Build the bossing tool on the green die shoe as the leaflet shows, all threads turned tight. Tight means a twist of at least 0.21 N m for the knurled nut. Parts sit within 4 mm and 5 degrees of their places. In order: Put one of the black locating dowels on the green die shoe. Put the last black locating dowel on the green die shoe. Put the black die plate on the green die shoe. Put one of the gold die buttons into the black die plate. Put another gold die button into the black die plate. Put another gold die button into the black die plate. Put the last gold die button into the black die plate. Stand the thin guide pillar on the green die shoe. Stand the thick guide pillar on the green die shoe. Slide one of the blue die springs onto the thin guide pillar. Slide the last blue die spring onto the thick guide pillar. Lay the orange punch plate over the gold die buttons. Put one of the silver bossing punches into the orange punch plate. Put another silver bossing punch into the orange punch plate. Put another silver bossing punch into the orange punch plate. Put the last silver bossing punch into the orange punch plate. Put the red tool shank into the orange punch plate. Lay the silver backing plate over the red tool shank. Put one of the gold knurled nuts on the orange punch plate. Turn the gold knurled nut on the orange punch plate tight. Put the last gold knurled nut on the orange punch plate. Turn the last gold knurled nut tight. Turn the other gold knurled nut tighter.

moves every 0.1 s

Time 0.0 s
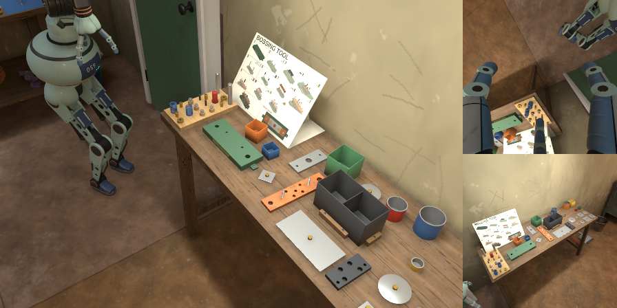C544 R369711606500600500539500592142t500418647i571541647m429541647e332615678

hold
hold
B501498501
B502495502
B503493503
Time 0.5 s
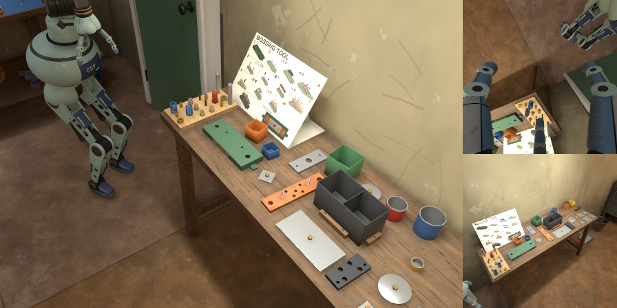C544 R369711605500600500539500592142t500418647i571541647m429541647e332615677

B504491504
B505489505
B505487506
B506485507
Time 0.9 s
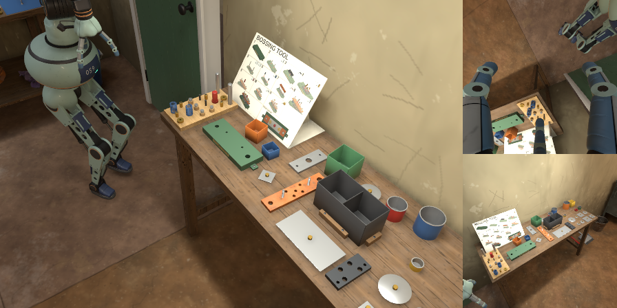C544 R370711600500600500538500593142t500418647i571541647m429541647e333615672

B507483508
B509480509
B509479510
B510477511
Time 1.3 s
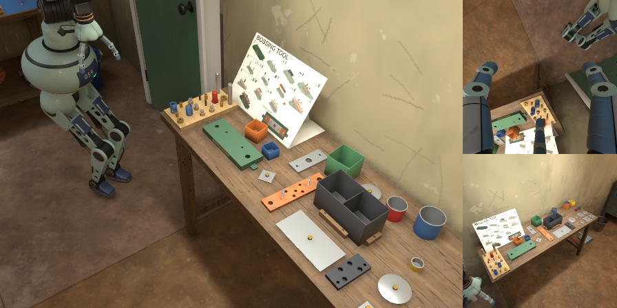C544 R373711592500600500535500594142t500418647i571541647m429541647e334615663

B511475511
B512473512
B512472513
B512471514
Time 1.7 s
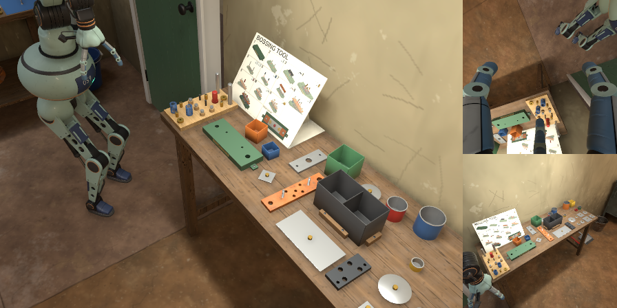C544 R378711581500600500531500595142t500418647i571541647m429541647e335615651

B513469514
B514468515
B515466515
B515465516
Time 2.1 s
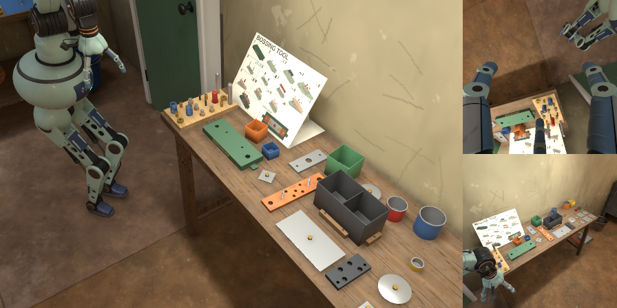C544 R383711568500600500527500596142t500418647i571541647m429541647e337615636

B516464516
B516464517
B516463517
B517462518
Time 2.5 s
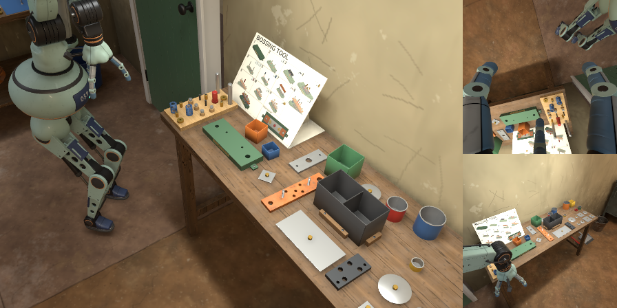C544 R390711554500600500522500598142t500418647i571541647m429541647e341615620

B517462518
B517461518
B517461518
B517461518
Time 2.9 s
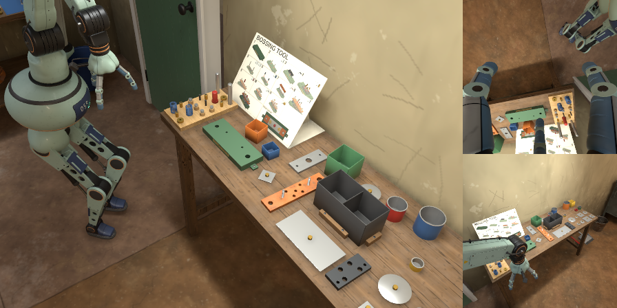C544 R399711539500600500516500599142t500418647i571541647m429541647e346615602

B517461518
B517460518
B517460518
B517461518
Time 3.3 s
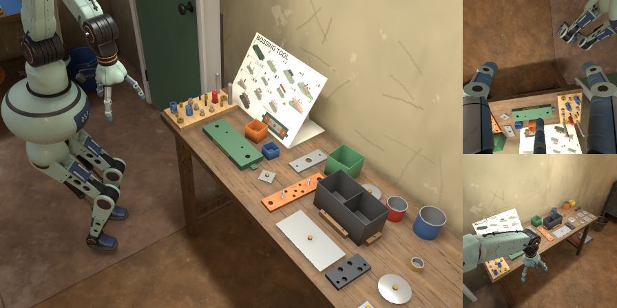C544 R408711525500600500511500599142t500418647i571541647m429541647e351615585

B517462518
B517462518
B517462517
B516463517
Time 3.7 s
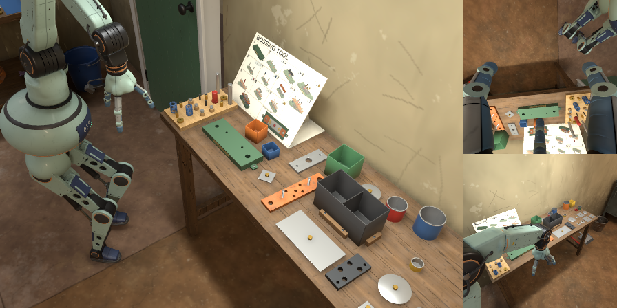C544 R418711511500600500505500600142t500418647i571541647m429541647e358615569

B516464516
B515465516
B514467515
B514467515
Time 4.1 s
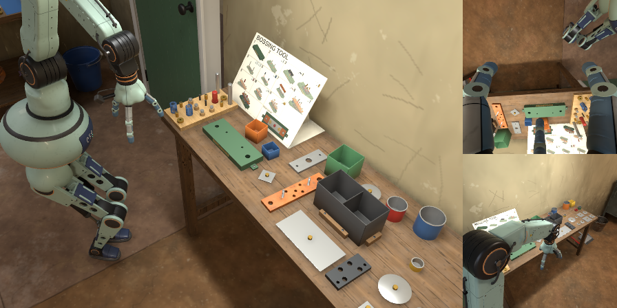C544 R427711500500600500500500600142t500418647i571541647m429541647e365615554

B514469515
B513470514
B512471513
B511473512
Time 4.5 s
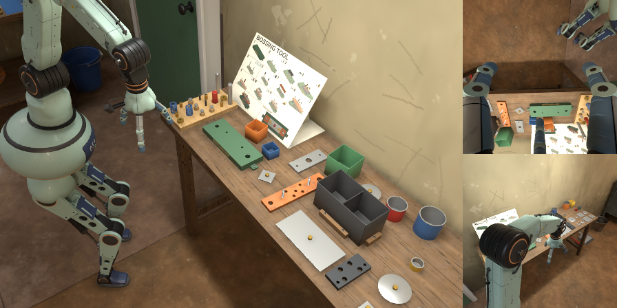C544 R435711490500600500496500600142t500418647i571541647m429541647e371615541

B511475511
B510477511
B509479510
B509481509
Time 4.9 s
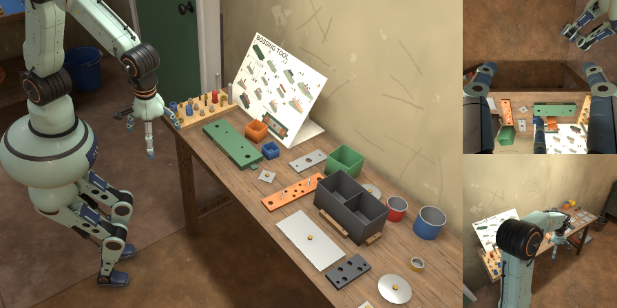C544 R442711484500600500493500600142t500418647i571541647m429541647e376615532

B508483508
B507484507
B505486506
B504489505
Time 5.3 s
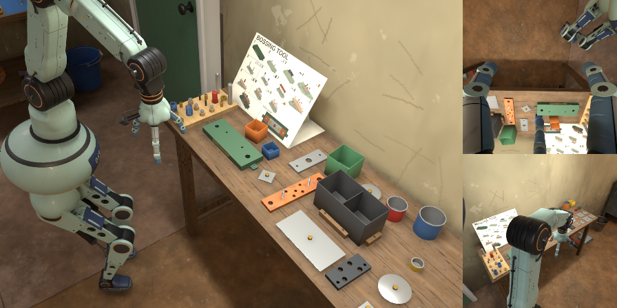C544 R446711479500600500491500600142t500418647i571541647m429541647e380615526

B504491504
B503493504
B502495503
hold
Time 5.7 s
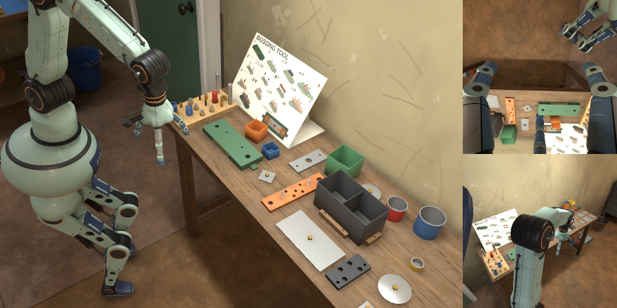C544 R448711477500600500490500599142t500418647i571541647m429541647e382615523

B501498501
B504496503
B508493507
B513488512
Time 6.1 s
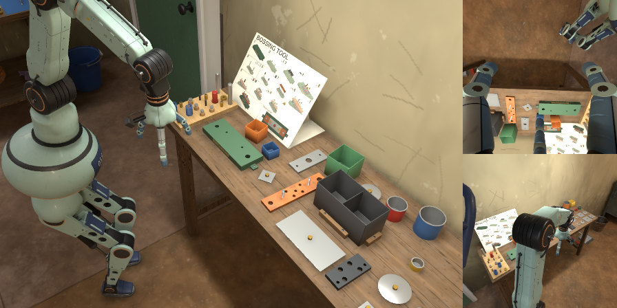C544 R452711477500600500488500599142t500418647i571541647m429541647e384615522

B517484516
B521480519
B525477523
B528474526
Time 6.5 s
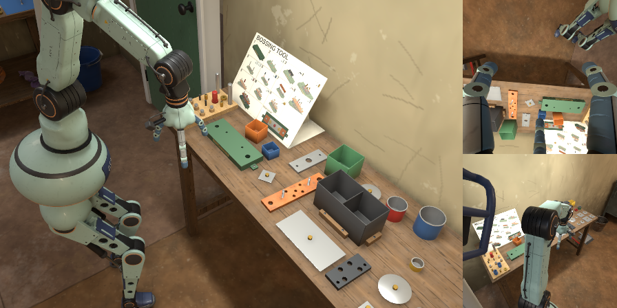C544 R466711475500600500482500598142t500418647i571541647m429541647e394615516

B531471529
B533469531
B536467534
B538466535
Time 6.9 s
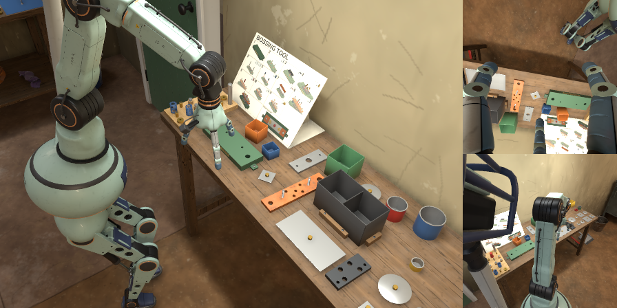C544 R488711474500600500472500596142t500418647i571541647m429541647e412615508

B539464536
B539464536
B539465536
B539465536
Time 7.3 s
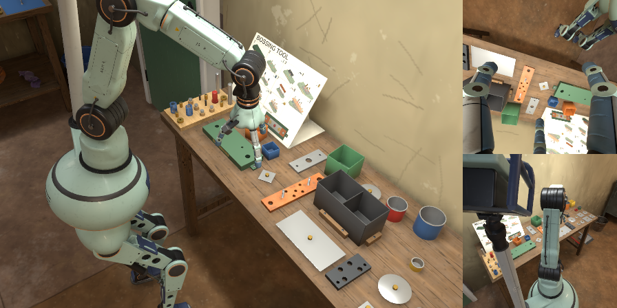C544 R513711475500600500462500592142t500418647i571541647m429541647e434615500

B538465535
B537466535
B534468533
B532471530
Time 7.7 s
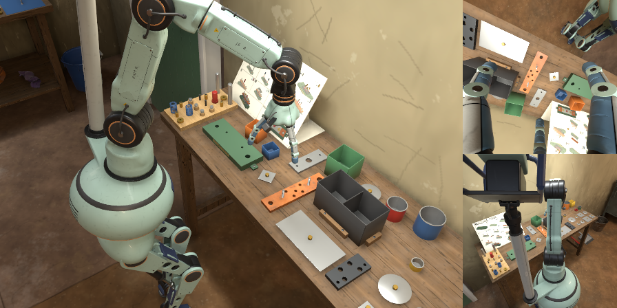C544 R536711478499600500452500588142t500418647i571541647m429541647e455615495

B529473527
B526476524
B522479521
B518483517
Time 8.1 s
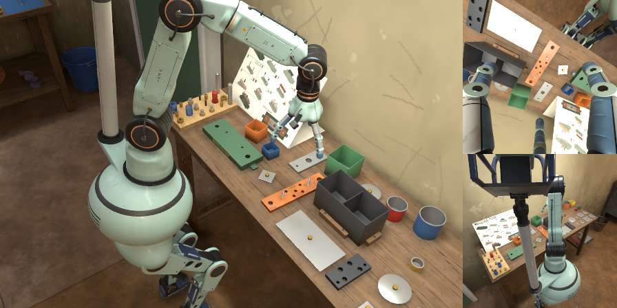C544 R552711483499600500446500584142t500418647i571541647m429541647e470615493

B514486514
B510490510
B506494506
hold
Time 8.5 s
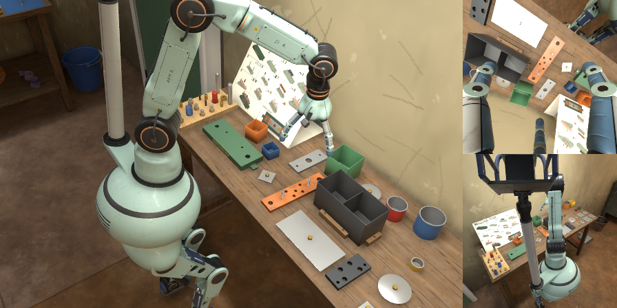C544 R557711484499600500444500583142t500418647i571541647m429541647e477615493

hold
R494497507t500503500i497498500m503498500
R491497514t500512500i490494500m510494500
R486502522i490494500m510494500
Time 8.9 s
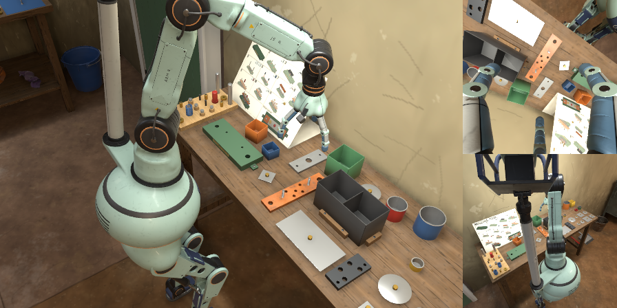C544 R554710488500600500444500583132t500426647i564537647m436537647e474614494

R480507529t500510499i491495499m509495499
R477510533t500507499i491495499m509495499
R476511534t500506500i490495500m510495500
R476511535t500505500i489494500m511494500
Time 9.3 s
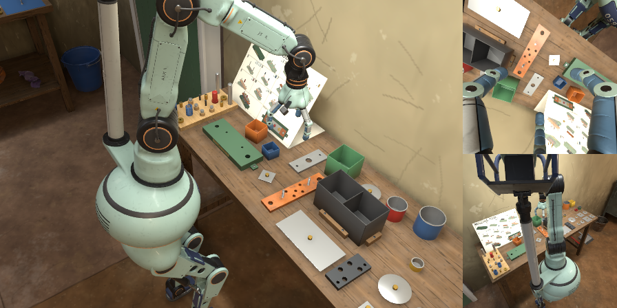C544 R544715503500600499444500583108t500435646i553531647m447531647e467613496

R476510536t500506500i489494500m511494500
R476510536t500507500i490494500m510494500
R475511536t500508500i490494500m510494500
R476511535t500509500i490494500m510494500
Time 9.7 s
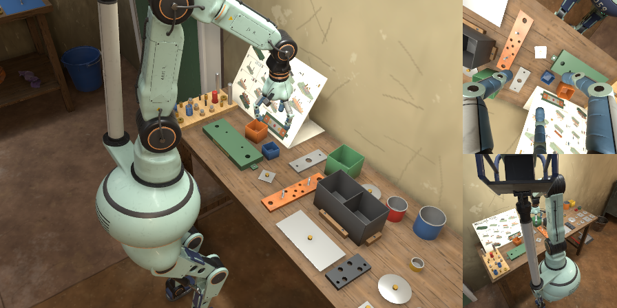C544 R533720519500600499444501583083t500444646i540523647m460523647e463612497

R476511535t500509500i490494500m510494500
R476511536t500509500i490494500m510494500
R475511536t500512500i490494500m510494500
R475511536t500512500i490494500m510494500
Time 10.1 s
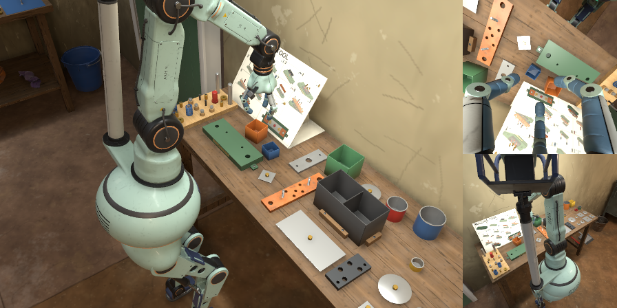C544 R522724535500600499444501583057t500457646i529517647m471517647e462612497

R476511536t500512500i490494500m510494500
R476511536t500512500i489494500m511494500
R476510536t500512500i494496500m506496500
R476511536t500512500i495497500m505497500
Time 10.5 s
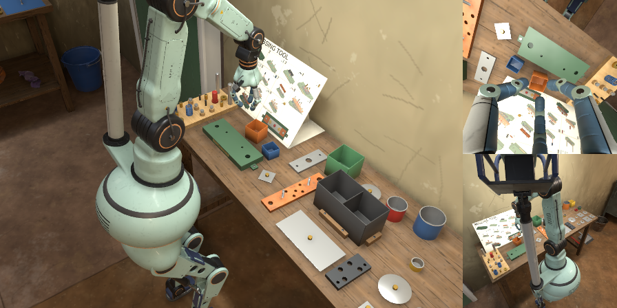C544 R512729551500600499444501583031t500472647i518511647m482511647e464612501

R476511536t500512500i497498500m503498500
R476511537t500505498i491495496m509495496
R476511537t500504500i498499500m502499500
R476511536t500506498i492495496m508495496
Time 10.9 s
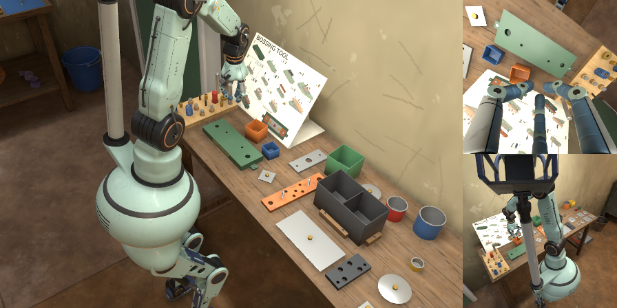C544 R501734567500600499444501583017t500481646i513507645m487507645e466615509

R477511536t500513495i486492492m514492492
R476511536t500501500i499500500m501500500
R476511537t500496503i507505504m492505504
R477511536i509506505m491506505
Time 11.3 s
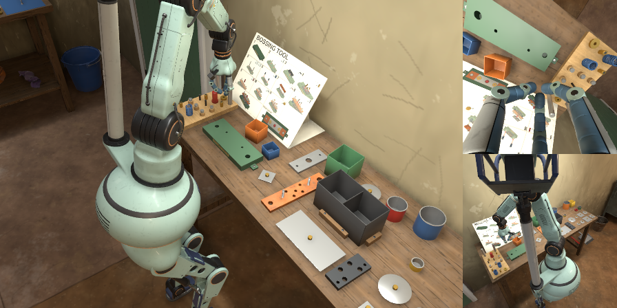C544 R490739583500600499444501583013t500484646i512507645m488507645e468618520

R476511536
R476510536t500499500
R476510536
R476511536
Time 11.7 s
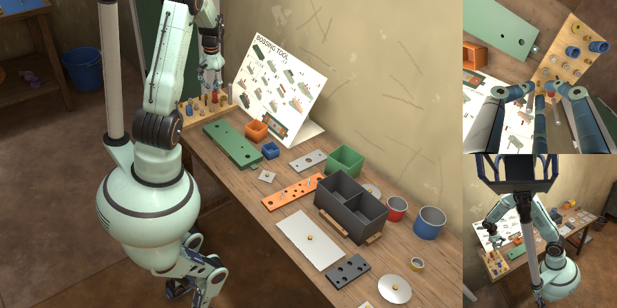C544 R480743599500600499444501583019t500482647i515509647m485509647e467624532

R476511535
R476511535
R476512535
R477516534
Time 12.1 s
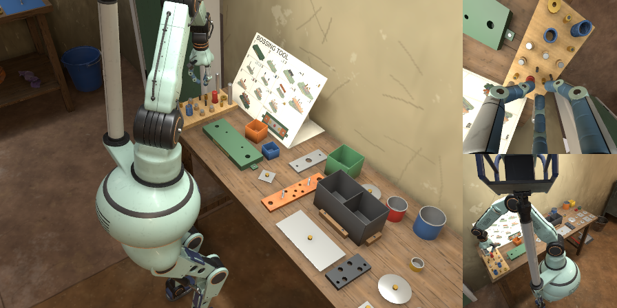C544 R469749614500600499444501583019t500482647i515509647m485509647e463631545

R481521529
R488528519
R494534508
R499530502
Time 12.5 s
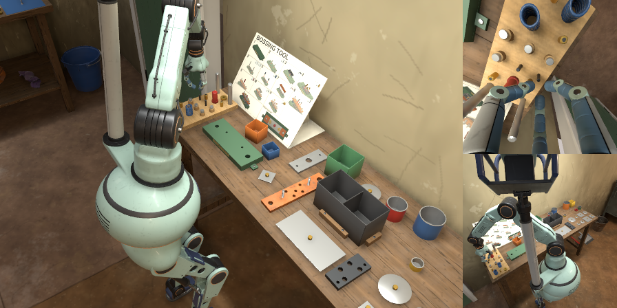C544 R464762621500600499444501583019t500482647i515509647m485509647e461641555

R500520500
R500510500501500500500
R500503500
hold
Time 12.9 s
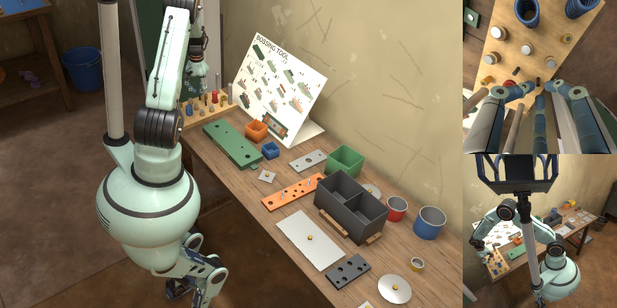C544 R464766621500600500444500583019t500482647i515509647m485509647e462643558

hold
R502507499
R503514498
R502515498
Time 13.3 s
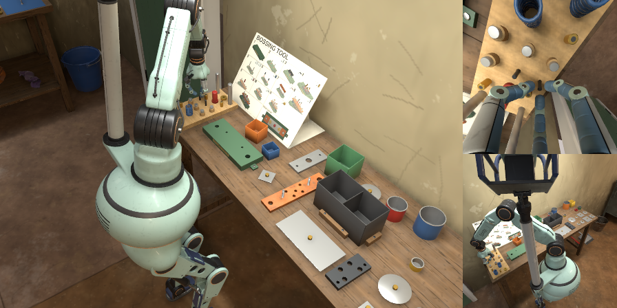C544 R465769621500600500444500583019t500482647i515509647m485509647e462645559

R500511499
R500506500
hold
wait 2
Rt500505500i495497500m505497500
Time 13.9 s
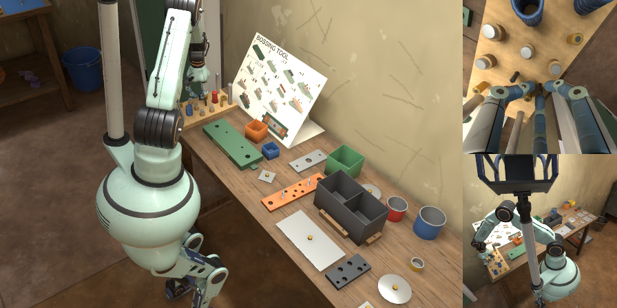C544 R465772621500600500444500583019t500482647i515509647m485509647e463646560

hold
Rt500505500i495497500m505497500
Rt500505500i495497500m505497500
Rt500505500i495497500m505497500
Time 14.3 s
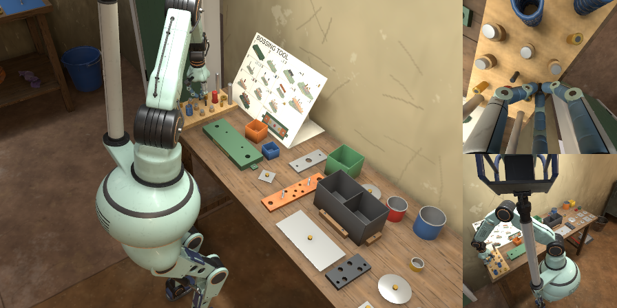C544 R465772621500600500444500583007t500488647i510506647m490506647e463646560

Rt500505500i495497500m505497500
Rt500502498i496498497m504498497
Rt500505496i492495494m508495494
Rt500506496i491495493m509495493
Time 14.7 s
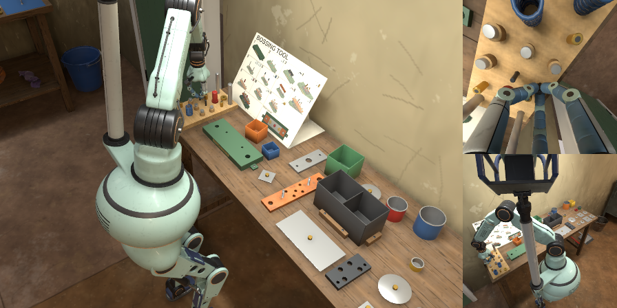C544 R465772621500600500444500583004t500489646i508505647m492505647e463646560

Ri491495495m509495495
R500495500
R500485500i492496496m508496496
R500474499
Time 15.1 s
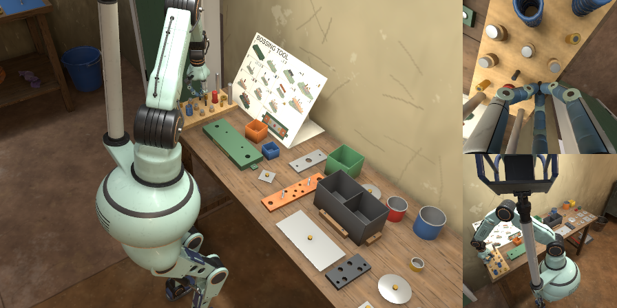C544 R465769621500600500444500583003t500489646i508504647m492505647e462645559

R500464498
R505464489
R514473473
R521483461
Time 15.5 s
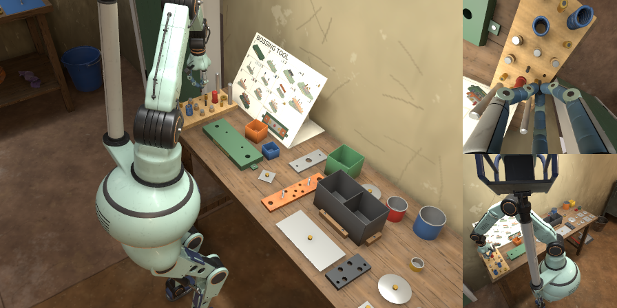C544 R468755615500600500444500583003t500490646i508505647m492505647e463635549

R525491455
R525496453
R525497452
R526497452
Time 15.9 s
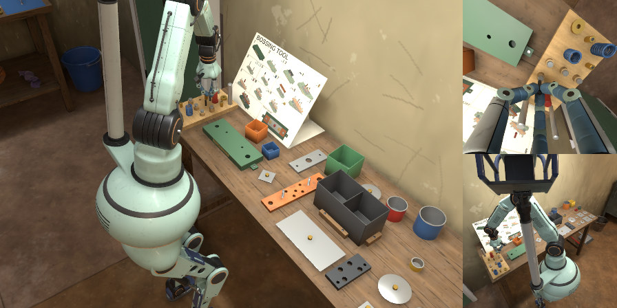C544 R479752594500600501444499583003t500490646i508505647m492505647e467626535

R526498453
R525498452
R525498453
R522508459
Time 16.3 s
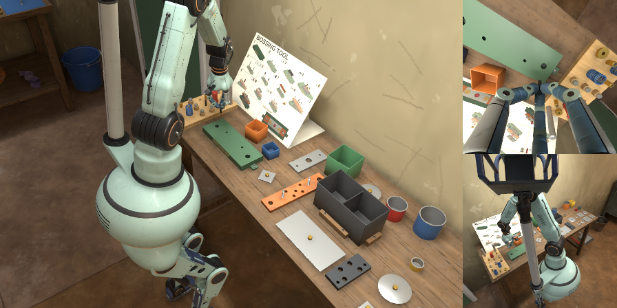C544 R490751573499600501444499583003t500490646i508505647m492505647e470620522

R516525471
R509534485
R503531495
R500520499
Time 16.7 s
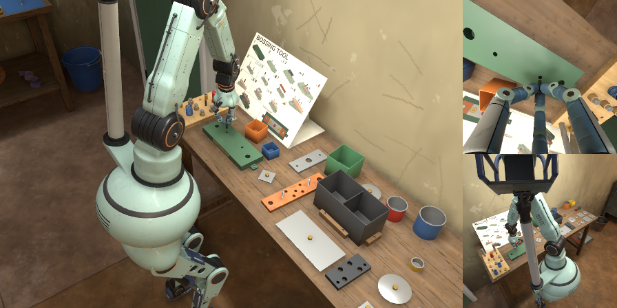C544 R494763565499600500444500583003t500490646i508505647m492505647e476624527

hold
R500501500
R500500500
hold
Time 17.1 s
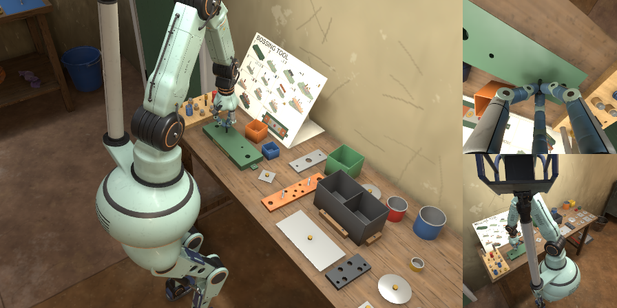C544 R494765565500600500444500583003t500490646i508505647m492505647e477625528

R500501501
R500502501500500499500
R499503501
R499503501
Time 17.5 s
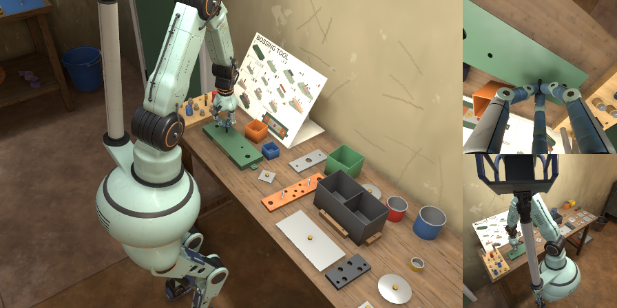C544 R494766565501600500444500583003t500490646i508505647m492505647e477625529

R500503500i492495495m508495495
R500504500
R500506500
R500509500
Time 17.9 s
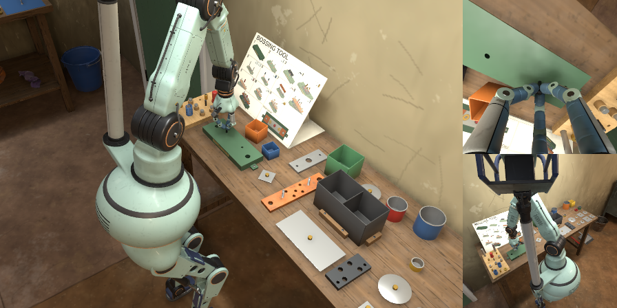C544 R494768565501600500444500583003t500490646i508504646m492504646e478627531

R500510500
R500509500
R500506500
hold
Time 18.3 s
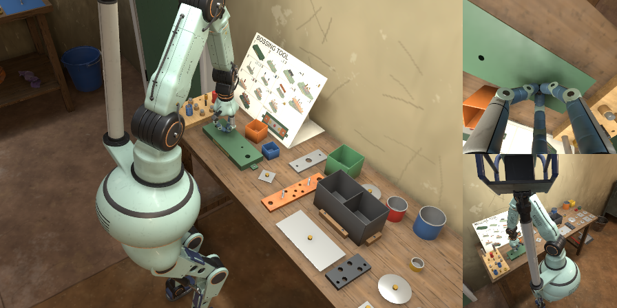C544 R494772565501600500444500583003t500490646i508504646m492504646e479629533

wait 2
Rt500503499i496498498m504497498
Rt500499500i499500500m501500500
Rt500498500i502501500m498501500
Rt500496500i504502500m496502500
Rt500493500i507504500m493504500
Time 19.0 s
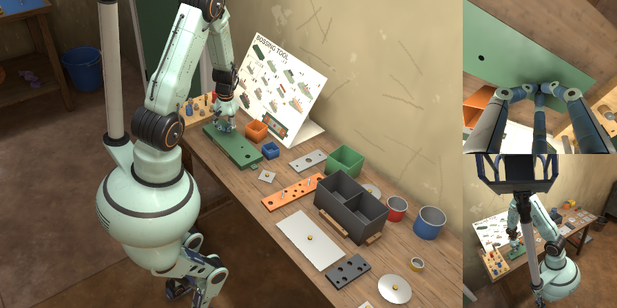C544 R494772565501600500444500583008t500487646i510505647m490505647e479629533

Rt500495500i506504500m494504500
hold
hold
R500494500
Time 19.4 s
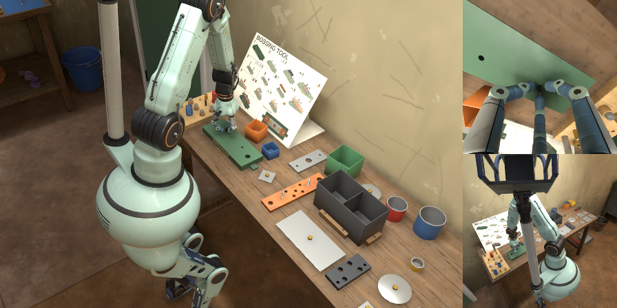C544 R494772565501600500444500583020t500482646i516509647m484509647e479629533

R500483500
R500471501
R499460503
R493462513500499500500
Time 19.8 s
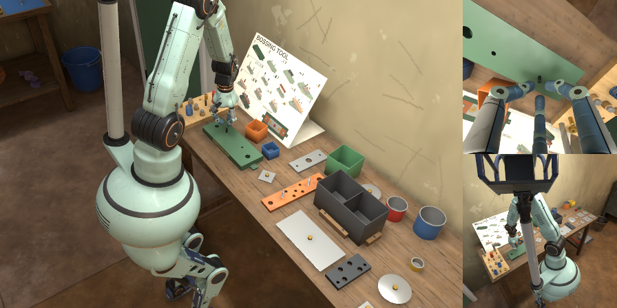C544 R494760566501600500444500583020t500482646i516509647m484509647e474622525

R485475530500498500500
R479488542499498501500
R477495547499497501500
R477497548500497501500
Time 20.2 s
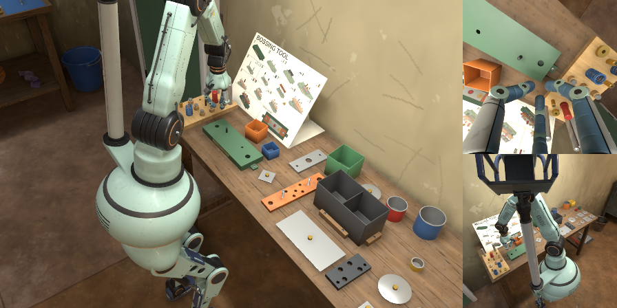C544 R486752582501600499441501581020t500482646i516509647m484509647e469623529

R477498547501498501500
R477499546501498500500
R476500547501497500500
R480510540501497501500
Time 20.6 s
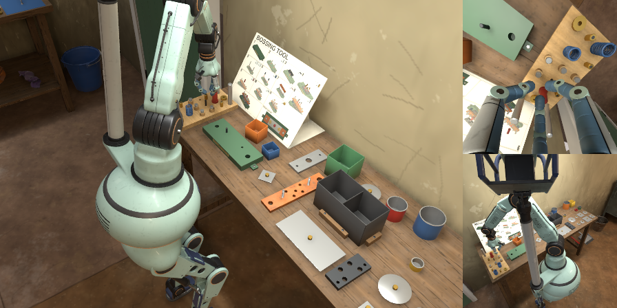C544 R476752603501600499438501579020t500482646i516509647m484509647e466629541

R487528527
R494535514
R498531505
R500520500
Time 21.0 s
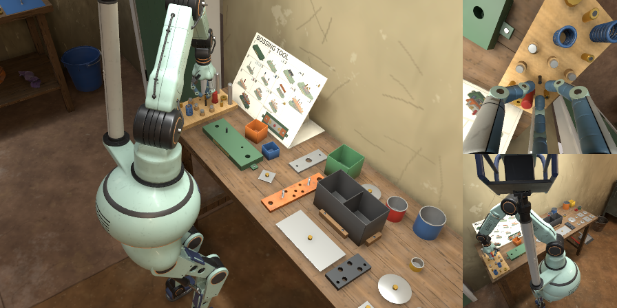C544 R472764611500600500437500578020t500482646i516509647m484509647e466638551

R500509499
hold
hold
R500506500t500501499i499499499m502499499
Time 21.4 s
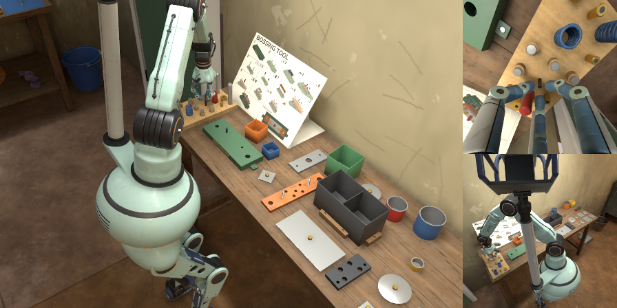C544 R472767611500600500437500578020t500482646i516509647m484509647e466639552

R500512500t500504498i494497497m506497497
R501512500t500500501i499500500m501500500
R501509500t500502500i496498499m503498499
Rt500504498i494497497m506497497
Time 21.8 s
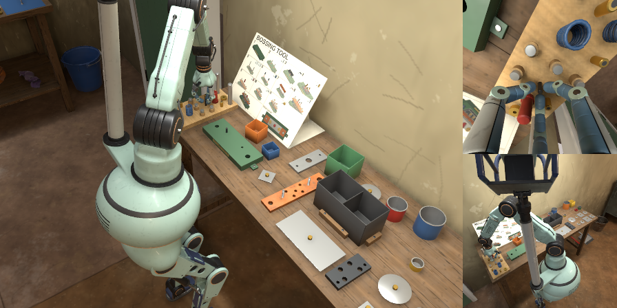C544 R472771611500600500437500578015t500484646i513508646m487508646e467642555

Rt500499500i502501501m498501501
Rm497502502
hold
Rt500499501i502501501m498501501
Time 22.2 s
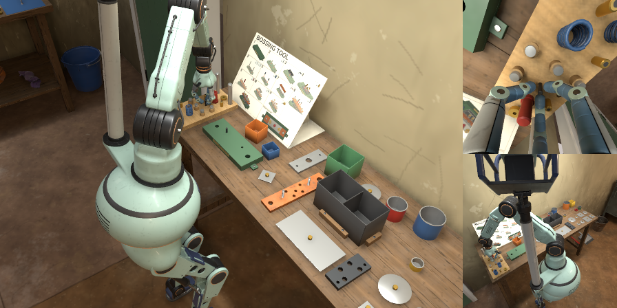C544 R472771611500600500437500578017t500483646i514508646m486508646e467642555

hold
Rt500505500i496498500m504497500
hold
Rt500505500i496497500m504497500
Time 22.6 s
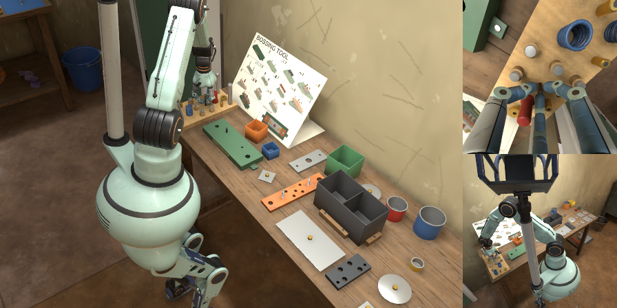C544 R472771611500600500437500578012t500486646i512507647m488507647e467642555

Rt500505500i496497500m505497500
Rt500505500i496497500m505498500
Rt500505500i496497500m505497500
Rt500502499i496498498m504498498
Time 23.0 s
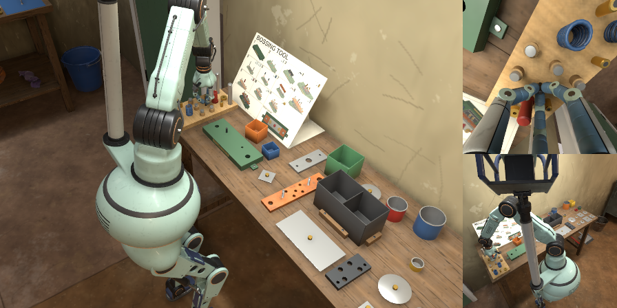C544 R472771611500600500437500578005t500490647i510506648m491505648e467642555

Rt500505496i492496494m508495494
R500499500t500506496i491495494m509495494
R500491500
R500480500i492496496m508496495
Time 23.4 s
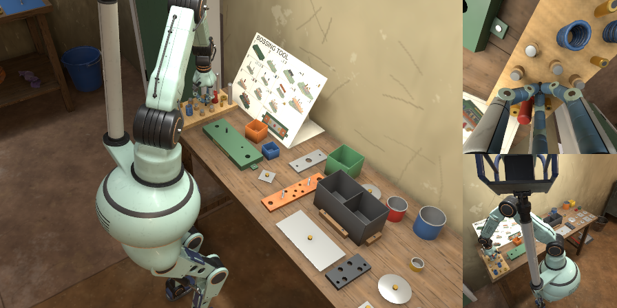C544 R472770611500600500437500578003t500491646i509505646m492504647e466641554

R500468499
R502461495
R511467480
R520478464
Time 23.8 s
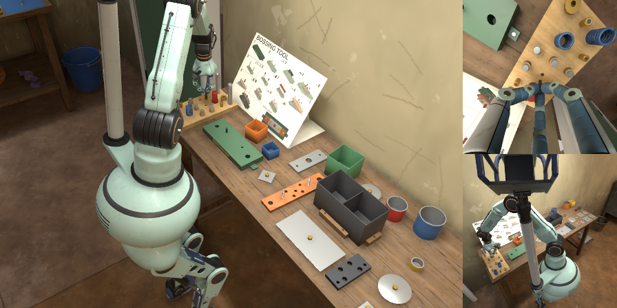C544 R474755607500600501437500578003t500491646i509505646m492504646e466632544

R525489456
R526495453
R526498452
R527498451
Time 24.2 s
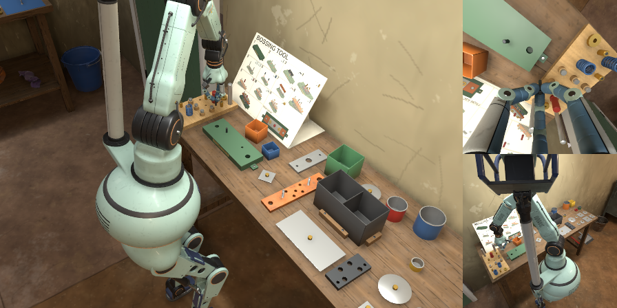C544 R485752587500600501437499578003t500491646i509505646m492504646e469624531

R527498452
R527498452
R526498452
R527497452
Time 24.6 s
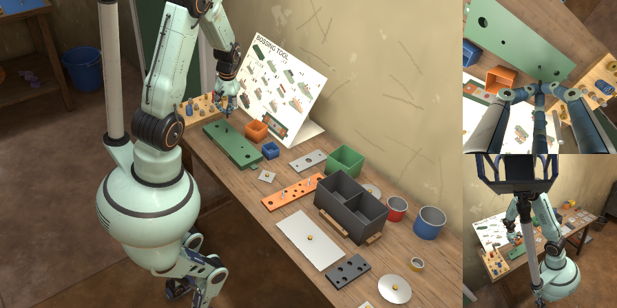C544 R497751565499600501437499578003t500491646i509505646m492504646e472619518

R527497452
R526501454
R521517464
R514532477
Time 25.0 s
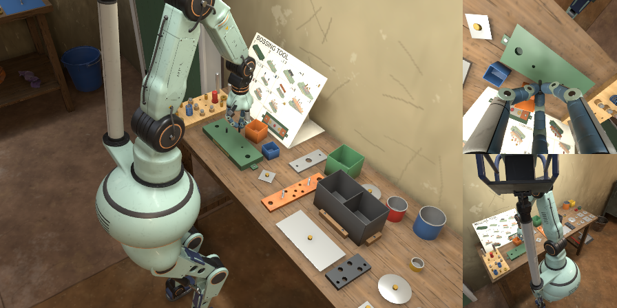C544 R507753546499600501437498578003t500491646i509505646m492504646e474617511

R507534489
R502527497
R500515499499500499500
R500505500
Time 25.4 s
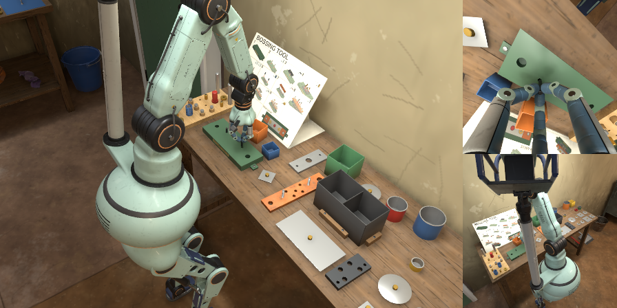C544 R509765543499600500437500578003t500491646i509505646m492504646e483623518

hold
R500500500
hold
R501501500
R501502501
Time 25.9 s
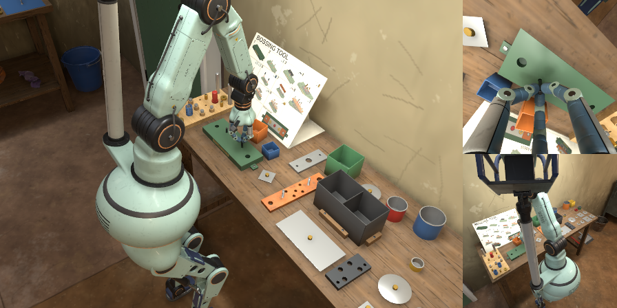C544 R509765543500600500437500578003t500491646i509505646m492504646e483623518

R501503501i493495496
R500503500
R500503500
R500504500
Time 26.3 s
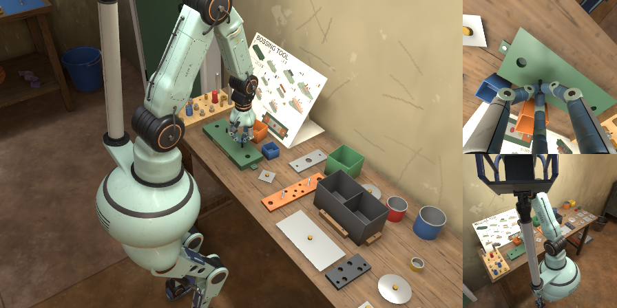C544 R509766543500600500437500578003t500491646i509505646m492504646e484624519

R500507500
R500510500
R500510500
R500508500
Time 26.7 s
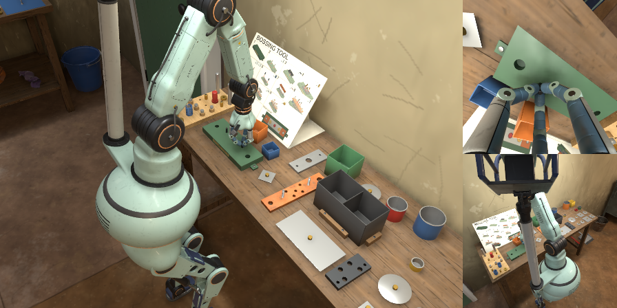C544 R509770543500600500437500578003t500491646i509505646m492504646e486626521

R500505500
hold
hold
Rt500504498i494497497m505497497
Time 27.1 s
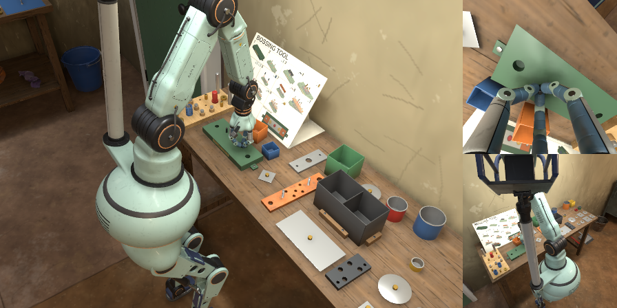C544 R509771543500600500437500578003t500491646i509505646m492504646e487627522

Rt500501499i498499499m502499499
Rt500499500i501501500m499501500
Rt500497500i503502500m497502500
Rt500495500i504502500m496502500
Rt500489500i509505500m491505500
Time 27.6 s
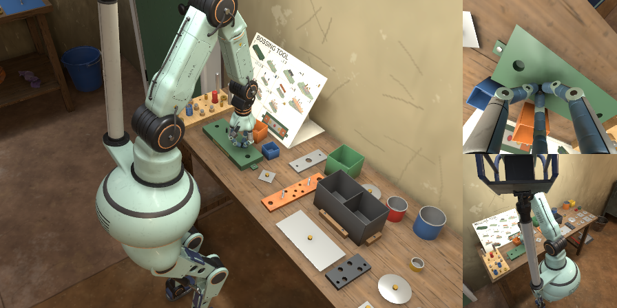C544 R509771543500600500437500578009t500487646i512507646m489506646e487627522

Rt500491500i507504500
hold
hold
hold
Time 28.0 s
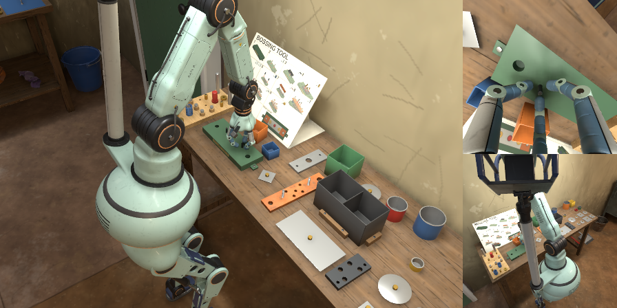C544 R509771543500600500437500578026t500479646i518510646m482510647e487627522

R500498500
R500488500
R500477500
R501465498
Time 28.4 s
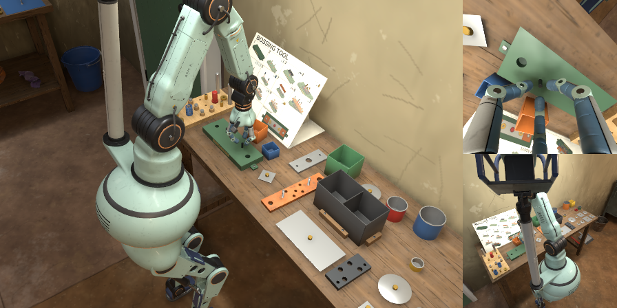C544 R509764543500600500437500578027t500479646i519510646m481510647e484624519

R504459493500501501500
R513469478500505501500
R521484464500510501500
R526495457501512501500
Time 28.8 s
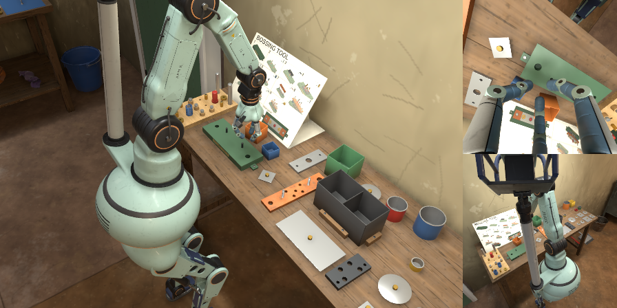C544 R516753532499600501445498584027t500479646i519510646m481510647e476617508

R527499454501513501500
R527501453500513501500
R527501453499512500500
R527501453499512500500
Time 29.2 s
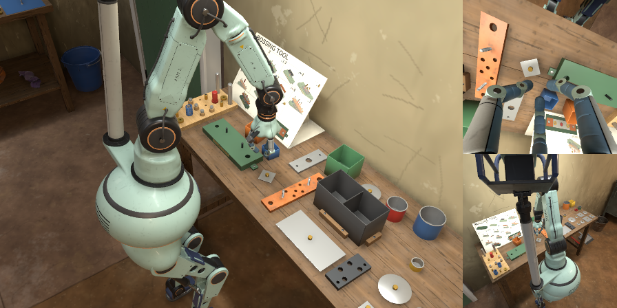C544 R528752512498600503462496592027t500479646i519510646m481510647e480617501

R526502454500513501500
R527502453500513501500
R528501453500512501500
R528501453500512501500
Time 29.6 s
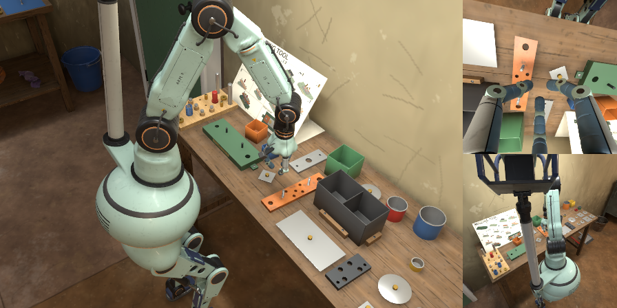C544 R539753492496600505480494598027t500479646i519510646m481510647e488620495

R527502453499513501500
R527501453499513501500
R527501453500512501500
R527501453500512501500
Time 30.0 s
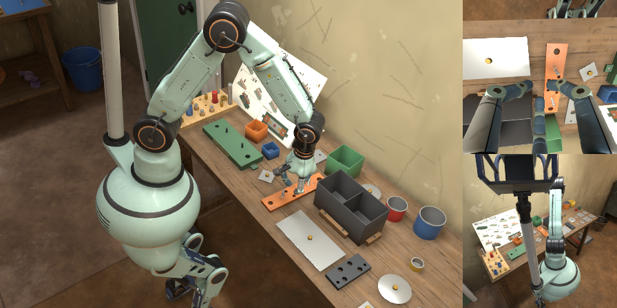C544 R551753471496600507499493600027t500479646i519510646m481510647e497625486

R527501454500513501500
R527501454499513501500
R527501454499512501500
R526501455500512501500
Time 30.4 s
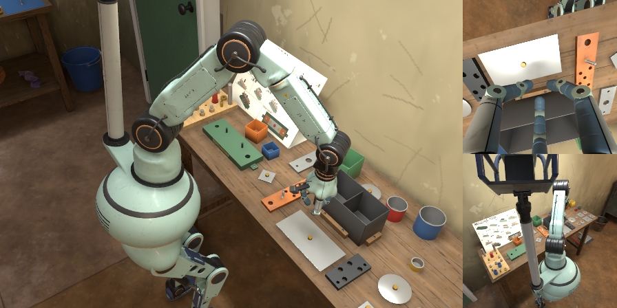C544 R563753451495600508518493598027t500479646i519510646m481510647e506632476

R526500454500512501500
R526500454500512501500
R527501455500513501500
R526503456500514502500
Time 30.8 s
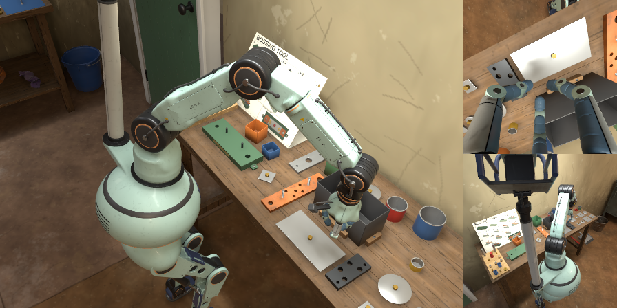C544 R574753430494599510537493592027t500479646i519510646m481510647e514643464

R525507458500513502500
R518522469499508500500
R510536483499503499500
R503536494
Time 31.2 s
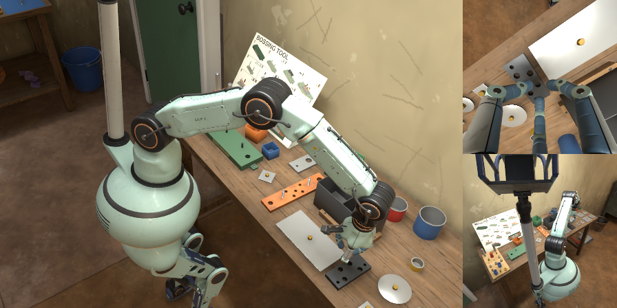C544 R581764419493599511547494588027t500479646i519510646m481510647e521658454

R501527499
R500514500
hold
hold
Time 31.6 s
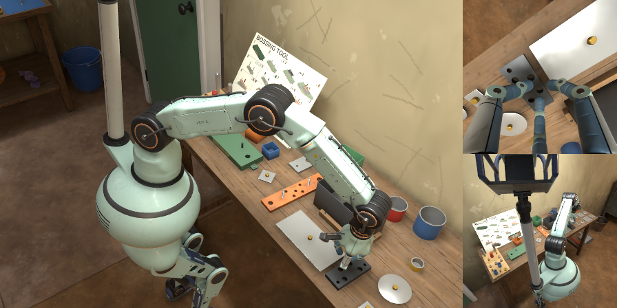C544 R581770419494599510547494588027t500479646i519510646m481510647e522662453

R500500501
hold
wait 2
R501500500
hold
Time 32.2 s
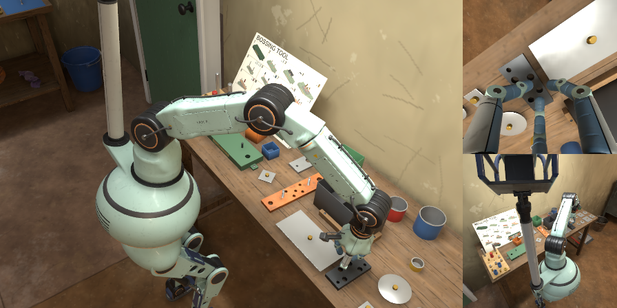C544 R581770419494599510547494588027t500479646i519510646m481510647e522662453

hold
hold
R499506501
R499513502
R499514502
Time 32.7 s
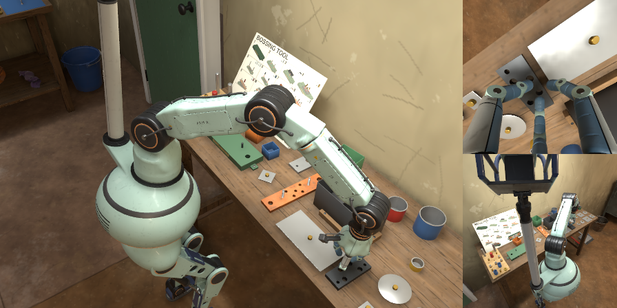C544 R581773419494599510547494588027t500479646i519510646m481510647e523663453

R499511501
R500508501
R500506500
R500503500
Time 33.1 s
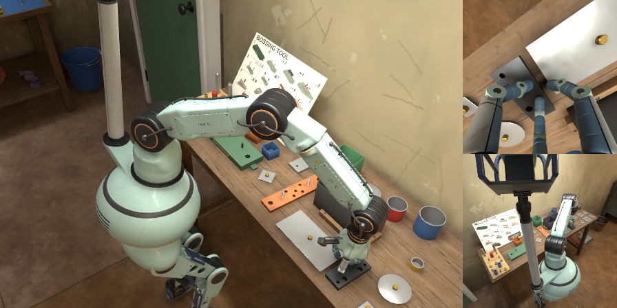C544 R581776420494599510547494588027t500479646i519510646m481510647e524665452

R500501500
hold
hold
R502500495
R504500491
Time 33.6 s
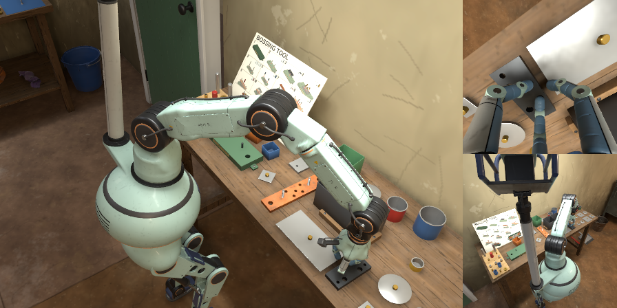C544 R581777419494599510547494588026t500479646i519510646m482511646e524666452

R505500488
R504500489t500499501
R502501493
R501501498t500498501
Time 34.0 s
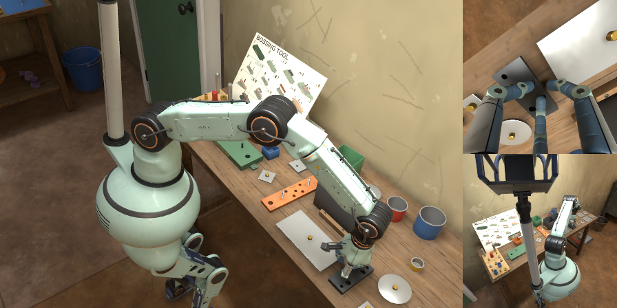C544 R582776416494599510547494588024t500480646i519510646m483511646e524668450

R500497500t500497501m497499501
R500493499t500497501m497499501
R500487499t500499500
R500483500m500501500
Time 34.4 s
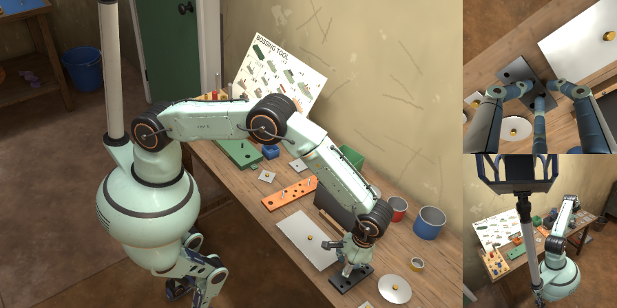C544 R582773415494599510547494588027t500478647i519510646m481510647e524666450

R500488501t500501500m501500500
hold
hold
hold
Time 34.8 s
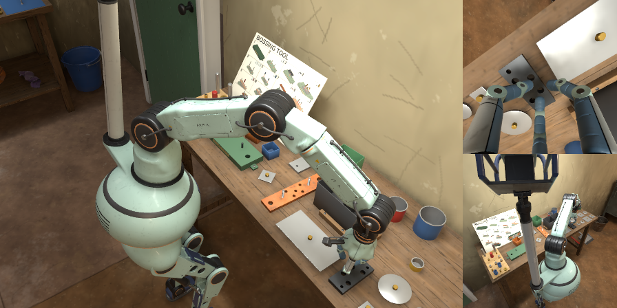C544 R582770415494599510547494588026t500479647i519510646m482510647e523664451

R500490500t500494500i505503500m495503500
R500478500500499500500t500482500i515509500m484509500
R499470500500497500500t500472500i525515500m475515500
R500470500500493499500t500475500i523513500m477513500
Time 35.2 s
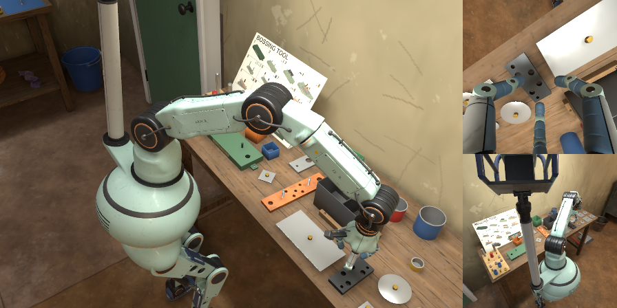C544 R582760415494599510544494590067t500457647i536520647m465520647e521660452

R501480499500483498500
R501493499499474497500
R501501499498470496500
R501501499498469496500
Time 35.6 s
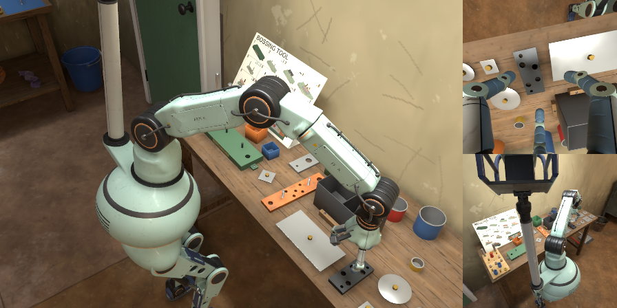C544 R583757415496600506505494600089t500447647i546526646m455526647e520656453

R501501499498469497500
R501502499498469497500
R501502499498470497500
R501503499498471498500
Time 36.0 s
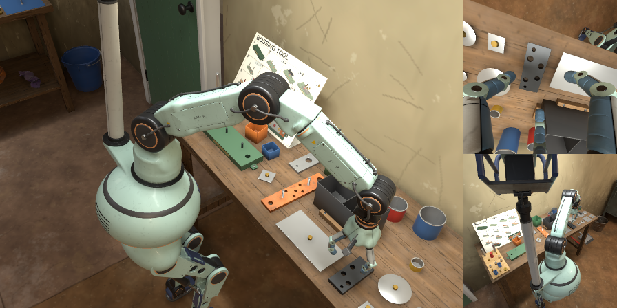C544 R583758414499600502459498591089t500447647i546526646m454526647e519655455

R501508499498477498500
R501513500498485499500
R501520500499493499500
R500525500
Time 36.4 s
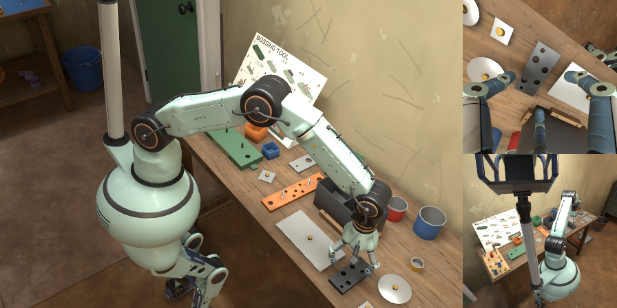C544 R584765414500600500442500582089t500447647i546526646m454526647e520657455

R500524500
R500519500
R500511500
hold
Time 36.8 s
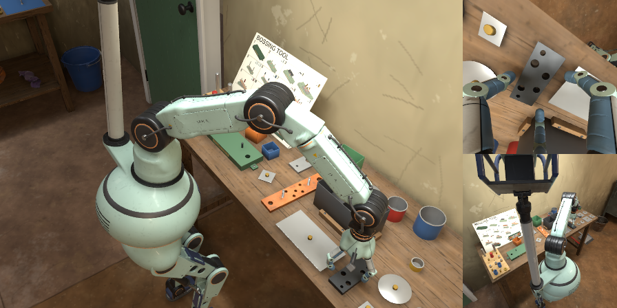C544 R584772414500600500442500582089t500447647i546526646m454526647e522661453

hold
R500508500
R500515499
R500516499
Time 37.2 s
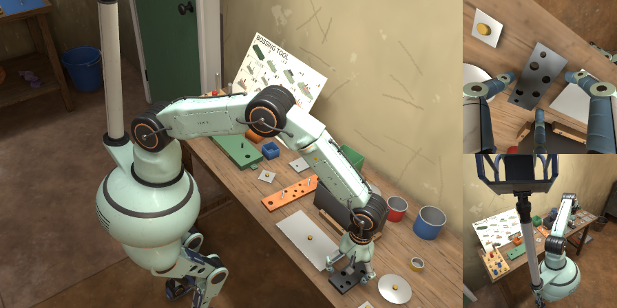C544 R584776414500600500443500582089t500447647i546526646m454526647e523663453

R500514500
R499511500
R500506500
hold
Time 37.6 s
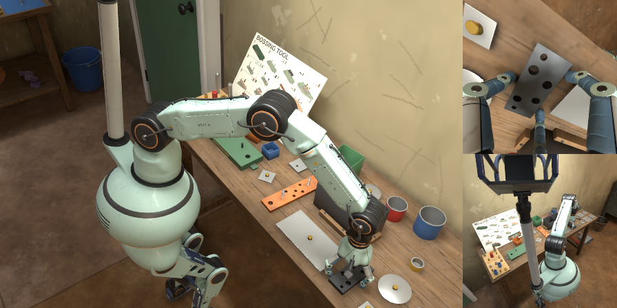C544 R584780414500600500443500582089t500447647i546526646m455526647e524666452

hold
Rt500504500i495498500m504498500
hold
Rt500504499
Rt500505499i495497500m504497500
Rt500505500m504497500
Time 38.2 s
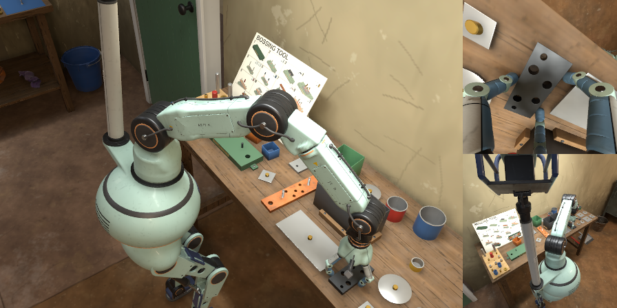C544 R584780414500600500443500582081t500453646i542524646m457525647e524666452

Rt500505500i496497500m504497500
Rt500499500i496497500m504498500
Ri496498500m504498500
Ri500500501m504498500
Rm504498500
Rm504497500
Rm504497500
Rt500501500i499500500m501499500
Rt500510499i487493498m512493498
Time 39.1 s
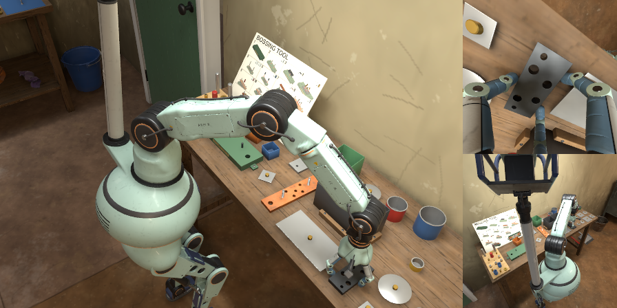C544 R584779414500600500442500582076t500452646i540523647m462522647e524666452

Rt500520496i475486493m523486492
Rt500526493i469482488m531481487
Rt500526493i479483491m522482490
Rt500532491i487480493m514480493
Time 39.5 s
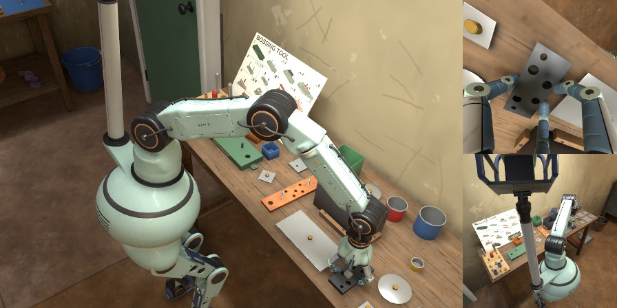C544 R584780414500600500443500582051t500455646i520520642m481520642e524666452

Rt500530492i493480495m507479495
R500497500i494479495m507478494
R500494499i494478495m506477494
R500491499i495478494m505477494
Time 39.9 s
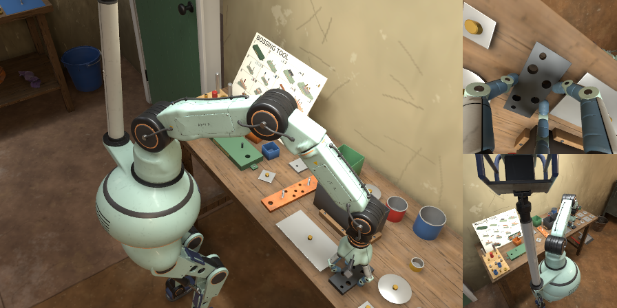C544 R584779414500600500443500582051t500453647i520519644m481519643e524665452

R500488500
R500487501i497479494m504477494
R500486500i497478494m503477494
R500489500i498478495m502477494
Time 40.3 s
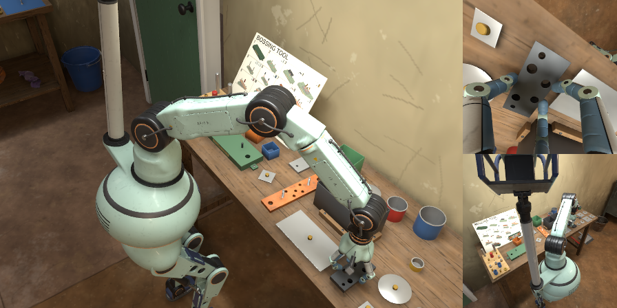C544 R584775414500600500443500582051t500452647i521518644m481518644e523663453

Ri499478495m501477494
hold
R500498500i500478495m500477495
R500497500
R500492500
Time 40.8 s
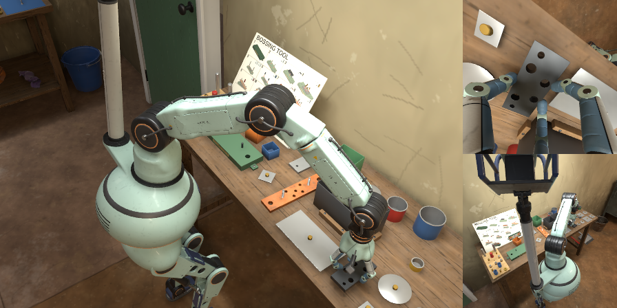C544 R584774414500600500443500582051t500451647i521516644m480516644e523662453

R500486500
R499479500
R499474500
R499467501
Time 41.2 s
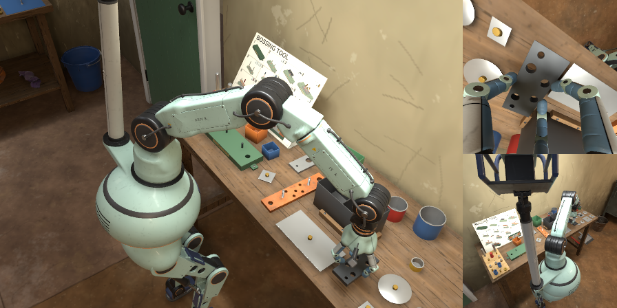C544 R584765414500600500443500582051t500451647i521516644m480516644e521658454

R497463504
R494463509
R491468513
R490476516500499500500
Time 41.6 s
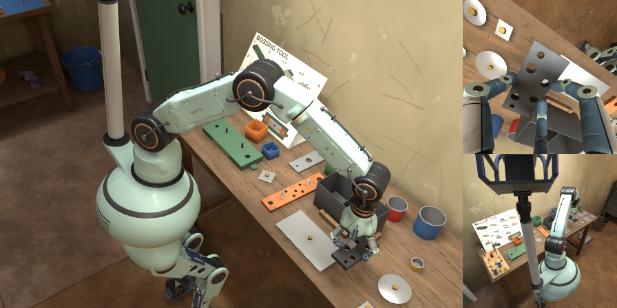C544 R581750418500600500442500582051t500451647i521516644m480516644e516648458

R489484516500498501500
R491490514500497501500
R492494512500495500500
R490495515500495500500t500534490i501479495
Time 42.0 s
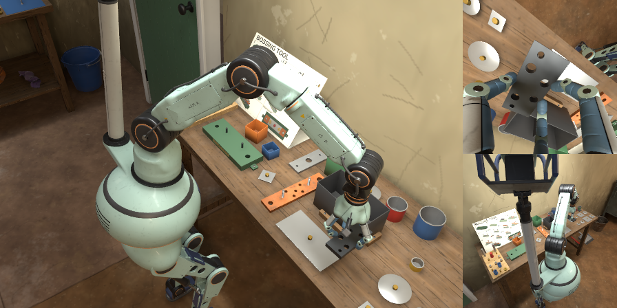C544 R577747424500600500438500578051t500451647i521516644m480516644e512642463

R487495520500496500500
R482496527500496500500
R478498533500496500500
R475499538500494500500
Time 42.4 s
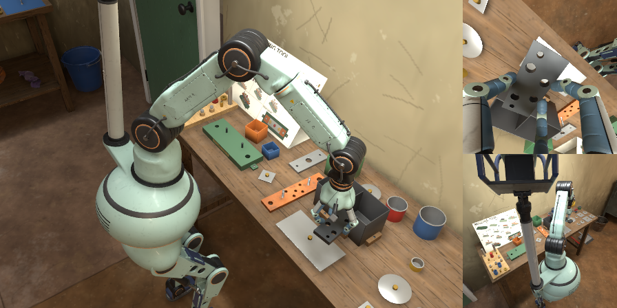C544 R569747437500600500433500574051t500450647i522515644m481516644e507634470

R473499542500493500500
R471499545500492500500
R470498545500491500500
R470498545500490500500
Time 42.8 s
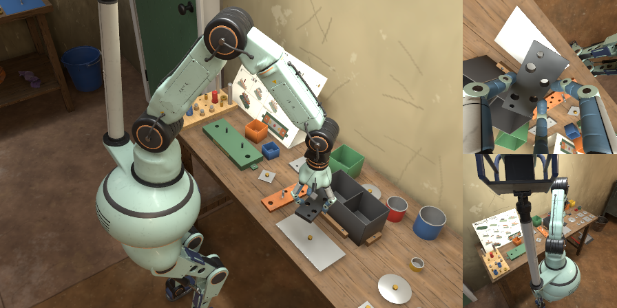C544 R556747457500600500424500565051t500450647i522515644m481516644e498626480

R470499545500489500500
R470499545500489500500
R471499545500488500500
R471499545501487500500
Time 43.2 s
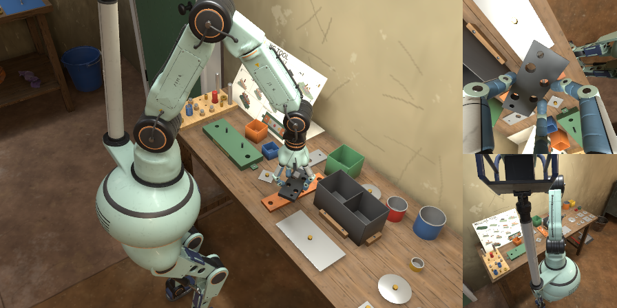C544 R543748477500600499413501550051t500450647i522515644m481516644e488620489

R470499545501486500500i501481496m499479495
R471498544500485500500
R471498545500484500500
R470499545501482500500
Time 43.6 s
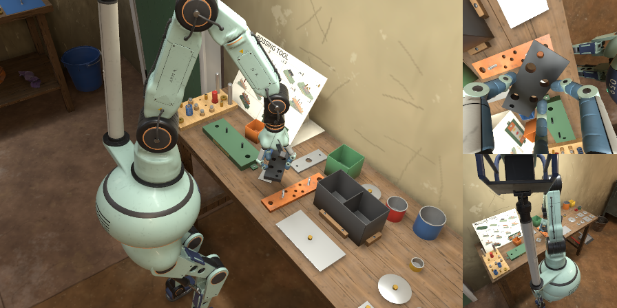C544 R530748497501600499404501528051t500450647i522516644m481516644e478616496

R471499545501481500500
R471499545501480500500
R471499545500479500500
R470499545500479500500
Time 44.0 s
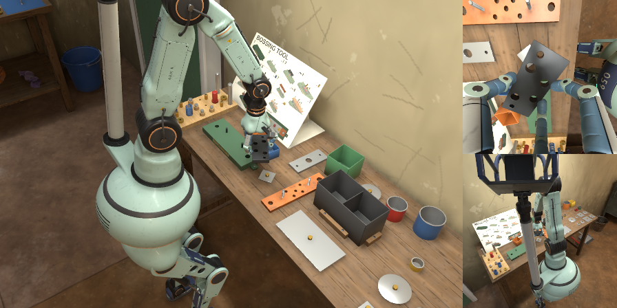C544 R517749516501600499400501497051t500450647i522516644m481516644e471614500

R471498545501478500500
R473498542501479501500
R475499541501480501500
R478499536501482500500
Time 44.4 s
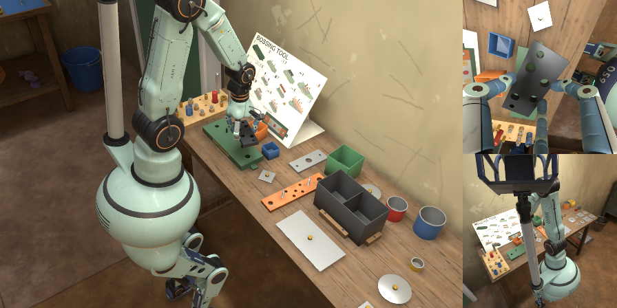C544 R505749534501600499406501466051t500450647i522516644m481516644e468614503

R480499531501484500500
R484498525501488500500
R488498520501491500500
R492499514501493501500
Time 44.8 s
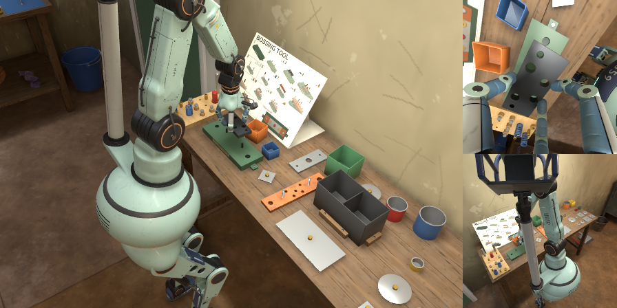C544 R499749545501600500413501450051t500450647i522516644m481516644e467614506

R494500510501495500500
R495502509501496500500
R494505509500496500500
R495512509500497500500
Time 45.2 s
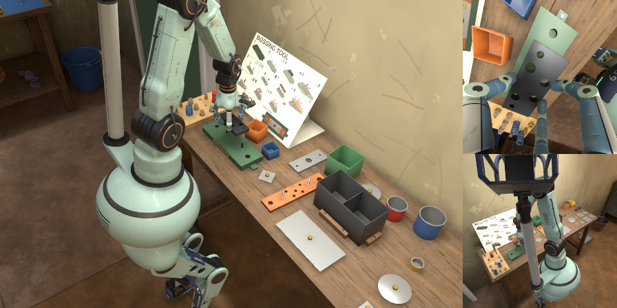C544 R496752549501600500417501444051t500450647i522516644m481516644e468615509

R496519507
R498523504
R499522501
R500518499
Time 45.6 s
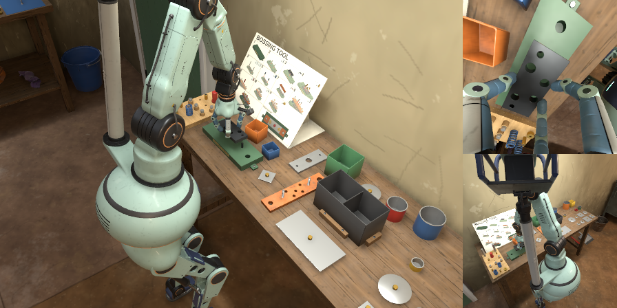C544 R495762550500600500417500444051t500450647i522516644m481516644e475620518

R500512499
R500505500
hold
hold
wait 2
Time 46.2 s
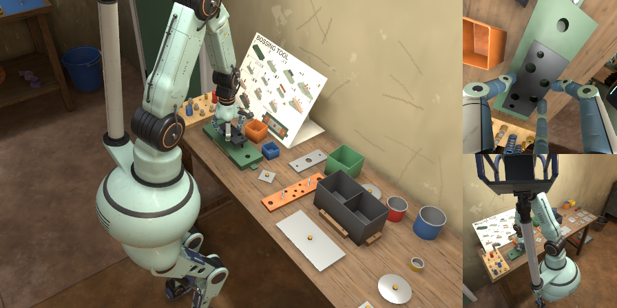C544 R495765550501600500417500444051t500450647i522516644m481516644e477622521

R500500500501500500500
R501502500502501500500
R501503500
R500502500
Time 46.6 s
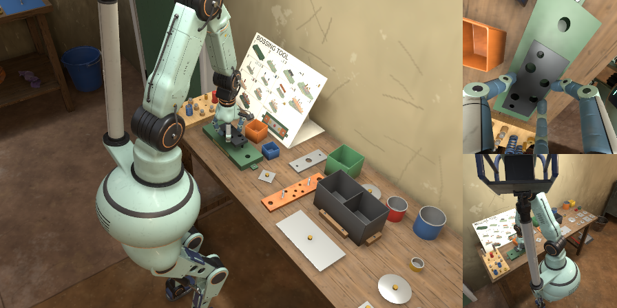C544 R496766550500600501417501445051t500450647i522516644m481516644e478623522

R500501500
R500501500
R500501500
R500500500
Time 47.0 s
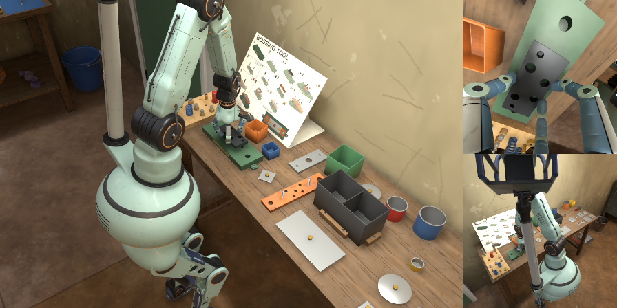C544 R496768550500600501417501445051t500450647i522516644m481516644e479624523

hold
hold
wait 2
R499498499
hold
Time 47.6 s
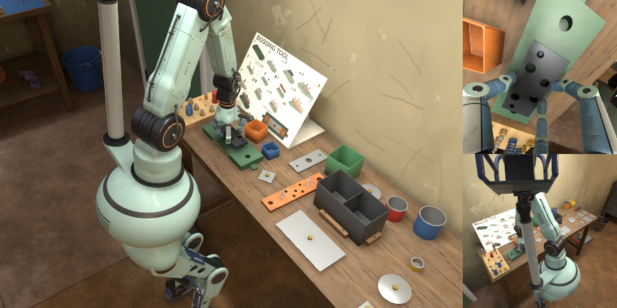C544 R496768550500600501417501445051t500450647i522516644m481516644e479624524

hold
hold
R500502500
R500506500
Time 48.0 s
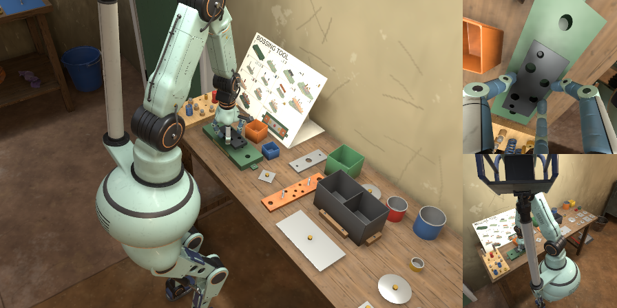C544 R495769550500600501417501445051t500450647i522516644m481516644e479624524

R500507500
R500506500
R500504500
R500502500
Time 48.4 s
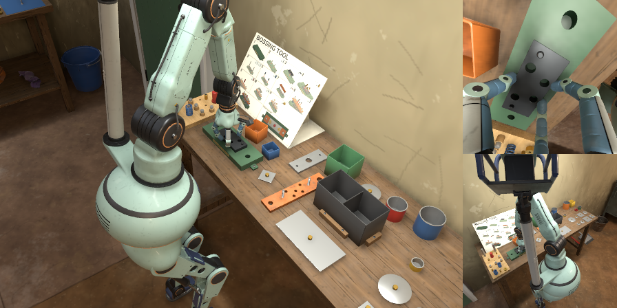C544 R495773550500600501417501445051t500450647i522516644m481516644e482626527

hold
hold
hold
R500501500t500518497i499491498m500490498
Rt500499500i499500500m501500500
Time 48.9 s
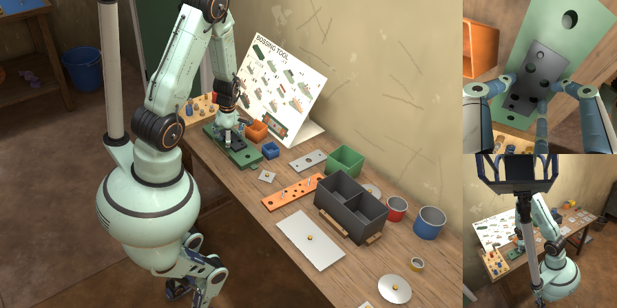C544 R495773550500600501417501445052t500450647i521516644m481516644e482627527

R500500500t500498500i502501500m498501500
Rt500496500i505502500m496502500
Rt500491500i517507501m482507501
Rt500489500i525511502m473511502
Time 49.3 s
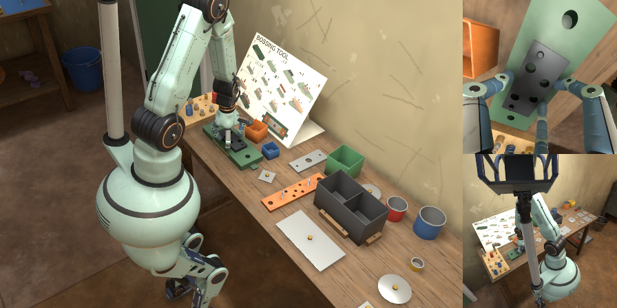C544 R495773550501600502417501445070t500442647i530520645m472521645e482627527

Rt500495500i520509502m477509502
Rt500503500i511504501m488504501
Rt500508500i506502501
Rt500508500i505501500m500499500
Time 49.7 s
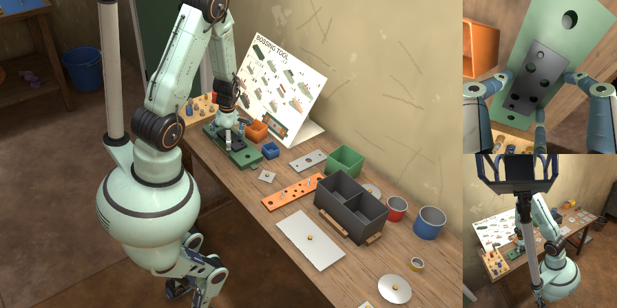C544 R496773550501600501417501445090t500444647i544526646m455527646e482627527

hold
Ri504501500
hold
Ri502500501
hold
Ri501500501
R500498499
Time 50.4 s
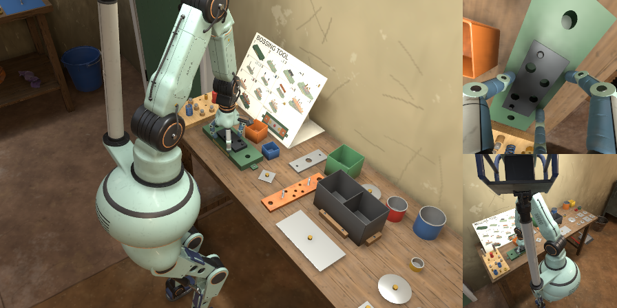C544 R496772550501600501417501445090t500447647i547527647m455526646e482627527

R500492499
R500487500i499499500
R500486500i498499500
R500490500
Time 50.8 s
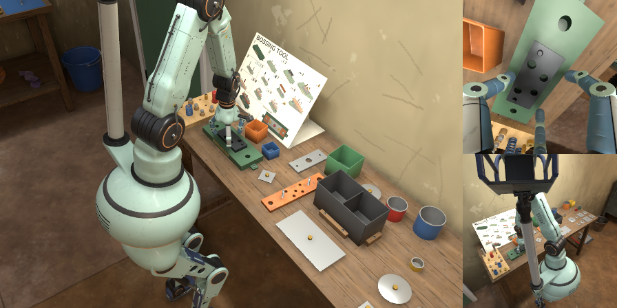C544 R496767550501600502417502445089t500447647i547526647m455526646e479623523

R500496500
hold
hold
R500488500t500512500i490495500m510494500
R500475502
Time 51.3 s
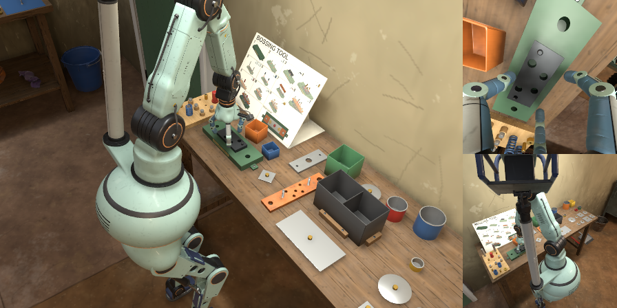C544 R496765550501600501417501445085t500450647i544525647m456525646e477622521

R499464509t500512499i490495499m510494500
R497460517500501500500t500512499i489494499m510494500
R497469524500511501500t500512500i489494500m510494500
R497480528500522501500t500511500i490494500m510494500
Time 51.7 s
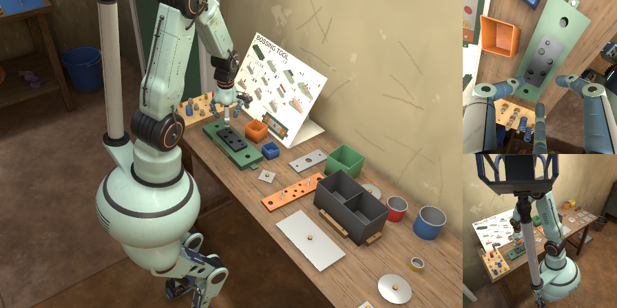C544 R495750557501600502413502451053t500467646i531518646m469518647e468616512

R497489534499529501500t500511500i490494500m510494500
R496495539500532501500t500502500i495497500m505497500
R494498544500534501500t500506498i491495497m508495497
R494499548500534501500t500504500i496498500m504498500
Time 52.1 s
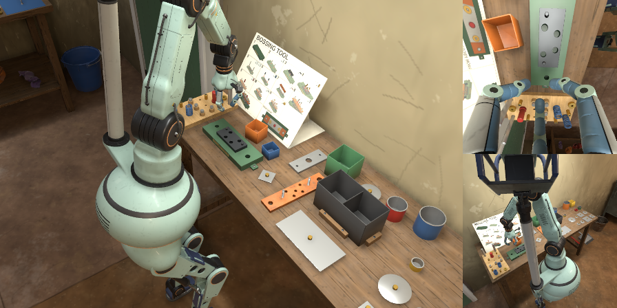C544 R493746574501600500400501496034t500475646i522513646m478512646e469619520

R494500550500534501500t500504501i496498501
R494500550501535501500t500500501i501500501m500500501
R494500548501534500500t500508497i489493495m511494495
R495501545501533500500t500501500i499499500m501499500
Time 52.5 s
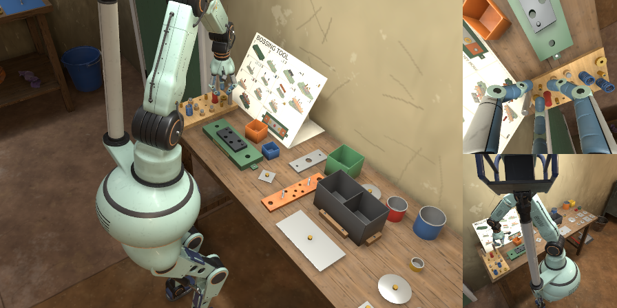C544 R490746595500600500411500547024t500480646i517510646m483510646e470625533

R495510538501528500500
R496521530500520500500
R498534517500510500500
R500543507501504500500i501501500
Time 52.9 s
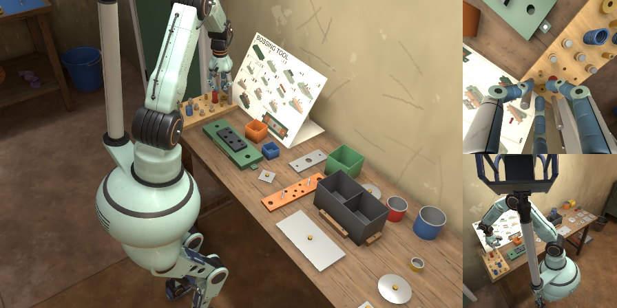C544 R489755608500600499430501571024t500480646i517510647m482510646e472635546

R500538502
R500526500
R500513499501499500500
hold
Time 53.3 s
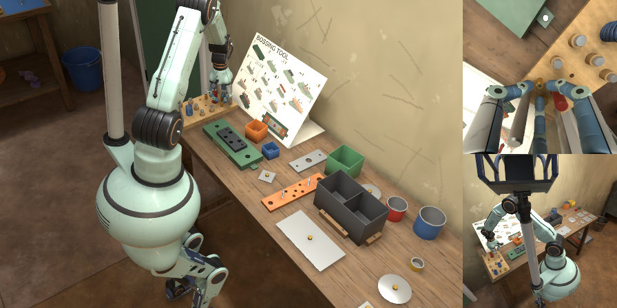C544 R489767609500600500430500572025t500480647i518510646m482510646e474641551

hold
hold
R500505500
R500509499
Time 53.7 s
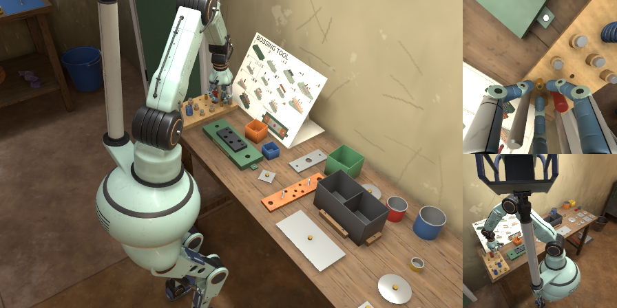C544 R489768609500600500430500572025t500480647i518510646m482510646e474641552

R500509499
R500507500
hold
hold
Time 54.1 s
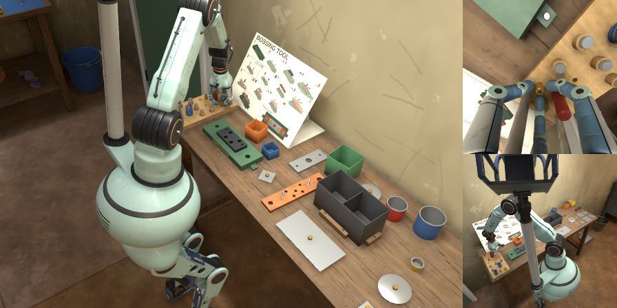C544 R489771609500600500430500572025t500480647i518510646m482510646e474643553

hold
Rt500505500i496498500m504498500
hold
Rt500505500i496498500m504498500
Rt500505500i496497500m504498500
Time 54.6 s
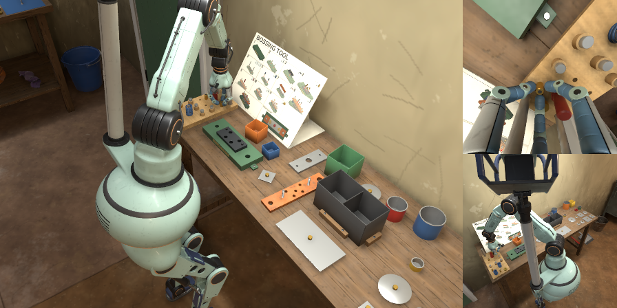C544 R489771609500600500430500572017t500484647i515509647m485508646e474643553

Rt500505500i496497500m504498500
Rt500505500i496497500m504498500
Rt500500499i495497500m500499500
Rt500503498i496498498m504497498
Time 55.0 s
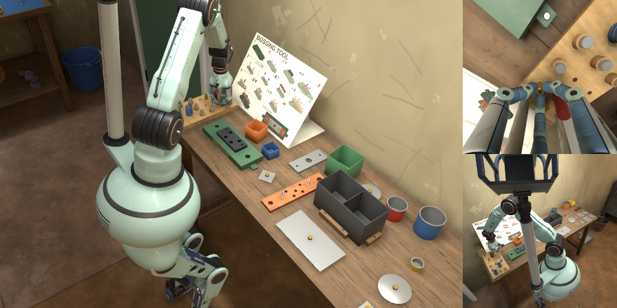C544 R489771609500600500430500572011t500487647i512507647m487507647e474643553

Rt500507496i492496495m508495495
Rt500509496i492495494m511495494
R500494500t500506497i494496496m509496495
R500483500
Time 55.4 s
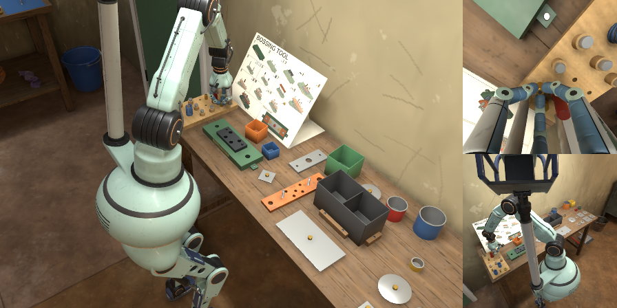C544 R489770609500600500430500572009t500488646i511506646m488507646e474642552

R500470498i493496496m508495496
R501458496m507494496
R503459486i492497496
R506470470t500507497i491496495m509494495
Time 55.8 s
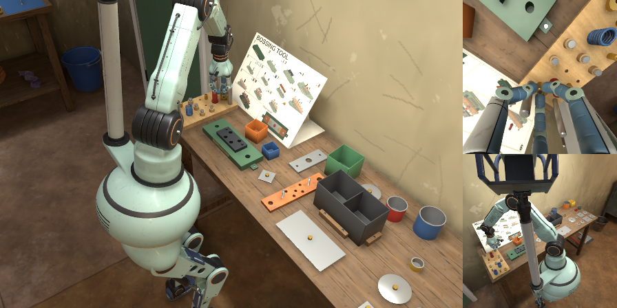C544 R489754606500600501430500572009t500488646i511506646m488507646e472633543

R509483457t500508496i490495494m510493494
R510492451
R511498450i490495495
R511500450
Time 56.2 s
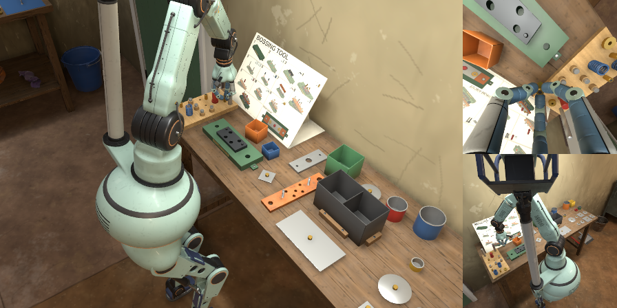C544 R493750585500600501430499572009t500488646i511506646m488507646e472624529

R510500450
R510501450
R509511458
R506528472
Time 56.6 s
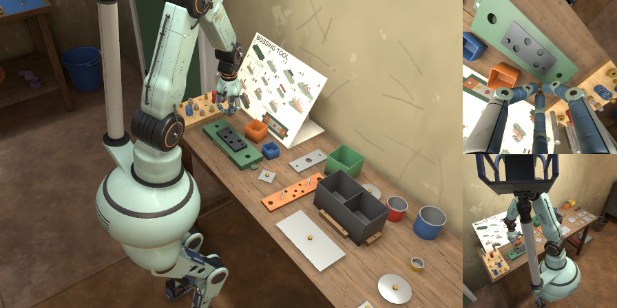C544 R498752564500600501430499572009t500488646i511506646m488507646e472619518

R503535486
R502530496
R500519499
hold
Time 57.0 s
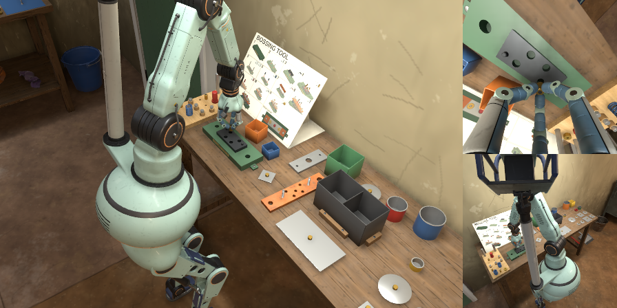C544 R498764561500600500430500572009t500488646i511506646m488507646e478624526

R500501500
hold
hold
R499502500500500499500
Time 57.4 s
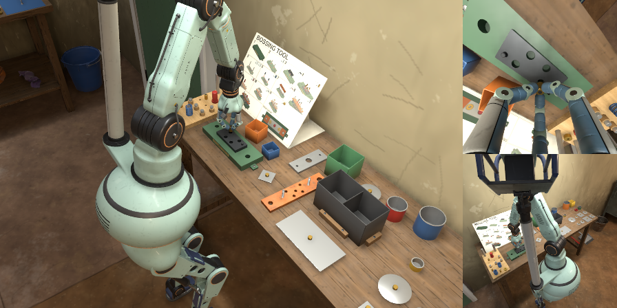C544 R498765561500600500430500572009t500488646i511506646m488507646e478624526

R498504500501500498500
R499504500
R500504500
R500504500
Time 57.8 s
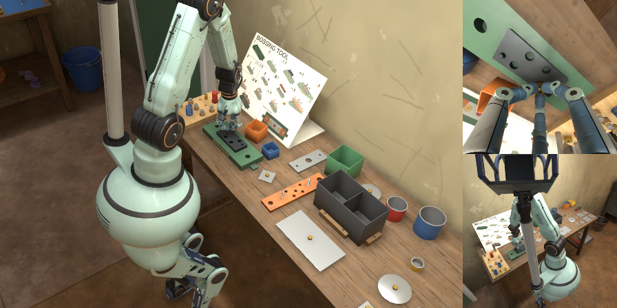C544 R498767561502600501430501572009t500488646i511506646m488507646e478625527

R500504500
R500505500
R500506500
R500506500
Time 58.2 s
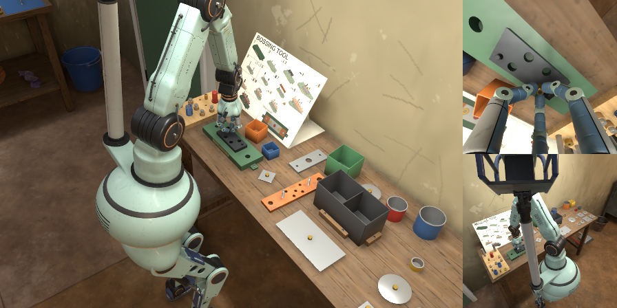C544 R498769561502600501430501572009t500488646i511506646m488507646e480626529

R500504500
R500502500
hold
Ri490496495m510492494
hold
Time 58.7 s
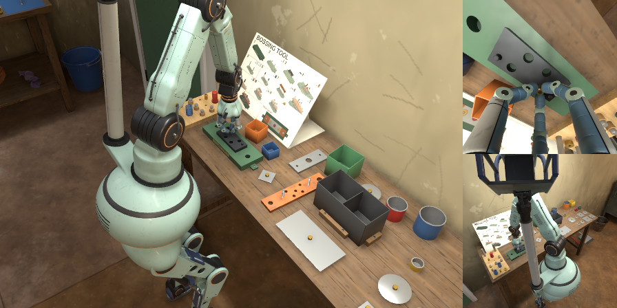C544 R498769561502600501430500572009t500488646i511506646m488507646e480627529

Rt500506497i493497496m508494495
Rt500502499i497499499m503498499
Rt500499500i501500500m499501500
Rt500497500i503502500m497502500
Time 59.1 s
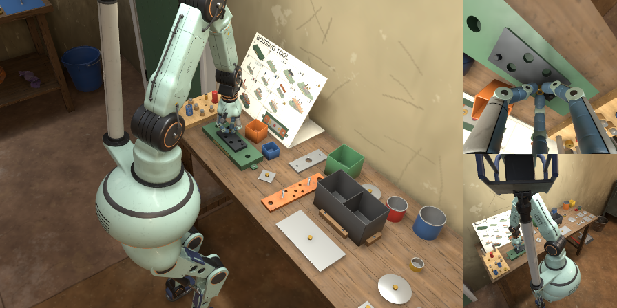C544 R498769561502600501430501572010t500487646i511506646m487507646e480627529

Rt500495500i505503500m496503500
Rt500492500i507504500m494504500
Rt500491501i508505501m493504501
Rt500492501m494503501
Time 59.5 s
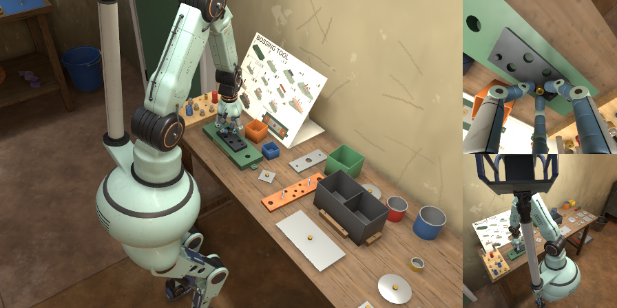C544 R498770561502600501430501572022t500481646i516509645m483510646e480627529

R500499500t500494501i506504502m495503501
R500490500i504503501m498501500
R499477500t500504499i497498499m505497498
R496464501t500509497i490494496m510494496
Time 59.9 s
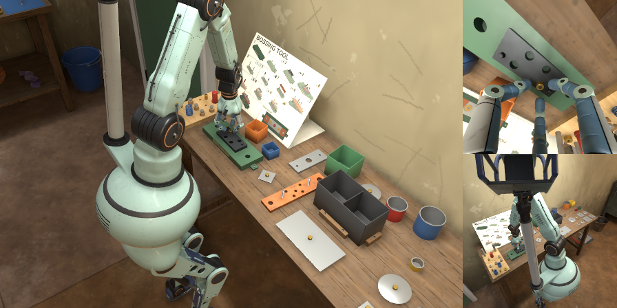C544 R498765561502600501430501572031t500476646i521512646m480512646e477624526

R490460505500501500500t500503500i498499500m502499500
R476472513500503500500t500501500i498499500m501499500
R462488521499506501500t500497502i503502502m497502502
R455497525499507501500i502501501
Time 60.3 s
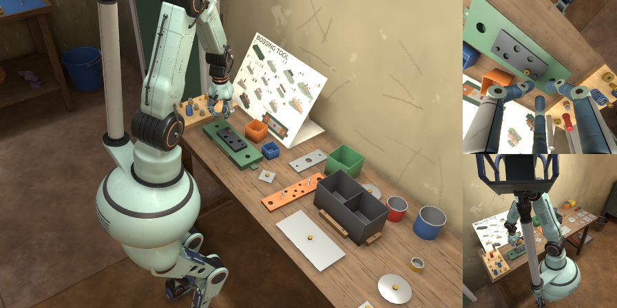C544 R488752566502600501434501575022t500480646i516509646m484509645e468618519

R454500527500507501500m498501501
R454500526500506502500
R454500525500506502500
R454501525501506502500
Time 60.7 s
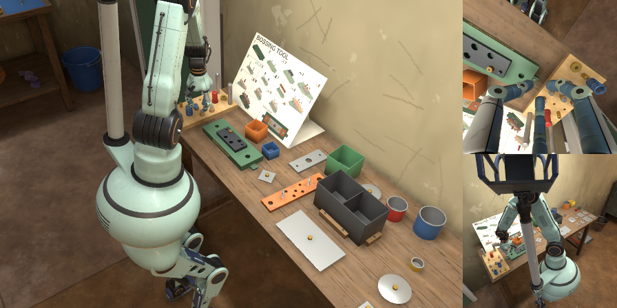C544 R468752578502600500442501581025t500479647i518510646m482510646e462619525

R454502525501506502500
R454502526500507501500
R457506525500507501500
R468521518
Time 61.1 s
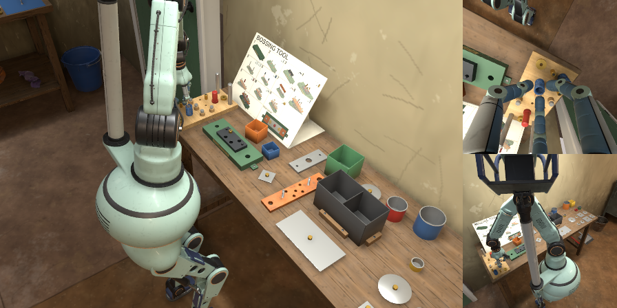C544 R448753588501600500450501587025t500479647i518510646m482510646e455623534

R480535511500502502500
R492534505
R498526502
R500514500501500500500
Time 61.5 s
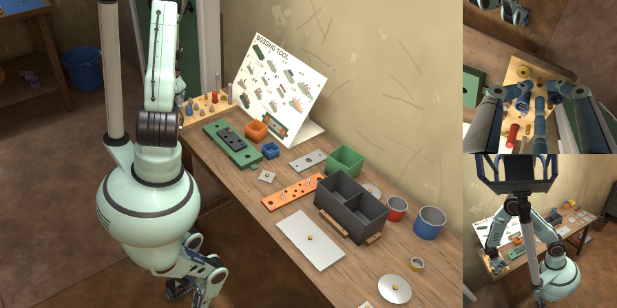C544 R443766591500600499452501587025t500479647i518510646m482510646e453630546

hold
hold
R500504500
R501509500
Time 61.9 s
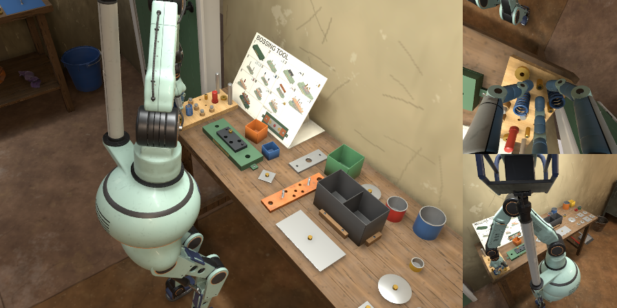C544 R443768591500600500452500587025t500479647i518510646m482510646e453631547

R501509501
R500507500
hold
hold
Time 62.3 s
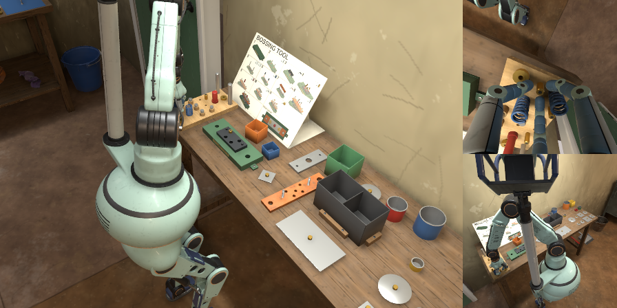C544 R443771591500600500452500587025t500479647i518510646m482510646e453633549

hold
Rt500505500i496498500m504498500
hold
Rt500506500
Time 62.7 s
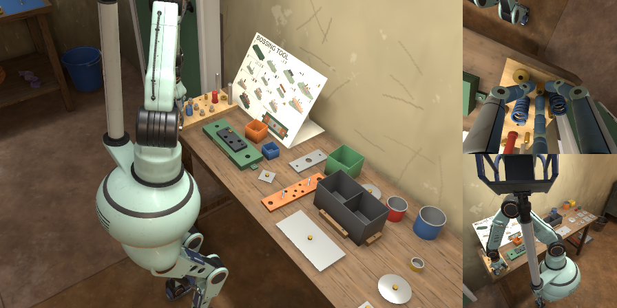C544 R443771591500600500452500587018t500483647i515509646m485509646e453633549

Rt500505500i496498500m504498500
Rt500505500i496498500m504498500
Rt500505500i496498500m504498500
Rt500501500i496498500m500499500
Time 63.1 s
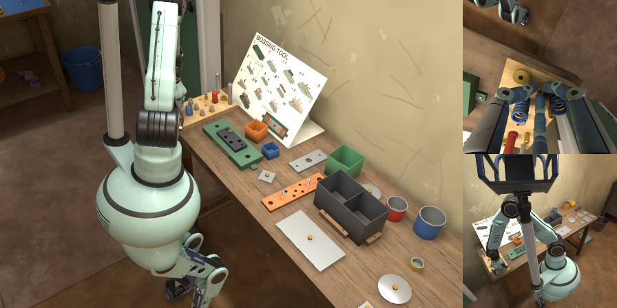C544 R443771591500600500452500587011t500488647i512507647m487508647e453633549

Rt500503498i497498498m503498498
Rt500506497i493496496m507495496
Rt500509495i491495494m511494494
R500494500t500508496i492495495
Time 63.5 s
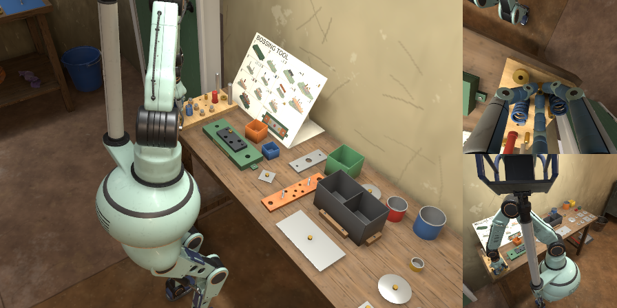C544 R443771591500600500452500587009t500489646i511507646m488507646e453633549

R500483500
R504472497500501500500
R510464493500503500500i491495495
R519469486500510500500
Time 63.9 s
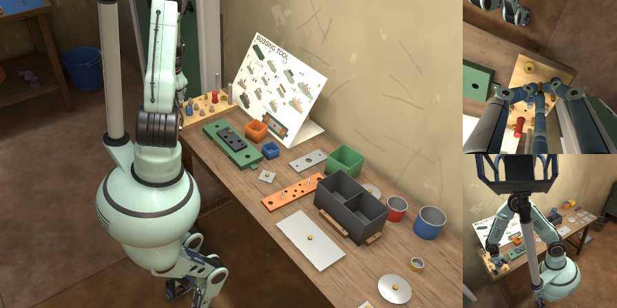C544 R446758589500600501455499589009t500489646i511507646m488507646e454626540

R530482478499519500500t500508496i490494494m511493494
R538491473499524500500
R540494471500525500500
R542495469500526500500
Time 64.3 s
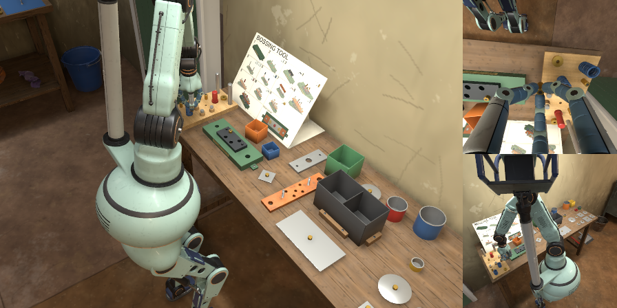C544 R463754577500600501490499599009t500489646i511506646m488507646e461620528

R542495469500525500500
R541495470499524499500
R541495470499525499500
R541495471499526499500
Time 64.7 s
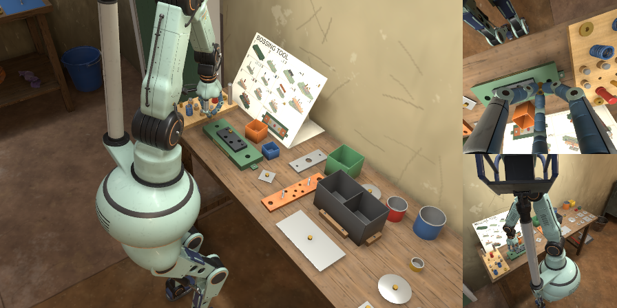C544 R481751563499600501528500596009t500489646i511506646m488507646e466617517

R539496472499527500500
R533507477500522499500
R522526484500511499500
R512534492
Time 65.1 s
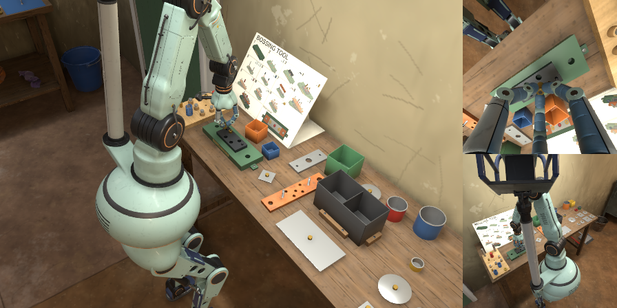C544 R493758554499600501551500586009t500489646i511506646m488507646e471618516

R505529498
R501519499499500499500
R499508499
Rt500505498i494497497m506497497
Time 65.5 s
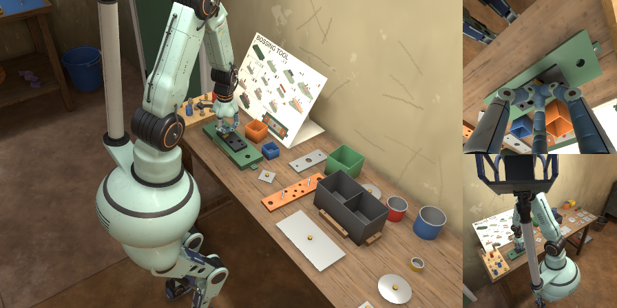C544 R493765554500600500551500586000t500493644i507504643m493504644e476622523

hold
Rt500501502i501501503m499500503
hold
Rt500502501i500500502m501499502
R500493500t500485500i512507501m488507500
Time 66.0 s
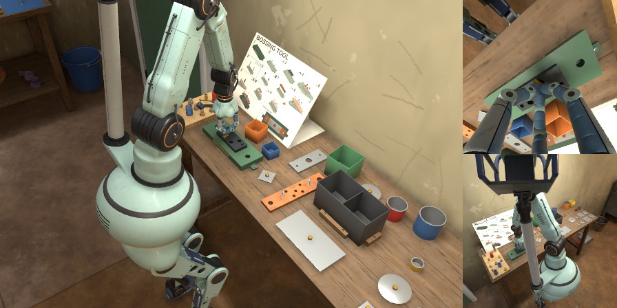C544 R493765554500600500551500586001t500493647i508505646m492505647e476622523

R500481500t500482500i518510500m482510500
R500473500500497500500t500480500
R499471500500490500500
R499477501499481499500i504502500
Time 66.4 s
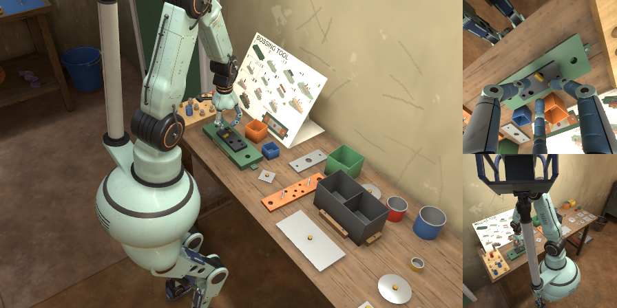C544 R493754554500600500545500589040t500472647i524514646m476514647e470617515

R499489501498472499500
R499498501498466499500
R498501502498464500500
R498501501498465500500
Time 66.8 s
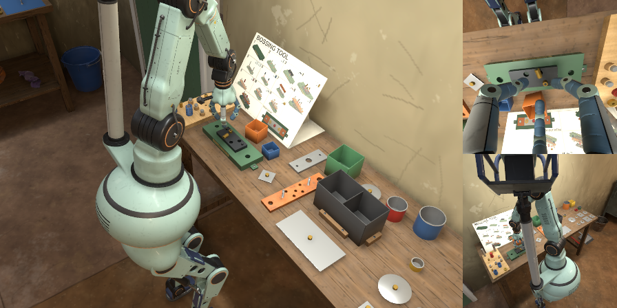C544 R493751555502600498498502600043t500471647i525515646m474515647e468616513

R498502501498465499500
R498502501498465499500
R498502501497465500500
R498506501497468500500
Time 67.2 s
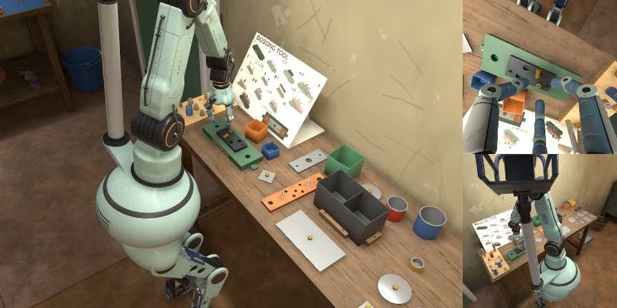C544 R492752555504600496447505585043t500471647i525515646m474515647e468617514

R498514501498473500500
R499520501499482500500
R500523500499492500500
R500518500
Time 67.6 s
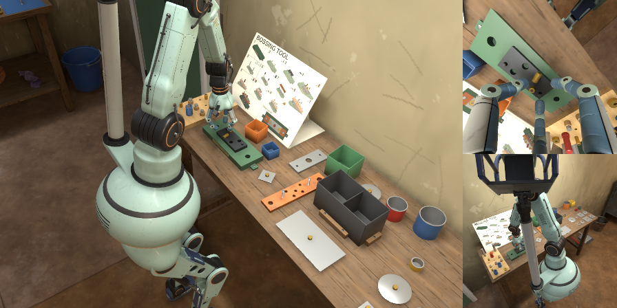C544 R491760555505600495425507566043t500471647i525515646m474515647e472620522

R500509500
hold
hold
hold
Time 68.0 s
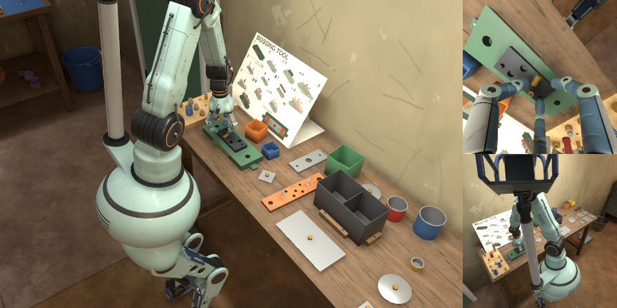C544 R491762555505600495425507566043t500471647i525515646m474515647e473621524

Rt500499500i496498501m504498501
hold
hold
Ri496498501m504498501
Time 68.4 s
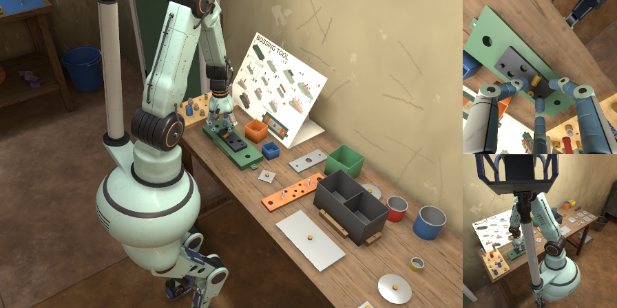C544 R491762555505600495425507566038t500470647i522513647m478513648e473621523

Ri496498501m505497500
Ri496497500m505497500
Ri494496499m506496499
Ri494496499m505497499
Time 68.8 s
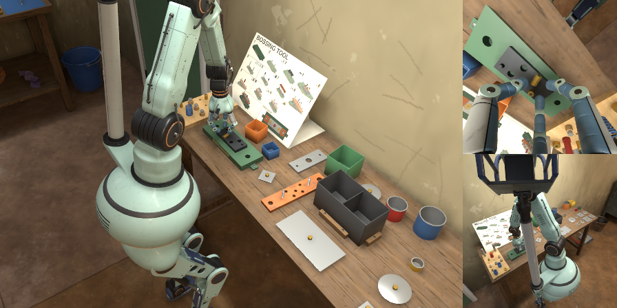C544 R491762555505600495425507566029t500470647i517509648m484509648e473621523

hold
Ri498499499m502499499
hold
hold
R500506499
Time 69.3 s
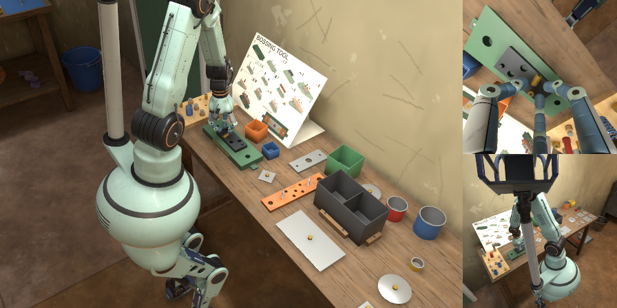C544 R492763555505600495425507566025t500470647i514508647m487508647e473621523

R499512499
R499513499
R500511500
R500507500
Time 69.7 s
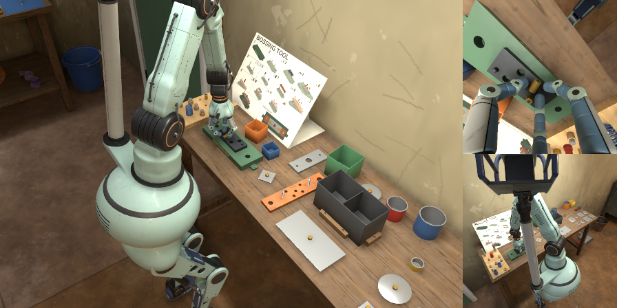C544 R491768555505600495425507566025t500470647i514508647m487508647e475624528

R500505500
hold
hold
hold
Rt500506500i496498500m504498500
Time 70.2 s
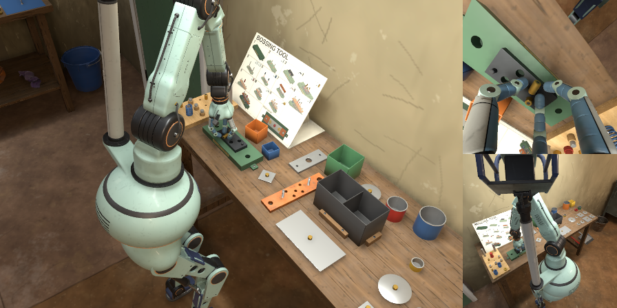C544 R491769555505600495425507566025t500470647i514508647m487508647e476625529

Rt500504501
Rt500505501
Rt500506501i496498500m504498500
Rt500507500
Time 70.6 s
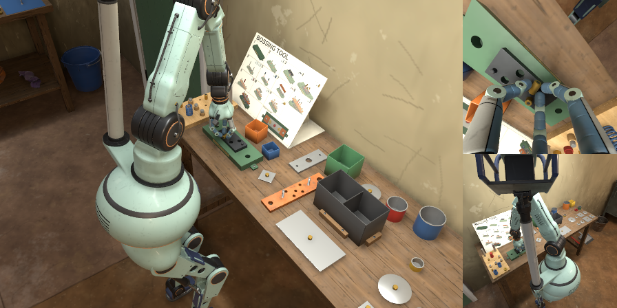C544 R491769555505600495425507566013t500477648i509505647m491505647e476625529

Rt500508499i497498500
Rt500510498m502499500
Rt500511497i497497499m503497499
Rt500512495i496495498m504495498
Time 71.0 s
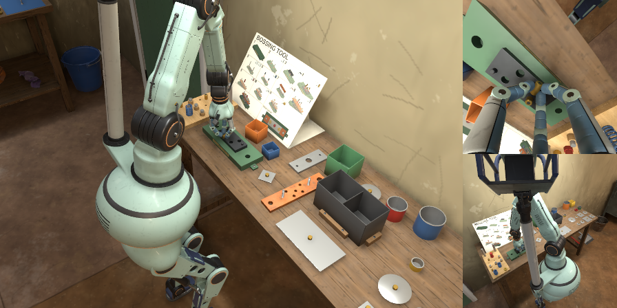C544 R491769555505600495425507566009t500482648i508506648m492507648e476625529

Rt500514493i495493497m504493496
Ri495491496m504491496
Rt500514493i496490496m504490496
Rt500514493m504490496
R500498500
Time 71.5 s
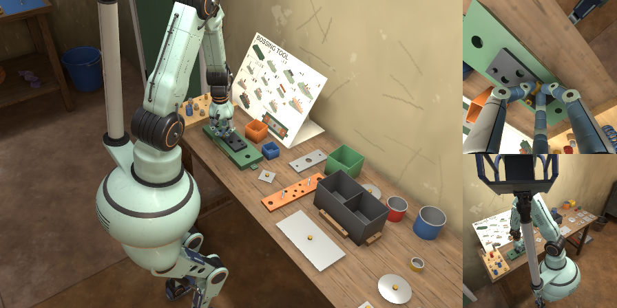C544 R491769555505600495425507566007t500483647i507506648m493506647e476625529

R500496500
R500495500
R500495500
R500495500
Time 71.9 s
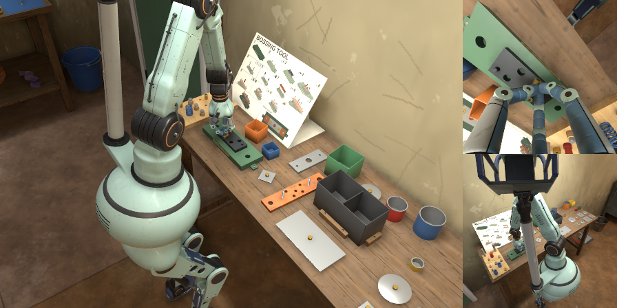C544 R491766555505600495425507566000t500491644i507501646m493501646e475623527

R500495500t500494503
R500496500
hold
Rt500498501
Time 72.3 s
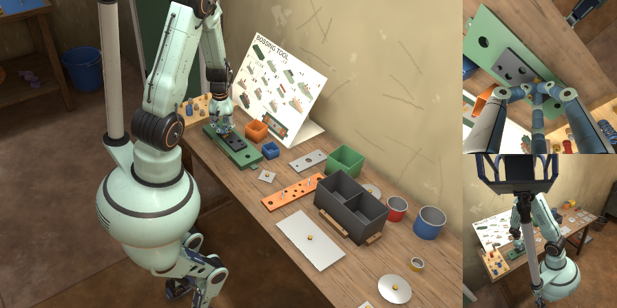C544 R491765555505600495425507566003t500485647i507498646m493498645e474622525

hold
R500498500t500498500i509509501m491509501
R500487500t500493500i514512501m486512501
R500476500501501500500i512512501m488512502
R500470498501507499500
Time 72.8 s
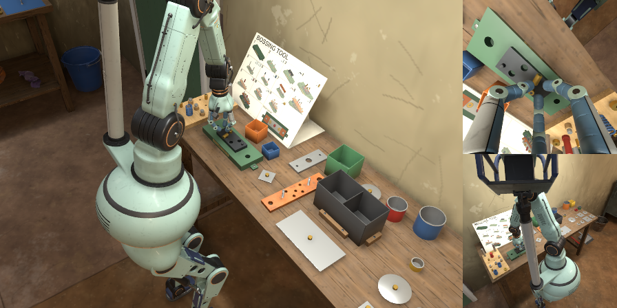C544 R491759555505600496426507567022t500479647i517508646m483508646e471620520

R500471497502514499500
R500481498503524499500m499502500
R500492497504532499500i500501500
R500497497505535500500
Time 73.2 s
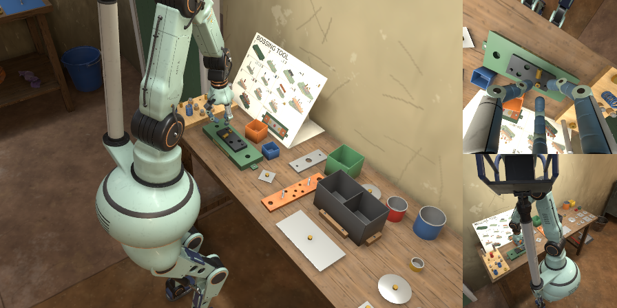C544 R491751554506600498453504588028t500478647i519511646m481511647e466615512

R500498497506535500500
R500499497506535500500
R500499496505535500500
R500499496505535501500
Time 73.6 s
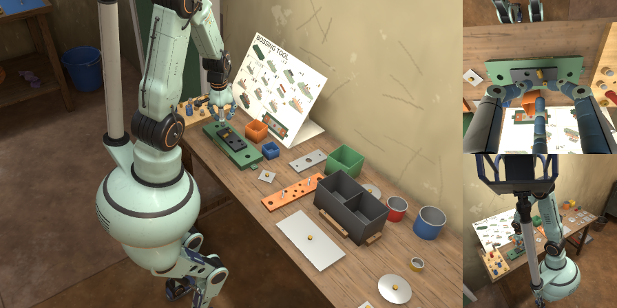C544 R491750553507600503505496600028t500478647i519511646m481511647e465614508

R500499497506535501500
R500500497506536502500
R499503497506533502500
R500517498504524501500
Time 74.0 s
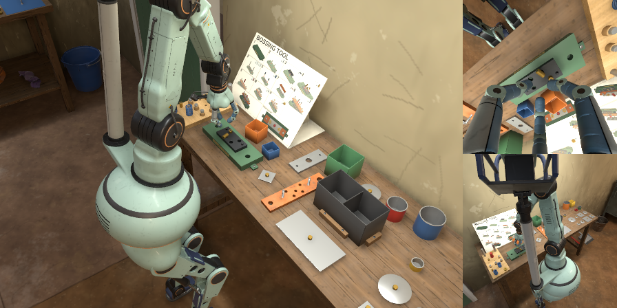C544 R491750551508599508555489583028t500478647i519511646m481511647e464614506

R500531498502513501500
R501532500501506501500
R500525500
R499514499
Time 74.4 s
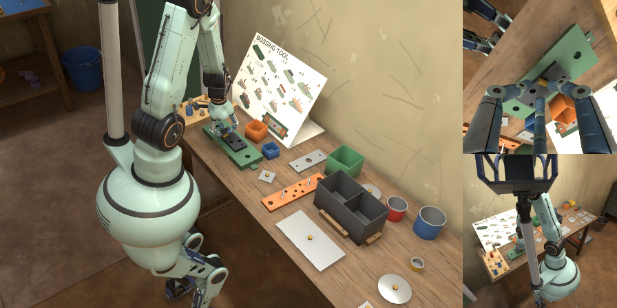C544 R491763551508599509565488575028t500478647i519511646m481511647e472619518

R499504500
R500500500
hold
R500501500
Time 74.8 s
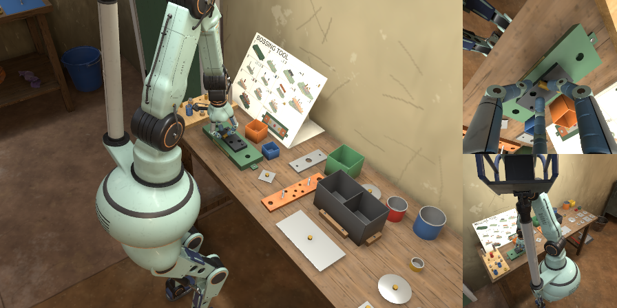C544 R491764551508599509565488575028t500478647i519511646m481511647e473620519

R501508500
R501514501
R500513501
R499508500
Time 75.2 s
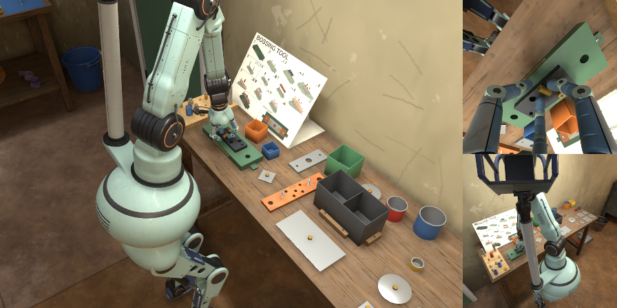C544 R491769551507599509565489575028t500478647i519511646m481511647e476622524

R500504500501500499500
R500501500
hold
hold
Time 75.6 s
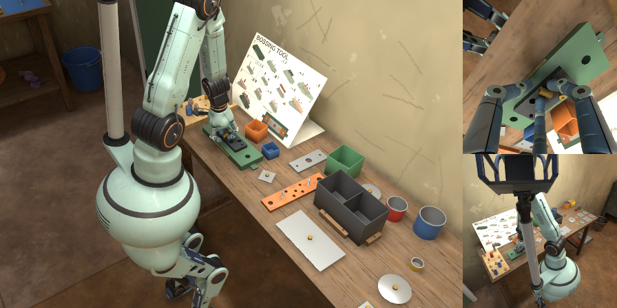C544 R491769551508599509565488575028t500478647i519511646m481511646e477623524

hold
Ri498498501m502498501
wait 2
Ri497499501m502498501
Rm502498500
Ri497499500m502498500
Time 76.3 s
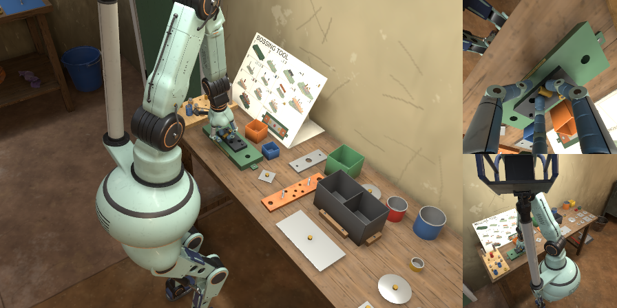C544 R491769551508599510565487575024t500478647i517510648m483510648e477623524

Ri497500500m503499500
hold
hold
R500499500
R500497500
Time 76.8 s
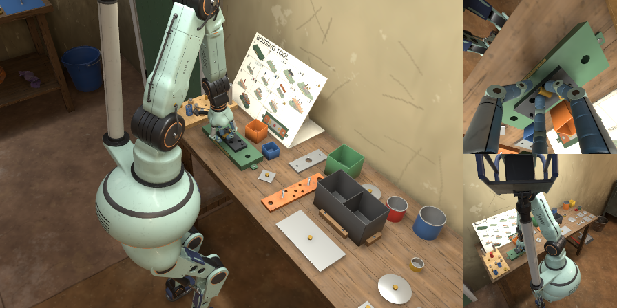C544 R491769551508599510565487575022t500478647i514510648m485509648e476623524

R500495500
R500494500
R500493500
R500494500
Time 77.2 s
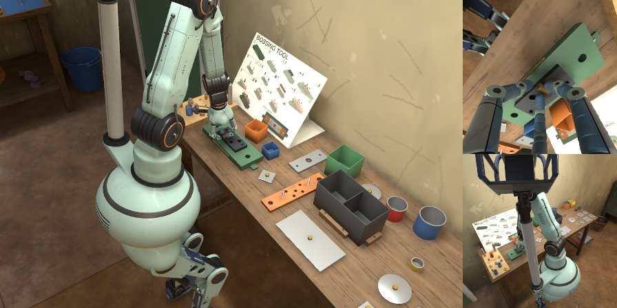C544 R491766551509599510565487575021t500478647i514509648m485509648e475621521

hold
R500499500
hold
hold
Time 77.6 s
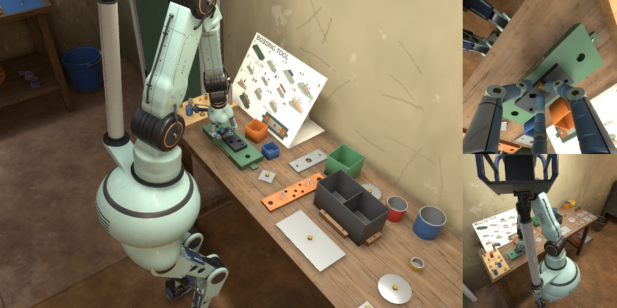C544 R491765551508599510565487575021t500478647i514509648m485509648e474620521

Ri503500500m497501500
hold
Ri503501500
Ri503501500m497501500
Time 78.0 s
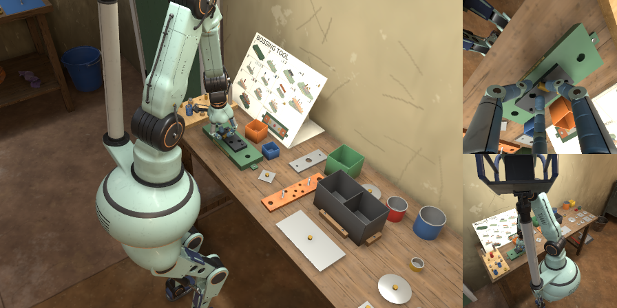C544 R491766551508599510565487575025t500478647i517510648m483510648e474620521

Ri503501500
Ri502501499m499501499
hold
Ri500500499
hold
Ri499500500
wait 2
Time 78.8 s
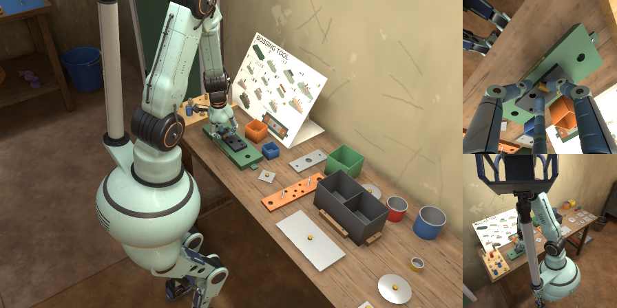C544 R491766551508599510565487575027t500478647i518511647m481511647e474620521

R500505500
R500510501
R500509501499500500500
R499506500
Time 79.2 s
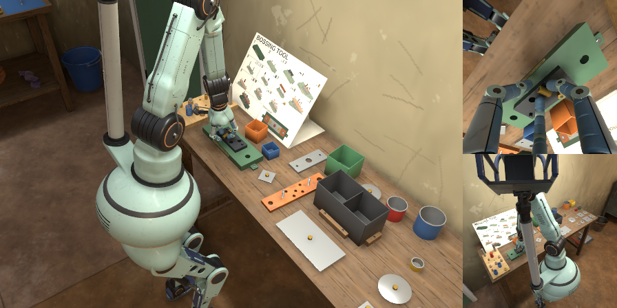C544 R491769551508599509565488575027t500478647i518511647m481511647e476622524

R499503500500500500500
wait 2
Ri498498500m503498500
hold
Ri497498500
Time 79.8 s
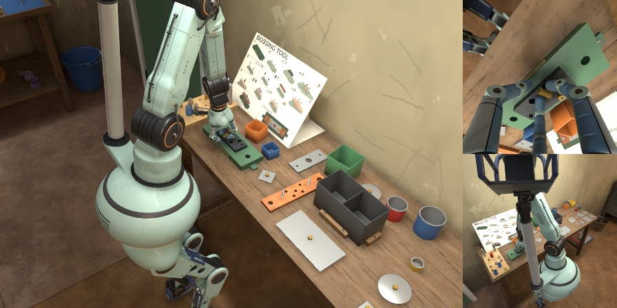C544 R491769551508599509565488575024t500478647i517509647m483510647e476623524

Ri497499500m503499500
Ri497499500m503499500
Ri497499500m503499500
Ri497499500m502498500
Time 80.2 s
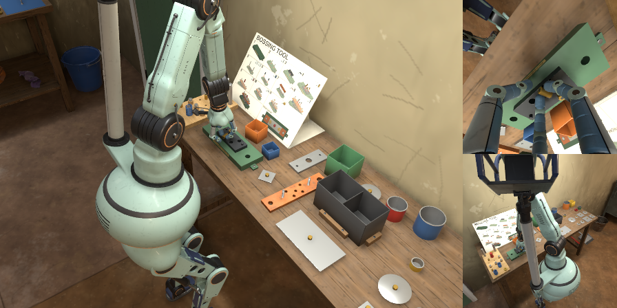C544 R491769551508599509565488575020t500478647i514508647m486509647e476623524

Ri497498500m502498500
Rm502498500
Rm502498500
Ri497499500
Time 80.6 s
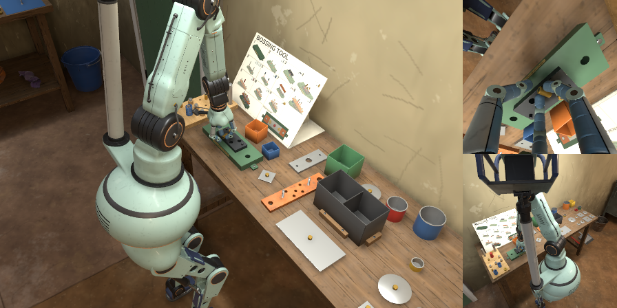C544 R491769551508599509565488575019t500478647i513507648m486508648e476623524

Rm502498500
R500500499m503499500
R500498499i496499500m503499500
R500496500
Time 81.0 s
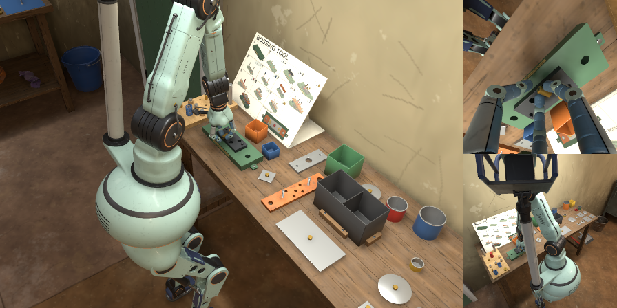C544 R491769551508599509565488575019t500478647i513507649m486507649e476622524

R500495500
R500494500
R500494500
R500494500
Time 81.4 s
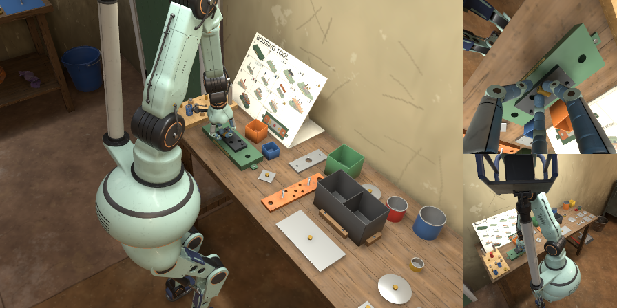C544 R491766551508599509565488575018t500478647i512507649m486507649e474621521

hold
hold
hold
R501498500498505502500
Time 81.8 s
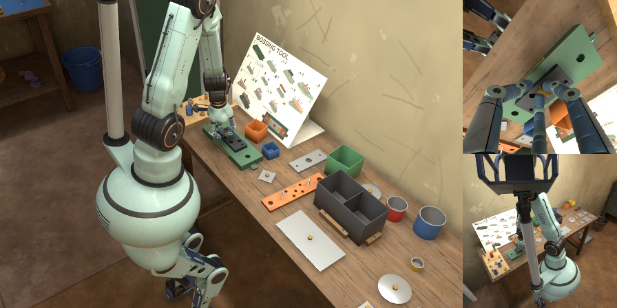C544 R491765551508599509565488575018t500478647i512506649m486507649e474620521

R501495501496509504500
R500495502495511505500
R500496501495512506500
R501496500495512506500
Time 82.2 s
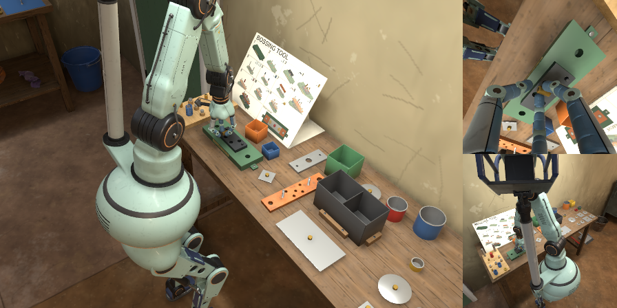C544 R491763551502600501577498564018t500478647i512506649m486507649e474620520

R502496500495512506500
R502496500495513507500
R503496500496513508500
R503497499496513508500
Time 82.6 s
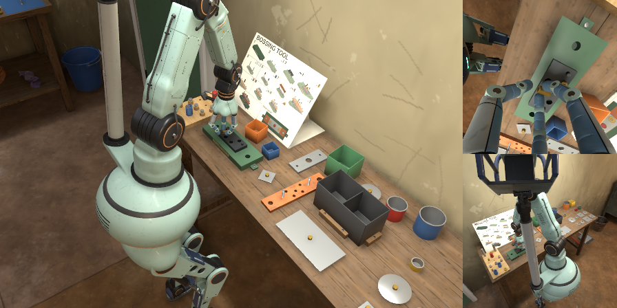C544 R492761551491599495587511548018t500478647i512506649m486507649e476621521

R503497499496514508500
R504497499497514508500
R505497498497514508500
R504498497497514509500
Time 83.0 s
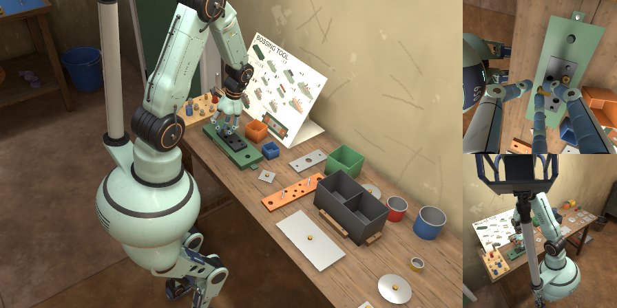C544 R493760551477597493593524527018t500478647i512506649m486507649e480623521

R504498497498515509500
R505498497499515509500
R505498496499515510500
R506498496499515510500
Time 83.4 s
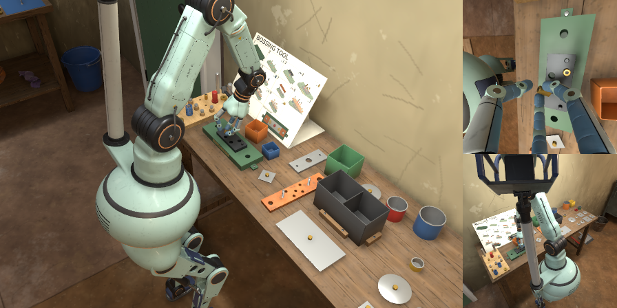C544 R494759549462593498592538505018t500478647i512506649m486507649e486625521

R506499495500515510500
R505500495501515510500
R505500495501516510500
R506500494501516510500
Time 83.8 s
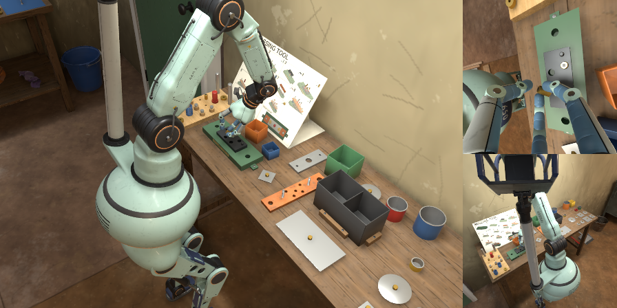C544 R496758548449586510584551484018t500478647i512506649m486507649e493628518

R506500494502515509500
R505500494503515509500
R504501494504516509500
R505501493505516509500
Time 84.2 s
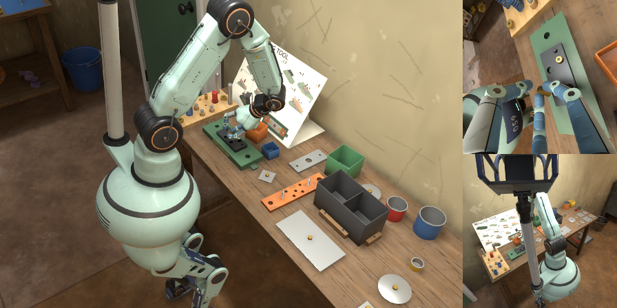C544 R498758546442577526571563468018t500478647i512506649m486507649e499631514

R505501493505515509500
R504502494505515509500
R504503494505515508500
R504503494506515507500
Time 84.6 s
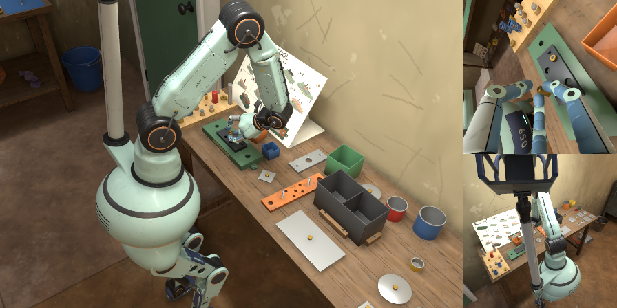C544 R501759543441567546553574459018t500478647i512506649m486507649e507635509

R503502494507515507500
R503503494507515507500
R503504494507515507500
R502504494507514506500
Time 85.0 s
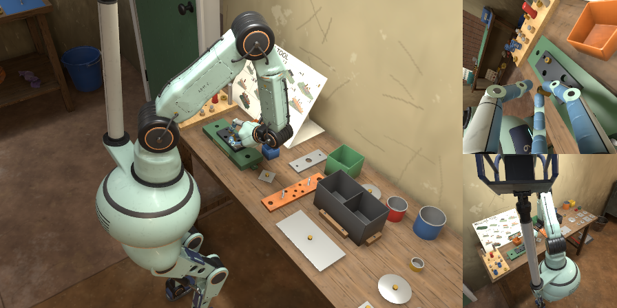C544 R502760541448555565534584457018t500478647i512506649m486507649e514641502

R502503495507514505500
R501504495507514505500
R501504495508514504500
R501504496508514503500
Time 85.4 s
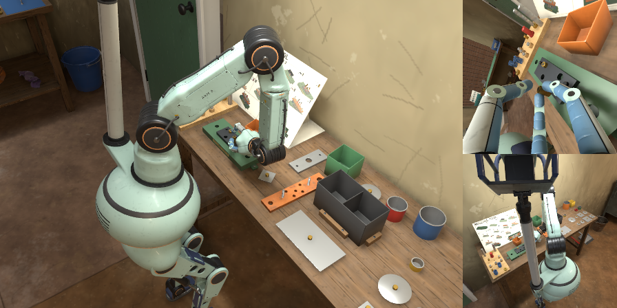C544 R503761540460543581519590462018t500478647i512506649m486507649e521647495

R500504496508513503500
R499505497508513503500
R499505498507513503500
R499505498507512502500
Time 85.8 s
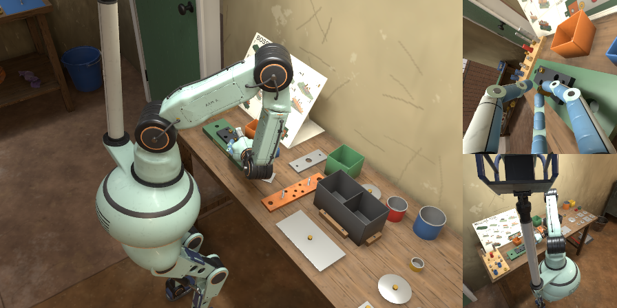C544 R504763539476532592508595469018t500478647i512506649m486507649e527656488

R499505498508512501500
R499505498508512501500
R499505498506510501500
R499503499503506501500
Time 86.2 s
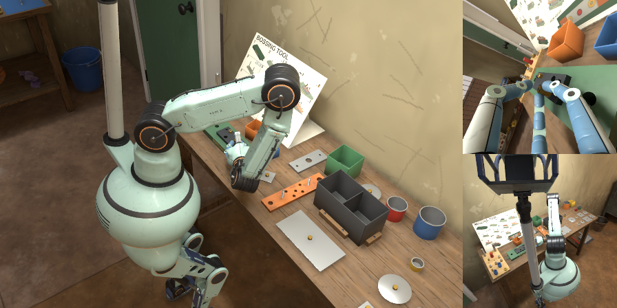C544 R504765538492521597502598479018t500478647i512506649m486507649e532668483

hold
hold
hold
R500503499503500501500
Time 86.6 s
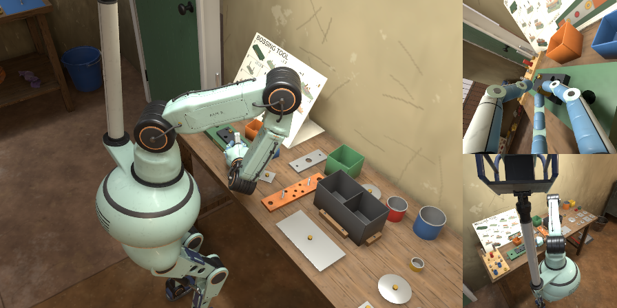C544 R503765538493520598501598480018t500478647i512506649m486507649e533669482

R500505499506500501500
R501505499505500501500
R501504500
R500503500501500500500
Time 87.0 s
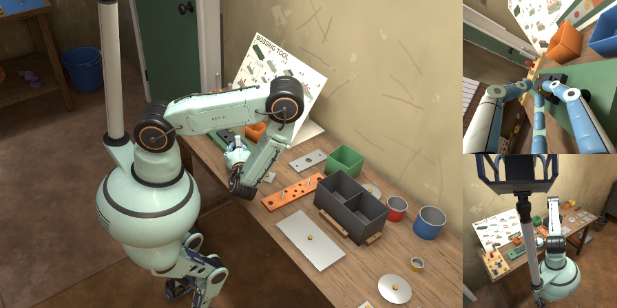C544 R504767538493514599500599486018t500478647i512507649m486507649e535675481

R499502500
hold
hold
R500500500i503501500m497502500
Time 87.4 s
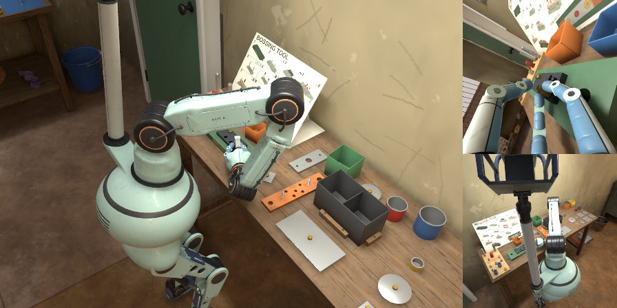C544 R504767538493513599500599487018t500478647i512506649m486507649e535676481

hold
Ri502502500
Ri502502500m497502500
Ri502502500
Ri502502500m498502500
Ri503502500m498502500
Rm498502500
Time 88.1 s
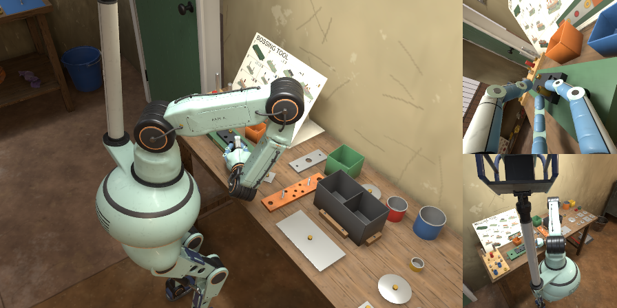C544 R504767538493513599500599486026t500478647i517510649m481511649e535676481

Ri503501500m498502500
Ri503501500m498502500
Rm498501499
Ri502502499
Ri499500498m502499498
R500498499i499500498
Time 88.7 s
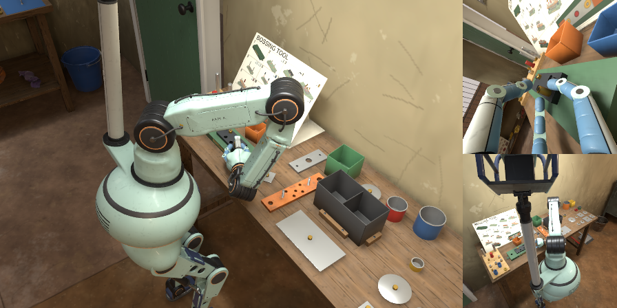C544 R504767538493513599500599486029t500478647i519511648m480512648e535676481

R500496498
R500493498
R500491498
R501490497
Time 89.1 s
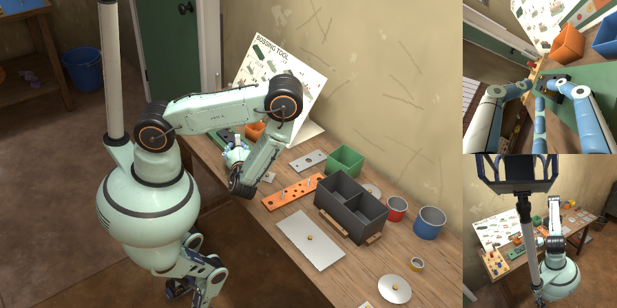C544 R504764537493514599500599486028t500478647i519511647m481512647e534673480

R501489498499498500500
R501491499496492500500
R501495501492486499500
R502496502490482497500
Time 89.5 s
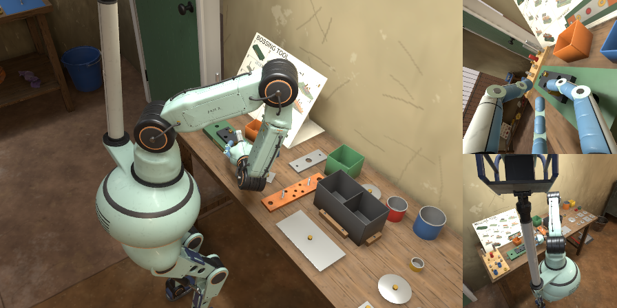C544 R504761536479522595504598478028t500478647i519511647m481511647e530663482

R502496502489479496500
R502496502488478496500
R502496503488478495500
R502496503489477493500
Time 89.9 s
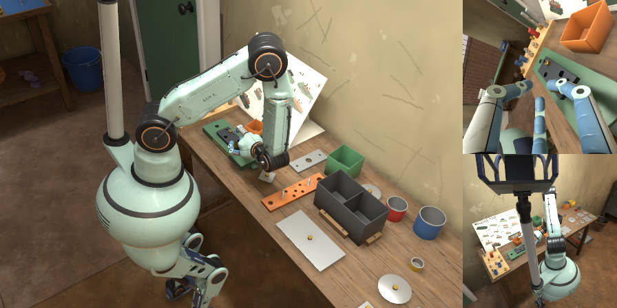C544 R504759537452540578520592466028t500478647i519511647m481511647e522649493

R501496503489476492500
R501497504489475490500
R501497504490474489500
R500497504491474489500
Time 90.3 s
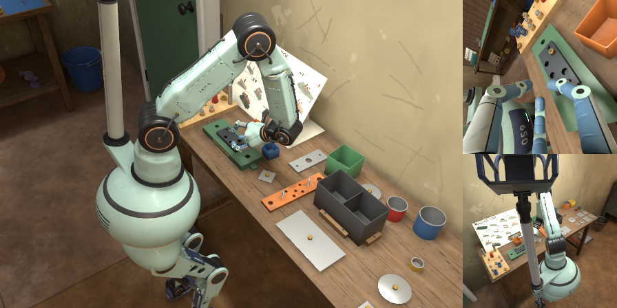C544 R504759537435559548548581465028t500478647i519511647m481511647e514641504

R500497504492474488500
R500498504493473486500
R500499504494473485500
R499499504496473485500
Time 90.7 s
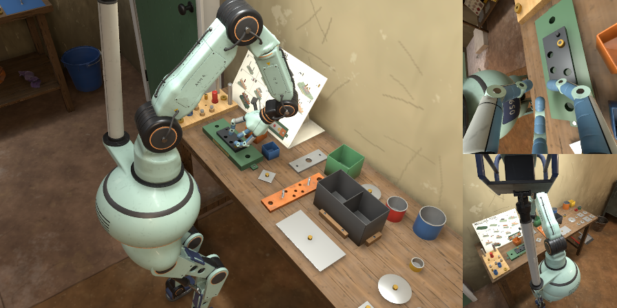C544 R504758538437576514574565483028t500478647i519511647m481511647e505635513

R499499503498473485500
R499500503500473485500
R498501503501474485500
R498501503502474485500
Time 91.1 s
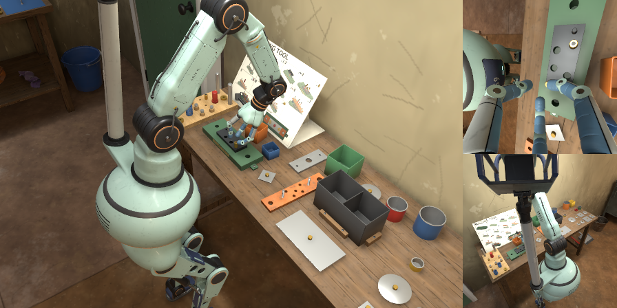C544 R504759539455589492587546517028t500478647i519511647m481511647e495630519

R498501502503475486500
R498502502505475487500
R498503501506476487500
R498503501507477488500
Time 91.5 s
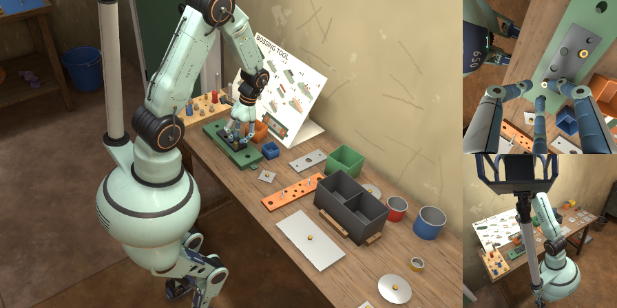C544 R503760539479597486581525553028t500478647i519511647m481512647e485625519

R498503501508478490500
R499503501508478491500
R499503500508480491500
R499502500509481492500
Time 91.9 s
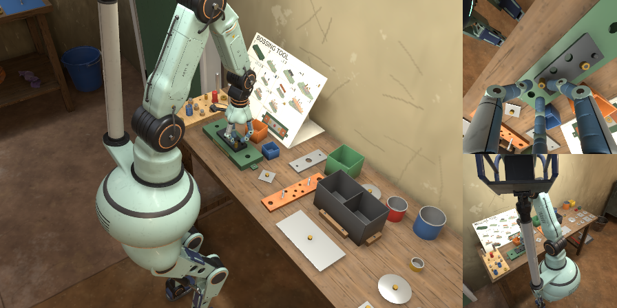C544 R503762540496600495562507578028t500478647i519511647m481512647e480621516

R499502500508483494500
R500502500504490497500
R500501500501497499500
hold
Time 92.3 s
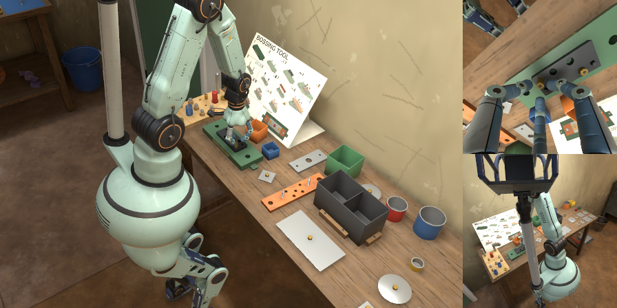C544 R503762540500600500551500586028t500478647i519511647m481512647e478620515

hold
R499504500t500501500i499499500m501499500
R499509501
R499510501
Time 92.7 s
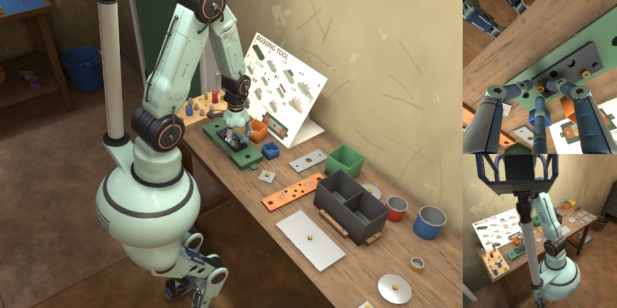C544 R503765540500600500552500586026t500479647i518511647m482511647e480621516

R500507500
hold
R500501500
hold
hold
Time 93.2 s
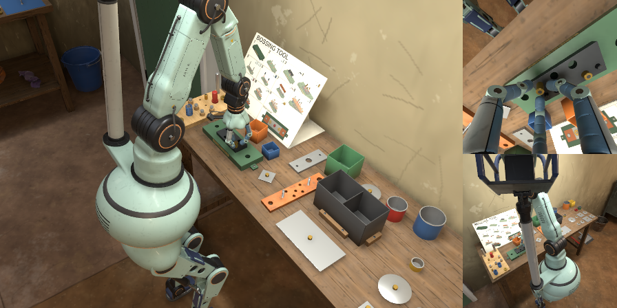C544 R503766540500600500552500586026t500479647i518510647m482511647e481622518

Rt500505500i495497500m505497500
hold
Rt500505500i495497500m505497500
Rt500505500i495497500m505497500
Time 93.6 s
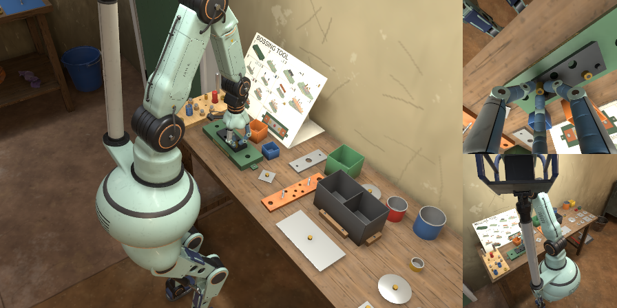C544 R503766540500600500552500586015t500484647i513508647m487508647e481622518

Rt500505500i495497500m505497500
Rt500505500i495497500m505497500
Rt500502499i497498498m503498498
Rt500504497i493496495m507496495
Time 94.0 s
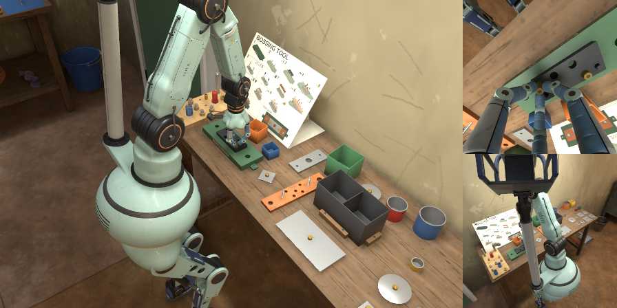C544 R503766540500600500552500586010t500486647i511506648m488507648e481622518

Rt500508496i489494493m511493493
Rt500509496i488493493m512493493
R500498500t500509496
R500489500
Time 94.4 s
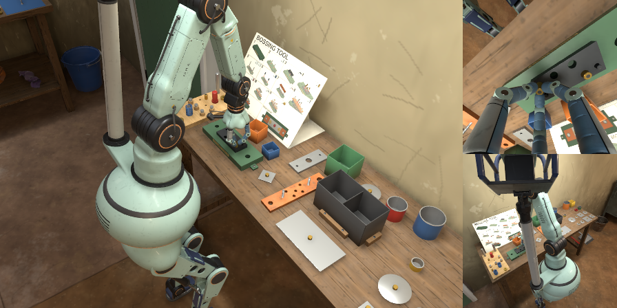C544 R503765540500600500552500586009t500487647i511506647m489506647e481622517

R499478501
R496469505
R491465513
R483476525
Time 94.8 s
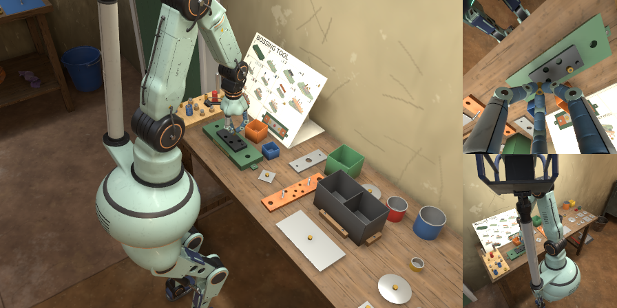C544 R500752544501600500552500586009t500487647i511506647m489506647e471616509

R478494533
R483516528
R490532516
R496533507
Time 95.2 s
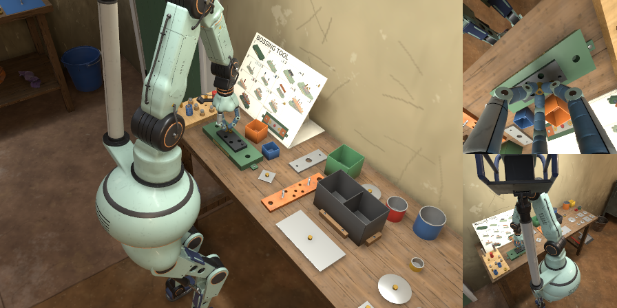C544 R494760554500600499552501586009t500487647i511506647m489506647e473619518

R499524502
R499513500
hold
R500500499
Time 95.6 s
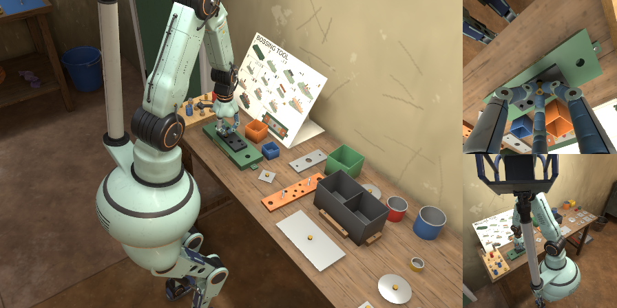C544 R494765554500600500552500586009t500487647i511506647m489506647e476622524

hold
hold
R500501501
R500503501
R500504500499500500500
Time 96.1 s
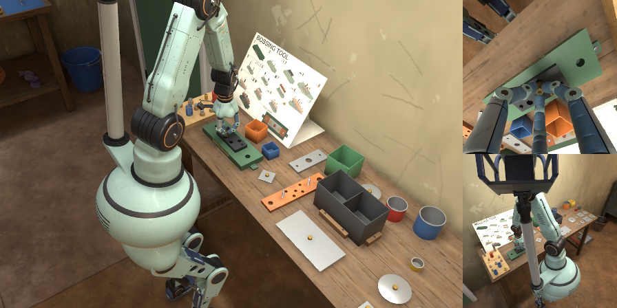C544 R494765554500600500552500586009t500487647i511506647m489506647e477623524

R500503500
R499503500
R499504500
R500506500
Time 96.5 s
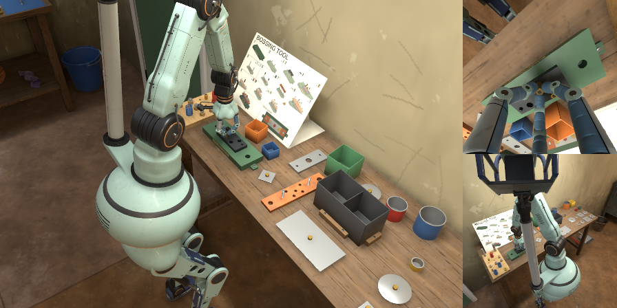C544 R493767554500600499552501586009t500487647i511506647m489506647e477624525

R500508500
R500506500
hold
Rt500509495i489495494m512495494
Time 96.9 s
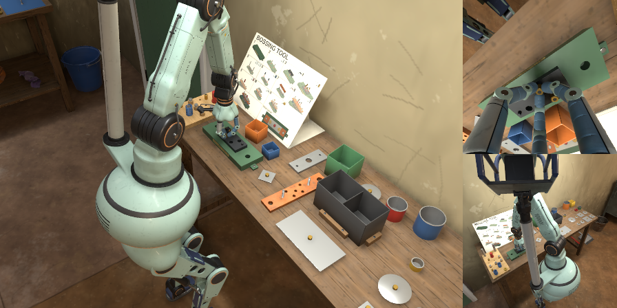C544 R493769554500600499552501586009t500487647i511506647m489506647e479625527

hold
Rt500507497i491496496m509496496
Rt500502500i497498499m503498499
Rt500499500i501500500m499500500
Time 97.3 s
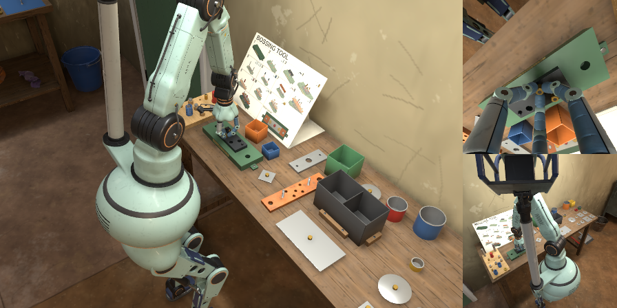C544 R493769554500600499552501586009t500487647i511506647m489507647e479625527

Rt500497500i503501500m497501500
Rt500495500i504503500m495502500
Rt500492500i508505500m493504500
Rt500495500i508505500m492505500
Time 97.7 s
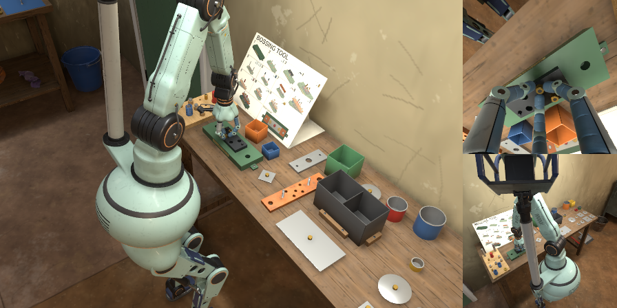C544 R493769554500600499552501586018t500481647i514508646m485508647e479625527

Ri507505500
R500498500i505504500m495503500
R500489500m497502500
R500478500i499499500m501500500
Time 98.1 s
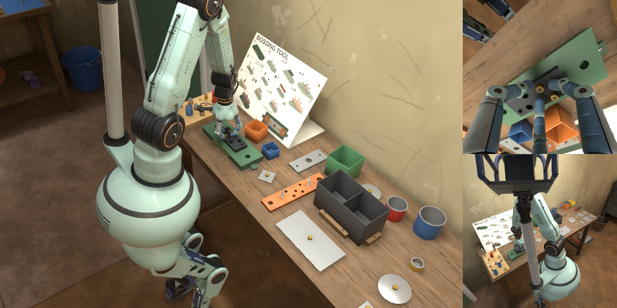C544 R494767554500600499552501586031t500479647i521513646m479512646e478624526

R499466502i497498500m503499500
R497461508500499501500m503498500
R492471523500497501500
R488486539500495500500
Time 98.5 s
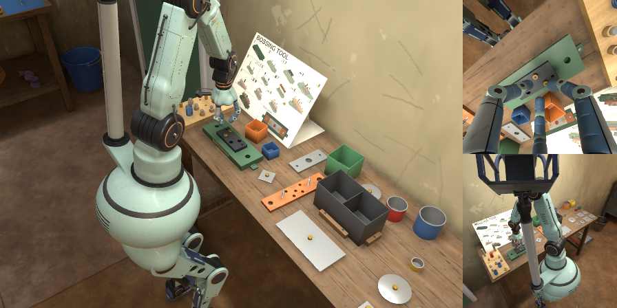C544 R492753559500600499550501587027t500479647i519511646m481511646e470618517

R486496547500495500500
R485499549500495500500
R484500548500494501500
R484500548501494501500
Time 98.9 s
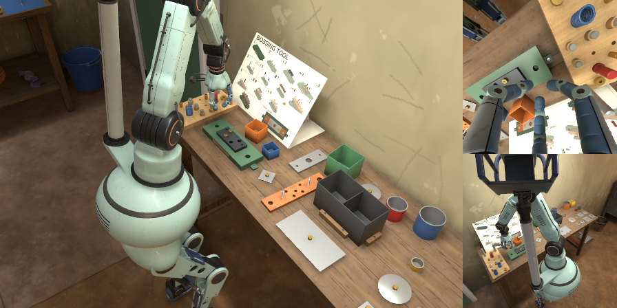C544 R485752580500600498542501591026t500479647i518511646m481510646e469622528

R485501548501495500500
R485501548501495500500
R484500548501495500500
R485500547501495500500
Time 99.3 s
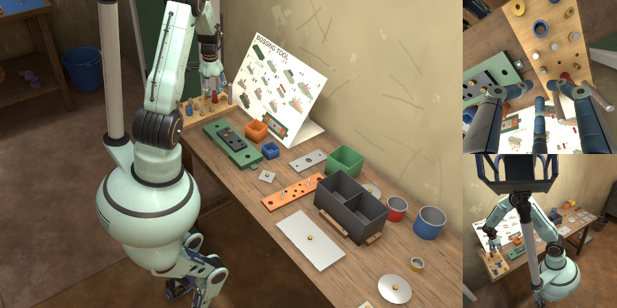C544 R479752602500600499535501594026t500479647i518511646m481510646e467629540

R485502548501494500500
R486507545501494501500
R490521532501496501500
R495534517
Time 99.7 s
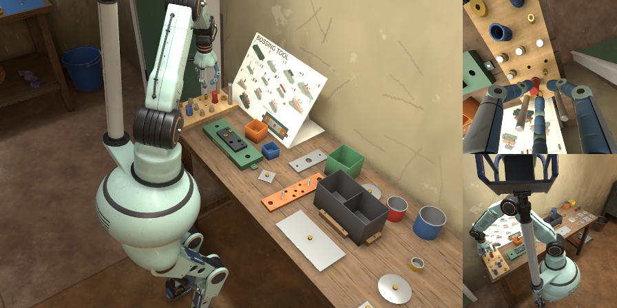C544 R473756620500600499528501596026t500479647i518511646m481510646e465639553

R498533507
R499525502
R500513500
R501504499
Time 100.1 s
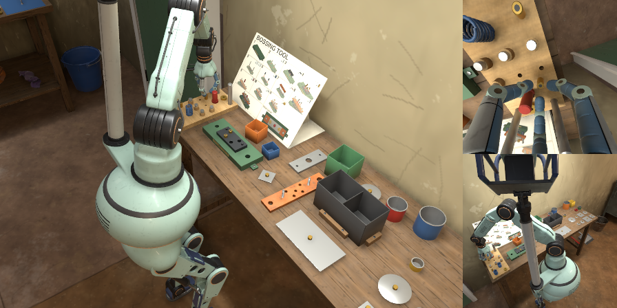C544 R472767622500600499528501596026t500479647i518511646m481510646e466645558

hold
hold
R498505500
R497510501
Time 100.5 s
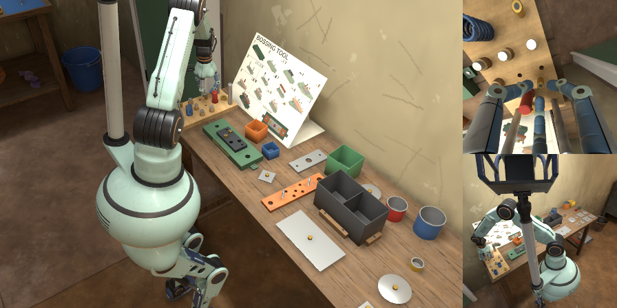C544 R472768622500600500528500596026t500479647i518511646m481510646e466646559

R498510501
R500507500
R500504500
hold
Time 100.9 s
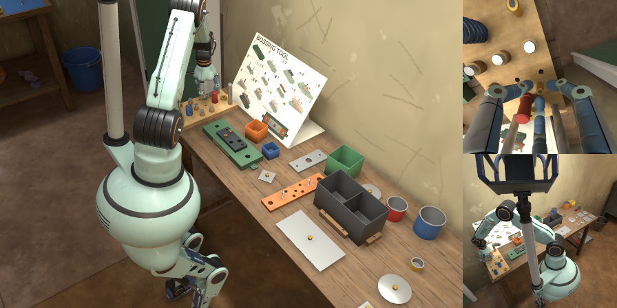C544 R472771622500600500528500596026t500479647i518511646m481510646e466648560

hold
hold
Rt500506500i496498500m504498500
hold
Rt500506500i496498500m504498500
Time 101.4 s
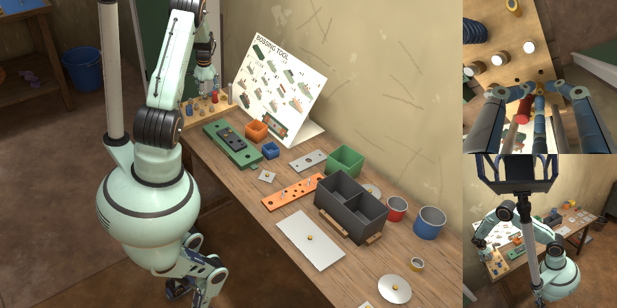C544 R472771622500600500528500596019t500484647i516509646m484509647e466648560

Rt500506500i496498500m504498500
Rt500506500i496498500m504498500
Rt500506500i496497500m504498500
Rt500502500i496497500m502499500
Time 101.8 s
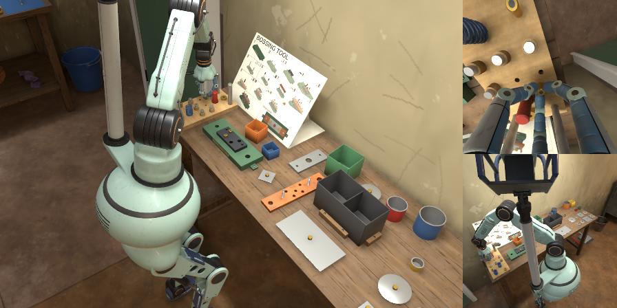C544 R472771622500600500528500596011t500489648i513508647m487508647e466648560

Rt500504498i497498498m504497498
Rt500507496i493496495m508495495
Rt500510494i489494493m512493493
R500493500t500509495
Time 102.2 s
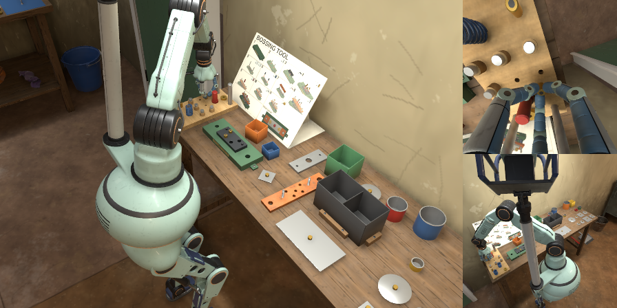C544 R472771622500600500528500596009t500490646i512507646m488507646e466648560

R500481500
R502471495500499500500t500507496
R505465486500497500500
R510469473500494500500
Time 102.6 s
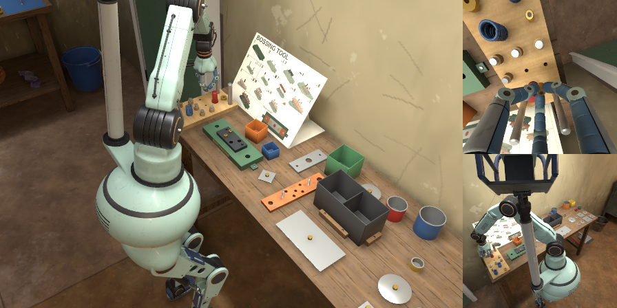C544 R473758618500600500524500597009t500490646i512507646m488507646e465640554

R515482460500491500500
R518492452500488500500
R518496449499488500500
R518496448499488499500
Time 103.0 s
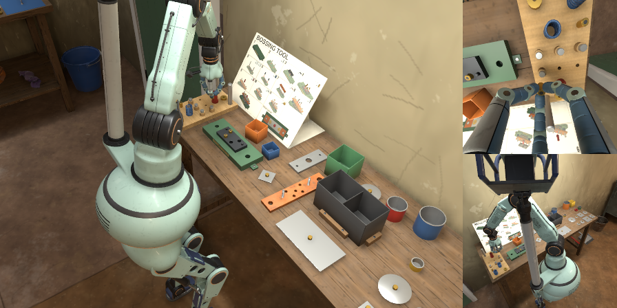C544 R481754597500600501508499600009t500490646i512507646m488507646e468629540

R519495449499488499500
R519495450499488500500
R519496449499488500500
R519496449499488500500
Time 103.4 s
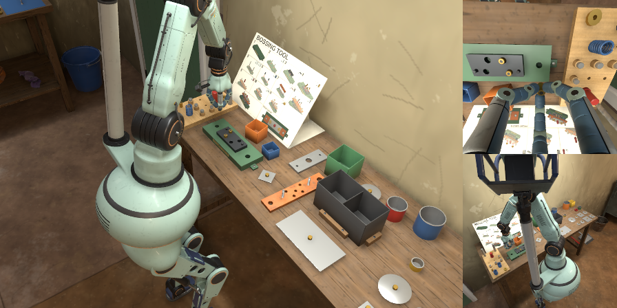C544 R489752574500600501489499599009t500490646i512507646m488507646e470621525

R518495450499489500500
R518496450499488499500
R518497451499487499500
R515507459499490500500i489496494
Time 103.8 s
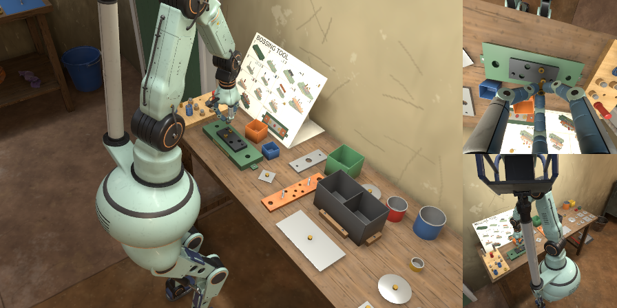C544 R496751553500600501471499596009t500490646i512507646m488507646e469616512

R511524472499494500500
R507533484
R503530494499499499500
R501520499
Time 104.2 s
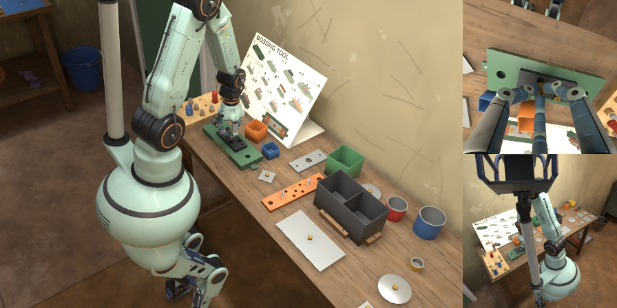C544 R499764546500600500467500594009t500490646i512507646m488507646e477620518

R499509500
hold
hold
hold
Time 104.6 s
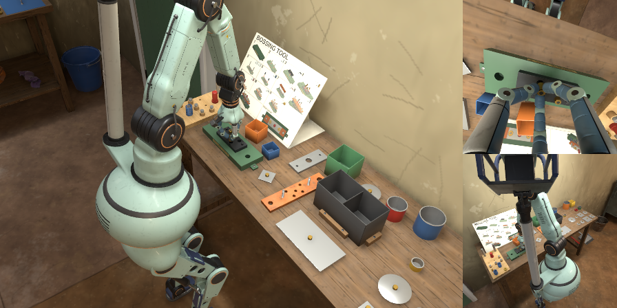C544 R499765546500600500467500594009t500490646i512507646m488507646e478622519

R501502499502500500500
R501504498504500500500
R501504499
R501503500
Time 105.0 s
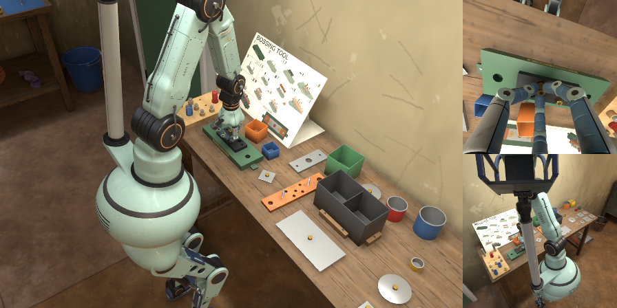C544 R499766546500600504467496594008t500490646i511507646m488507646e479622519

R501503500
R500504500
R500506500
R500507500
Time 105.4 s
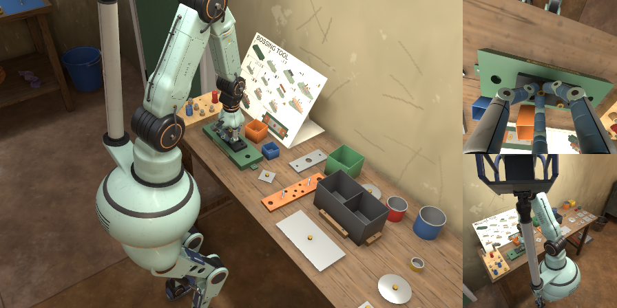C544 R499768546500600504467497594008t500490646i512507646m488507646e481623521

R500505500
hold
hold
Rt500505498i492497496m509495495
Rt500502500i497499499m503498499
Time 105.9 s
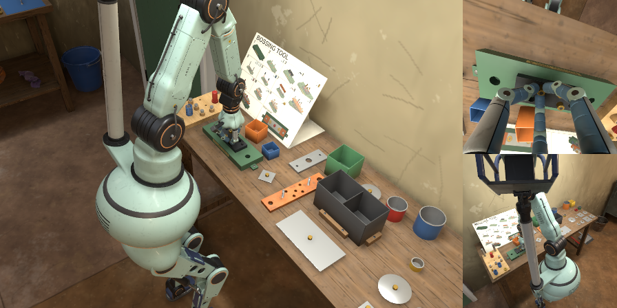C544 R499769546500600504467497594009t500490646i512507646m488507646e482624522

Rt500499500i501500500m499501500
Rt500497500i503501500m497501500
Rt500494500i504502500m496502500
Rt500489500i507504500m493503500
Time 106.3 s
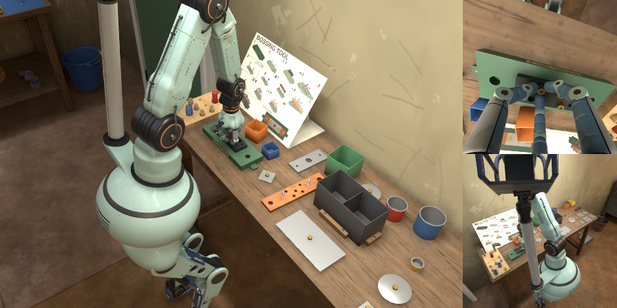C544 R499769546500600504467497594016t500487646i515509646m485509647e482624522

Rt500488500i505503500m496502500
Rt500489500i502501500
R500499500
R500488500t500496501
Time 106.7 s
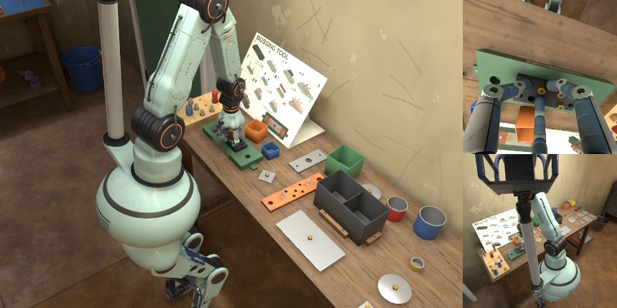C544 R499768546500600504467497594029t500475646i518511646m482510647e481624522

R499475501t500501501
R495463505t500504501
R490459511
R479473524500498500500t500503500
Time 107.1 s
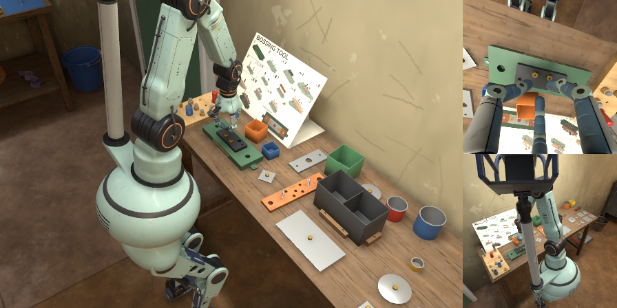C544 R496753550501600504467496594027t500478647i518511646m482510647e470616511

R469490536499496500500
R465498543499496501500
R464501543499497501500
R463501542500497501500
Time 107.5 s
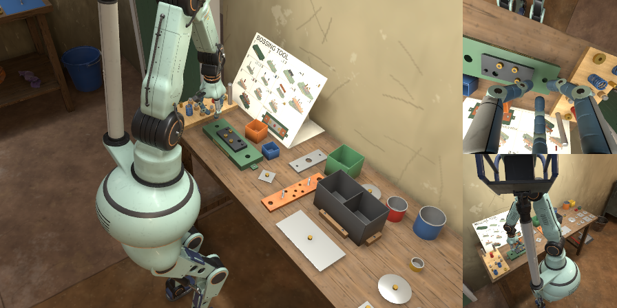C544 R481752568501600502462499592026t500479647i518511646m482510647e466617517

R462501542500496501500
R463501543500496501500
R463502543500496501500
R462502543500497501500
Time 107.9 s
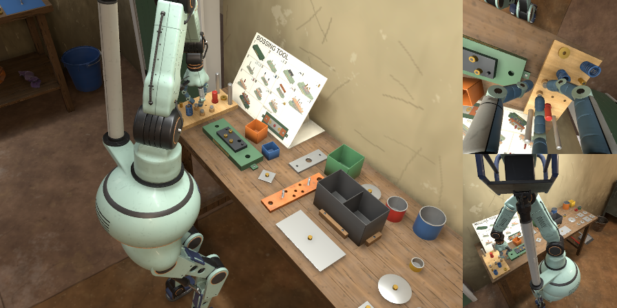C544 R465752586501600501457499590026t500479647i518511646m482510647e462621529

R463501542500497501500
R463501542500496501500
R465505540500496501500
R473520532500497501500
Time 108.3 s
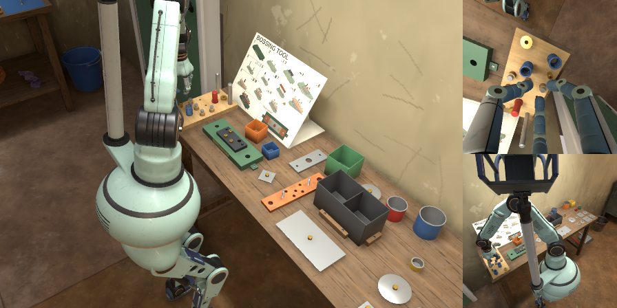C544 R449754604500600500452500588026t500479647i518511646m482510647e456628541

R483534520
R491535510
R497528503
R501515500
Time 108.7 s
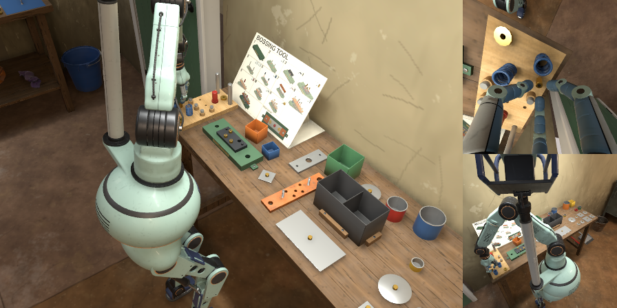C544 R446767608500600500452500588026t500479647i518511646m482510647e454636552

R501505499
hold
hold
R500505500t500501499m501500499
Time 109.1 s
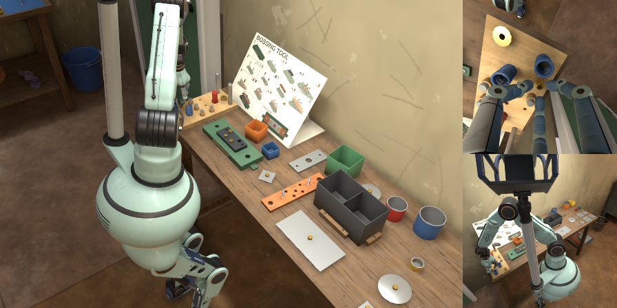C544 R446768608500600500452500588026t500479647i518511646m482510647e454637553

R500509500t500505498i496498499m505497498
R500509500t500501500i501500500m501500500
R500507500t500503499i497498499m503498499
R500504500t500498501i501500501m498501501
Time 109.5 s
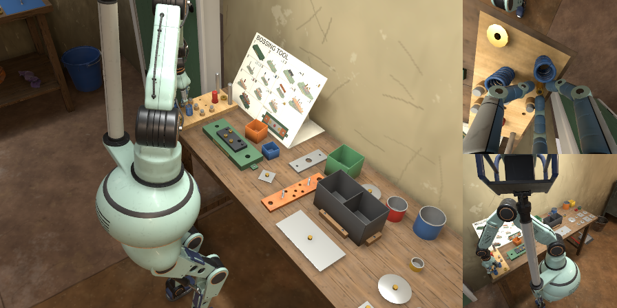C544 R446771608500600500452500588021t500482646i517510646m484509646e454639555

Rm499501501
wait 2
Rt500505500i496498500m504498500
hold
Rt500505500i495498500m504497500
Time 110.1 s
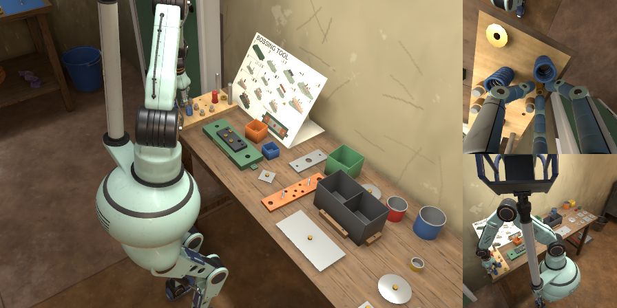C544 R446771608500600500452500588018t500484647i515509647m485509647e454639555

Rt500505500i495497500m504497500
Rt500505500i496497500m504497500
Rt500505500i495497500m505497500
Rt500502499i497498498m504498498
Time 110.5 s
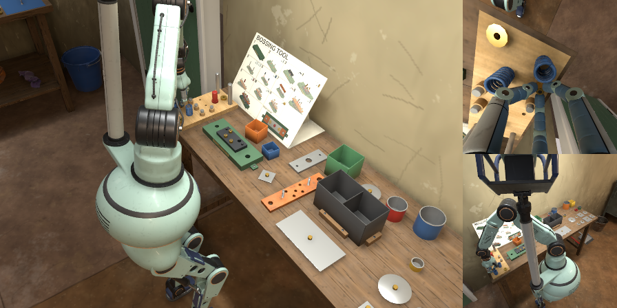C544 R446771608500600500452500588011t500487647i512507648m488507648e454639555

Rt500505496i493496495m508496495
Rt500508495i489494493m511493493
Rt500509495m511493493
R500494500
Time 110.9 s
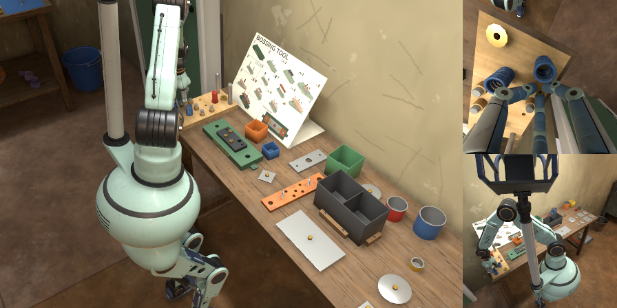C544 R446771608500600500452500588009t500488646i511506646m489506647e454639555

R500483500
R503472497
R509464491500501500500
R518469483499507500500
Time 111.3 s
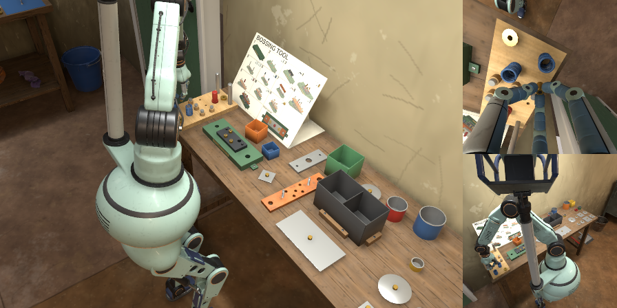C544 R448760606500600501452499588009t500488646i511506646m489506646e455632548

R527483473499515500500
R534492467500519500500
R536495466500519500500
R537496465499519500500
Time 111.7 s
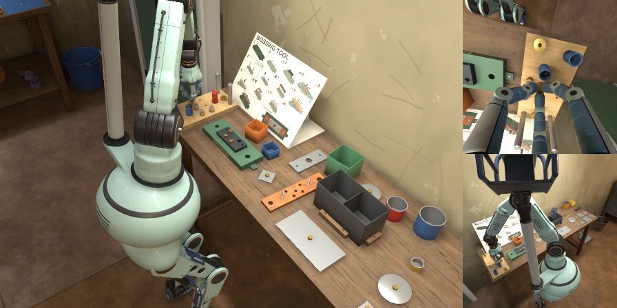C544 R462755593499600501476499597009t500488646i511506646m489506646e461625536

R536496465499518499500
R536496464499518499500
R536496464499518500500
R536496465499517500500
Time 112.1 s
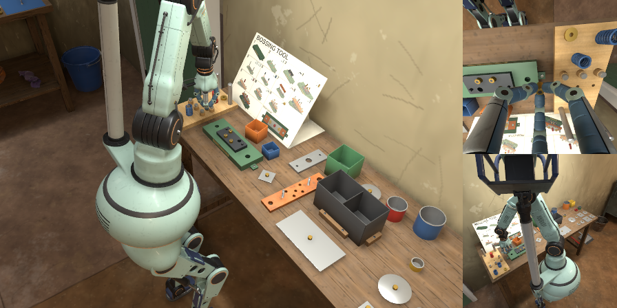C544 R477753577499600501504499600009t500488646i511506646m489506646e466620525

R537496465499518499500
R536496465499518499500
R537496465500518499500
R536497466500519499500
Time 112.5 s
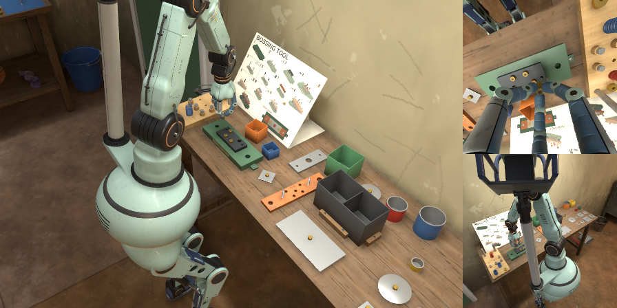C544 R493751561500600501531499595009t500488646i511506646m489506646e470617516

R535498466499520500500
R529508472499516500500
R520526482499508499500
R511534491499502499500
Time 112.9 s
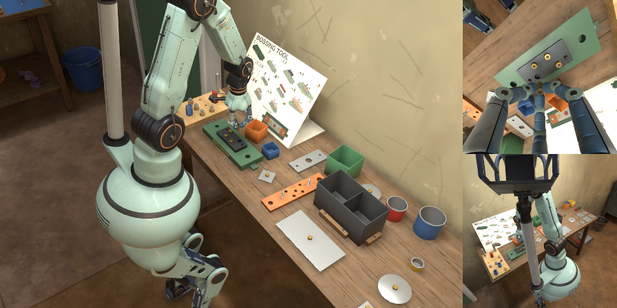C544 R505756549499600501551500586009t500488646i511506646m489506646e476619515

R504530497
R500519499
hold
R500501500
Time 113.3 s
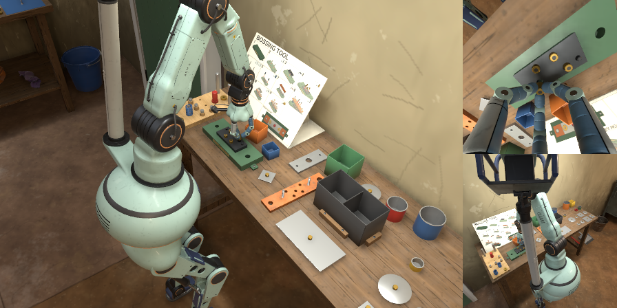C544 R506764548500600500551500586009t500488646i511506646m489506646e481623520

hold
hold
R500503501500500499500
R499505501501500498500
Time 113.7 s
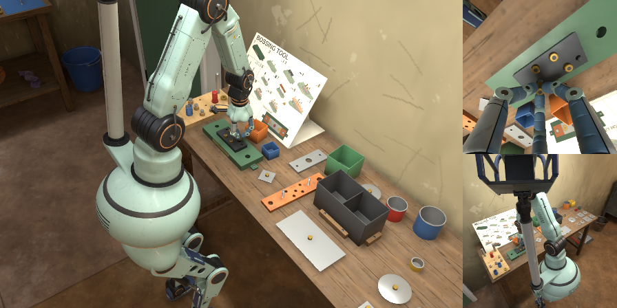C544 R506765549501600500551499586009t500488646i511506646m489506646e482623521

R499504501
R500503500
R501503500
R501504500
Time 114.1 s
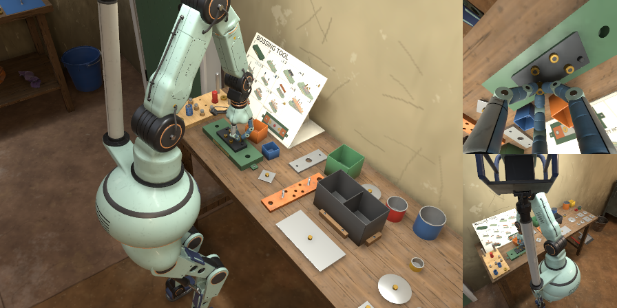C544 R506767549502600501551498586009t500488646i511506646m489506646e482624522

R500505500
R500506500
R500505500
R500504500
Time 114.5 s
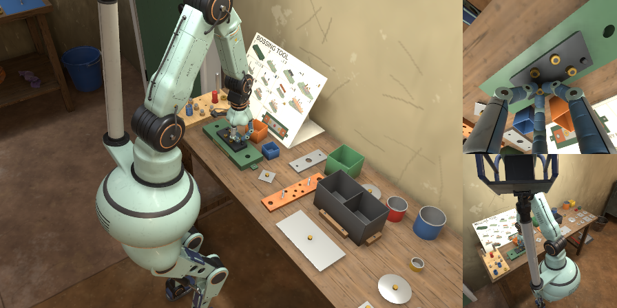C544 R506769549502600501551498586009t500488646i511506646m489506646e484626523

R500502500
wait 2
Rt500504498i494497497m505496497
Rt500501500i499500500m501500500
Rt500498500i502501500m498501500
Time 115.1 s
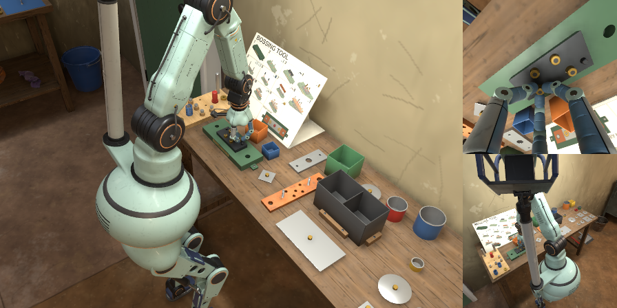C544 R506769549502600501551498586009t500488646i511506646m488506647e484626523

Rt500496500i504502500m496502500
Rt500491500i507504500m493504500
Rt500490500i508505500m492505500
Rt500490501i508505500m492505500
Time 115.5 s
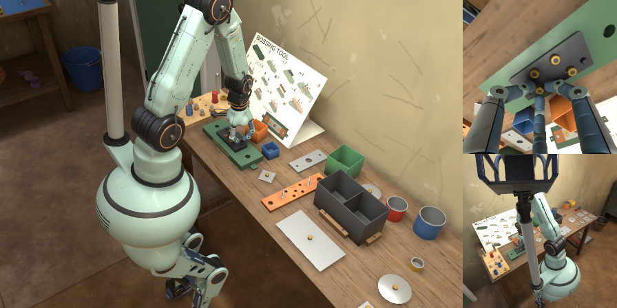C544 R506769549502600501551498586022t500481646i516509646m483510646e484626523

Rt500492501i506504500
R500494500i504503501m499500500
R500482500t500499501i499500500m502499500
R499469503t500506499i493496498m507496498
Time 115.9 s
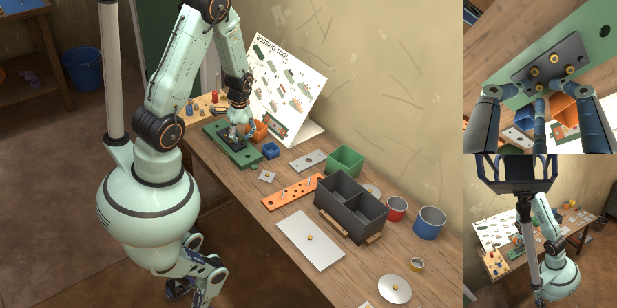C544 R507766549502600501551498586034t500474646i522513646m479512646e482624521

R497459508t500510497i488493496m511494496
R494462520t500501500i500499500m501500500
R490476537t500502500i498499500m503499500
R487488550499500501500t500497502i505503503m495503503
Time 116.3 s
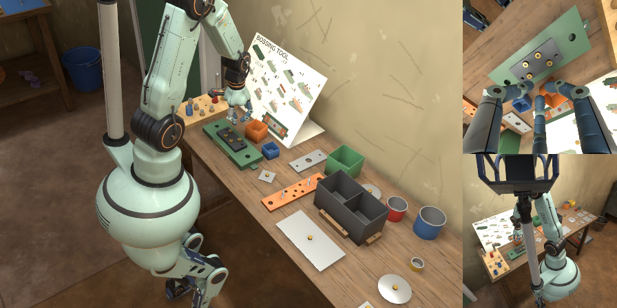C544 R504751558502600501551498586021t500480646i516509645m485509645e473618515

R486493554
R486494553m496502501
R486494552
R485494553501500501500
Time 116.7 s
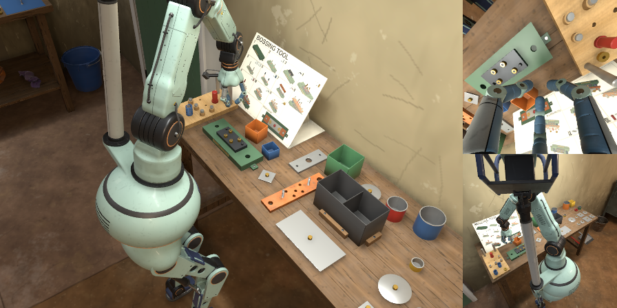C544 R498748581502600500551499586027t500479647i519511647m482511647e472622526

R486494553
R486494553
R486494552
R486494553
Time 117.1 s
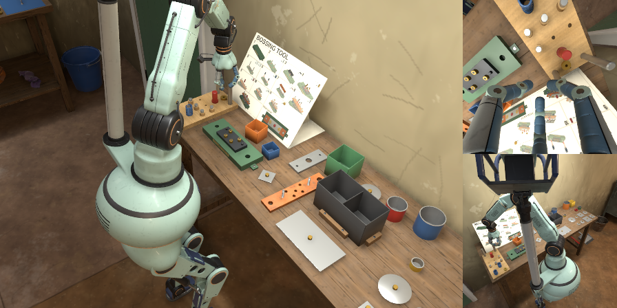C544 R492745605501600500551500586027t500479647i519511647m481511646e471629538

R486494553
R486495551500500501500
R486497550
R490504538
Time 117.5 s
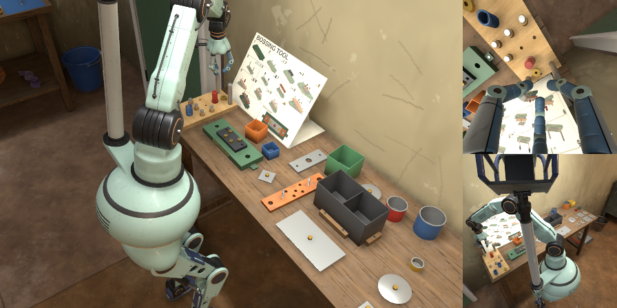C544 R486743627500600499551501586027t500479647i519511647m481511646e469640552

R495515519
R499517504
R501509499
R501502499501500500500
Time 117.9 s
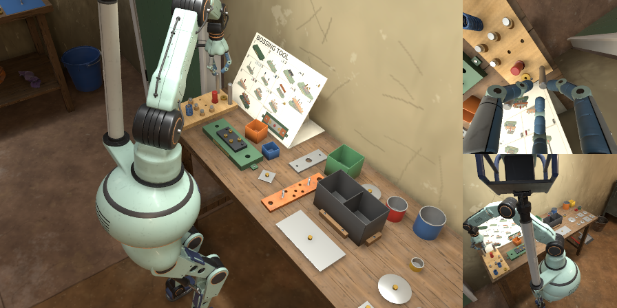C544 R484748632500600499551501586027t500479647i519511647m481511646e469645557

R500500500
hold
R500505502
R500513505
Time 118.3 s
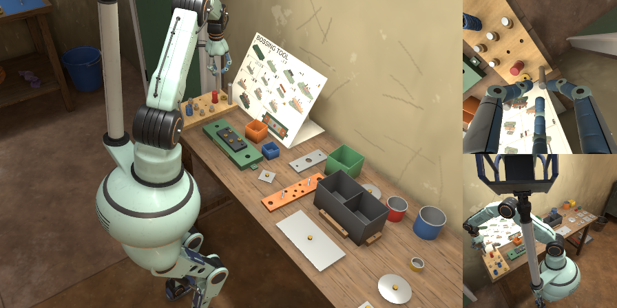C544 R484749633500600500551500586027t500479647i519511647m481511646e469645557

R499520506
R499524503
R500523500
R500518499
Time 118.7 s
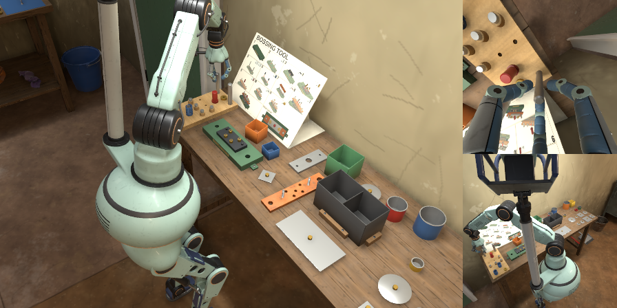C544 R484759634500600500551500586027t500479647i519511647m481511646e470651561

R500511500
hold
hold
R500500500
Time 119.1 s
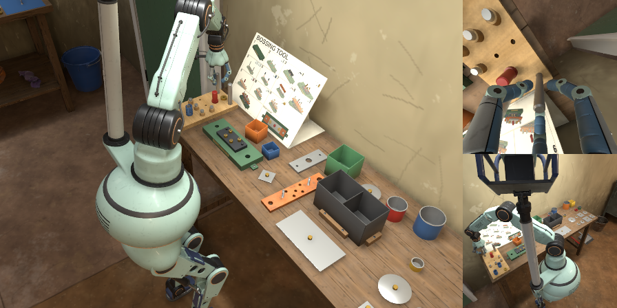C544 R484762634500600500551500586027t500479647i519511647m481511646e470652562

hold
Rt500505500i495497500m504498500
hold
Rt500505500i495497500m504498500
Rt500505500i495497500m504497500
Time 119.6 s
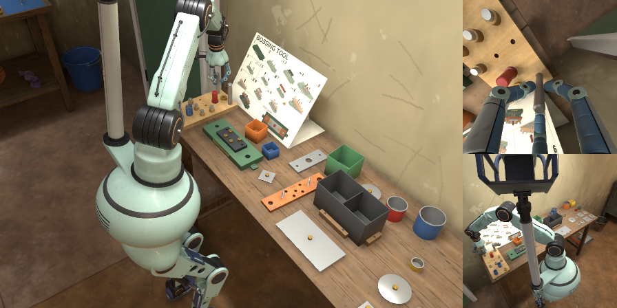C544 R484762634500600500551500586017t500484647i514508647m485509647e470652562

Rt500505500i495497500m504497500
Rt500505500i495497500m504497500
Rt500501499i498498498m502499499
Rt500506497i492495495m508496496
Rt500511494i486492491m514492492
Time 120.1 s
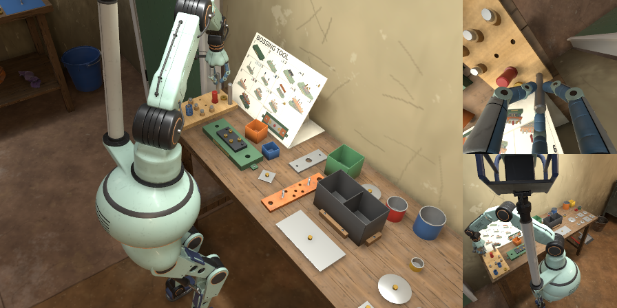C544 R484762634500600500551500586012t500486647i512507647m487508647e470652562

Rt500514493i483490489m516491490
R500494500t500513493
R500485500i484491490
R500473500
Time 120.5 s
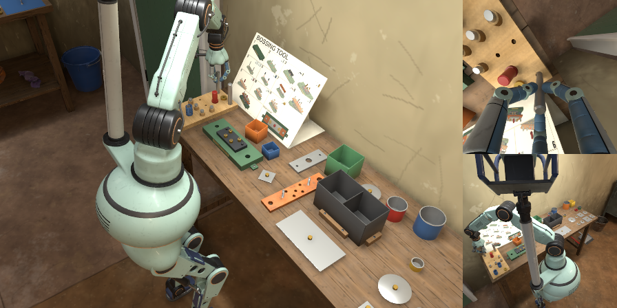C544 R484759634500600500551500586010t500487646i511506646m488507646e470650561

R500462500
R500457493
R500457481
R500469466
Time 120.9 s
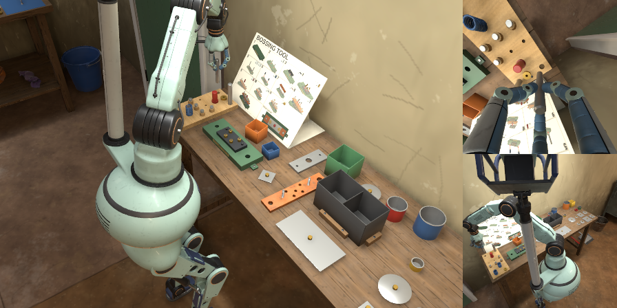C544 R484741630500600500551500586010t500487646i511506646m488508646e468640553

R501485454
R501497447
R501502445
R500503445
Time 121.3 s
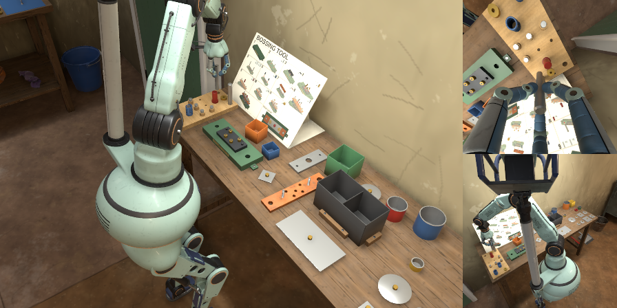C544 R484738608500600501551499586010t500487646i511506646m488508646e468627537

R500502445
R501502446
R501502445m515490490
R500512453
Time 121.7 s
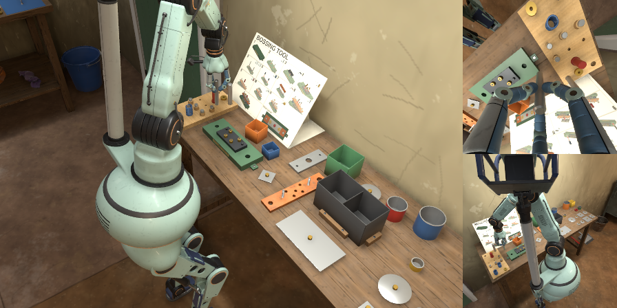C544 R484739584500600501551499586010t500487646i511506646m488507646e466618521

R500528467
R501535482
R500531493
R500520499
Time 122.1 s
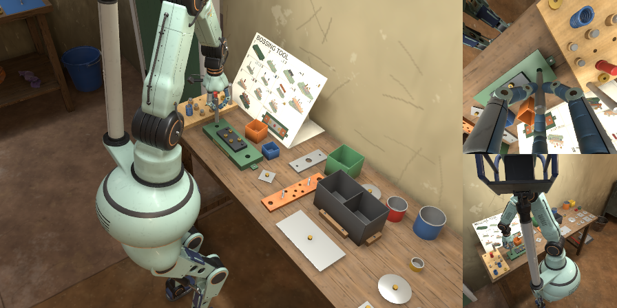C544 R484752574500600500551500586010t500487646i511506646m488507646e468620524

R500508500
R500501500
hold
hold
R500502500
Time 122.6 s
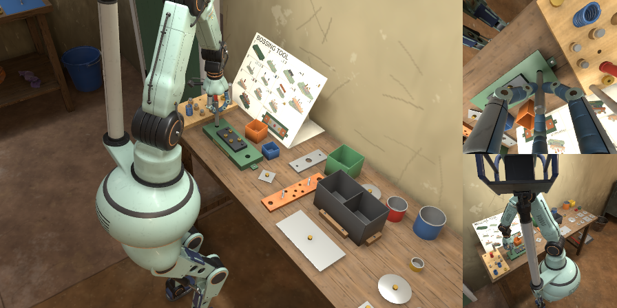C544 R484755574500600500551500586010t500487646i511506646m488507646e469621526

R499504499501500500500
R499504499
R500503500
R501503501
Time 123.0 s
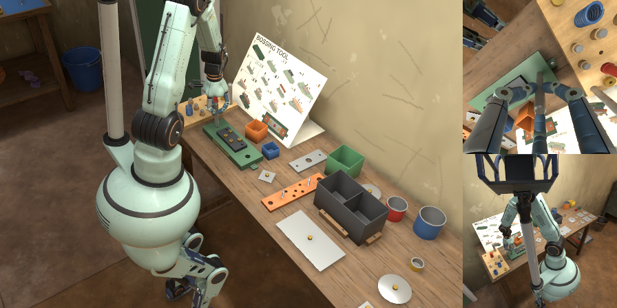C544 R484757574500600501551499586010t500487646i511506646m488507646e470622527

R500503500
R500506500
R500510500
R500510500
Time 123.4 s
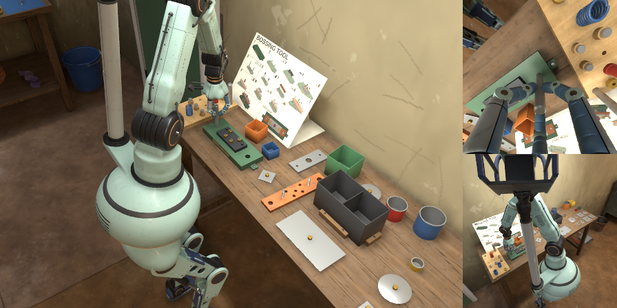C544 R484760574500600501551499586010t500487646i511506646m488507646e471623529

R500507500i484492491m515489491
hold
R500501500
hold
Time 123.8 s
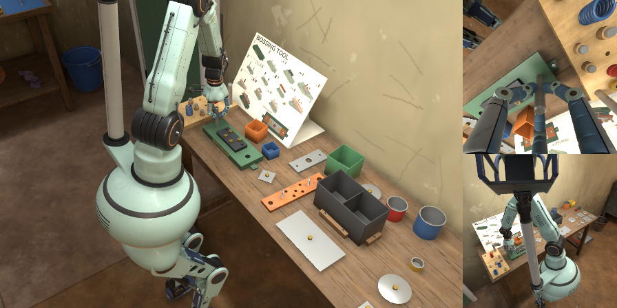C544 R484762574500600501551499586010t500488646i511506646m488507646e471624530

hold
Rt500509495i488494493m512492493
Rt500503499i496498498m504497498
Rt500499500i501501500m499501500
Rt500497500i503502500m497502500
Rt500495500i504502500m496502500
Rt500490500i509505500m492504500
Rt500492500i507504500m494503500
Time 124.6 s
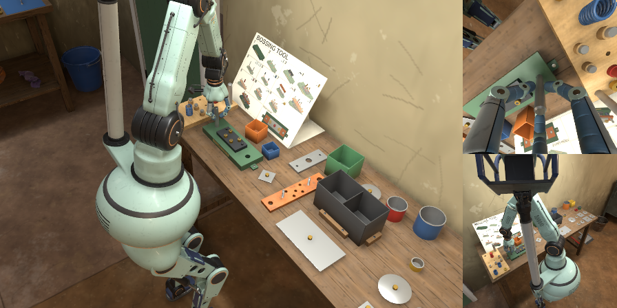C544 R484762574500600501551499586021t500481646i515509647m483510646e471624531

Rm497502500
Rt500499500i502501500
hold
R500498500
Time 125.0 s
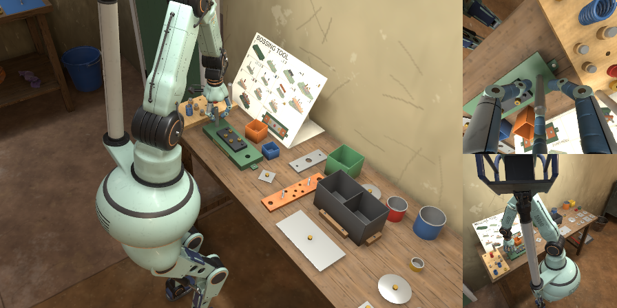C544 R484762574500600501551499586031t500476646i520512647m480512646e471624531

R500488500
R500477500
R500470499
R500467500
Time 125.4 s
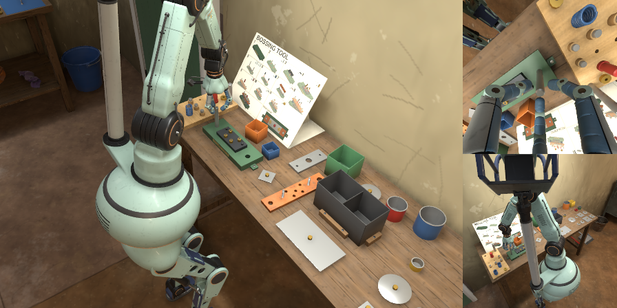C544 R484751574500600501551499586031t500477646i520512647m480512646e469620524

R500460502
R502457507
R508467524
R513482541
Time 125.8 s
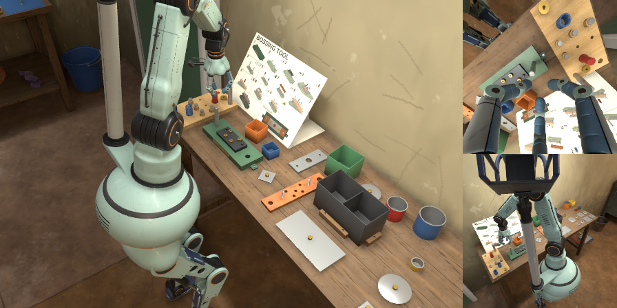C544 R487735581500600501551499586031t500477646i520512647m480512646e465616516

R517492551
R518497553499500500500
R517499552
R516502550
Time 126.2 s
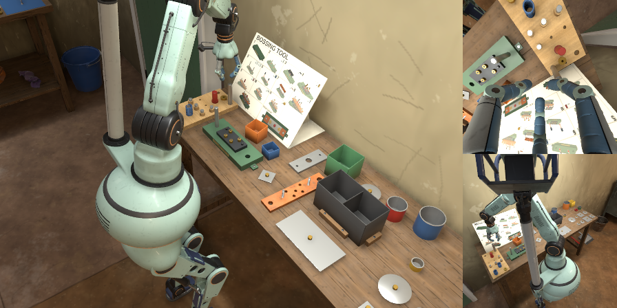C544 R494734604500600499551501586031t500477646i520512647m480512646e470625532

R513517539
R508533525
R504534512
R501528503
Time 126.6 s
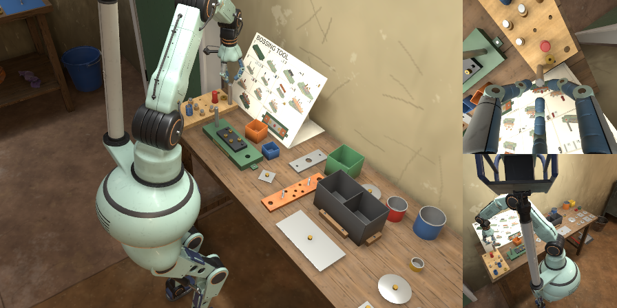C544 R497746614500600499551501586031t500477646i520512647m480512646e474635545

R500515499
hold
hold
R500500500
R500502500
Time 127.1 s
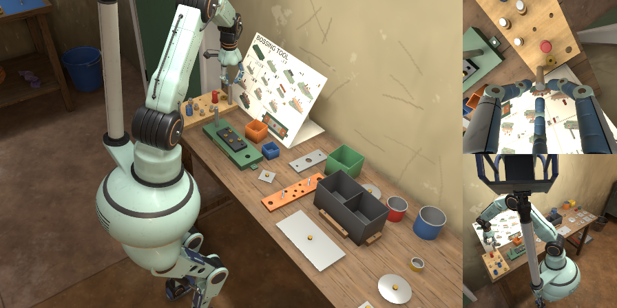C544 R497748614500600500551500586031t500477646i520512647m480512646e475636546

R500510501
R501518501
R501523500
R500524500
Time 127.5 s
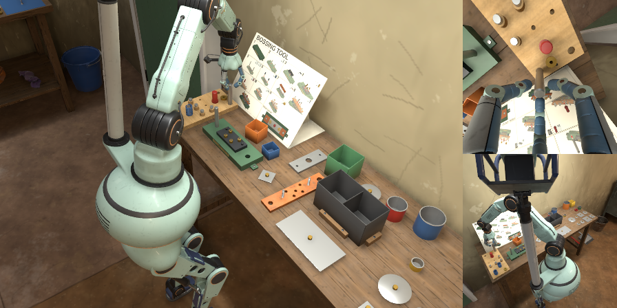C544 R498755614500600500551500586031t500477646i520512647m480512646e476639549

R499520500
R500513500
R500506500
hold
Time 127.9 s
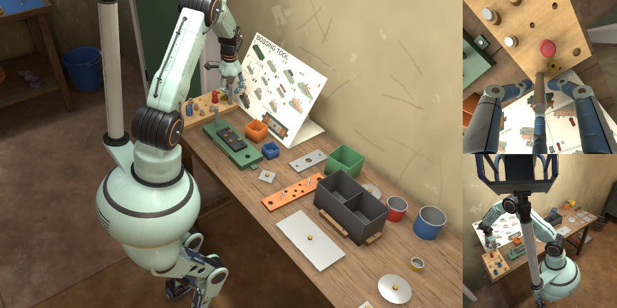C544 R498761614500600500551500586031t500477646i520512647m480512646e477642551

hold
Rt500505500i496497500m504498500
hold
Rt500505500i496497500m504498500
Rt500505500i495498500m504497500
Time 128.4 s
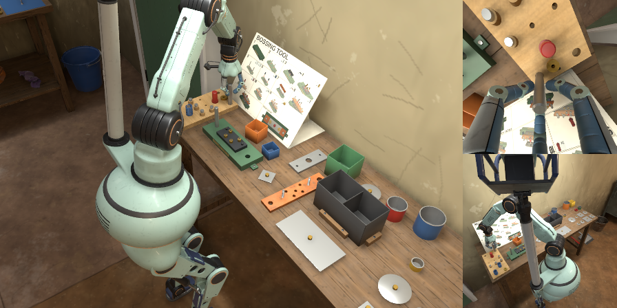C544 R498761614500600500551500586022t500481646i517509647m483510647e477642551

Rt500505500i495498500m504497500
Rt500505500i495498500m504497500
Rt500499500i495497500m501500500
Rt500505497i493496496m507496496
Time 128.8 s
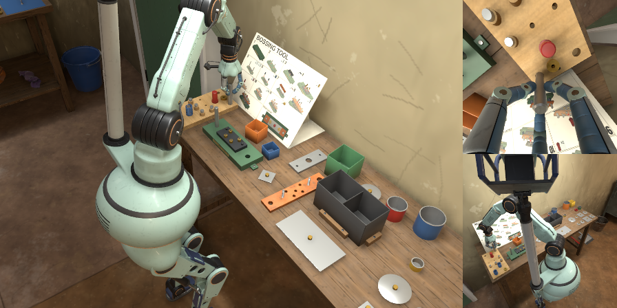C544 R498761614500600500551500586016t500484647i513508648m485508647e477642551

Rt500511494i487492491m514492491
Rm514492492
R500498500i488493493
R500490500m512492493
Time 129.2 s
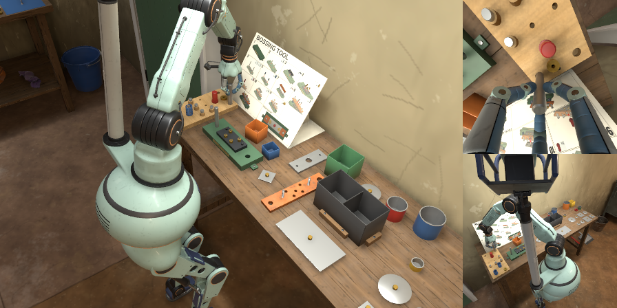C544 R498761614500600500551500586013t500485646i512507646m487508646e477642551

R500480500
R500469499
R501462495t500512494i486492492m514491492
R504465480t500513494i484491491m516490491
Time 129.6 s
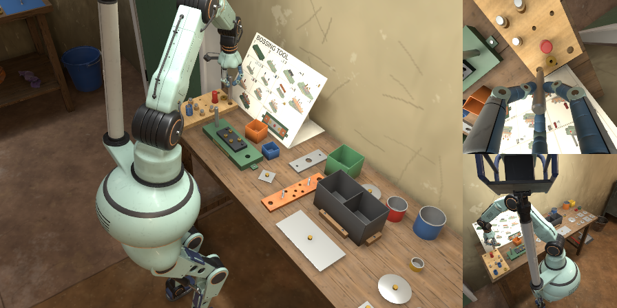C544 R498749613500600500551500586013t500485646i512507646m487508646e475636546

R507476463t500515492i483490489m517489489
R509487453
R511494450
R511497449t500514493
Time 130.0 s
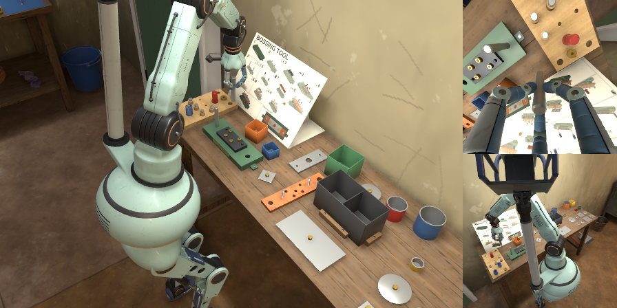C544 R501742594500600501551499586013t500486646i512507646m487508646e474625531

R510498449
R510498448
R510497448
R511497447
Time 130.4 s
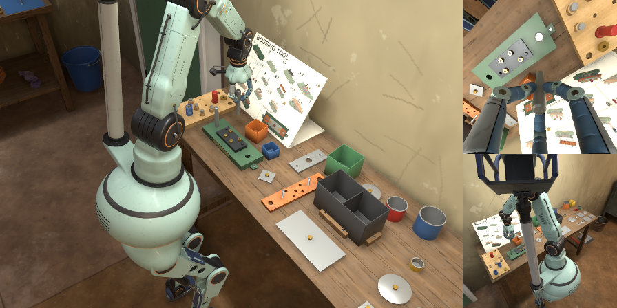C544 R506742571500600501551499586013t500485646i512507646m487508646e472619517

R511497448
R510498448
R510498449
R511498448
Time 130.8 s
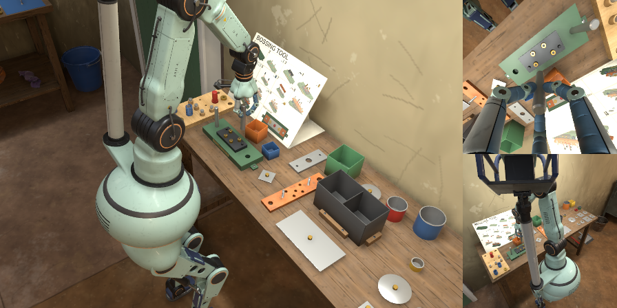C544 R510741548500600501551499586013t500485646i512507646m487508646e468614506

R511501450
R508517462m517488489
R505532477
R504533489
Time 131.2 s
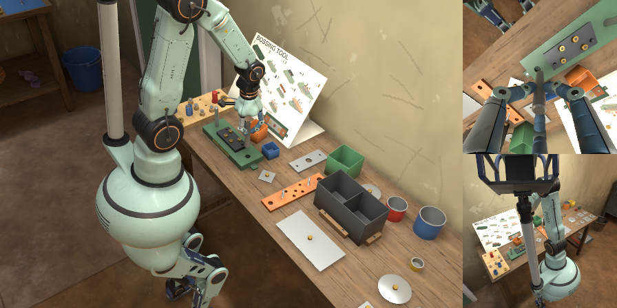C544 R513748532500600501551499586013t500485646i512507646m487508646e470614504

R502525497
R500513500
R499504500
hold
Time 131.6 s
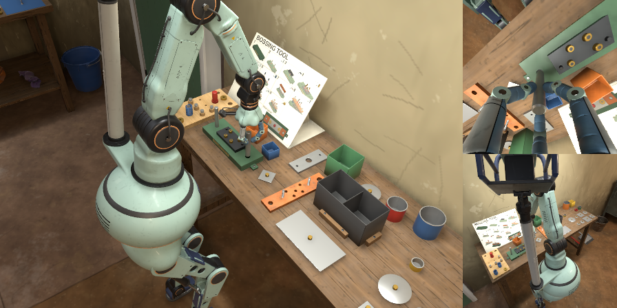C544 R514755531500600500551500586013t500485646i512507646m487508646e476617507

hold
R500500501498500498500
R500501501498500496500m516487489
R500502501499500497500
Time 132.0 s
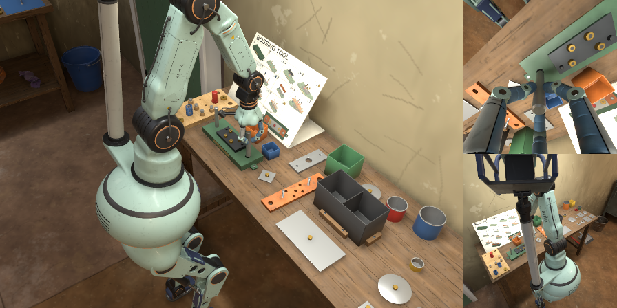C544 R514755531503600499551500586013t500485646i512507646m487507646e476617508

R500502501
R500503500
R500503500
hold
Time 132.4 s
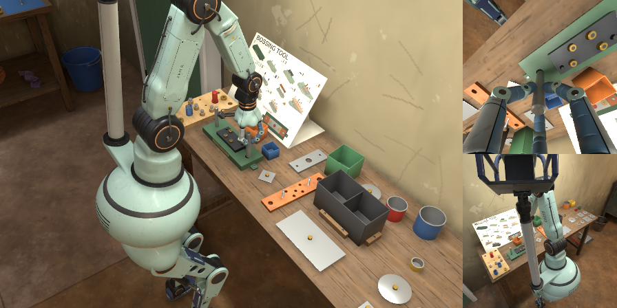C544 R514757531504600498551500586013t500485646i512507646m487507646e477617508

hold
R500496500
R500492500
R500493500
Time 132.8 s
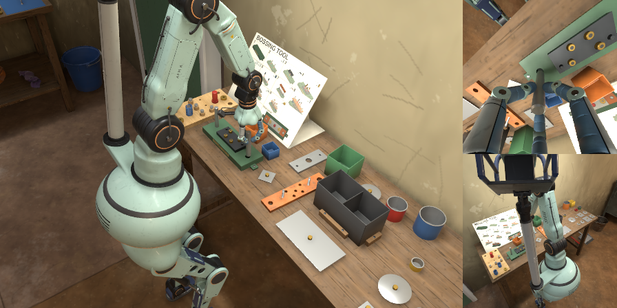C544 R514755531504600498551499586013t500485646i512507646m487507646e475617508

hold
hold
hold
R499501500499500502500t500515492i485490490
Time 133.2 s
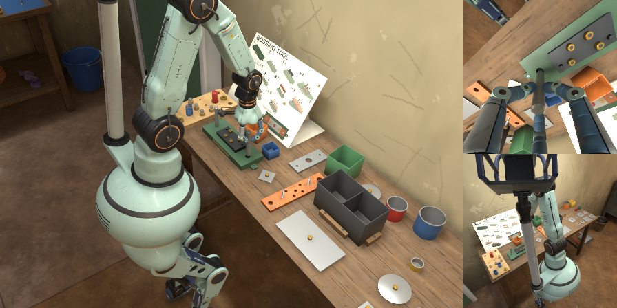C544 R514754531503600498551500586013t500485646i512507646m487507646e475617507

R499504500498500503500
R500504500
R501503500
R500503500
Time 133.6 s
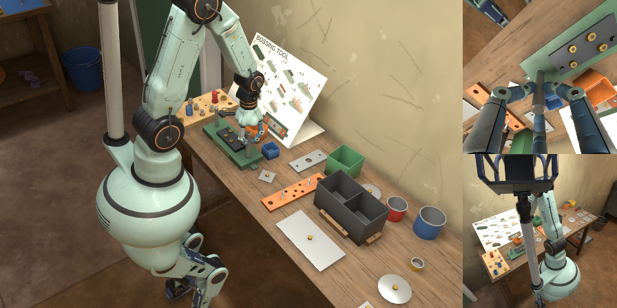C544 R514756531501600497551503586013t500485646i512507646m487507646e477618509

R500504500
R500506500
R500509500
R500509500
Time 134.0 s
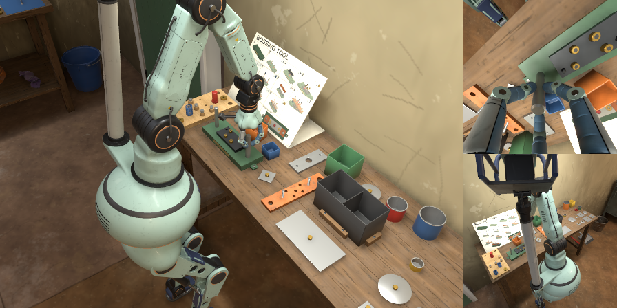C544 R514760531501600497551502586013t500485646i512507646m487507646e480619511

R500507500
R500503500
hold
hold
R500501500500500501500t500508497i492495496m508493496
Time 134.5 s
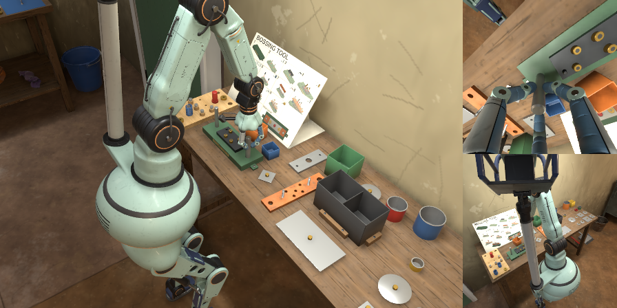C544 R514761531501600497551502586013t500485646i512507646m487507646e482620512

Rt500501500i499500500m501500500
R500500500500500500500t500498500i502501500m498501500
Rt500496500i503502500m497502500
Rt500489500i510505500m491505500
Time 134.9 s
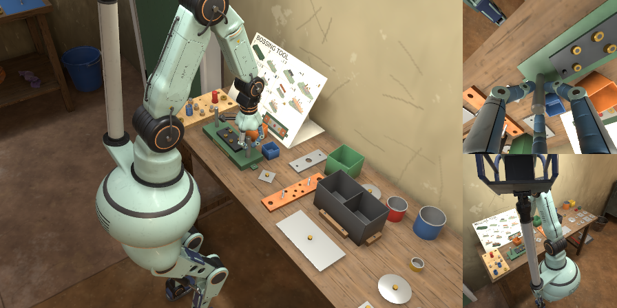C544 R514761531500600497551503586018t500483647i514508646m484508646e482620512

Rt500487500i512507500m489507500
Rt500492500i509505500m492505500
hold
hold
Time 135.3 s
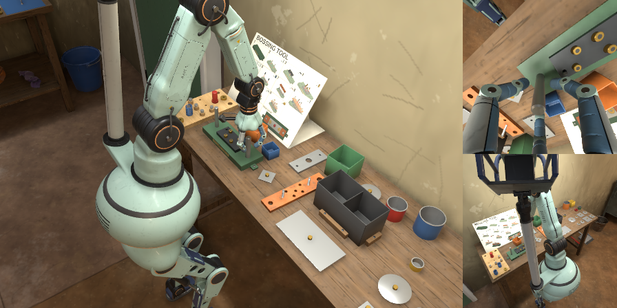C544 R514761531500600497551503586041t500471647i524514646m475514646e482620512

hold
R500494500
R499484500
R499475500m501500500
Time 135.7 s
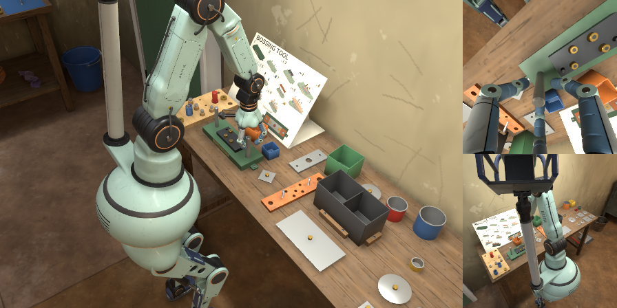C544 R514757531500600497551503586041t500472647i525514646m475514646e479619510

R500470500
R498467502
R495464505
R486472514
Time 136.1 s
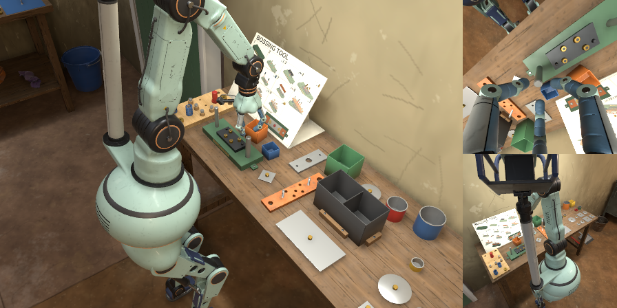C544 R512742533501600497551502586040t500472647i525514646m476514646e467613502

R475489528
R467501536
R465504539501500501500
R464505539502500501500
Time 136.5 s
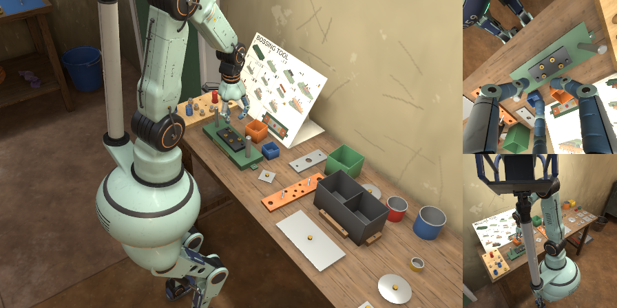C544 R498741549501600497551502586040t500472647i525514646m476514646e464613503

R464505538
R464505538
R464506539502500501500
R464506539
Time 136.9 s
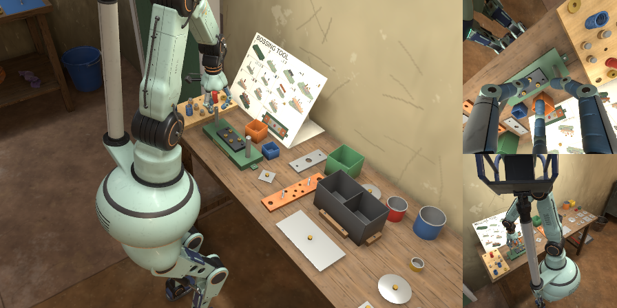C544 R482743565501600498551501586040t500472647i525514646m476514646e464615511

R464505538
R464505539
R464506539502500501500
R464507539
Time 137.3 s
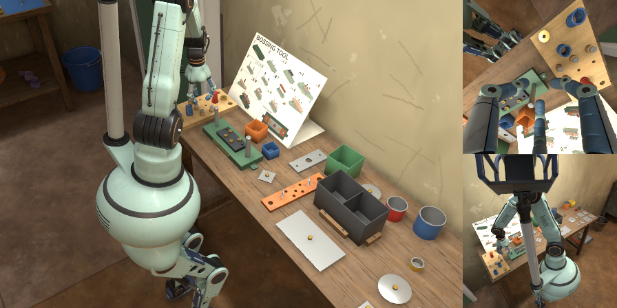C544 R467745582501600499551500586040t500472647i525514646m476514646e462618522

R464507539
R470516532
R480532521
R490538511
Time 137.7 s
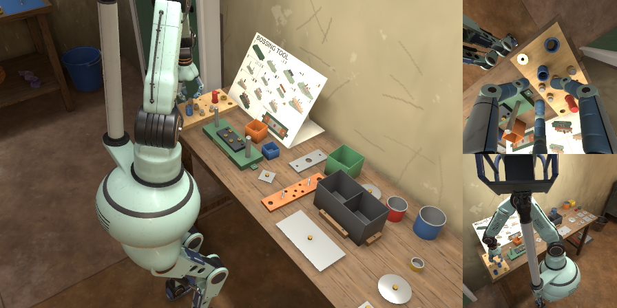C544 R456755594501600499551501586040t500472647i525514646m476514646e458624536

R496533505
R499520501501500501500
R500508499
hold
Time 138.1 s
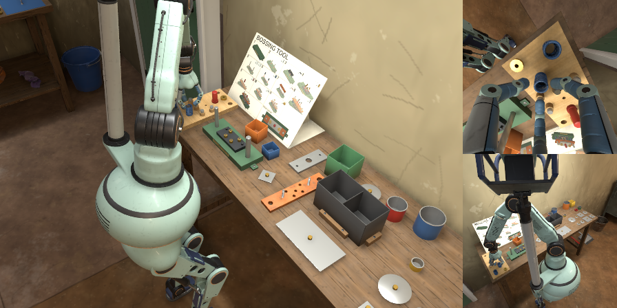C544 R455762595500600500551500586040t500472647i525514646m476514646e459629543

hold
R501507501
R501514502
R501513502
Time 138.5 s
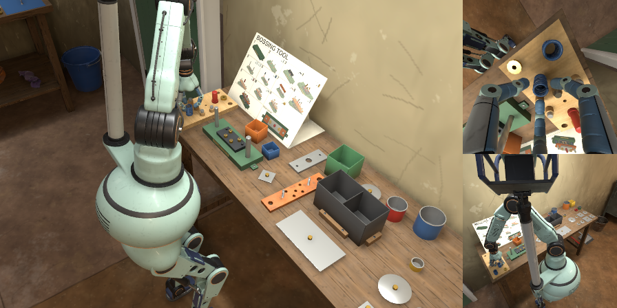C544 R455766595500600499551500586040t500472647i525514646m476514646e459631545

R501509501
R500505500
hold
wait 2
Rt500505500i497498500m504498500
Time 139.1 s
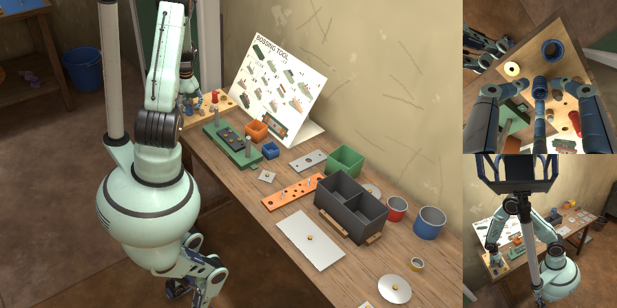C544 R456768595500600500551500586040t500472647i525514646m476514646e459632547

hold
Rt500505500i497498500m504498500
Rt500505500i497498500m504497500
Rt500505500i497498500
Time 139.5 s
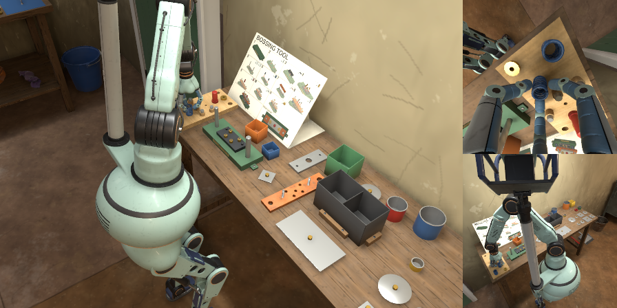C544 R456768595500600500551500586031t500478647i521512646m480512646e459632547

Rt500505500i497498500m504497500
Rt500501500i496498501m500499500
Rt500499500m499500500
Rt500504499i497499499m504498499
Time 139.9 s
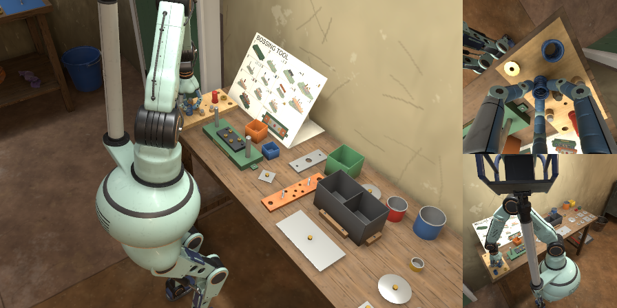C544 R456768595500600500551500586026t500480647i519510647m481511647e459632547

Rt500508497i493496496m510495496
Rt500510496i491495495m511494495
hold
R500493500
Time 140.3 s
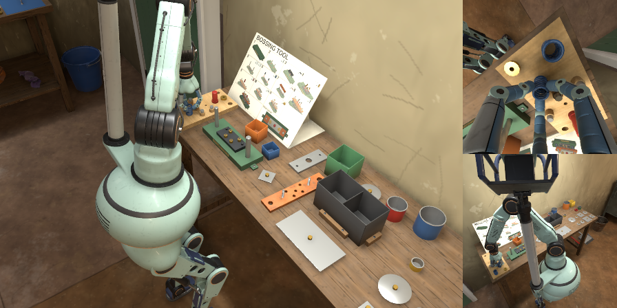C544 R456768595500600500551500586023t500482646i518510646m482510646e459632547

R500481500t500507497
R501468498
R504457497
R512456491
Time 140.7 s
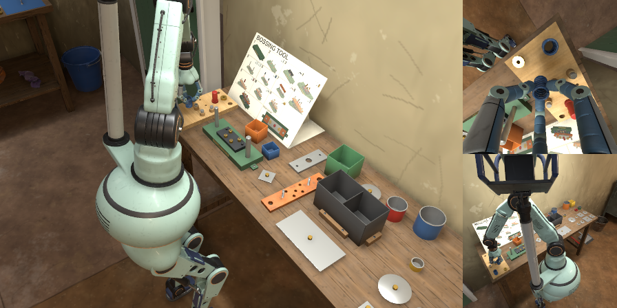C544 R456755595500600500551500586023t500482646i518510646m483510646e459625538

R524464482500500500500t500509496i489494494m512493494
R534473476t500510496i488493494m513492494
R540481472t500511495m514492493
R541486471
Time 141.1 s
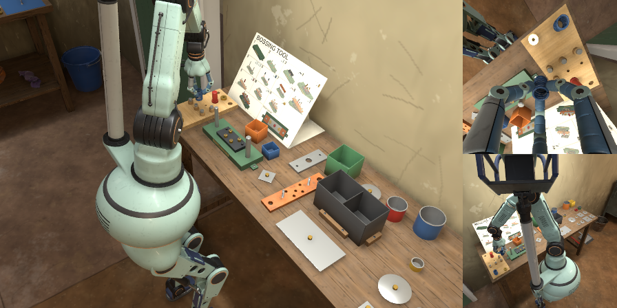C544 R470742585500600501551500586023t500482646i518510646m483510646e462618522

R541487471
R533493476
R520504485
R510508494
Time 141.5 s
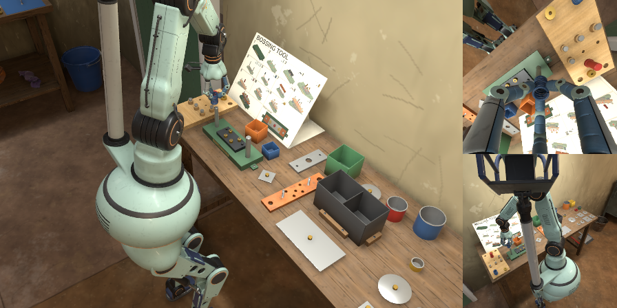C544 R483739575499600501551500586023t500482646i518510646m483510646e465616515

Rt500509496i490495495m512493494
Rt500507497i492496497m509494496
hold
hold
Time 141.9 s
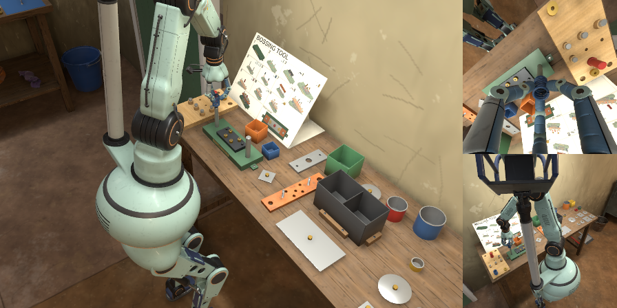C544 R484740574500600500551500586023t500482646i518511646m483510646e465616515

R500503500499500499500i492495496m510494495
R500505499498500498500
R500505499
R500504500
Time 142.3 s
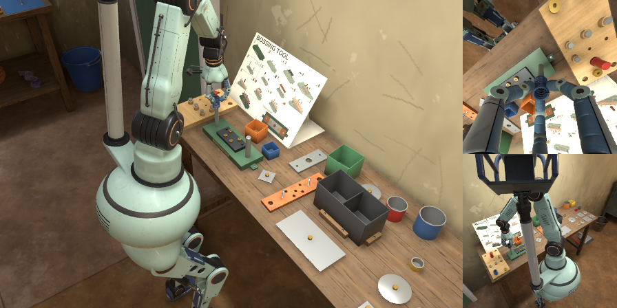C544 R484742574502600498551501586023t500482646i518510646m483511646e465617517

R500503500
R500505500
R500514500
R500523500
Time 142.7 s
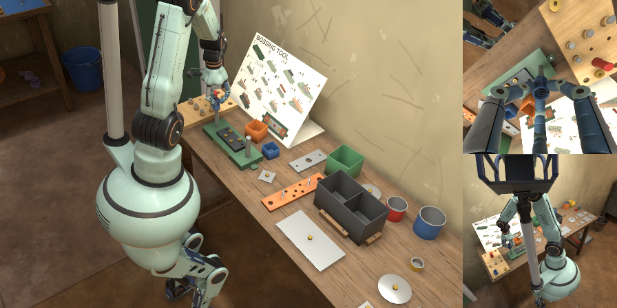C544 R484746574502600498551501586023t500482646i518510646m483511646e466618519

R500530500
R500532500t500508496i490495495m511493494
R500532500t501510496i489495495m512492494
R500530500t501511495i488494494m514492493
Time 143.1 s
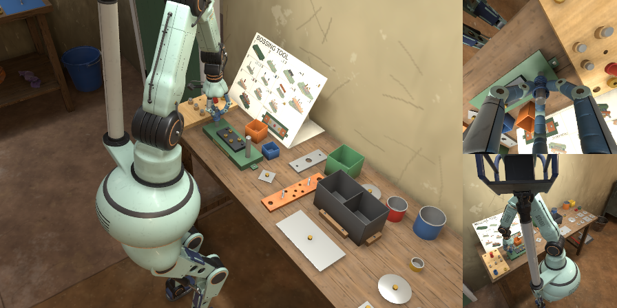C544 R484759574502600498551501586023t500482646i518510646m483510646e470623530

R500522500
R500513500
R500506500t501509496i490495495m512493494
Rt501507497i492496497m510494495
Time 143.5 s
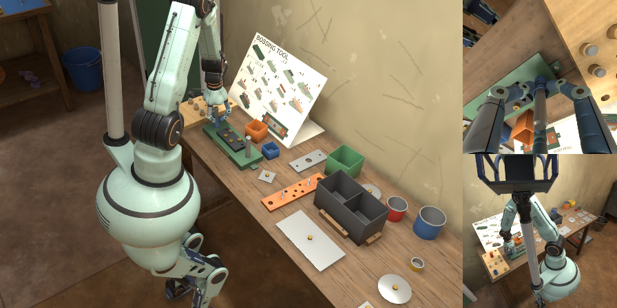C544 R484766574502600498551501586023t500482646i518510646m483511646e472627535

Rt501507497
Rt501508497
Rt501506497i493497497m508495496
Rt500502499i498499499m503498499
Rt500499500i501500500m499500500
Rt500497500i503501500m497501500
Rt500495500i504502500m496502500
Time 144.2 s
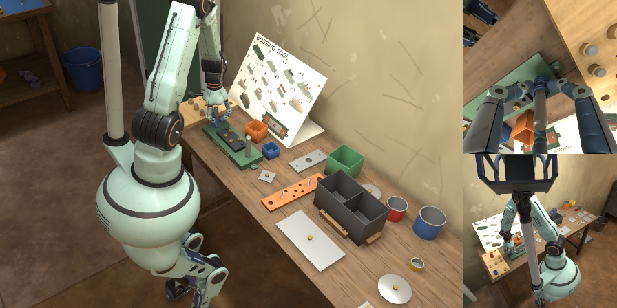C544 R484766574502600498551500586028t500480646i520511646m481512646e472627535

Rt500490500i507504500m493504500
Rt500492500i504502500m495503500
Rm497501500
R500498500t500499500
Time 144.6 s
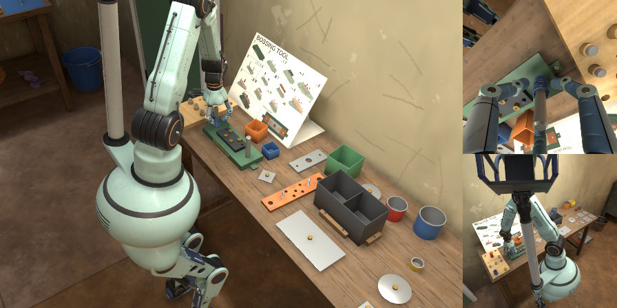C544 R484766574502600498551500586041t500471646i525514646m475514646e472627535

R500489500
R500478500
R500470500
R500467500
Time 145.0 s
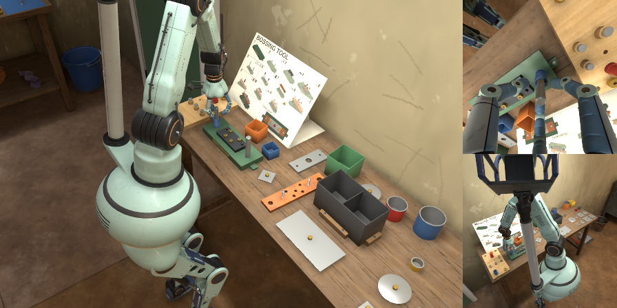C544 R484756574502600499551500586041t500472646i525514646m475514646e470623528

R500466500
R497467501
R481478510500500501500
R464491520
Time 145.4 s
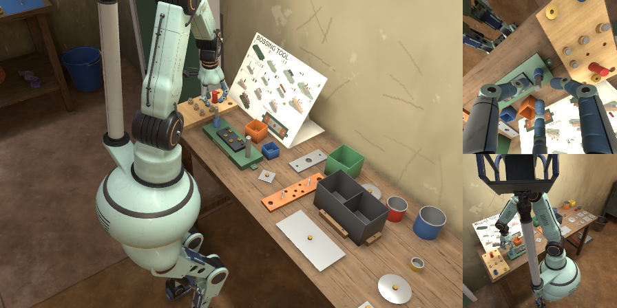C544 R479744577501600499551500586041t500472646i525514646m475514646e465618520

R455499525
R452503526
R452504526501500501500
R453504526
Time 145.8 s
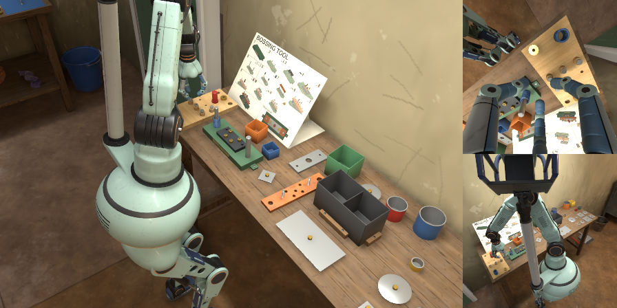C544 R458745588502600499551500586041t500472646i525514646m475514646e459620527

R453505526501500502500
R454508525
R465522519
R478536512501500501500
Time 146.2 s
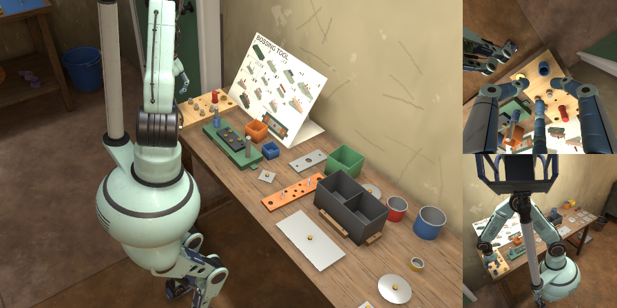C544 R441752598501600499551500586041t500472646i525514646m475514646e453625538

R490536506
R497528501
R500516499
hold
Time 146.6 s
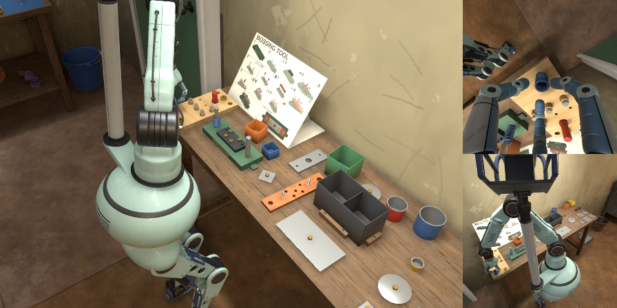C544 R439762599500600500551500586041t500472646i525514646m475514646e451631546

R501500500
hold
R500501500
R500506502
R501512504
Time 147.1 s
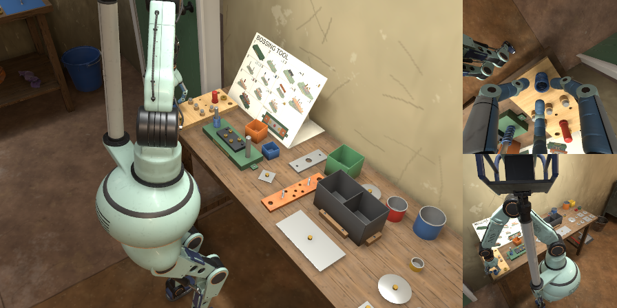C544 R439763599500600500551500586041t500472646i525514646m475514646e451631547

R501512503
R500509501
R499504500
hold
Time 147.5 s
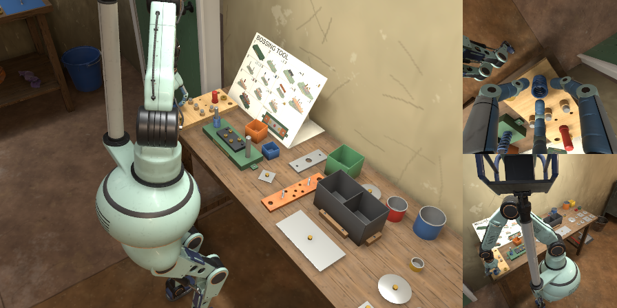C544 R440767600500600500551500586041t500472646i525514646m475514646e451634550

hold
hold
Rt500504500i496498500m504498500
hold
Rt500505500i496498500m504498500
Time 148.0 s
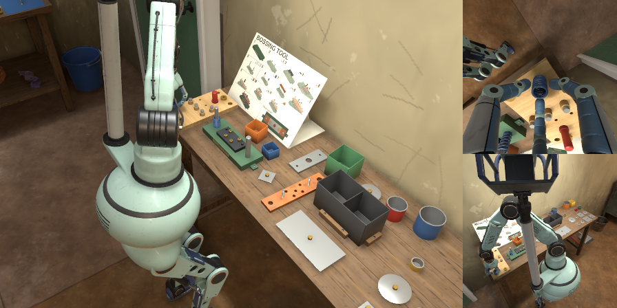C544 R439767600500600500551500586034t500475646i522512646m478513647e451634550

Rt500505500i496498500m504498500
Rt500504500i496498500m504498500
Rt500504500i496498500m504498500
Rt500502500i496498500m504497500
Rt500502499i497499499m503498499
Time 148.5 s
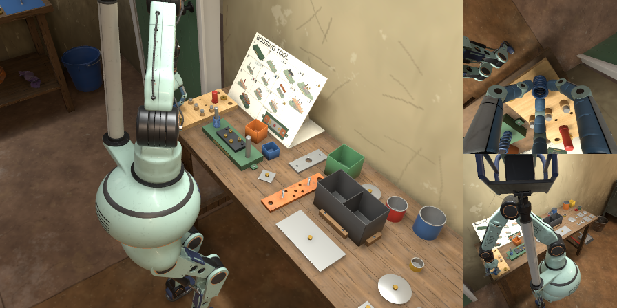C544 R439767600500600500551500586026t500479647i518511647m482511647e451634550

Rt500506497i492496496m508495496
Rt500510495i488493493m513493493
R500494500t500511495i487492493m514492492
R500482500t500510496m513493493
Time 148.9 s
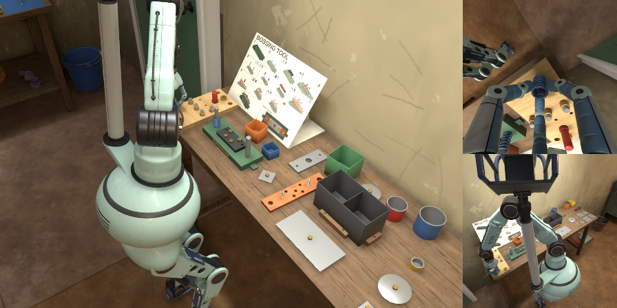C544 R439766600500600500551500586023t500480646i517510646m483510646e451633549

R505470496
R512463489
R522467480
R532480471
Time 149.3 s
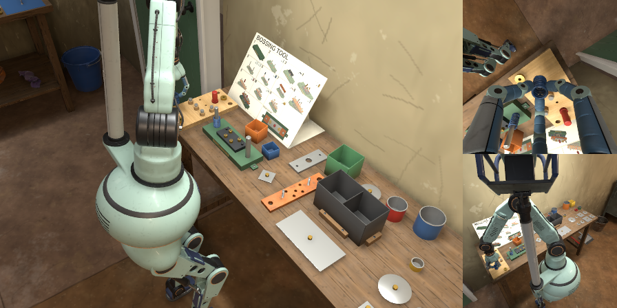C544 R445752595500600501551500586023t500480646i517510646m483510646e454624537

R538490466
R539492464
R539492464
R539493464
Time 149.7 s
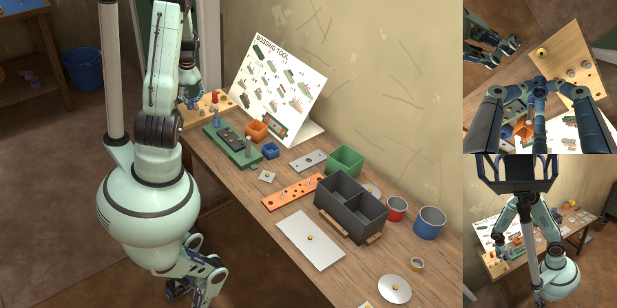C544 R461748579499600501551500586023t500480646i517510646m483510646e460618523

R540493464
R540492464
R540492464
R540492464
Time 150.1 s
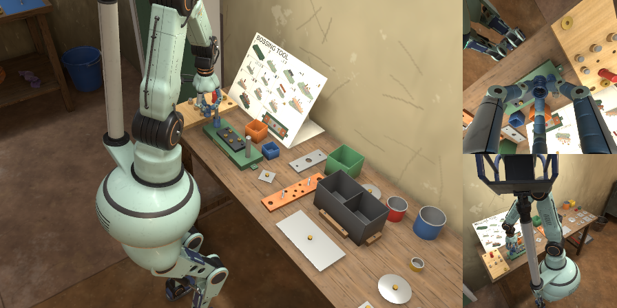C544 R479745563499600501551500586023t500480646i517510646m483510646e463614510

R540492464
R540492464
R540492464
R540492465
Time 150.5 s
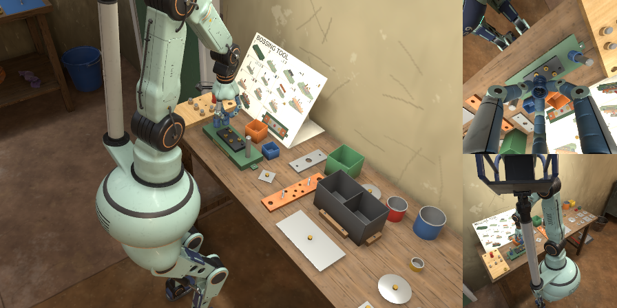C544 R496741547499600501551500586023t500480646i517510646m483510646e462612501

R539492465
R539493465i489492494
R532498471
R521506482
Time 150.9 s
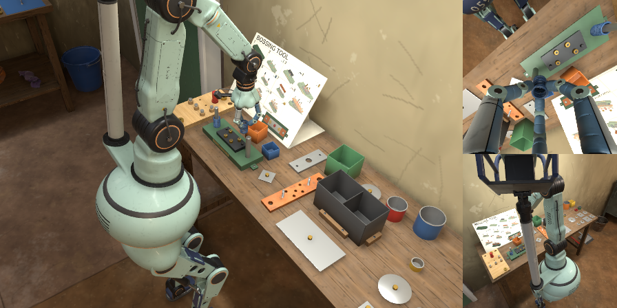C544 R511739533499600501551499586023t500480646i517510646m483510646e463612499

R510508492
R504504498
R501501500499500499500
hold
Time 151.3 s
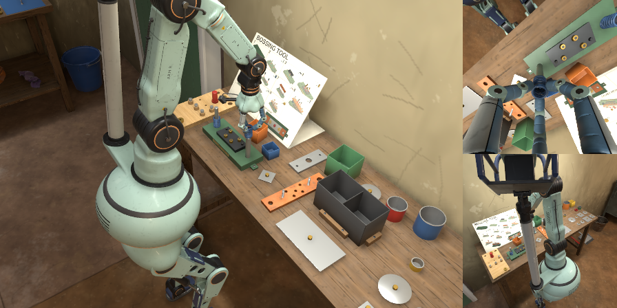C544 R514741531500600500551500586023t500480646i517509646m483510646e465613500

hold
R500501500499500500500
R500502500498500500500
R501502501
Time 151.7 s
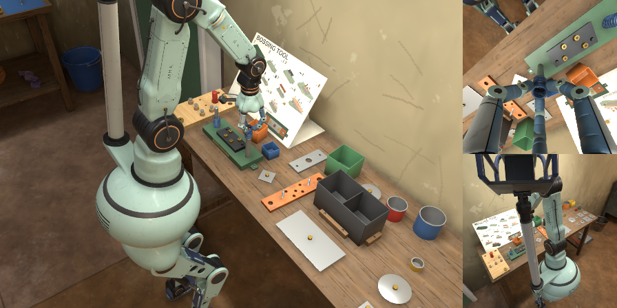C544 R514741531500600499551501586023t500480646i517509646m483510646e466613501

R501503501
R500504500
R499505499
R500513500
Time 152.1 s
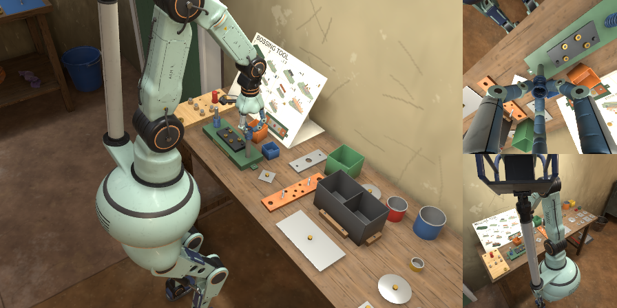C544 R514743531500600498551502586023t500480646i517509646m483510646e467613502

R500523500
R500530500
R500533500
R500532500
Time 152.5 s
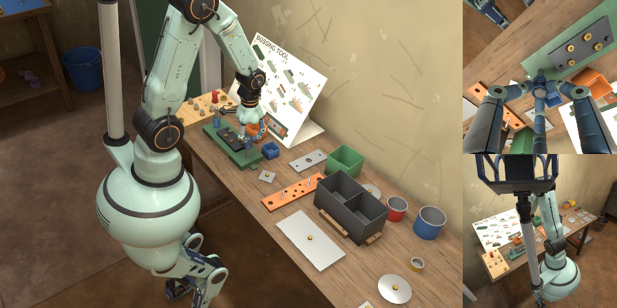C544 R514755531500600498551502586023t500480646i517509646m483510646e477617508

R500530501
R500522500
R500514500
R500506500
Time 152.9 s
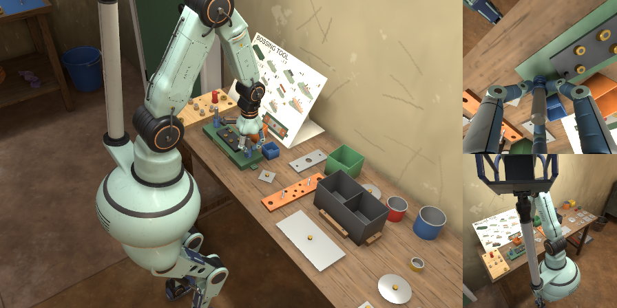C544 R514766531500600498551502586023t500480646i517509646m483510646e485623514

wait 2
Rt500508497i492494496m509495496
Rt500503499i497498499m503498499
Rt500499500i501501500m499501500
R500501500t500497500i503502500m498502500
Rt500495500i504502500m496502500
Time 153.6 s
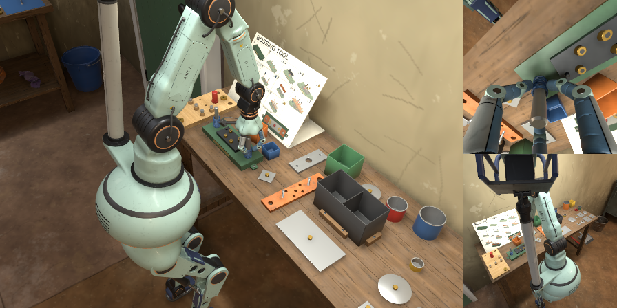C544 R514766531500600498551502586028t500478646i519511646m481511646e486623514

Rt500482500i515509500m485509500
Rt500473500i524514501m476514500
Rt500475500i523514500m477513500
Ri515509500m485509500
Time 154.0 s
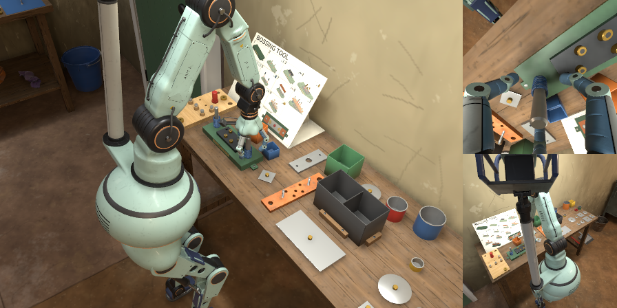C544 R514766531500600498551502586080t500451647i541524647m459524647e486623514

hold
hold
hold
R500498500
R500489500
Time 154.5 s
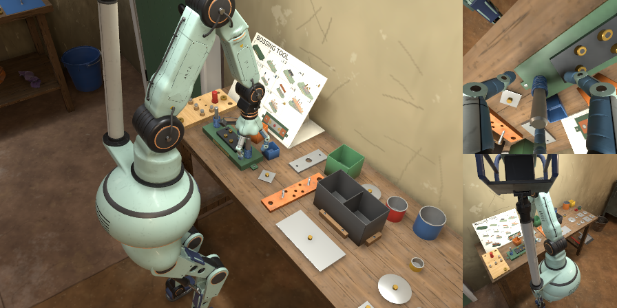C544 R514766531500600498551502586089t500447647i545526647m455526647e485623514

R500479500
R500472500
R500469500
R500468500
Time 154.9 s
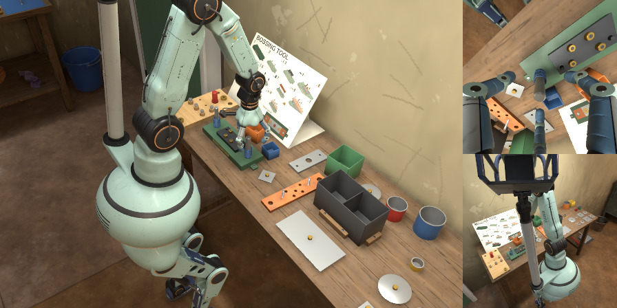C544 R514754531500600498551501586089t500447647i545526647m455526647e476617507

R501470498500498501500
R511480489500491501500
R523492478500483500500
R532502471500476500500
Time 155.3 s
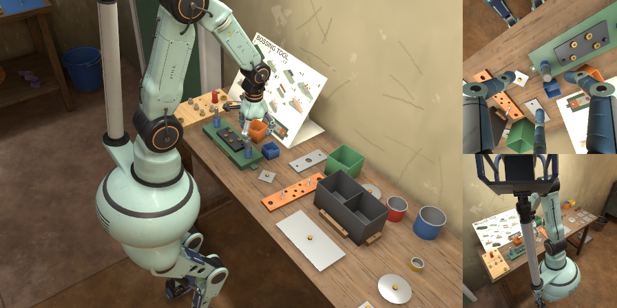C544 R519745526500600499539501592089t500447647i545526647m455526647e471614502

R535509466500471500500
R536513465500470500500
R537513464499470500500
R537513464499470499500
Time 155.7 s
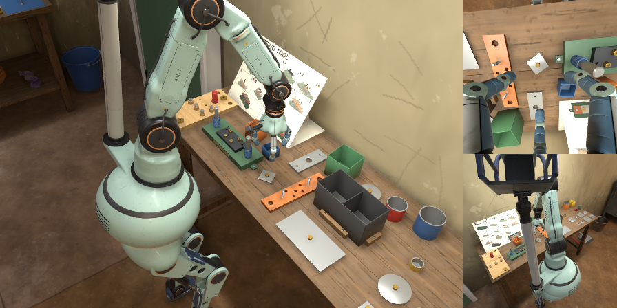C544 R535749511499600500496500600089t500447647i545526647m455526647e482618501

R536513465500470499500
R534515467500470499500
R530518471499472499500
R520529481499483499500
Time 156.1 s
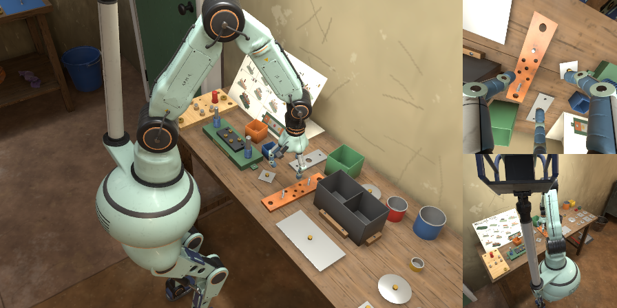C544 R549756497499600500453499588089t500447647i545526647m455526647e496625497

R511540490
R505537496
R501527499
R499514500
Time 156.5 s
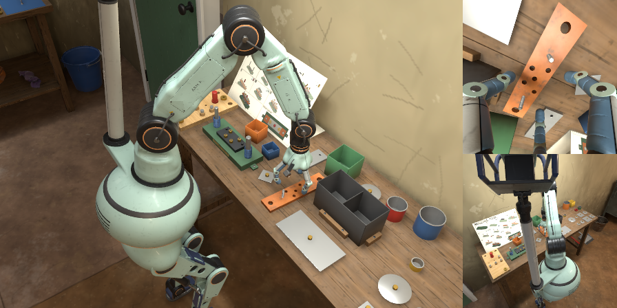C544 R552771494499600500449500586089t500447647i545526647m455526647e507633497

hold
hold
hold
R501508500
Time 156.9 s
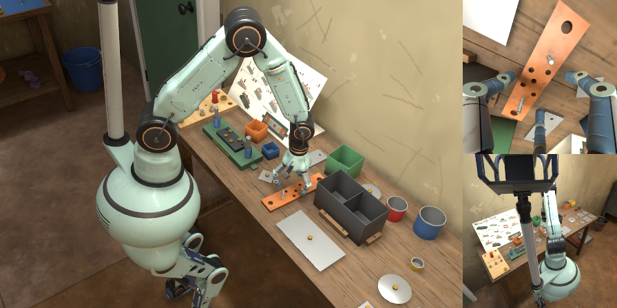C544 R552772494500600500449500586089t500447647i545526647m455526647e508634497

R502515501
R501516501
R500514500
R500510500
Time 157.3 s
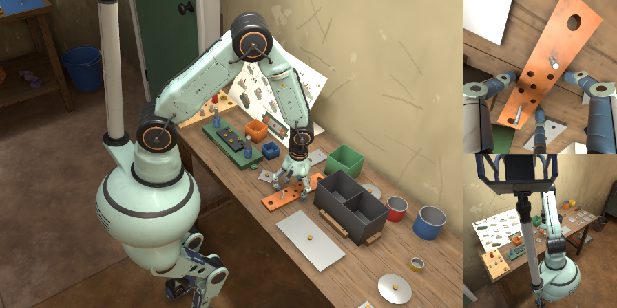C544 R552778494500600500449500586089t500447647i545526647m455526647e512638497

R500506500
hold
hold
R500502500500499500500t500505500i495497500m504497500
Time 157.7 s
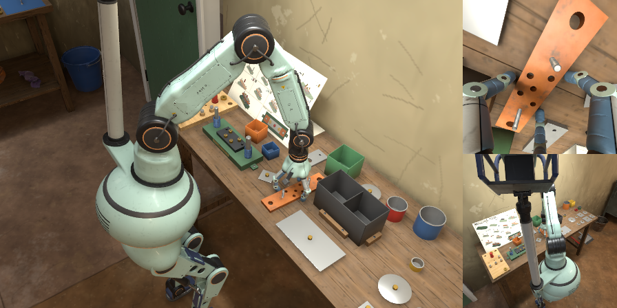C544 R552779494500600500449500586089t500447647i545526646m454526647e513639497

hold
Rt500505500
Rt500505500i495497500m505498500
Rt500505500m505498500
Rt500499500i495498500
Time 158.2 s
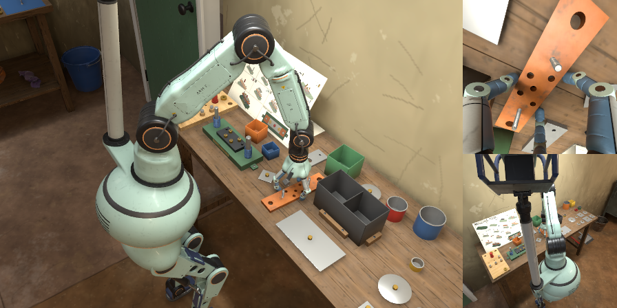C544 R553779494500600500448500586079t500453647i542524646m458524646e513639497

Rt500499500i495498500m504497500
Ri496497500m504497500
Ri496498500
Ri500500501m504498500
Rm504498500
Rm504498500
Rt500505499i494496499m506497499
Rt500517497i480488495m519489495
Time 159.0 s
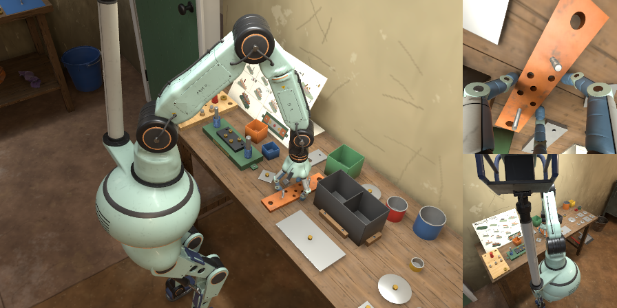C544 R553779494500600500448500586075t500452647i540523646m462522646e513639497

Rt500527494i468481489m530482489
Rt500529492i469480488m529480487
Rt500535489i477479489m523478488
Ri488478492m513477491
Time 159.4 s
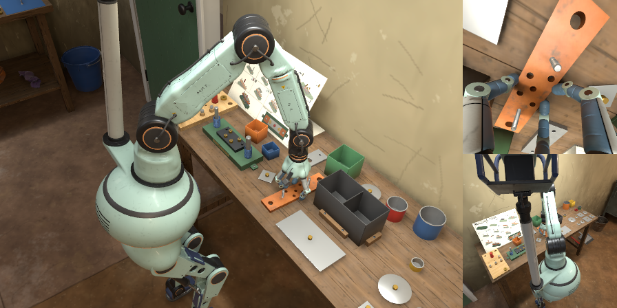C544 R552780494500600500448500586049t500455646i517520642m484520642e513639497

R500501499500500500500t500534490i493477494m507476494
R500502499499500499500i485481490m515481490
R500502500498500498500
R500503500498500498500
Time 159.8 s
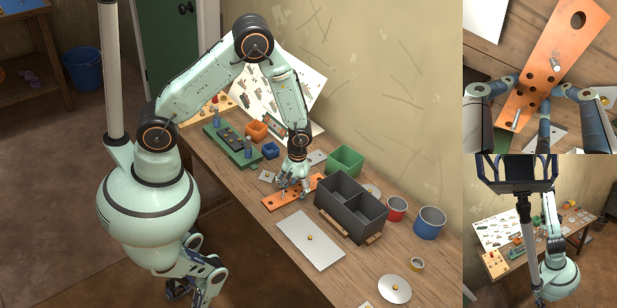C544 R552780494502600498448503586046t500455646i514520641m487520641e513639498

R500502500498500499500i489480492m511480491
R500502500497500499500
R500503500497500499500i492480493m507479493
R500503499497500499500
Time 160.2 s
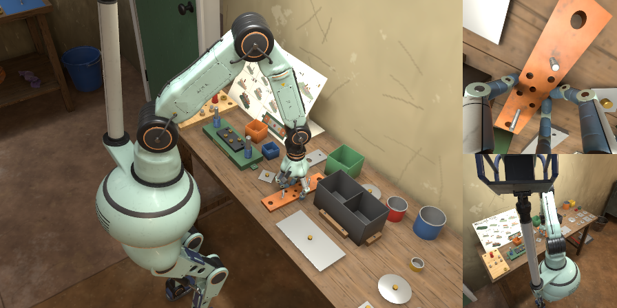C544 R552780495504600494448507585044t500455646i511520641m490520640e513639499

R500503499497500498500i494479494
R500504499497501498500
R500504499497501498500m505478494
R500504499497500498500i491481493m508481493
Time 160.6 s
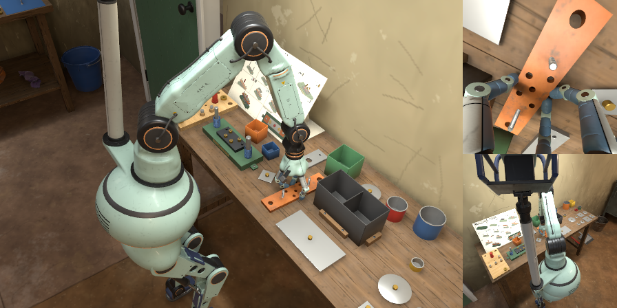C544 R552781495506599490449511585044t500454647i511520640m490519640e512639501

R501505499496500498500
R501505499496500498500
R501506498496500498500
R501506498496501498500
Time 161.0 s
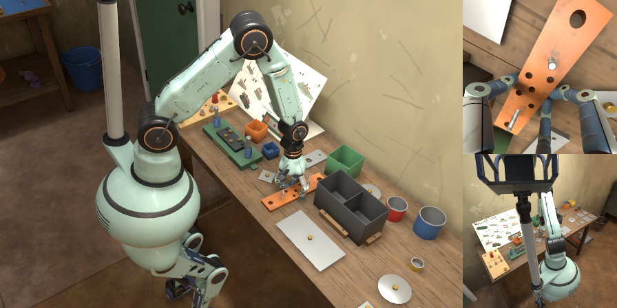C544 R552781495508599487449515584044t500454647i510519639m490519639e512639502

R501506498496501498500
hold
hold
hold
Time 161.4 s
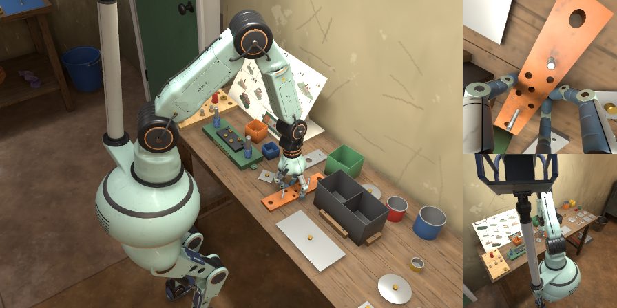C544 R552781495510599486449517584043t500453647i510519639m491519639e512639503

Ri493483495
hold
R501504498
R501501498
R501498498498500500500
R501495498500500500500
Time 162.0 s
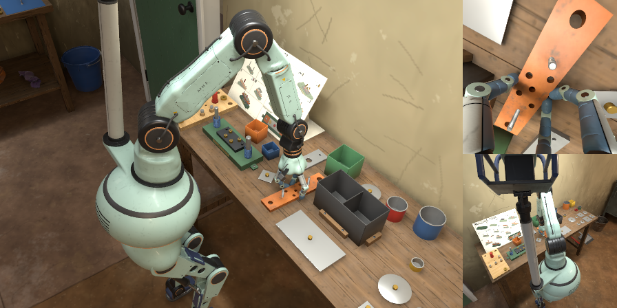C544 R552780495509599486449517584044t500454647i509520640m491520640e512639503

R501492497502500501500
R501487497503500502500i492481493
R501485499504500503500
R501486501504500502500i492481492m508480492
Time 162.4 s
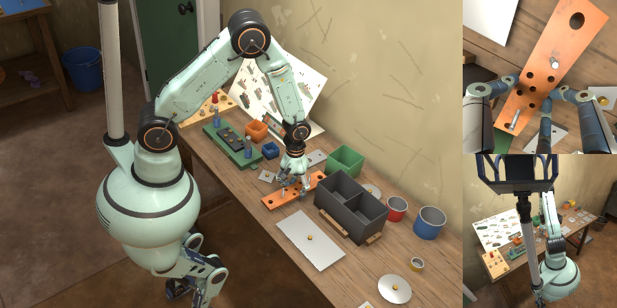C544 R552777494505600492449510585043t500455647i509520641m491520641e510637500

R501486501503500501500
hold
hold
hold
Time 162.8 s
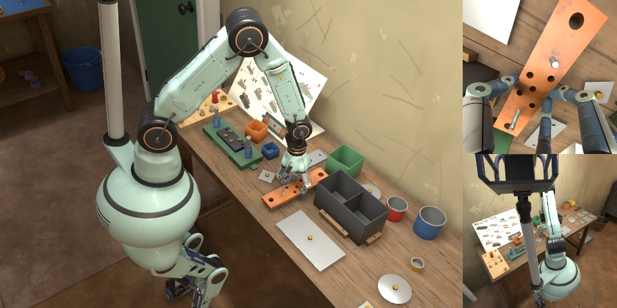C544 R553775494504600494449507585043t500455647i509520641m491520641e509635499

hold
R499496500
hold
hold
R499497500
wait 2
R499496500
R499495500
R499490500
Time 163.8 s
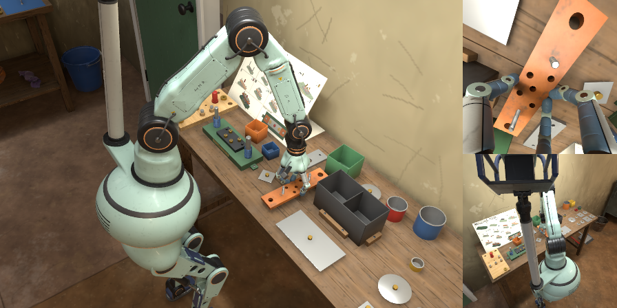C544 R552775494504600494449507585043t500455647i509520641m491520641e509635499

R500484500
R499478500
R498472502
R495467506i492481491m509481491
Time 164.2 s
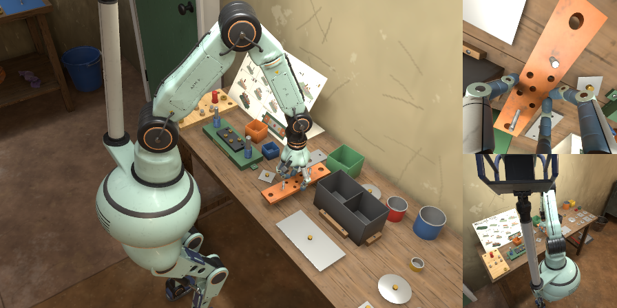C544 R552767495504600494449507585043t500455647i509520641m491520641e503630499

R493465510
R491469512
R491475513499501500500
R493482510500504500500
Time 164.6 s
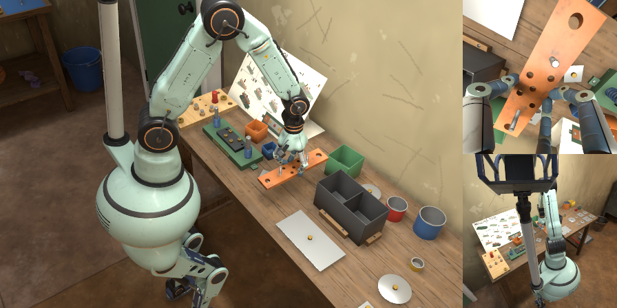C544 R548755500504600493449508586043t500454647i509520640m491520641e492623500

R495488507500508500500i493481492m508481492
R495490507500511500500
R494489509501513500500
R491488513501515501500
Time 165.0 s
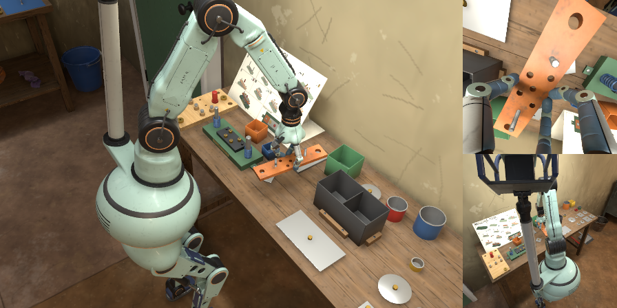C544 R546751503503600494463507593043t500454647i509520641m491520641e489621500

R488487517500516501500
R485485521500517500500
R482484525501518500500
R482485527501518501500
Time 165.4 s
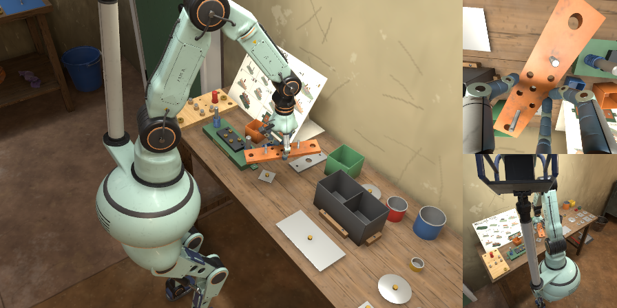C544 R540746512501600494488506599043t500454647i509520641m491520641e483618502

R482485527501518501500
R482484527500518501500
R481484527500518501500
R482484527501518501500
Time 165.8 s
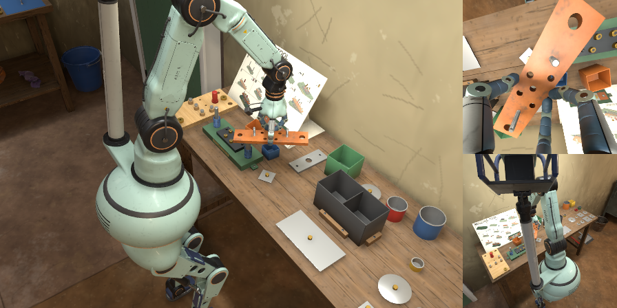C544 R532741524499600495516505599043t500454647i509520641m491520641e476616503

R482484527501518501500
R482484527500518502500
R482484526500518502500
R482484527500518501500
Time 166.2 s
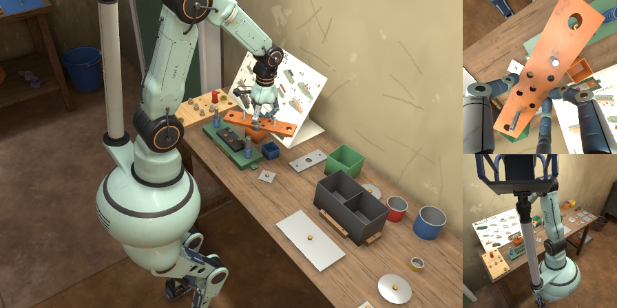C544 R524735536496600496543505590043t500454647i509520641m491520641e471615504

R481484527500518501500
R481485526500518502500
R483485525500517502500
R485486522499516502500
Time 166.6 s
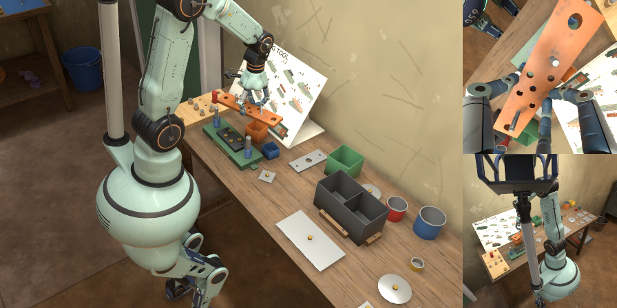C544 R516730548494600497566506575043t500454647i509520641m491520641e468614504

R488489518499514502500
R491492514500512502500
R494495509500511501500
R496496506500508501500
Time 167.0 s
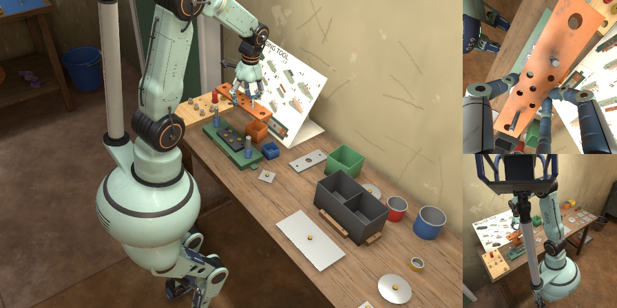C544 R511728555492600498579508561043t500454647i509520640m491520641e467614505

R496498506500506501500
R494503508
R493510509
R495519507
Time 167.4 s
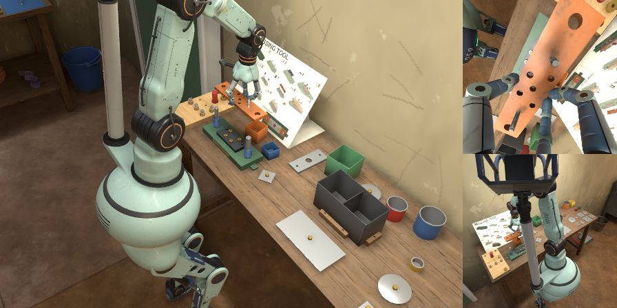C544 R509731558491600498582508556043t500455647i509520641m491520641e469615508

R498525503500500501500
R500526501
R500522500
R499517499
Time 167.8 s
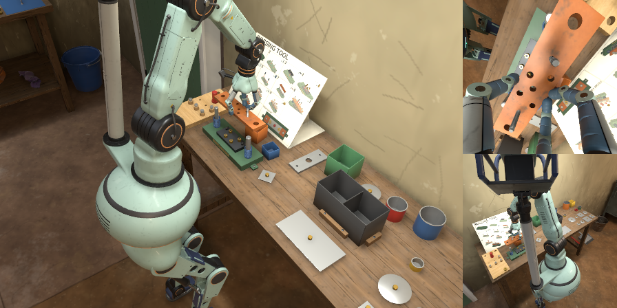C544 R509744559491600498582509556043t500455647i509520641m491520641e474618514

R500510499
R500503499
R500498500
hold
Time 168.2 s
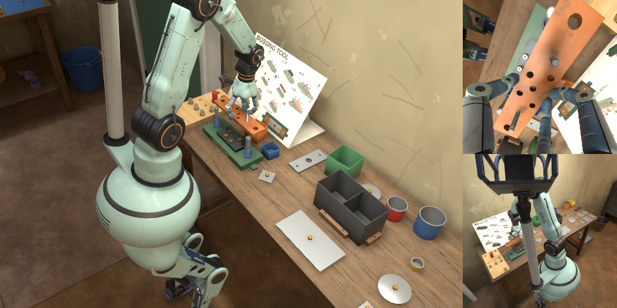C544 R508747559491600498582508556043t500455647i509520641m491520641e476620516

hold
R493497494500500501500
R487498490501500502500
R485498489501500502500
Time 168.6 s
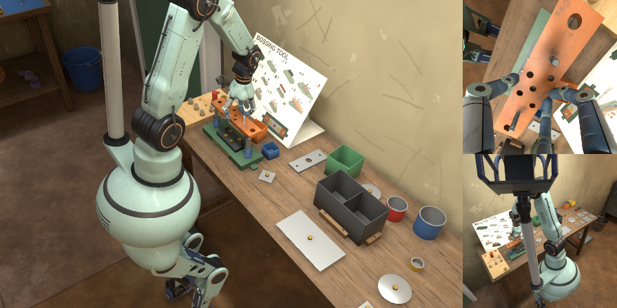C544 R505748556490599500582509556043t500455647i509520641m491520641e475619515

R488498491501500502500
R493499495
R498500498
R499500499
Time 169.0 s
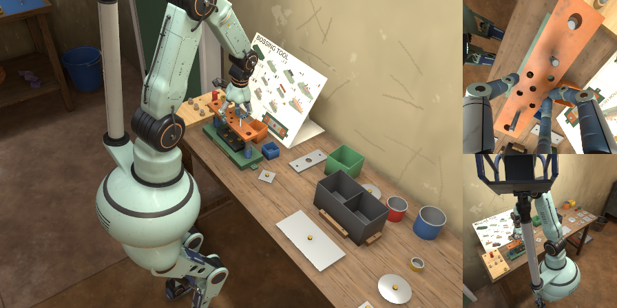C544 R502749555489599500582509557043t500455647i509520641m491520641e474618513

R500500499
R500500499
R500499500
R500498500
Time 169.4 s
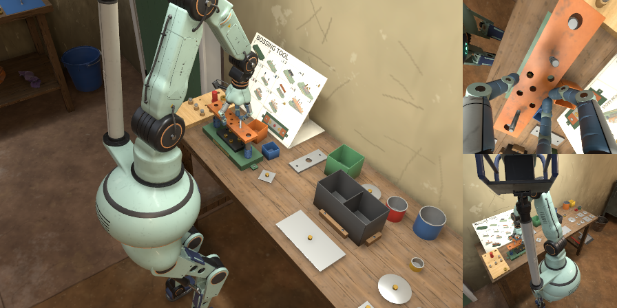C544 R502751554489599500582509556043t500455647i509520640m491520641e475618514

hold
hold
R500502500
R500507500
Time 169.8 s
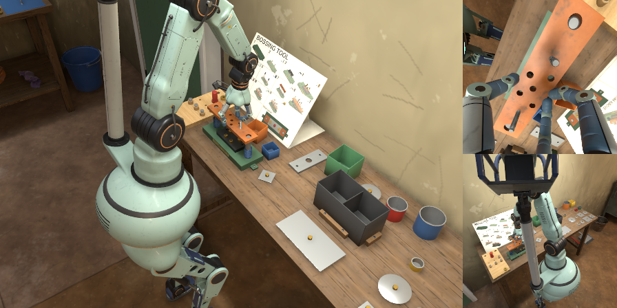C544 R502752554489599500582509556043t500455647i509520641m491520641e475619515

R500509500
R500509499
R499509499
R500508500
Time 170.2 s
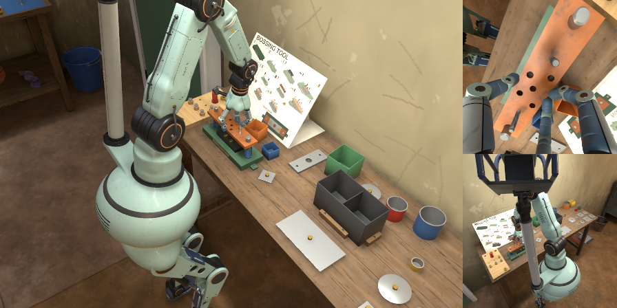C544 R502758554489599500582509556043t500455647i509520640m491520641e479621518

R500508500
R500507500
R500504500
R500501500
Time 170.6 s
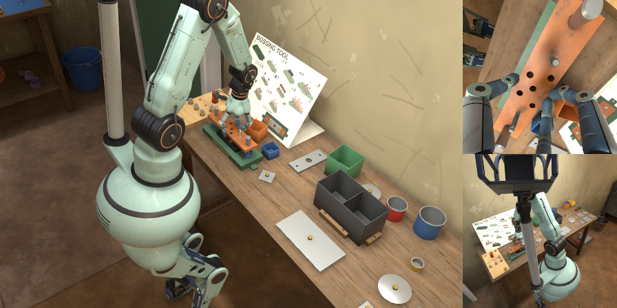C544 R502762554489599500582509556043t500455647i509520640m491520641e481624521

R500499500
hold
hold
R500501500t500531491i493487494m507486494
Rt500517496i506495501m494494501
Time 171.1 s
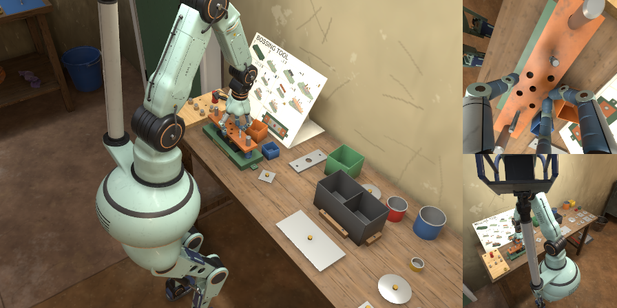C544 R502762554489599500582509556043t500454647i509520640m492520640e482624522

Rt500500499i525505506m475505506
R500500500t500493500i533510506m467510506
Rt500493500i534511504m465511504
Rt500493500i523504501m476504501
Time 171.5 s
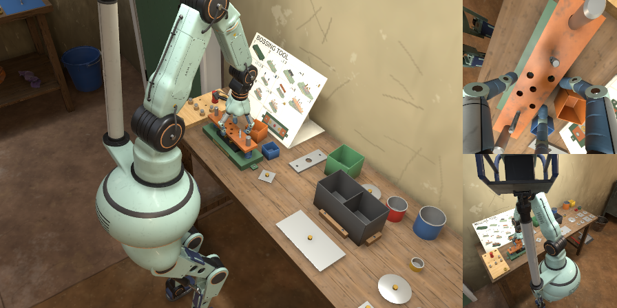C544 R502762554488599500582509556080t500449647i538528646m463528647e482624522

Rt500498500i509498500m491498500
Ri501496500m499496500
Rt500501500i497498500m503498500
Rt500501500
hold
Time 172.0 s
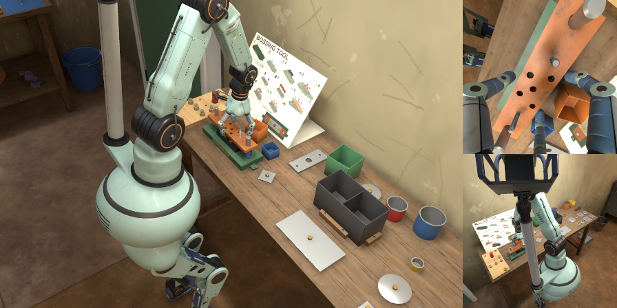C544 R502762554488599500582510556089t500447647i545526647m454526647e482624522

hold
R500496500
R500490500
R500487500
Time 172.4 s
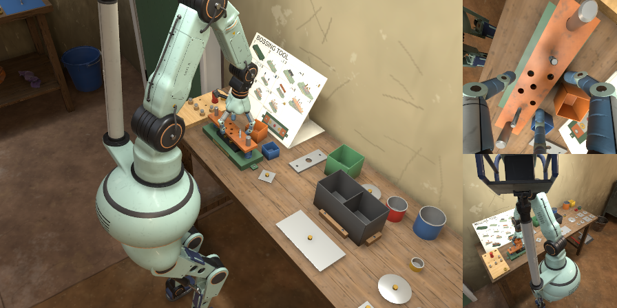C544 R502760554488599500582509556088t500448647i545526647m455526647e480623521

R500487499
R500490500
hold
hold
R500500500
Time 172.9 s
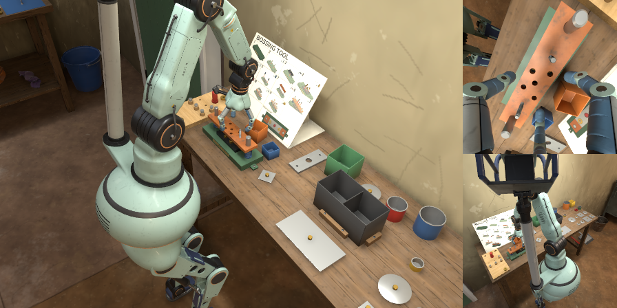C544 R502756554488599500582510556088t500448647i545526647m455526647e478621518

hold
hold
hold
R501500500
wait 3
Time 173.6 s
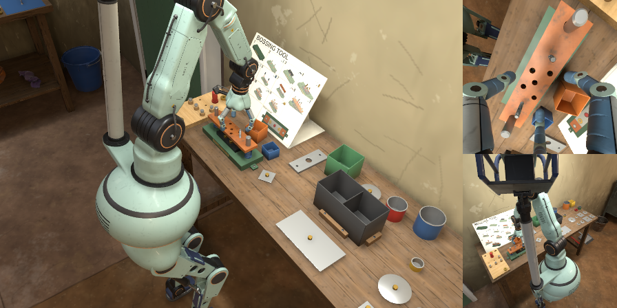C544 R502756554488599500582510556088t500448647i545526647m455526647e478621518

R499489501t500512500i490494500m510494500
R498478503
R490472512500500499500t500512500i490494500m510494500
R482473523t500512500i490494500m510494500
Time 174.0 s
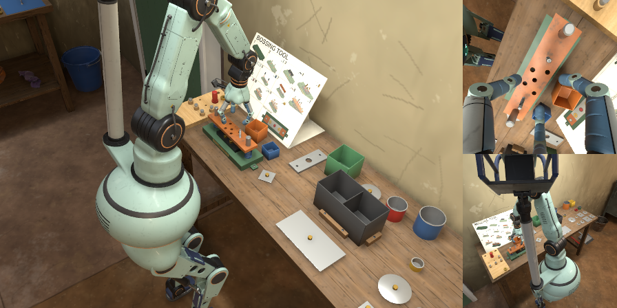C544 R500748557489599500582509556067t500459647i536521647m464521647e473618514

R475484532500500499500t500512500i490494500m511494500
R471498537500500498500t500512500i490494500m511494500
R470505539500500498500t500511500i490494500m511494500
R469506539501500498500t500505500i494497500m505497500
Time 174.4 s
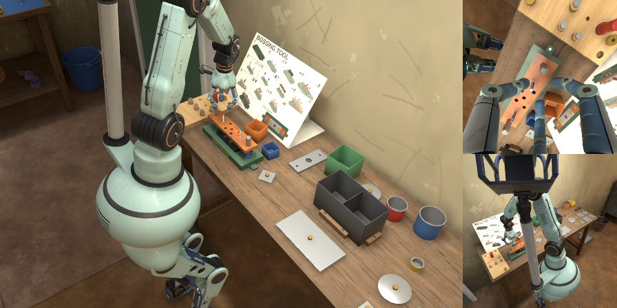C544 R488745572492600499582507556039t500474647i525514647m476514647e469618519

R469506540t500504500i495497500m505497500
R469506539501500499500t500502499i498499499m503498499
R469506539500500498500t500507498i492495497m509495497
R469506539t500502499i497498499m503498499
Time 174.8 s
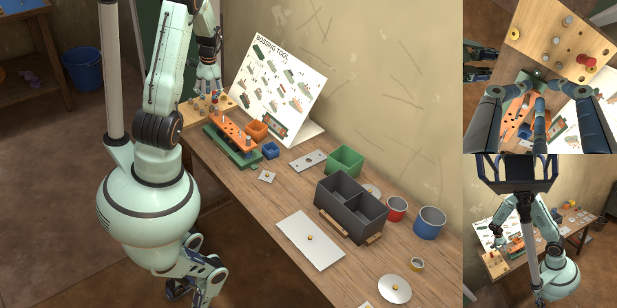C544 R475748590496600499582504556027t500479646i519511646m482511646e466623530

R469507539501501499500t500505498i493496497m506496497
R470507539501501498500t500497501i502501501m497502501
R470508539501500498500i503501502
R471512536501500498500
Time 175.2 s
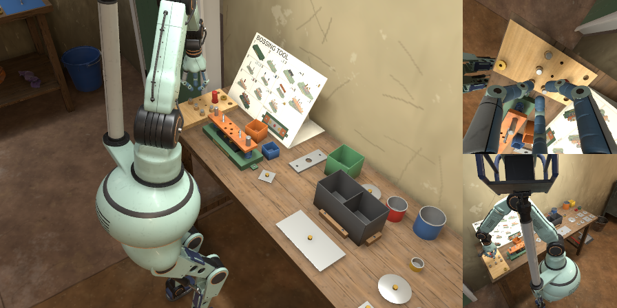C544 R462751607499600499583501556024t500479646i517510645m483510645e461629543

R480525525i502501501m498501501
R490536514
R497533505
R499525501
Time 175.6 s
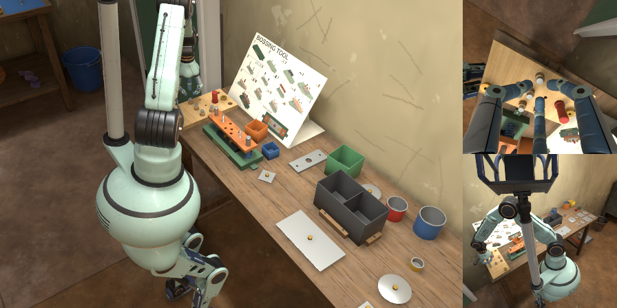C544 R456764615500600499583500556028t500478646i519511646m481511646e458638554

R500513500
hold
hold
hold
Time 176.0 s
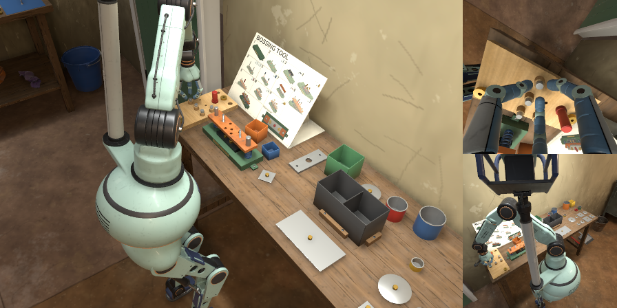C544 R456767615500600500583500556028t500478646i519511646m481511646e458640555

R500504499
R500509499
R500509500
R500507500
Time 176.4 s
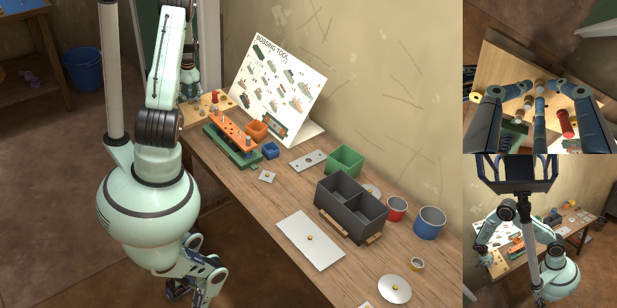C544 R456770614500600500583500556028t500478646i519511646m481511646e458641557

hold
hold
hold
Rt500504500i496498500m504498500
hold
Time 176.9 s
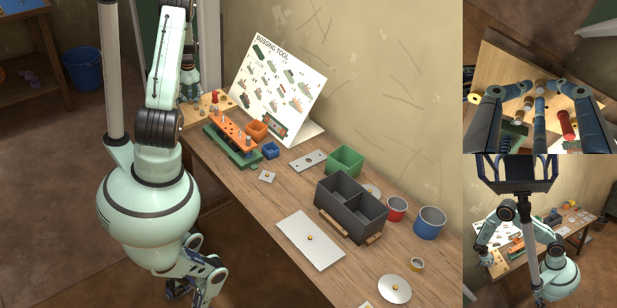C544 R456771614500600500583500556026t500479646i519510646m482511646e458642557

Rt500504500i496498500m504498500
Rt500504500i496498500m504497500
Rt500504500i496498500m504497500
Rt500504500i496498500m504497500
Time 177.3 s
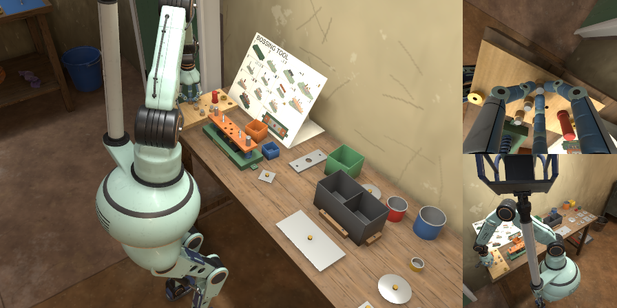C544 R456771614500600500583500556015t500484646i514508647m487508647e458642557

Rt500504500i496498500m504498500
Rt500501500i498499499m502499499
Rt500503498i494497497m506497497
Rt500507496i490494494m509495494
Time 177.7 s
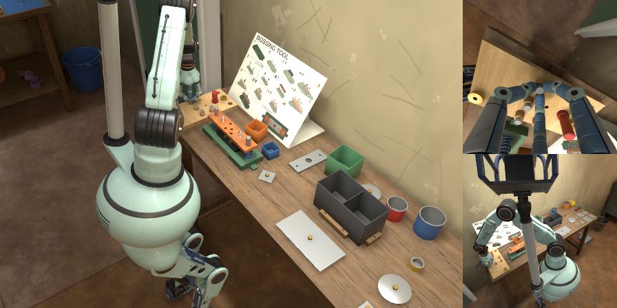C544 R456771614500600500583500556012t500486646i512507647m488507647e458642557

Rt500508496i489494494m511494494
hold
R500495500
R500486500
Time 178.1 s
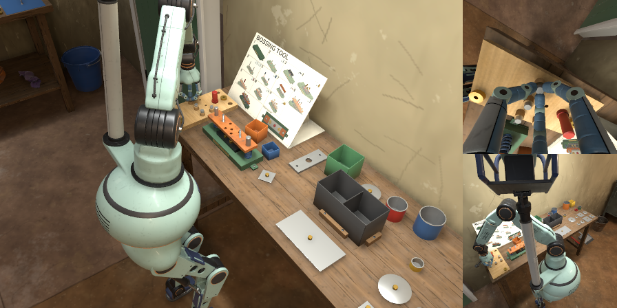C544 R456769614500600500583500556010t500486646i512507646m489506646e458641557

R500478500
R500475499
R500469500
R501459499
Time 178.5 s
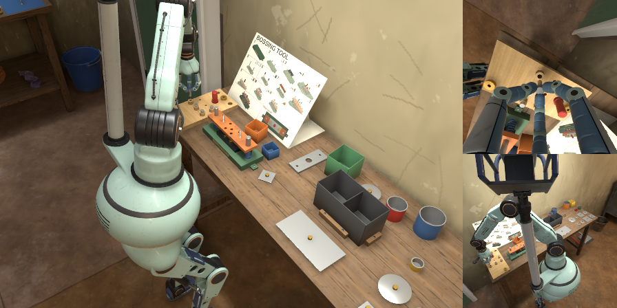C544 R456756614500600500583500556010t500486646i512507646m489506646e458636551

R505456492499501500500
R512461481499504500500
R519473470500508500500
R525485461500511500500
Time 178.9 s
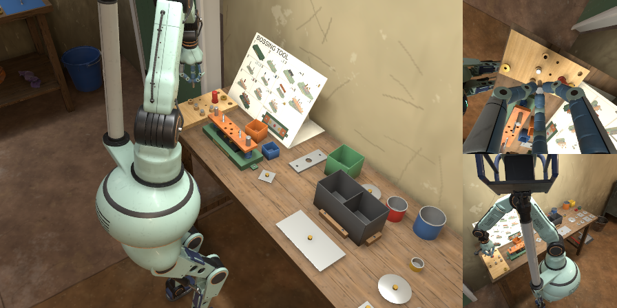C544 R462741604500600501587500549010t500486646i512507646m489506646e459625537

R528492456499511500500
R529494455499511500500
R529495455499512500500
R529495455499512500500
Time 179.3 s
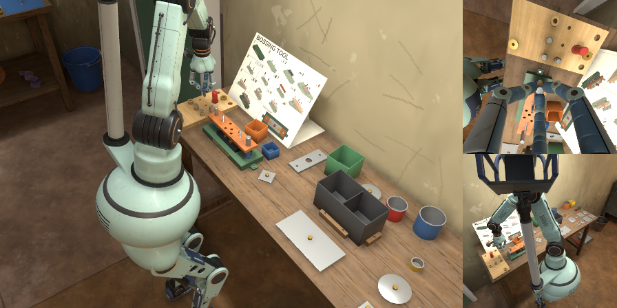C544 R475739584499600501595500532010t500486646i512507646m489506646e463618522

R529494455499511499500
R529494455499511499500
R529495455499512500500
R529496456499512500500
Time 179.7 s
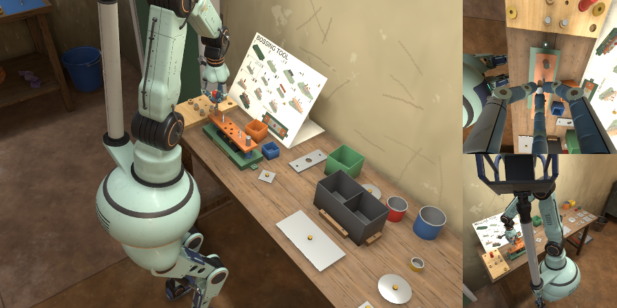C544 R487736565499600501599501515010t500486646i512507646m489506646e463614508

R524506463499510499500
R517524474499506499500i490493494m509494495
R510533486499503499500
R504530495
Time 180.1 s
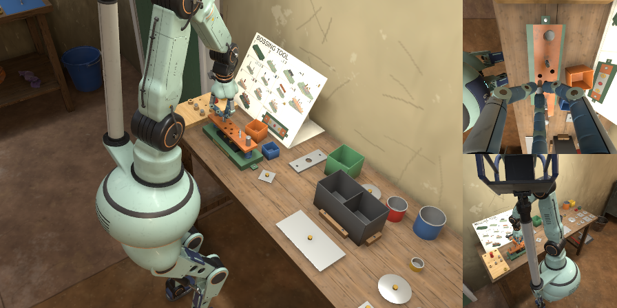C544 R493746555500600500600500507010t500486646i512506646m489506646e465614507

R501520499
R500508500
hold
hold
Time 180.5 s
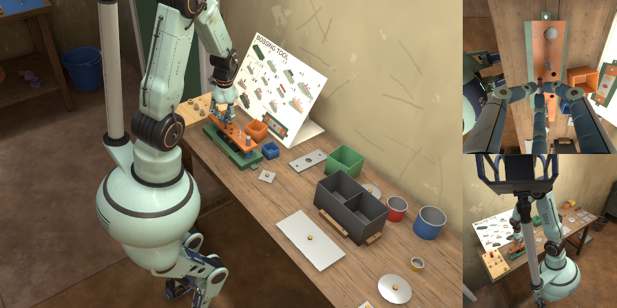C544 R493750554500600500600500507010t500486646i512506646m489506646e468616511

R500502500501500502500
R501504500502500503500
R501503500
R500503500501500501500
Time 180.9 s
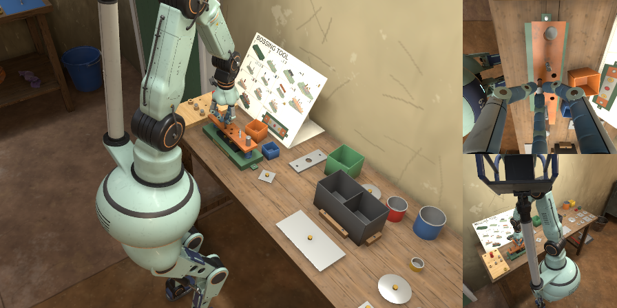C544 R494751554497600502600502507010t500486646i512506646m489506646e469616512

R500504500
R500505500
R500505500
R500504500
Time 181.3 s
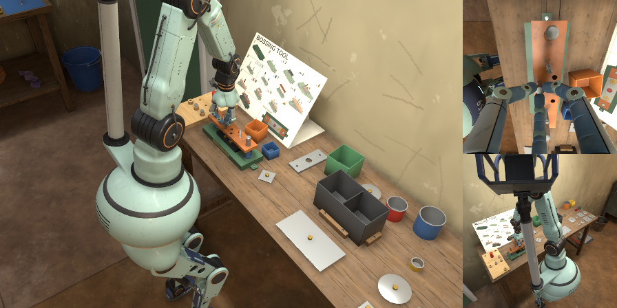C544 R494753554497600502600503507010t500486646i512506646m489506646e470617513

R500506500
R500508500
R500509500
R500509500
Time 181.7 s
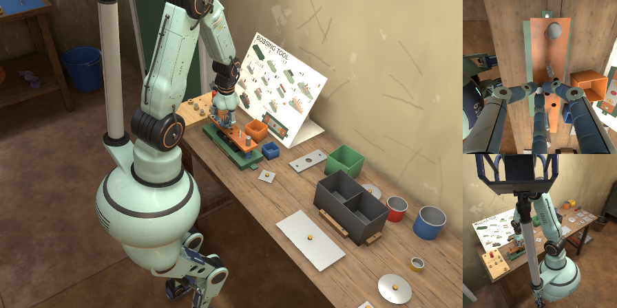C544 R494757554497600502600503507010t500486646i512506646m489506646e472618516

R500508500
R500506500
hold
hold
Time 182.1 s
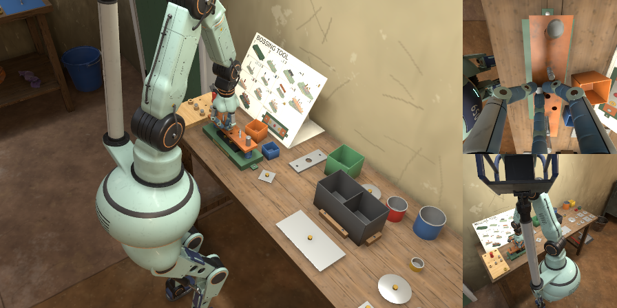C544 R494759554497600502600503507010t500486646i512506646m489506646e473619518

Rt500506497i493495496m507497497
Rt500502499i498498499m502499499
Rt500499500i501501500m499501500
Rt500497500i503502500m497502500
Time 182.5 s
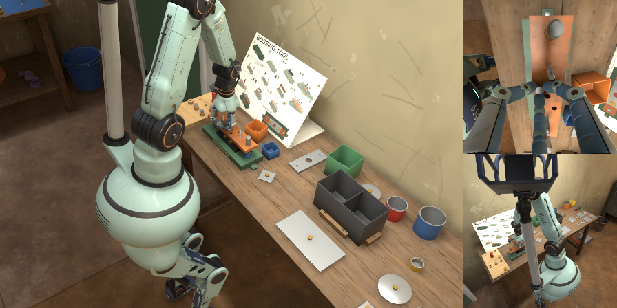C544 R494759554497600502600503507013t500485646i513507646m488506646e473619518

Rt500495500i504503500m496503500
Rt500493500i506504500m493505500
Rt500495500m492505501
Ri505503500m493505501
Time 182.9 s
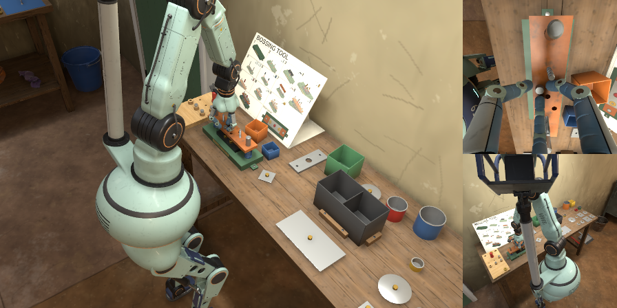C544 R494759554497600502600503507026t500478646i518510646m482510646e473619518

R500498500i502501500m494504501
R500489499
R499477500m499500501
R496465505m502498500
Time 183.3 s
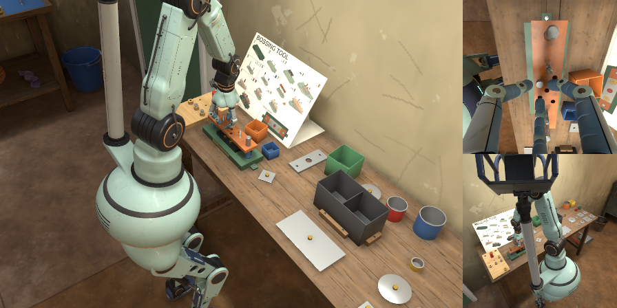C544 R493751555497600502600503507031t500478646i520511646m478513647e470617514

R492461512m503498500
R485475525499499500500
R477493538499497500500
R473503545499497499500
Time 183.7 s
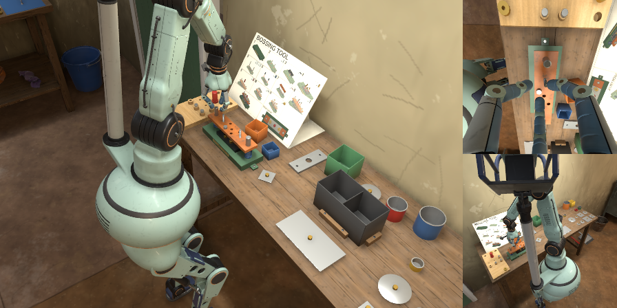C544 R486743568498600501599502510029t500478646i520511646m480511647e465615511

R472505546499497499500
R472505544500497500500
R473506544501497500500
R476515540500497500500
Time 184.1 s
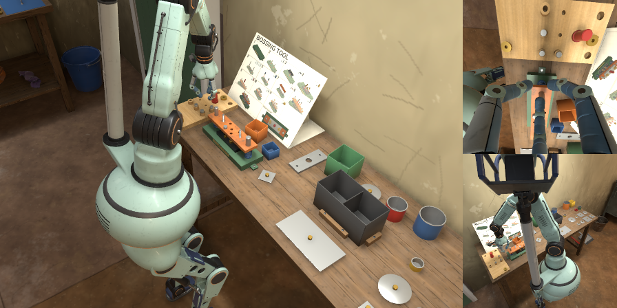C544 R474745587500600500599500514029t500478646i520511646m480511646e464619525

R479526534500498500500
R487538522
R495544509
R499539502
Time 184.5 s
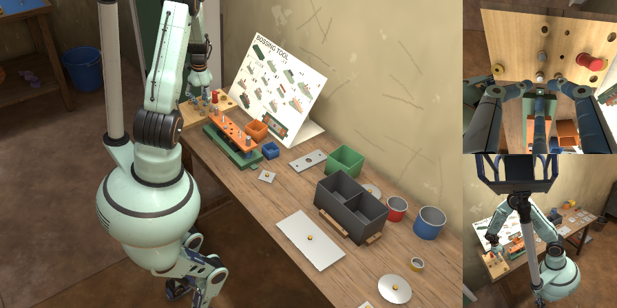C544 R469762595500600499599500516029t500478646i520511646m481511646e464629541

R500528499
R500514499
hold
hold
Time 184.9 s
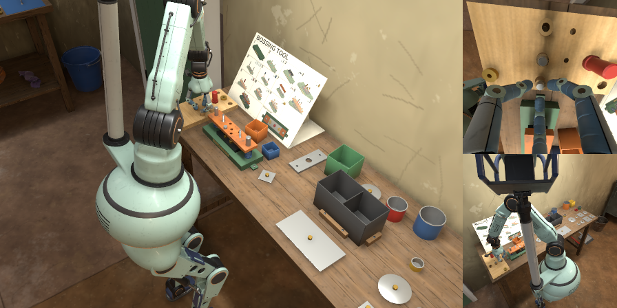C544 R469767595500600500599500515029t500478646i520511646m481511646e465632545

hold
R501505500
R502509500
R501509500
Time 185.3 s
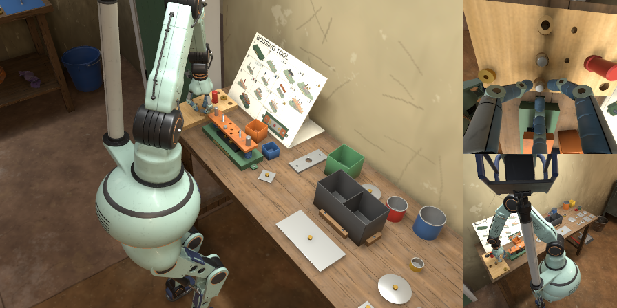C544 R469770595500600500599500515029t500478646i520511646m481511646e466634546

R500507500
hold
hold
hold
Rt500504500i497498500m504498500
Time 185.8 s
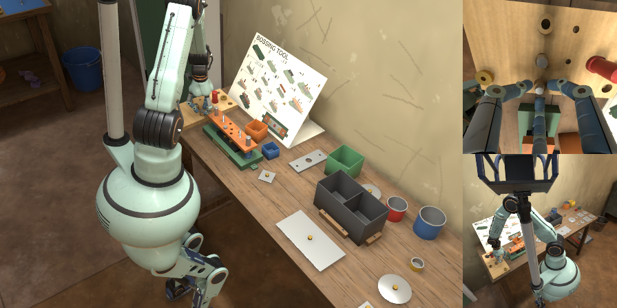C544 R469771595500600500599500515028t500478646i520511646m481511647e466635548

hold
Rt500504500i497498500m504498500
Rt500504500i496498500m504498500
Rt500504500m504498500
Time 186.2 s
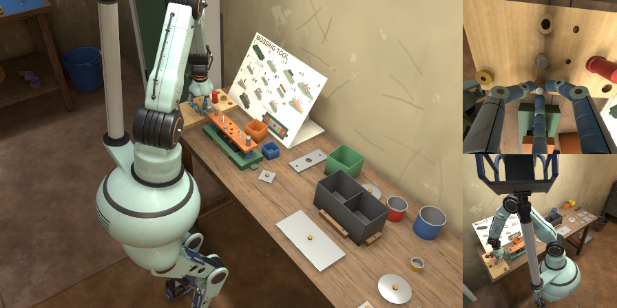C544 R469771595500600500599500515018t500483646i516509646m485509647e466635548

Rt500504500i496498500m504497500
Rt500504500i496498500m504497500
Rt500499500m505497500
Rt500501500i499500500m501499499
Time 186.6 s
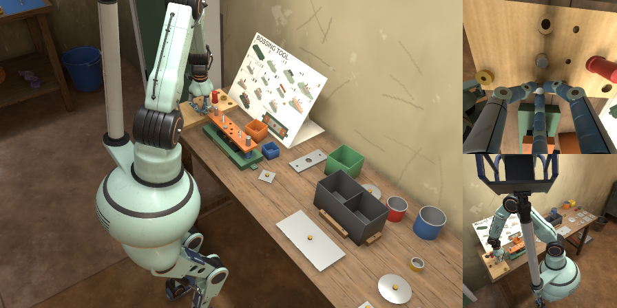C544 R469771594500600500599500515013t500485647i513507647m488507648e466634548

Rt500504498i496498498m505497497
Rt500508496i492495495m509495494
Rt500510495i489494493m511494493
R500495500t500509496i490494494
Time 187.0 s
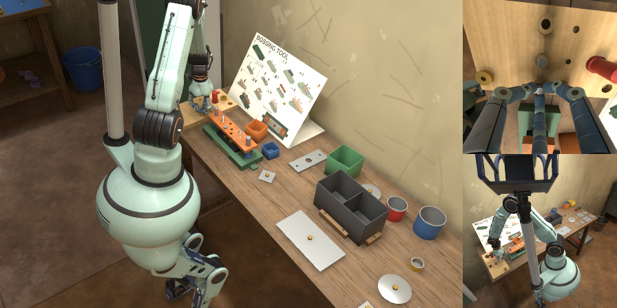C544 R469771594500600500599500515010t500487646i512507646m489506646e466635548

R500486500
R500478499i491494495m510494495
R500474499
R501467500
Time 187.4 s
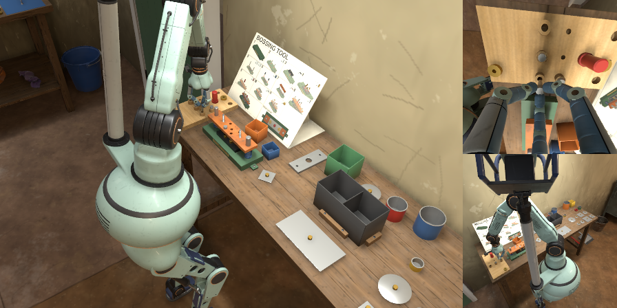C544 R469760594500600500599500515010t500487646i512507646m489506646e465630542

R501458499t500507497i493495496m509495495
R505455491500501500500t500506497i494495497m508495496
R513459479500504500500t500507497i493494496m509495495
R520468467499507500500t500508496i491494495
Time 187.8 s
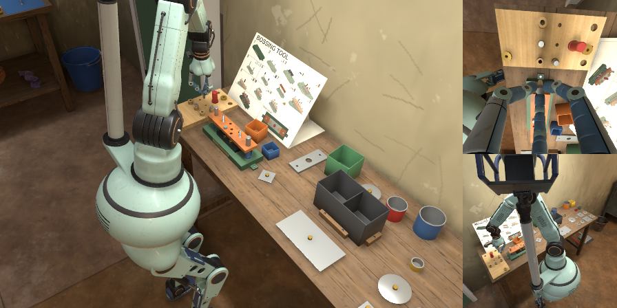C544 R473742588500600501599500511011t500486646i512507646m489506646e463620527

R525478460499509500500m510494494
R528486457499510500500
R528488455499510500500
R528488454499509499500i490493494
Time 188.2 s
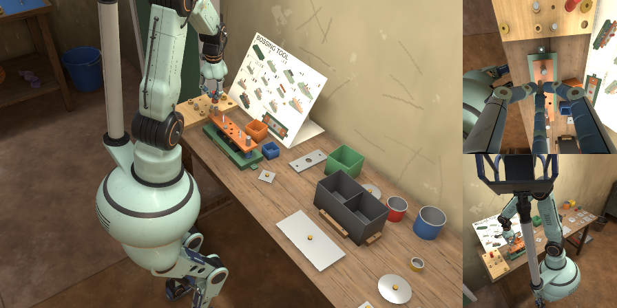C544 R485735569499600501600501497010t500487646i512507646m489506646e463614510

R528488455499509499500
R528492456499510500500
R528500457499510500500
R522515466499507499500
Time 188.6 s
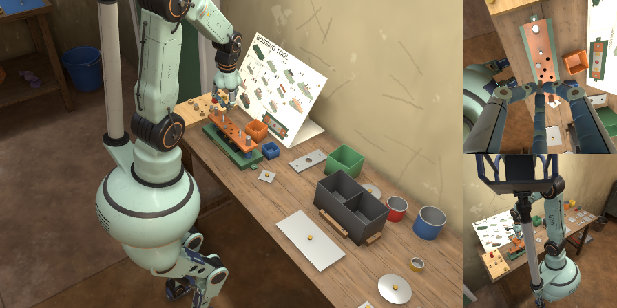C544 R497733550499600501598501483010t500487646i512507646m489506646e459611498

R512535481499504499500
R505543494
R502536499
R500522500
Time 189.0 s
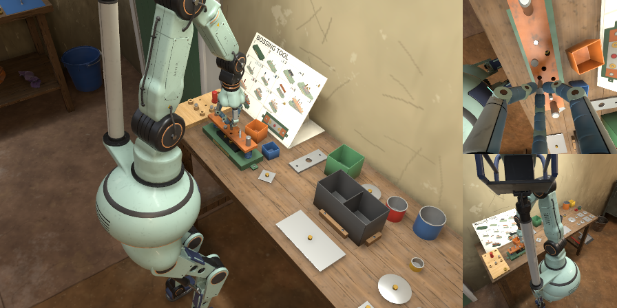C544 R499749547500600500598500481010t500486646i512507646m489506646e467614507

hold
Rt500507497i492494496m507495496
R500500500t500506498i494495497m506495497
hold
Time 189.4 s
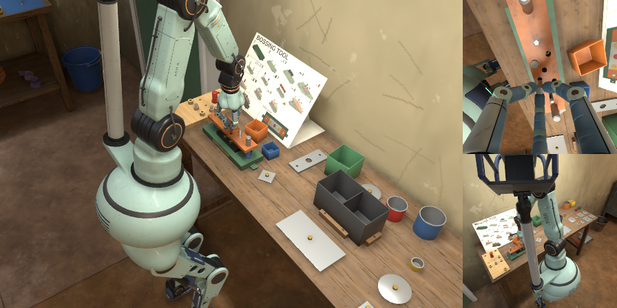C544 R499750547500600500598500481011t500486647i512507646m489506646e469615508

R500501500500500501500t500506497m506496497
R501502499500500502500
R501503499
R500503500500500501500
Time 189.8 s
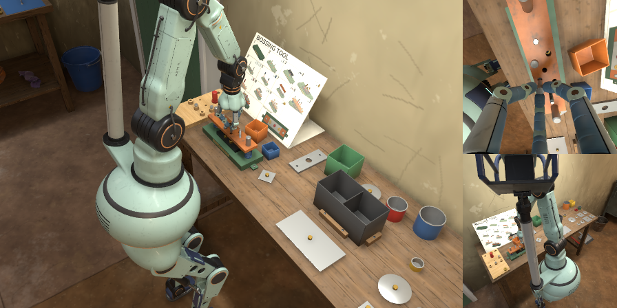C544 R499751547498600500598502481011t500486646i512507646m489506646e470615509

R500504500
R500505500
R500504500
R500504500
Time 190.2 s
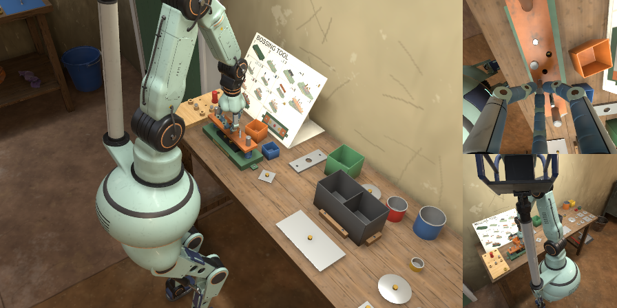C544 R499753547498600500598502481011t500486646i512507646m489506646e471616511

R500506500
R500508500
R500509500
R500509500
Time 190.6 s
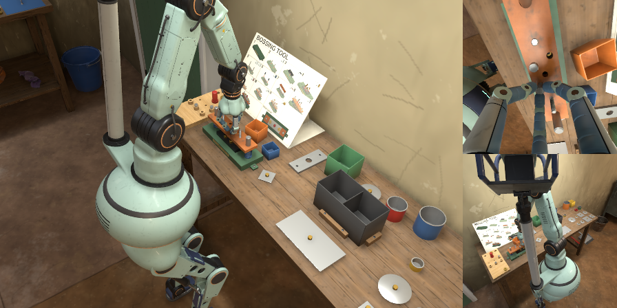C544 R499757547498600500598502481011t500486646i512507646m489506646e473618513

R500508500
R500506500
R500504500
hold
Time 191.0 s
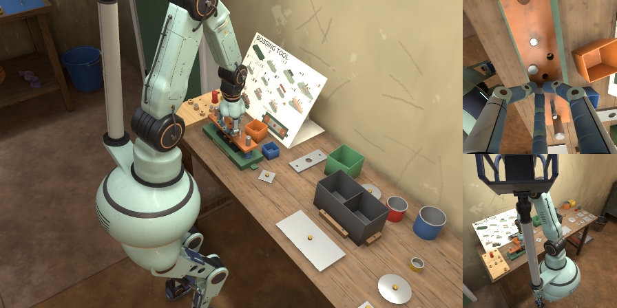C544 R499759547498600500598502481011t500486646i513506646m489506646e475619515

Rt500508497i493494496m506495497
Rt500509496i491494495m507495496
Ri490493494m509494495
hold
Rt500505498i495496498m504497498
Rt500500501i500500501m500500501
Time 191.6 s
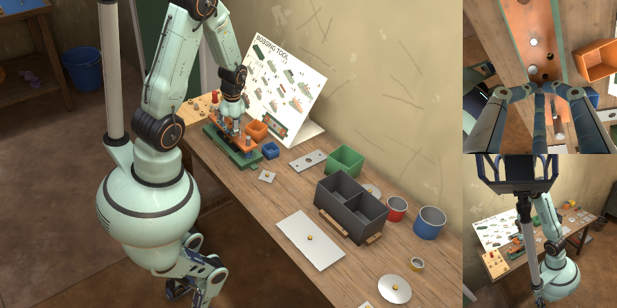C544 R499759547498600500598502481011t500486646i512506646m489506646e475619515

Rt500498500i502501500m498501500
Rt500496500i504502500m496502500
Rt500492500i507504500m492505500
Rt500492500i508505500m491505500
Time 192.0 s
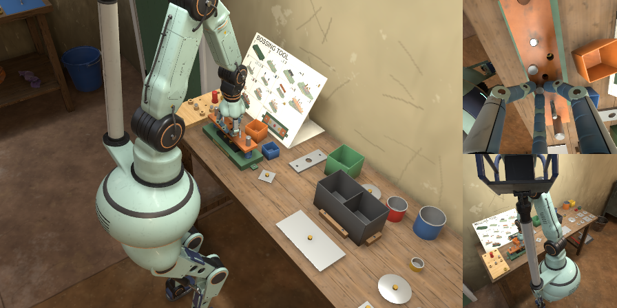C544 R499759547498600500598502481017t500483646i515508646m486507646e475619515

Rt500492500i508505501m491505501
Ri506504501m493504501
R500495500i504503501m495503501
R500484500t500501500
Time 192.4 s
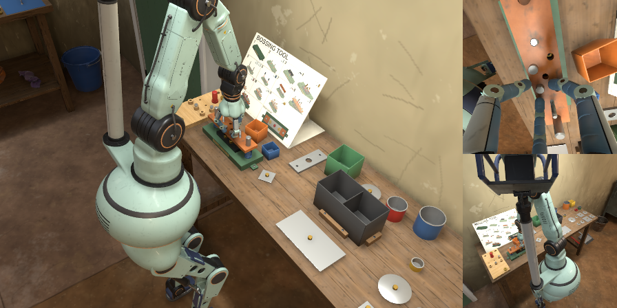C544 R499758547498600500598502481034t500475646i522513646m478512646e474618514

R498471503t500503500i498499500m501500500
R496461507i497498500m503498500
R493466519
R487483535500500500500i498499500
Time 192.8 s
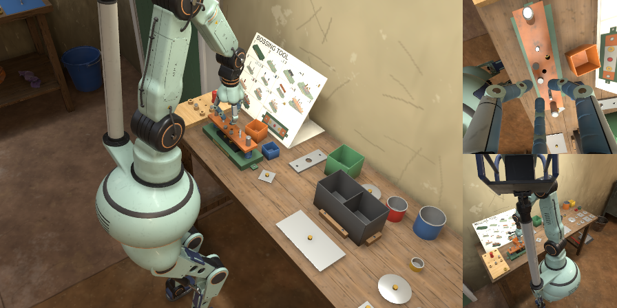C544 R497744551498600501598502481030t500478646i520512646m480512646e466614506

R483497547
R482502550500500500500m501500500
R482504549
R481504548501500500500
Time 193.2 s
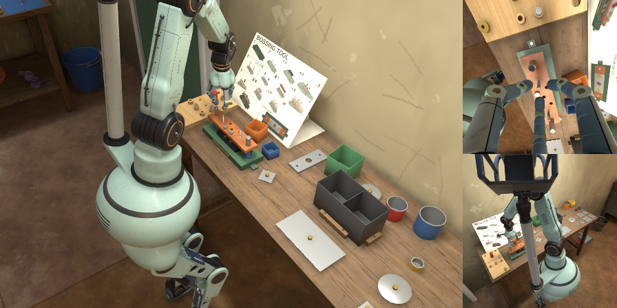C544 R490743572499600500598501481028t500478646i519511646m481511646e467617517

R481504549
R482505549501500500500
R482511547
R484520543501500499500
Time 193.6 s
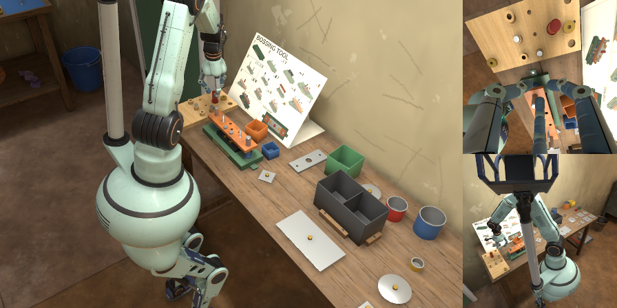C544 R482746593499600500598500481028t500478646i519511646m481511646e467623531

R489531531
R494542516
R498542504
R500533500
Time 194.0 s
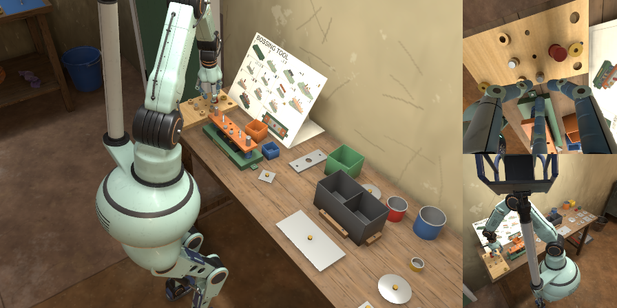C544 R478762601500600500598500481028t500478646i519511646m481511646e469633545

R501521499
hold
R500502499
hold
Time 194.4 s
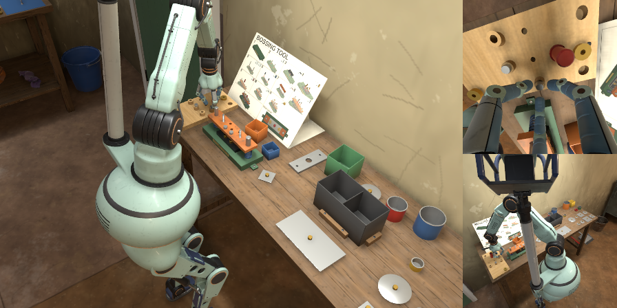C544 R479767601500600500598500481028t500478646i519511646m481511646e469636548

hold
R500504500
R501508499
R501508500
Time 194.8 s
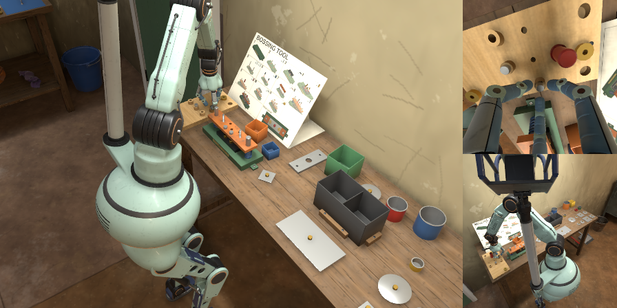C544 R479769601500600500598500481028t500478646i519511646m481511646e470637549

R500506500
hold
R500501500
hold
hold
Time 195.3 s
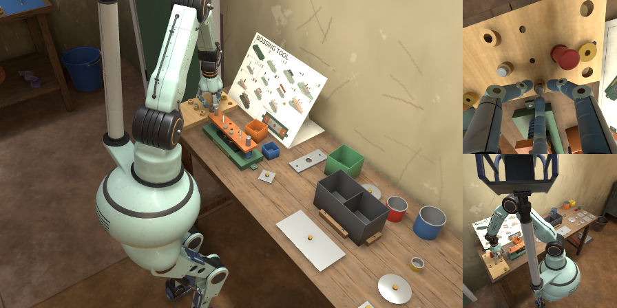C544 R479771601500600500598500481028t500478646i519511646m481511646e470638550

Rt500504500i496498500m504498500
hold
Rt500504500i496498500m504498500
Rt500504500i496497500m504497500
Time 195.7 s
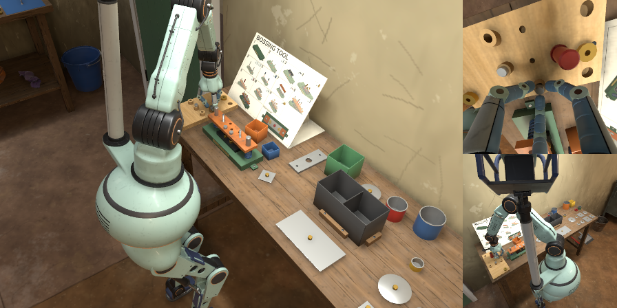C544 R479771601500600500598500481020t500482646i516509646m485509646e470638550

Rt500504500i496497500m504497500
Rt500504500i496497500m504497500
Rt500504500i496498500m504498500
Rt500501500i499500500m501500500
Rt500503498i495498497m505497497
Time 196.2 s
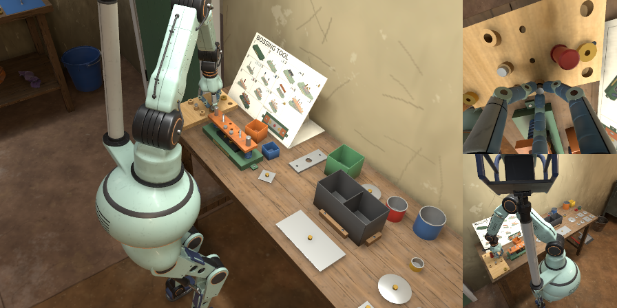C544 R479771601500600500598500481013t500486647i513507647m487507647e470638550

R500501500t500506496i491495494m509495494
R500499500t500509495i489493493m512493493
R500490500t500508496i490494494m511494494
R500481499
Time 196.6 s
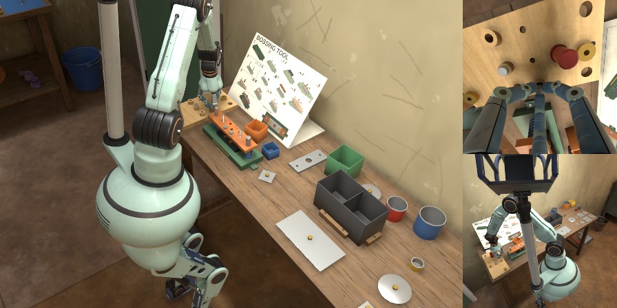C544 R479769601500600500598500481010t500486646i511506646m489507646e470637549

R500475499i490495495
R500472499
R502464496
R506459489499499500500
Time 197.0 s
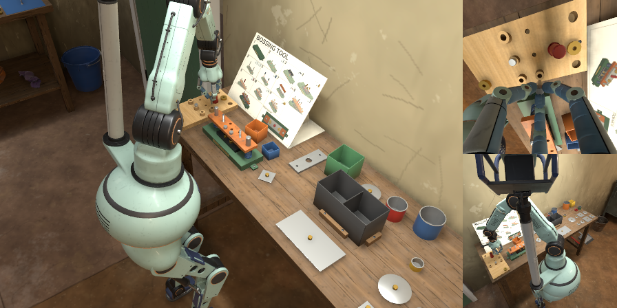C544 R479756600500600501598500481010t500486646i511506646m489507646e468630541

R512468476499493500500
R518480463500487500500
R521487456500484500500
R523489453499484500500
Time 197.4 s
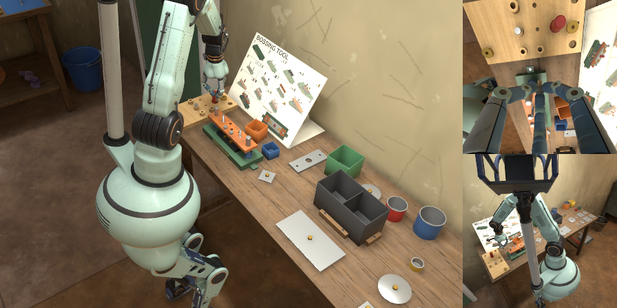C544 R486745586500600501600500497010t500486646i511506646m489507646e468621526

R524490452499485500500
R523492453499485500500
R520500459499487500500
R516510468499490500500
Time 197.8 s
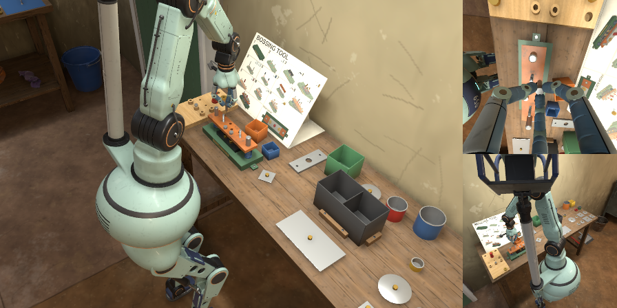C544 R495743566499600501598500519010t500486646i511506646m489507646e468616513

R510518482499494499500m510493495
R504521494499498499500
R500514499
R499505500
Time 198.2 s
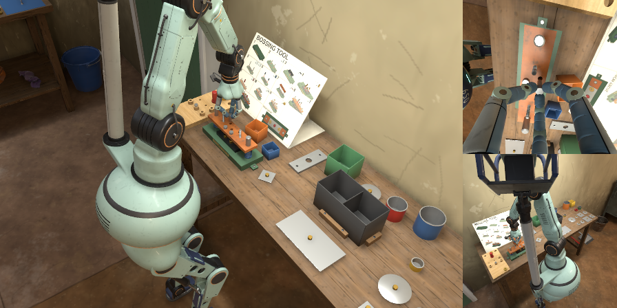C544 R498750561500600500597500524010t500486646i511506646m488506646e471618515

hold
R500500500
hold
R501502501499500499500
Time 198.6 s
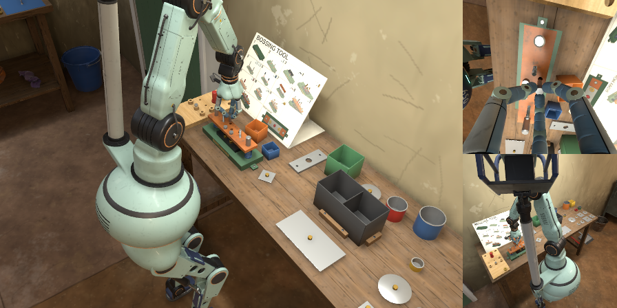C544 R498750561500600500597500524010t500486646i511506646m488506646e471618516

R501503502497500498500i491494495m510493494
R500503502
R500503501
R500504500
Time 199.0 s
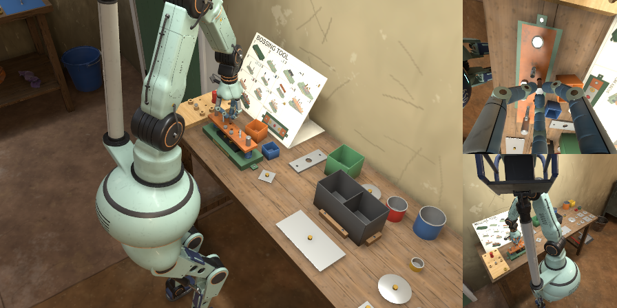C544 R498751561502600497597499524010t500486646i511506646m488506646e471619518

R500505499
R500505500
R500505500
R500508500
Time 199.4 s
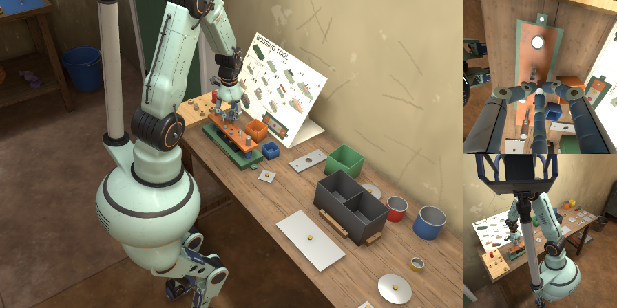C544 R498754561502600497597499524010t500486646i511506646m488506646e473619519

R500511500
R500512500
R500510500
R500505500
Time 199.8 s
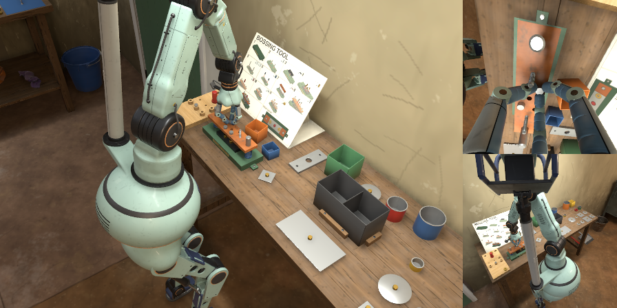C544 R498759561502600497597499524010t500486646i511506646m488506646e475622523

hold
hold
Rt500504498i495497498m505497497
Rt500499500i499500500m501500500
Rt500498500i502501500m498501500
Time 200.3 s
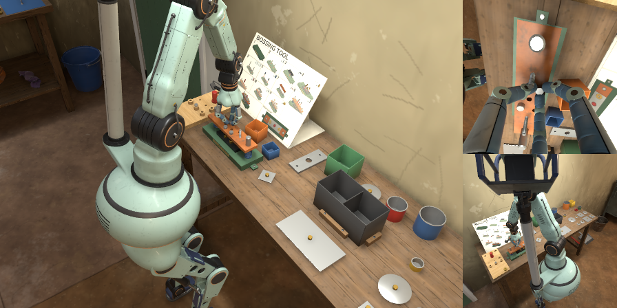C544 R498759561502600497597499524011t500485646i512506646m488507647e475622523

R500501500t500496500i504502500m497502500
Rt500493500i507504500m493504500
Rt500492501i507505501m492505500
Rt500492501i507505501
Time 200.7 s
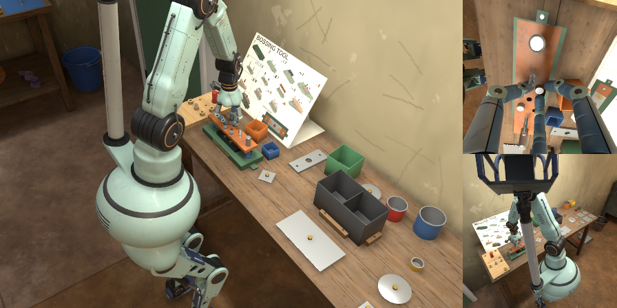C544 R498759561502600497597499524023t500480646i516509646m483510646e475622523

Rt500494501i506504501
R500494500t500495501m500501500
R500482500t500500501i499499499m503499499
R497470503t500506498i492495497m507496497
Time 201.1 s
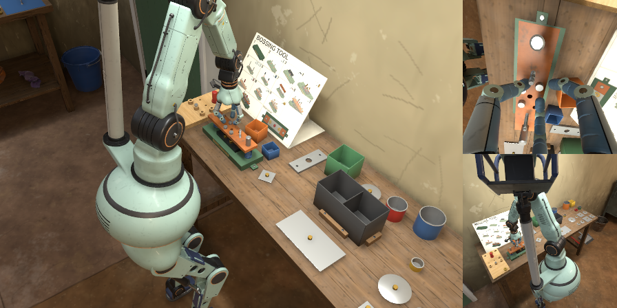C544 R498755561502600497597499524033t500474647i521512646m480512646e473620520

R492461509t500510496i487493495m510494495
R483470520t500501499i500500501m500499500
R473490532500500501500t500501500i499500500m501499500
R468506540501500501500t500496502i506503503m494503503
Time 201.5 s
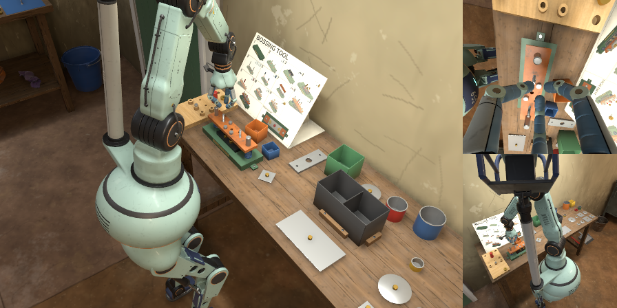C544 R491744570502600498597499524020t500480645i515509645m485508644e467617517

R466510542501500501500t500498502i504502502
R465510542501500501500
R465510541
R465511542502500501500
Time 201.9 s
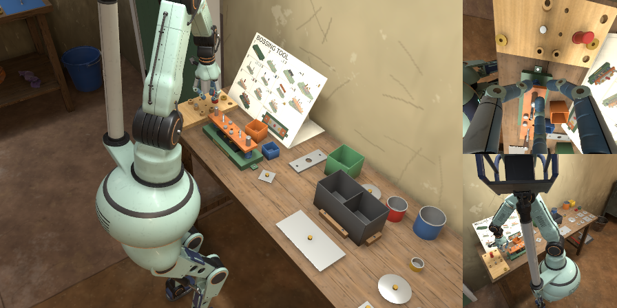C544 R476748588502600498597499524027t500478647i519511647m481511646e465622530

R466512542502500502500
R471520535
R480534524
R489540514
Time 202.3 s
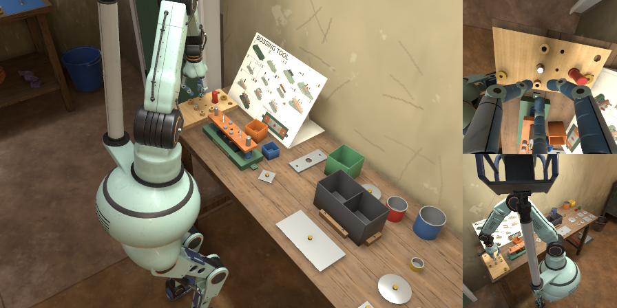C544 R464757603500600499597500524027t500478647i519511647m481511646e462631544

R496534506
R499522501
R500509499
R500502499
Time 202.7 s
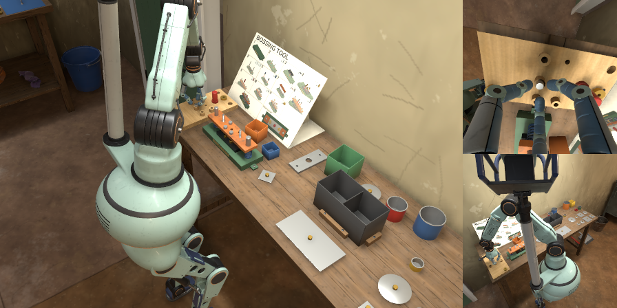C544 R463767604500600499597500524027t500478647i519511647m481511646e462636551

hold
hold
R500504500
R500509500
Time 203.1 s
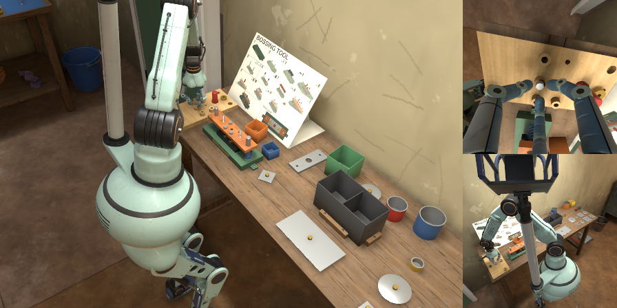C544 R463768604500600500597500524027t500478647i519511647m481511646e462636551

R500509500
R500506500
R500503500
hold
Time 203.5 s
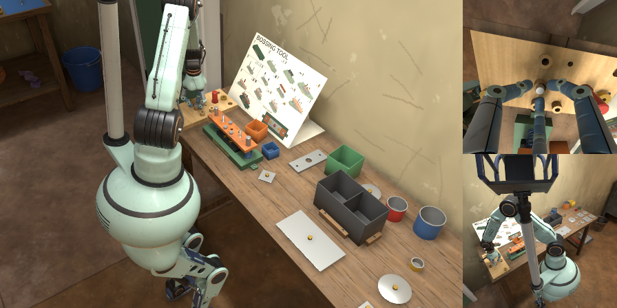C544 R462771604500600500597500524027t500478647i519511647m481511646e462638552

hold
Rt500505500i495497500m503498501
hold
Rt500505500i495497500m504498500
Rt500505500i495497500m505497500
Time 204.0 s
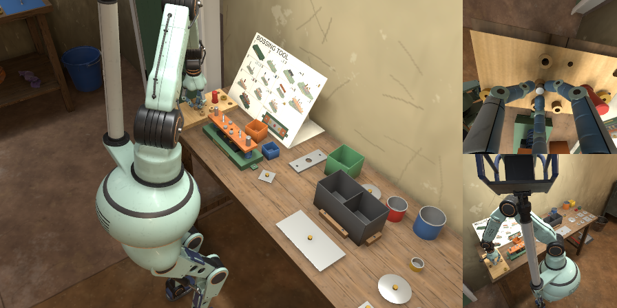C544 R463771604500600500597500524019t500483647i515508647m484509647e462638552

Rt500505500i495497500m505497500
Rt500505500i495497500m505498500
Rt500500499i499500499m505497499
Rt500503498i495497497m504498498
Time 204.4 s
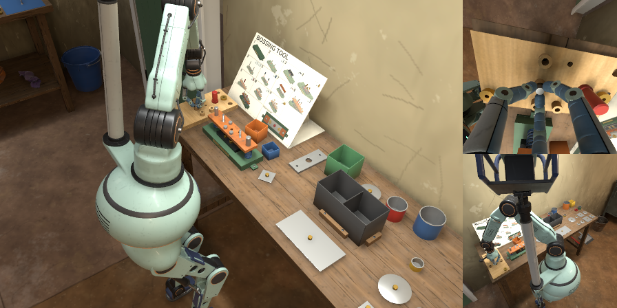C544 R462771604500600500597500524012t500486647i512507648m487507648e462638552

Rt500507496i491494494m508495495
Rt500508497i490494495
R500499500
R500491500
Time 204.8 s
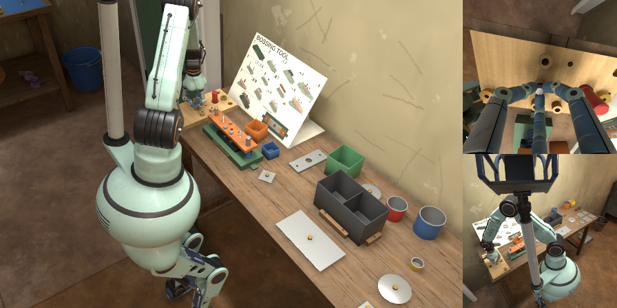C544 R463771604500600500597500524011t500486647i511507647m488507647e462638552

R500482500
R500477500
R500473500
R500465500
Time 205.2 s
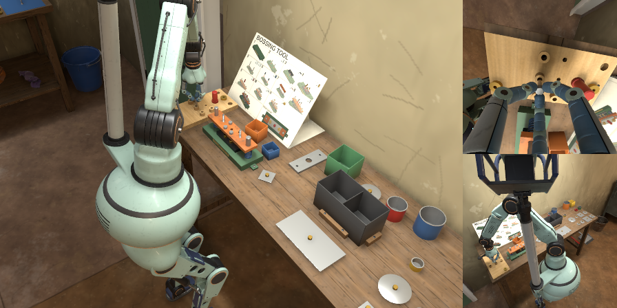C544 R463761604500600500597500524011t500486647i511507647m488507647e461633547

R502457498
R508457490500498500500
R514464481500494500500t500508496i490494494m509495495
R522475472499490500500t500509496i489493494m510494494
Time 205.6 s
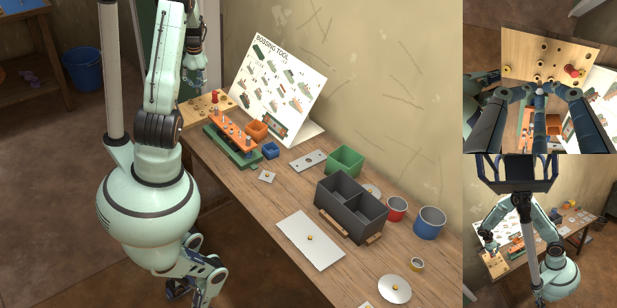C544 R466743600500600501596500528011t500486647i511507647m488507647e461624534

R528485466499487500500m511494494
R531489462499485500500
R532490460499485500500i489492493
R532491460500485499500
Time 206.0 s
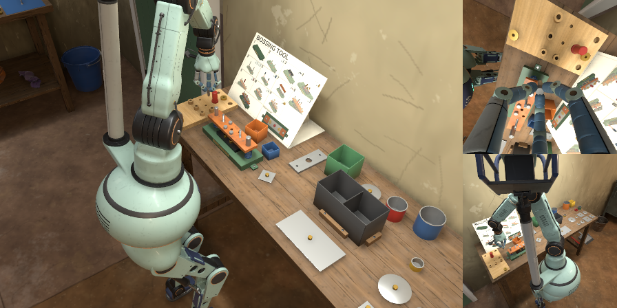C544 R479737584499600500588500548010t500487647i511506647m488507646e464617520

R532491460500485499500
R533490459499486499500
R533490459499486499500
R532490460499485499500
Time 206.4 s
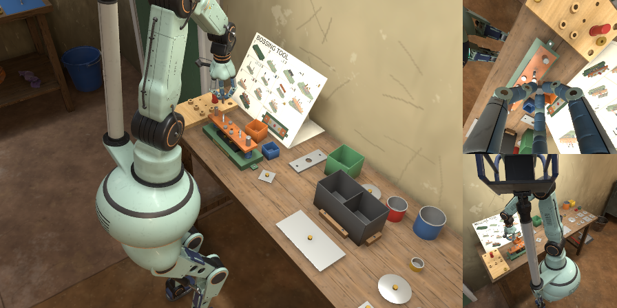C544 R493733566500600501575499566010t500487647i511506647m488507646e463613506

R532492461499485499500
R528502465499487500500
R523513472499489500500
R515530483498494499500
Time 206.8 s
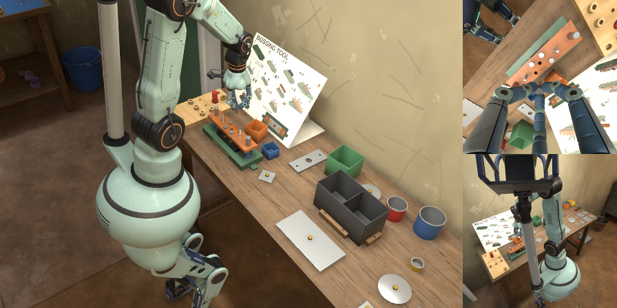C544 R505734550499600501560500580010t500487647i511506647m488507646e463612501

R507542493
R502538499
R501527500
R500514500t500510495i489493494m510493494
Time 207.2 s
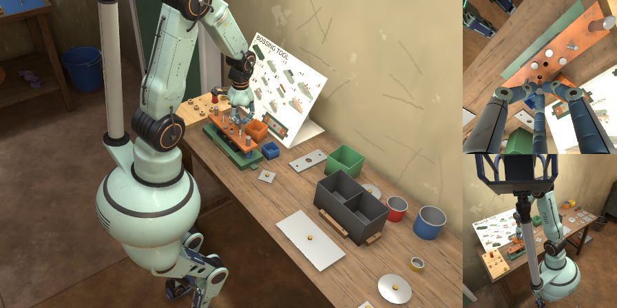C544 R507749549500600500559501581010t500487647i511506647m488507646e472616510

hold
R499500500
hold
R500501500t500508496i490494495m508494495
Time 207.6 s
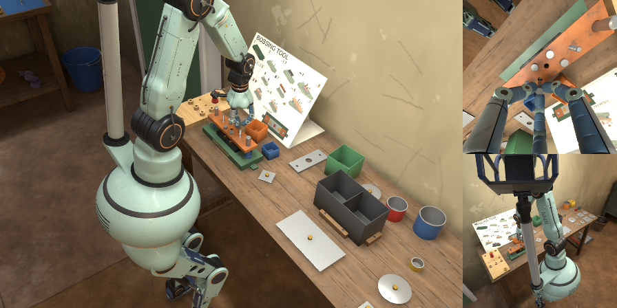C544 R506750549500600500559500581010t500487647i511506647m488506646e472617511

R500502500t500507497i492495496m506495496
R500503500500500501500
R500503500
R500503500
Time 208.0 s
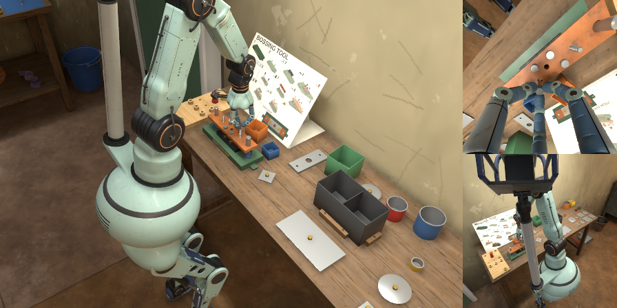C544 R506751549499600500559501581011t500487647i511507647m488506646e473617512

R500504500
R500505500
R500505500
R500504500
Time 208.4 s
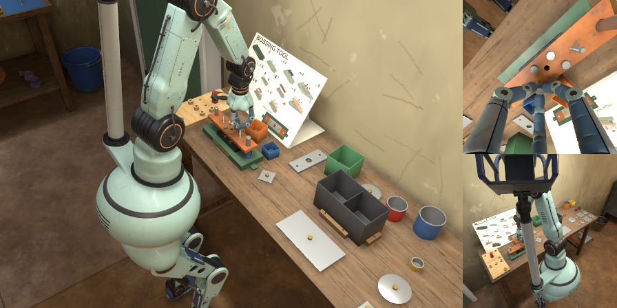C544 R506753549499600500559501581011t500487647i511507647m488506646e474618513

hold
hold
hold
R500506500
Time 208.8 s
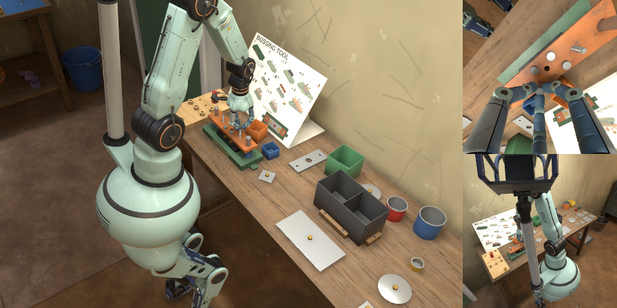C544 R506754549499600500559501581011t500487647i511507647m488506646e475618513

R500511500
R500512500
R500509500
R500505500
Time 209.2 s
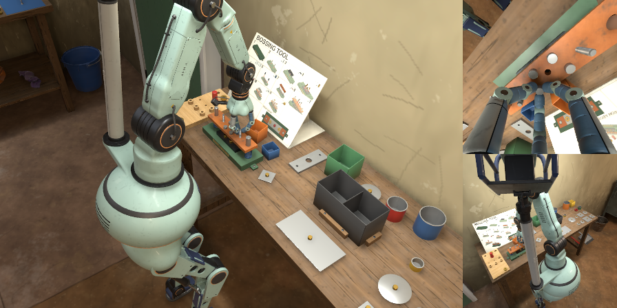C544 R506759549499600500559501581011t500487647i511507647m488506646e478620516

Ri493493496m507496497
Rt500508496i492493495m508495496
Rt500509495i491492494m510494495
Rt500510495i490492494m511494494
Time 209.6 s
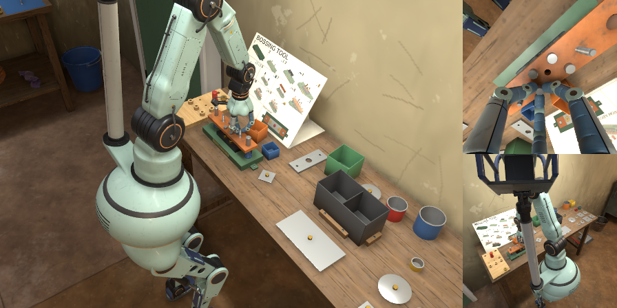C544 R506759549499600500559501581010t500487646i511506647m488506646e478620516

hold
Rt500507497i492494496m508495496
Rt500502499i497498499m502498499
Rt500499500i501501500m499500500
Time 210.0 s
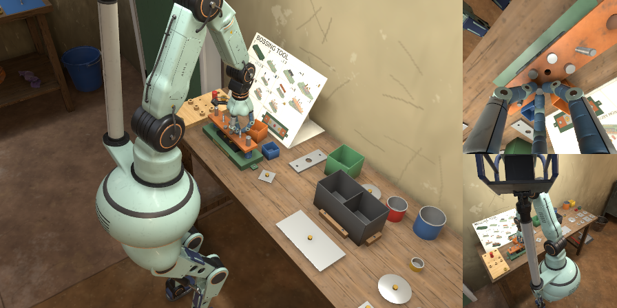C544 R506759549499600500559501581011t500486647i511506647m487507647e478620516

Rt500497500i503502500m497502500
Rt500495500i505503500m496503500
Rt500488500i512506500m489506500
Rt500487500i513507500m488507500
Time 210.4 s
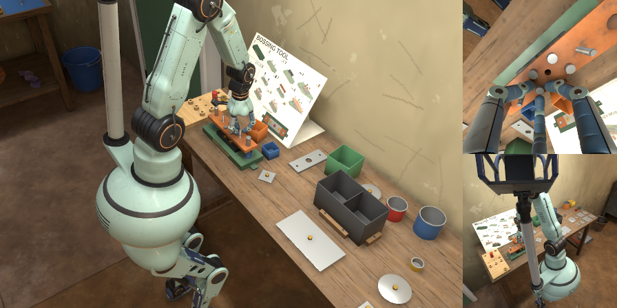C544 R506759549499600500559501581026t500479646i518510646m482510646e478620517

Rt500488500i512507500m489507500
Rt500492500i508505500
Rm498501500
Rt500504499i496498499m505497499
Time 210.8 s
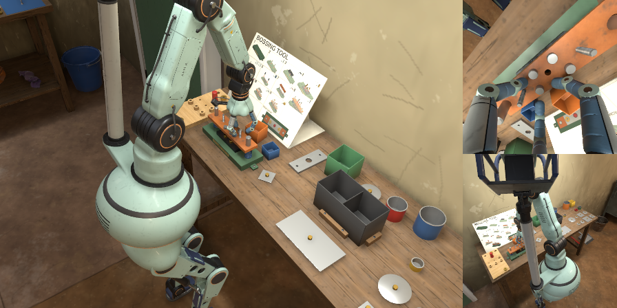C544 R506759549499600500559501581045t500469646i526515646m474515646e478620517

Rt500509498i490494497m511494497
R500499500t500511497i487492496m513493496
R500489500m509495497
R499477501t500505499i494497498
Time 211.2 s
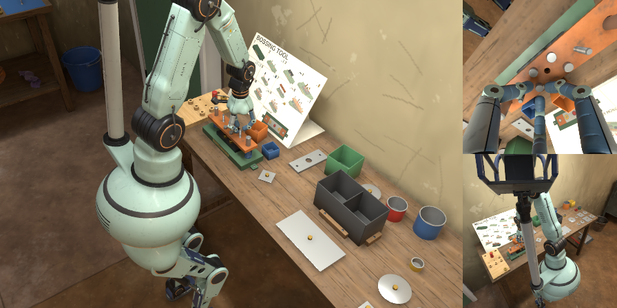C544 R506755549499600500559501581019t500480643i514508642m486508643e477619515

R498465504t500495503i505503503m495503503
R496461511i508505504m492505504
R490474526i508505504
R485490541
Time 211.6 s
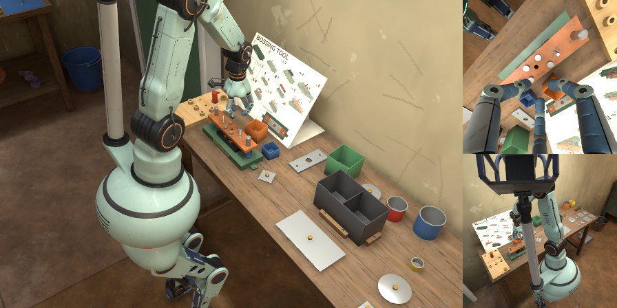C544 R503742557500600500559500581033t500475646i521512646m479512646e469615509

R483499548
R483502549
R482503548
R482503547
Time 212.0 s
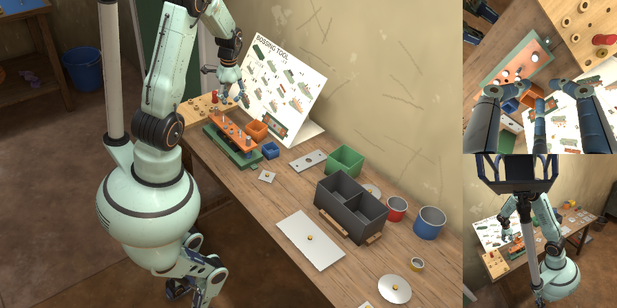C544 R496743578500600499559501581034t500475646i522513646m478513646e470619520

R482503548
R483503549501500500500
R483503548
R482504548
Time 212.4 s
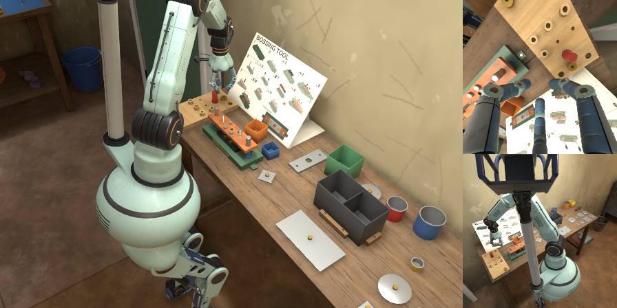C544 R488744600500600499559501581034t500475646i522513646m478513646e470625533

R482505548
R484508545
R489522532
R494535518
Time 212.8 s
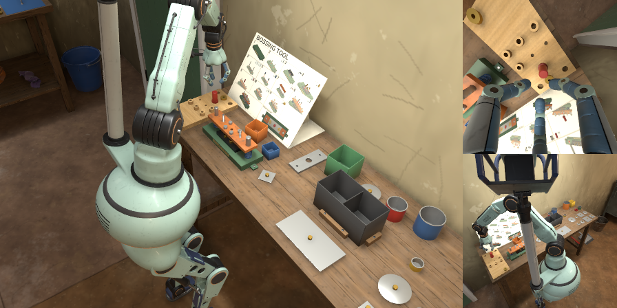C544 R482752616500600499559501581034t500475646i522513646m478513646e469635547

R497534508
R499525502
R500514499
hold
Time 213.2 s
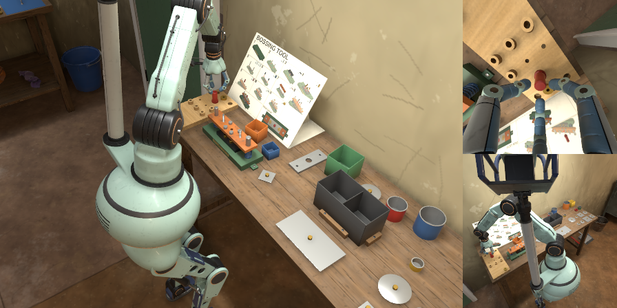C544 R482761617500600499559501581034t500475646i522513646m478513646e469641553

hold
hold
R500508501
R500515501
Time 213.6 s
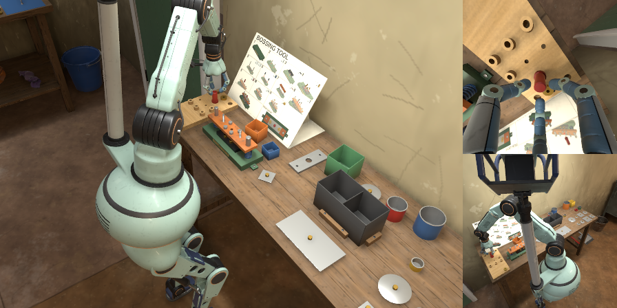C544 R482763617500600500559501581034t500475646i522513646m478513646e470641553

R500515501
R500511500
R500505500
hold
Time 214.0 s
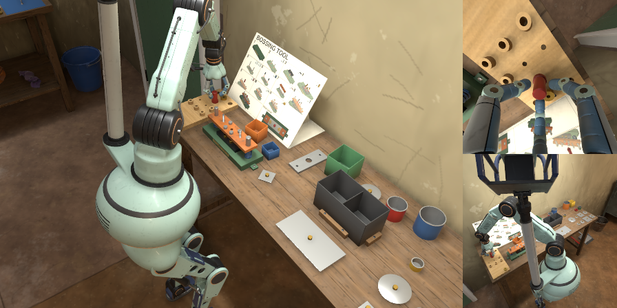C544 R482767618500600500559500581034t500475646i522513646m478513646e470644556

hold
Rt500504500i496498500m504497500
hold
Rt500504500i496498500
Rt500504500i496497500m504497500
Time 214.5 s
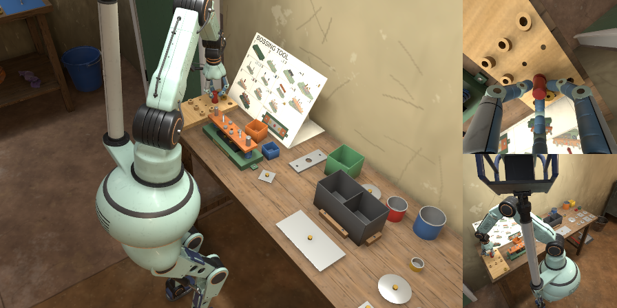C544 R482767618500600500559500581026t500479646i518511646m482510646e470644556

Rt500504500i496497500m504498500
Rt500504500i496497500m504498500
Rt500499500i496498500m504498500
Rt500503499i497498498m504498498
Rt500509496i490494494m510494494
Rt500515493i483491490m517490490
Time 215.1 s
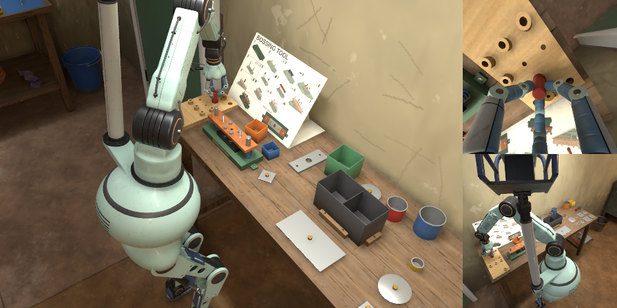C544 R482767618500600500559500581019t500482646i515508646m486508646e470644556

R500495500t500515493i482490489m518489489
R500486500
R500474499
R500464498
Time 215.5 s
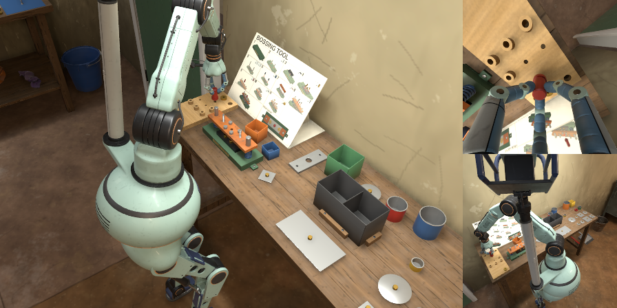C544 R482761617500600500559500581017t500483646i514508646m486508646e470641553

R503462488
R507468473
R510476462500500500500
R512482456
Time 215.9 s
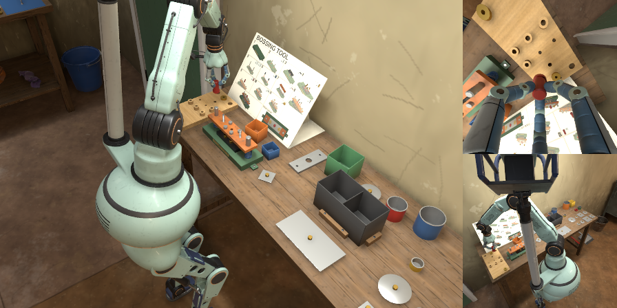C544 R484747607500600500559500581017t500483646i514508646m486508646e469630540

R513486454
R514487452
R513487452
R513487453
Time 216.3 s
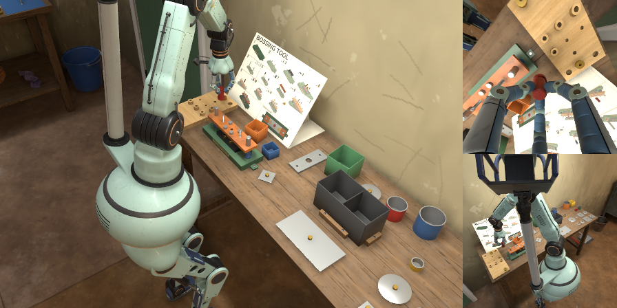C544 R490741586500600501559500581017t500483646i514508646m486508646e468620524

R513487453
R513487453
R513488452
R513489452
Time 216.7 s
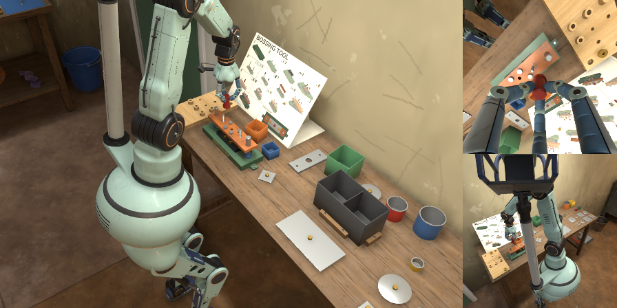C544 R495736566500600501559499581017t500483646i514508646m486508646e465614508

R511500460
R508520473
R505531487t500514493i484489491
R502529496
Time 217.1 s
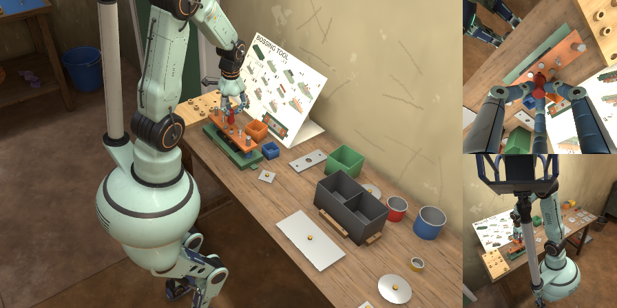C544 R499742553499600500559500581016t500482646i513508645m486509646e465614506

R500519499i486490492m517488489
hold
hold
R500499500
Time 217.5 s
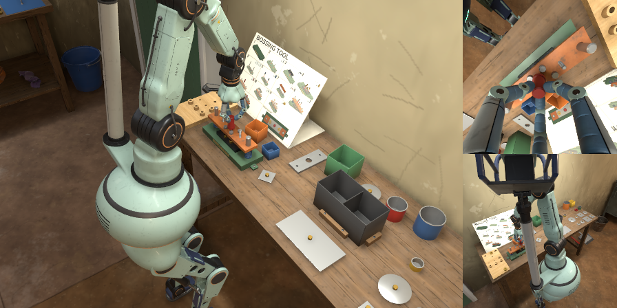C544 R499747552500600500559500581017t500482646i513507646m486509646e468615509

Rt500515492i485491491m516487489
R501500501
R502501502
R502501502
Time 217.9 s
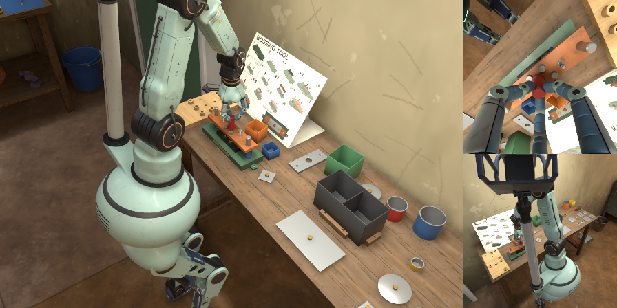C544 R499747553500600500559500581017t500482646i513507645m486508646e469615510

R502502501
R501503500
R500503500
R500504500t500515493i486491492m516486489
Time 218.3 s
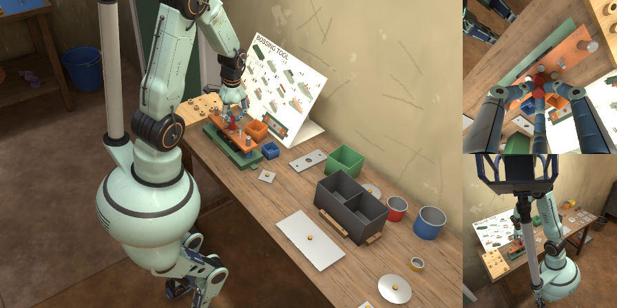C544 R500749553500600500559500581017t500482646i513507645m486508646e469616511

R500506500
R500506500
hold
hold
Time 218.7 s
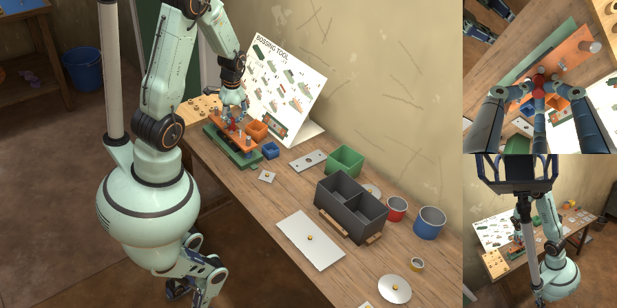C544 R500750553500600500559500581017t500481646i513507645m486508646e470616512

hold
Rt500508496i493495496m508493495
Rt500501500i499500500m501500500
Rt500498500i502501500m498501500
Rt500496500i503502500m496502500
Rt500490500i510506500m490506500
Rt500476499i522513500m479512500
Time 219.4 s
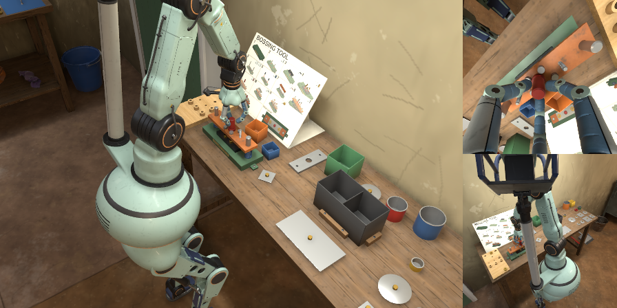C544 R500751553500600500559500581032t500474647i520511646m480512646e471617512

Rt500469500i529517501m472516501
Rt500478500m478513500
hold
hold
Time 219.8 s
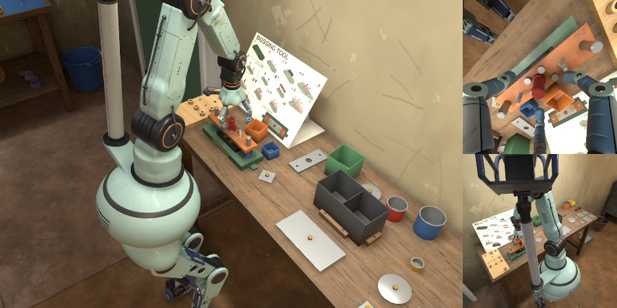C544 R500751553500600500559500581088t500448647i545526647m455526647e471617512

Rm498501500
hold
R500495500
R500484500
R506480498500504500500
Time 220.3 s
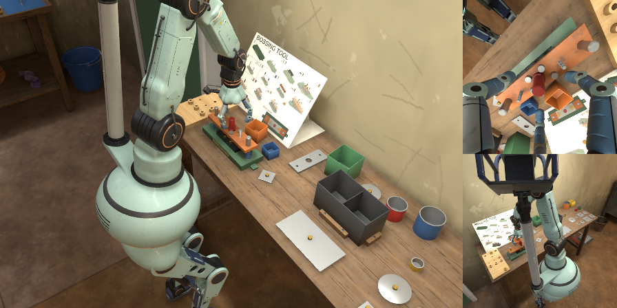C544 R500747553500600500559500581089t500447647i546526647m454527647e469615510

R516486494500512500500
R528495490499521500500
R537503487499529500500
R543508485500533500500
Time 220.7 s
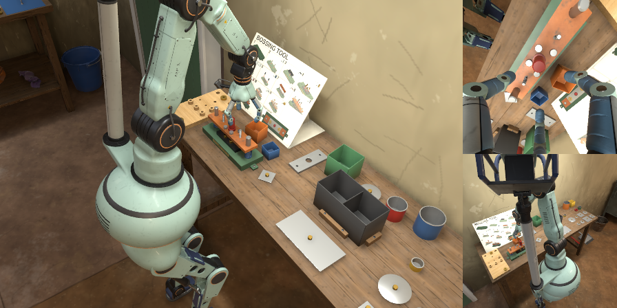C544 R511744549499600500580501560090t500447647i546526647m454527647e471616509

R545509484500534500500
R545508484500534499500
R544509484500534499500
R544509485499534499500
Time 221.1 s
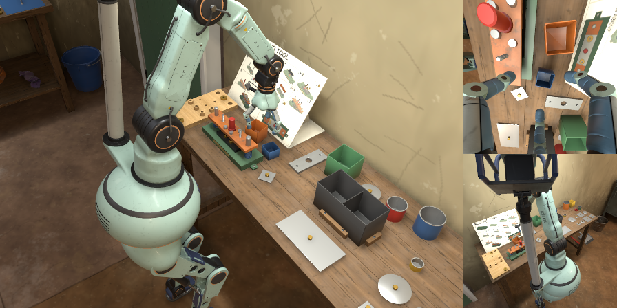C544 R530748542499600500599501512090t500447647i546526647m454527647e482620511

R545509485499534499500
R544509484500534499500
R544508484500534499500
R544508484500534499500
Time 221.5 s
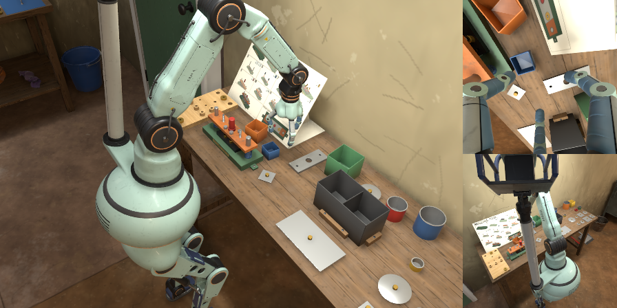C544 R550752535499600500592501460090t500447647i546526647m454527647e494627511

R544509485500534499500
R540510486500533499500
R535511488499531499500
R526519491499523499500
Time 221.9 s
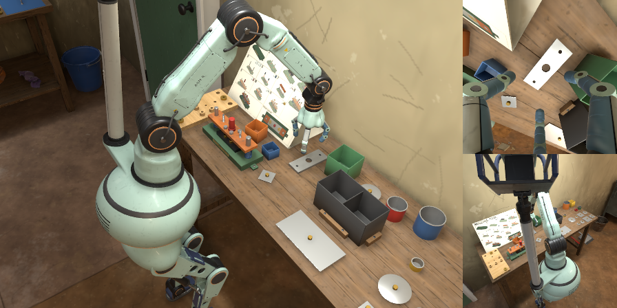C544 R568756529499600500561501421090t500447647i546526647m454527647e506635510

R517533494500511499500
R509538497
R503532500
R499520500
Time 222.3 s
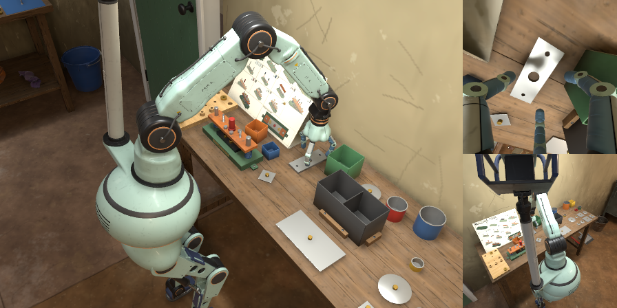C544 R573771527499600500553500415090t500447647i546526647m454527647e515645512

R499508500
hold
hold
R500507501
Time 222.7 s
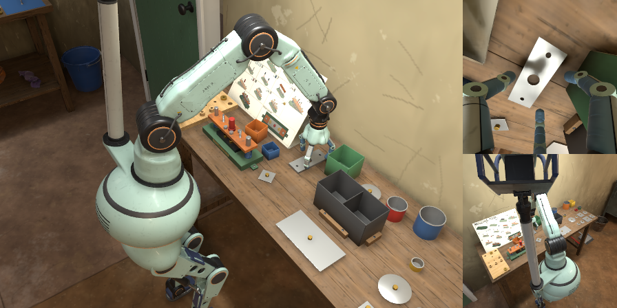C544 R572773527500600500553500415090t500447647i546526647m454527647e515646512

R500514501500499499500
R499515501
R499512500
R500509500
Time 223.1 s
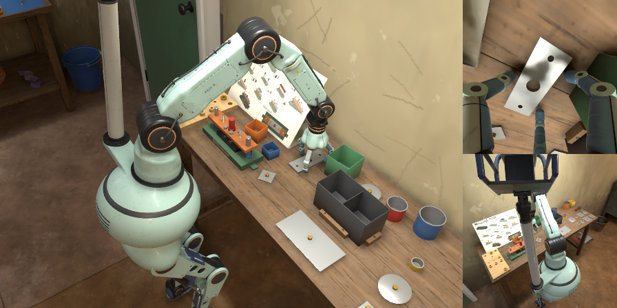C544 R572779527501600500554500416090t500447647i546526647m454527647e518649513

R501506500
hold
hold
Rt500505500i496498500m505498500
hold
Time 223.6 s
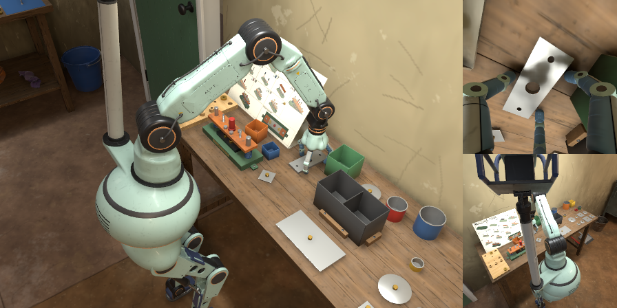C544 R572780527500600499554499416089t500448647i546526647m453526646e518650513

hold
R500502500t500505500i496498500m505497500
Rt500505500i496498500
Rt500505500i496498500
Rt500499500i496497500m505497501
Rt500499500i496497500
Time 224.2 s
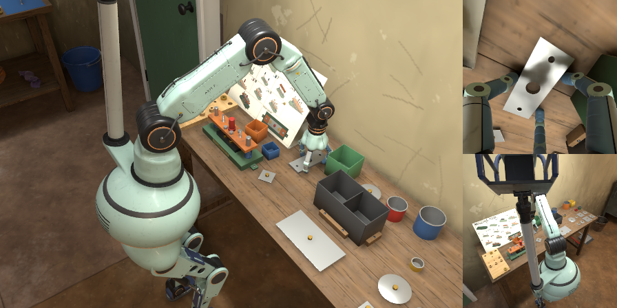C544 R572780527500600500554500416080t500452647i540523647m457525646e518650513

Ri496497500
Ri496498500m505498500
Ri496498500
Ri496498500
Ri496497500m500501500
Ri496497500
Ri496497500
Ri500499500m501500501
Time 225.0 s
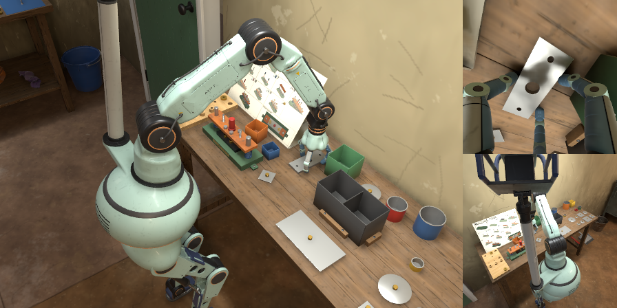C544 R572780527501600500554499416076t500451647i535521647m458524646e518650513

Rt500511498i487492496m514492498
Rt500522495i474484490m527485493
Rt500530492i466479484m536479486
Rt500530492i475480487m525483490
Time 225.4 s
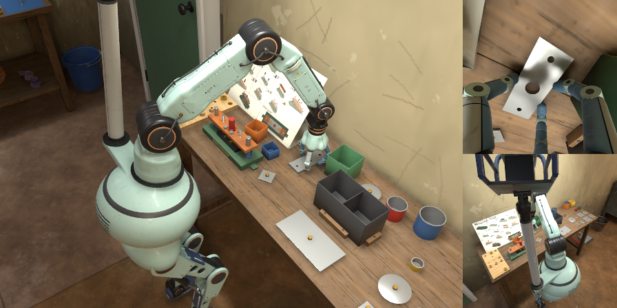C544 R572780527500600500554500416052t500453646i519519642m477519643e518650513

Rt500534490i480480488m521482489
R500502500501500501500i488480492m510483494
R500503500503500502500i490479492m508482495
R500504500503500502500m504481496
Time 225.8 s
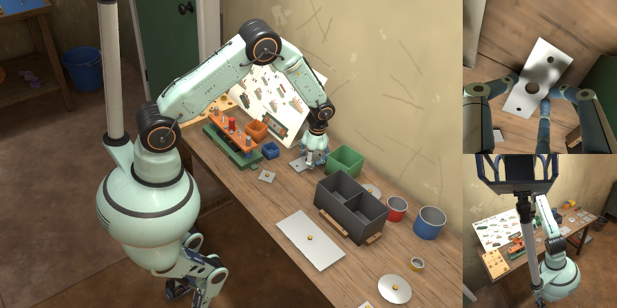C544 R572779527500600501554501416044t500454646i511519641m487519640e519650513

R500505500503500502500i491478491
R500506500503500503500
R499506500504501503500i492477491m503480496
R499507500504501503500
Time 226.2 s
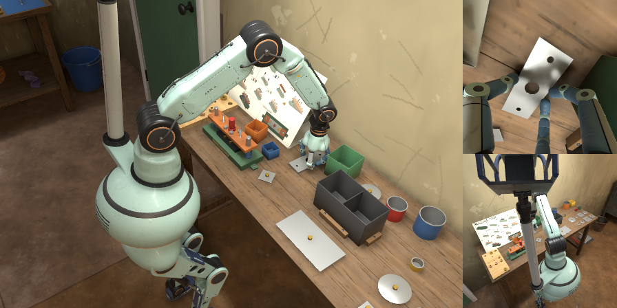C544 R573779527498600505554505416044t500453646i511518640m487519640e519650511

R499508500504500503500i492476492m502479496
R499508501504500503500i487481491m510484494
R499509501504501503500
R499510501503501503500
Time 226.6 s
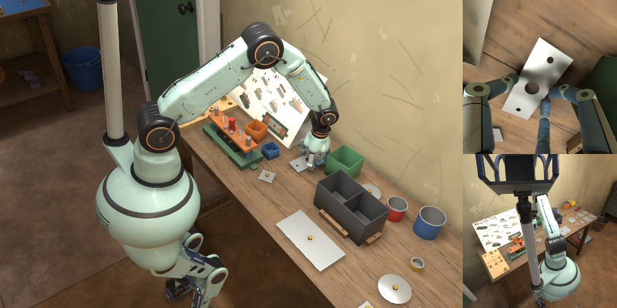C544 R573779527496599509554510417044t500453646i511519640m488519640e520651510

R498510500503501503500
R498510500504501504500
R498510500504501504500
R499509500504501504500m504483496
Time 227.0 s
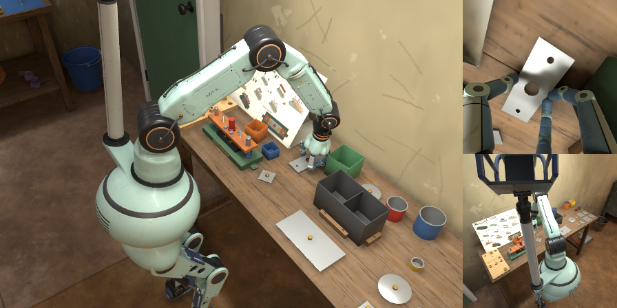C544 R573781527493599513554515417042t500453646i507519639m493519638e522652509

hold
R499506500502500502500
hold
hold
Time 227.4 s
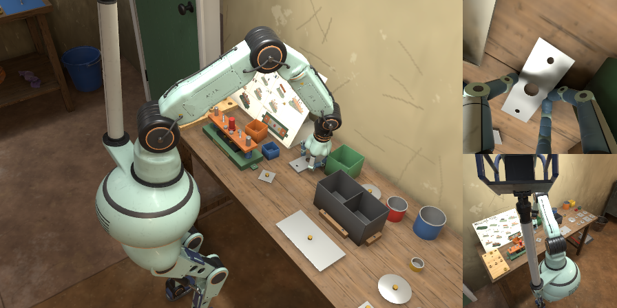C544 R573781527491599515554517418042t500453646i507519639m492519638e522653508

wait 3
R498503501
R498500500
R498497500500501501500
R498494500499501500500m504483495
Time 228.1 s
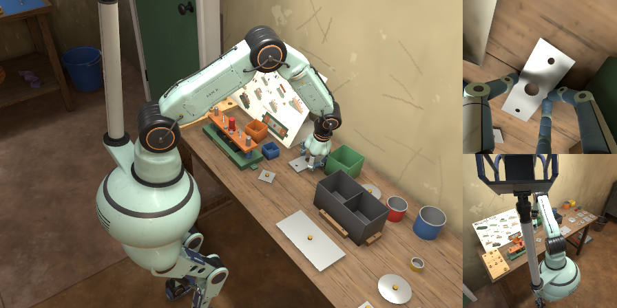C544 R572780527491599514553517417042t500454646i506519640m492519640e522652508

R499490501497500498500
R500487501495500497500m506483493
R500487501495500497500
R500488500496500497500
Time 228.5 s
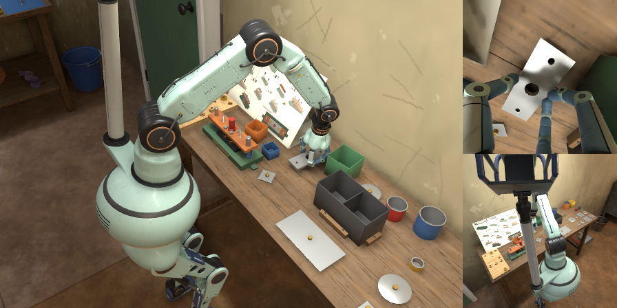C544 R572776527495600508554509416042t500454646i506519640m492519640e519649510

hold
hold
R500498500
hold
R500497500
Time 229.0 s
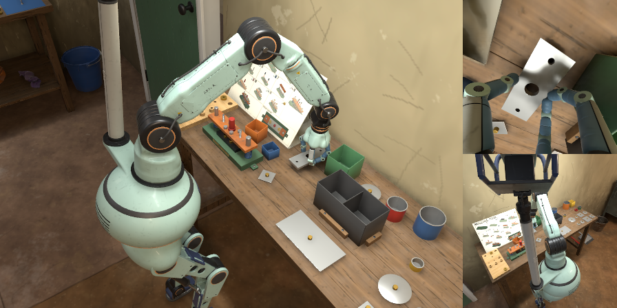C544 R572775527496600506554507416042t500454646i506519640m492519640e517647510

R500493500
R500487500
R498480500
R496475501
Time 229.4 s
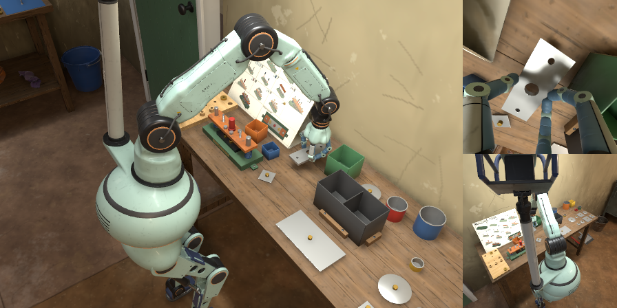C544 R572769527497600507554507416042t500454646i506519640m492519640e515644510

R493469503
R489467505t500533491i493479491
R486472507500499501500
R485479508500498501500
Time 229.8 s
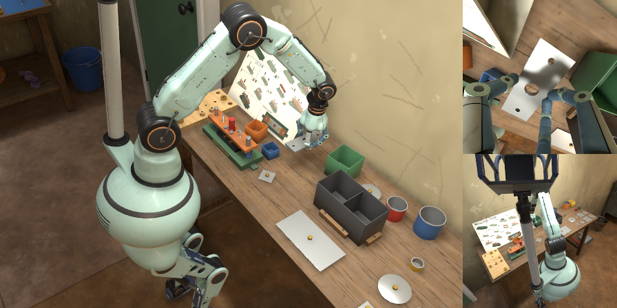C544 R567757530496600506555507417042t500454646i506519640m492519640e507636509

R489487506500495500500
R492492504500491500500
R493493503500488500500
R492493504500487500500
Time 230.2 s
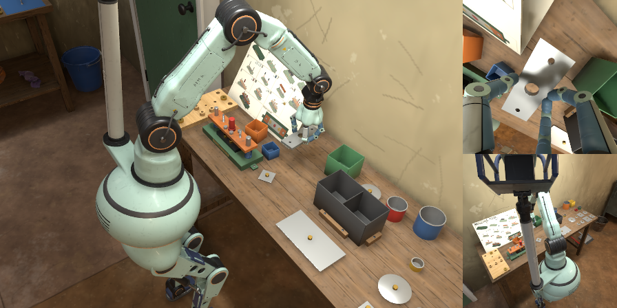C544 R563753532496600505566507425042t500454646i506519640m492519640e503633510

R488492506500485500500
R484492508499483500500
R480492510499482500500
R477492511500482500500
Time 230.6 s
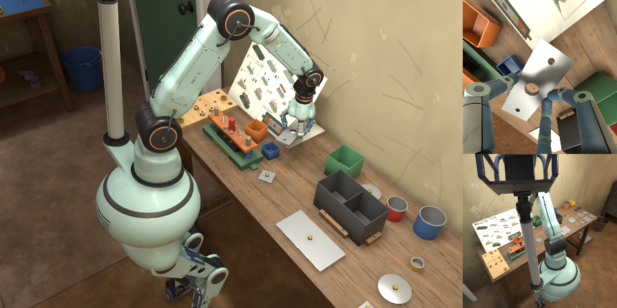C544 R556751536496600503583506445042t500454646i506519640m492519640e499630511

R476491512500482500500
R475491513500482501500i493478491m507483493
R475491513500482501500
R475491513500482501500
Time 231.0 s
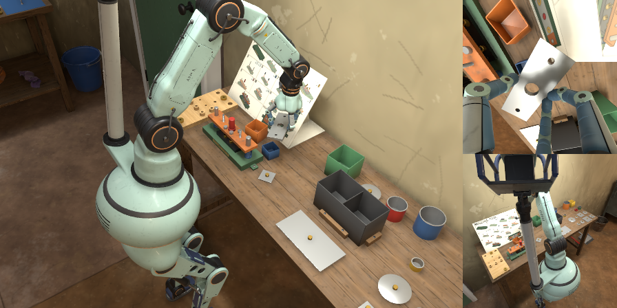C544 R545747541495600502595505470042t500454646i506519640m492519640e492625512

R475492512500482501500
R475492512499482501500
R475491513500482501500
R475491513500482501500
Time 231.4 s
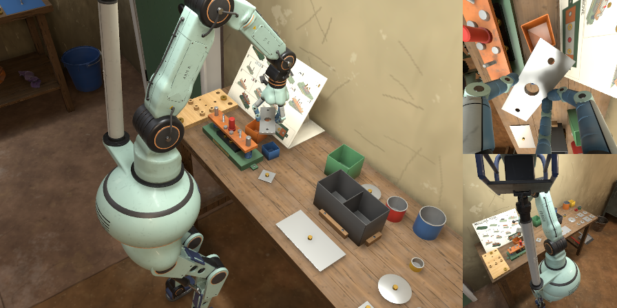C544 R534744547494600500600506498042t500454646i506519640m492519640e485622513

R475492512500482501500
R475492513500482501500
R475491513500483502500
R475491512500482502500
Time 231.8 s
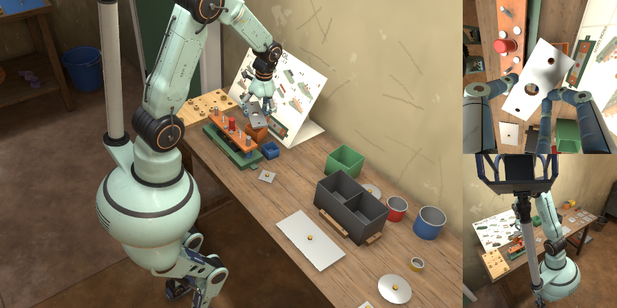C544 R523741553493600498597507525042t500454646i506519640m492519640e479619513

R476492512500483501500
R478493511500484501500
R480493510500485502500
R483493509500487502500
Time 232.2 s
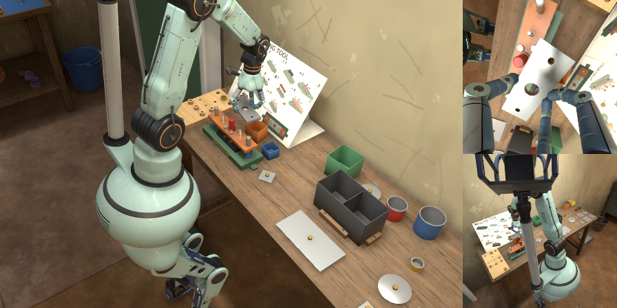C544 R513739557493600496588508548042t500453646i506519640m492519640e474618512

R487495507500490501500i493478490m507484492
R490496505500492501500
R493498503500494501500
R495500502500496501500
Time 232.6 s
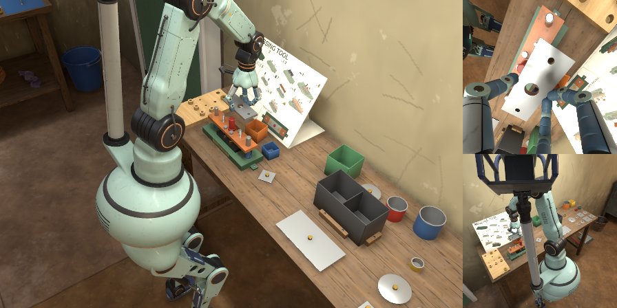C544 R509738559493600495581509557042t500453646i506519640m492519639e472617512

R496505502
R497510502
R499512501
R500511500
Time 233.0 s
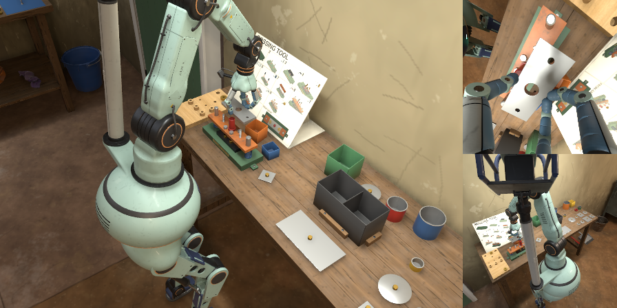C544 R508743560492600495581509558042t500453646i506519640m492519639e474618515

R500506500
hold
hold
R493499494
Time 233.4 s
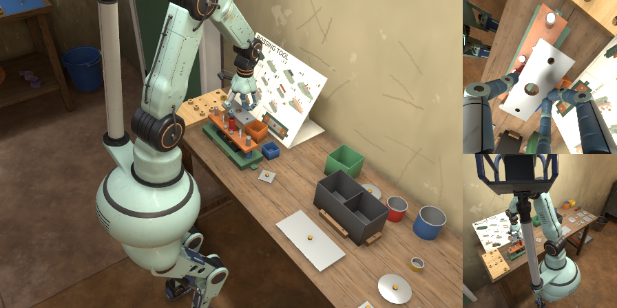C544 R508744560493600495581509558042t500454646i506519640m492519639e475619516

R487500490499499501500
R486500489
R488500491
R492501495
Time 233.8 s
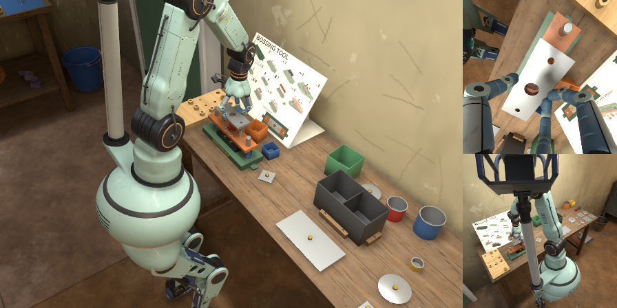C544 R502745555492600494580510559042t500453646i506519640m492519639e472617513

R497502498
R500502500
R500502500
R500502500
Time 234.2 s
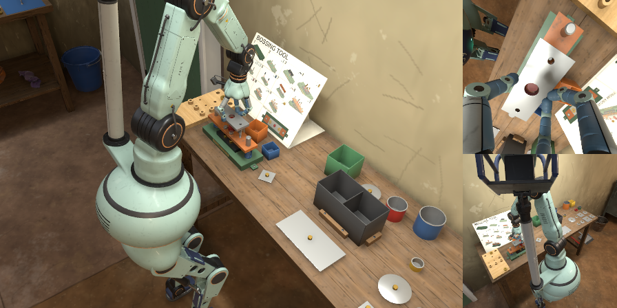C544 R502747555492600494580510559042t500453646i506519640m492519639e473618514

R499501499
R500500499
R500499500
hold
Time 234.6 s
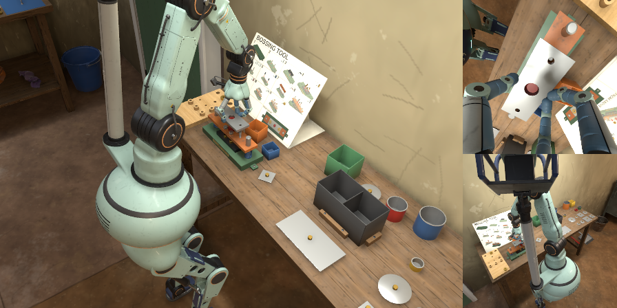C544 R502748555492600494580510559042t500453646i506519640m492519639e473618514

hold
R500504500
R500511500i492477489m508484492
R500513500
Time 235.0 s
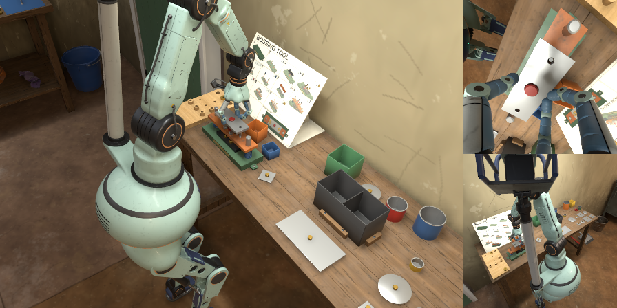C544 R502751555492599494580510559042t500453646i506519640m492519639e474619516

R500512500
R500512500
R500511500
R500508500
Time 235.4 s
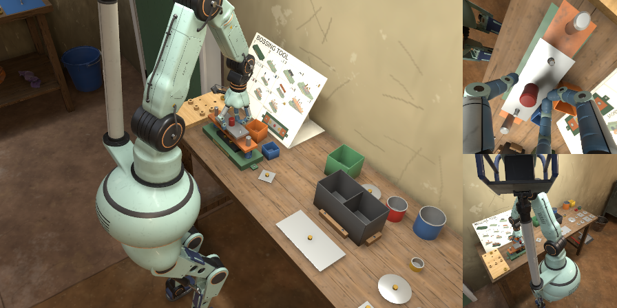C544 R502757555492599494580510559042t500453646i506519640m492519639e477621520

R500504500
R500501500
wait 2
R499501500t500517497i495489495m505493496
Rt500501500i499500500m501500500
R500501500t500498500i502501500m498501500
R500501500t500496500i504502501m496502501
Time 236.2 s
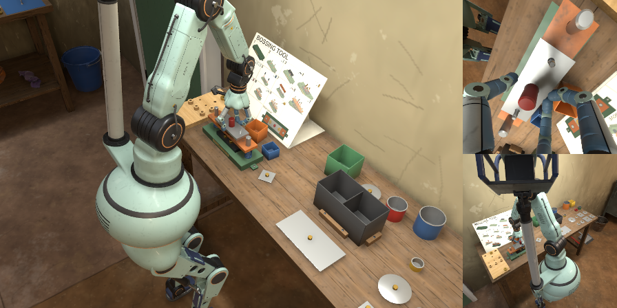C544 R502758555492599494580510559045t500452647i506520640m492520639e478622521

Rt500490500i518507504m482507504
Rt500485500i535513506m465510506
Rt500491500i533508505m470507505
Rt500501500i522502503m480502503
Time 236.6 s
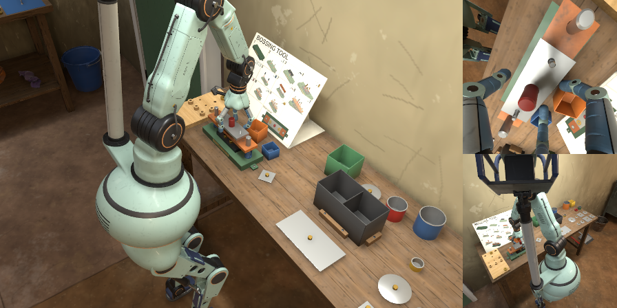C544 R502758555492599494580510559086t500438647i535530646m464528645e478622521

Rt500508500i510497501m492498501
Rt500508500i504497500
Rt500505500m498499500
Ri501499500
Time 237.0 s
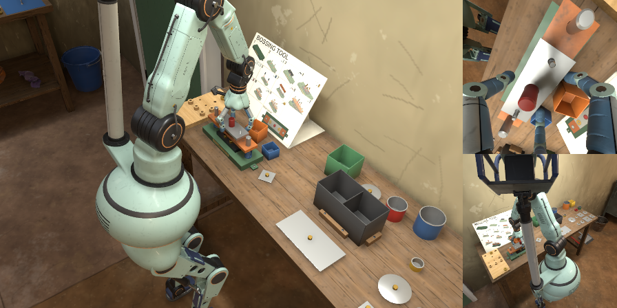C544 R502758555492599494580510559088t500447647i545527646m456526646e478622521

hold
hold
R500497500
R500491500
R500487500
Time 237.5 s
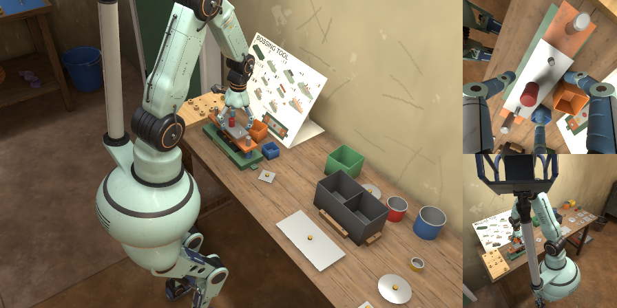C544 R502755555492600494580510559088t500447647i545526647m455526646e477621520

R500487500
R500490500
R500495500
hold
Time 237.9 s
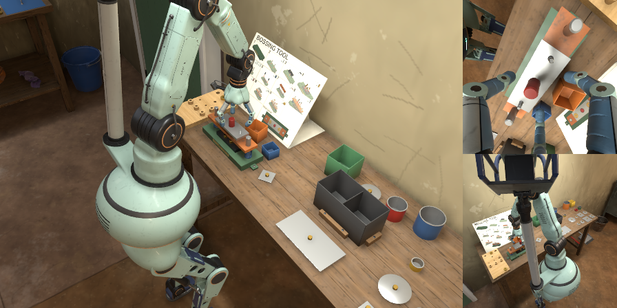C544 R502752555492599494580510559088t500447647i545526647m455526646e475620517

hold
R499488501t500506500i495497500m505497500
R495476503501500500500t500512500i490494500m510494500
R481474509501499499500t500512500i490494500m510494500
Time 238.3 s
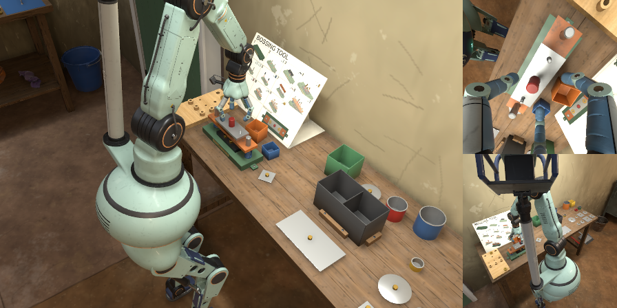C544 R500745556492600495580509559074t500456647i539523647m461523646e472617514

R466481516501499498500t500512500i490494500m510494500
R457495521501499498500t500512500i490494500m510494500
R455509523501499499500t500512500i490494500m510494500
R453515524502499499500t500504499i495497499m504497499
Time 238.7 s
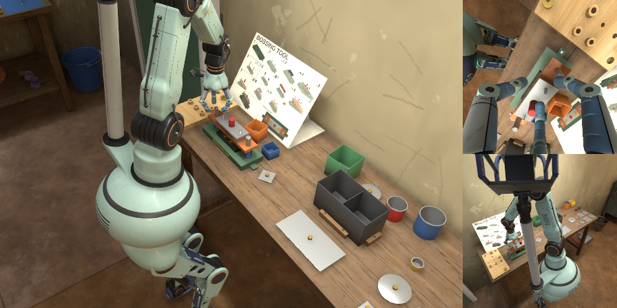C544 R481745566496600496580506560046t500470647i528516647m473516646e465616513

R452515524502499499500t500512496i484491495m515491495
R452515523502499499500t500503499i497498499m503498499
R453515523502499499500t500510497i488493496m511493496
R453516524502499499500t500496502i504502502m496502502
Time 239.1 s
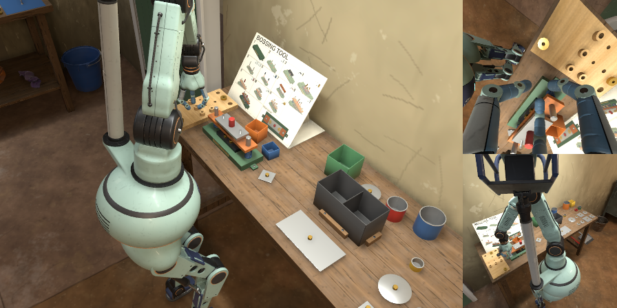C544 R461751576499600498579502562027t500478644i518511644m481510643e461618523

R454519523502498499500m496502503
R466530517m494504503
R479540511
R491538505
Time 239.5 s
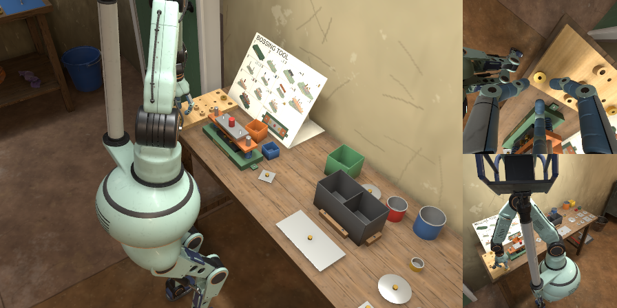C544 R448765583500600499578500563039t500472646i523513646m476514646e456625538

R498529501
R500516499
hold
hold
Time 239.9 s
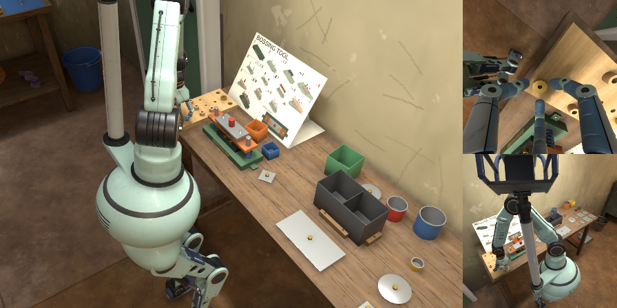C544 R448770583500600500578500563039t500472646i523513646m476514646e456630544

hold
R501504500
R501508500
R500509500
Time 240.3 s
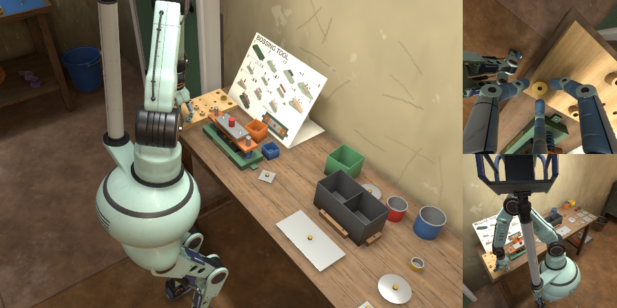C544 R448772583500600500578500563039t500472646i523513646m476514646e456631546

R500507500
hold
hold
hold
Rt500504500i497498500m504498500
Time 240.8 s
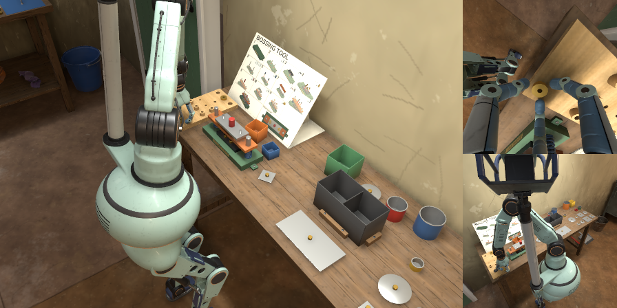C544 R448774583500600500578500563039t500472646i523513646m476514646e456632547

hold
Rt500504500m504498500
Rt500504500i497498500m504498500
Rt500504500i497498500m504498500
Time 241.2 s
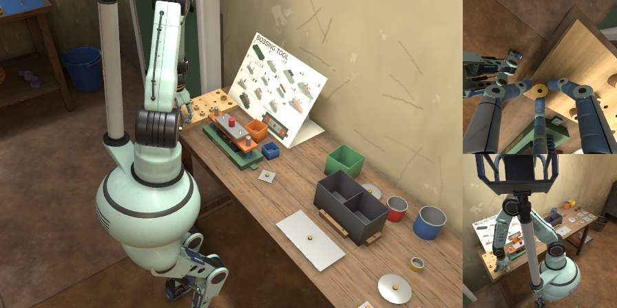C544 R448774583500600500578500563029t500478646i520511646m481512646e456632547

Rt500504500i497498500m504498500
Rt500504500i497498500m504497500
Rt500502500i497498500m504497500
Ri498499499m502499499
Rt500506497i493496497m507496496
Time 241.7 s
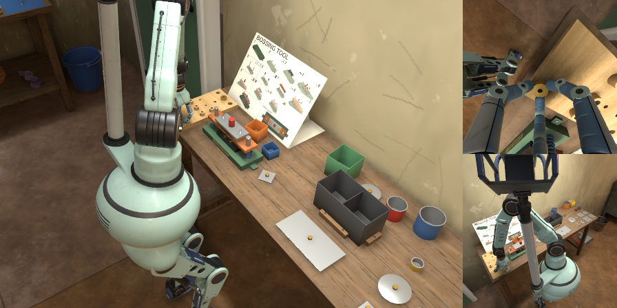C544 R448774583500600500578500563024t500480647i518510646m483510647e456632547

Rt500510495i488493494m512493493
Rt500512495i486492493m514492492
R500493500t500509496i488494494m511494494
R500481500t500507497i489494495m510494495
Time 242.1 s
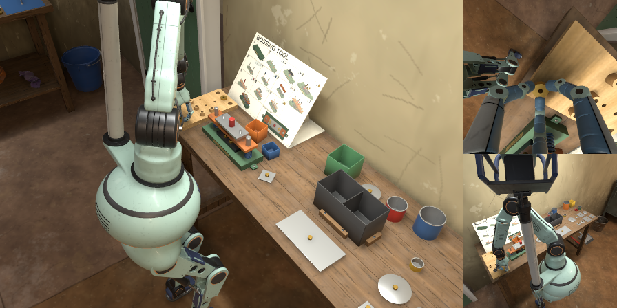C544 R448771583500600500578500563021t500482646i517510646m484509646e456631546

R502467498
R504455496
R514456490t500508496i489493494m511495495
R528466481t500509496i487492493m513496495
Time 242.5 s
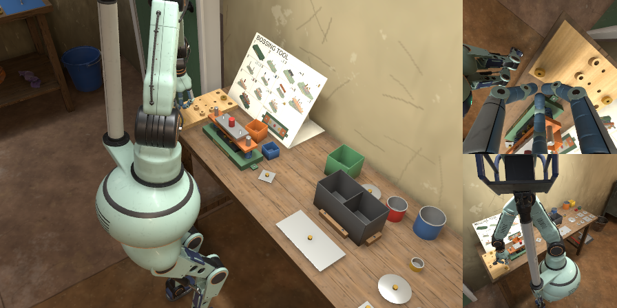C544 R452754579500600500578500563004t500488643i508504642m493505642e457621531

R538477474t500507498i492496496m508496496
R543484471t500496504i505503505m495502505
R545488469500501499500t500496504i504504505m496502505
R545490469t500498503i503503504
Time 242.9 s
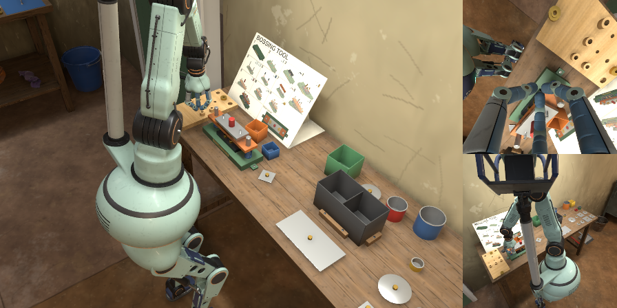C544 R471747566499600501578500562008t500487646i511506645m490506646e462615515

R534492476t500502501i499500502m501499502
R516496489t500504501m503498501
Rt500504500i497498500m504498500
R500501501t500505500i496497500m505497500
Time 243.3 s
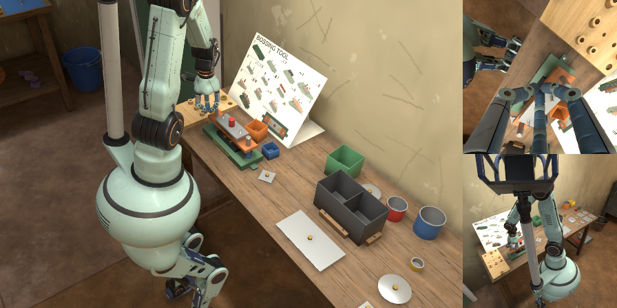C544 R477745562500600501578500562002t500491647i509505646m493504647e462614509

Rt500505500i496497500
R500500500500500500500t500499500i502501500m497502499
R495498503t500486499i513508499m486508498
R489496507t500479500i517510499m482510499
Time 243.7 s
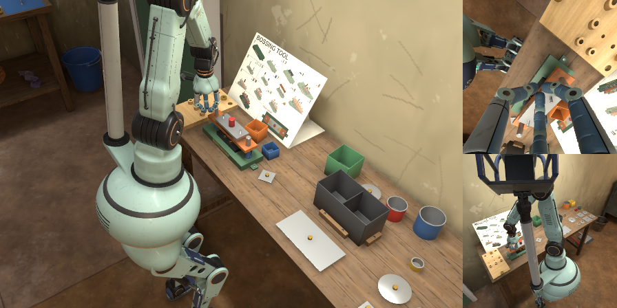C544 R476744563500600501578500562014t500485647i513508646m487508646e462614509

R480499514t500482500
R471505521
R466508524m496502500
R464509525
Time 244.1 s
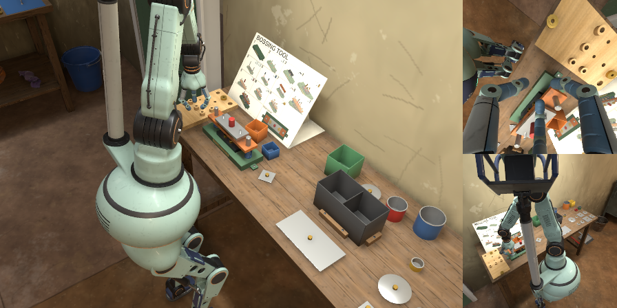C544 R463746572501600500578499562041t500471647i525514646m475514647e461615516

R465510524
R468512522
R475515517
R482518512
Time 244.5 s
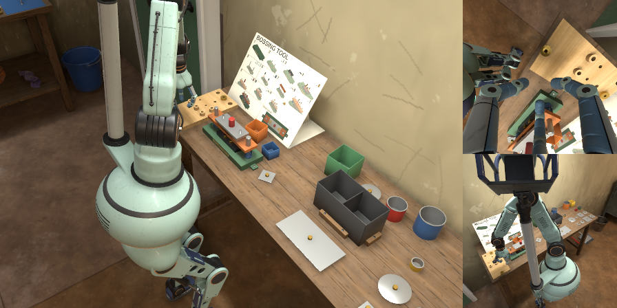C544 R451752580501600500578499562042t500471647i525514646m475514647e457619527

R488521508
R493523506
R496522504
R498519501
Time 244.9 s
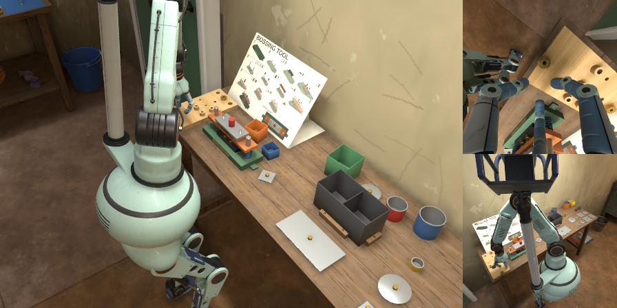C544 R448762583500600500578500562042t500471647i525514646m475514647e456624537

R499511500
R500504499
hold
hold
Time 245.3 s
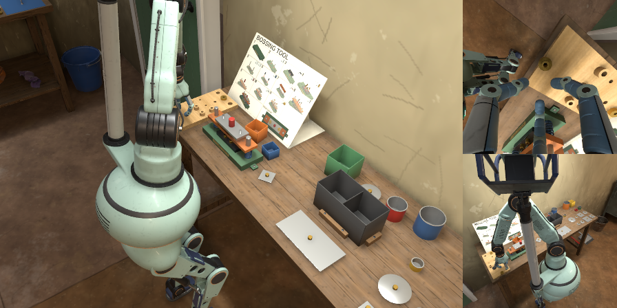C544 R448764583500600500578500562042t500471647i525514646m475514647e456626539

R495503505
R489506510
R485507512
R485508511
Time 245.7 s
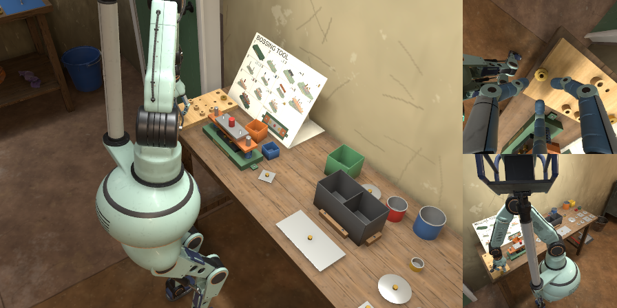C544 R443767587500600500578500562042t500471647i525514646m475514647e453628543

R490509508
R495509504
R498506501
hold
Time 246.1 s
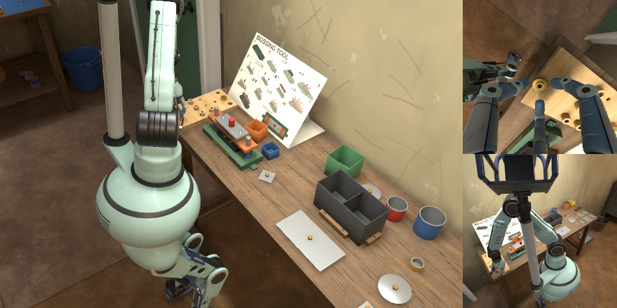C544 R441770588500600500578500562042t500471647i525514646m475514647e452631546

R500500500
hold
R500501500t500501500m501500500
R500506500t500505498i496497498m505497498
R500510500t500502500i498499500m502499500
R500510500t500505499i495497499m505497499
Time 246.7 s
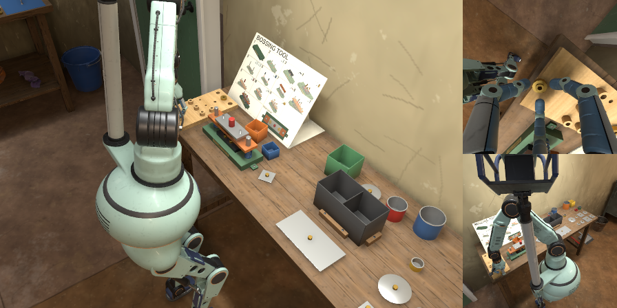C544 R441772588500600500578500562036t500474646i523513645m478513646e452632548

R500508500t500508498i491495497m509495497
Rt500499501i501500501m499500501
Rt500496501i503502502
hold
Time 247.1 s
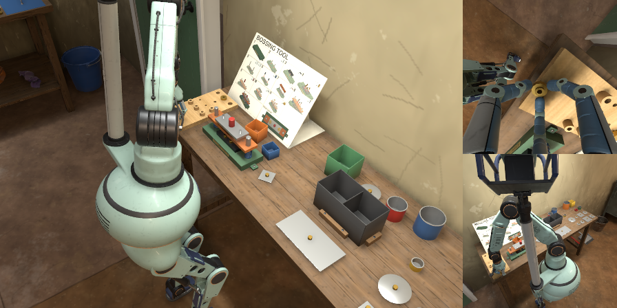C544 R441774588500600500578500562032t500475646i521512646m480512646e451634550

Rt500498500
Rt500502500i499500500m501500500
Rt500504499i495497498m506497498
Rt500504500i497498500m503499500
Rt500502499i496498499m504498499
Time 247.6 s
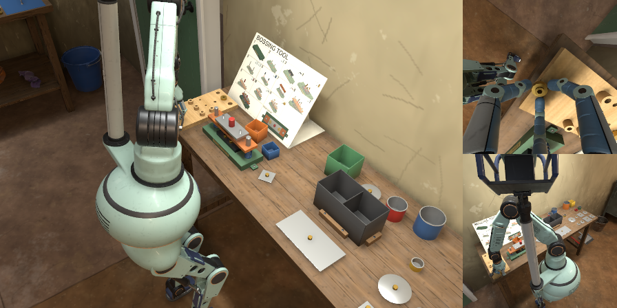C544 R441774588500600501578500562029t500477646i519511646m481511646e451634550

Rt500499501i501501501m499501501
Rt500503499i497498498m504498498
Rt500499500i501500500m499500500
Rt500501500
R501500500m498501501
R505500501i501501501
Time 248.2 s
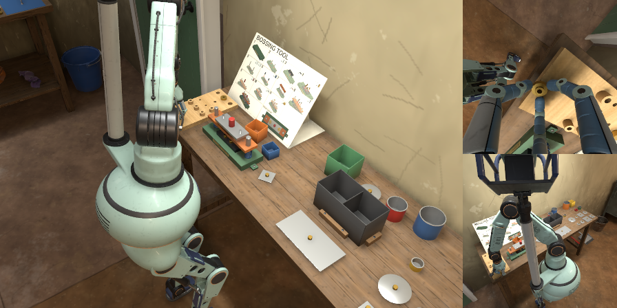C544 R441774588500600500578500562028t500478646i519511646m481511646e452634550

R510500502
R513500503
R514500503
R514500503
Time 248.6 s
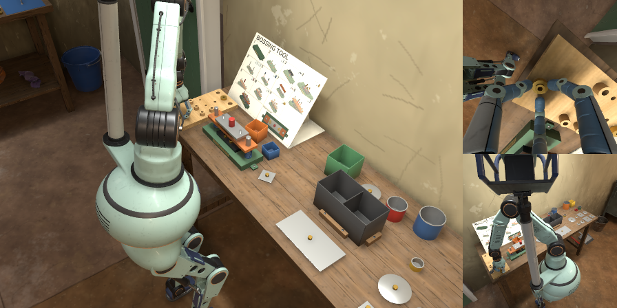C544 R447774589500600500578500562029t500478646i520512647m481511646e454634550

R515500503
R514500503
R512500502
hold
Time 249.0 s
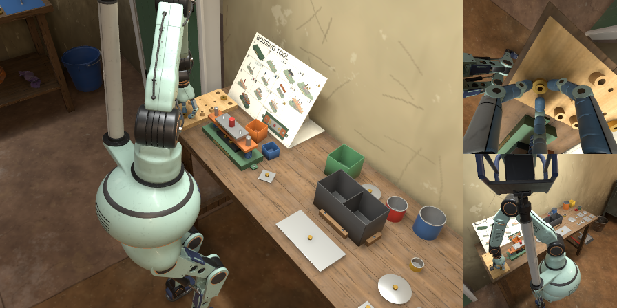C544 R452774590500600500578500562029t500478646i520512647m481511646e458634549

R502500500
hold
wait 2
Rt500491500i506503500m493504500
Rt500490500
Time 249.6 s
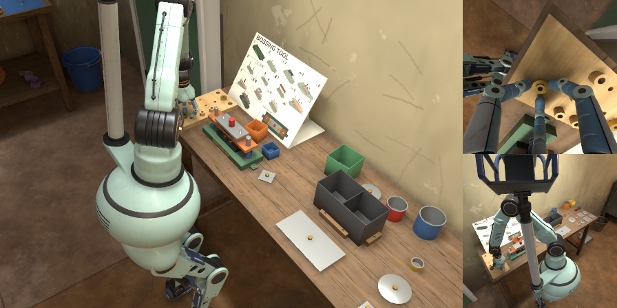C544 R452774590500600501578500562035t500473647i522513647m478513646e458634549

Rt500493500
Rt500499500
R500494500
R500482500
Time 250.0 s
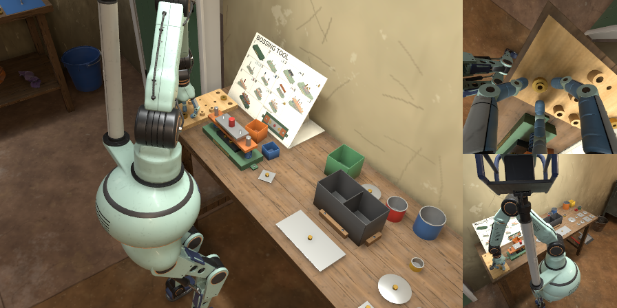C544 R452772590500600500578500562044t500470646i526515647m474515646e458634549

R500469500500500501500
R500459500499500503500
R501466500494502509500
R502485501486504520500
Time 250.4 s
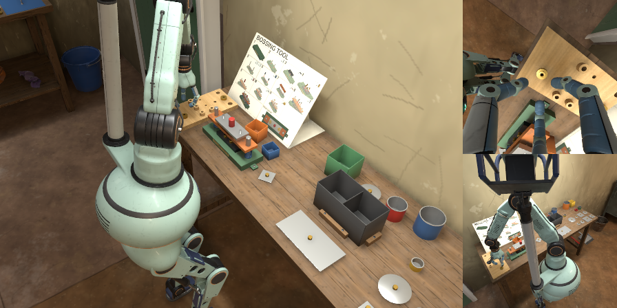C544 R452758590490599495579511560044t500470646i526515647m474515646e459626539

R501498503482505528500
R500503504481506530500
R500504503480506531500
R501505502479505530500
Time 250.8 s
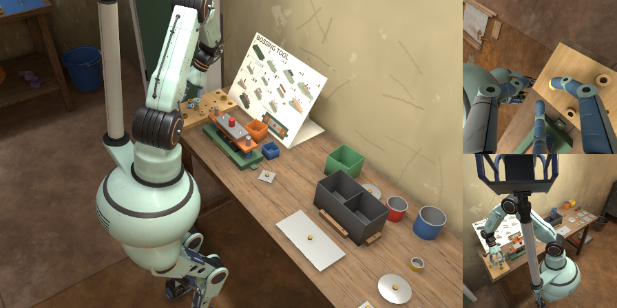C544 R451758591447580471567560543044t500470646i526515647m474515646e470639551

R501509502482504525500
R500515501487503519500
R499519500492502511500
R500522500496501505500
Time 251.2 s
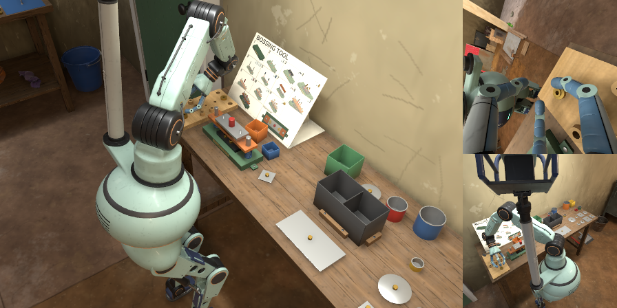C544 R450763591430559461552580529044t500470646i526515647m474515646e479657562

R500518500
R500509500500500500500
hold
hold
Rt500505501
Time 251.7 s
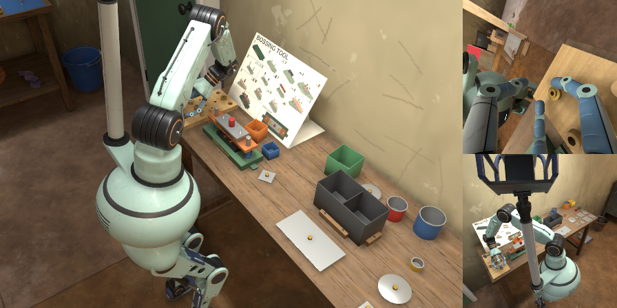C544 R450767591429559461551581529044t500470646i526515647m474515646e480661564

Rt500505502
hold
Rt500505501
Rt500505501
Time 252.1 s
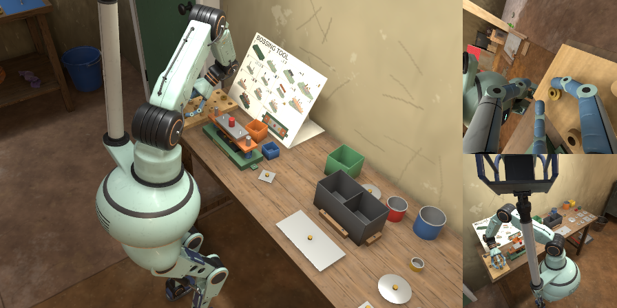C544 R450767591429559461551581529040t500476648i526515647m474515646e480661564

Rt500506501
Rt500507500
Rt500509498
Rt500510497
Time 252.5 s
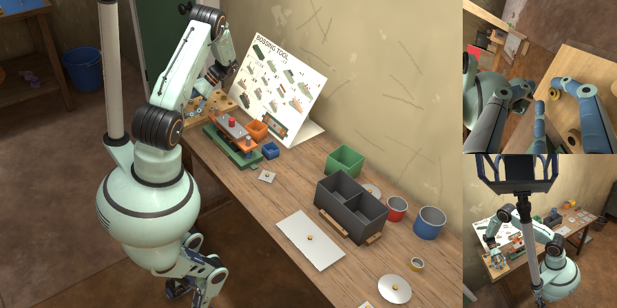C544 R450767591429559461551581529034t500484649i526515647m474515646e480661564

Rt500510497
hold
Rt500503499
R500502500
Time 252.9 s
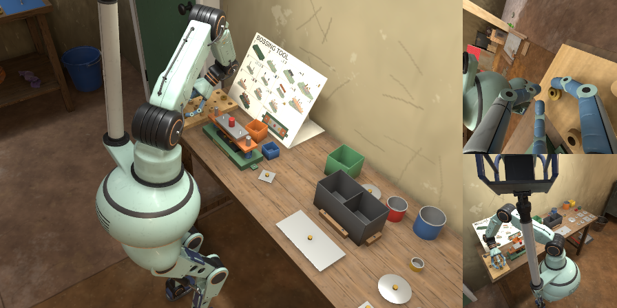C544 R450767591429559461551581529028t500494646i526515647m474515646e480661564

R500508500
R500513500
R501512500
R500508500
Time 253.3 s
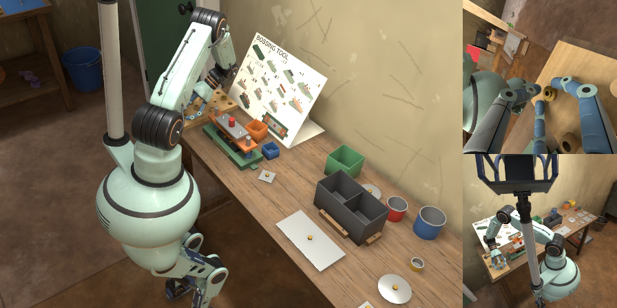C544 R450771591429559461551581529028t500494646i526515647m474515646e480664565

R500504500
hold
hold
Ri497499500m503499501
Rm504499501
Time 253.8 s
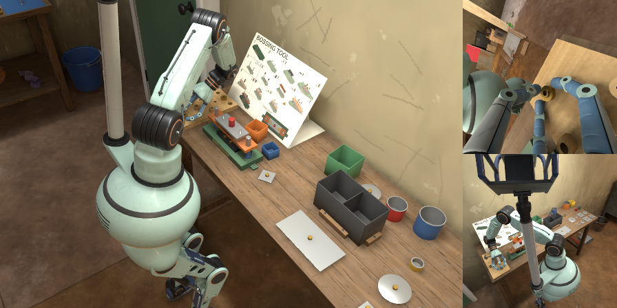C544 R450772591429559461551581529026t500494646i525514647m475514647e480665566

Rm504500501
Rm504499500
Rm501499499
hold
hold
Rm499501500
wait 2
R500501500m499500500
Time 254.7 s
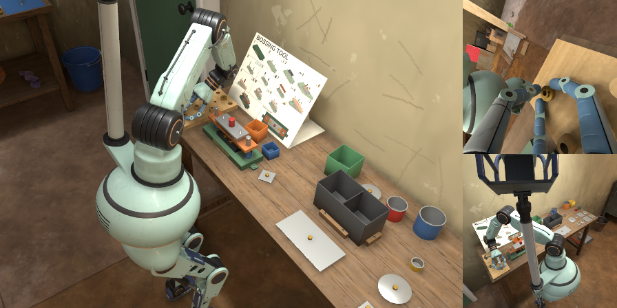C544 R450772591429559461551581529023t500494646i523513647m478513646e480665566

hold
R500501500
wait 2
Ri500501500m499501501
Rm499502501
Ri496499501m504499501
hold
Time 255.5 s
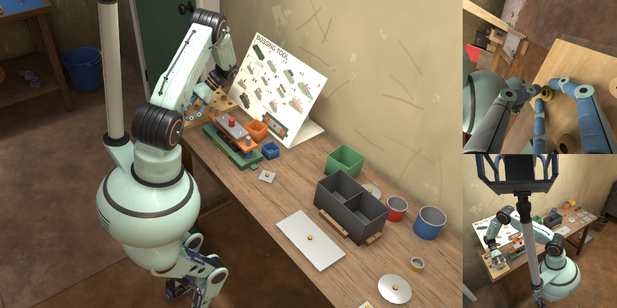C544 R450772591429559461551581529021t500494646i522512647m478512647e481665566

Rm505500501
Rm505500501
hold
Rm506499499
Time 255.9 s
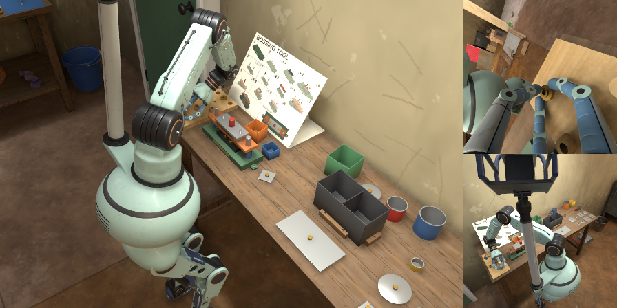C544 R451772591429559461551581529019t500494646i521512648m481511649e481665566

Rm508498497
Rm509497496
Rm509497496
Rm509497496
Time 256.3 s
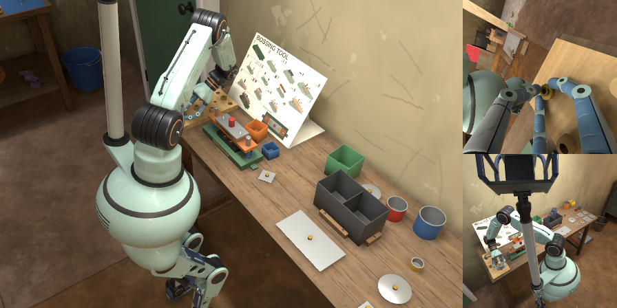C544 R450773591429559461551581529017t500494646i523511648m484509647e481665566

hold
hold
R500499500
R500498500
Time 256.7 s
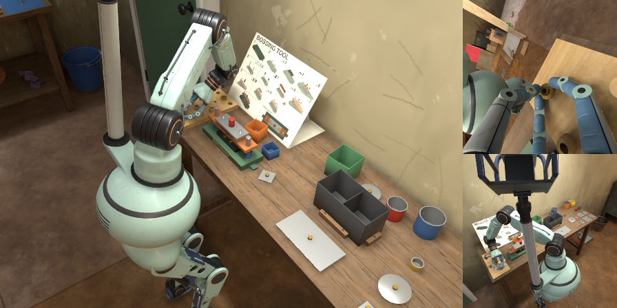C544 R450772591429559461551581529017t500494646i524512649m485508646e481665566

R500497500
R500496500
hold
R500499500m498502501
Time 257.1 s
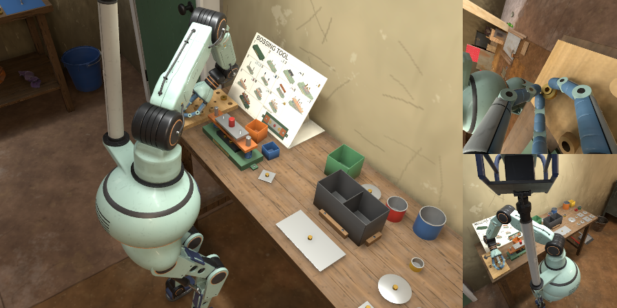C544 R450771591429559461551581529014t500494646i522512648m488507645e480664565

Rm495503503
Rm494504503
Ri493497498m504498500
Rm504498500
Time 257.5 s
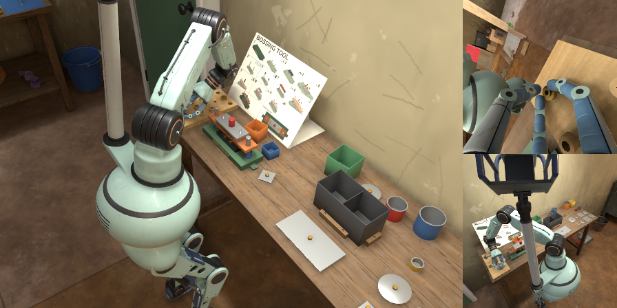C544 R450771591429559461551581529013t500494646i518510647m485509648e480664565

Ri495497499m504497500
Rm504498499
Rm504497499
Ri500499500m503498499
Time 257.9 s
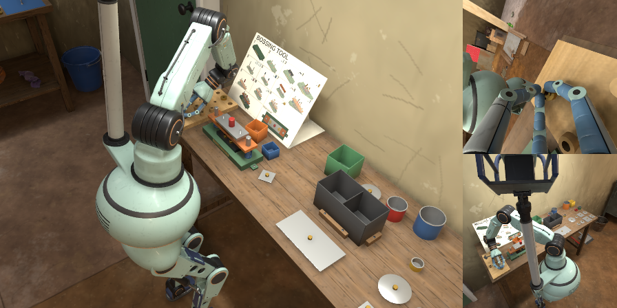C544 R450771591429559461551581529007t500494645i514508646m489506647e480664565

Ri501500500
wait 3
R500498500t500483501i505503500m490506500
R500496500500500499500t500480501i507505500m488508500
R499495500504499494500i507504500m489507500
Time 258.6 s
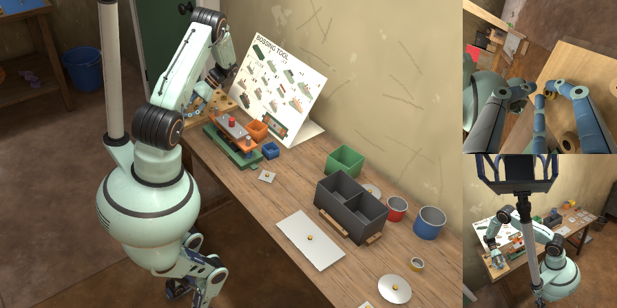C544 R451770591430559461552581529023t500481646i518510646m484509647e480663565

R499496500508499488500
R499496500509499485500
R499496500509498485500
R499497500509498485500
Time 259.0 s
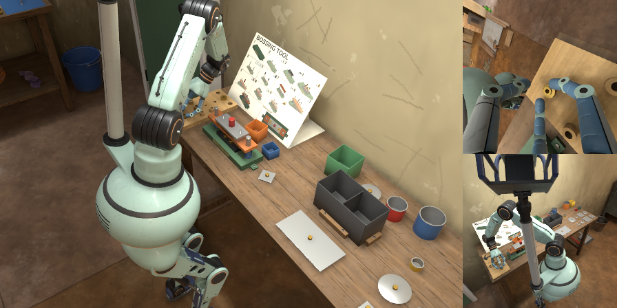C544 R451769591444576468566564539036t500474646i523513647m478513647e475651560

R499498500510499485500
R499498499510499485500
R499499499509498484500
R499500500509498484500
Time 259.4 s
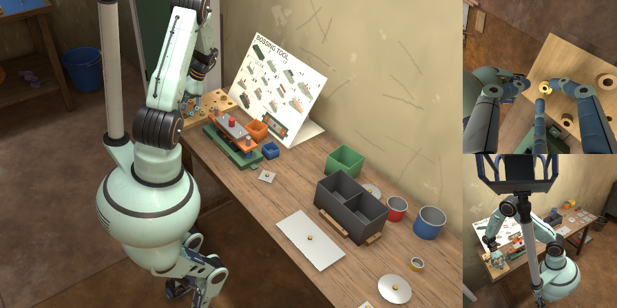C544 R451769591464591479577541548036t500474646i523513647m478513647e468641554

R499500500509499485500
R499501499509499485500
R499501499509498485500
R498502500509498485500
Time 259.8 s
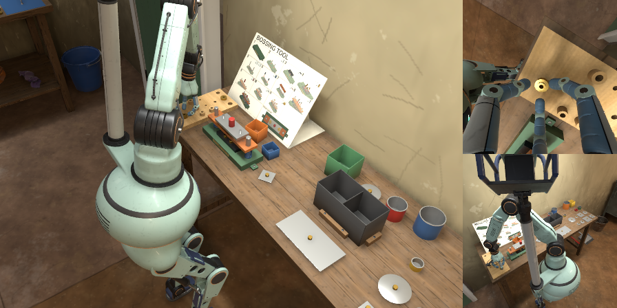C544 R451770591486599491583516554036t500474646i523513647m478513647e461635549

R498502500509499486500
R498501500506499491500
hold
hold
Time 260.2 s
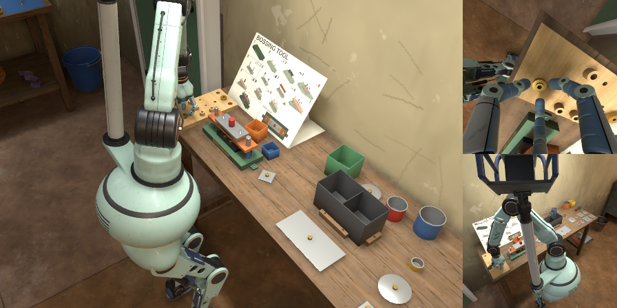C544 R451770591500600500583500556036t500474646i523513647m478513647e457632547

hold
R501505500t500501500i499500500m501499500
R501510499
R500510500
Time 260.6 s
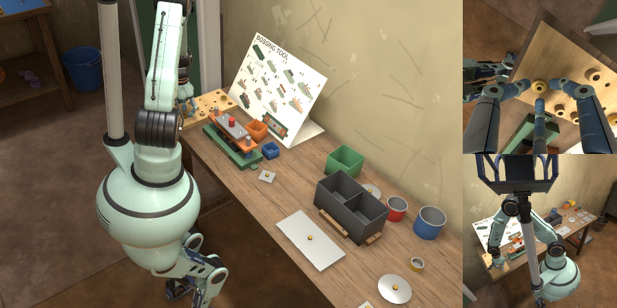C544 R451772591500600500583500556035t500474646i522513647m478513647e457634549

R500507500
R500505499
R500503499m499500500
R500502500
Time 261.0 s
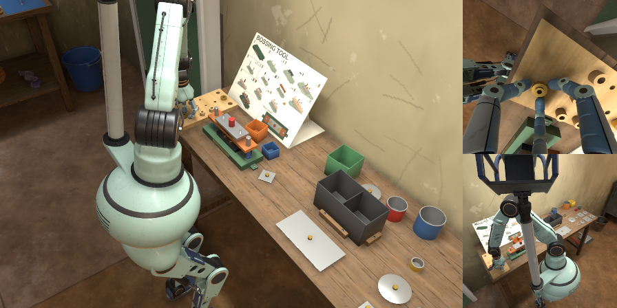C544 R451774591500600500583500556034t500475646i522513646m479512646e457635550

hold
Rm499501500
hold
Rt500504500i496498500m503498500
hold
Rt500505500
Rt500505500i496497500m504498500
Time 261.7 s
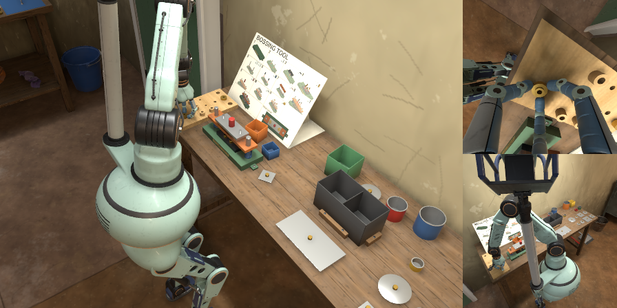C544 R451774591500600500583500556026t500479647i518511646m482511646e457635550

Ri496497500m504498500
Rt500505500
Rt500502499i498498499m502499499
Rt500505497i493496496m506496496
Rt500508496i490494495m509494495
Rm509495496
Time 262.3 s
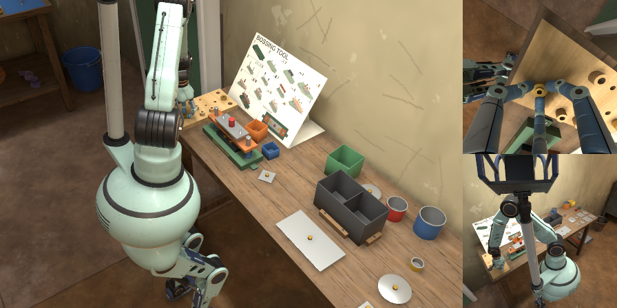C544 R451775591500600500583500556022t500480646i516510646m483509646e457635550

Rt500507497i492495496
hold
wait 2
R501500500
R501498500
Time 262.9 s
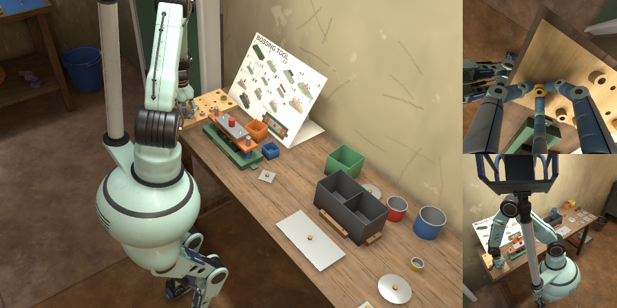C544 R451775591500600500583500556022t500481646i516509646m483510646e457635550

R500497500
R500496500
R500497500
R500498500
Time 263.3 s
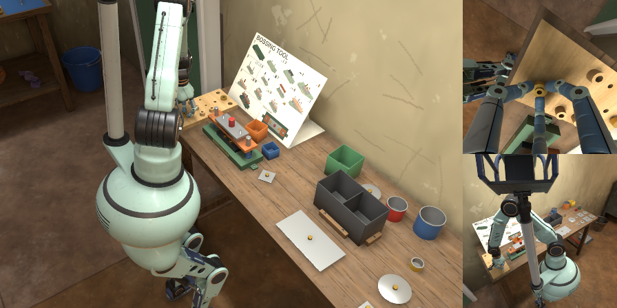C544 R451773591500600500583500556022t500481646i516509646m483510646e457634549

hold
hold
R500495500
R501490501
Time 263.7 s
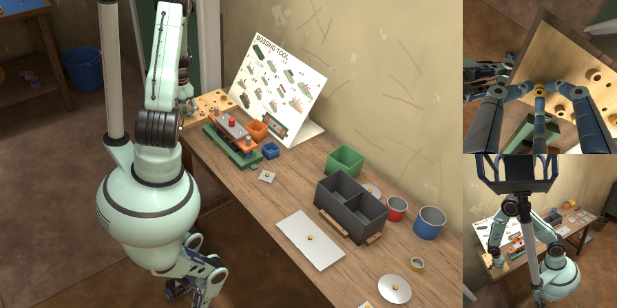C544 R451772591500600500583500556022t500481646i516509646m483510646e457633549

R503490503
R505492506m507495496
R509496511
R513499515
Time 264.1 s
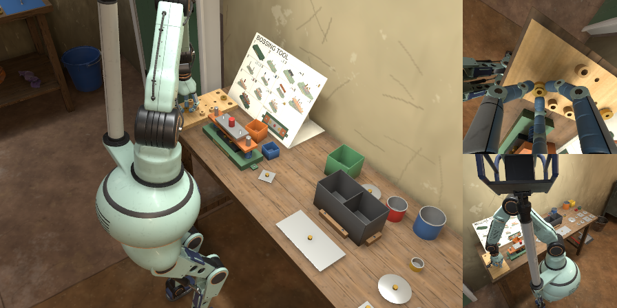C544 R454769595500600500583500556022t500481646i516509646m483509646e458632547

R515500517
R515500518
R514500517
R512500514
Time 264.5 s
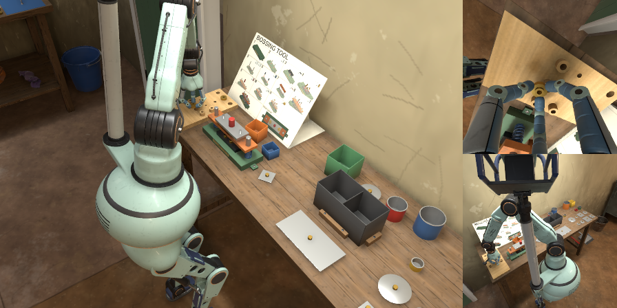C544 R461769602500600500583500556022t500481646i516509646m483509646e461636550

R509501510
R506503506
R503502503
Ri493494496
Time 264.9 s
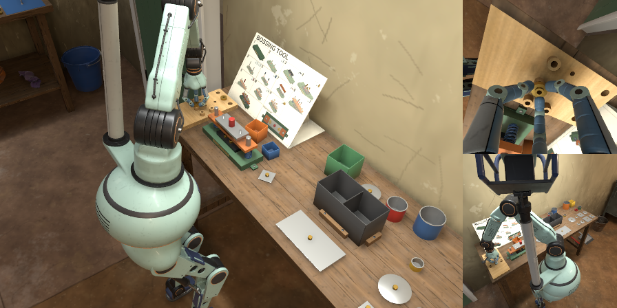C544 R463770605500600500583500556022t500481646i516509646m483509646e462637552

hold
hold
hold
R499502500
R498503501
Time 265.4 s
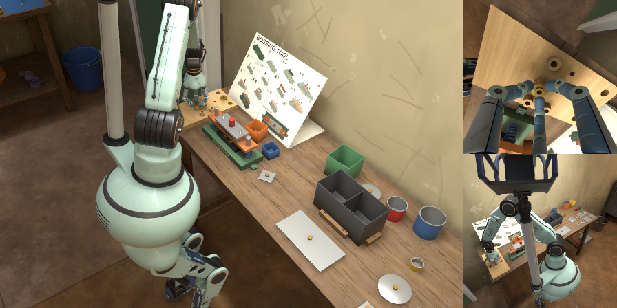C544 R463770605500600500583500556022t500480646i516509646m483509646e462638552

R499503501
R500502500
hold
hold
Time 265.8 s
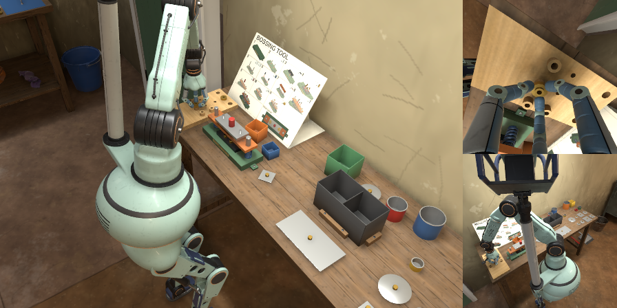C544 R462771605500600500583500556023t500480646i516509646m483509646e462638553

R500501500t500504499i496497499m504497499
Rt500499500i499500500m501500500
Rt500498500i502501500m498501500
Rt500496500i504502500m496502500
Rt500494500i507504500m494504500
Rt500494500
hold
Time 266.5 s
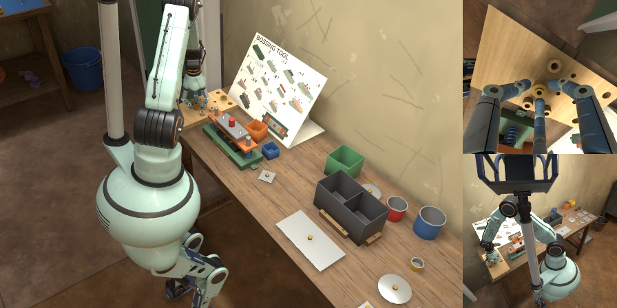C544 R462771605500600500583500556035t500474646i522513646m478513646e462638553

hold
hold
hold
R499500499502500497500
R497500498505500493500
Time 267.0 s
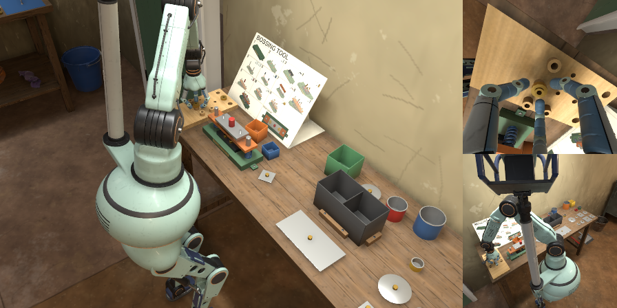C544 R462771605502600501583498556039t500472646i524514646m477514646e462638552

R495500497507500490500
R495500496508501488500
R495500497508500488500
R495500497508500489500
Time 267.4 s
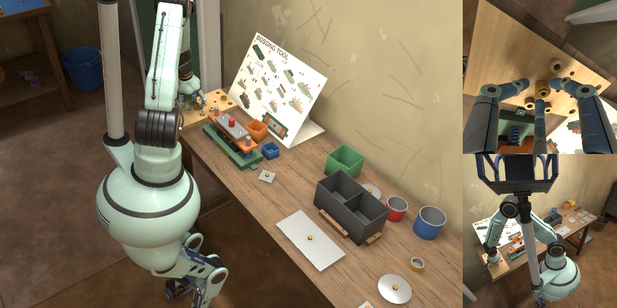C544 R461771603518598512581478555039t500472646i524514646m477514646e456635551

R495500497508500489500
R495500497508500489500
R496500499507500491500
hold
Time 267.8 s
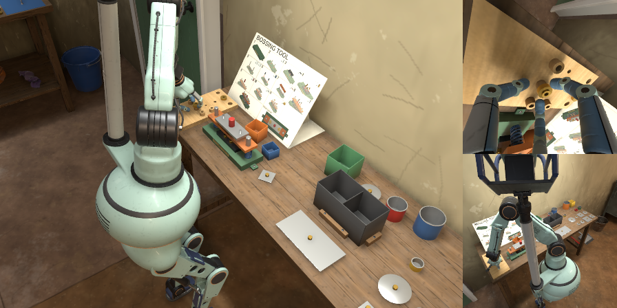C544 R459771603533592523576460552039t500472646i524514646m477514646e450635551

hold
hold
hold
Rt500503501
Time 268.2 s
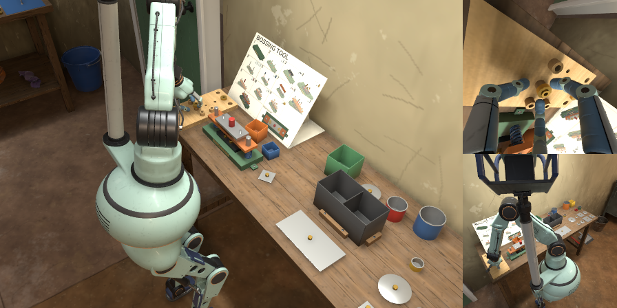C544 R459771603533591523576459551039t500472646i524514646m477514646e450635552

hold
Rt500504501
Rt500504501
Rt500505500
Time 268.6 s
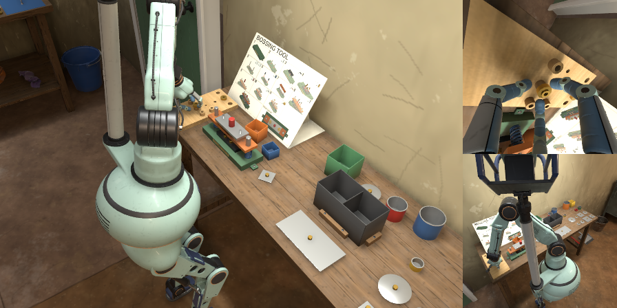C544 R459771603533591523576459551036t500477648i524514646m477514646e450635552

Rt500506500m499500501
Rt500507499
hold
hold
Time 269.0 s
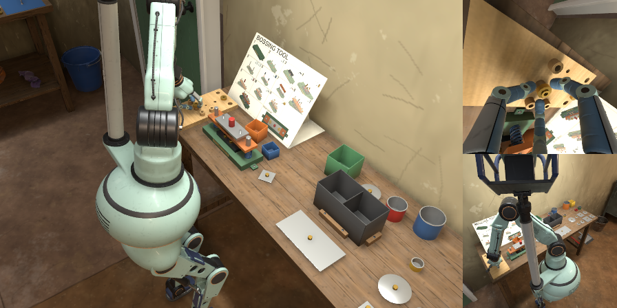C544 R459771603533591523576459551031t500484647i524514646m475514647e450635552

hold
R501502500
R501504500500501500500
R501505500
R500505500
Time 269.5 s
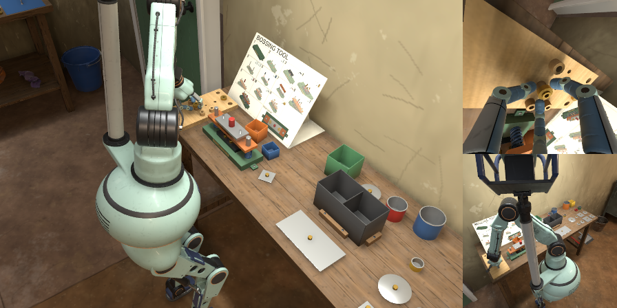C544 R460772603534591523576459551031t500485647i524514646m475514647e450636553

hold
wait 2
Ri497498501m503498501
hold
Rm503498501
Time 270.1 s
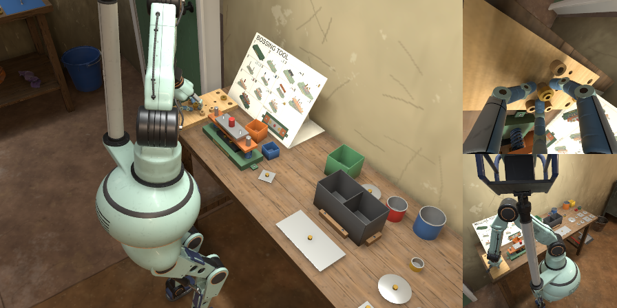C544 R460773603534591523576459551028t500485647i522513647m477513648e450637553

Ri496498500m505498499
Ri496498500m505497499
Ri496498500m505497499
Ri496498499m505497499
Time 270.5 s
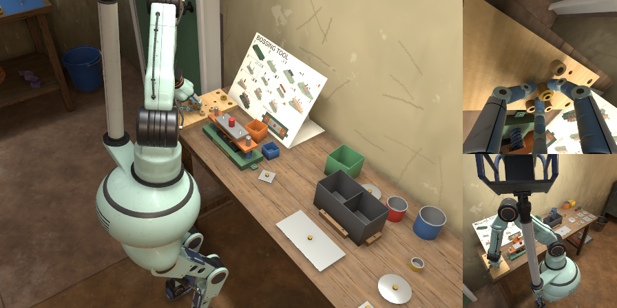C544 R460773603534591523576459551024t500485647i520511648m480511648e450637553

Ri495497499m505498499
hold
hold
R500497499
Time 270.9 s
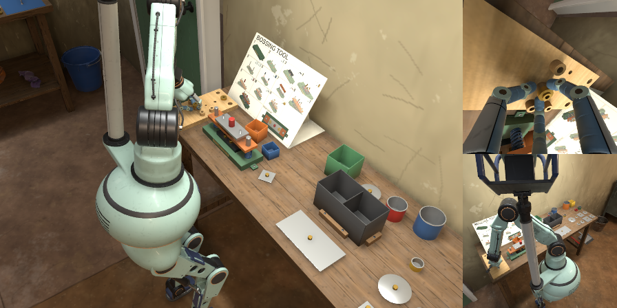C544 R460773603534591523576459551023t500485647i519510648m481510648e450637553

R500495499i495499499
R500494500
R500494500
R500495500
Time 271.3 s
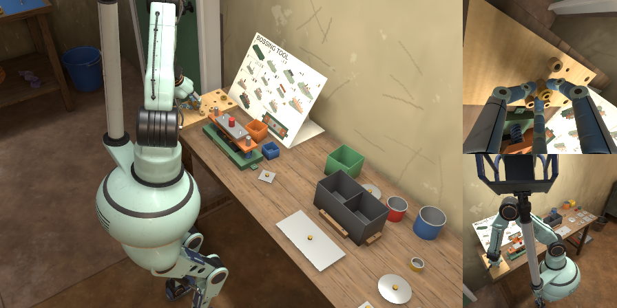C544 R460770603534591523576459551022t500485647i519510648m481509648e450635551

R500498500
hold
hold
R501499500497499503500
R501497500494499507500
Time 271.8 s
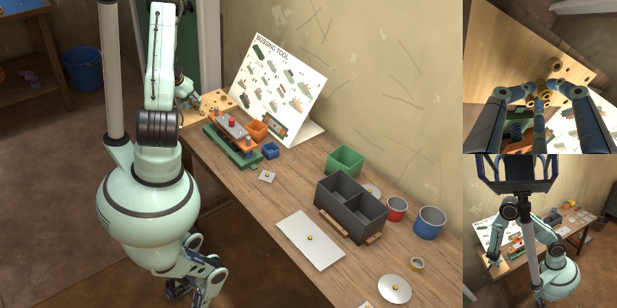C544 R460770602532592521576462552022t500485647i519510648m481509648e451634551

R500496499493500509500
R500497498493500510500
R499497498493500511500
R499497498492500511500
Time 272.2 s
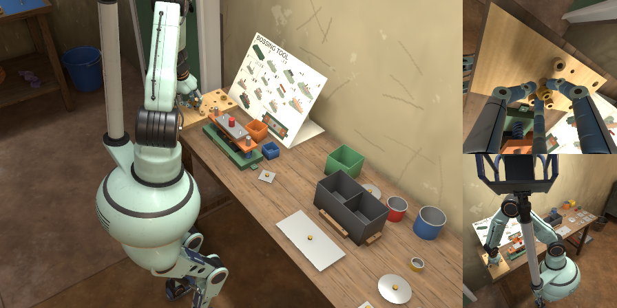C544 R459769602518598511581479555022t500485647i519510648m481509648e455633549

R498497497492500512500
R497497495492500513500
R497497495492500513500
R496498495491499513500
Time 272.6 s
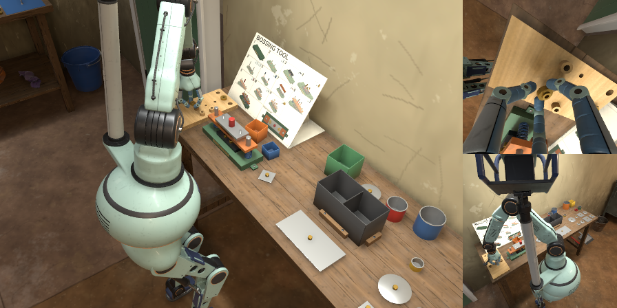C544 R458767600499600500583501556022t500485647i519510648m481509648e460634548

R496499494491499513500
R496499493491500513500
R496500493490500514500
R495500493490500514500
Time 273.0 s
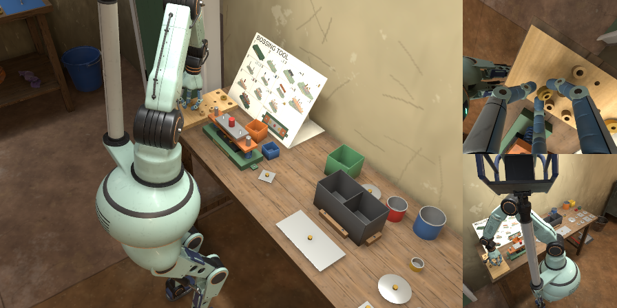C544 R455767596480597486580525555023t500485647i519510648m481509648e465637551

R495501493491500514500
R496502493491500514500
R496502493490500513500
R496502494491500513500
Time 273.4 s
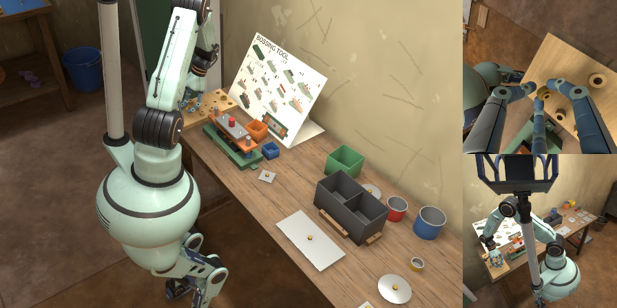C544 R452767593460588473572548549023t500485647i519510648m481509648e469644556

R497503494491500513500
R497504494491500513500
R497505495492500513500
R497505496492500513500
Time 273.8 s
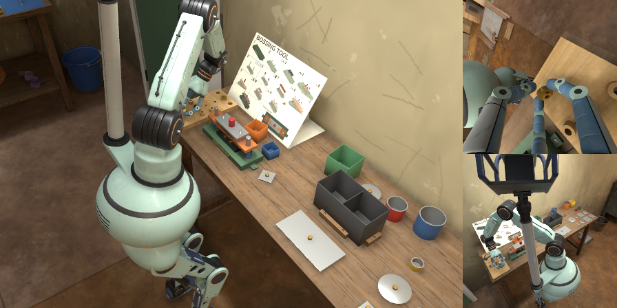C544 R450768590444574462561567542023t500485647i519510648m481509648e474653561

R499505496492500512500
R499505497492500511500
R499505498492500511500
R500505498493500510500
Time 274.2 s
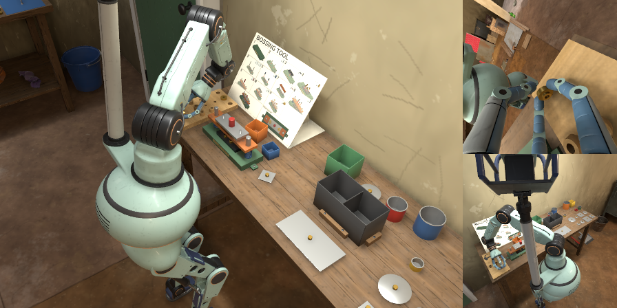C544 R449770589433558454548581533023t500485647i519510648m481509648e478664566

R500505499493500509500
R500505500494500509500
hold
R500501500499500502500
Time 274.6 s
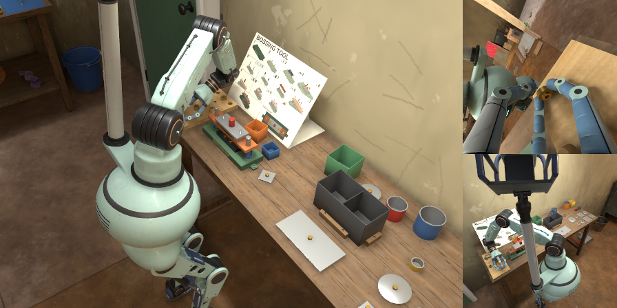C544 R449771588427546450538589526023t500485647i519510648m481509648e481673569

hold
hold
R500501500
R500502500
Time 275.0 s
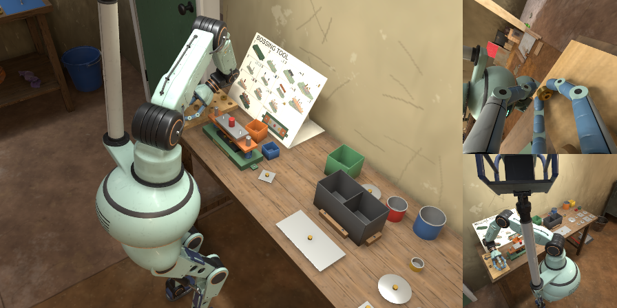C544 R449771588426546450537589526023t500485647i519510648m481509648e481673569

hold
R500501500
R500501499
hold
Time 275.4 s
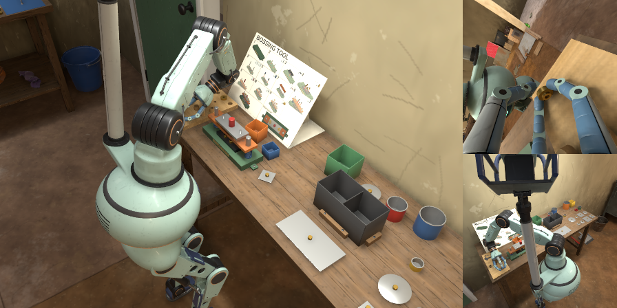C544 R449772588426546450537589526023t500485647i519510648m481509648e481674569

hold
hold
Ri498500499m502500499
Ri500499500m501500500
Rt500498500i502501500m498501500
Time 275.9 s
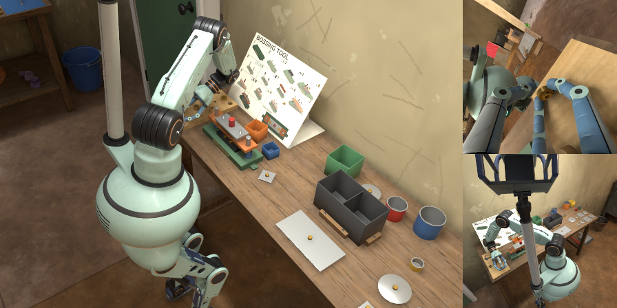C544 R449772588426546450537589526023t500485647i520510649m480510648e481673569

Rt500495500i504502500m496502500
Rt500488500i508505499m492506499
Rt500487500i508506499m492506499
Rt500490500i504504499m496504499
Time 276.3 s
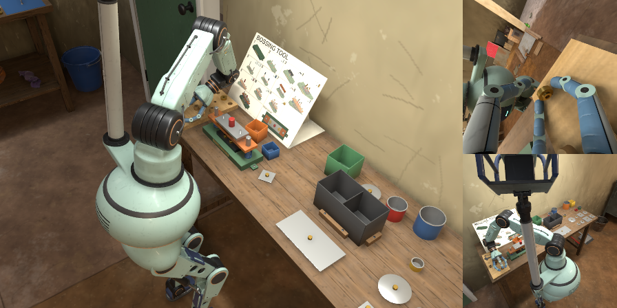C544 R449772588426546450537589526043t500472647i527515648m473515647e481673569

Ri501502499
Ri499500499
Rm501500500
hold
R500499500
R500498500502500496500
R499497499506501490500
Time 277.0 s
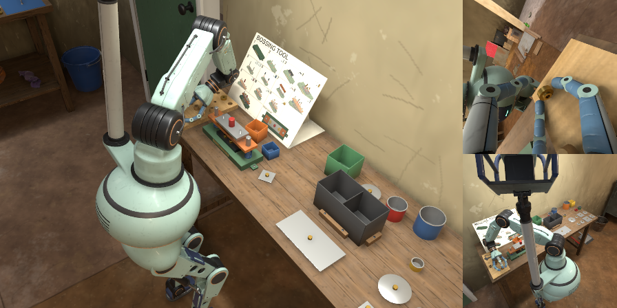C544 R449772588427548451539588527045t500470647i526515647m474515647e480672569

R498496499509501486500
R498496499510500485500
R498497499510500485500
R499498500510500485500
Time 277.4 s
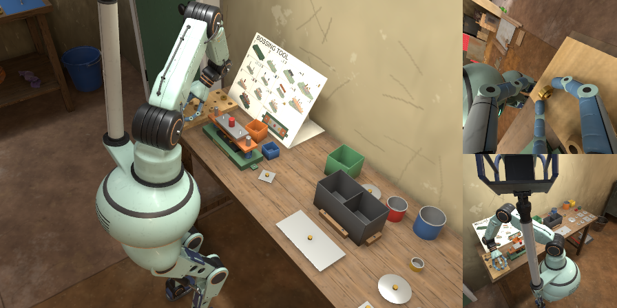C544 R449771588440569460557573538045t500470647i526515647m474515647e476657563

R499499500511500485500
R500500500511500485500
R501501501510500484500
R502501502510500484500
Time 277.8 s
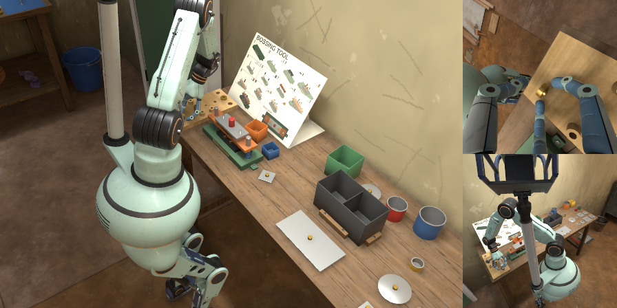C544 R449772589458586472572550548045t500470647i526515647m474515647e470645557

R502502502510500485500
R503503502510500485500
R502502502508500488500
hold
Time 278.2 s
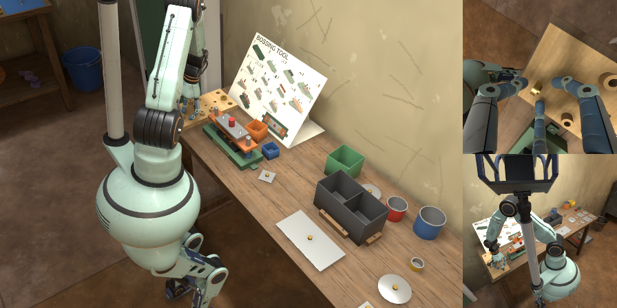C544 R451773590477596485580527553045t500470647i526515647m474515647e464639553

hold
hold
R502500502
R504500503
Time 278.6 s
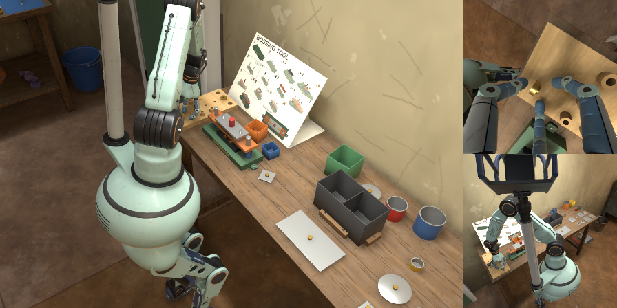C544 R451773590478597485580526554045t500470647i526515647m474515647e464639553

R504500503
R504500502
R504500502
R503500503
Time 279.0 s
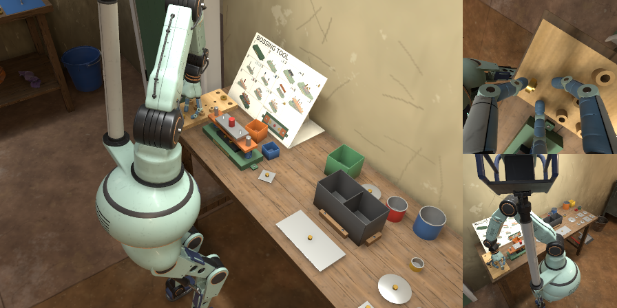C544 R453773591478596485580526554045t500470647i526515647m474515647e465639553

R503500503
R503500502
R503501501
R502500501
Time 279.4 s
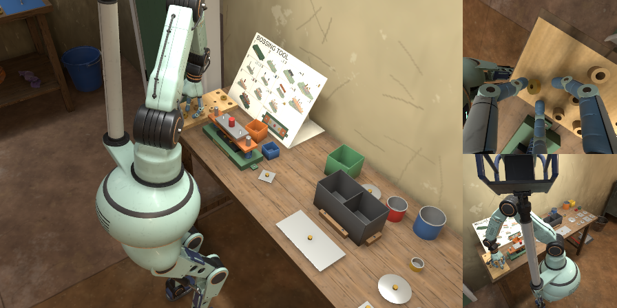C544 R455773592478596485580526553045t500470647i526515647m474515647e466640553

R501498501
R500495501501499499500
R499493499503498496500
R497493497505498493500
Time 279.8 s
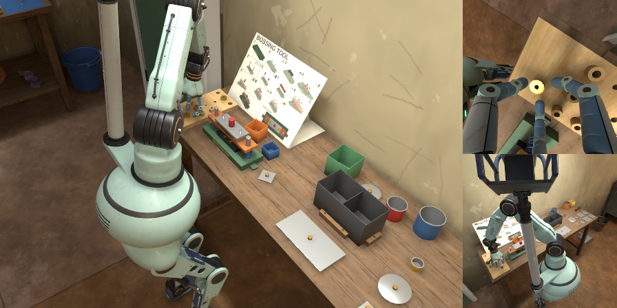C544 R455771593481597487580523555045t500470647i526515647m474515647e465638552

R496494497507497491500
R496496497507496490500
R496499497507496490500
R496500497507497491500
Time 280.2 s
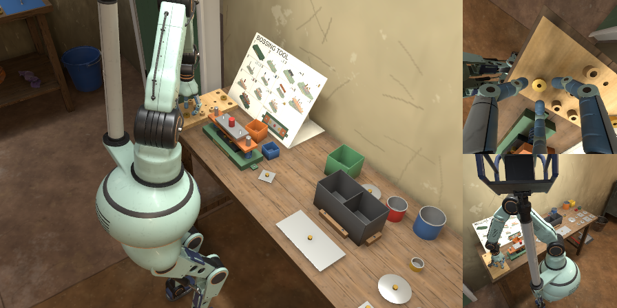C544 R454769592496600497579505561045t500470647i526515647m474515647e460633547

R497500498
R499500499
hold
hold
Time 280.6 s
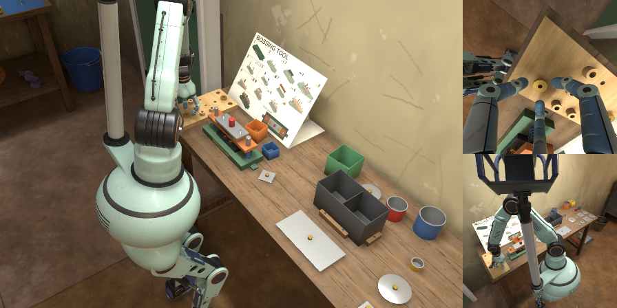C544 R453770591500600500579500562045t500470647i526515647m474515647e458632547

R501506500t500503499i497498499m504498499
R501511500t500509497i489494496m512493496
R501511501t500503499i496498499m504498499
R500508500t500509497i489494496m511494495
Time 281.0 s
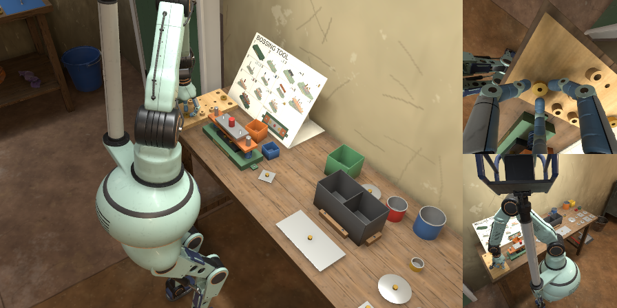C544 R453773591500600500578500562030t500475645i520512644m481511645e458634549

R500504500t500499501i500500501m500500501
Rt500505499i493496498m507496498
R500500500t500495502i507504503m493504503
Rt500496502i506503503
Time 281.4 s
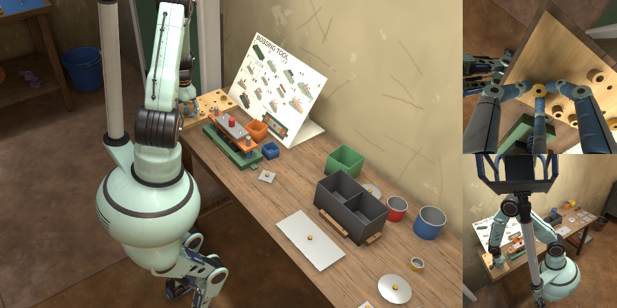C544 R453774591500600500579500562025t500477645i517510644m484510644e458635550

Rt500497502i503501502m497502502
Rt500504499i494496498m506496498
Rt500504500i496498500m503498500
Rt500505500i496498500m503498500
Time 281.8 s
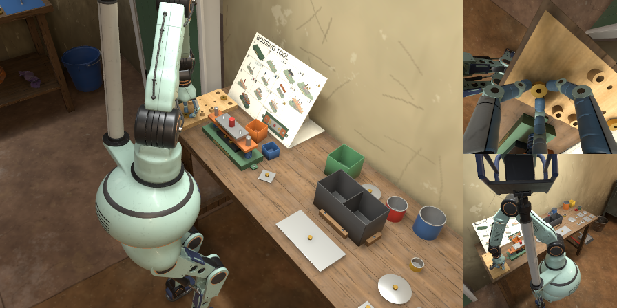C544 R453774591500600500579500562026t500477646i518510645m483510645e458635550

Rt500503501i498499501m502499501
Rt500499500i497498500
Ri501500500m503498500
Rt500504499i497498499m503499499
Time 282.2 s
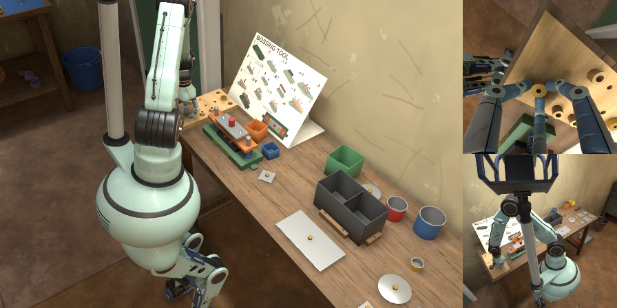C544 R453774591500600500579500562025t500477647i517510647m484509646e458635550

Rt500509497i492496496m507496496
Rt500511497i489494495m509495495
Rt500507497i491495496m507495496
Ri492495496
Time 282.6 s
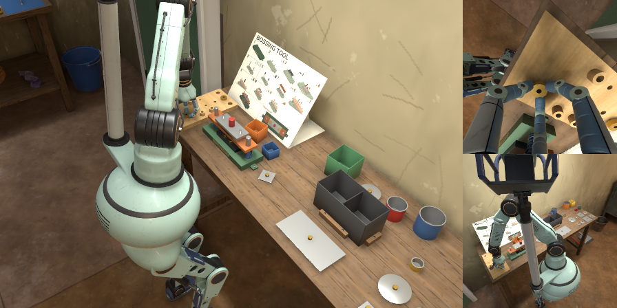C544 R453774591500600500579500562021t500480646i515510646m485509646e458635550

hold
R500499500
R500497500
R500495500
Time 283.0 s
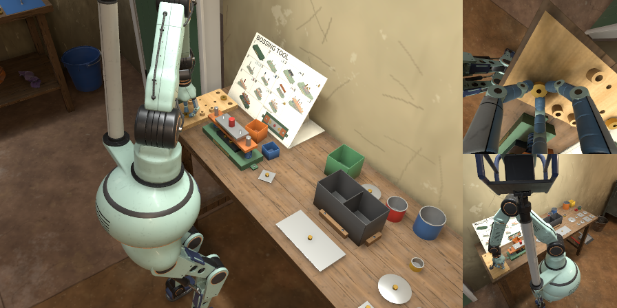C544 R453773591500600500578500562021t500479646i515510646m485509646e458634549

R500494500
R500496500
R500498500
hold
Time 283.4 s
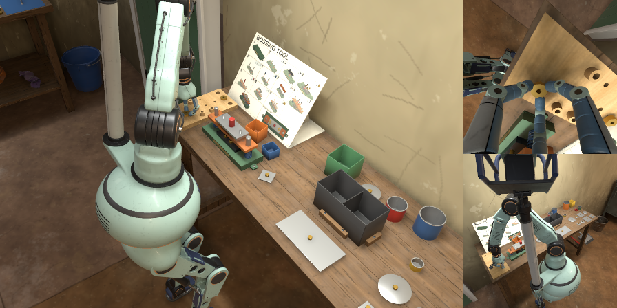C544 R453772591500600500579500562021t500479646i515510646m485509646e458633548

hold
R500488499
R502474498
R507462493
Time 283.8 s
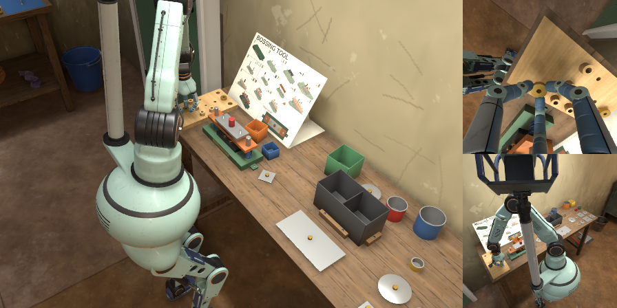C544 R454764590500600500578500562021t500479646i515510646m485509646e458630544

R514457487
R523463479
R531472472t500509497i491493496m508495496
R536481467t500510496i490493495m510494495
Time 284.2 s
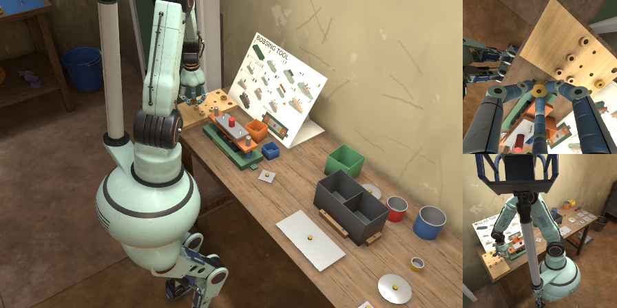C544 R465749580499600501578500562021t500480646i515509646m485509646e461620527

R538487465i489493494
R539490464
R540490464
R540490464
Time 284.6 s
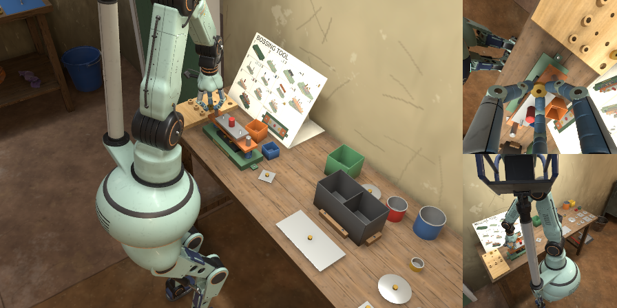C544 R482744564499600501578500562021t500480646i515510646m485509646e464615513

R539491464
R539491464
R539491464
R539492465
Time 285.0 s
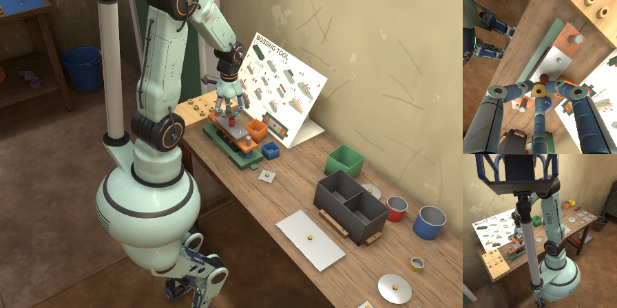C544 R499740549499600501578500562021t500480646i515510646m485509646e463613503

R536496468
R523507480
R509517492
R502514498
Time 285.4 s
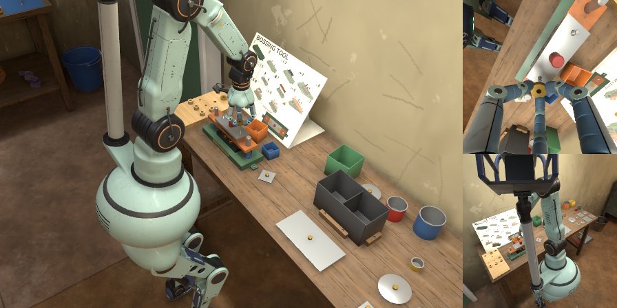C544 R507744541499600501579501562021t500480646i515510646m485509646e466613503

hold
R500501500
hold
hold
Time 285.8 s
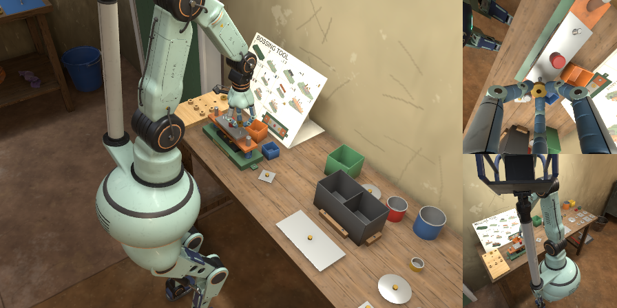C544 R507744541500600500578500562021t500480646i515510646m485509646e467614504

R501504500
R501508501499500500500
R501510501499500501500i490492495
R502510501
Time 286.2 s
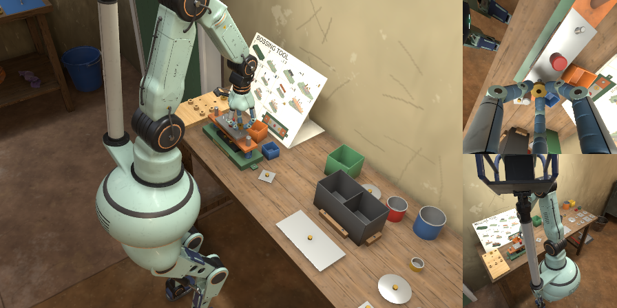C544 R507748542499600499578502562021t500480646i515509646m485509646e470615506

R501507500500500501500
R500504500
R500504500
R500504500
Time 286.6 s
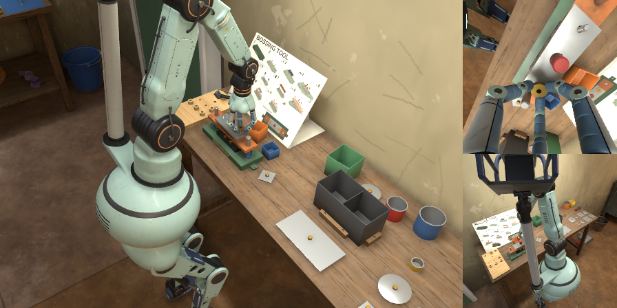C544 R508750542498600499578502562021t500480646i515509646m485509646e472616508

hold
hold
hold
R500502500
R500505500
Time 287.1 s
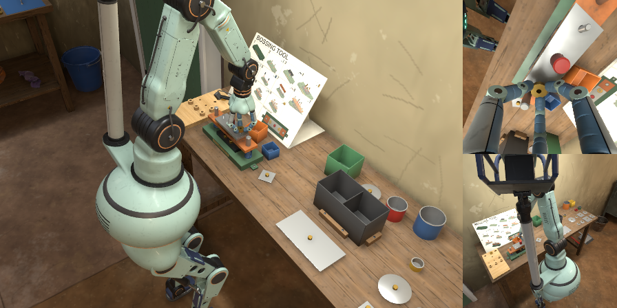C544 R508751542498600499578502562021t500480646i515509646m485509646e472616509

R500506500
R500505500
R500503500
hold
hold
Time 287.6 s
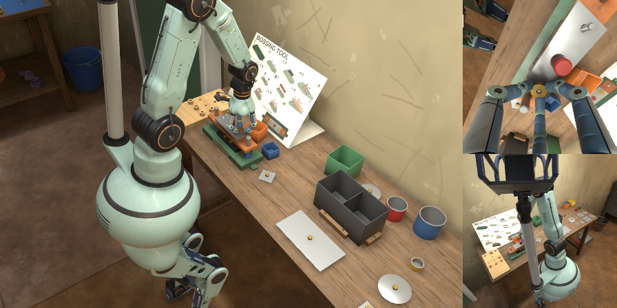C544 R507753542498600499578502562021t500480646i515509646m485509646e474617510

R500501500500523499500
R500502500500545498500t499511495i490493494m509494495
R500502500501553498500
R500501501501555499500
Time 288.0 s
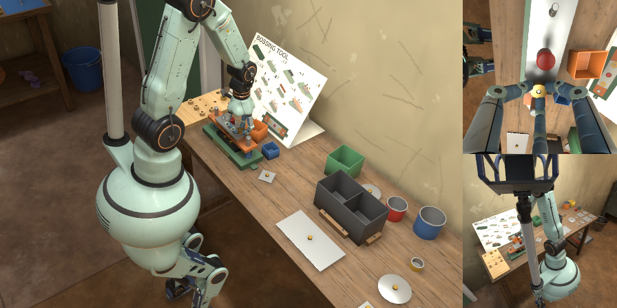C544 R507753541500600500599500514021t500480646i515509646m485509646e473616509

R500501501500555500500
R501502501500554500500
R501501501500554500500
R500501501501554500500
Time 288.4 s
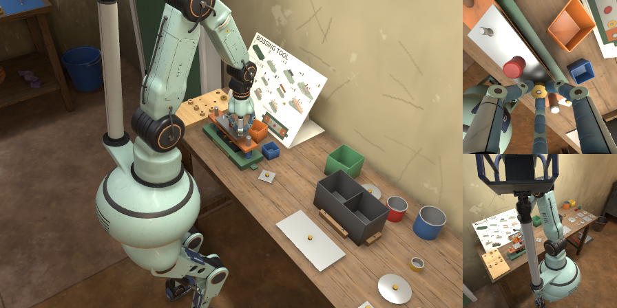C544 R507753541500600500578500437021t500480646i514510645m485510646e473617509

R501502501501555500500
R501501501500555500500
R501501502500555500500
R501501502500553500500
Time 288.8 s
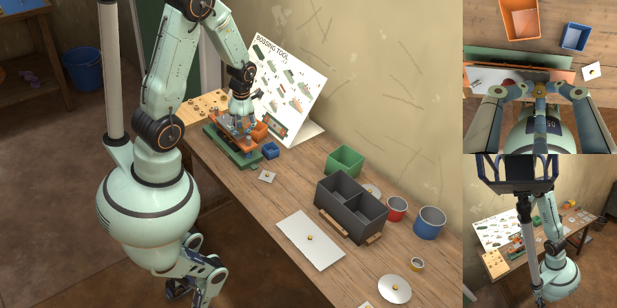C544 R507753541500600500507500400021t500481646i515510646m485510646e473617509

R501501501500554500500
R501502501500551500500
R501501501500532500500
R501501501
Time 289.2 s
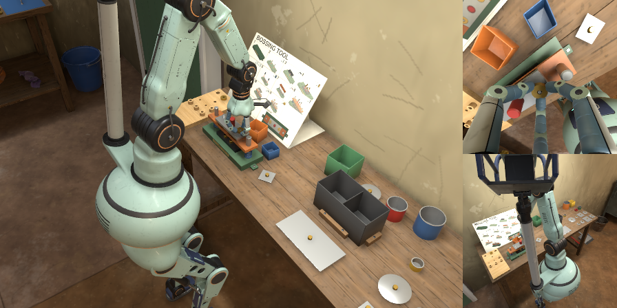C544 R507753542500600500443500418021t500481646i515510646m485511646e473617510

R501501501500502500500
hold
Rt499507497i492494496m507494496
R501500500500498500500t500502499i497498499m502498499
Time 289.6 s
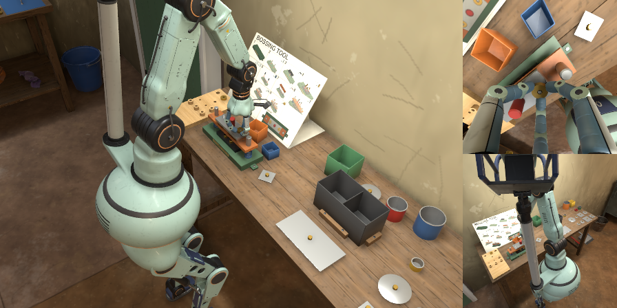C544 R507753542500600500442499418021t500481646i515511646m485511646e473617510

R500498499500493500500t500499500i501500500m499500500
R500497499501477499500t500497500i503501500m498501500
R500496500501460499500t500497500
R500494500500451500500
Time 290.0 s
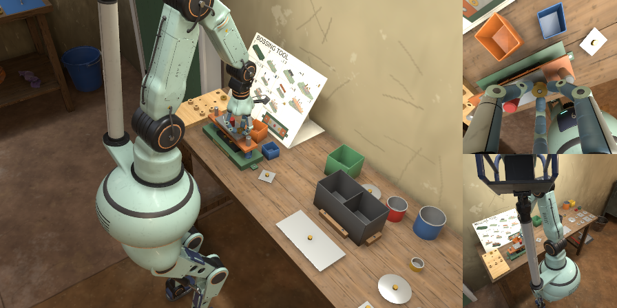C544 R507752541500600500473501404026t500478646i517512646m482512646e472616508

R500494500499448500500
R500495500500447500500i501500500m499501500
R500497500500447500500t500499500i502500500m497500500
R500498500500446500500t500499501i502500501m497500501
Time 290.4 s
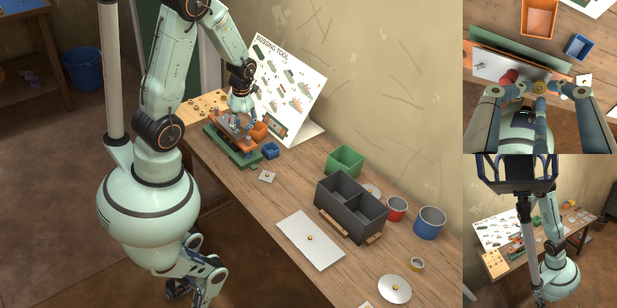C544 R507749541500600500551500414028t500477646i519512646m482512646e471615507

R500500500500446500500t500498501i502500501
R500502500500447500500
R500503500500447500500i501500500m499500500
R500504500500446500500
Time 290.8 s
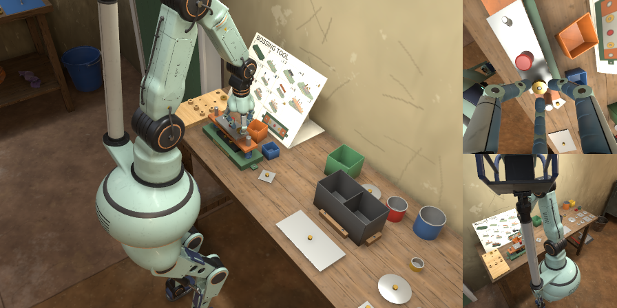C544 R507750541500600500598500478032t500476647i521512647m479512647e471615507

R500505500500446500500
R500506500500447499500
R500505500500451499500
R500503500500469500500
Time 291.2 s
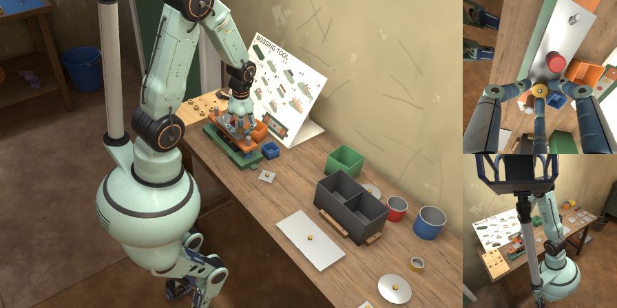C544 R507752541500600500584500554032t500476647i521512647m479512646e473616509

R500501500500489500500
hold
hold
Rt500502499i497498499m503498499
Rt500511496i487492494m513492494
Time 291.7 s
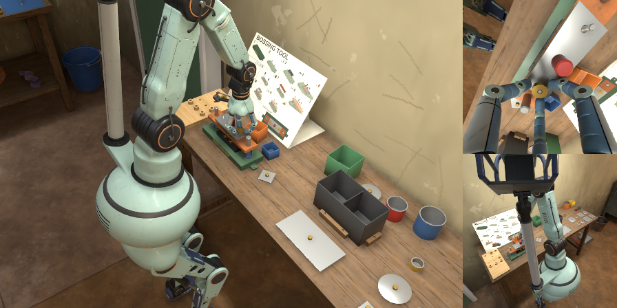C544 R507752541500600500578500562032t500476646i521512646m479512646e473616509

Rt500503499i497498499m503498499
Rt500510496i487493494m512493494
Rt500517492i478488487m521488488
Rt500519491i476487485m523487486
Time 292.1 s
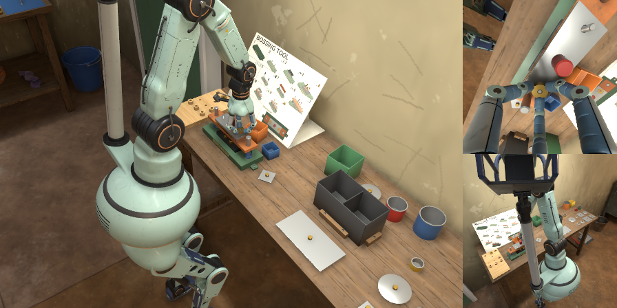C544 R507753541500600500578500562020t500481645i516509645m484508644e473616509

R500500500500512500500t500517491i478488486m521489487
R500499500500534500500t500515492i479488487m520490488
R500499500500549500500t500514493i481489489m518491490
R500499500500553500500
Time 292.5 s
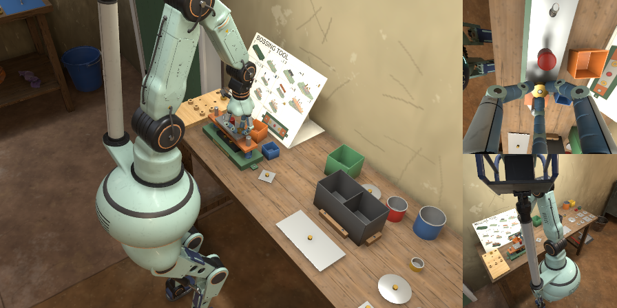C544 R507753541500600500599500512020t500481645i516509645m484508644e473616509

R500499500500554500500t500513493i482489489m517492490
R500499500500553500500i482490489
R500499500500553500500t500513494m517492491
R500499501501553500500
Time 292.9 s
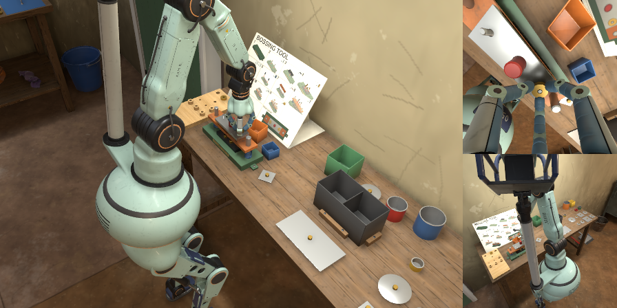C544 R507753541500600500577500436021t500481645i516509645m484509645e473616509

R500499501501553500500
R501499500500553500500
R501500500500553500500
R500500500500554500500
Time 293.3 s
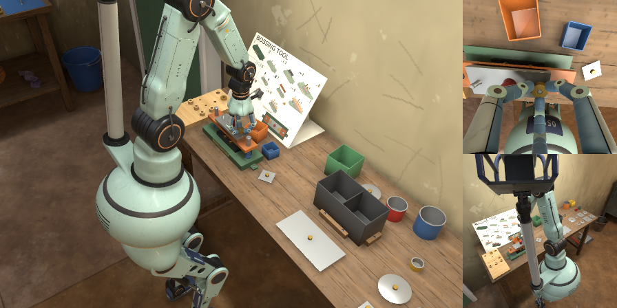C544 R507753541500600500507500400021t500481645i516509645m484509645e473616509

R500499500500553500500i483490490m516492491
R501499500500554500500
R501499500500541500500
R500499500500519500500
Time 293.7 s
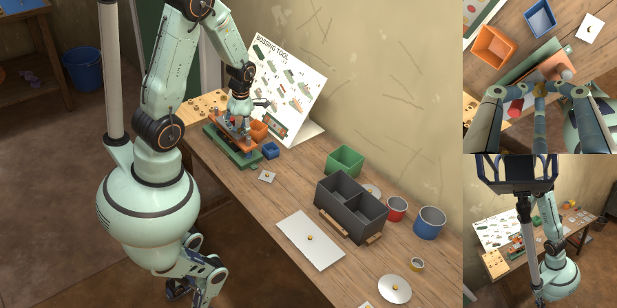C544 R507753541500600500443500418021t500481645i516509645m484509645e473616509

hold
Rt500512494m516493491
Ri484491490
R501499499500499500500t500506497i492495496m508496496
R501499499500497500500t500501500i499500500m500499500
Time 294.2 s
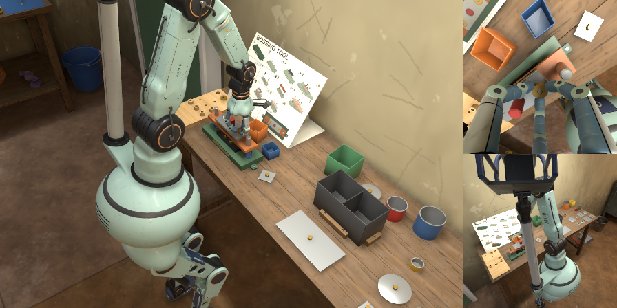C544 R507753541500600500443500418022t500481645i516509645m483509645e473616509

R500498500500486500500t500498500i502501500m499501500
R500496500500468500500
R500495500500454500500
R500494500500448500500
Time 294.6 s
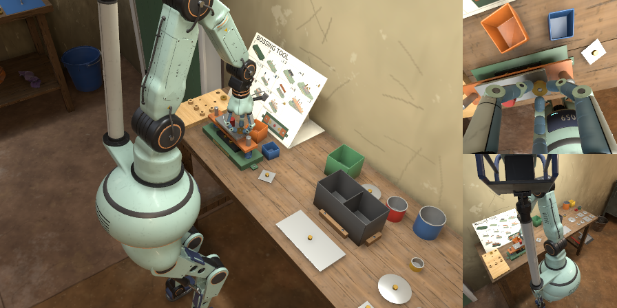C544 R507751541500600500492500400025t500479645i518510645m482510645e472616508

R500495500500447500500i501500500m499500500
R500496499500447500500t500498501i502501501m498501501
R500497499500446500500m497502501
R500499500500447500500t500497501i502502501
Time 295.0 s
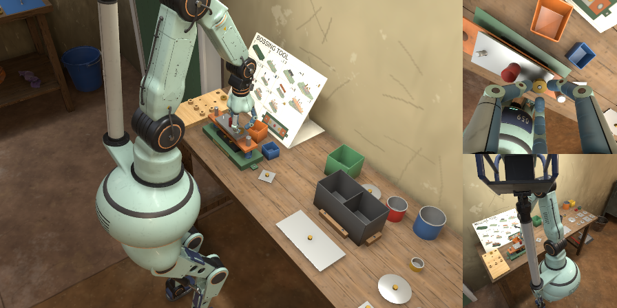C544 R507749541500600500568500426029t500477646i519511646m481511646e470615507

R500501500500446500500i502501501
R500502500500447500500m499501501
R500504500500447500500
R500505500500447500500
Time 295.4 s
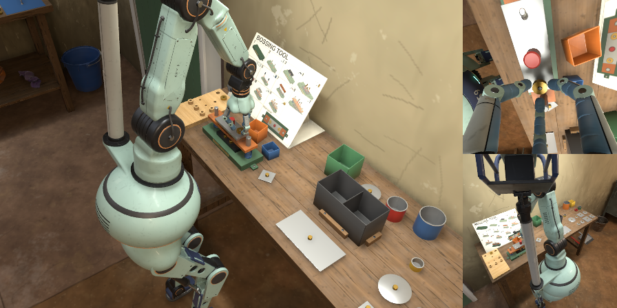C544 R507750541500600500600500498032t500476646i521512646m479512647e471615508

R500505500500447500500
R500506500500446499500
R500505500500458499500
R500502500500481500500
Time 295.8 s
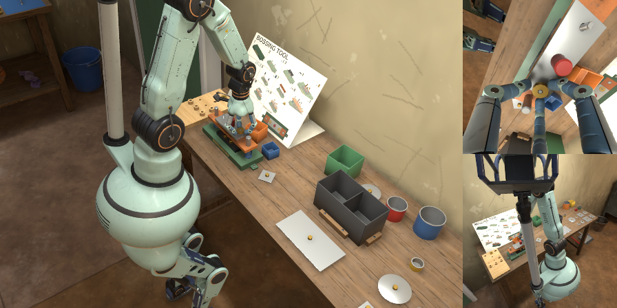C544 R507753541500600500579500561032t500476646i521512646m479512647e473616509

hold
hold
Rt500504500i496498500m504498500
hold
Rt500504500
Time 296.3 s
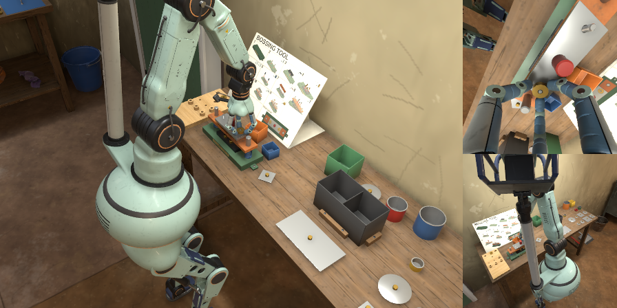C544 R507753541500600500579500562027t500479646i519511647m481511647e473616509

Rt500504498i494497497m506496497
R500500500500503500500t500506497i490494495m510494495
R500499500500522500500t500504498i493496496m507496496
R500499500500543500500t500505498i491495496m508495496
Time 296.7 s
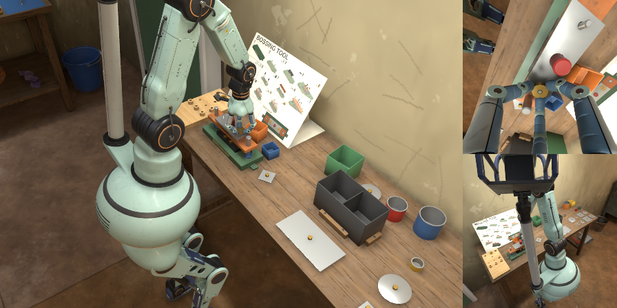C544 R507753541500600500586500550023t500481645i518509646m484510646e473616509

R500499500500552500500t500507498i489495496m509494496
R500499500500553500500t500508497i487494494m511492494
R500499500500554500500t500509496i485494493m512492493
R500499500500554500500t500509496i486494493m512492494
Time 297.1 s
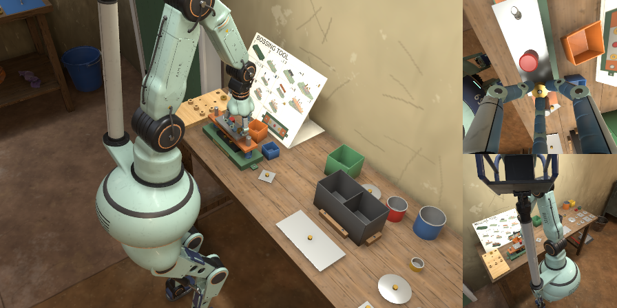C544 R507753541500600500596500473022t500481646i517509646m484510646e473616509

R500499500501554500500t500508497i488495495m510493495
R500499500501554500500t500507497i489496495
R500499500500553500500t500506497m509493495
R500499500500554501500t500506498i490496496m508494496
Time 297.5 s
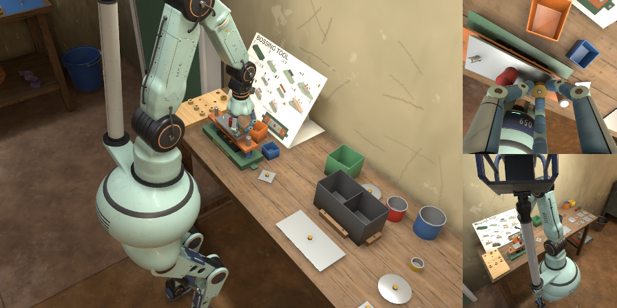C544 R507753541500600500546500411022t500481646i517509646m484510646e473616509

R500499500500554500500i491497496
R500500500500553500500t500505498
R500500500500553500500m508495496
R500499500500550500500t500504498i492497497m507495497
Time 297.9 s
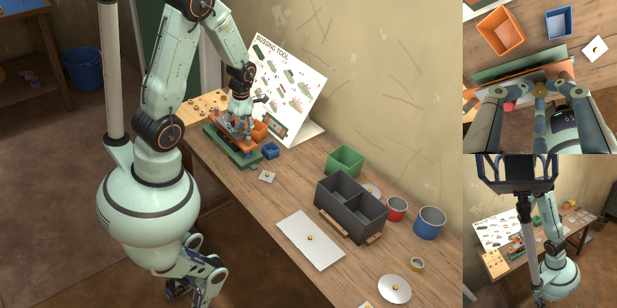C544 R507753541500600500467500406022t500481646i517509646m484509646e473616509

R500499500500531500500i493497497
R500500500500510500500m506496497
R500500500500502500500t500503499i494498498m505496498
Rt500502499i495499498m504497498
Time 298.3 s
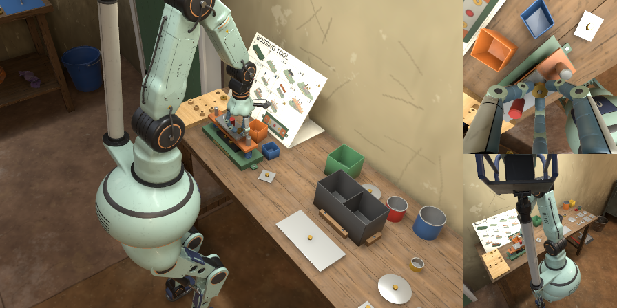C544 R507753541500600500442500419022t500481646i517509646m483510646e473616509

Ri496499498m503498498
R500499500500498500500t500501500i499500500m501499500
R500498500500493500500t500499500i501500500m499500500
R500497500500476500500t500497500i503501500m497502500
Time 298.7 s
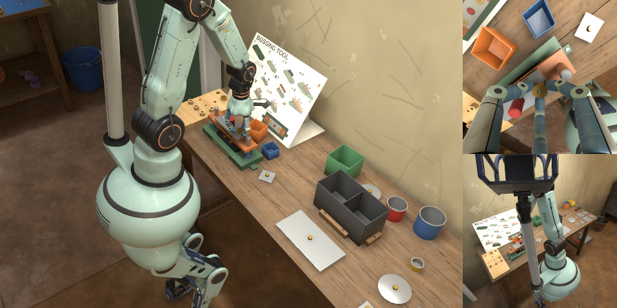C544 R507752541500600500446500416025t500480646i518510647m482510647e473616509

R500496500500459500500i503501500
R500495500500450500500
R500494500500448500500t500499500i501501500m498501500
R500495500500447500500t500499500i501501500
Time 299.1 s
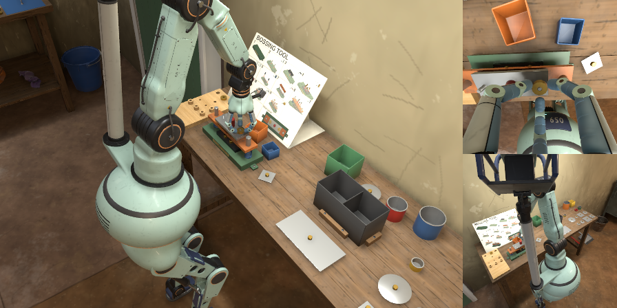C544 R507750541500600500513500401030t500477646i521511647m480512646e471615508

R500497500500447500500
R500499500500447500500
R500500500500446500500t500499501
R500501500500447500500
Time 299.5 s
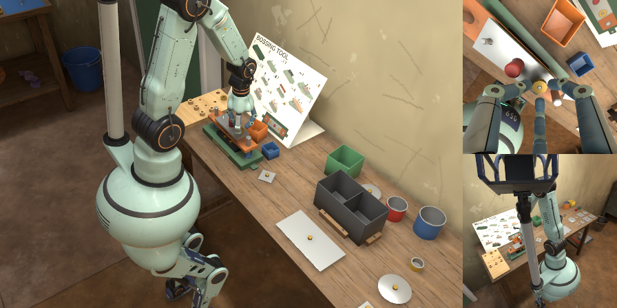C544 R507749541500600500581500442032t500476646i521512647m479512647e471615507

R500503500500447500500
R500504500500447500500
R500505500500447500500
R500506500500446499500
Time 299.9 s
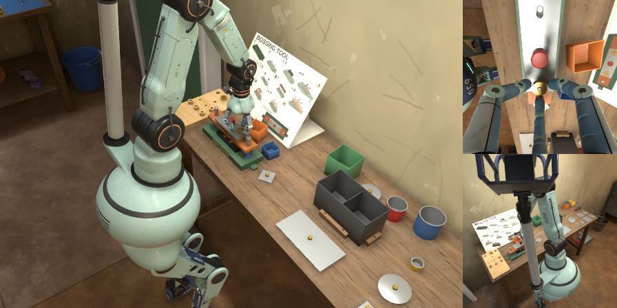C544 R507751541500600500598500518032t500476647i521512647m479512647e472616508

R500506500500450499500
R500503500500469500500
R500501500500489500500
hold
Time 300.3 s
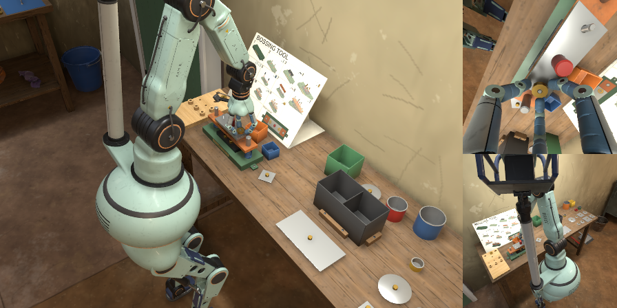C544 R507753541500600500578500562032t500476647i521512647m479512647e473616509

hold
Rt500505500i496498500m504498500
Rt500507497i492496497m508496497
Rt500504500i496498500m504498500
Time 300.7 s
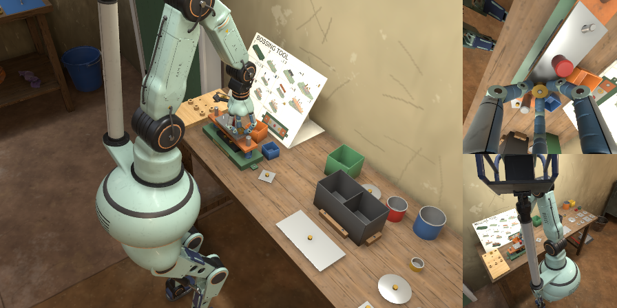C544 R507753541500600500578500562024t500480646i517510646m482510646e473616509

Rt500507497i491495496m508495496
Rt500511495i487493493m513492493
Rt500511495i487493493
R500499500500504500500t500507497i491495496m509495496
R501499500500523500500t500505498i494496497m507496497
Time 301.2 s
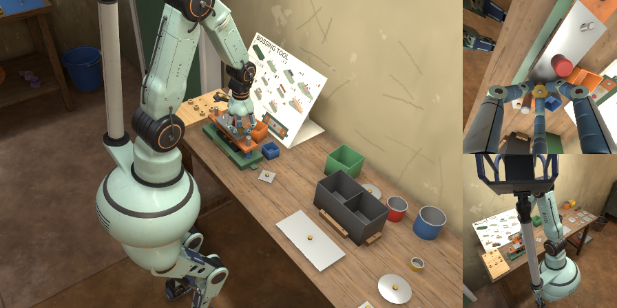C544 R507753541500600500583500556022t500481646i517509646m483510646e473616509

R501499500500543500500
R500499500500551500500i493497497
R500500500500553500500t500507497i491497496
R500500500500554500500t500508497i490496496m508494496
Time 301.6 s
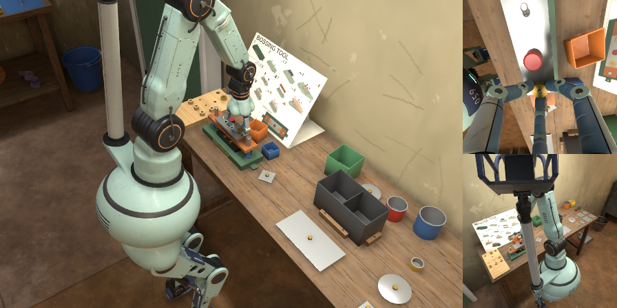C544 R507753541500600500598500482022t500481646i517509646m483510646e473616509

R500499500501554500500m509494496
R501499500501553500500
R501500500500553500500m509495496
R500500500500553500500t500507497i492496496m508495496
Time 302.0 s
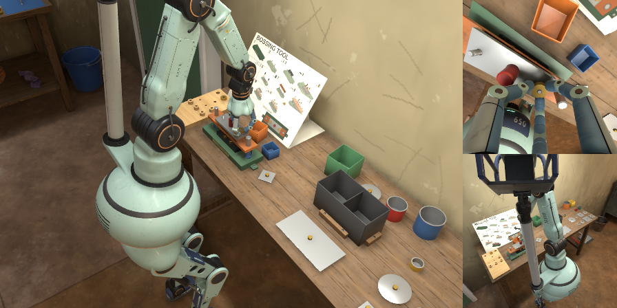C544 R507753541500600500554500416022t500481646i516509646m483510646e473616509

R500500500500553500500i493497497m507496497
R501500500500553500500t500506498i494497497m506496497
R501500500500554500500
R501500500501553500500t500505498
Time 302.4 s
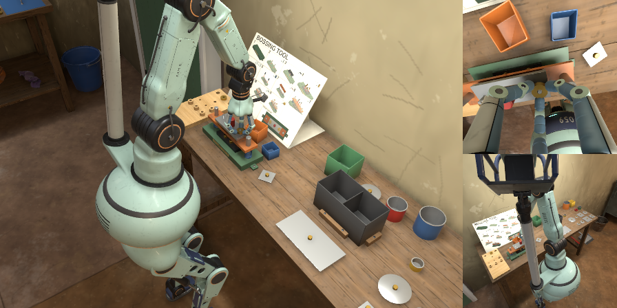C544 R507753541500600500476500403022t500481646i516509646m482510646e473616509

R500500500501550500500i495497497
R500500500500531500500i495497498m506496497
hold
R501500500500502500500
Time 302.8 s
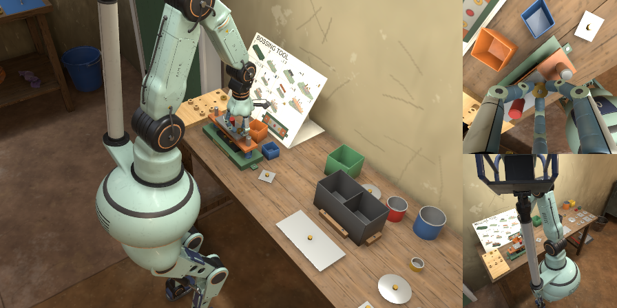C544 R507753541500600500442500418023t500481646i517510646m483510646e473616509

hold
R501500500500499500500t500504498i496498498m505497498
R500499500500497500500t500501499i499499499m502499499
R500498500500493500500t500499500i501500500m499500500
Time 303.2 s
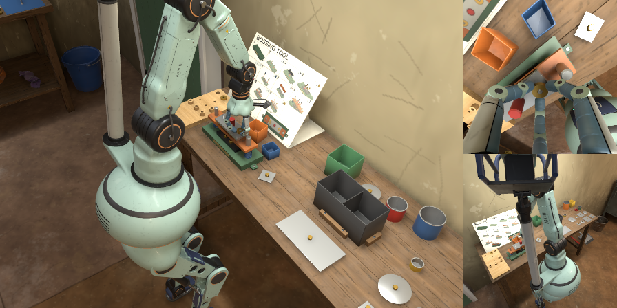C544 R507753541500600500444500417024t500480646i517510646m482510646e473616509

R501497500500477500500t500497500i503501500m497501500
R501496500500460500500t500497500i503501500m498502500
R500495500500450500500
R499495500500448500500t500498500m500501500
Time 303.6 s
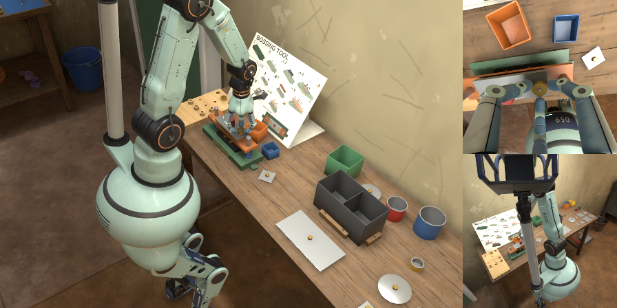C544 R507751541500600500503500400030t500477646i520511646m480512646e472616508

R499495500500447500500t500498500i501501500m499500500
R500496499500447499500
R500498499500446499500
R500500500499447500500
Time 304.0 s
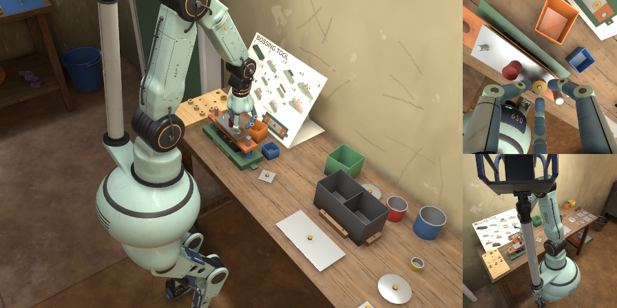C544 R507749541500600500574500433032t500476646i521512646m479512646e470615507

R500502501499446500500
R500503500500446500500
R500504499500447500500
R500505500500447500500
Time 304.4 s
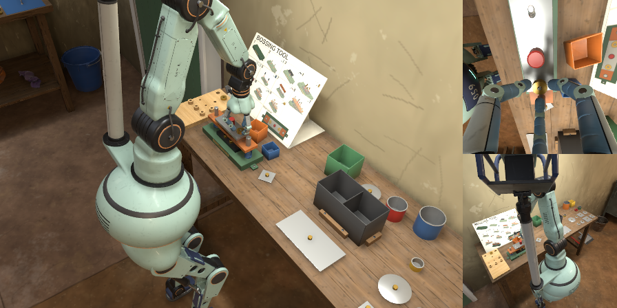C544 R507751541500600500600500508032t500476646i521512646m479512646e471616508

R500506500500447500500
R500506500500450500500
R500503500500469500500
R500501500500489500500
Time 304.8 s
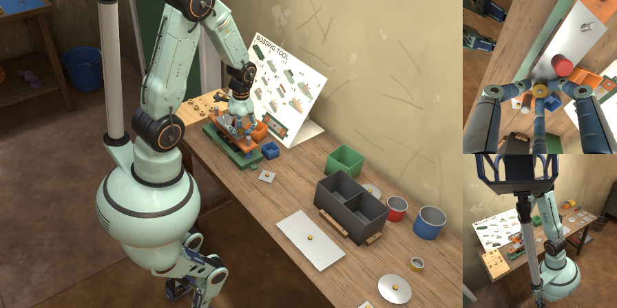C544 R507753541500600500579500562032t500476646i521512646m479512646e473616509

hold
hold
Rt500504500i497498500m504498500
hold
Rt500504500i497498500
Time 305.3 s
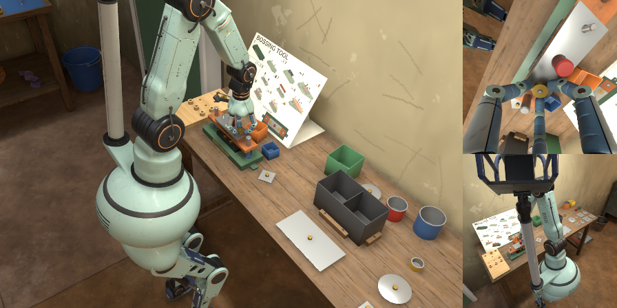C544 R507753541500600500579500562027t500478646i519511646m481511646e473616509

Rt500505498i493496497m506496497
Rt500510496i487493494m512493494
Rt500509496i488493494
R501499500500504500500i489494495
R501499500500523500500i490494495m509495496
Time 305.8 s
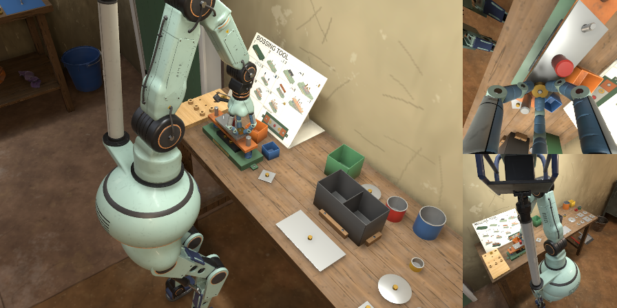C544 R507753541500600500580500560022t500480646i517509646m484509645e473616509

R500499501500542500500t500507497
R500499501500551500500t500508497i488495495
R500500500500553500500t500509496i488495494m511493494
R500500500500553500500t500510496i487495494m512492494
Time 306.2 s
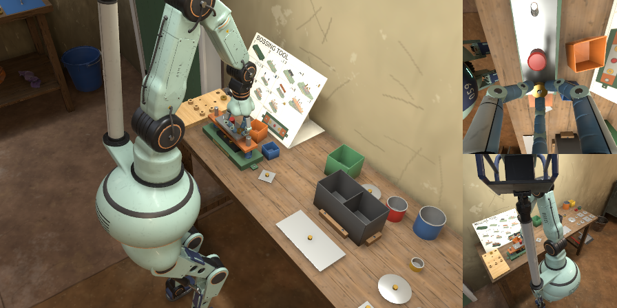C544 R507753541500600500600500492021t500480646i517508646m484509646e473617509

R500499500500554500500i488496494m511493494
R500500500500554500500t500509496
R501500500500554500500
R501499500500554500500t500508497i489497495m509493495
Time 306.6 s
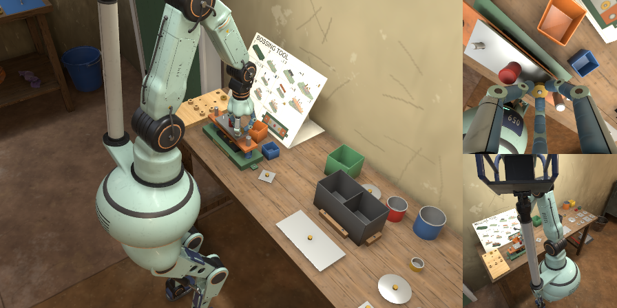C544 R507753541500600500563500422021t500481646i516508645m484509646e473617510

R500500500500553500500
R500500500500553500500i490497496m510493495
R500499500500554500500t500507497
R500500500500553500500m509493495
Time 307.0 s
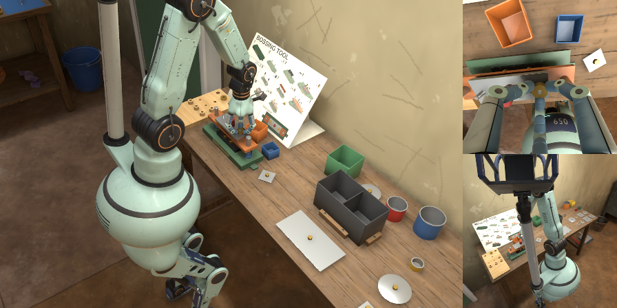C544 R507753541500600500487500401022t500481646i516509646m483510646e473617509

R500500500500550500500
R500500500500531500500t500506497i491497496
R500500500500511500500
Rt500505498i493498497m507494496
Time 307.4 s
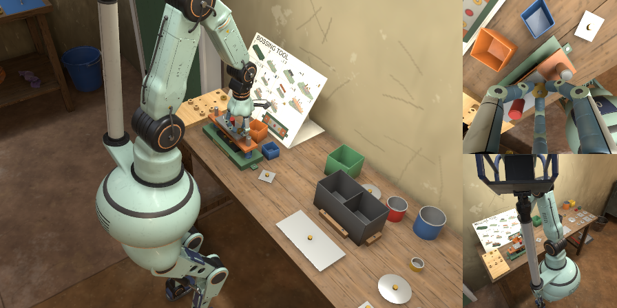C544 R507753541500600500442500419022t500481646i516509646m483509646e473617509

Rt500504499i494499498m506495497
Rt500503499i495499498m505496498
R500499500500498499500t500501499i498499499m502499499
R500498500500493499500t500499500i501500500m499500500
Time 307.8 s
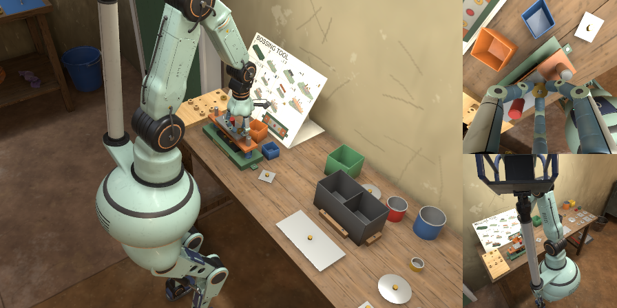C544 R507753541500600500444500417023t500480646i517510646m483510646e473616509

R500497500500477500500t500497500i502501500m498501500
R500496500500460500500i502501500
R500495500500450500500
R500495500500447500500
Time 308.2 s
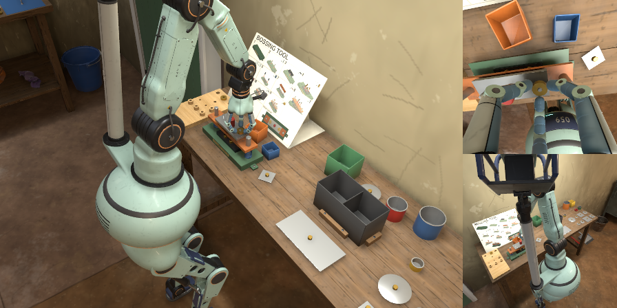C544 R507751541500600500503500400028t500477646i519511646m481511646e472616508

R500495500500447500500i501501500m499501500
R500496500500447500500t500499500i502501500m498501500
R500498500500447500500
R500500500500446500500
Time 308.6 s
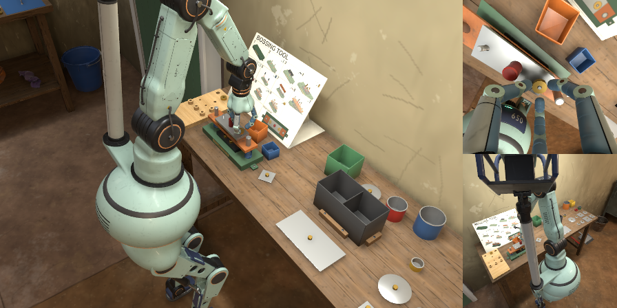C544 R507750542500600500575500434031t500477646i520512646m479512646e471615507

R500502500499446500500t500499500m499501500
R500503500499447500500
R500504500500447500500
R500505500500447500500
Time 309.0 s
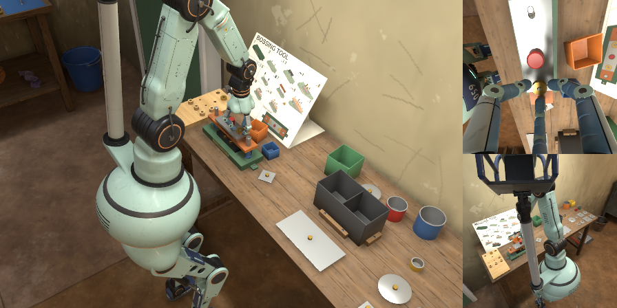C544 R507751541500600500600500508032t500476646i521512646m479512646e472616508

R500506500500447500500
R500506500500449500500
R500503500500469500500
R500501500500490500500
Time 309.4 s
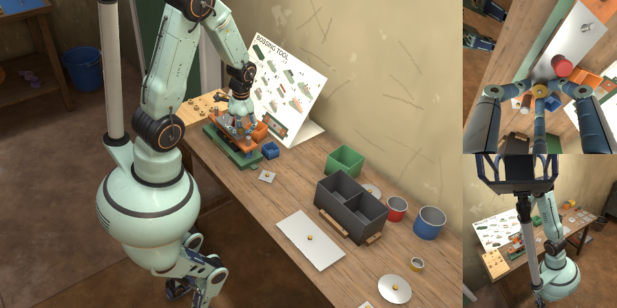C544 R507753542500600500579500562032t500476646i521512646m479512646e473617509

hold
hold
Rt500504500i497498500m504498500
hold
hold
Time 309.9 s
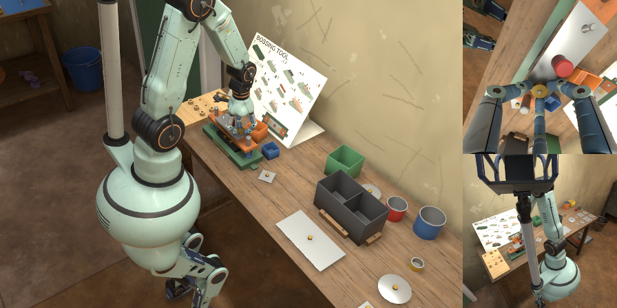C544 R507753541500600500579500562026t500479646i519510646m482511646e473617509

Ri497499499m503498499
Rt500507497i490495496m510494496
Rt500513494i484491491m516491491
R500500500500504500500t500513494i484491491m516491491
R500499499500522500500t500511495i486491492m514492492
R500499499500542500500i487492493m512492493
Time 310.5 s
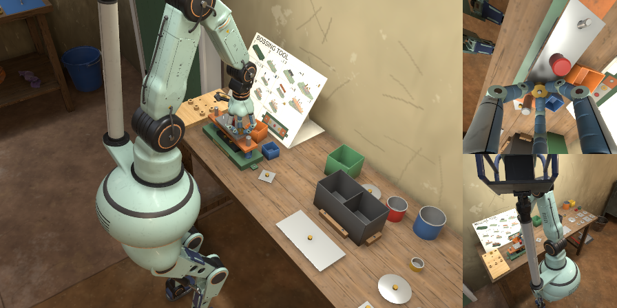C544 R507753541500600500587500550021t500481645i516509645m485510645e473617510

R500499499500552500500
R500499500500554500500
R500499500500553500500m511491494
R500499500501553500500
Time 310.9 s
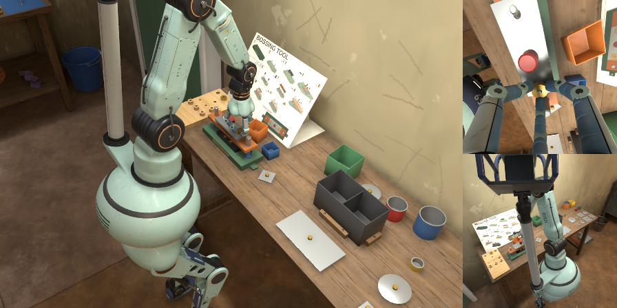C544 R507753541500600500596500473021t500481645i516509645m485510645e473617510

R500499500501554500500
R500499500500554500500t500510496i488493494
R500500500500553500500
R500500500500554500500
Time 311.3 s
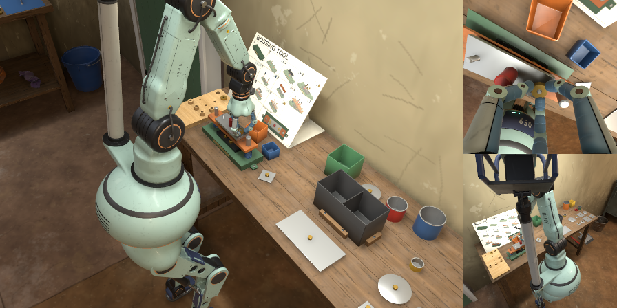C544 R507753541500600500546500411021t500481646i516509645m484510645e473617509

R500499500500554500500m510491494
R500499501500553500500i489493494m510492494
R500500501500554500500t500509496i489494495
R501500500500550500500i490493495
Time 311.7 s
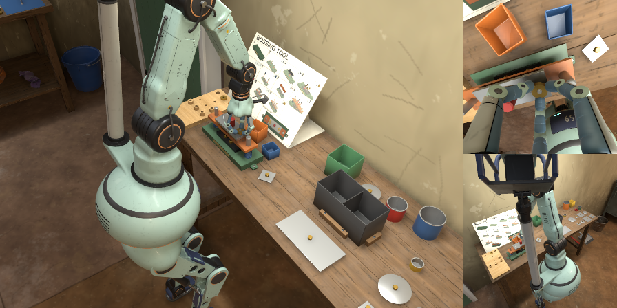C544 R507753541500600500467500406021t500481646i516509645m484510645e473617510

R501499500500531500500m509492495
R501499500500511500500
hold
Ri491493495
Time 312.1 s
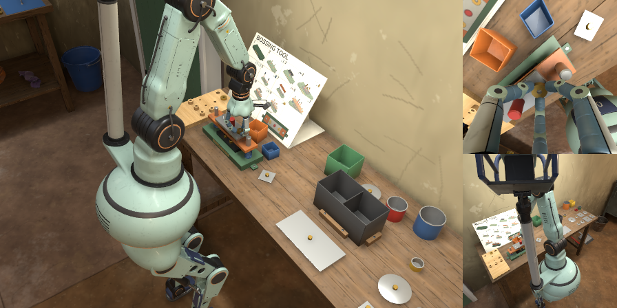C544 R507753541500600500442500419021t500481646i516509645m484509646e473617509

Rt500506497i493495496m507494496
R501499500500498500500t500502499i498498499m503498499
R501498500500493500500t500499500i501501500m499501500
R500497500500476500500t500497500i503501500m498501500
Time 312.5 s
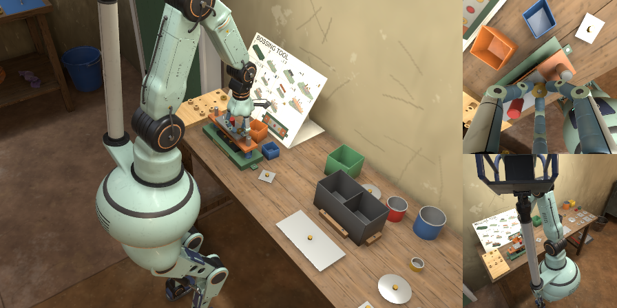C544 R507753541500600500449500414024t500480646i517511646m482510646e473616509

R500496500500459500500
R500495500500450500500i501500500
R500495500500447500500i501501500m498501500
R500495500500447500500t500499501i502501501
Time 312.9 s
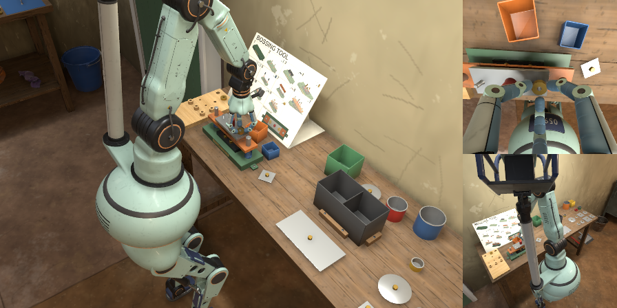C544 R507751541500600500523500403028t500477646i519511646m481511646e472616508

R500496500500447500500i502501501
R500498500500447500500t500499501i502501501m499501501
R500500500500446500500t500499500
R500502500500446500500
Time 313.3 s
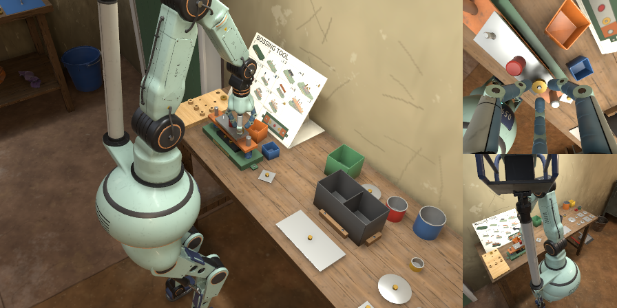C544 R507750541500600500586500450032t500476647i521512647m479512647e471615507

R500503500500447500500
R500504500500446500500
R500505500500447500500
R500506500500447499500
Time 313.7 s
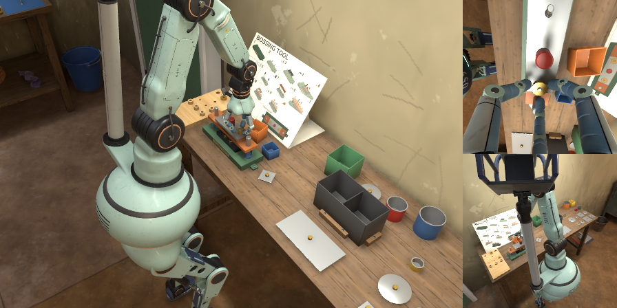C544 R507752541500600500596500529032t500476647i521512647m479512647e472616509

R500506500500450499500
R500503500500469500500
hold
R500500500
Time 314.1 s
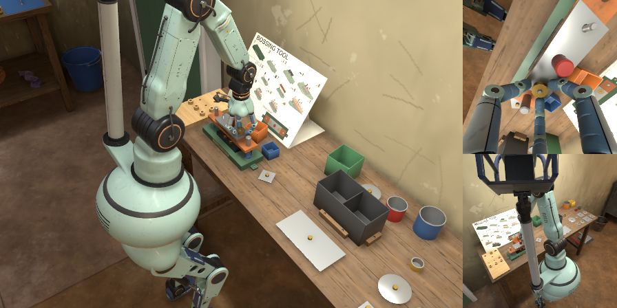C544 R507753541500600500579500562032t500476647i521512647m479512647e473617509

R500500500500500500500
hold
R500500500
Rt500505500i496498500m504498500
Rt500506498i492496497m508495497
Rt500504500i497498500m503498500
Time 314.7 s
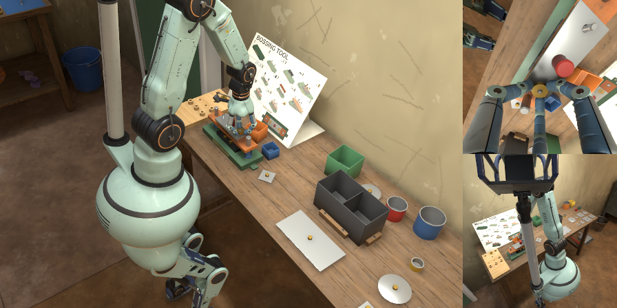C544 R507753541500600500578500562024t500479646i517510646m483510646e473617509

Rt500507497i491495496m509494496
Rt500511495i486492493m514492493
Ri487492493m513493493
R500500500500504500500t500508496i489493494m511494494
R500499500500523500500t500507497i490494495m510495495
R499499500500543500500m509495495
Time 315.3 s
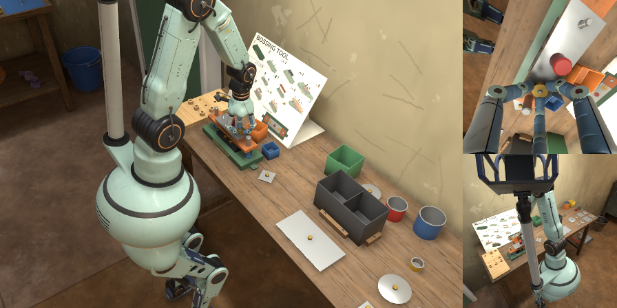C544 R507753541500600500587500549021t500481646i517509646m485509646e473617509

R499500500500551500500
R500500500500553500500
R500499500500554500500
R500499500500554500500
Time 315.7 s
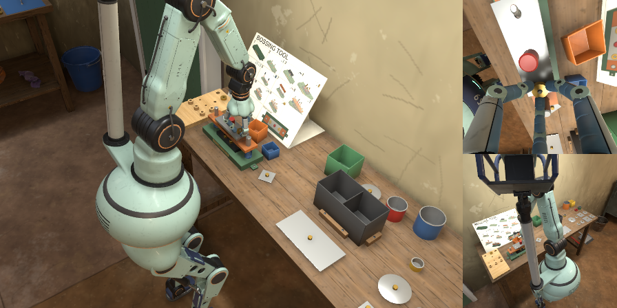C544 R507753541500600500596500473022t500480646i517509646m484509646e473617509

R500500500501554500500t500508497i489494494m510494495
R500500500501553500500
R500499500500554500500
R500499501500553500500
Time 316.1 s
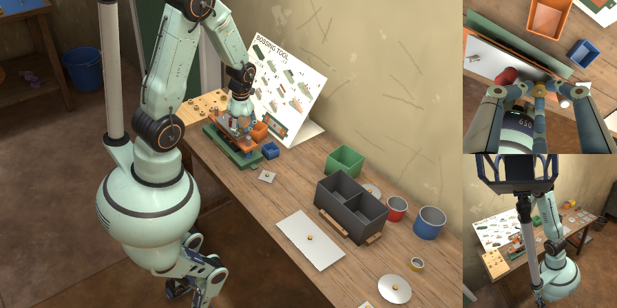C544 R507753541500600500546500411022t500480646i517509646m484509646e473617509

R500500501500554500500
R500500500500554500500
R501499500500554500500i490494495m510495496
R501499500500550500500
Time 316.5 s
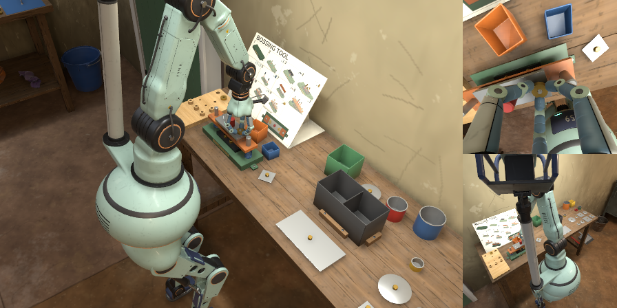C544 R507753541500600500466500406022t500480646i516509646m484509646e473617510

R500500500500530500500
R500500499500510500500
Rt500505498i493496497m507497497
R501500500500500500500
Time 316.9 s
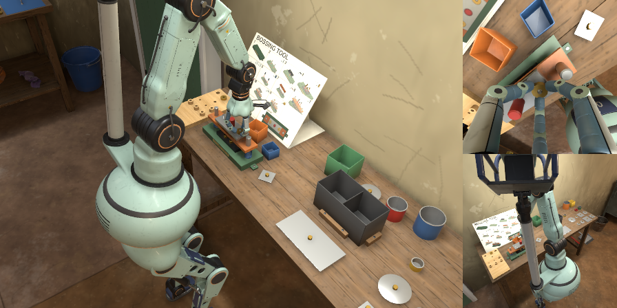C544 R507753541500600500442500419022t500480646i516510646m484509646e473617510

Rt500504498i494496497m506498497
R500499499500498500500t500501499i498498499m502499499
R500498499500493500500t500499500i501500500m499500500
R500497500500476500500t500497500i503501500m498501500
R500496500500459500500m498502500
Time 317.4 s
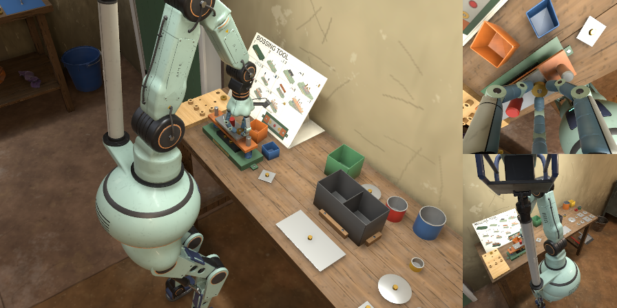C544 R507753541500600500457500410026t500479646i518510646m481509647e473616509

R500495500500451500500i502501500
R500494500500448500500m498501500
R500495500500447500500i501501500m498501500
R500497500500446500500t500499500
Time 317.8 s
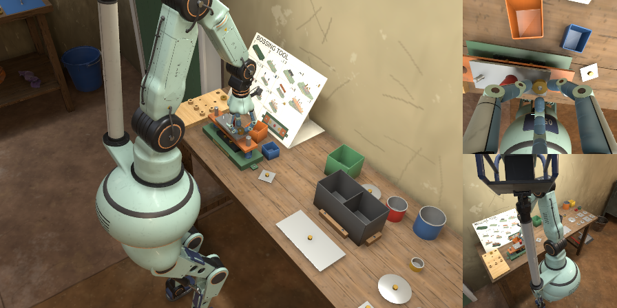C544 R507750541500600500532500405030t500477646i520511646m480511646e471616508

R500498500500446500500i501501500m499501500
R500500500500447500500
R500502499500447500500
R500503499500446500500
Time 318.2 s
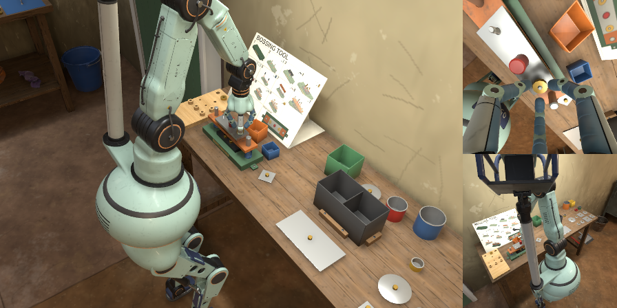C544 R507750541500600500591500458032t500476646i521512646m479512646e471615508

R500504500500446500500
R500505501500447500500
R500506501500447500500
R500505500500450499500
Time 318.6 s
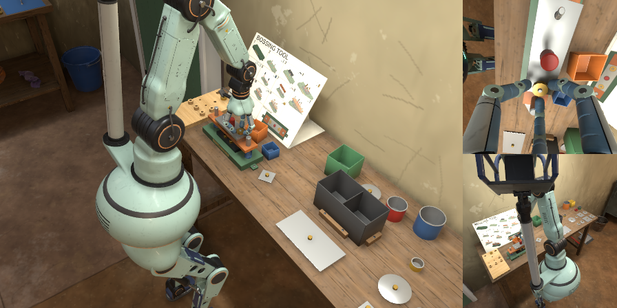C544 R507752541500600500592500539032t500476646i521512646m479512646e473616509

R500503499500470499500
R500501500500490500500
hold
hold
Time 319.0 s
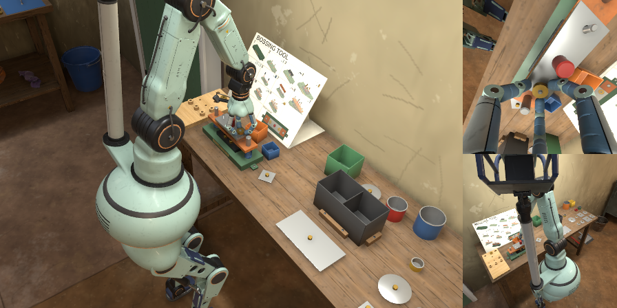C544 R507753541500600500578500562032t500476646i521512646m479512646e473617509

Rt500504500i497498500m504498500
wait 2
Ri497498499m504498499
Rt500506498i491495496m509495496
hold
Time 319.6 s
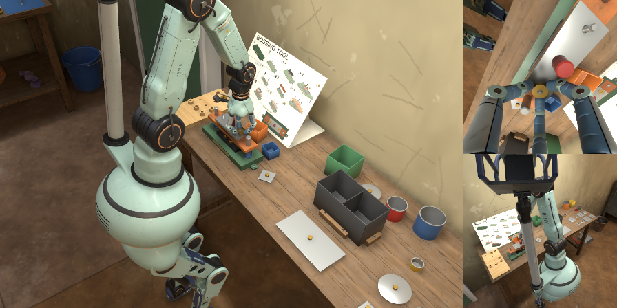C544 R507753541500600500579500562024t500480646i518510646m483510646e473617509

R500500500500503500500t500507497i491495496m509495495
R501500500500522500500i491495496m509495495
R501500500500543500500t500505498i491496496
R501500500500552500500
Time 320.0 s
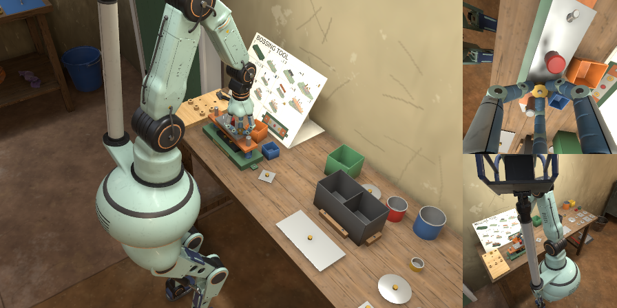C544 R507753541500600500594500533022t500481646i518509646m484510645e473617510

R500500500500554500500t500507497i489496495m509494495
R500500500500554500500t500508496i487496494m510493495
R500500500500553500500
R500499500501554500500t500508496
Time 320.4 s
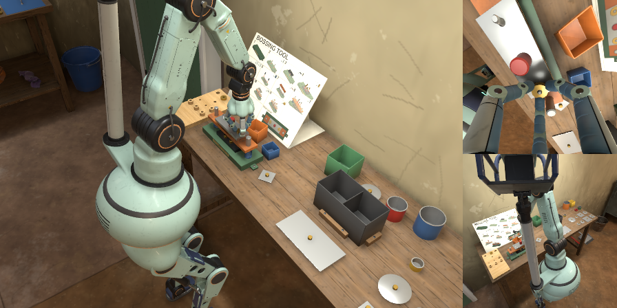C544 R507753541500600500589500454022t500481645i517509645m484509646e473617510

R501499499501554500500t500509496i487495494m512493494
R501500499500554500500i486494494m513492493
R500500500500554500500t500510496
R500499500500553500500i487495494
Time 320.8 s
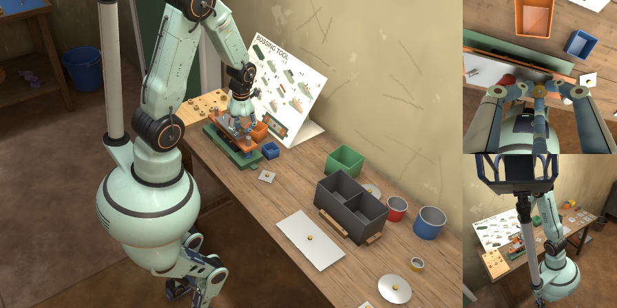C544 R507753541500600500526500404021t500481645i516509645m483509646e473617510

R500500500500553500500
R500500500500554500500
R500499500500550500500t500508496i488496494m512494494
R500500500500531500500
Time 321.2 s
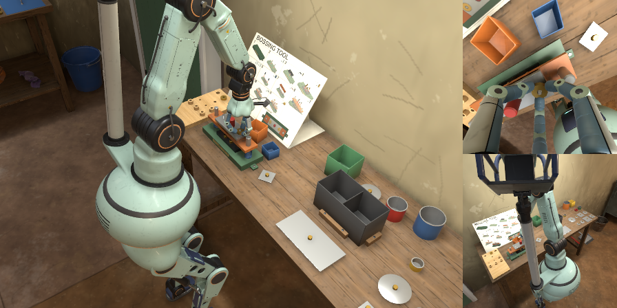C544 R507753541500600500450500414021t500481645i516509645m483509646e473617510

R500500500500510500500i489496495m511494495
R500499500500502500500t500507497m511493494
Rt500508497i488495495m512493494
Ri488495494
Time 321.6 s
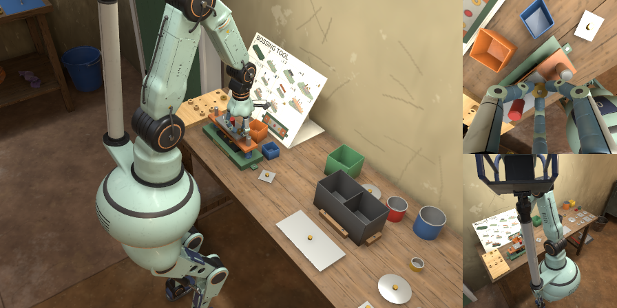C544 R507753541500600500442500419021t500481646i516509646m483509646e473617510

hold
hold
R500499500500498500500t500504498i494498497m506496497
R500499500500493500500t500499500i500500501m501500500
R500497500500477500500t500498500i502501500m498501500
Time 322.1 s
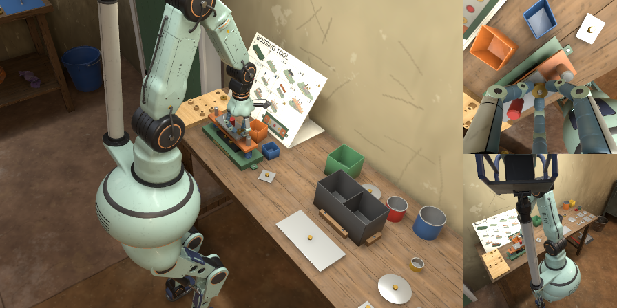C544 R507753541500600500450500414024t500480646i517510646m482509646e473617510

R500495500500459500500t500497500i503501500m498502500
R500495500500450500500
R500495499500448500500t500499500
R500495499500447500500i501501500m499501500
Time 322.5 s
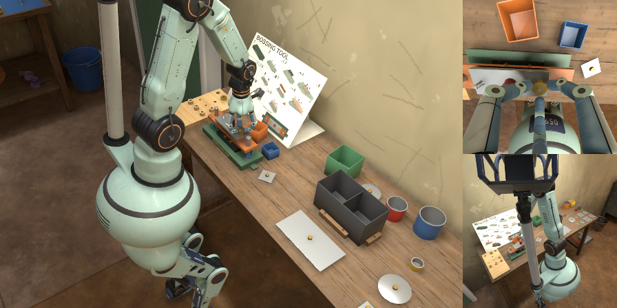C544 R507751541500600500522500402028t500478646i519511646m481511646e472616508

R500496500500446500500t500499500m498501500
R500498500500446500500t500498501i501501501
R500500500500446500500
R500502500500446500500i501501501
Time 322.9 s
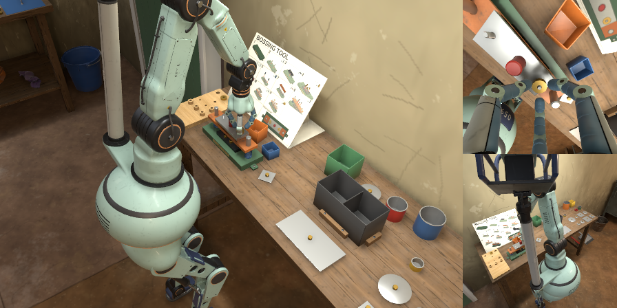C544 R507750541500600500586500450032t500476647i521512647m479512646e471615507

R500503500500447500500
R500504500500446500500
R500505500500447500500
R500506500500446499500
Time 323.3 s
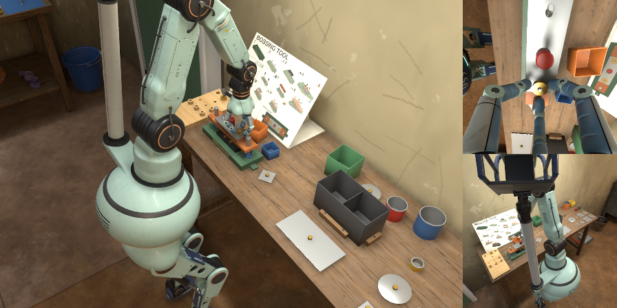C544 R507752541500600500596500529032t500476647i521512647m479512646e472616509

R500505500500450499500
R500503500500470500500
R500501500500490500500
hold
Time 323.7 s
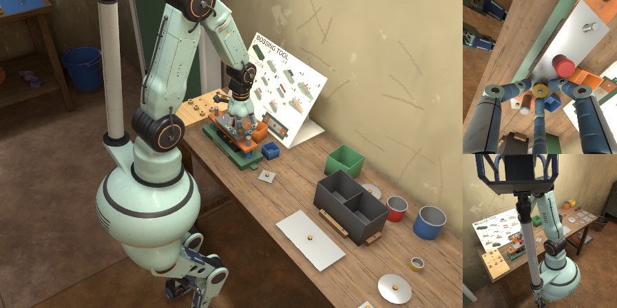C544 R507753541500600501578500562032t500476647i521512647m479512646e473617509

hold
Rt500505500i496498500m504498501
hold
Rm504498500
Rt500505498i494496497m506497497
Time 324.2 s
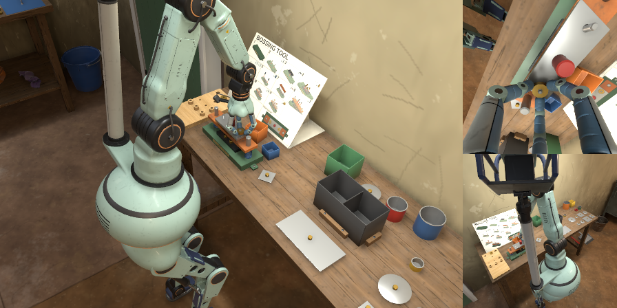C544 R507753541500600500579500562025t500480647i518511647m482510647e473617509

R500500501500513500500t500501500i499499500m501499500
R500500501500537500500i499499500m501500500
R500500501500553500500
R500500500500558501500i498499499
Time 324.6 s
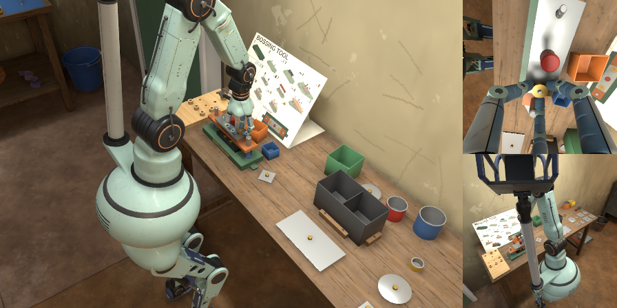C544 R507753541500600500598500519025t500479647i518510647m483510647e473617510

R500500500500559501500t500502499
R500500500500559500500m501498499
R500500500500558500500
R500500500500559500500
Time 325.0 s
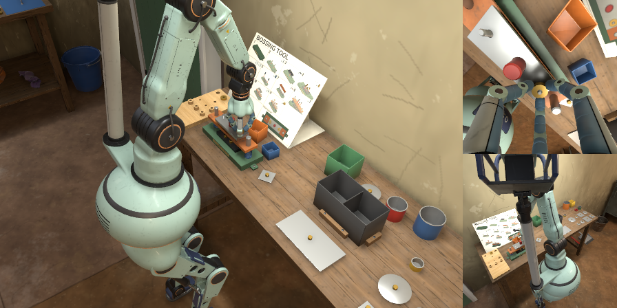C544 R507753542500600500577500436024t500480647i518509647m483511647e473617510

R500501500500559500500t500502499
R500500500500558500500i497500499m502497499
R500500500500559500500
R500500500500559500500
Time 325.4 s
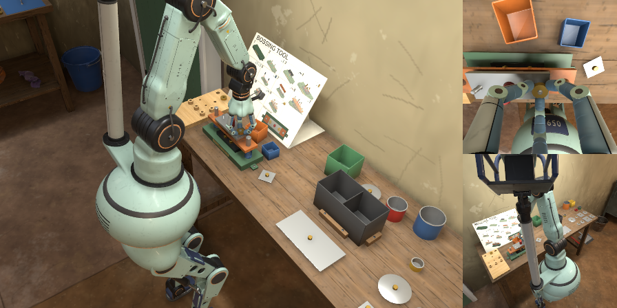C544 R507753542500600500497500400024t500480646i518509647m482510647e474617510

R500500500500545500500i497501499
R499500500500521500500
hold
R500500500
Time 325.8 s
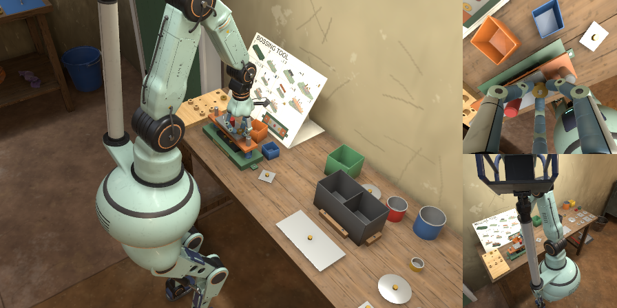C544 R507753541500600500457500410024t500480646i518510647m483510647e473617510

Ri496501499m502497499
Rt500492500i504505500m494502500
Rt500491500i506506500m493503499
Rt500492500i507506500m492504499
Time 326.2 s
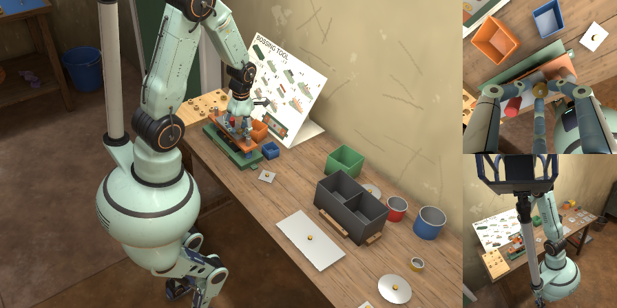C544 R507753542500600500458500409033t500473646i519512646m478512646e473617510

Rt500497500i507506500m496503500
Ri507505501m499502501
Ri507504501
R500495499
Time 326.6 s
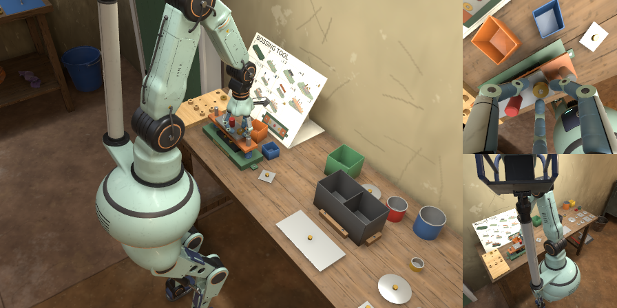C544 R507753542500600500458500409039t500471646i522514645m475514647e473617510

R500483499i507503502
R499470502i504501501
R498460509i499498500
R497467513500492500500i497497500
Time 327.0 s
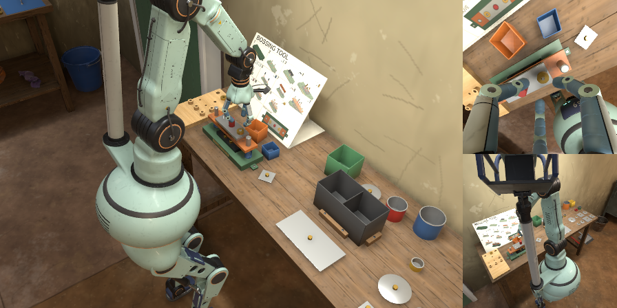C544 R507739544500600500459500409043t500471646i527516647m476514647e465613503

R497484514500478500500
R497498518500468500500
R496505523500465500500
R495507527500464500500i499500500
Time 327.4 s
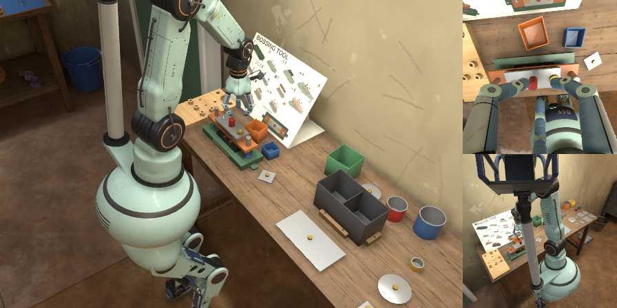C544 R505738553500600500506500400041t500471646i525514647m476514647e465613504

R494507528500464500500
R494506527500465500500
R494506527500465500500
R494507528501464501500
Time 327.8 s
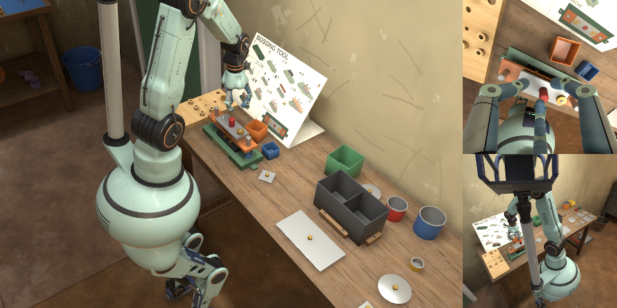C544 R502741565500600499557499418040t500471646i524514647m476514647e469616512

R494507528501465501500
R495506527500465500500
R495506528500464500500
R494507528501464500500
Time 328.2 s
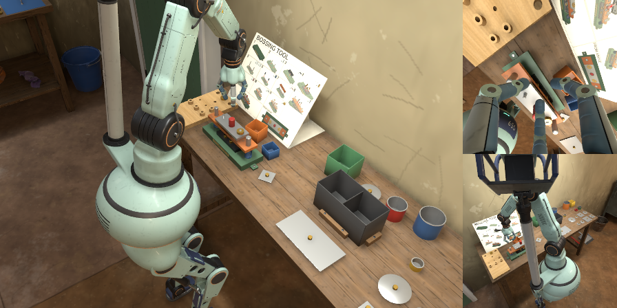C544 R500744577500600499592500460040t500471646i524514647m476514647e472620521

R494507528501465500500
R494506527501465500500
R494507527500464500500
R494507527500465500500
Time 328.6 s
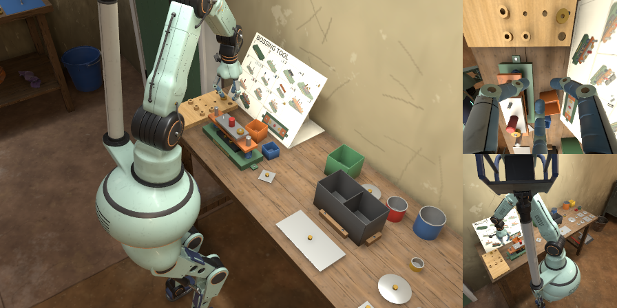C544 R497747589500600499599500513040t500471646i524514647m476514647e473624530

R495507528501465500500
R495506528501464500500
R494506527500464500500
R494506527500465500500
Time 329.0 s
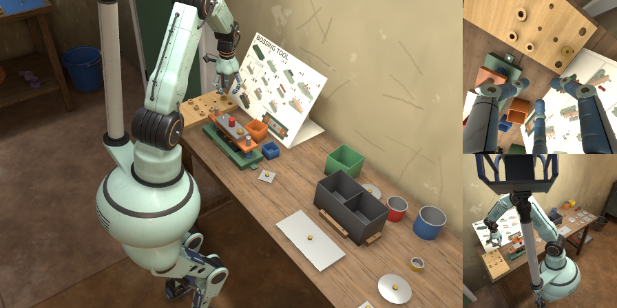C544 R495750602500600499578500563040t500471646i524514647m476514647e473630538

R495507527501465500500
R494507528501465500500
R494507528500464500500
R495506524500464500500
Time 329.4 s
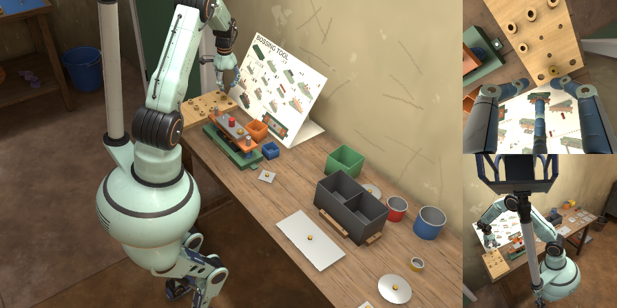C544 R492753614500600499534501594040t500471646i524514647m476514647e473636547

R496506518501465500500
R497515515501472500500
R497531515500486500500
R498537512500496500500
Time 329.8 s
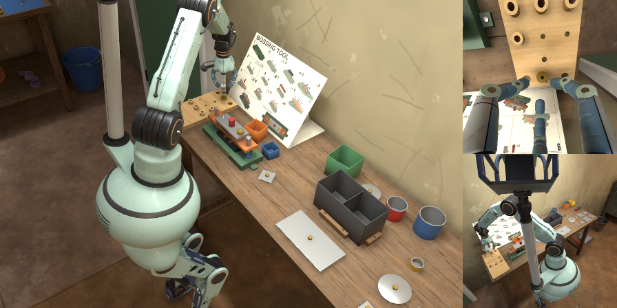C544 R491763621499600499501501600040t500471646i524514647m476514647e474644554

R499532506
R500520501
R500508499
hold
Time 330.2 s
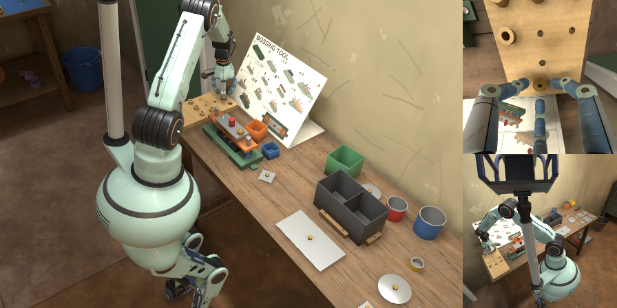C544 R491770621500600500501500600040t500471646i524514647m476514647e475649558

hold
R499506500
R499511499
R499511499
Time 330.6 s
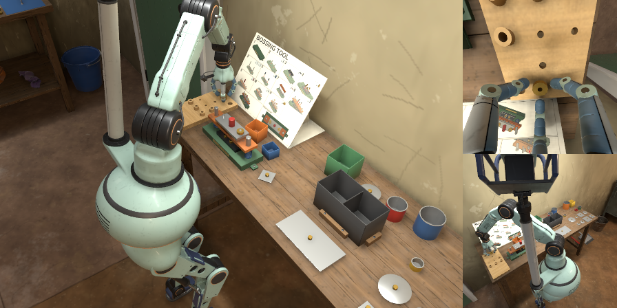C544 R491773621500600500501500600040t500471646i524514647m476514647e475651559

R500507500
R500504500
hold
hold
Rt500505500i496497500m505497500
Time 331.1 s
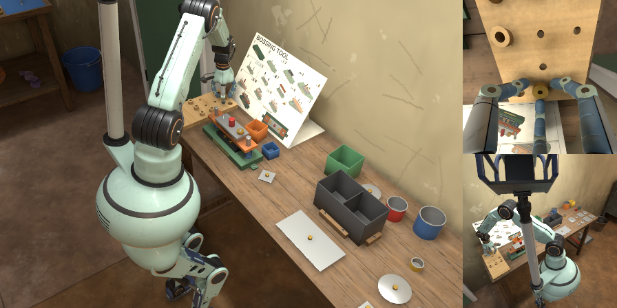C544 R491774621500600500502500600040t500472646i524514647m476514647e475652560

hold
Rt500505500i495497500m505497500
Rt500505500i495497500m505497500
Rt500505500i495497500m505497500
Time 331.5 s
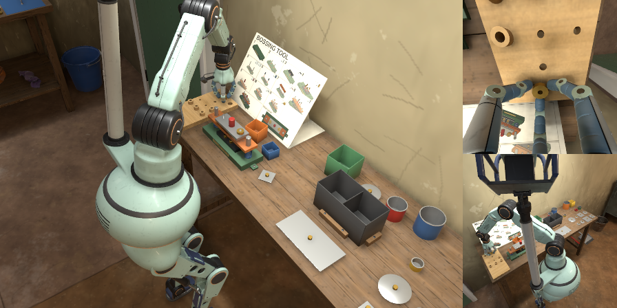C544 R491774621500600500502500600027t500479646i519511647m482511647e475652560

Rt500505500i495497500m505497500
Rt500505500i499500499m501499499
Rt500502499i495498498m505497498
Rt500506497i491495495m510494495
Rt500507496i488492494m513493494
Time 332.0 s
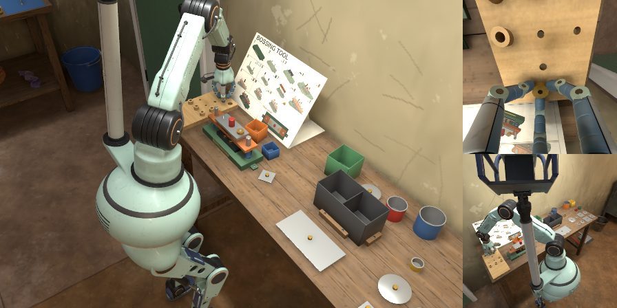C544 R491774621500600500501500600023t500481647i517510647m483510647e475652560

Rt500506497i490494495m510495495
hold
Rm508496496
R500498500
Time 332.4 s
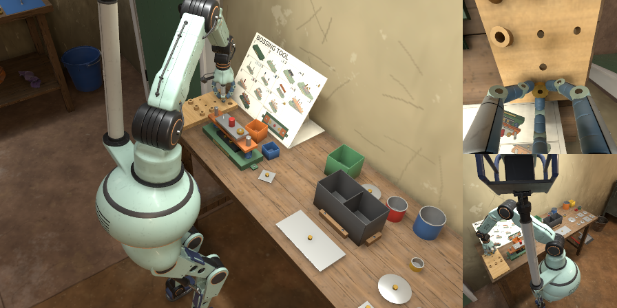C544 R491775621500600500502500600022t500481646i517509647m484509646e475652560

R500497500
R500495500
R500494500
R500496500
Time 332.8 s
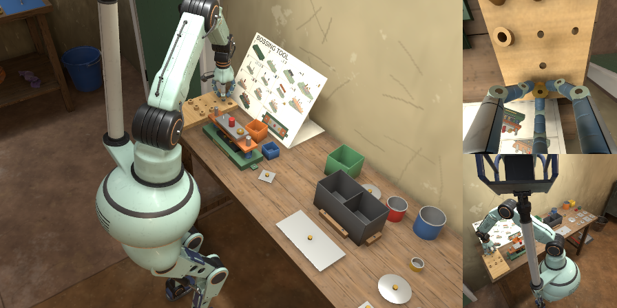C544 R491773621500600500502500600022t500481646i517509646m484509646e475650559

R500498500
hold
hold
R500488499
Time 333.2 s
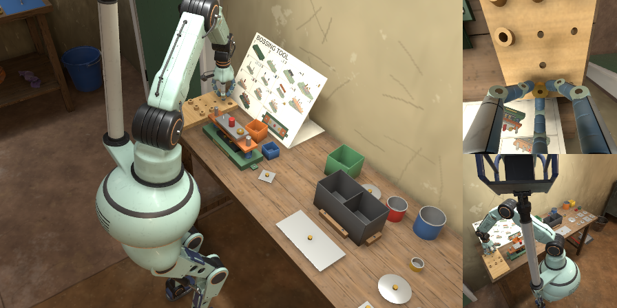C544 R491772621500600500501500600022t500481646i517509646m484509646e475650559

R500476496
R500468488500498500500
R500466481500493500500
R501475481500482500500
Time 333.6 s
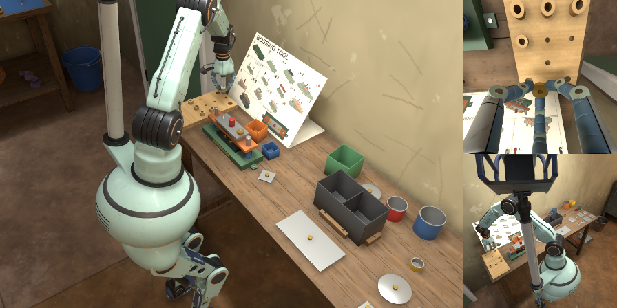C544 R491759616500600501497499600022t500481646i517509646m484509646e473641551

R501486483499471500500t500508497i488494495m511495495
R500492480499467500500t500509496i487494494m512494494
R500492475500466500500
R501490471500465499500i487493493
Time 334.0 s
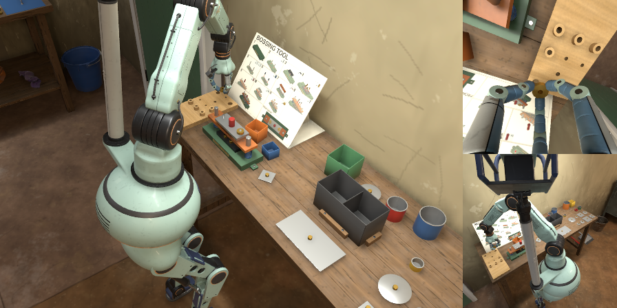C544 R491754607500600501451499587021t500482646i517510647m484509646e473634544

R501490469499465499500
R500490469499465500500
R501491469499466500500
R501491469499466500500
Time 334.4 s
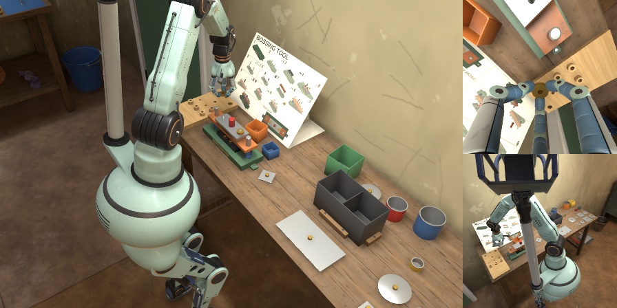C544 R491750593500600501414500551021t500482646i517509646m484509646e472626534

R500490469499466500500
R500490469499466500500
R501491469500465500500
R501491469500465500500
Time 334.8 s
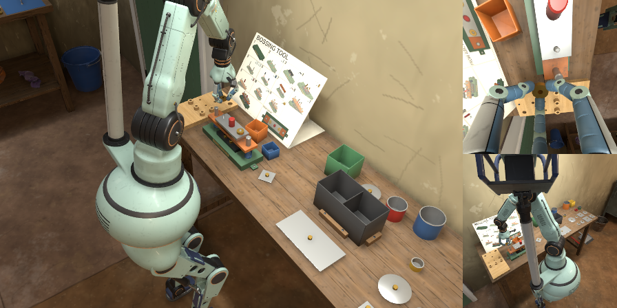C544 R491746580500600501400500500021t500482646i517509646m484509646e469620523

R501490469499465500500
R500491470499467499500
R500493472499469499500
R501500481499479500500
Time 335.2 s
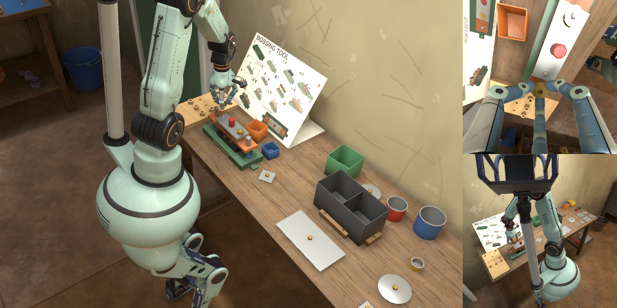C544 R491742566500600500413500451021t500482646i517509646m484509646e466615512

R501508492500490500500
R500508498499496500500
hold
R500499500500500500500
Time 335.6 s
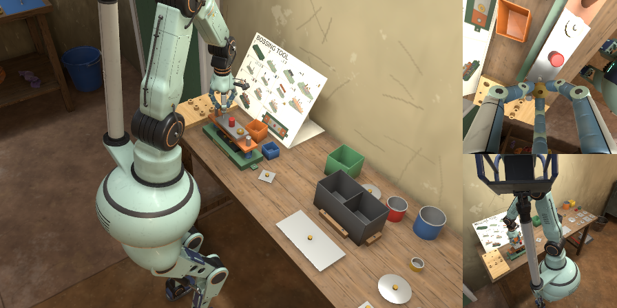C544 R491744564500600500417500444021t500482646i517509646m484509646e467616513

hold
R500500500i487493494m513495494
hold
hold
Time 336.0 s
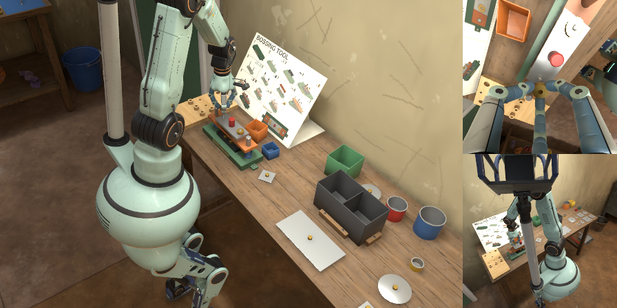C544 R491744564500600500417500444021t500482646i517509647m484510646e467616513

R500504500
R500509500
R500511501499500499500
R500510501
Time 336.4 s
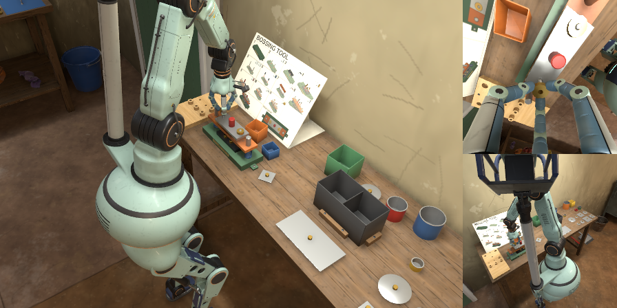C544 R491747564501600499417500444021t500482646i517509647m484510646e468617515

R500507500
R500505499
R500504500
R500503500
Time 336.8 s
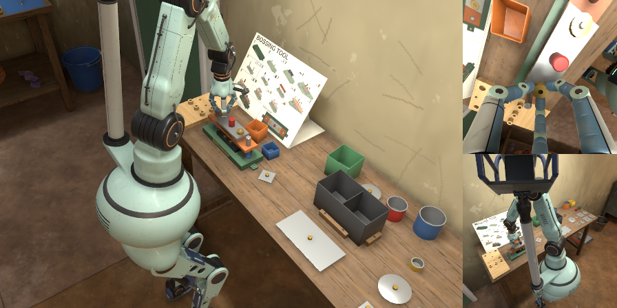C544 R492750564501600499417500444021t500482646i517509647m484510646e469618517

hold
hold
R500500500
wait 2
R500503500
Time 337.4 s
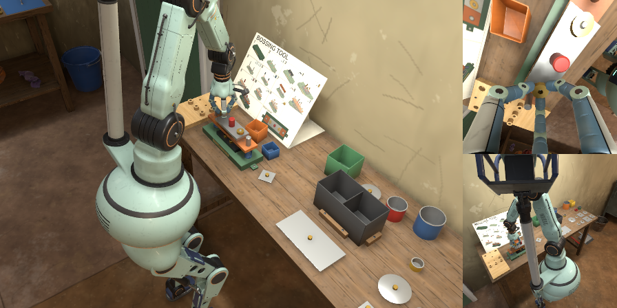C544 R492751564501600499417500444021t500482646i517509647m484510646e469618518

R500505500
R500505500
R500505500
hold
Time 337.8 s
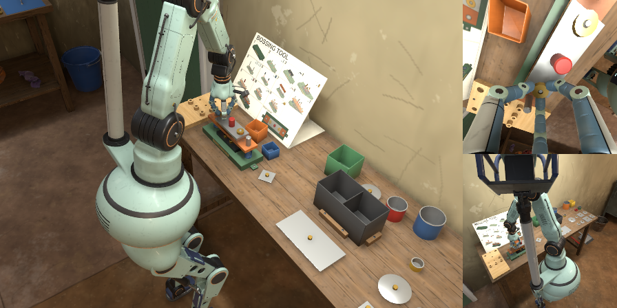C544 R492753564501600499417500444021t500482646i517509647m484510646e470619519

R500501500
hold
hold
R500501500501525501500
R500501500501550501500
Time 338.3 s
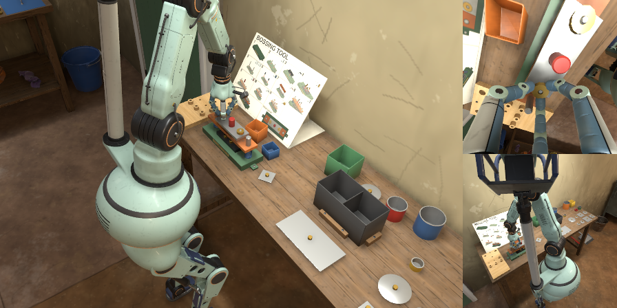C544 R491753564500600500410500457021t500482646i517509647m485510646e470619519

R500501500501558500500
R500501500501560500500t501508496i485495493m511493494
R500501500500560501500
R500501500500560501500
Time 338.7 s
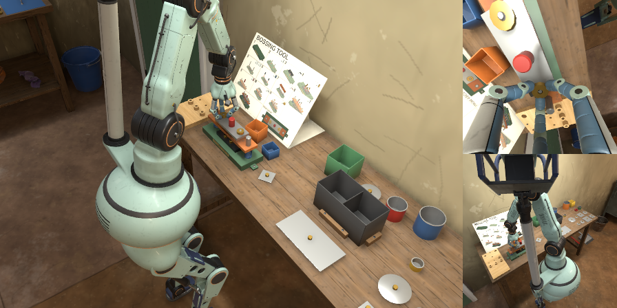C544 R492753564500600500410500543021t500481646i517509646m485509646e470619519

R500501500500559500500
R499501500500559500500t501509496m511495495
R499501500500559500500
R500501500500559500500
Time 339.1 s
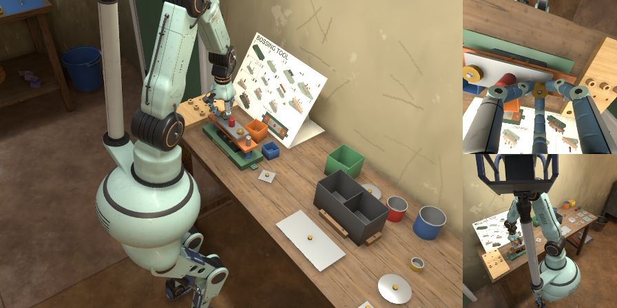C544 R492753564500600500477500597021t500481646i516509646m484509646e470619519

R500501501500559501500
R499501501501559501500
R499501501501559500500
R500501501500554500500
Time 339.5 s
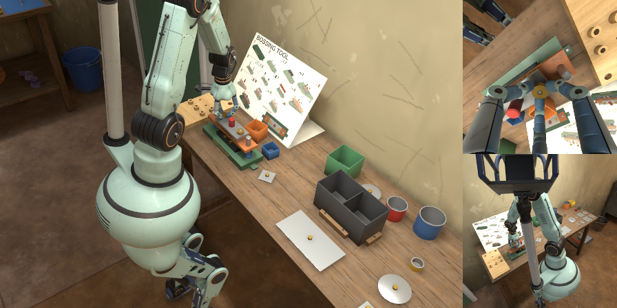C544 R492753564500600500562500579021t500481646i516509646m484509646e470619519

R500501501500534500500
R500501501500512500500
R500501501500502500500
Ri487493494
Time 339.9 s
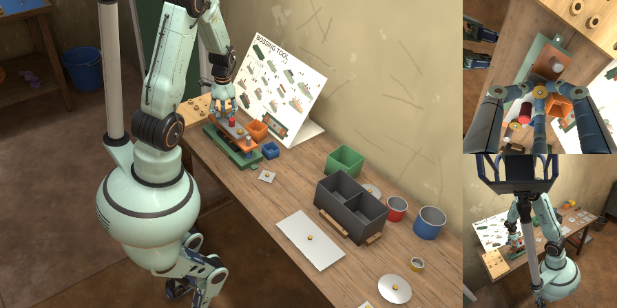C544 R492753564500600500583500556021t500481646i516510646m484509646e470619519

hold
Rt500506497i490495495m510496496
R500499501500498500500t500502499i496498499m503499499
R500497500500492500500t500499500i501501500m499501500
R500496500500474500500t500497500i503502500m497502500
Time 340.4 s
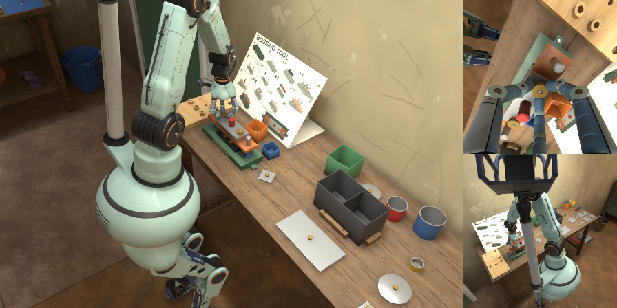C544 R492752564500600500577500564024t500480646i517511647m482510647e470618519

R500495500500455500500t500497500
R500494500500445500500
R500494500500442500500t500499500
R500495500500441500500i502501500m498501500
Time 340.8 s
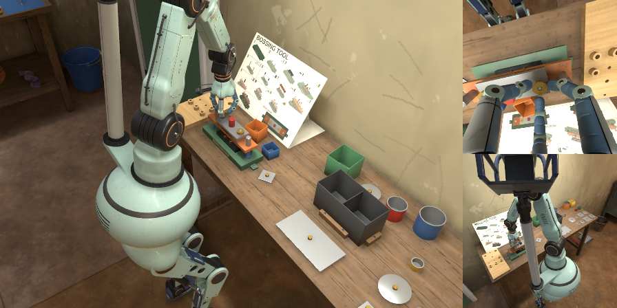C544 R492750564500600500504500600029t500477646i519511646m480511647e469617517

R500497500500441500500t500499501
R500499500500442500500m499501500
R500500500500441499500t500499501
R500501500500441499500t500499500
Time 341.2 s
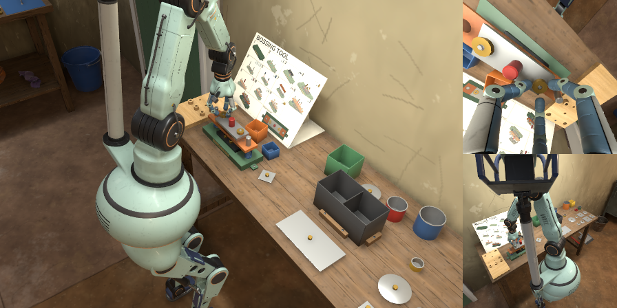C544 R492749564500600501424500565032t500476647i521512646m479512647e469617516

R500503500499441499500
R500505500499441500500
R500505500500442500500
R500505500500442500500
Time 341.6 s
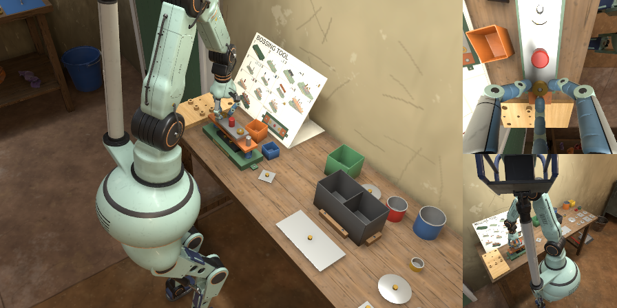C544 R492751564500600500402500482032t500476647i521512646m479512647e470618518

R500505499500446500500
R500503500500466500500
R500501500500489500500
hold
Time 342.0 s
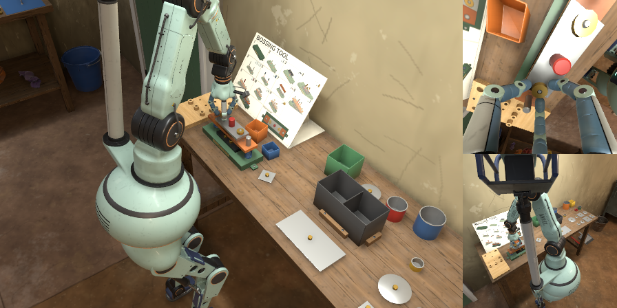C544 R492752564500600500417499444032t500476647i521512646m479512647e470618519

hold
Rt500505500i496498500m504498500
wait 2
Rt500504498i495496498m506496497
Rt500506497i493495496m509495495
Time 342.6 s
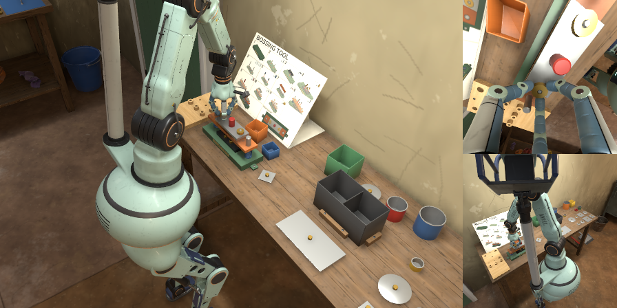C544 R492752564500600500417499444024t500480646i517510646m482510646e470618519

Rt500504498i496497498m506496497
R500500500500503500500t500506498i494497498m507496497
R501500499500524500500t500507498i493496497m508495497
R501500499500547500500m509495497
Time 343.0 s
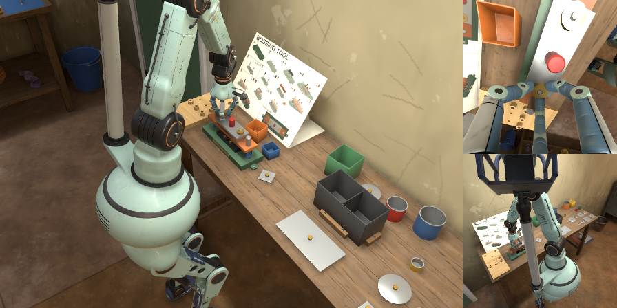C544 R492753564500600500406500467022t500481646i516510646m483510646e470619519

R500500499500557500500i492496497m509494496
R500500499500559500500
R500500499500559500500i493496497
R500500500500559500500t500505498i494496497m507495496
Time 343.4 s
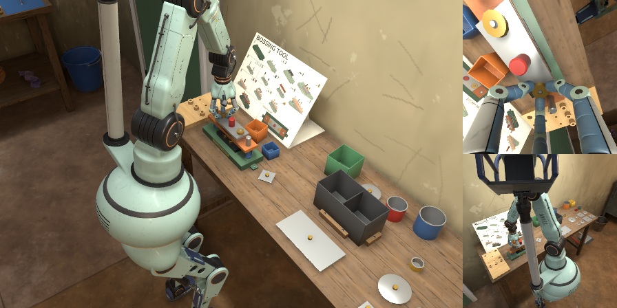C544 R492753564500600500415500552022t500481646i516510646m483510646e470618518

R500500500500559500500t500503498i496497498m506496497
R500500500500559500500t500503499i496498498m505496498
R500500499500559501500t500502499i496499498m504497498
R500500499500560501500t500504499i494498498m505496498
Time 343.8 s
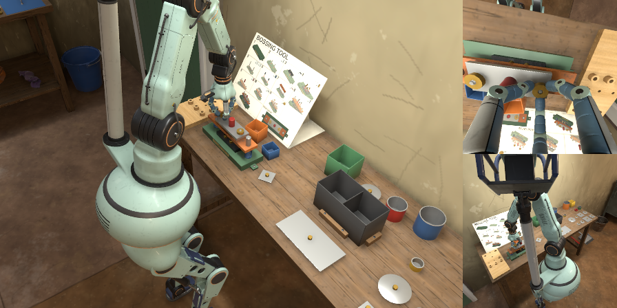C544 R492753564500600500488500599023t500481646i517510646m483510646e470618519

R500500500500559500500
R500500500500559500500
R500500500501558500500i494498498
R501500500500555500500t500503499i495498498m504497498
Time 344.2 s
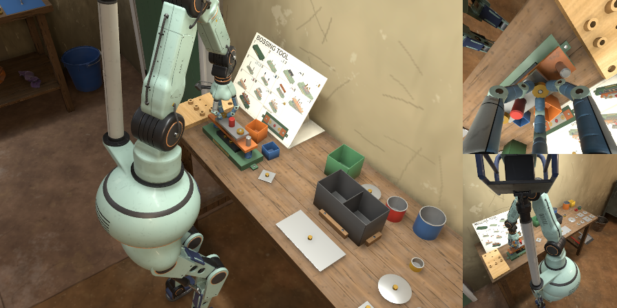C544 R492753564500600500570500572023t500481647i517510646m484510646e470618518

R501500500500534500500t500502499i496499499m503498499
Rm502498499
R500500500t500502499i497500499m501499499
R500500500500500500500t500502499
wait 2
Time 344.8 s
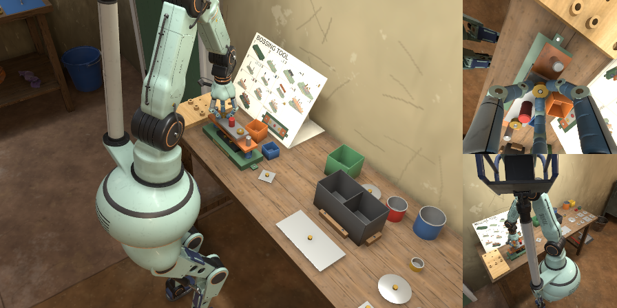C544 R492753564500600500583500556024t500480647i518510646m483510646e470618519

R500500500500498500500t500501500i499500500m501500500
R500499500500493500500t500499500i501501500m499501500
R501497500500475500500t500497500i503502500m497502500
R501496500500455500500t500496500i503502500m497502500
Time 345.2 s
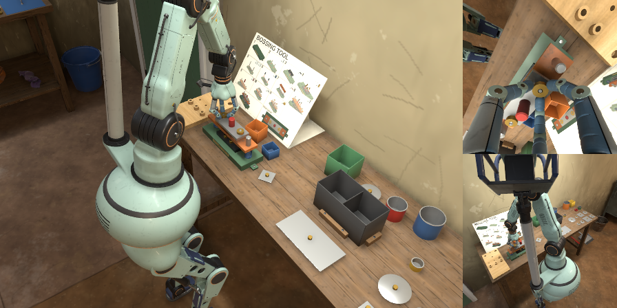C544 R492752564500600500571500571026t500479647i519511647m482510646e470618518

R500495500500446500500
R500495500500442500500m498501500
R500495500500441499500
R500496500500441499500
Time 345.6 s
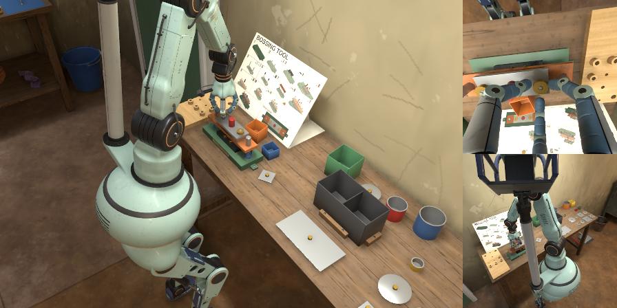C544 R492750564500600500492500600032t500476647i521512647m479512646e469617516

R499498500499442500500
R500500500499442500500
R500502500500441500500
R500503500500442500500
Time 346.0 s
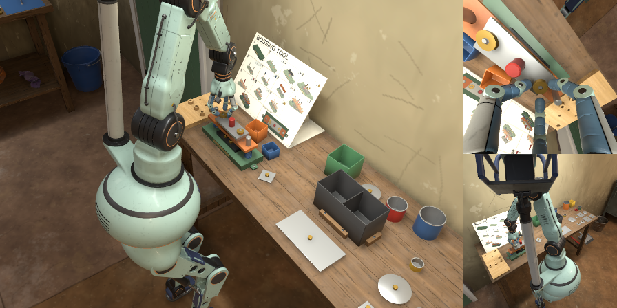C544 R492750564500600500418500557032t500476647i521512647m479512646e469617516

R500504500500441499500
R500505500500441499500
R500506500500441500500
R500506500500445500500
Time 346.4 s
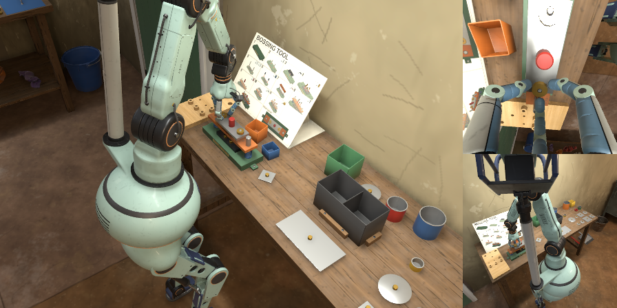C544 R492752564500600500404500471032t500476647i521512647m479512646e470618518

R500503500500467500500
R500501500500488500500
R500500500
hold
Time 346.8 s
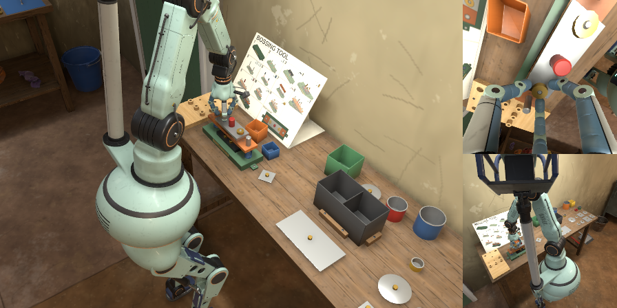C544 R492753564500600500418500443032t500476647i521512647m479512646e470619519

Rt500505500i496497500m504498500
hold
Ri496498500
Rt500504498i495497497m505497498
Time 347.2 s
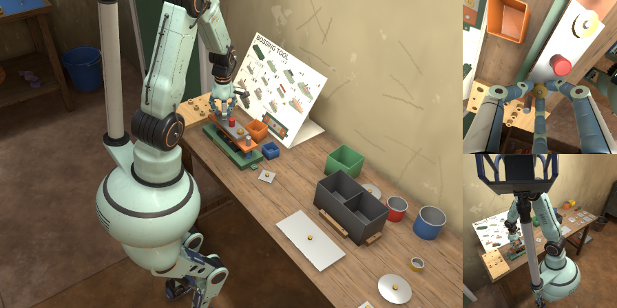C544 R492753564500600500417500444025t500480647i517510647m482511647e470618519

R500500500500504500500t500507497i492495496m508495496
R500500500500525500500t500504498i495497498m505497498
R500499500500547500500t500504498i496498498m505497498
R499499500500557500500i495499498m504496498
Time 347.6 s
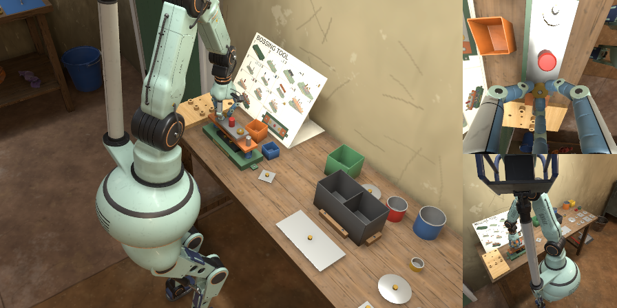C544 R492753564500600500401500488023t500481646i517508646m483511646e470618519

R499500500500559500500t500505498i494499497m505495497
R500500500500559500500i492499497m506494497
R500500500500558500500t500506497i491499496m507494496
R500500500500559501500t500507497i491498496m507493496
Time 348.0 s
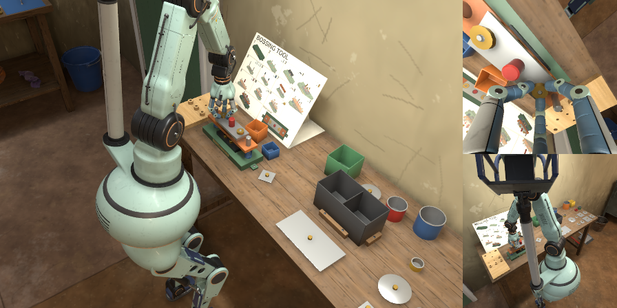C544 R491753564500600500429500570022t500481646i516508645m483511646e470618519

R500500500501559501500
R500499500500559500500i490497496m509493495
R501499500500559500500m509492495
R501500500500558500500
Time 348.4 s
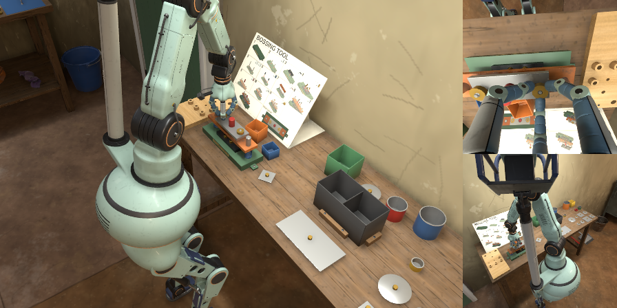C544 R491753564500600500510500599022t500482646i517508646m484511646e470618519

R501500500500559500500m508492495
R501500500500559500500i489498495
R501499500501555500500
R501499499501534500500
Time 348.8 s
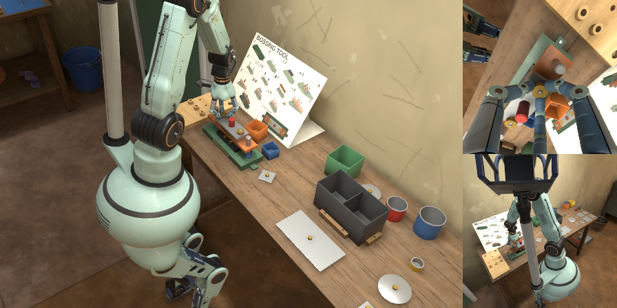C544 R491753564500600500580500560021t500481646i517508645m484510645e470619519

R501500499500511500500
hold
R501499499500500500500
Rt500505498i492499497m506494497
R501499499500498500500t500502499i497500499m502498499
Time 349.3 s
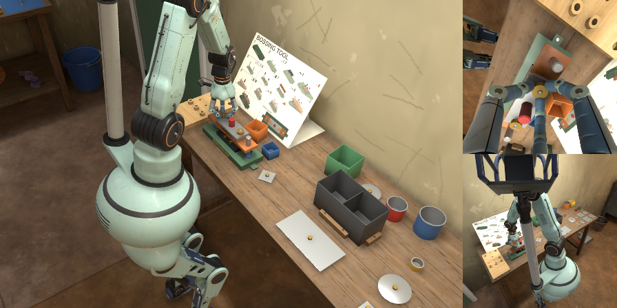C544 R491753564500600500583500556022t500481646i517508645m483510645e470619519

R501498499500492500500t500499500i501501500m499501500
R501497499500474500500t500497500i502501500m497502500
R500495499500455500500
R500495500500444500500m499501500
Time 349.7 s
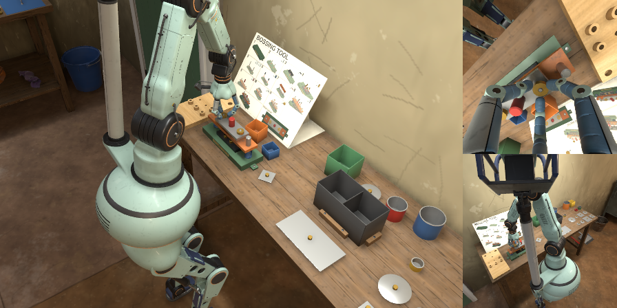C544 R492751564500600500547500588028t500478646i519510646m481512646e470618518

R500495500500442500500
R500495500500441499500t500499500i501501500
R500496500500441499500t500498500i501502500m499500500
R500498500499441500500i502502501m498500501
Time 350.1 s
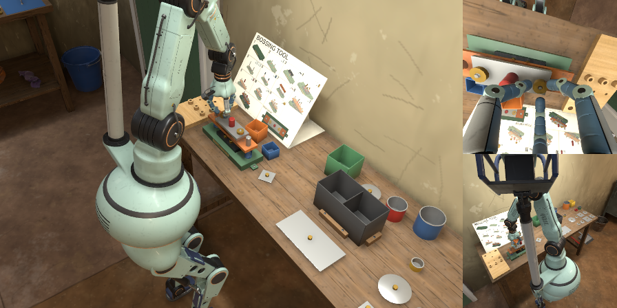C544 R492749564500600501460500592029t500477646i520511646m481512646e469617516

R500500500499441500500
R500502500500441500500t500499501i501501501
R500503500500441499500
R500504500500441499500
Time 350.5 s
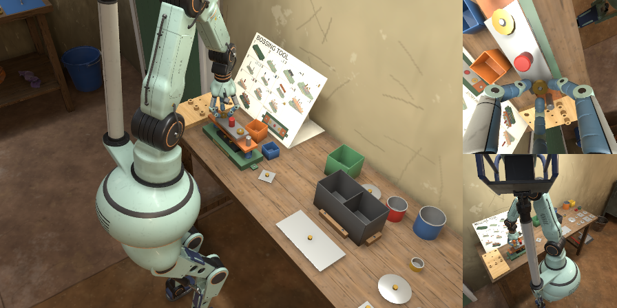C544 R492750564500600500403500526032t500475647i521512647m479512647e469617517

R500505500500442500500
R500506500500442500500
R500505500500445499500
R500503500500466499500
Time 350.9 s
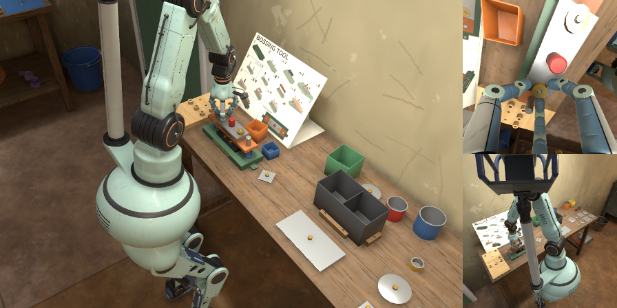C544 R492753564500600500415500447032t500475647i521512647m479512647e470618518

R500501500500488500500
hold
hold
Rt500505500i496498500m504498500
Rt500507498i492496497m508496497
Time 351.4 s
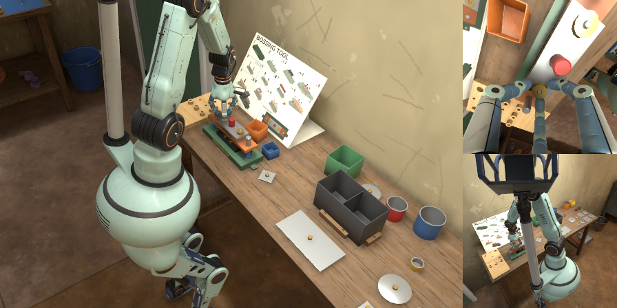C544 R492753564500600500418500443031t500476647i520511647m480512647e470618519

Rt500504500i496498500m503498500
Rt500507497i491495496m509495496
R500500500500504500500t500510496i489494495m512493495
R500500500500525500500t500506498i493496497m507496497
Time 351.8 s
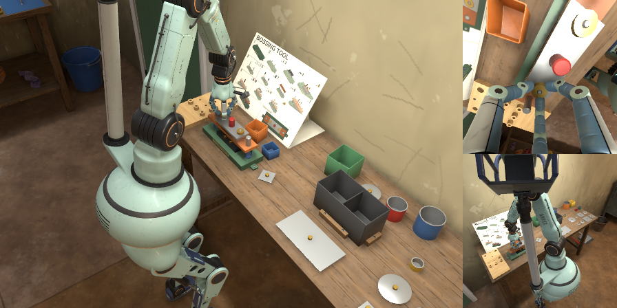C544 R492753564500600500416500446022t500481646i516509646m483510646e470618519

R500500500500547500500t500504498i495498497m505496497
R500500500500557500500i495498498
R500500500500559501500
R500500500500559501500t500505498i493498497m506495497
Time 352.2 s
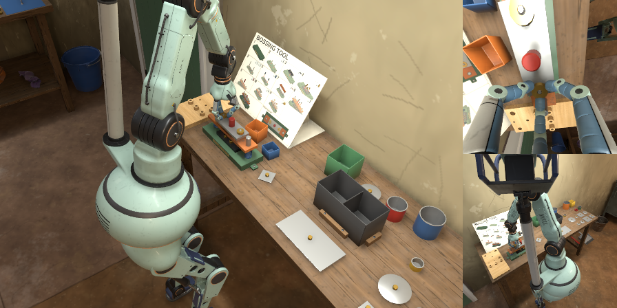C544 R492753564500600500402500522022t500481646i517509646m483510646e470619519

R500500500500559500500t500507497i490497496m509493496
R500500500500560500500i489496495m509493495
R501500500500559500500t500507497
R501500500500559500500
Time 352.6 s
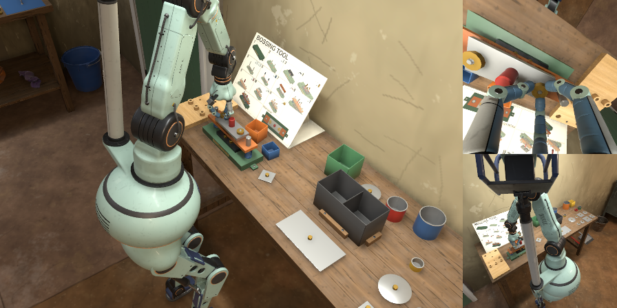C544 R492753564500600500456500590022t500481646i517509646m484510646e470619519

R500500500500558500500
R501500500500559500500
R501500500501559500500
R501500499501559500500
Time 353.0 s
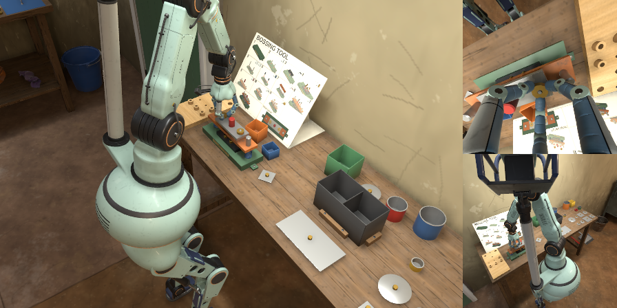C544 R491753564500600500543500590021t500481646i517509646m484510645e470619519

R501500499500555501500
R501500500500534501500
R501500499500512500500i488497495m508492495
hold
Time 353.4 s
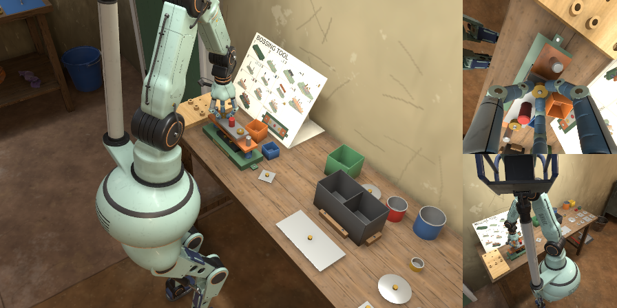C544 R492753564500600500583500556021t500481646i517508646m484510645e470619519

hold
R500499499500498500500t500506498i491498496m506494497
R500499499500493500500t500502499i497499499m502498499
R501497499500474500500t500499500i501500500m499501500
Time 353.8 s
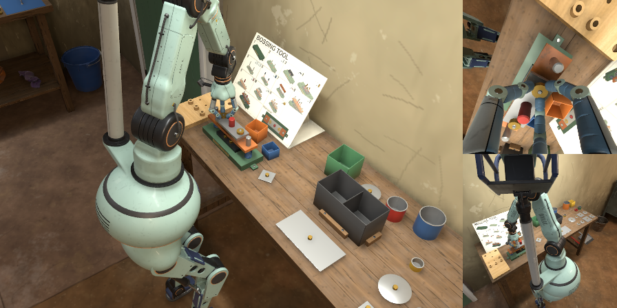C544 R491753564500600500580500560022t500481646i517509646m483510646e470619519

R501495499500454500500t500497500i503501500m498502500
R500494500500445500500
R500495500500442499500
R500496500500441499500t500499500i501501500
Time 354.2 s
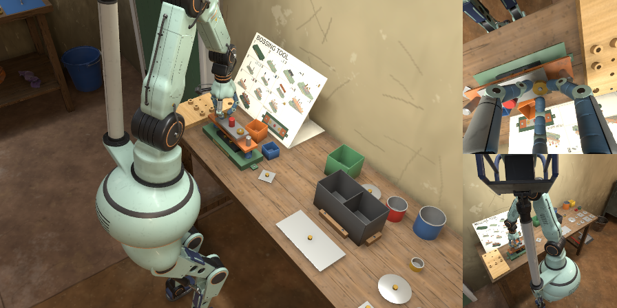C544 R492751564500600500515500599028t500478646i519510646m482511646e469618517

R500496500500441500500t500499500i501501500m498500500
R500498500499442500500t500498501i501502501m498501501
R500500500499441499500
R500502500500441500500i501501501
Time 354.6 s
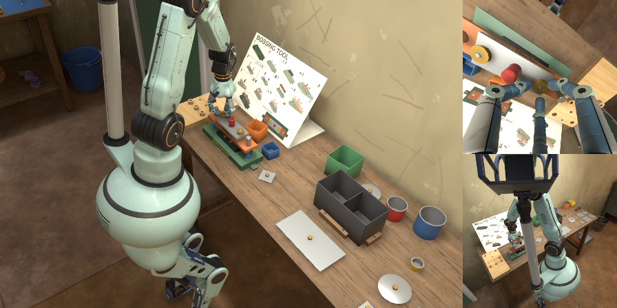C544 R492750564500600500432500573031t500476647i520512647m480512646e469617517

R500503500500442500500m499500500
R500504500500441499500
R500505500500441499500
R500506500500441500500
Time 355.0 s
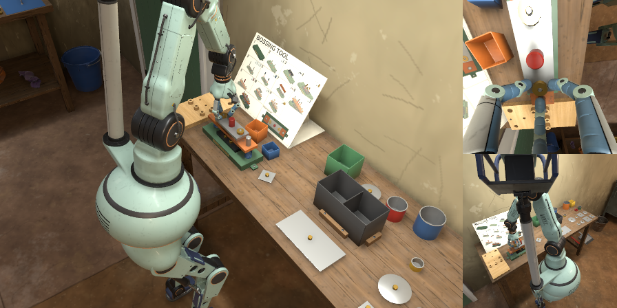C544 R492752564500600500400500492032t500476647i521512647m479512646e470618518

R500505500500446500500
R500503500500466500500
hold
hold
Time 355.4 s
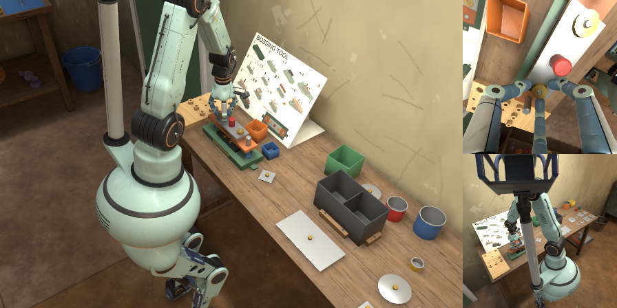C544 R492753564500600500417500444032t500476647i521512647m479512646e470619519

R500500500500500500500
hold
Rt500505500i496498500m504498500
hold
Rt500502499i498499499m501499500
Rt500506498i493496497m506496498
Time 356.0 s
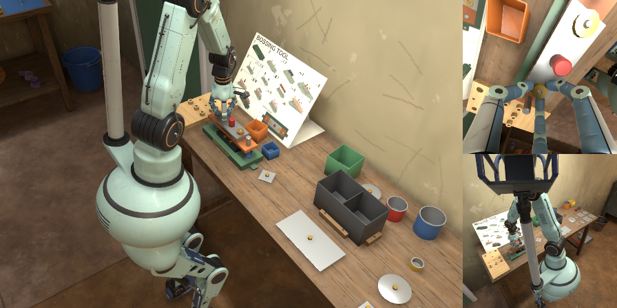C544 R492753564500600500417500444025t500479647i518511647m482511647e470619519

R500500500500504500500t500501500i499499500m501499500
R500499500500525500500t500503499i497498499m503499499
R500499500500547500500t500505498i493496497m506496497
R500500500500557500500t500506497i492496496
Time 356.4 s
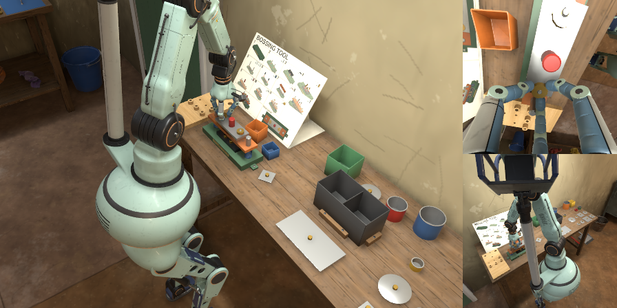C544 R492753564500600500403500477023t500481646i517509646m483511646e470619519

R500500500500559500500t500505498i493497497
R500500500500559500500i494498498m504495498
R500500500500559500500m504494498
R501500500500558501500
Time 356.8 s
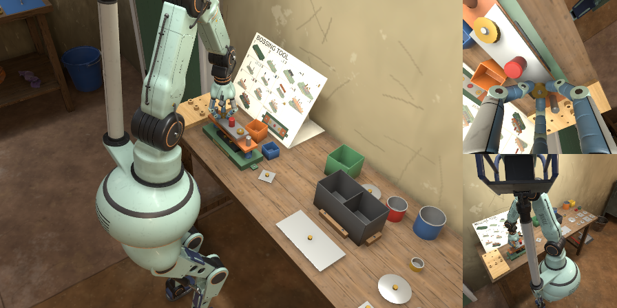C544 R491753564500600500422500562023t500481646i516510646m483511646e470619519

R501500500500559501500t500504499
R501500500500559500500t500503499i495497498
R501500500500558500500i495498498m503495498
R500500500500559500500t500502499i496498498m502495498
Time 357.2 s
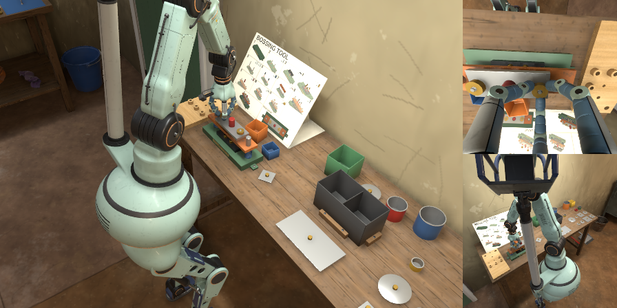C544 R492753564500600500499500600023t500481646i517510646m483511646e470619519

R501500499500559500500i496499499m501496499
R501500499501559500500t500502499i497500499
R500500499501555500500
R500500500500534500500i495499498
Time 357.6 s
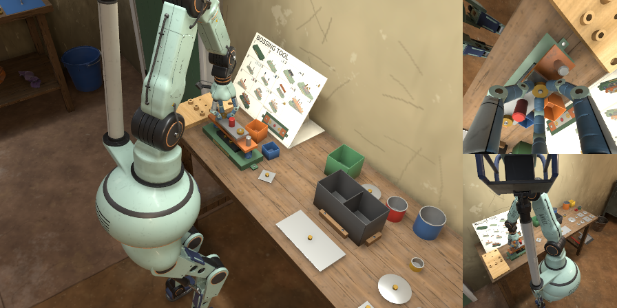C544 R492753564500600500576500565023t500481646i518510647m482509646e470619519

R500500500500512500500
Rt500503499i494498498m503499499
hold
Rt500502499i496498498m503500499
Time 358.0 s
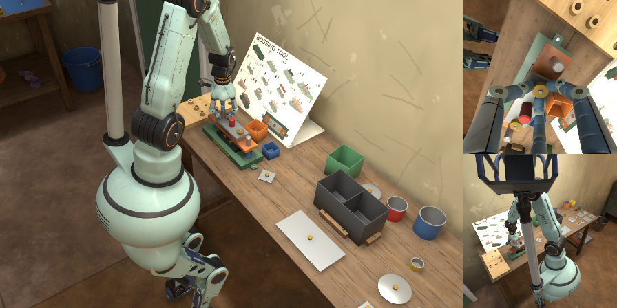C544 R492753564500600500583500556023t500481646i517510647m482508646e470619519

R500500500500498500500t500501500i499499500m501500500
R500499500500492500500t500499500i501501500m499500500
R500497500500474500500t500496500i503502500m497501500
R500496500500456500500t500496500m497502500
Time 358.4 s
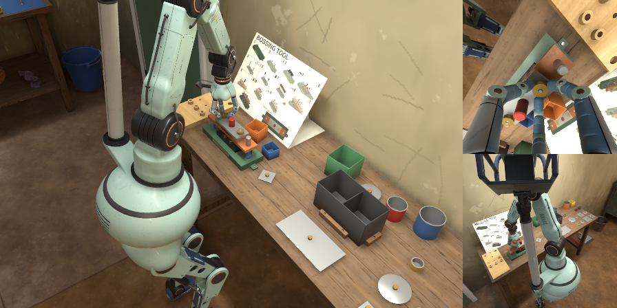C544 R492752564500600500564500577027t500479646i519512647m480509646e470618518

R500495500499446500500
R500494501499443500500
R500495501500441500500t500499500i501500500m499502500
R500497500500441500500
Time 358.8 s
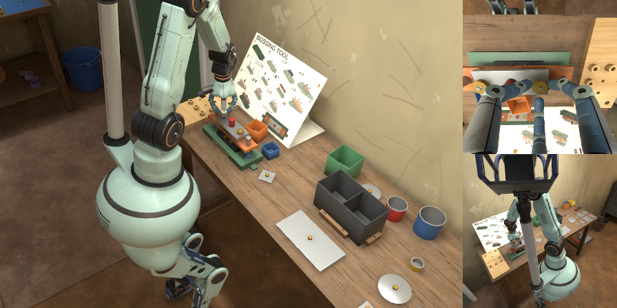C544 R492750564500600500482500598031t500476647i521512647m479511646e469618517

R500498499500441500500
R500500500500441499500m500501500
R500502500500441499500
R500503500500442500500
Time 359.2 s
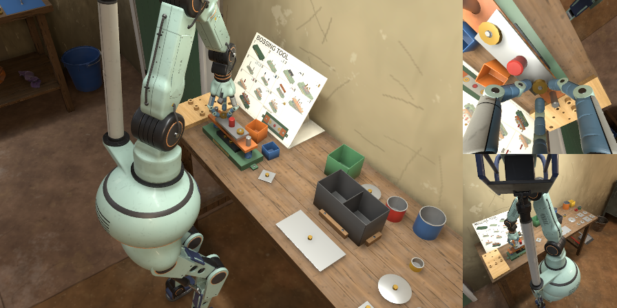C544 R492750564500600500412500547032t500476647i521512647m479512646e469617517

R500504500500442500500
R500505500500441499500
R500506500500441499500
R500505500500444500500
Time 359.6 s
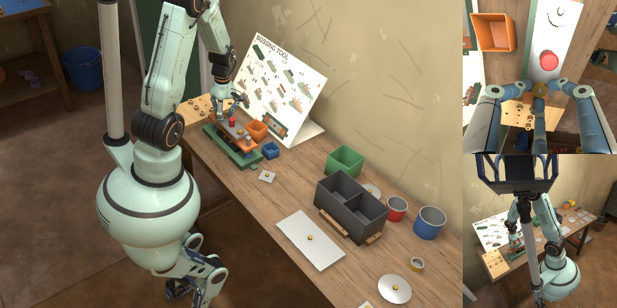C544 R492753564500600500408500461032t500476647i521512647m479512646e470618518

R500503500500466500500
R500501500500489500500
hold
hold
Rt500505500i496498500m504498500
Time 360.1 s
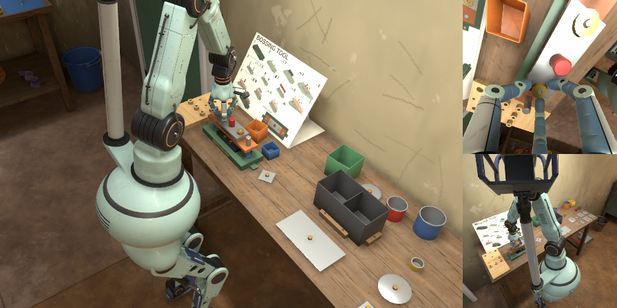C544 R492753564500600500417500444032t500476647i521512647m479512646e470619519

hold
Rt500502500i499499500m502499500
Rt500504498i494496497m506497497
R500500500500504500500t500505498i493496497m507496497
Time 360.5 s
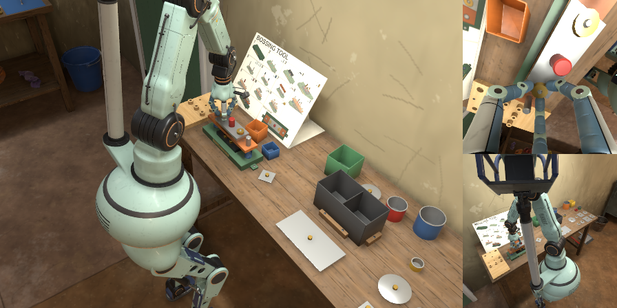C544 R492753564500600500417500445024t500480646i517510646m482510646e470619519

R501500500500525500500t500503498i496498498m504498498
R501500499500547500500t500504498i495497498m505496498
R500500499500556500500t500505498i493497497m506495497
R500500500500559500500t500507498i491495496m509493496
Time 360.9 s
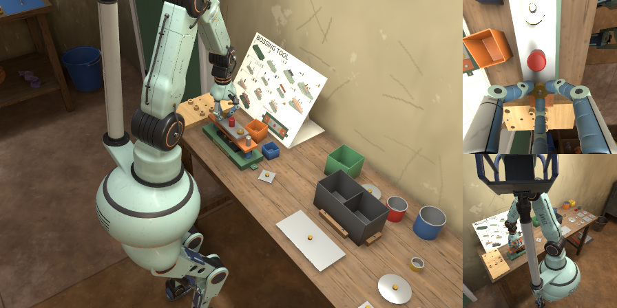C544 R492753564500600500401500511023t500481646i516509646m483511646e470619519

R500500500500559500500t500509496i489494494m511492494
R500500500500558501500t500509496i487494494m512491494
R500500500500559501500
R501500500500559500500i488494494m511492494
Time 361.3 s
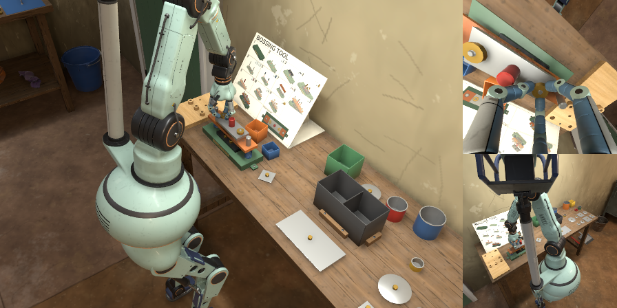C544 R492753564500600500446500584021t500481645i516509646m483510646e470619519

R501500500500559500500t500508497
R500500500500559500500t500507497i489494495m510493495
R501500500500559500500i489495495m509493495
R501500500500560500500
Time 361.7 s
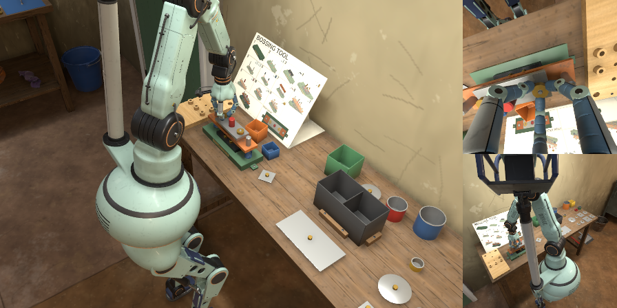C544 R492753564500600500532500595022t500481646i517509646m484510645e470619519

R501500500501559500500m508493496
R501500500501555500500
R501500499500534500500
R501500500500512500500t500507497i489496495m508495496
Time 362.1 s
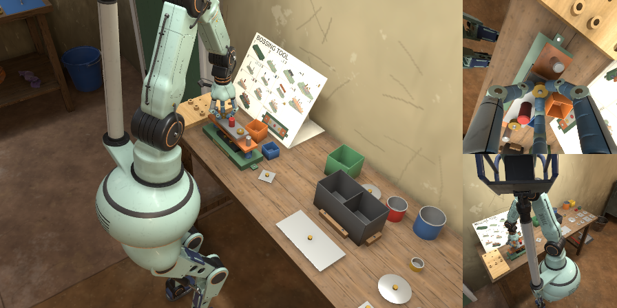C544 R492753564500600500582500557022t500481646i517509646m484509646e470619519

hold
hold
R500499499500498500500t500506498i491497496m506496497
R500498499500492500500t500502499i497499499m502499499
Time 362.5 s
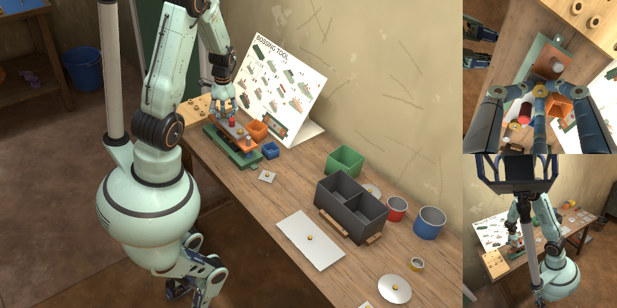C544 R492753564500600500581500558022t500481646i517509646m483509646e470619519

R501497500500474500500t500499500i501500500m499500500
R501495500500455500500t500497500i503501500m498502500
R500494500500445500500t500497500
R499495500500442500500
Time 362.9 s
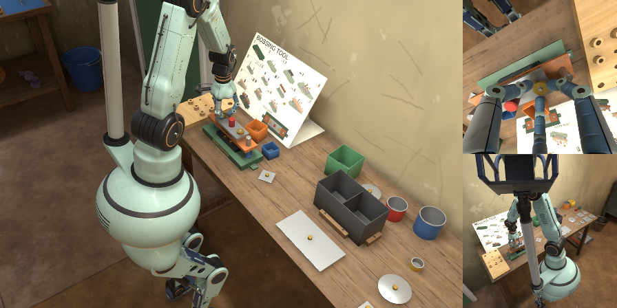C544 R492751564500600500527500596028t500478646i520510646m482511646e470618518

R500496500500441500500m498501500
R500496500500441499500t500499500i501501500
R500498500500442499500m498501501
R500500500499441500500t500499501i501502501
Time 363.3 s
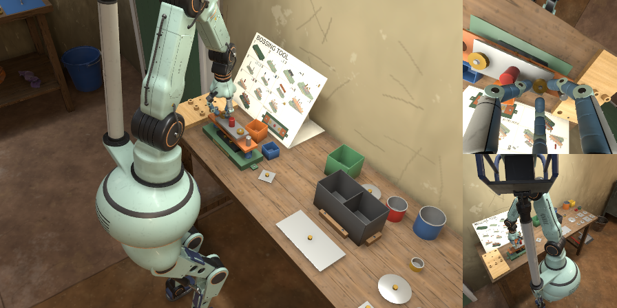C544 R492750564500600500441500580030t500477646i520511646m480512646e469617516

R500502500499441500500
R500503500500442500500
R500504500500441500500
R500505499500441499500
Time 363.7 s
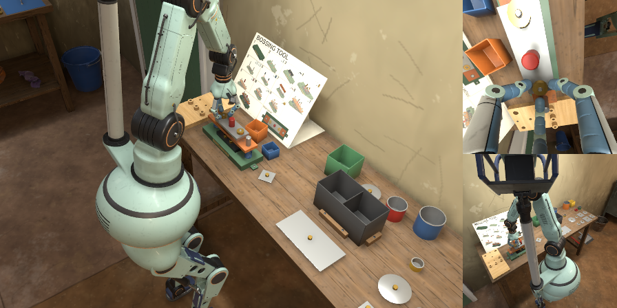C544 R492751564500600500400500504032t500476647i521512647m479512647e470618518

R500506500500441499500
R500505500500445500500
R500503500500466500500
hold
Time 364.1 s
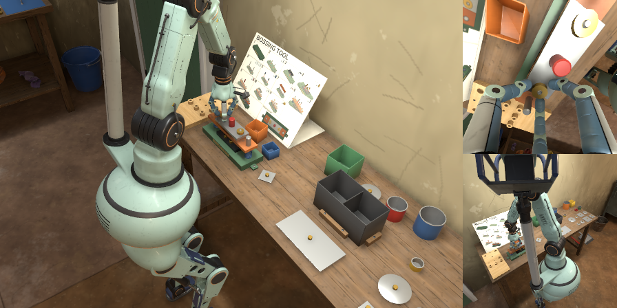C544 R492753564500600500417500444032t500476647i521512647m479512647e470619519

hold
R500500500500500500500
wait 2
Rt500505500i496497500m504498500
Rt500507498i492495497m507496497
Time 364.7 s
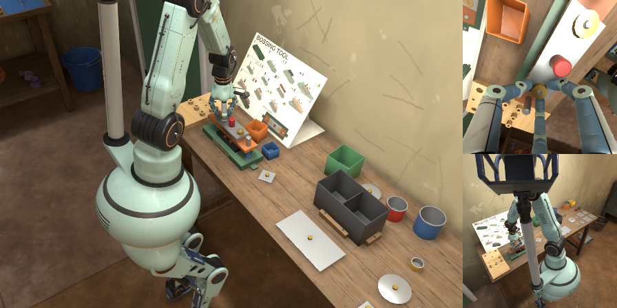C544 R492753564500600500417500444028t500478647i520511647m481511647e470619519

Rt500504500i496498500m503498500
Rt500505498i494497497m506496497
R500500500500504500500t500506497i494497497m507496497
R500500500500525500500t500506497
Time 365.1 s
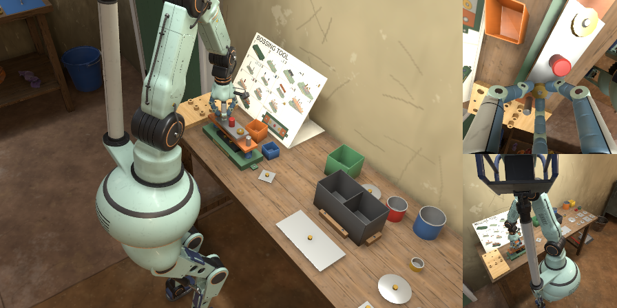C544 R492753564500600500413500450023t500480646i516509646m483511646e470619519

R500499500500547500500t500505498i496497498
R499499500500557500500t500506498i494497498m507494497
R499500500501559500500t500507498i492496497m508493496
R500500500501558500500t500508497i490497496m508493496
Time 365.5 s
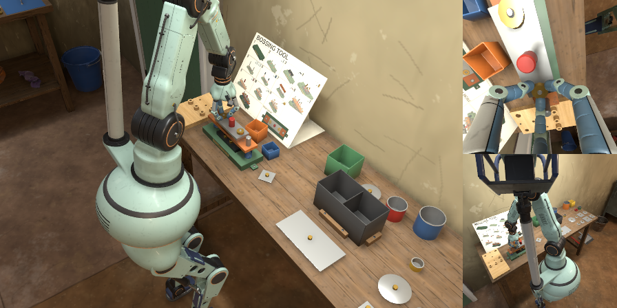C544 R492753564500600500405500533022t500481646i517508646m483511646e470619519

R500500500500559501500i490498496
R500500501500559501500t500506498i492499497m506493497
R500500501500559500500t500505498i493500497m505494497
R500500501500559500500t500504498i494500498m504494498
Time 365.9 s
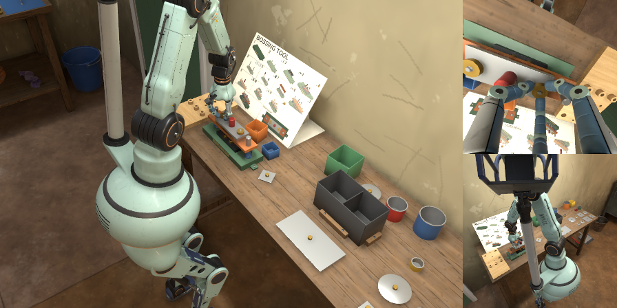C544 R491753564500600500466500594022t500481646i516508646m483511646e470619519

R501500500500560500500i494500498
R501500500500559501500m503495498
R501500500501558501500t500504499i494500498m504496498
R501500500501559500500i493500498
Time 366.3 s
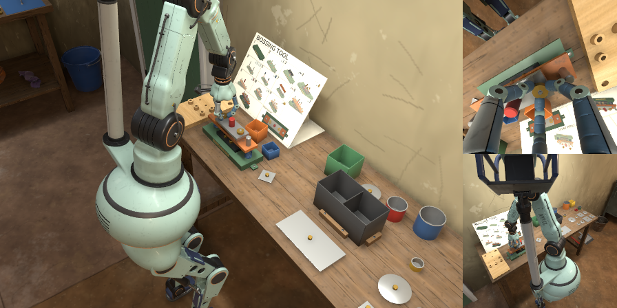C544 R491753564500600500553500585023t500481646i517509646m483510646e470619519

R501500500500555500500
R501500500500534500500
R501500500500512500500i494500498
Rt500503499m503497499
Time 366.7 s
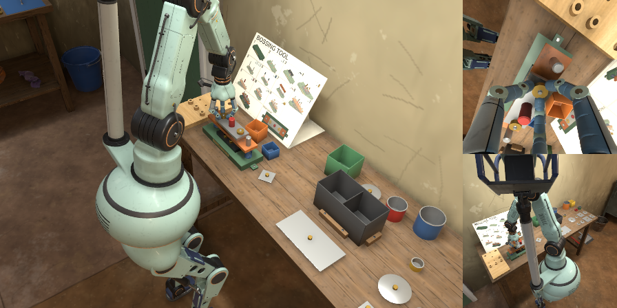C544 R491753564500600500583500556023t500480647i517509646m483509646e470619519

Ri495501499m502498499
Rt500502499i497501499
R501500500500498500500t500501500i499500500m501499500
R501499500500492500500t500499500i501500500m499501500
R500497500500474500500t500497500i503501500m497502500
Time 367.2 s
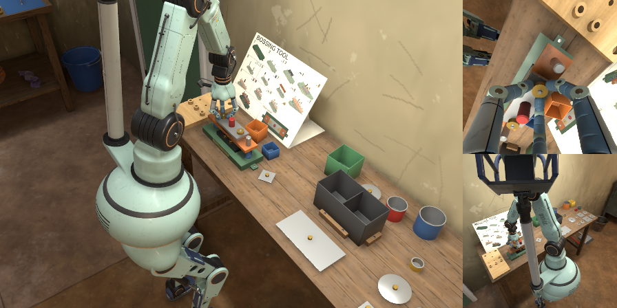C544 R492753564500600500576500565025t500479647i518510647m482510647e470619519

R500496499500455500500t500497500i503502500m497502500
R500495499500446500500
R500495500500442499500t500498500
R500495501500442499500i501501500
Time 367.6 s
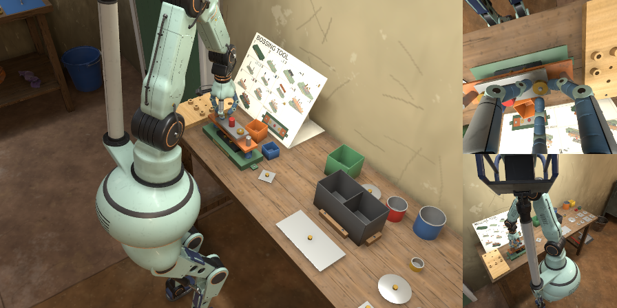C544 R492751564500600500504500600031t500476647i521511647m479511647e469618517

R500496500499441500500m500501500
R500498500499441500500
R500500500500440500500
R500502500500441500500m499500500
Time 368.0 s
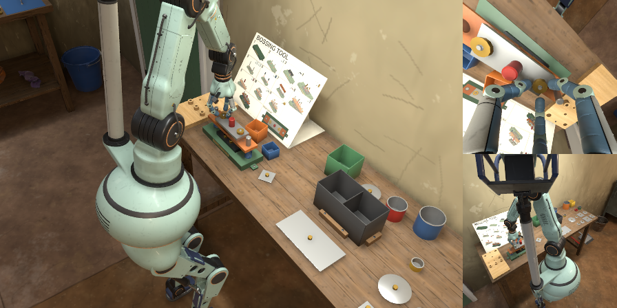C544 R492750564500600500425500566032t500475647i521512647m479512647e469618517

R500503500500441499500
R500504500500441499500
R500505500500441500500
R500506500500442500500
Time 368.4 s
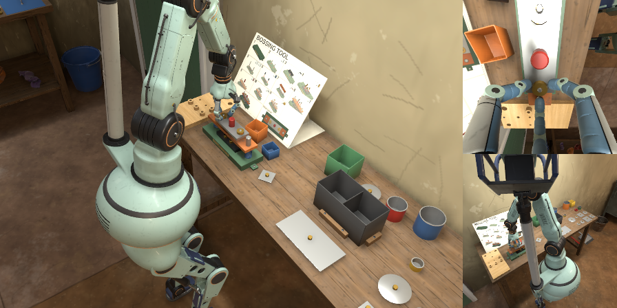C544 R492752564500600500402500482033t500475647i521512647m479512647e470618518

R500505500500446500500
R500503500500465500500
R500501500
hold
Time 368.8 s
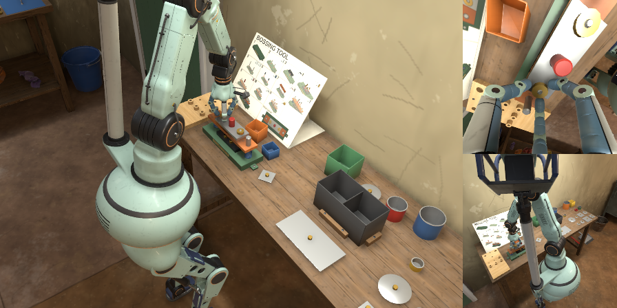C544 R492753564500600500417500444033t500475647i521512647m479512647e471619519

hold
Rt500506500i495498500m505498500
hold
Rt500506500i495498500m505498500
Rt500503499i498499499m502499499
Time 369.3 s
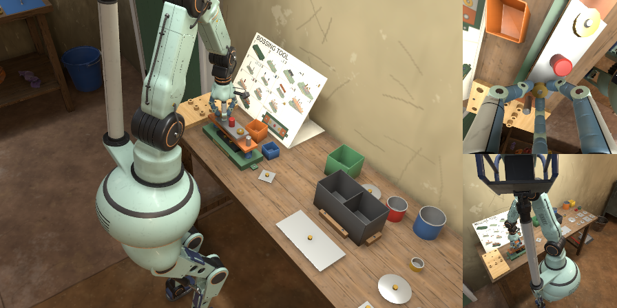C544 R492753564500600500417500444024t500480647i517510647m483510647e470619519

Rt500507496i493496496m507496496
Rt500510495i488493494m512493494
R500500500500503500500t500510495i489493494m511493494
R500500499500522500500t500512494i486492492m514492492
R500501499500543500500t500513494i485492492m515491492
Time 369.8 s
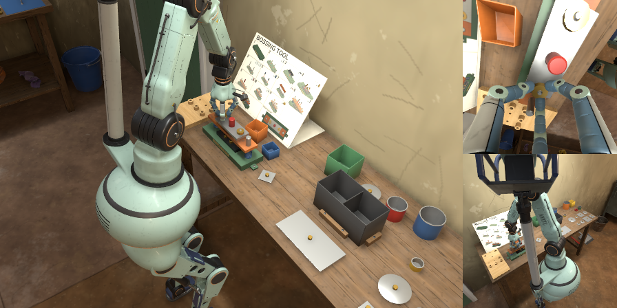C544 R492754564500600500406500465021t500482646i516509646m484510646e471619519

R500501499500552500500t500514494i483492491m516490491
R500500500500553500500t500516492i481490489m518488489
R500500500500553500500m519488488
R500500500500553500500
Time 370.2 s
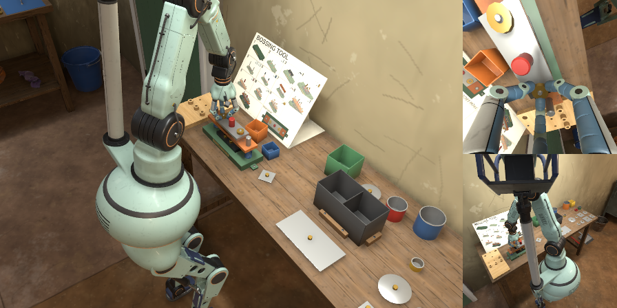C544 R492754564500600500410500543020t500482646i516508645m484510646e471619519

R500500500500553501500t500515493i481491489m518487489
R500500500500553501500
R500500500500553500500
R500500500500554500500
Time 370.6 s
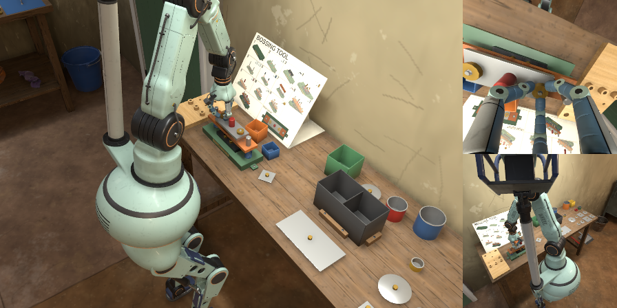C544 R492754564500600500470500595020t500482646i516508645m484510645e471619519

R500500500500553500500
R501500500500553500500
R501500500500553500500
R501500500501549500500i480492489
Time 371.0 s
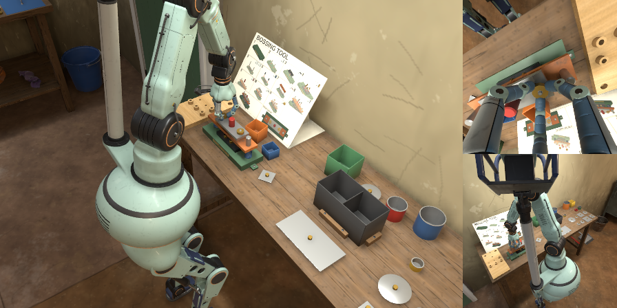C544 R491754564500600500547500588020t500482646i516508645m484510645e471619520

R501500499501531500500
R501500499500511500500
hold
hold
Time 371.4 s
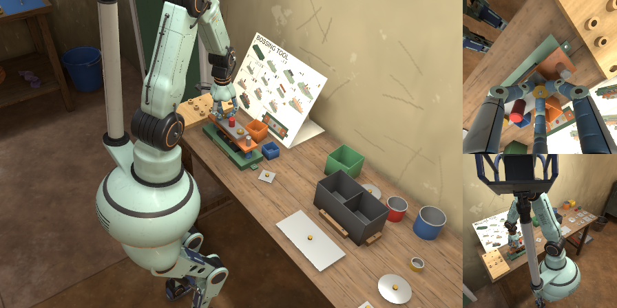C544 R491754564500600500563500578020t500482646i516509646m485510645e471619519

R501500500500516500500
R501500500500530500500i479493489m516487489
R501500499500522500500
hold
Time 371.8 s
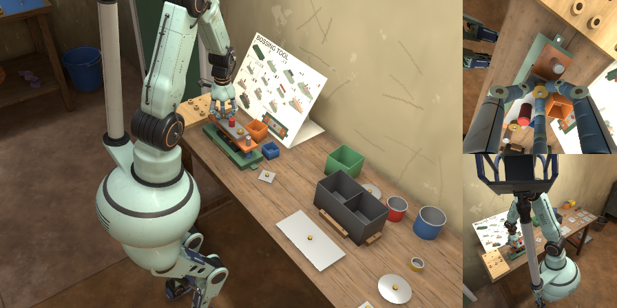C544 R491754564500600500583500556020t500482646i516509646m484510645e471619520

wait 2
Rt500508496i489496495m509493495
Rt500499500i499500500m501500500
Rt500498500i502501500m498501500
Rt500497500i503502500m497502500
hold
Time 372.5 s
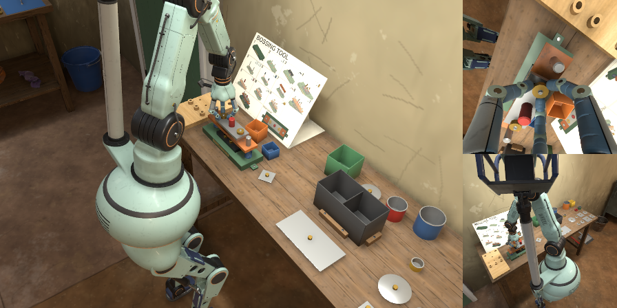C544 R492754564500600500583500556027t500479646i520510646m482511646e471619519

Rm499500500
hold
hold
R500498500500487500500
R500495500500463500500
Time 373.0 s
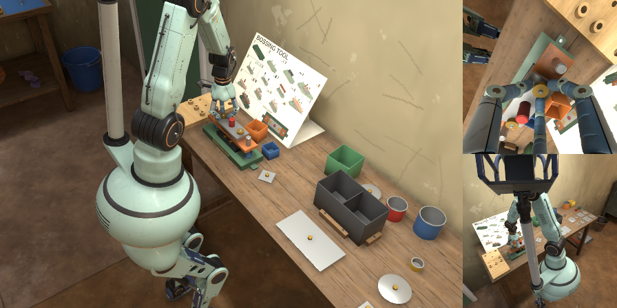C544 R492753564500600500573500569028t500478646i520511646m482511646e470619519

R500494500500446500500t500499500m499501500
R500494500500442500500t500498500i501501500m498501500
R500495500500441500500m498501501
R500496500500441500500i501501501
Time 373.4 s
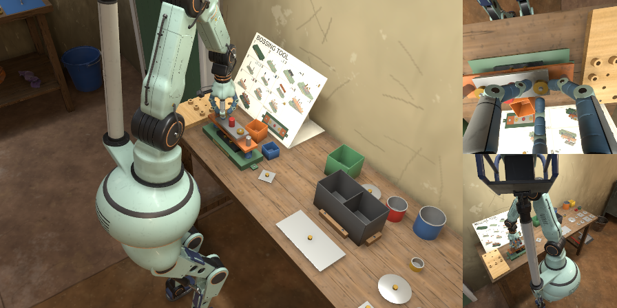C544 R492751564500600500493500600031t500476646i521512646m480512646e469618517

R500497500500441500500
R500499500500441500500m499500500
R500501500500441499500
R500502500500442499500
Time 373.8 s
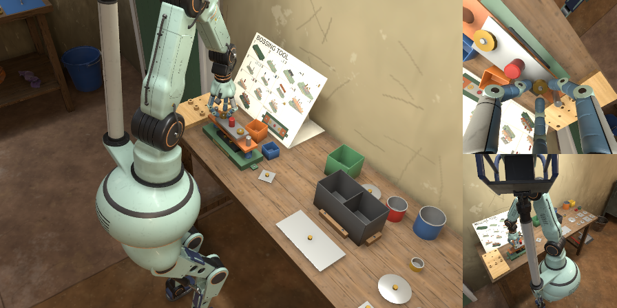C544 R492750564500600501418500557032t500476646i521512647m479512646e469618517

R500503500499442499500
R500505500499441500500
R500506501500441500500
R500506500500441500500
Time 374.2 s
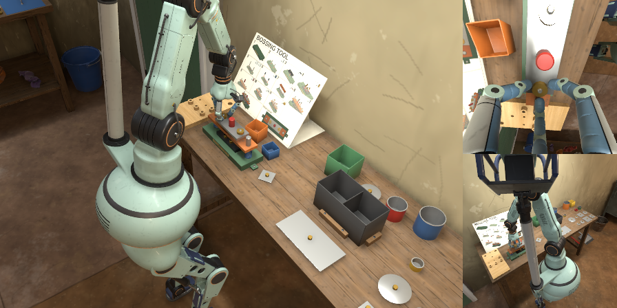C544 R492753564500600500404500471032t500476646i521512647m479512646e470618518

R500504500500455500500
R500502500500479500500
hold
hold
hold
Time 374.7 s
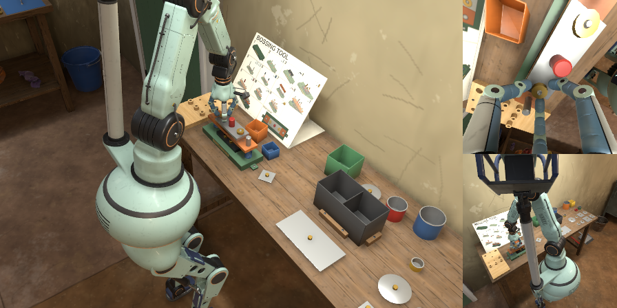C544 R492754564500600500417500444032t500476646i521512647m479512646e471619519

Rt500504500i495497499m504498500
Ri495497499
Rt500504500i495497500
Rt500504500m504498500
Rt500508497i490494495m511494495
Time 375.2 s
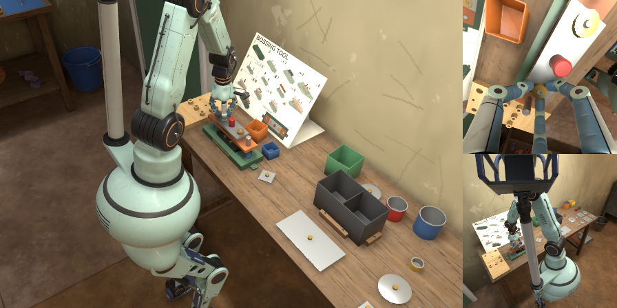C544 R492753564500600500417500444024t500480647i517510647m482510647e471619519

Rt500515492i481489488m520489488
R499500500500507500500t500516491i479488486m521487486
R499500500500521500500t500514493i482490489m518489489
R499500500500531500500i482492490
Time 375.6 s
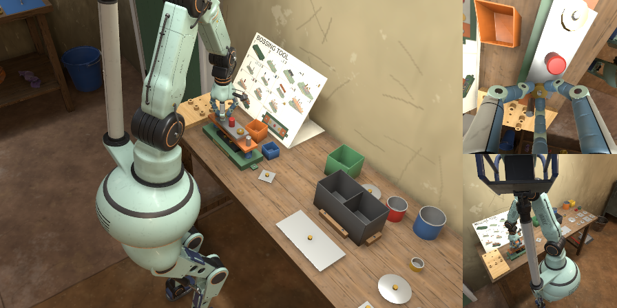C544 R492754564500600500407500463020t500482646i516507645m484510645e471619519

R500500500500534500500t500514493i481492489
R500500500500527500500t500515493i480492489m518488489
R500500500500512500500t500516492i478491487m521486487
hold
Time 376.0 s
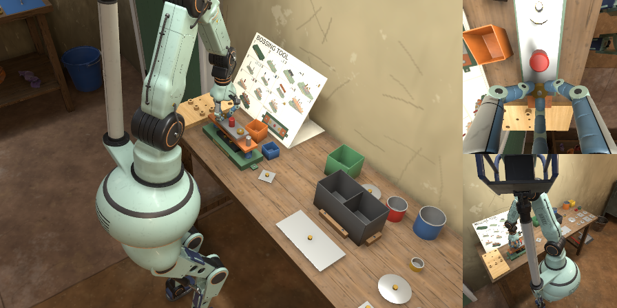C544 R492754564500600500400500493020t500482645i516508645m484510646e471619519

hold
R500500501500517500500
R500500501500534500500
R500499500501540500500
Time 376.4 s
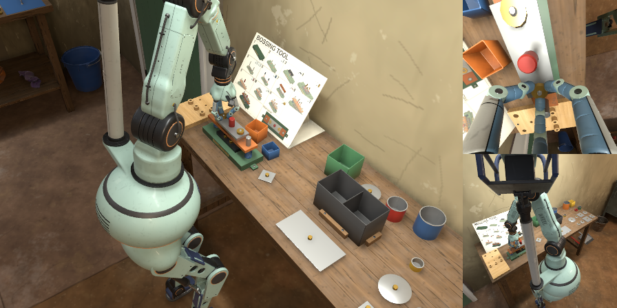C544 R492754564500600500403500525020t500482645i516508645m484510646e471619520

R500499500501537500500
R500500500500523500500
hold
hold
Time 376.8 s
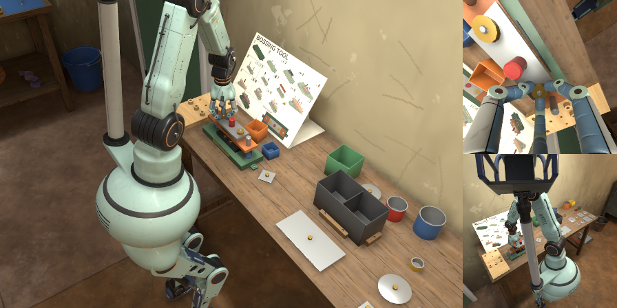C544 R491754564500600500414500551020t500482645i515508645m484510646e470619519

hold
R500500501500516500500
R500500501500532500500i478492487m520486487
R500499500500538500500
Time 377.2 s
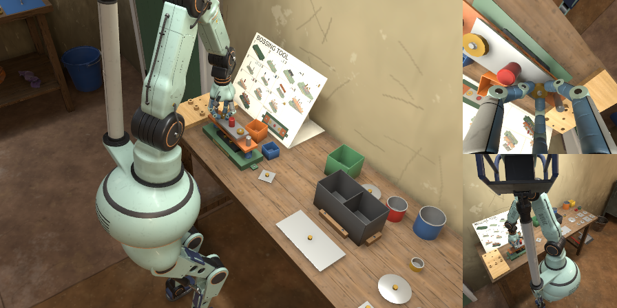C544 R491754564500600500434500575020t500482645i515508645m484510646e471619519

R501499500500538501500
R501500500500538501500
R500500500500535500500
R500499500500522500500
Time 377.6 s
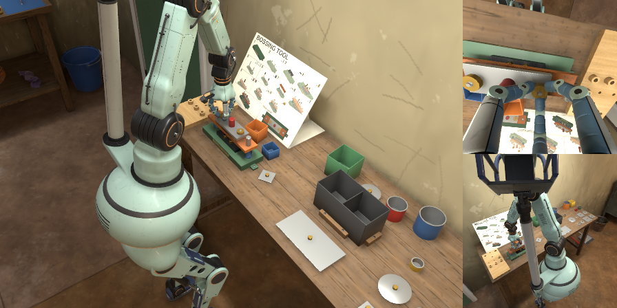C544 R491754564500600500481500598020t500482645i515508645m484510646e471619520

R501499500500508500500
hold
hold
R501500500500517500500
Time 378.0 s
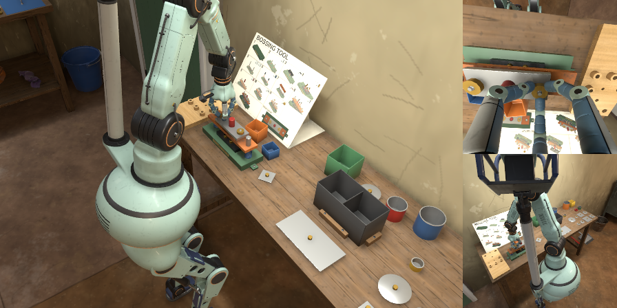C544 R491754564500600500488500599020t500482645i515508645m484510646e471619520

R501499500500534500500
R501499500500539500500
R501500499501537500500i477493487m519485487
R500499499501524500500
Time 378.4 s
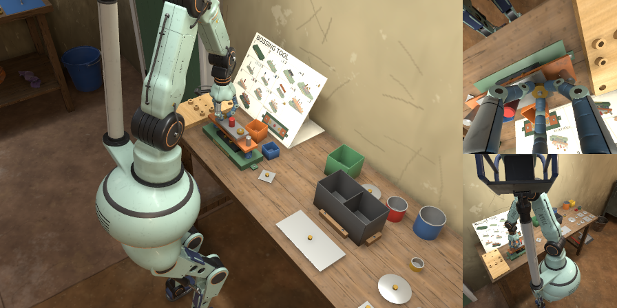C544 R491754564500600500540500591020t500482645i516508645m484511646e471619519

R500499499500509500500
hold
Ri475494486m518483487
R501499499500502500500
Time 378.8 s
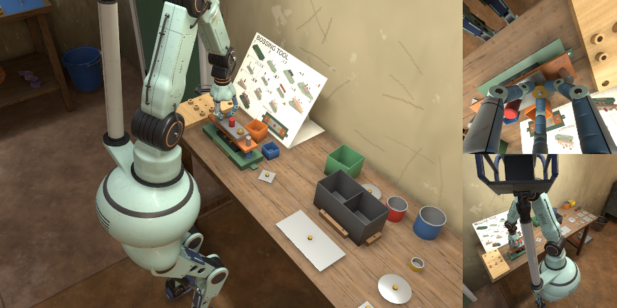C544 R491754564500600500544500590020t500482645i516508645m484511646e471619519

R501499500500514500500
R501499500500528500500
R501499499500534500500i475495486
R500499499500532500500
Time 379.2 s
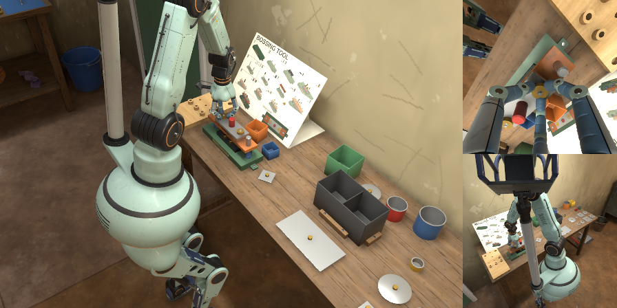C544 R491754564500600500575500566020t500482645i516507645m485511646e471619520

R500499499500520500500
R501499499500508500500i474497486m517480486
hold
Ri473498486m516479487
Rt500511495i480495490m515488491
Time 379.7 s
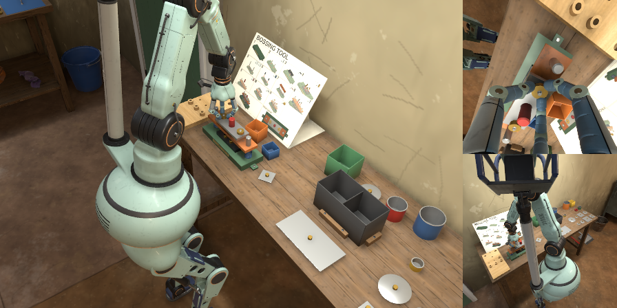C544 R491754564500600500583500556020t500482645i517506645m486513646e471619520

Rt500504498i493500497m504494497
Rt500499500i501501500m499500500
Rt500497500i502502500m497501500
R500500499t500497500i501502500m497501500
hold
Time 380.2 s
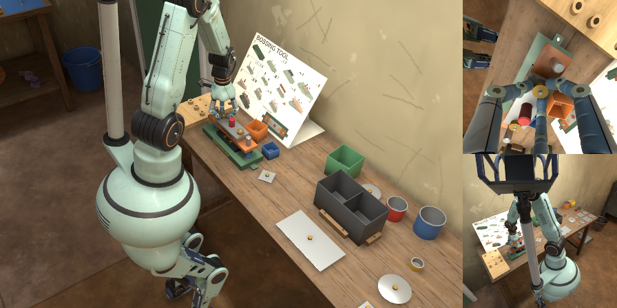C544 R492754564500600500583500556027t500479646i520508646m483514646e471619519

R500500500500496500500
R500497500500475500500
R500494500500453500500
R500493500500443500500i500501500
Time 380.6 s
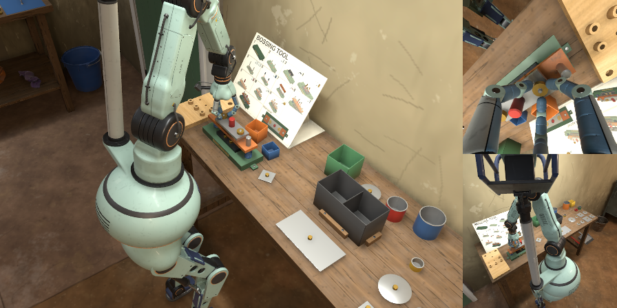C544 R492752564500600500547500588028t500478646i520508646m482514646e470618518

R500494500500441500500t500499500i501502500m498499500
R500495500500442500500t500498501i501503501m497499501
R500497500500442500500t500498501
R500499500499441499500t500498501m498499501
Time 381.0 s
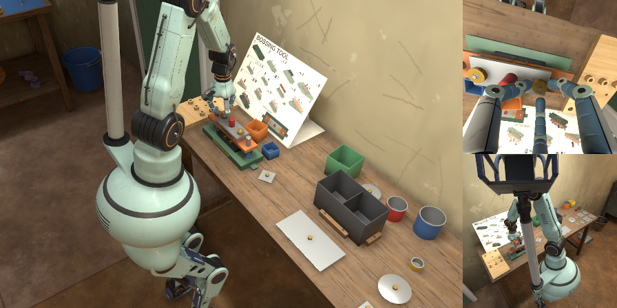C544 R492750564500600500460499592031t500476646i521511647m480513647e469617517

R500500500499441499500i501501500
R500501500500442500500
R500503500500442500500
R500504500500441500500
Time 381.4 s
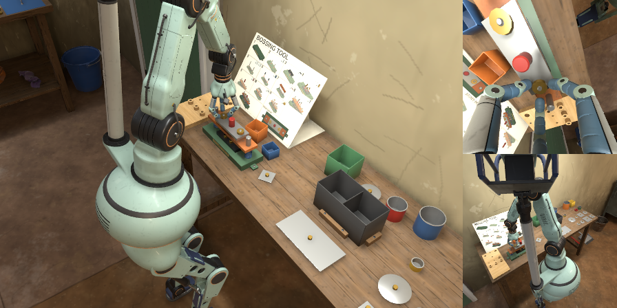C544 R492751564500600500404500527033t500476647i521512647m479512647e469618517

R500505500500441500500
R500506500500441499500
R500505500500445499500
R500503500500466500500
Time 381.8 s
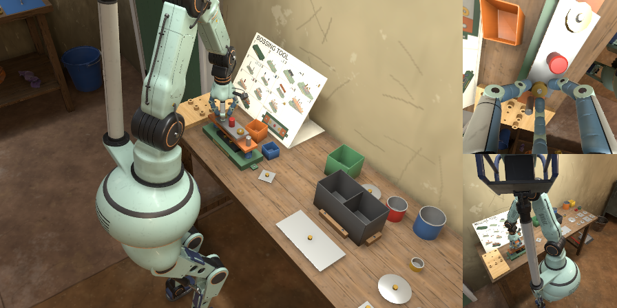C544 R492753564500600500415500447033t500476647i522512647m479512647e470619519

R500501500500489500500
hold
hold
Rt500505500i495498500m505497500
hold
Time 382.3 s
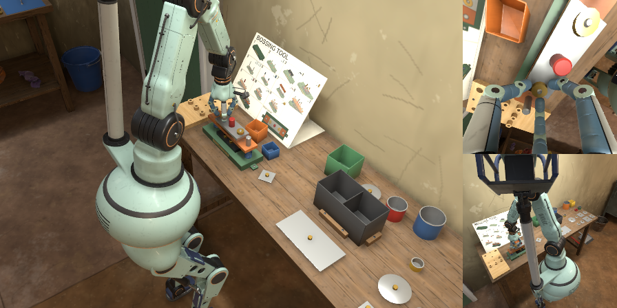C544 R492753564500600500417500444031t500477647i521512647m479512647e470619519

Rt500505500m505497500
Rt500502499i497499499m503498499
Rt500507497i491495496m510494495
Rt500512494i485491492m516491491
R500500500500507500500t500513494i485491491m517490490
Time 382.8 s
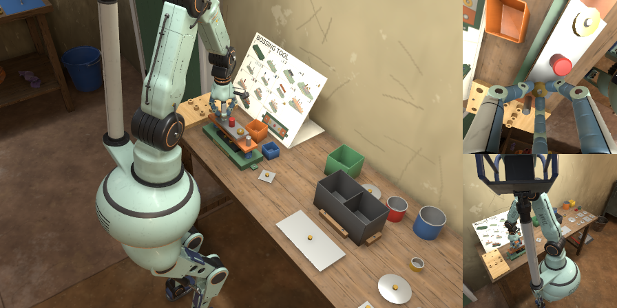C544 R491753564500600500416500445021t500481646i516509646m484510646e470619519

R500501500500521500500t500510496i489493494m512492493
R500501499500530500500
R501501499500533500500t500512494i485494492m512489492
R501501499500535500500t500514493i482495491m514486491
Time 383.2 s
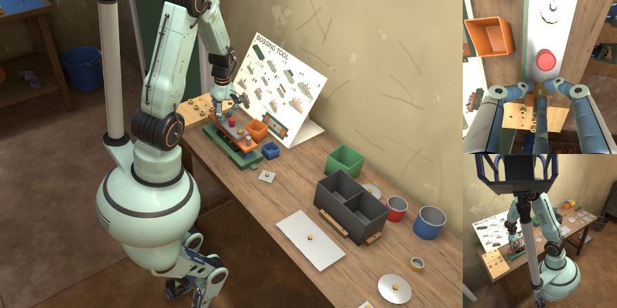C544 R492754564500600500401500487021t500481646i518505645m486512646e471619519

R500500499500534500500t500516492i479495490m514483489
R500500500500526500500t500513494i482499492m513483490
R500500500500513500500t500512495i483502494m511482491
Rt500513494i481503493m512480490
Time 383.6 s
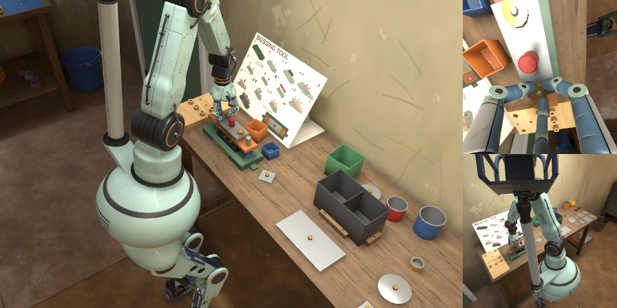C544 R492754564500600500401500517020t500482646i517502645m487513646e471619519

Rt500515493i478503491m514478488
Rt500515492i477503490m514477487
R500500501500506500500t500515493i477505491m513476488
R500500501500515500500t500514493m512476488
R500500500500516500500i477506491m512475488
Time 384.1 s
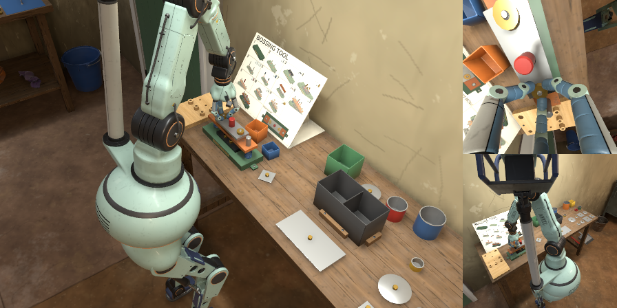C544 R492754564500600500404500530019t500482645i517503645m486513646e471619519

Ri477507491
hold
R500500501
Ri478507491m513476487
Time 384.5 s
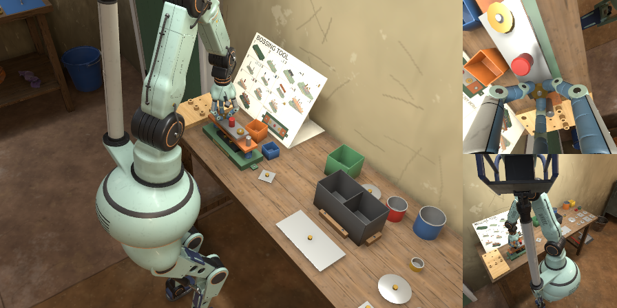C544 R492754564500600500405500533020t500482645i516504645m484511646e471619519

Rt500507497i489502496m509490494
Rt500501500i500499500m501500500
Rt500498500i502500500m499502500
Rt500496500i503502500m496502500
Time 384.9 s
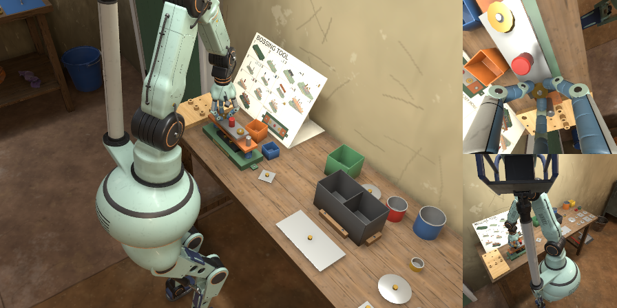C544 R492754564500600500406500533024t500480646i519503645m484513647e471619519

R500500500500501500500t500494500i504506500m494502500
Rt500493500i505508501m494501500
Rt500496500i503508501m496500500
Ri501505501m498499500
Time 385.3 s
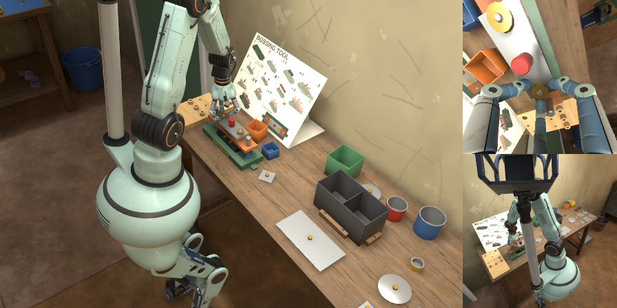C544 R492754564500600500406500534036t500474646i523512646m478514647e471619519

R500494500t500500501
R500482500
R501470497
R503461494500501500500
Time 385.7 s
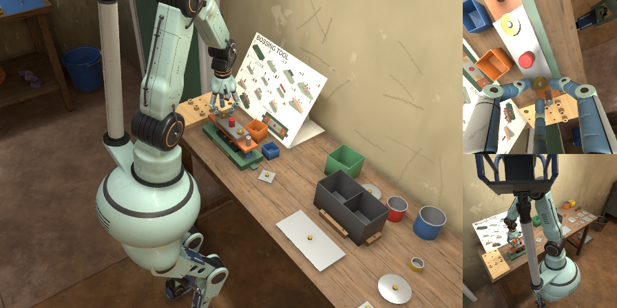C544 R492744563500600500406500534037t500474647i523513646m477513647e467616514

R505465492500510501500
R505481492500523501500
R506494493500532500500
R507499491499535500500
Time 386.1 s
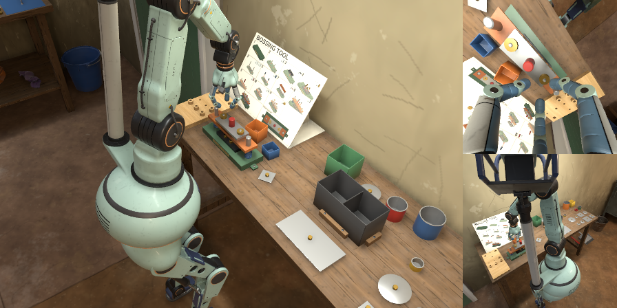C544 R495736560500600500425500566037t500474647i523513646m477513647e463613505

R508500489500536500500
R508500488500535500500
R509500487500535501500
R509501487500535501500
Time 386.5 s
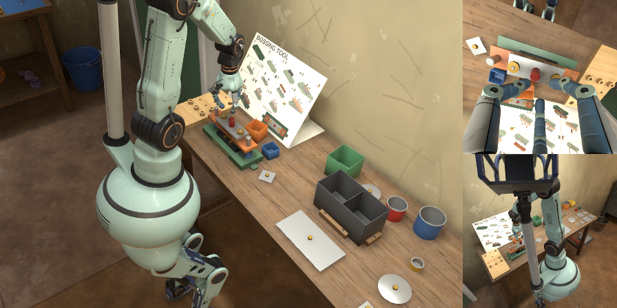C544 R498736554499600501469499595037t500474647i523513646m477513647e463613503

R509501488500535500500
R509500488499536500500
R509500487499536500500
R509501487500535500500
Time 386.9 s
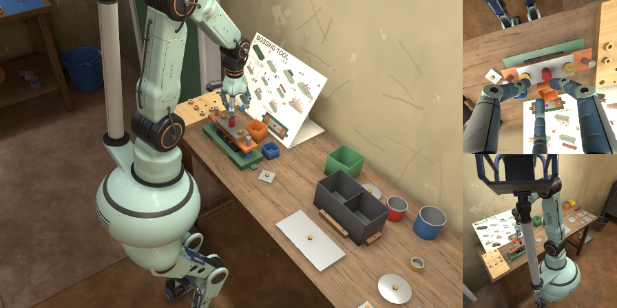C544 R502737549499600500524500597037t500474647i523513646m477513647e463612501

R508502488500535500500
R507502490500535500500
R507504490500533500500
R507508490500531500500
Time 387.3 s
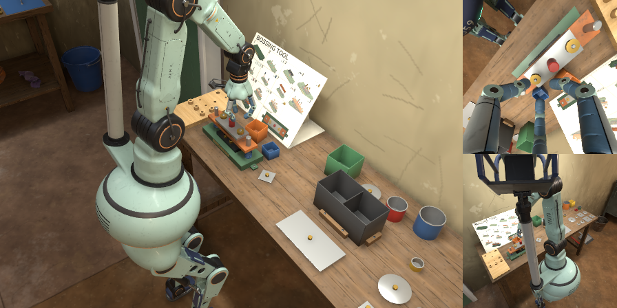C544 R505738544499600501569500573037t500474647i523513646m477513647e463612501

R506518492499522500500
R504532494499510499500
R502535497
R501526499
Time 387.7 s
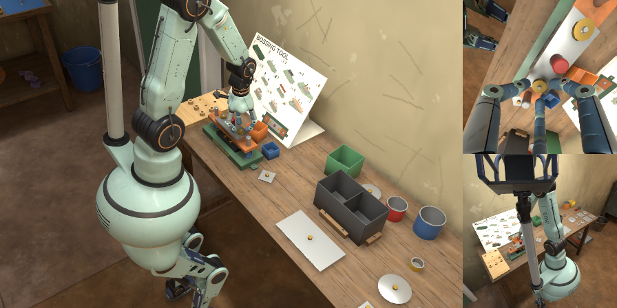C544 R507751542500600500579500562036t500474647i523513646m477513647e471615507

R500515500
R500506500
hold
hold
Rt500506500i496497500m504497500
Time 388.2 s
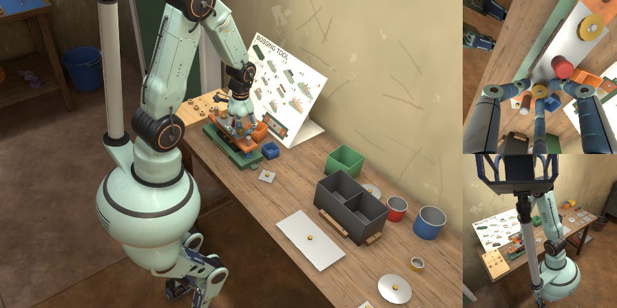C544 R507753542500600500579500562036t500474647i523513646m477513647e473617510

Ri492495500
Rt500506500i496498500m504497500
Rt500505500i496498500m504498500
Rt500502499i499500500m502499500
Rt500506497i493496497m507496497
Rt500510495i489494494m511493494
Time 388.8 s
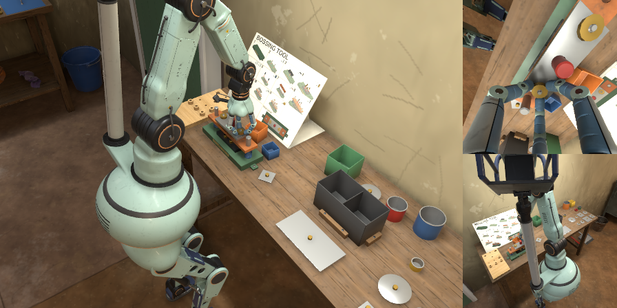C544 R507753541500600500579500562024t500480647i517510646m482510647e473617510

Rt500511495i488493494m512493493
R500500500500502500500t500511495i488493494m513493493
R500500500501515500500t500512494i487493493m513493493
R500501500501528500500i487492493m513493493
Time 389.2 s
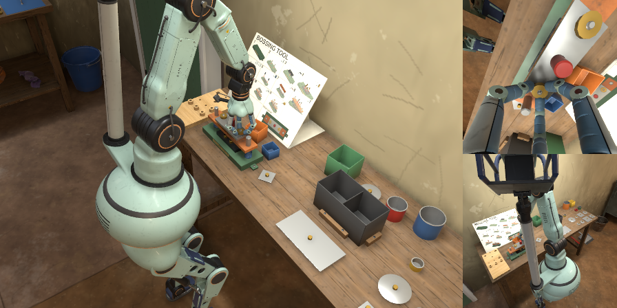C544 R507754541500600500584500554021t500481646i516508646m484510646e473617510

R500501500500533500500i486493493m513491493
R500500500500531501500t500512495i484494493m512489493
R500500499500519501500t500512495i483497492m512486492
R500500499500507500500t500513494i481498491m513484491
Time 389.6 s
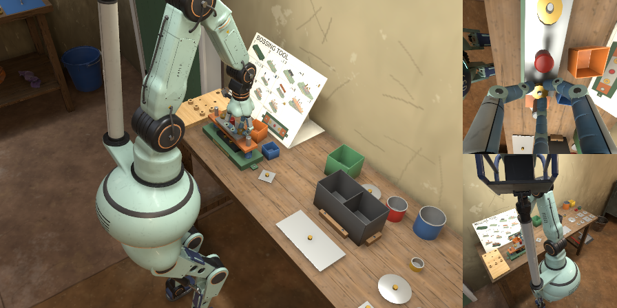C544 R507754542500600500599500516020t500482646i517505645m486513645e474617510

Rt500515493i479497490m514483490
Rt500516492i477497488m515481488
R500500499500503500500
R500500499500519500500m515480488
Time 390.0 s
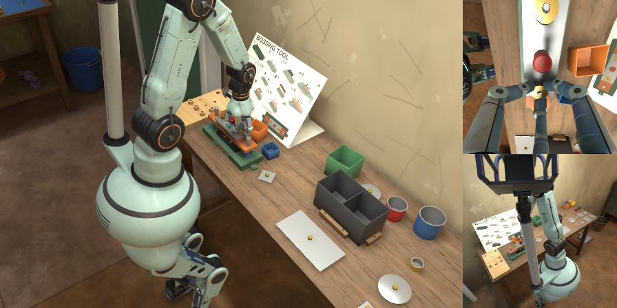C544 R507754542500600500599500512020t500482646i516505645m485512645e474617510

R500500499500535500500i477498489
R500500499500543500500m515480488
R500500499500542500500
R500500499500526500500
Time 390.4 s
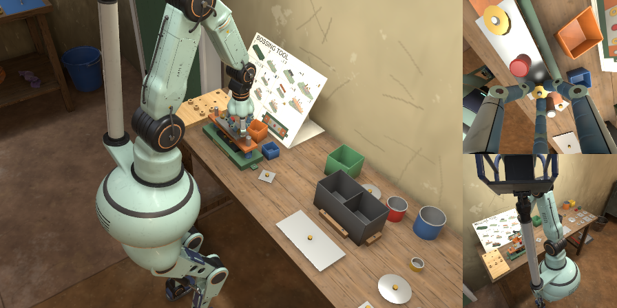C544 R507754542500600500590500456020t500482646i516505645m485511645e474617510

R500500499500509500500i477499489m514480489
hold
hold
Rt500508497i489497496m509491495
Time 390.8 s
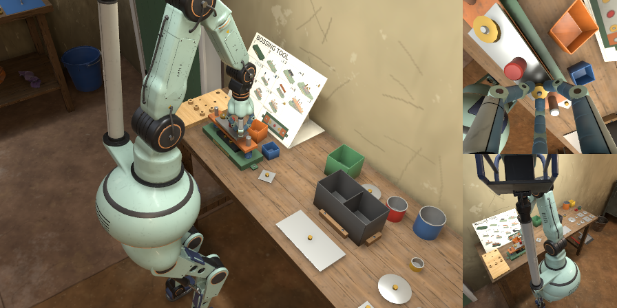C544 R507754542500600500586500449020t500482646i515506645m483510646e474617510

Rt500499500i500499500m501501500
Rt500498500i502501500m499502500
R499500499t500497500i503502500m498502500
hold
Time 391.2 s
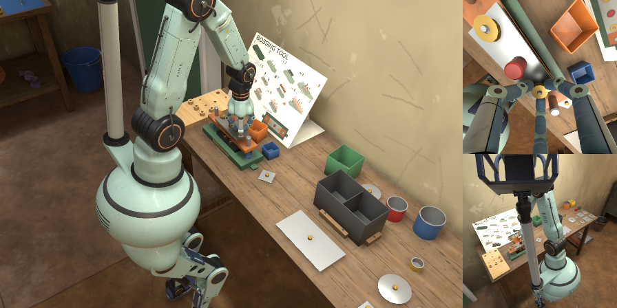C544 R507754541500600500586500449025t500480646i519506646m482512646e473617510

hold
hold
hold
R500498500500488500500
R500496500500467500500
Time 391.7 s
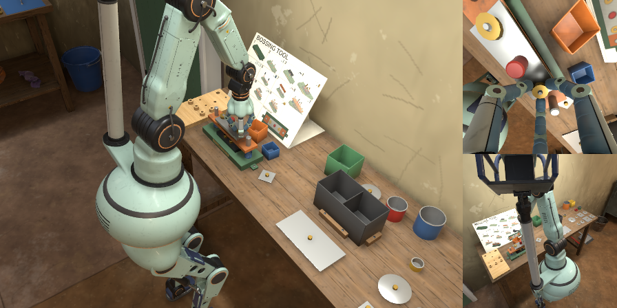C544 R507753541500600500589500455027t500478646i520507646m481513646e473617509

R500495500500453500500
R500497500500448500500t500498500i501502500m499500500
R501501500500447500500i501503500m498500500
R501504500499447500500t500498500i501504500
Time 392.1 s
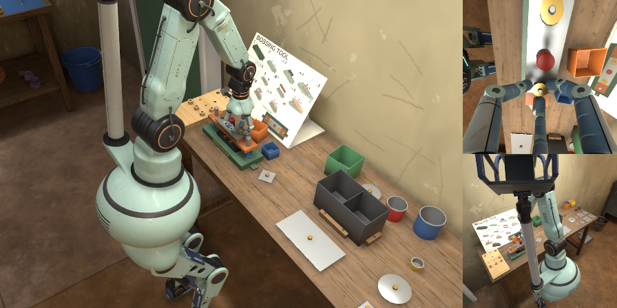C544 R507752541500600501596500529029t500477646i520509646m481513646e473616509

R500504500499459500500i501503501
R499502500500481500500
hold
hold
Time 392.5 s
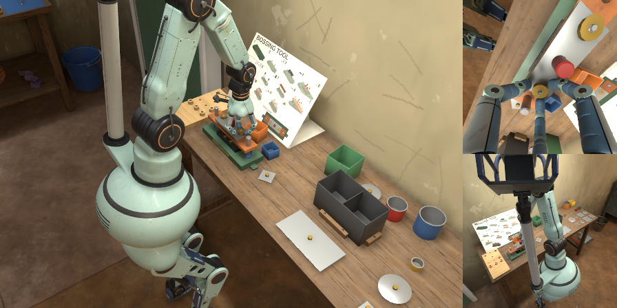C544 R507753541500600500579500562032t500476646i521512647m479513646e473617510

R501500500500500500500
hold
R500500500
Rt500504500i496498500m503497500
hold
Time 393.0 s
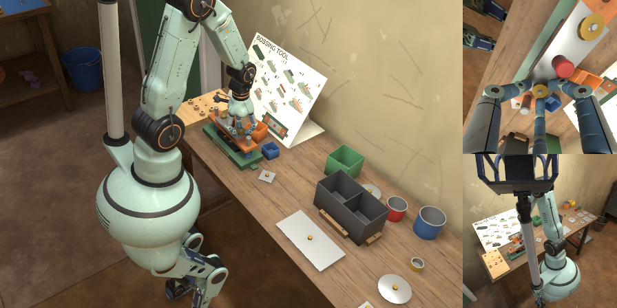C544 R507753541500600500579500562031t500477646i521512647m480512646e473617510

Rt500504500i495498500
Rt500504500i496498500m503498500
Rt500503499i495497498m504498498
Rt500509496i487492493m513493494
Rt500515493i481489488m519489489
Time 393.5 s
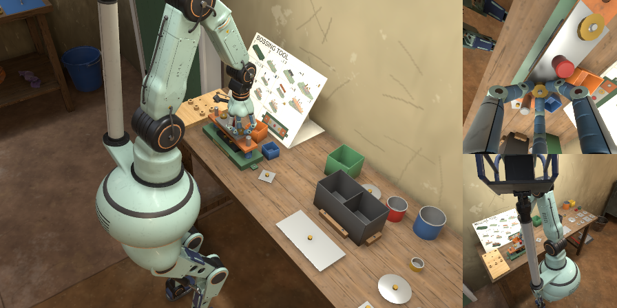C544 R507753541500600500579500562022t500481646i516509646m483509646e473617510

Rt500513493i482490489m517490490
R500500500500508500500t500512494i484491490m516492491
R500501500500521500500i484491491m515493492
R501501500500531500500
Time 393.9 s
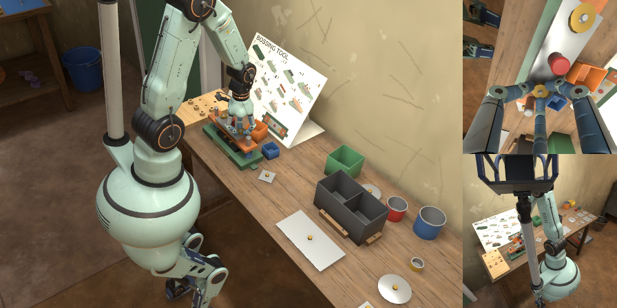C544 R507754541500600500590500544021t500482646i518508646m485511645e474617510

R501501501500534500500t500514493i480491488m516489490
R500501501500527500500t500517491i475491486m517485488
R500500500500513500500t500518491i474493486m518483487
Rt500516491i476497488m515482488
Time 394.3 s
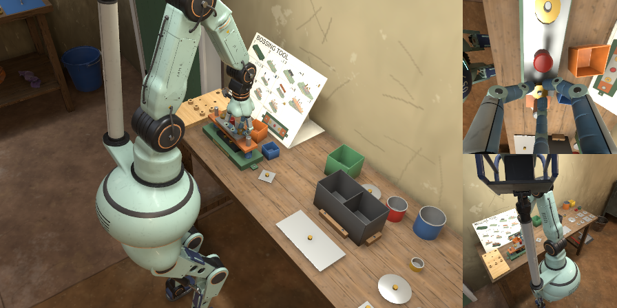C544 R507754541500600500599500515020t500482645i517503645m487513645e474617510

Rt500518490i473497486m517480486
Rm517479486
R501500499500505500500i473497486m517478486
R501500499500514500500t500518490i472498485m517477485
R501500499500514500500
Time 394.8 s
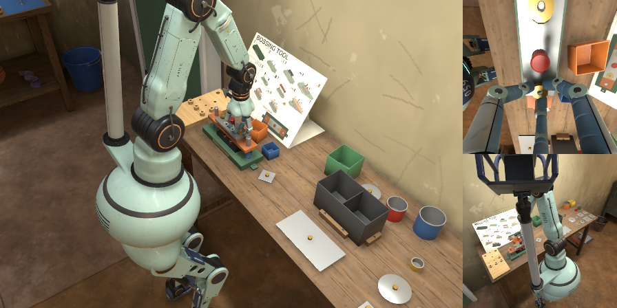C544 R507754541500600500600500505019t500482645i517503645m487512645e474617510

R501500499500507500500i471499485m517476485
hold
hold
R500500499500515500500t501519490i471500485m517476484
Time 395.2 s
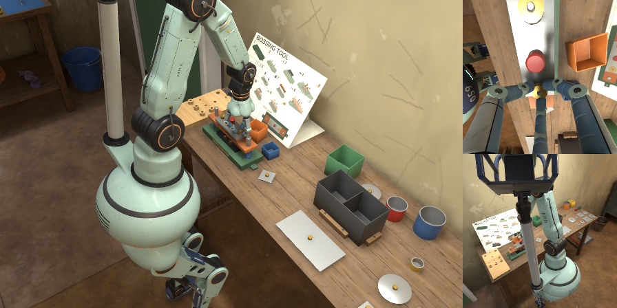C544 R507754541500600500600500499019t500482645i516504645m485511645e474617510

R500500499500530500500
R500500499501534500500
R500500499501532500500i471500486
R500500499500521500500
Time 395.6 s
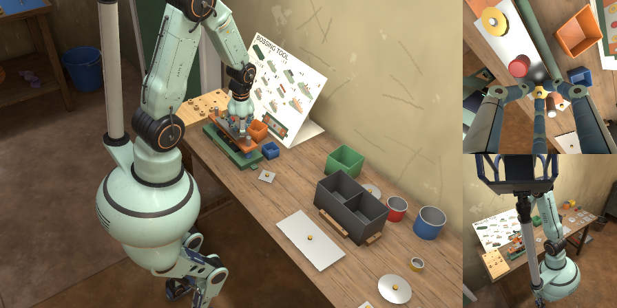C544 R507754542500600500589500455019t500482645i516505645m483509645e474617510

hold
Ri472501486
hold
Rt500514493i478498489m517487489
Rt500505498i493500497m505494497
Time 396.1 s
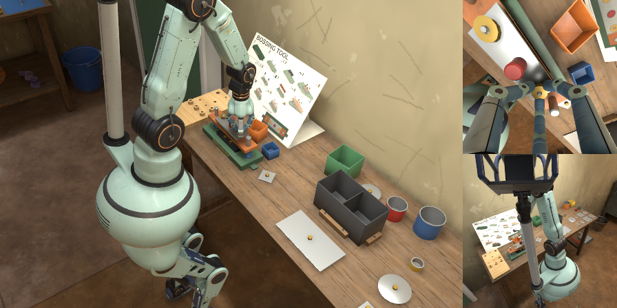C544 R507754542500600500586500449020t500482645i516505645m483510645e474617510

Rt500499500i501500500m499500500
Rt500497500i502502500m497501500
Ri501502500
hold
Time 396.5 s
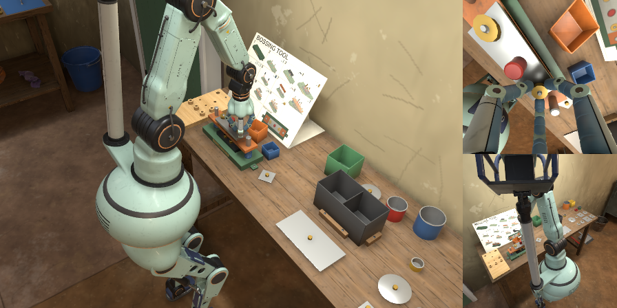C544 R507754541500600500586500449026t500479645i519506645m480511646e474617510

R500499500500496500500m500499500
R500497500500478500500m500499500
R500495500500458500500
R500496500500449500500
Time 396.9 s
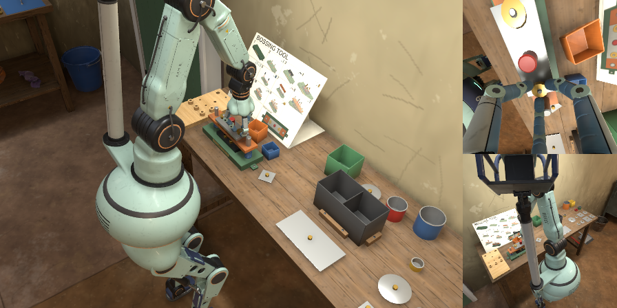C544 R507752541500600500599500490026t500479645i518507645m480510646e473616509

R500499500500448500500
R500502500500448500500
R500504500499451500500
R500503500499470500500
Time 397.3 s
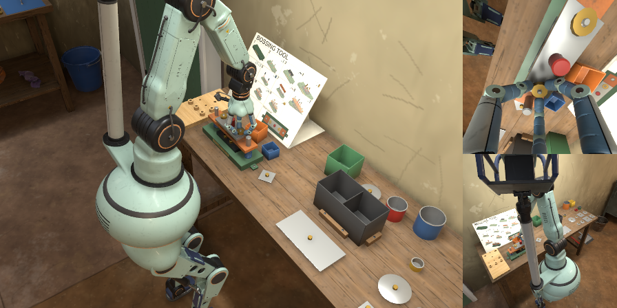C544 R507753541500600500581500559026t500479645i518507645m480510646e473617509

R500501500500489500500
hold
Rt500501500
Rt500497501i501504501m503500501
hold
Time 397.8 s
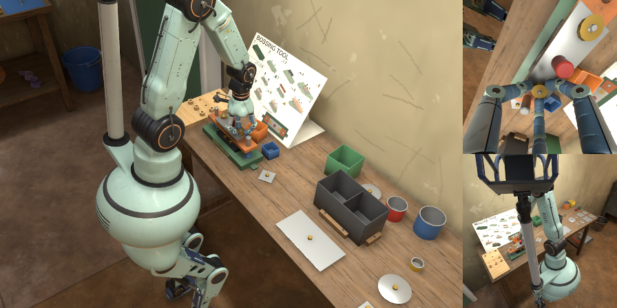C544 R507753541500600500579500562026t500478646i519508646m480510646e473617510

Rm503499501
Rt500500501i499501500m501500499
Rt500510496i487493494m512493493
R500501500t500520491i476486486m524487485
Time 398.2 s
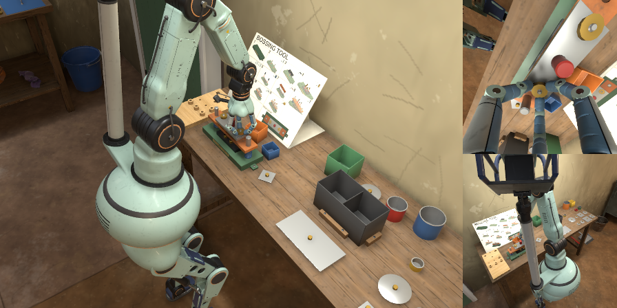C544 R507753541500600500579500562022t500480645i516509645m483509645e473617510

Rt500524487i471483479m530483478
Rt500519490i475485483m527486482
R500500500500502500500t500514493i480489488m520490488
R500500500500514500500
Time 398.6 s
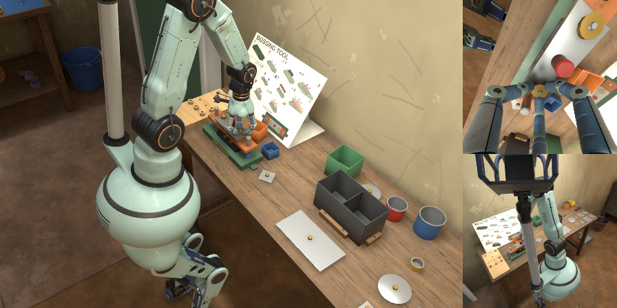C544 R507754541500600500581500559020t500481645i516509645m484509645e474617510

R500501500500528500500m520490488
R500501500500534500500t500515493i478489487m521488487
R500501500500532500500t500518491i474490484m522484484
R500500499500519500500t500520489i470491481m524480481
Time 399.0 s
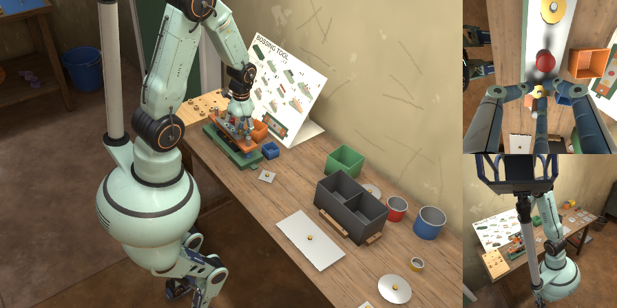C544 R507754541500600500599500517020t500482645i517503644m488513644e474617510

R500500499500507500500t500520488i469493480m524478480
Ri468495480m522476480
Rt500520489
R501500499500501500500i467496480m521475480
R501500499500509500500
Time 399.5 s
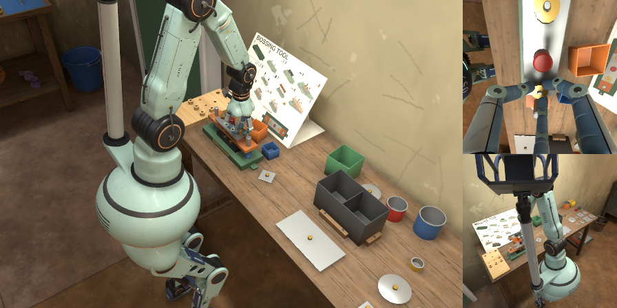C544 R507754541500600500599500514019t500482644i517503644m488513644e474617510

R500500499500515500500i466498480m521474480
R501500499500511500500m520473479
R501500499t501519489i466500481m520471479
hold
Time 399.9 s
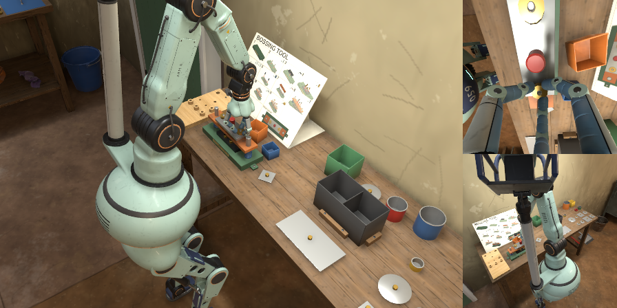C544 R507754541500600500600500499019t500482644i517502644m488514644e474617510

Rt501520489i465502480m519470479
R501500499500502500500
R500500499500510500500t501520489i465503481m518469479
R500500498500516500500
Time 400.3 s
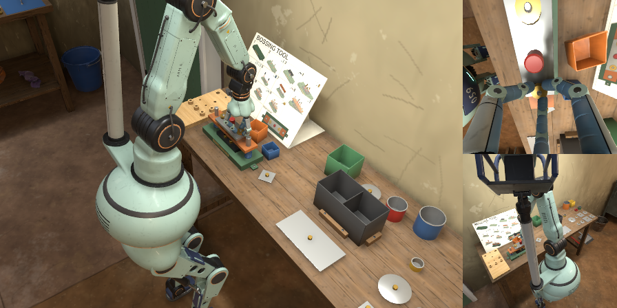C544 R507754541500600500600500493019t500482644i516503644m487513644e474617510

R501500498500512500500t501520490i465504481m519468479
Rt501520489
R500500499
Rt501520489i465505481m520469478
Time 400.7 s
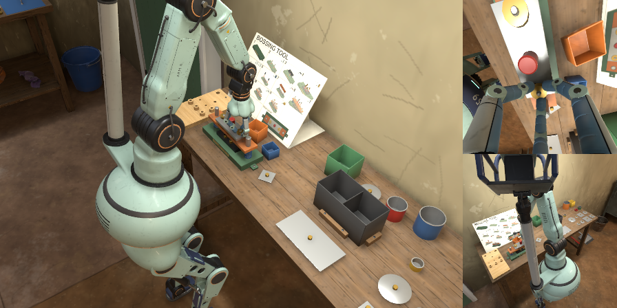C544 R507754541500600500599500484019t500482645i515505644m485511645e474617510

R500500499500502500500
R500500498500510500500
R500500498500517500500
R500500498500514500500t501520489i468502481m526475477
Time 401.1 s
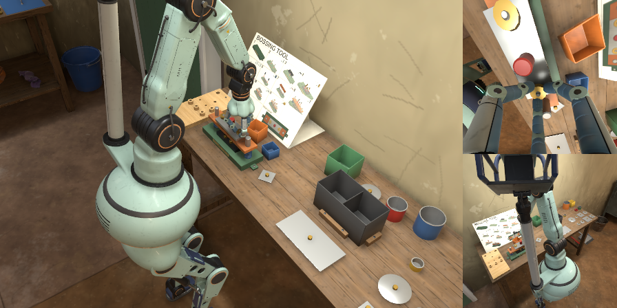C544 R507754541500600500596500471020t500481645i506515642m480505645e474617510

Rt501521488i478492485m528476476
Rt500517491i502481498m522502490
Rt500514494i509486506m518504494
Rt500487504i532506516m487519509
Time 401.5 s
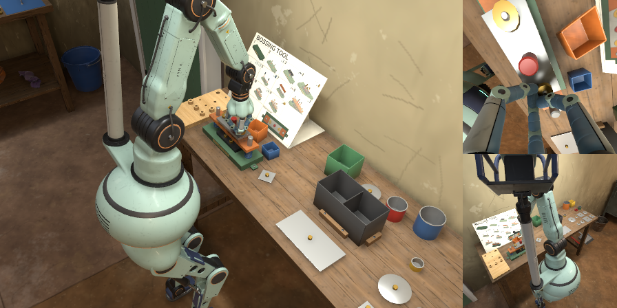C544 R507754541500600499594500466007t500488643i491506633m491492638e474617510

Rt500485503i532511513m483520508
Ri533512513
Ri534512512m492512503
Rt500498500i536511511
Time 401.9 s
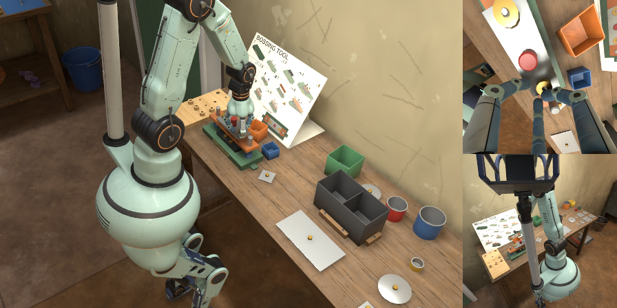C544 R507753540500600500594500465026t500474646i502511637m476511646e473616509

Ri539512512
Ri540511510
Rt500499500i540509509
Ri540511509
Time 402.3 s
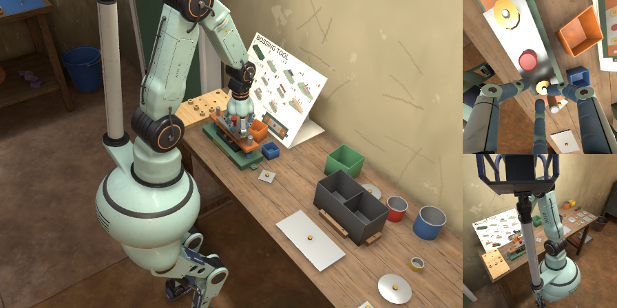C544 R507752540501600500594499465034t500473646i515513641m476514646e472616509

Ri540510508
R501506503500499501500i540510508
R502504503i540509508
R502502504
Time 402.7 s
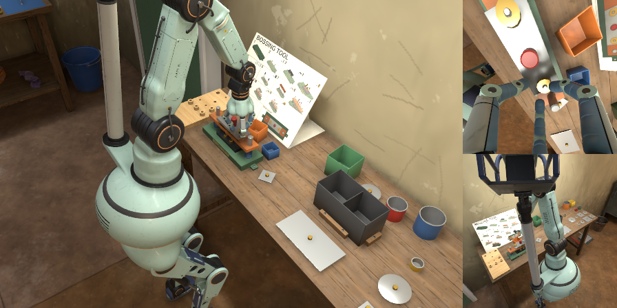C544 R507752540501600501594500465037t500472646i521514644m476514646e472616508

R502500505i538508505
R500496502i491498499
R499493499i473494497
R500493499i472493497
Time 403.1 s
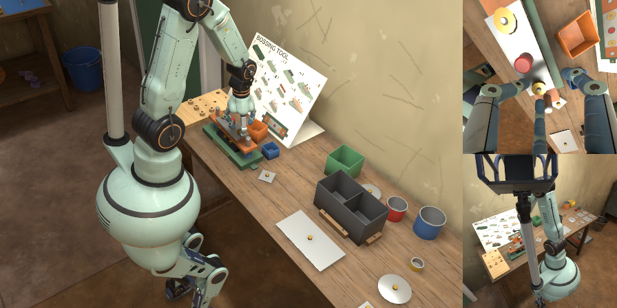C544 R507750541500600500594500466050t500472646i541518649m476514646e471616508

R500496500i483496497
R500499500
hold
hold
hold
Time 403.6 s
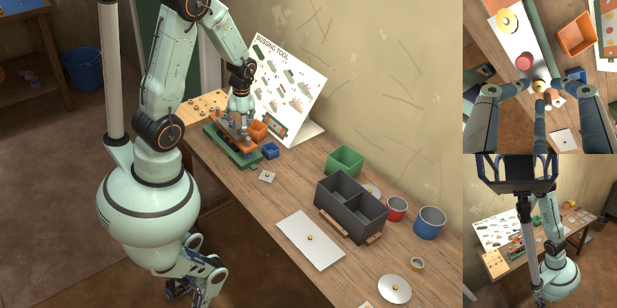C544 R507749541500600500594500466039t500472646i525515646m476514646e471615507

R500498500
R500489500
R500477500
R499464499
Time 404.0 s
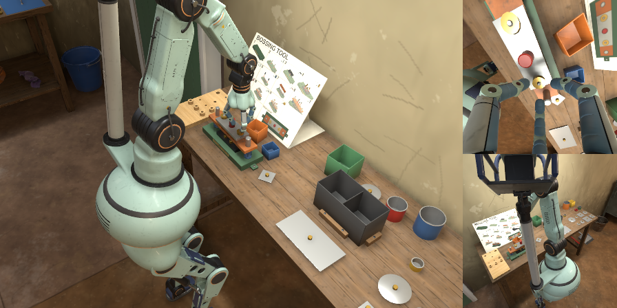C544 R507744541500600500594500466039t500472646i524514646m476514646e467614504

R498455499
R493454495
R487459491
R486474490
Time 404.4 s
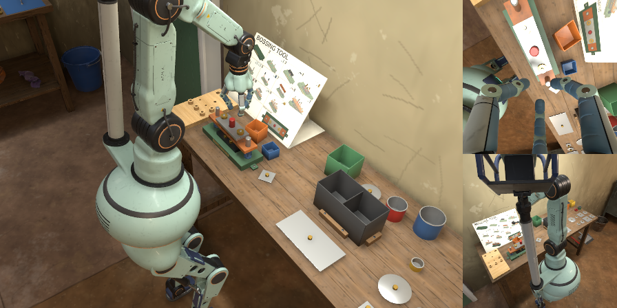C544 R504725539500600501594500466039t500472646i524514646m476514646e453610491

R488488492
R494496496
hold
hold
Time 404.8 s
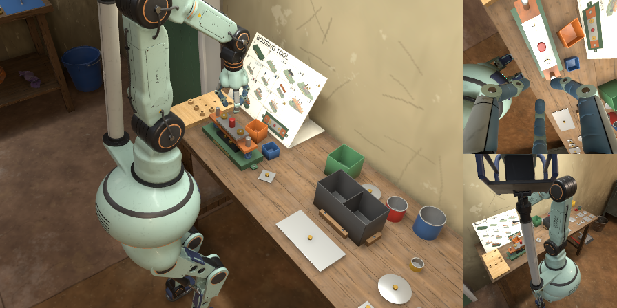C544 R501722537500600500594500466039t500472646i524514646m476514646e449610487

R501499501500494500500
R503498502500487500500t500503499i495497498m505497498
R505502504500478500500t500499500i500499500m500499500
R506507505500471500500t500504499i495497498m505497498
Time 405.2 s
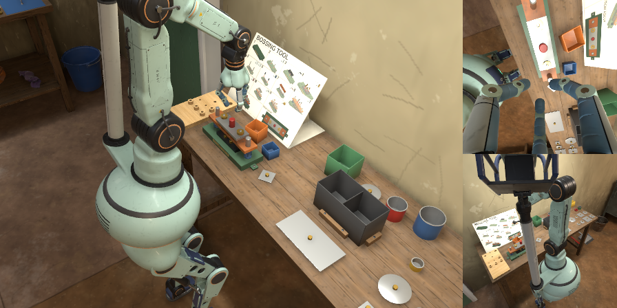C544 R502722538500600500599500485035t500474646i522513645m479512645e450610488

R507510505500467500500t500507498i492495497m509495497
R507511505500466500500t500510497i489494496m511494496
R506511504500467500500t500497501i503502502m496503502
R506512504500468499500
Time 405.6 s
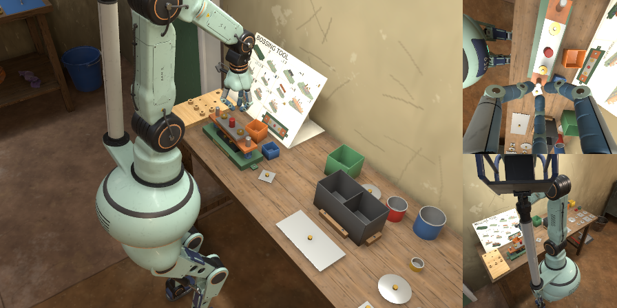C544 R505726540499600500594501535019t500480644i515509643m486508643e455610493

R504511503500473499500
R503511502500481500500m496502501
R502513502500490500500
R502515502
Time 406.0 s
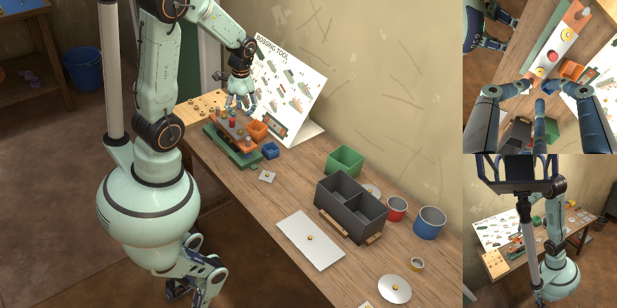C544 R507732541500600500579500562036t500473646i522513646m477513646e459611497

R501517501
R501517500500500500500i501500500
R500516500
R500516500
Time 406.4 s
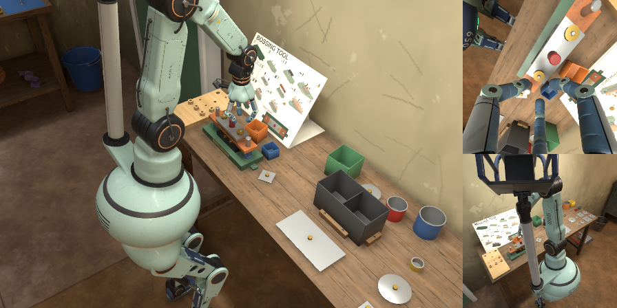C544 R507739541500600500578500562037t500473646i523513646m477513646e464612501

R500517500
R500517500
R500516500
R500515500
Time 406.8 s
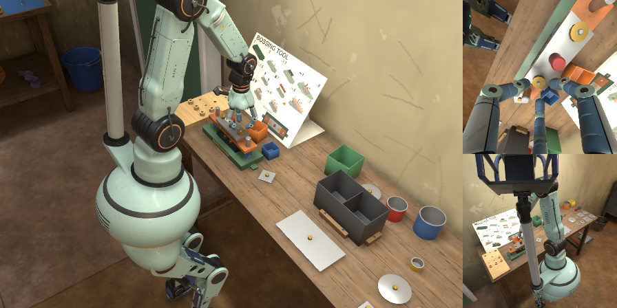C544 R507747541500600500579500562037t500473646i523513646m477513646e469614505

R500509500
hold
hold
hold
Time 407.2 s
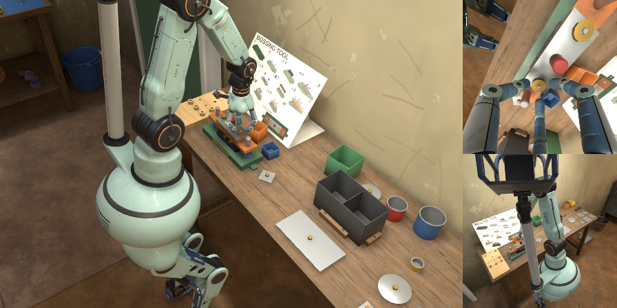C544 R507749541500600500579500562037t500473646i523513646m477513646e470615507

hold
R500505499
R500509498
R500511498
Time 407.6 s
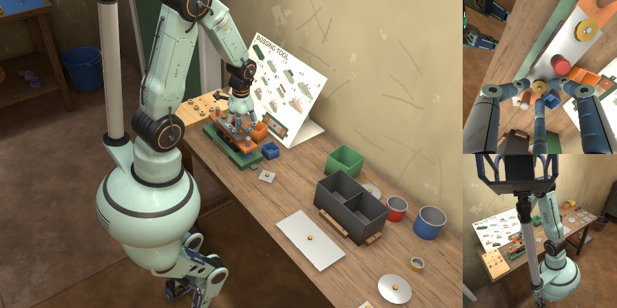C544 R507751541500600500579500562037t500473646i523513646m477513646e472616508

R500510499
R500506500
hold
hold
Rt500505500i496498500m504498500
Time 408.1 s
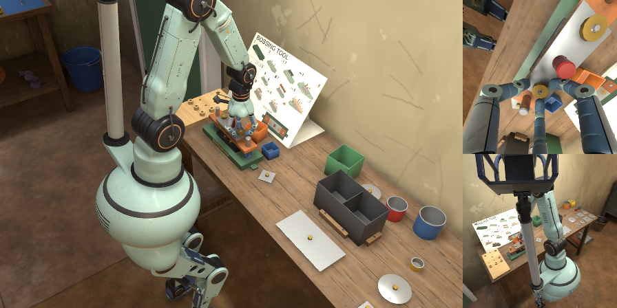C544 R507754541500600500579500562037t500473646i523513646m477513646e474617510

Rt500509500
Rt500504500i496498500m504498500
Rt500504500i496498500m504498500
Rt500499500i496498500m504498500
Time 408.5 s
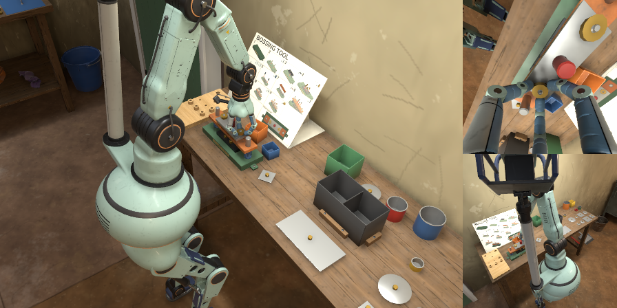C544 R507754541500600500579500562027t500479646i519511646m481511646e474617510

Rt500501500i499500500m500499500
Rt500507497i492495496m508495496
Rt500513494i485492492m514492492
Rt500511495i487493493m512493493
R500499501t500511495i486492493m513492493
R500499502t500513494i484491491m516491491
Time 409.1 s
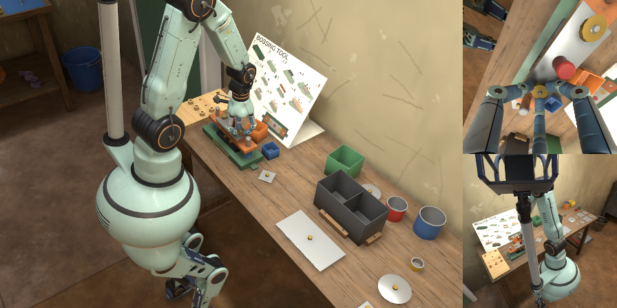C544 R507754541500600500579500562021t500481646i516509646m484509645e474617510

R500499503i484491491
R500499503t500515493i483491490m518491490
R499499503t500517492i482490489m520489488
R499499503t500519490i480489487m523488486
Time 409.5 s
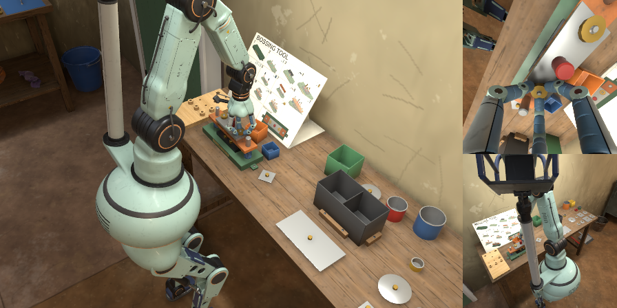C544 R507754541500600500579500562020t500481646i515508645m483509646e474617510

Ri479489487m524488485
R500499502i480489487
hold
Rm523488485
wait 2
R499499503
hold
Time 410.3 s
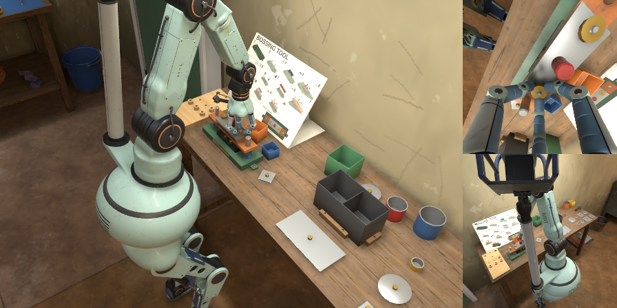C544 R507754542500600500579500562020t500481645i515508645m483509646e474617510

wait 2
Rt500510496i489494495m513493494
Rt500499500i499500500m501500500
Rt500498500i502501500m498501500
Rt500496500i504502500m497502500
Rt500494500i507504500m495504500
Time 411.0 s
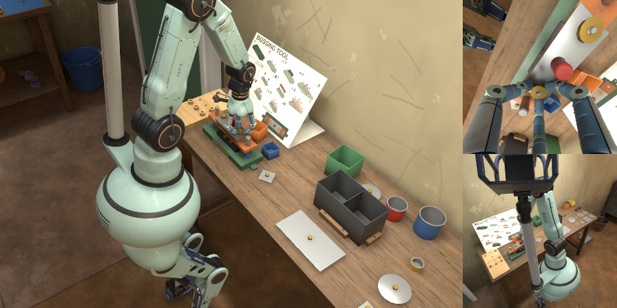C544 R507754542500600500579500562026t500478646i516509645m480510646e474617510

Rt500493500i507504501m495504500
Rt500496500
Rm499502500
R500494500i502501500
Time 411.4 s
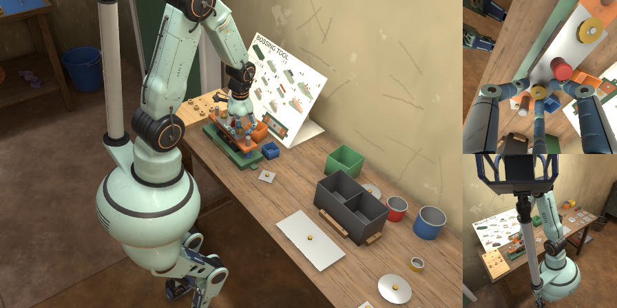C544 R507754542500600500579500562038t500472646i523513646m475514646e473617510

R500483500
R500470499i501501500
R500458499
R496453498
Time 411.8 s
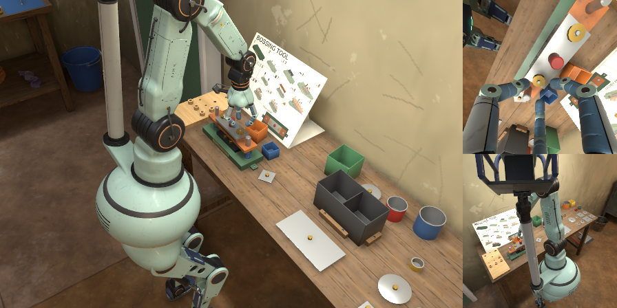C544 R507741542500600500579500562039t500473646i524514646m476514646e465613502

R490454494
R487464491
R486483490
R490496493
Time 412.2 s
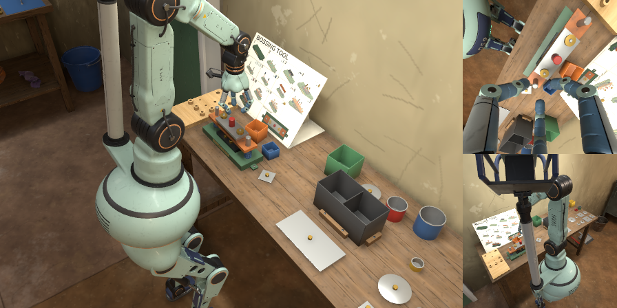C544 R502726539500600500578500562039t500473646i524514646m476514646e452610490

R496499497
R499500500
hold
hold
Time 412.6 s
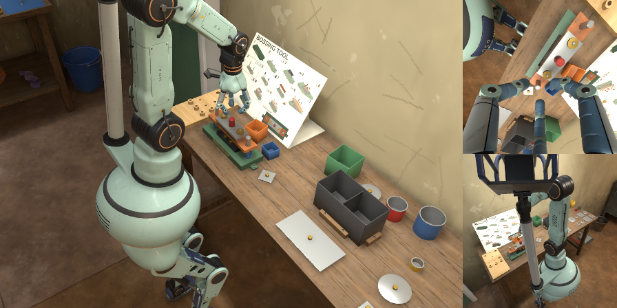C544 R500726538500600500579500562039t500473646i524514646m476514646e451610490

hold
hold
hold
hold
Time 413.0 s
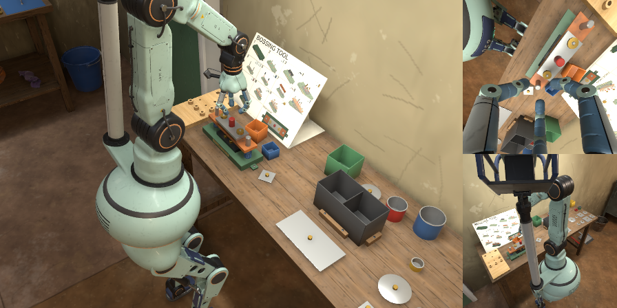C544 R500726538500600500579500562039t500473646i524514646m476514646e452610490

hold
hold
hold
hold
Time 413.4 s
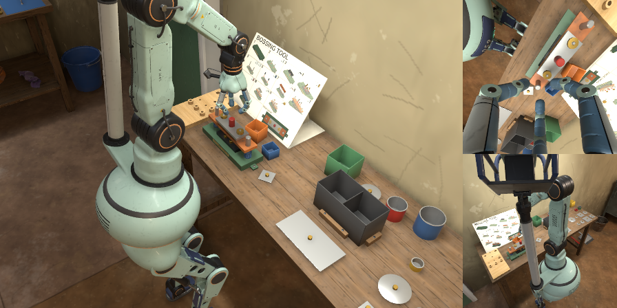C544 R500726538500600500579500562039t500473646i524514646m476514646e452610490

done
